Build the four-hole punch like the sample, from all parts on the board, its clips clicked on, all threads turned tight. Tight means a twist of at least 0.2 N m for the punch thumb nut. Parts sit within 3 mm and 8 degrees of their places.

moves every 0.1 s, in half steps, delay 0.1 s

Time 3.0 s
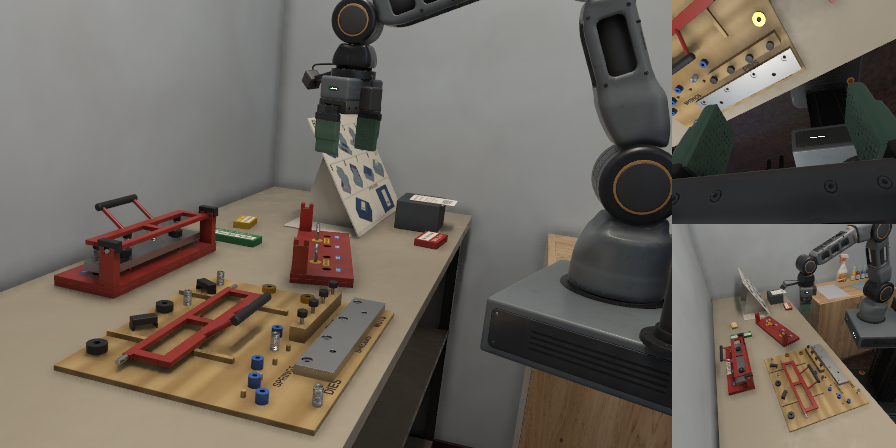C513 R506531517500600501560499580094e585456496

hold
B496500505
B485500517
B470499535
R504498494 B457498551
B449497560
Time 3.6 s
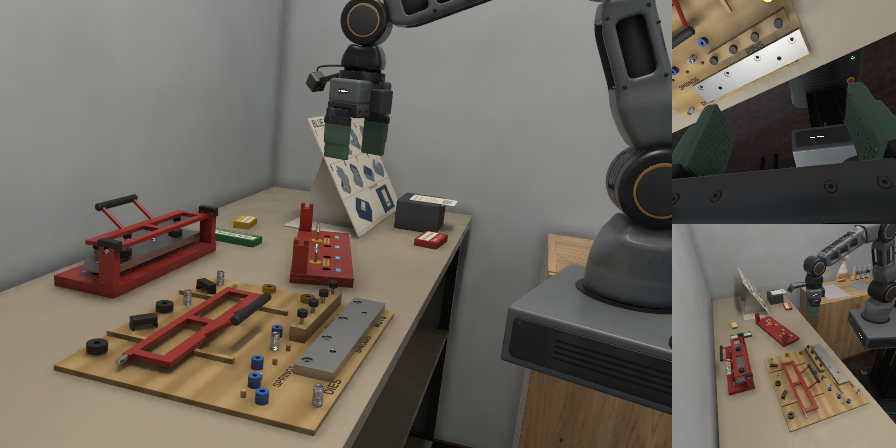C513 R511531503500600500555500584094e589456490

B444497563
R502498499 B443497563
B447497559
B455498551
B466499538
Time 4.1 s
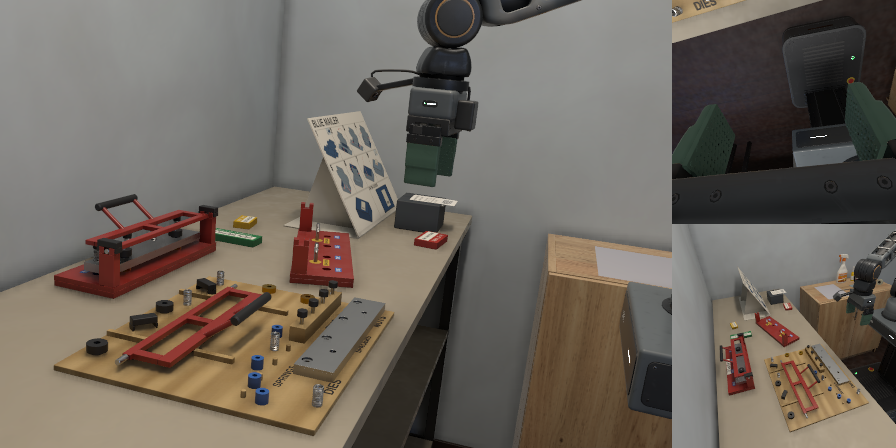C513 R532530463500600501535499594094e613456466

B480499521
R496502504 B493500506
R496502504 B500500491
B501500479
B500500468
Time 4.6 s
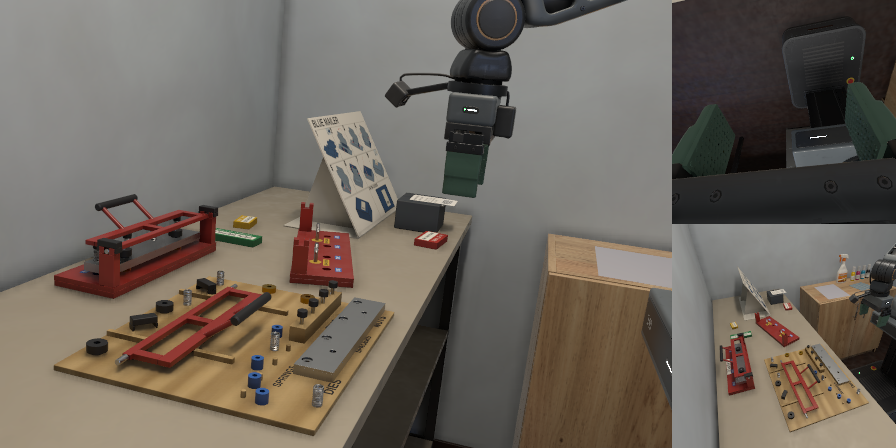C513 R541531453500600501530499596094e622456460

R500500502 B500500458
B500500449
R499500504 B500500441
B500500434
B500500428
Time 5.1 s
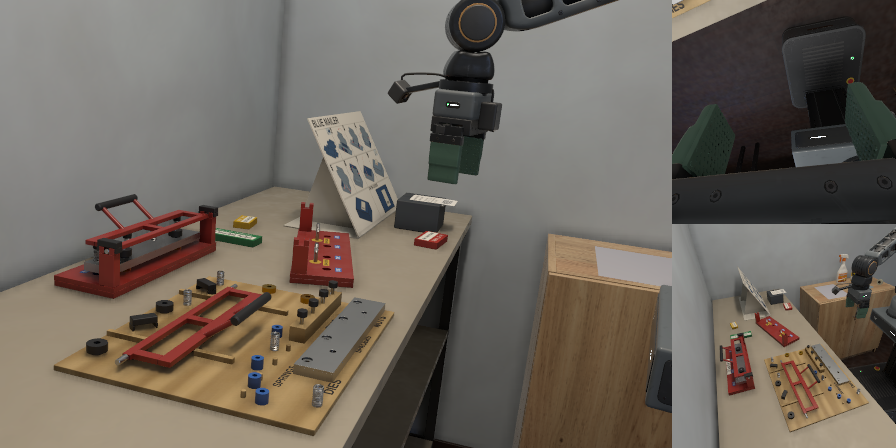C513 R543531477500600501547499588094e623456468

B500500425
B500500423
B500500422
B500500423
B500500426
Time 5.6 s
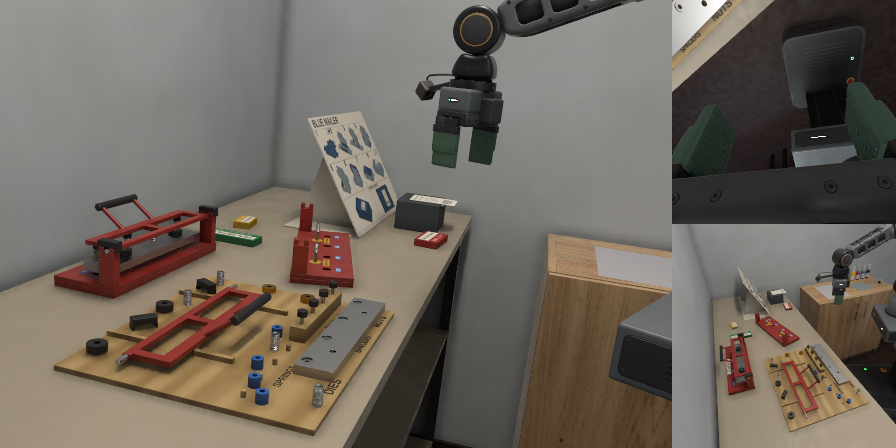C513 R551531507500600501568499573094e627456479

B500500431
B500500437
B500500444
B500500454
B500500464
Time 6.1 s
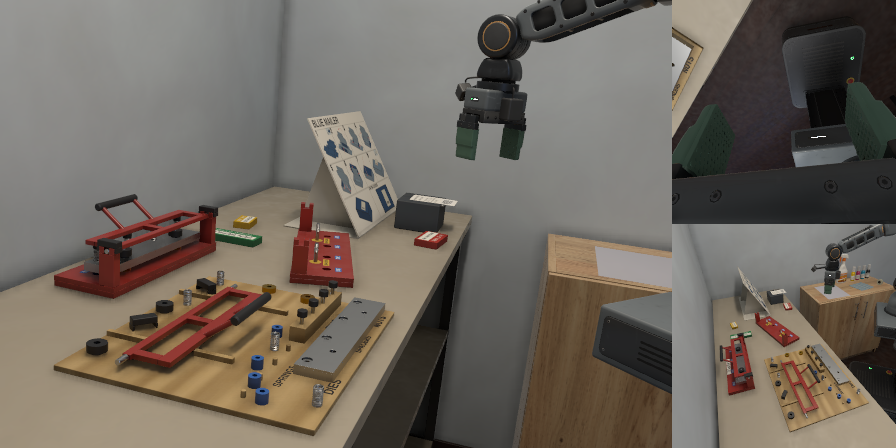C513 R568531536500600501585500552094e633456488

R500500497 B500500474
B500500486
R498500499 B501500497
B505500509
B512500521
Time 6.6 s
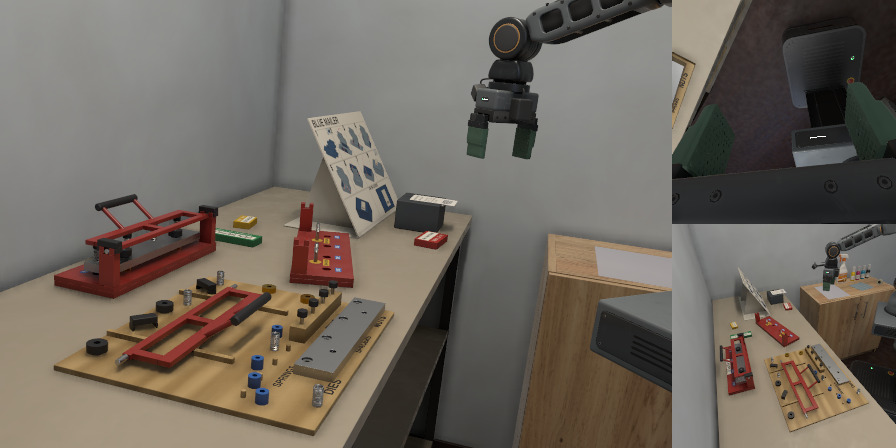C513 R573531542500600501588500547094e636456490

R497500500 B519500533
B525501543
R499500499 B531501553
B536502560
B540502566
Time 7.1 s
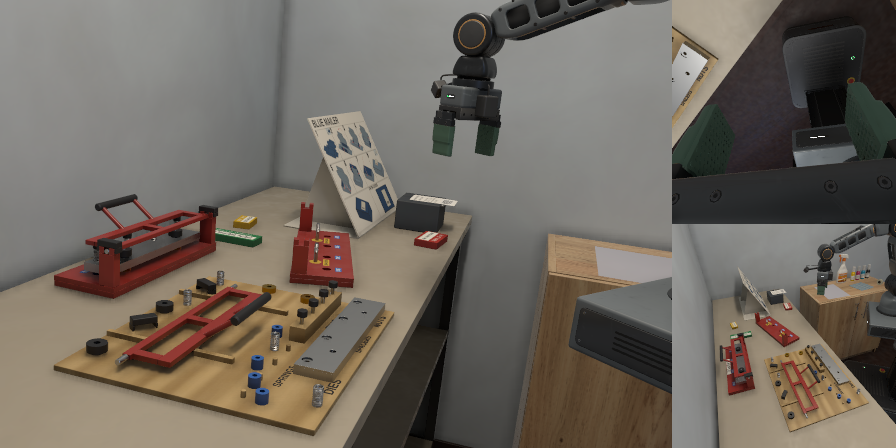C513 R555530538500600501580500559094e626456496

B544503572
B546503575
R499500498 B547503577
B547503578
B546504578
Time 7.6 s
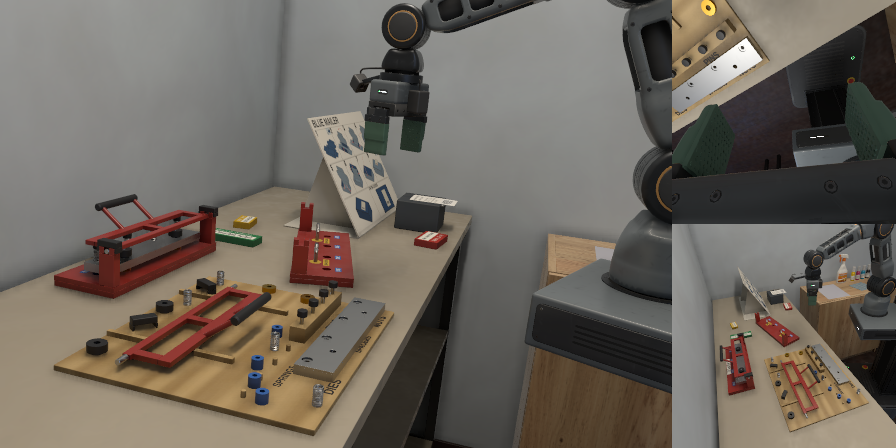C513 R523530525500600501561499579094e604456504

B544503573
B542503566
B537503559
B532502553
B527502542
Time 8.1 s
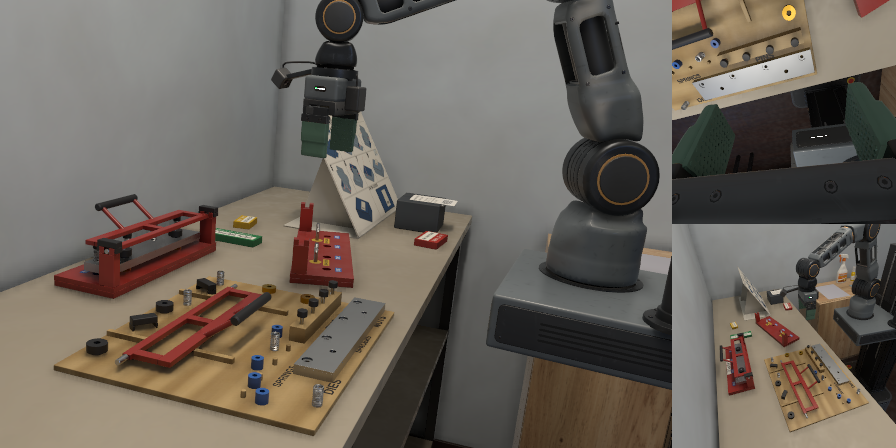C513 R497531504500600501538499593094e580456505

R500500502 B521501532
R500500502 B514501522
R502498502 B507501511
R502498504
hold
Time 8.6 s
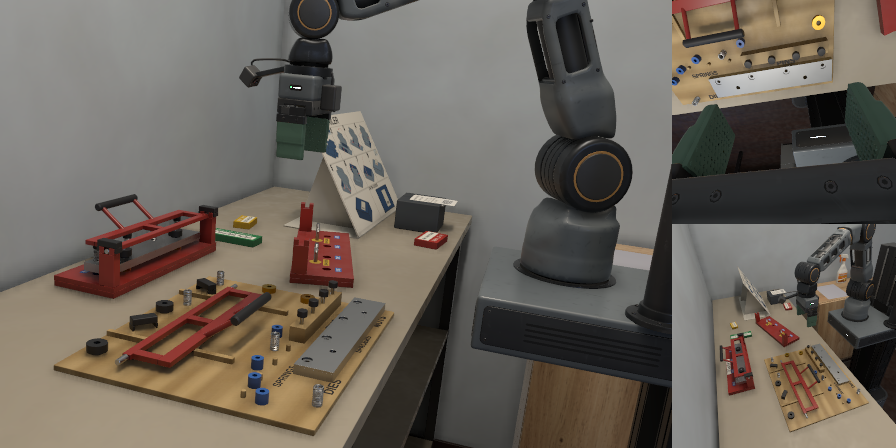C513 R489530496500600501529499596094e570456504

hold
hold
R503508488500500500460 B500500500
R505518471500500500460
R507532447500500500460
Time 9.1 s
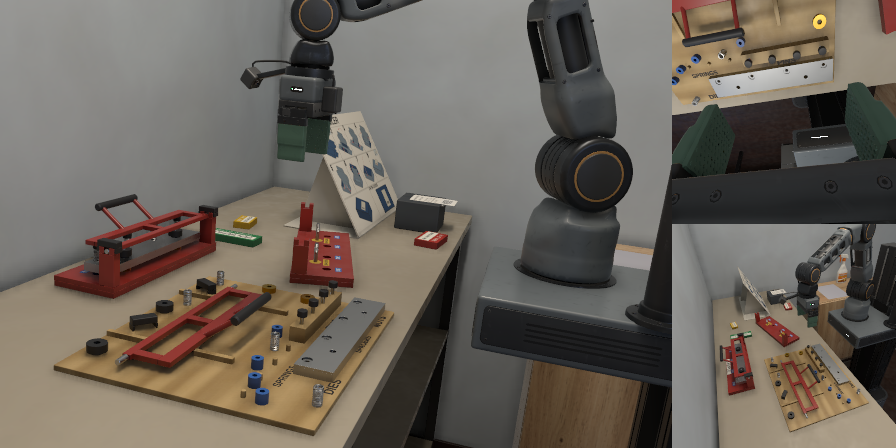C513 R490531496500600501529500596094e570456504

R507542429
R505552415
R503556407500502500460
R500558403500504500460
R498558402498506500460
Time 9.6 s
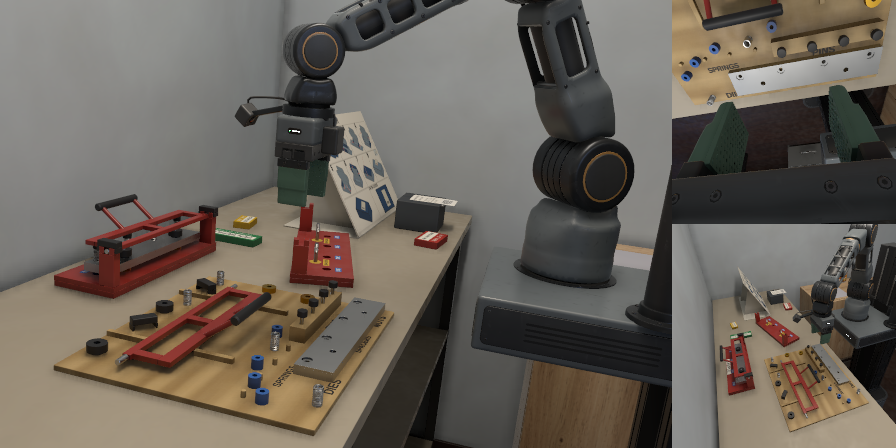C513 R491543476500600501530499595069e565458497

R496558402498506500466
R496558404498506500500
R494558404498506500500
R492558404498504500500
R492564404498504500500
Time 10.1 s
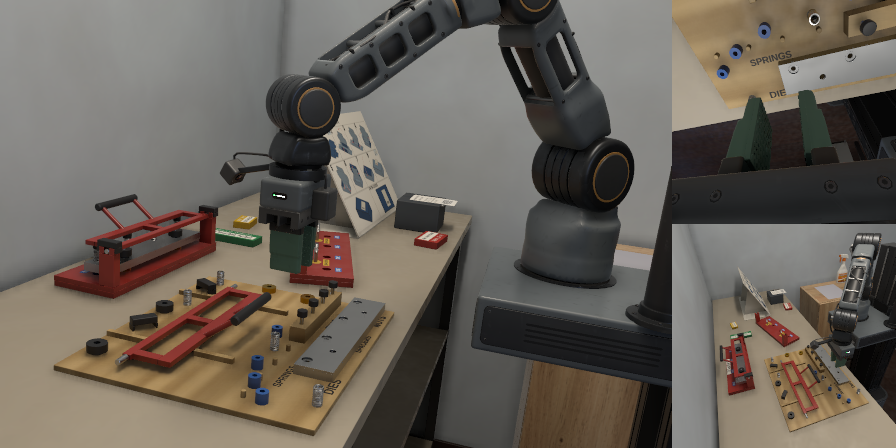C513 R490561446500600501535499594026e555468484

R493566410500504500500
R492568424500504500500
R494570440
R497556466
R497540488
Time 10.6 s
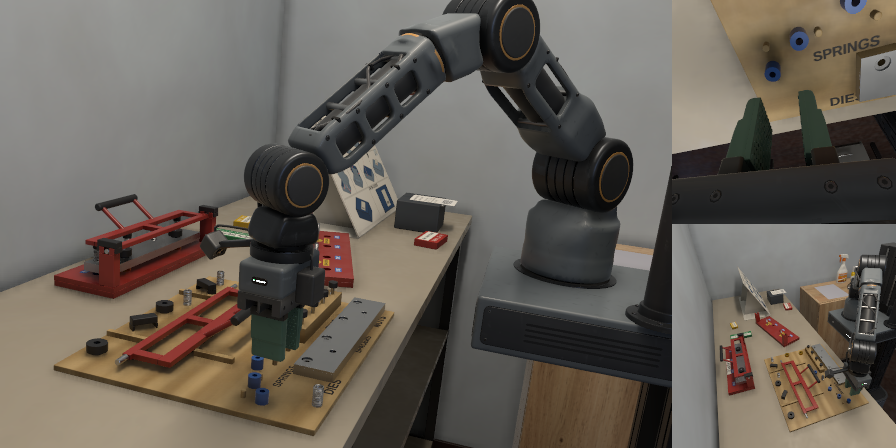C513 R489580425501600501538499592026e547483469

R498520500
hold
hold
hold
hold
R500516498
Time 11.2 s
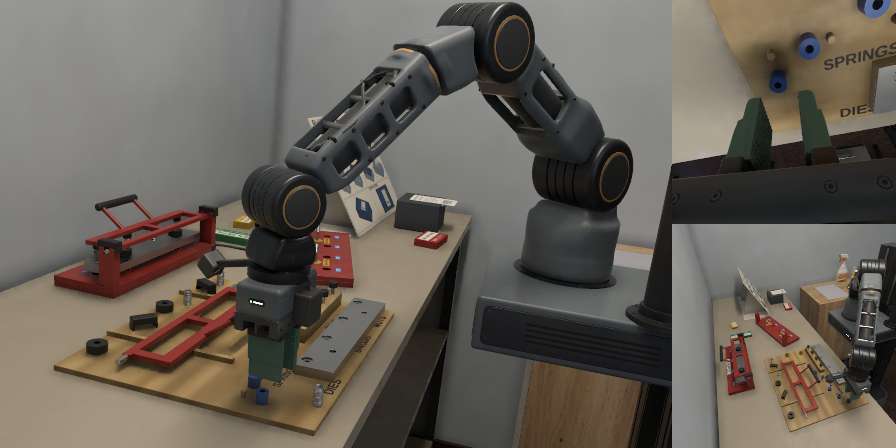C513 R488584425500600500538500592026e545487467

R500532496
R500536496
R500528496
R502516498
R500506500
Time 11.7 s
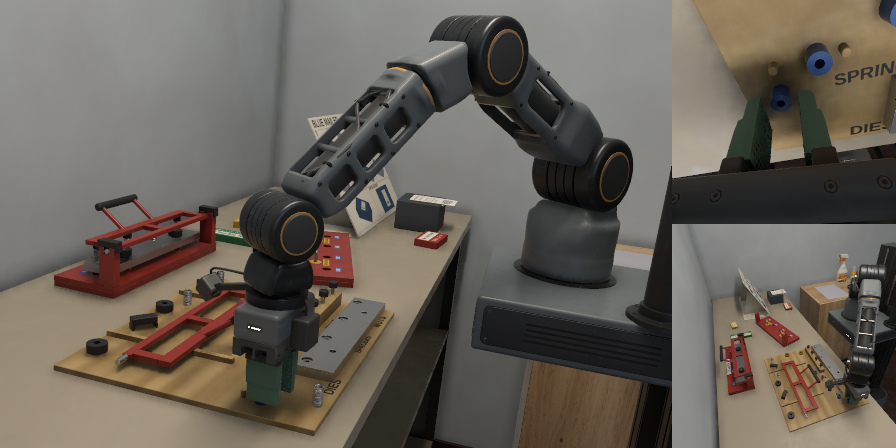C513 R488591424500600500538499592026e543491466

hold
R500500502498500500474
R500500500
R500500500
hold
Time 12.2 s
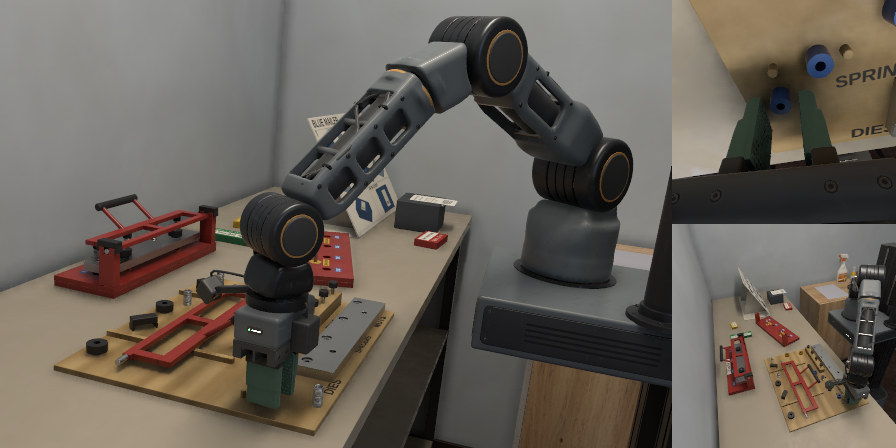C513 R488591424500600499538500592026e543491466

hold
hold
hold
hold
R500478504
R499456512
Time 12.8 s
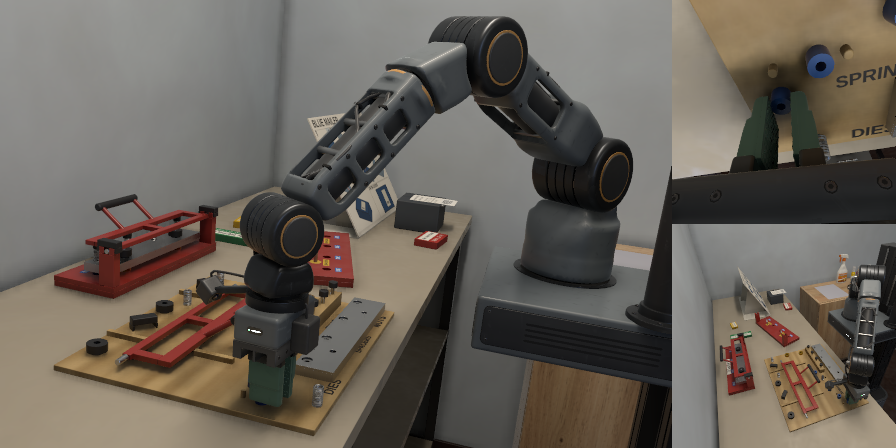C513 R488591424500600500538500593014e543491466

R500442542
R502440576
R504444600
R507452612
R508460620
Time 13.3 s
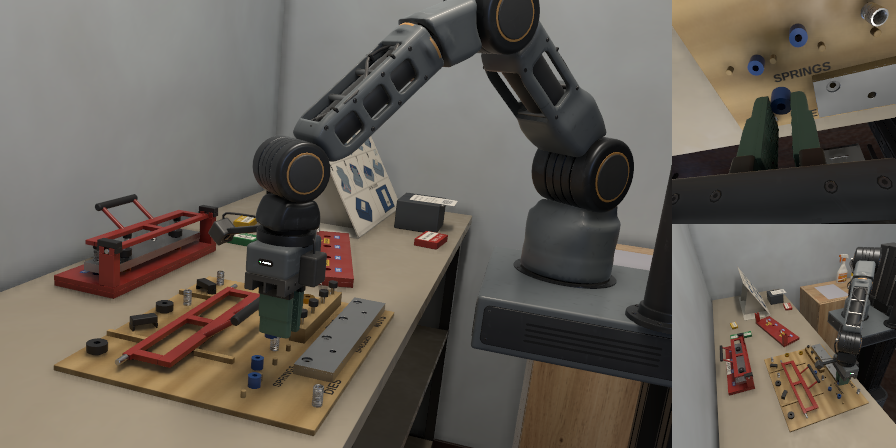C513 R489576442500600499538501592014e547478476

R508468622502502500500
R510474622
R513478623502504500500
R513482625
R515484625500504500500
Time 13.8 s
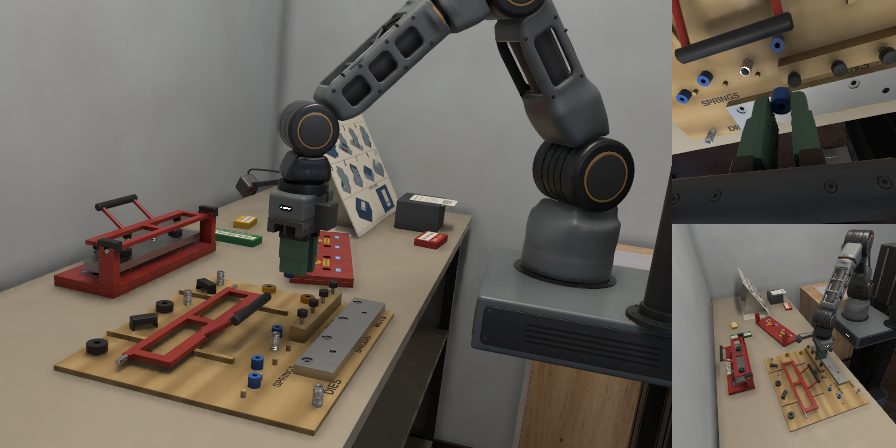C513 R491568472500600499540501592014e554465493

R515488623
R515490627502504500500
R515492627
R517494623502504500500
R515498625502504500500
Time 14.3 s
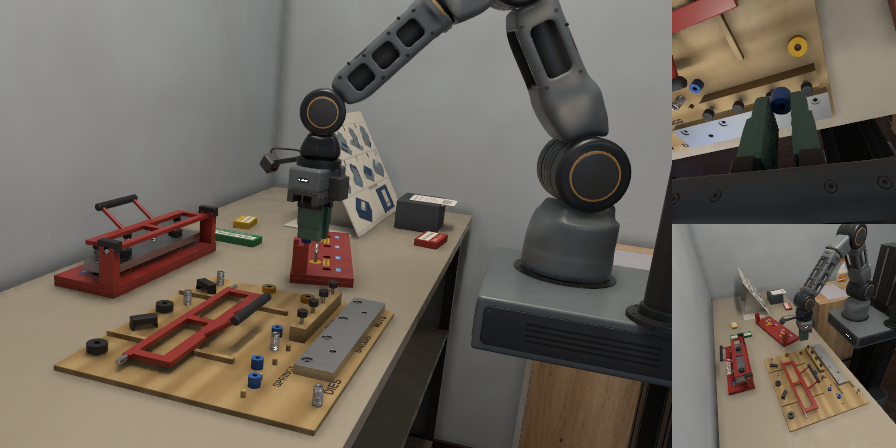C513 R496565509500600499543501590014e560460507

R515498627500504500500
R515500627500504498500
R513502625502504498500
R511506626502504500500
R513508625502504500500
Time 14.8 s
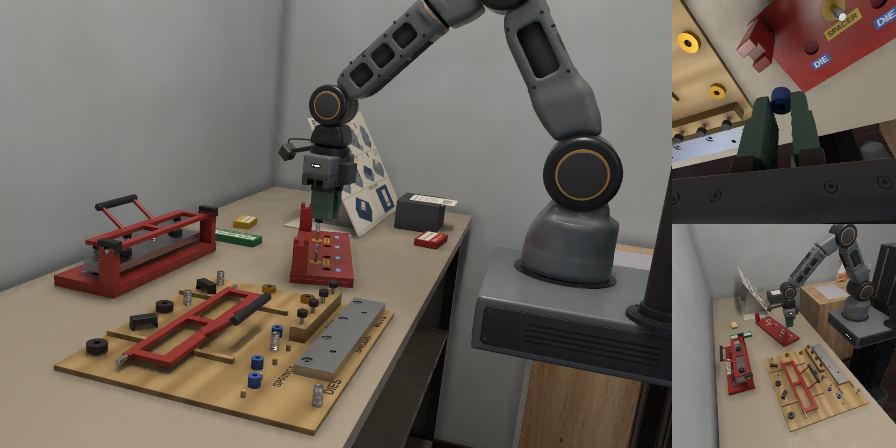C513 R500565544500600499546501589014e562461520

R511510628502504500500
R509514628
R509518628500502500500
R507522626500504500500
R505528626
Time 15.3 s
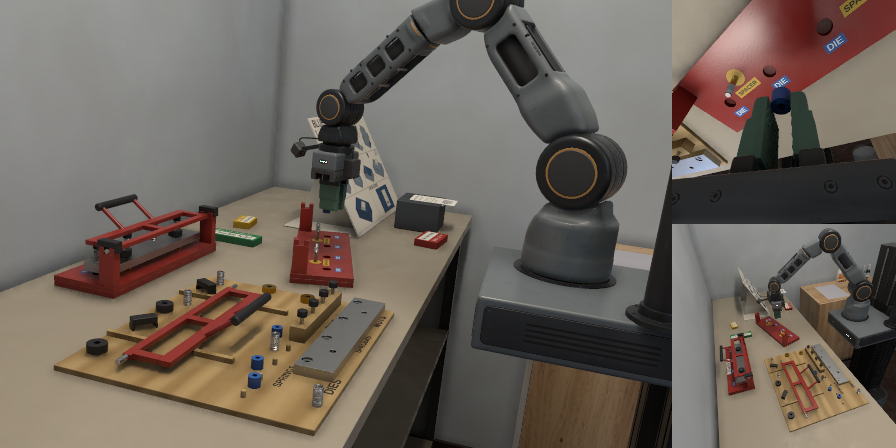C513 R503568578500600499549501587014e558468535

R504534620
R505544606
R503550584
R501548550
R500540522
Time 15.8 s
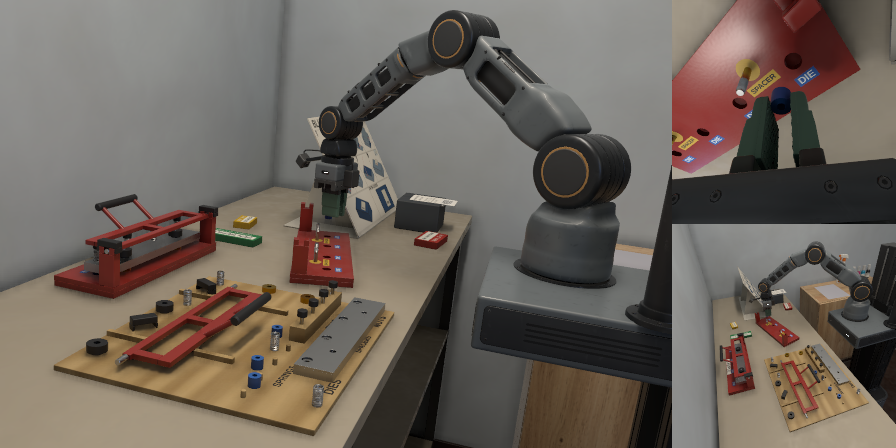C513 R504577604501600499550501587014e554483553

R499524506
hold
hold
hold
R500502500
R500508500
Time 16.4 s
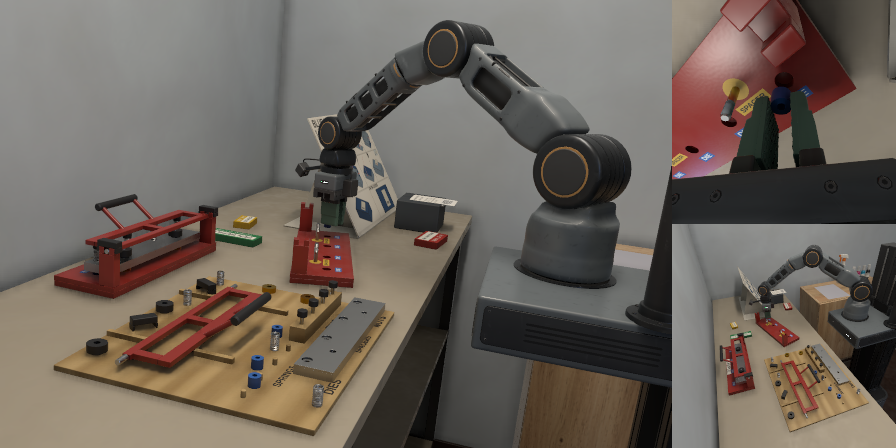C513 R504583607501600499550500587014e553487555

R500510500
R500510500502500500500
R500510502
R500510500
R500510500
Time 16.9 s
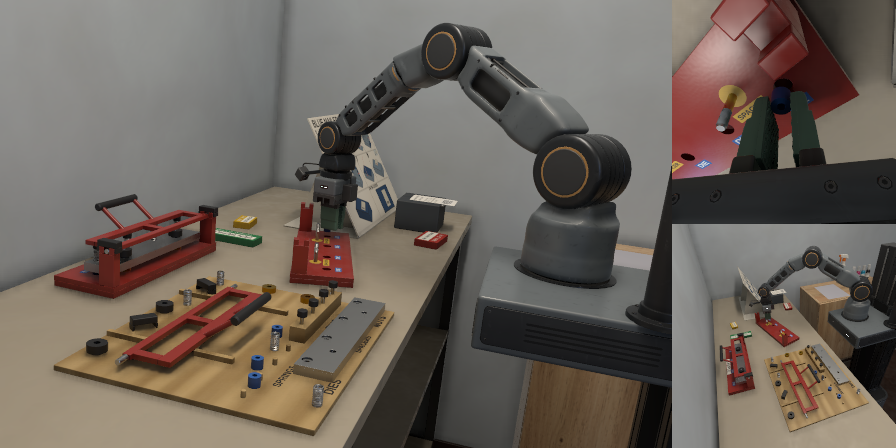C513 R504586607501600500550500587014e552488556

R502510500
R502510502
R500508502
R498506502
R498504500
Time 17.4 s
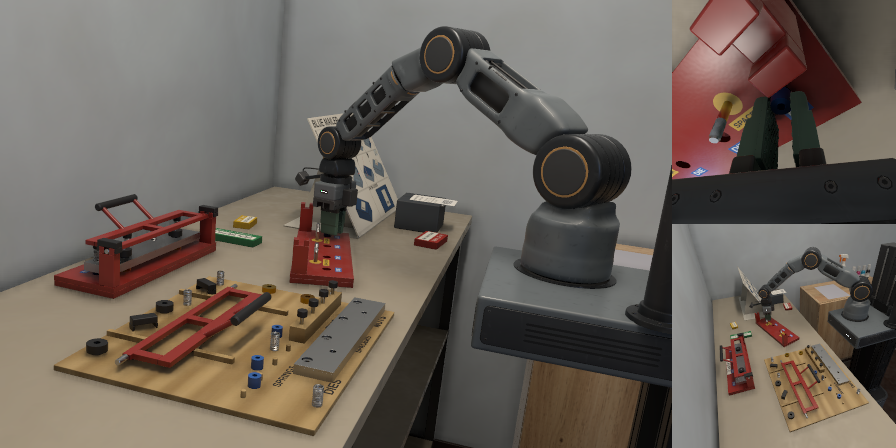C513 R504588608501600500550500587014e552490557

hold
R500502498
hold
R502504498500500500500
hold
R504504500
R502504502
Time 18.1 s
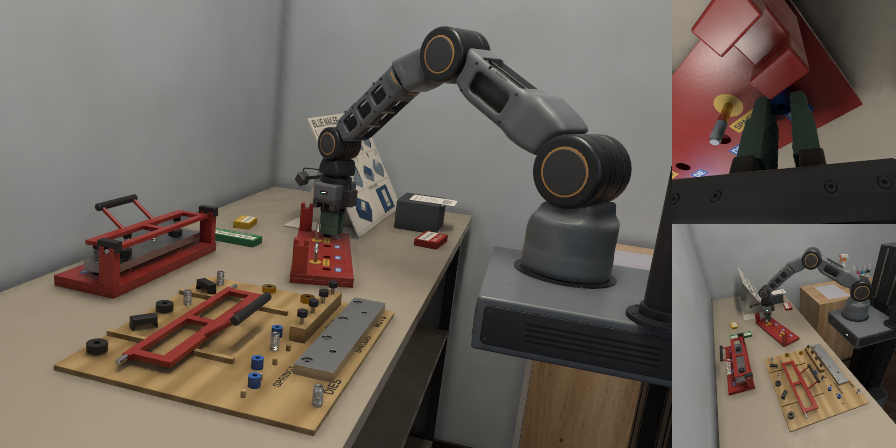C513 R504588607500600501550499587014e552490556

hold
R500506502
R500510500
R500500500
hold
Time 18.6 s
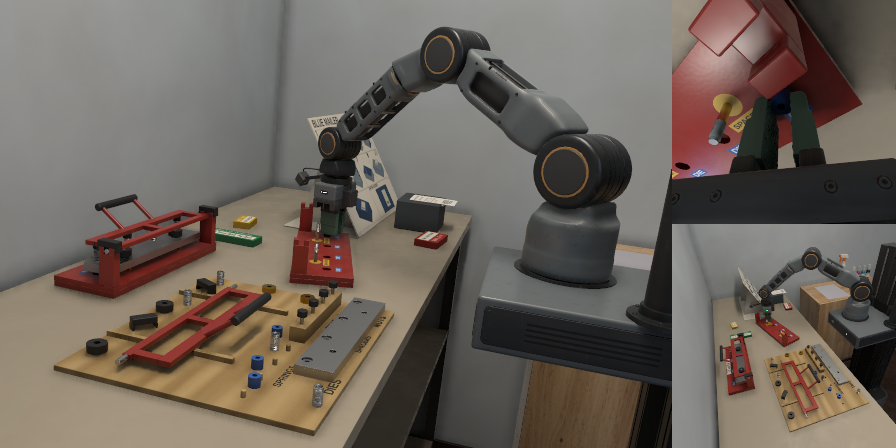C513 R504588607500600500550500587014e552490557

hold
hold
hold
hold
R500496500
R500492500
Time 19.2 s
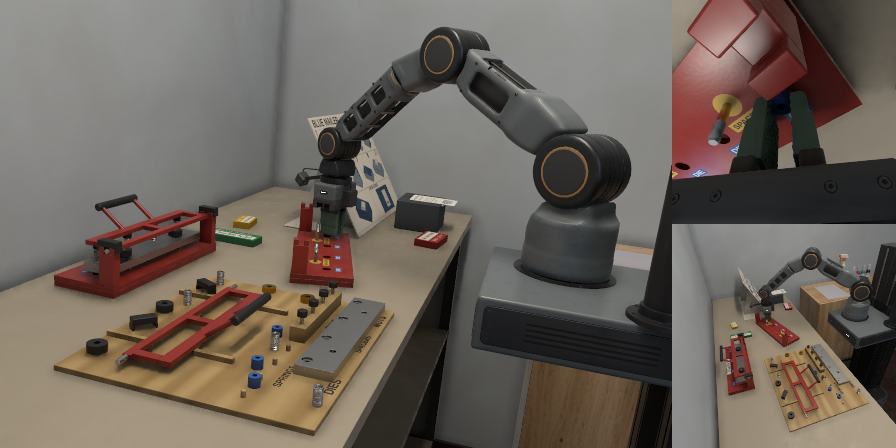C513 R504588607500600500550499587014e552490557

hold
hold
R500500500
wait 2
R500504500
R500508500
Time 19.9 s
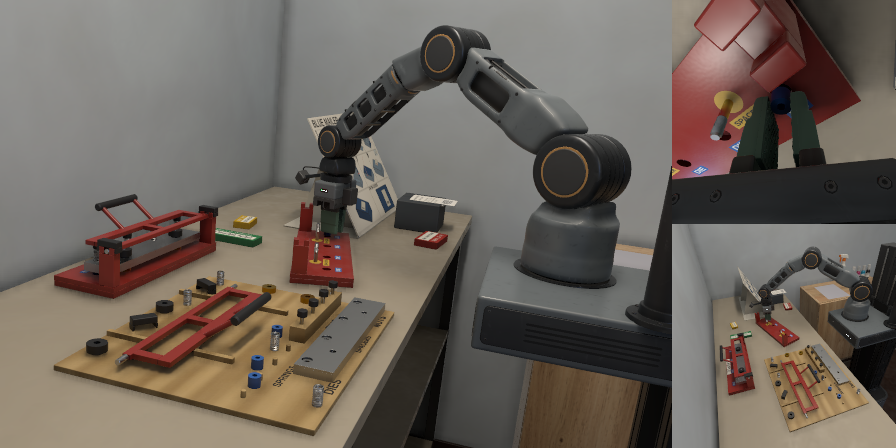C513 R504587607500600500550500587014e552489556

hold
R498502500
hold
R500500498
hold
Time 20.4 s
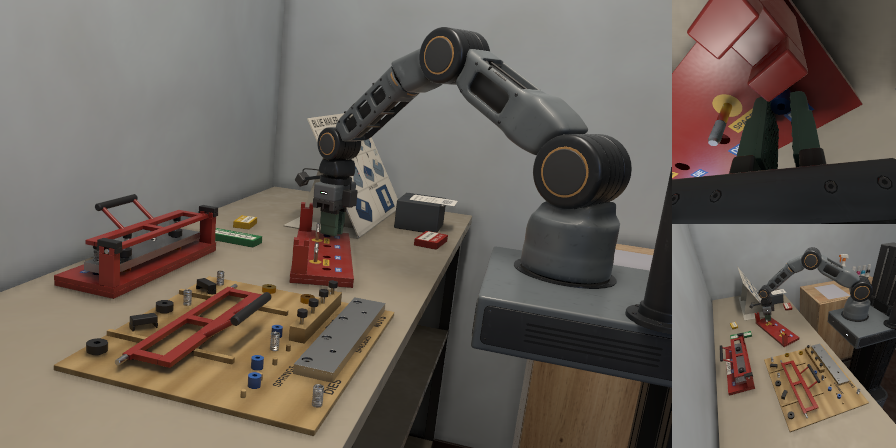C513 R504589607501600500550499587014e552490557

R502502498
R502502500
R502500502
R500500502
R498500502
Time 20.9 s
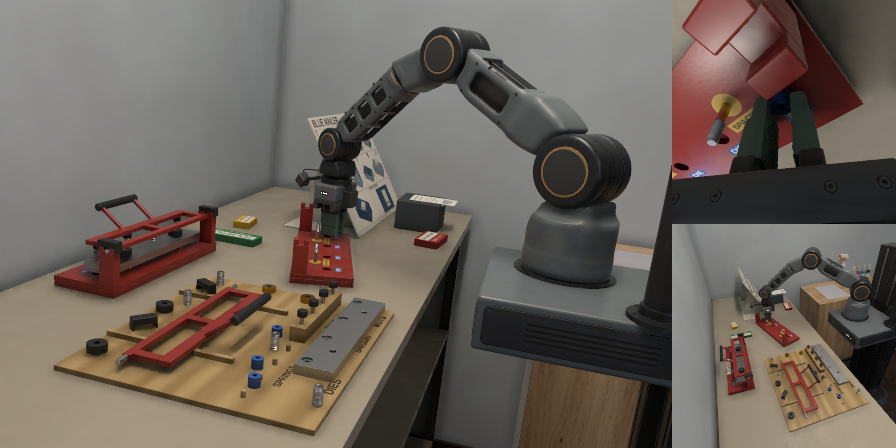C513 R505589607500600500550499587014e552490557

R498504500
R500506498
R500508500
R500508500
hold
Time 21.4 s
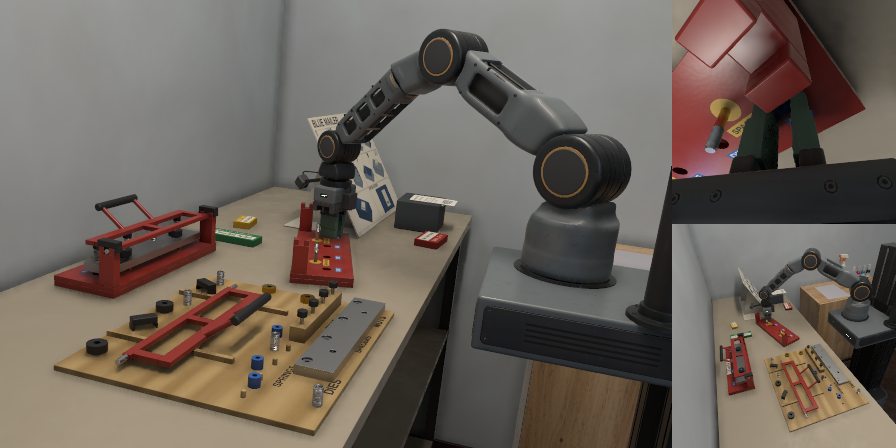C513 R504590607500600500550500587014e551491557

R500500500
hold
hold
hold
hold
hold
R500500500500500500510
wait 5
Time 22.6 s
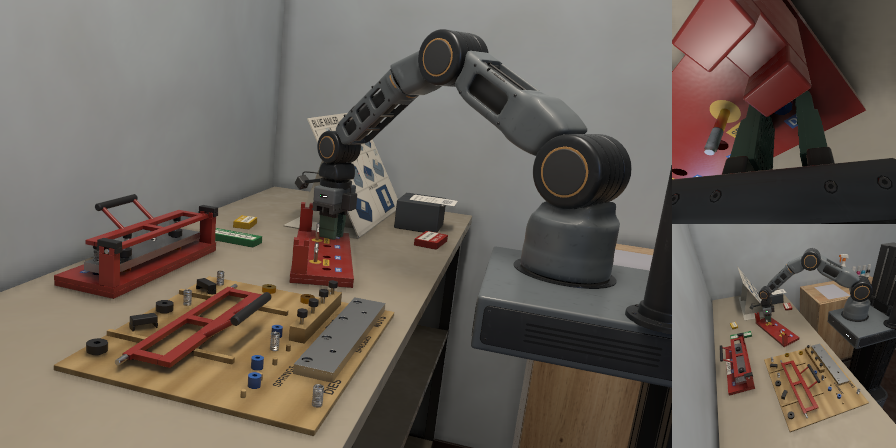C513 R504590607500600500550500587021e551491557

hold
hold
R500478498
R499454492
R497432470
R492424444500498500500
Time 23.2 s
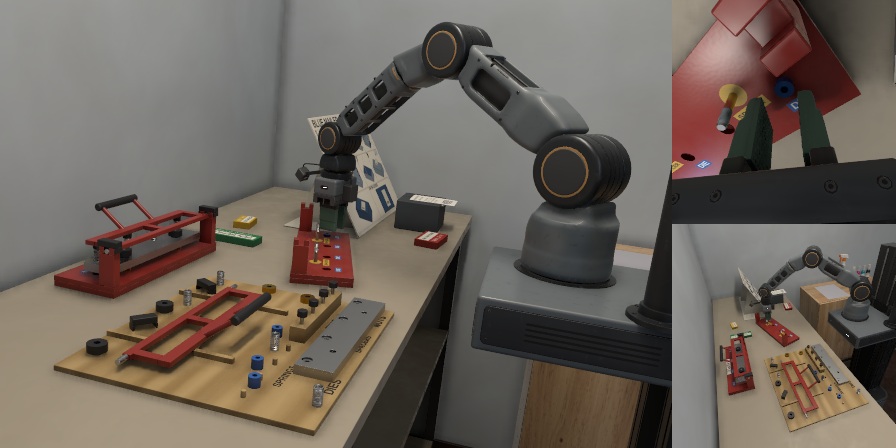C513 R504584606500600500550499587024e552488556

R487432417500494500500
R483446397500490500500
R482460387500484500500
R482470381498480500500
R482478379498476500500
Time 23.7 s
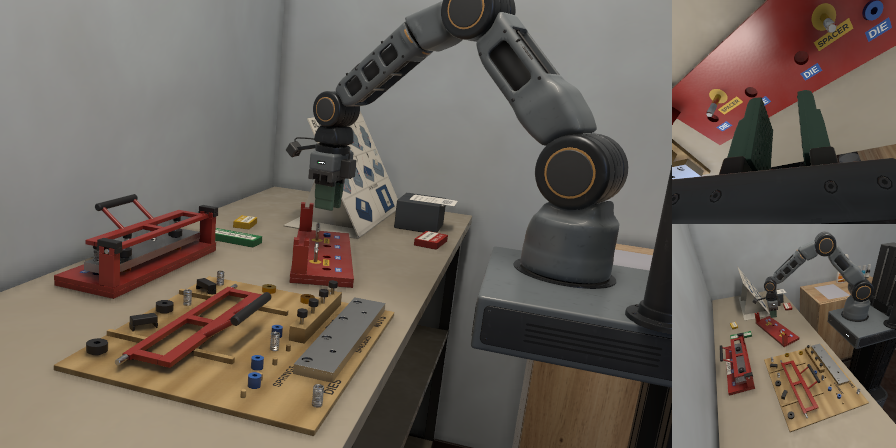C513 R500568580500600501541499591024e556471540

R482484379500472498500
R482488379500472498500
R479490377498472500500
R479492377498472500500
R481494377498472500500
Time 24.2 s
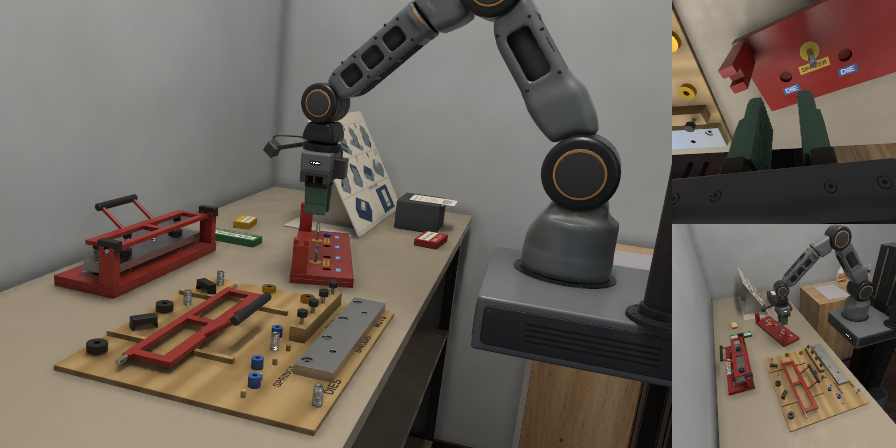C513 R495564547500600501517499599024e558464524

R479498377498472500500
R479500377498472500500
R479502377500472500500
R481504377500472500500
R482508379498472500500
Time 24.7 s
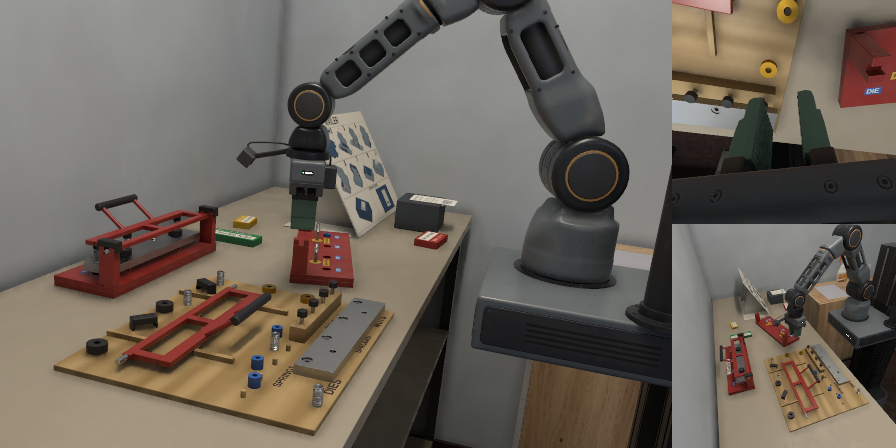C513 R491563517500600501493499600024e558462510

R481510377498472500500
R481510377498474500500
R481514377498476500500
R483518377498478500500
R484522379500484500500
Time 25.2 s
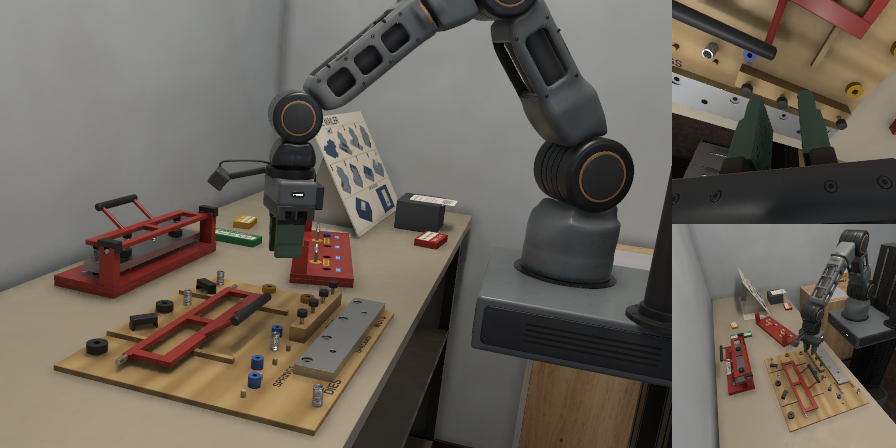C513 R486566484500600500469499595024e553466497

R484528379500492500500
R486538383498496500500
R490548401
R492556424
R496554456
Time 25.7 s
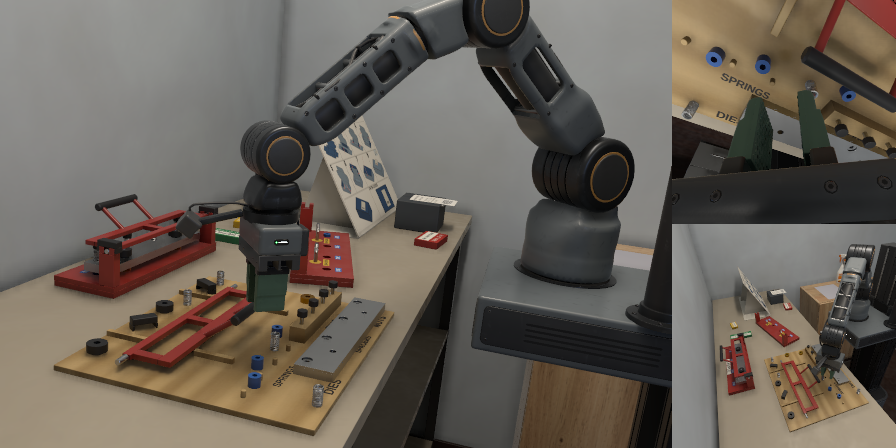C513 R482576450500600500461499592024e546476482

R498544484
R498524498
R498510500500500500500
hold
hold
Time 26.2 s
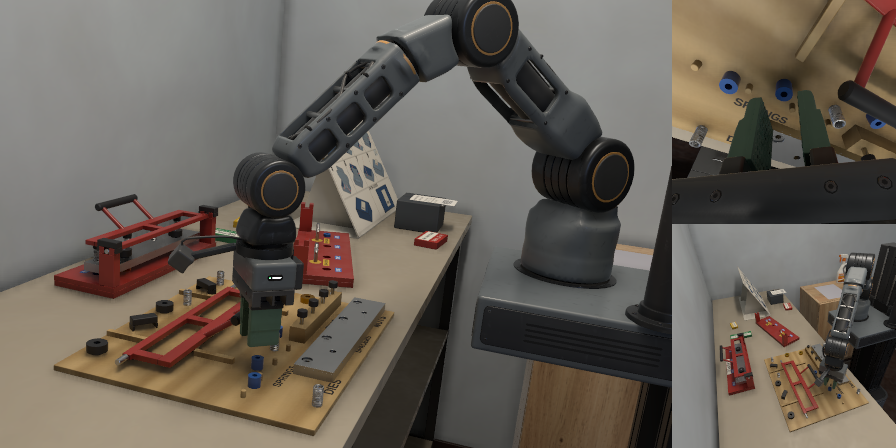C513 R482584447500600500461500592024e542482478

R502516500
R502532500
R500534500
R500526500
R500516502
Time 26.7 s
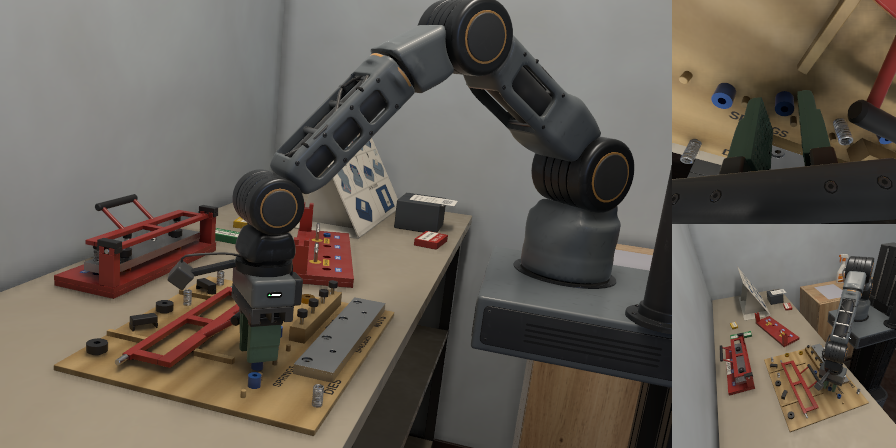C513 R482589447500600500461500592024e540485477

R500508500
hold
hold
R500498500500500500475
hold
hold
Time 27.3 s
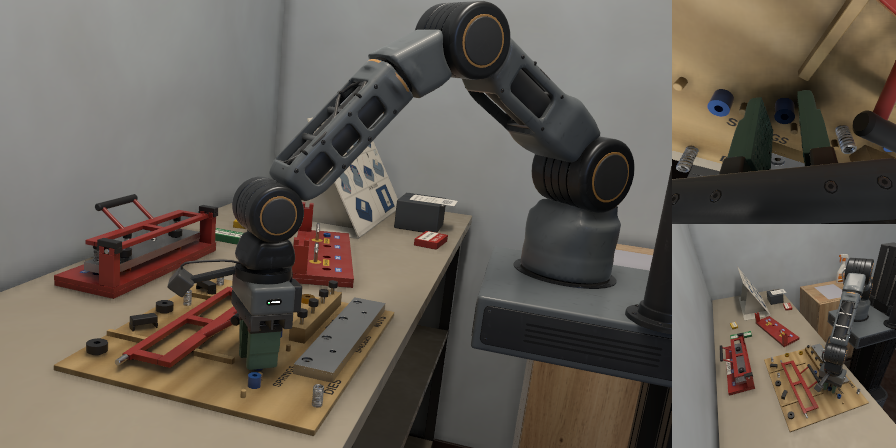C513 R482591447500600500461500592024e539486476

hold
hold
hold
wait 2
R502480504
R507458511
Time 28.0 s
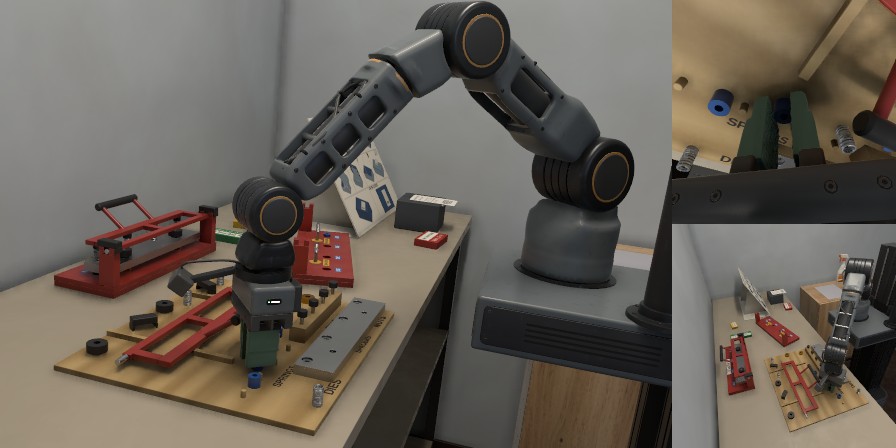C513 R482591447500600500461500592014e539486476

R522444534
R538440560
R549444583500506500500
R552452599500512500500
R549464610500518498500
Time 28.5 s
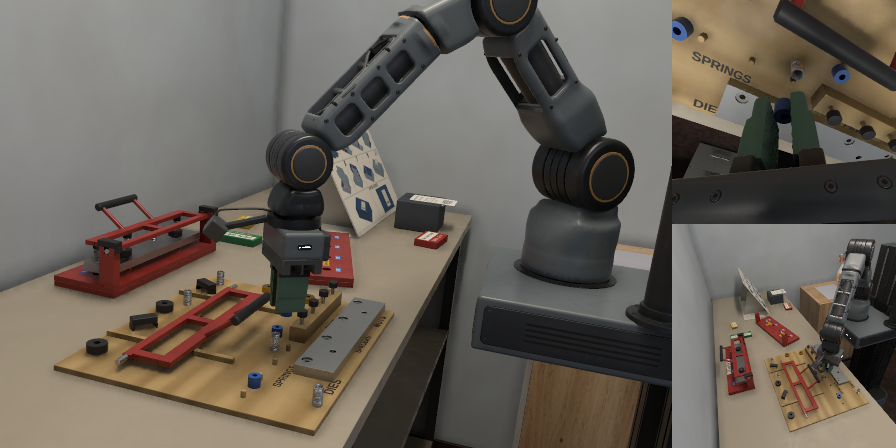C513 R491576461499600500464500593014e549472485

R544470614502526498500
R538476617502530500500
R530482620502532500500
R525490624502534498500
R519494625500534498500
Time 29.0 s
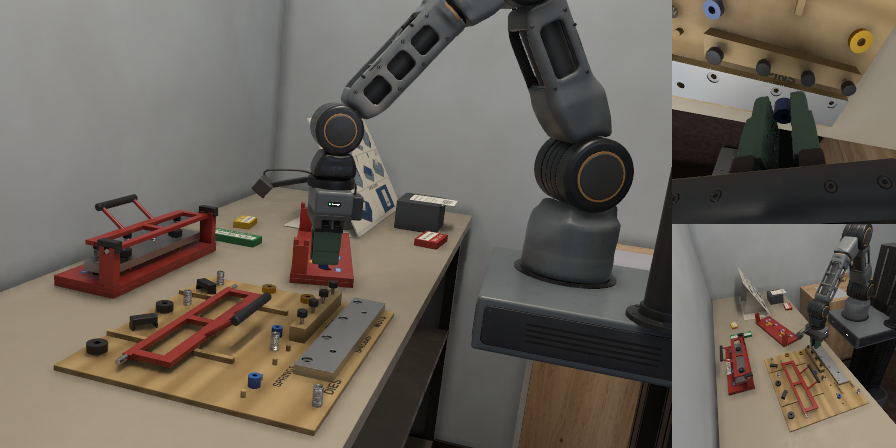C513 R501569493499600500489500599014e561460500

R513498623500532500500
R511502624502532500500
R507506624502534500500
R501510627502534500500
R499516625502532500500
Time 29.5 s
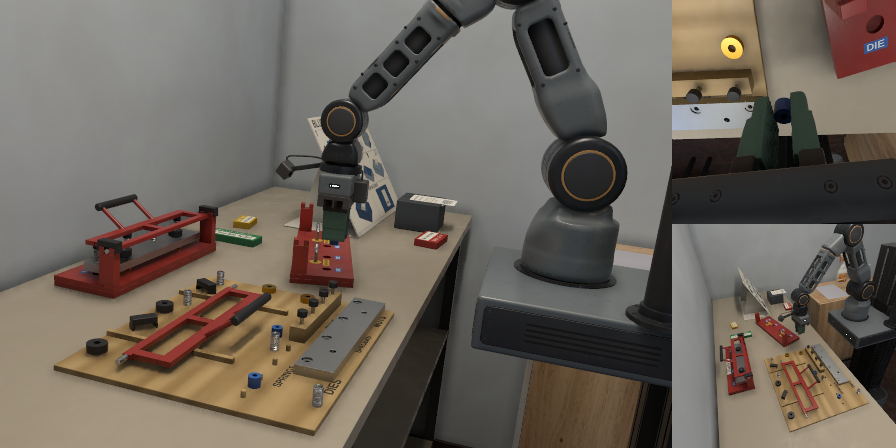C513 R504569527500600499520501598014e563459513

R497522625502532500500
R495528623502530500500
R494534619502528500500
R495544605502520500500
R494552583502512500500
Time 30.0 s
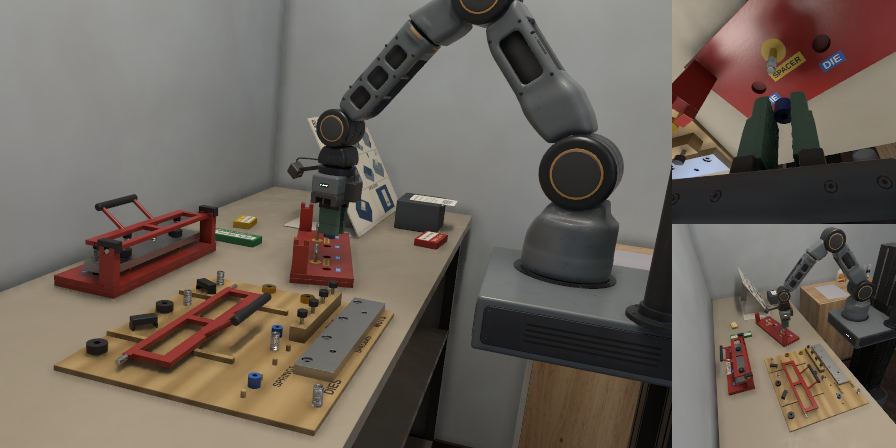C513 R503576560500600500546500589014e557466529

R495550549
R496542521
R498524504
hold
R500502500
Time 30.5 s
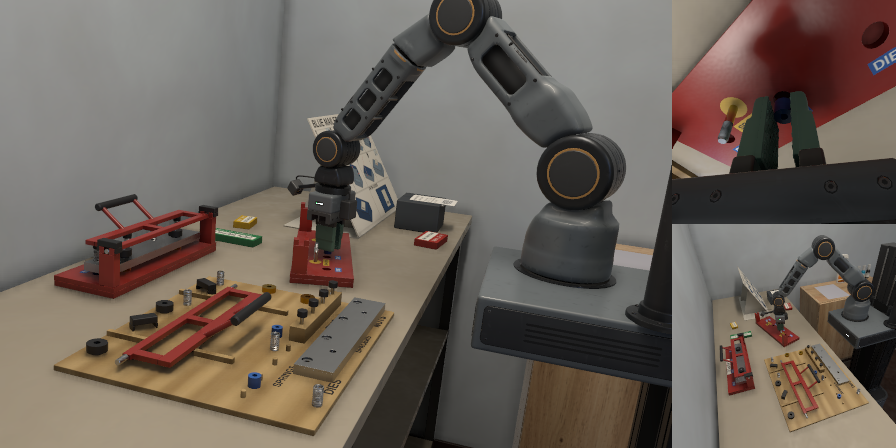C513 R503586569500600501549499587014e551474537

hold
hold
R500504500
R500506500
R500508500
R498508500
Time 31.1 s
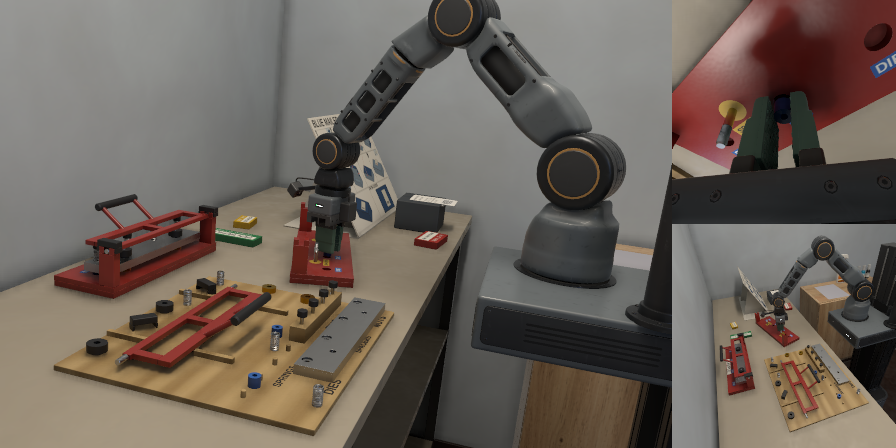C513 R503588569500600501549499587014e551475538

hold
R498502500
hold
R500500498
R502500498
hold
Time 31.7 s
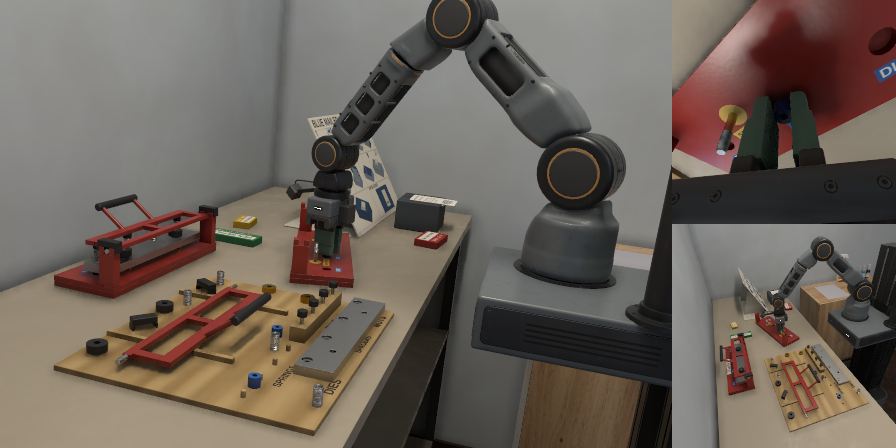C513 R502589569500600501549499587014e550476538

R502500502
hold
R500500502
R498502502
R498504500
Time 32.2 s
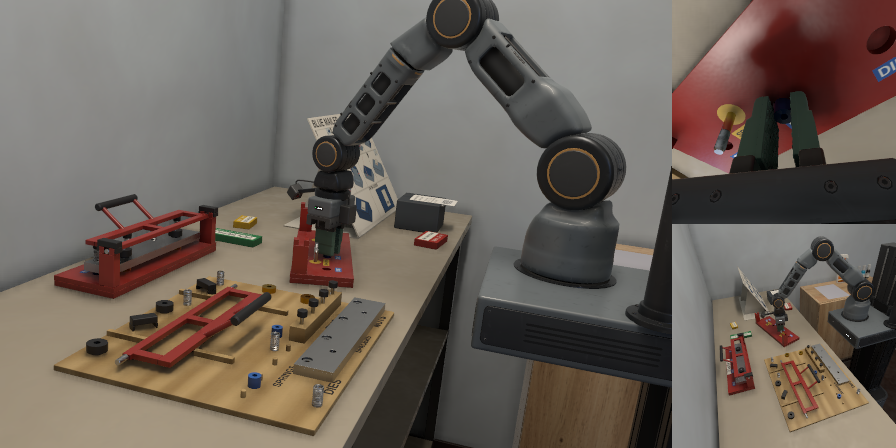C513 R502589569500600501549499587014e550476538

R500506498
R500508498
R500508500
hold
hold
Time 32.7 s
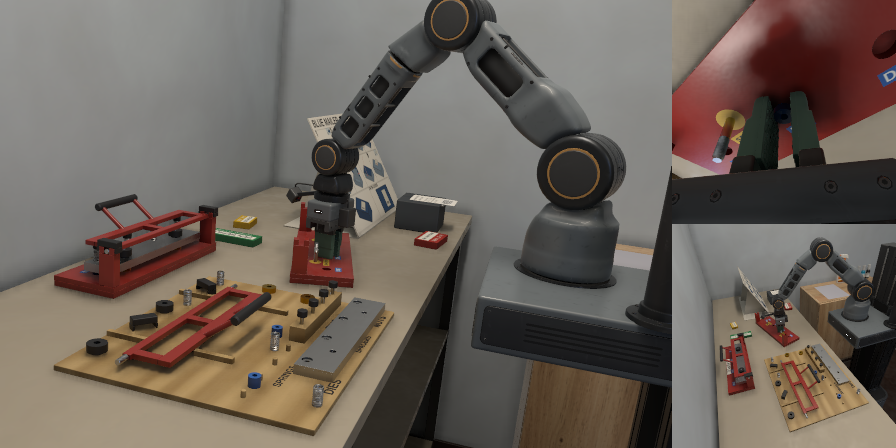C513 R502590569500600501549499587014e549476538

R500500500
hold
hold
hold
R500500500500500500510
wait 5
R500480498
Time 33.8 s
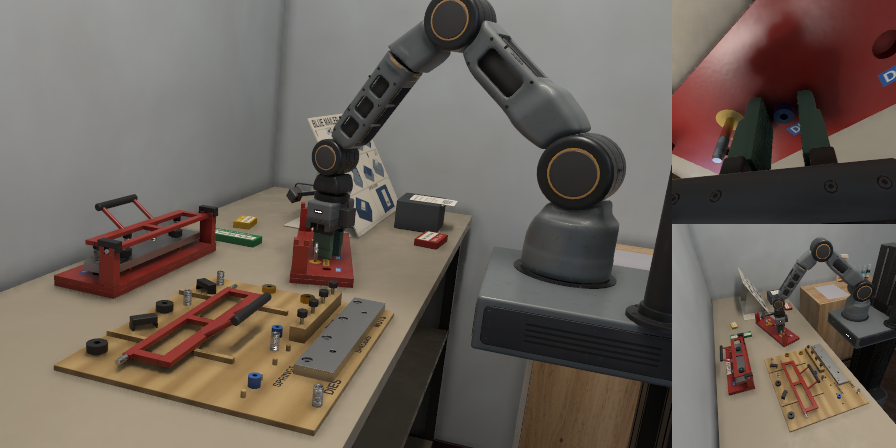C513 R502590569500600501549499587024e549476538

R499456494
R497436472
R494424446500502500500
R490430419
R486446399498504500500
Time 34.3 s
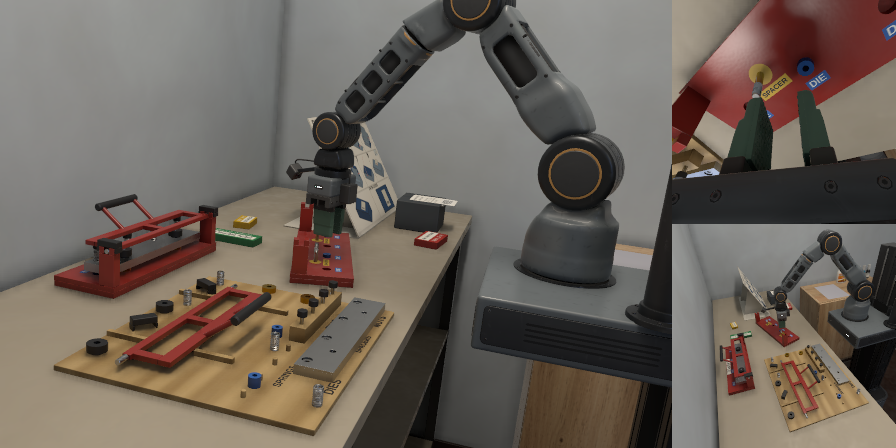C513 R501575560500600501550499587024e555469532

R482460385498512500500
R484470383500524500500
R482478379500536500500
R480482379498546500500
R480488379498550498500
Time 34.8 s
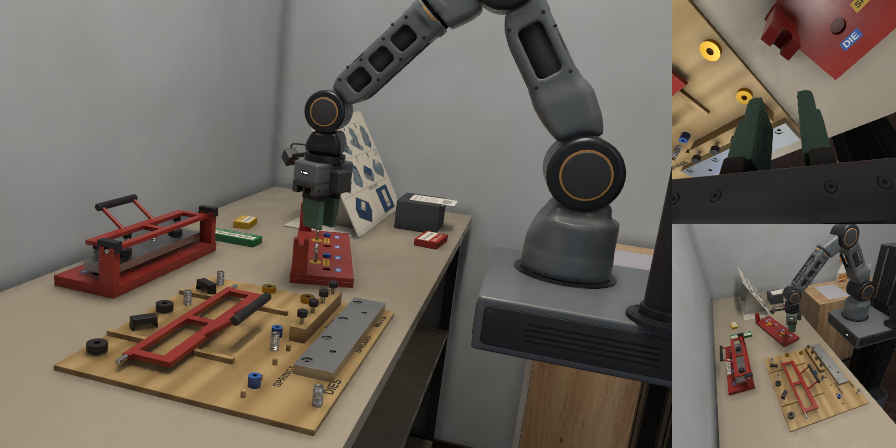C513 R497566528499600501567499574024e560461516

R480490379498550498500
R478494380498550500500
R477498378498552500500
R477502378498552500500
R477504376498550500500
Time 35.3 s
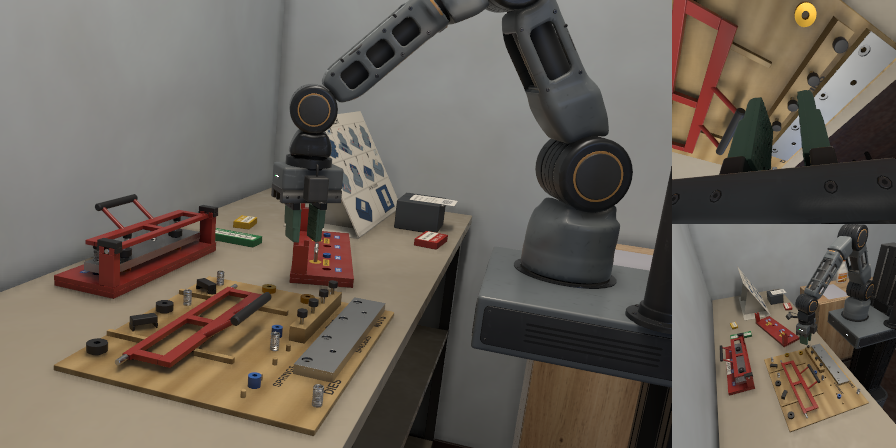C513 R491564495500600501594500534024e558462504

R479508377500550500500
R479512377500552500500
R479516375498550500500
R480522379498544500500
R482530379498534500500
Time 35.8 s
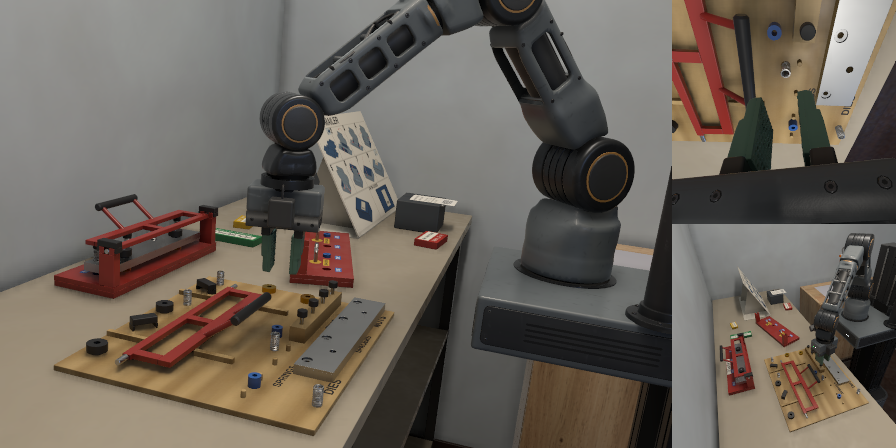C513 R486566462500600501599500489024e552468489

R484540383498522500500
R486552401498512500500
R490560423
R494556456
R496546484
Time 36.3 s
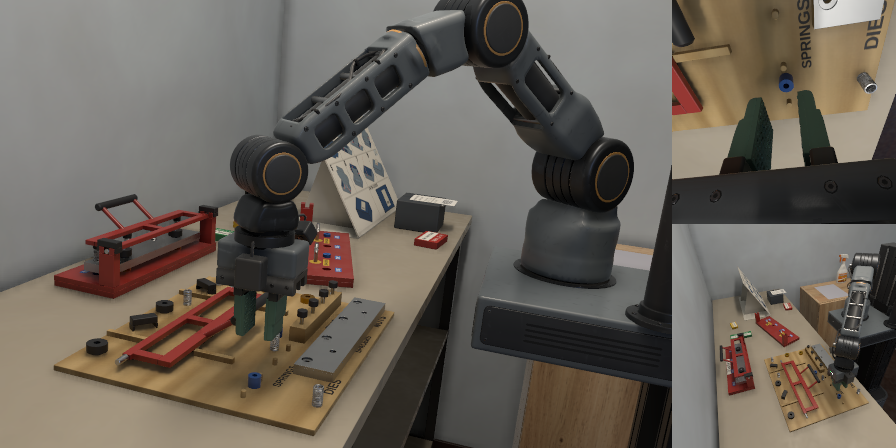C513 R483577437500600500597500474024e544482474

R498526498
R500510500
hold
hold
R498518500
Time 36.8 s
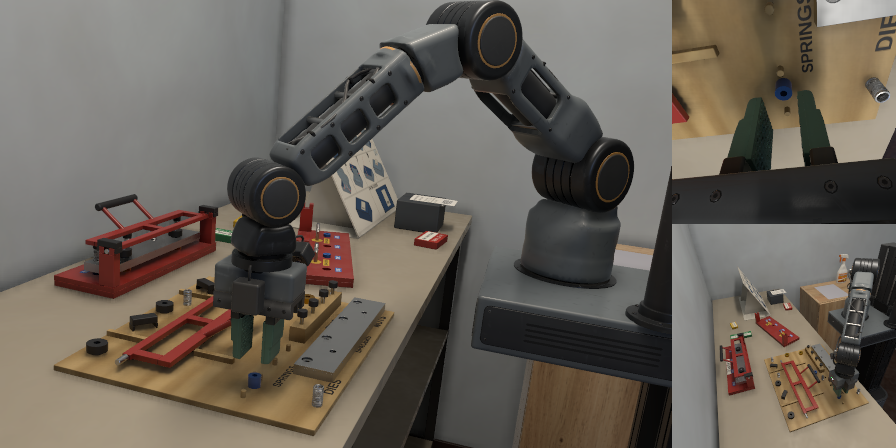C513 R483583434500600500597500474024e542486472

R500534500
R500536500
R500526502
R500516502
R500508500
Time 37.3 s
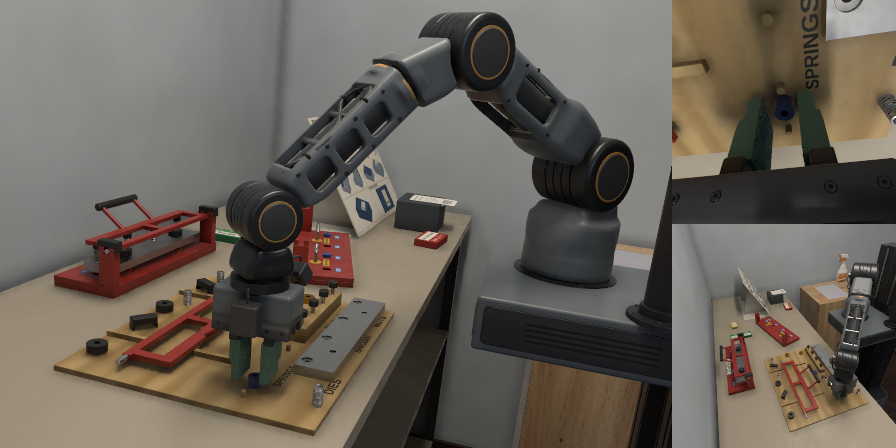C513 R482591434500600500597500474024e540490471

hold
hold
R500500500502500500476
hold
hold
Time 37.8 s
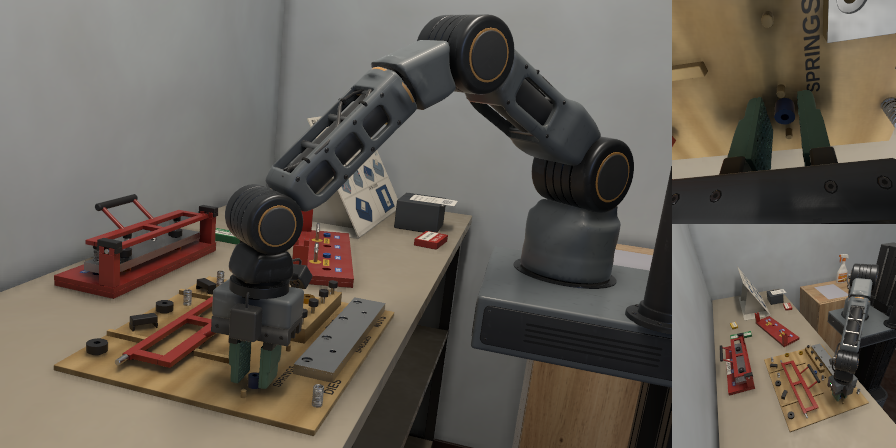C513 R482591434500600500597500474024e540491471

hold
hold
hold
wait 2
R500478504
R501458514
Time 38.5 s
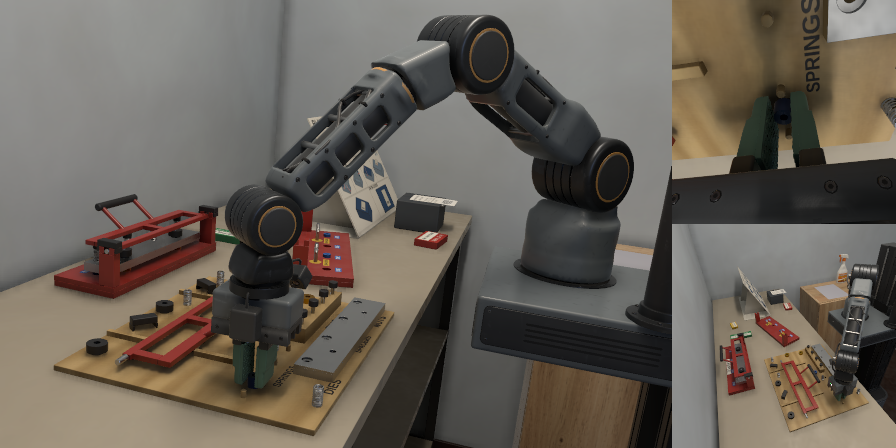C513 R482591434500600500597500474014e540491470

R504444544
R506440574
R508444600500496500500
R512454613500490500500
R514462617500482500500
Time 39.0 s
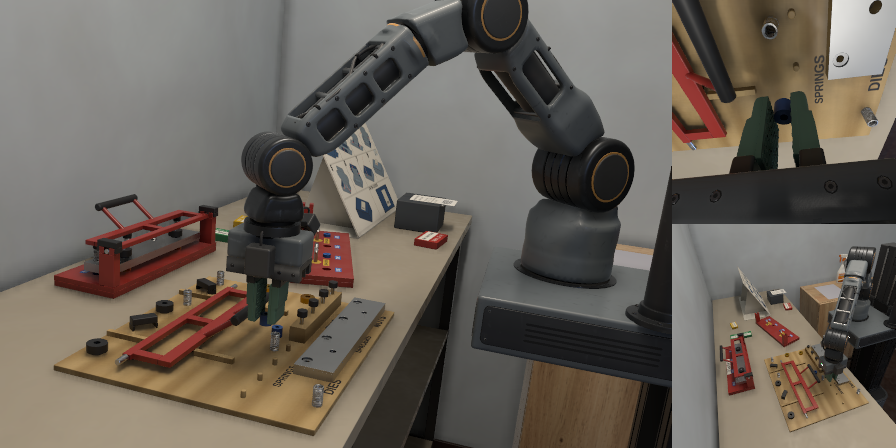C513 R484576452500600500597500476014e545478480

R514468621502474500500
R517474623502466500500
R521478623502464500500
R523482622502462500500
R523486624502462500500
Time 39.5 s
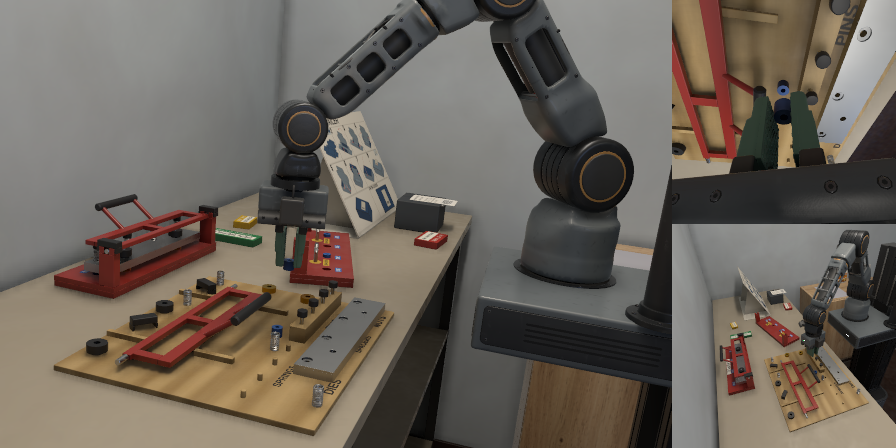C513 R489568486499600500600501504014e553466497

R523490622500462500500
R523494622500462500500
R523496624502462500500
R523500624502462500500
R523502624502462500500
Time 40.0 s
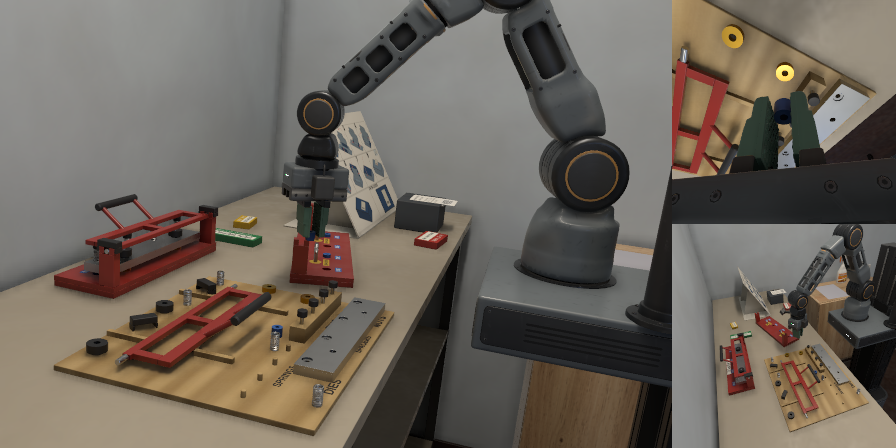C513 R495566519499600500592501539014e559461510

R521506627502462500500
R517510625502462500500
R517516625502462500500
R515520625502464500500
R511526624502468500500
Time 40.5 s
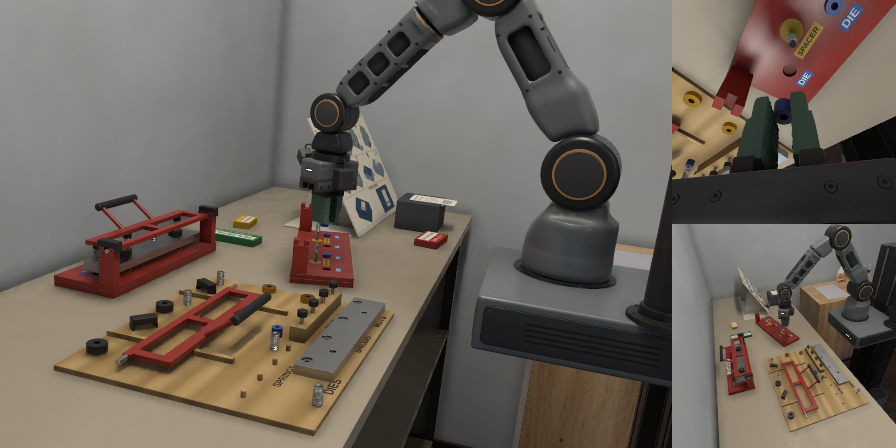C513 R500569554499600500573501569014e559463524

R508532622502476500500
R506540620502484500500
R503550606502492500500
R501556586
R499552550
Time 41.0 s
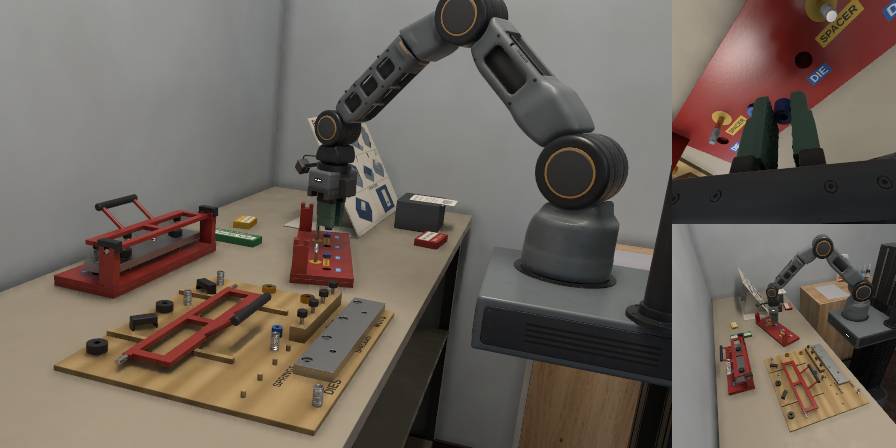C513 R502579584500600500561500579014e554474541

R500544520
R498526504
hold
hold
hold
R500502500
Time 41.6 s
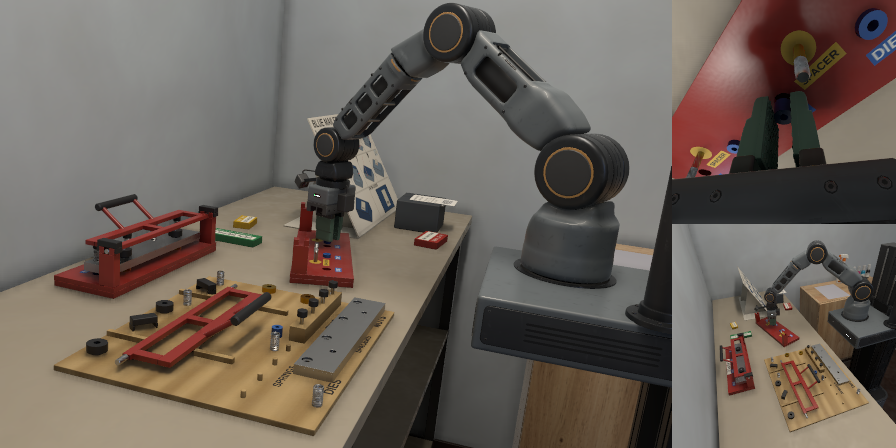C513 R502587589500600501561500579014e551481547

R500504500
R500508500
R500508500
R500506500
R500504500
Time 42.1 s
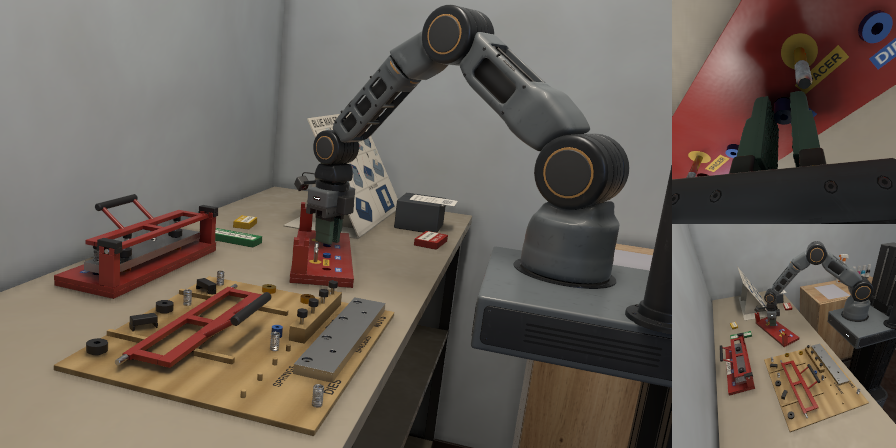C513 R502588589500600501561500579014e551482547

hold
R500500498
hold
R502500498
R502500500
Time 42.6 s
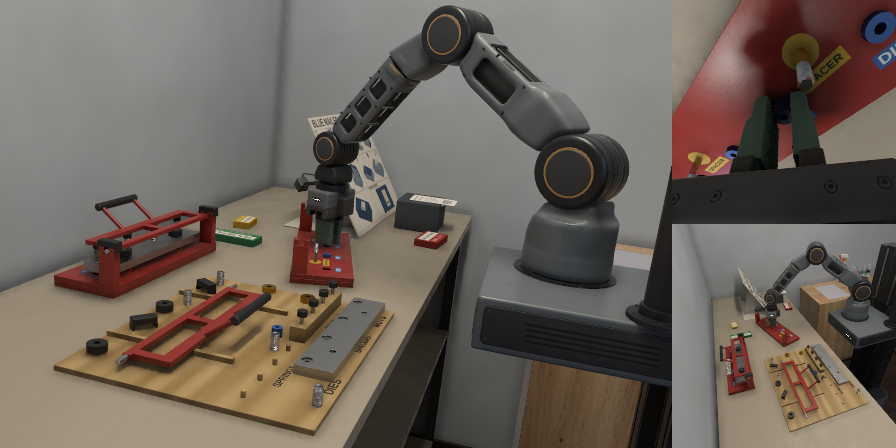C513 R502589589500600501561500579014e550482547

R502500502
hold
R498500502
R498502500
R500506500
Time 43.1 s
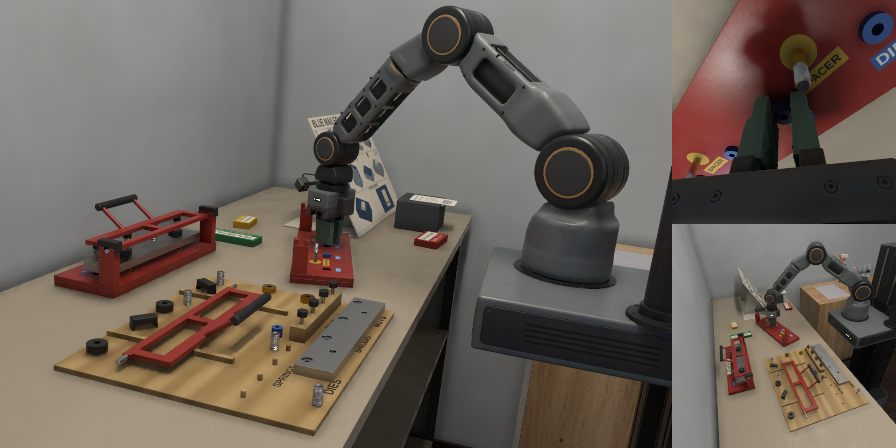C513 R502589589500600501561500579014e551482548

R500508498
R500508498
R500506500
hold
hold
R500502500
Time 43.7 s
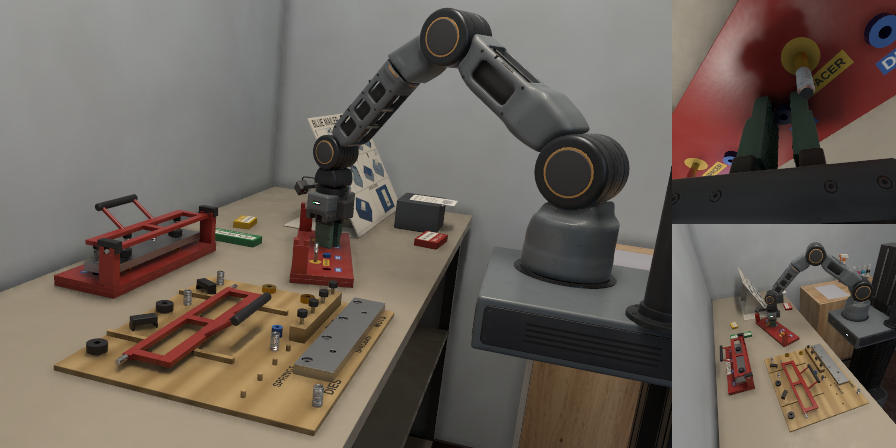C513 R502591589500600501561500579014e550483548

hold
R500502500500500500510
hold
hold
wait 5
R500482496
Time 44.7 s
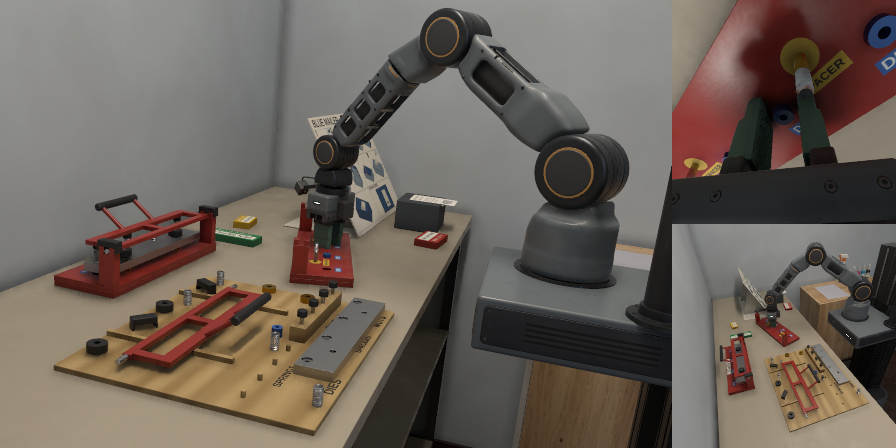C513 R502591589500600501561500579024e550483548

R499460486
R494444458500498500500
R490442427
R486446401500494500500
R484452387500490500500
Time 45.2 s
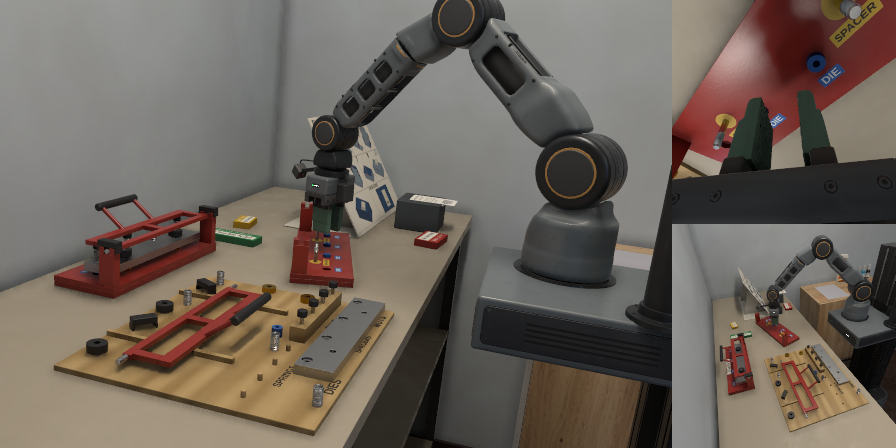C513 R501579577500600501560499580024e553475541

R484462381500488500500
R481468377498486500500
R481472377498484500500
R479476377498484500500
R479480375498486500500
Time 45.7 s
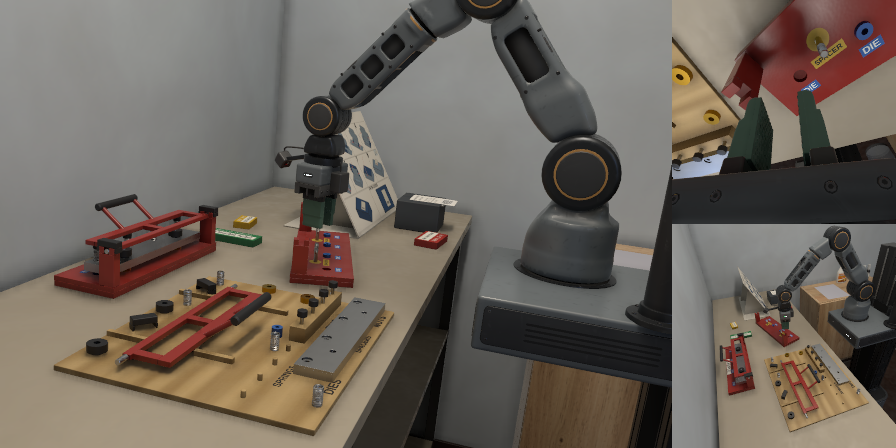C513 R496569544499600501549500587024e557464523

R479484375498486498500
R479488375500484498500
R479492373500484500500
R481498373498484500500
R481502375498486500500
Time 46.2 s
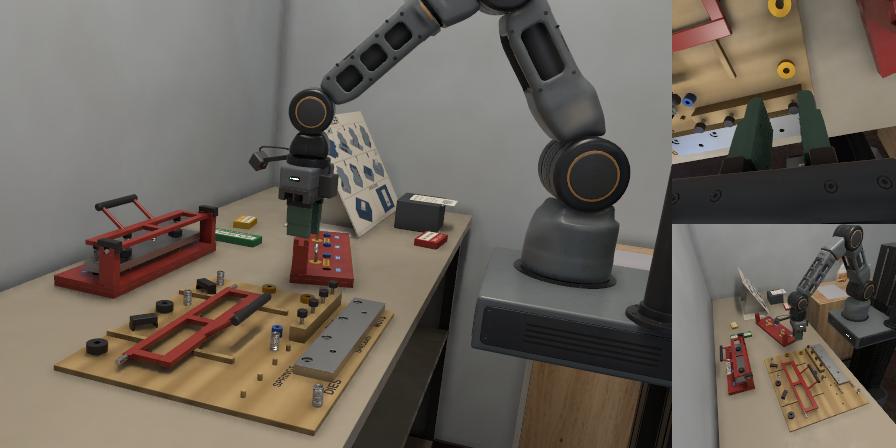C513 R491565509500600501536499593024e557462509

R481512375498488500500
R483522377498492500500
R485534395498496500500
R489542415
R493544448
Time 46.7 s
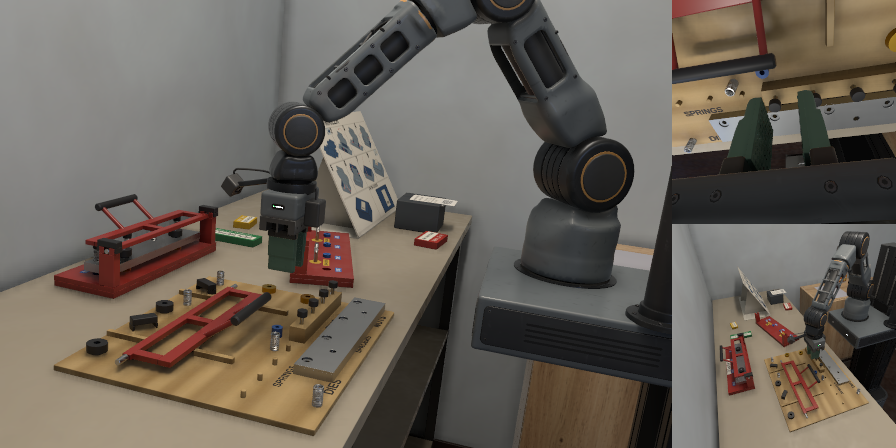C513 R487571478500600500528500596024e552467496

R496538478
R500522496
R500508500
hold
hold
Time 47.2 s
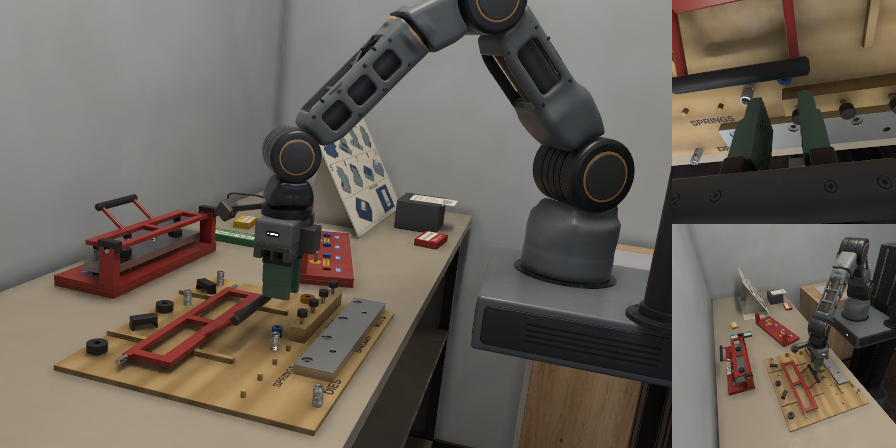C513 R486578473500600500528500596024e547471492

hold
R500504502
R500508502
R500512500
R500512500
R500512500
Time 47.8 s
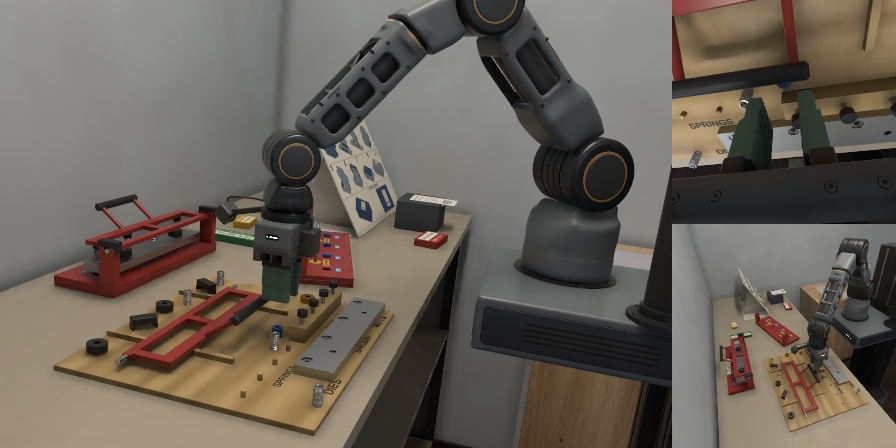C513 R486579473500600500528500596024e546472491

R500510500
R500510500
R500510500
R500512500
R500512500
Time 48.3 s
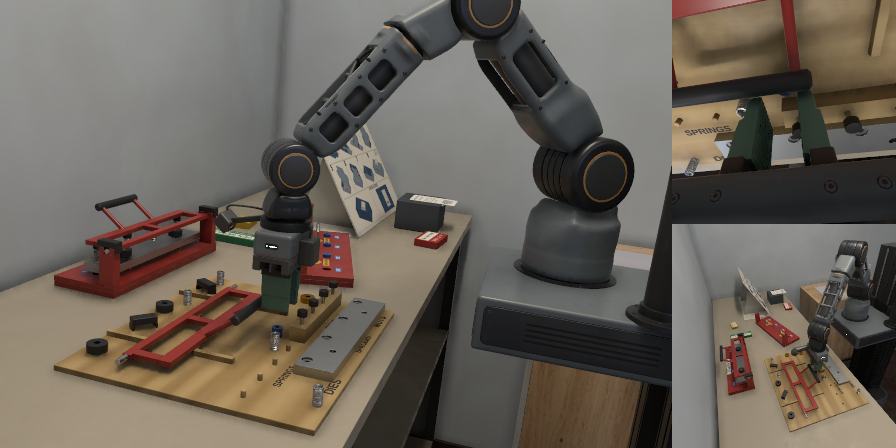C513 R486582473500600500528500596024e545474491

R500512500
R500510500
R500510500
R500510502
R500512502
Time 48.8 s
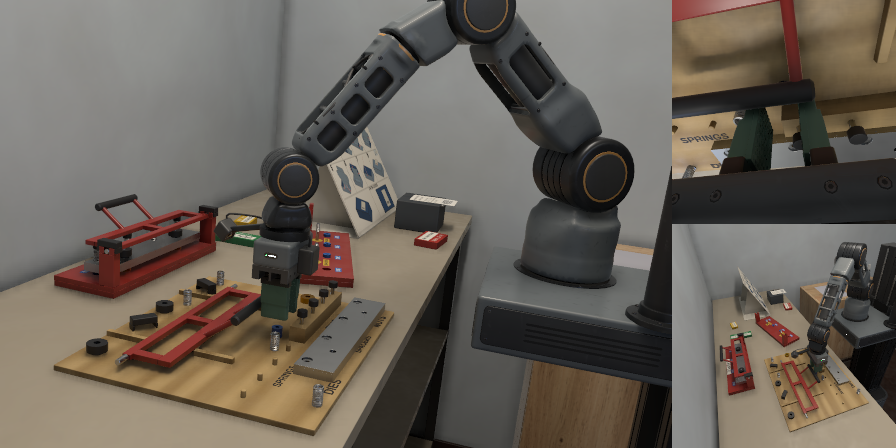C513 R486585473500600500528500596024e543475490

R500512500
R500512500
R500510500
R500510500
R500510500
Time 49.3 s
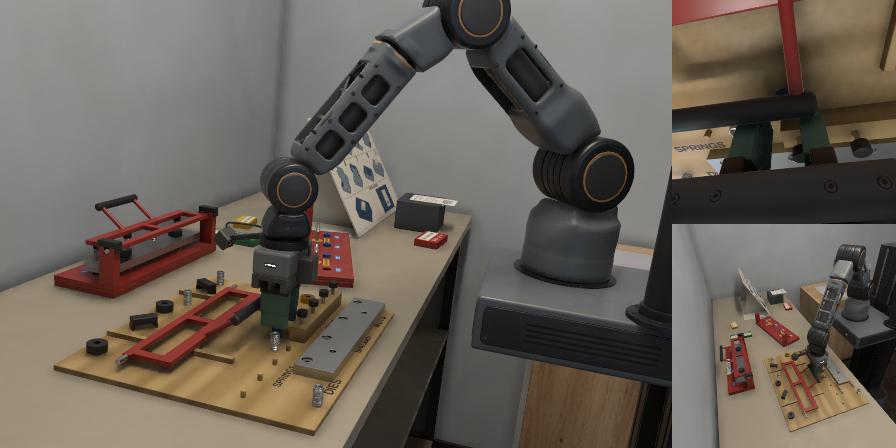C513 R486589473500600500528500596024e542477490

R500512500
R500512500
hold
hold
hold
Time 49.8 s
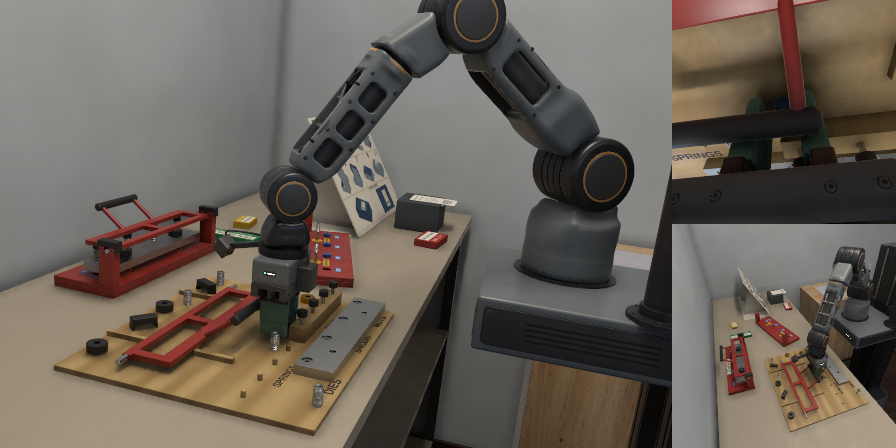C513 R486591473500600500528500596024e541478490

R500500500500500500475
hold
hold
hold
hold
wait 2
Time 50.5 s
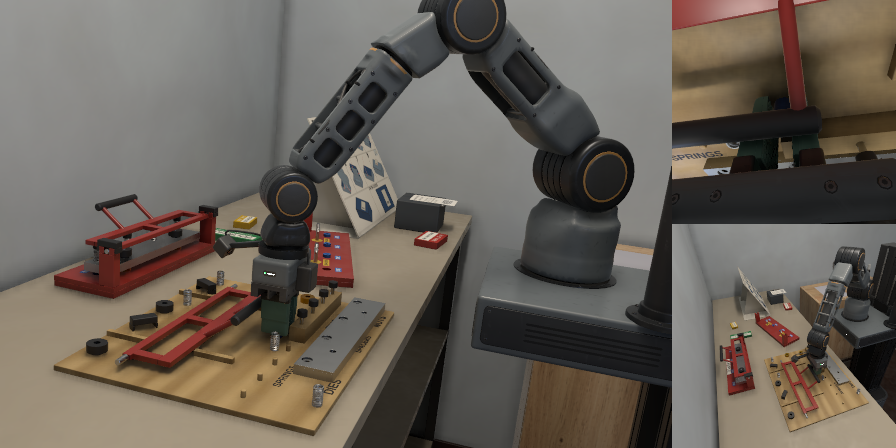C513 R486591473500600500528500596014e541478490

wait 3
R500482500
R500464500
R500456502
R500454500
R500452500
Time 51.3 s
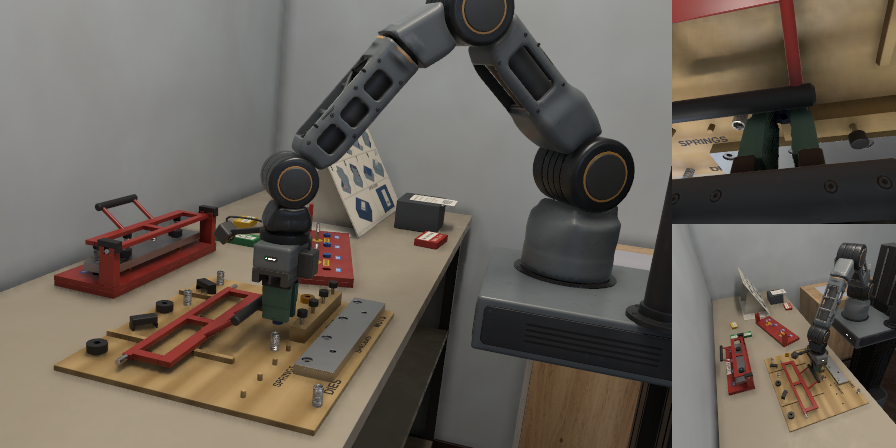C513 R486585473499600500528500596014e544475491

R500452504
R503450526
R507446552500496500500
R516450579500486500500
R524458600502476500500
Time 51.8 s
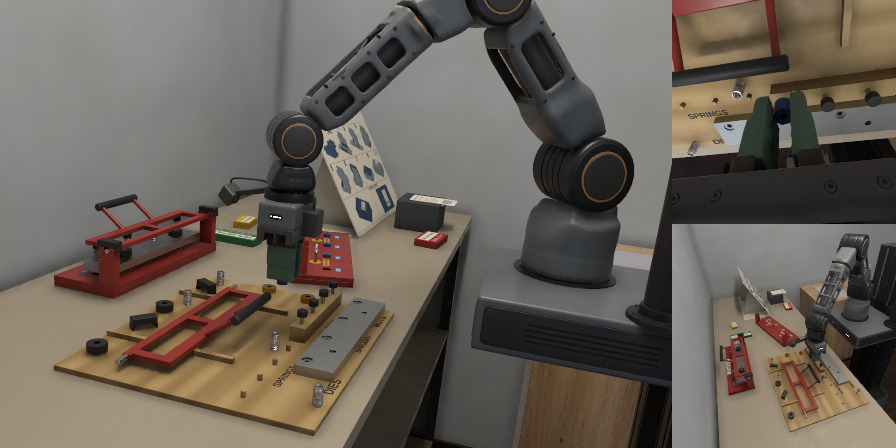C513 R487571479499600500527501596014e551467495

R533472609502468498500
R540482615500462498500
R544494614500460500500
R544504614502458500500
R536514615502458500500
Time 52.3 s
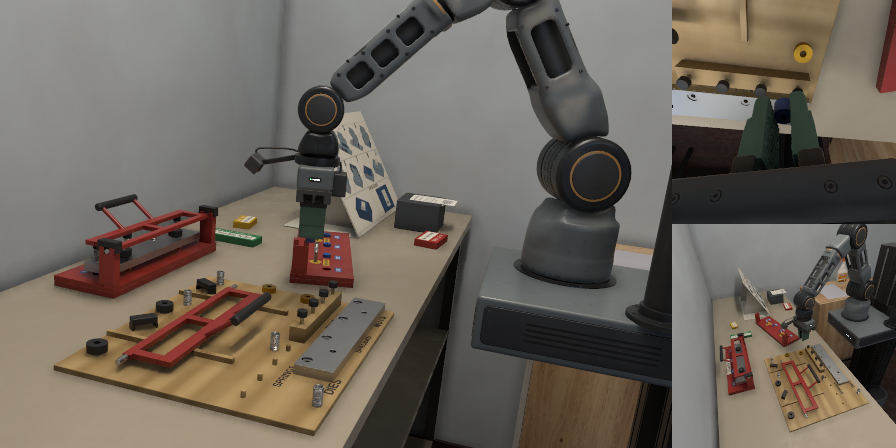C513 R495564505500600499500501600014e561460508

R528526614502460500500
R520540613502458500500
R511552605502460500500
R503566590502468502500
R499574570502478502500
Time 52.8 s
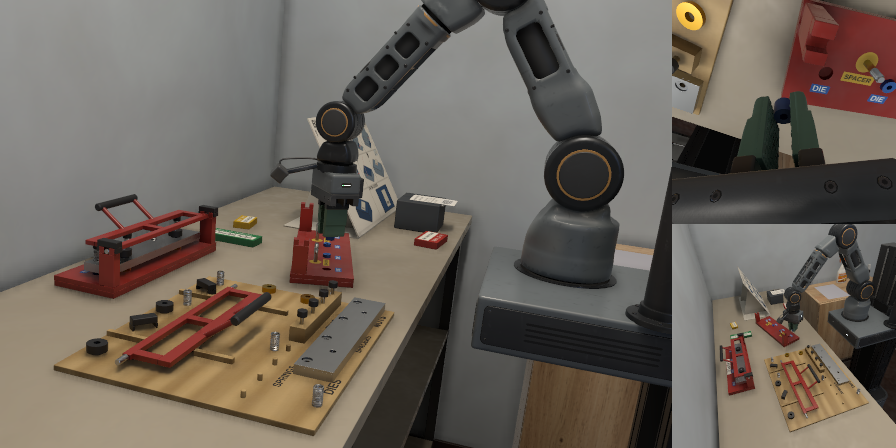C513 R503572539500600500459500591014e559462520

R496564541
R497548514
R500526502
R500510500500498500500
hold
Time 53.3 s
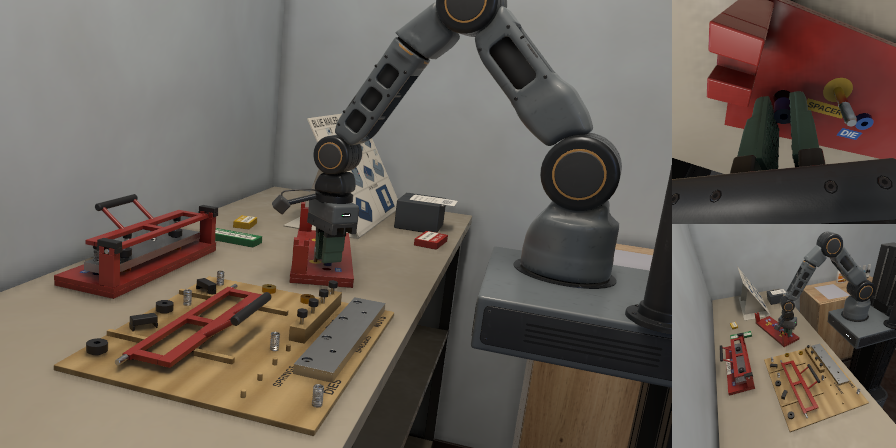C513 R503586549500600500450500587014e551470528

hold
hold
R500502498
R500506498
R498508500500502500500
R498508500
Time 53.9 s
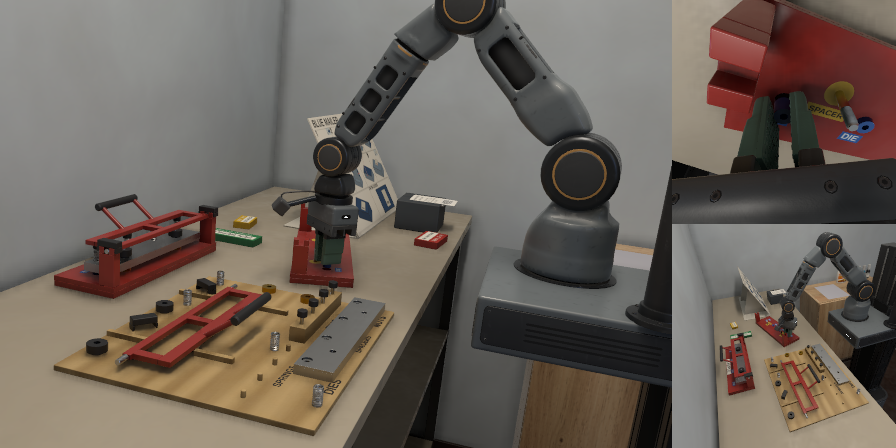C513 R503587549500600500449499586014e550470528

hold
R500502500
hold
R500502498
hold
R502502498
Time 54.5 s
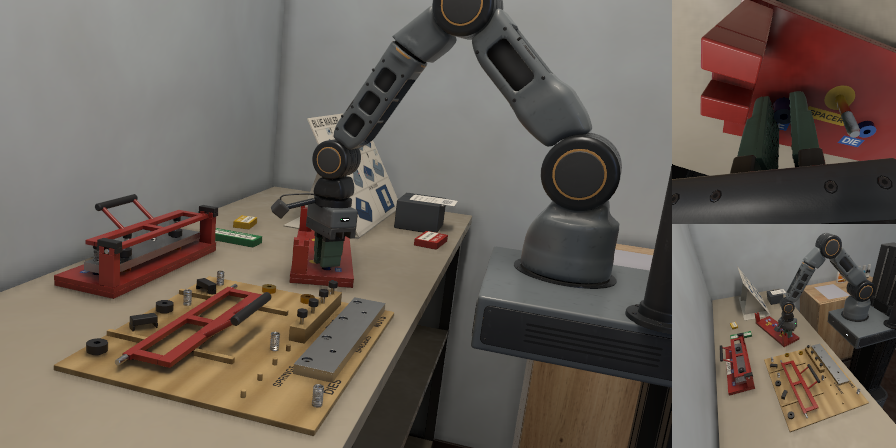C513 R502588549499600500450499587014e550471528

R502504500
R502504502
hold
R500502500
hold
hold
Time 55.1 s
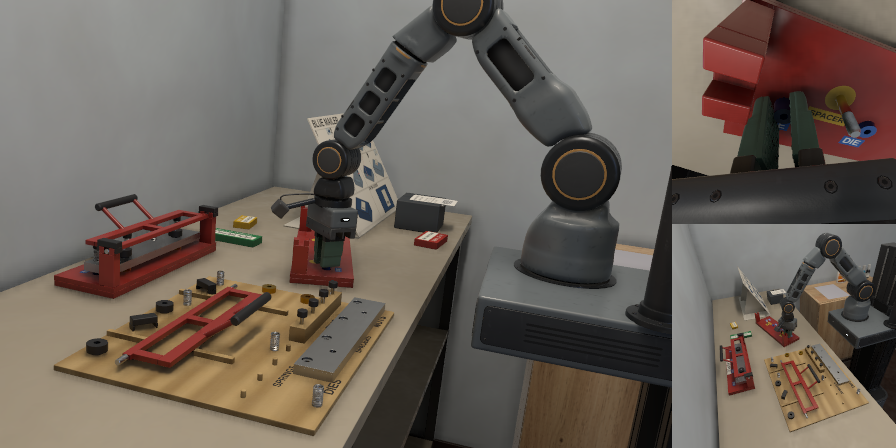C513 R502588549499600500450499587014e550471528

hold
hold
hold
R502500502
R502496502
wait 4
R500502500
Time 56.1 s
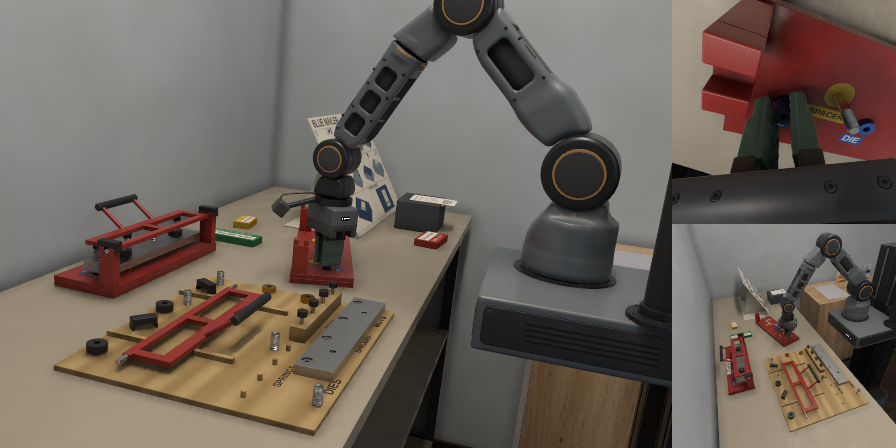C513 R503588549500600500450499587014e550471528

R498506500
R498506500
hold
hold
R500500498
hold
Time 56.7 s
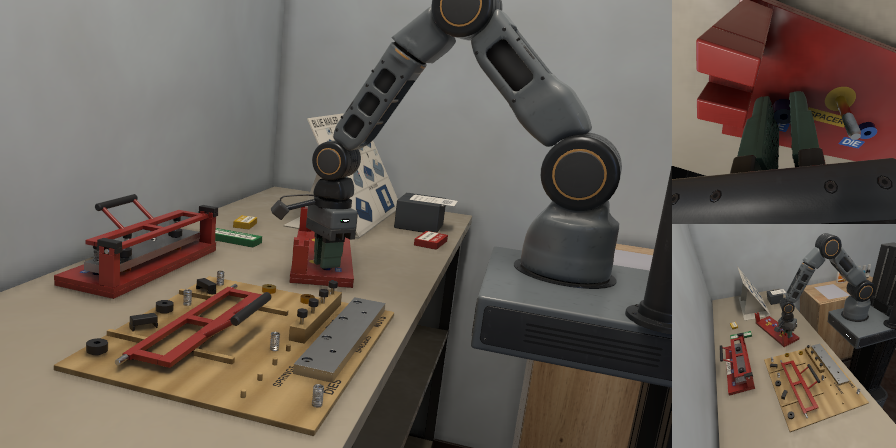C513 R502589549500600500450500587014e550471528

hold
R502500502
hold
R500500502
R498502502
R498504500
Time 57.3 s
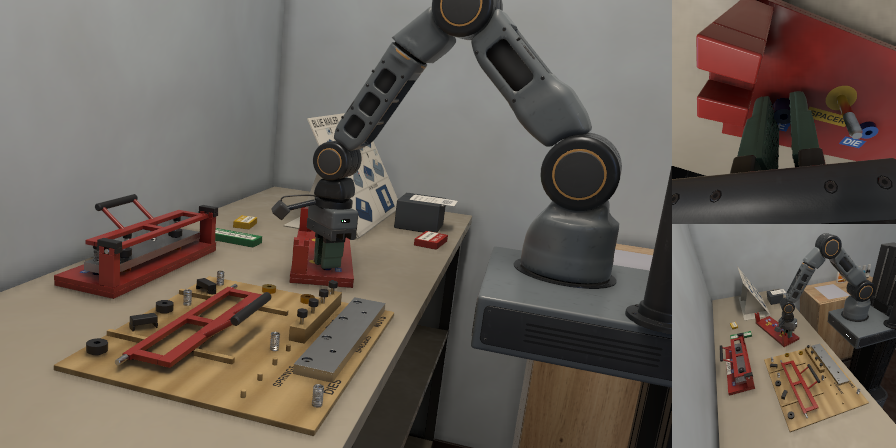C513 R503589549499600500450499587014e550471528

R500506500
R500508500
R500510500
hold
R500500500
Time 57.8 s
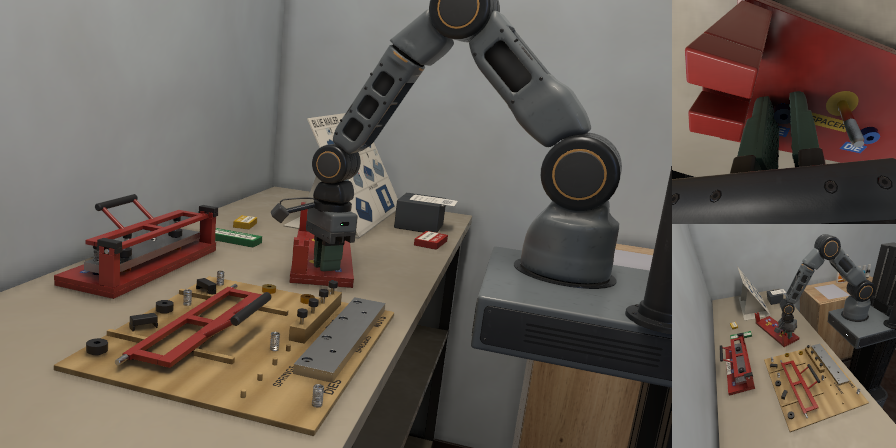C513 R502590549500600500450500587014e549472529

hold
hold
hold
hold
hold
R500500500500500500510
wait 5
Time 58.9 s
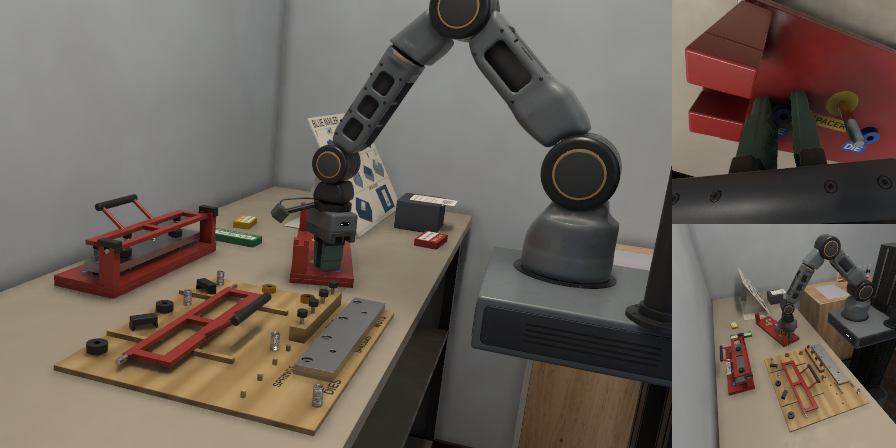C513 R502590549500600500450500587020e549472529

hold
hold
R500484498
R501468494500502500510
R504450479500514500500
R502438464500528500500
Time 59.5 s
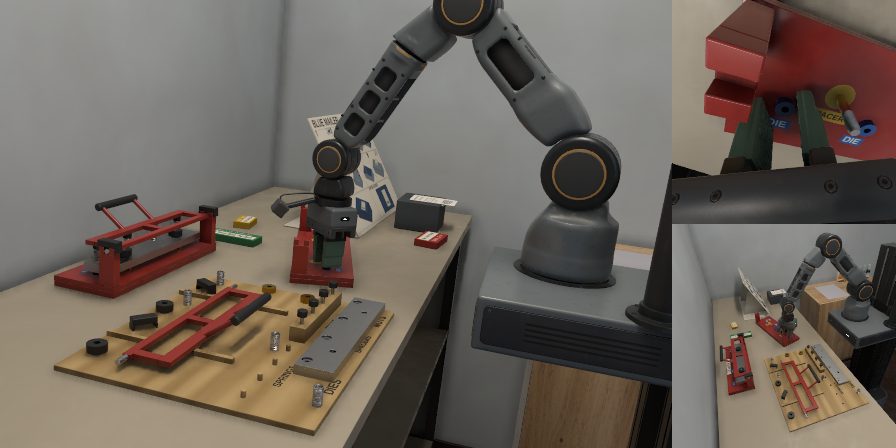C513 R502588549499600500450499587024e551470527

R498436446500544500500
R495444432498554498500
R488462421498558498500
R481484413500560498500
R477508412500558500500
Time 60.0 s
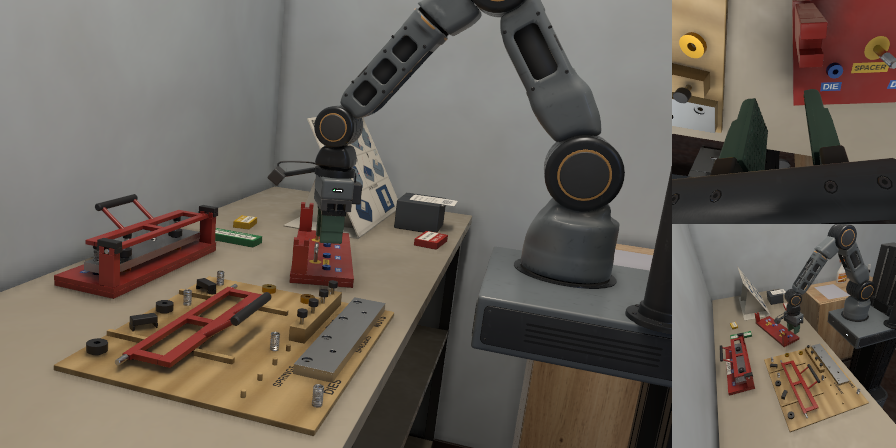C513 R502572532500600500490500600034e559462517

R475528416498558500500
R477544432498546500500
R481552452500532500500
R489548473500518500500
R495536490
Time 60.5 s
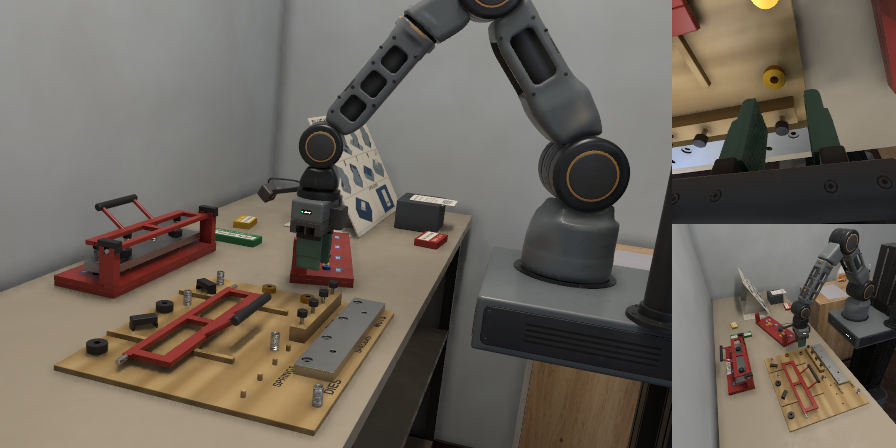C513 R496580512500600501535499594034e551466509

R500520498
R500506500
hold
hold
R500518502
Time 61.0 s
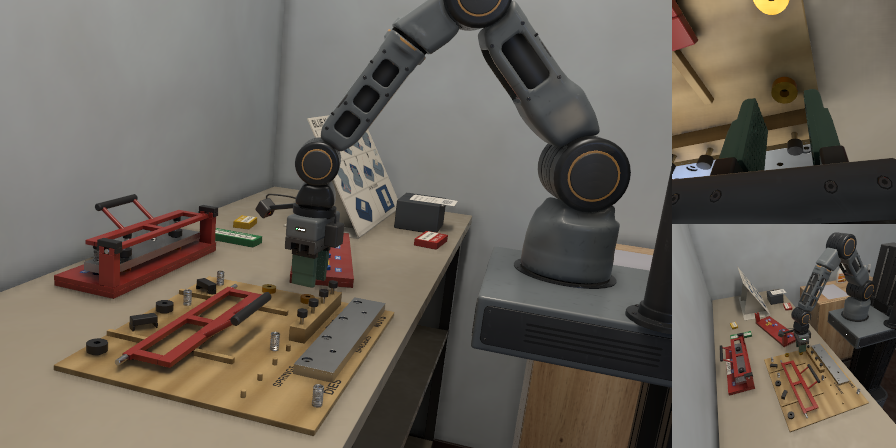C513 R495585511500600500538500593034e548469509

R500534502
R500536500
R500528500
R500516500
hold
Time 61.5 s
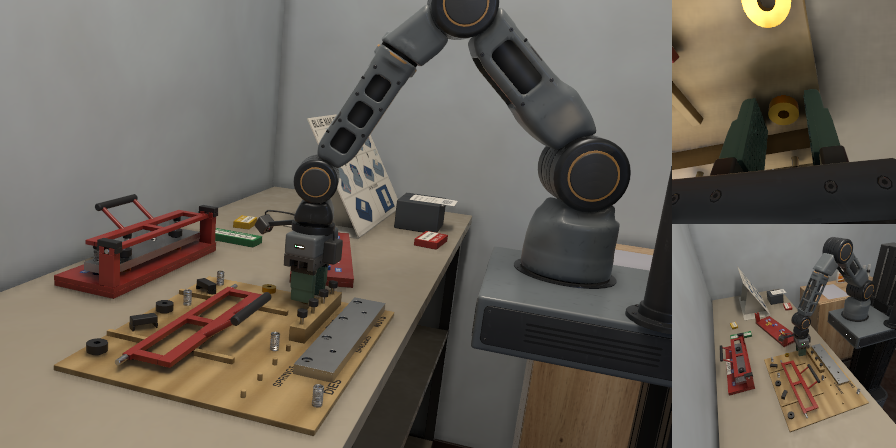C513 R495592511500600500538500593034e544473509

R500500500
R500500500500500500466
hold
hold
hold
hold
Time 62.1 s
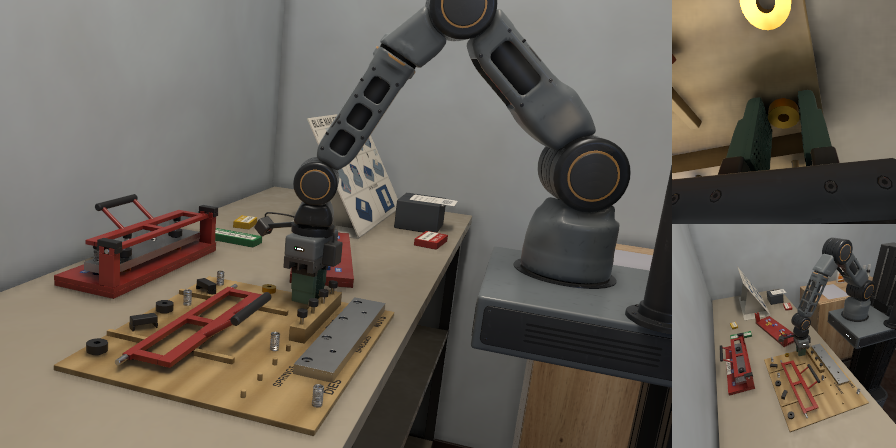C513 R495593511500600500538500593026e543473509

hold
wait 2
R500482502
R501462508
R503442530
R505432552
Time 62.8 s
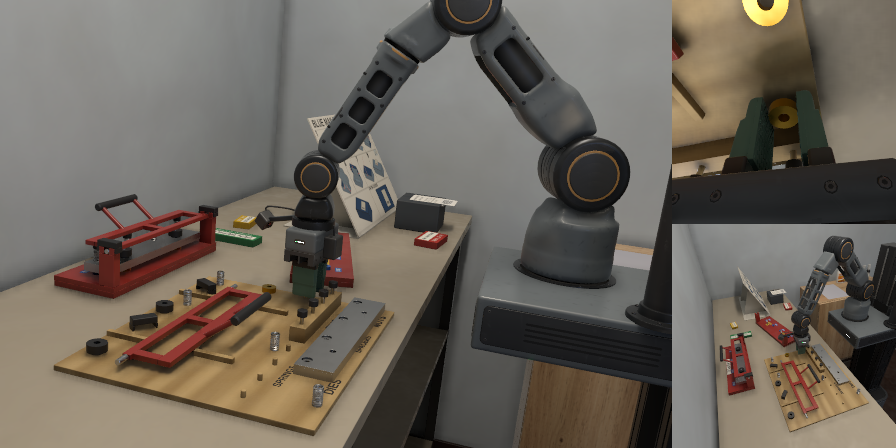C513 R495589512500600500538500593022e546471509

R508432574
R507436586500500500500
R506446596
R504460602
R501484606
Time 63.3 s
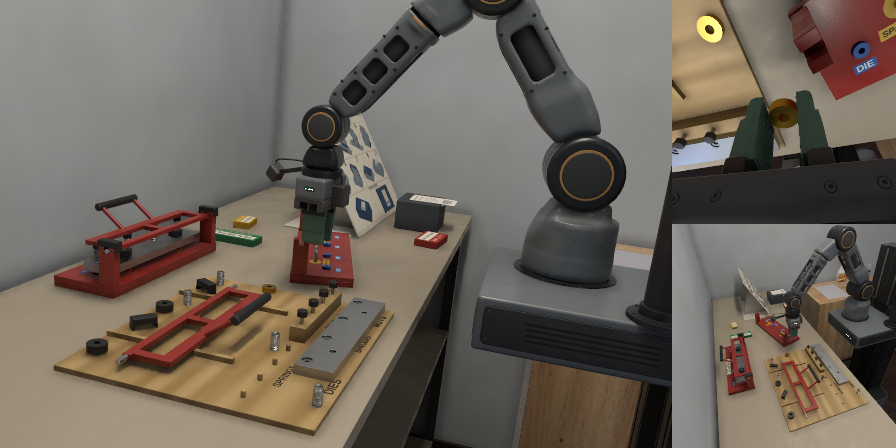C513 R497571532500600500538500593022e557463517

R499508605
R497530589
R497542565
R498540534
R499532512
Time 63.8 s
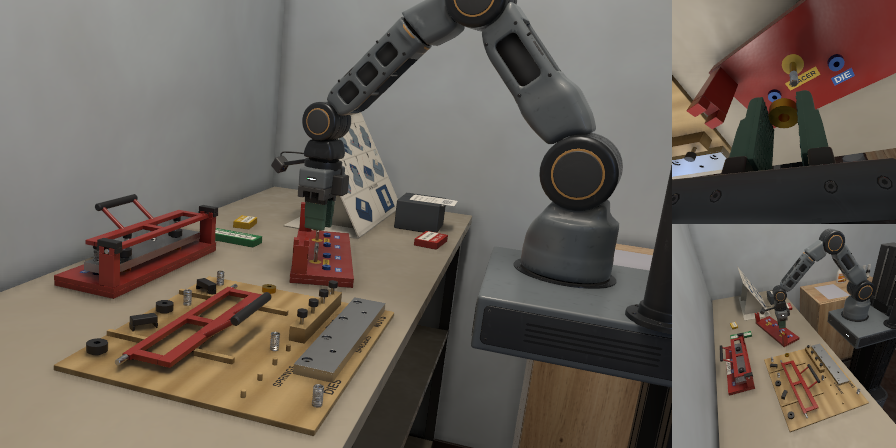C513 R497574557500600500538500593022e554468529

R500520502
hold
hold
hold
R500502498
R500506498
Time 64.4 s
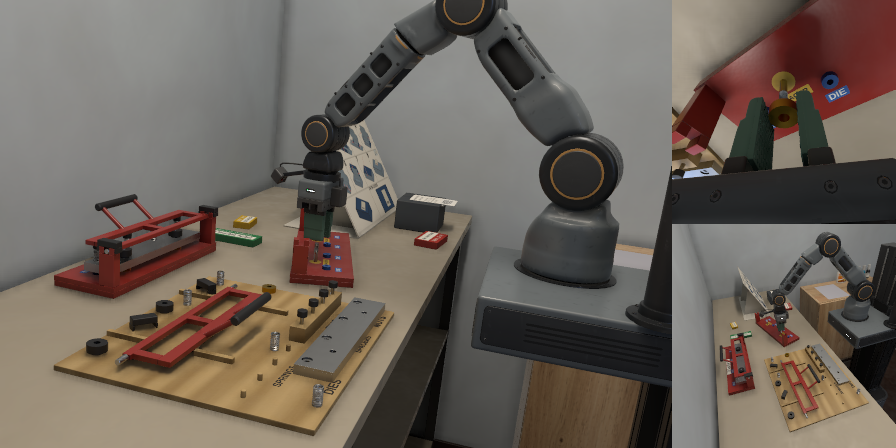C513 R497579559500600500538500593022e552471531

R502510498
R502512500
R500512500
R500510500
R500510500
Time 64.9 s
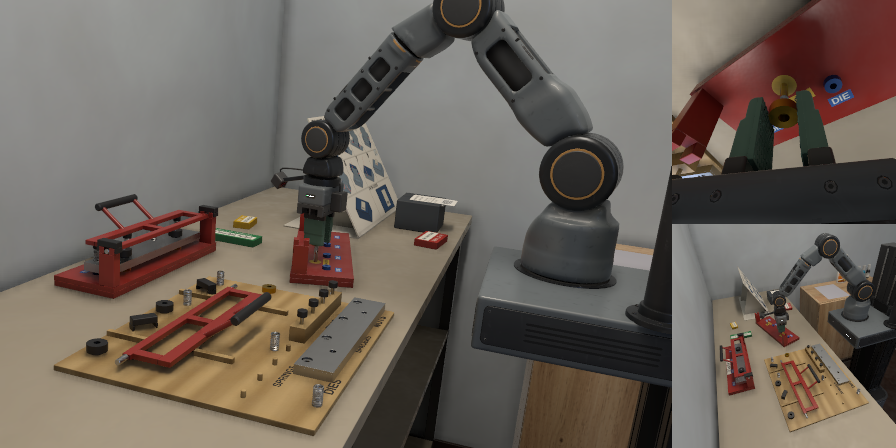C513 R497581559500600500538500593022e551472531

R500510500
R500510500
R500510500
R500512500
R500512500
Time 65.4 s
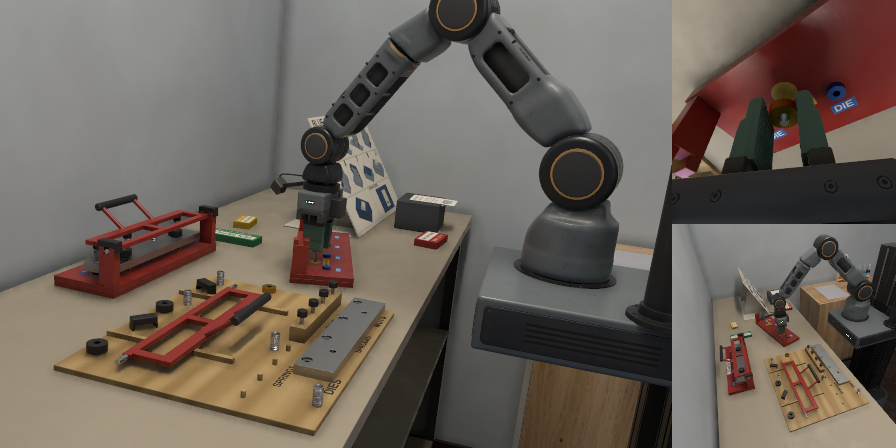C513 R497584559500600500538500593022e549473532

R500510500
R500510500
R500510500
R500510500
R502510500
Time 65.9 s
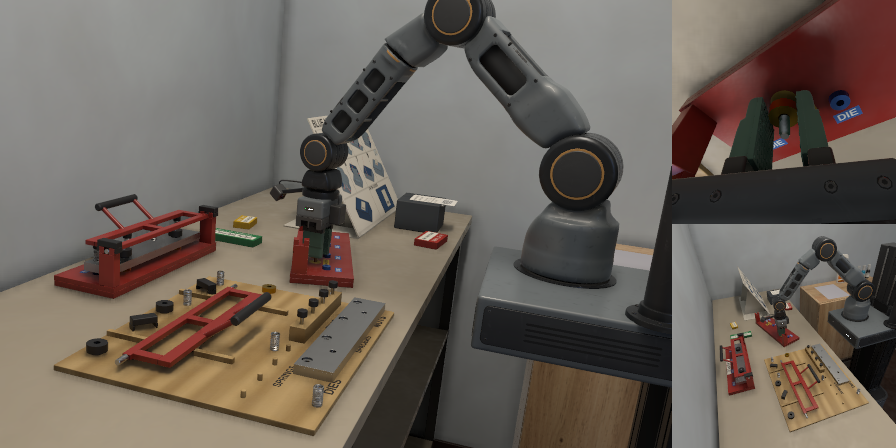C513 R497587559500600500538500593022e548475533

R500512500
R500510500
R500506500
hold
hold
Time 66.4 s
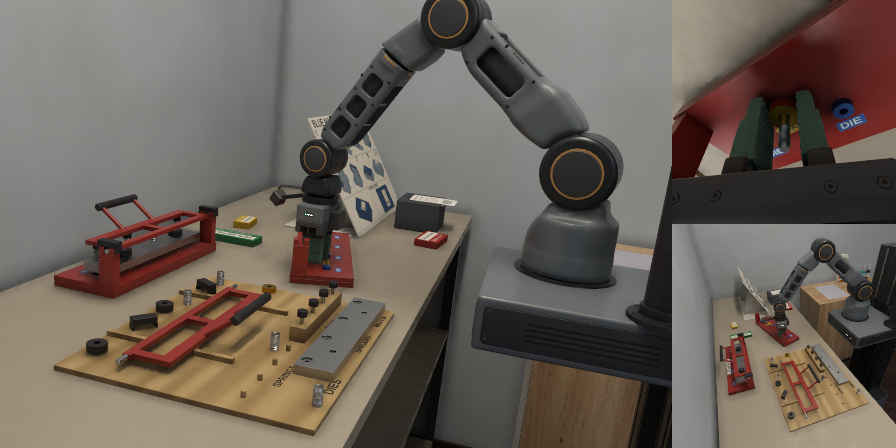C513 R497590559500600500538500593022e547476533

R500502500500500500510
hold
hold
hold
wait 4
R500480500
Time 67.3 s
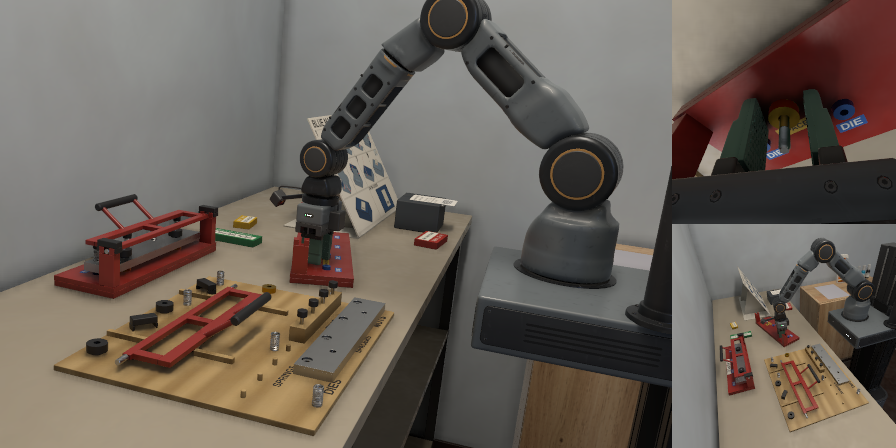C513 R497590559500600500538500593032e547476533

R500456498
R495432490500502500500
R486420477500504500500
R473424456500506500500
R465438435500508500500
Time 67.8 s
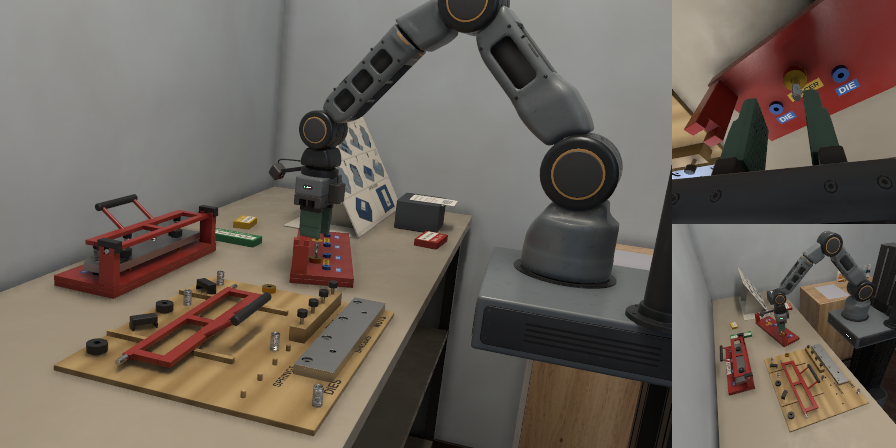C513 R495574555500600500540500592032e552469529

R459464414500508498500
R456486402498508498500
R454514400498508500500
R458538406500508500500
R466560421500508500500
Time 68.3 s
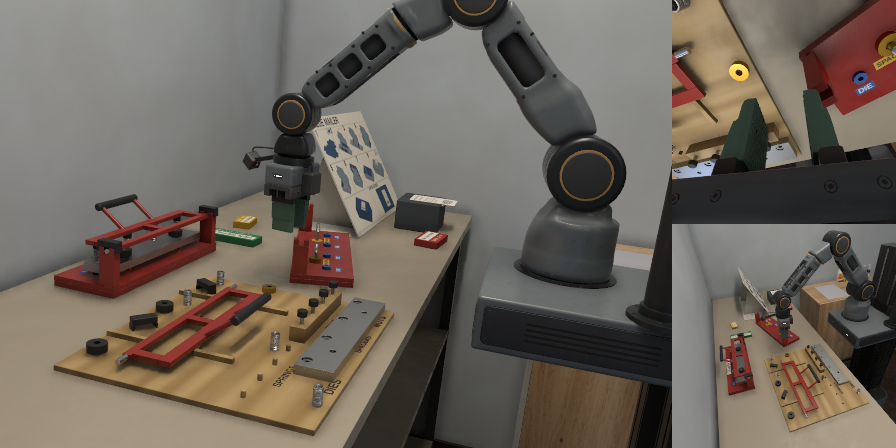C513 R483570530500600500547500588032e550468518

R474570442
R485560469498502502500
R495544488
R498522498
hold
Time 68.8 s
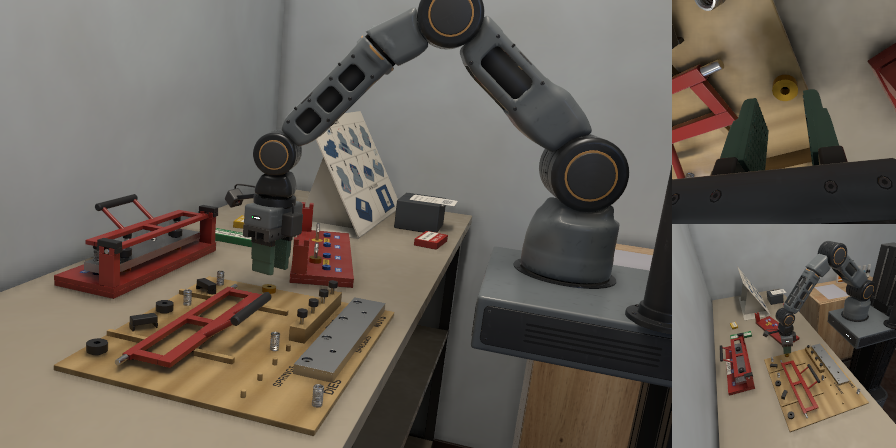C513 R479585519500600500550500587032e540476513

hold
hold
R502516502
R502534502
R500538502
R500528500
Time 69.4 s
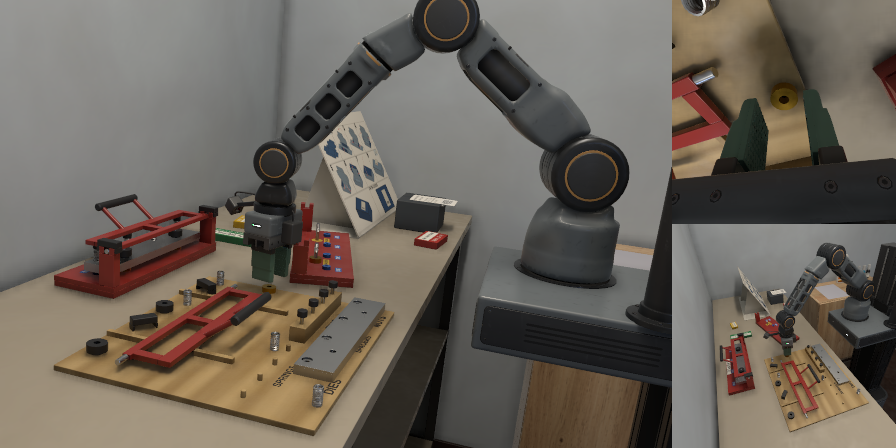C513 R479587519500600500550500587032e538479513

R502516500
R500508500
hold
R500500500
R500498500500500500467
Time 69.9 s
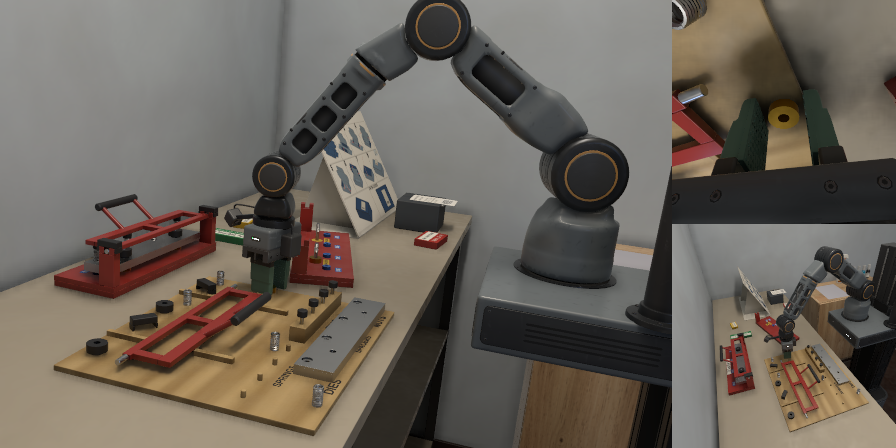C513 R478593520500600500550500587032e536481514

R500500500
R500500500
hold
hold
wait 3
R500478502
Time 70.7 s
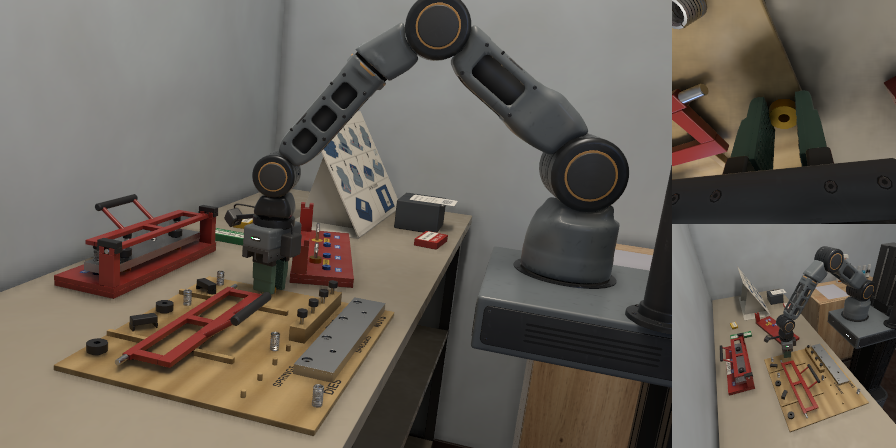C513 R478593519500600500550500587021e536481514

R501452506
R501424526
R501412550
R506416578
R512428597
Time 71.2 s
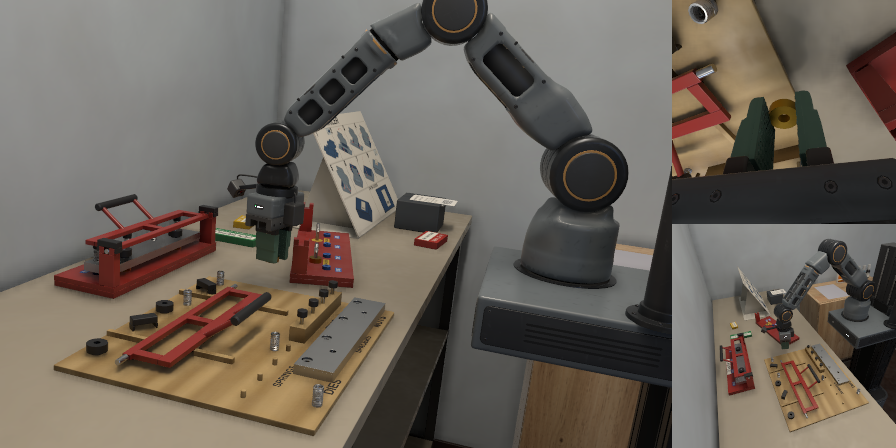C513 R479578525499600500550500587021e543474515

R517444609
R524460612
R534474615
R540486617
R540498618
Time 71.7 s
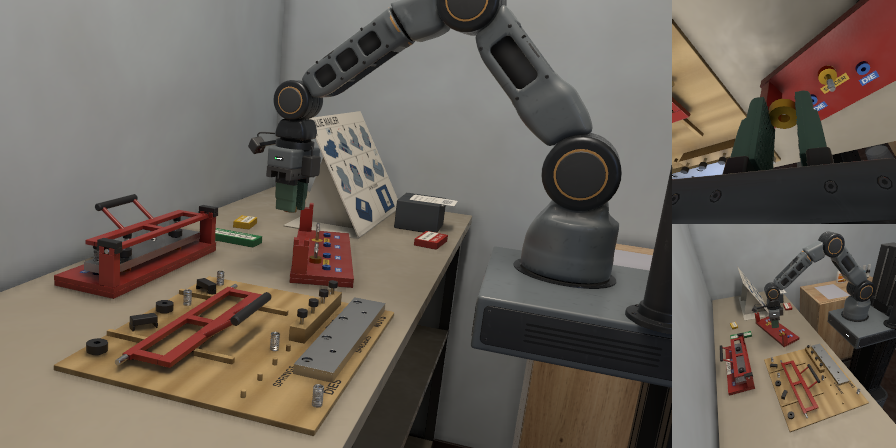C513 R485564555500600500550501587021e551469527

R540510618502500500500
R534522617
R528534614
R520546600
R514552581
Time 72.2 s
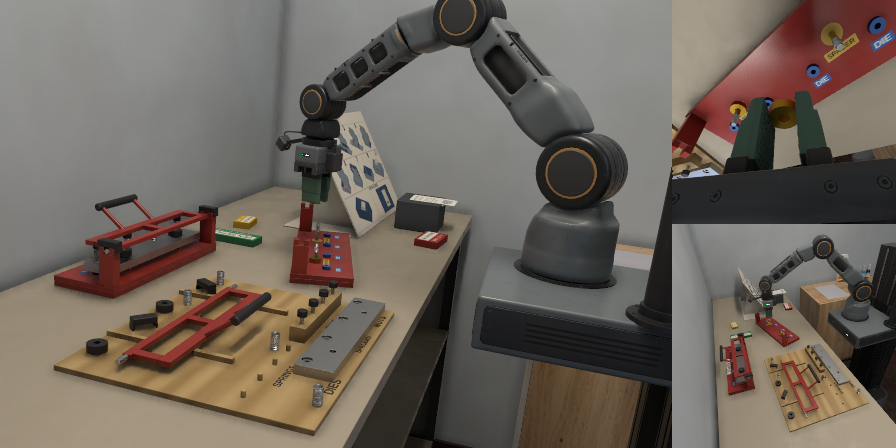C513 R495567587500600500550500587021e553475542

R507548548
R500540518
R498524502
hold
hold
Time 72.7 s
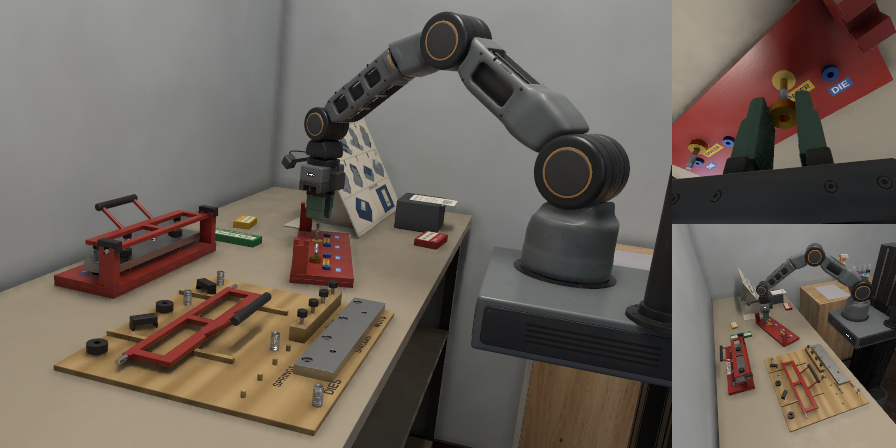C513 R497578599500600500550500587021e550484550

hold
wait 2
R500502500
R500506500
R502510500
R502512500
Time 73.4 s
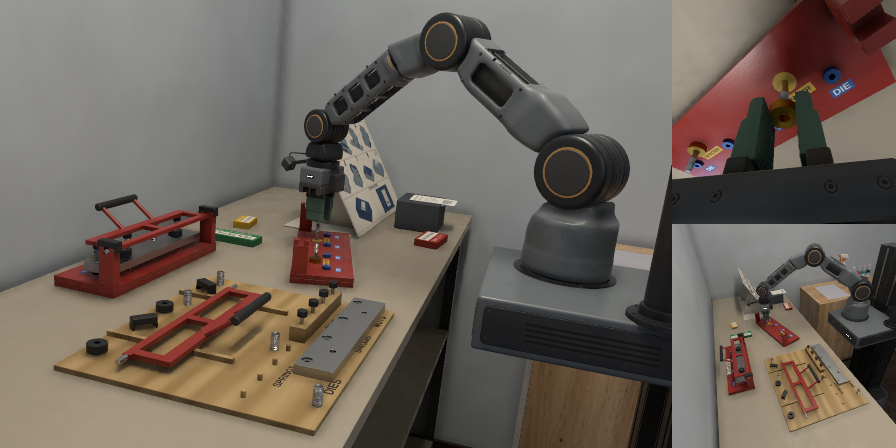C513 R497579599500600500550500587021e550485550

R500512500
R500510500
R500510500
R500510500
R500512500
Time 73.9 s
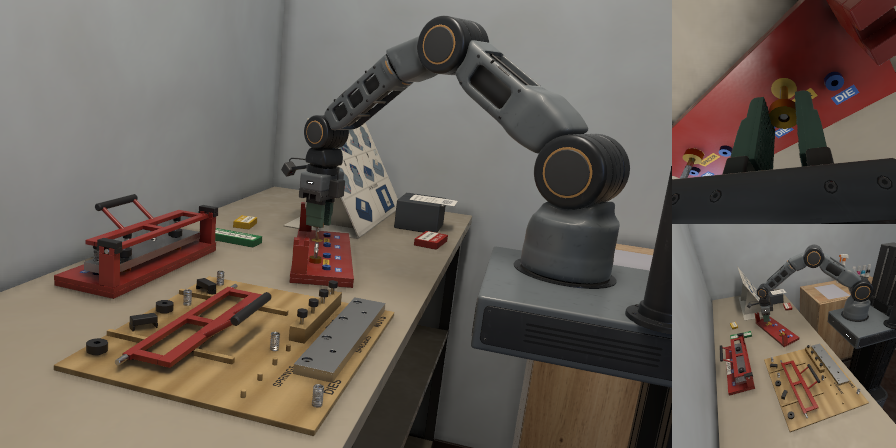C513 R497582599500600500550500587021e550486551

R500512500
R500510500
R500510500
R500510500
R500512500
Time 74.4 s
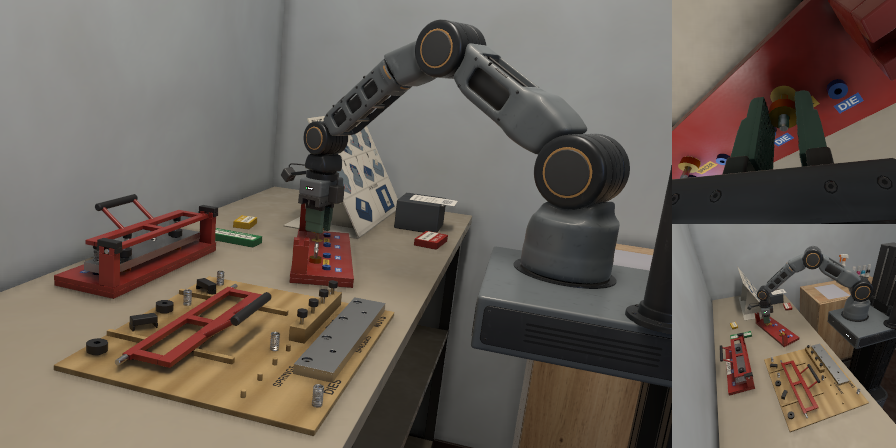C513 R497586599500600500550500587021e549488552

R500510500
R500510500
R500510500
R500512500
R500512500
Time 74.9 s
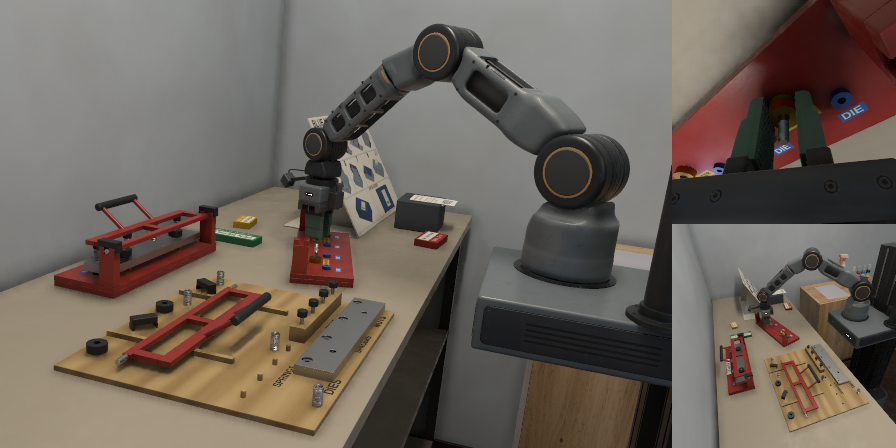C513 R497589599500600500550500587021e548489552

R500508500
hold
R500502500
hold
hold
R500502500500500500511
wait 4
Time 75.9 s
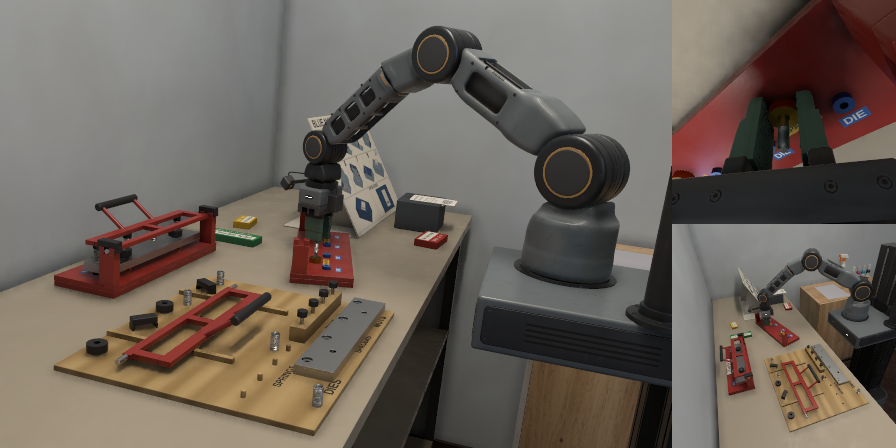C513 R497590599500600500550500587027e548490553

hold
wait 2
R500478498
R501456494500500500531
R505440469
R508436439500494500500
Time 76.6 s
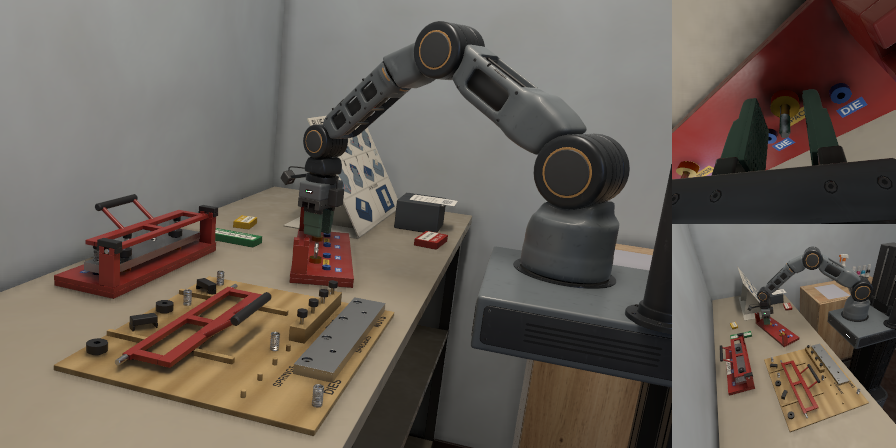C513 R497585598500600501550500587032e549487551

R511440412500482500500
R513450394500468500500
R512462384500452500500
R514472380500440498500
R514480378498436498500
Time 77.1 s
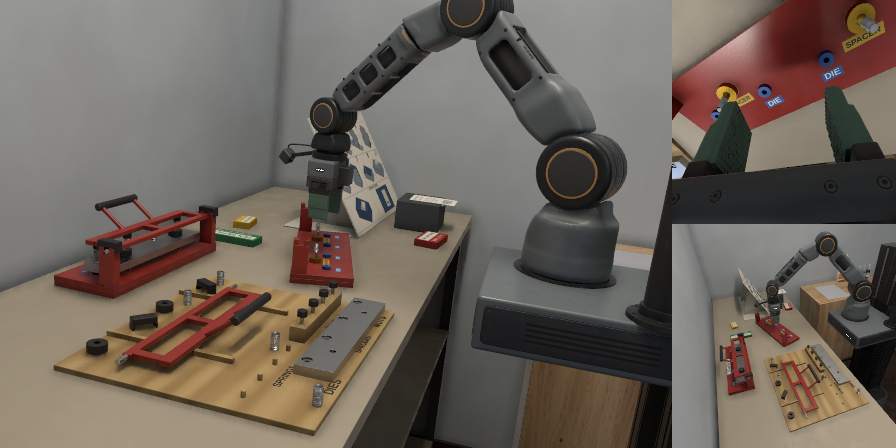C513 R500571574499600501528499596063e556470536

R514486378498436500500
R514490378498436500500
R513496376500434498500
R511500376500434498500
R513504376498436500500
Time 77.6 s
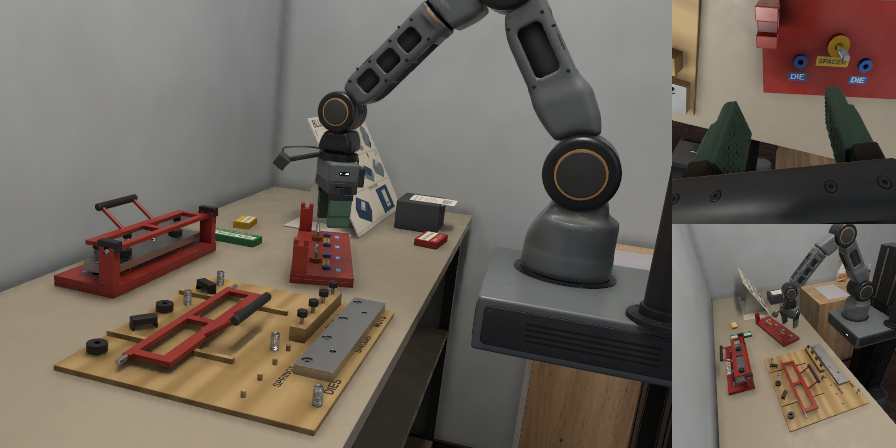C513 R503567540500600501468499595063e563460519

R513508376498436500500
R514510378498434500500
R512516378498434500500
R512520378500438498500
R512528380500446498500
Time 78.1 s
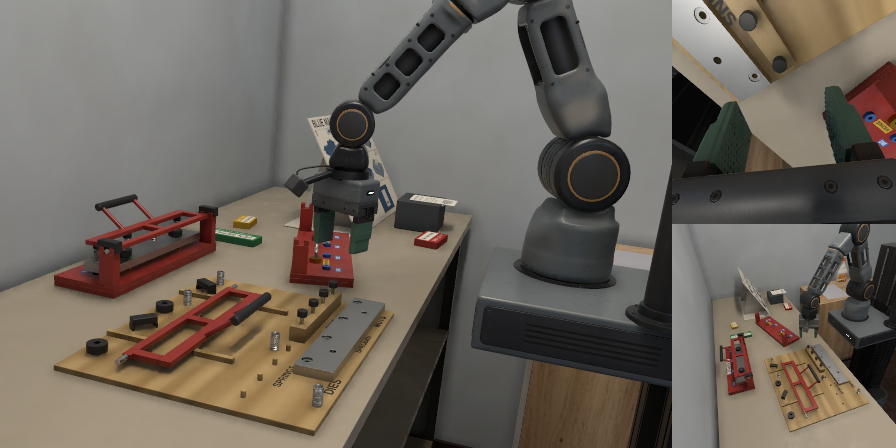C513 R507569507499600500420499559063e566458507

R512536384498458500500
R510544400498474500500
R508550419498488500500
R503548453
R500540482
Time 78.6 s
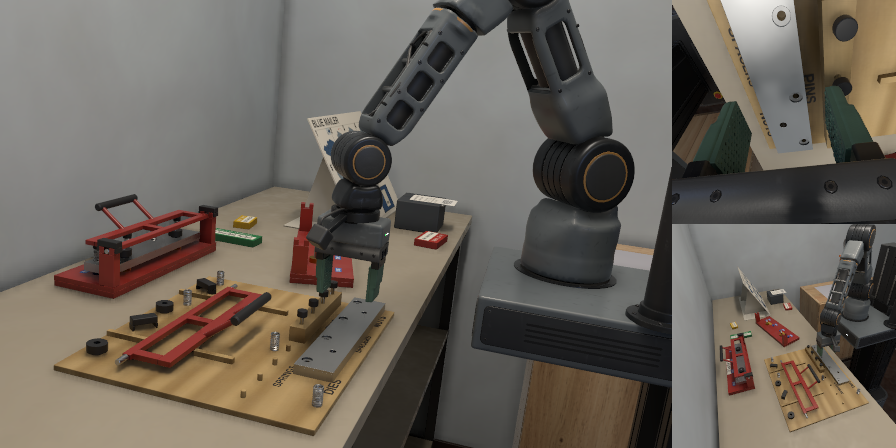C513 R510579478500600501405500530063e559462494

R500522496
hold
hold
hold
R498516500
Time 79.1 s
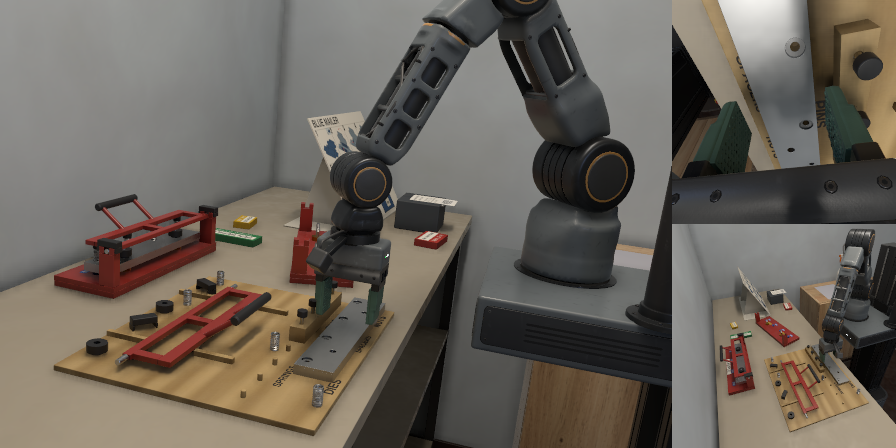C513 R510585476500600500405500530063e556465492

R498532498
R498532498
R500524500
R502516502
R500508500
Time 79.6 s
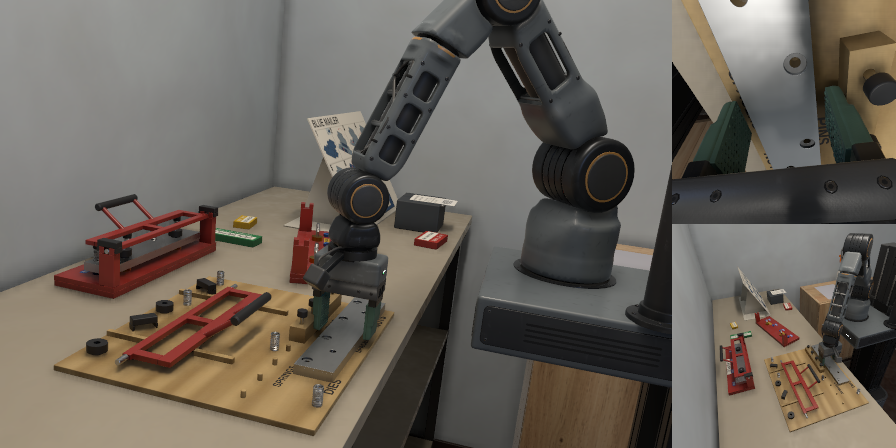C513 R510591476500600500405500530063e551468490

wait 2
R500500500500500500460
R500500500500500500460
R500500500500500500460
hold
R500500502500500500460
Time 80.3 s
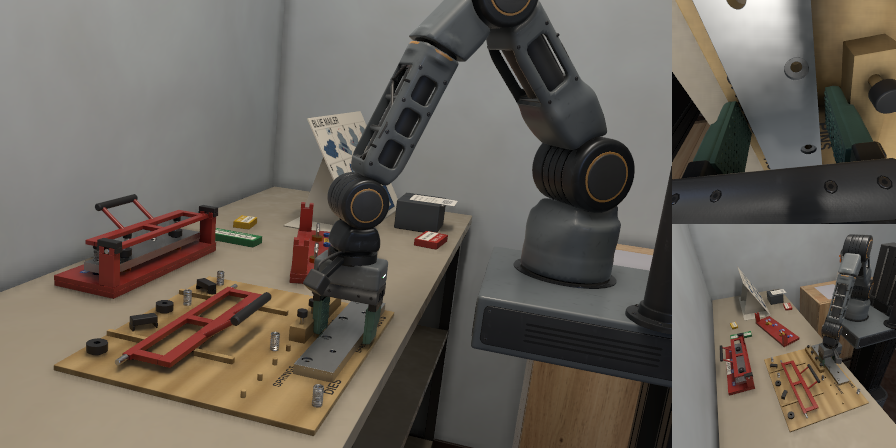C513 R510592476500600500405500530059e550469490

R500500500500500500460
R500500500500500500490
R500500500500500500490
R500500500500500500490
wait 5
R500480500
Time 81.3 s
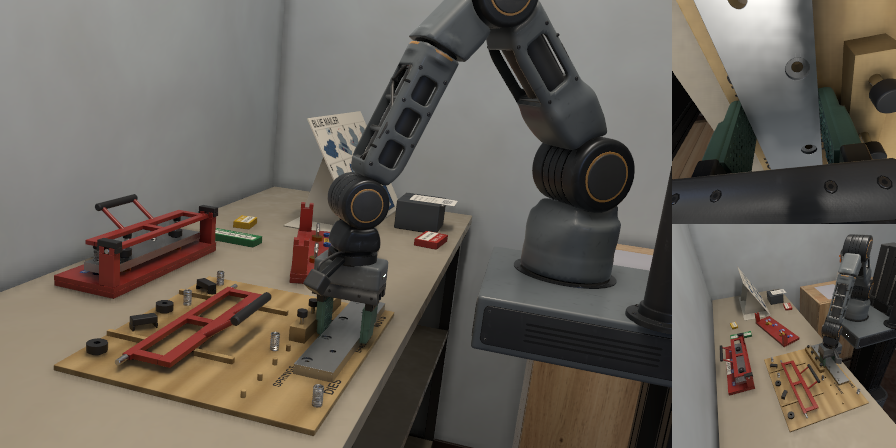C513 R510592476500600500405500530053e550469490

R498458502500502500500
R497432508500510500500
R498416516500520500500
R494418525500528500500
R495436533500534500500
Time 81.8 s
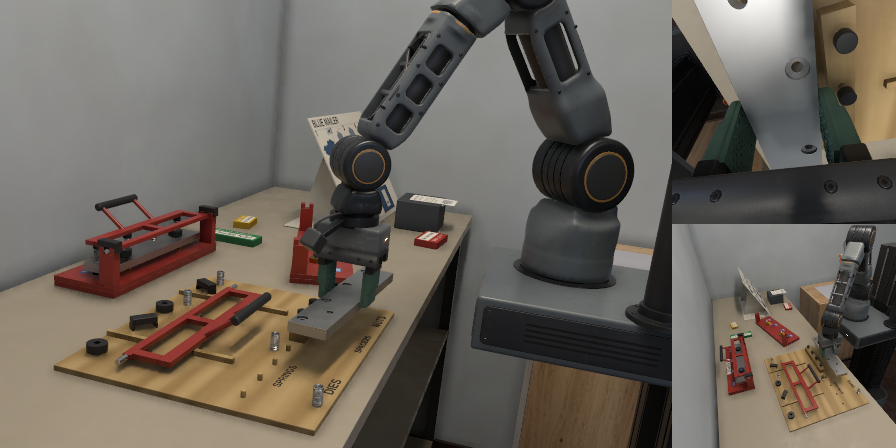C513 R510577478500600500408500540053e559462494

R494454537500536500500
R494464539500536500500
R494472541500536500500
R494476541500536500500
R494478543500536500500
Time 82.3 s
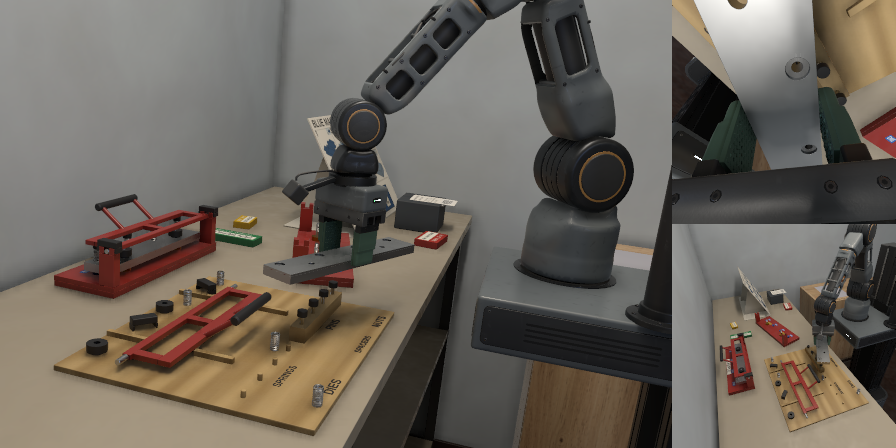C513 R508567488500600500425500567053e567457500

R494480543500536500500
R495482545500536500500
R495484545502536500500
R495482545502536500500
R497482545500536500500
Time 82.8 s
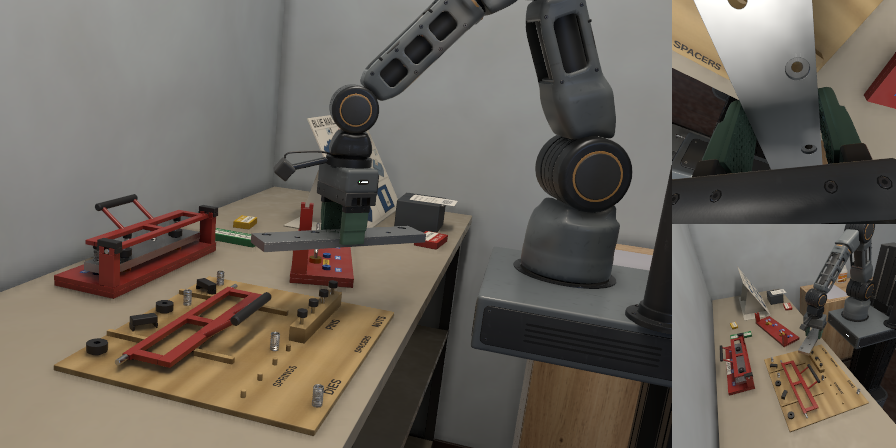C513 R507562501500600500456500590053e570456505

R497484545500536502500
R497486545500536500500
R497486545500534500500
R497486547500534500500
R497486547500536500500
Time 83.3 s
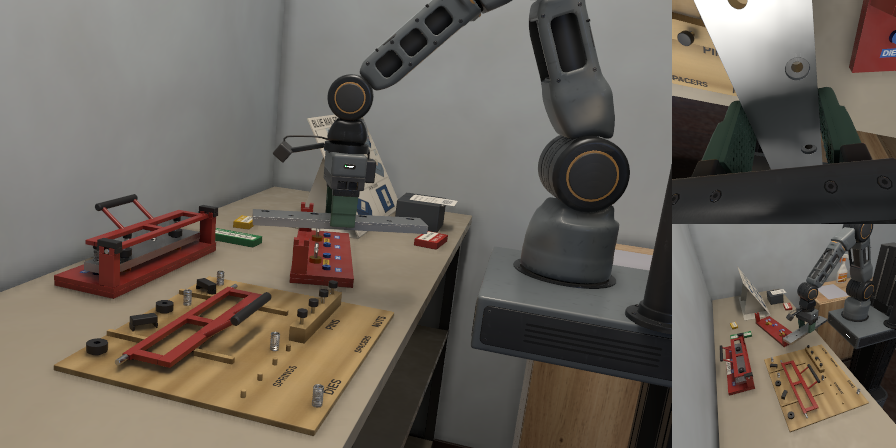C513 R505559514500600500490500599053e571455508

R497486545500536500500
R497488545500536500500
R499488546502536500500
R499488546502536500500
R497490547500536500500
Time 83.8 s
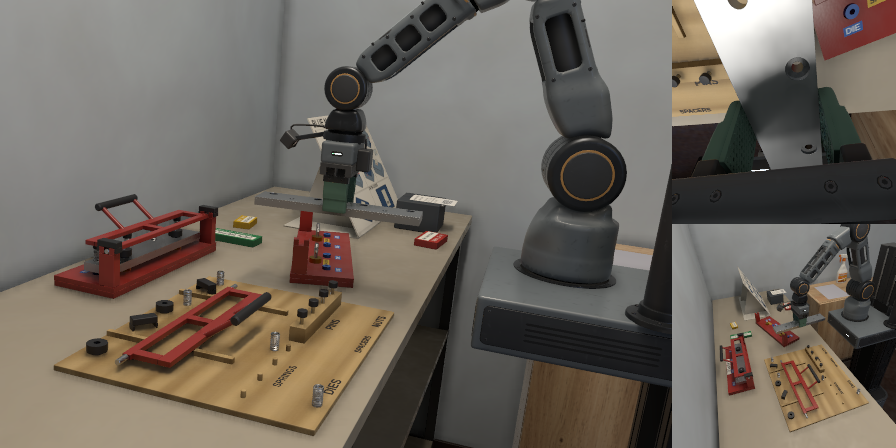C513 R505556527500600501525499597053e572455512

R497492547500536500500
R497492547500534500500
R497492547500534500500
R497494547500536500500
R497496547500536500500
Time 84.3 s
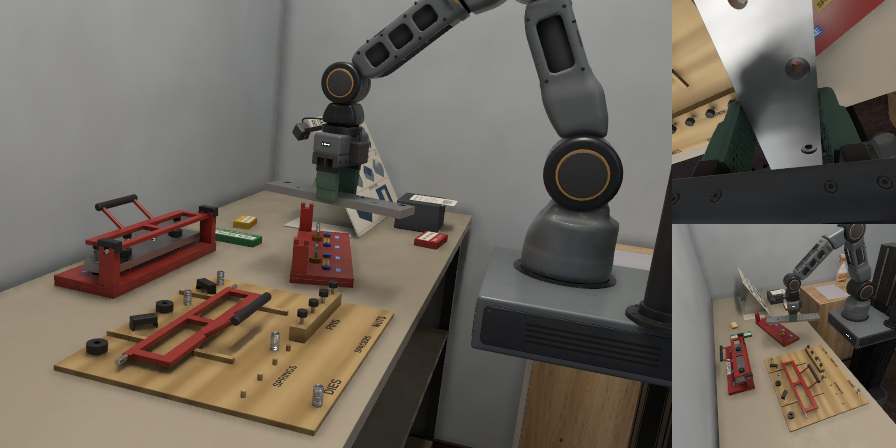C513 R504555540500600500557500582053e570456516

R497498547500536502500
R497500547502536502500
R497504547502536500500
R495506547500536500500
R495508545500534500500
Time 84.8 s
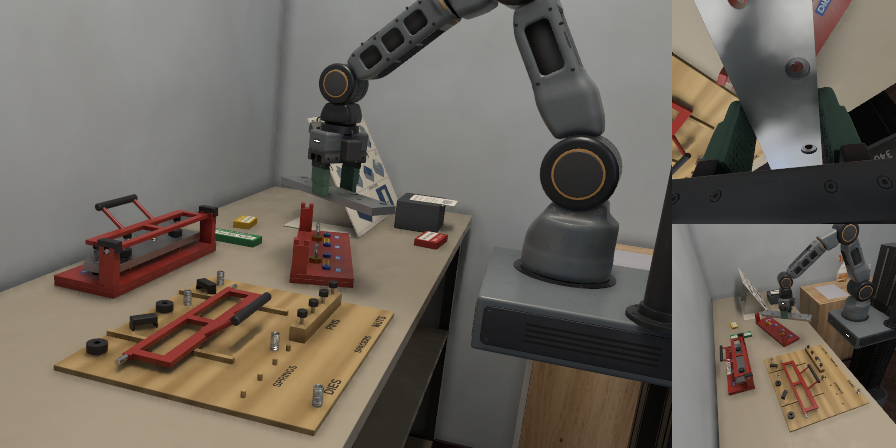C513 R503556553500600501582500557053e567459521

R494510543500536500500
R494514543500536500500
R495518545500536500500
R495522545500536500500
R493530549500536500500
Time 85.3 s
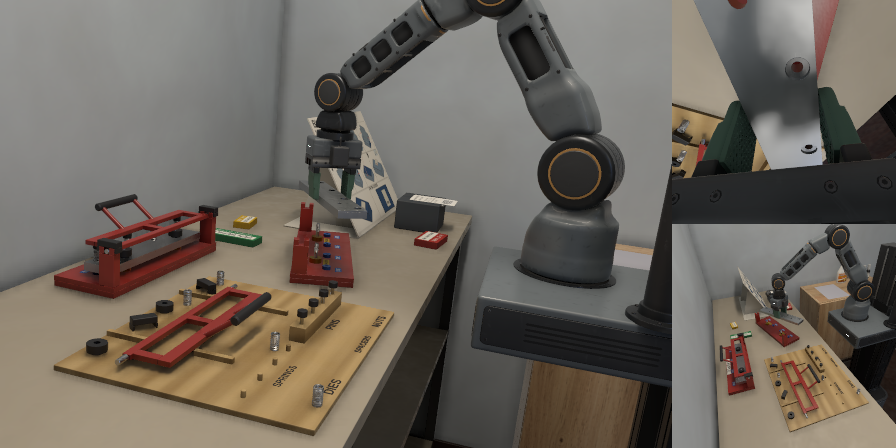C513 R501561565500600500597500526053e562463528

R491540553502534500500
R489552553502526500500
R490556543500516500500
R495548527500508500500
R499532508
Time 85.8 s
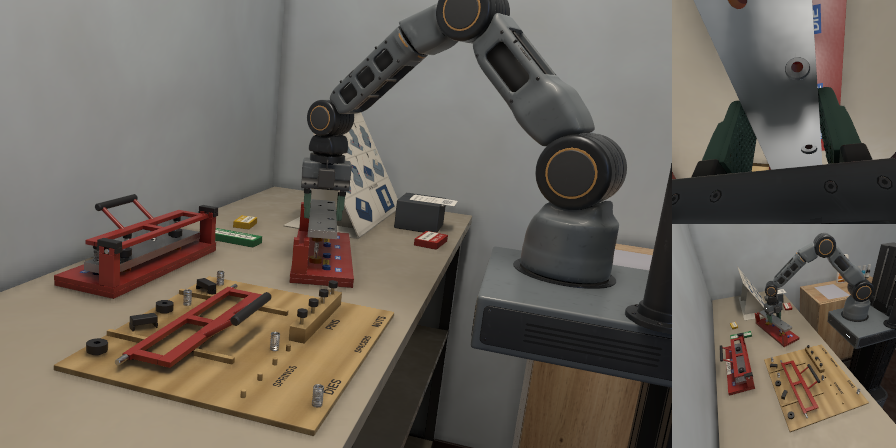C513 R499574578501600500600499501053e554472538

R502514500
hold
R500496500
hold
hold
R500502500500500502500
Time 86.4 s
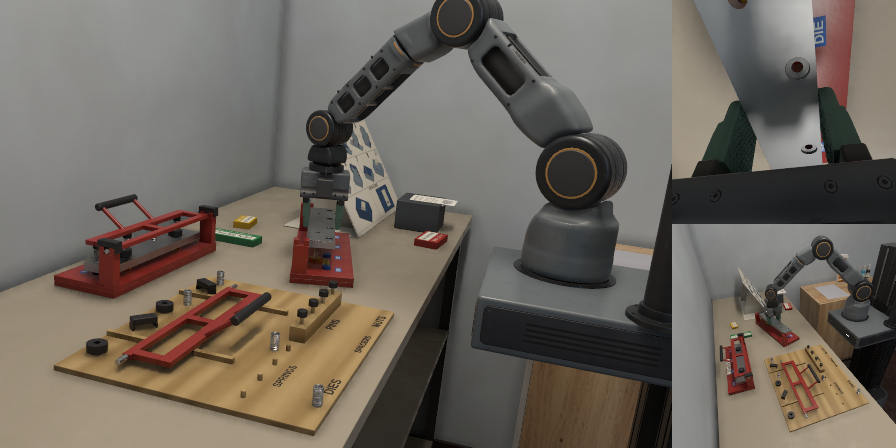C513 R499578579501600501600499501053e552475540

R500506498
R502508498
R500506500
R500508500
R500508500
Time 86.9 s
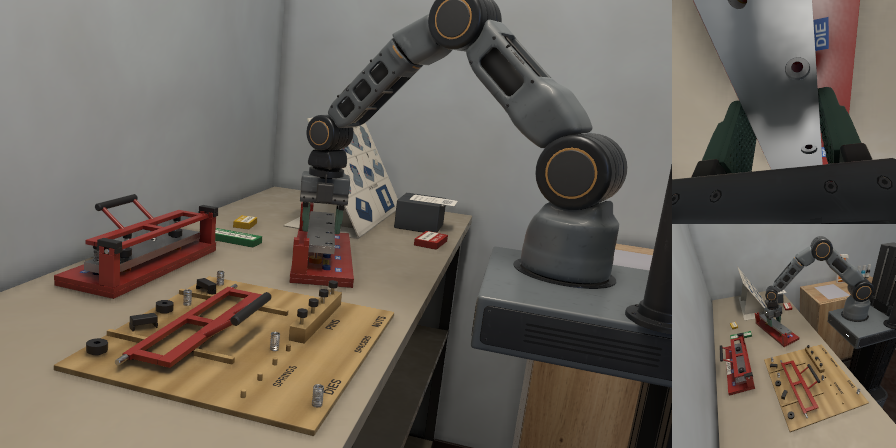C513 R499580579500600501600500501053e552476540

R500508500
R500506500
R500506500
R500508500
R500508500
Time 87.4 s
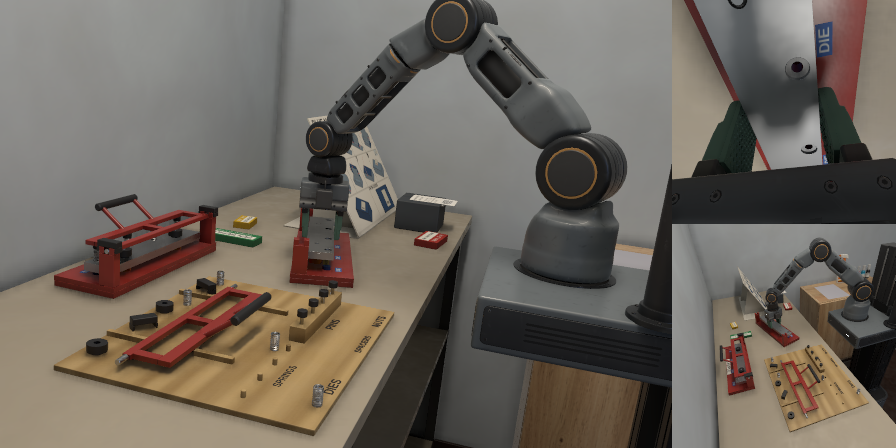C513 R498584579500600501600500501053e550477541

R502508500
R502508500
R500508500
R500506500
hold
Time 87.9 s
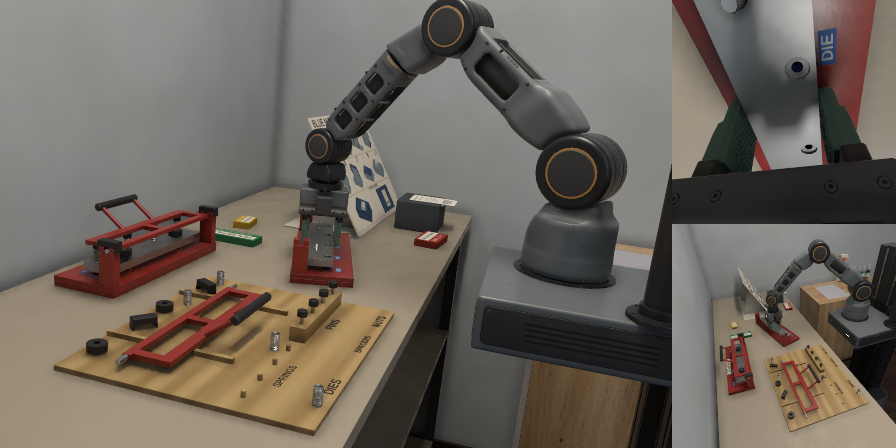C513 R498587579500600501600500501053e549479542

hold
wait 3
R500502500500500500510
R500502500500500500508
hold
hold
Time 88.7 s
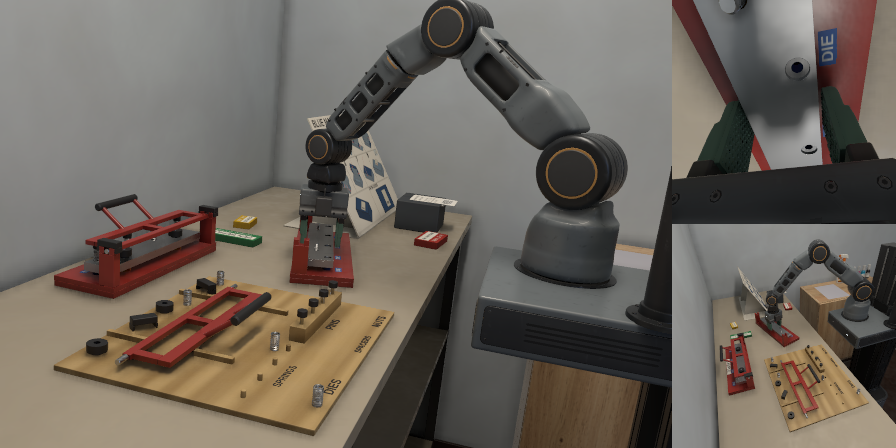C513 R498587579500600501600500501062e549479542

hold
hold
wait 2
R500480498
R495458492500498500476
R481442472500490500500
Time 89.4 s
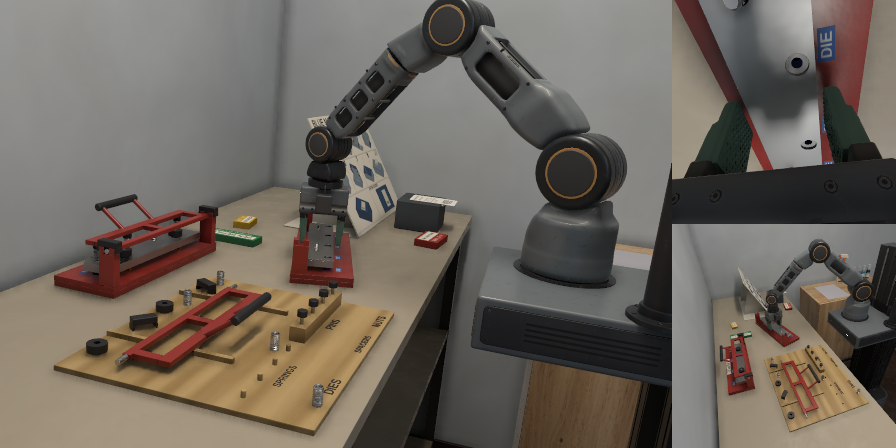C513 R498584579500600501600500501061e550478542

R464438447500482500500
R448444427500466500500
R443454413500448500500
R440462404500438500500
R439470400498436500500
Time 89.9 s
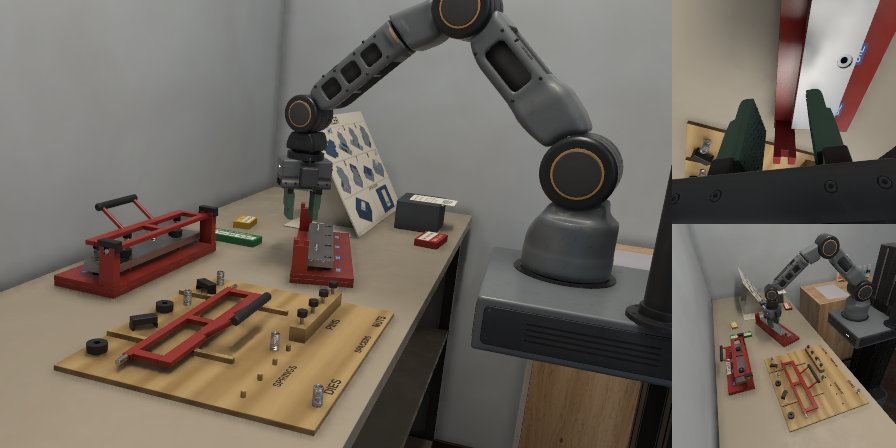C513 R486569560499600501594500533037e550472531

R439476398498436500500
R441482395500434500500
R443488395500434500500
R443492395498434500500
R441498395498436500500
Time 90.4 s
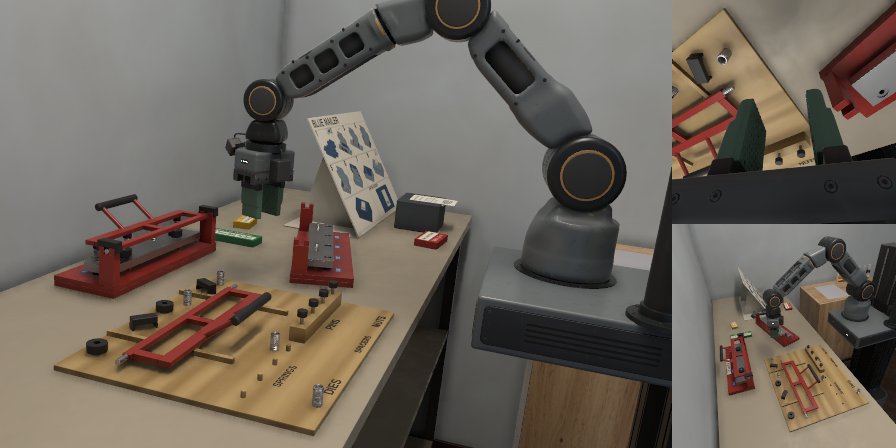C513 R470564532500600501557500582037e545473519

R441502395500436500500
R441508395500436500500
R439516398500436500500
R438528402498438500500
R436540408498444500500
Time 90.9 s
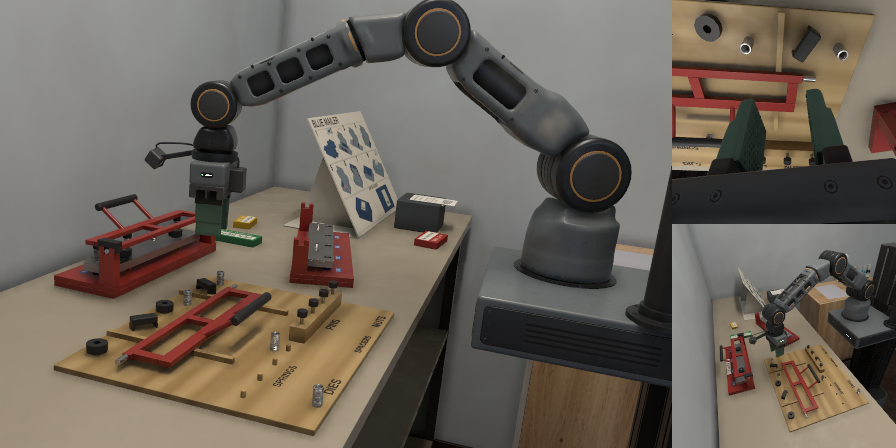C513 R454566503500600501499499600037e534484506

R442556426500460500500
R454568444500476502500
R473562471498490502500
R489546491
R496524502
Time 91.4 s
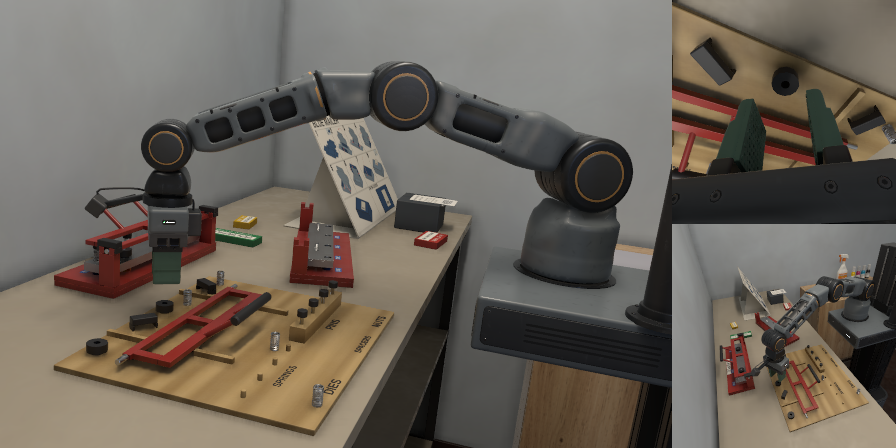C513 R442581487500600500472500596037e523507497

hold
R500500502
R500500502500500500500
R500500502
R500502502
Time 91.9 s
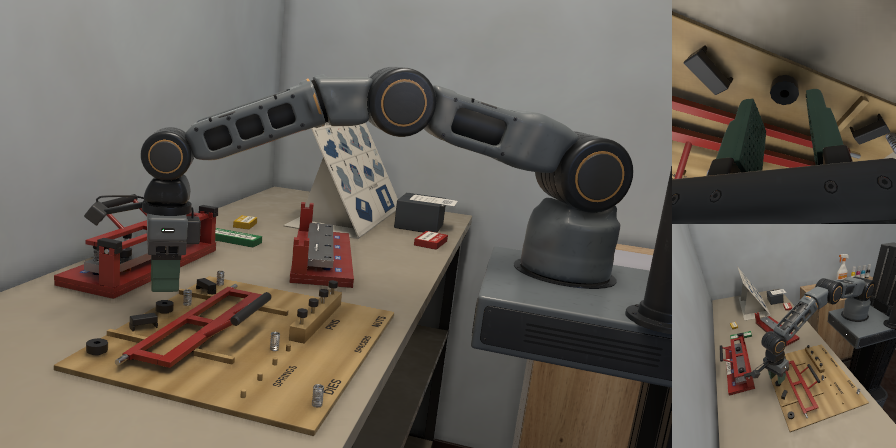C513 R442583487500600500472500596037e523509498

R500510500
R500522500500502500500
R500530500
R500532502
R500526500
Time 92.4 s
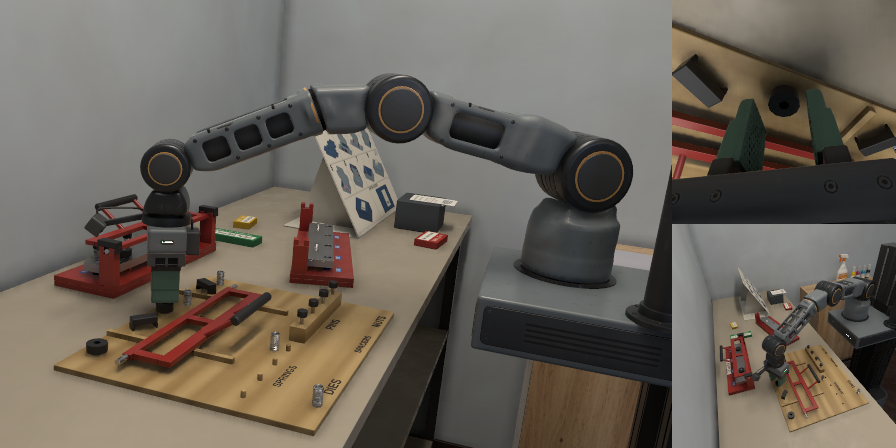C513 R442588487500600500473500596037e522511498

R500520500
R500512500
hold
R500500500
R500500500500502500463
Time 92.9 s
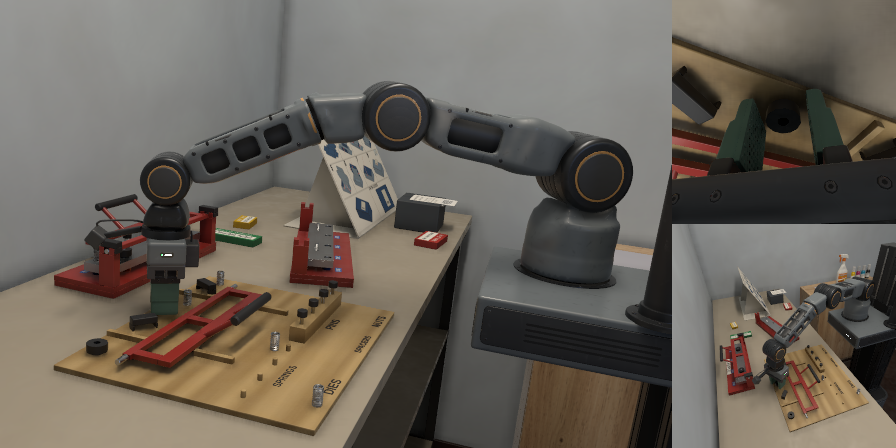C513 R442592487500600500473500596037e521514497

R500500500
hold
hold
hold
hold
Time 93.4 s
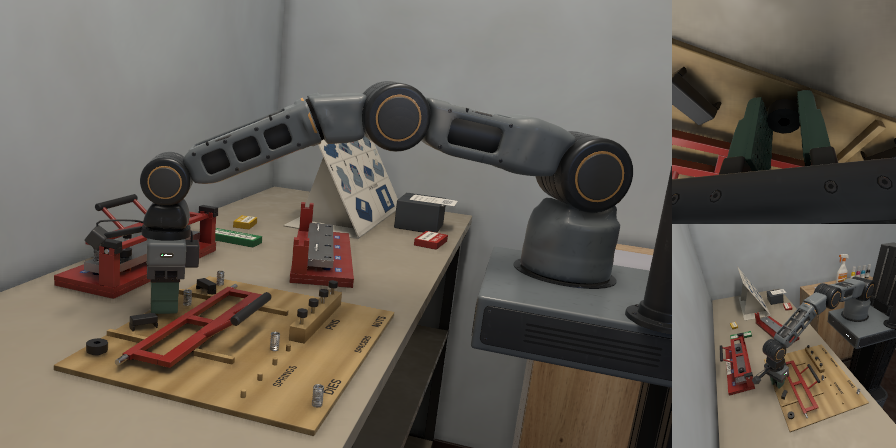C513 R442592487500600500474500597024e521514497

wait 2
R502478502500498500500
R507452505500494500500
R524426522500482500500
R543416542500468500500
R556420555500450500500
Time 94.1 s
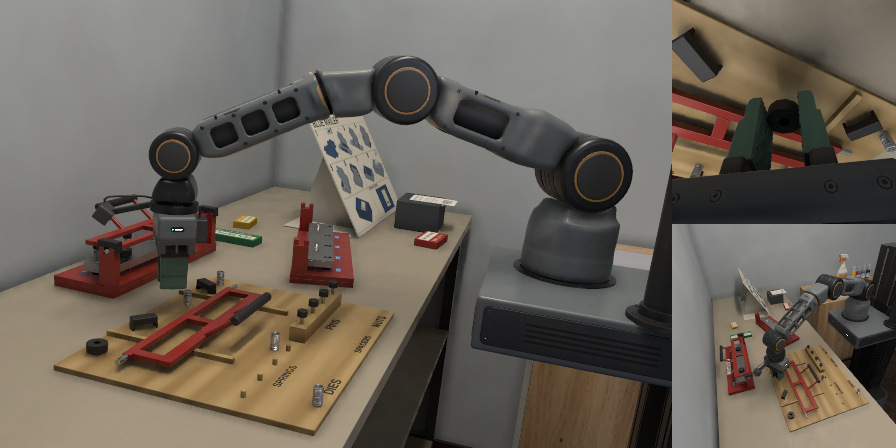C513 R446580491500600500464500593024e524504499

R562438560500438500500
R563448564502432498500
R563454568502432498500
R565460570500430500500
R566464572500430500500
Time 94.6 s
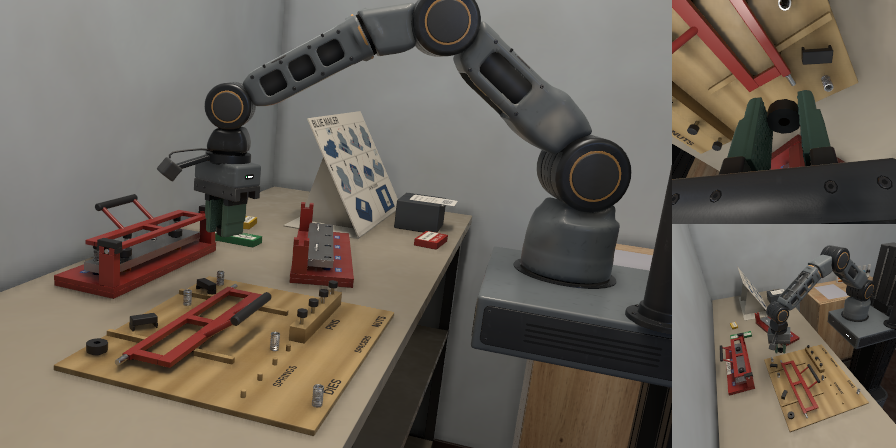C513 R462565508500600500418500557024e537479507

R564470574502432500500
R562476576502432498500
R563482580500432498500
R563488580500432500500
R559500582500432500500
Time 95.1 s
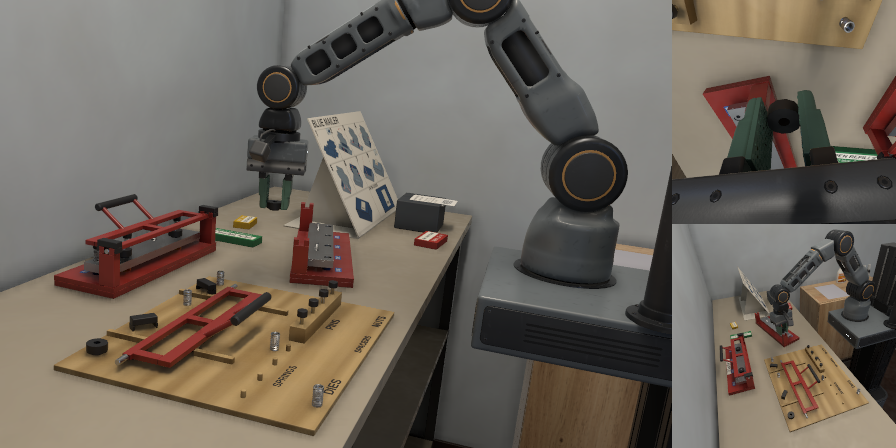C513 R480558529500600500400500496024e551467515

R555514583502432500500
R551532583502430500500
R549546581502434500500
R540562574500448500500
R531570563500466500500
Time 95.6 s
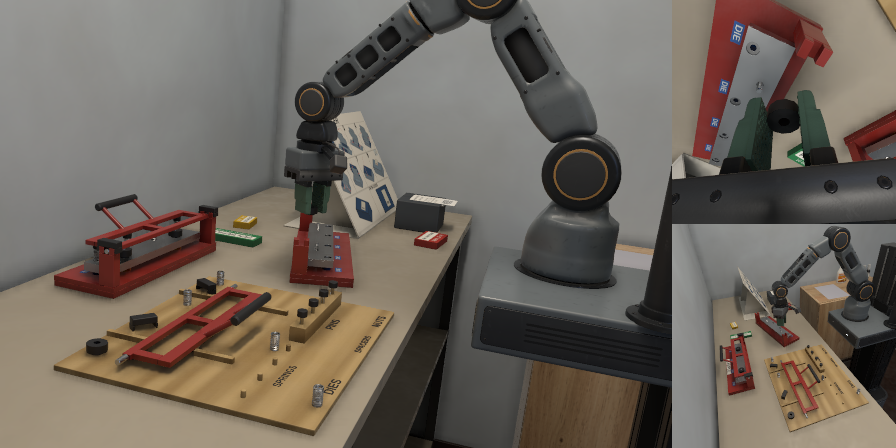C513 R494566551500600500421500438024e557465524

R518562538502482500500
R505544514
R500524502
R500508502500500500500
hold
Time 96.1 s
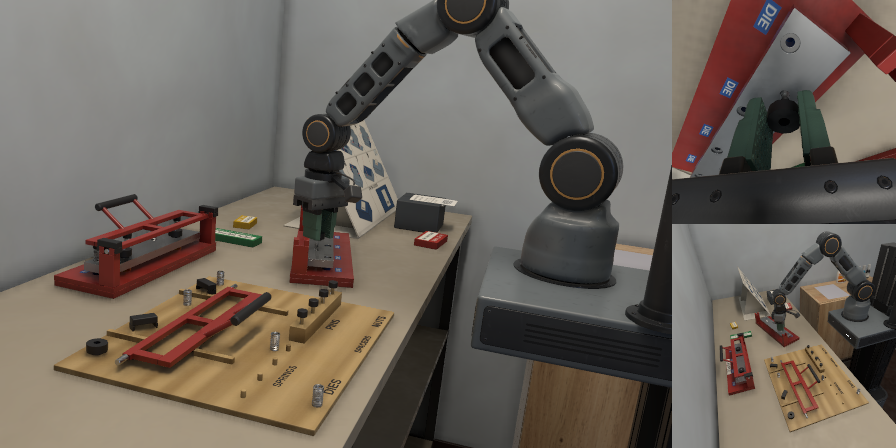C513 R497578559500600501429501429024e552470530

hold
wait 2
R498502498
R498506498
R498510500
R500510500
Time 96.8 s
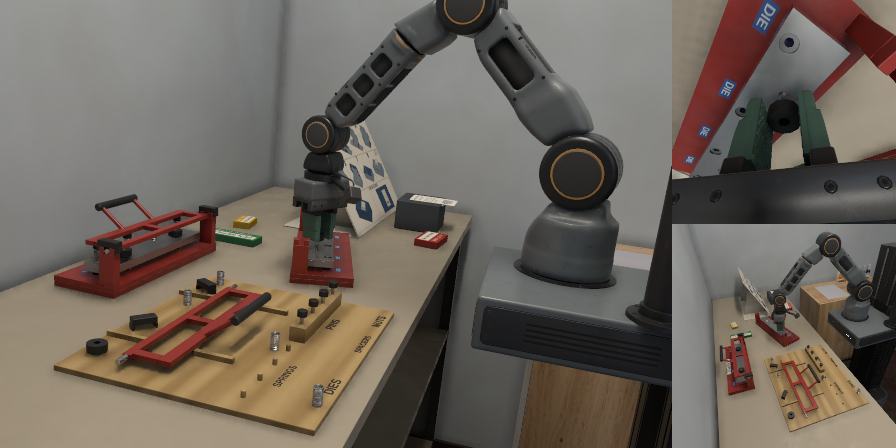C513 R497579559500600501429501429024e552470530

R500512500
R500512500
R500498500
hold
hold
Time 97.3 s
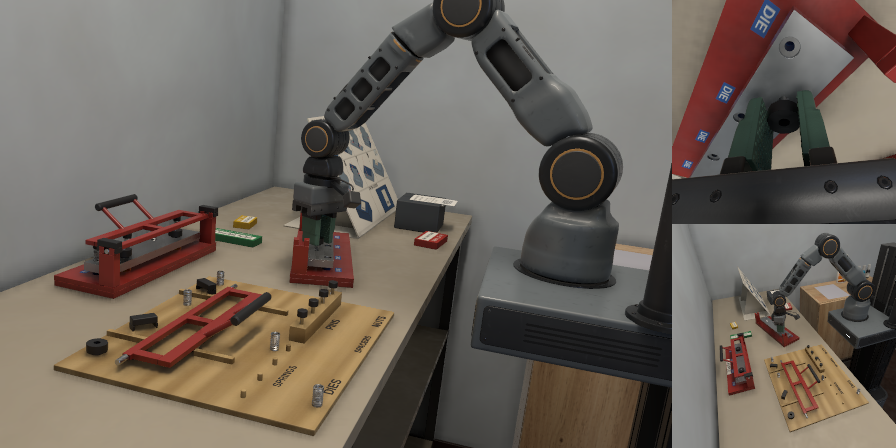C513 R497580559500600501429501429024e551471531

hold
hold
hold
R500494500
R500490500
R500492500
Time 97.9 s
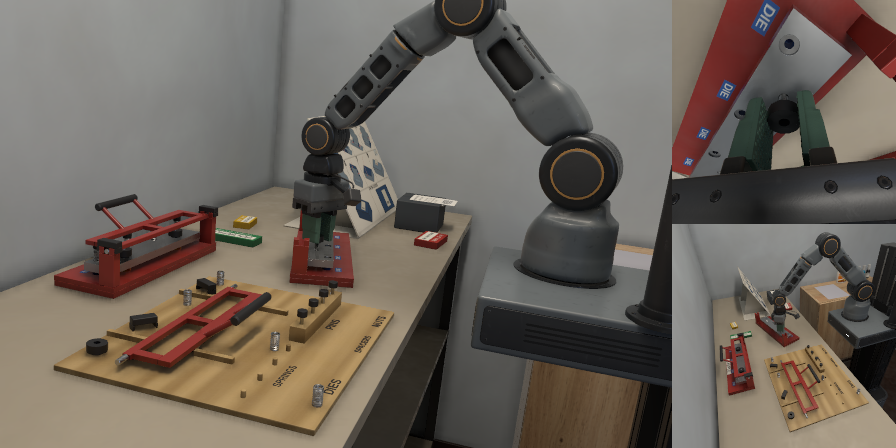C513 R497580559500600501429500429024e551471531

hold
hold
hold
R500502500500500502500
R500506500504500504500
R500506500505500506500
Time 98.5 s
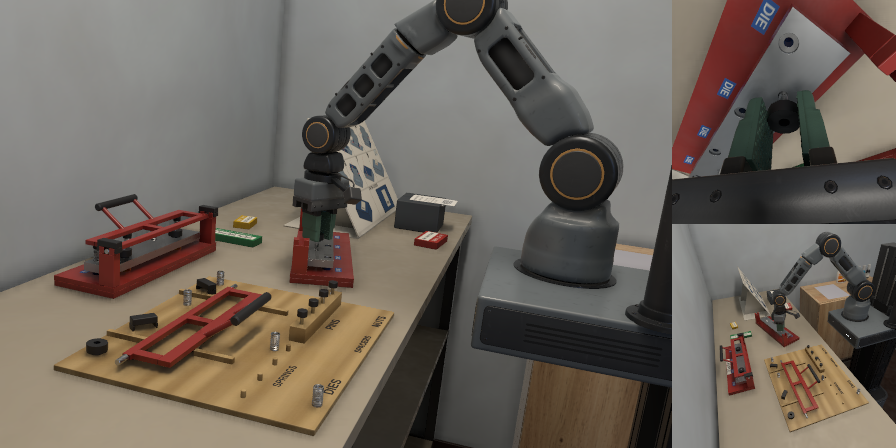C513 R497579559499600501429500429024e552470530

R500504500
R500502500
hold
R500500498
hold
R502500500
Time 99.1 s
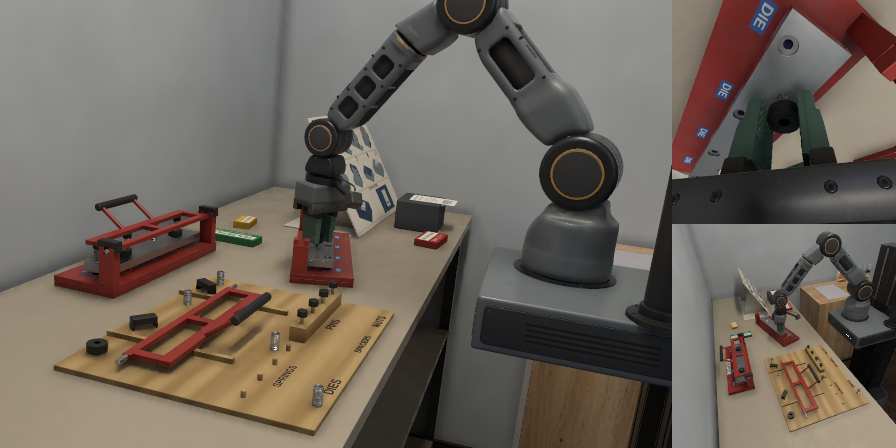C513 R497580558497600503429500429024e552470530

R502500502
hold
R498500502
R498504502
R500508500
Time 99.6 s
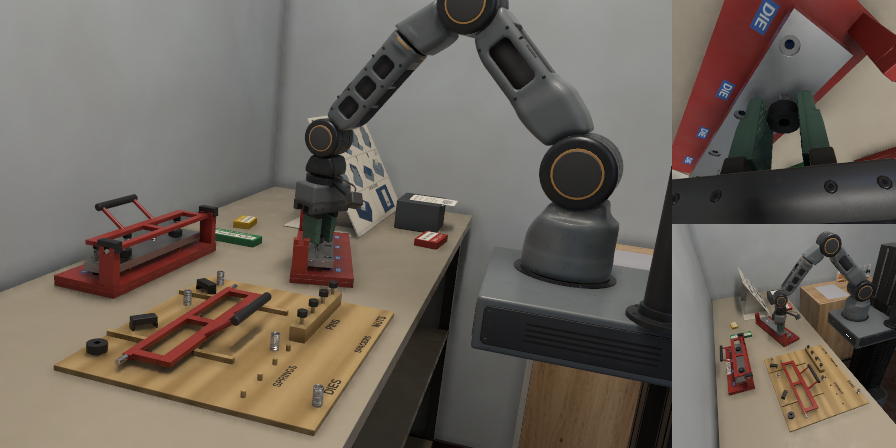C513 R497580559497600503429500429024e552470530

R500512500
R500512500
R500508500
hold
R500500500500500500500
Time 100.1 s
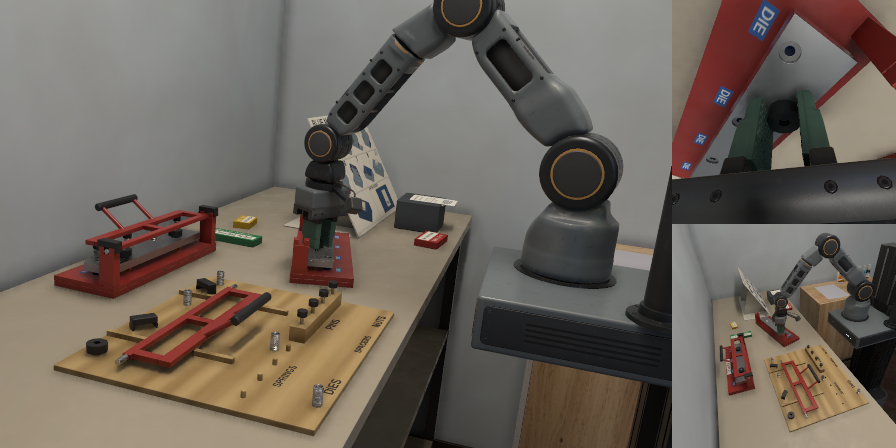C513 R497582558497600503429500429024e551471531

hold
hold
R500500500500548502500
R500500500498598502500
R500500500496614502500
R500502500496616504500
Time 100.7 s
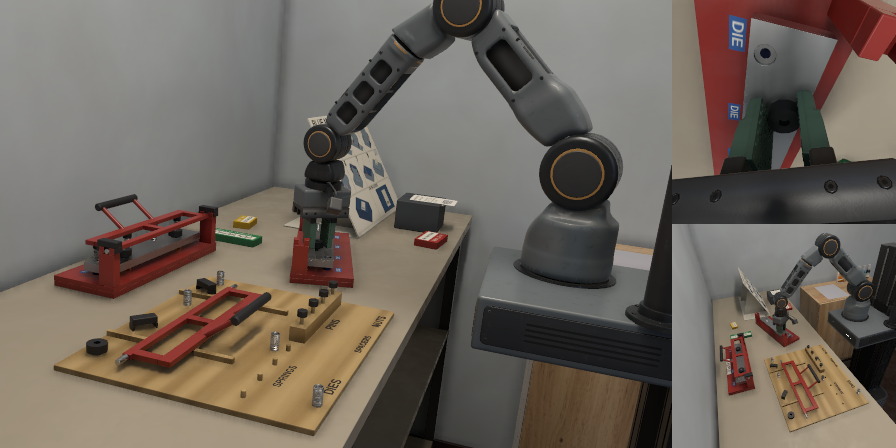C513 R497582558498600504409500459024e551471531

R500502500497618506500
R500500500497616506500
R500500500497616506500
R502500500497616506500
R502500500497618506500
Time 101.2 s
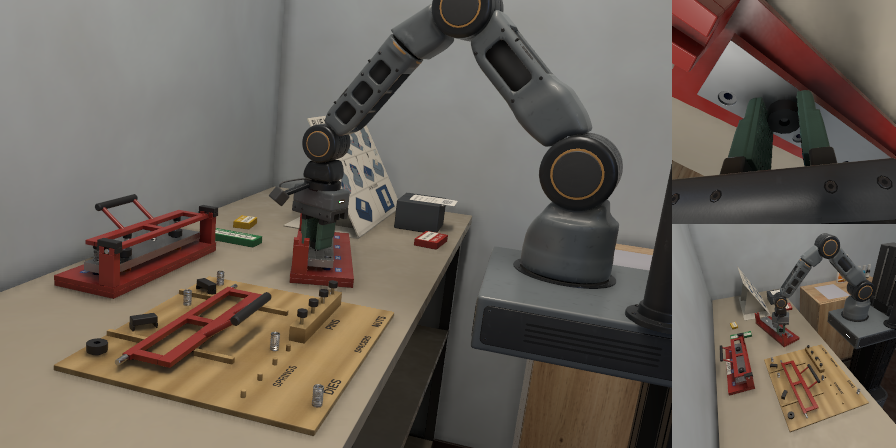C513 R497583558499600503429497570024e550472531

R502500500497616506500
R502500500498616504500
R502500500498616502500
R502500500496618504500
R502500498496616504500
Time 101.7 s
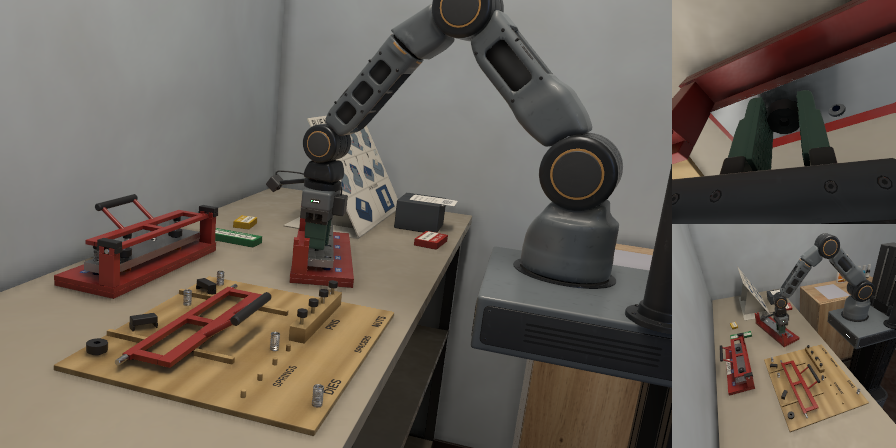C513 R497583559498600503531497595024e550472531

R502500498496616504500
R502500498496616504500
R502500498494616505500
R502500498494616505500
R502500498495616507500
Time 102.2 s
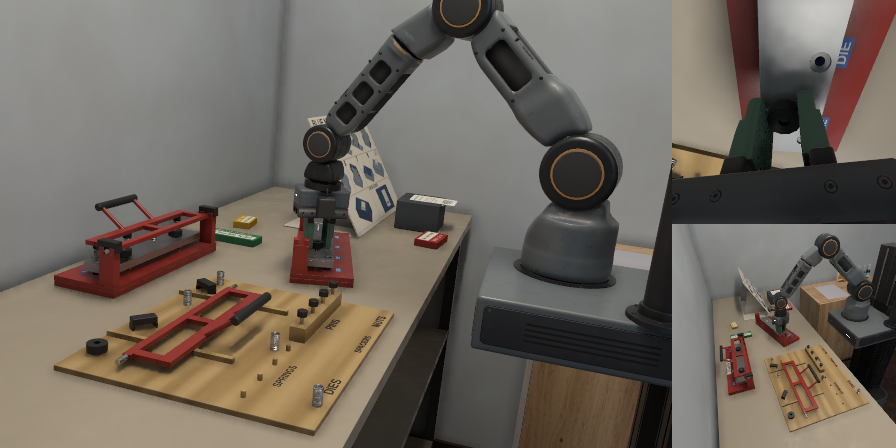C513 R497583559498600504599501515024e550472531

R500500498497618506500
R500500498497618506500
R500500498497616506500
R500500498497616506500
R500500498499616506500
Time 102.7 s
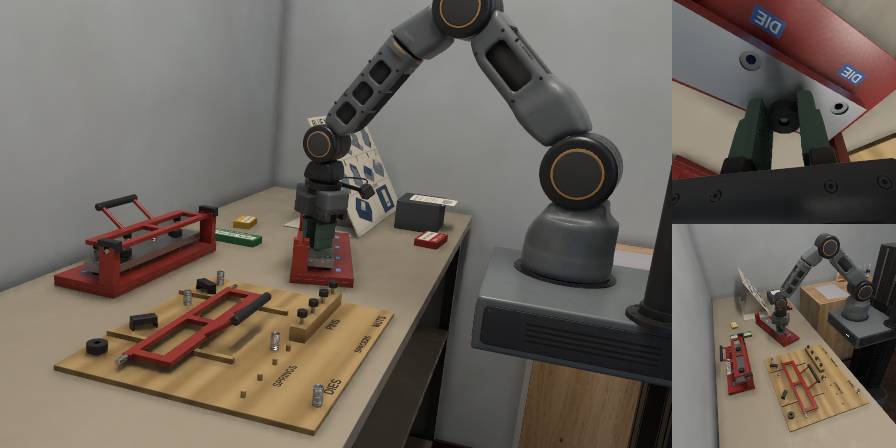C513 R497583559499600503558503418024e550472531

R500500498499616506500
R500500498498608504510
R500500498498568504500
R500500500500522502500
hold
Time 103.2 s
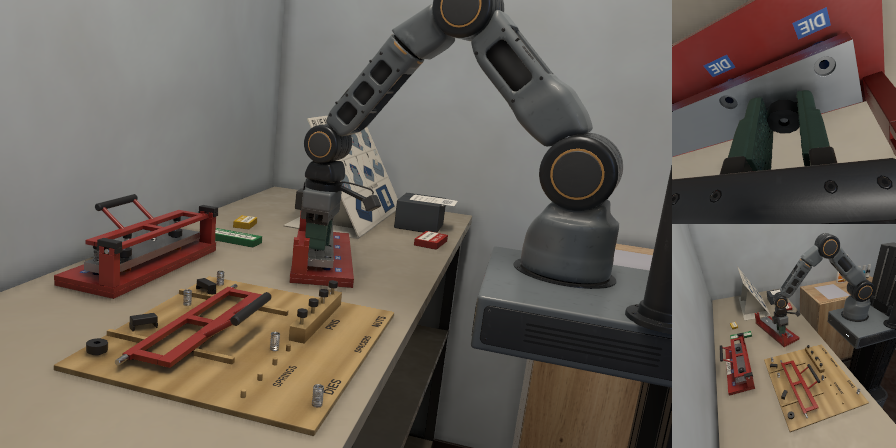C513 R497583559498600503476502403024e551471531

hold
hold
R498500500
hold
hold
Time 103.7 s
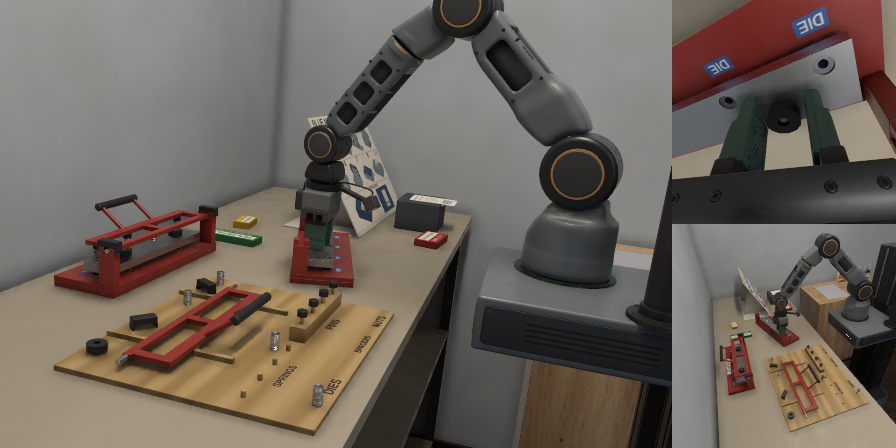C513 R497583559498600503476503403034e551472531

hold
R500500500500452500500
R500500500502402498500
R500500500504384498500
R500500500504384498500
R500500500504384496500
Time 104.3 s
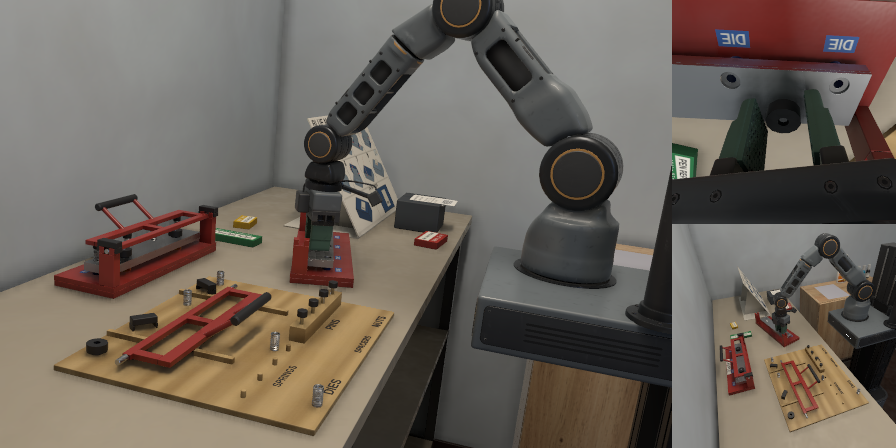C513 R497583559497600503534504406034e551472531

R500500500504386496500
R500500500502384498500
R500500500502384498500
R500498500504382498500
R500500500504384496500
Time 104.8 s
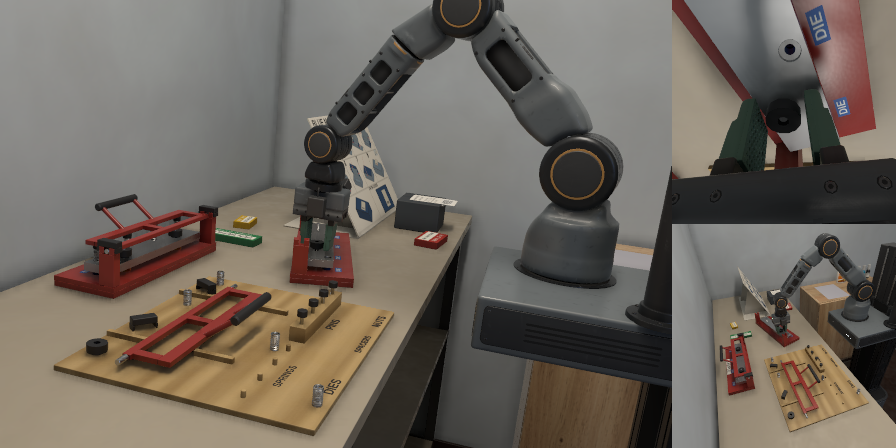C513 R497583559497600503599503488034e551472531

R500500500504384496500
R500500500504384498500
R500500500504384498500
R500500500504382496500
R500500500502384496500
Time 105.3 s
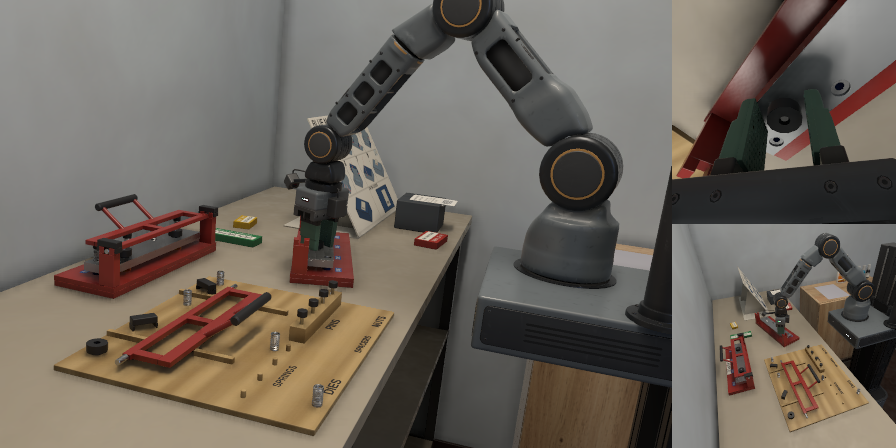C513 R497583558497600503555499584034e551471531

R500500500502384498500
R500500500504384498500
R500500500504384498500
R500500500504384496500
R502500502504384496500
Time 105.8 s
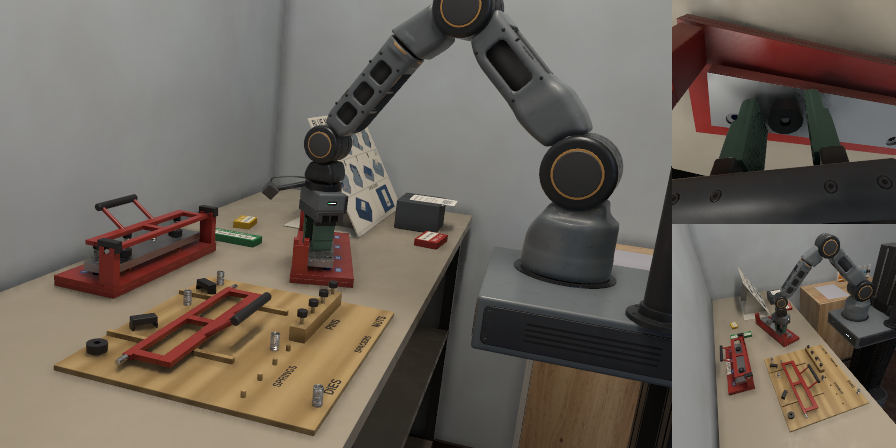C513 R497583558497600503460496591034e551472531

R500500500504384498500
R500500500502384498500
R500498500502384498500
R500500500504384498500
R500500500504384498500
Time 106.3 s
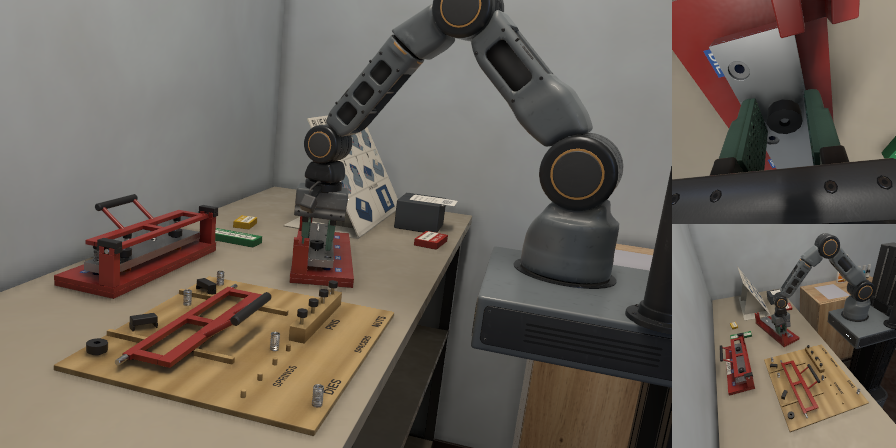C513 R497583558497600503400497493034e551472531

R500500500504392498466
R500500500502434498500
R500500500500476498500
R500500500500496500500
hold
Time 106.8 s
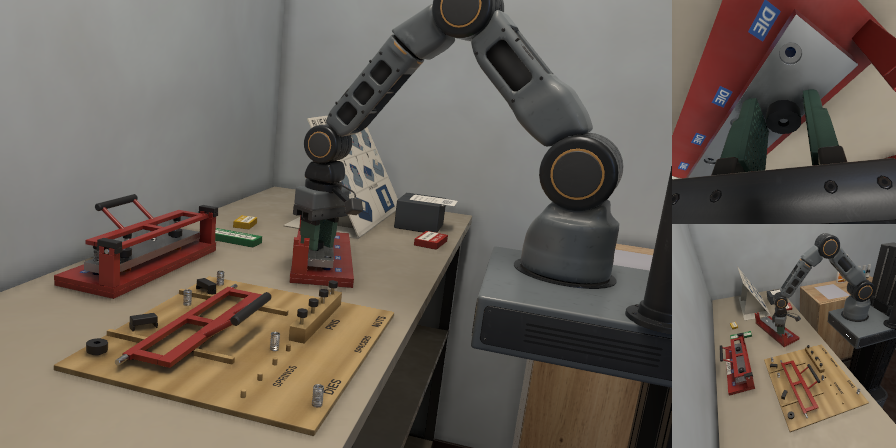C513 R497583558498600503431500428028e550472531

hold
R500500500500508500500
R500500500498550502500
R500500500498594502500
R500500500496612504500
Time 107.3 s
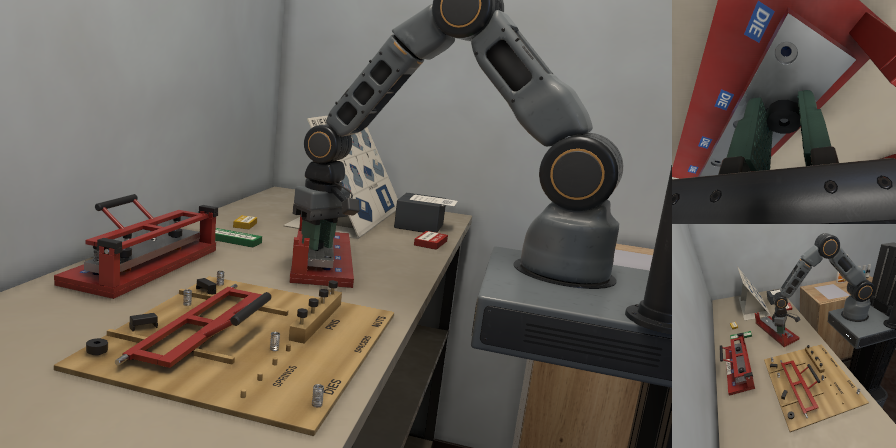C513 R497583559498600503420500440025e551472531

R500500500496616504500
R500500500496616504500
R500500500497618506500
R500500500497616506500
R500500500497616506500
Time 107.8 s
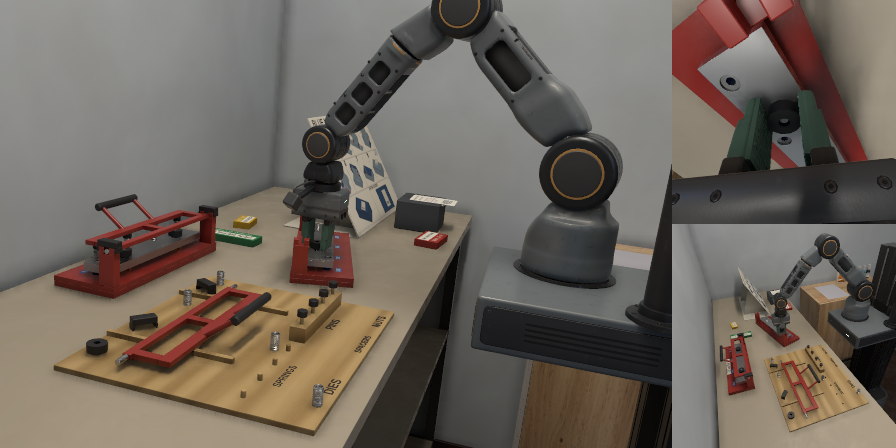C513 R497583558499600503410498543025e550472531

R502500500499618506500
R502500500499616506500
R502500500498614504500
R502500500498616504500
R502500500498618504500
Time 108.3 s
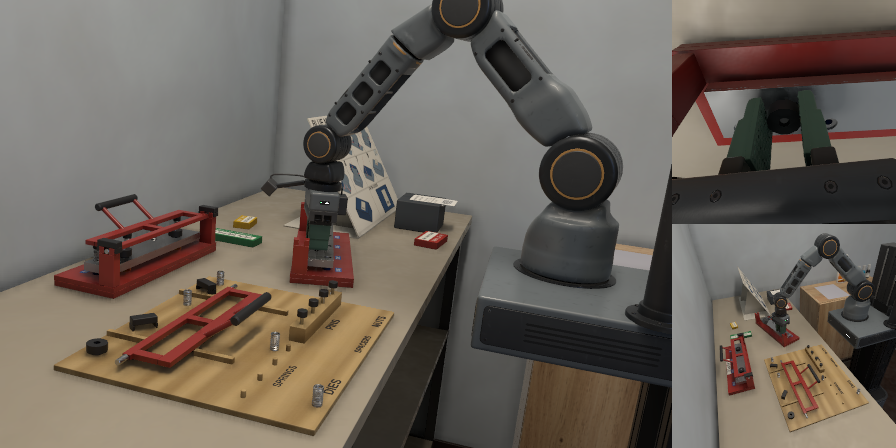C513 R497583559498600503486497599025e550472531

R502500500496616502500
R502500498496616502500
R502500498496616504500
R502500498496616504500
R502500498494618505500
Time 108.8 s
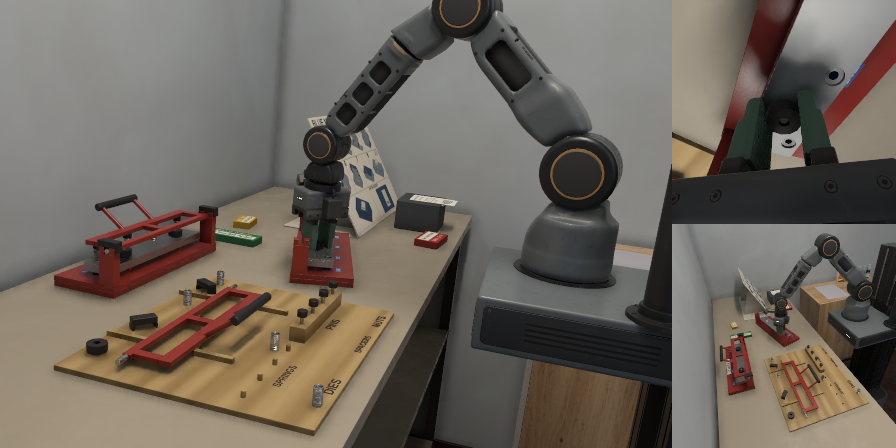C513 R497583559498600504588500547025e550472531

R500500498494618505500
R500500498497616506500
R500500498497616506500
R500500498497618506500
R500498500497616506500
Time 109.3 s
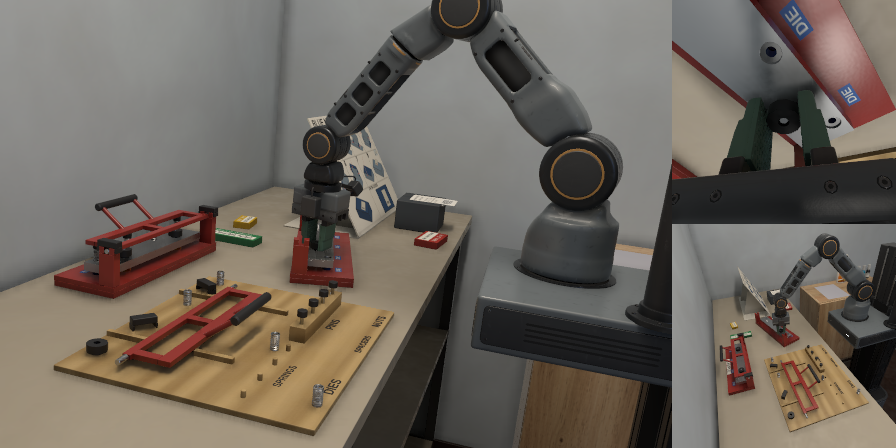C513 R497583559499600503582503442025e550472531

R500498500498616504500
R500498500498616504500
R500498500498610504510
R500498500500568502509
hold
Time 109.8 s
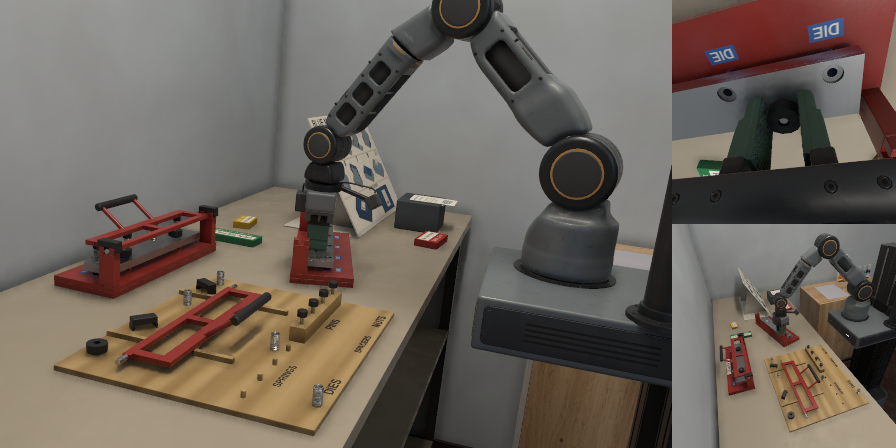C513 R497583559498600502487502401025e550472531

hold
hold
hold
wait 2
R500500500500452500500
R500500500502402498500
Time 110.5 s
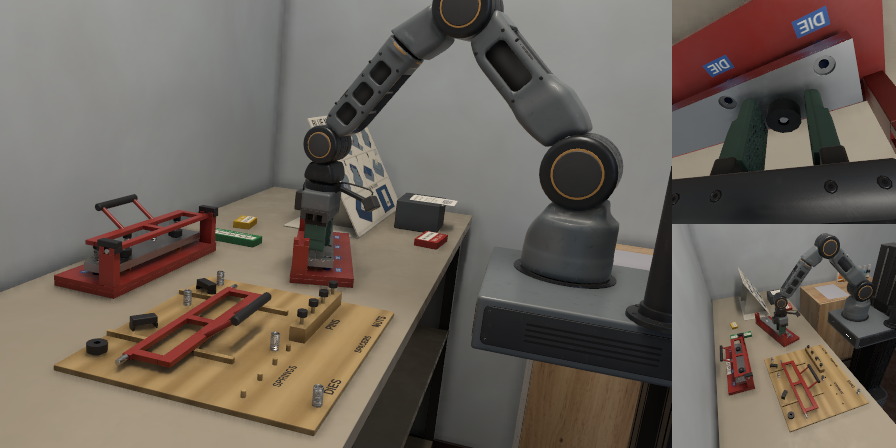C513 R497583559498600503477503403034e550472531

R500500500504386498500
R500500500504382498500
R500500500504384498500
R500500500504384496500
R500500500504384496500
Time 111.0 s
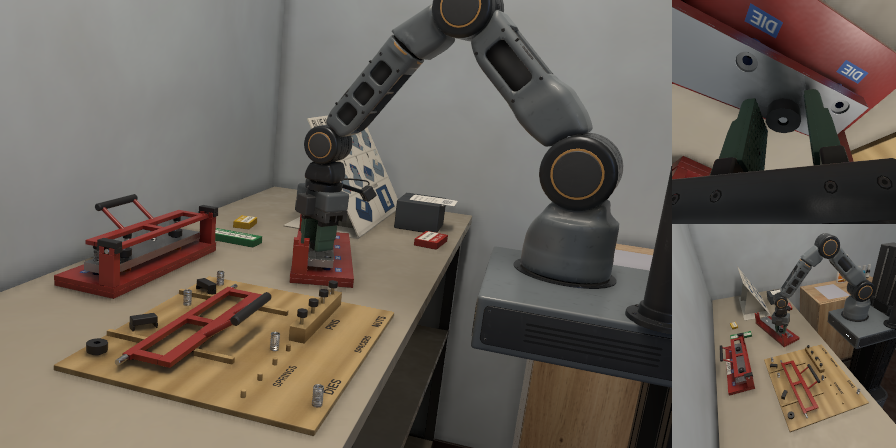C513 R497583559497600503563504422034e551472531

R500500500502382498500
R500500500502382498500
R500500500504384496500
R500500500504384496500
R500500500504384498500
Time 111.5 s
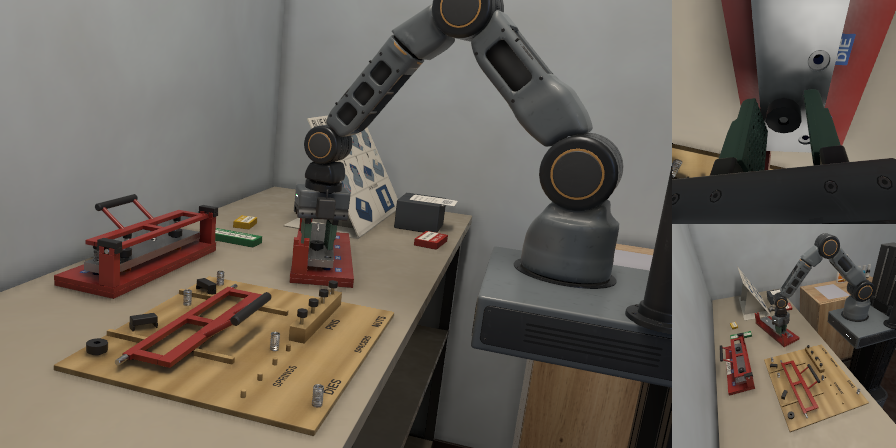C513 R497583559497600503595501532034e550472531

R500500500502384498500
R500500500504384496500
R500500500504382498500
R500500500502384498500
R500500500504384496500
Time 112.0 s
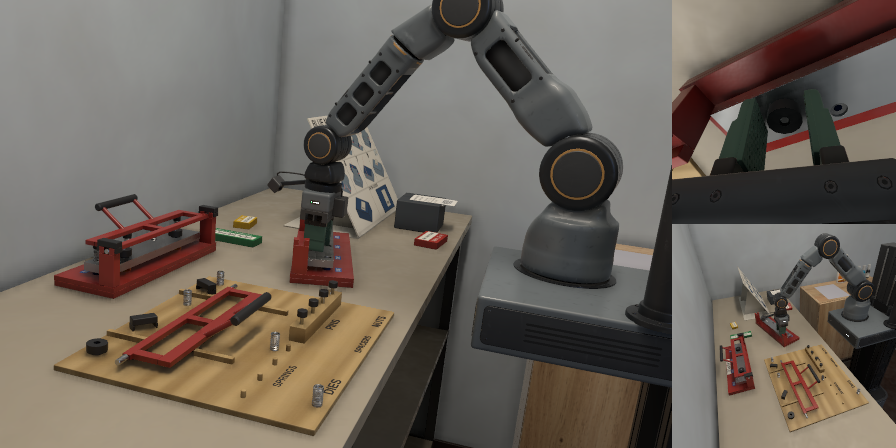C513 R497583559497600503524497597034e550472531

R500500500504384496500
R500500500504382498500
R500500502504384498500
R500500500504386498500
R500500500502384496500
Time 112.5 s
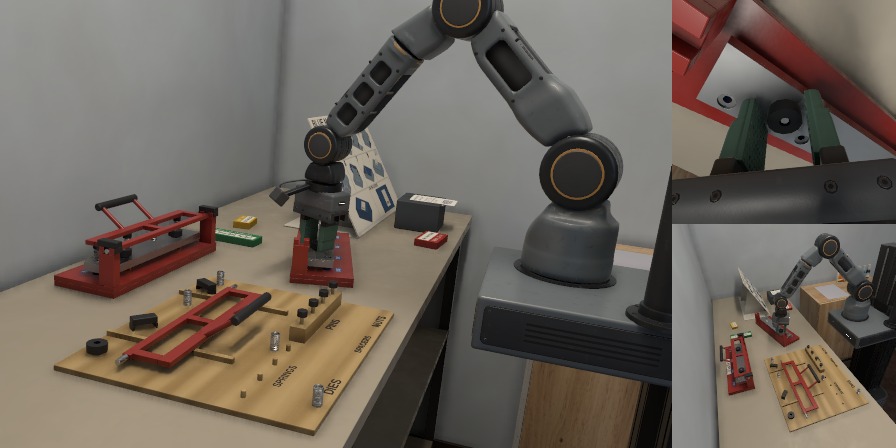C513 R497583559497600503417496556034e550472531

R500498500504384496500
R500500500504384498500
R502500500502384498500
R500500500502392498466
R500500500502432498500
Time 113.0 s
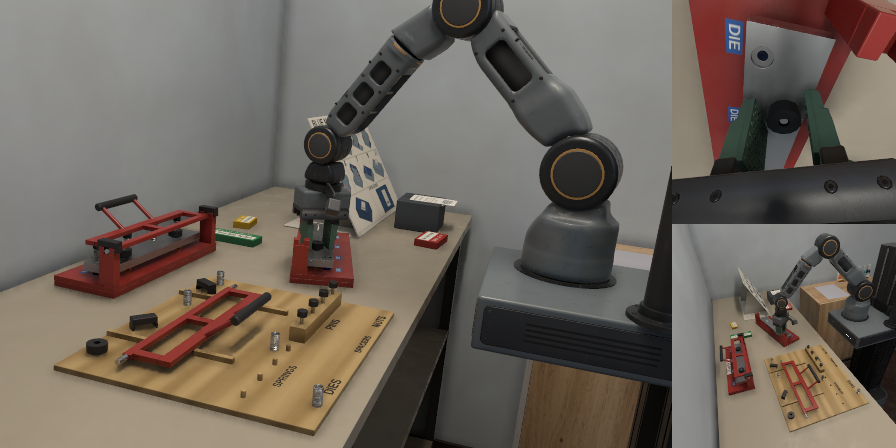C513 R497583558497600503413499451034e550472531

hold
R500500500500496500500
hold
hold
R500500500500510500500
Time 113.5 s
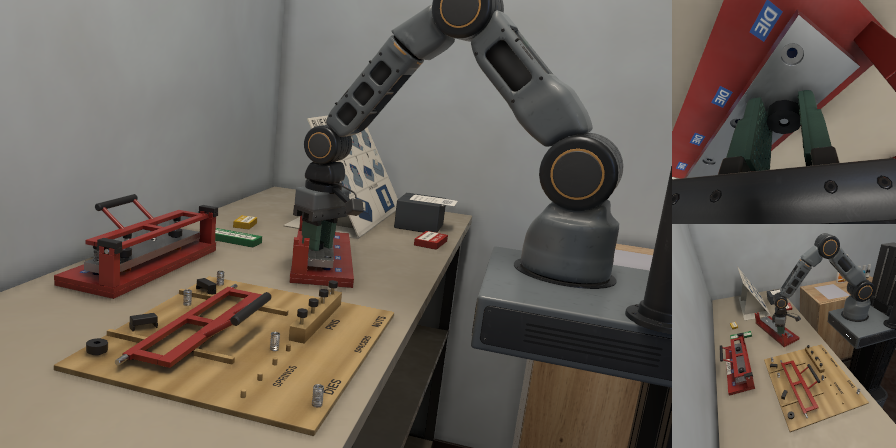C513 R497583558498600503431500427025e550472531

R500500500498550502500
R500500500498592502500
R500500500496612504500
R500500500496616504500
R500500500497618506500
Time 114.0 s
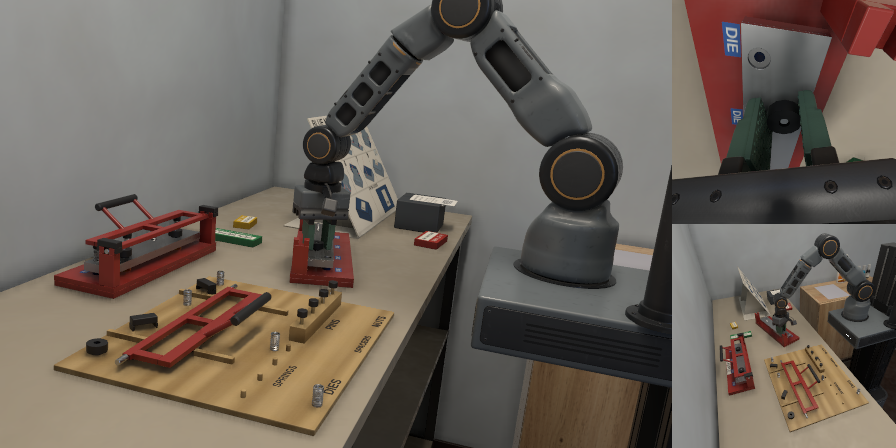C513 R497583558498600504406500467025e550472531

R500500500497616506500
R500500500497616506500
R500500500499616506500
R502500500499618506500
R502500500499616506500
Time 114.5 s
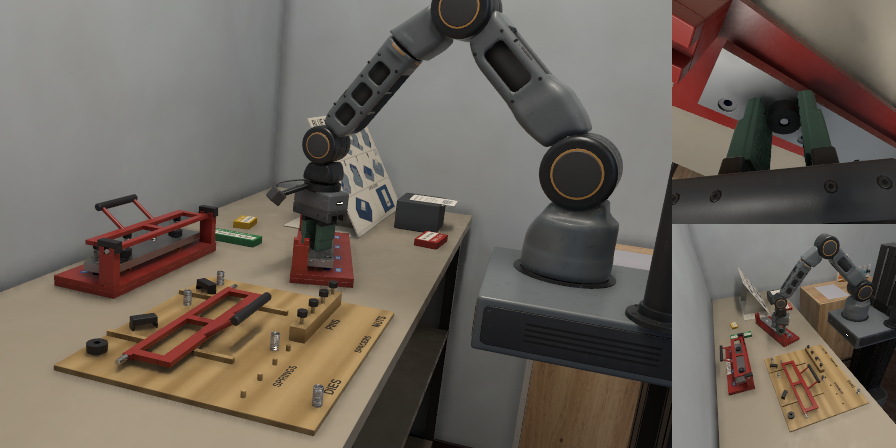C513 R497583559499600503437497577026e550472531

R502500500498616504500
R502500500498616504500
R502500500496618504500
R502500500496618504500
R502500498496616502500
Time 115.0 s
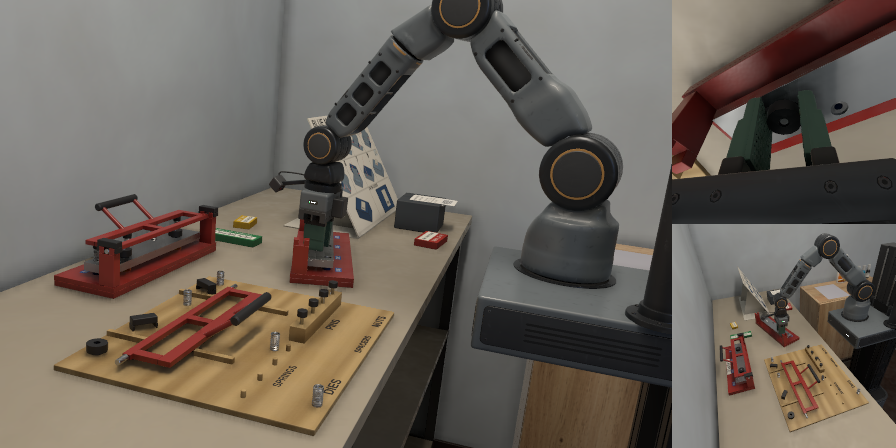C513 R497583559497600504541498591026e550472531

R502500498494614503500
R502500498494616505500
R502500498497616506500
R502500498497616506500
R500500498497616506500
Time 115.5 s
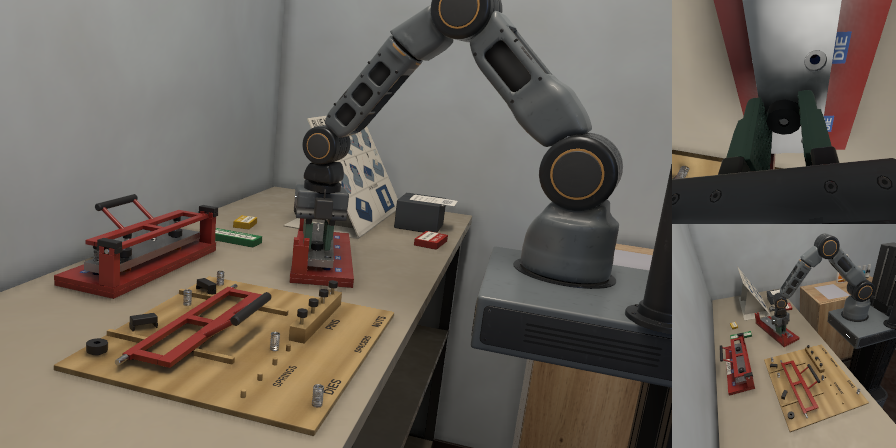C513 R497583559499600504600501505025e550472531

R500500498497616506500
R500500498497616506500
R500500498497618506500
R500500498499616506500
R500500498498618504500
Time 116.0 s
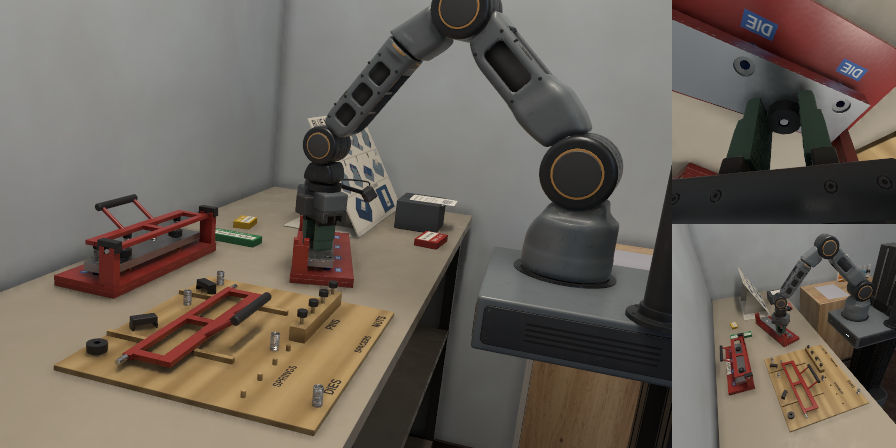C513 R497583559499600502558503419026e550472531

R500500498498608504510
R500500500498568504508
R500500500500524502500
hold
hold
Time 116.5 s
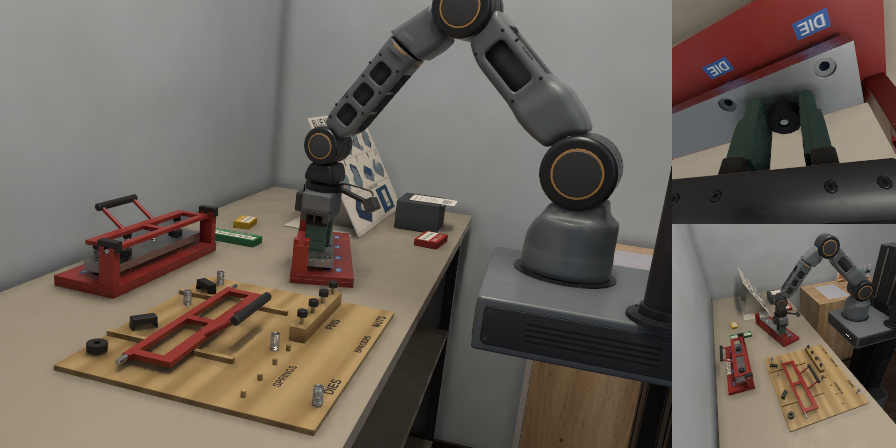C513 R497584559497600503476502403026e550472531

hold
hold
hold
R500498500502452498500
R500498500502402498500
R498500500502386498500
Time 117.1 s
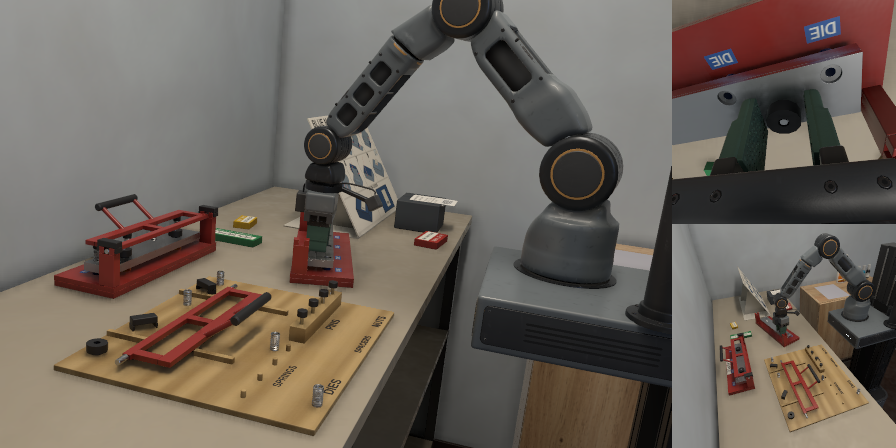C513 R497583559498600503491503400034e550472531

R500500500504382498500
R500500500504382496500
R500500500504384496500
R500500500502384498500
R500500500502382498500
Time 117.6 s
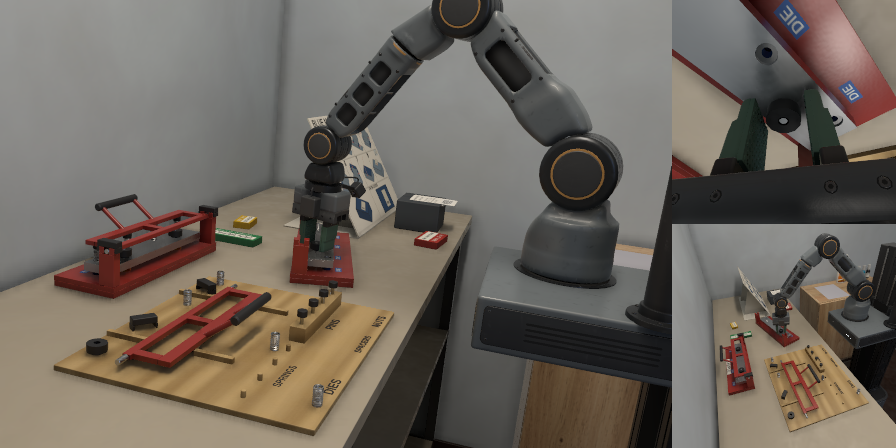C513 R497583559498600503590504456034e550472531

R500500500504382498500
R500500500504384498500
R500500500504384496500
R500500500504384496500
R500500500504384498500
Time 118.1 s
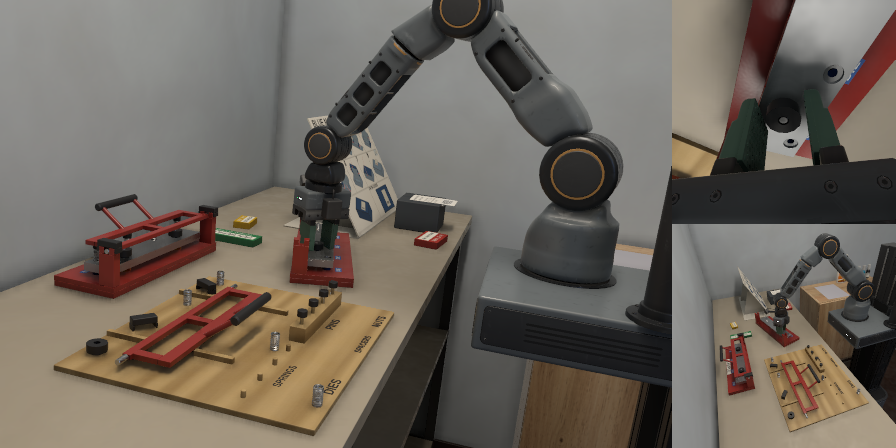C513 R497583559497600503585501552034e550472531

R500500500504384498500
R500500500504384496500
R500500500504382496500
R500500500502382496500
R500500500502384498500
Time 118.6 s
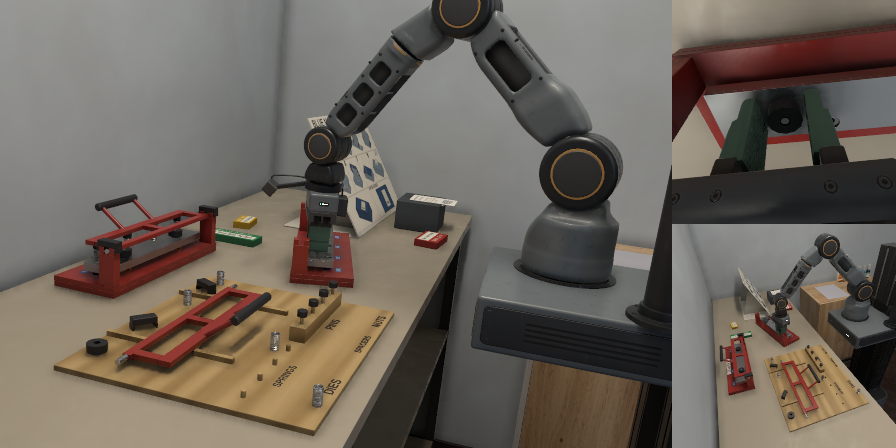C513 R497583558497600503480496598034e550472531

R500500500504384498500
R500500500504384498500
R500500500504384498500
R500500502504382496500
R500500500504382496500
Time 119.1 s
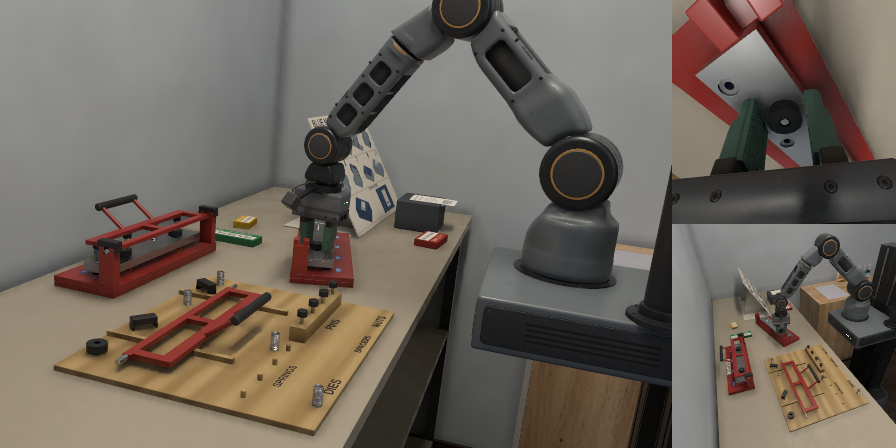C513 R497584558497600503407496537034e550472531

R500500500504384498500
R500500500502384498500
R500498500502392498466
R500500500502434498500
hold
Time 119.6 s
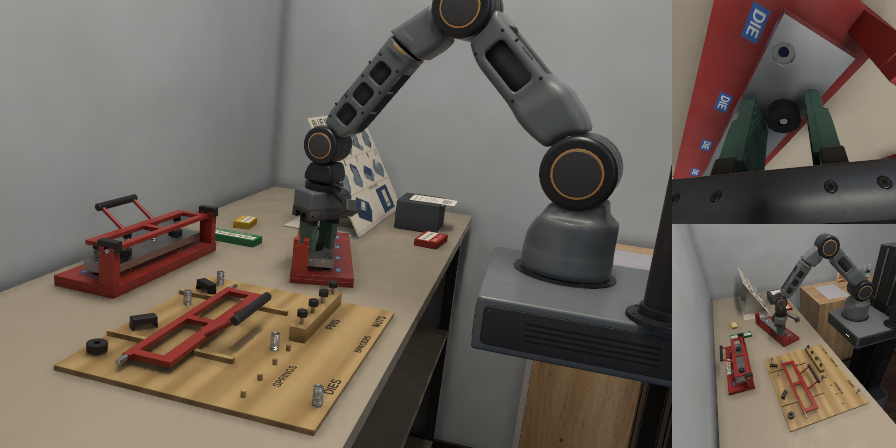C513 R497583559497600503428500431033e550472531

R500500500500496500500
hold
hold
R500500500500508500500
R500500500500550502500
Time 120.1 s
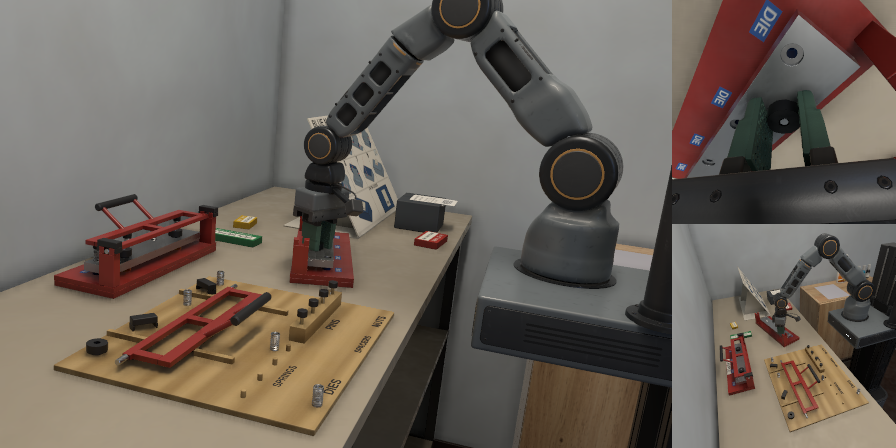C513 R497583559498600503431500428024e550472531

R500500500498594502500
R500500500496612504500
R500500500496616504500
R500500500496618504500
R500500500496616504500
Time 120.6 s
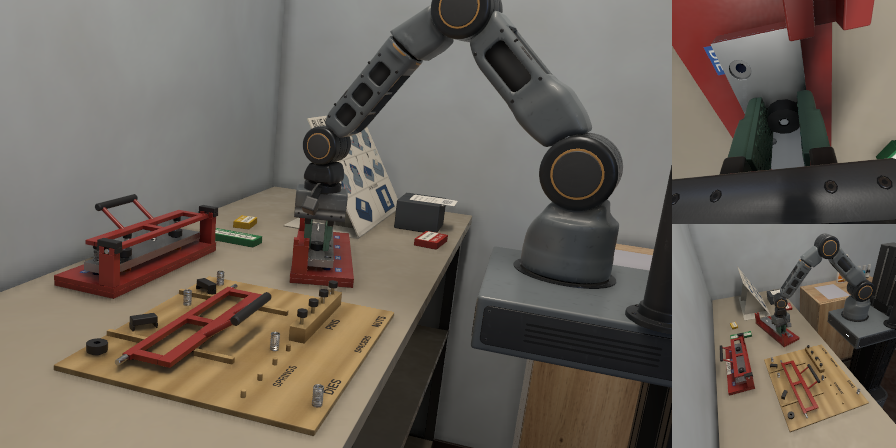C513 R497584559498600503401498510024e550472531

R500500500499616506500
R500500500498616504500
R500500500498616504500
R502500500498618504500
R502500500498616504500
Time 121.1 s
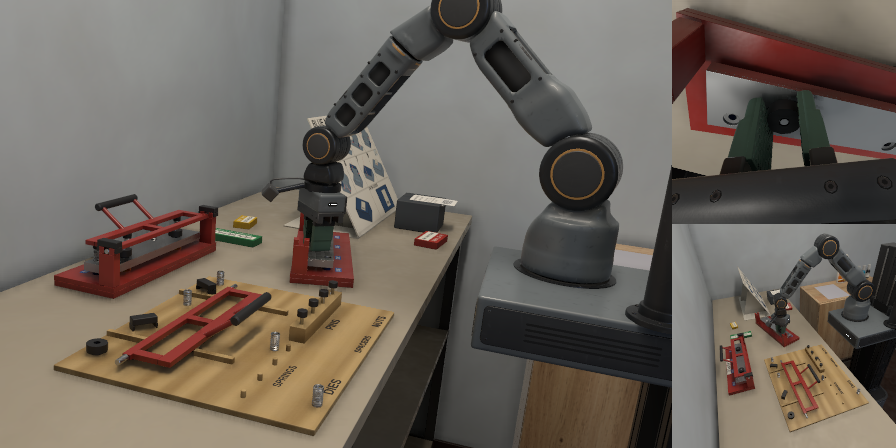C513 R497584559498600503465497594024e550472531

R502500500496616504500
R502500500496616504500
R502500500496618504500
R502500498496616504500
R502500498496616504500
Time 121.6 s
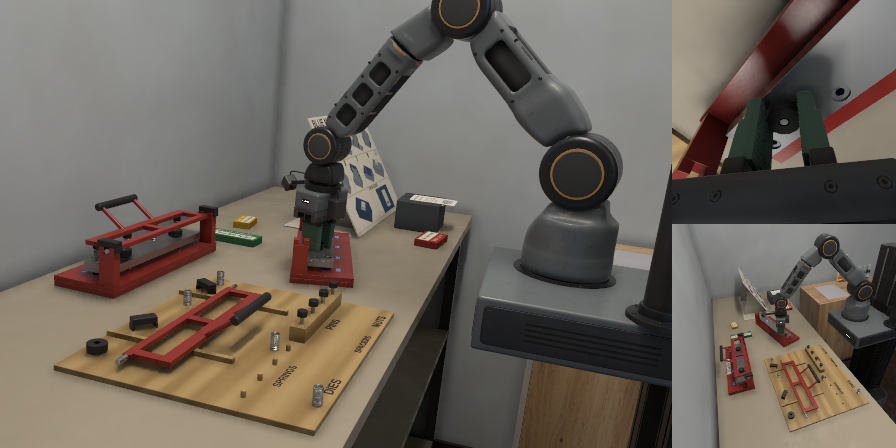C513 R497584559498600504560499580024e550472531

R502500498494616505500
R502500498494618505500
R500500498494616505500
R500500498497616506500
R500500498497616506500
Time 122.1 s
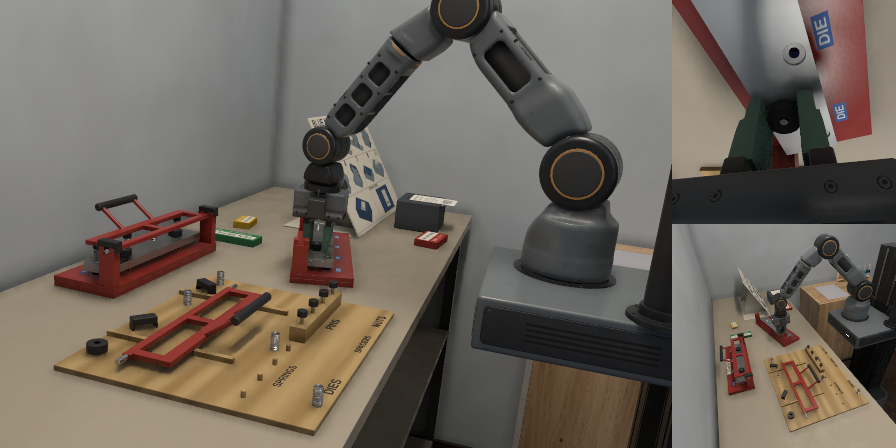C513 R497584559499600503596502472024e550472531

R500500498497616506500
R500500498499616506500
R500500498499616506500
R500500500499618506500
R500500500498608504510
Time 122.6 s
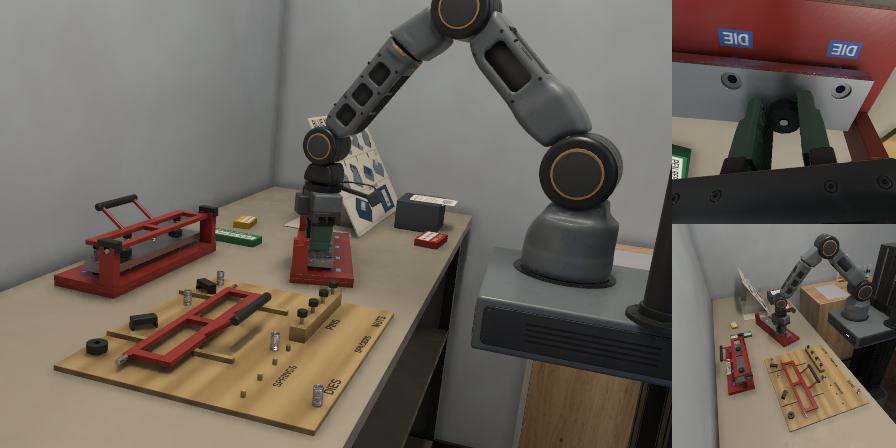C513 R497584559498600503517503402024e550472531

R500500500498566502500
R500500500500524502500
R500500500500504502500
hold
hold
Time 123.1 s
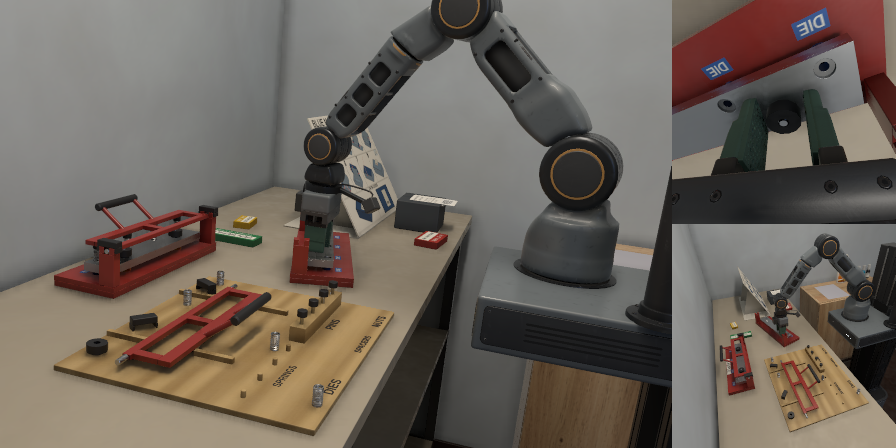C513 R497584559498600503476502403033e550472531

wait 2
R500500500502456498500
R500500500502412498500
R500500500502398498500
R500500500502398498500
R500498500504398498500
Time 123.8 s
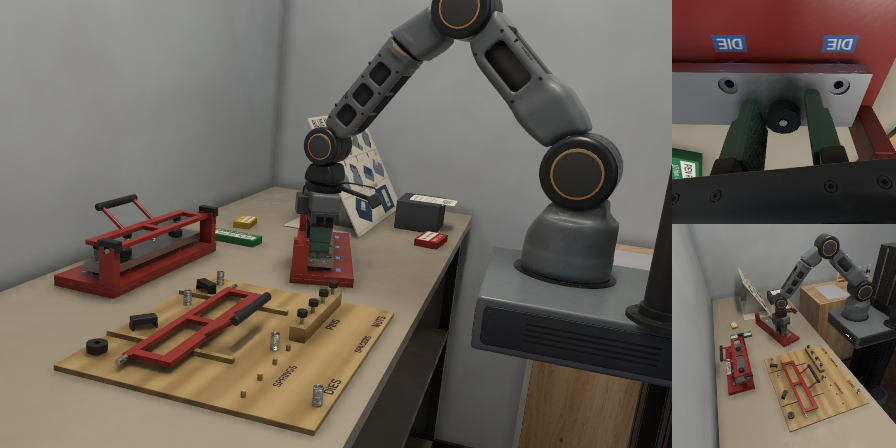C513 R497584559497600503528503404034e550472531

R500500500504396498500
R500500500502396498500
R500500500502398498500
R500500500504396498500
R500500500504396498500
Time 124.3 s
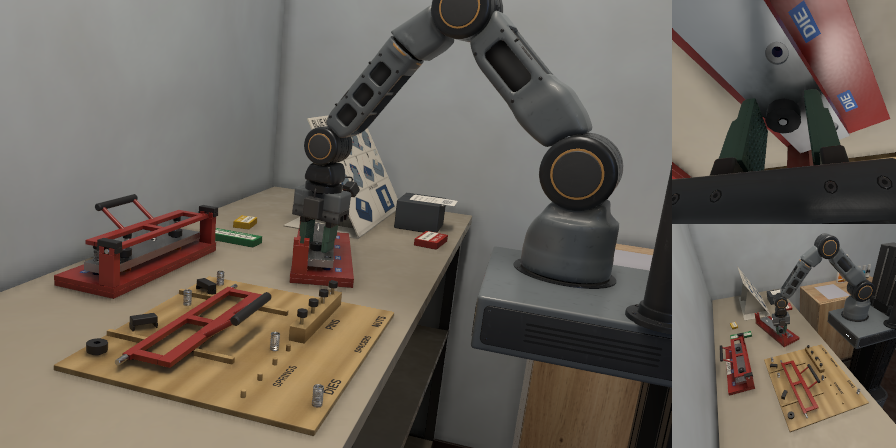C513 R497584559497600503595504470034e550472531

R500500500504396496500
R500500500504396496500
R500500500502396498500
R500500500502398498500
R500500500504396498500
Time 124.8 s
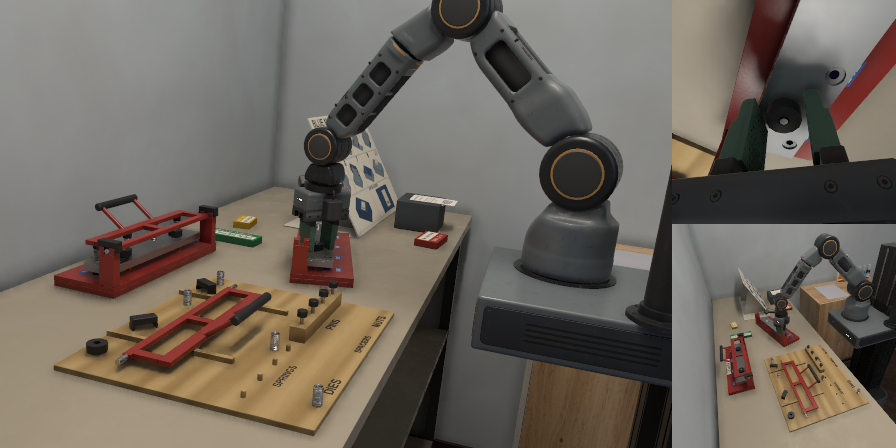C513 R497584558497600503578500563034e550472531

R500500500504404498466
R500498500502442498500
R500498500500480498500
hold
R500502500500500500500
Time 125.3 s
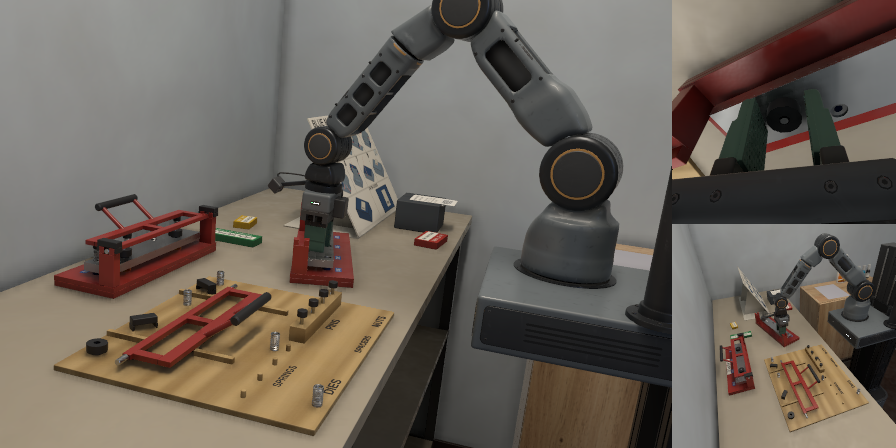C513 R497584559498600503524498597034e550472531

hold
R500502500500506500500
R500502500498540502500
R500502500498578502500
R500502500498596502500
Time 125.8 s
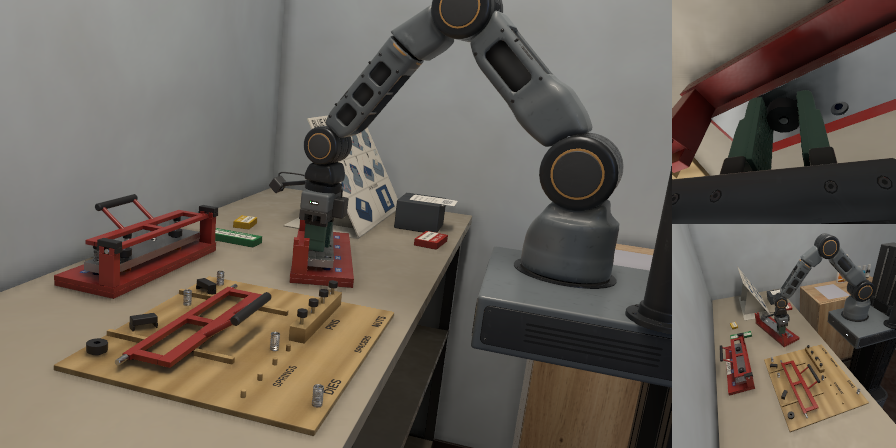C513 R497584559497600503535498594024e550472531

R500502500496598504500
R500502500496598504500
R500500500496598504500
R500500500496598504500
R500500500496598504500
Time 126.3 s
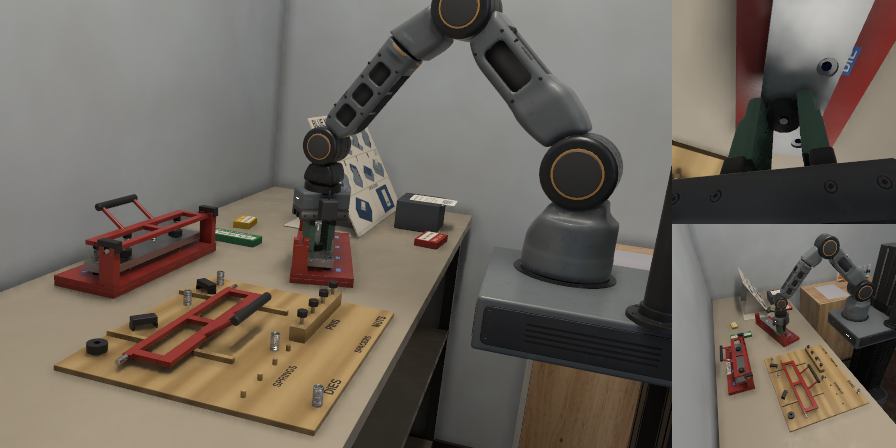C513 R497584559498600504596500529024e550472531

R500500500497596506500
R500500500497594506500
R500500500499578506500
R500500500498562504500
R500500500498552504500
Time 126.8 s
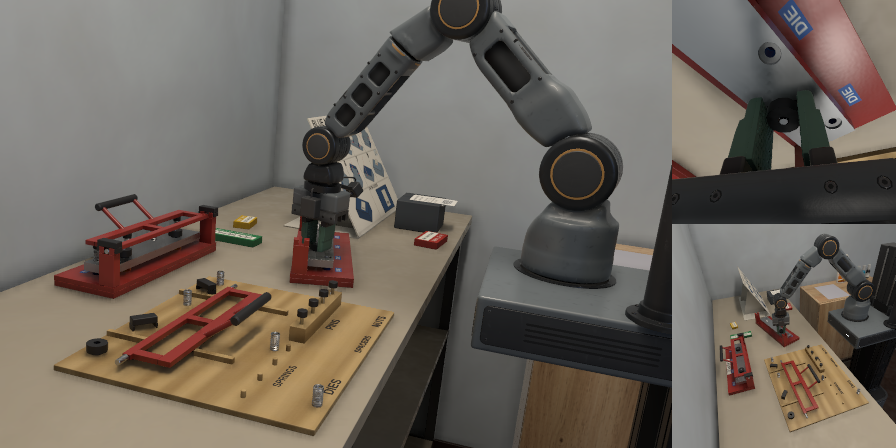C513 R497584559499600503584503446024e550472531

R500500500500546504500
R502500500500528502500
R502500500500512502500
hold
hold
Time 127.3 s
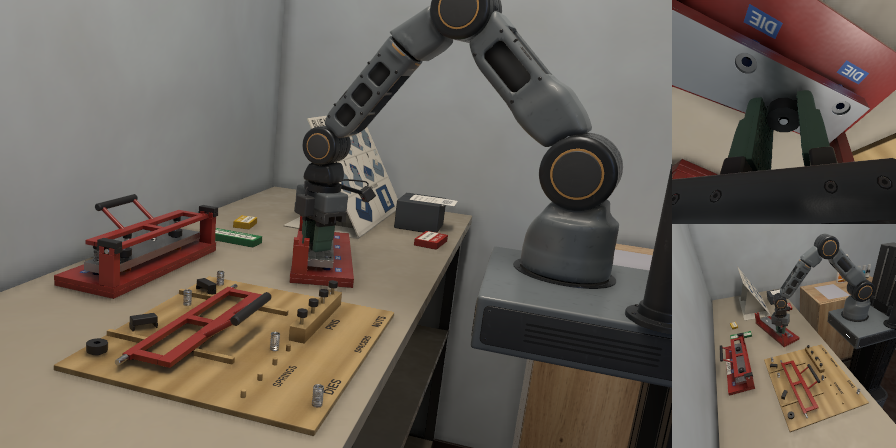C513 R497584559498600503562503422024e550472531

R502500500500500502511
hold
hold
hold
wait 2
R498500500
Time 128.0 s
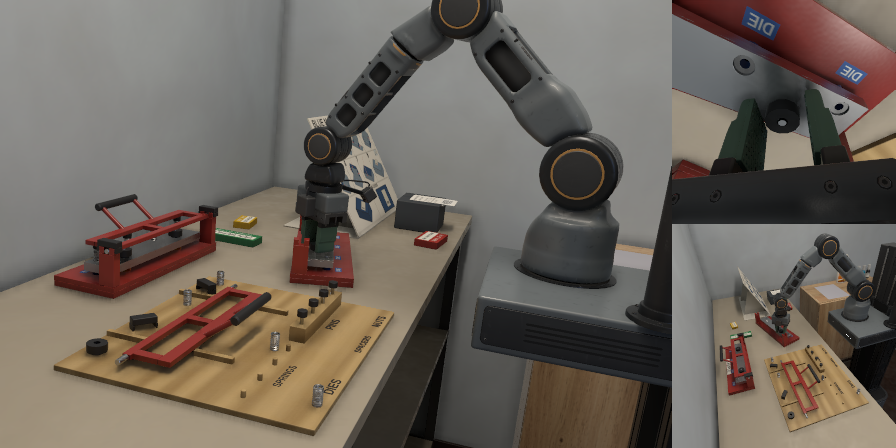C513 R497584558498600502562503422035e550472531

hold
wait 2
R500480500
R495460494
R483444476
R467440455
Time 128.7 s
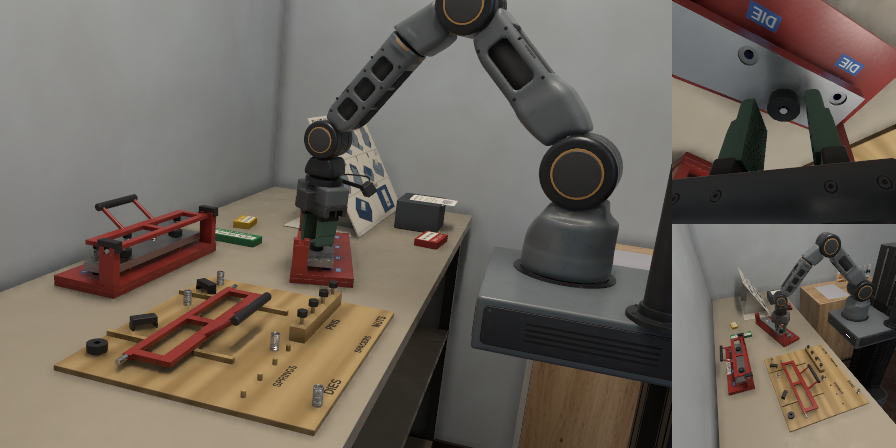C513 R497579558497600503562504422035e552470530

R453444432
R443454415
R438464408496498502500
R438470402493498507500
R440478402489498511500
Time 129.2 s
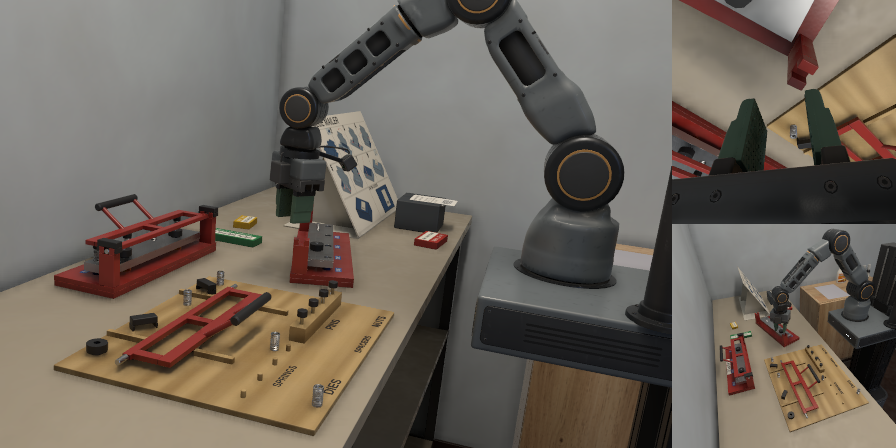C513 R484565539497600502562504422035e552467519

R437482400487496513500
R435488396486494516500
R437492396486496516500
R439494396486496516500
R439498396484494516500
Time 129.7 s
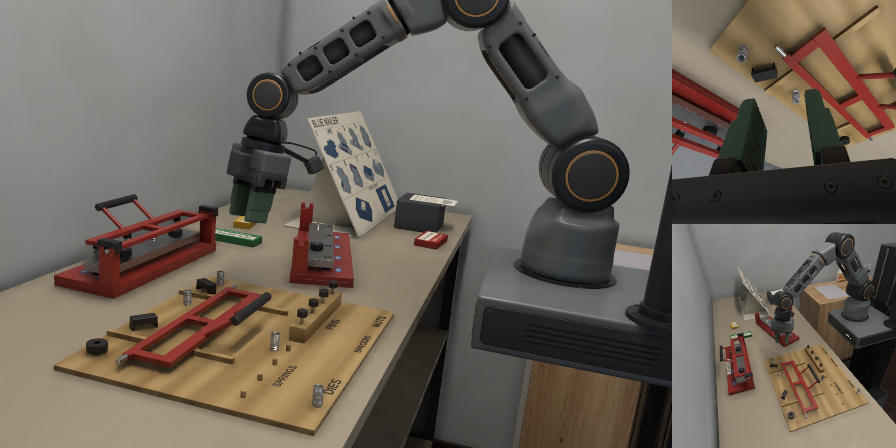C513 R467561510485598491565503424035e548469510

R439502398484494516500
R437504396484496516500
R437506396483496514500
R437510398485494514500
R437516398486494516500
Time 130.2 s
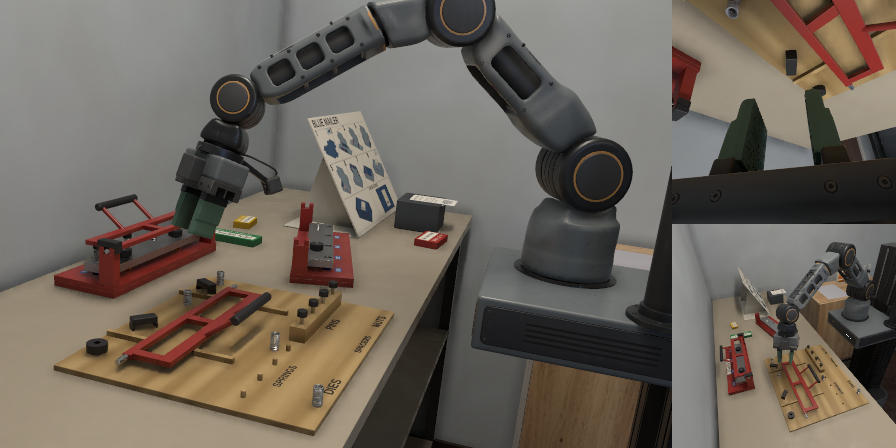C513 R450561481473593476568501427035e539477501

R437524398485496514500
R438534404489498509500
R439542412493498507500
R448554425
R460564442
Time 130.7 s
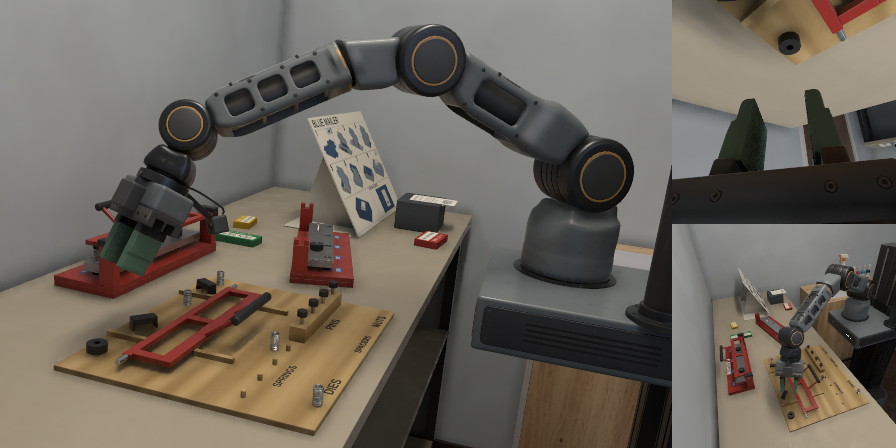C513 R434568454466587465571500429035e529496490

R477558470
R491546491498500502500
R496524502
hold
hold
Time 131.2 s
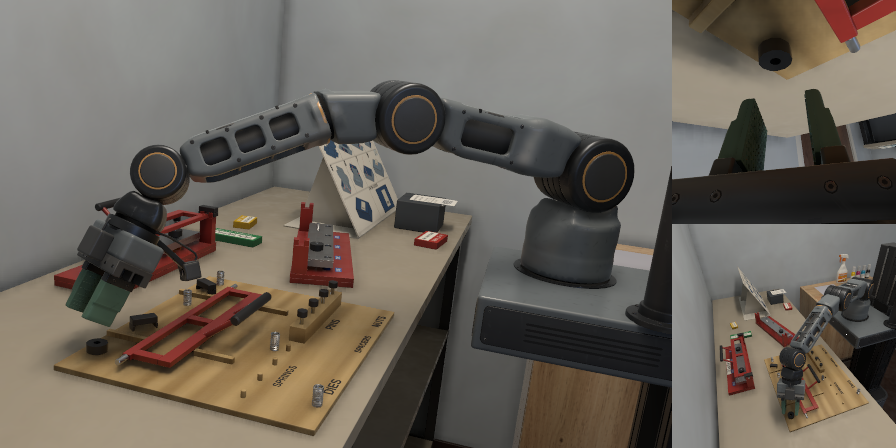C513 R428580446465587464571500430035e524513486

hold
hold
R500510500500490500500
R502522498500482500500
R504530498500476500500
R504530498500474500500
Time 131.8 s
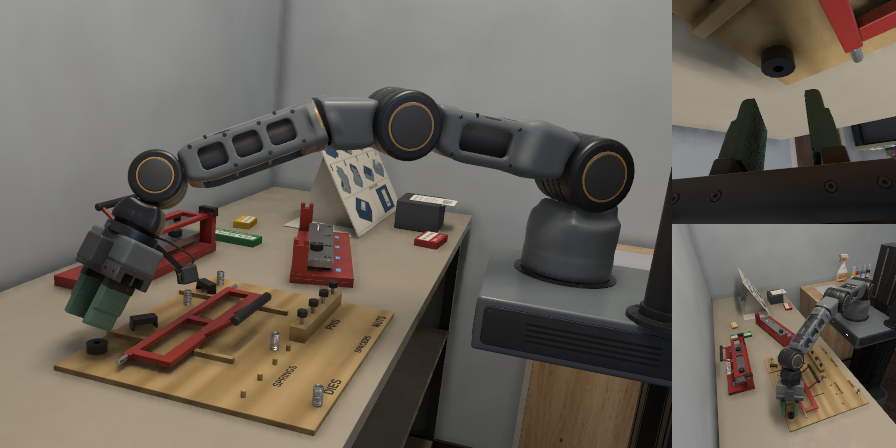C513 R428583446467587462576500435035e523517486

R502530498500480500500
R500526500500490500500
R500514500
R500506500
R500502500
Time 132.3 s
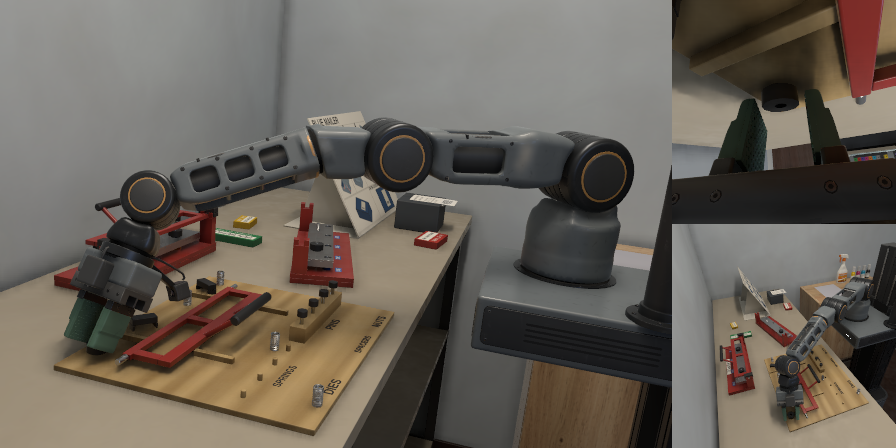C513 R429590445473587458584500446035e522527487

hold
hold
R500500500500500500465
hold
hold
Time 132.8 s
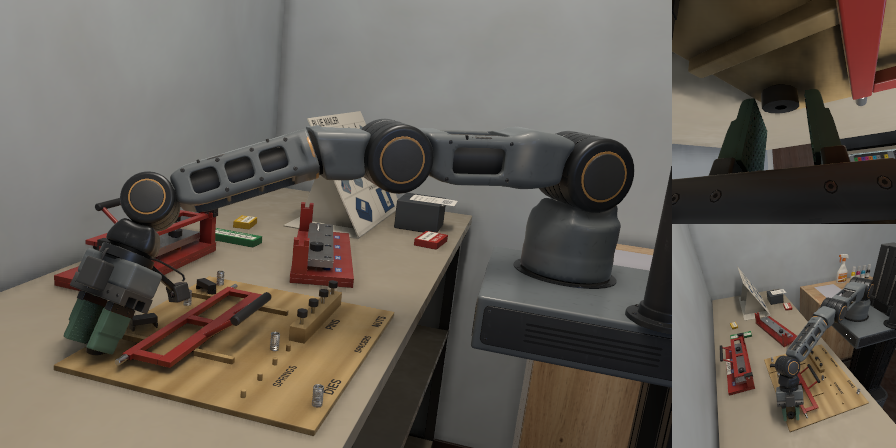C513 R429590445473587458584500446035e522527487

hold
hold
hold
hold
hold
R502478504
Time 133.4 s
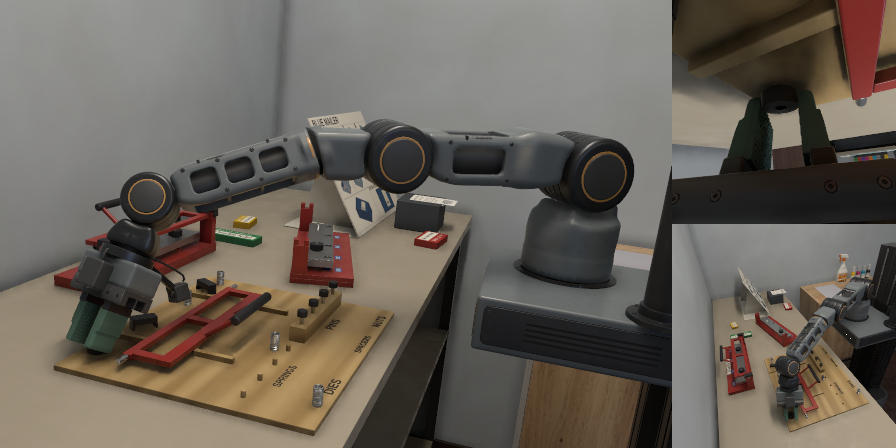C513 R429590445473587458584500446024e522527487

R505456512
R518440536500496500500
R533436563500492500500
R545438584500480500500
R552448595500468500500
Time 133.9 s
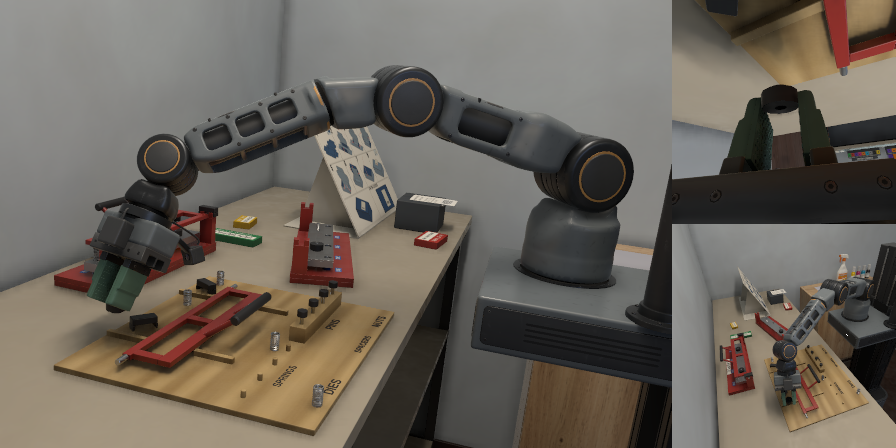C513 R434577455475586456587500450024e524508491

R557458601500456498500
R559462605500444498500
R561468606500436500500
R559472606500434500500
R561476608502434498500
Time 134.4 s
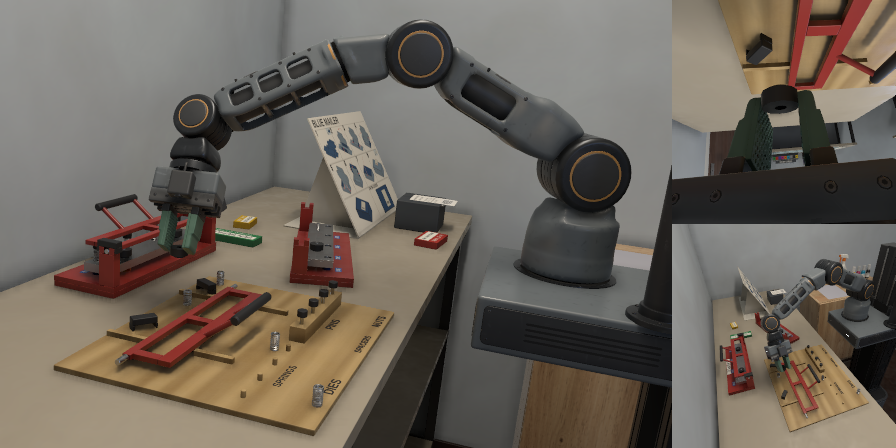C513 R448567480494586450599501490024e529492506

R562480612502434498500
R560482612500434500500
R560486614500434500500
R560490614500434498500
R558492617502434498500
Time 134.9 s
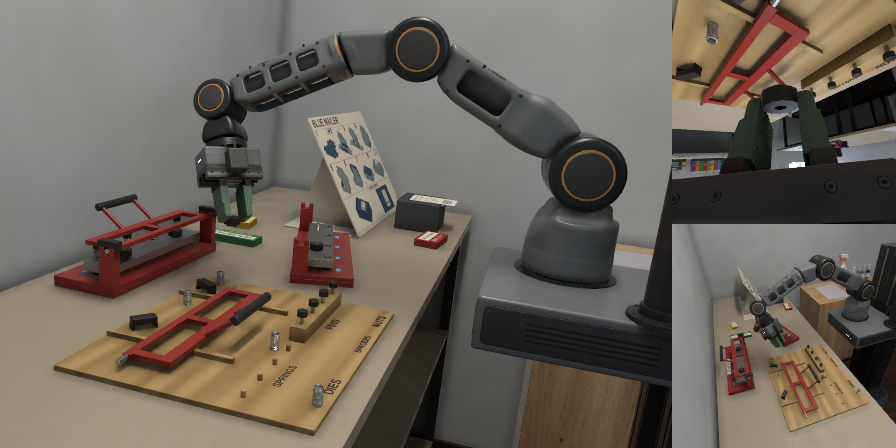C513 R466561514526587457584501554024e531490519

R556494619502434500500
R557496621502434500500
R554500619502434498500
R553502621502434498500
R551506623502434500500
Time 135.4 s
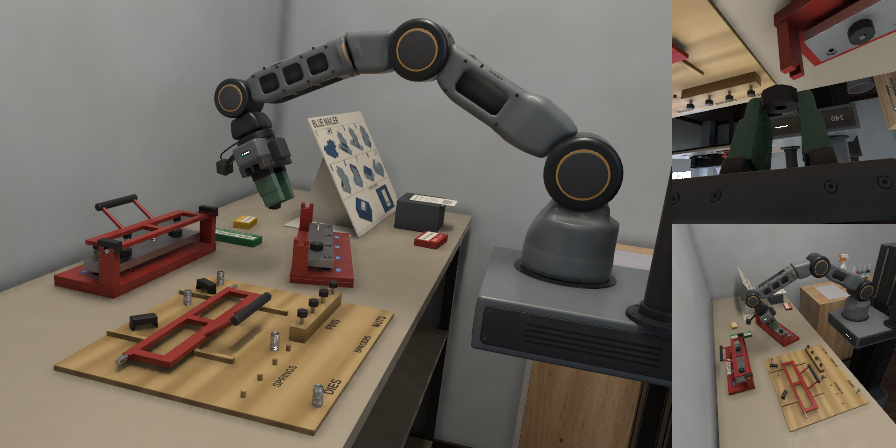C513 R481560546546587481538500593024e534490528

R547508624502434500500
R543512624502434500500
R541518624502438500500
R539524621502446500500
R536530617502456500500
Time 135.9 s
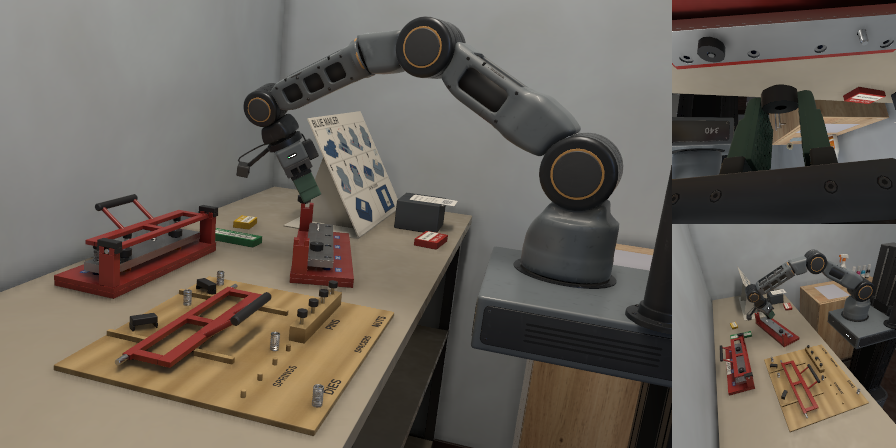C513 R494563579549587510480500598024e538488537

R531540601502470500500
R522548580502482500500
R511548547
R504540518
R500522504
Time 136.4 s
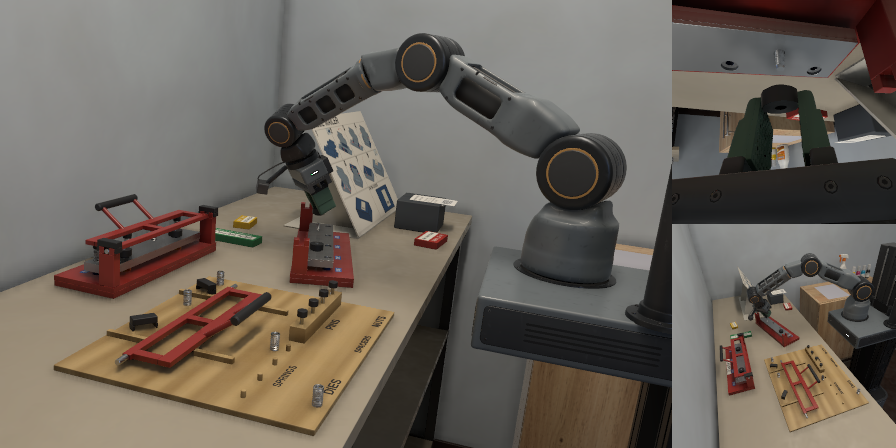C513 R500574600547586520462500592024e540494546

R500508502
hold
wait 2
R500502500
R500506500
R502508500
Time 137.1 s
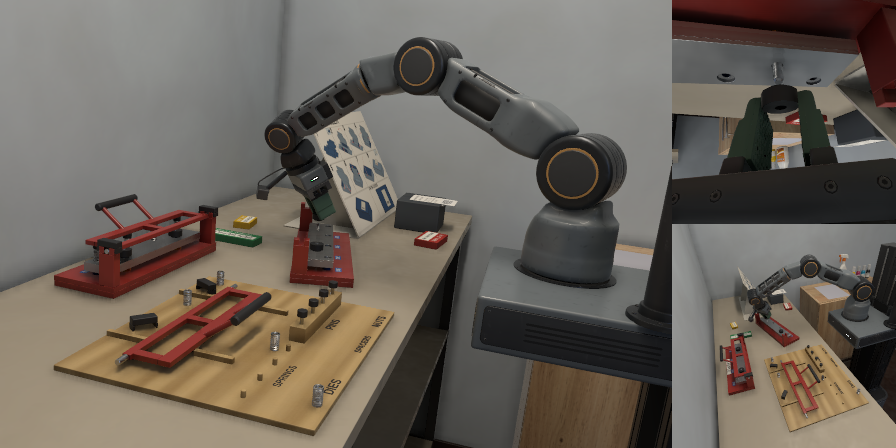C513 R500576600547586520462499592024e540496547

R502506502
R500504502
R498504502
R498502498
hold
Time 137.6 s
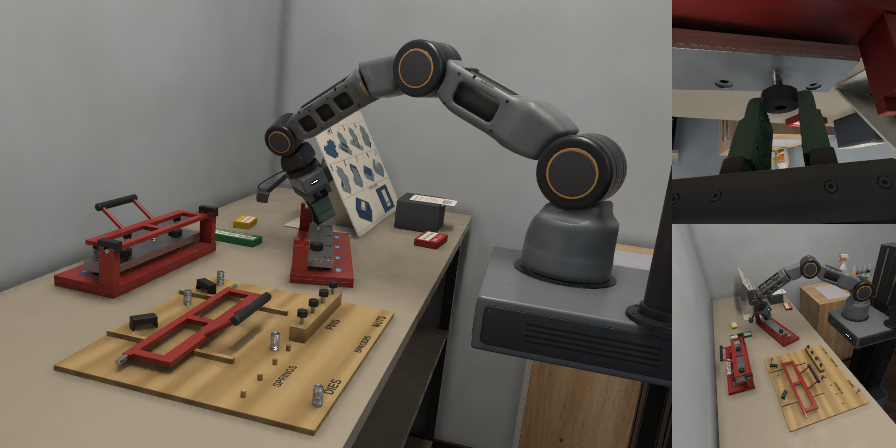C513 R500578600547586520462499592024e539497547

R502500498
hold
R502500502
hold
R500500502
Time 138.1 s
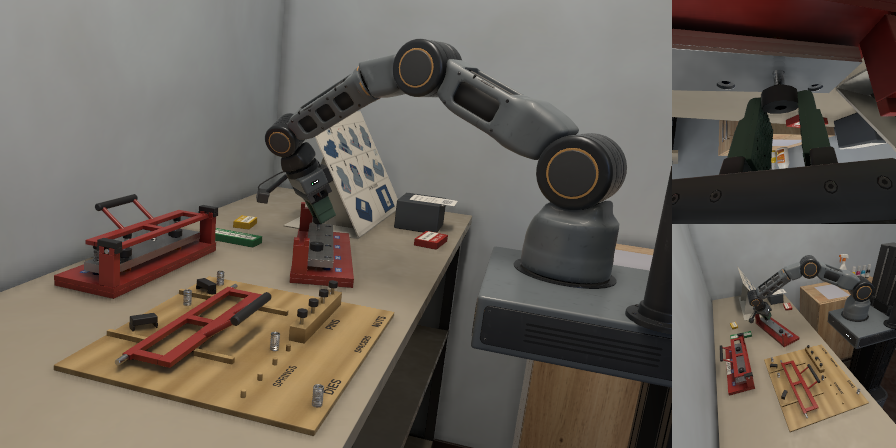C513 R500578600546586520462499592024e539496547

hold
R500506500
R500510500
R500512500
R500510500
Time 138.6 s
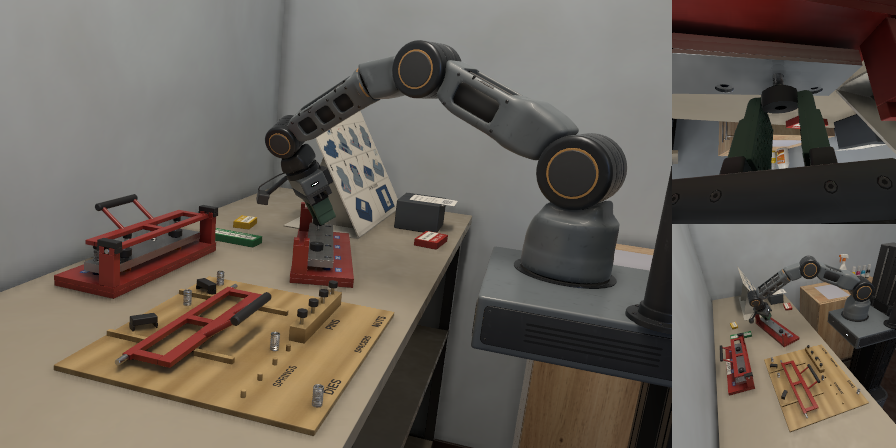C513 R500579600547586520462499592024e539497548

hold
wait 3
R500502500500500500511
hold
hold
hold
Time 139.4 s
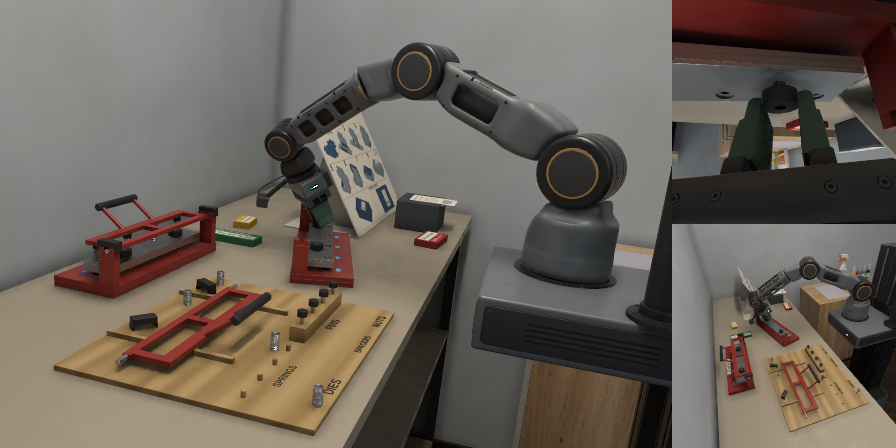C513 R500580600547586520462500592027e539498548

hold
R500498500
R498500500495490507500
R494502499486472518500
R494504499478460524500
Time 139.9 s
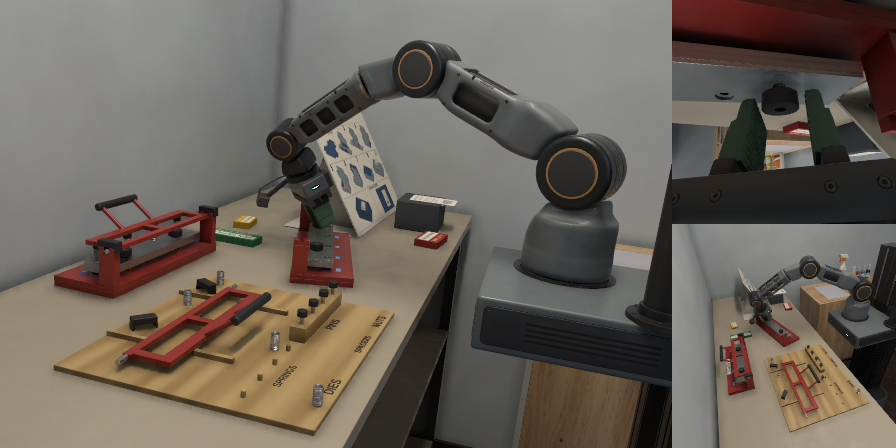C513 R500581600542588520456501590035e539497548

R492504497475454527500
R492504497475452529500
R492502497475452529500
R492502497475454527500
R492502497476458525500
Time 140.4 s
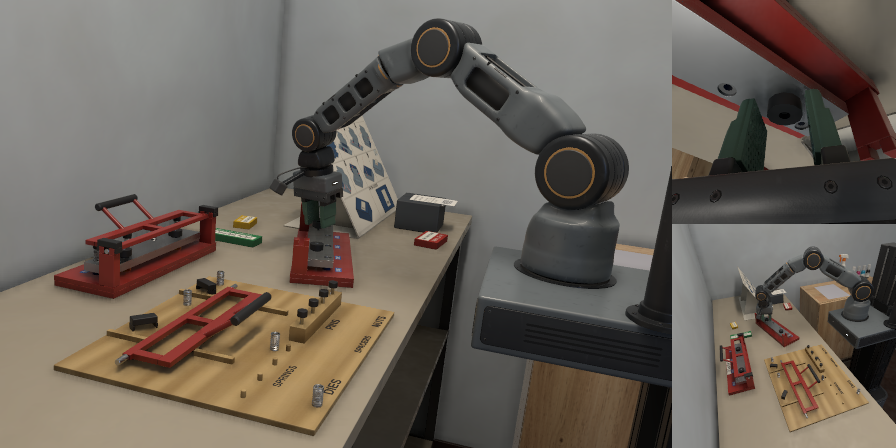C513 R497582599511599509421503561035e547487549

R496500496484470518500
R498498498493486509500
R500500500
hold
hold
R500500500500452500500
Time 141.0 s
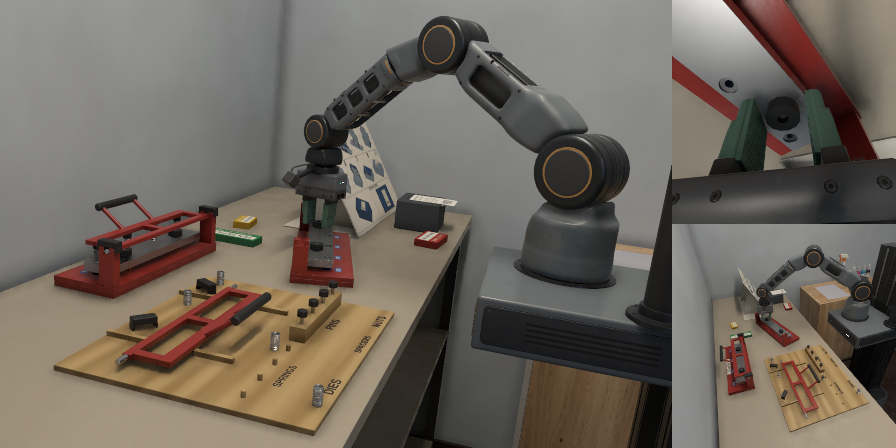C513 R497582599500600500411500546035e550486551

R500500500500402500500
R500500500500386500500
R500500500500392502465
R500500500500432502500
R500500500
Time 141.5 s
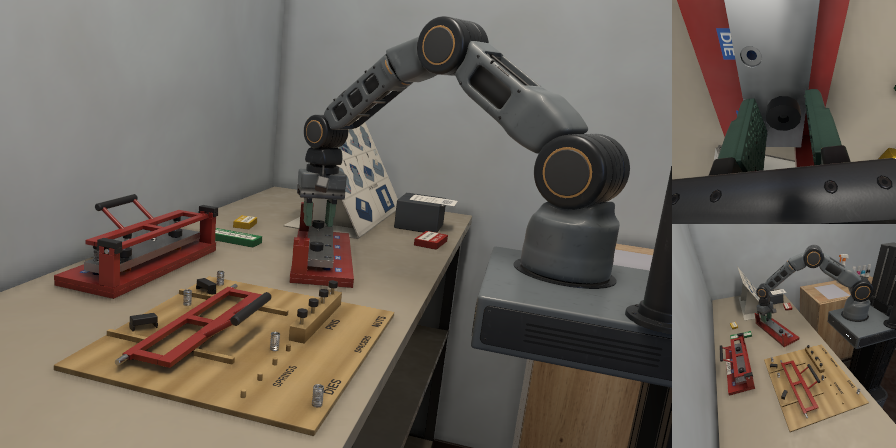C513 R497582599500600500404500471035e550486551

hold
hold
hold
hold
hold
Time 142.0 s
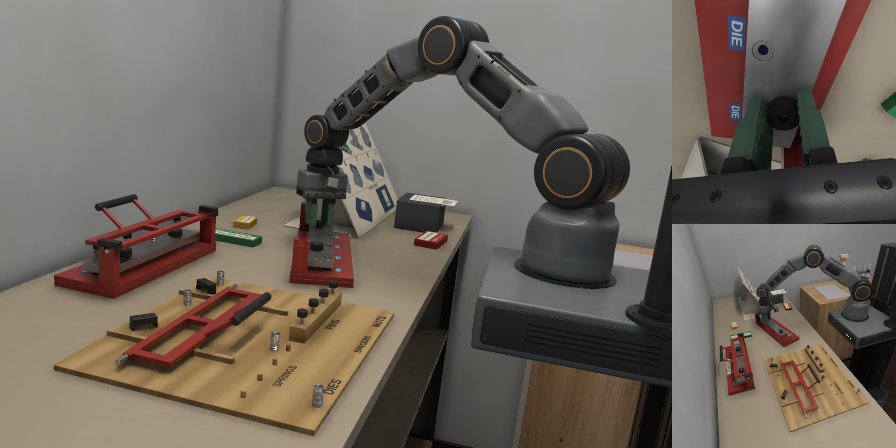C513 R497582599500600500408500461024e550486551

R500500500500508500500
R500500500500548500500
R500500500500590498500
R500500500500610498500
R500500500500614498500
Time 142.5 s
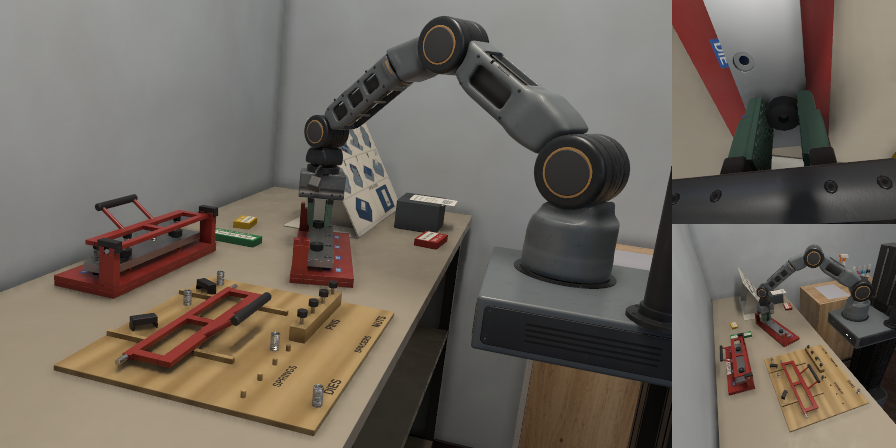C513 R497582599500600500400500506024e550486551

R500500500500614498500
R498500500498614498500
R498500500498616498500
R498500500498616498500
R498500500498614498500
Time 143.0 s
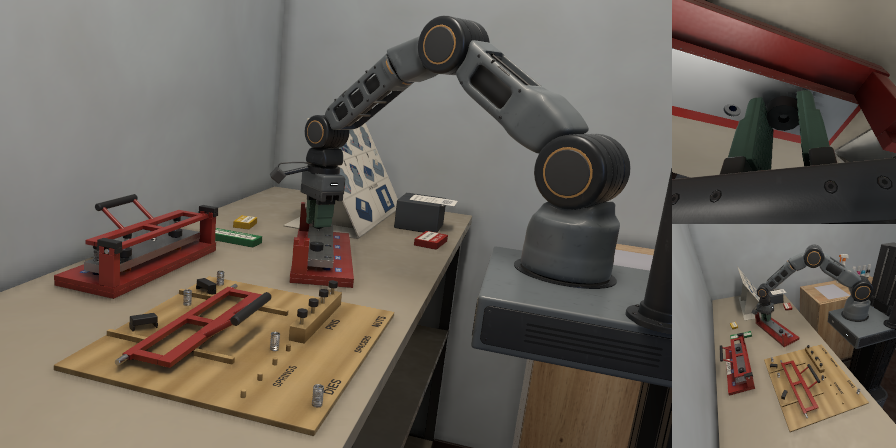C513 R497582599500600500459500591024e550486551

R498500500498614498500
R498500500498614500500
R498500500500614500500
R498500500498614500500
R498500502498614500500
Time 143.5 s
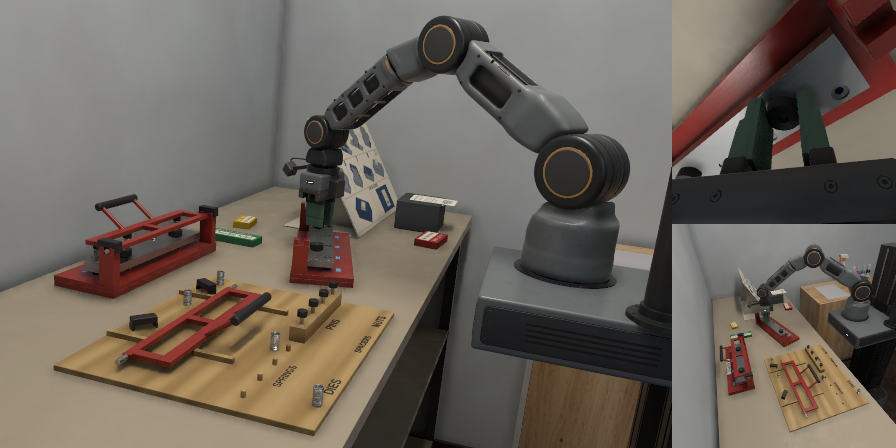C513 R497582599500600500561500579024e550486551

R498500502500616500500
R498500502500614500500
R498500502498614500500
R498500502500614500500
R498500502500614500500
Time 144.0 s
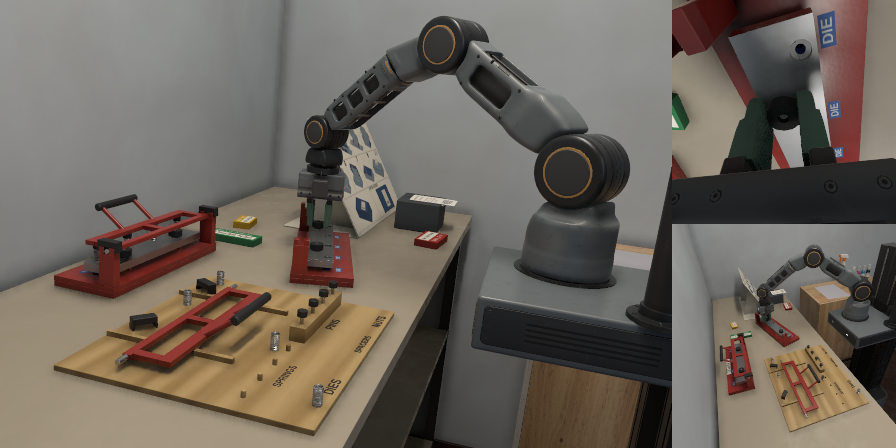C513 R497582598500600500598500482024e550486551

R500500502500614500500
R500500502500614500500
R500500502498614500500
R500500502498614498500
R500500502498614498500
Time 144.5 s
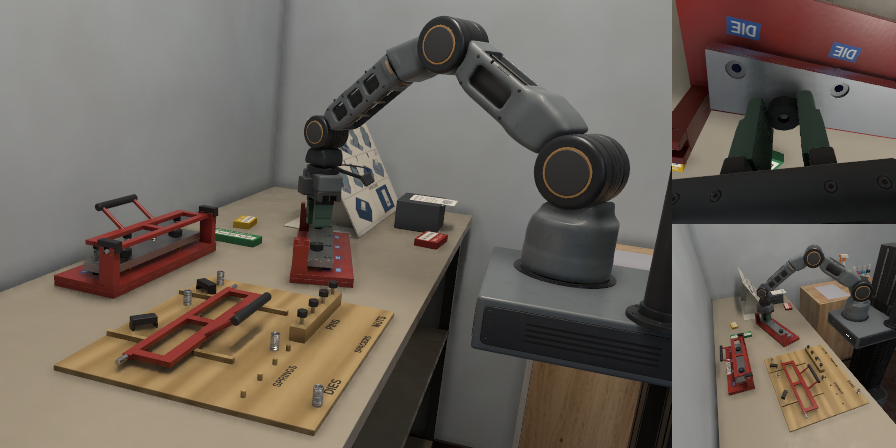C513 R497582599500600500530500405024e550486551

R500500500498614498500
R500500500500606500510
R500500500500566500500
R500500500498524500500
hold
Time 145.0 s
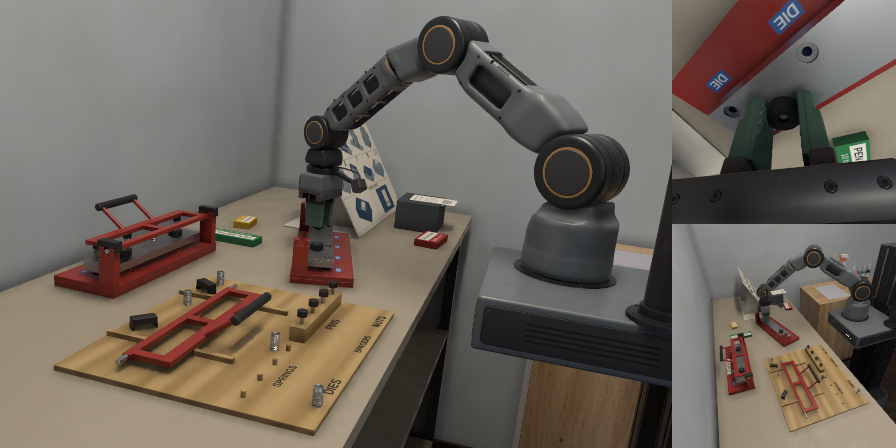C513 R497582599500600500449500414025e550486551

hold
hold
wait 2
R500500500500450500500
R500500500500400500500
R500500500500384500500
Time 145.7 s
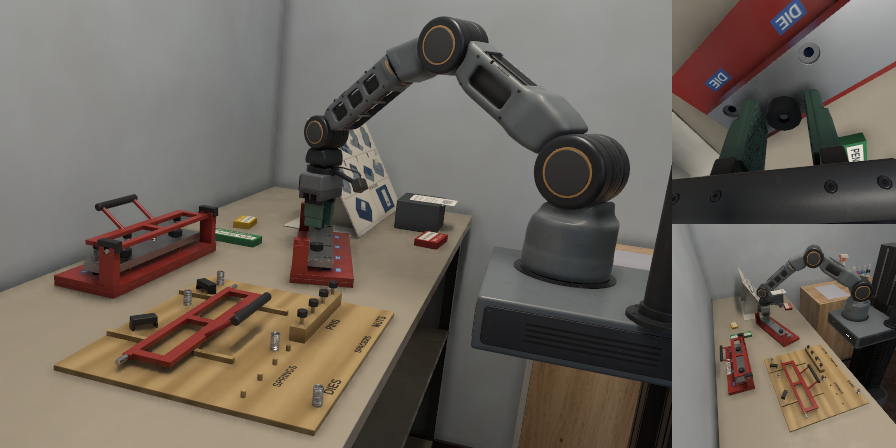C513 R497582599500600500462500407034e550486551

R500500500500384500500
R500500500500384502500
R500500500500384502500
R500498500500384502500
R500498500500384500500
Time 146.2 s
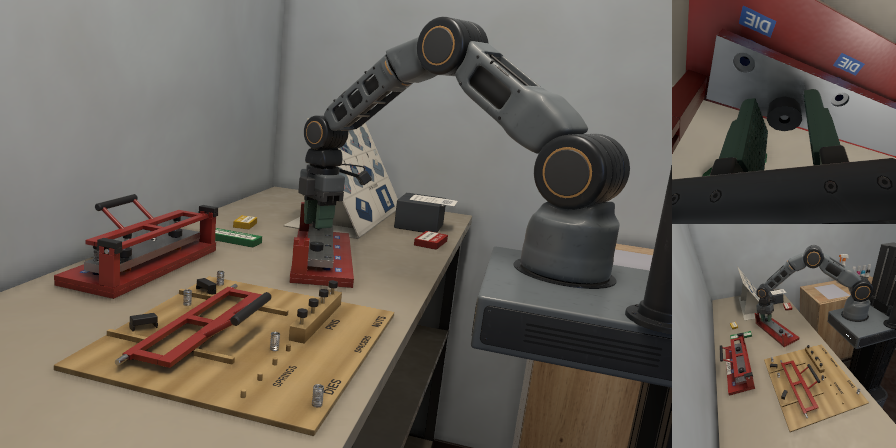C513 R497582599500600500566500425034e550486551

R500500500502384500500
R500500500500384502500
R500500500500384502500
R500500500500382500500
R500500500500384500500
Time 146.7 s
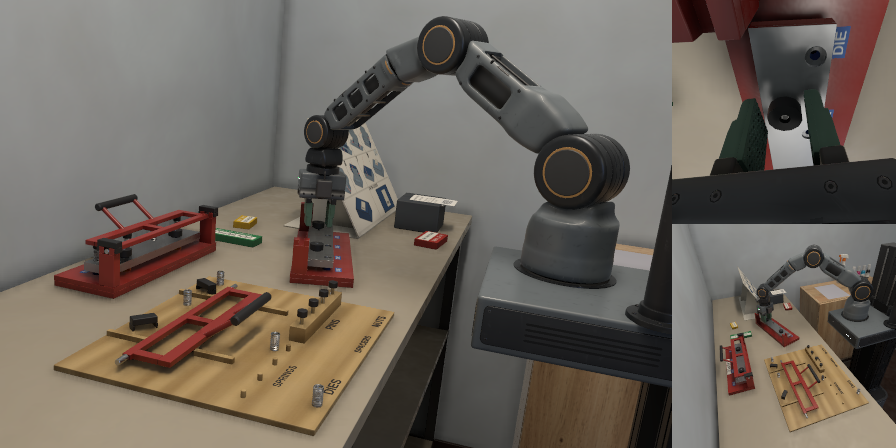C513 R497582599499600500597501525034e550486551

R500500500500384500500
R500500500500384502500
R500500500500384502500
R500500500502384500500
R500500500502382500500
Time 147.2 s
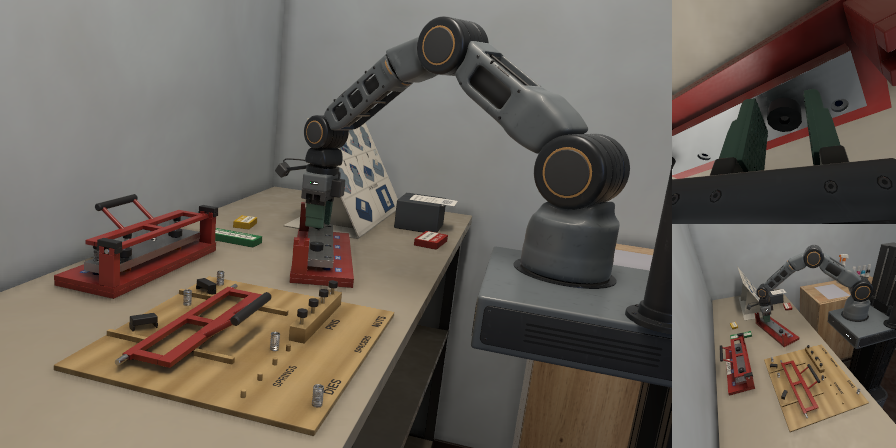C513 R497582599500600499521501598034e550486551

R500500500500384500500
R500500500500384500500
R500500500500384502500
R500500500500384502500
R500500500500384500500
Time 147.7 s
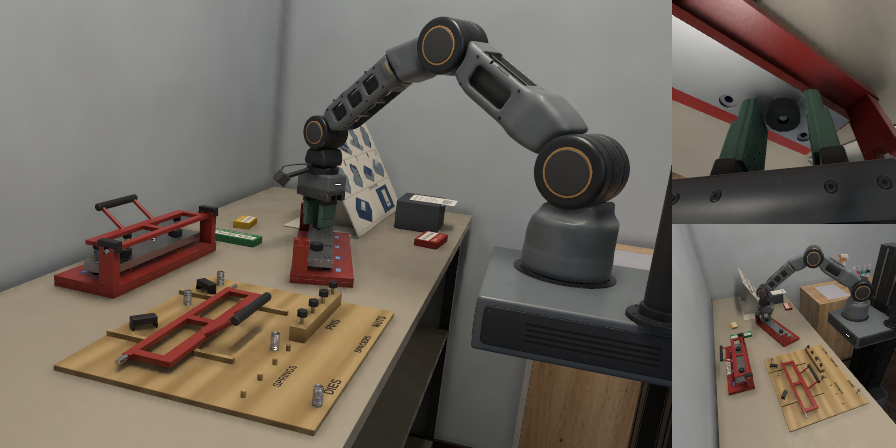C513 R497582599500600500422500562034e550486551

R500500500500382500500
R500500500500382502500
R500498500500392502466
R500500500502432500500
R500500500
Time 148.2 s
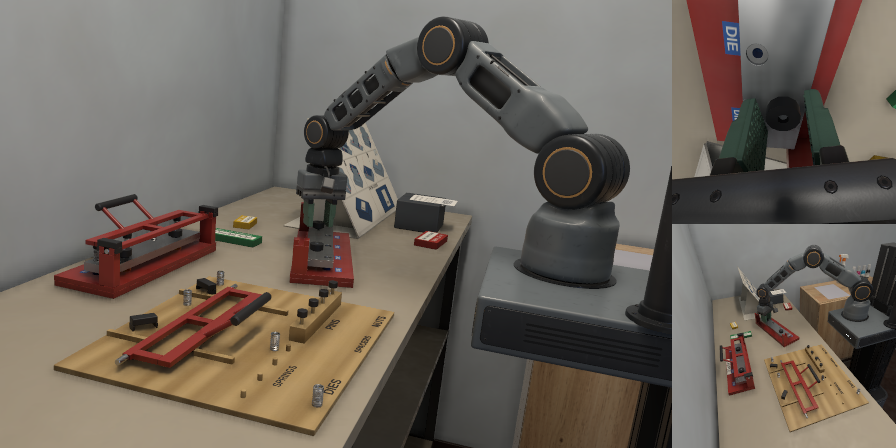C513 R497582599500600499408500460034e550486551

R500500500500498500500
hold
hold
hold
hold
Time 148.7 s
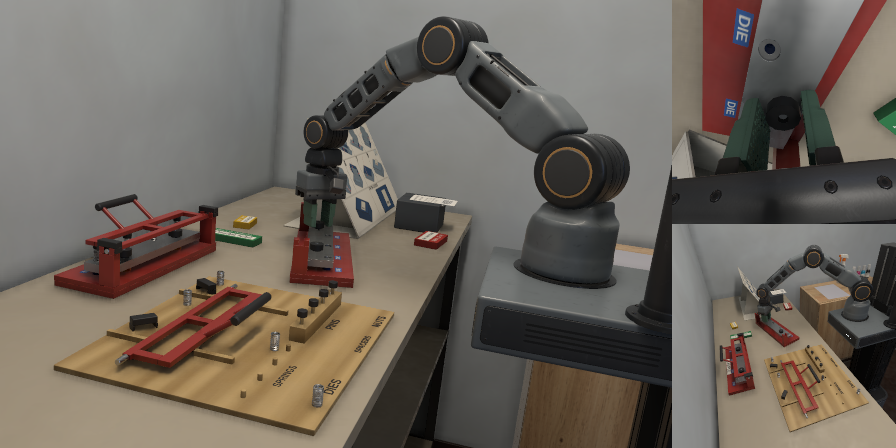C513 R497582599500600500413500451026e550486551

R500500500500508500500
R500500500500548500500
R500500500500592500500
R500500500500612500500
R500500500498618500500
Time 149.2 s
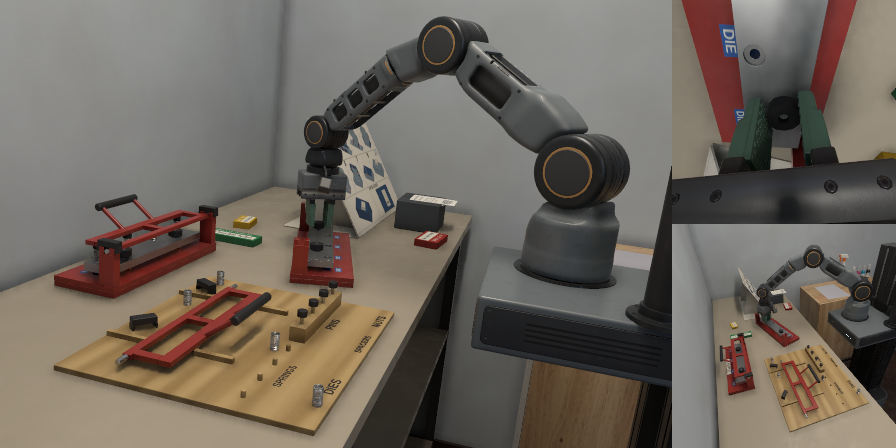C513 R497582599500600500401500485025e550486551

R500500500498618500500
R498500500500618498500
R498500500500616498500
R498500500500616500500
R498500500498616500500
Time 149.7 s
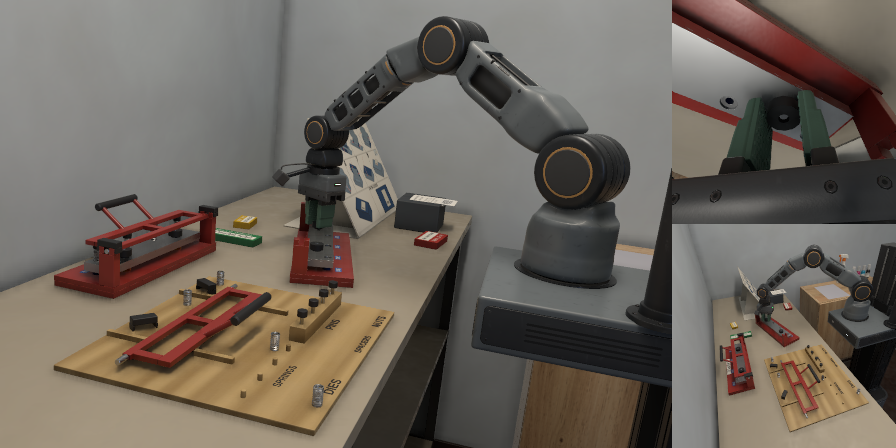C513 R497582599500600500442500582025e550486551

R498500500498616500500
R498500500498616500500
R498500500498618500500
R498500500498616498500
R498500500498616500500
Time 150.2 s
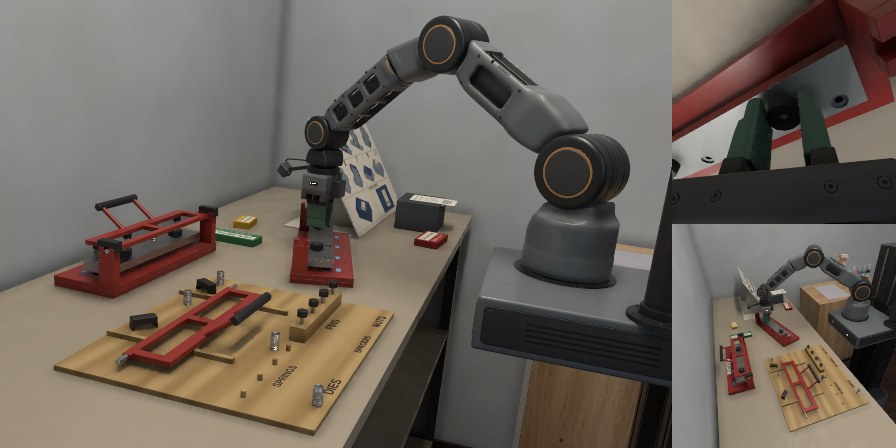C513 R497582599500600501547500588025e550486551

R498500502498616500500
R498500502500618500500
R498500502500618500500
R498500502500616500500
R498500502500616500500
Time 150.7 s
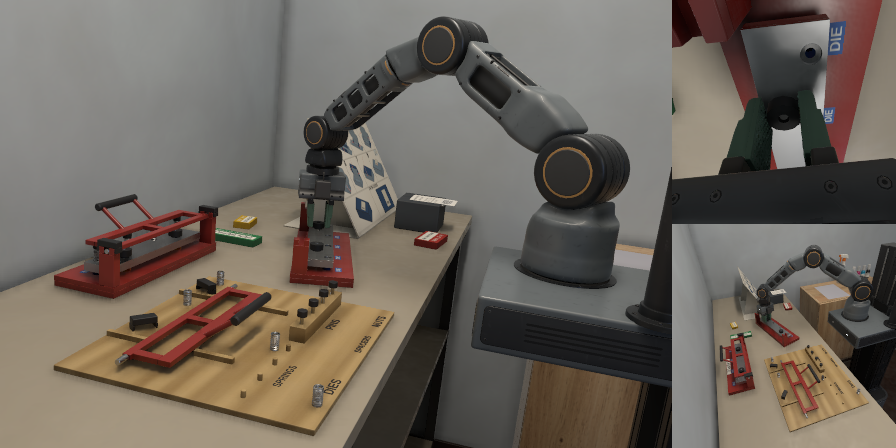C513 R497582598500600500600500497025e549486551

R500500502500618500500
R500500502500616500500
R500500502500616498500
R500500502500616498500
R500500502500618498500
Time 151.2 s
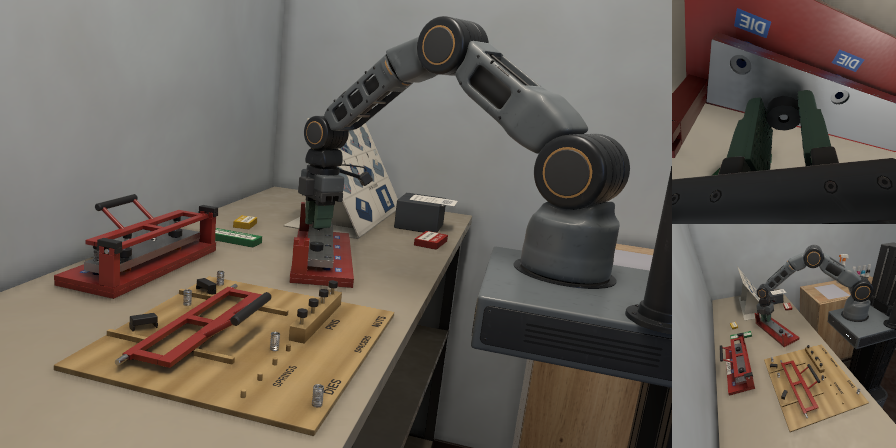C513 R497582599500600500543500410025e550486551

R500500500498618500500
R500500500498608500510
R500500500498568498508
hold
R500500500500504500500
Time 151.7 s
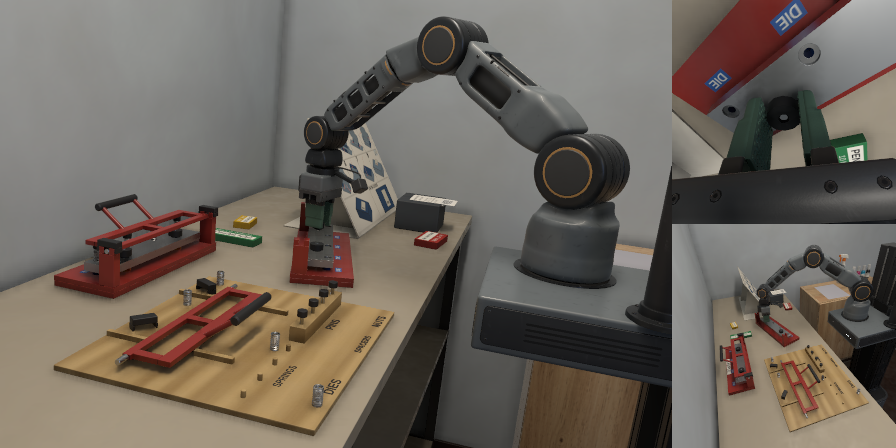C513 R497582599500600500451500413025e549486551

hold
hold
hold
hold
R500500500500450500500
R500500500500402500500
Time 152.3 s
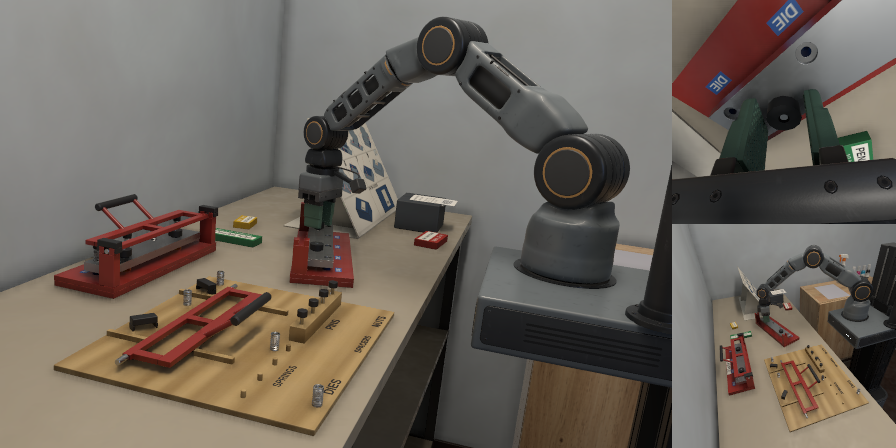C513 R497582599500600500454500411033e549486551

R500500500500386500500
R500500500500382502500
R500500500500382502500
R500500500500384500500
R500500500500384500500
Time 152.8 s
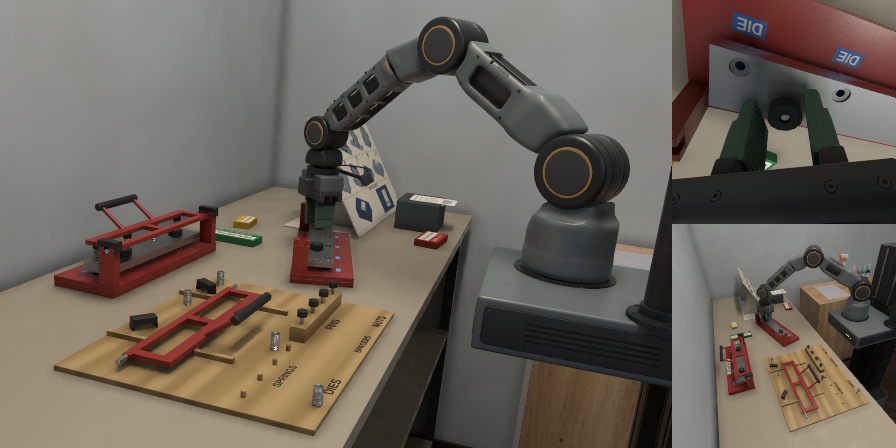C513 R497582599500600500557500418033e550486551

R500500500500384500500
R502498500500384500500
R500500500500382500500
R500500500500382502500
R500500500500384502500
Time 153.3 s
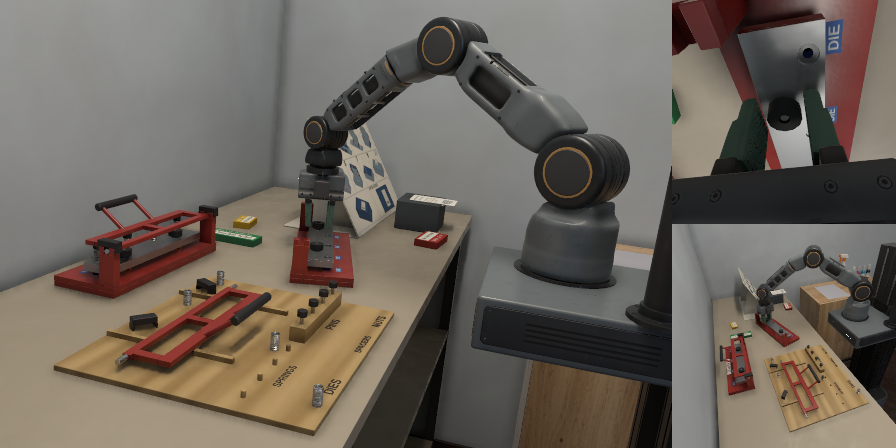C513 R497583599500600500599500514033e549486551

R500500500500384500500
R500500500500384500500
R500500500500384500500
R500498500500384502500
R500500500500384502500
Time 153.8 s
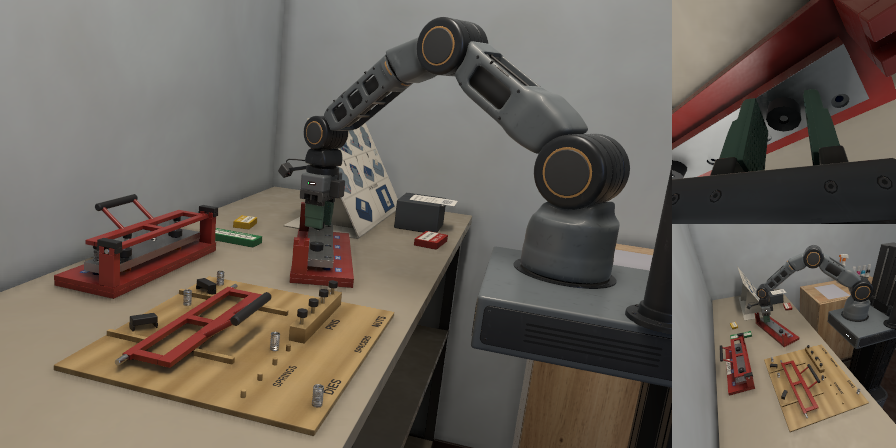C513 R497582599500600500531500595033e549486551

R500500500502382502500
R500500500502382500500
R500500500500384500500
R500500500500384500500
R500500500500384502500
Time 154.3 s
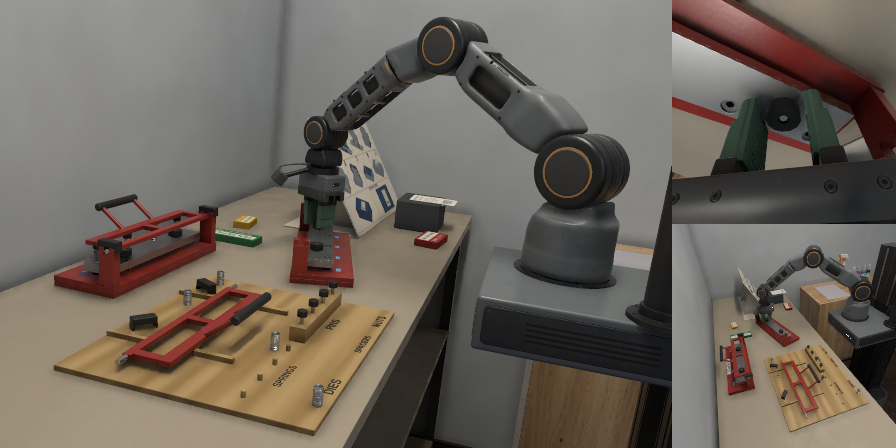C513 R497582599500600500429500570033e549486551

R500500500500384502500
R500500500500384500500
R500500500502384500500
R500500500502390502467
R500500500500432500500
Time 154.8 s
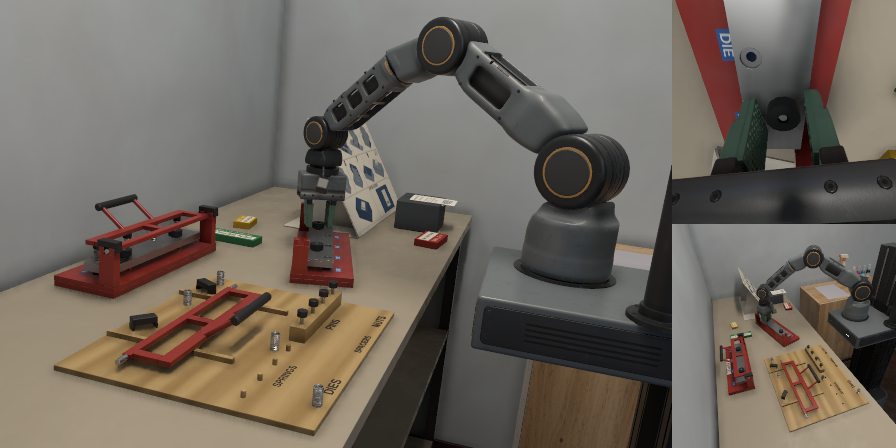C513 R497583599500600500405500469033e549486551

R500500500500476500500
hold
hold
hold
R500498500500510500500
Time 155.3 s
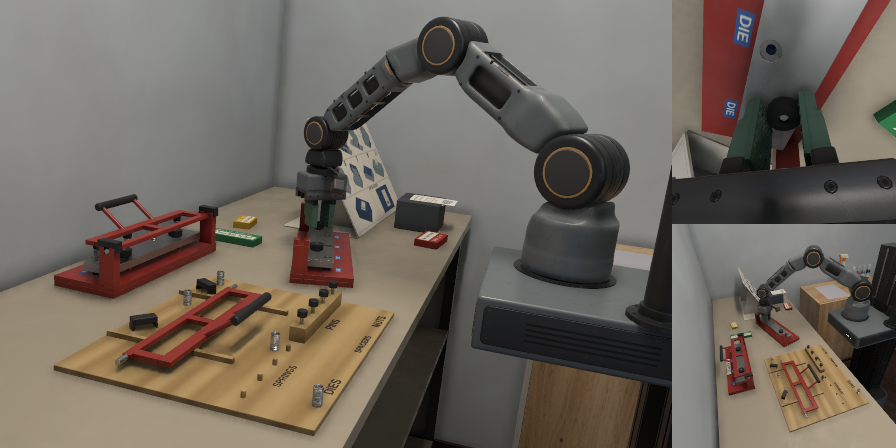C513 R497583599500600500413500450025e549486551

R500498500500550500500
R500498500498592500500
R500500500498612500500
R500500500500616500500
R500500500500618498500
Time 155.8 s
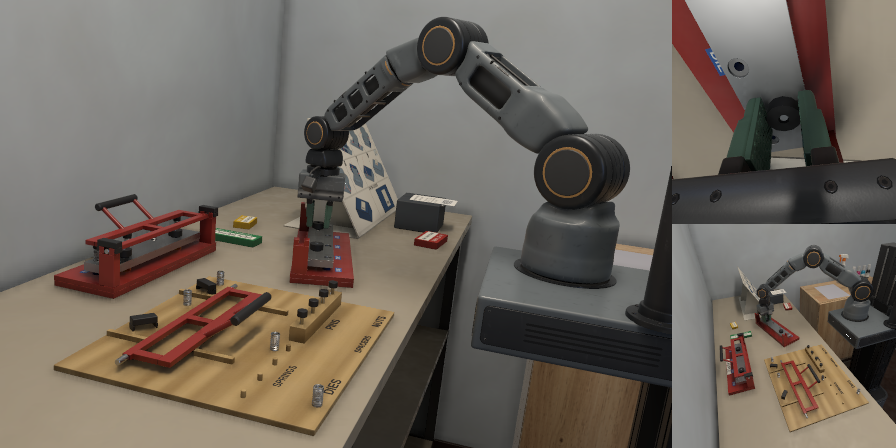C513 R497583599500600500401500517025e550486551

R498500500500618498500
R498500500500616500500
R498500500498616500500
R498498500498616500500
R498498500498616500500
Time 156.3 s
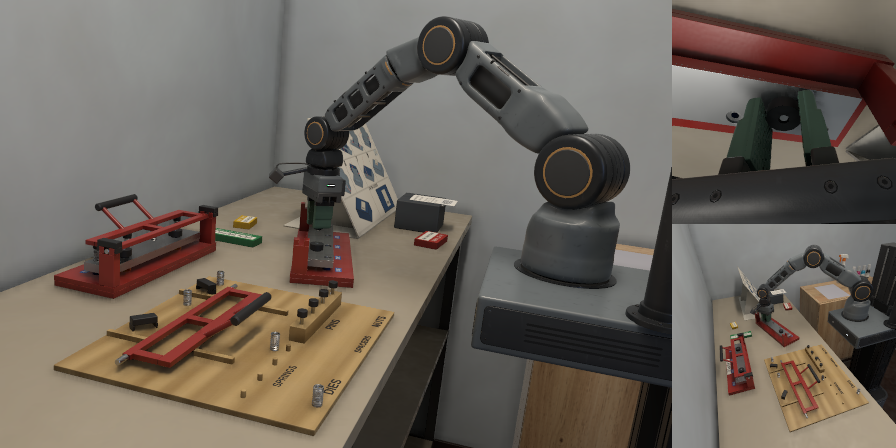C513 R497583599500600500472500596025e550486551

R498498500498616500500
R498498500498618500500
R498498500498618500500
R498498500498616500500
R498498502498616500500
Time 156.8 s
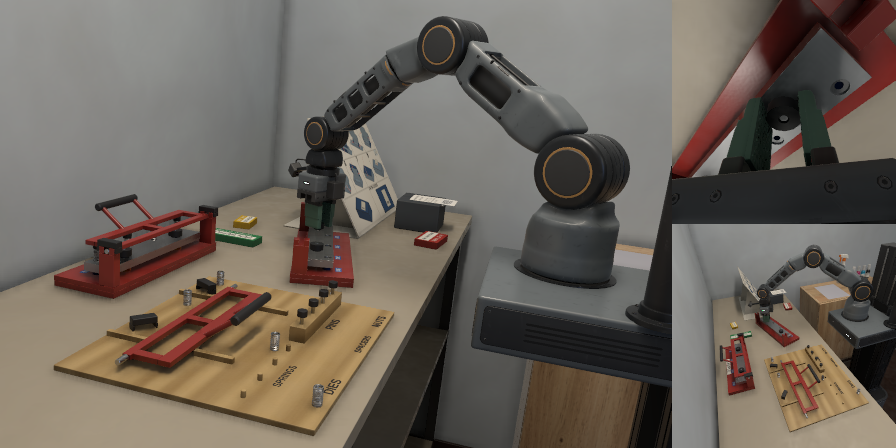C513 R497583599500600500565500576025e550486551

R498498502498618500500
R498498502500616500500
R498500502500618500500
R498500502500616500500
R500500502500616498500
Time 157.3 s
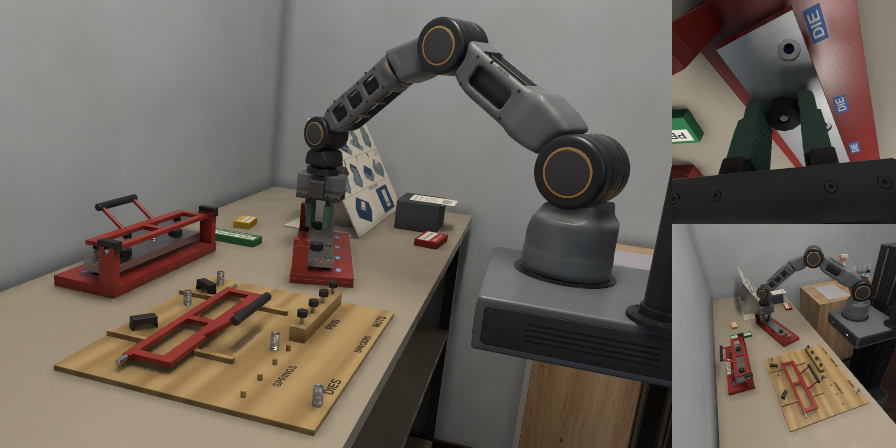C513 R497583599500600500594500465025e549486551

R500500502500618498500
R500500502500618498500
R500500502498616498500
R500500500498616500500
R500498500498616500500
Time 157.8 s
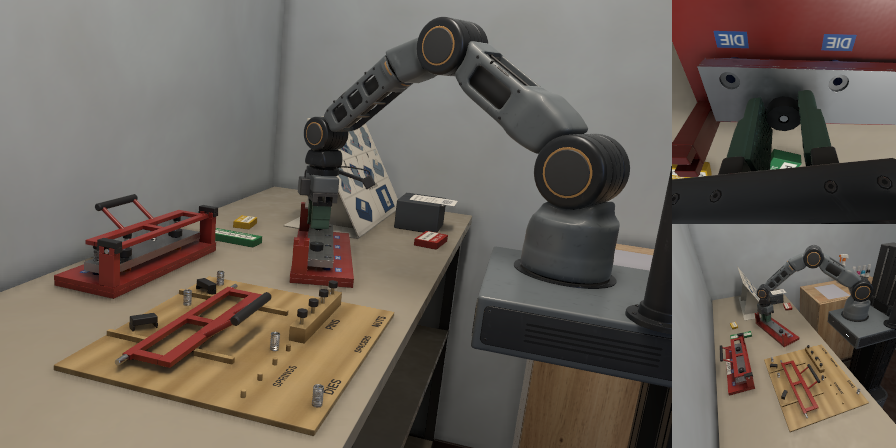C513 R497583599500600500511500401025e549486551

R500498500498610498510
R500498500498568500508
hold
hold
hold
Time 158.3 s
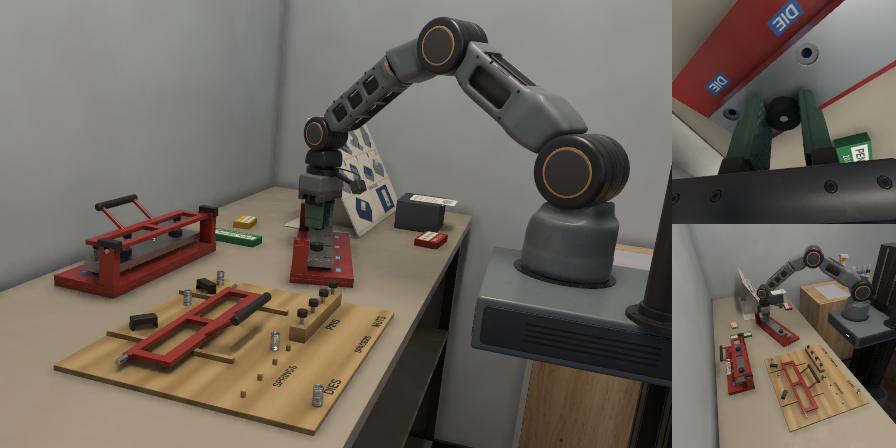C513 R497583599500600500450500413031e549486551

hold
hold
hold
R500502500500452500500
R500502500500402500500
R500500500502384500500
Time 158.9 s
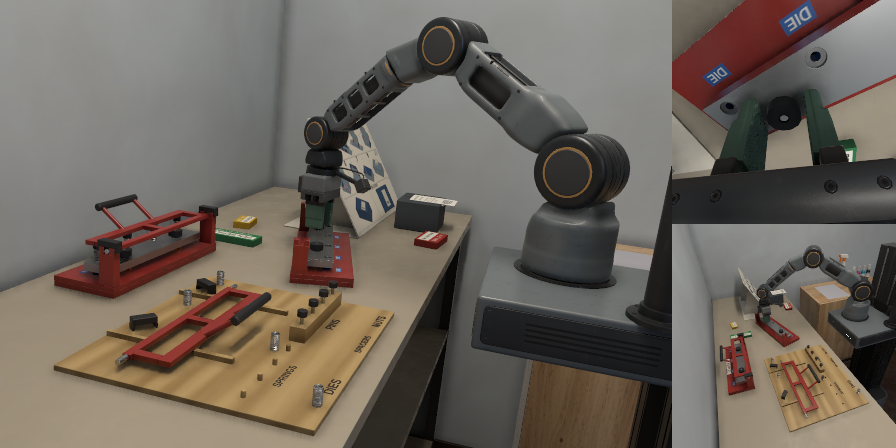C513 R497583599500600500463500407033e550486551

R500498500502384500500
R500498500500384500500
R500500500500384500500
R500502500500384502500
R500500500500384502500
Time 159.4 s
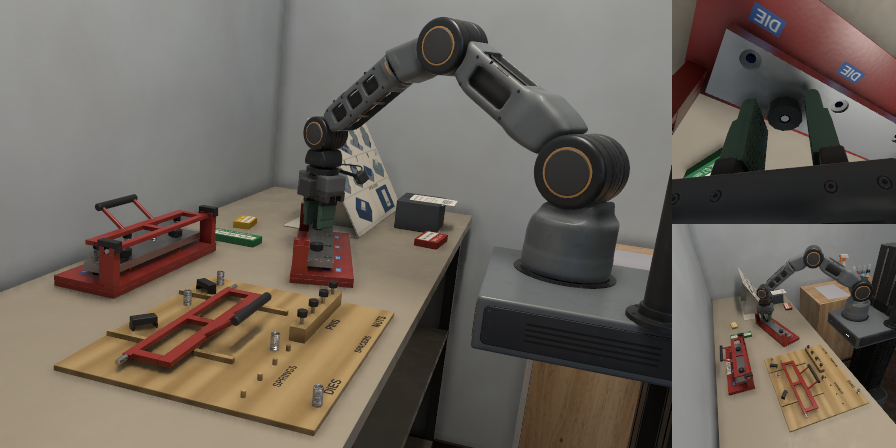C513 R497583599500600500574500433033e549486551

R500500500500384500500
R500500500500382500500
R500500500500382500500
R500500500500384500500
R500500500500384500500
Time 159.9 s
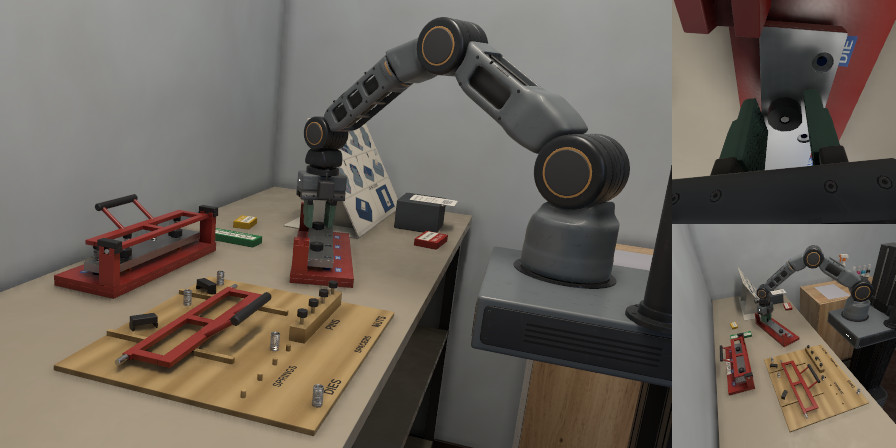C513 R497583599500600500593500536033e549487551

R500500500500384500500
R500500500500384502500
R500500500500384502500
R500498500502382500500
R500498500502384500500
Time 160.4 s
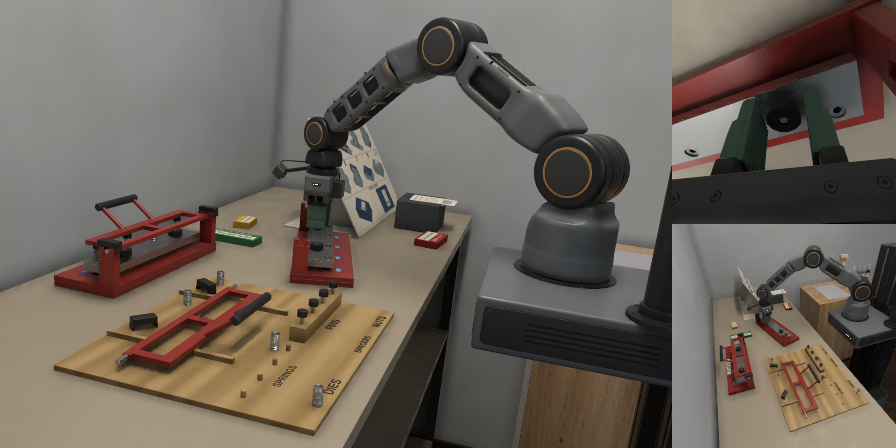C513 R497583599500600500509500600033e549487551

R500500500500384500500
R500500500500382500500
R500500500500384502500
R500500500500384502500
R502500500500384500500
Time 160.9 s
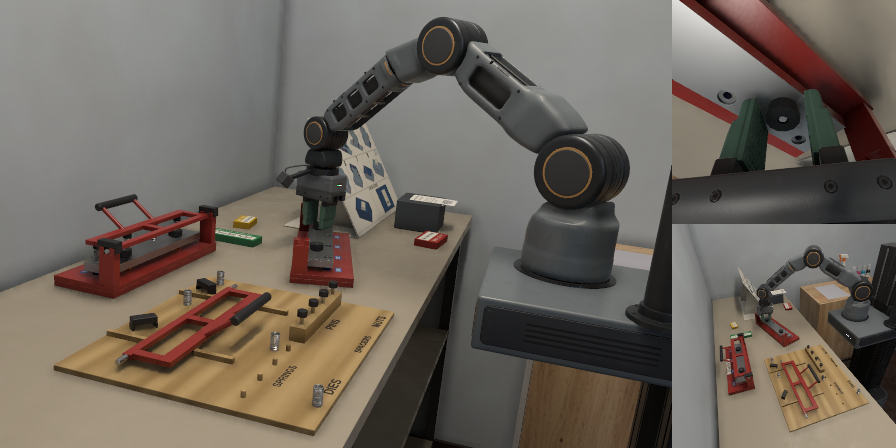C513 R497583599500600500415500553033e549486551

R500500500500382500500
R500500500500384500500
R500500500500390502467
R500500500500432502500
hold
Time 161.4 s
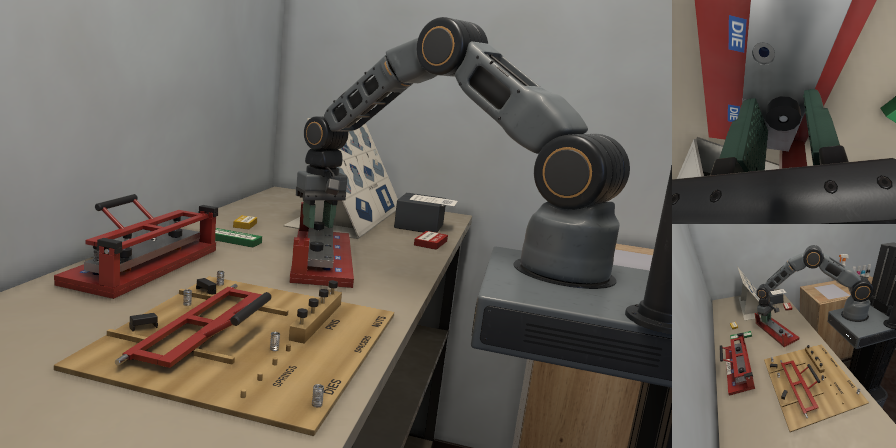C513 R497583599500600500412500453033e549487551

hold
R500500500500500500500
hold
R500500500500508500500
R500500500500550500500
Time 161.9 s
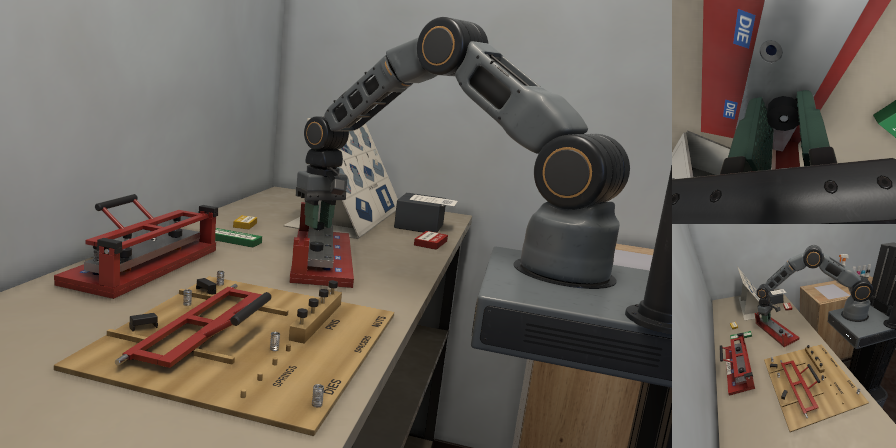C513 R497583599500600500413500450024e550486551

R500500500500594498500
R500500500500612498500
R500500500500616498500
R500500500500616498500
R498500500498616498500
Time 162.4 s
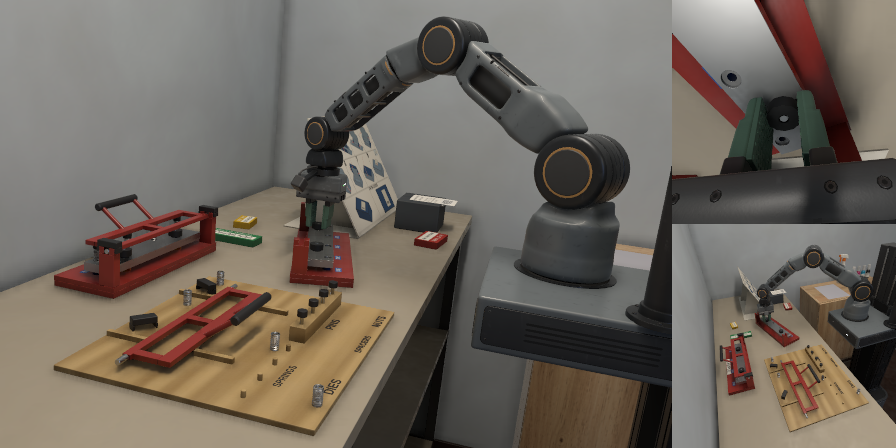C513 R497583599499600500408499538024e550486551

R498500500498618498500
R498500500498616498500
R498500500498616498500
R498500500498618500500
R498500500498618500500
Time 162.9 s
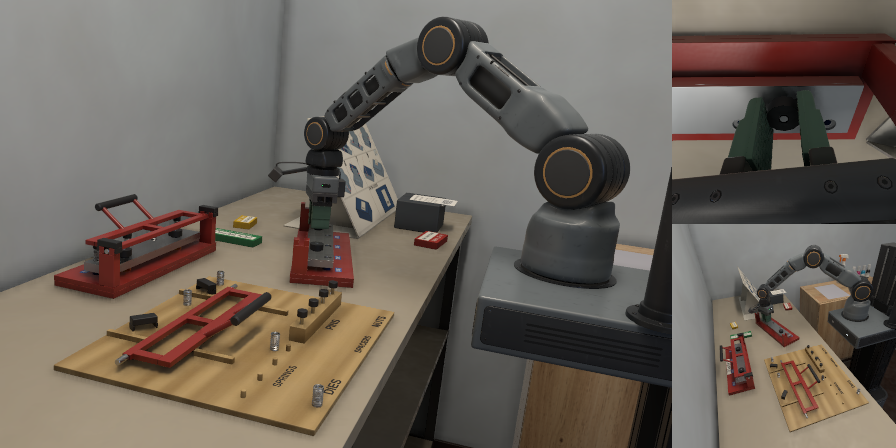C513 R497583599500600500493500600024e549486551

R498500500498616500500
R498500500498616500500
R498500500498618500500
R498500500498618500500
R498500502498618500500
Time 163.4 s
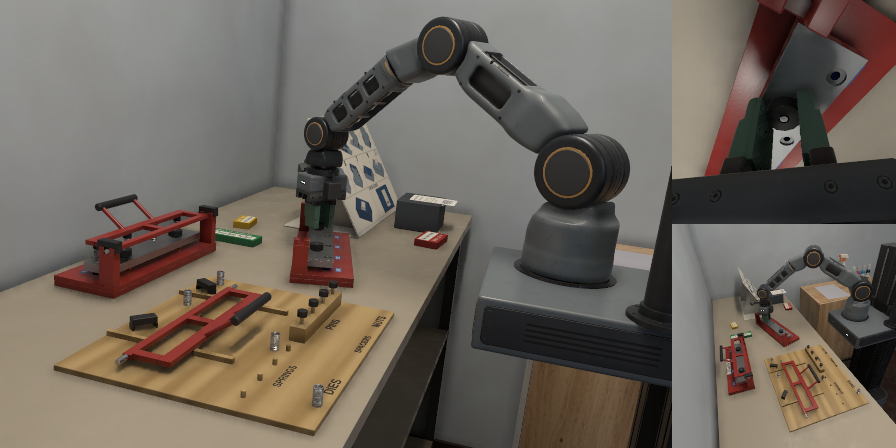C513 R497583599500600500587500550024e549486551

R498500502498616500500
R498500502498616500500
R498500502500618500500
R500500502500618500500
R500500502500616500500
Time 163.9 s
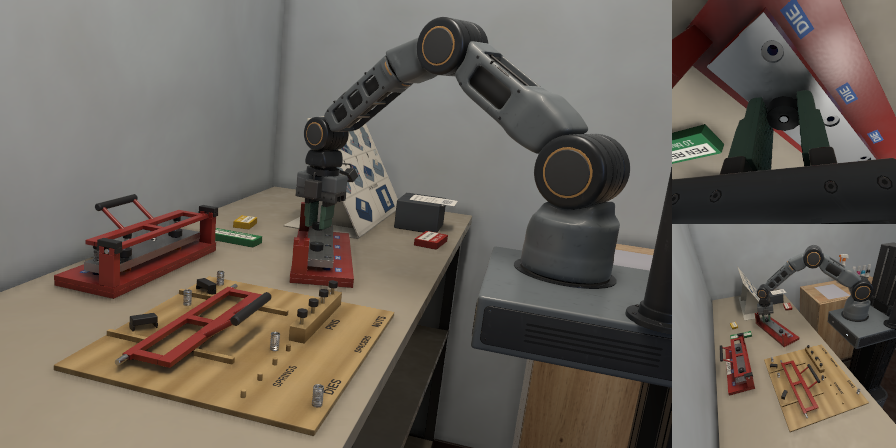C513 R497583599500600500589500454024e549486551

R500500500498616498500
R500500500498618498500
R500500500498618498500
R500500500498618500500
R500500500498608500510
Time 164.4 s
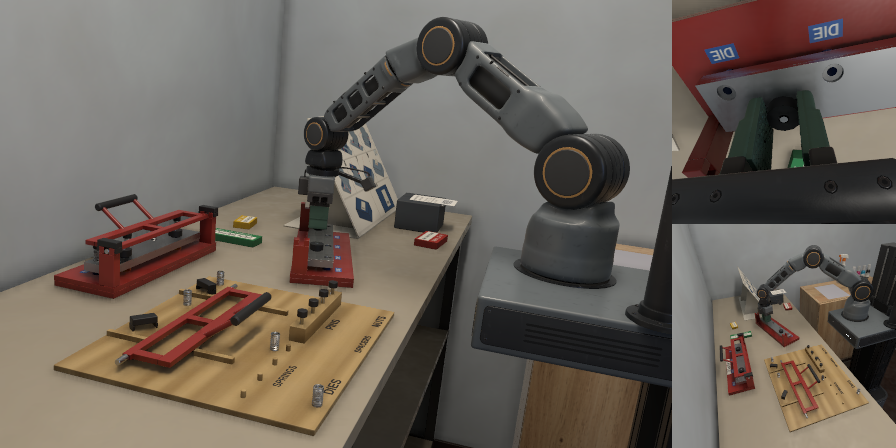C513 R497583599500600500488500401024e549486551

R500500500498568500500
hold
hold
hold
R500500500500500500500
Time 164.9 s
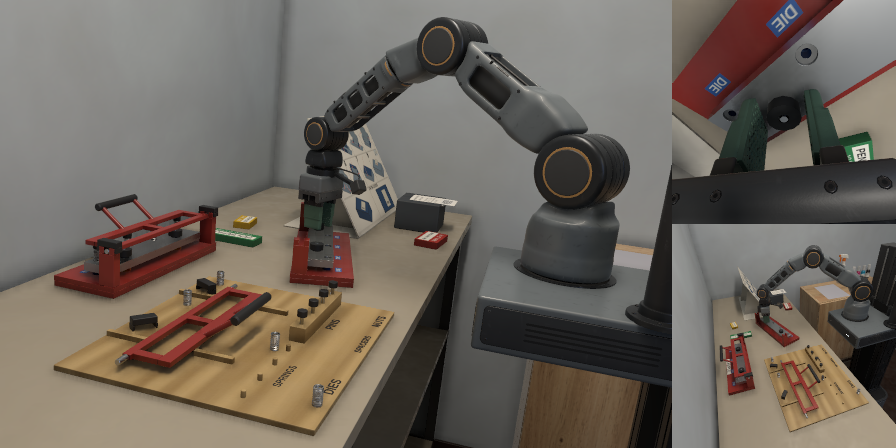C513 R497583599500600500449500414034e549487551

hold
hold
R500500500500456500500
R500500500500412500500
R500500500500398500500
R500500500500396500500
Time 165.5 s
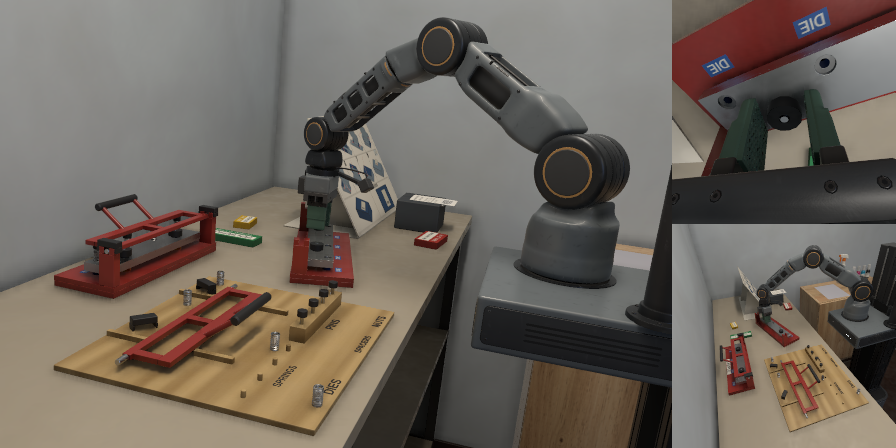C513 R497583599500600500489500401034e549487551

R500500500500396500500
R500500500500398502500
R500500500500398502500
R500498500500396500500
R500500500500396500500
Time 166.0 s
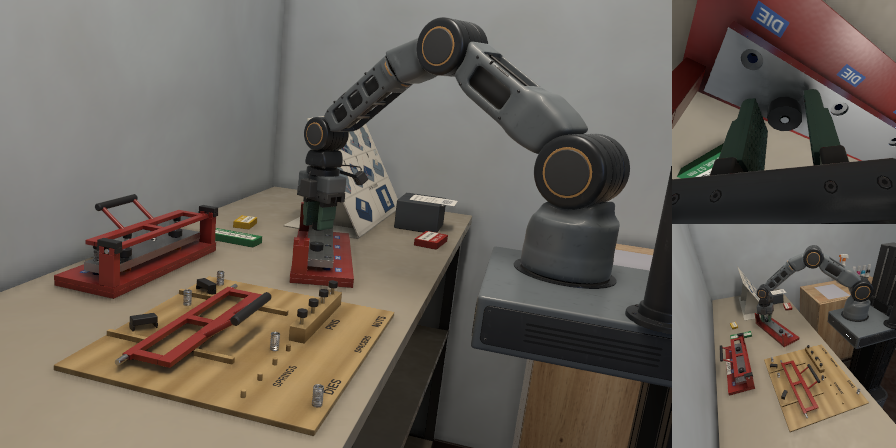C513 R497583599500600500576500435034e549487551

R500500500500396500500
R500500500500398502500
R500500500500398502500
R500500500500396500500
R500500500502396500500
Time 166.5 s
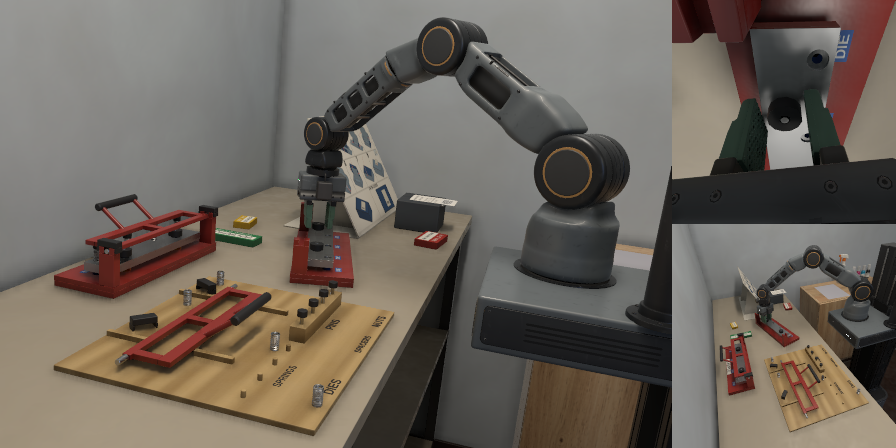C513 R497583599500600500596500527034e549487551

R500500500500398500500
R500500500500404500466
R500500500500440500500
R500500500500478500500
hold
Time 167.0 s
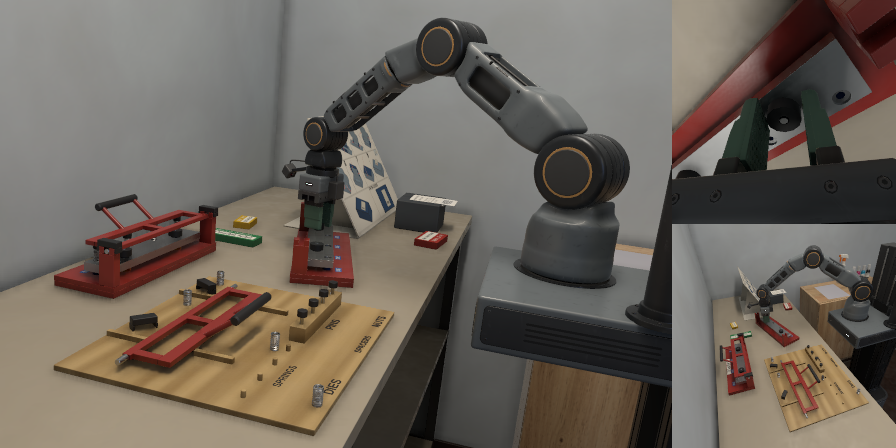C513 R497583599500600500551500586026e549487551

hold
hold
R500500500500508500500
R500500500500544500500
R500500500500582500500
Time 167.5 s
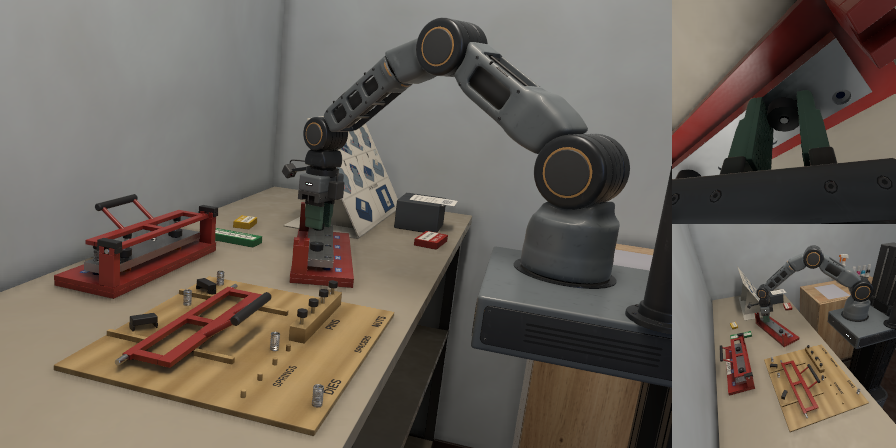C513 R497583599500600500556500583024e549487551

R500500500500600500500
R500500500500602500500
R500500500500602500500
R500500500500604500500
R500500500500602500500
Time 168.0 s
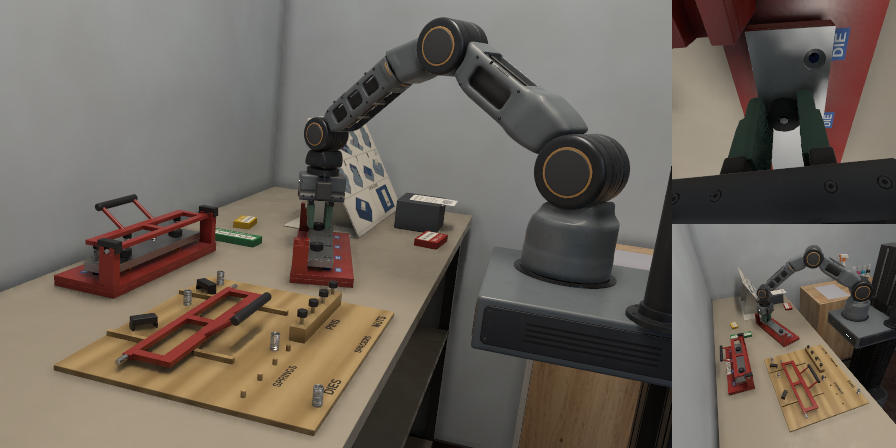C513 R497583599500600500600500504024e549487551

R500500500500602500500
R498500500498602498500
R498500500498598498500
R498500500500582500500
R498500500500560500500
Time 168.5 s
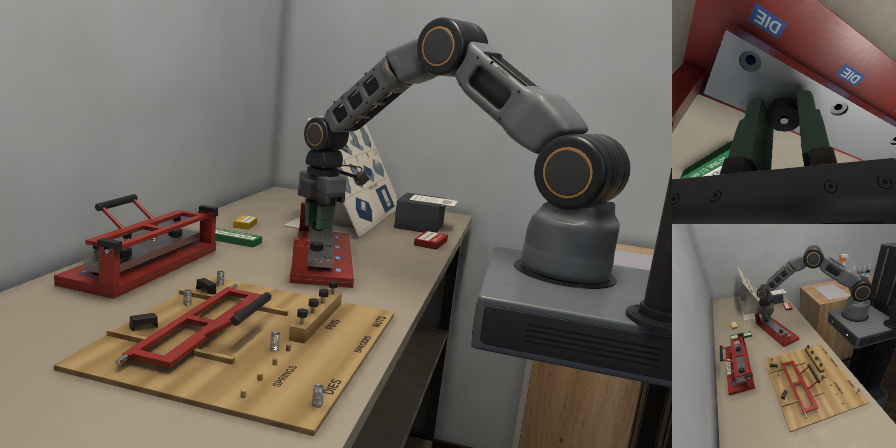C513 R497583599500600500562500422024e549487551

R498500500500552500500
R498500500500548500500
R498500500500530500500
hold
hold
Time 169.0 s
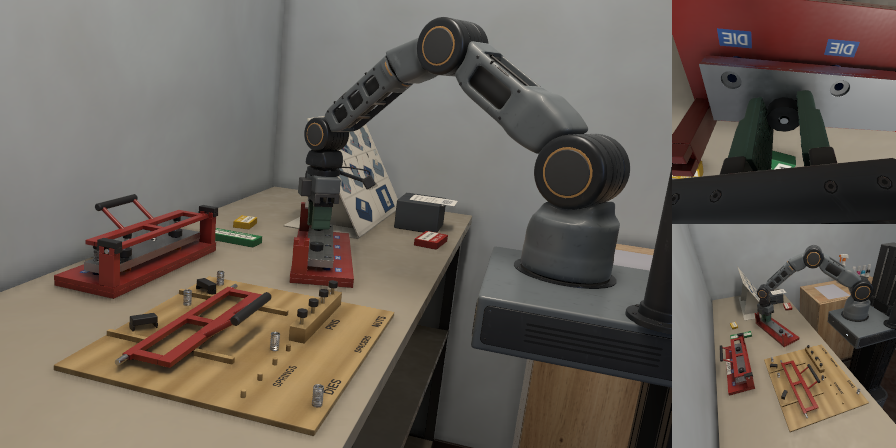C513 R497583599500600500528500404024e549486551

R498500500500520500500
R498500500500538500500
R498500500500530500500
hold
hold
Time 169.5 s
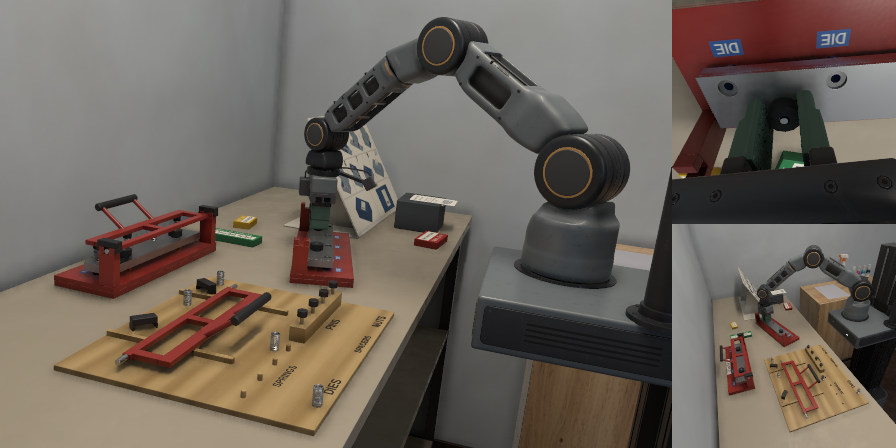C513 R497583599500600500510500401024e549486551

R498500500500502500511
hold
hold
hold
hold
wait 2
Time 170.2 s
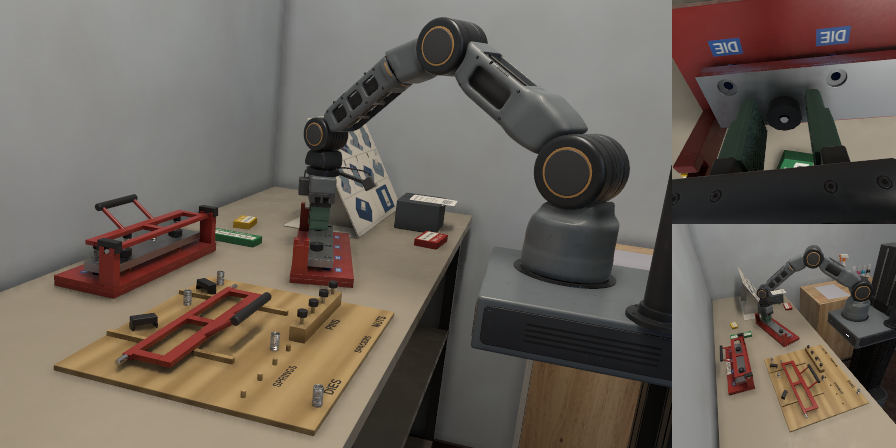C513 R497583599500600500509500400035e549487551

hold
R500480498
R501460492500498500488
R503450468500496500500
R506448437500492500500
R507452411500482500500
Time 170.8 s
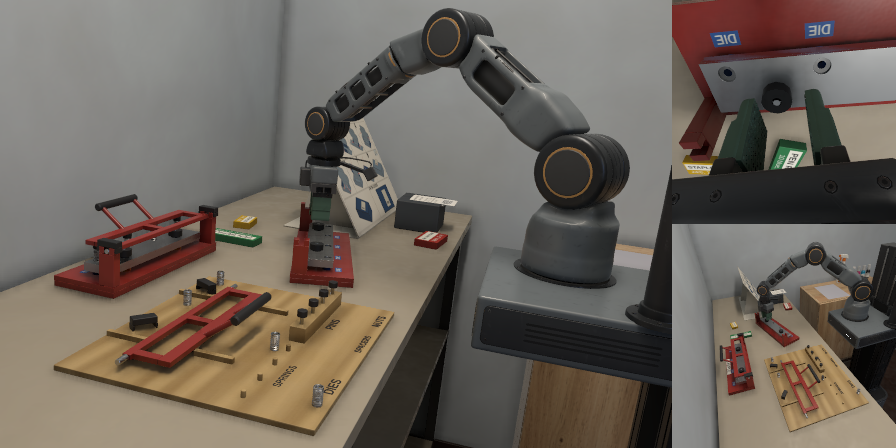C513 R497576596500600500511500401035e551481548

R507460393498470500500
R508468385498460498500
R508474383500452498500
R506480381500448500500
R506482381498446500500
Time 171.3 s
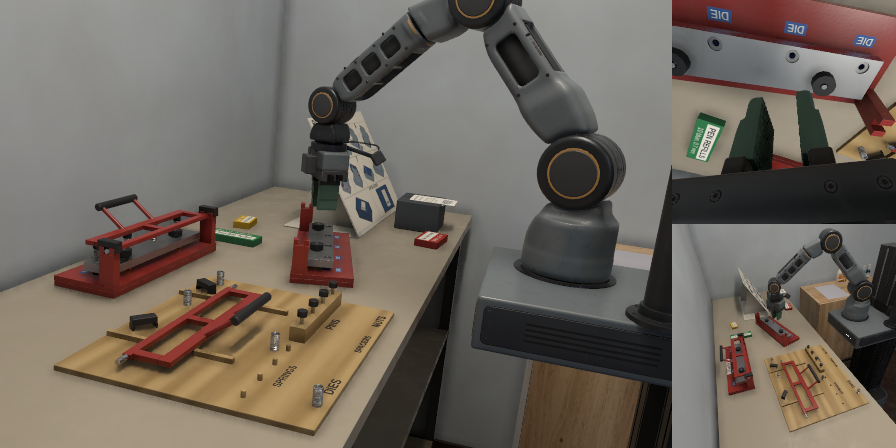C513 R499566567500600501540500408023e558466531

R506484381498444500500
R504488381498444500500
R502490379500444500500
R502492379500444500500
R502492381498444498500
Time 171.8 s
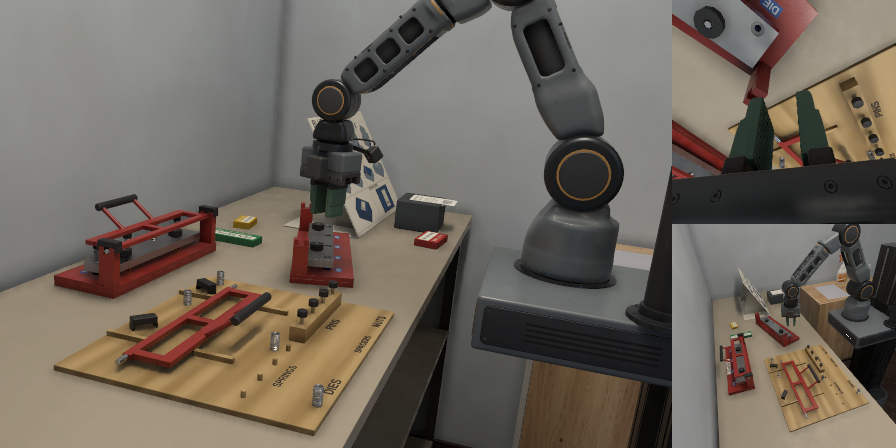C513 R500562534499600501580501441023e564459516

R502494379498444498500
R500496379498444500500
R500498381498444500500
R500500379498444500500
R499502377500444500500
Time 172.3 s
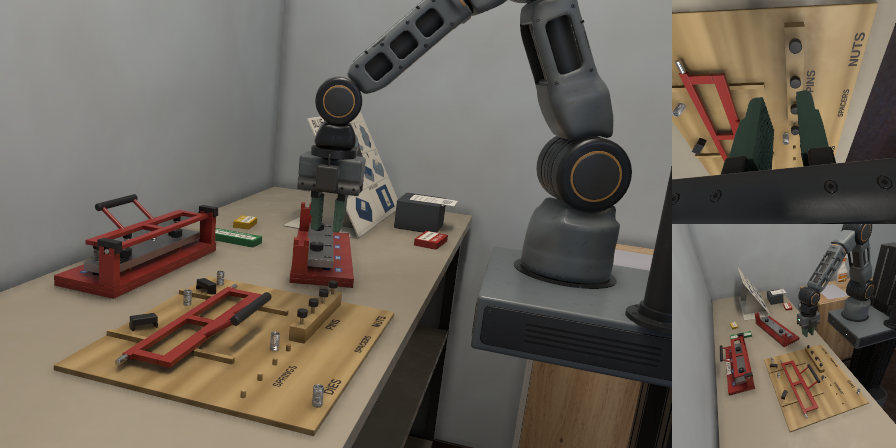C513 R501560501500600500599500489023e567457505

R499504377500444500500
R500506379498444500500
R500510379498444500500
R499514377498444498500
R500518379498446498500
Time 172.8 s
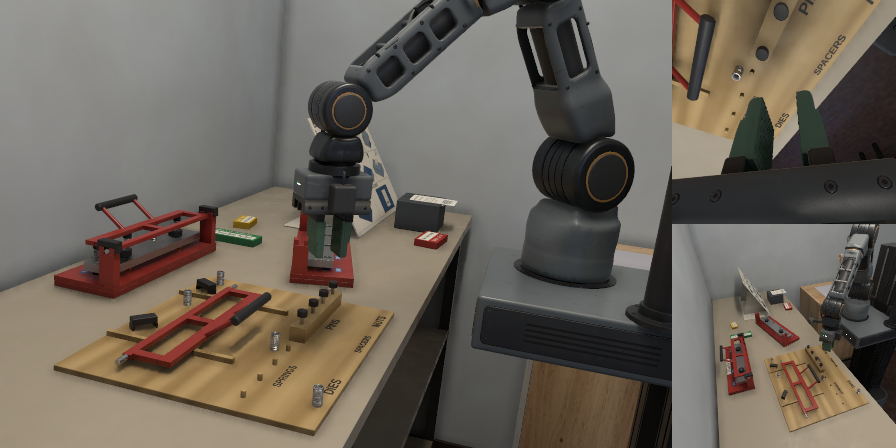C513 R501561468499600500591500541023e564460493

R500522381498448500500
R500530383498456500500
R500540385500466500500
R500552403500476500500
R500558426498486500500
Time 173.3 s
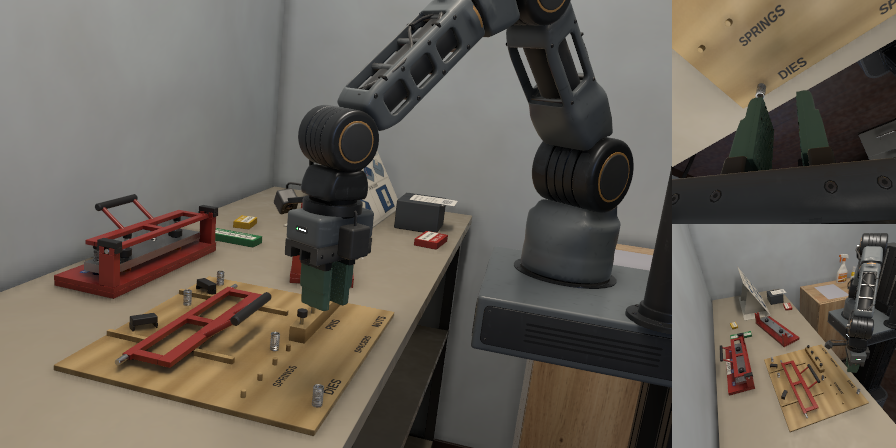C513 R502568436500600501566499575023e557469477

R500554458498494500500
R500544482
R500526496
hold
hold
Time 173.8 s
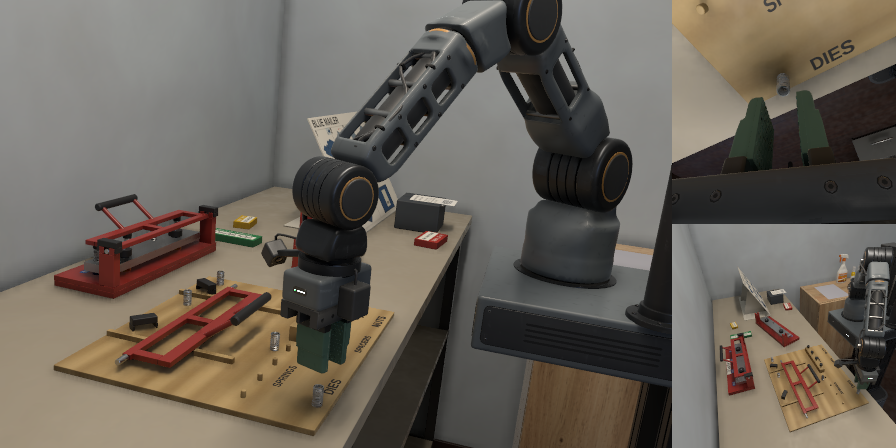C513 R502581426500600500561500579023e553478469

hold
R500512500
R500526500
R500534500
R498534500
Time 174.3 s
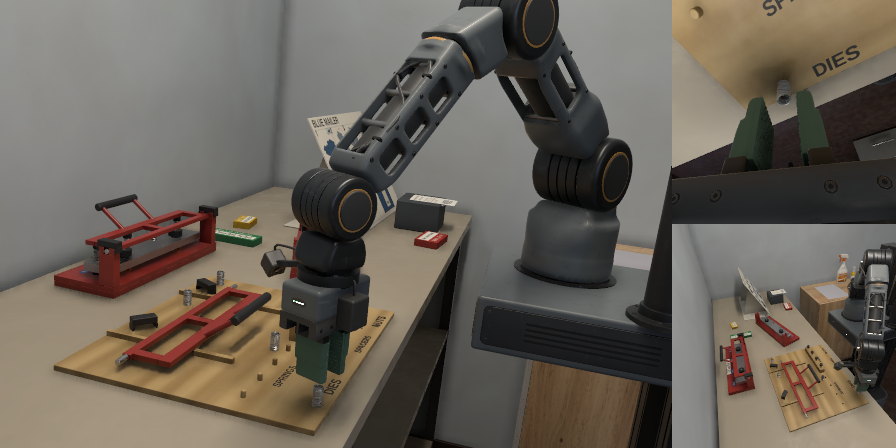C513 R502584426500600500561500579023e552479468

R500528502
R500520502
R500512500
R500504500
hold
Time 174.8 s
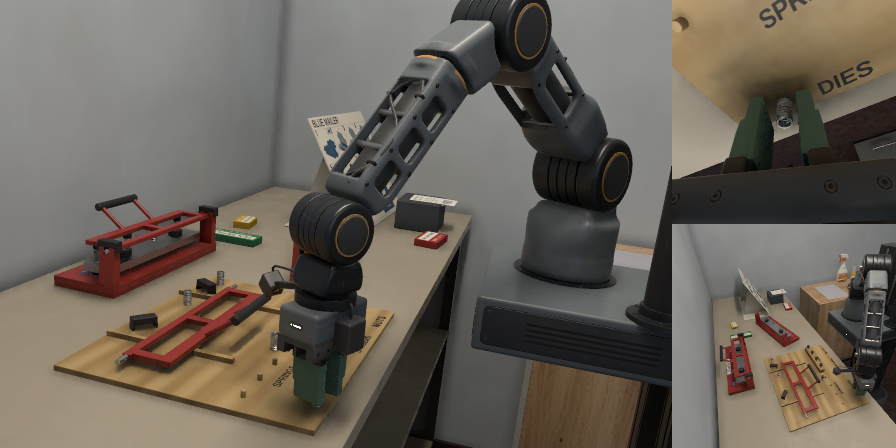C513 R502590426500600500561500579023e549483466

R500500500500500500477
hold
hold
hold
hold
hold
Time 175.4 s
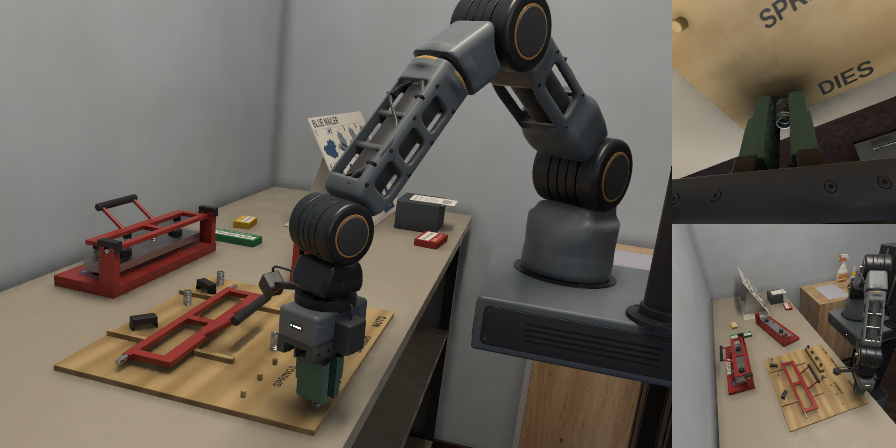C513 R502590426500600500561500579012e549483466

hold
hold
R500478504
R499456514
R496442543
R493436573
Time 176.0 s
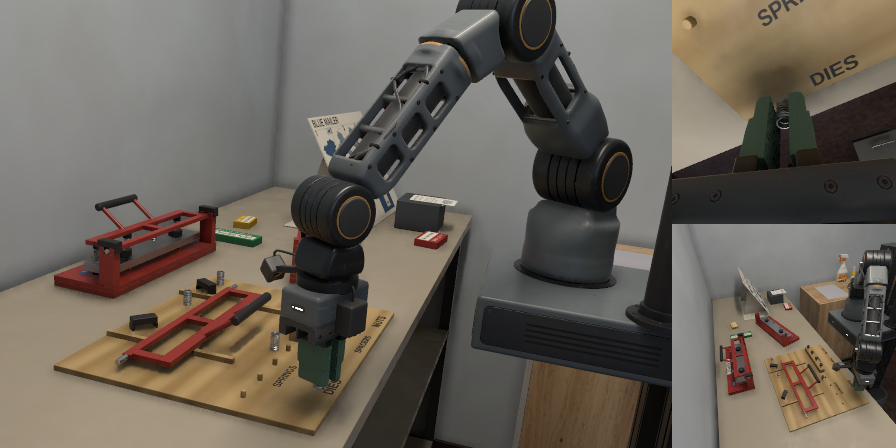C513 R502584428500600500561500580011e551480468

R494440599
R496450613
R498462619500498500500
R501468625
R503474626502496500500
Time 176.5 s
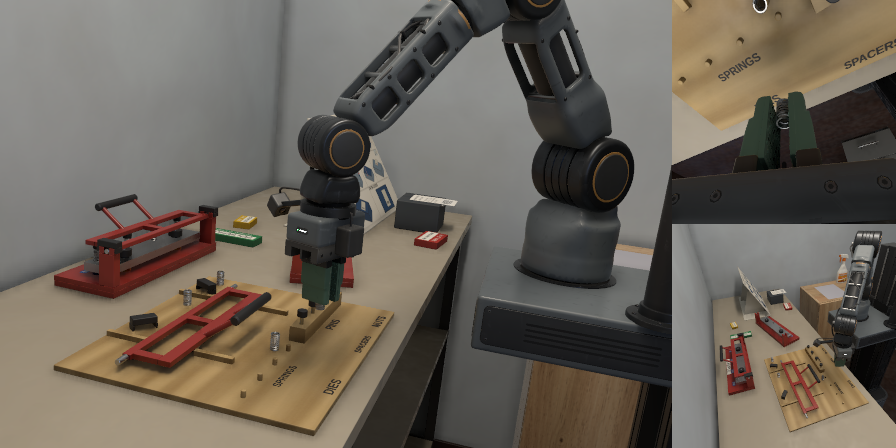C513 R500570457500600499560501580011e557466485

R503478626
R503482626502496500500
R505484626502494500500
R505488626502494500500
R505492628502496500500
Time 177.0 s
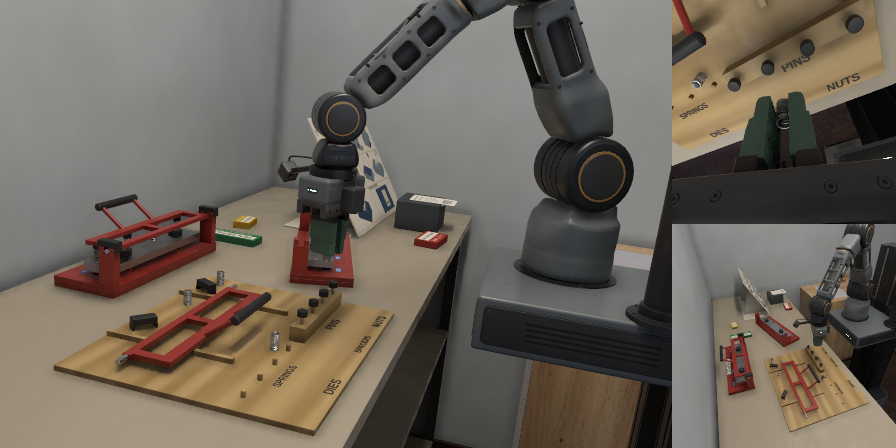C513 R501565491500600499557500582011e564459500

R505498628502496500500
R505500628502494500500
R503504628
R501508627502496500500
R501512627502494500500
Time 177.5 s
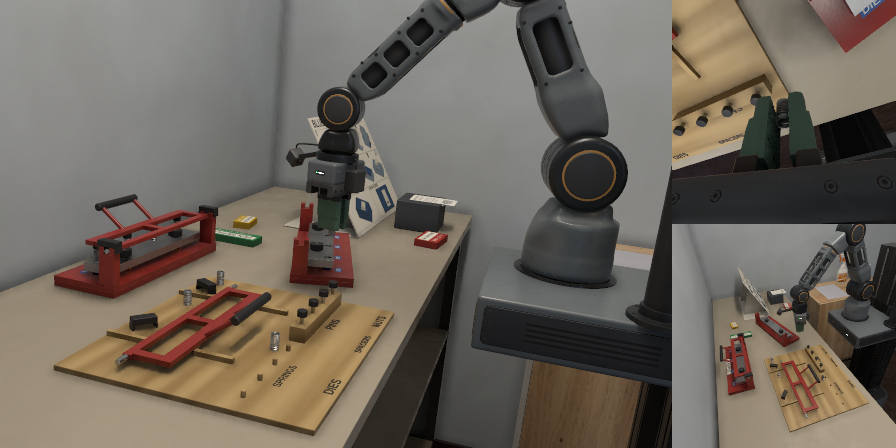C513 R503564526500600500554500584011e565458512

R501518627
R499526627502496502500
R496532621502496502500
R495540609
R495548587
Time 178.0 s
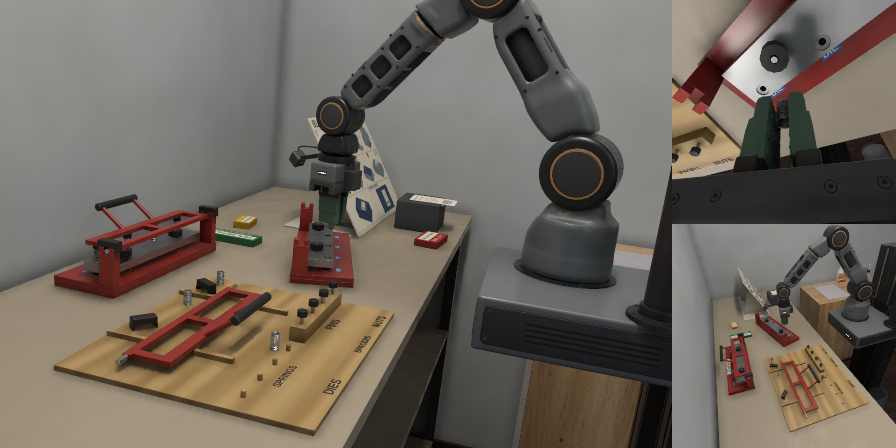C513 R503571560500600500550500587011e559464527

R495546551502498500500
R498540520
R498524504
hold
R500500500
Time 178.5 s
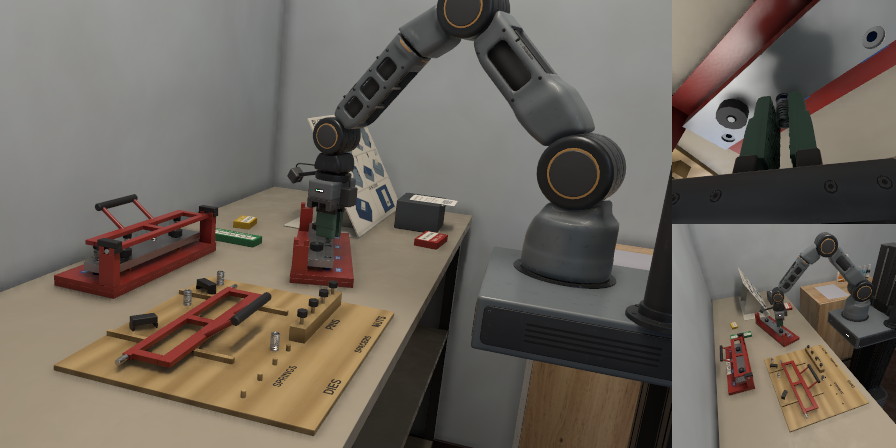C513 R502580569500600501549499587011e554471536

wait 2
R500504500
R500506500
R500506500
R500506500498502500500
R500506500
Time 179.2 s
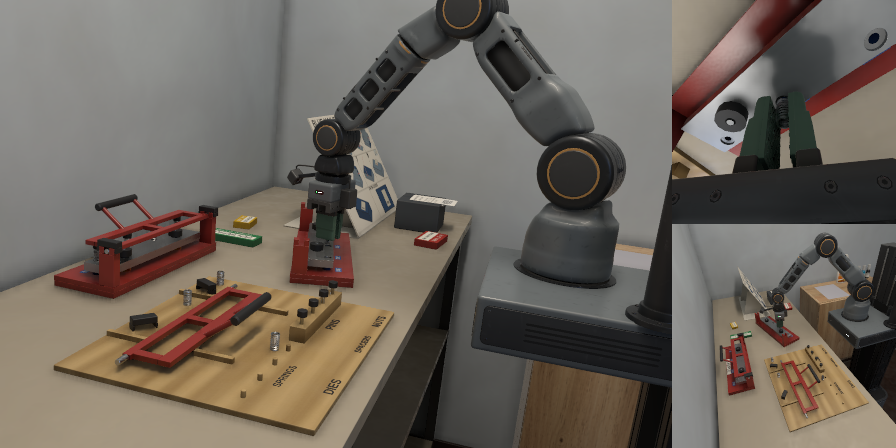C513 R502581569500600501549499587011e553472536

R498504500500500500500
hold
R500500498
R502500498
hold
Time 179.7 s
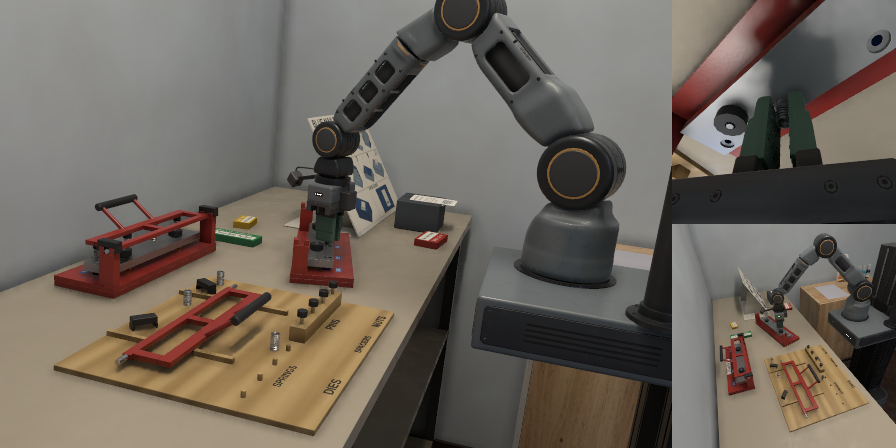C513 R502582569500600500550499587011e553472536

R502500502
hold
R500500502
R498502502
R498504500
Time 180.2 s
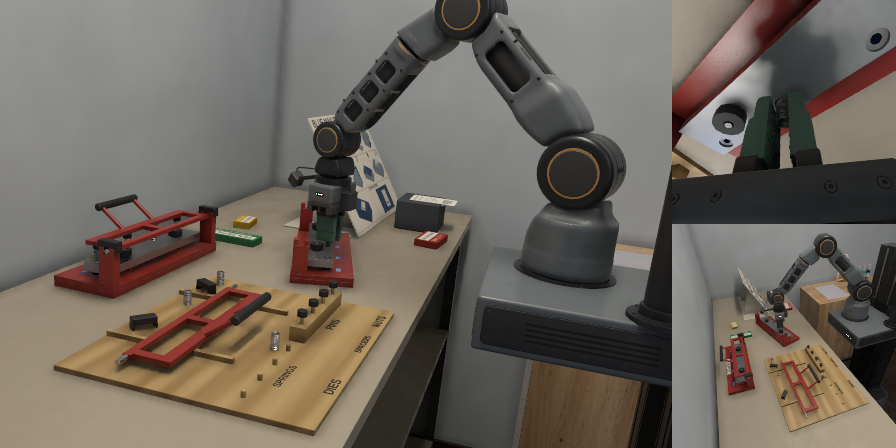C513 R502582569500600500550500587011e553472536

R500504498
hold
hold
hold
R500502500500500500510
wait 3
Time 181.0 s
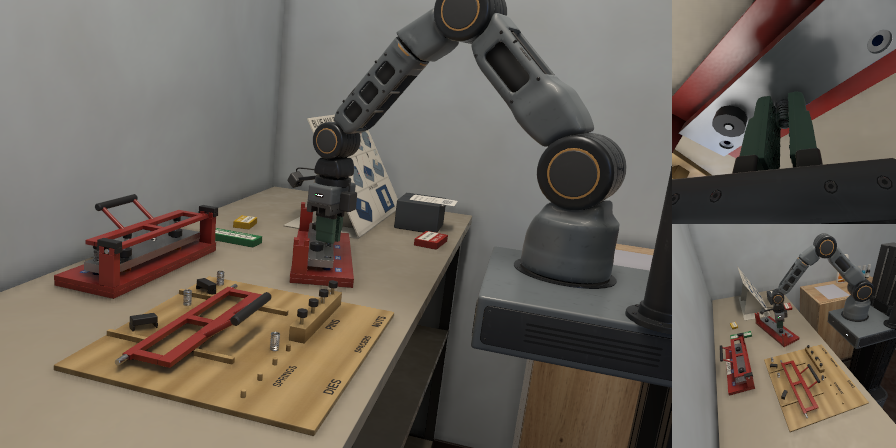C513 R502582569500600501550499587011e553472536

hold
hold
R500500500
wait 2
R500480500
R498460496
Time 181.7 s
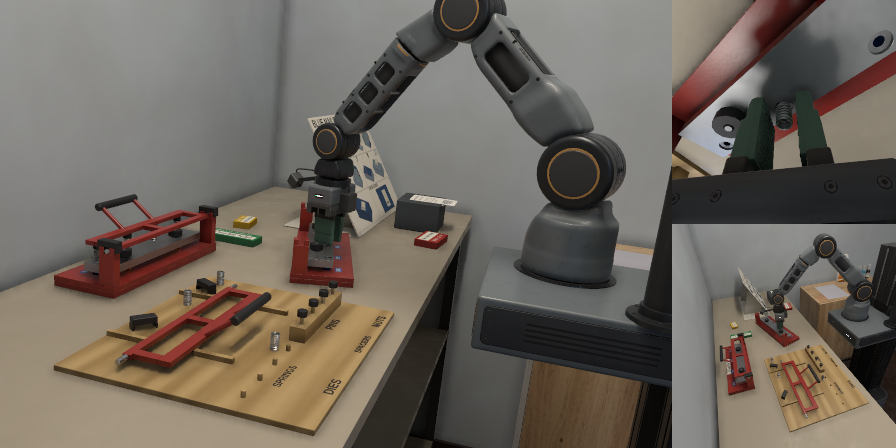C513 R502582569500600500550499587021e552473536

R486444479
R470440459
R451446437
R440456422
R433470412
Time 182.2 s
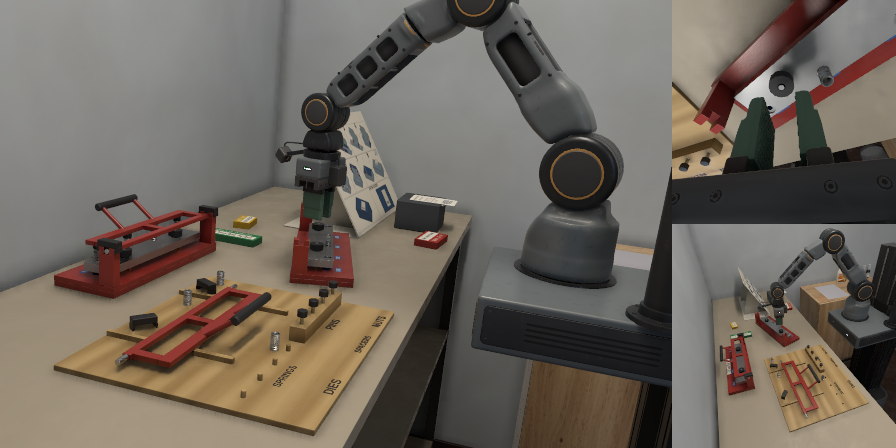C513 R494568558500600501550499587021e555467529

R430482409498500500500
R428492407
R428498407
R430502407
R430508407
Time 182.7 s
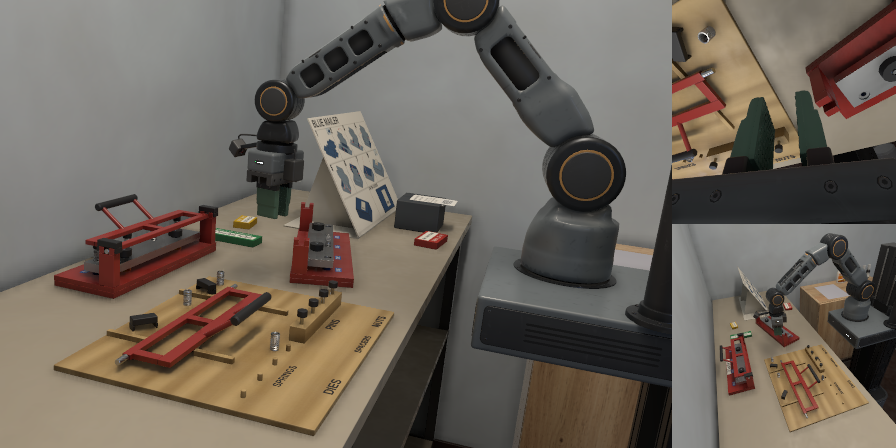C513 R475564533500600500550499587021e547470519

R428512407
R430518407
R432524408
R437532412
R448544425
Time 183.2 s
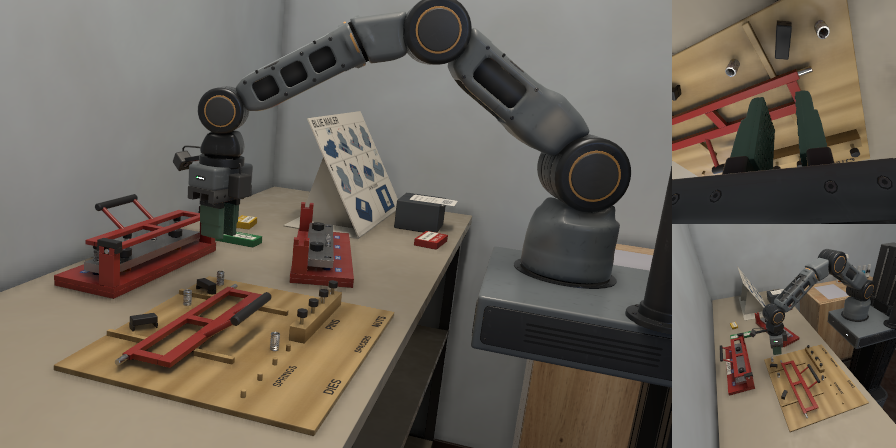C513 R456569507500600500550499587021e535483508

R460552444
R477550470
R491540491
R500522500
hold
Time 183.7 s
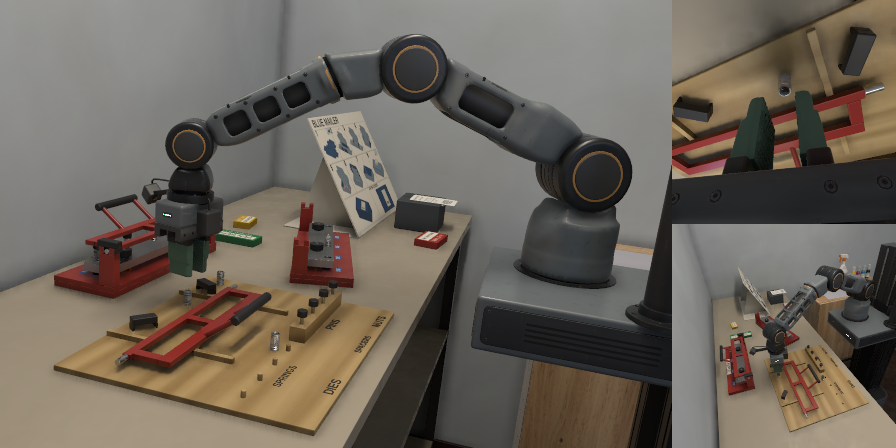C513 R449581496500600500550500587021e527497502

hold
hold
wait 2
R500512500
R500526500
R500532500
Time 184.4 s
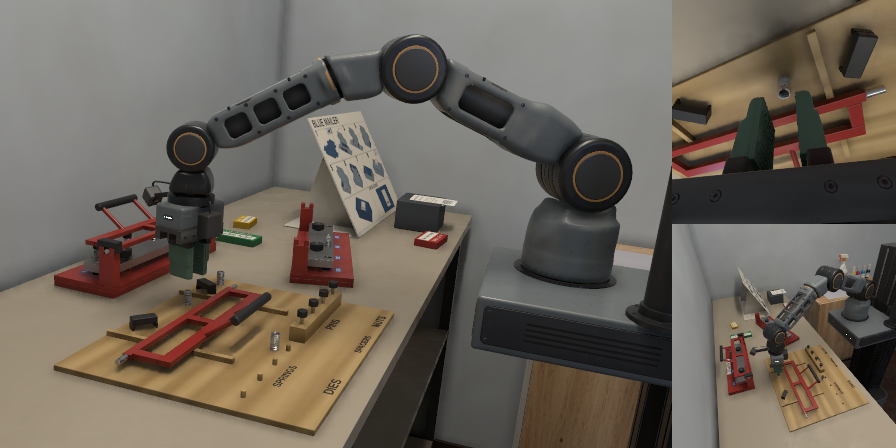C513 R449581496500600500550500587021e526497502

R500532502
R500528502
R500522500
R500512500
R500504500
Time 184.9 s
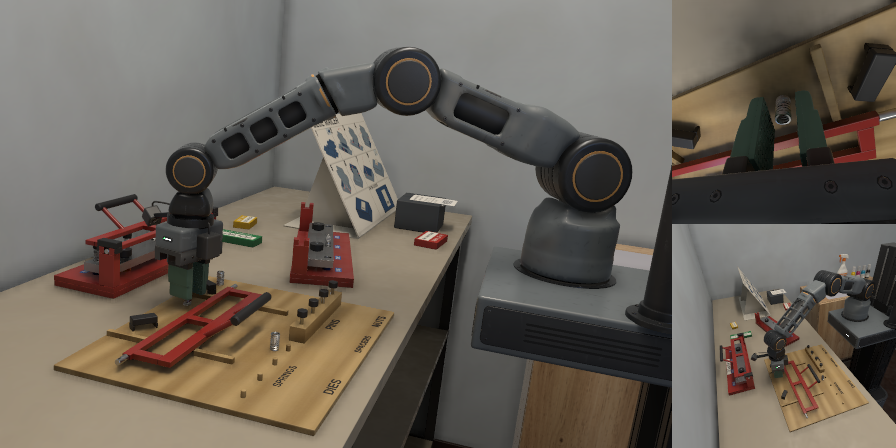C513 R449590496500600500550500587021e525502502

hold
R500500500500500500479
hold
hold
hold
hold
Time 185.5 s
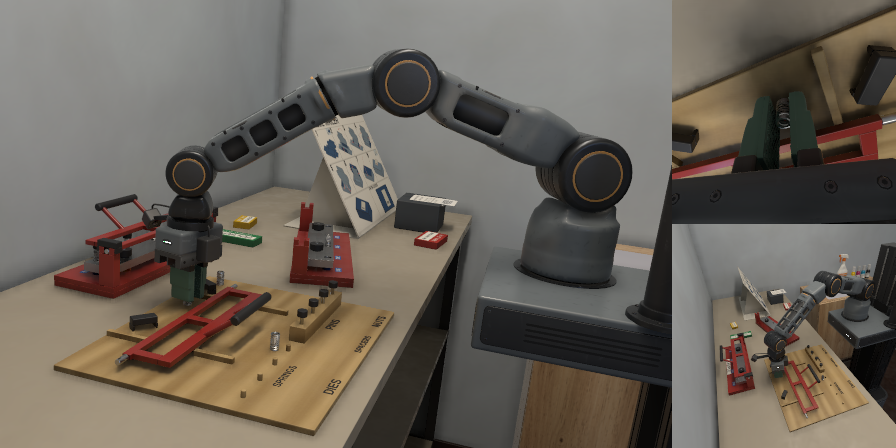C513 R449590496500600500550500587012e524502502

hold
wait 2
R502478502
R505456510
R516440537
R529434563
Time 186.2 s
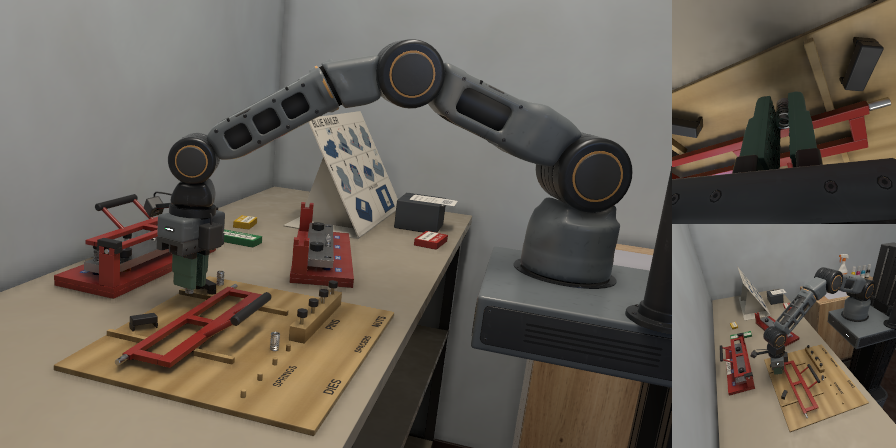C513 R450584498500600500550500587011e526499502

R541438584
R548448596
R553460601
R555468605
R557474607
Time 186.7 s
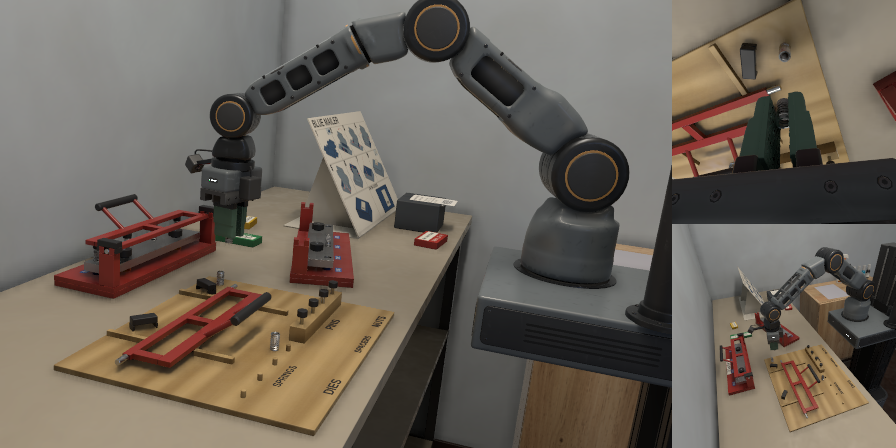C513 R462570523500600500550500587011e536482513

R559480606
R557484607
R557488607
R557492609
R558496611
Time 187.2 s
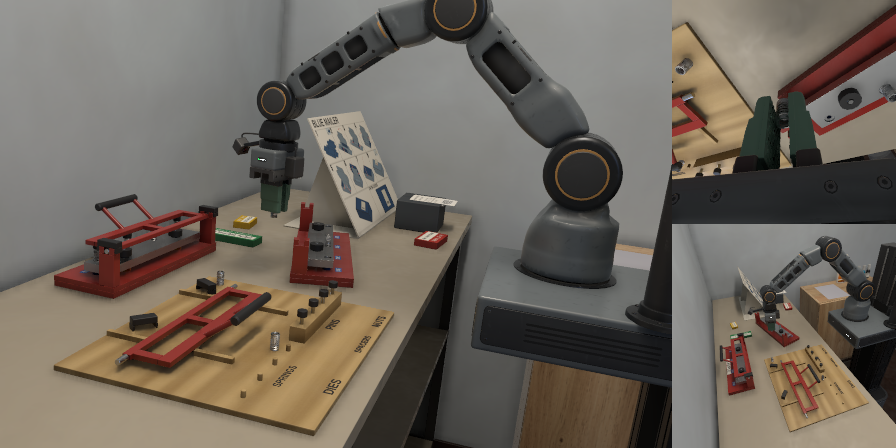C513 R476565549500600500550500587011e546473525

R555500609
R553504609
R549510610
R548514612
R544522612
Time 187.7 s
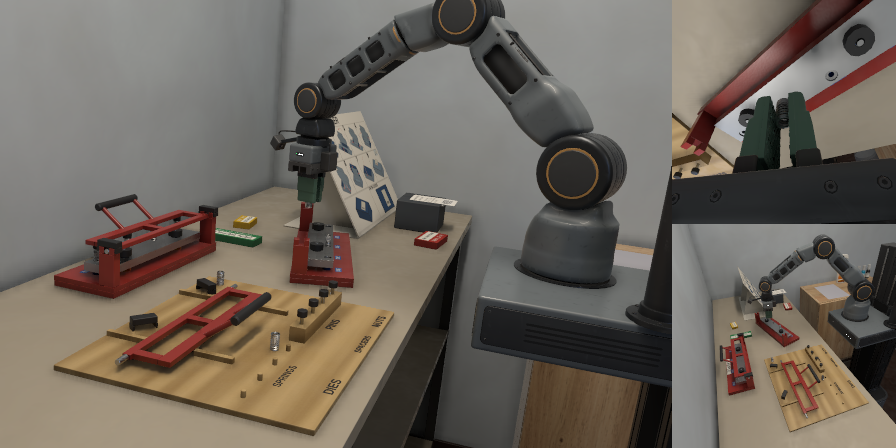C513 R493566583500600500550500587011e552474538

R539530609502500502500
R532540593
R524546574
R512546543
R504540516
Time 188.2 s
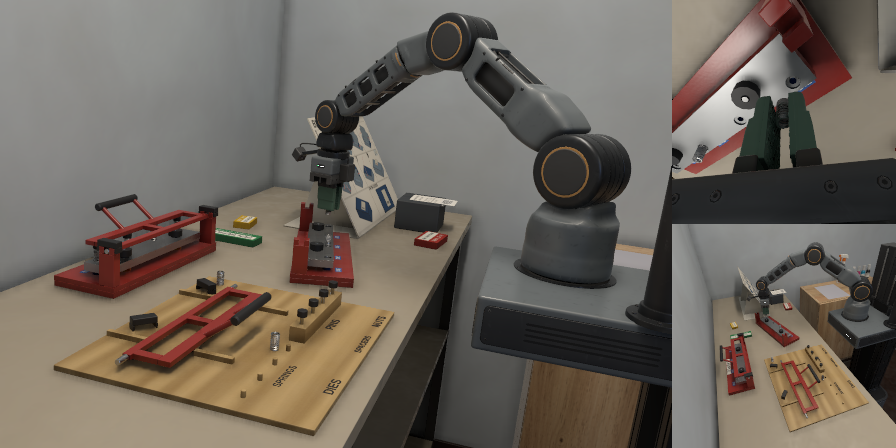C513 R502576608500600500550500587011e554484553

R500522502
hold
hold
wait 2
R500504500
R500506500
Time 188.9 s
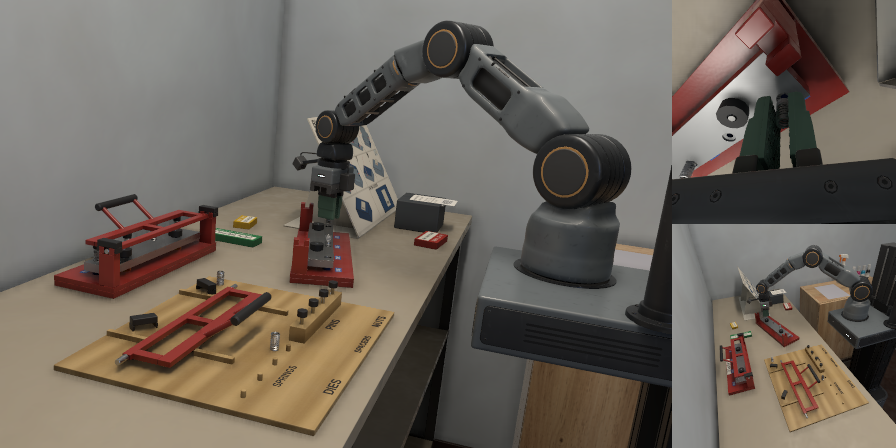C513 R502580609499600500550500587011e553487555

R500508500500500498500
R500508500
hold
R498502500
hold
R500500498
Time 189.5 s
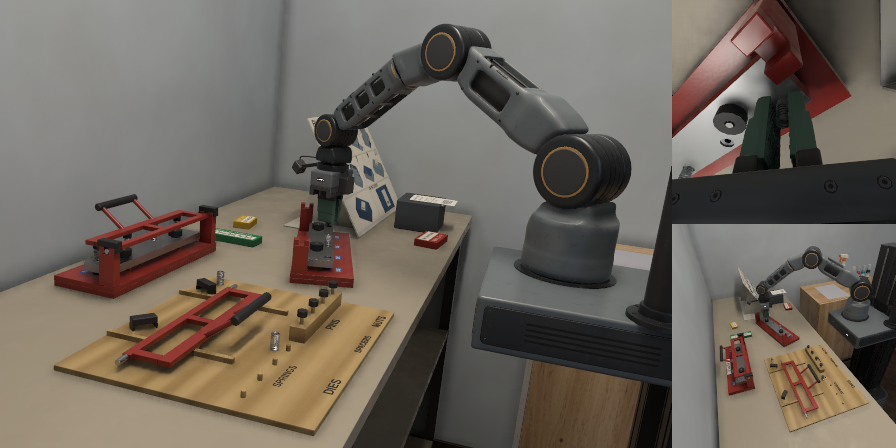C513 R502582609500600500550499587011e552489556

hold
R502500498
R502500500
R502500502
R500500504
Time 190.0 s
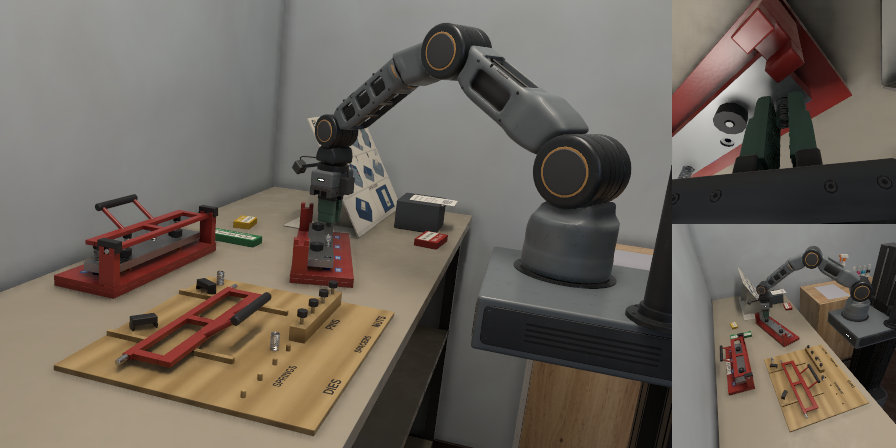C513 R502582609500600500550499587011e552488556

R498502502
R498504500
R500504498
R500502498
hold
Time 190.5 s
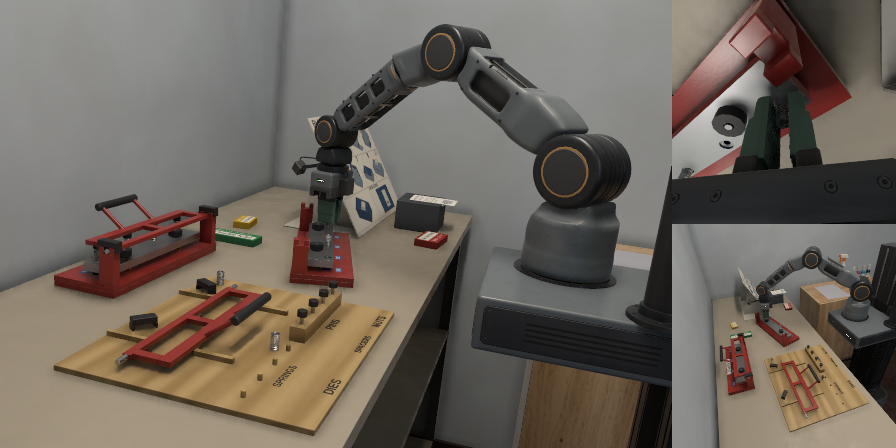C513 R502582609500600500550499587011e552489556

hold
R500502500500500500510
hold
hold
hold
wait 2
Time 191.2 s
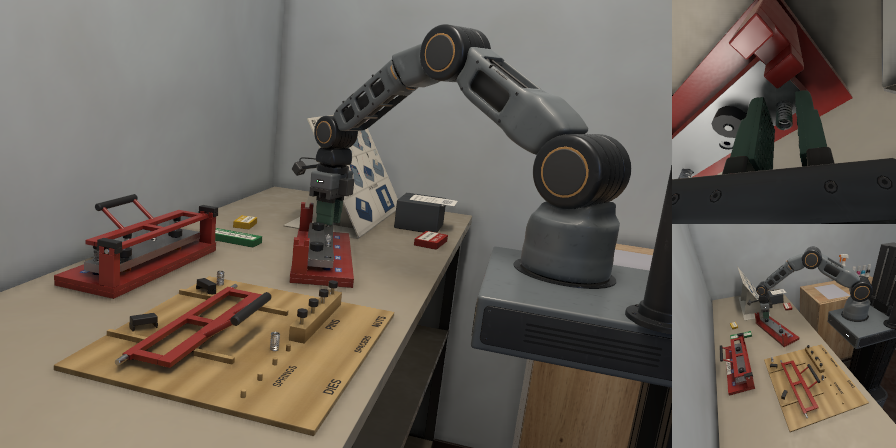C513 R502583609500600500550499587021e552489556

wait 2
R500480500
R497460494
R487448473
R474448446
R460454420500502500500
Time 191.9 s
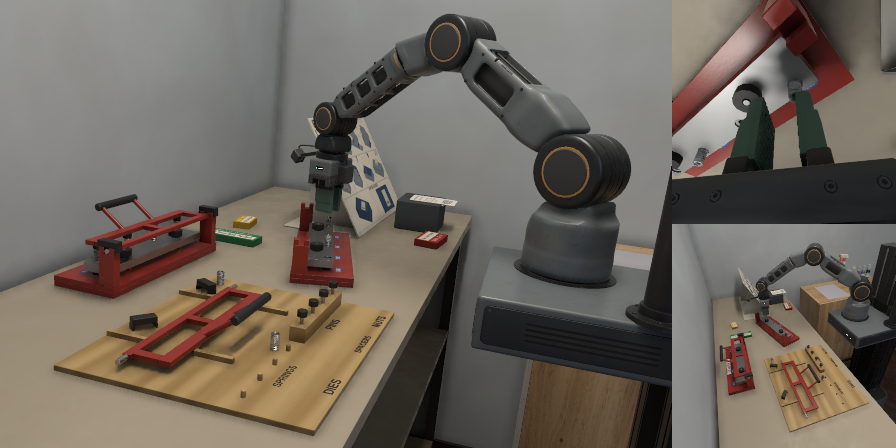C513 R500574605500600501550499587021e553485553

R452464402500504500500
R447474393498506500500
R447482391498506500500
R444490389498506500500
R445494391500506500500
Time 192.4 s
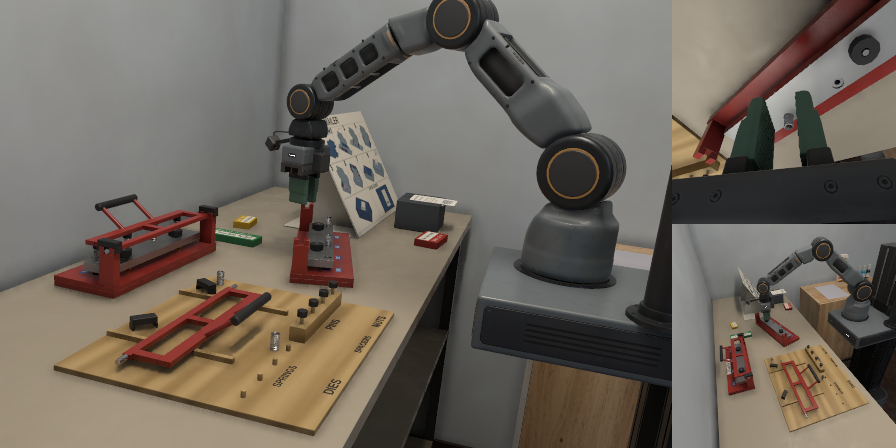C513 R488566580500600500553500585021e550476539

R444500389500506500500
R445502391498506500500
R445506393498506500500
R443514391498506500500
R443522393
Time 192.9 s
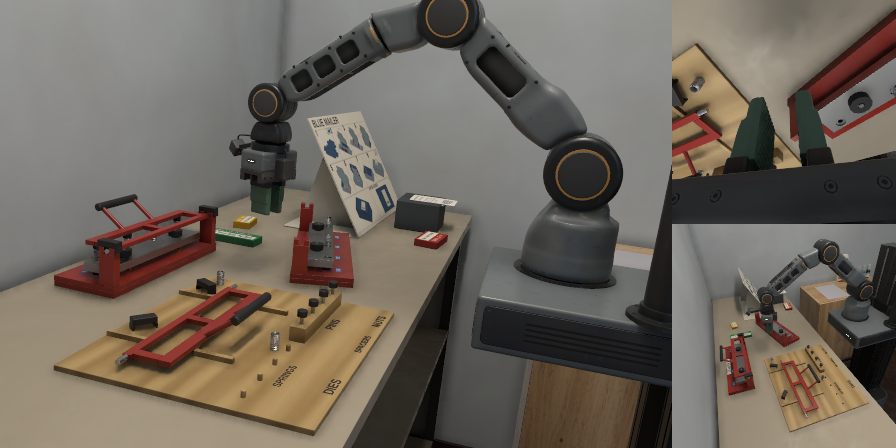C513 R471567547500600500559500581021e543476526

R443530399500504500500
R449542415
R459550434
R474546462
R491536489
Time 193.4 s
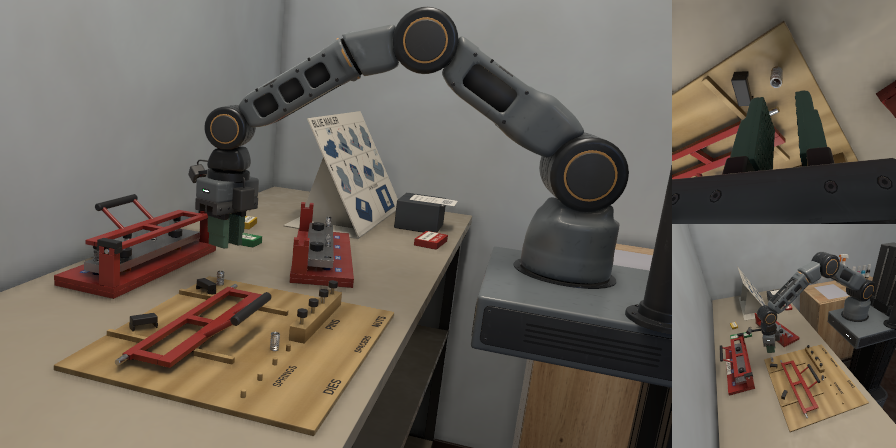C513 R458577523501600500561499580021e533486515

R498522500
hold
hold
hold
hold
R502512500
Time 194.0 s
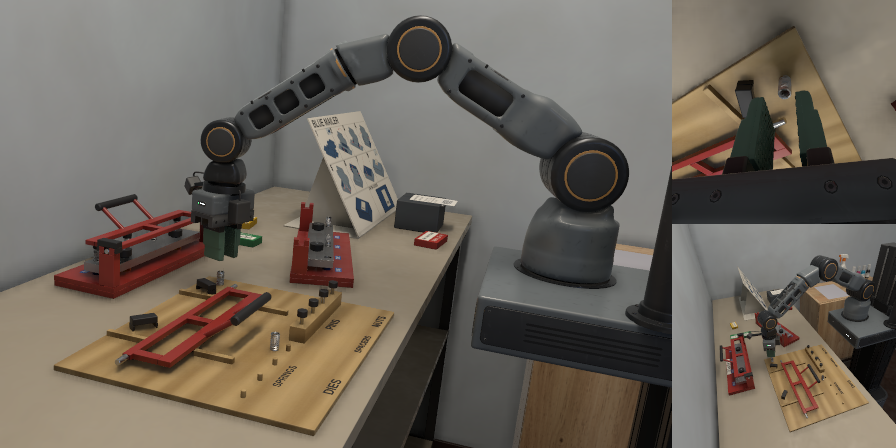C513 R457581523500600500561500580021e531490515

R502524500
R502532500
R500532500
R500528500
R500520500
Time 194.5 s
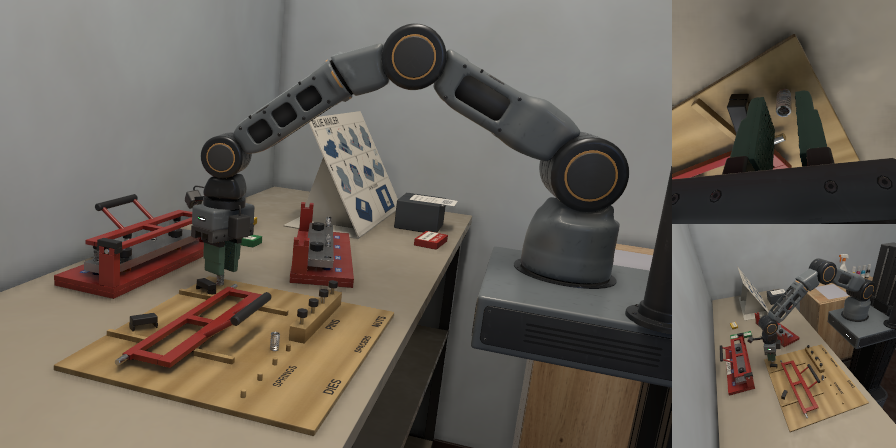C513 R457588523500600500561500580021e529493515

R500510500
R500504500
R500502500
R500502500500500500479
hold
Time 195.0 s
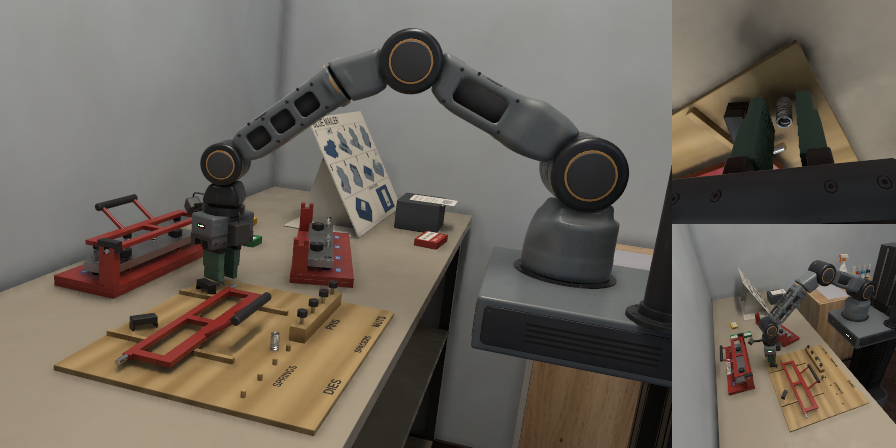C513 R457590523500600500561500580021e528494515

hold
hold
hold
hold
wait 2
R502478502
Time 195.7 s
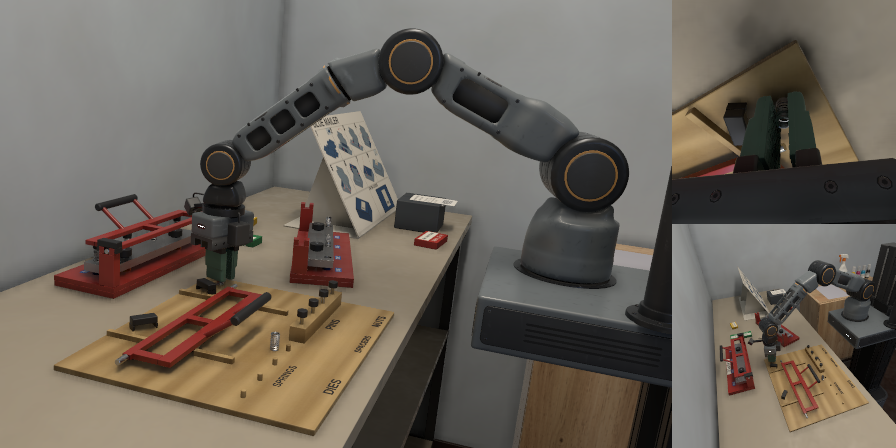C513 R457590523500600500561500580011e528494515

R505456508
R519438528
R535432551
R552436571
R561448584
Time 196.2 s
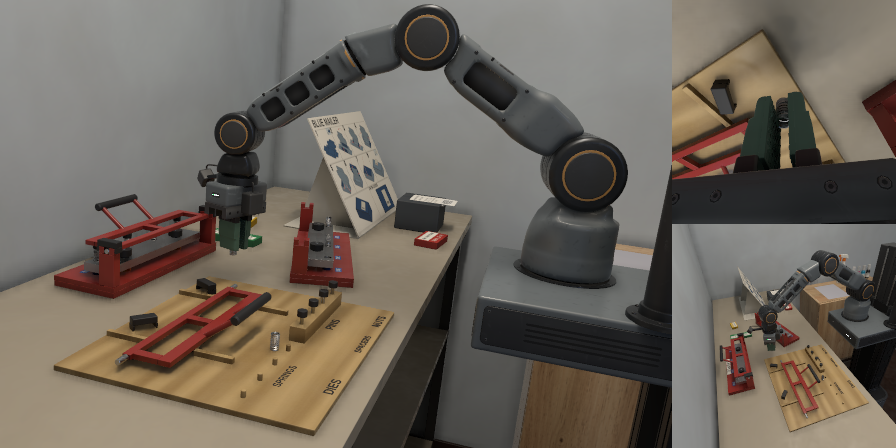C513 R463576530500600500561500580011e534485517

R566462590
R568472594
R570480595
R570486595
R568494596
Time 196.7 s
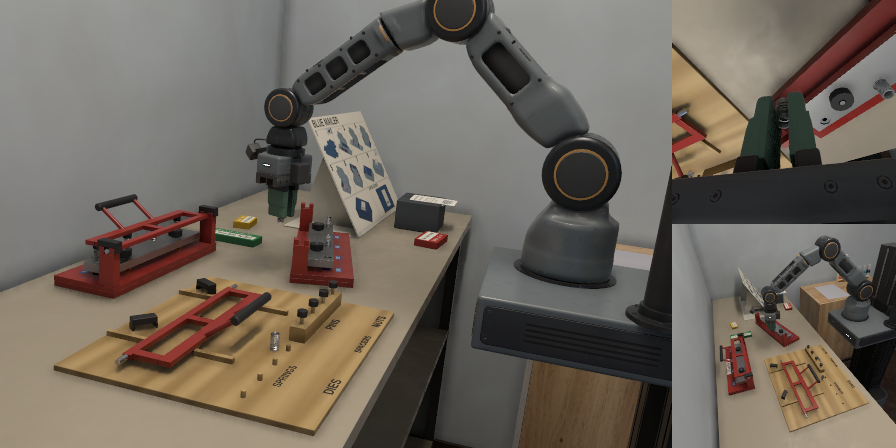C513 R479568553500600500561500580011e547473527

R568500598
R564512598
R560526594
R549540581
R535546565
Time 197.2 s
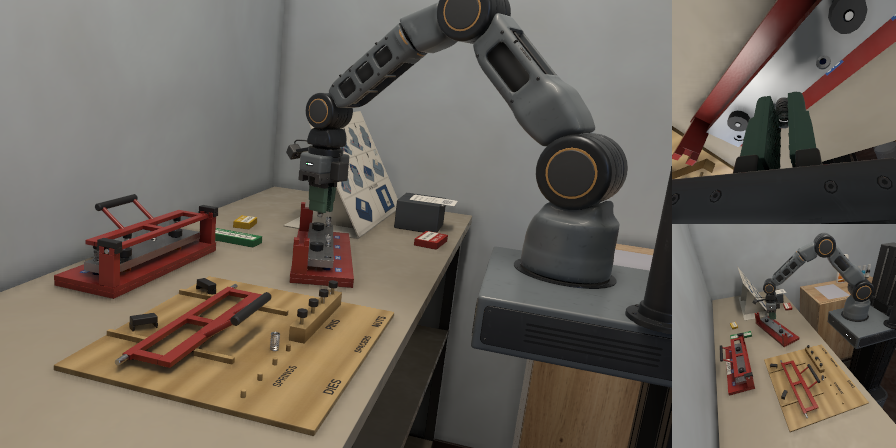C513 R499571582500600500561500580011e554472539

R518544536502500500500
R507536513
R502520500
R500506500
hold
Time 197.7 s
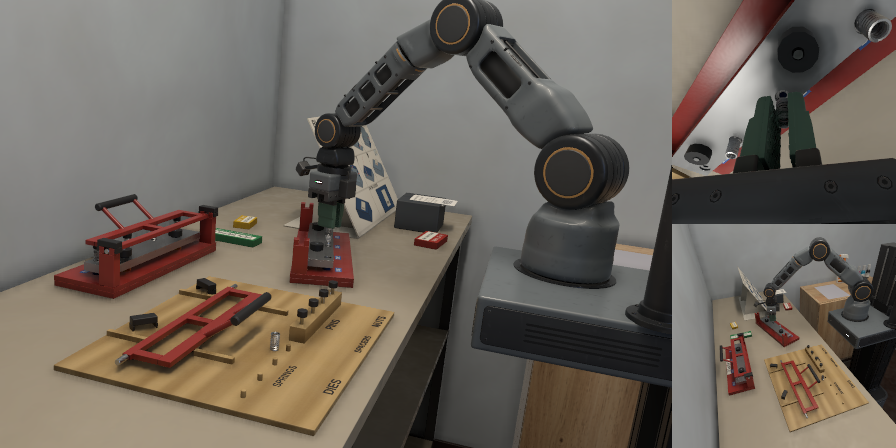C513 R503580589500600500560500580011e553478545

hold
R500500498
R500504498
R498506500
R498508500
R500508500
R500504500
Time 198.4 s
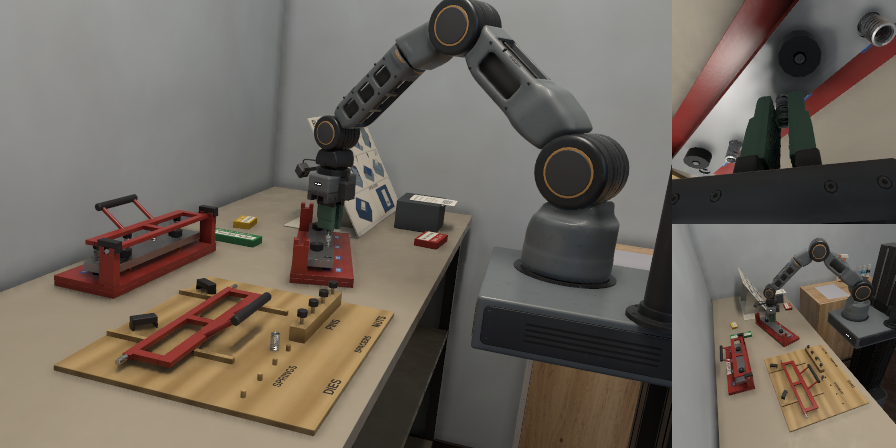C513 R502581589500600500560500580011e553478546

R498502500
hold
R500500498
R502500498
hold
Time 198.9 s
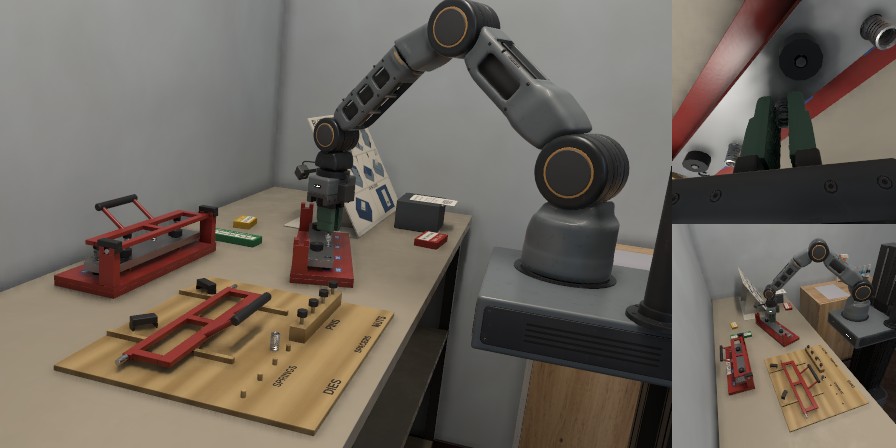C513 R502582589500600500561499580011e552479546

hold
R500500502
hold
R498502502
R498504500
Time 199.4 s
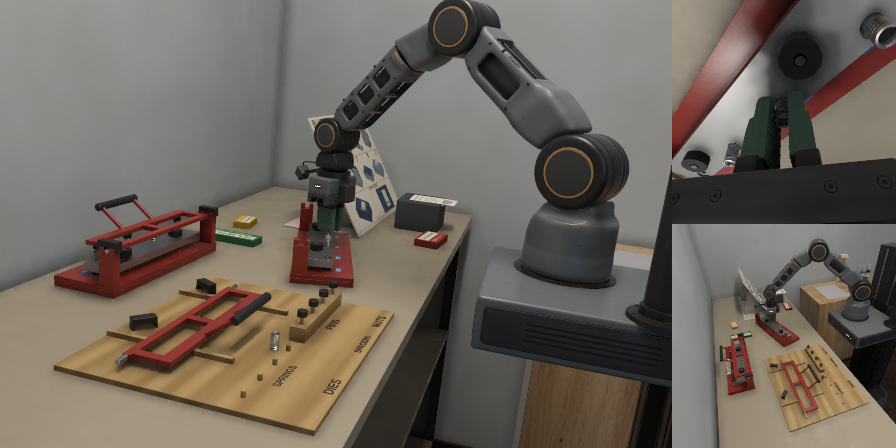C513 R502582589500600500560500580011e553479546

R500504498
hold
hold
hold
R500502500500500500510
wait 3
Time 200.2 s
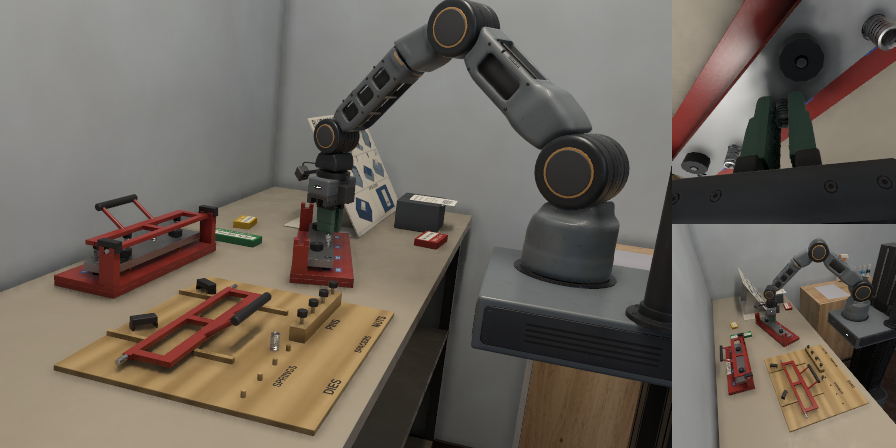C513 R502582589500600501560499580011e552479546

hold
hold
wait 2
R500480500
R499460494500500500503
R497450468
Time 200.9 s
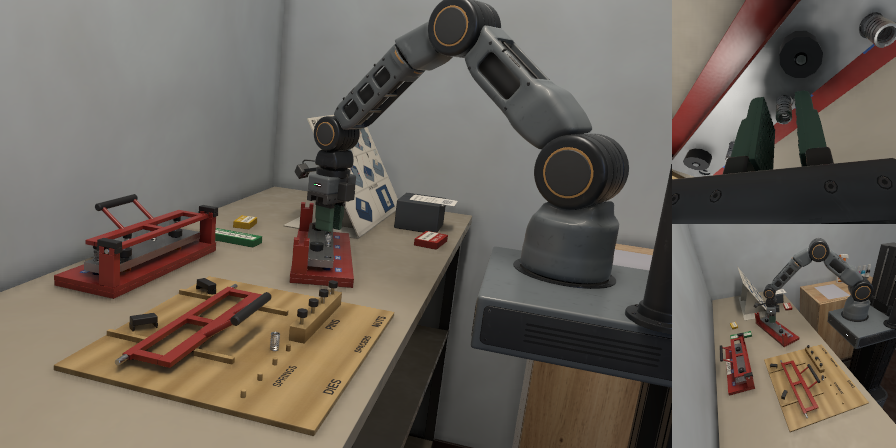C513 R502580589500600501561499580021e553478546

R492450439
R489454409
R487462389
R484470379
R483478377
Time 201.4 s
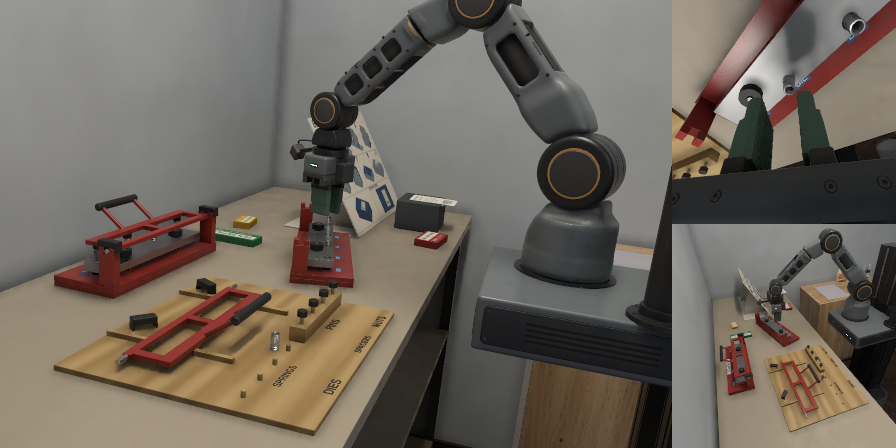C513 R499568566500600501560499580024e557468533

R483484375
R483488373
R483492375
R483496375
R481500375
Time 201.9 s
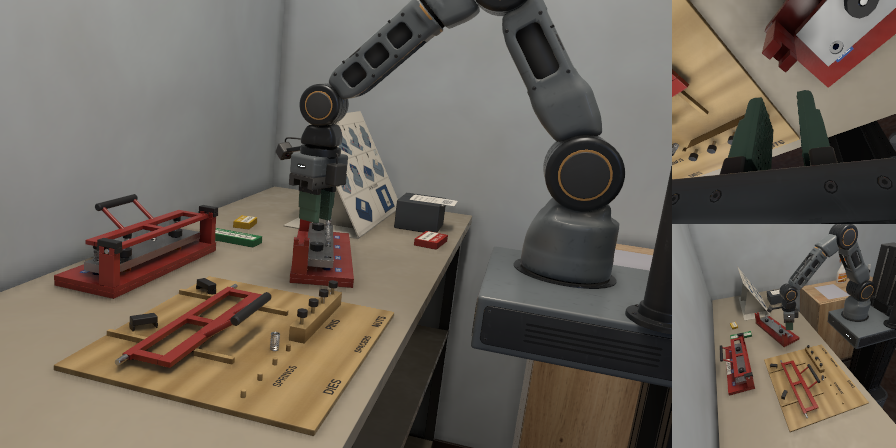C513 R495564532500600501560499580024e560462517

R481502373
R483504373
R483508375
R481512375
R481518375
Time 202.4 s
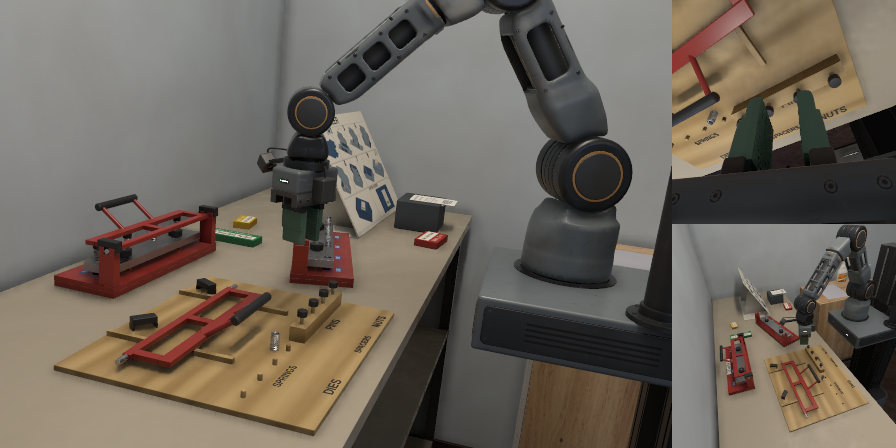C513 R490565497500600501560499580024e557462504

R483526377498500500500
R484534381
R485544395
R489552415
R493550448
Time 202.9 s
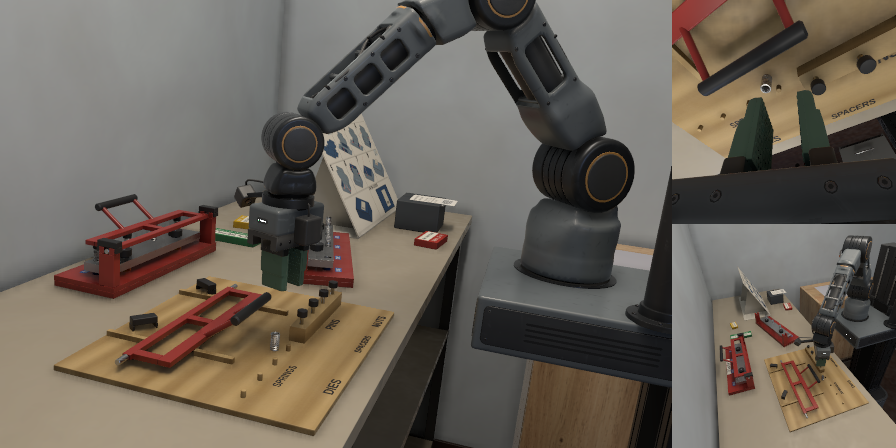C513 R487572468500600501561499580024e550470490

R496540480
R498524496
hold
hold
hold
R500512502
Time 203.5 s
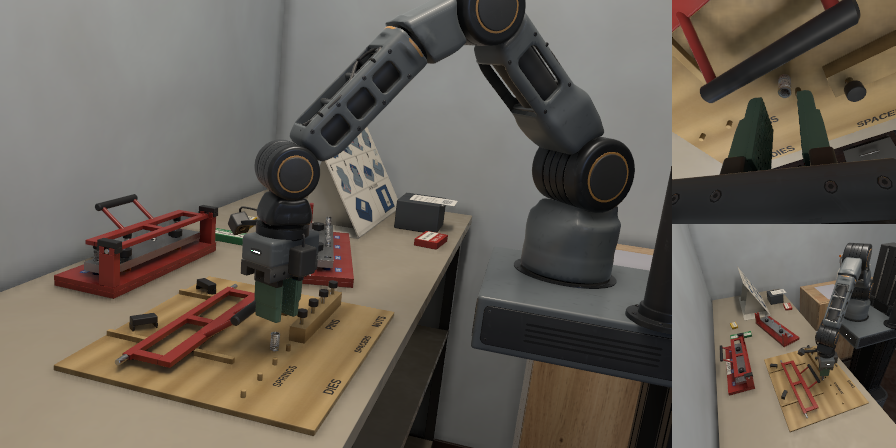C513 R486581461500600500560500580024e545475485

R500524500
R500532500
R500532500
R500526500
R500520500
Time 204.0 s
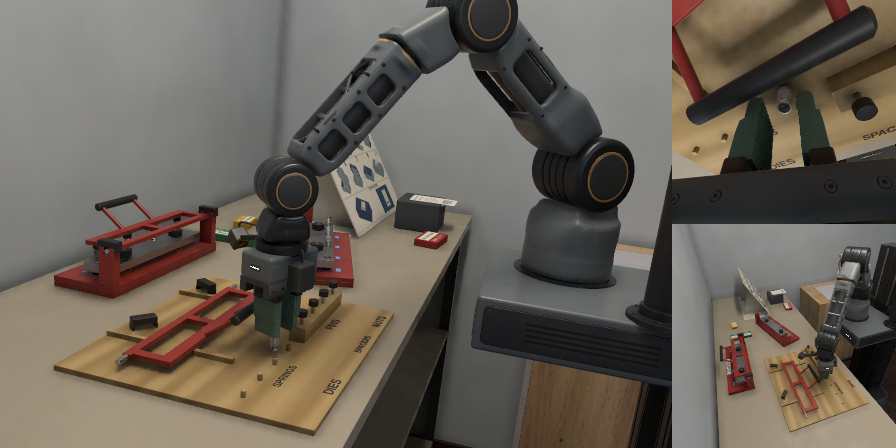C513 R486586461500600500560500580024e543478484

R500512500
R500506502
hold
hold
R500500500500500500476
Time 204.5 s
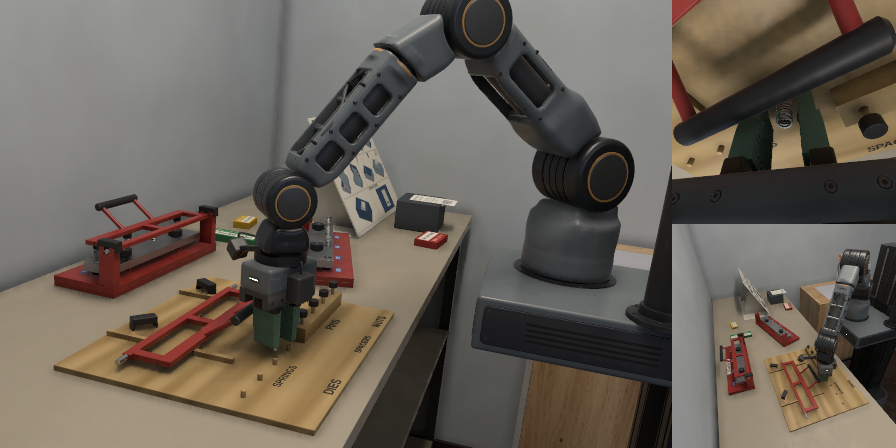C513 R486590461500600500560500580024e541480484

hold
hold
hold
hold
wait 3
R500480502
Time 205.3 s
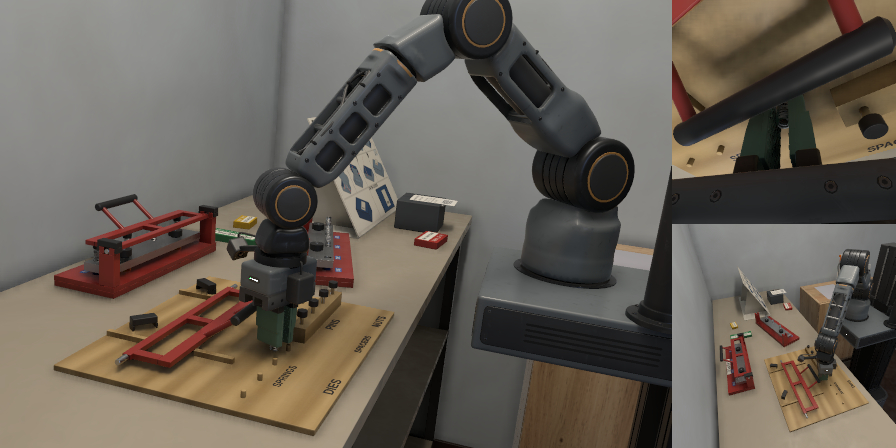C513 R486590461500600500560500580011e541480484

R503458506
R513438527
R521430552
R528434578
R534446593
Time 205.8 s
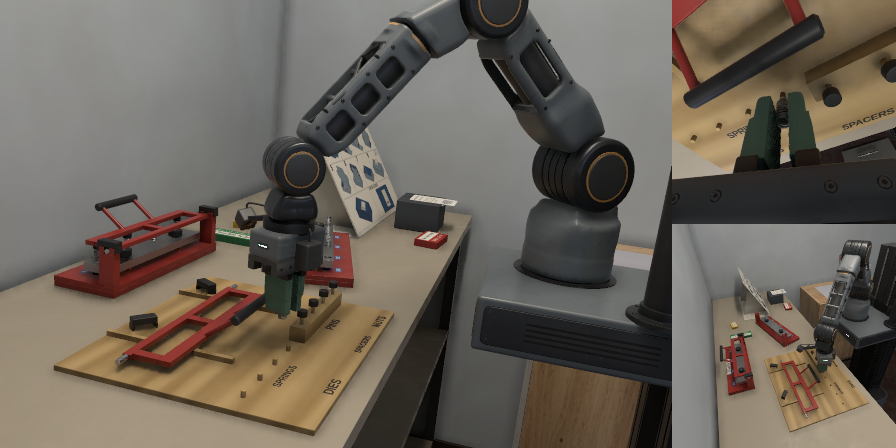C513 R488578467500600500560500580011e548471489

R535458603
R533466607
R529474610
R528480612
R524488614
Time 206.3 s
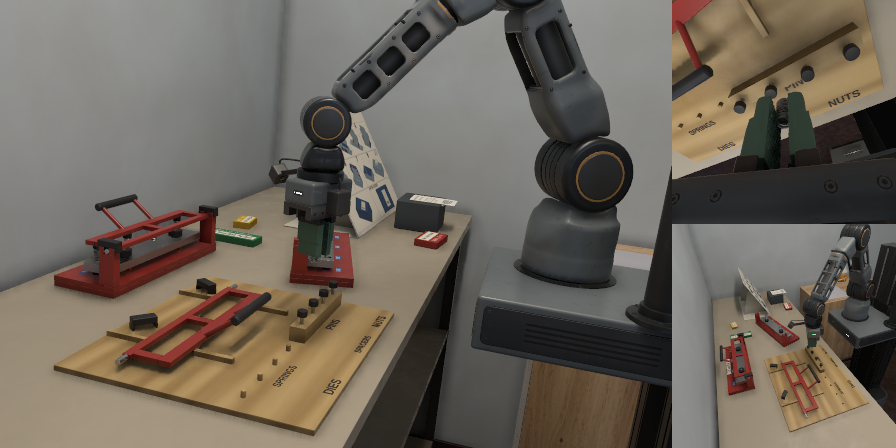C513 R497567495500600500561501580011e560460503

R520496615
R516504617
R512512617
R506522616
R501530612
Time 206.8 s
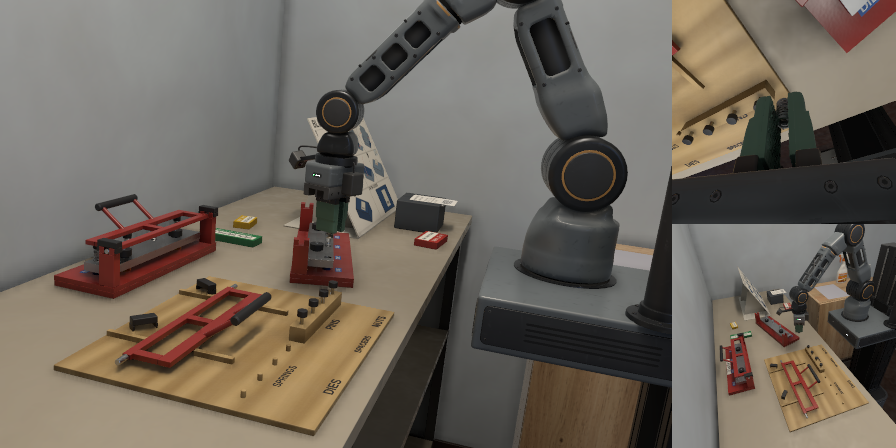C513 R502566527500600500561500580011e564459514

R500544595
R499552570
R498550540
R498540516
R498522502
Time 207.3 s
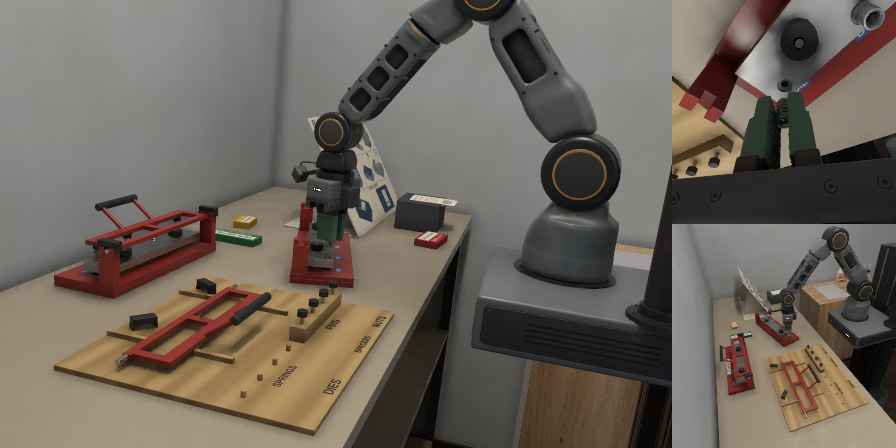C513 R503577549500600500560500580011e556466525

hold
hold
hold
R500502500
R500506500
R500506500
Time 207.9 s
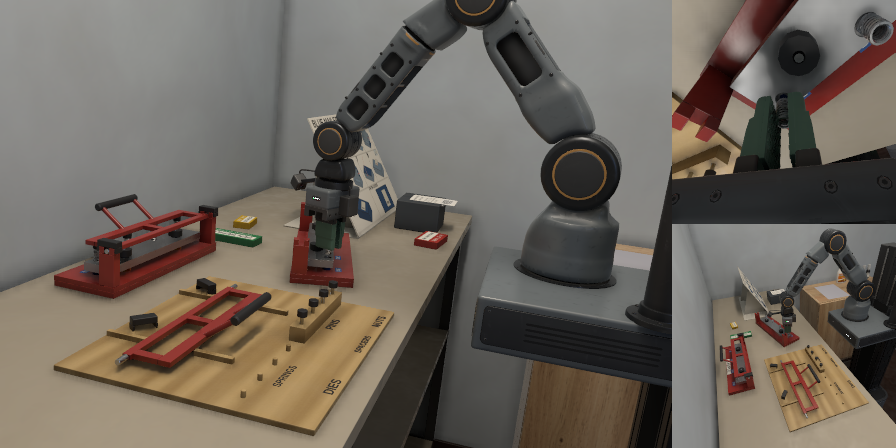C513 R502580549500600500560500580011e554467526

R500506498
R500506498
R498504500
hold
R500500500
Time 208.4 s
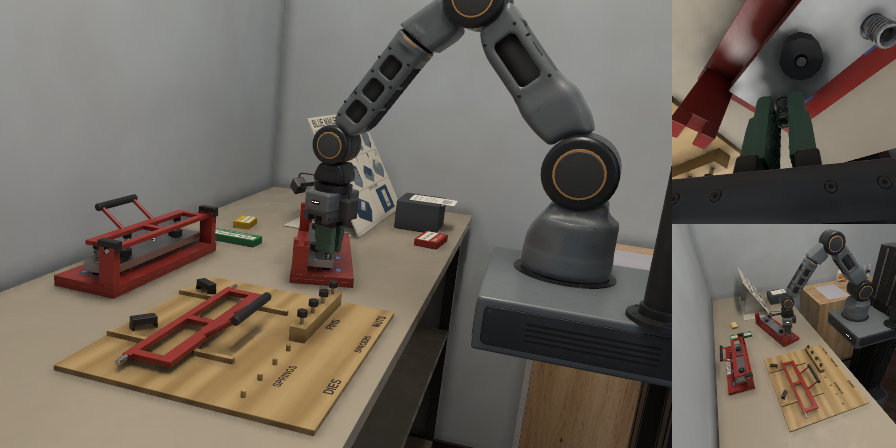C513 R502582549500600500560500580011e553468526

R500500498
R502500498
R502500500
R502500502
R500502502
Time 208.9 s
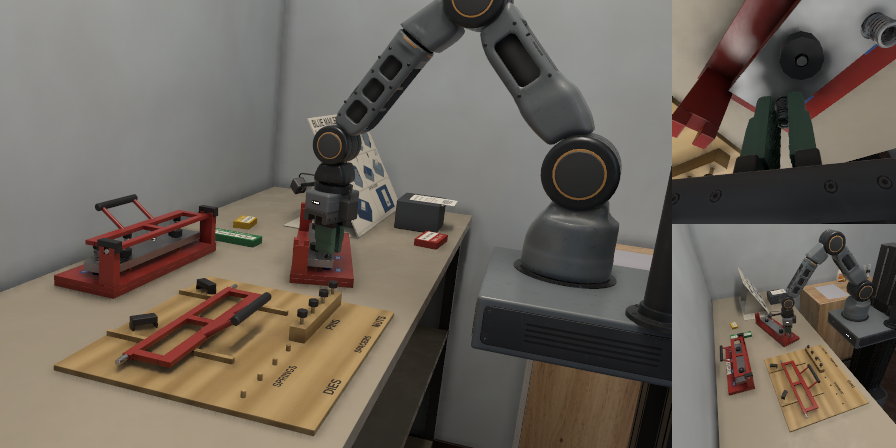C513 R502582549500600500560500580011e553468526

R498502502
hold
R500502500
R500504498
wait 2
R500502500500502500510
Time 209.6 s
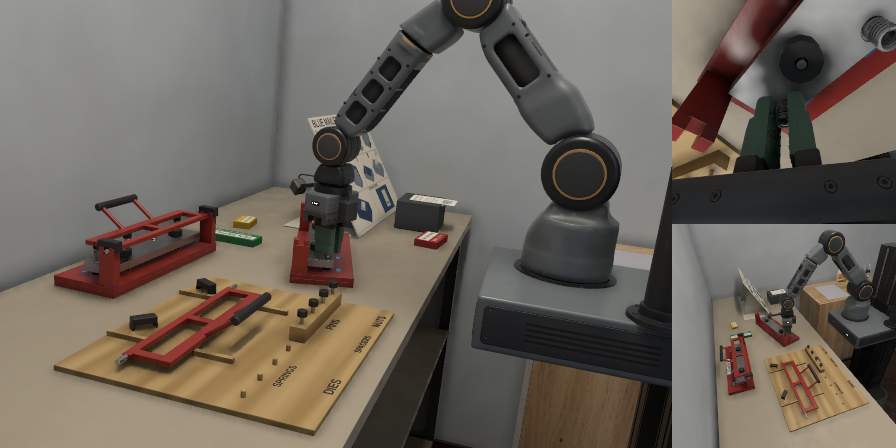C513 R502582549500600500560500580011e553468527

hold
hold
hold
hold
hold
R500482500
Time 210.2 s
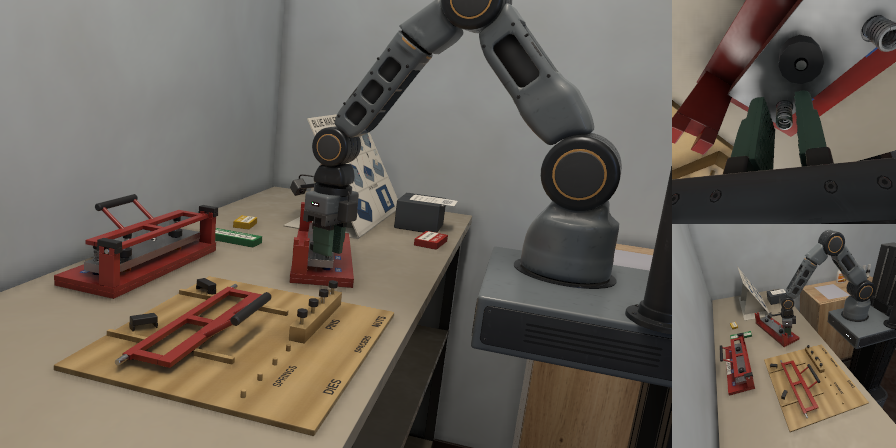C513 R502583549500600500561500579021e553468527

R500462496500500500504
R498448476
R495442452500498500500
R490444425500496500500
R488452403500494500500
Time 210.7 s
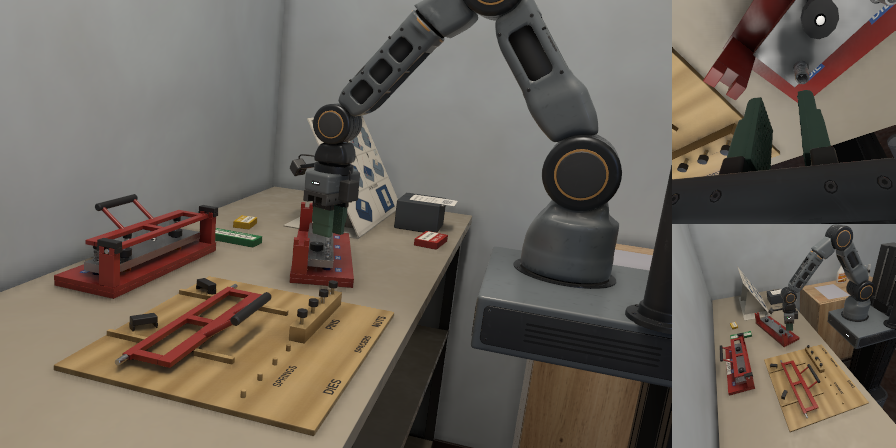C513 R502572543500600500561500579025e559463522

R487464391500494498500
R486474387500494498500
R484486387498492500500
R484494387498492500500
R484500385498492500500
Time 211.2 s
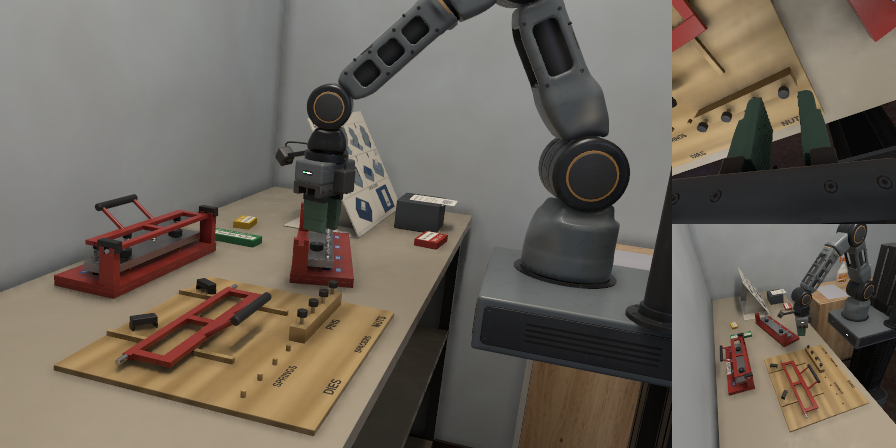C513 R498563511500600501555499583025e563459509

R486506383498492500500
R488516385498494500500
R489526389498496500500
R492540406500496500500
R495550428
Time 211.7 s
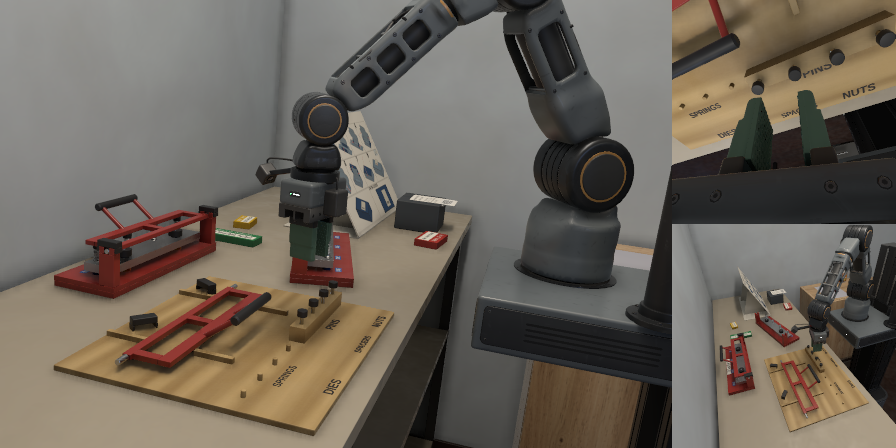C513 R495567480500600501550499586025e559462498

R496548460
R499540486498500500500
R500522498
hold
hold
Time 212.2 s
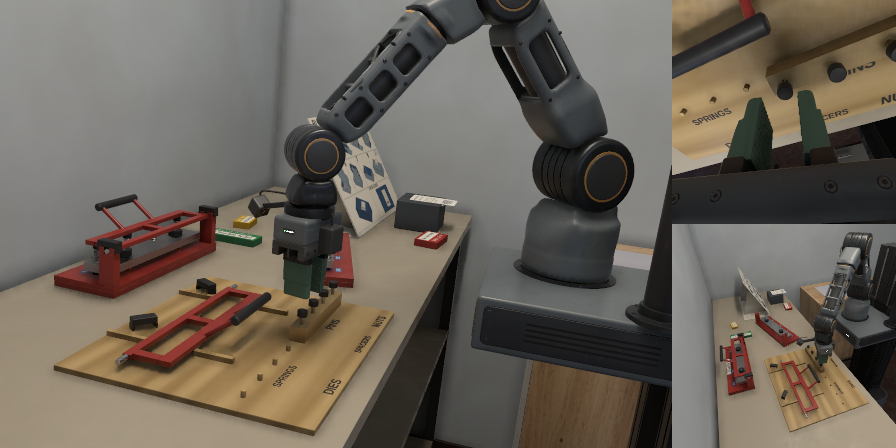C513 R494576473500600500550500587025e552467492

R500500502
hold
hold
R500520500
R500538502
R500538502
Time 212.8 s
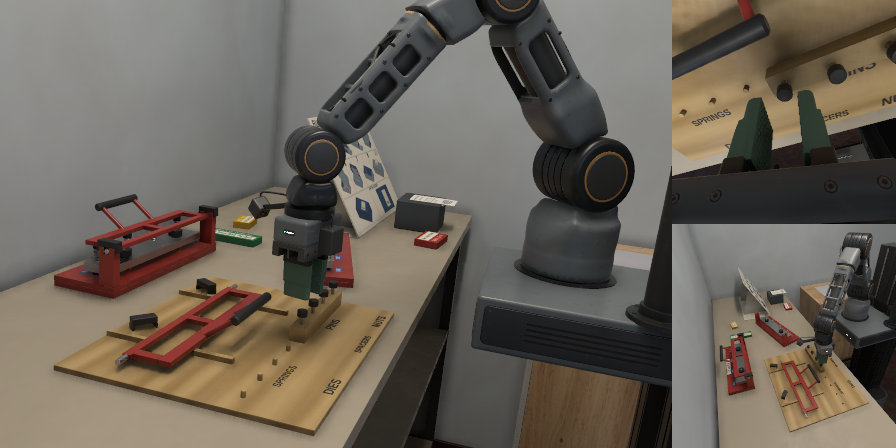C513 R494578473500600500550500587025e551468492

R500530500
R500518500
hold
R500500500
R500500500500500500475
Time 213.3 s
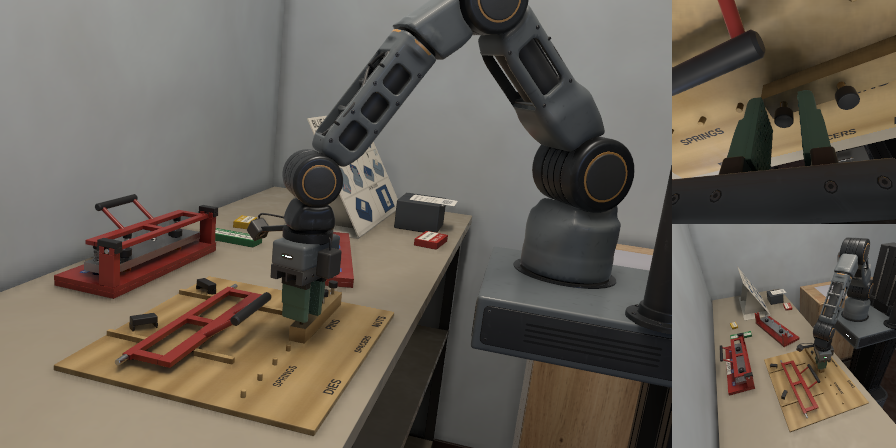C513 R494585473500600500550500587025e547471491

hold
hold
hold
hold
hold
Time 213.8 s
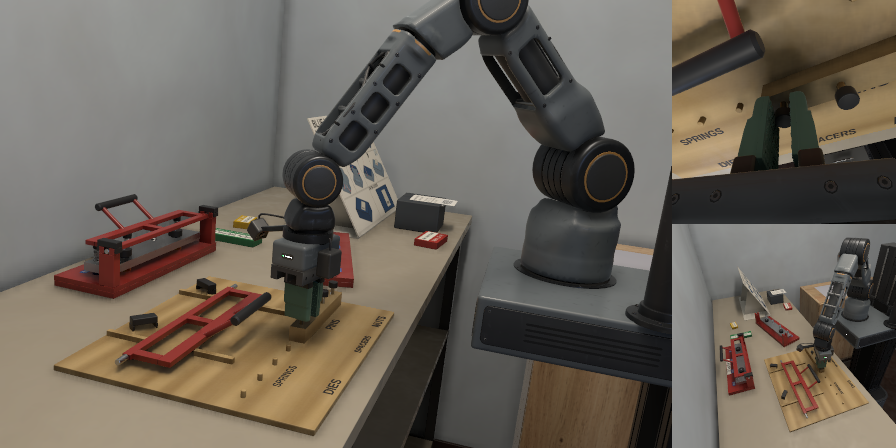C513 R494585473500600500550500587013e547471490

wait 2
R500482500
R500466500
R500458502
R499456508
R499452532500500500500
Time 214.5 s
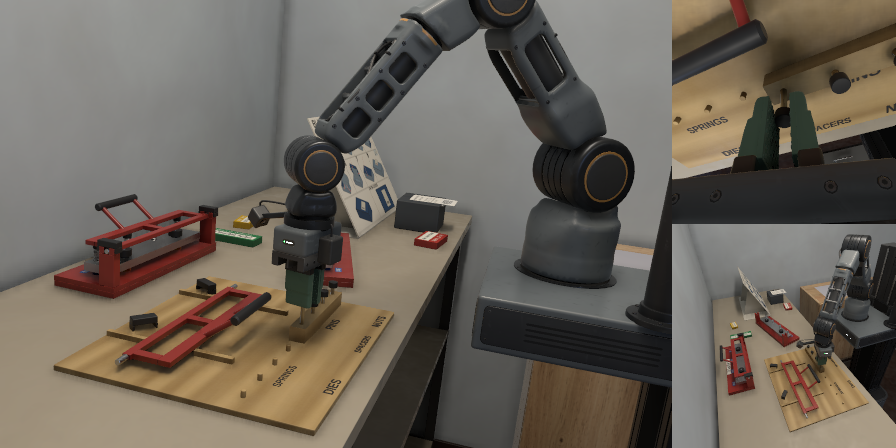C513 R494579473500600500550500587013e551468492

R502446560
R505448588
R505450606
R510458614
R512466615
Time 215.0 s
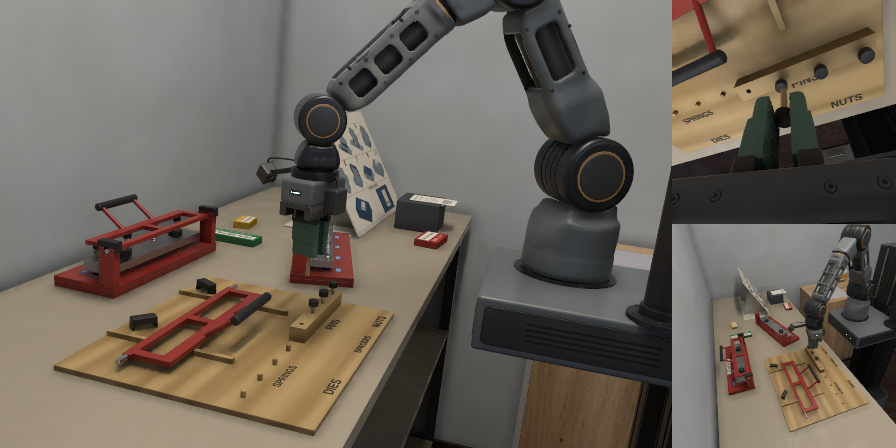C513 R495565492500600500550500587013e560461501

R514472619
R516478621
R518484621
R519488623
R515494623
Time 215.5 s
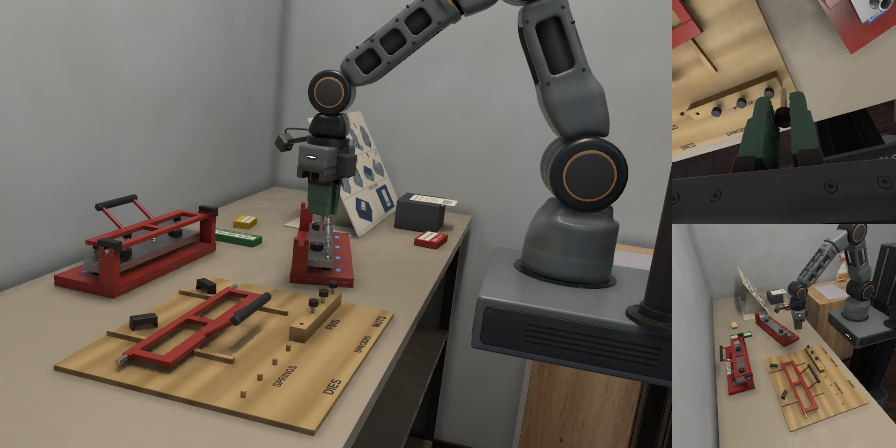C513 R499558524500600500550500587013e566458512

R512502621
R510514622
R508526620
R502536602
R498544581
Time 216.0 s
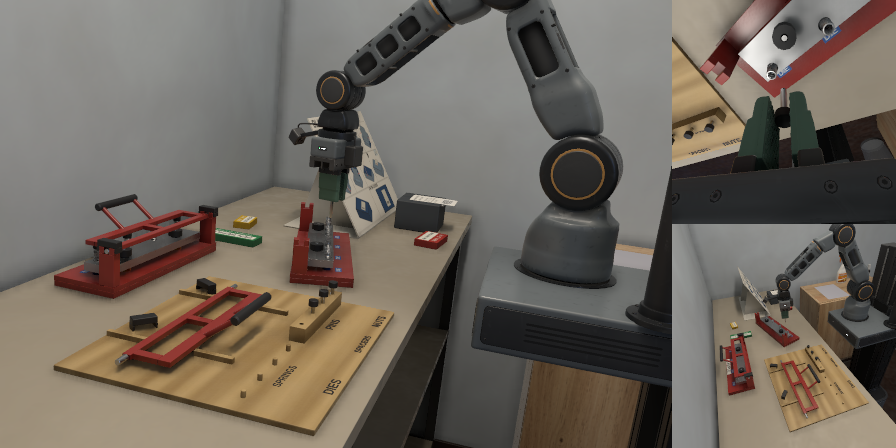C513 R502559557500600500550500587013e564461525

R497544547
R498538518
R500522502
hold
hold
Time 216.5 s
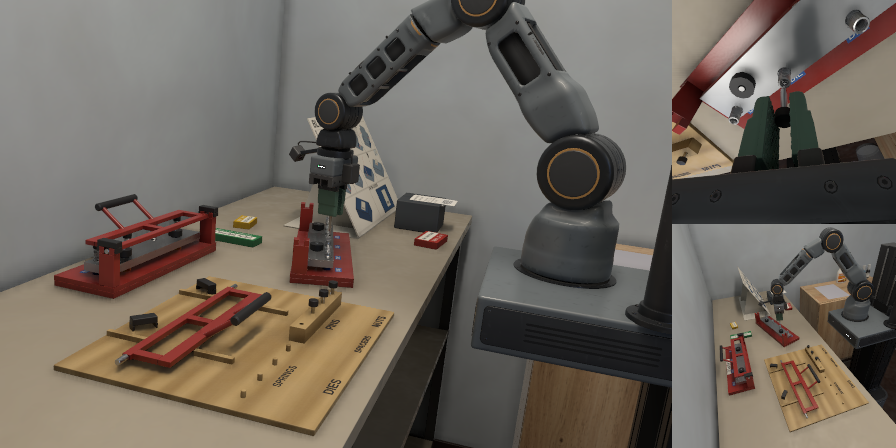C513 R502569569501600500550500587013e558467533

hold
R498502500
R500506500502500500500
R500508502
R500510502
R500512502
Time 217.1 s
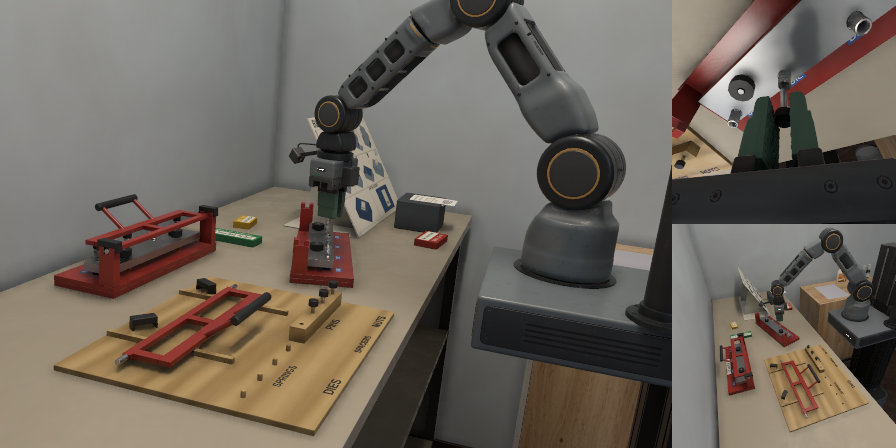C513 R502570569500600501550499587013e558467533

R500512500
R500510500
R500510500
R500512500
R500512500
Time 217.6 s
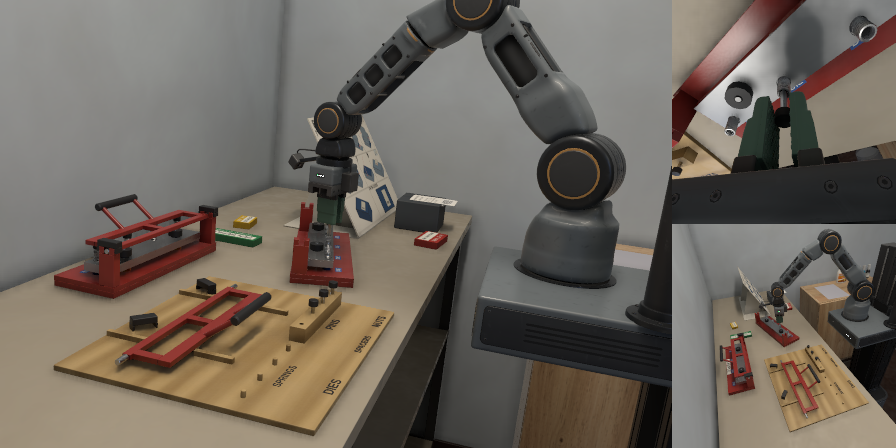C513 R502573569500600501550499587013e556468534

R500510500
R500510500
R502512500
R500512500
R500510500
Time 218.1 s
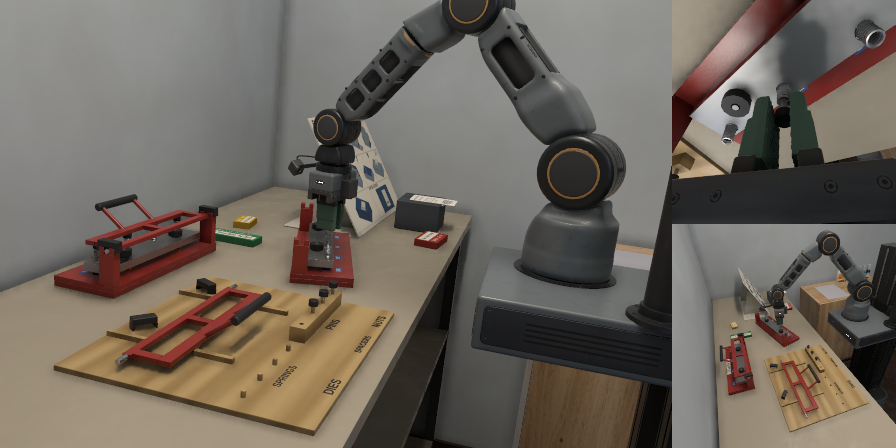C513 R502577569500600501550499587013e555470535

R500510500
R500510500
R500512500
R500508500502500500500
hold
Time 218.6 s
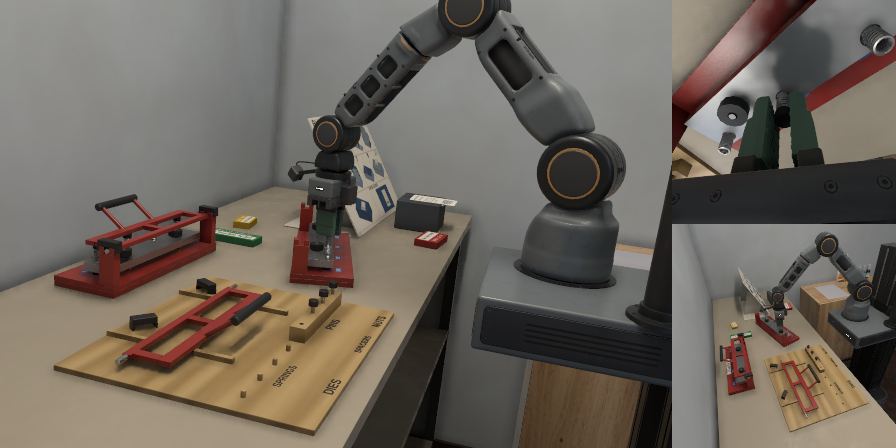C513 R502580569500600501550499587013e554471535

R500500500500500500500
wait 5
R500500500500500500510
hold
hold
hold
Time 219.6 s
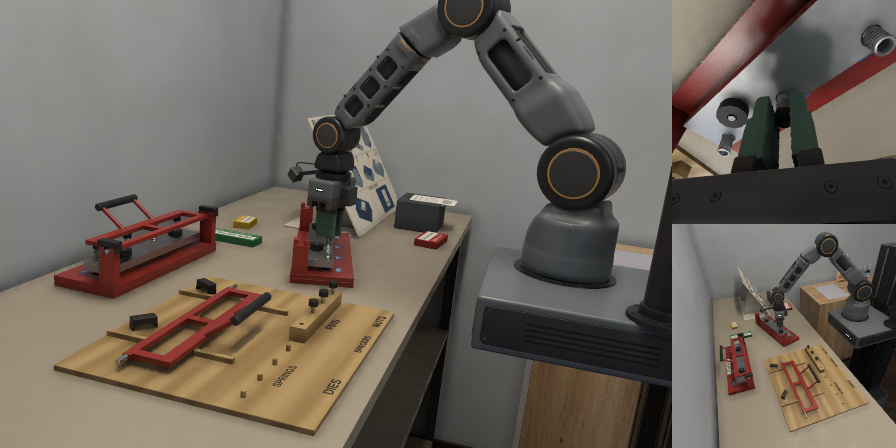C513 R502580569501600502550498587013e554471535

hold
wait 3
R500484500
R502466496
R504452476
R503444453
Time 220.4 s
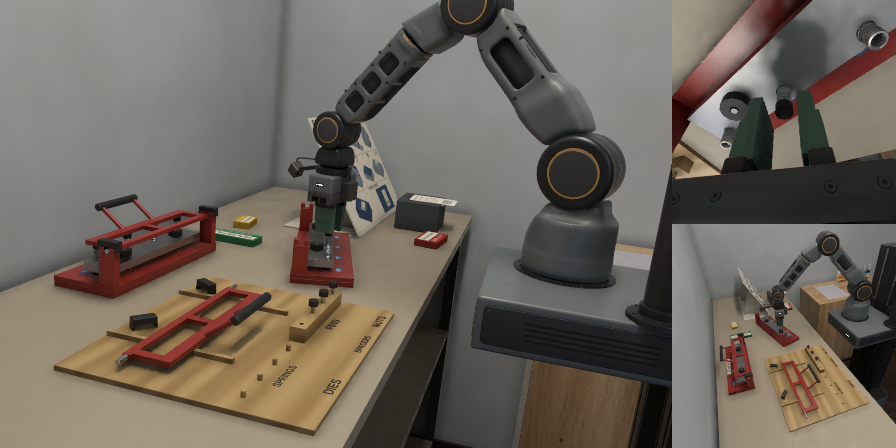C513 R502576569500600502550498587023e555469534

R503446427
R504456405
R505470393
R504480387498500500500
R502490387
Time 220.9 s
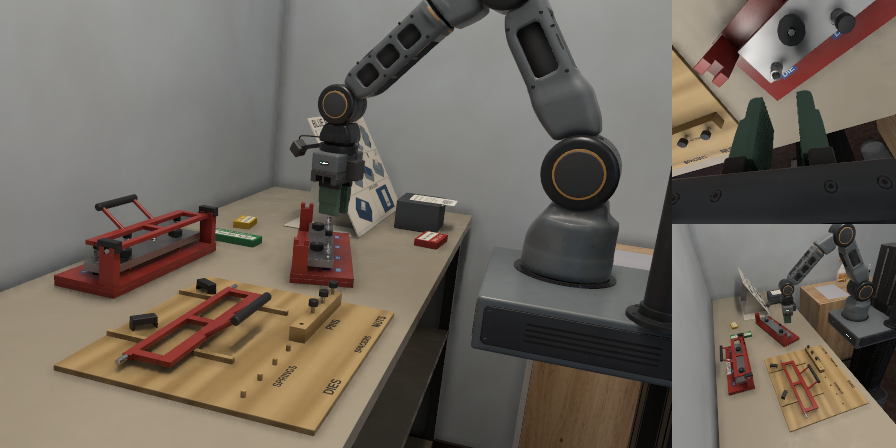C513 R503564550500600502550498587023e564460521

R502500387
R503514389496500500500
R505526391
R503544409
R501556434
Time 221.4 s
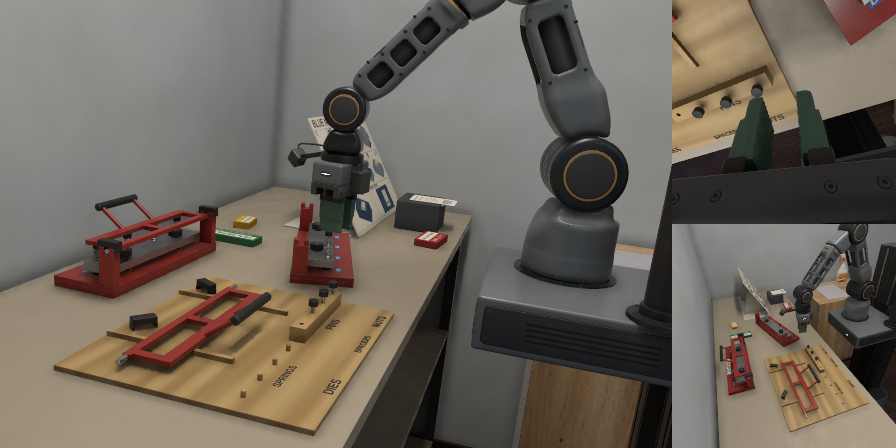C513 R505565517500600501550500587023e567457510

R502554466
R501540488
R500522498
hold
hold
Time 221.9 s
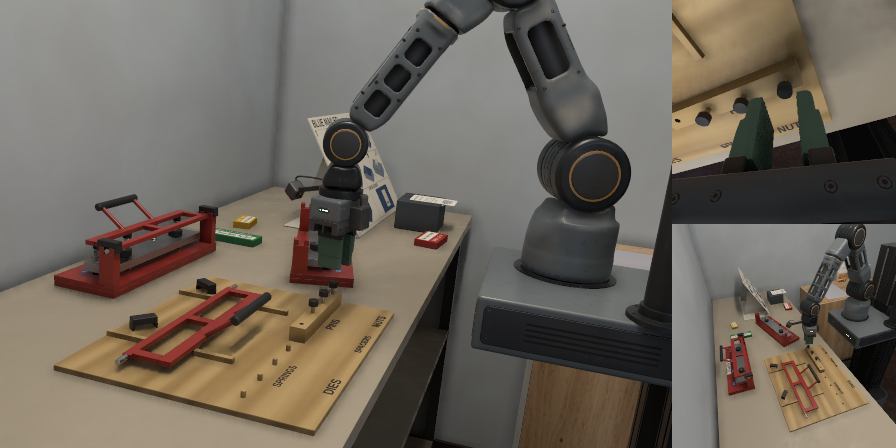C513 R505576507500600500550500587023e559461507

hold
R500520500
R500538500
R500538502
R500530502
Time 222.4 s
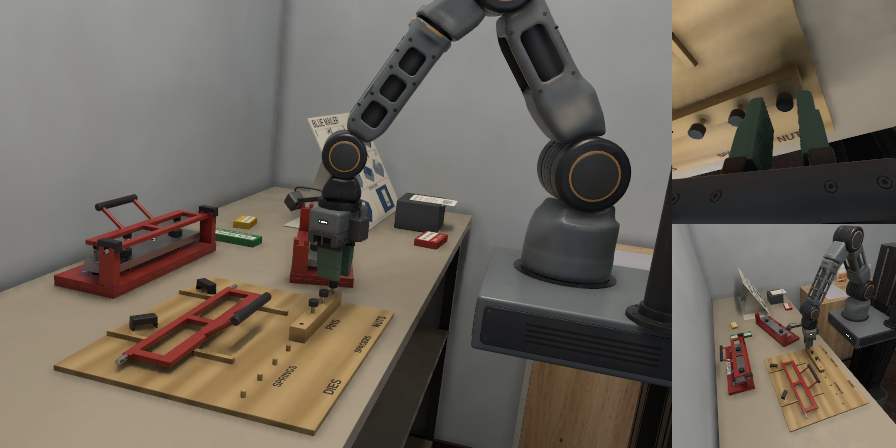C513 R505582507500600500550500587023e556463507

R500518500
R500508500
hold
hold
R500500500500500500477
hold
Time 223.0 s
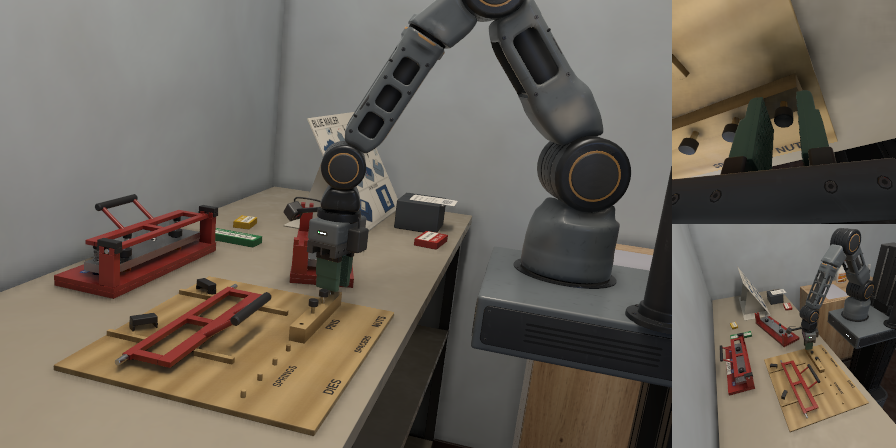C513 R505585508500600500550500587023e553465507

hold
hold
hold
hold
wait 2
R500482500
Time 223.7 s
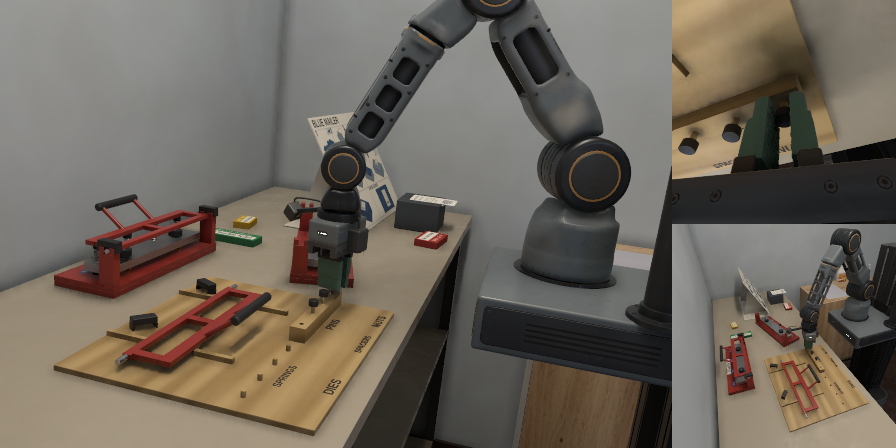C513 R505585508500600500550500587013e553465507

R500466500
R502458500
R501454506
R501442528500496500500
R504434554500494500500
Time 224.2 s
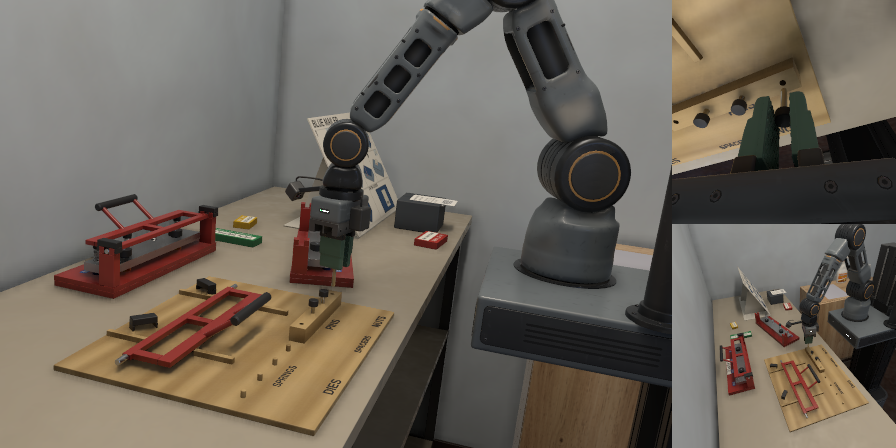C513 R505576508500600500550500587013e559461507

R502436580500492498500
R496446601502488498500
R490466614502488500500
R486488616502488500500
R486516602502492500500
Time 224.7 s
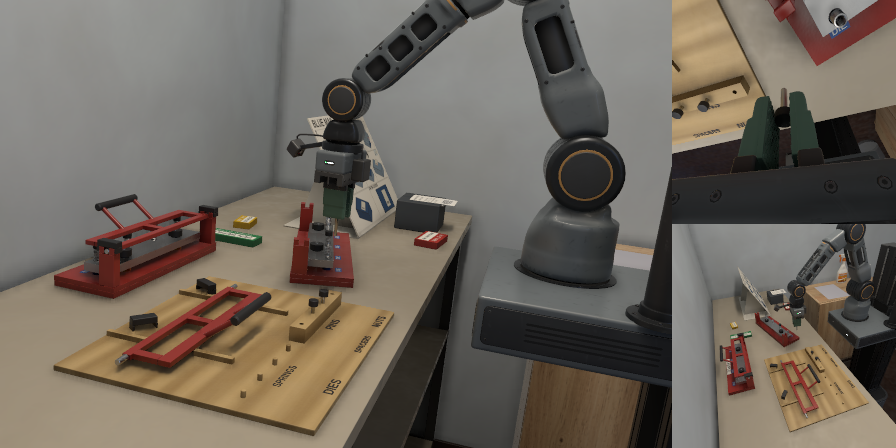C513 R505561531500600500542500591013e568457515

R490534581502496500500
R495540549
R498538518
R500524502
hold
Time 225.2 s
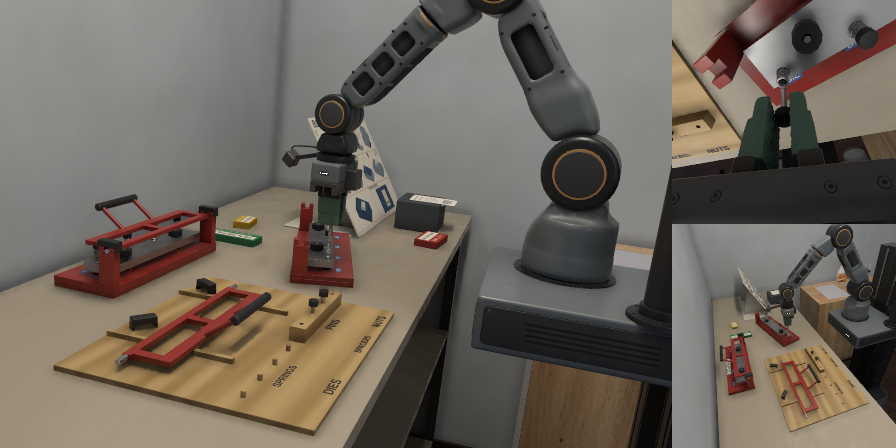C513 R503569549501600501538499592013e561462523

R500500500
hold
hold
R500504500
R500510500
R500512500
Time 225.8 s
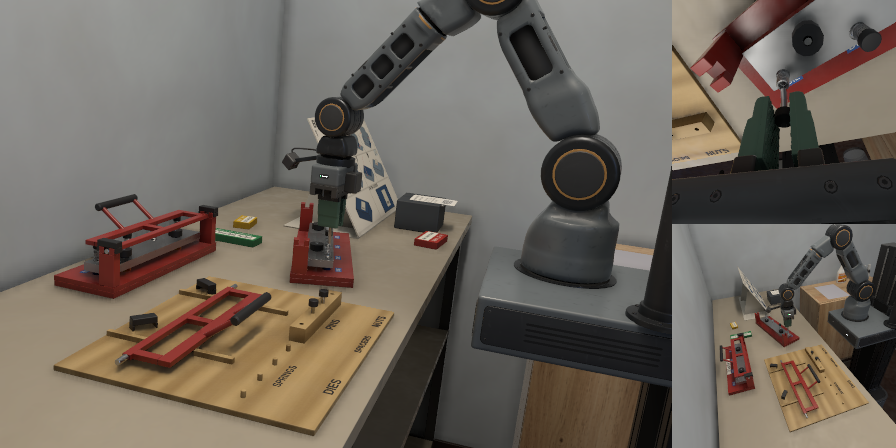C513 R502570549500600501538499592013e560463524

R500512500
R500512500
R500510500
R500510500
R500510500
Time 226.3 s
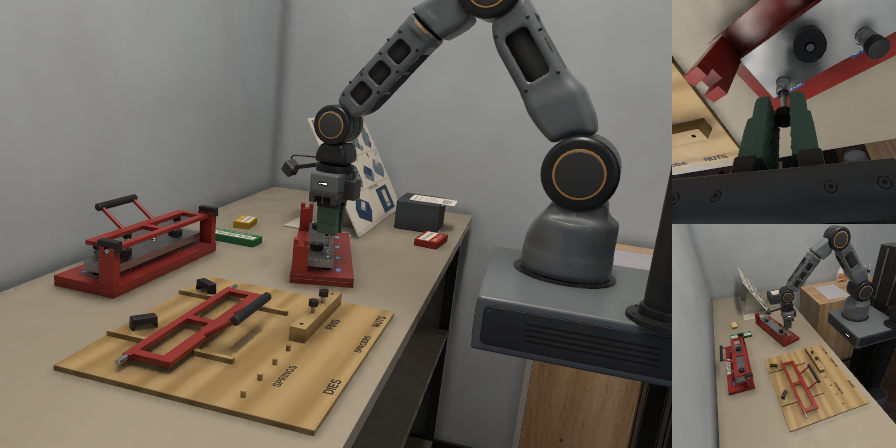C513 R502573549500600501538499592013e558464524

R500512500
R500512500
R500512500
R500510500
R500510500
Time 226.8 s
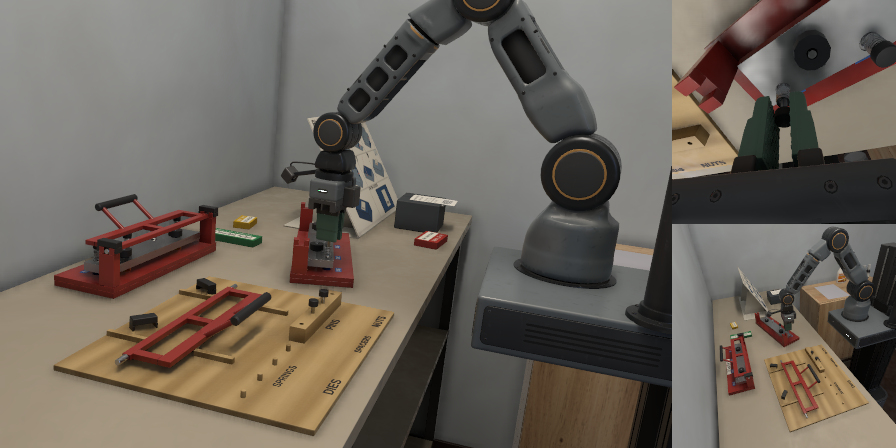C513 R502577549500600501538499592013e556465525

R500510500
R500512500
R500512500
R500508500
hold
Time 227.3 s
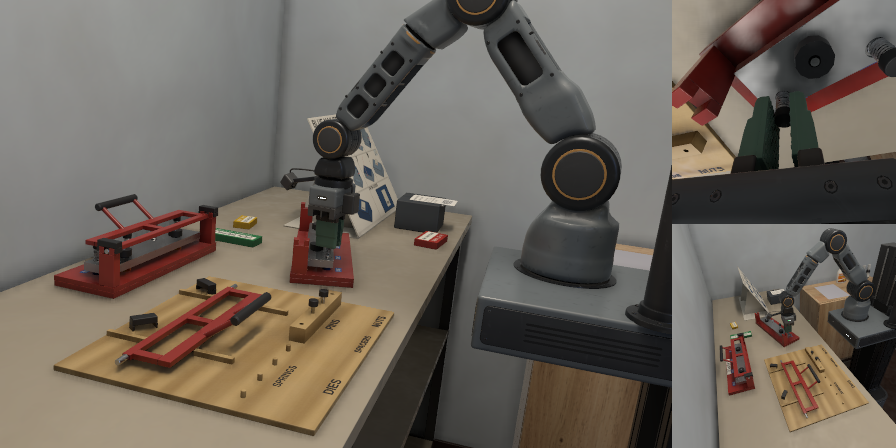C513 R502580549500600501538499592013e555467526

hold
R500500500500500500510
hold
hold
hold
hold
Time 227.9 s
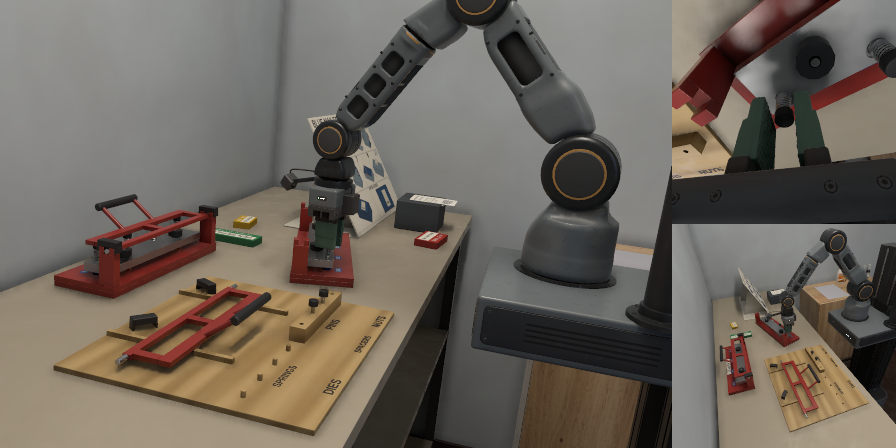C513 R502580549500600501538499592023e554467526

hold
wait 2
R502484498
R501466494500500500503
R501456472
R500454446
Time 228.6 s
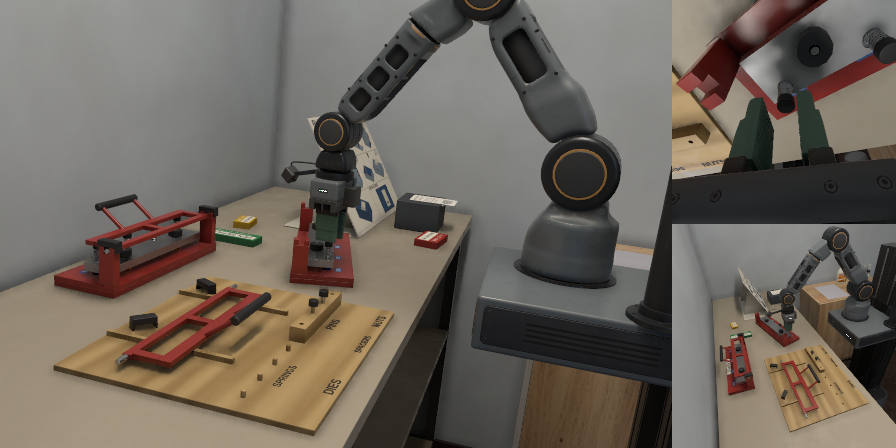C513 R503575548500600501538499592023e557465525

R500458418
R500464398
R495474390
R492484386
R490492386
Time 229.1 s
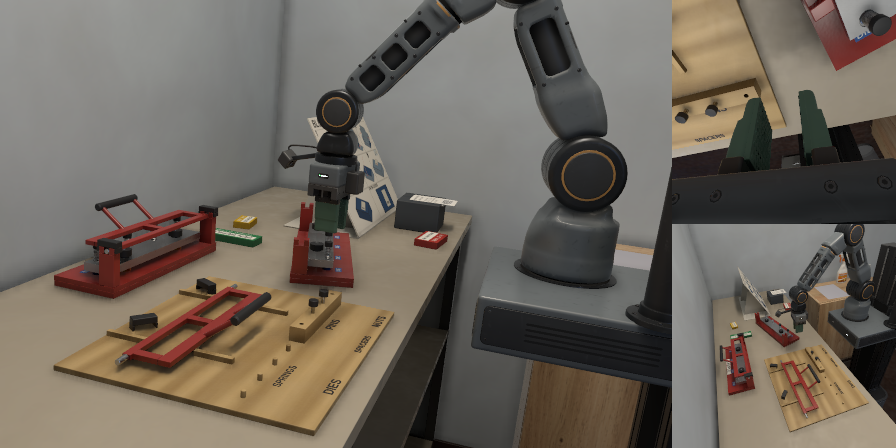C513 R502565525500600501538499592026e564459513

R490498384
R488510385496500500500
R487522389
R487536409
R489548433
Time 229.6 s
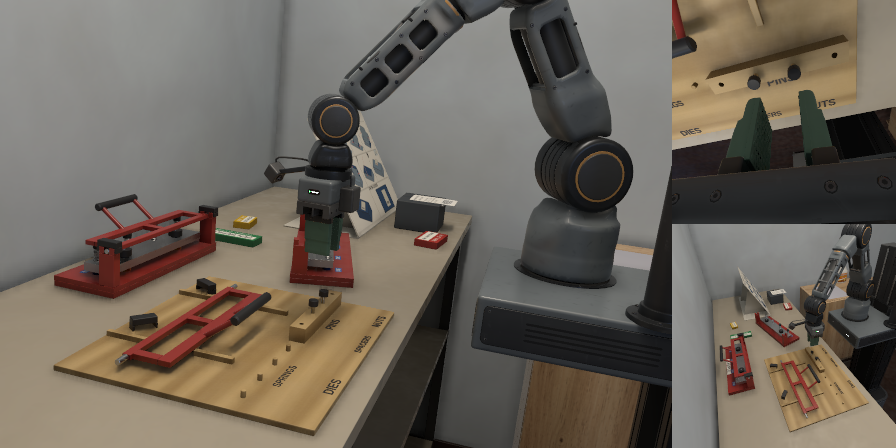C513 R499566494500600500538500592026e562460502

R492546465
R497536486
R500520498
hold
hold
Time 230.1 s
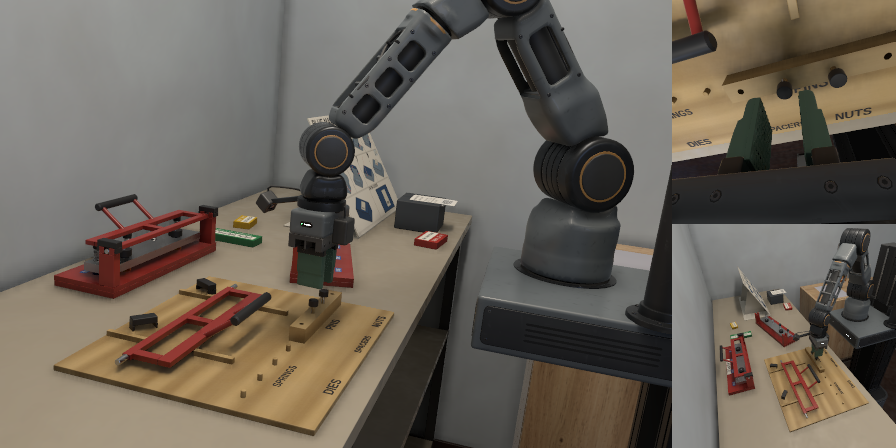C513 R498576484500600500538500592026e555465497

hold
R500520500
R500538500
R498538502
R500530502
R500518500
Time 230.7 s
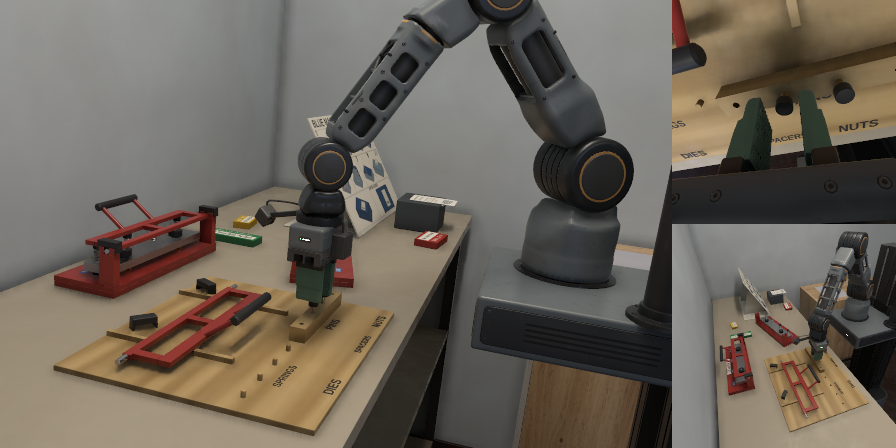C513 R498583485500600500538500592026e551467497

hold
R500500500
R500500502502500500474
hold
hold
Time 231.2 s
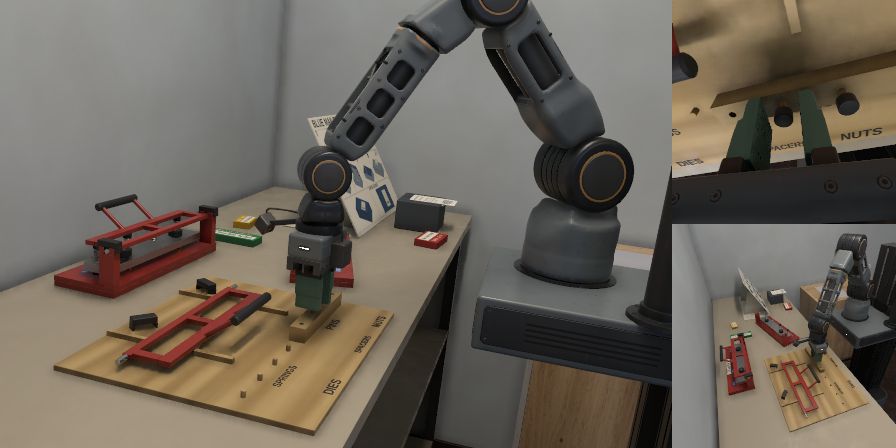C513 R498585485500600500538500592026e549469496

hold
hold
hold
hold
hold
R500484500
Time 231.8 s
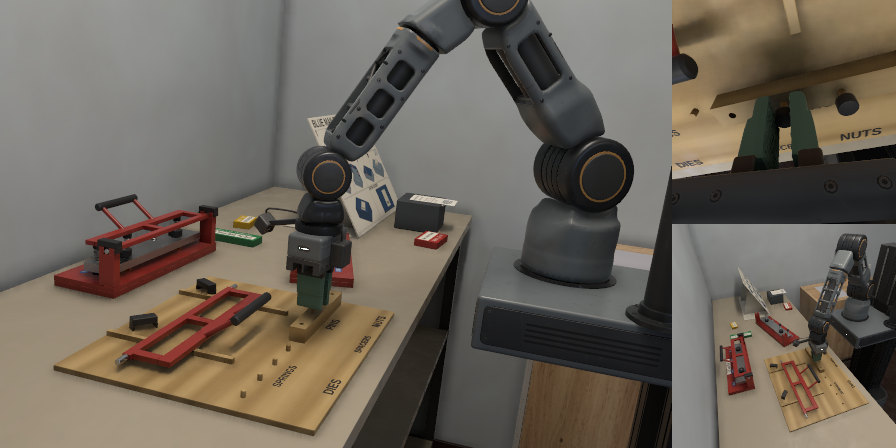C513 R498585485500600500538500592013e549469496

R500468500
R502460500
R501458506
R495450527
R492444555
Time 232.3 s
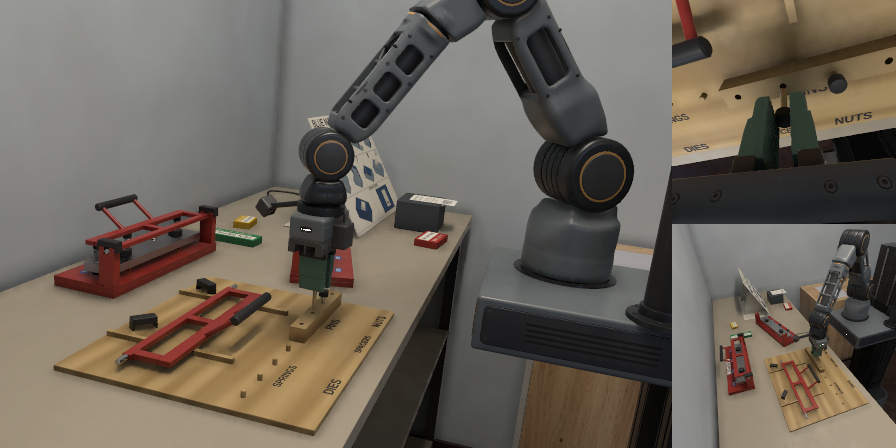C513 R498577485500600500538500592013e554465497

R494446581
R496452601
R501460610500502500500
R506464614500504500500
R512470615502504500500
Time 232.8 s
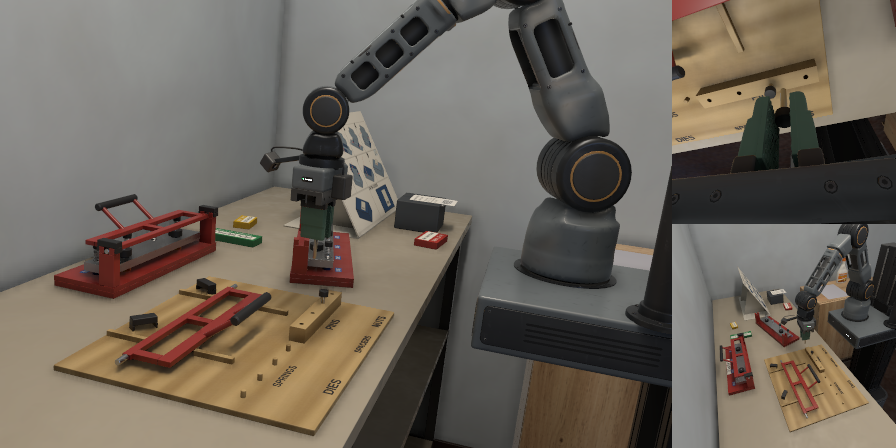C513 R496564505500600500538500592013e562459507

R514476615502506500500
R512482617502506500500
R512484617502506500500
R512490617502506500500
R512496619500506500500
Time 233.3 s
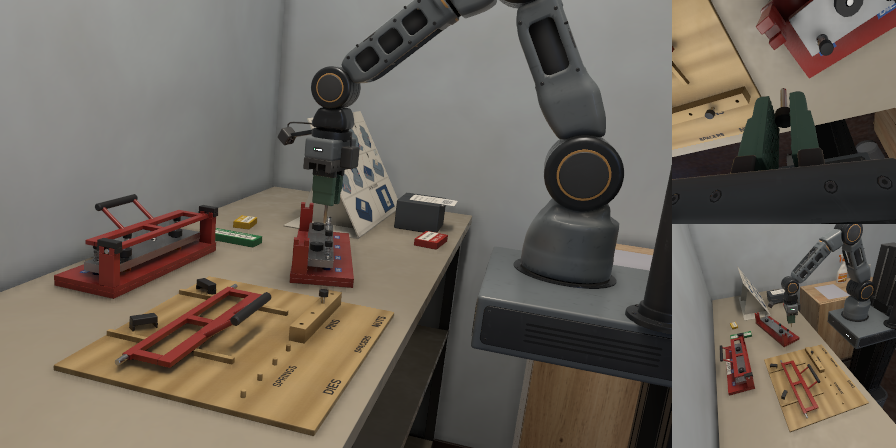C513 R500557537500600500543500590013e566458518

R510502620500506500500
R506508620502506500500
R502520618502506500500
R500530613502504500500
R498538597502502500500
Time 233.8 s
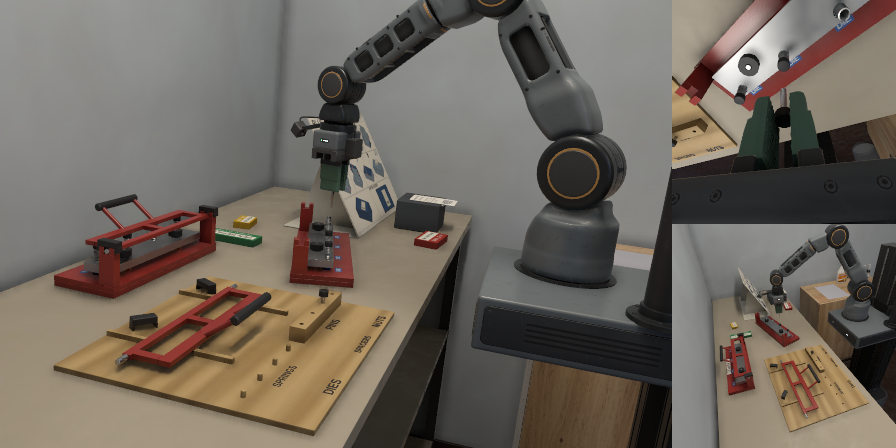C513 R503557572500600500549500587013e562464531

R496544575
R496544543
R498538516
R498520502
hold
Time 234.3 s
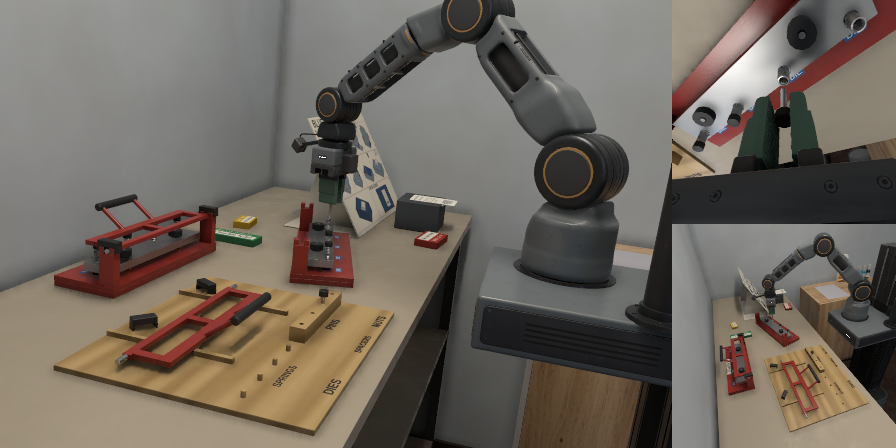C513 R502568589500600500549500587013e557473542

hold
R498500498
hold
hold
R500502500
R502508500502500500500
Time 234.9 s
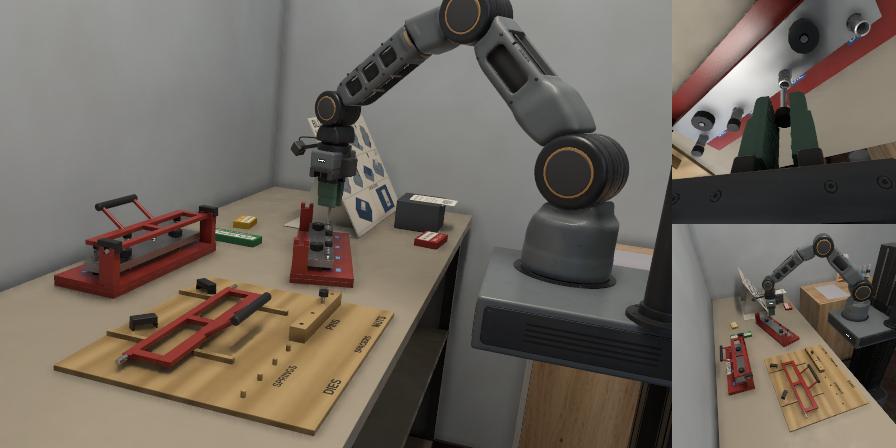C513 R502569589500600500549500587013e556473542

R502512500504500498500
R500512500
R500510500
R500510500
R502512500
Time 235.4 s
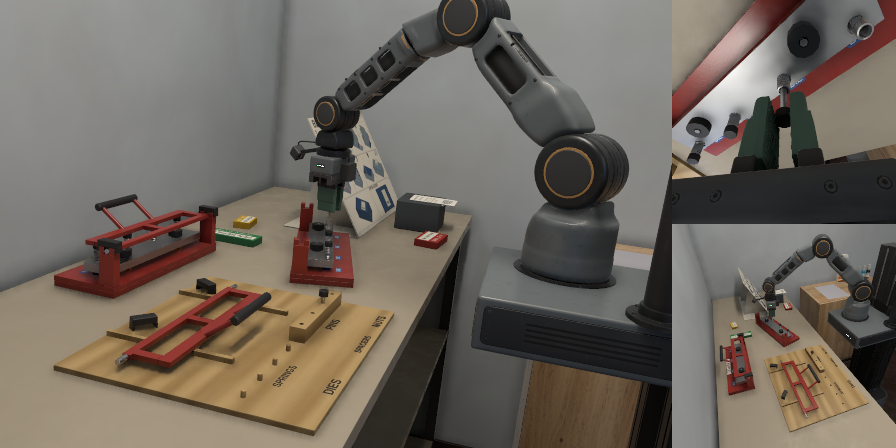C513 R502571589501600502549498587013e555474543

R500512500
R500510500
R500510500
R500512500
R500512500
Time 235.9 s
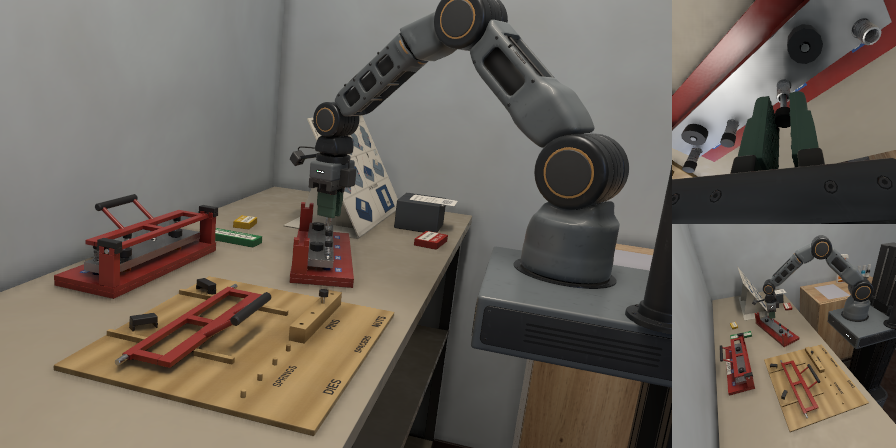C513 R502575589501600502549498587013e554475544

R500510500
R500510500
R500512500
R500512500
R500510500
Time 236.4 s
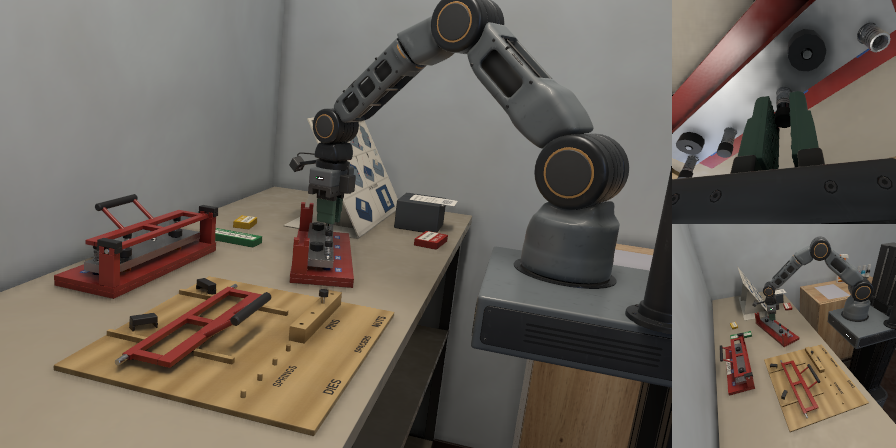C513 R502578589501600502549498587013e553477544

R500510500
hold
hold
R500502500502500500510
hold
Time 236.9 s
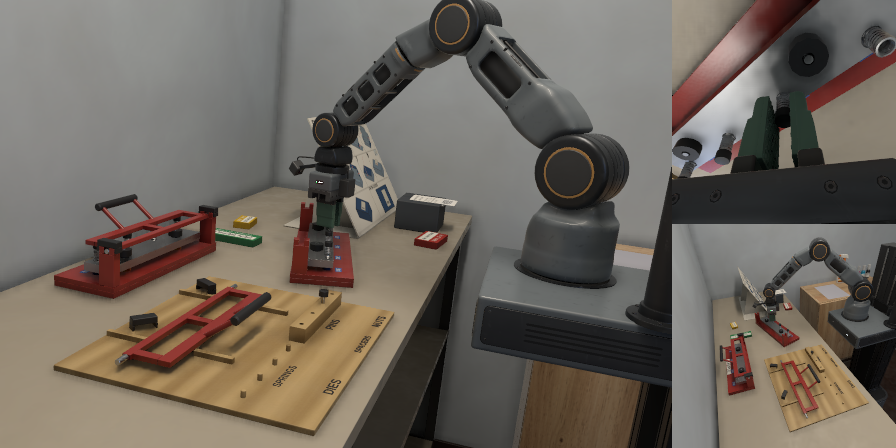C513 R502579589501600502549498587013e553478545

hold
hold
hold
hold
hold
hold
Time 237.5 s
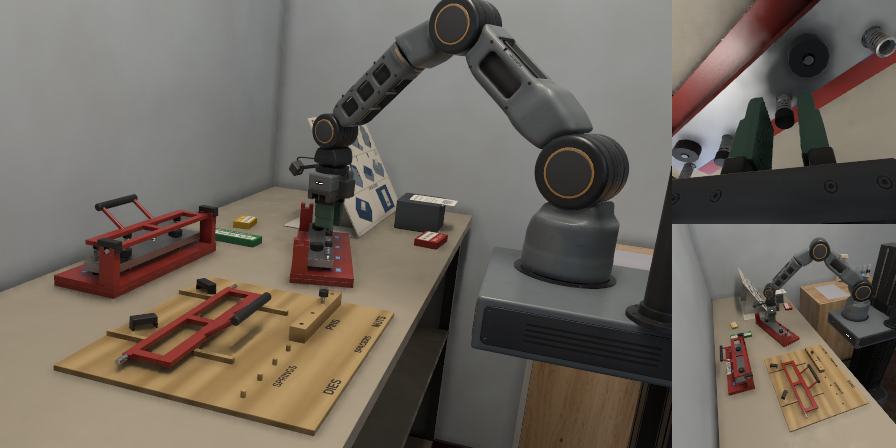C513 R502580589501600503549497587023e553478545

R500482498
R501464494
R503454470
R502452441
R501454413498500500500
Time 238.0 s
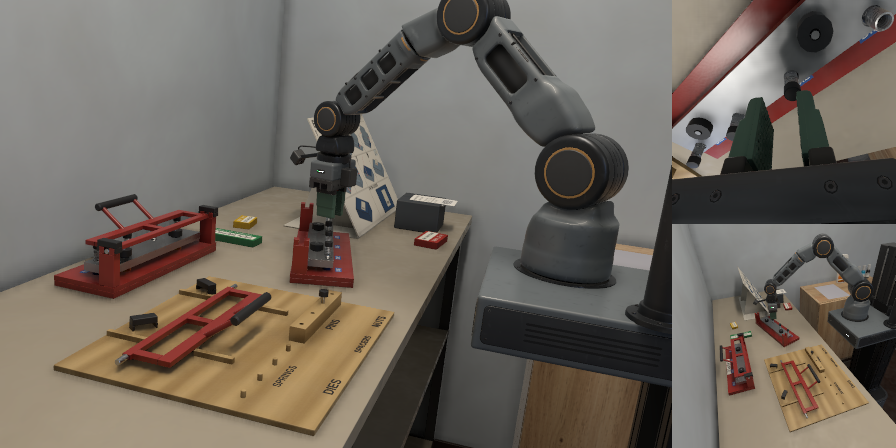C513 R502572584501600503549497587023e555474542

R501462397
R500470387
R498478384498500500500
R496484382
R496488382
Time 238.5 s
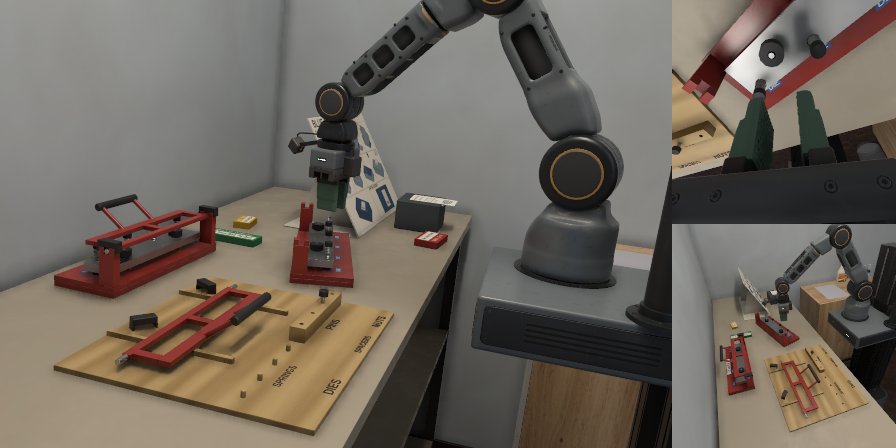C513 R502563555501600502549498587023e562462526

R496492380498500500500
R496498382
R494504382496502500500
R494510382
R498520384498500500500
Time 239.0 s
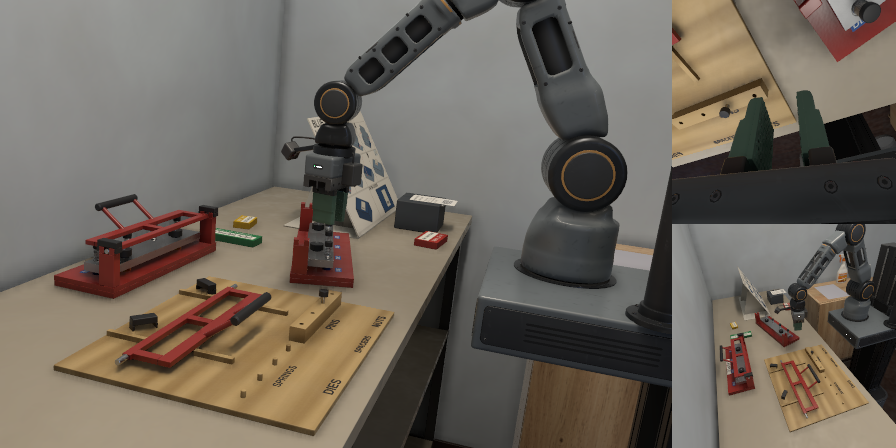C513 R501562522500600501550499587023e565458513

R498530388
R500542403
R503550427
R502548458
R500540484
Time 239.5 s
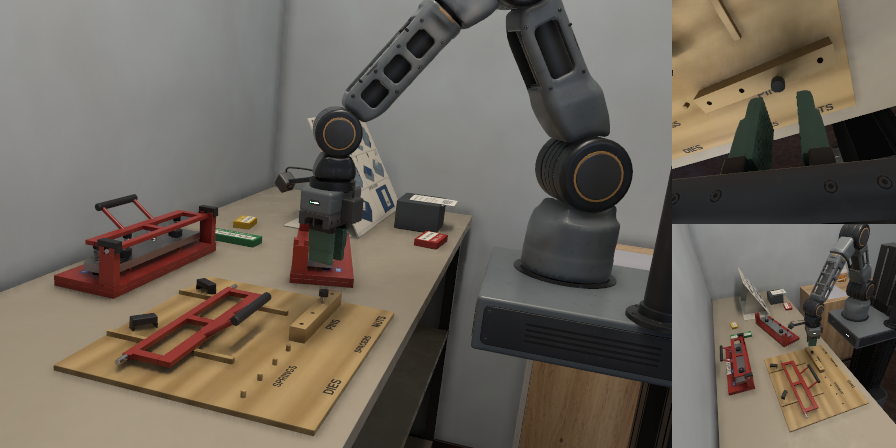C513 R501573497500600501550499587023e560460503

R500522498
hold
hold
R498518500
R498536500
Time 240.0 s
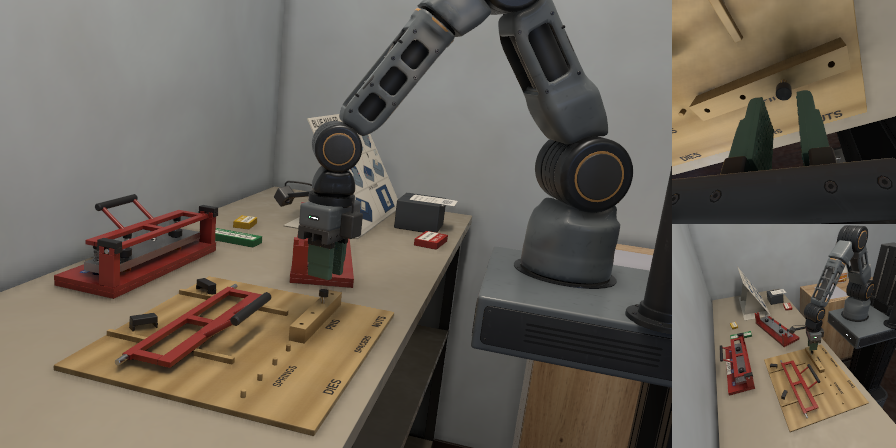C513 R501577496500600500550500587023e557463502

R500540500
R500530500
R500518500
hold
hold
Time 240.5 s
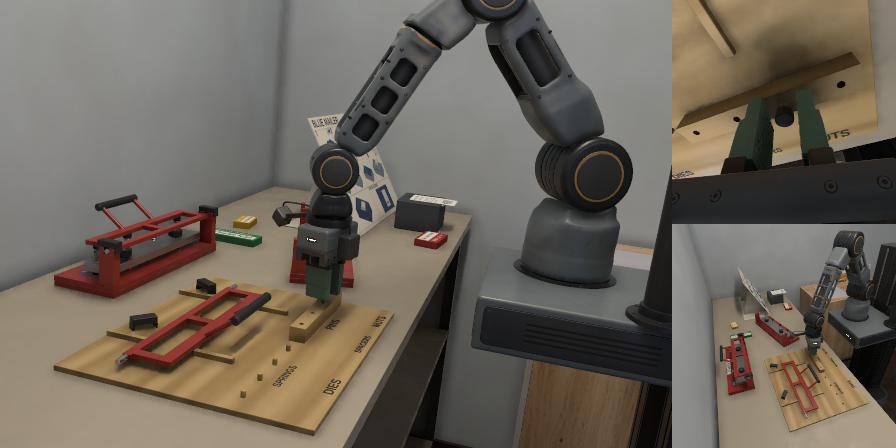C513 R501585496500600500550500587023e551467502

R500500500500500500477
hold
hold
hold
hold
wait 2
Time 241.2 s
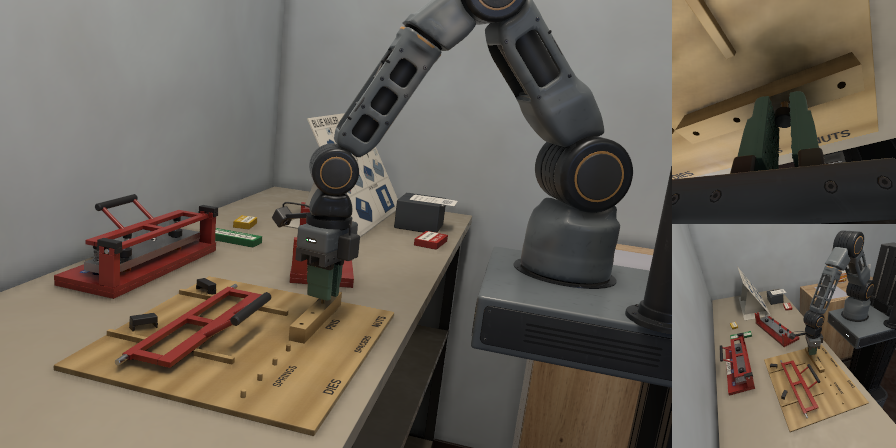C513 R501585496500600500550500587013e551467502

hold
R500482500
R500466500
R500458502
R499454510
R494448535
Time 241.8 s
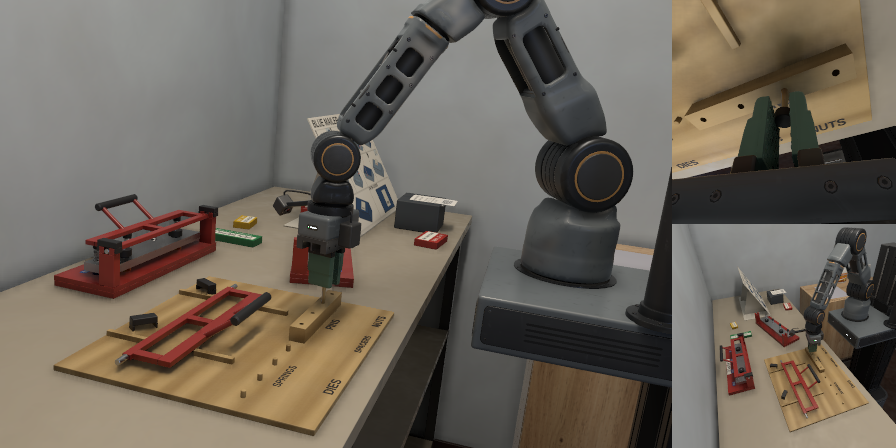C513 R501580496500600500550500587013e555464502

R489444566
R488448594
R491454609500500500500
R496460617
R502466620
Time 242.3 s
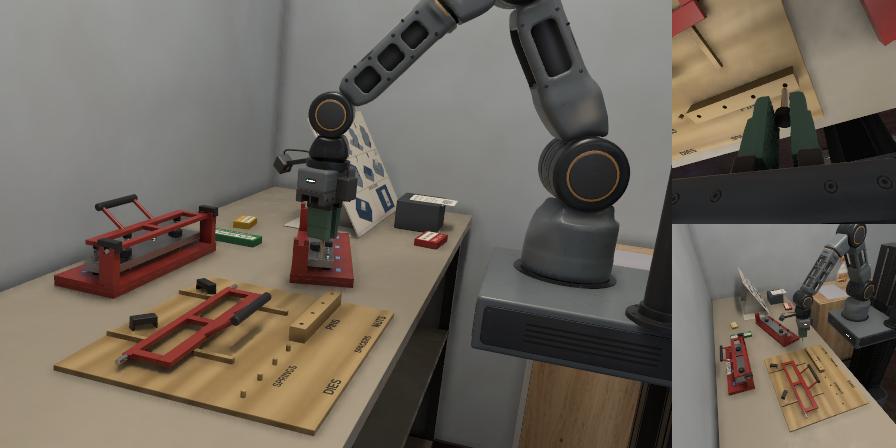C513 R499565516500600499550500587013e563459510

R505472622
R507476622
R509480626
R511486628
R509492626
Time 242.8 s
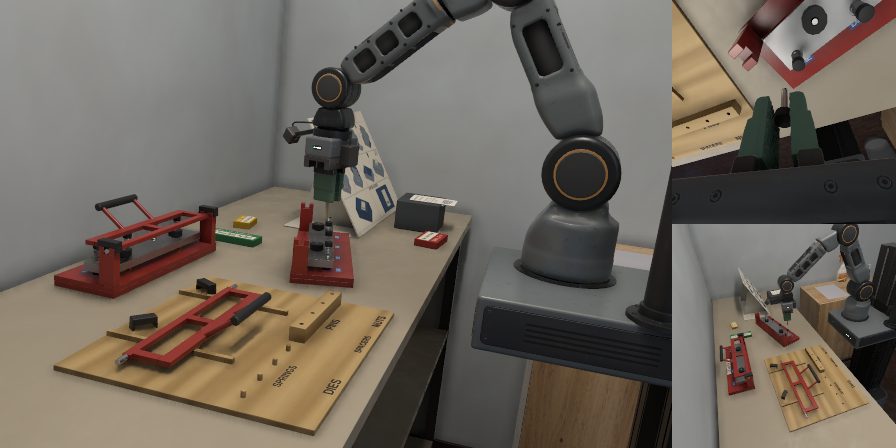C513 R500557549500600499550501587013e565460521

R507494626
R507502626
R505510626
R501520625
R498528621
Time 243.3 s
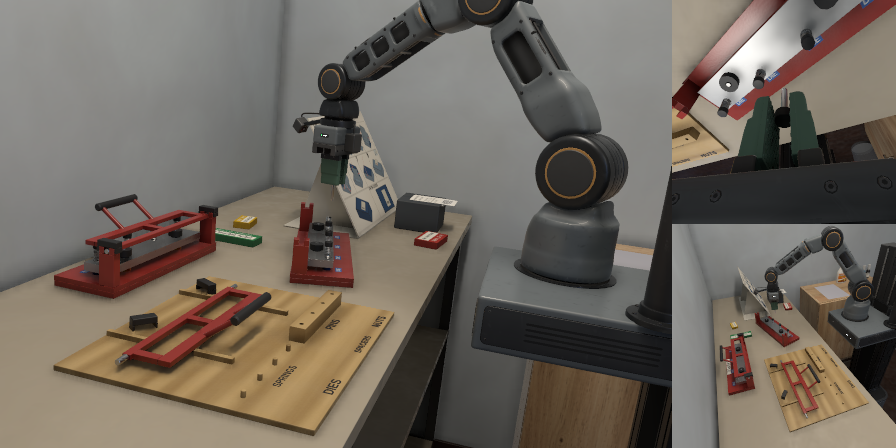C513 R503556584500600499550500587013e561467537

R497540605
R497550585
R497548549
R498540518
R498524502
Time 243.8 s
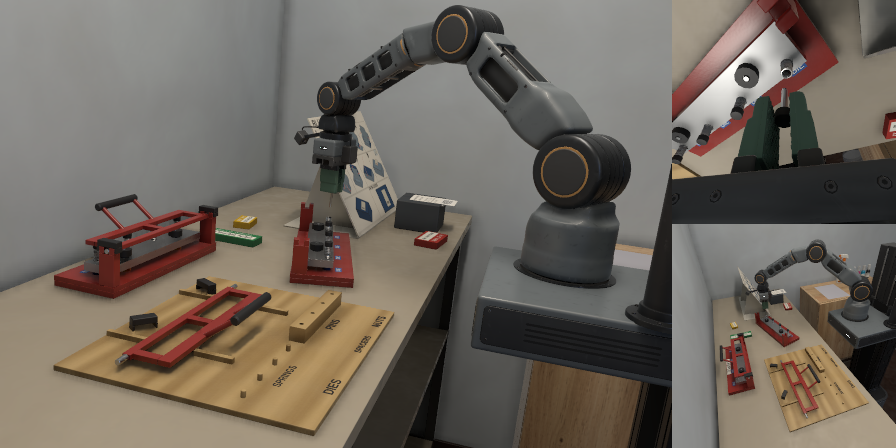C513 R502566609501600499550500587013e555482552

hold
hold
hold
R498504500
R500508500500500502500
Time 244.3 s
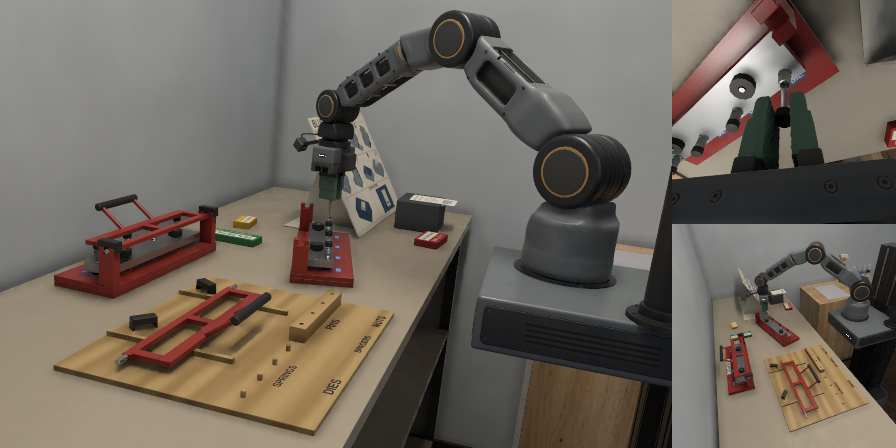C513 R502569609500600500550500587013e555483553

R502510500
R502510500
R500512500
R500512500
R500510500
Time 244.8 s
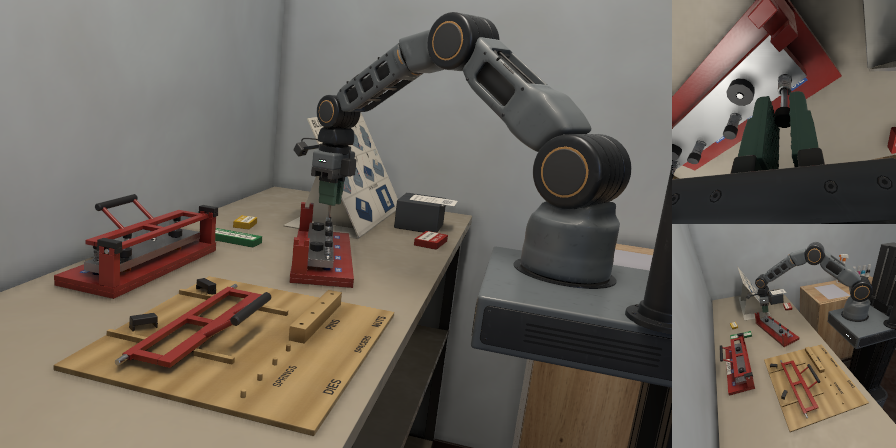C513 R502572609500600500550500587013e554484554

R500510500
R500510500
R500512500
R500512500
R500510500
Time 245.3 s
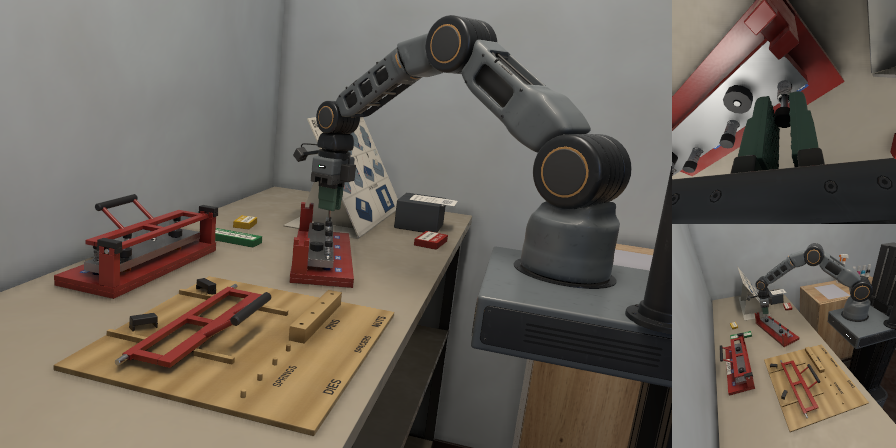C513 R502575609500600500550500587013e554485554

R500510500
R500512500
R500512500
R500510500
R500510500
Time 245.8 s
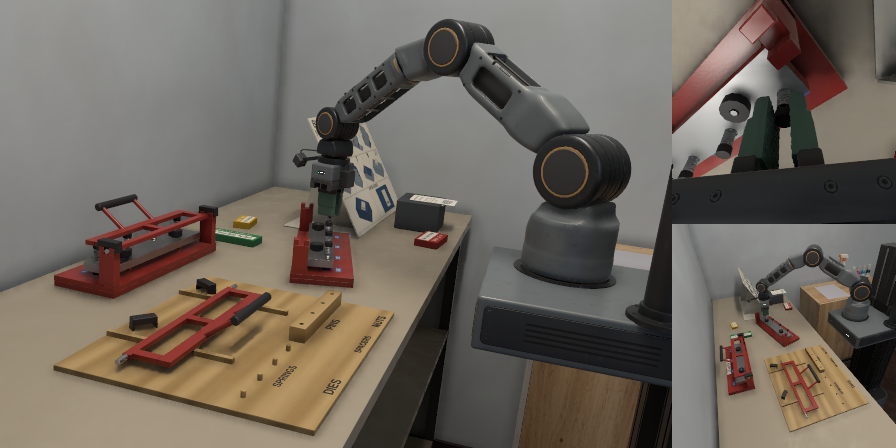C513 R502578609500600500550500587013e553487555

R500508500
R500504500
hold
hold
R500502500498500500510
hold
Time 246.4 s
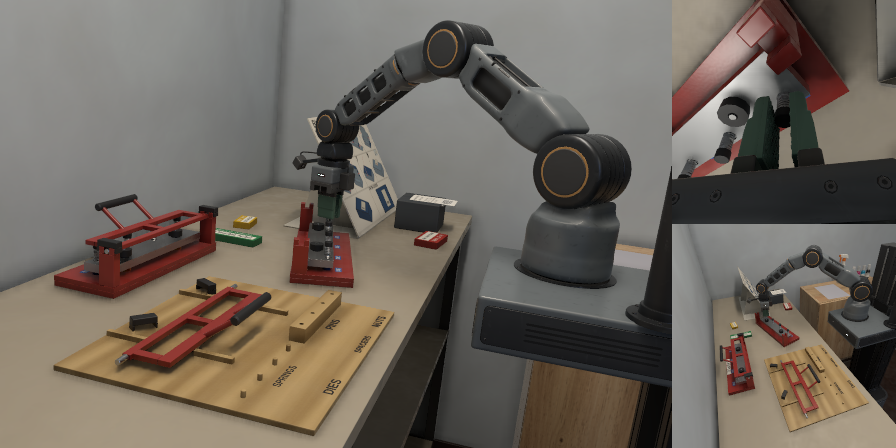C513 R502580609499600500550500587013e553487555

hold
R500502500
hold
hold
R500480498
R497462492500500500540
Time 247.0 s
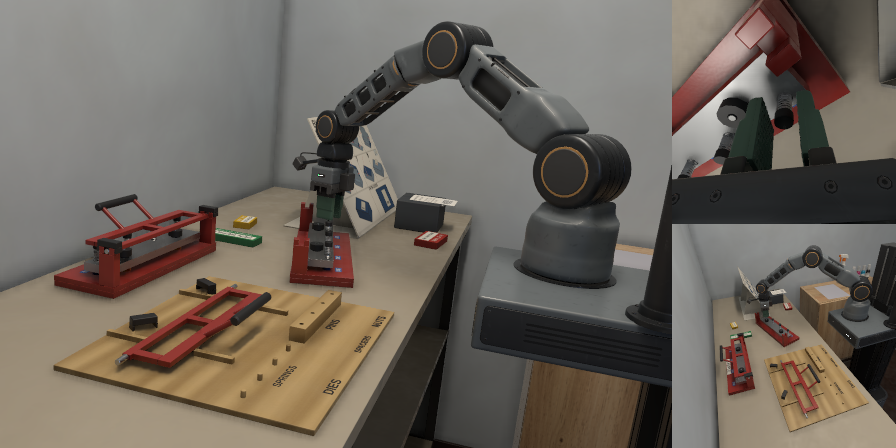C513 R502580609499600499550501587023e553488556

R488450465500500500540
R477448436500500500540
R468454409500500500540
R463464393500500500540
R462472383500508498540
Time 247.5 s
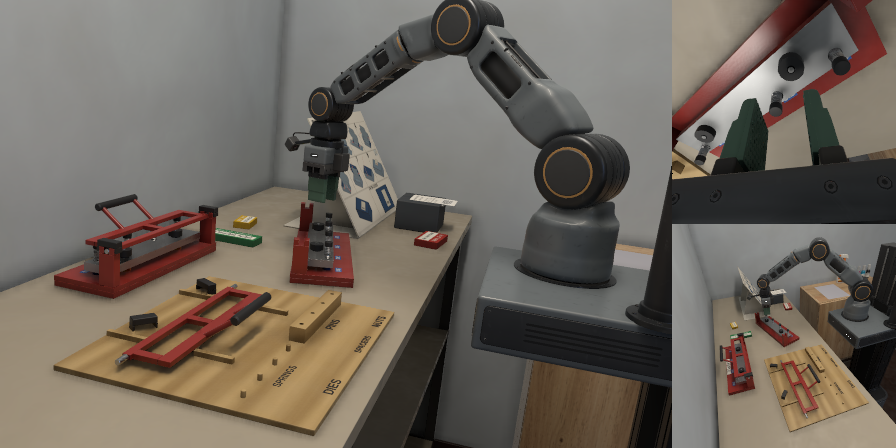C513 R498568596499600500550501587033e554478546

R462478381500516498533
R461484379498528500500
R461490379498540500500
R461494379498546500500
R461498379498546500500
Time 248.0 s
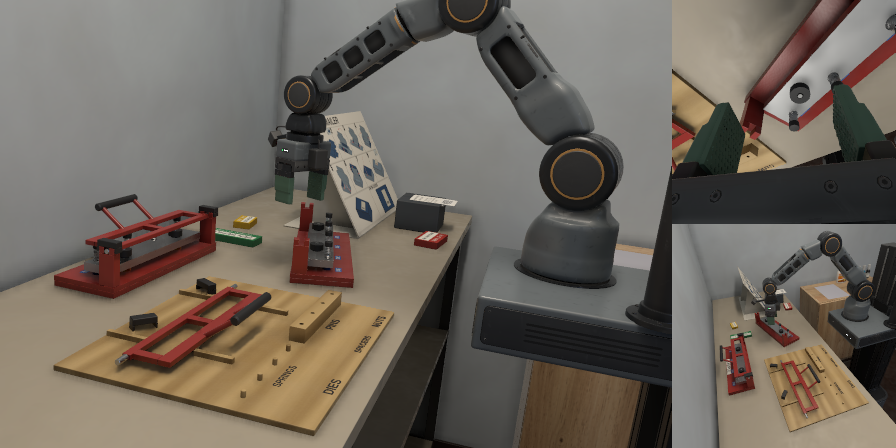C513 R486562560500600500570500572075e553470530

R461500379498548500500
R462502381498548500500
R461506379498546500500
R461510379500546498500
R462512381500548498500
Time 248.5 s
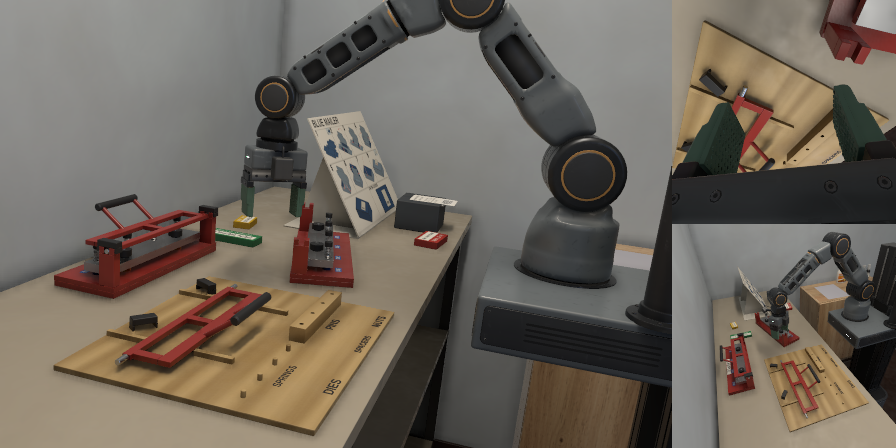C513 R476563526499600500594501534075e549469516

R462516383498548500500
R464520381498548502500
R464526381498546502500
R462534383498544500500
R465542391498540500500
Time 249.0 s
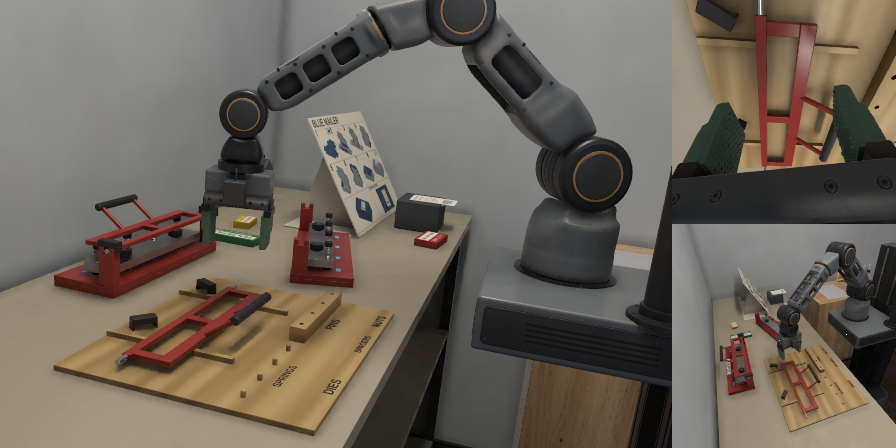C513 R467567497499600500600501494075e541476503

R468554405498528500500
R474562422500516500500
R485558455500508500500
R494546484
R498526500
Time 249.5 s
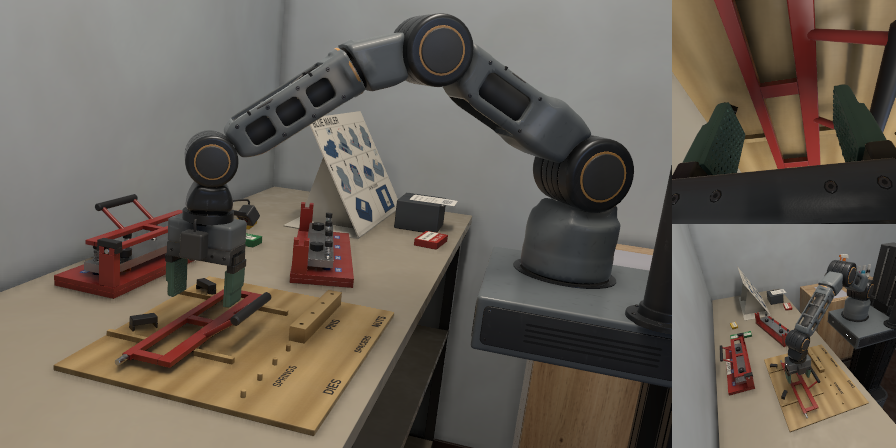C513 R459583473499600500596501472075e532490491

R498510502498500502500
hold
R500498502500500500500
hold
R500500500
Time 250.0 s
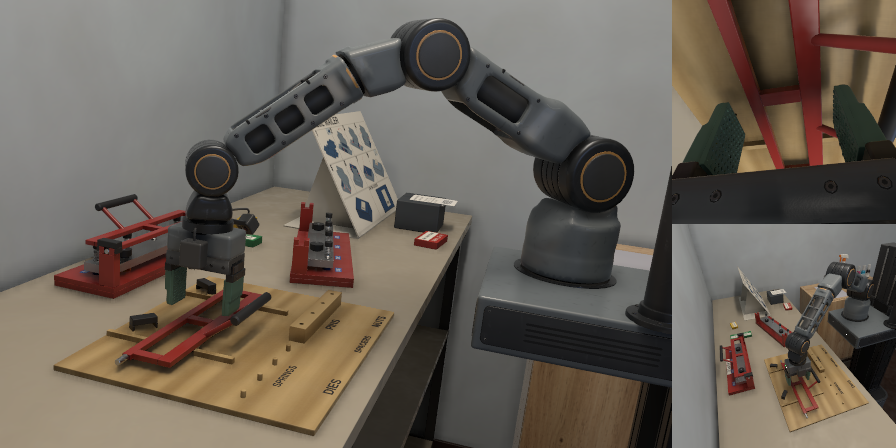C513 R459585473499600499596501471075e531492491

R500504500
R500516500502502500500
R500528500
R500530500502502500500
R500524500
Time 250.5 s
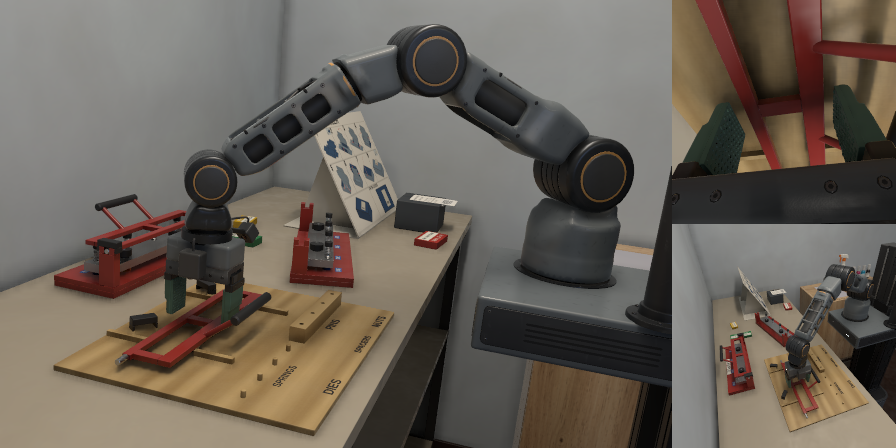C513 R459589473499600500596501470075e530494490

R500516500
hold
hold
R500500502500500502460
R500500502500500500460
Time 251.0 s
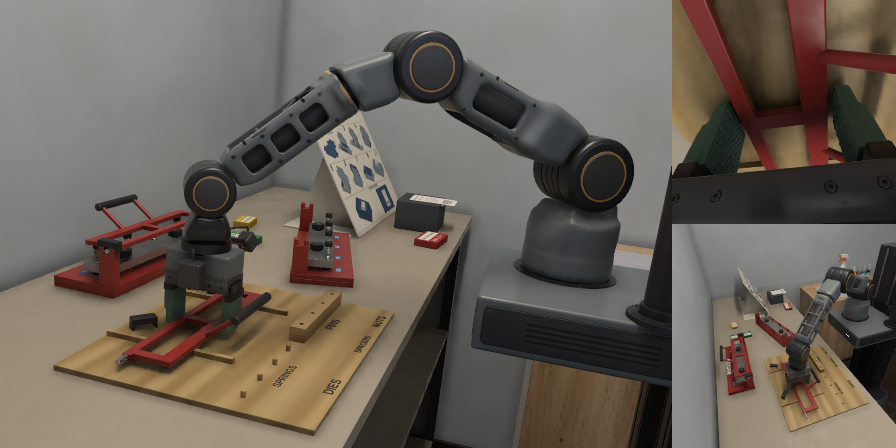C513 R459592473499600501595501470075e529496490

R500500500500500500460
hold
R500500500500500500460
R500500500500500500490
R500500500500500500490
R500500500500500500490
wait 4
R500482502
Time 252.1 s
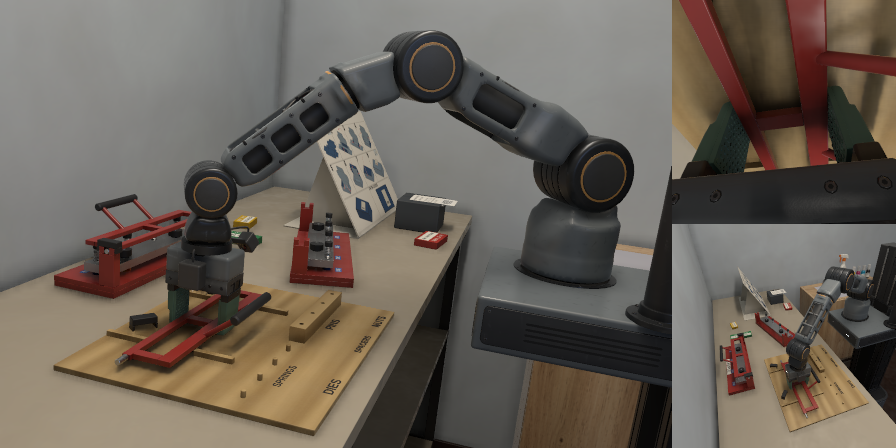C513 R459592473498600501595502470064e529496490

R503462506
R508444523
R517438547
R523438568
R528444582500498500500
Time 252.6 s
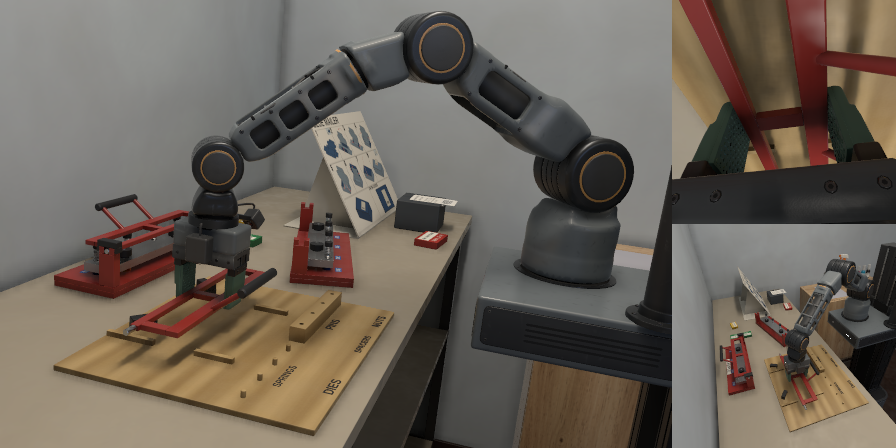C513 R461582479498600501595502470064e533488493

R531454587500496498500
R533460591500494498500
R536464593500490500500
R538468595502488500500
R538472595502490498500
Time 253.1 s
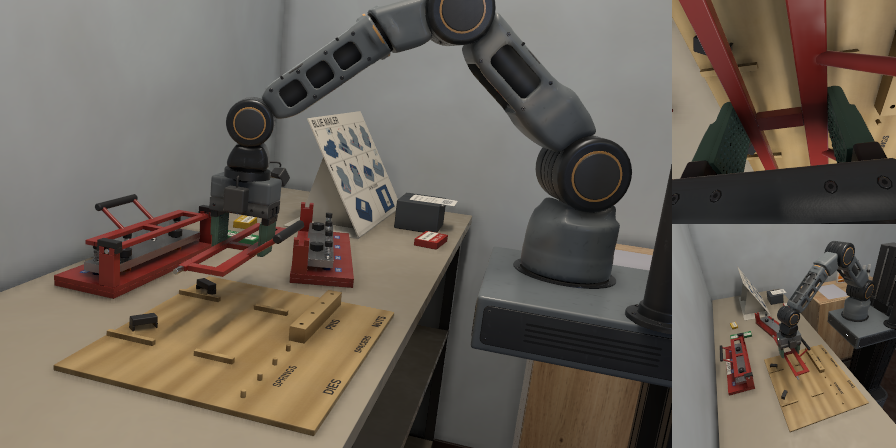C513 R469570503498600500597502475064e542474505

R536474595500490498500
R536478595500488498500
R538482595500488498500
R538486597500490500500
R536488597500490500500
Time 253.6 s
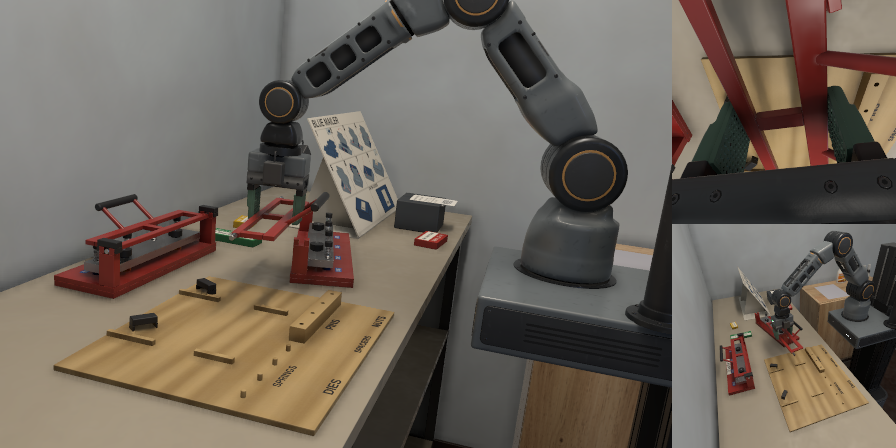C513 R480563529499600500599501486064e550468516

R536492597502488498500
R534496597502488498500
R534502599500490500500
R534508597500492500500
R530516595502492498500
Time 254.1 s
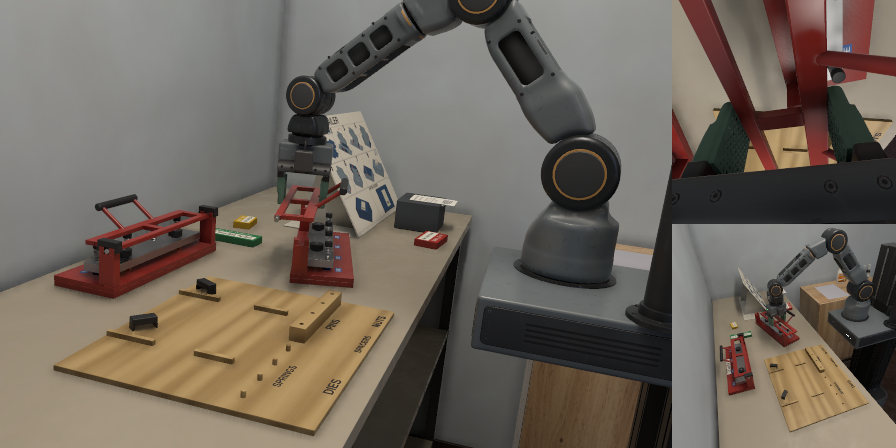C513 R490562556499600500600501497064e555467526

R528524592
R522530574500498500500
R515532551
R509532525
R501528508
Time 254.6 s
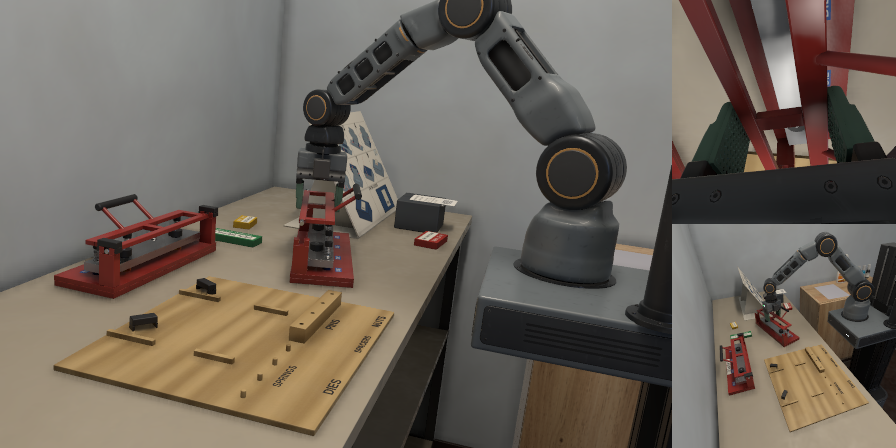C513 R496569578500600499600500501064e554472538

R500516500
hold
hold
hold
hold
R500502500
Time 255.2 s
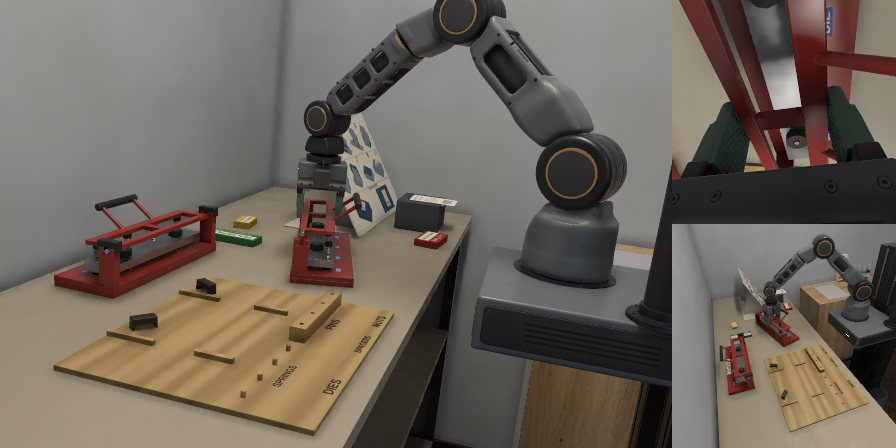C513 R497573579500600500600500501064e553474539

R500508500502500498500
R498510500
R498508500
R500508500
R502510500
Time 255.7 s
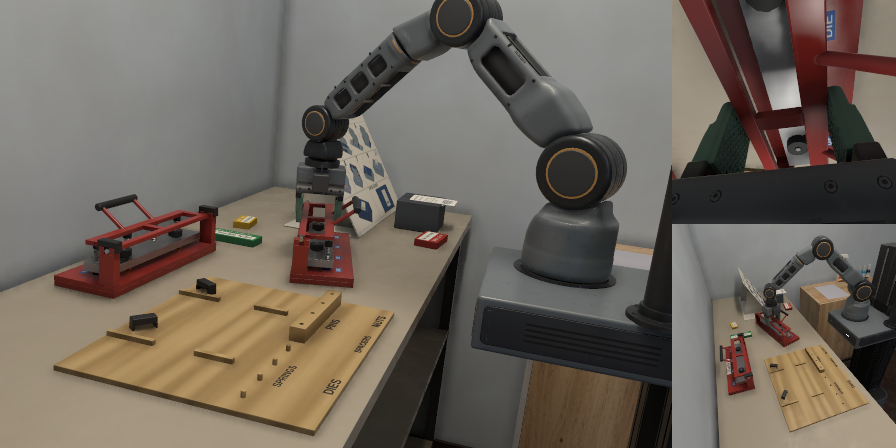C513 R496576579500600501600500501064e552475539

R500510498
R500506500
R500502500
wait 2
R500498500
hold
R500498500500500500500
hold
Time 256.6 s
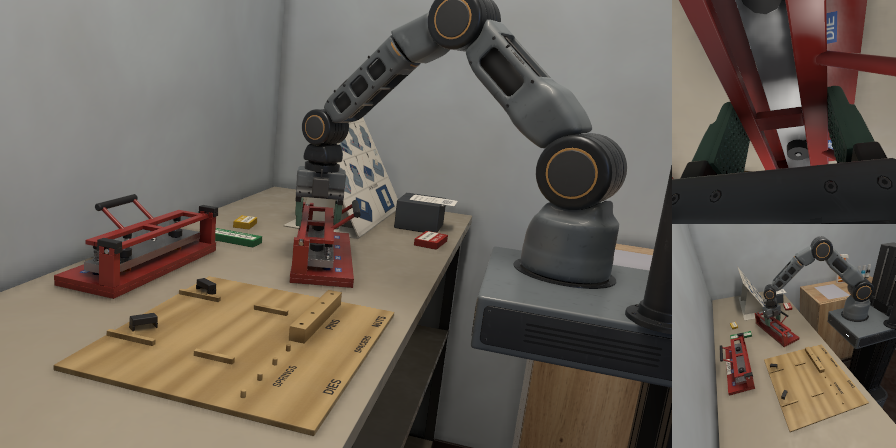C513 R496578579500600500600500501064e551476540

R500500500500500500510
R500500500500500500509
hold
hold
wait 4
R500482500
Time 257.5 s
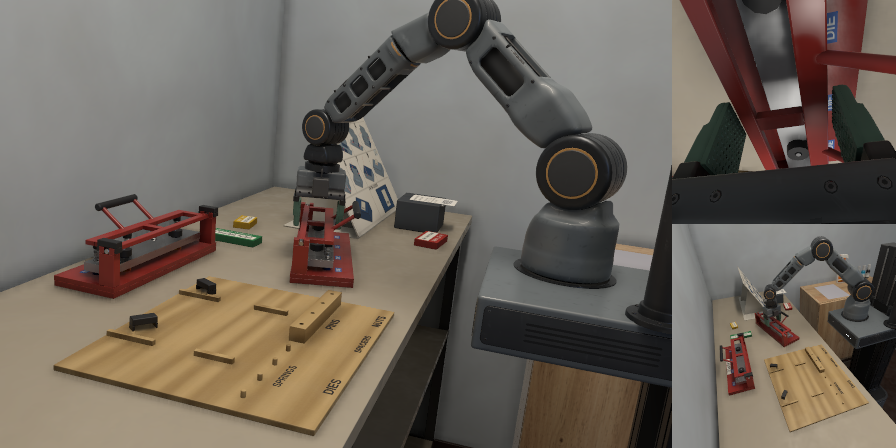C513 R496578579500600500600500501073e551476540

R500464500
R497452494
R492450485500500500473
R478450458500504500500
R463456431500510498500
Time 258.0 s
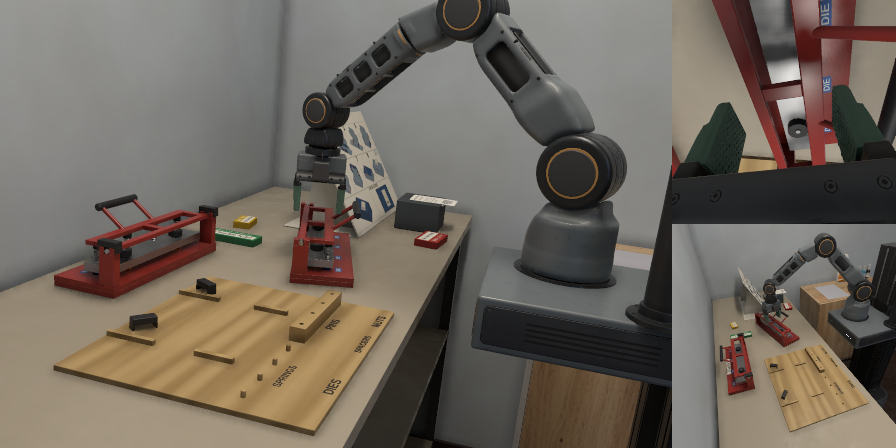C513 R496570578500600500600500501073e554472537

R449468415500522498500
R440480406500534500500
R438492406500538500500
R436500406498538500500
R434506406498540502500
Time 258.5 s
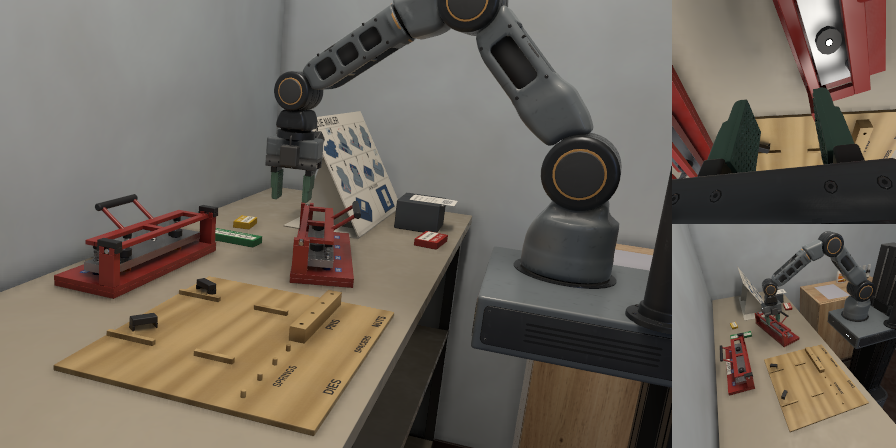C513 R482560554501600501597500478046e551470526

R436512406500542500500
R436520406500540500500
R434528408498540502500
R437538414498538502500
R441548420500534500500
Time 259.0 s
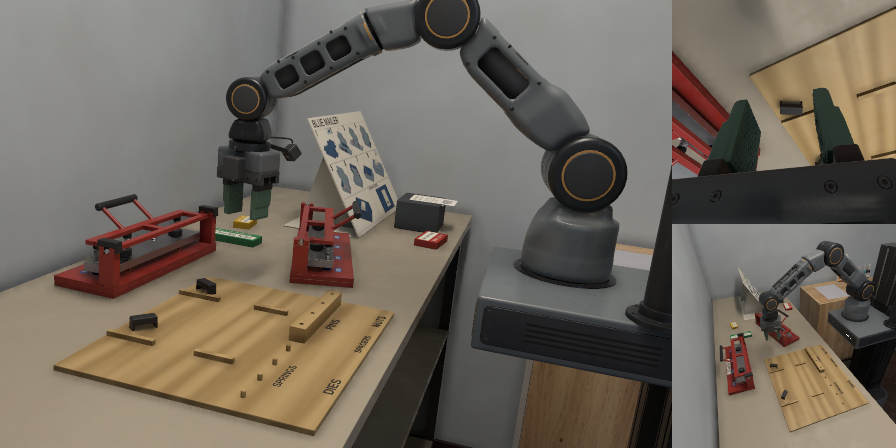C513 R464565528500600500582500443046e539478516

R449560433500522500500
R461566450500510502500
R479556474498504502500
R493542491
R498522500
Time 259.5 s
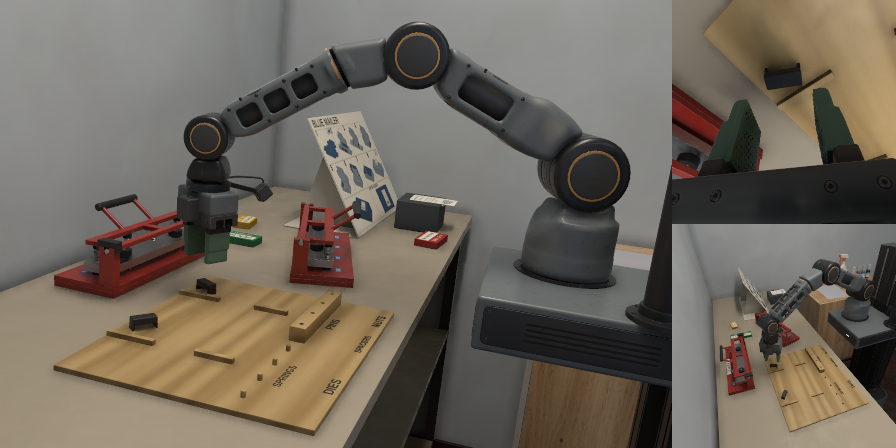C513 R452580512500600500571500429046e528493509

R500506502500500500500
hold
hold
hold
hold
R500518500
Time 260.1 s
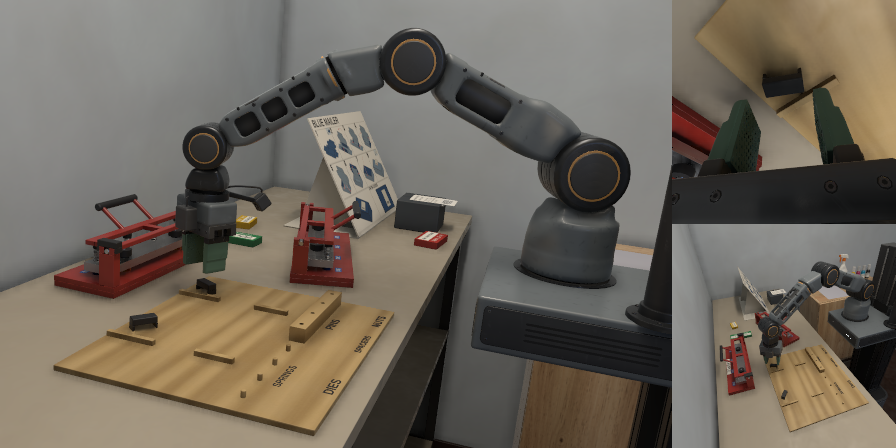C513 R452583512500600500570500429046e528494509

R500536500
R500540500
R500530500
R500516500
R500508500
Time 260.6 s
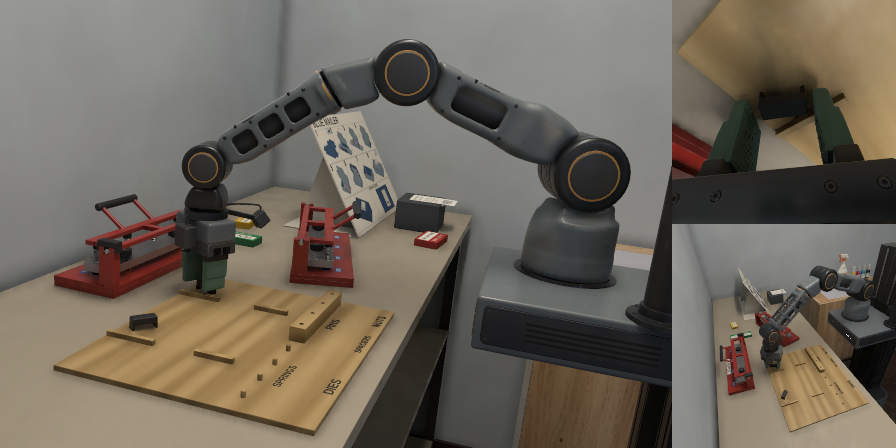C513 R452590512500600500570500429046e526499509

hold
hold
R500498500500500500460
R500498500500500500460
R500500500500500500460
hold
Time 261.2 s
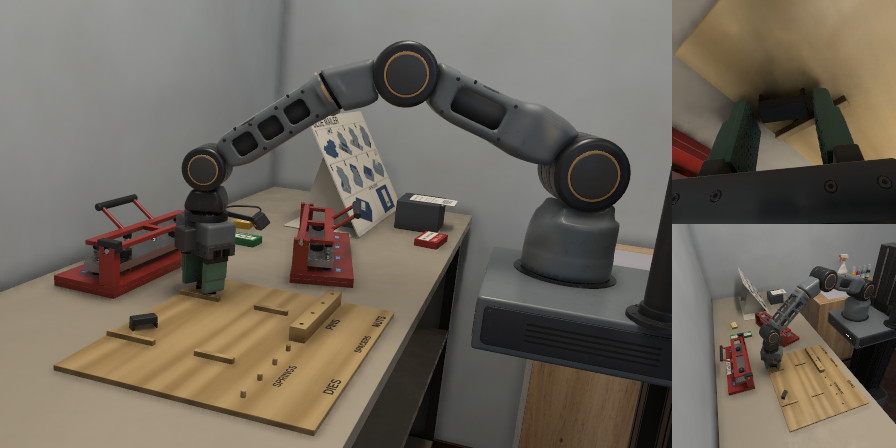C513 R452591512500600500570500429046e526499509

R500500500500500500462
hold
hold
hold
R502478504
R503456512
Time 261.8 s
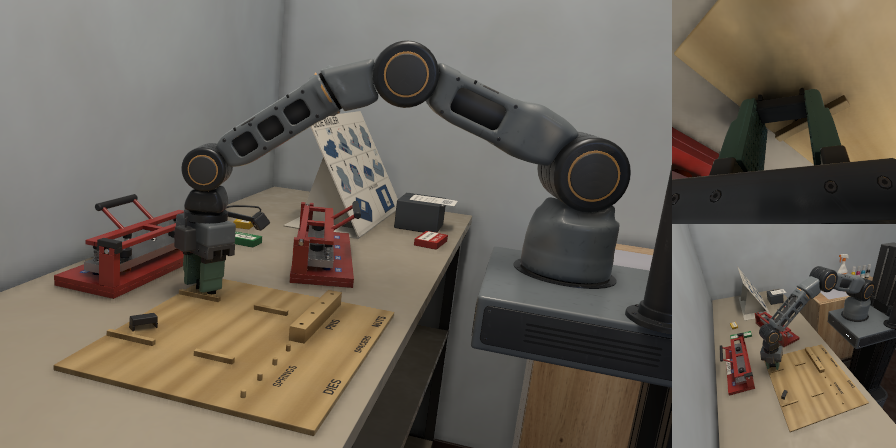C513 R452591512500600500571500429034e526499509

R512440537
R521434564
R529434587500498500500
R534442601500492500500
R539452607500482500500
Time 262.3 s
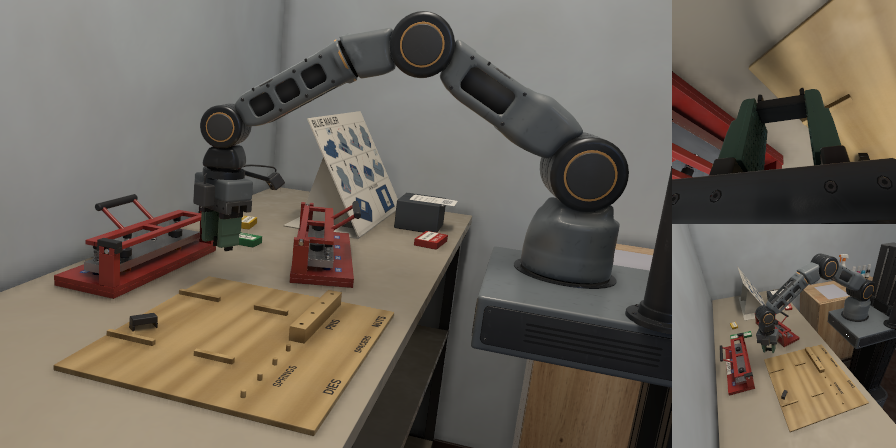C513 R456575525500600500571500429034e532488515

R543458608502474498500
R543462608502470498500
R543466608500468500500
R545472610500466500500
R545476610502466500500
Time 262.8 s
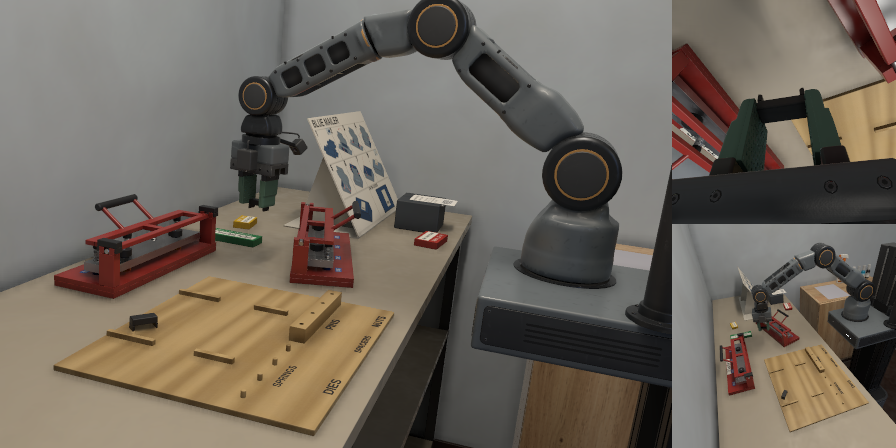C513 R468564555500600500586500448034e541480528

R543482610502468500500
R544484614500468500500
R544492616500466500500
R540500615502466500500
R538510615502468500500
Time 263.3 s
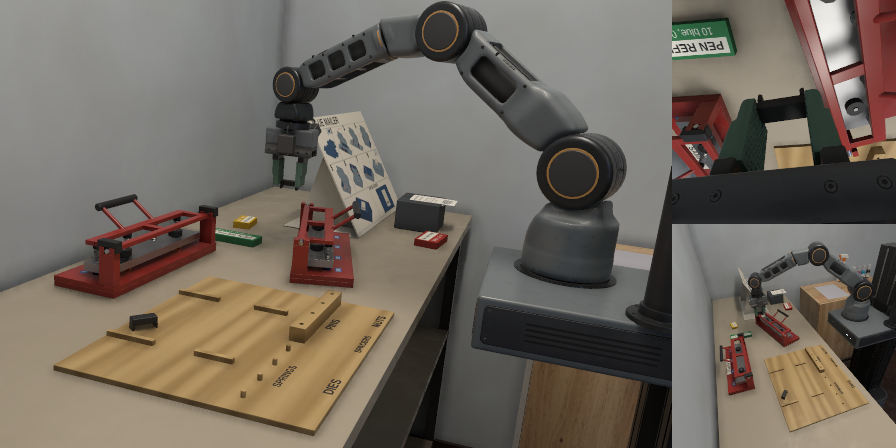C513 R481559589500600500598500481034e547481541

R536520613500470500500
R530530597500480500500
R522538576502488500500
R511538545
R504534516
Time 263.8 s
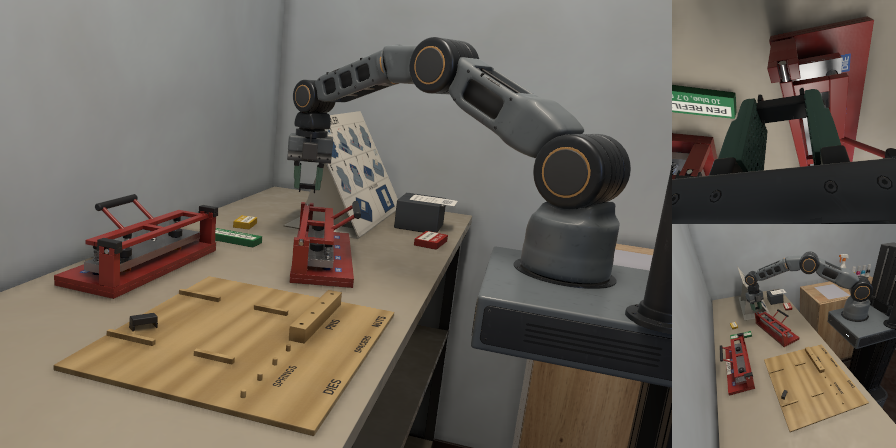C513 R489566615500600500600500501034e548495556

R500520502
hold
hold
R500502498
R500506500
R502508500498500500500
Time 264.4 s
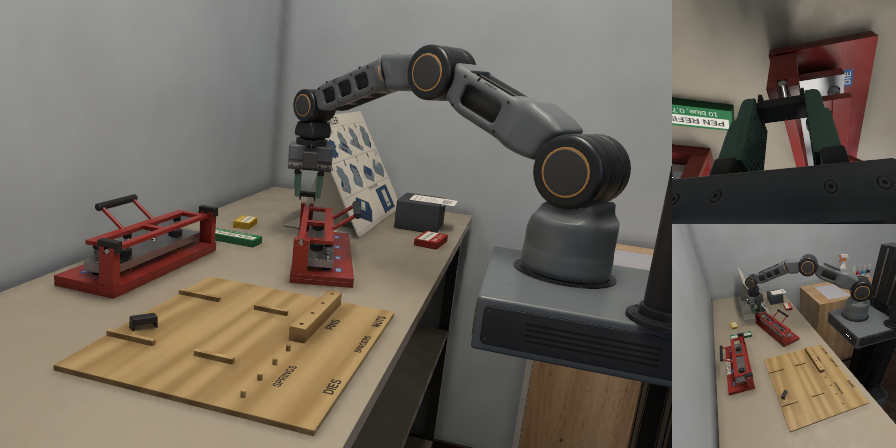C513 R490570616500600501600500501034e547498558

R502510500
R502512500
R500512500
R500512500
R500508500
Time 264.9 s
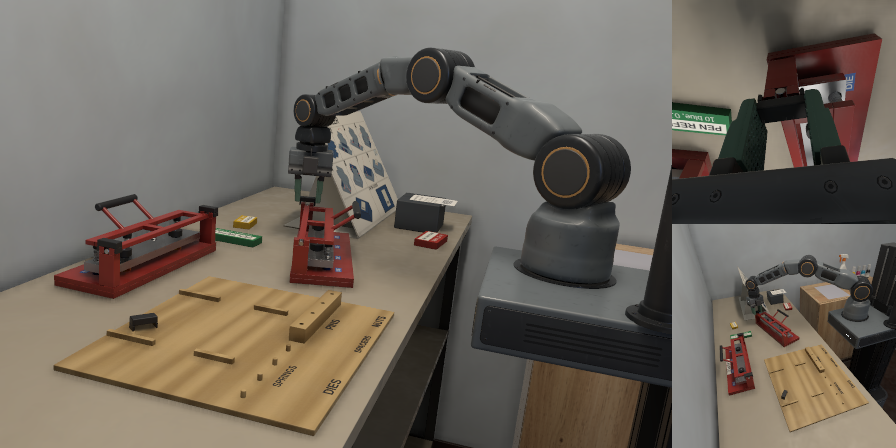C513 R490573616500600500600500501034e547499558

hold
R500500500
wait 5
R500506502
R500512502
R500516502
R500522500
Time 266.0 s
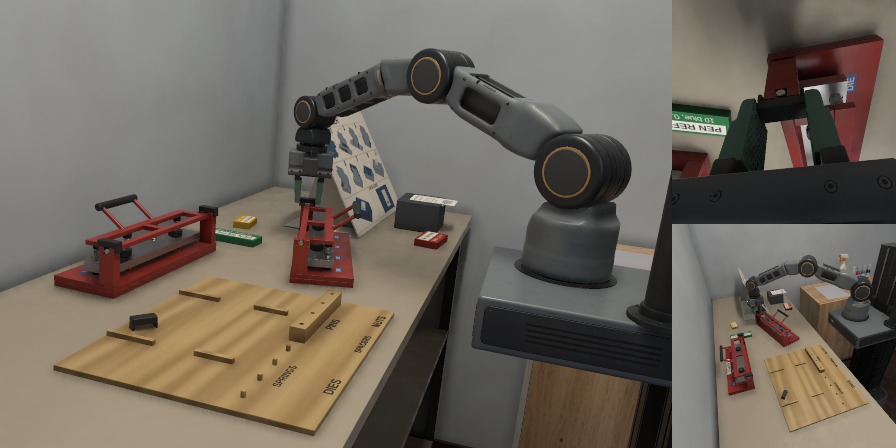C513 R490574616500600500600500501034e547499558

R500528500
R500534500
R500538502
R500540502
hold
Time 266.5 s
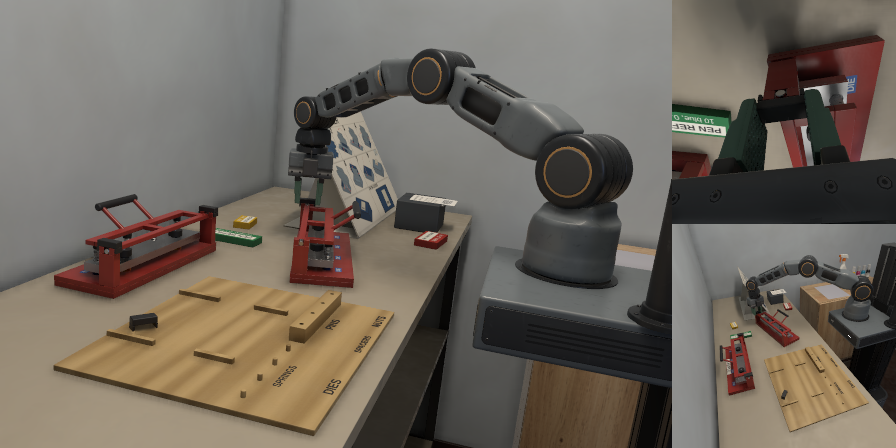C513 R490574616499600501600500501034e547500558

hold
R500534502
R500526502
R500516502
R500508502
R500502502
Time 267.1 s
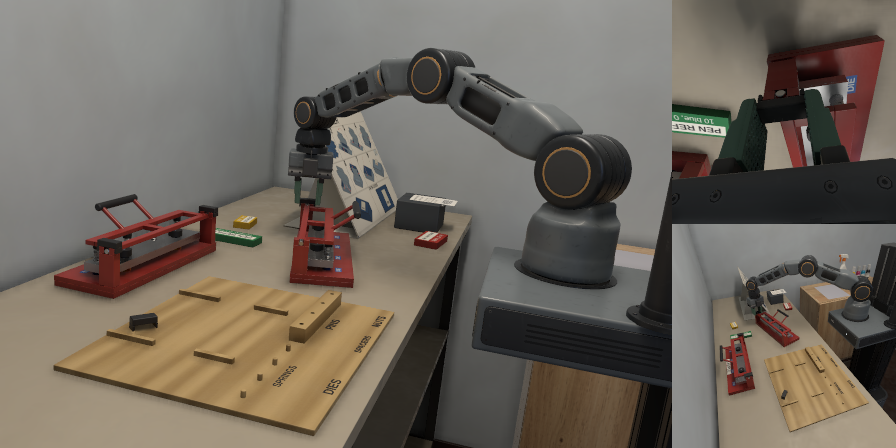C513 R490574616500600501600500501034e547499558

R500496502
R500494502
hold
hold
R500500500500500500500
hold
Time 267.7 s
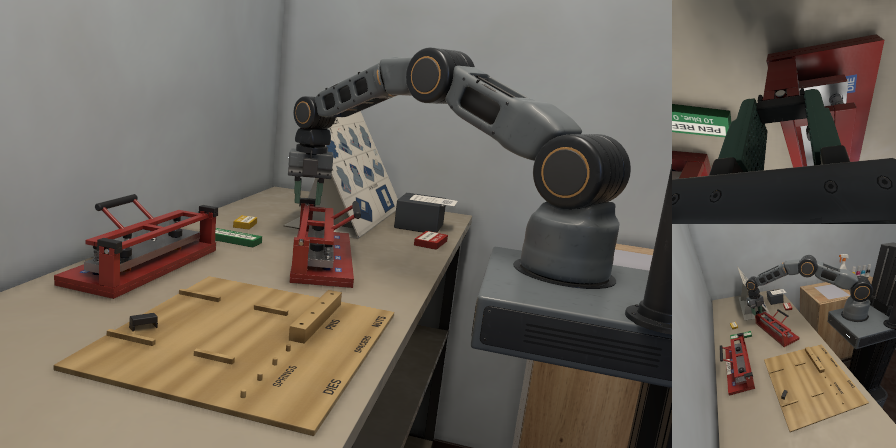C513 R490574616500600500600500501034e547499558

hold
hold
R500500500500500500510
hold
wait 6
R500480496
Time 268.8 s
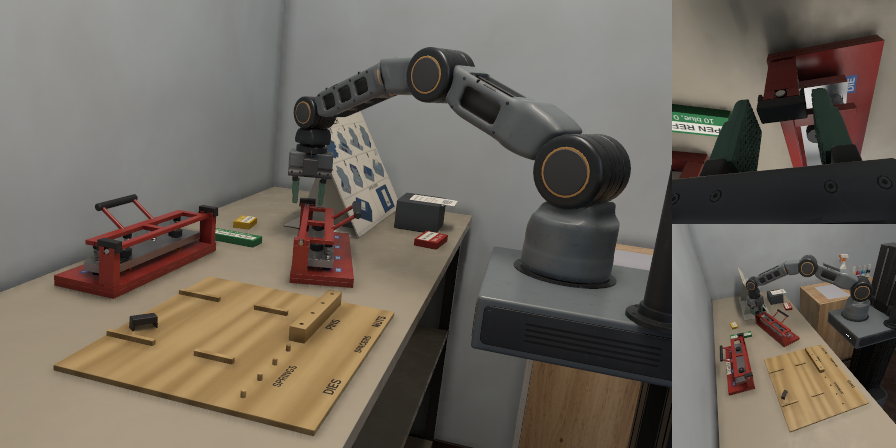C513 R490574616500600501600500501044e547499558

R495458486498500498481
R484448457
R471450429
R462456403
R461464391500502500500
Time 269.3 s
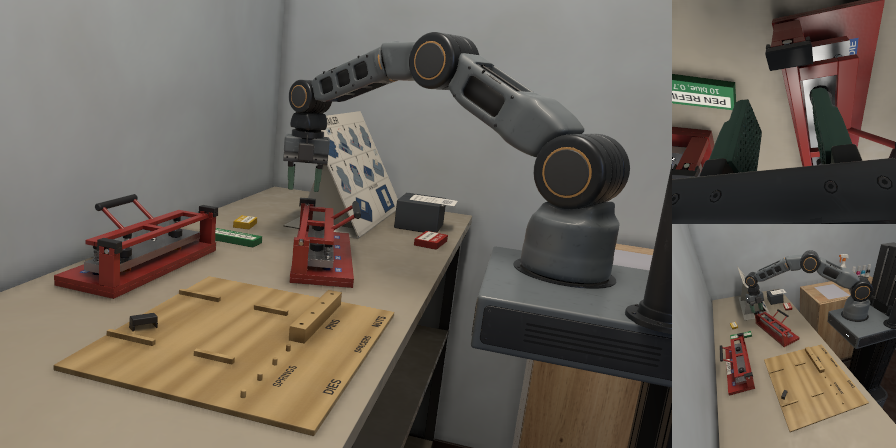C513 R486564607501600500600499501044e547491553

R458474388498506500500
R458480384496512500500
R458486382496520500500
R458490382494526501500
R458494384492528501500
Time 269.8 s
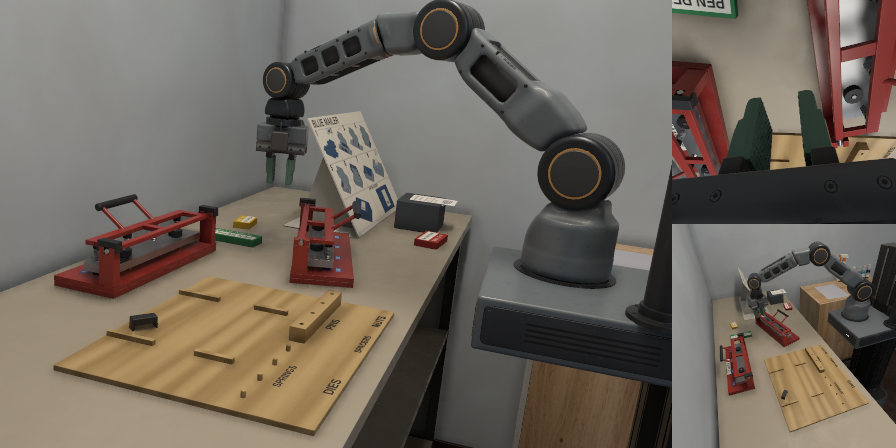C513 R475557575500600499600500491025e545480537

R456498384492530501500
R456500382492532501500
R458502382492532503500
R458506384494532503500
R458506384494532503500
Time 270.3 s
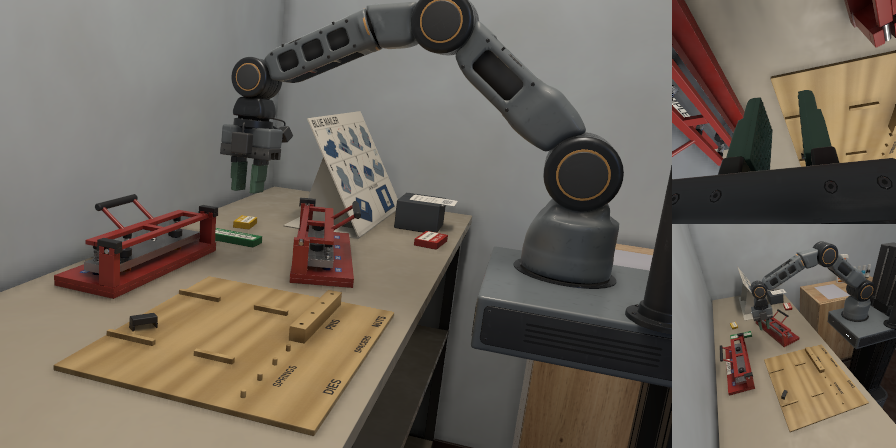C513 R463556543497600492593500463025e541478524

R456510382492532505500
R456512384492530505500
R458516386494530505500
R456520384494532505500
R458524386494532505500
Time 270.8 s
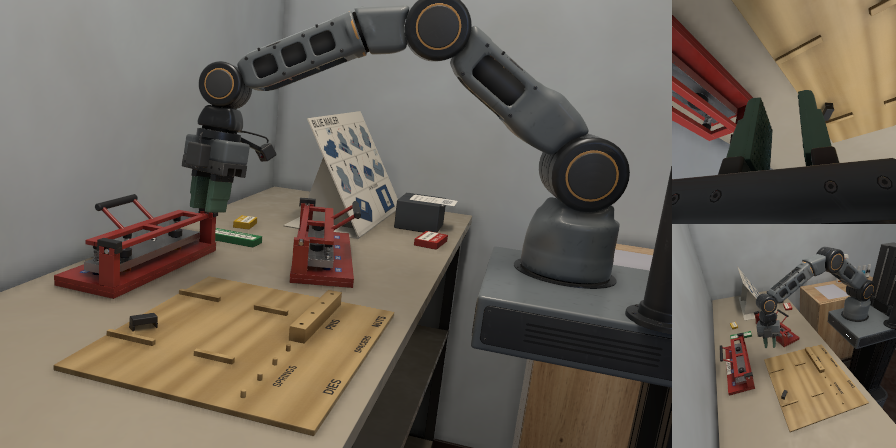C513 R451559510491599489578500438025e535482511

R458528388494530505500
R459536390496526504500
R461544395496522504500
R467556409498516504500
R473564428498508502500
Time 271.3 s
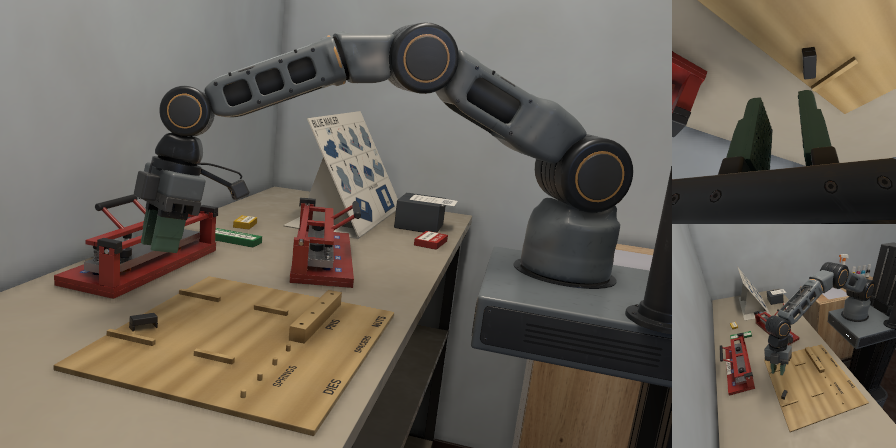C513 R441567482485598488560500420025e528495497

R484558459
R495546486
R498524500500500502500
hold
R500500502
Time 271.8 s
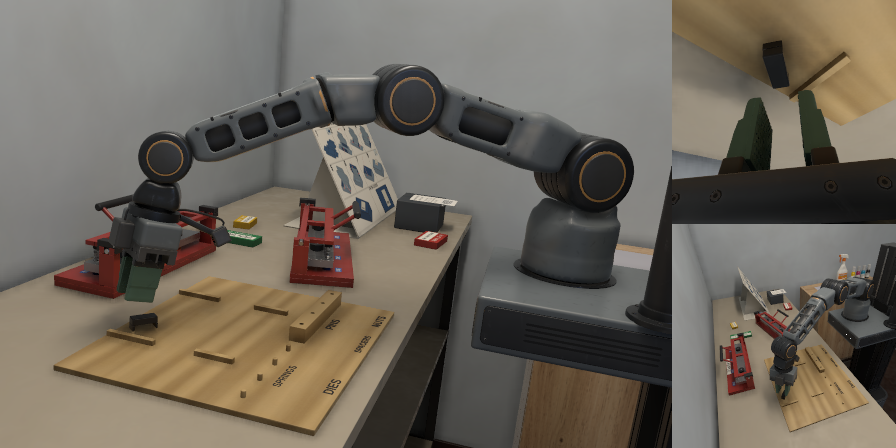C513 R436581468483598488556500417025e524508491

hold
R500502502
R500518500500502500500
R500536500
R500538500500502500500
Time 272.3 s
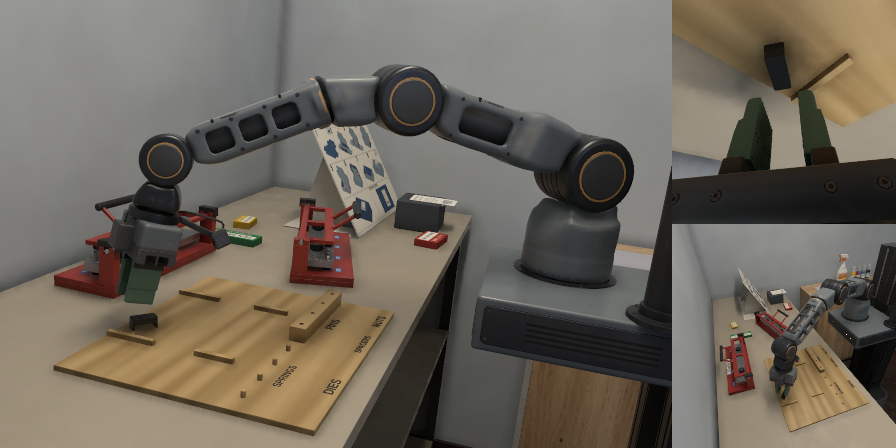C513 R436582469482598488556500417025e524508491

R500528502
R500518502
hold
hold
R500500500500500500474
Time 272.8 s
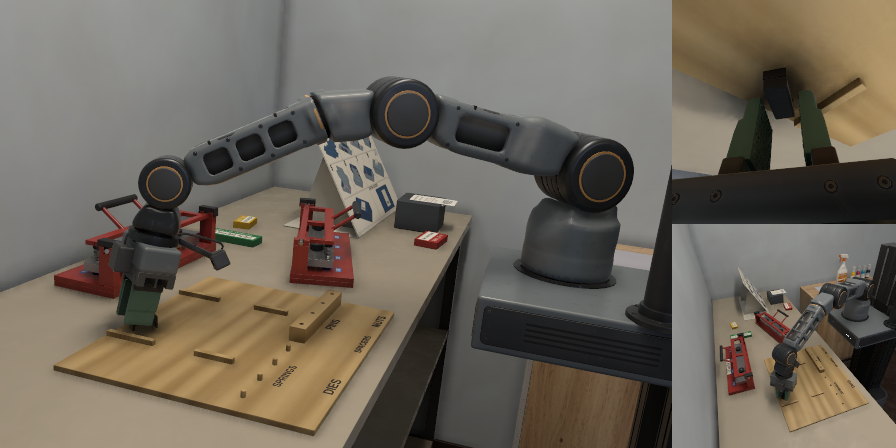C513 R436590469482598489554500416025e523512491

hold
hold
hold
hold
hold
hold
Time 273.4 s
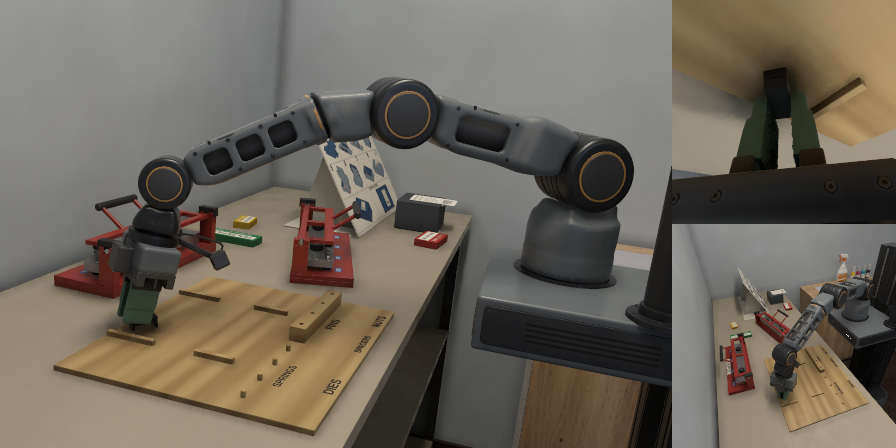C513 R436590469482598489554500416014e523512491

hold
R502478504
R509456511
R526436534
R544430556500504500500
R558432576500512500500
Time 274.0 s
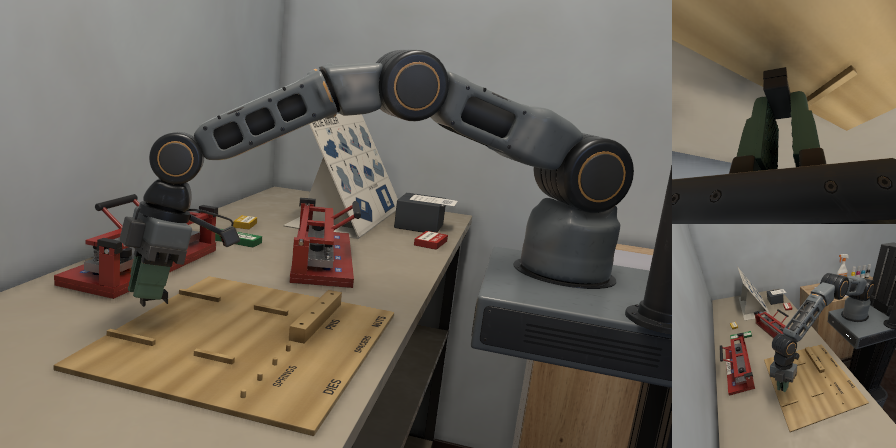C513 R440580474482598489554500416014e525502493

R567440588500518498500
R572448593502524498500
R572454597502528498500
R575460599502530498500
R575468601500530498500
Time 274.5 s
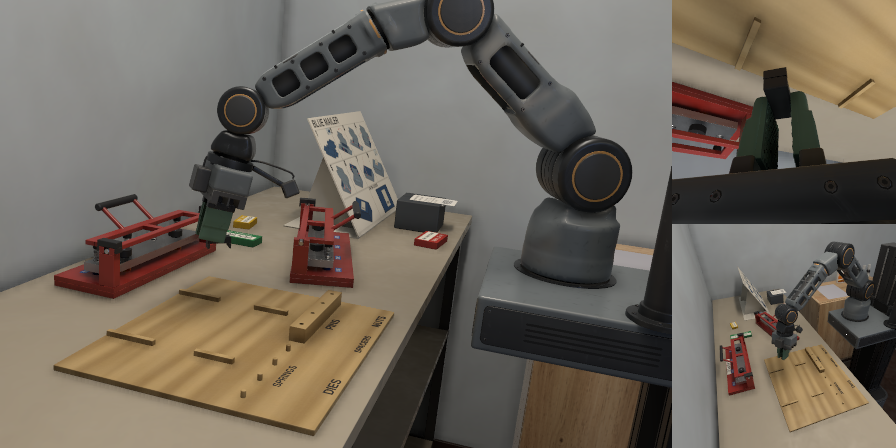C513 R458565498480598493536500407014e540476504

R575476601500530500500
R573484605502530500500
R573496607502528498500
R569510603502526498500
R558526591502520498500
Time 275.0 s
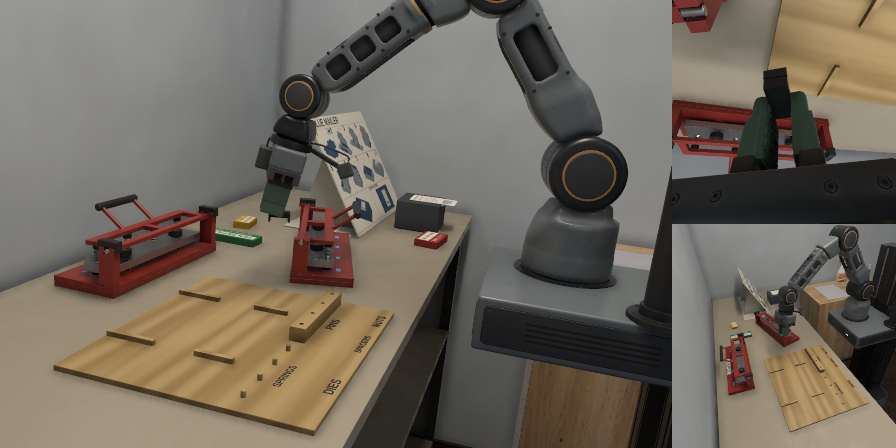C513 R479560526479598498509500400014e556463514

R544536576500514500500
R525540546
R510534517502502500500
R502520504
R500508500
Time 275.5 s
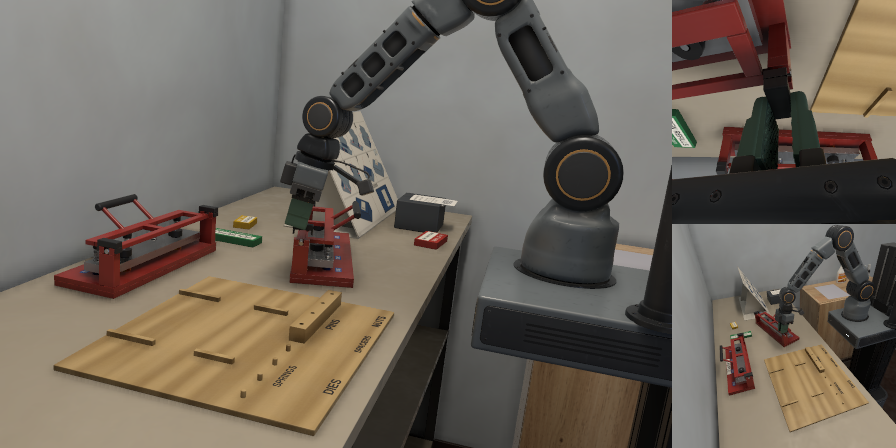C513 R487569540479598501501501400014e557463520

hold
hold
hold
R500504500
R498508498
R498512498498500500500
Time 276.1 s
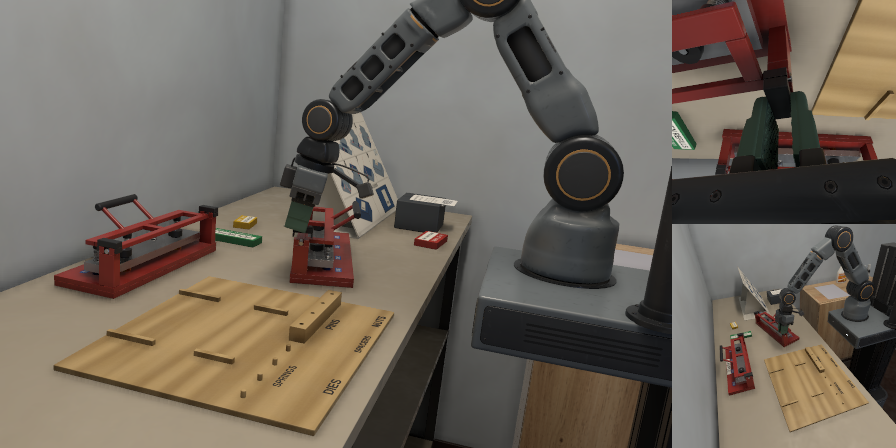C513 R487570540479598501501501400014e557464520

R498512498
R500510500
R500506500
R500504500
R500500500
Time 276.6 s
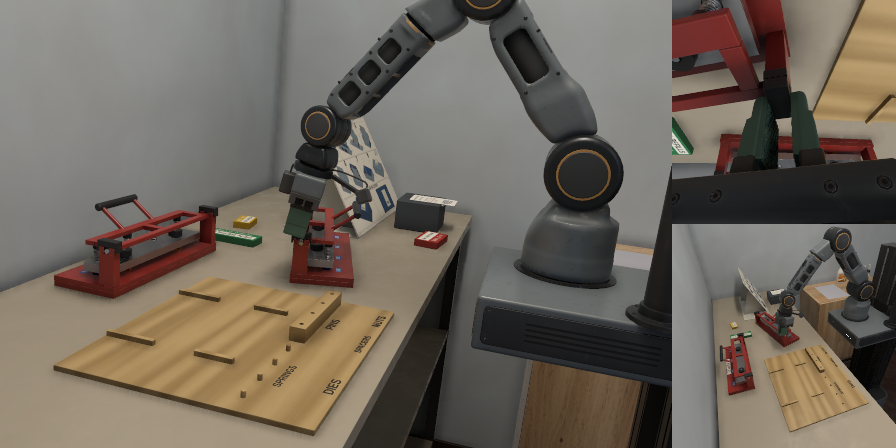C513 R486573540479598500501500400014e555465521

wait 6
R500506500
R500514500
R500520500
R500526500
R500532500
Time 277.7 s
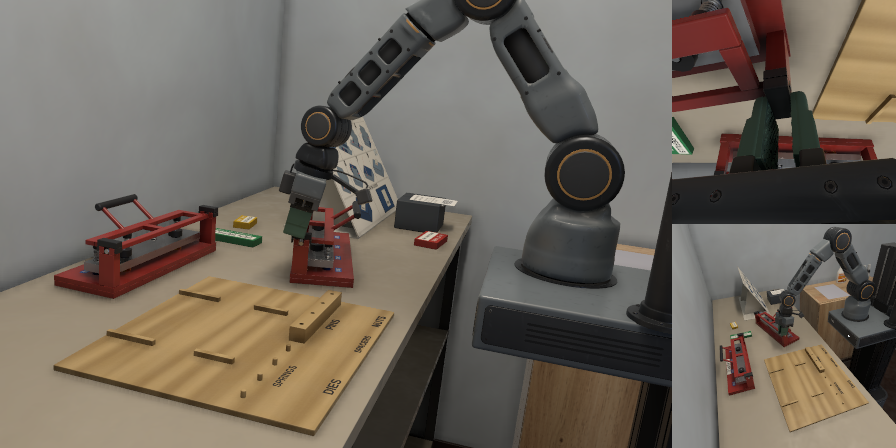C513 R486573540479598500501500400014e555465521

R500536500
hold
hold
R500530500
R500522500
R500514500
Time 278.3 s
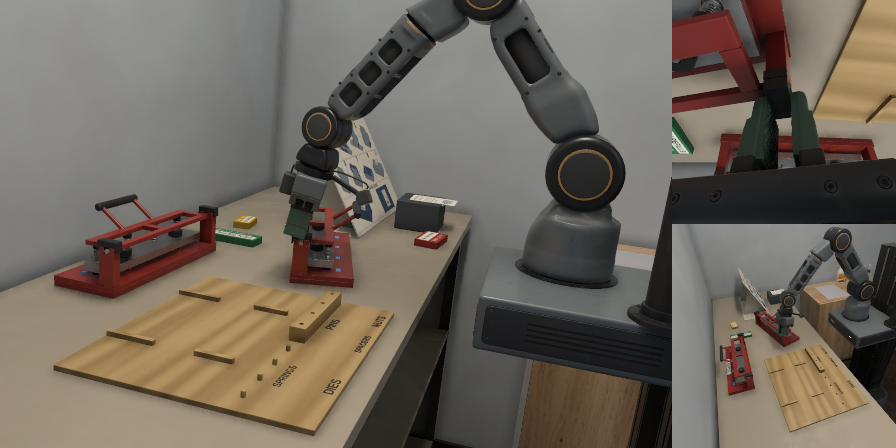C513 R486573540478598500501500400014e555465521

R500506500
R500500500
R500496500
R500494500
hold
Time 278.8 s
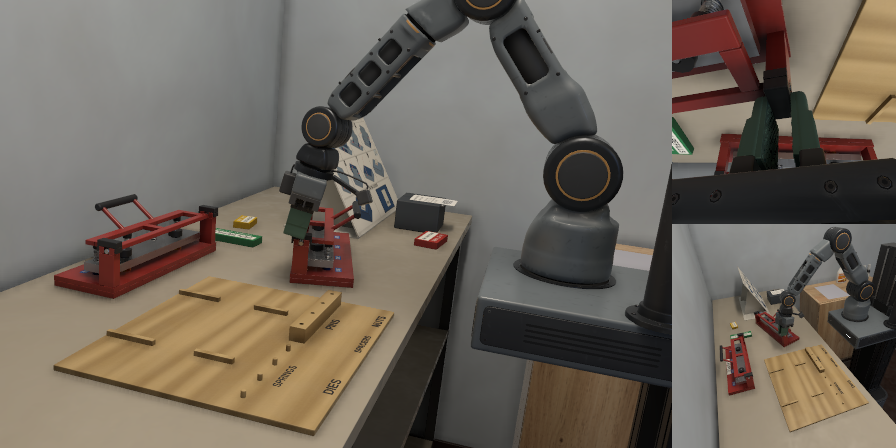C513 R486573540478598500501500400014e555465521

hold
R500500500500500500500
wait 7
R500500500500500500510
hold
hold
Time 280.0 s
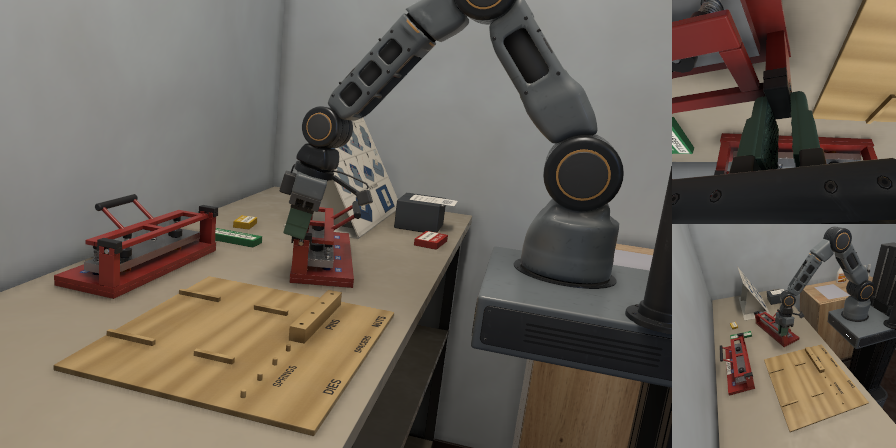C513 R486573540478598500501500400014e555465521

hold
hold
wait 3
R500474500
R502446504500500498520
R516420516
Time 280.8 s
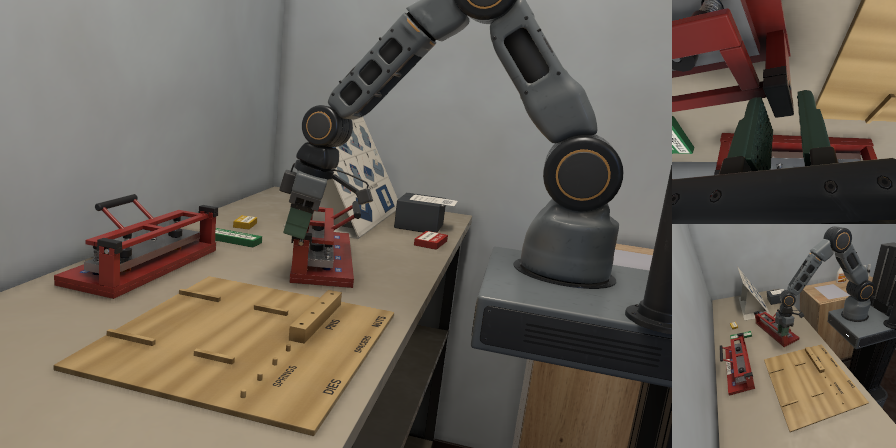C513 R486571540478598500501500400024e556464520

R528408533
R540412552
R547430562
R540462552
R528490537
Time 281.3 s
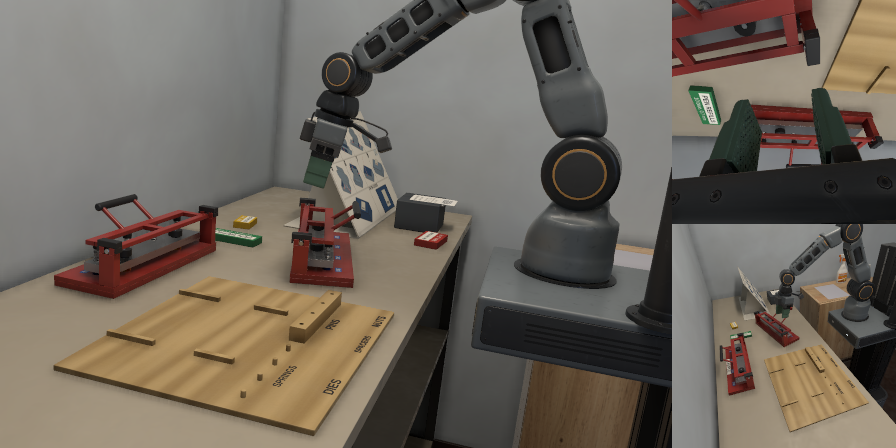C513 R495549550479598500501500400044e571456519

R514502521
hold
hold
hold
hold
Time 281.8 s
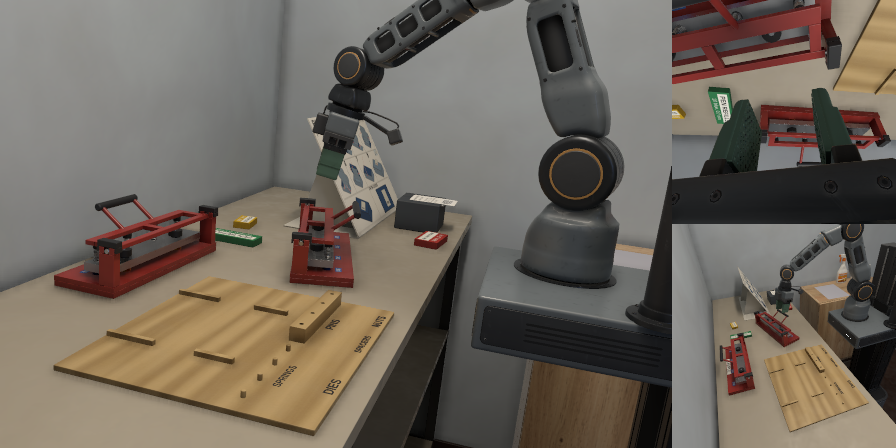C513 R499547555479598500501500400044e574456520

hold
hold
hold
hold
hold
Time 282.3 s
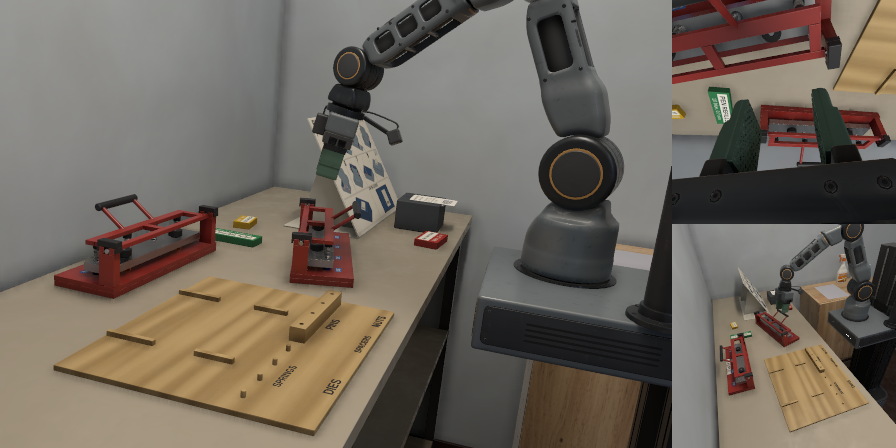C513 R499547555479598500501500400044e573456520

done
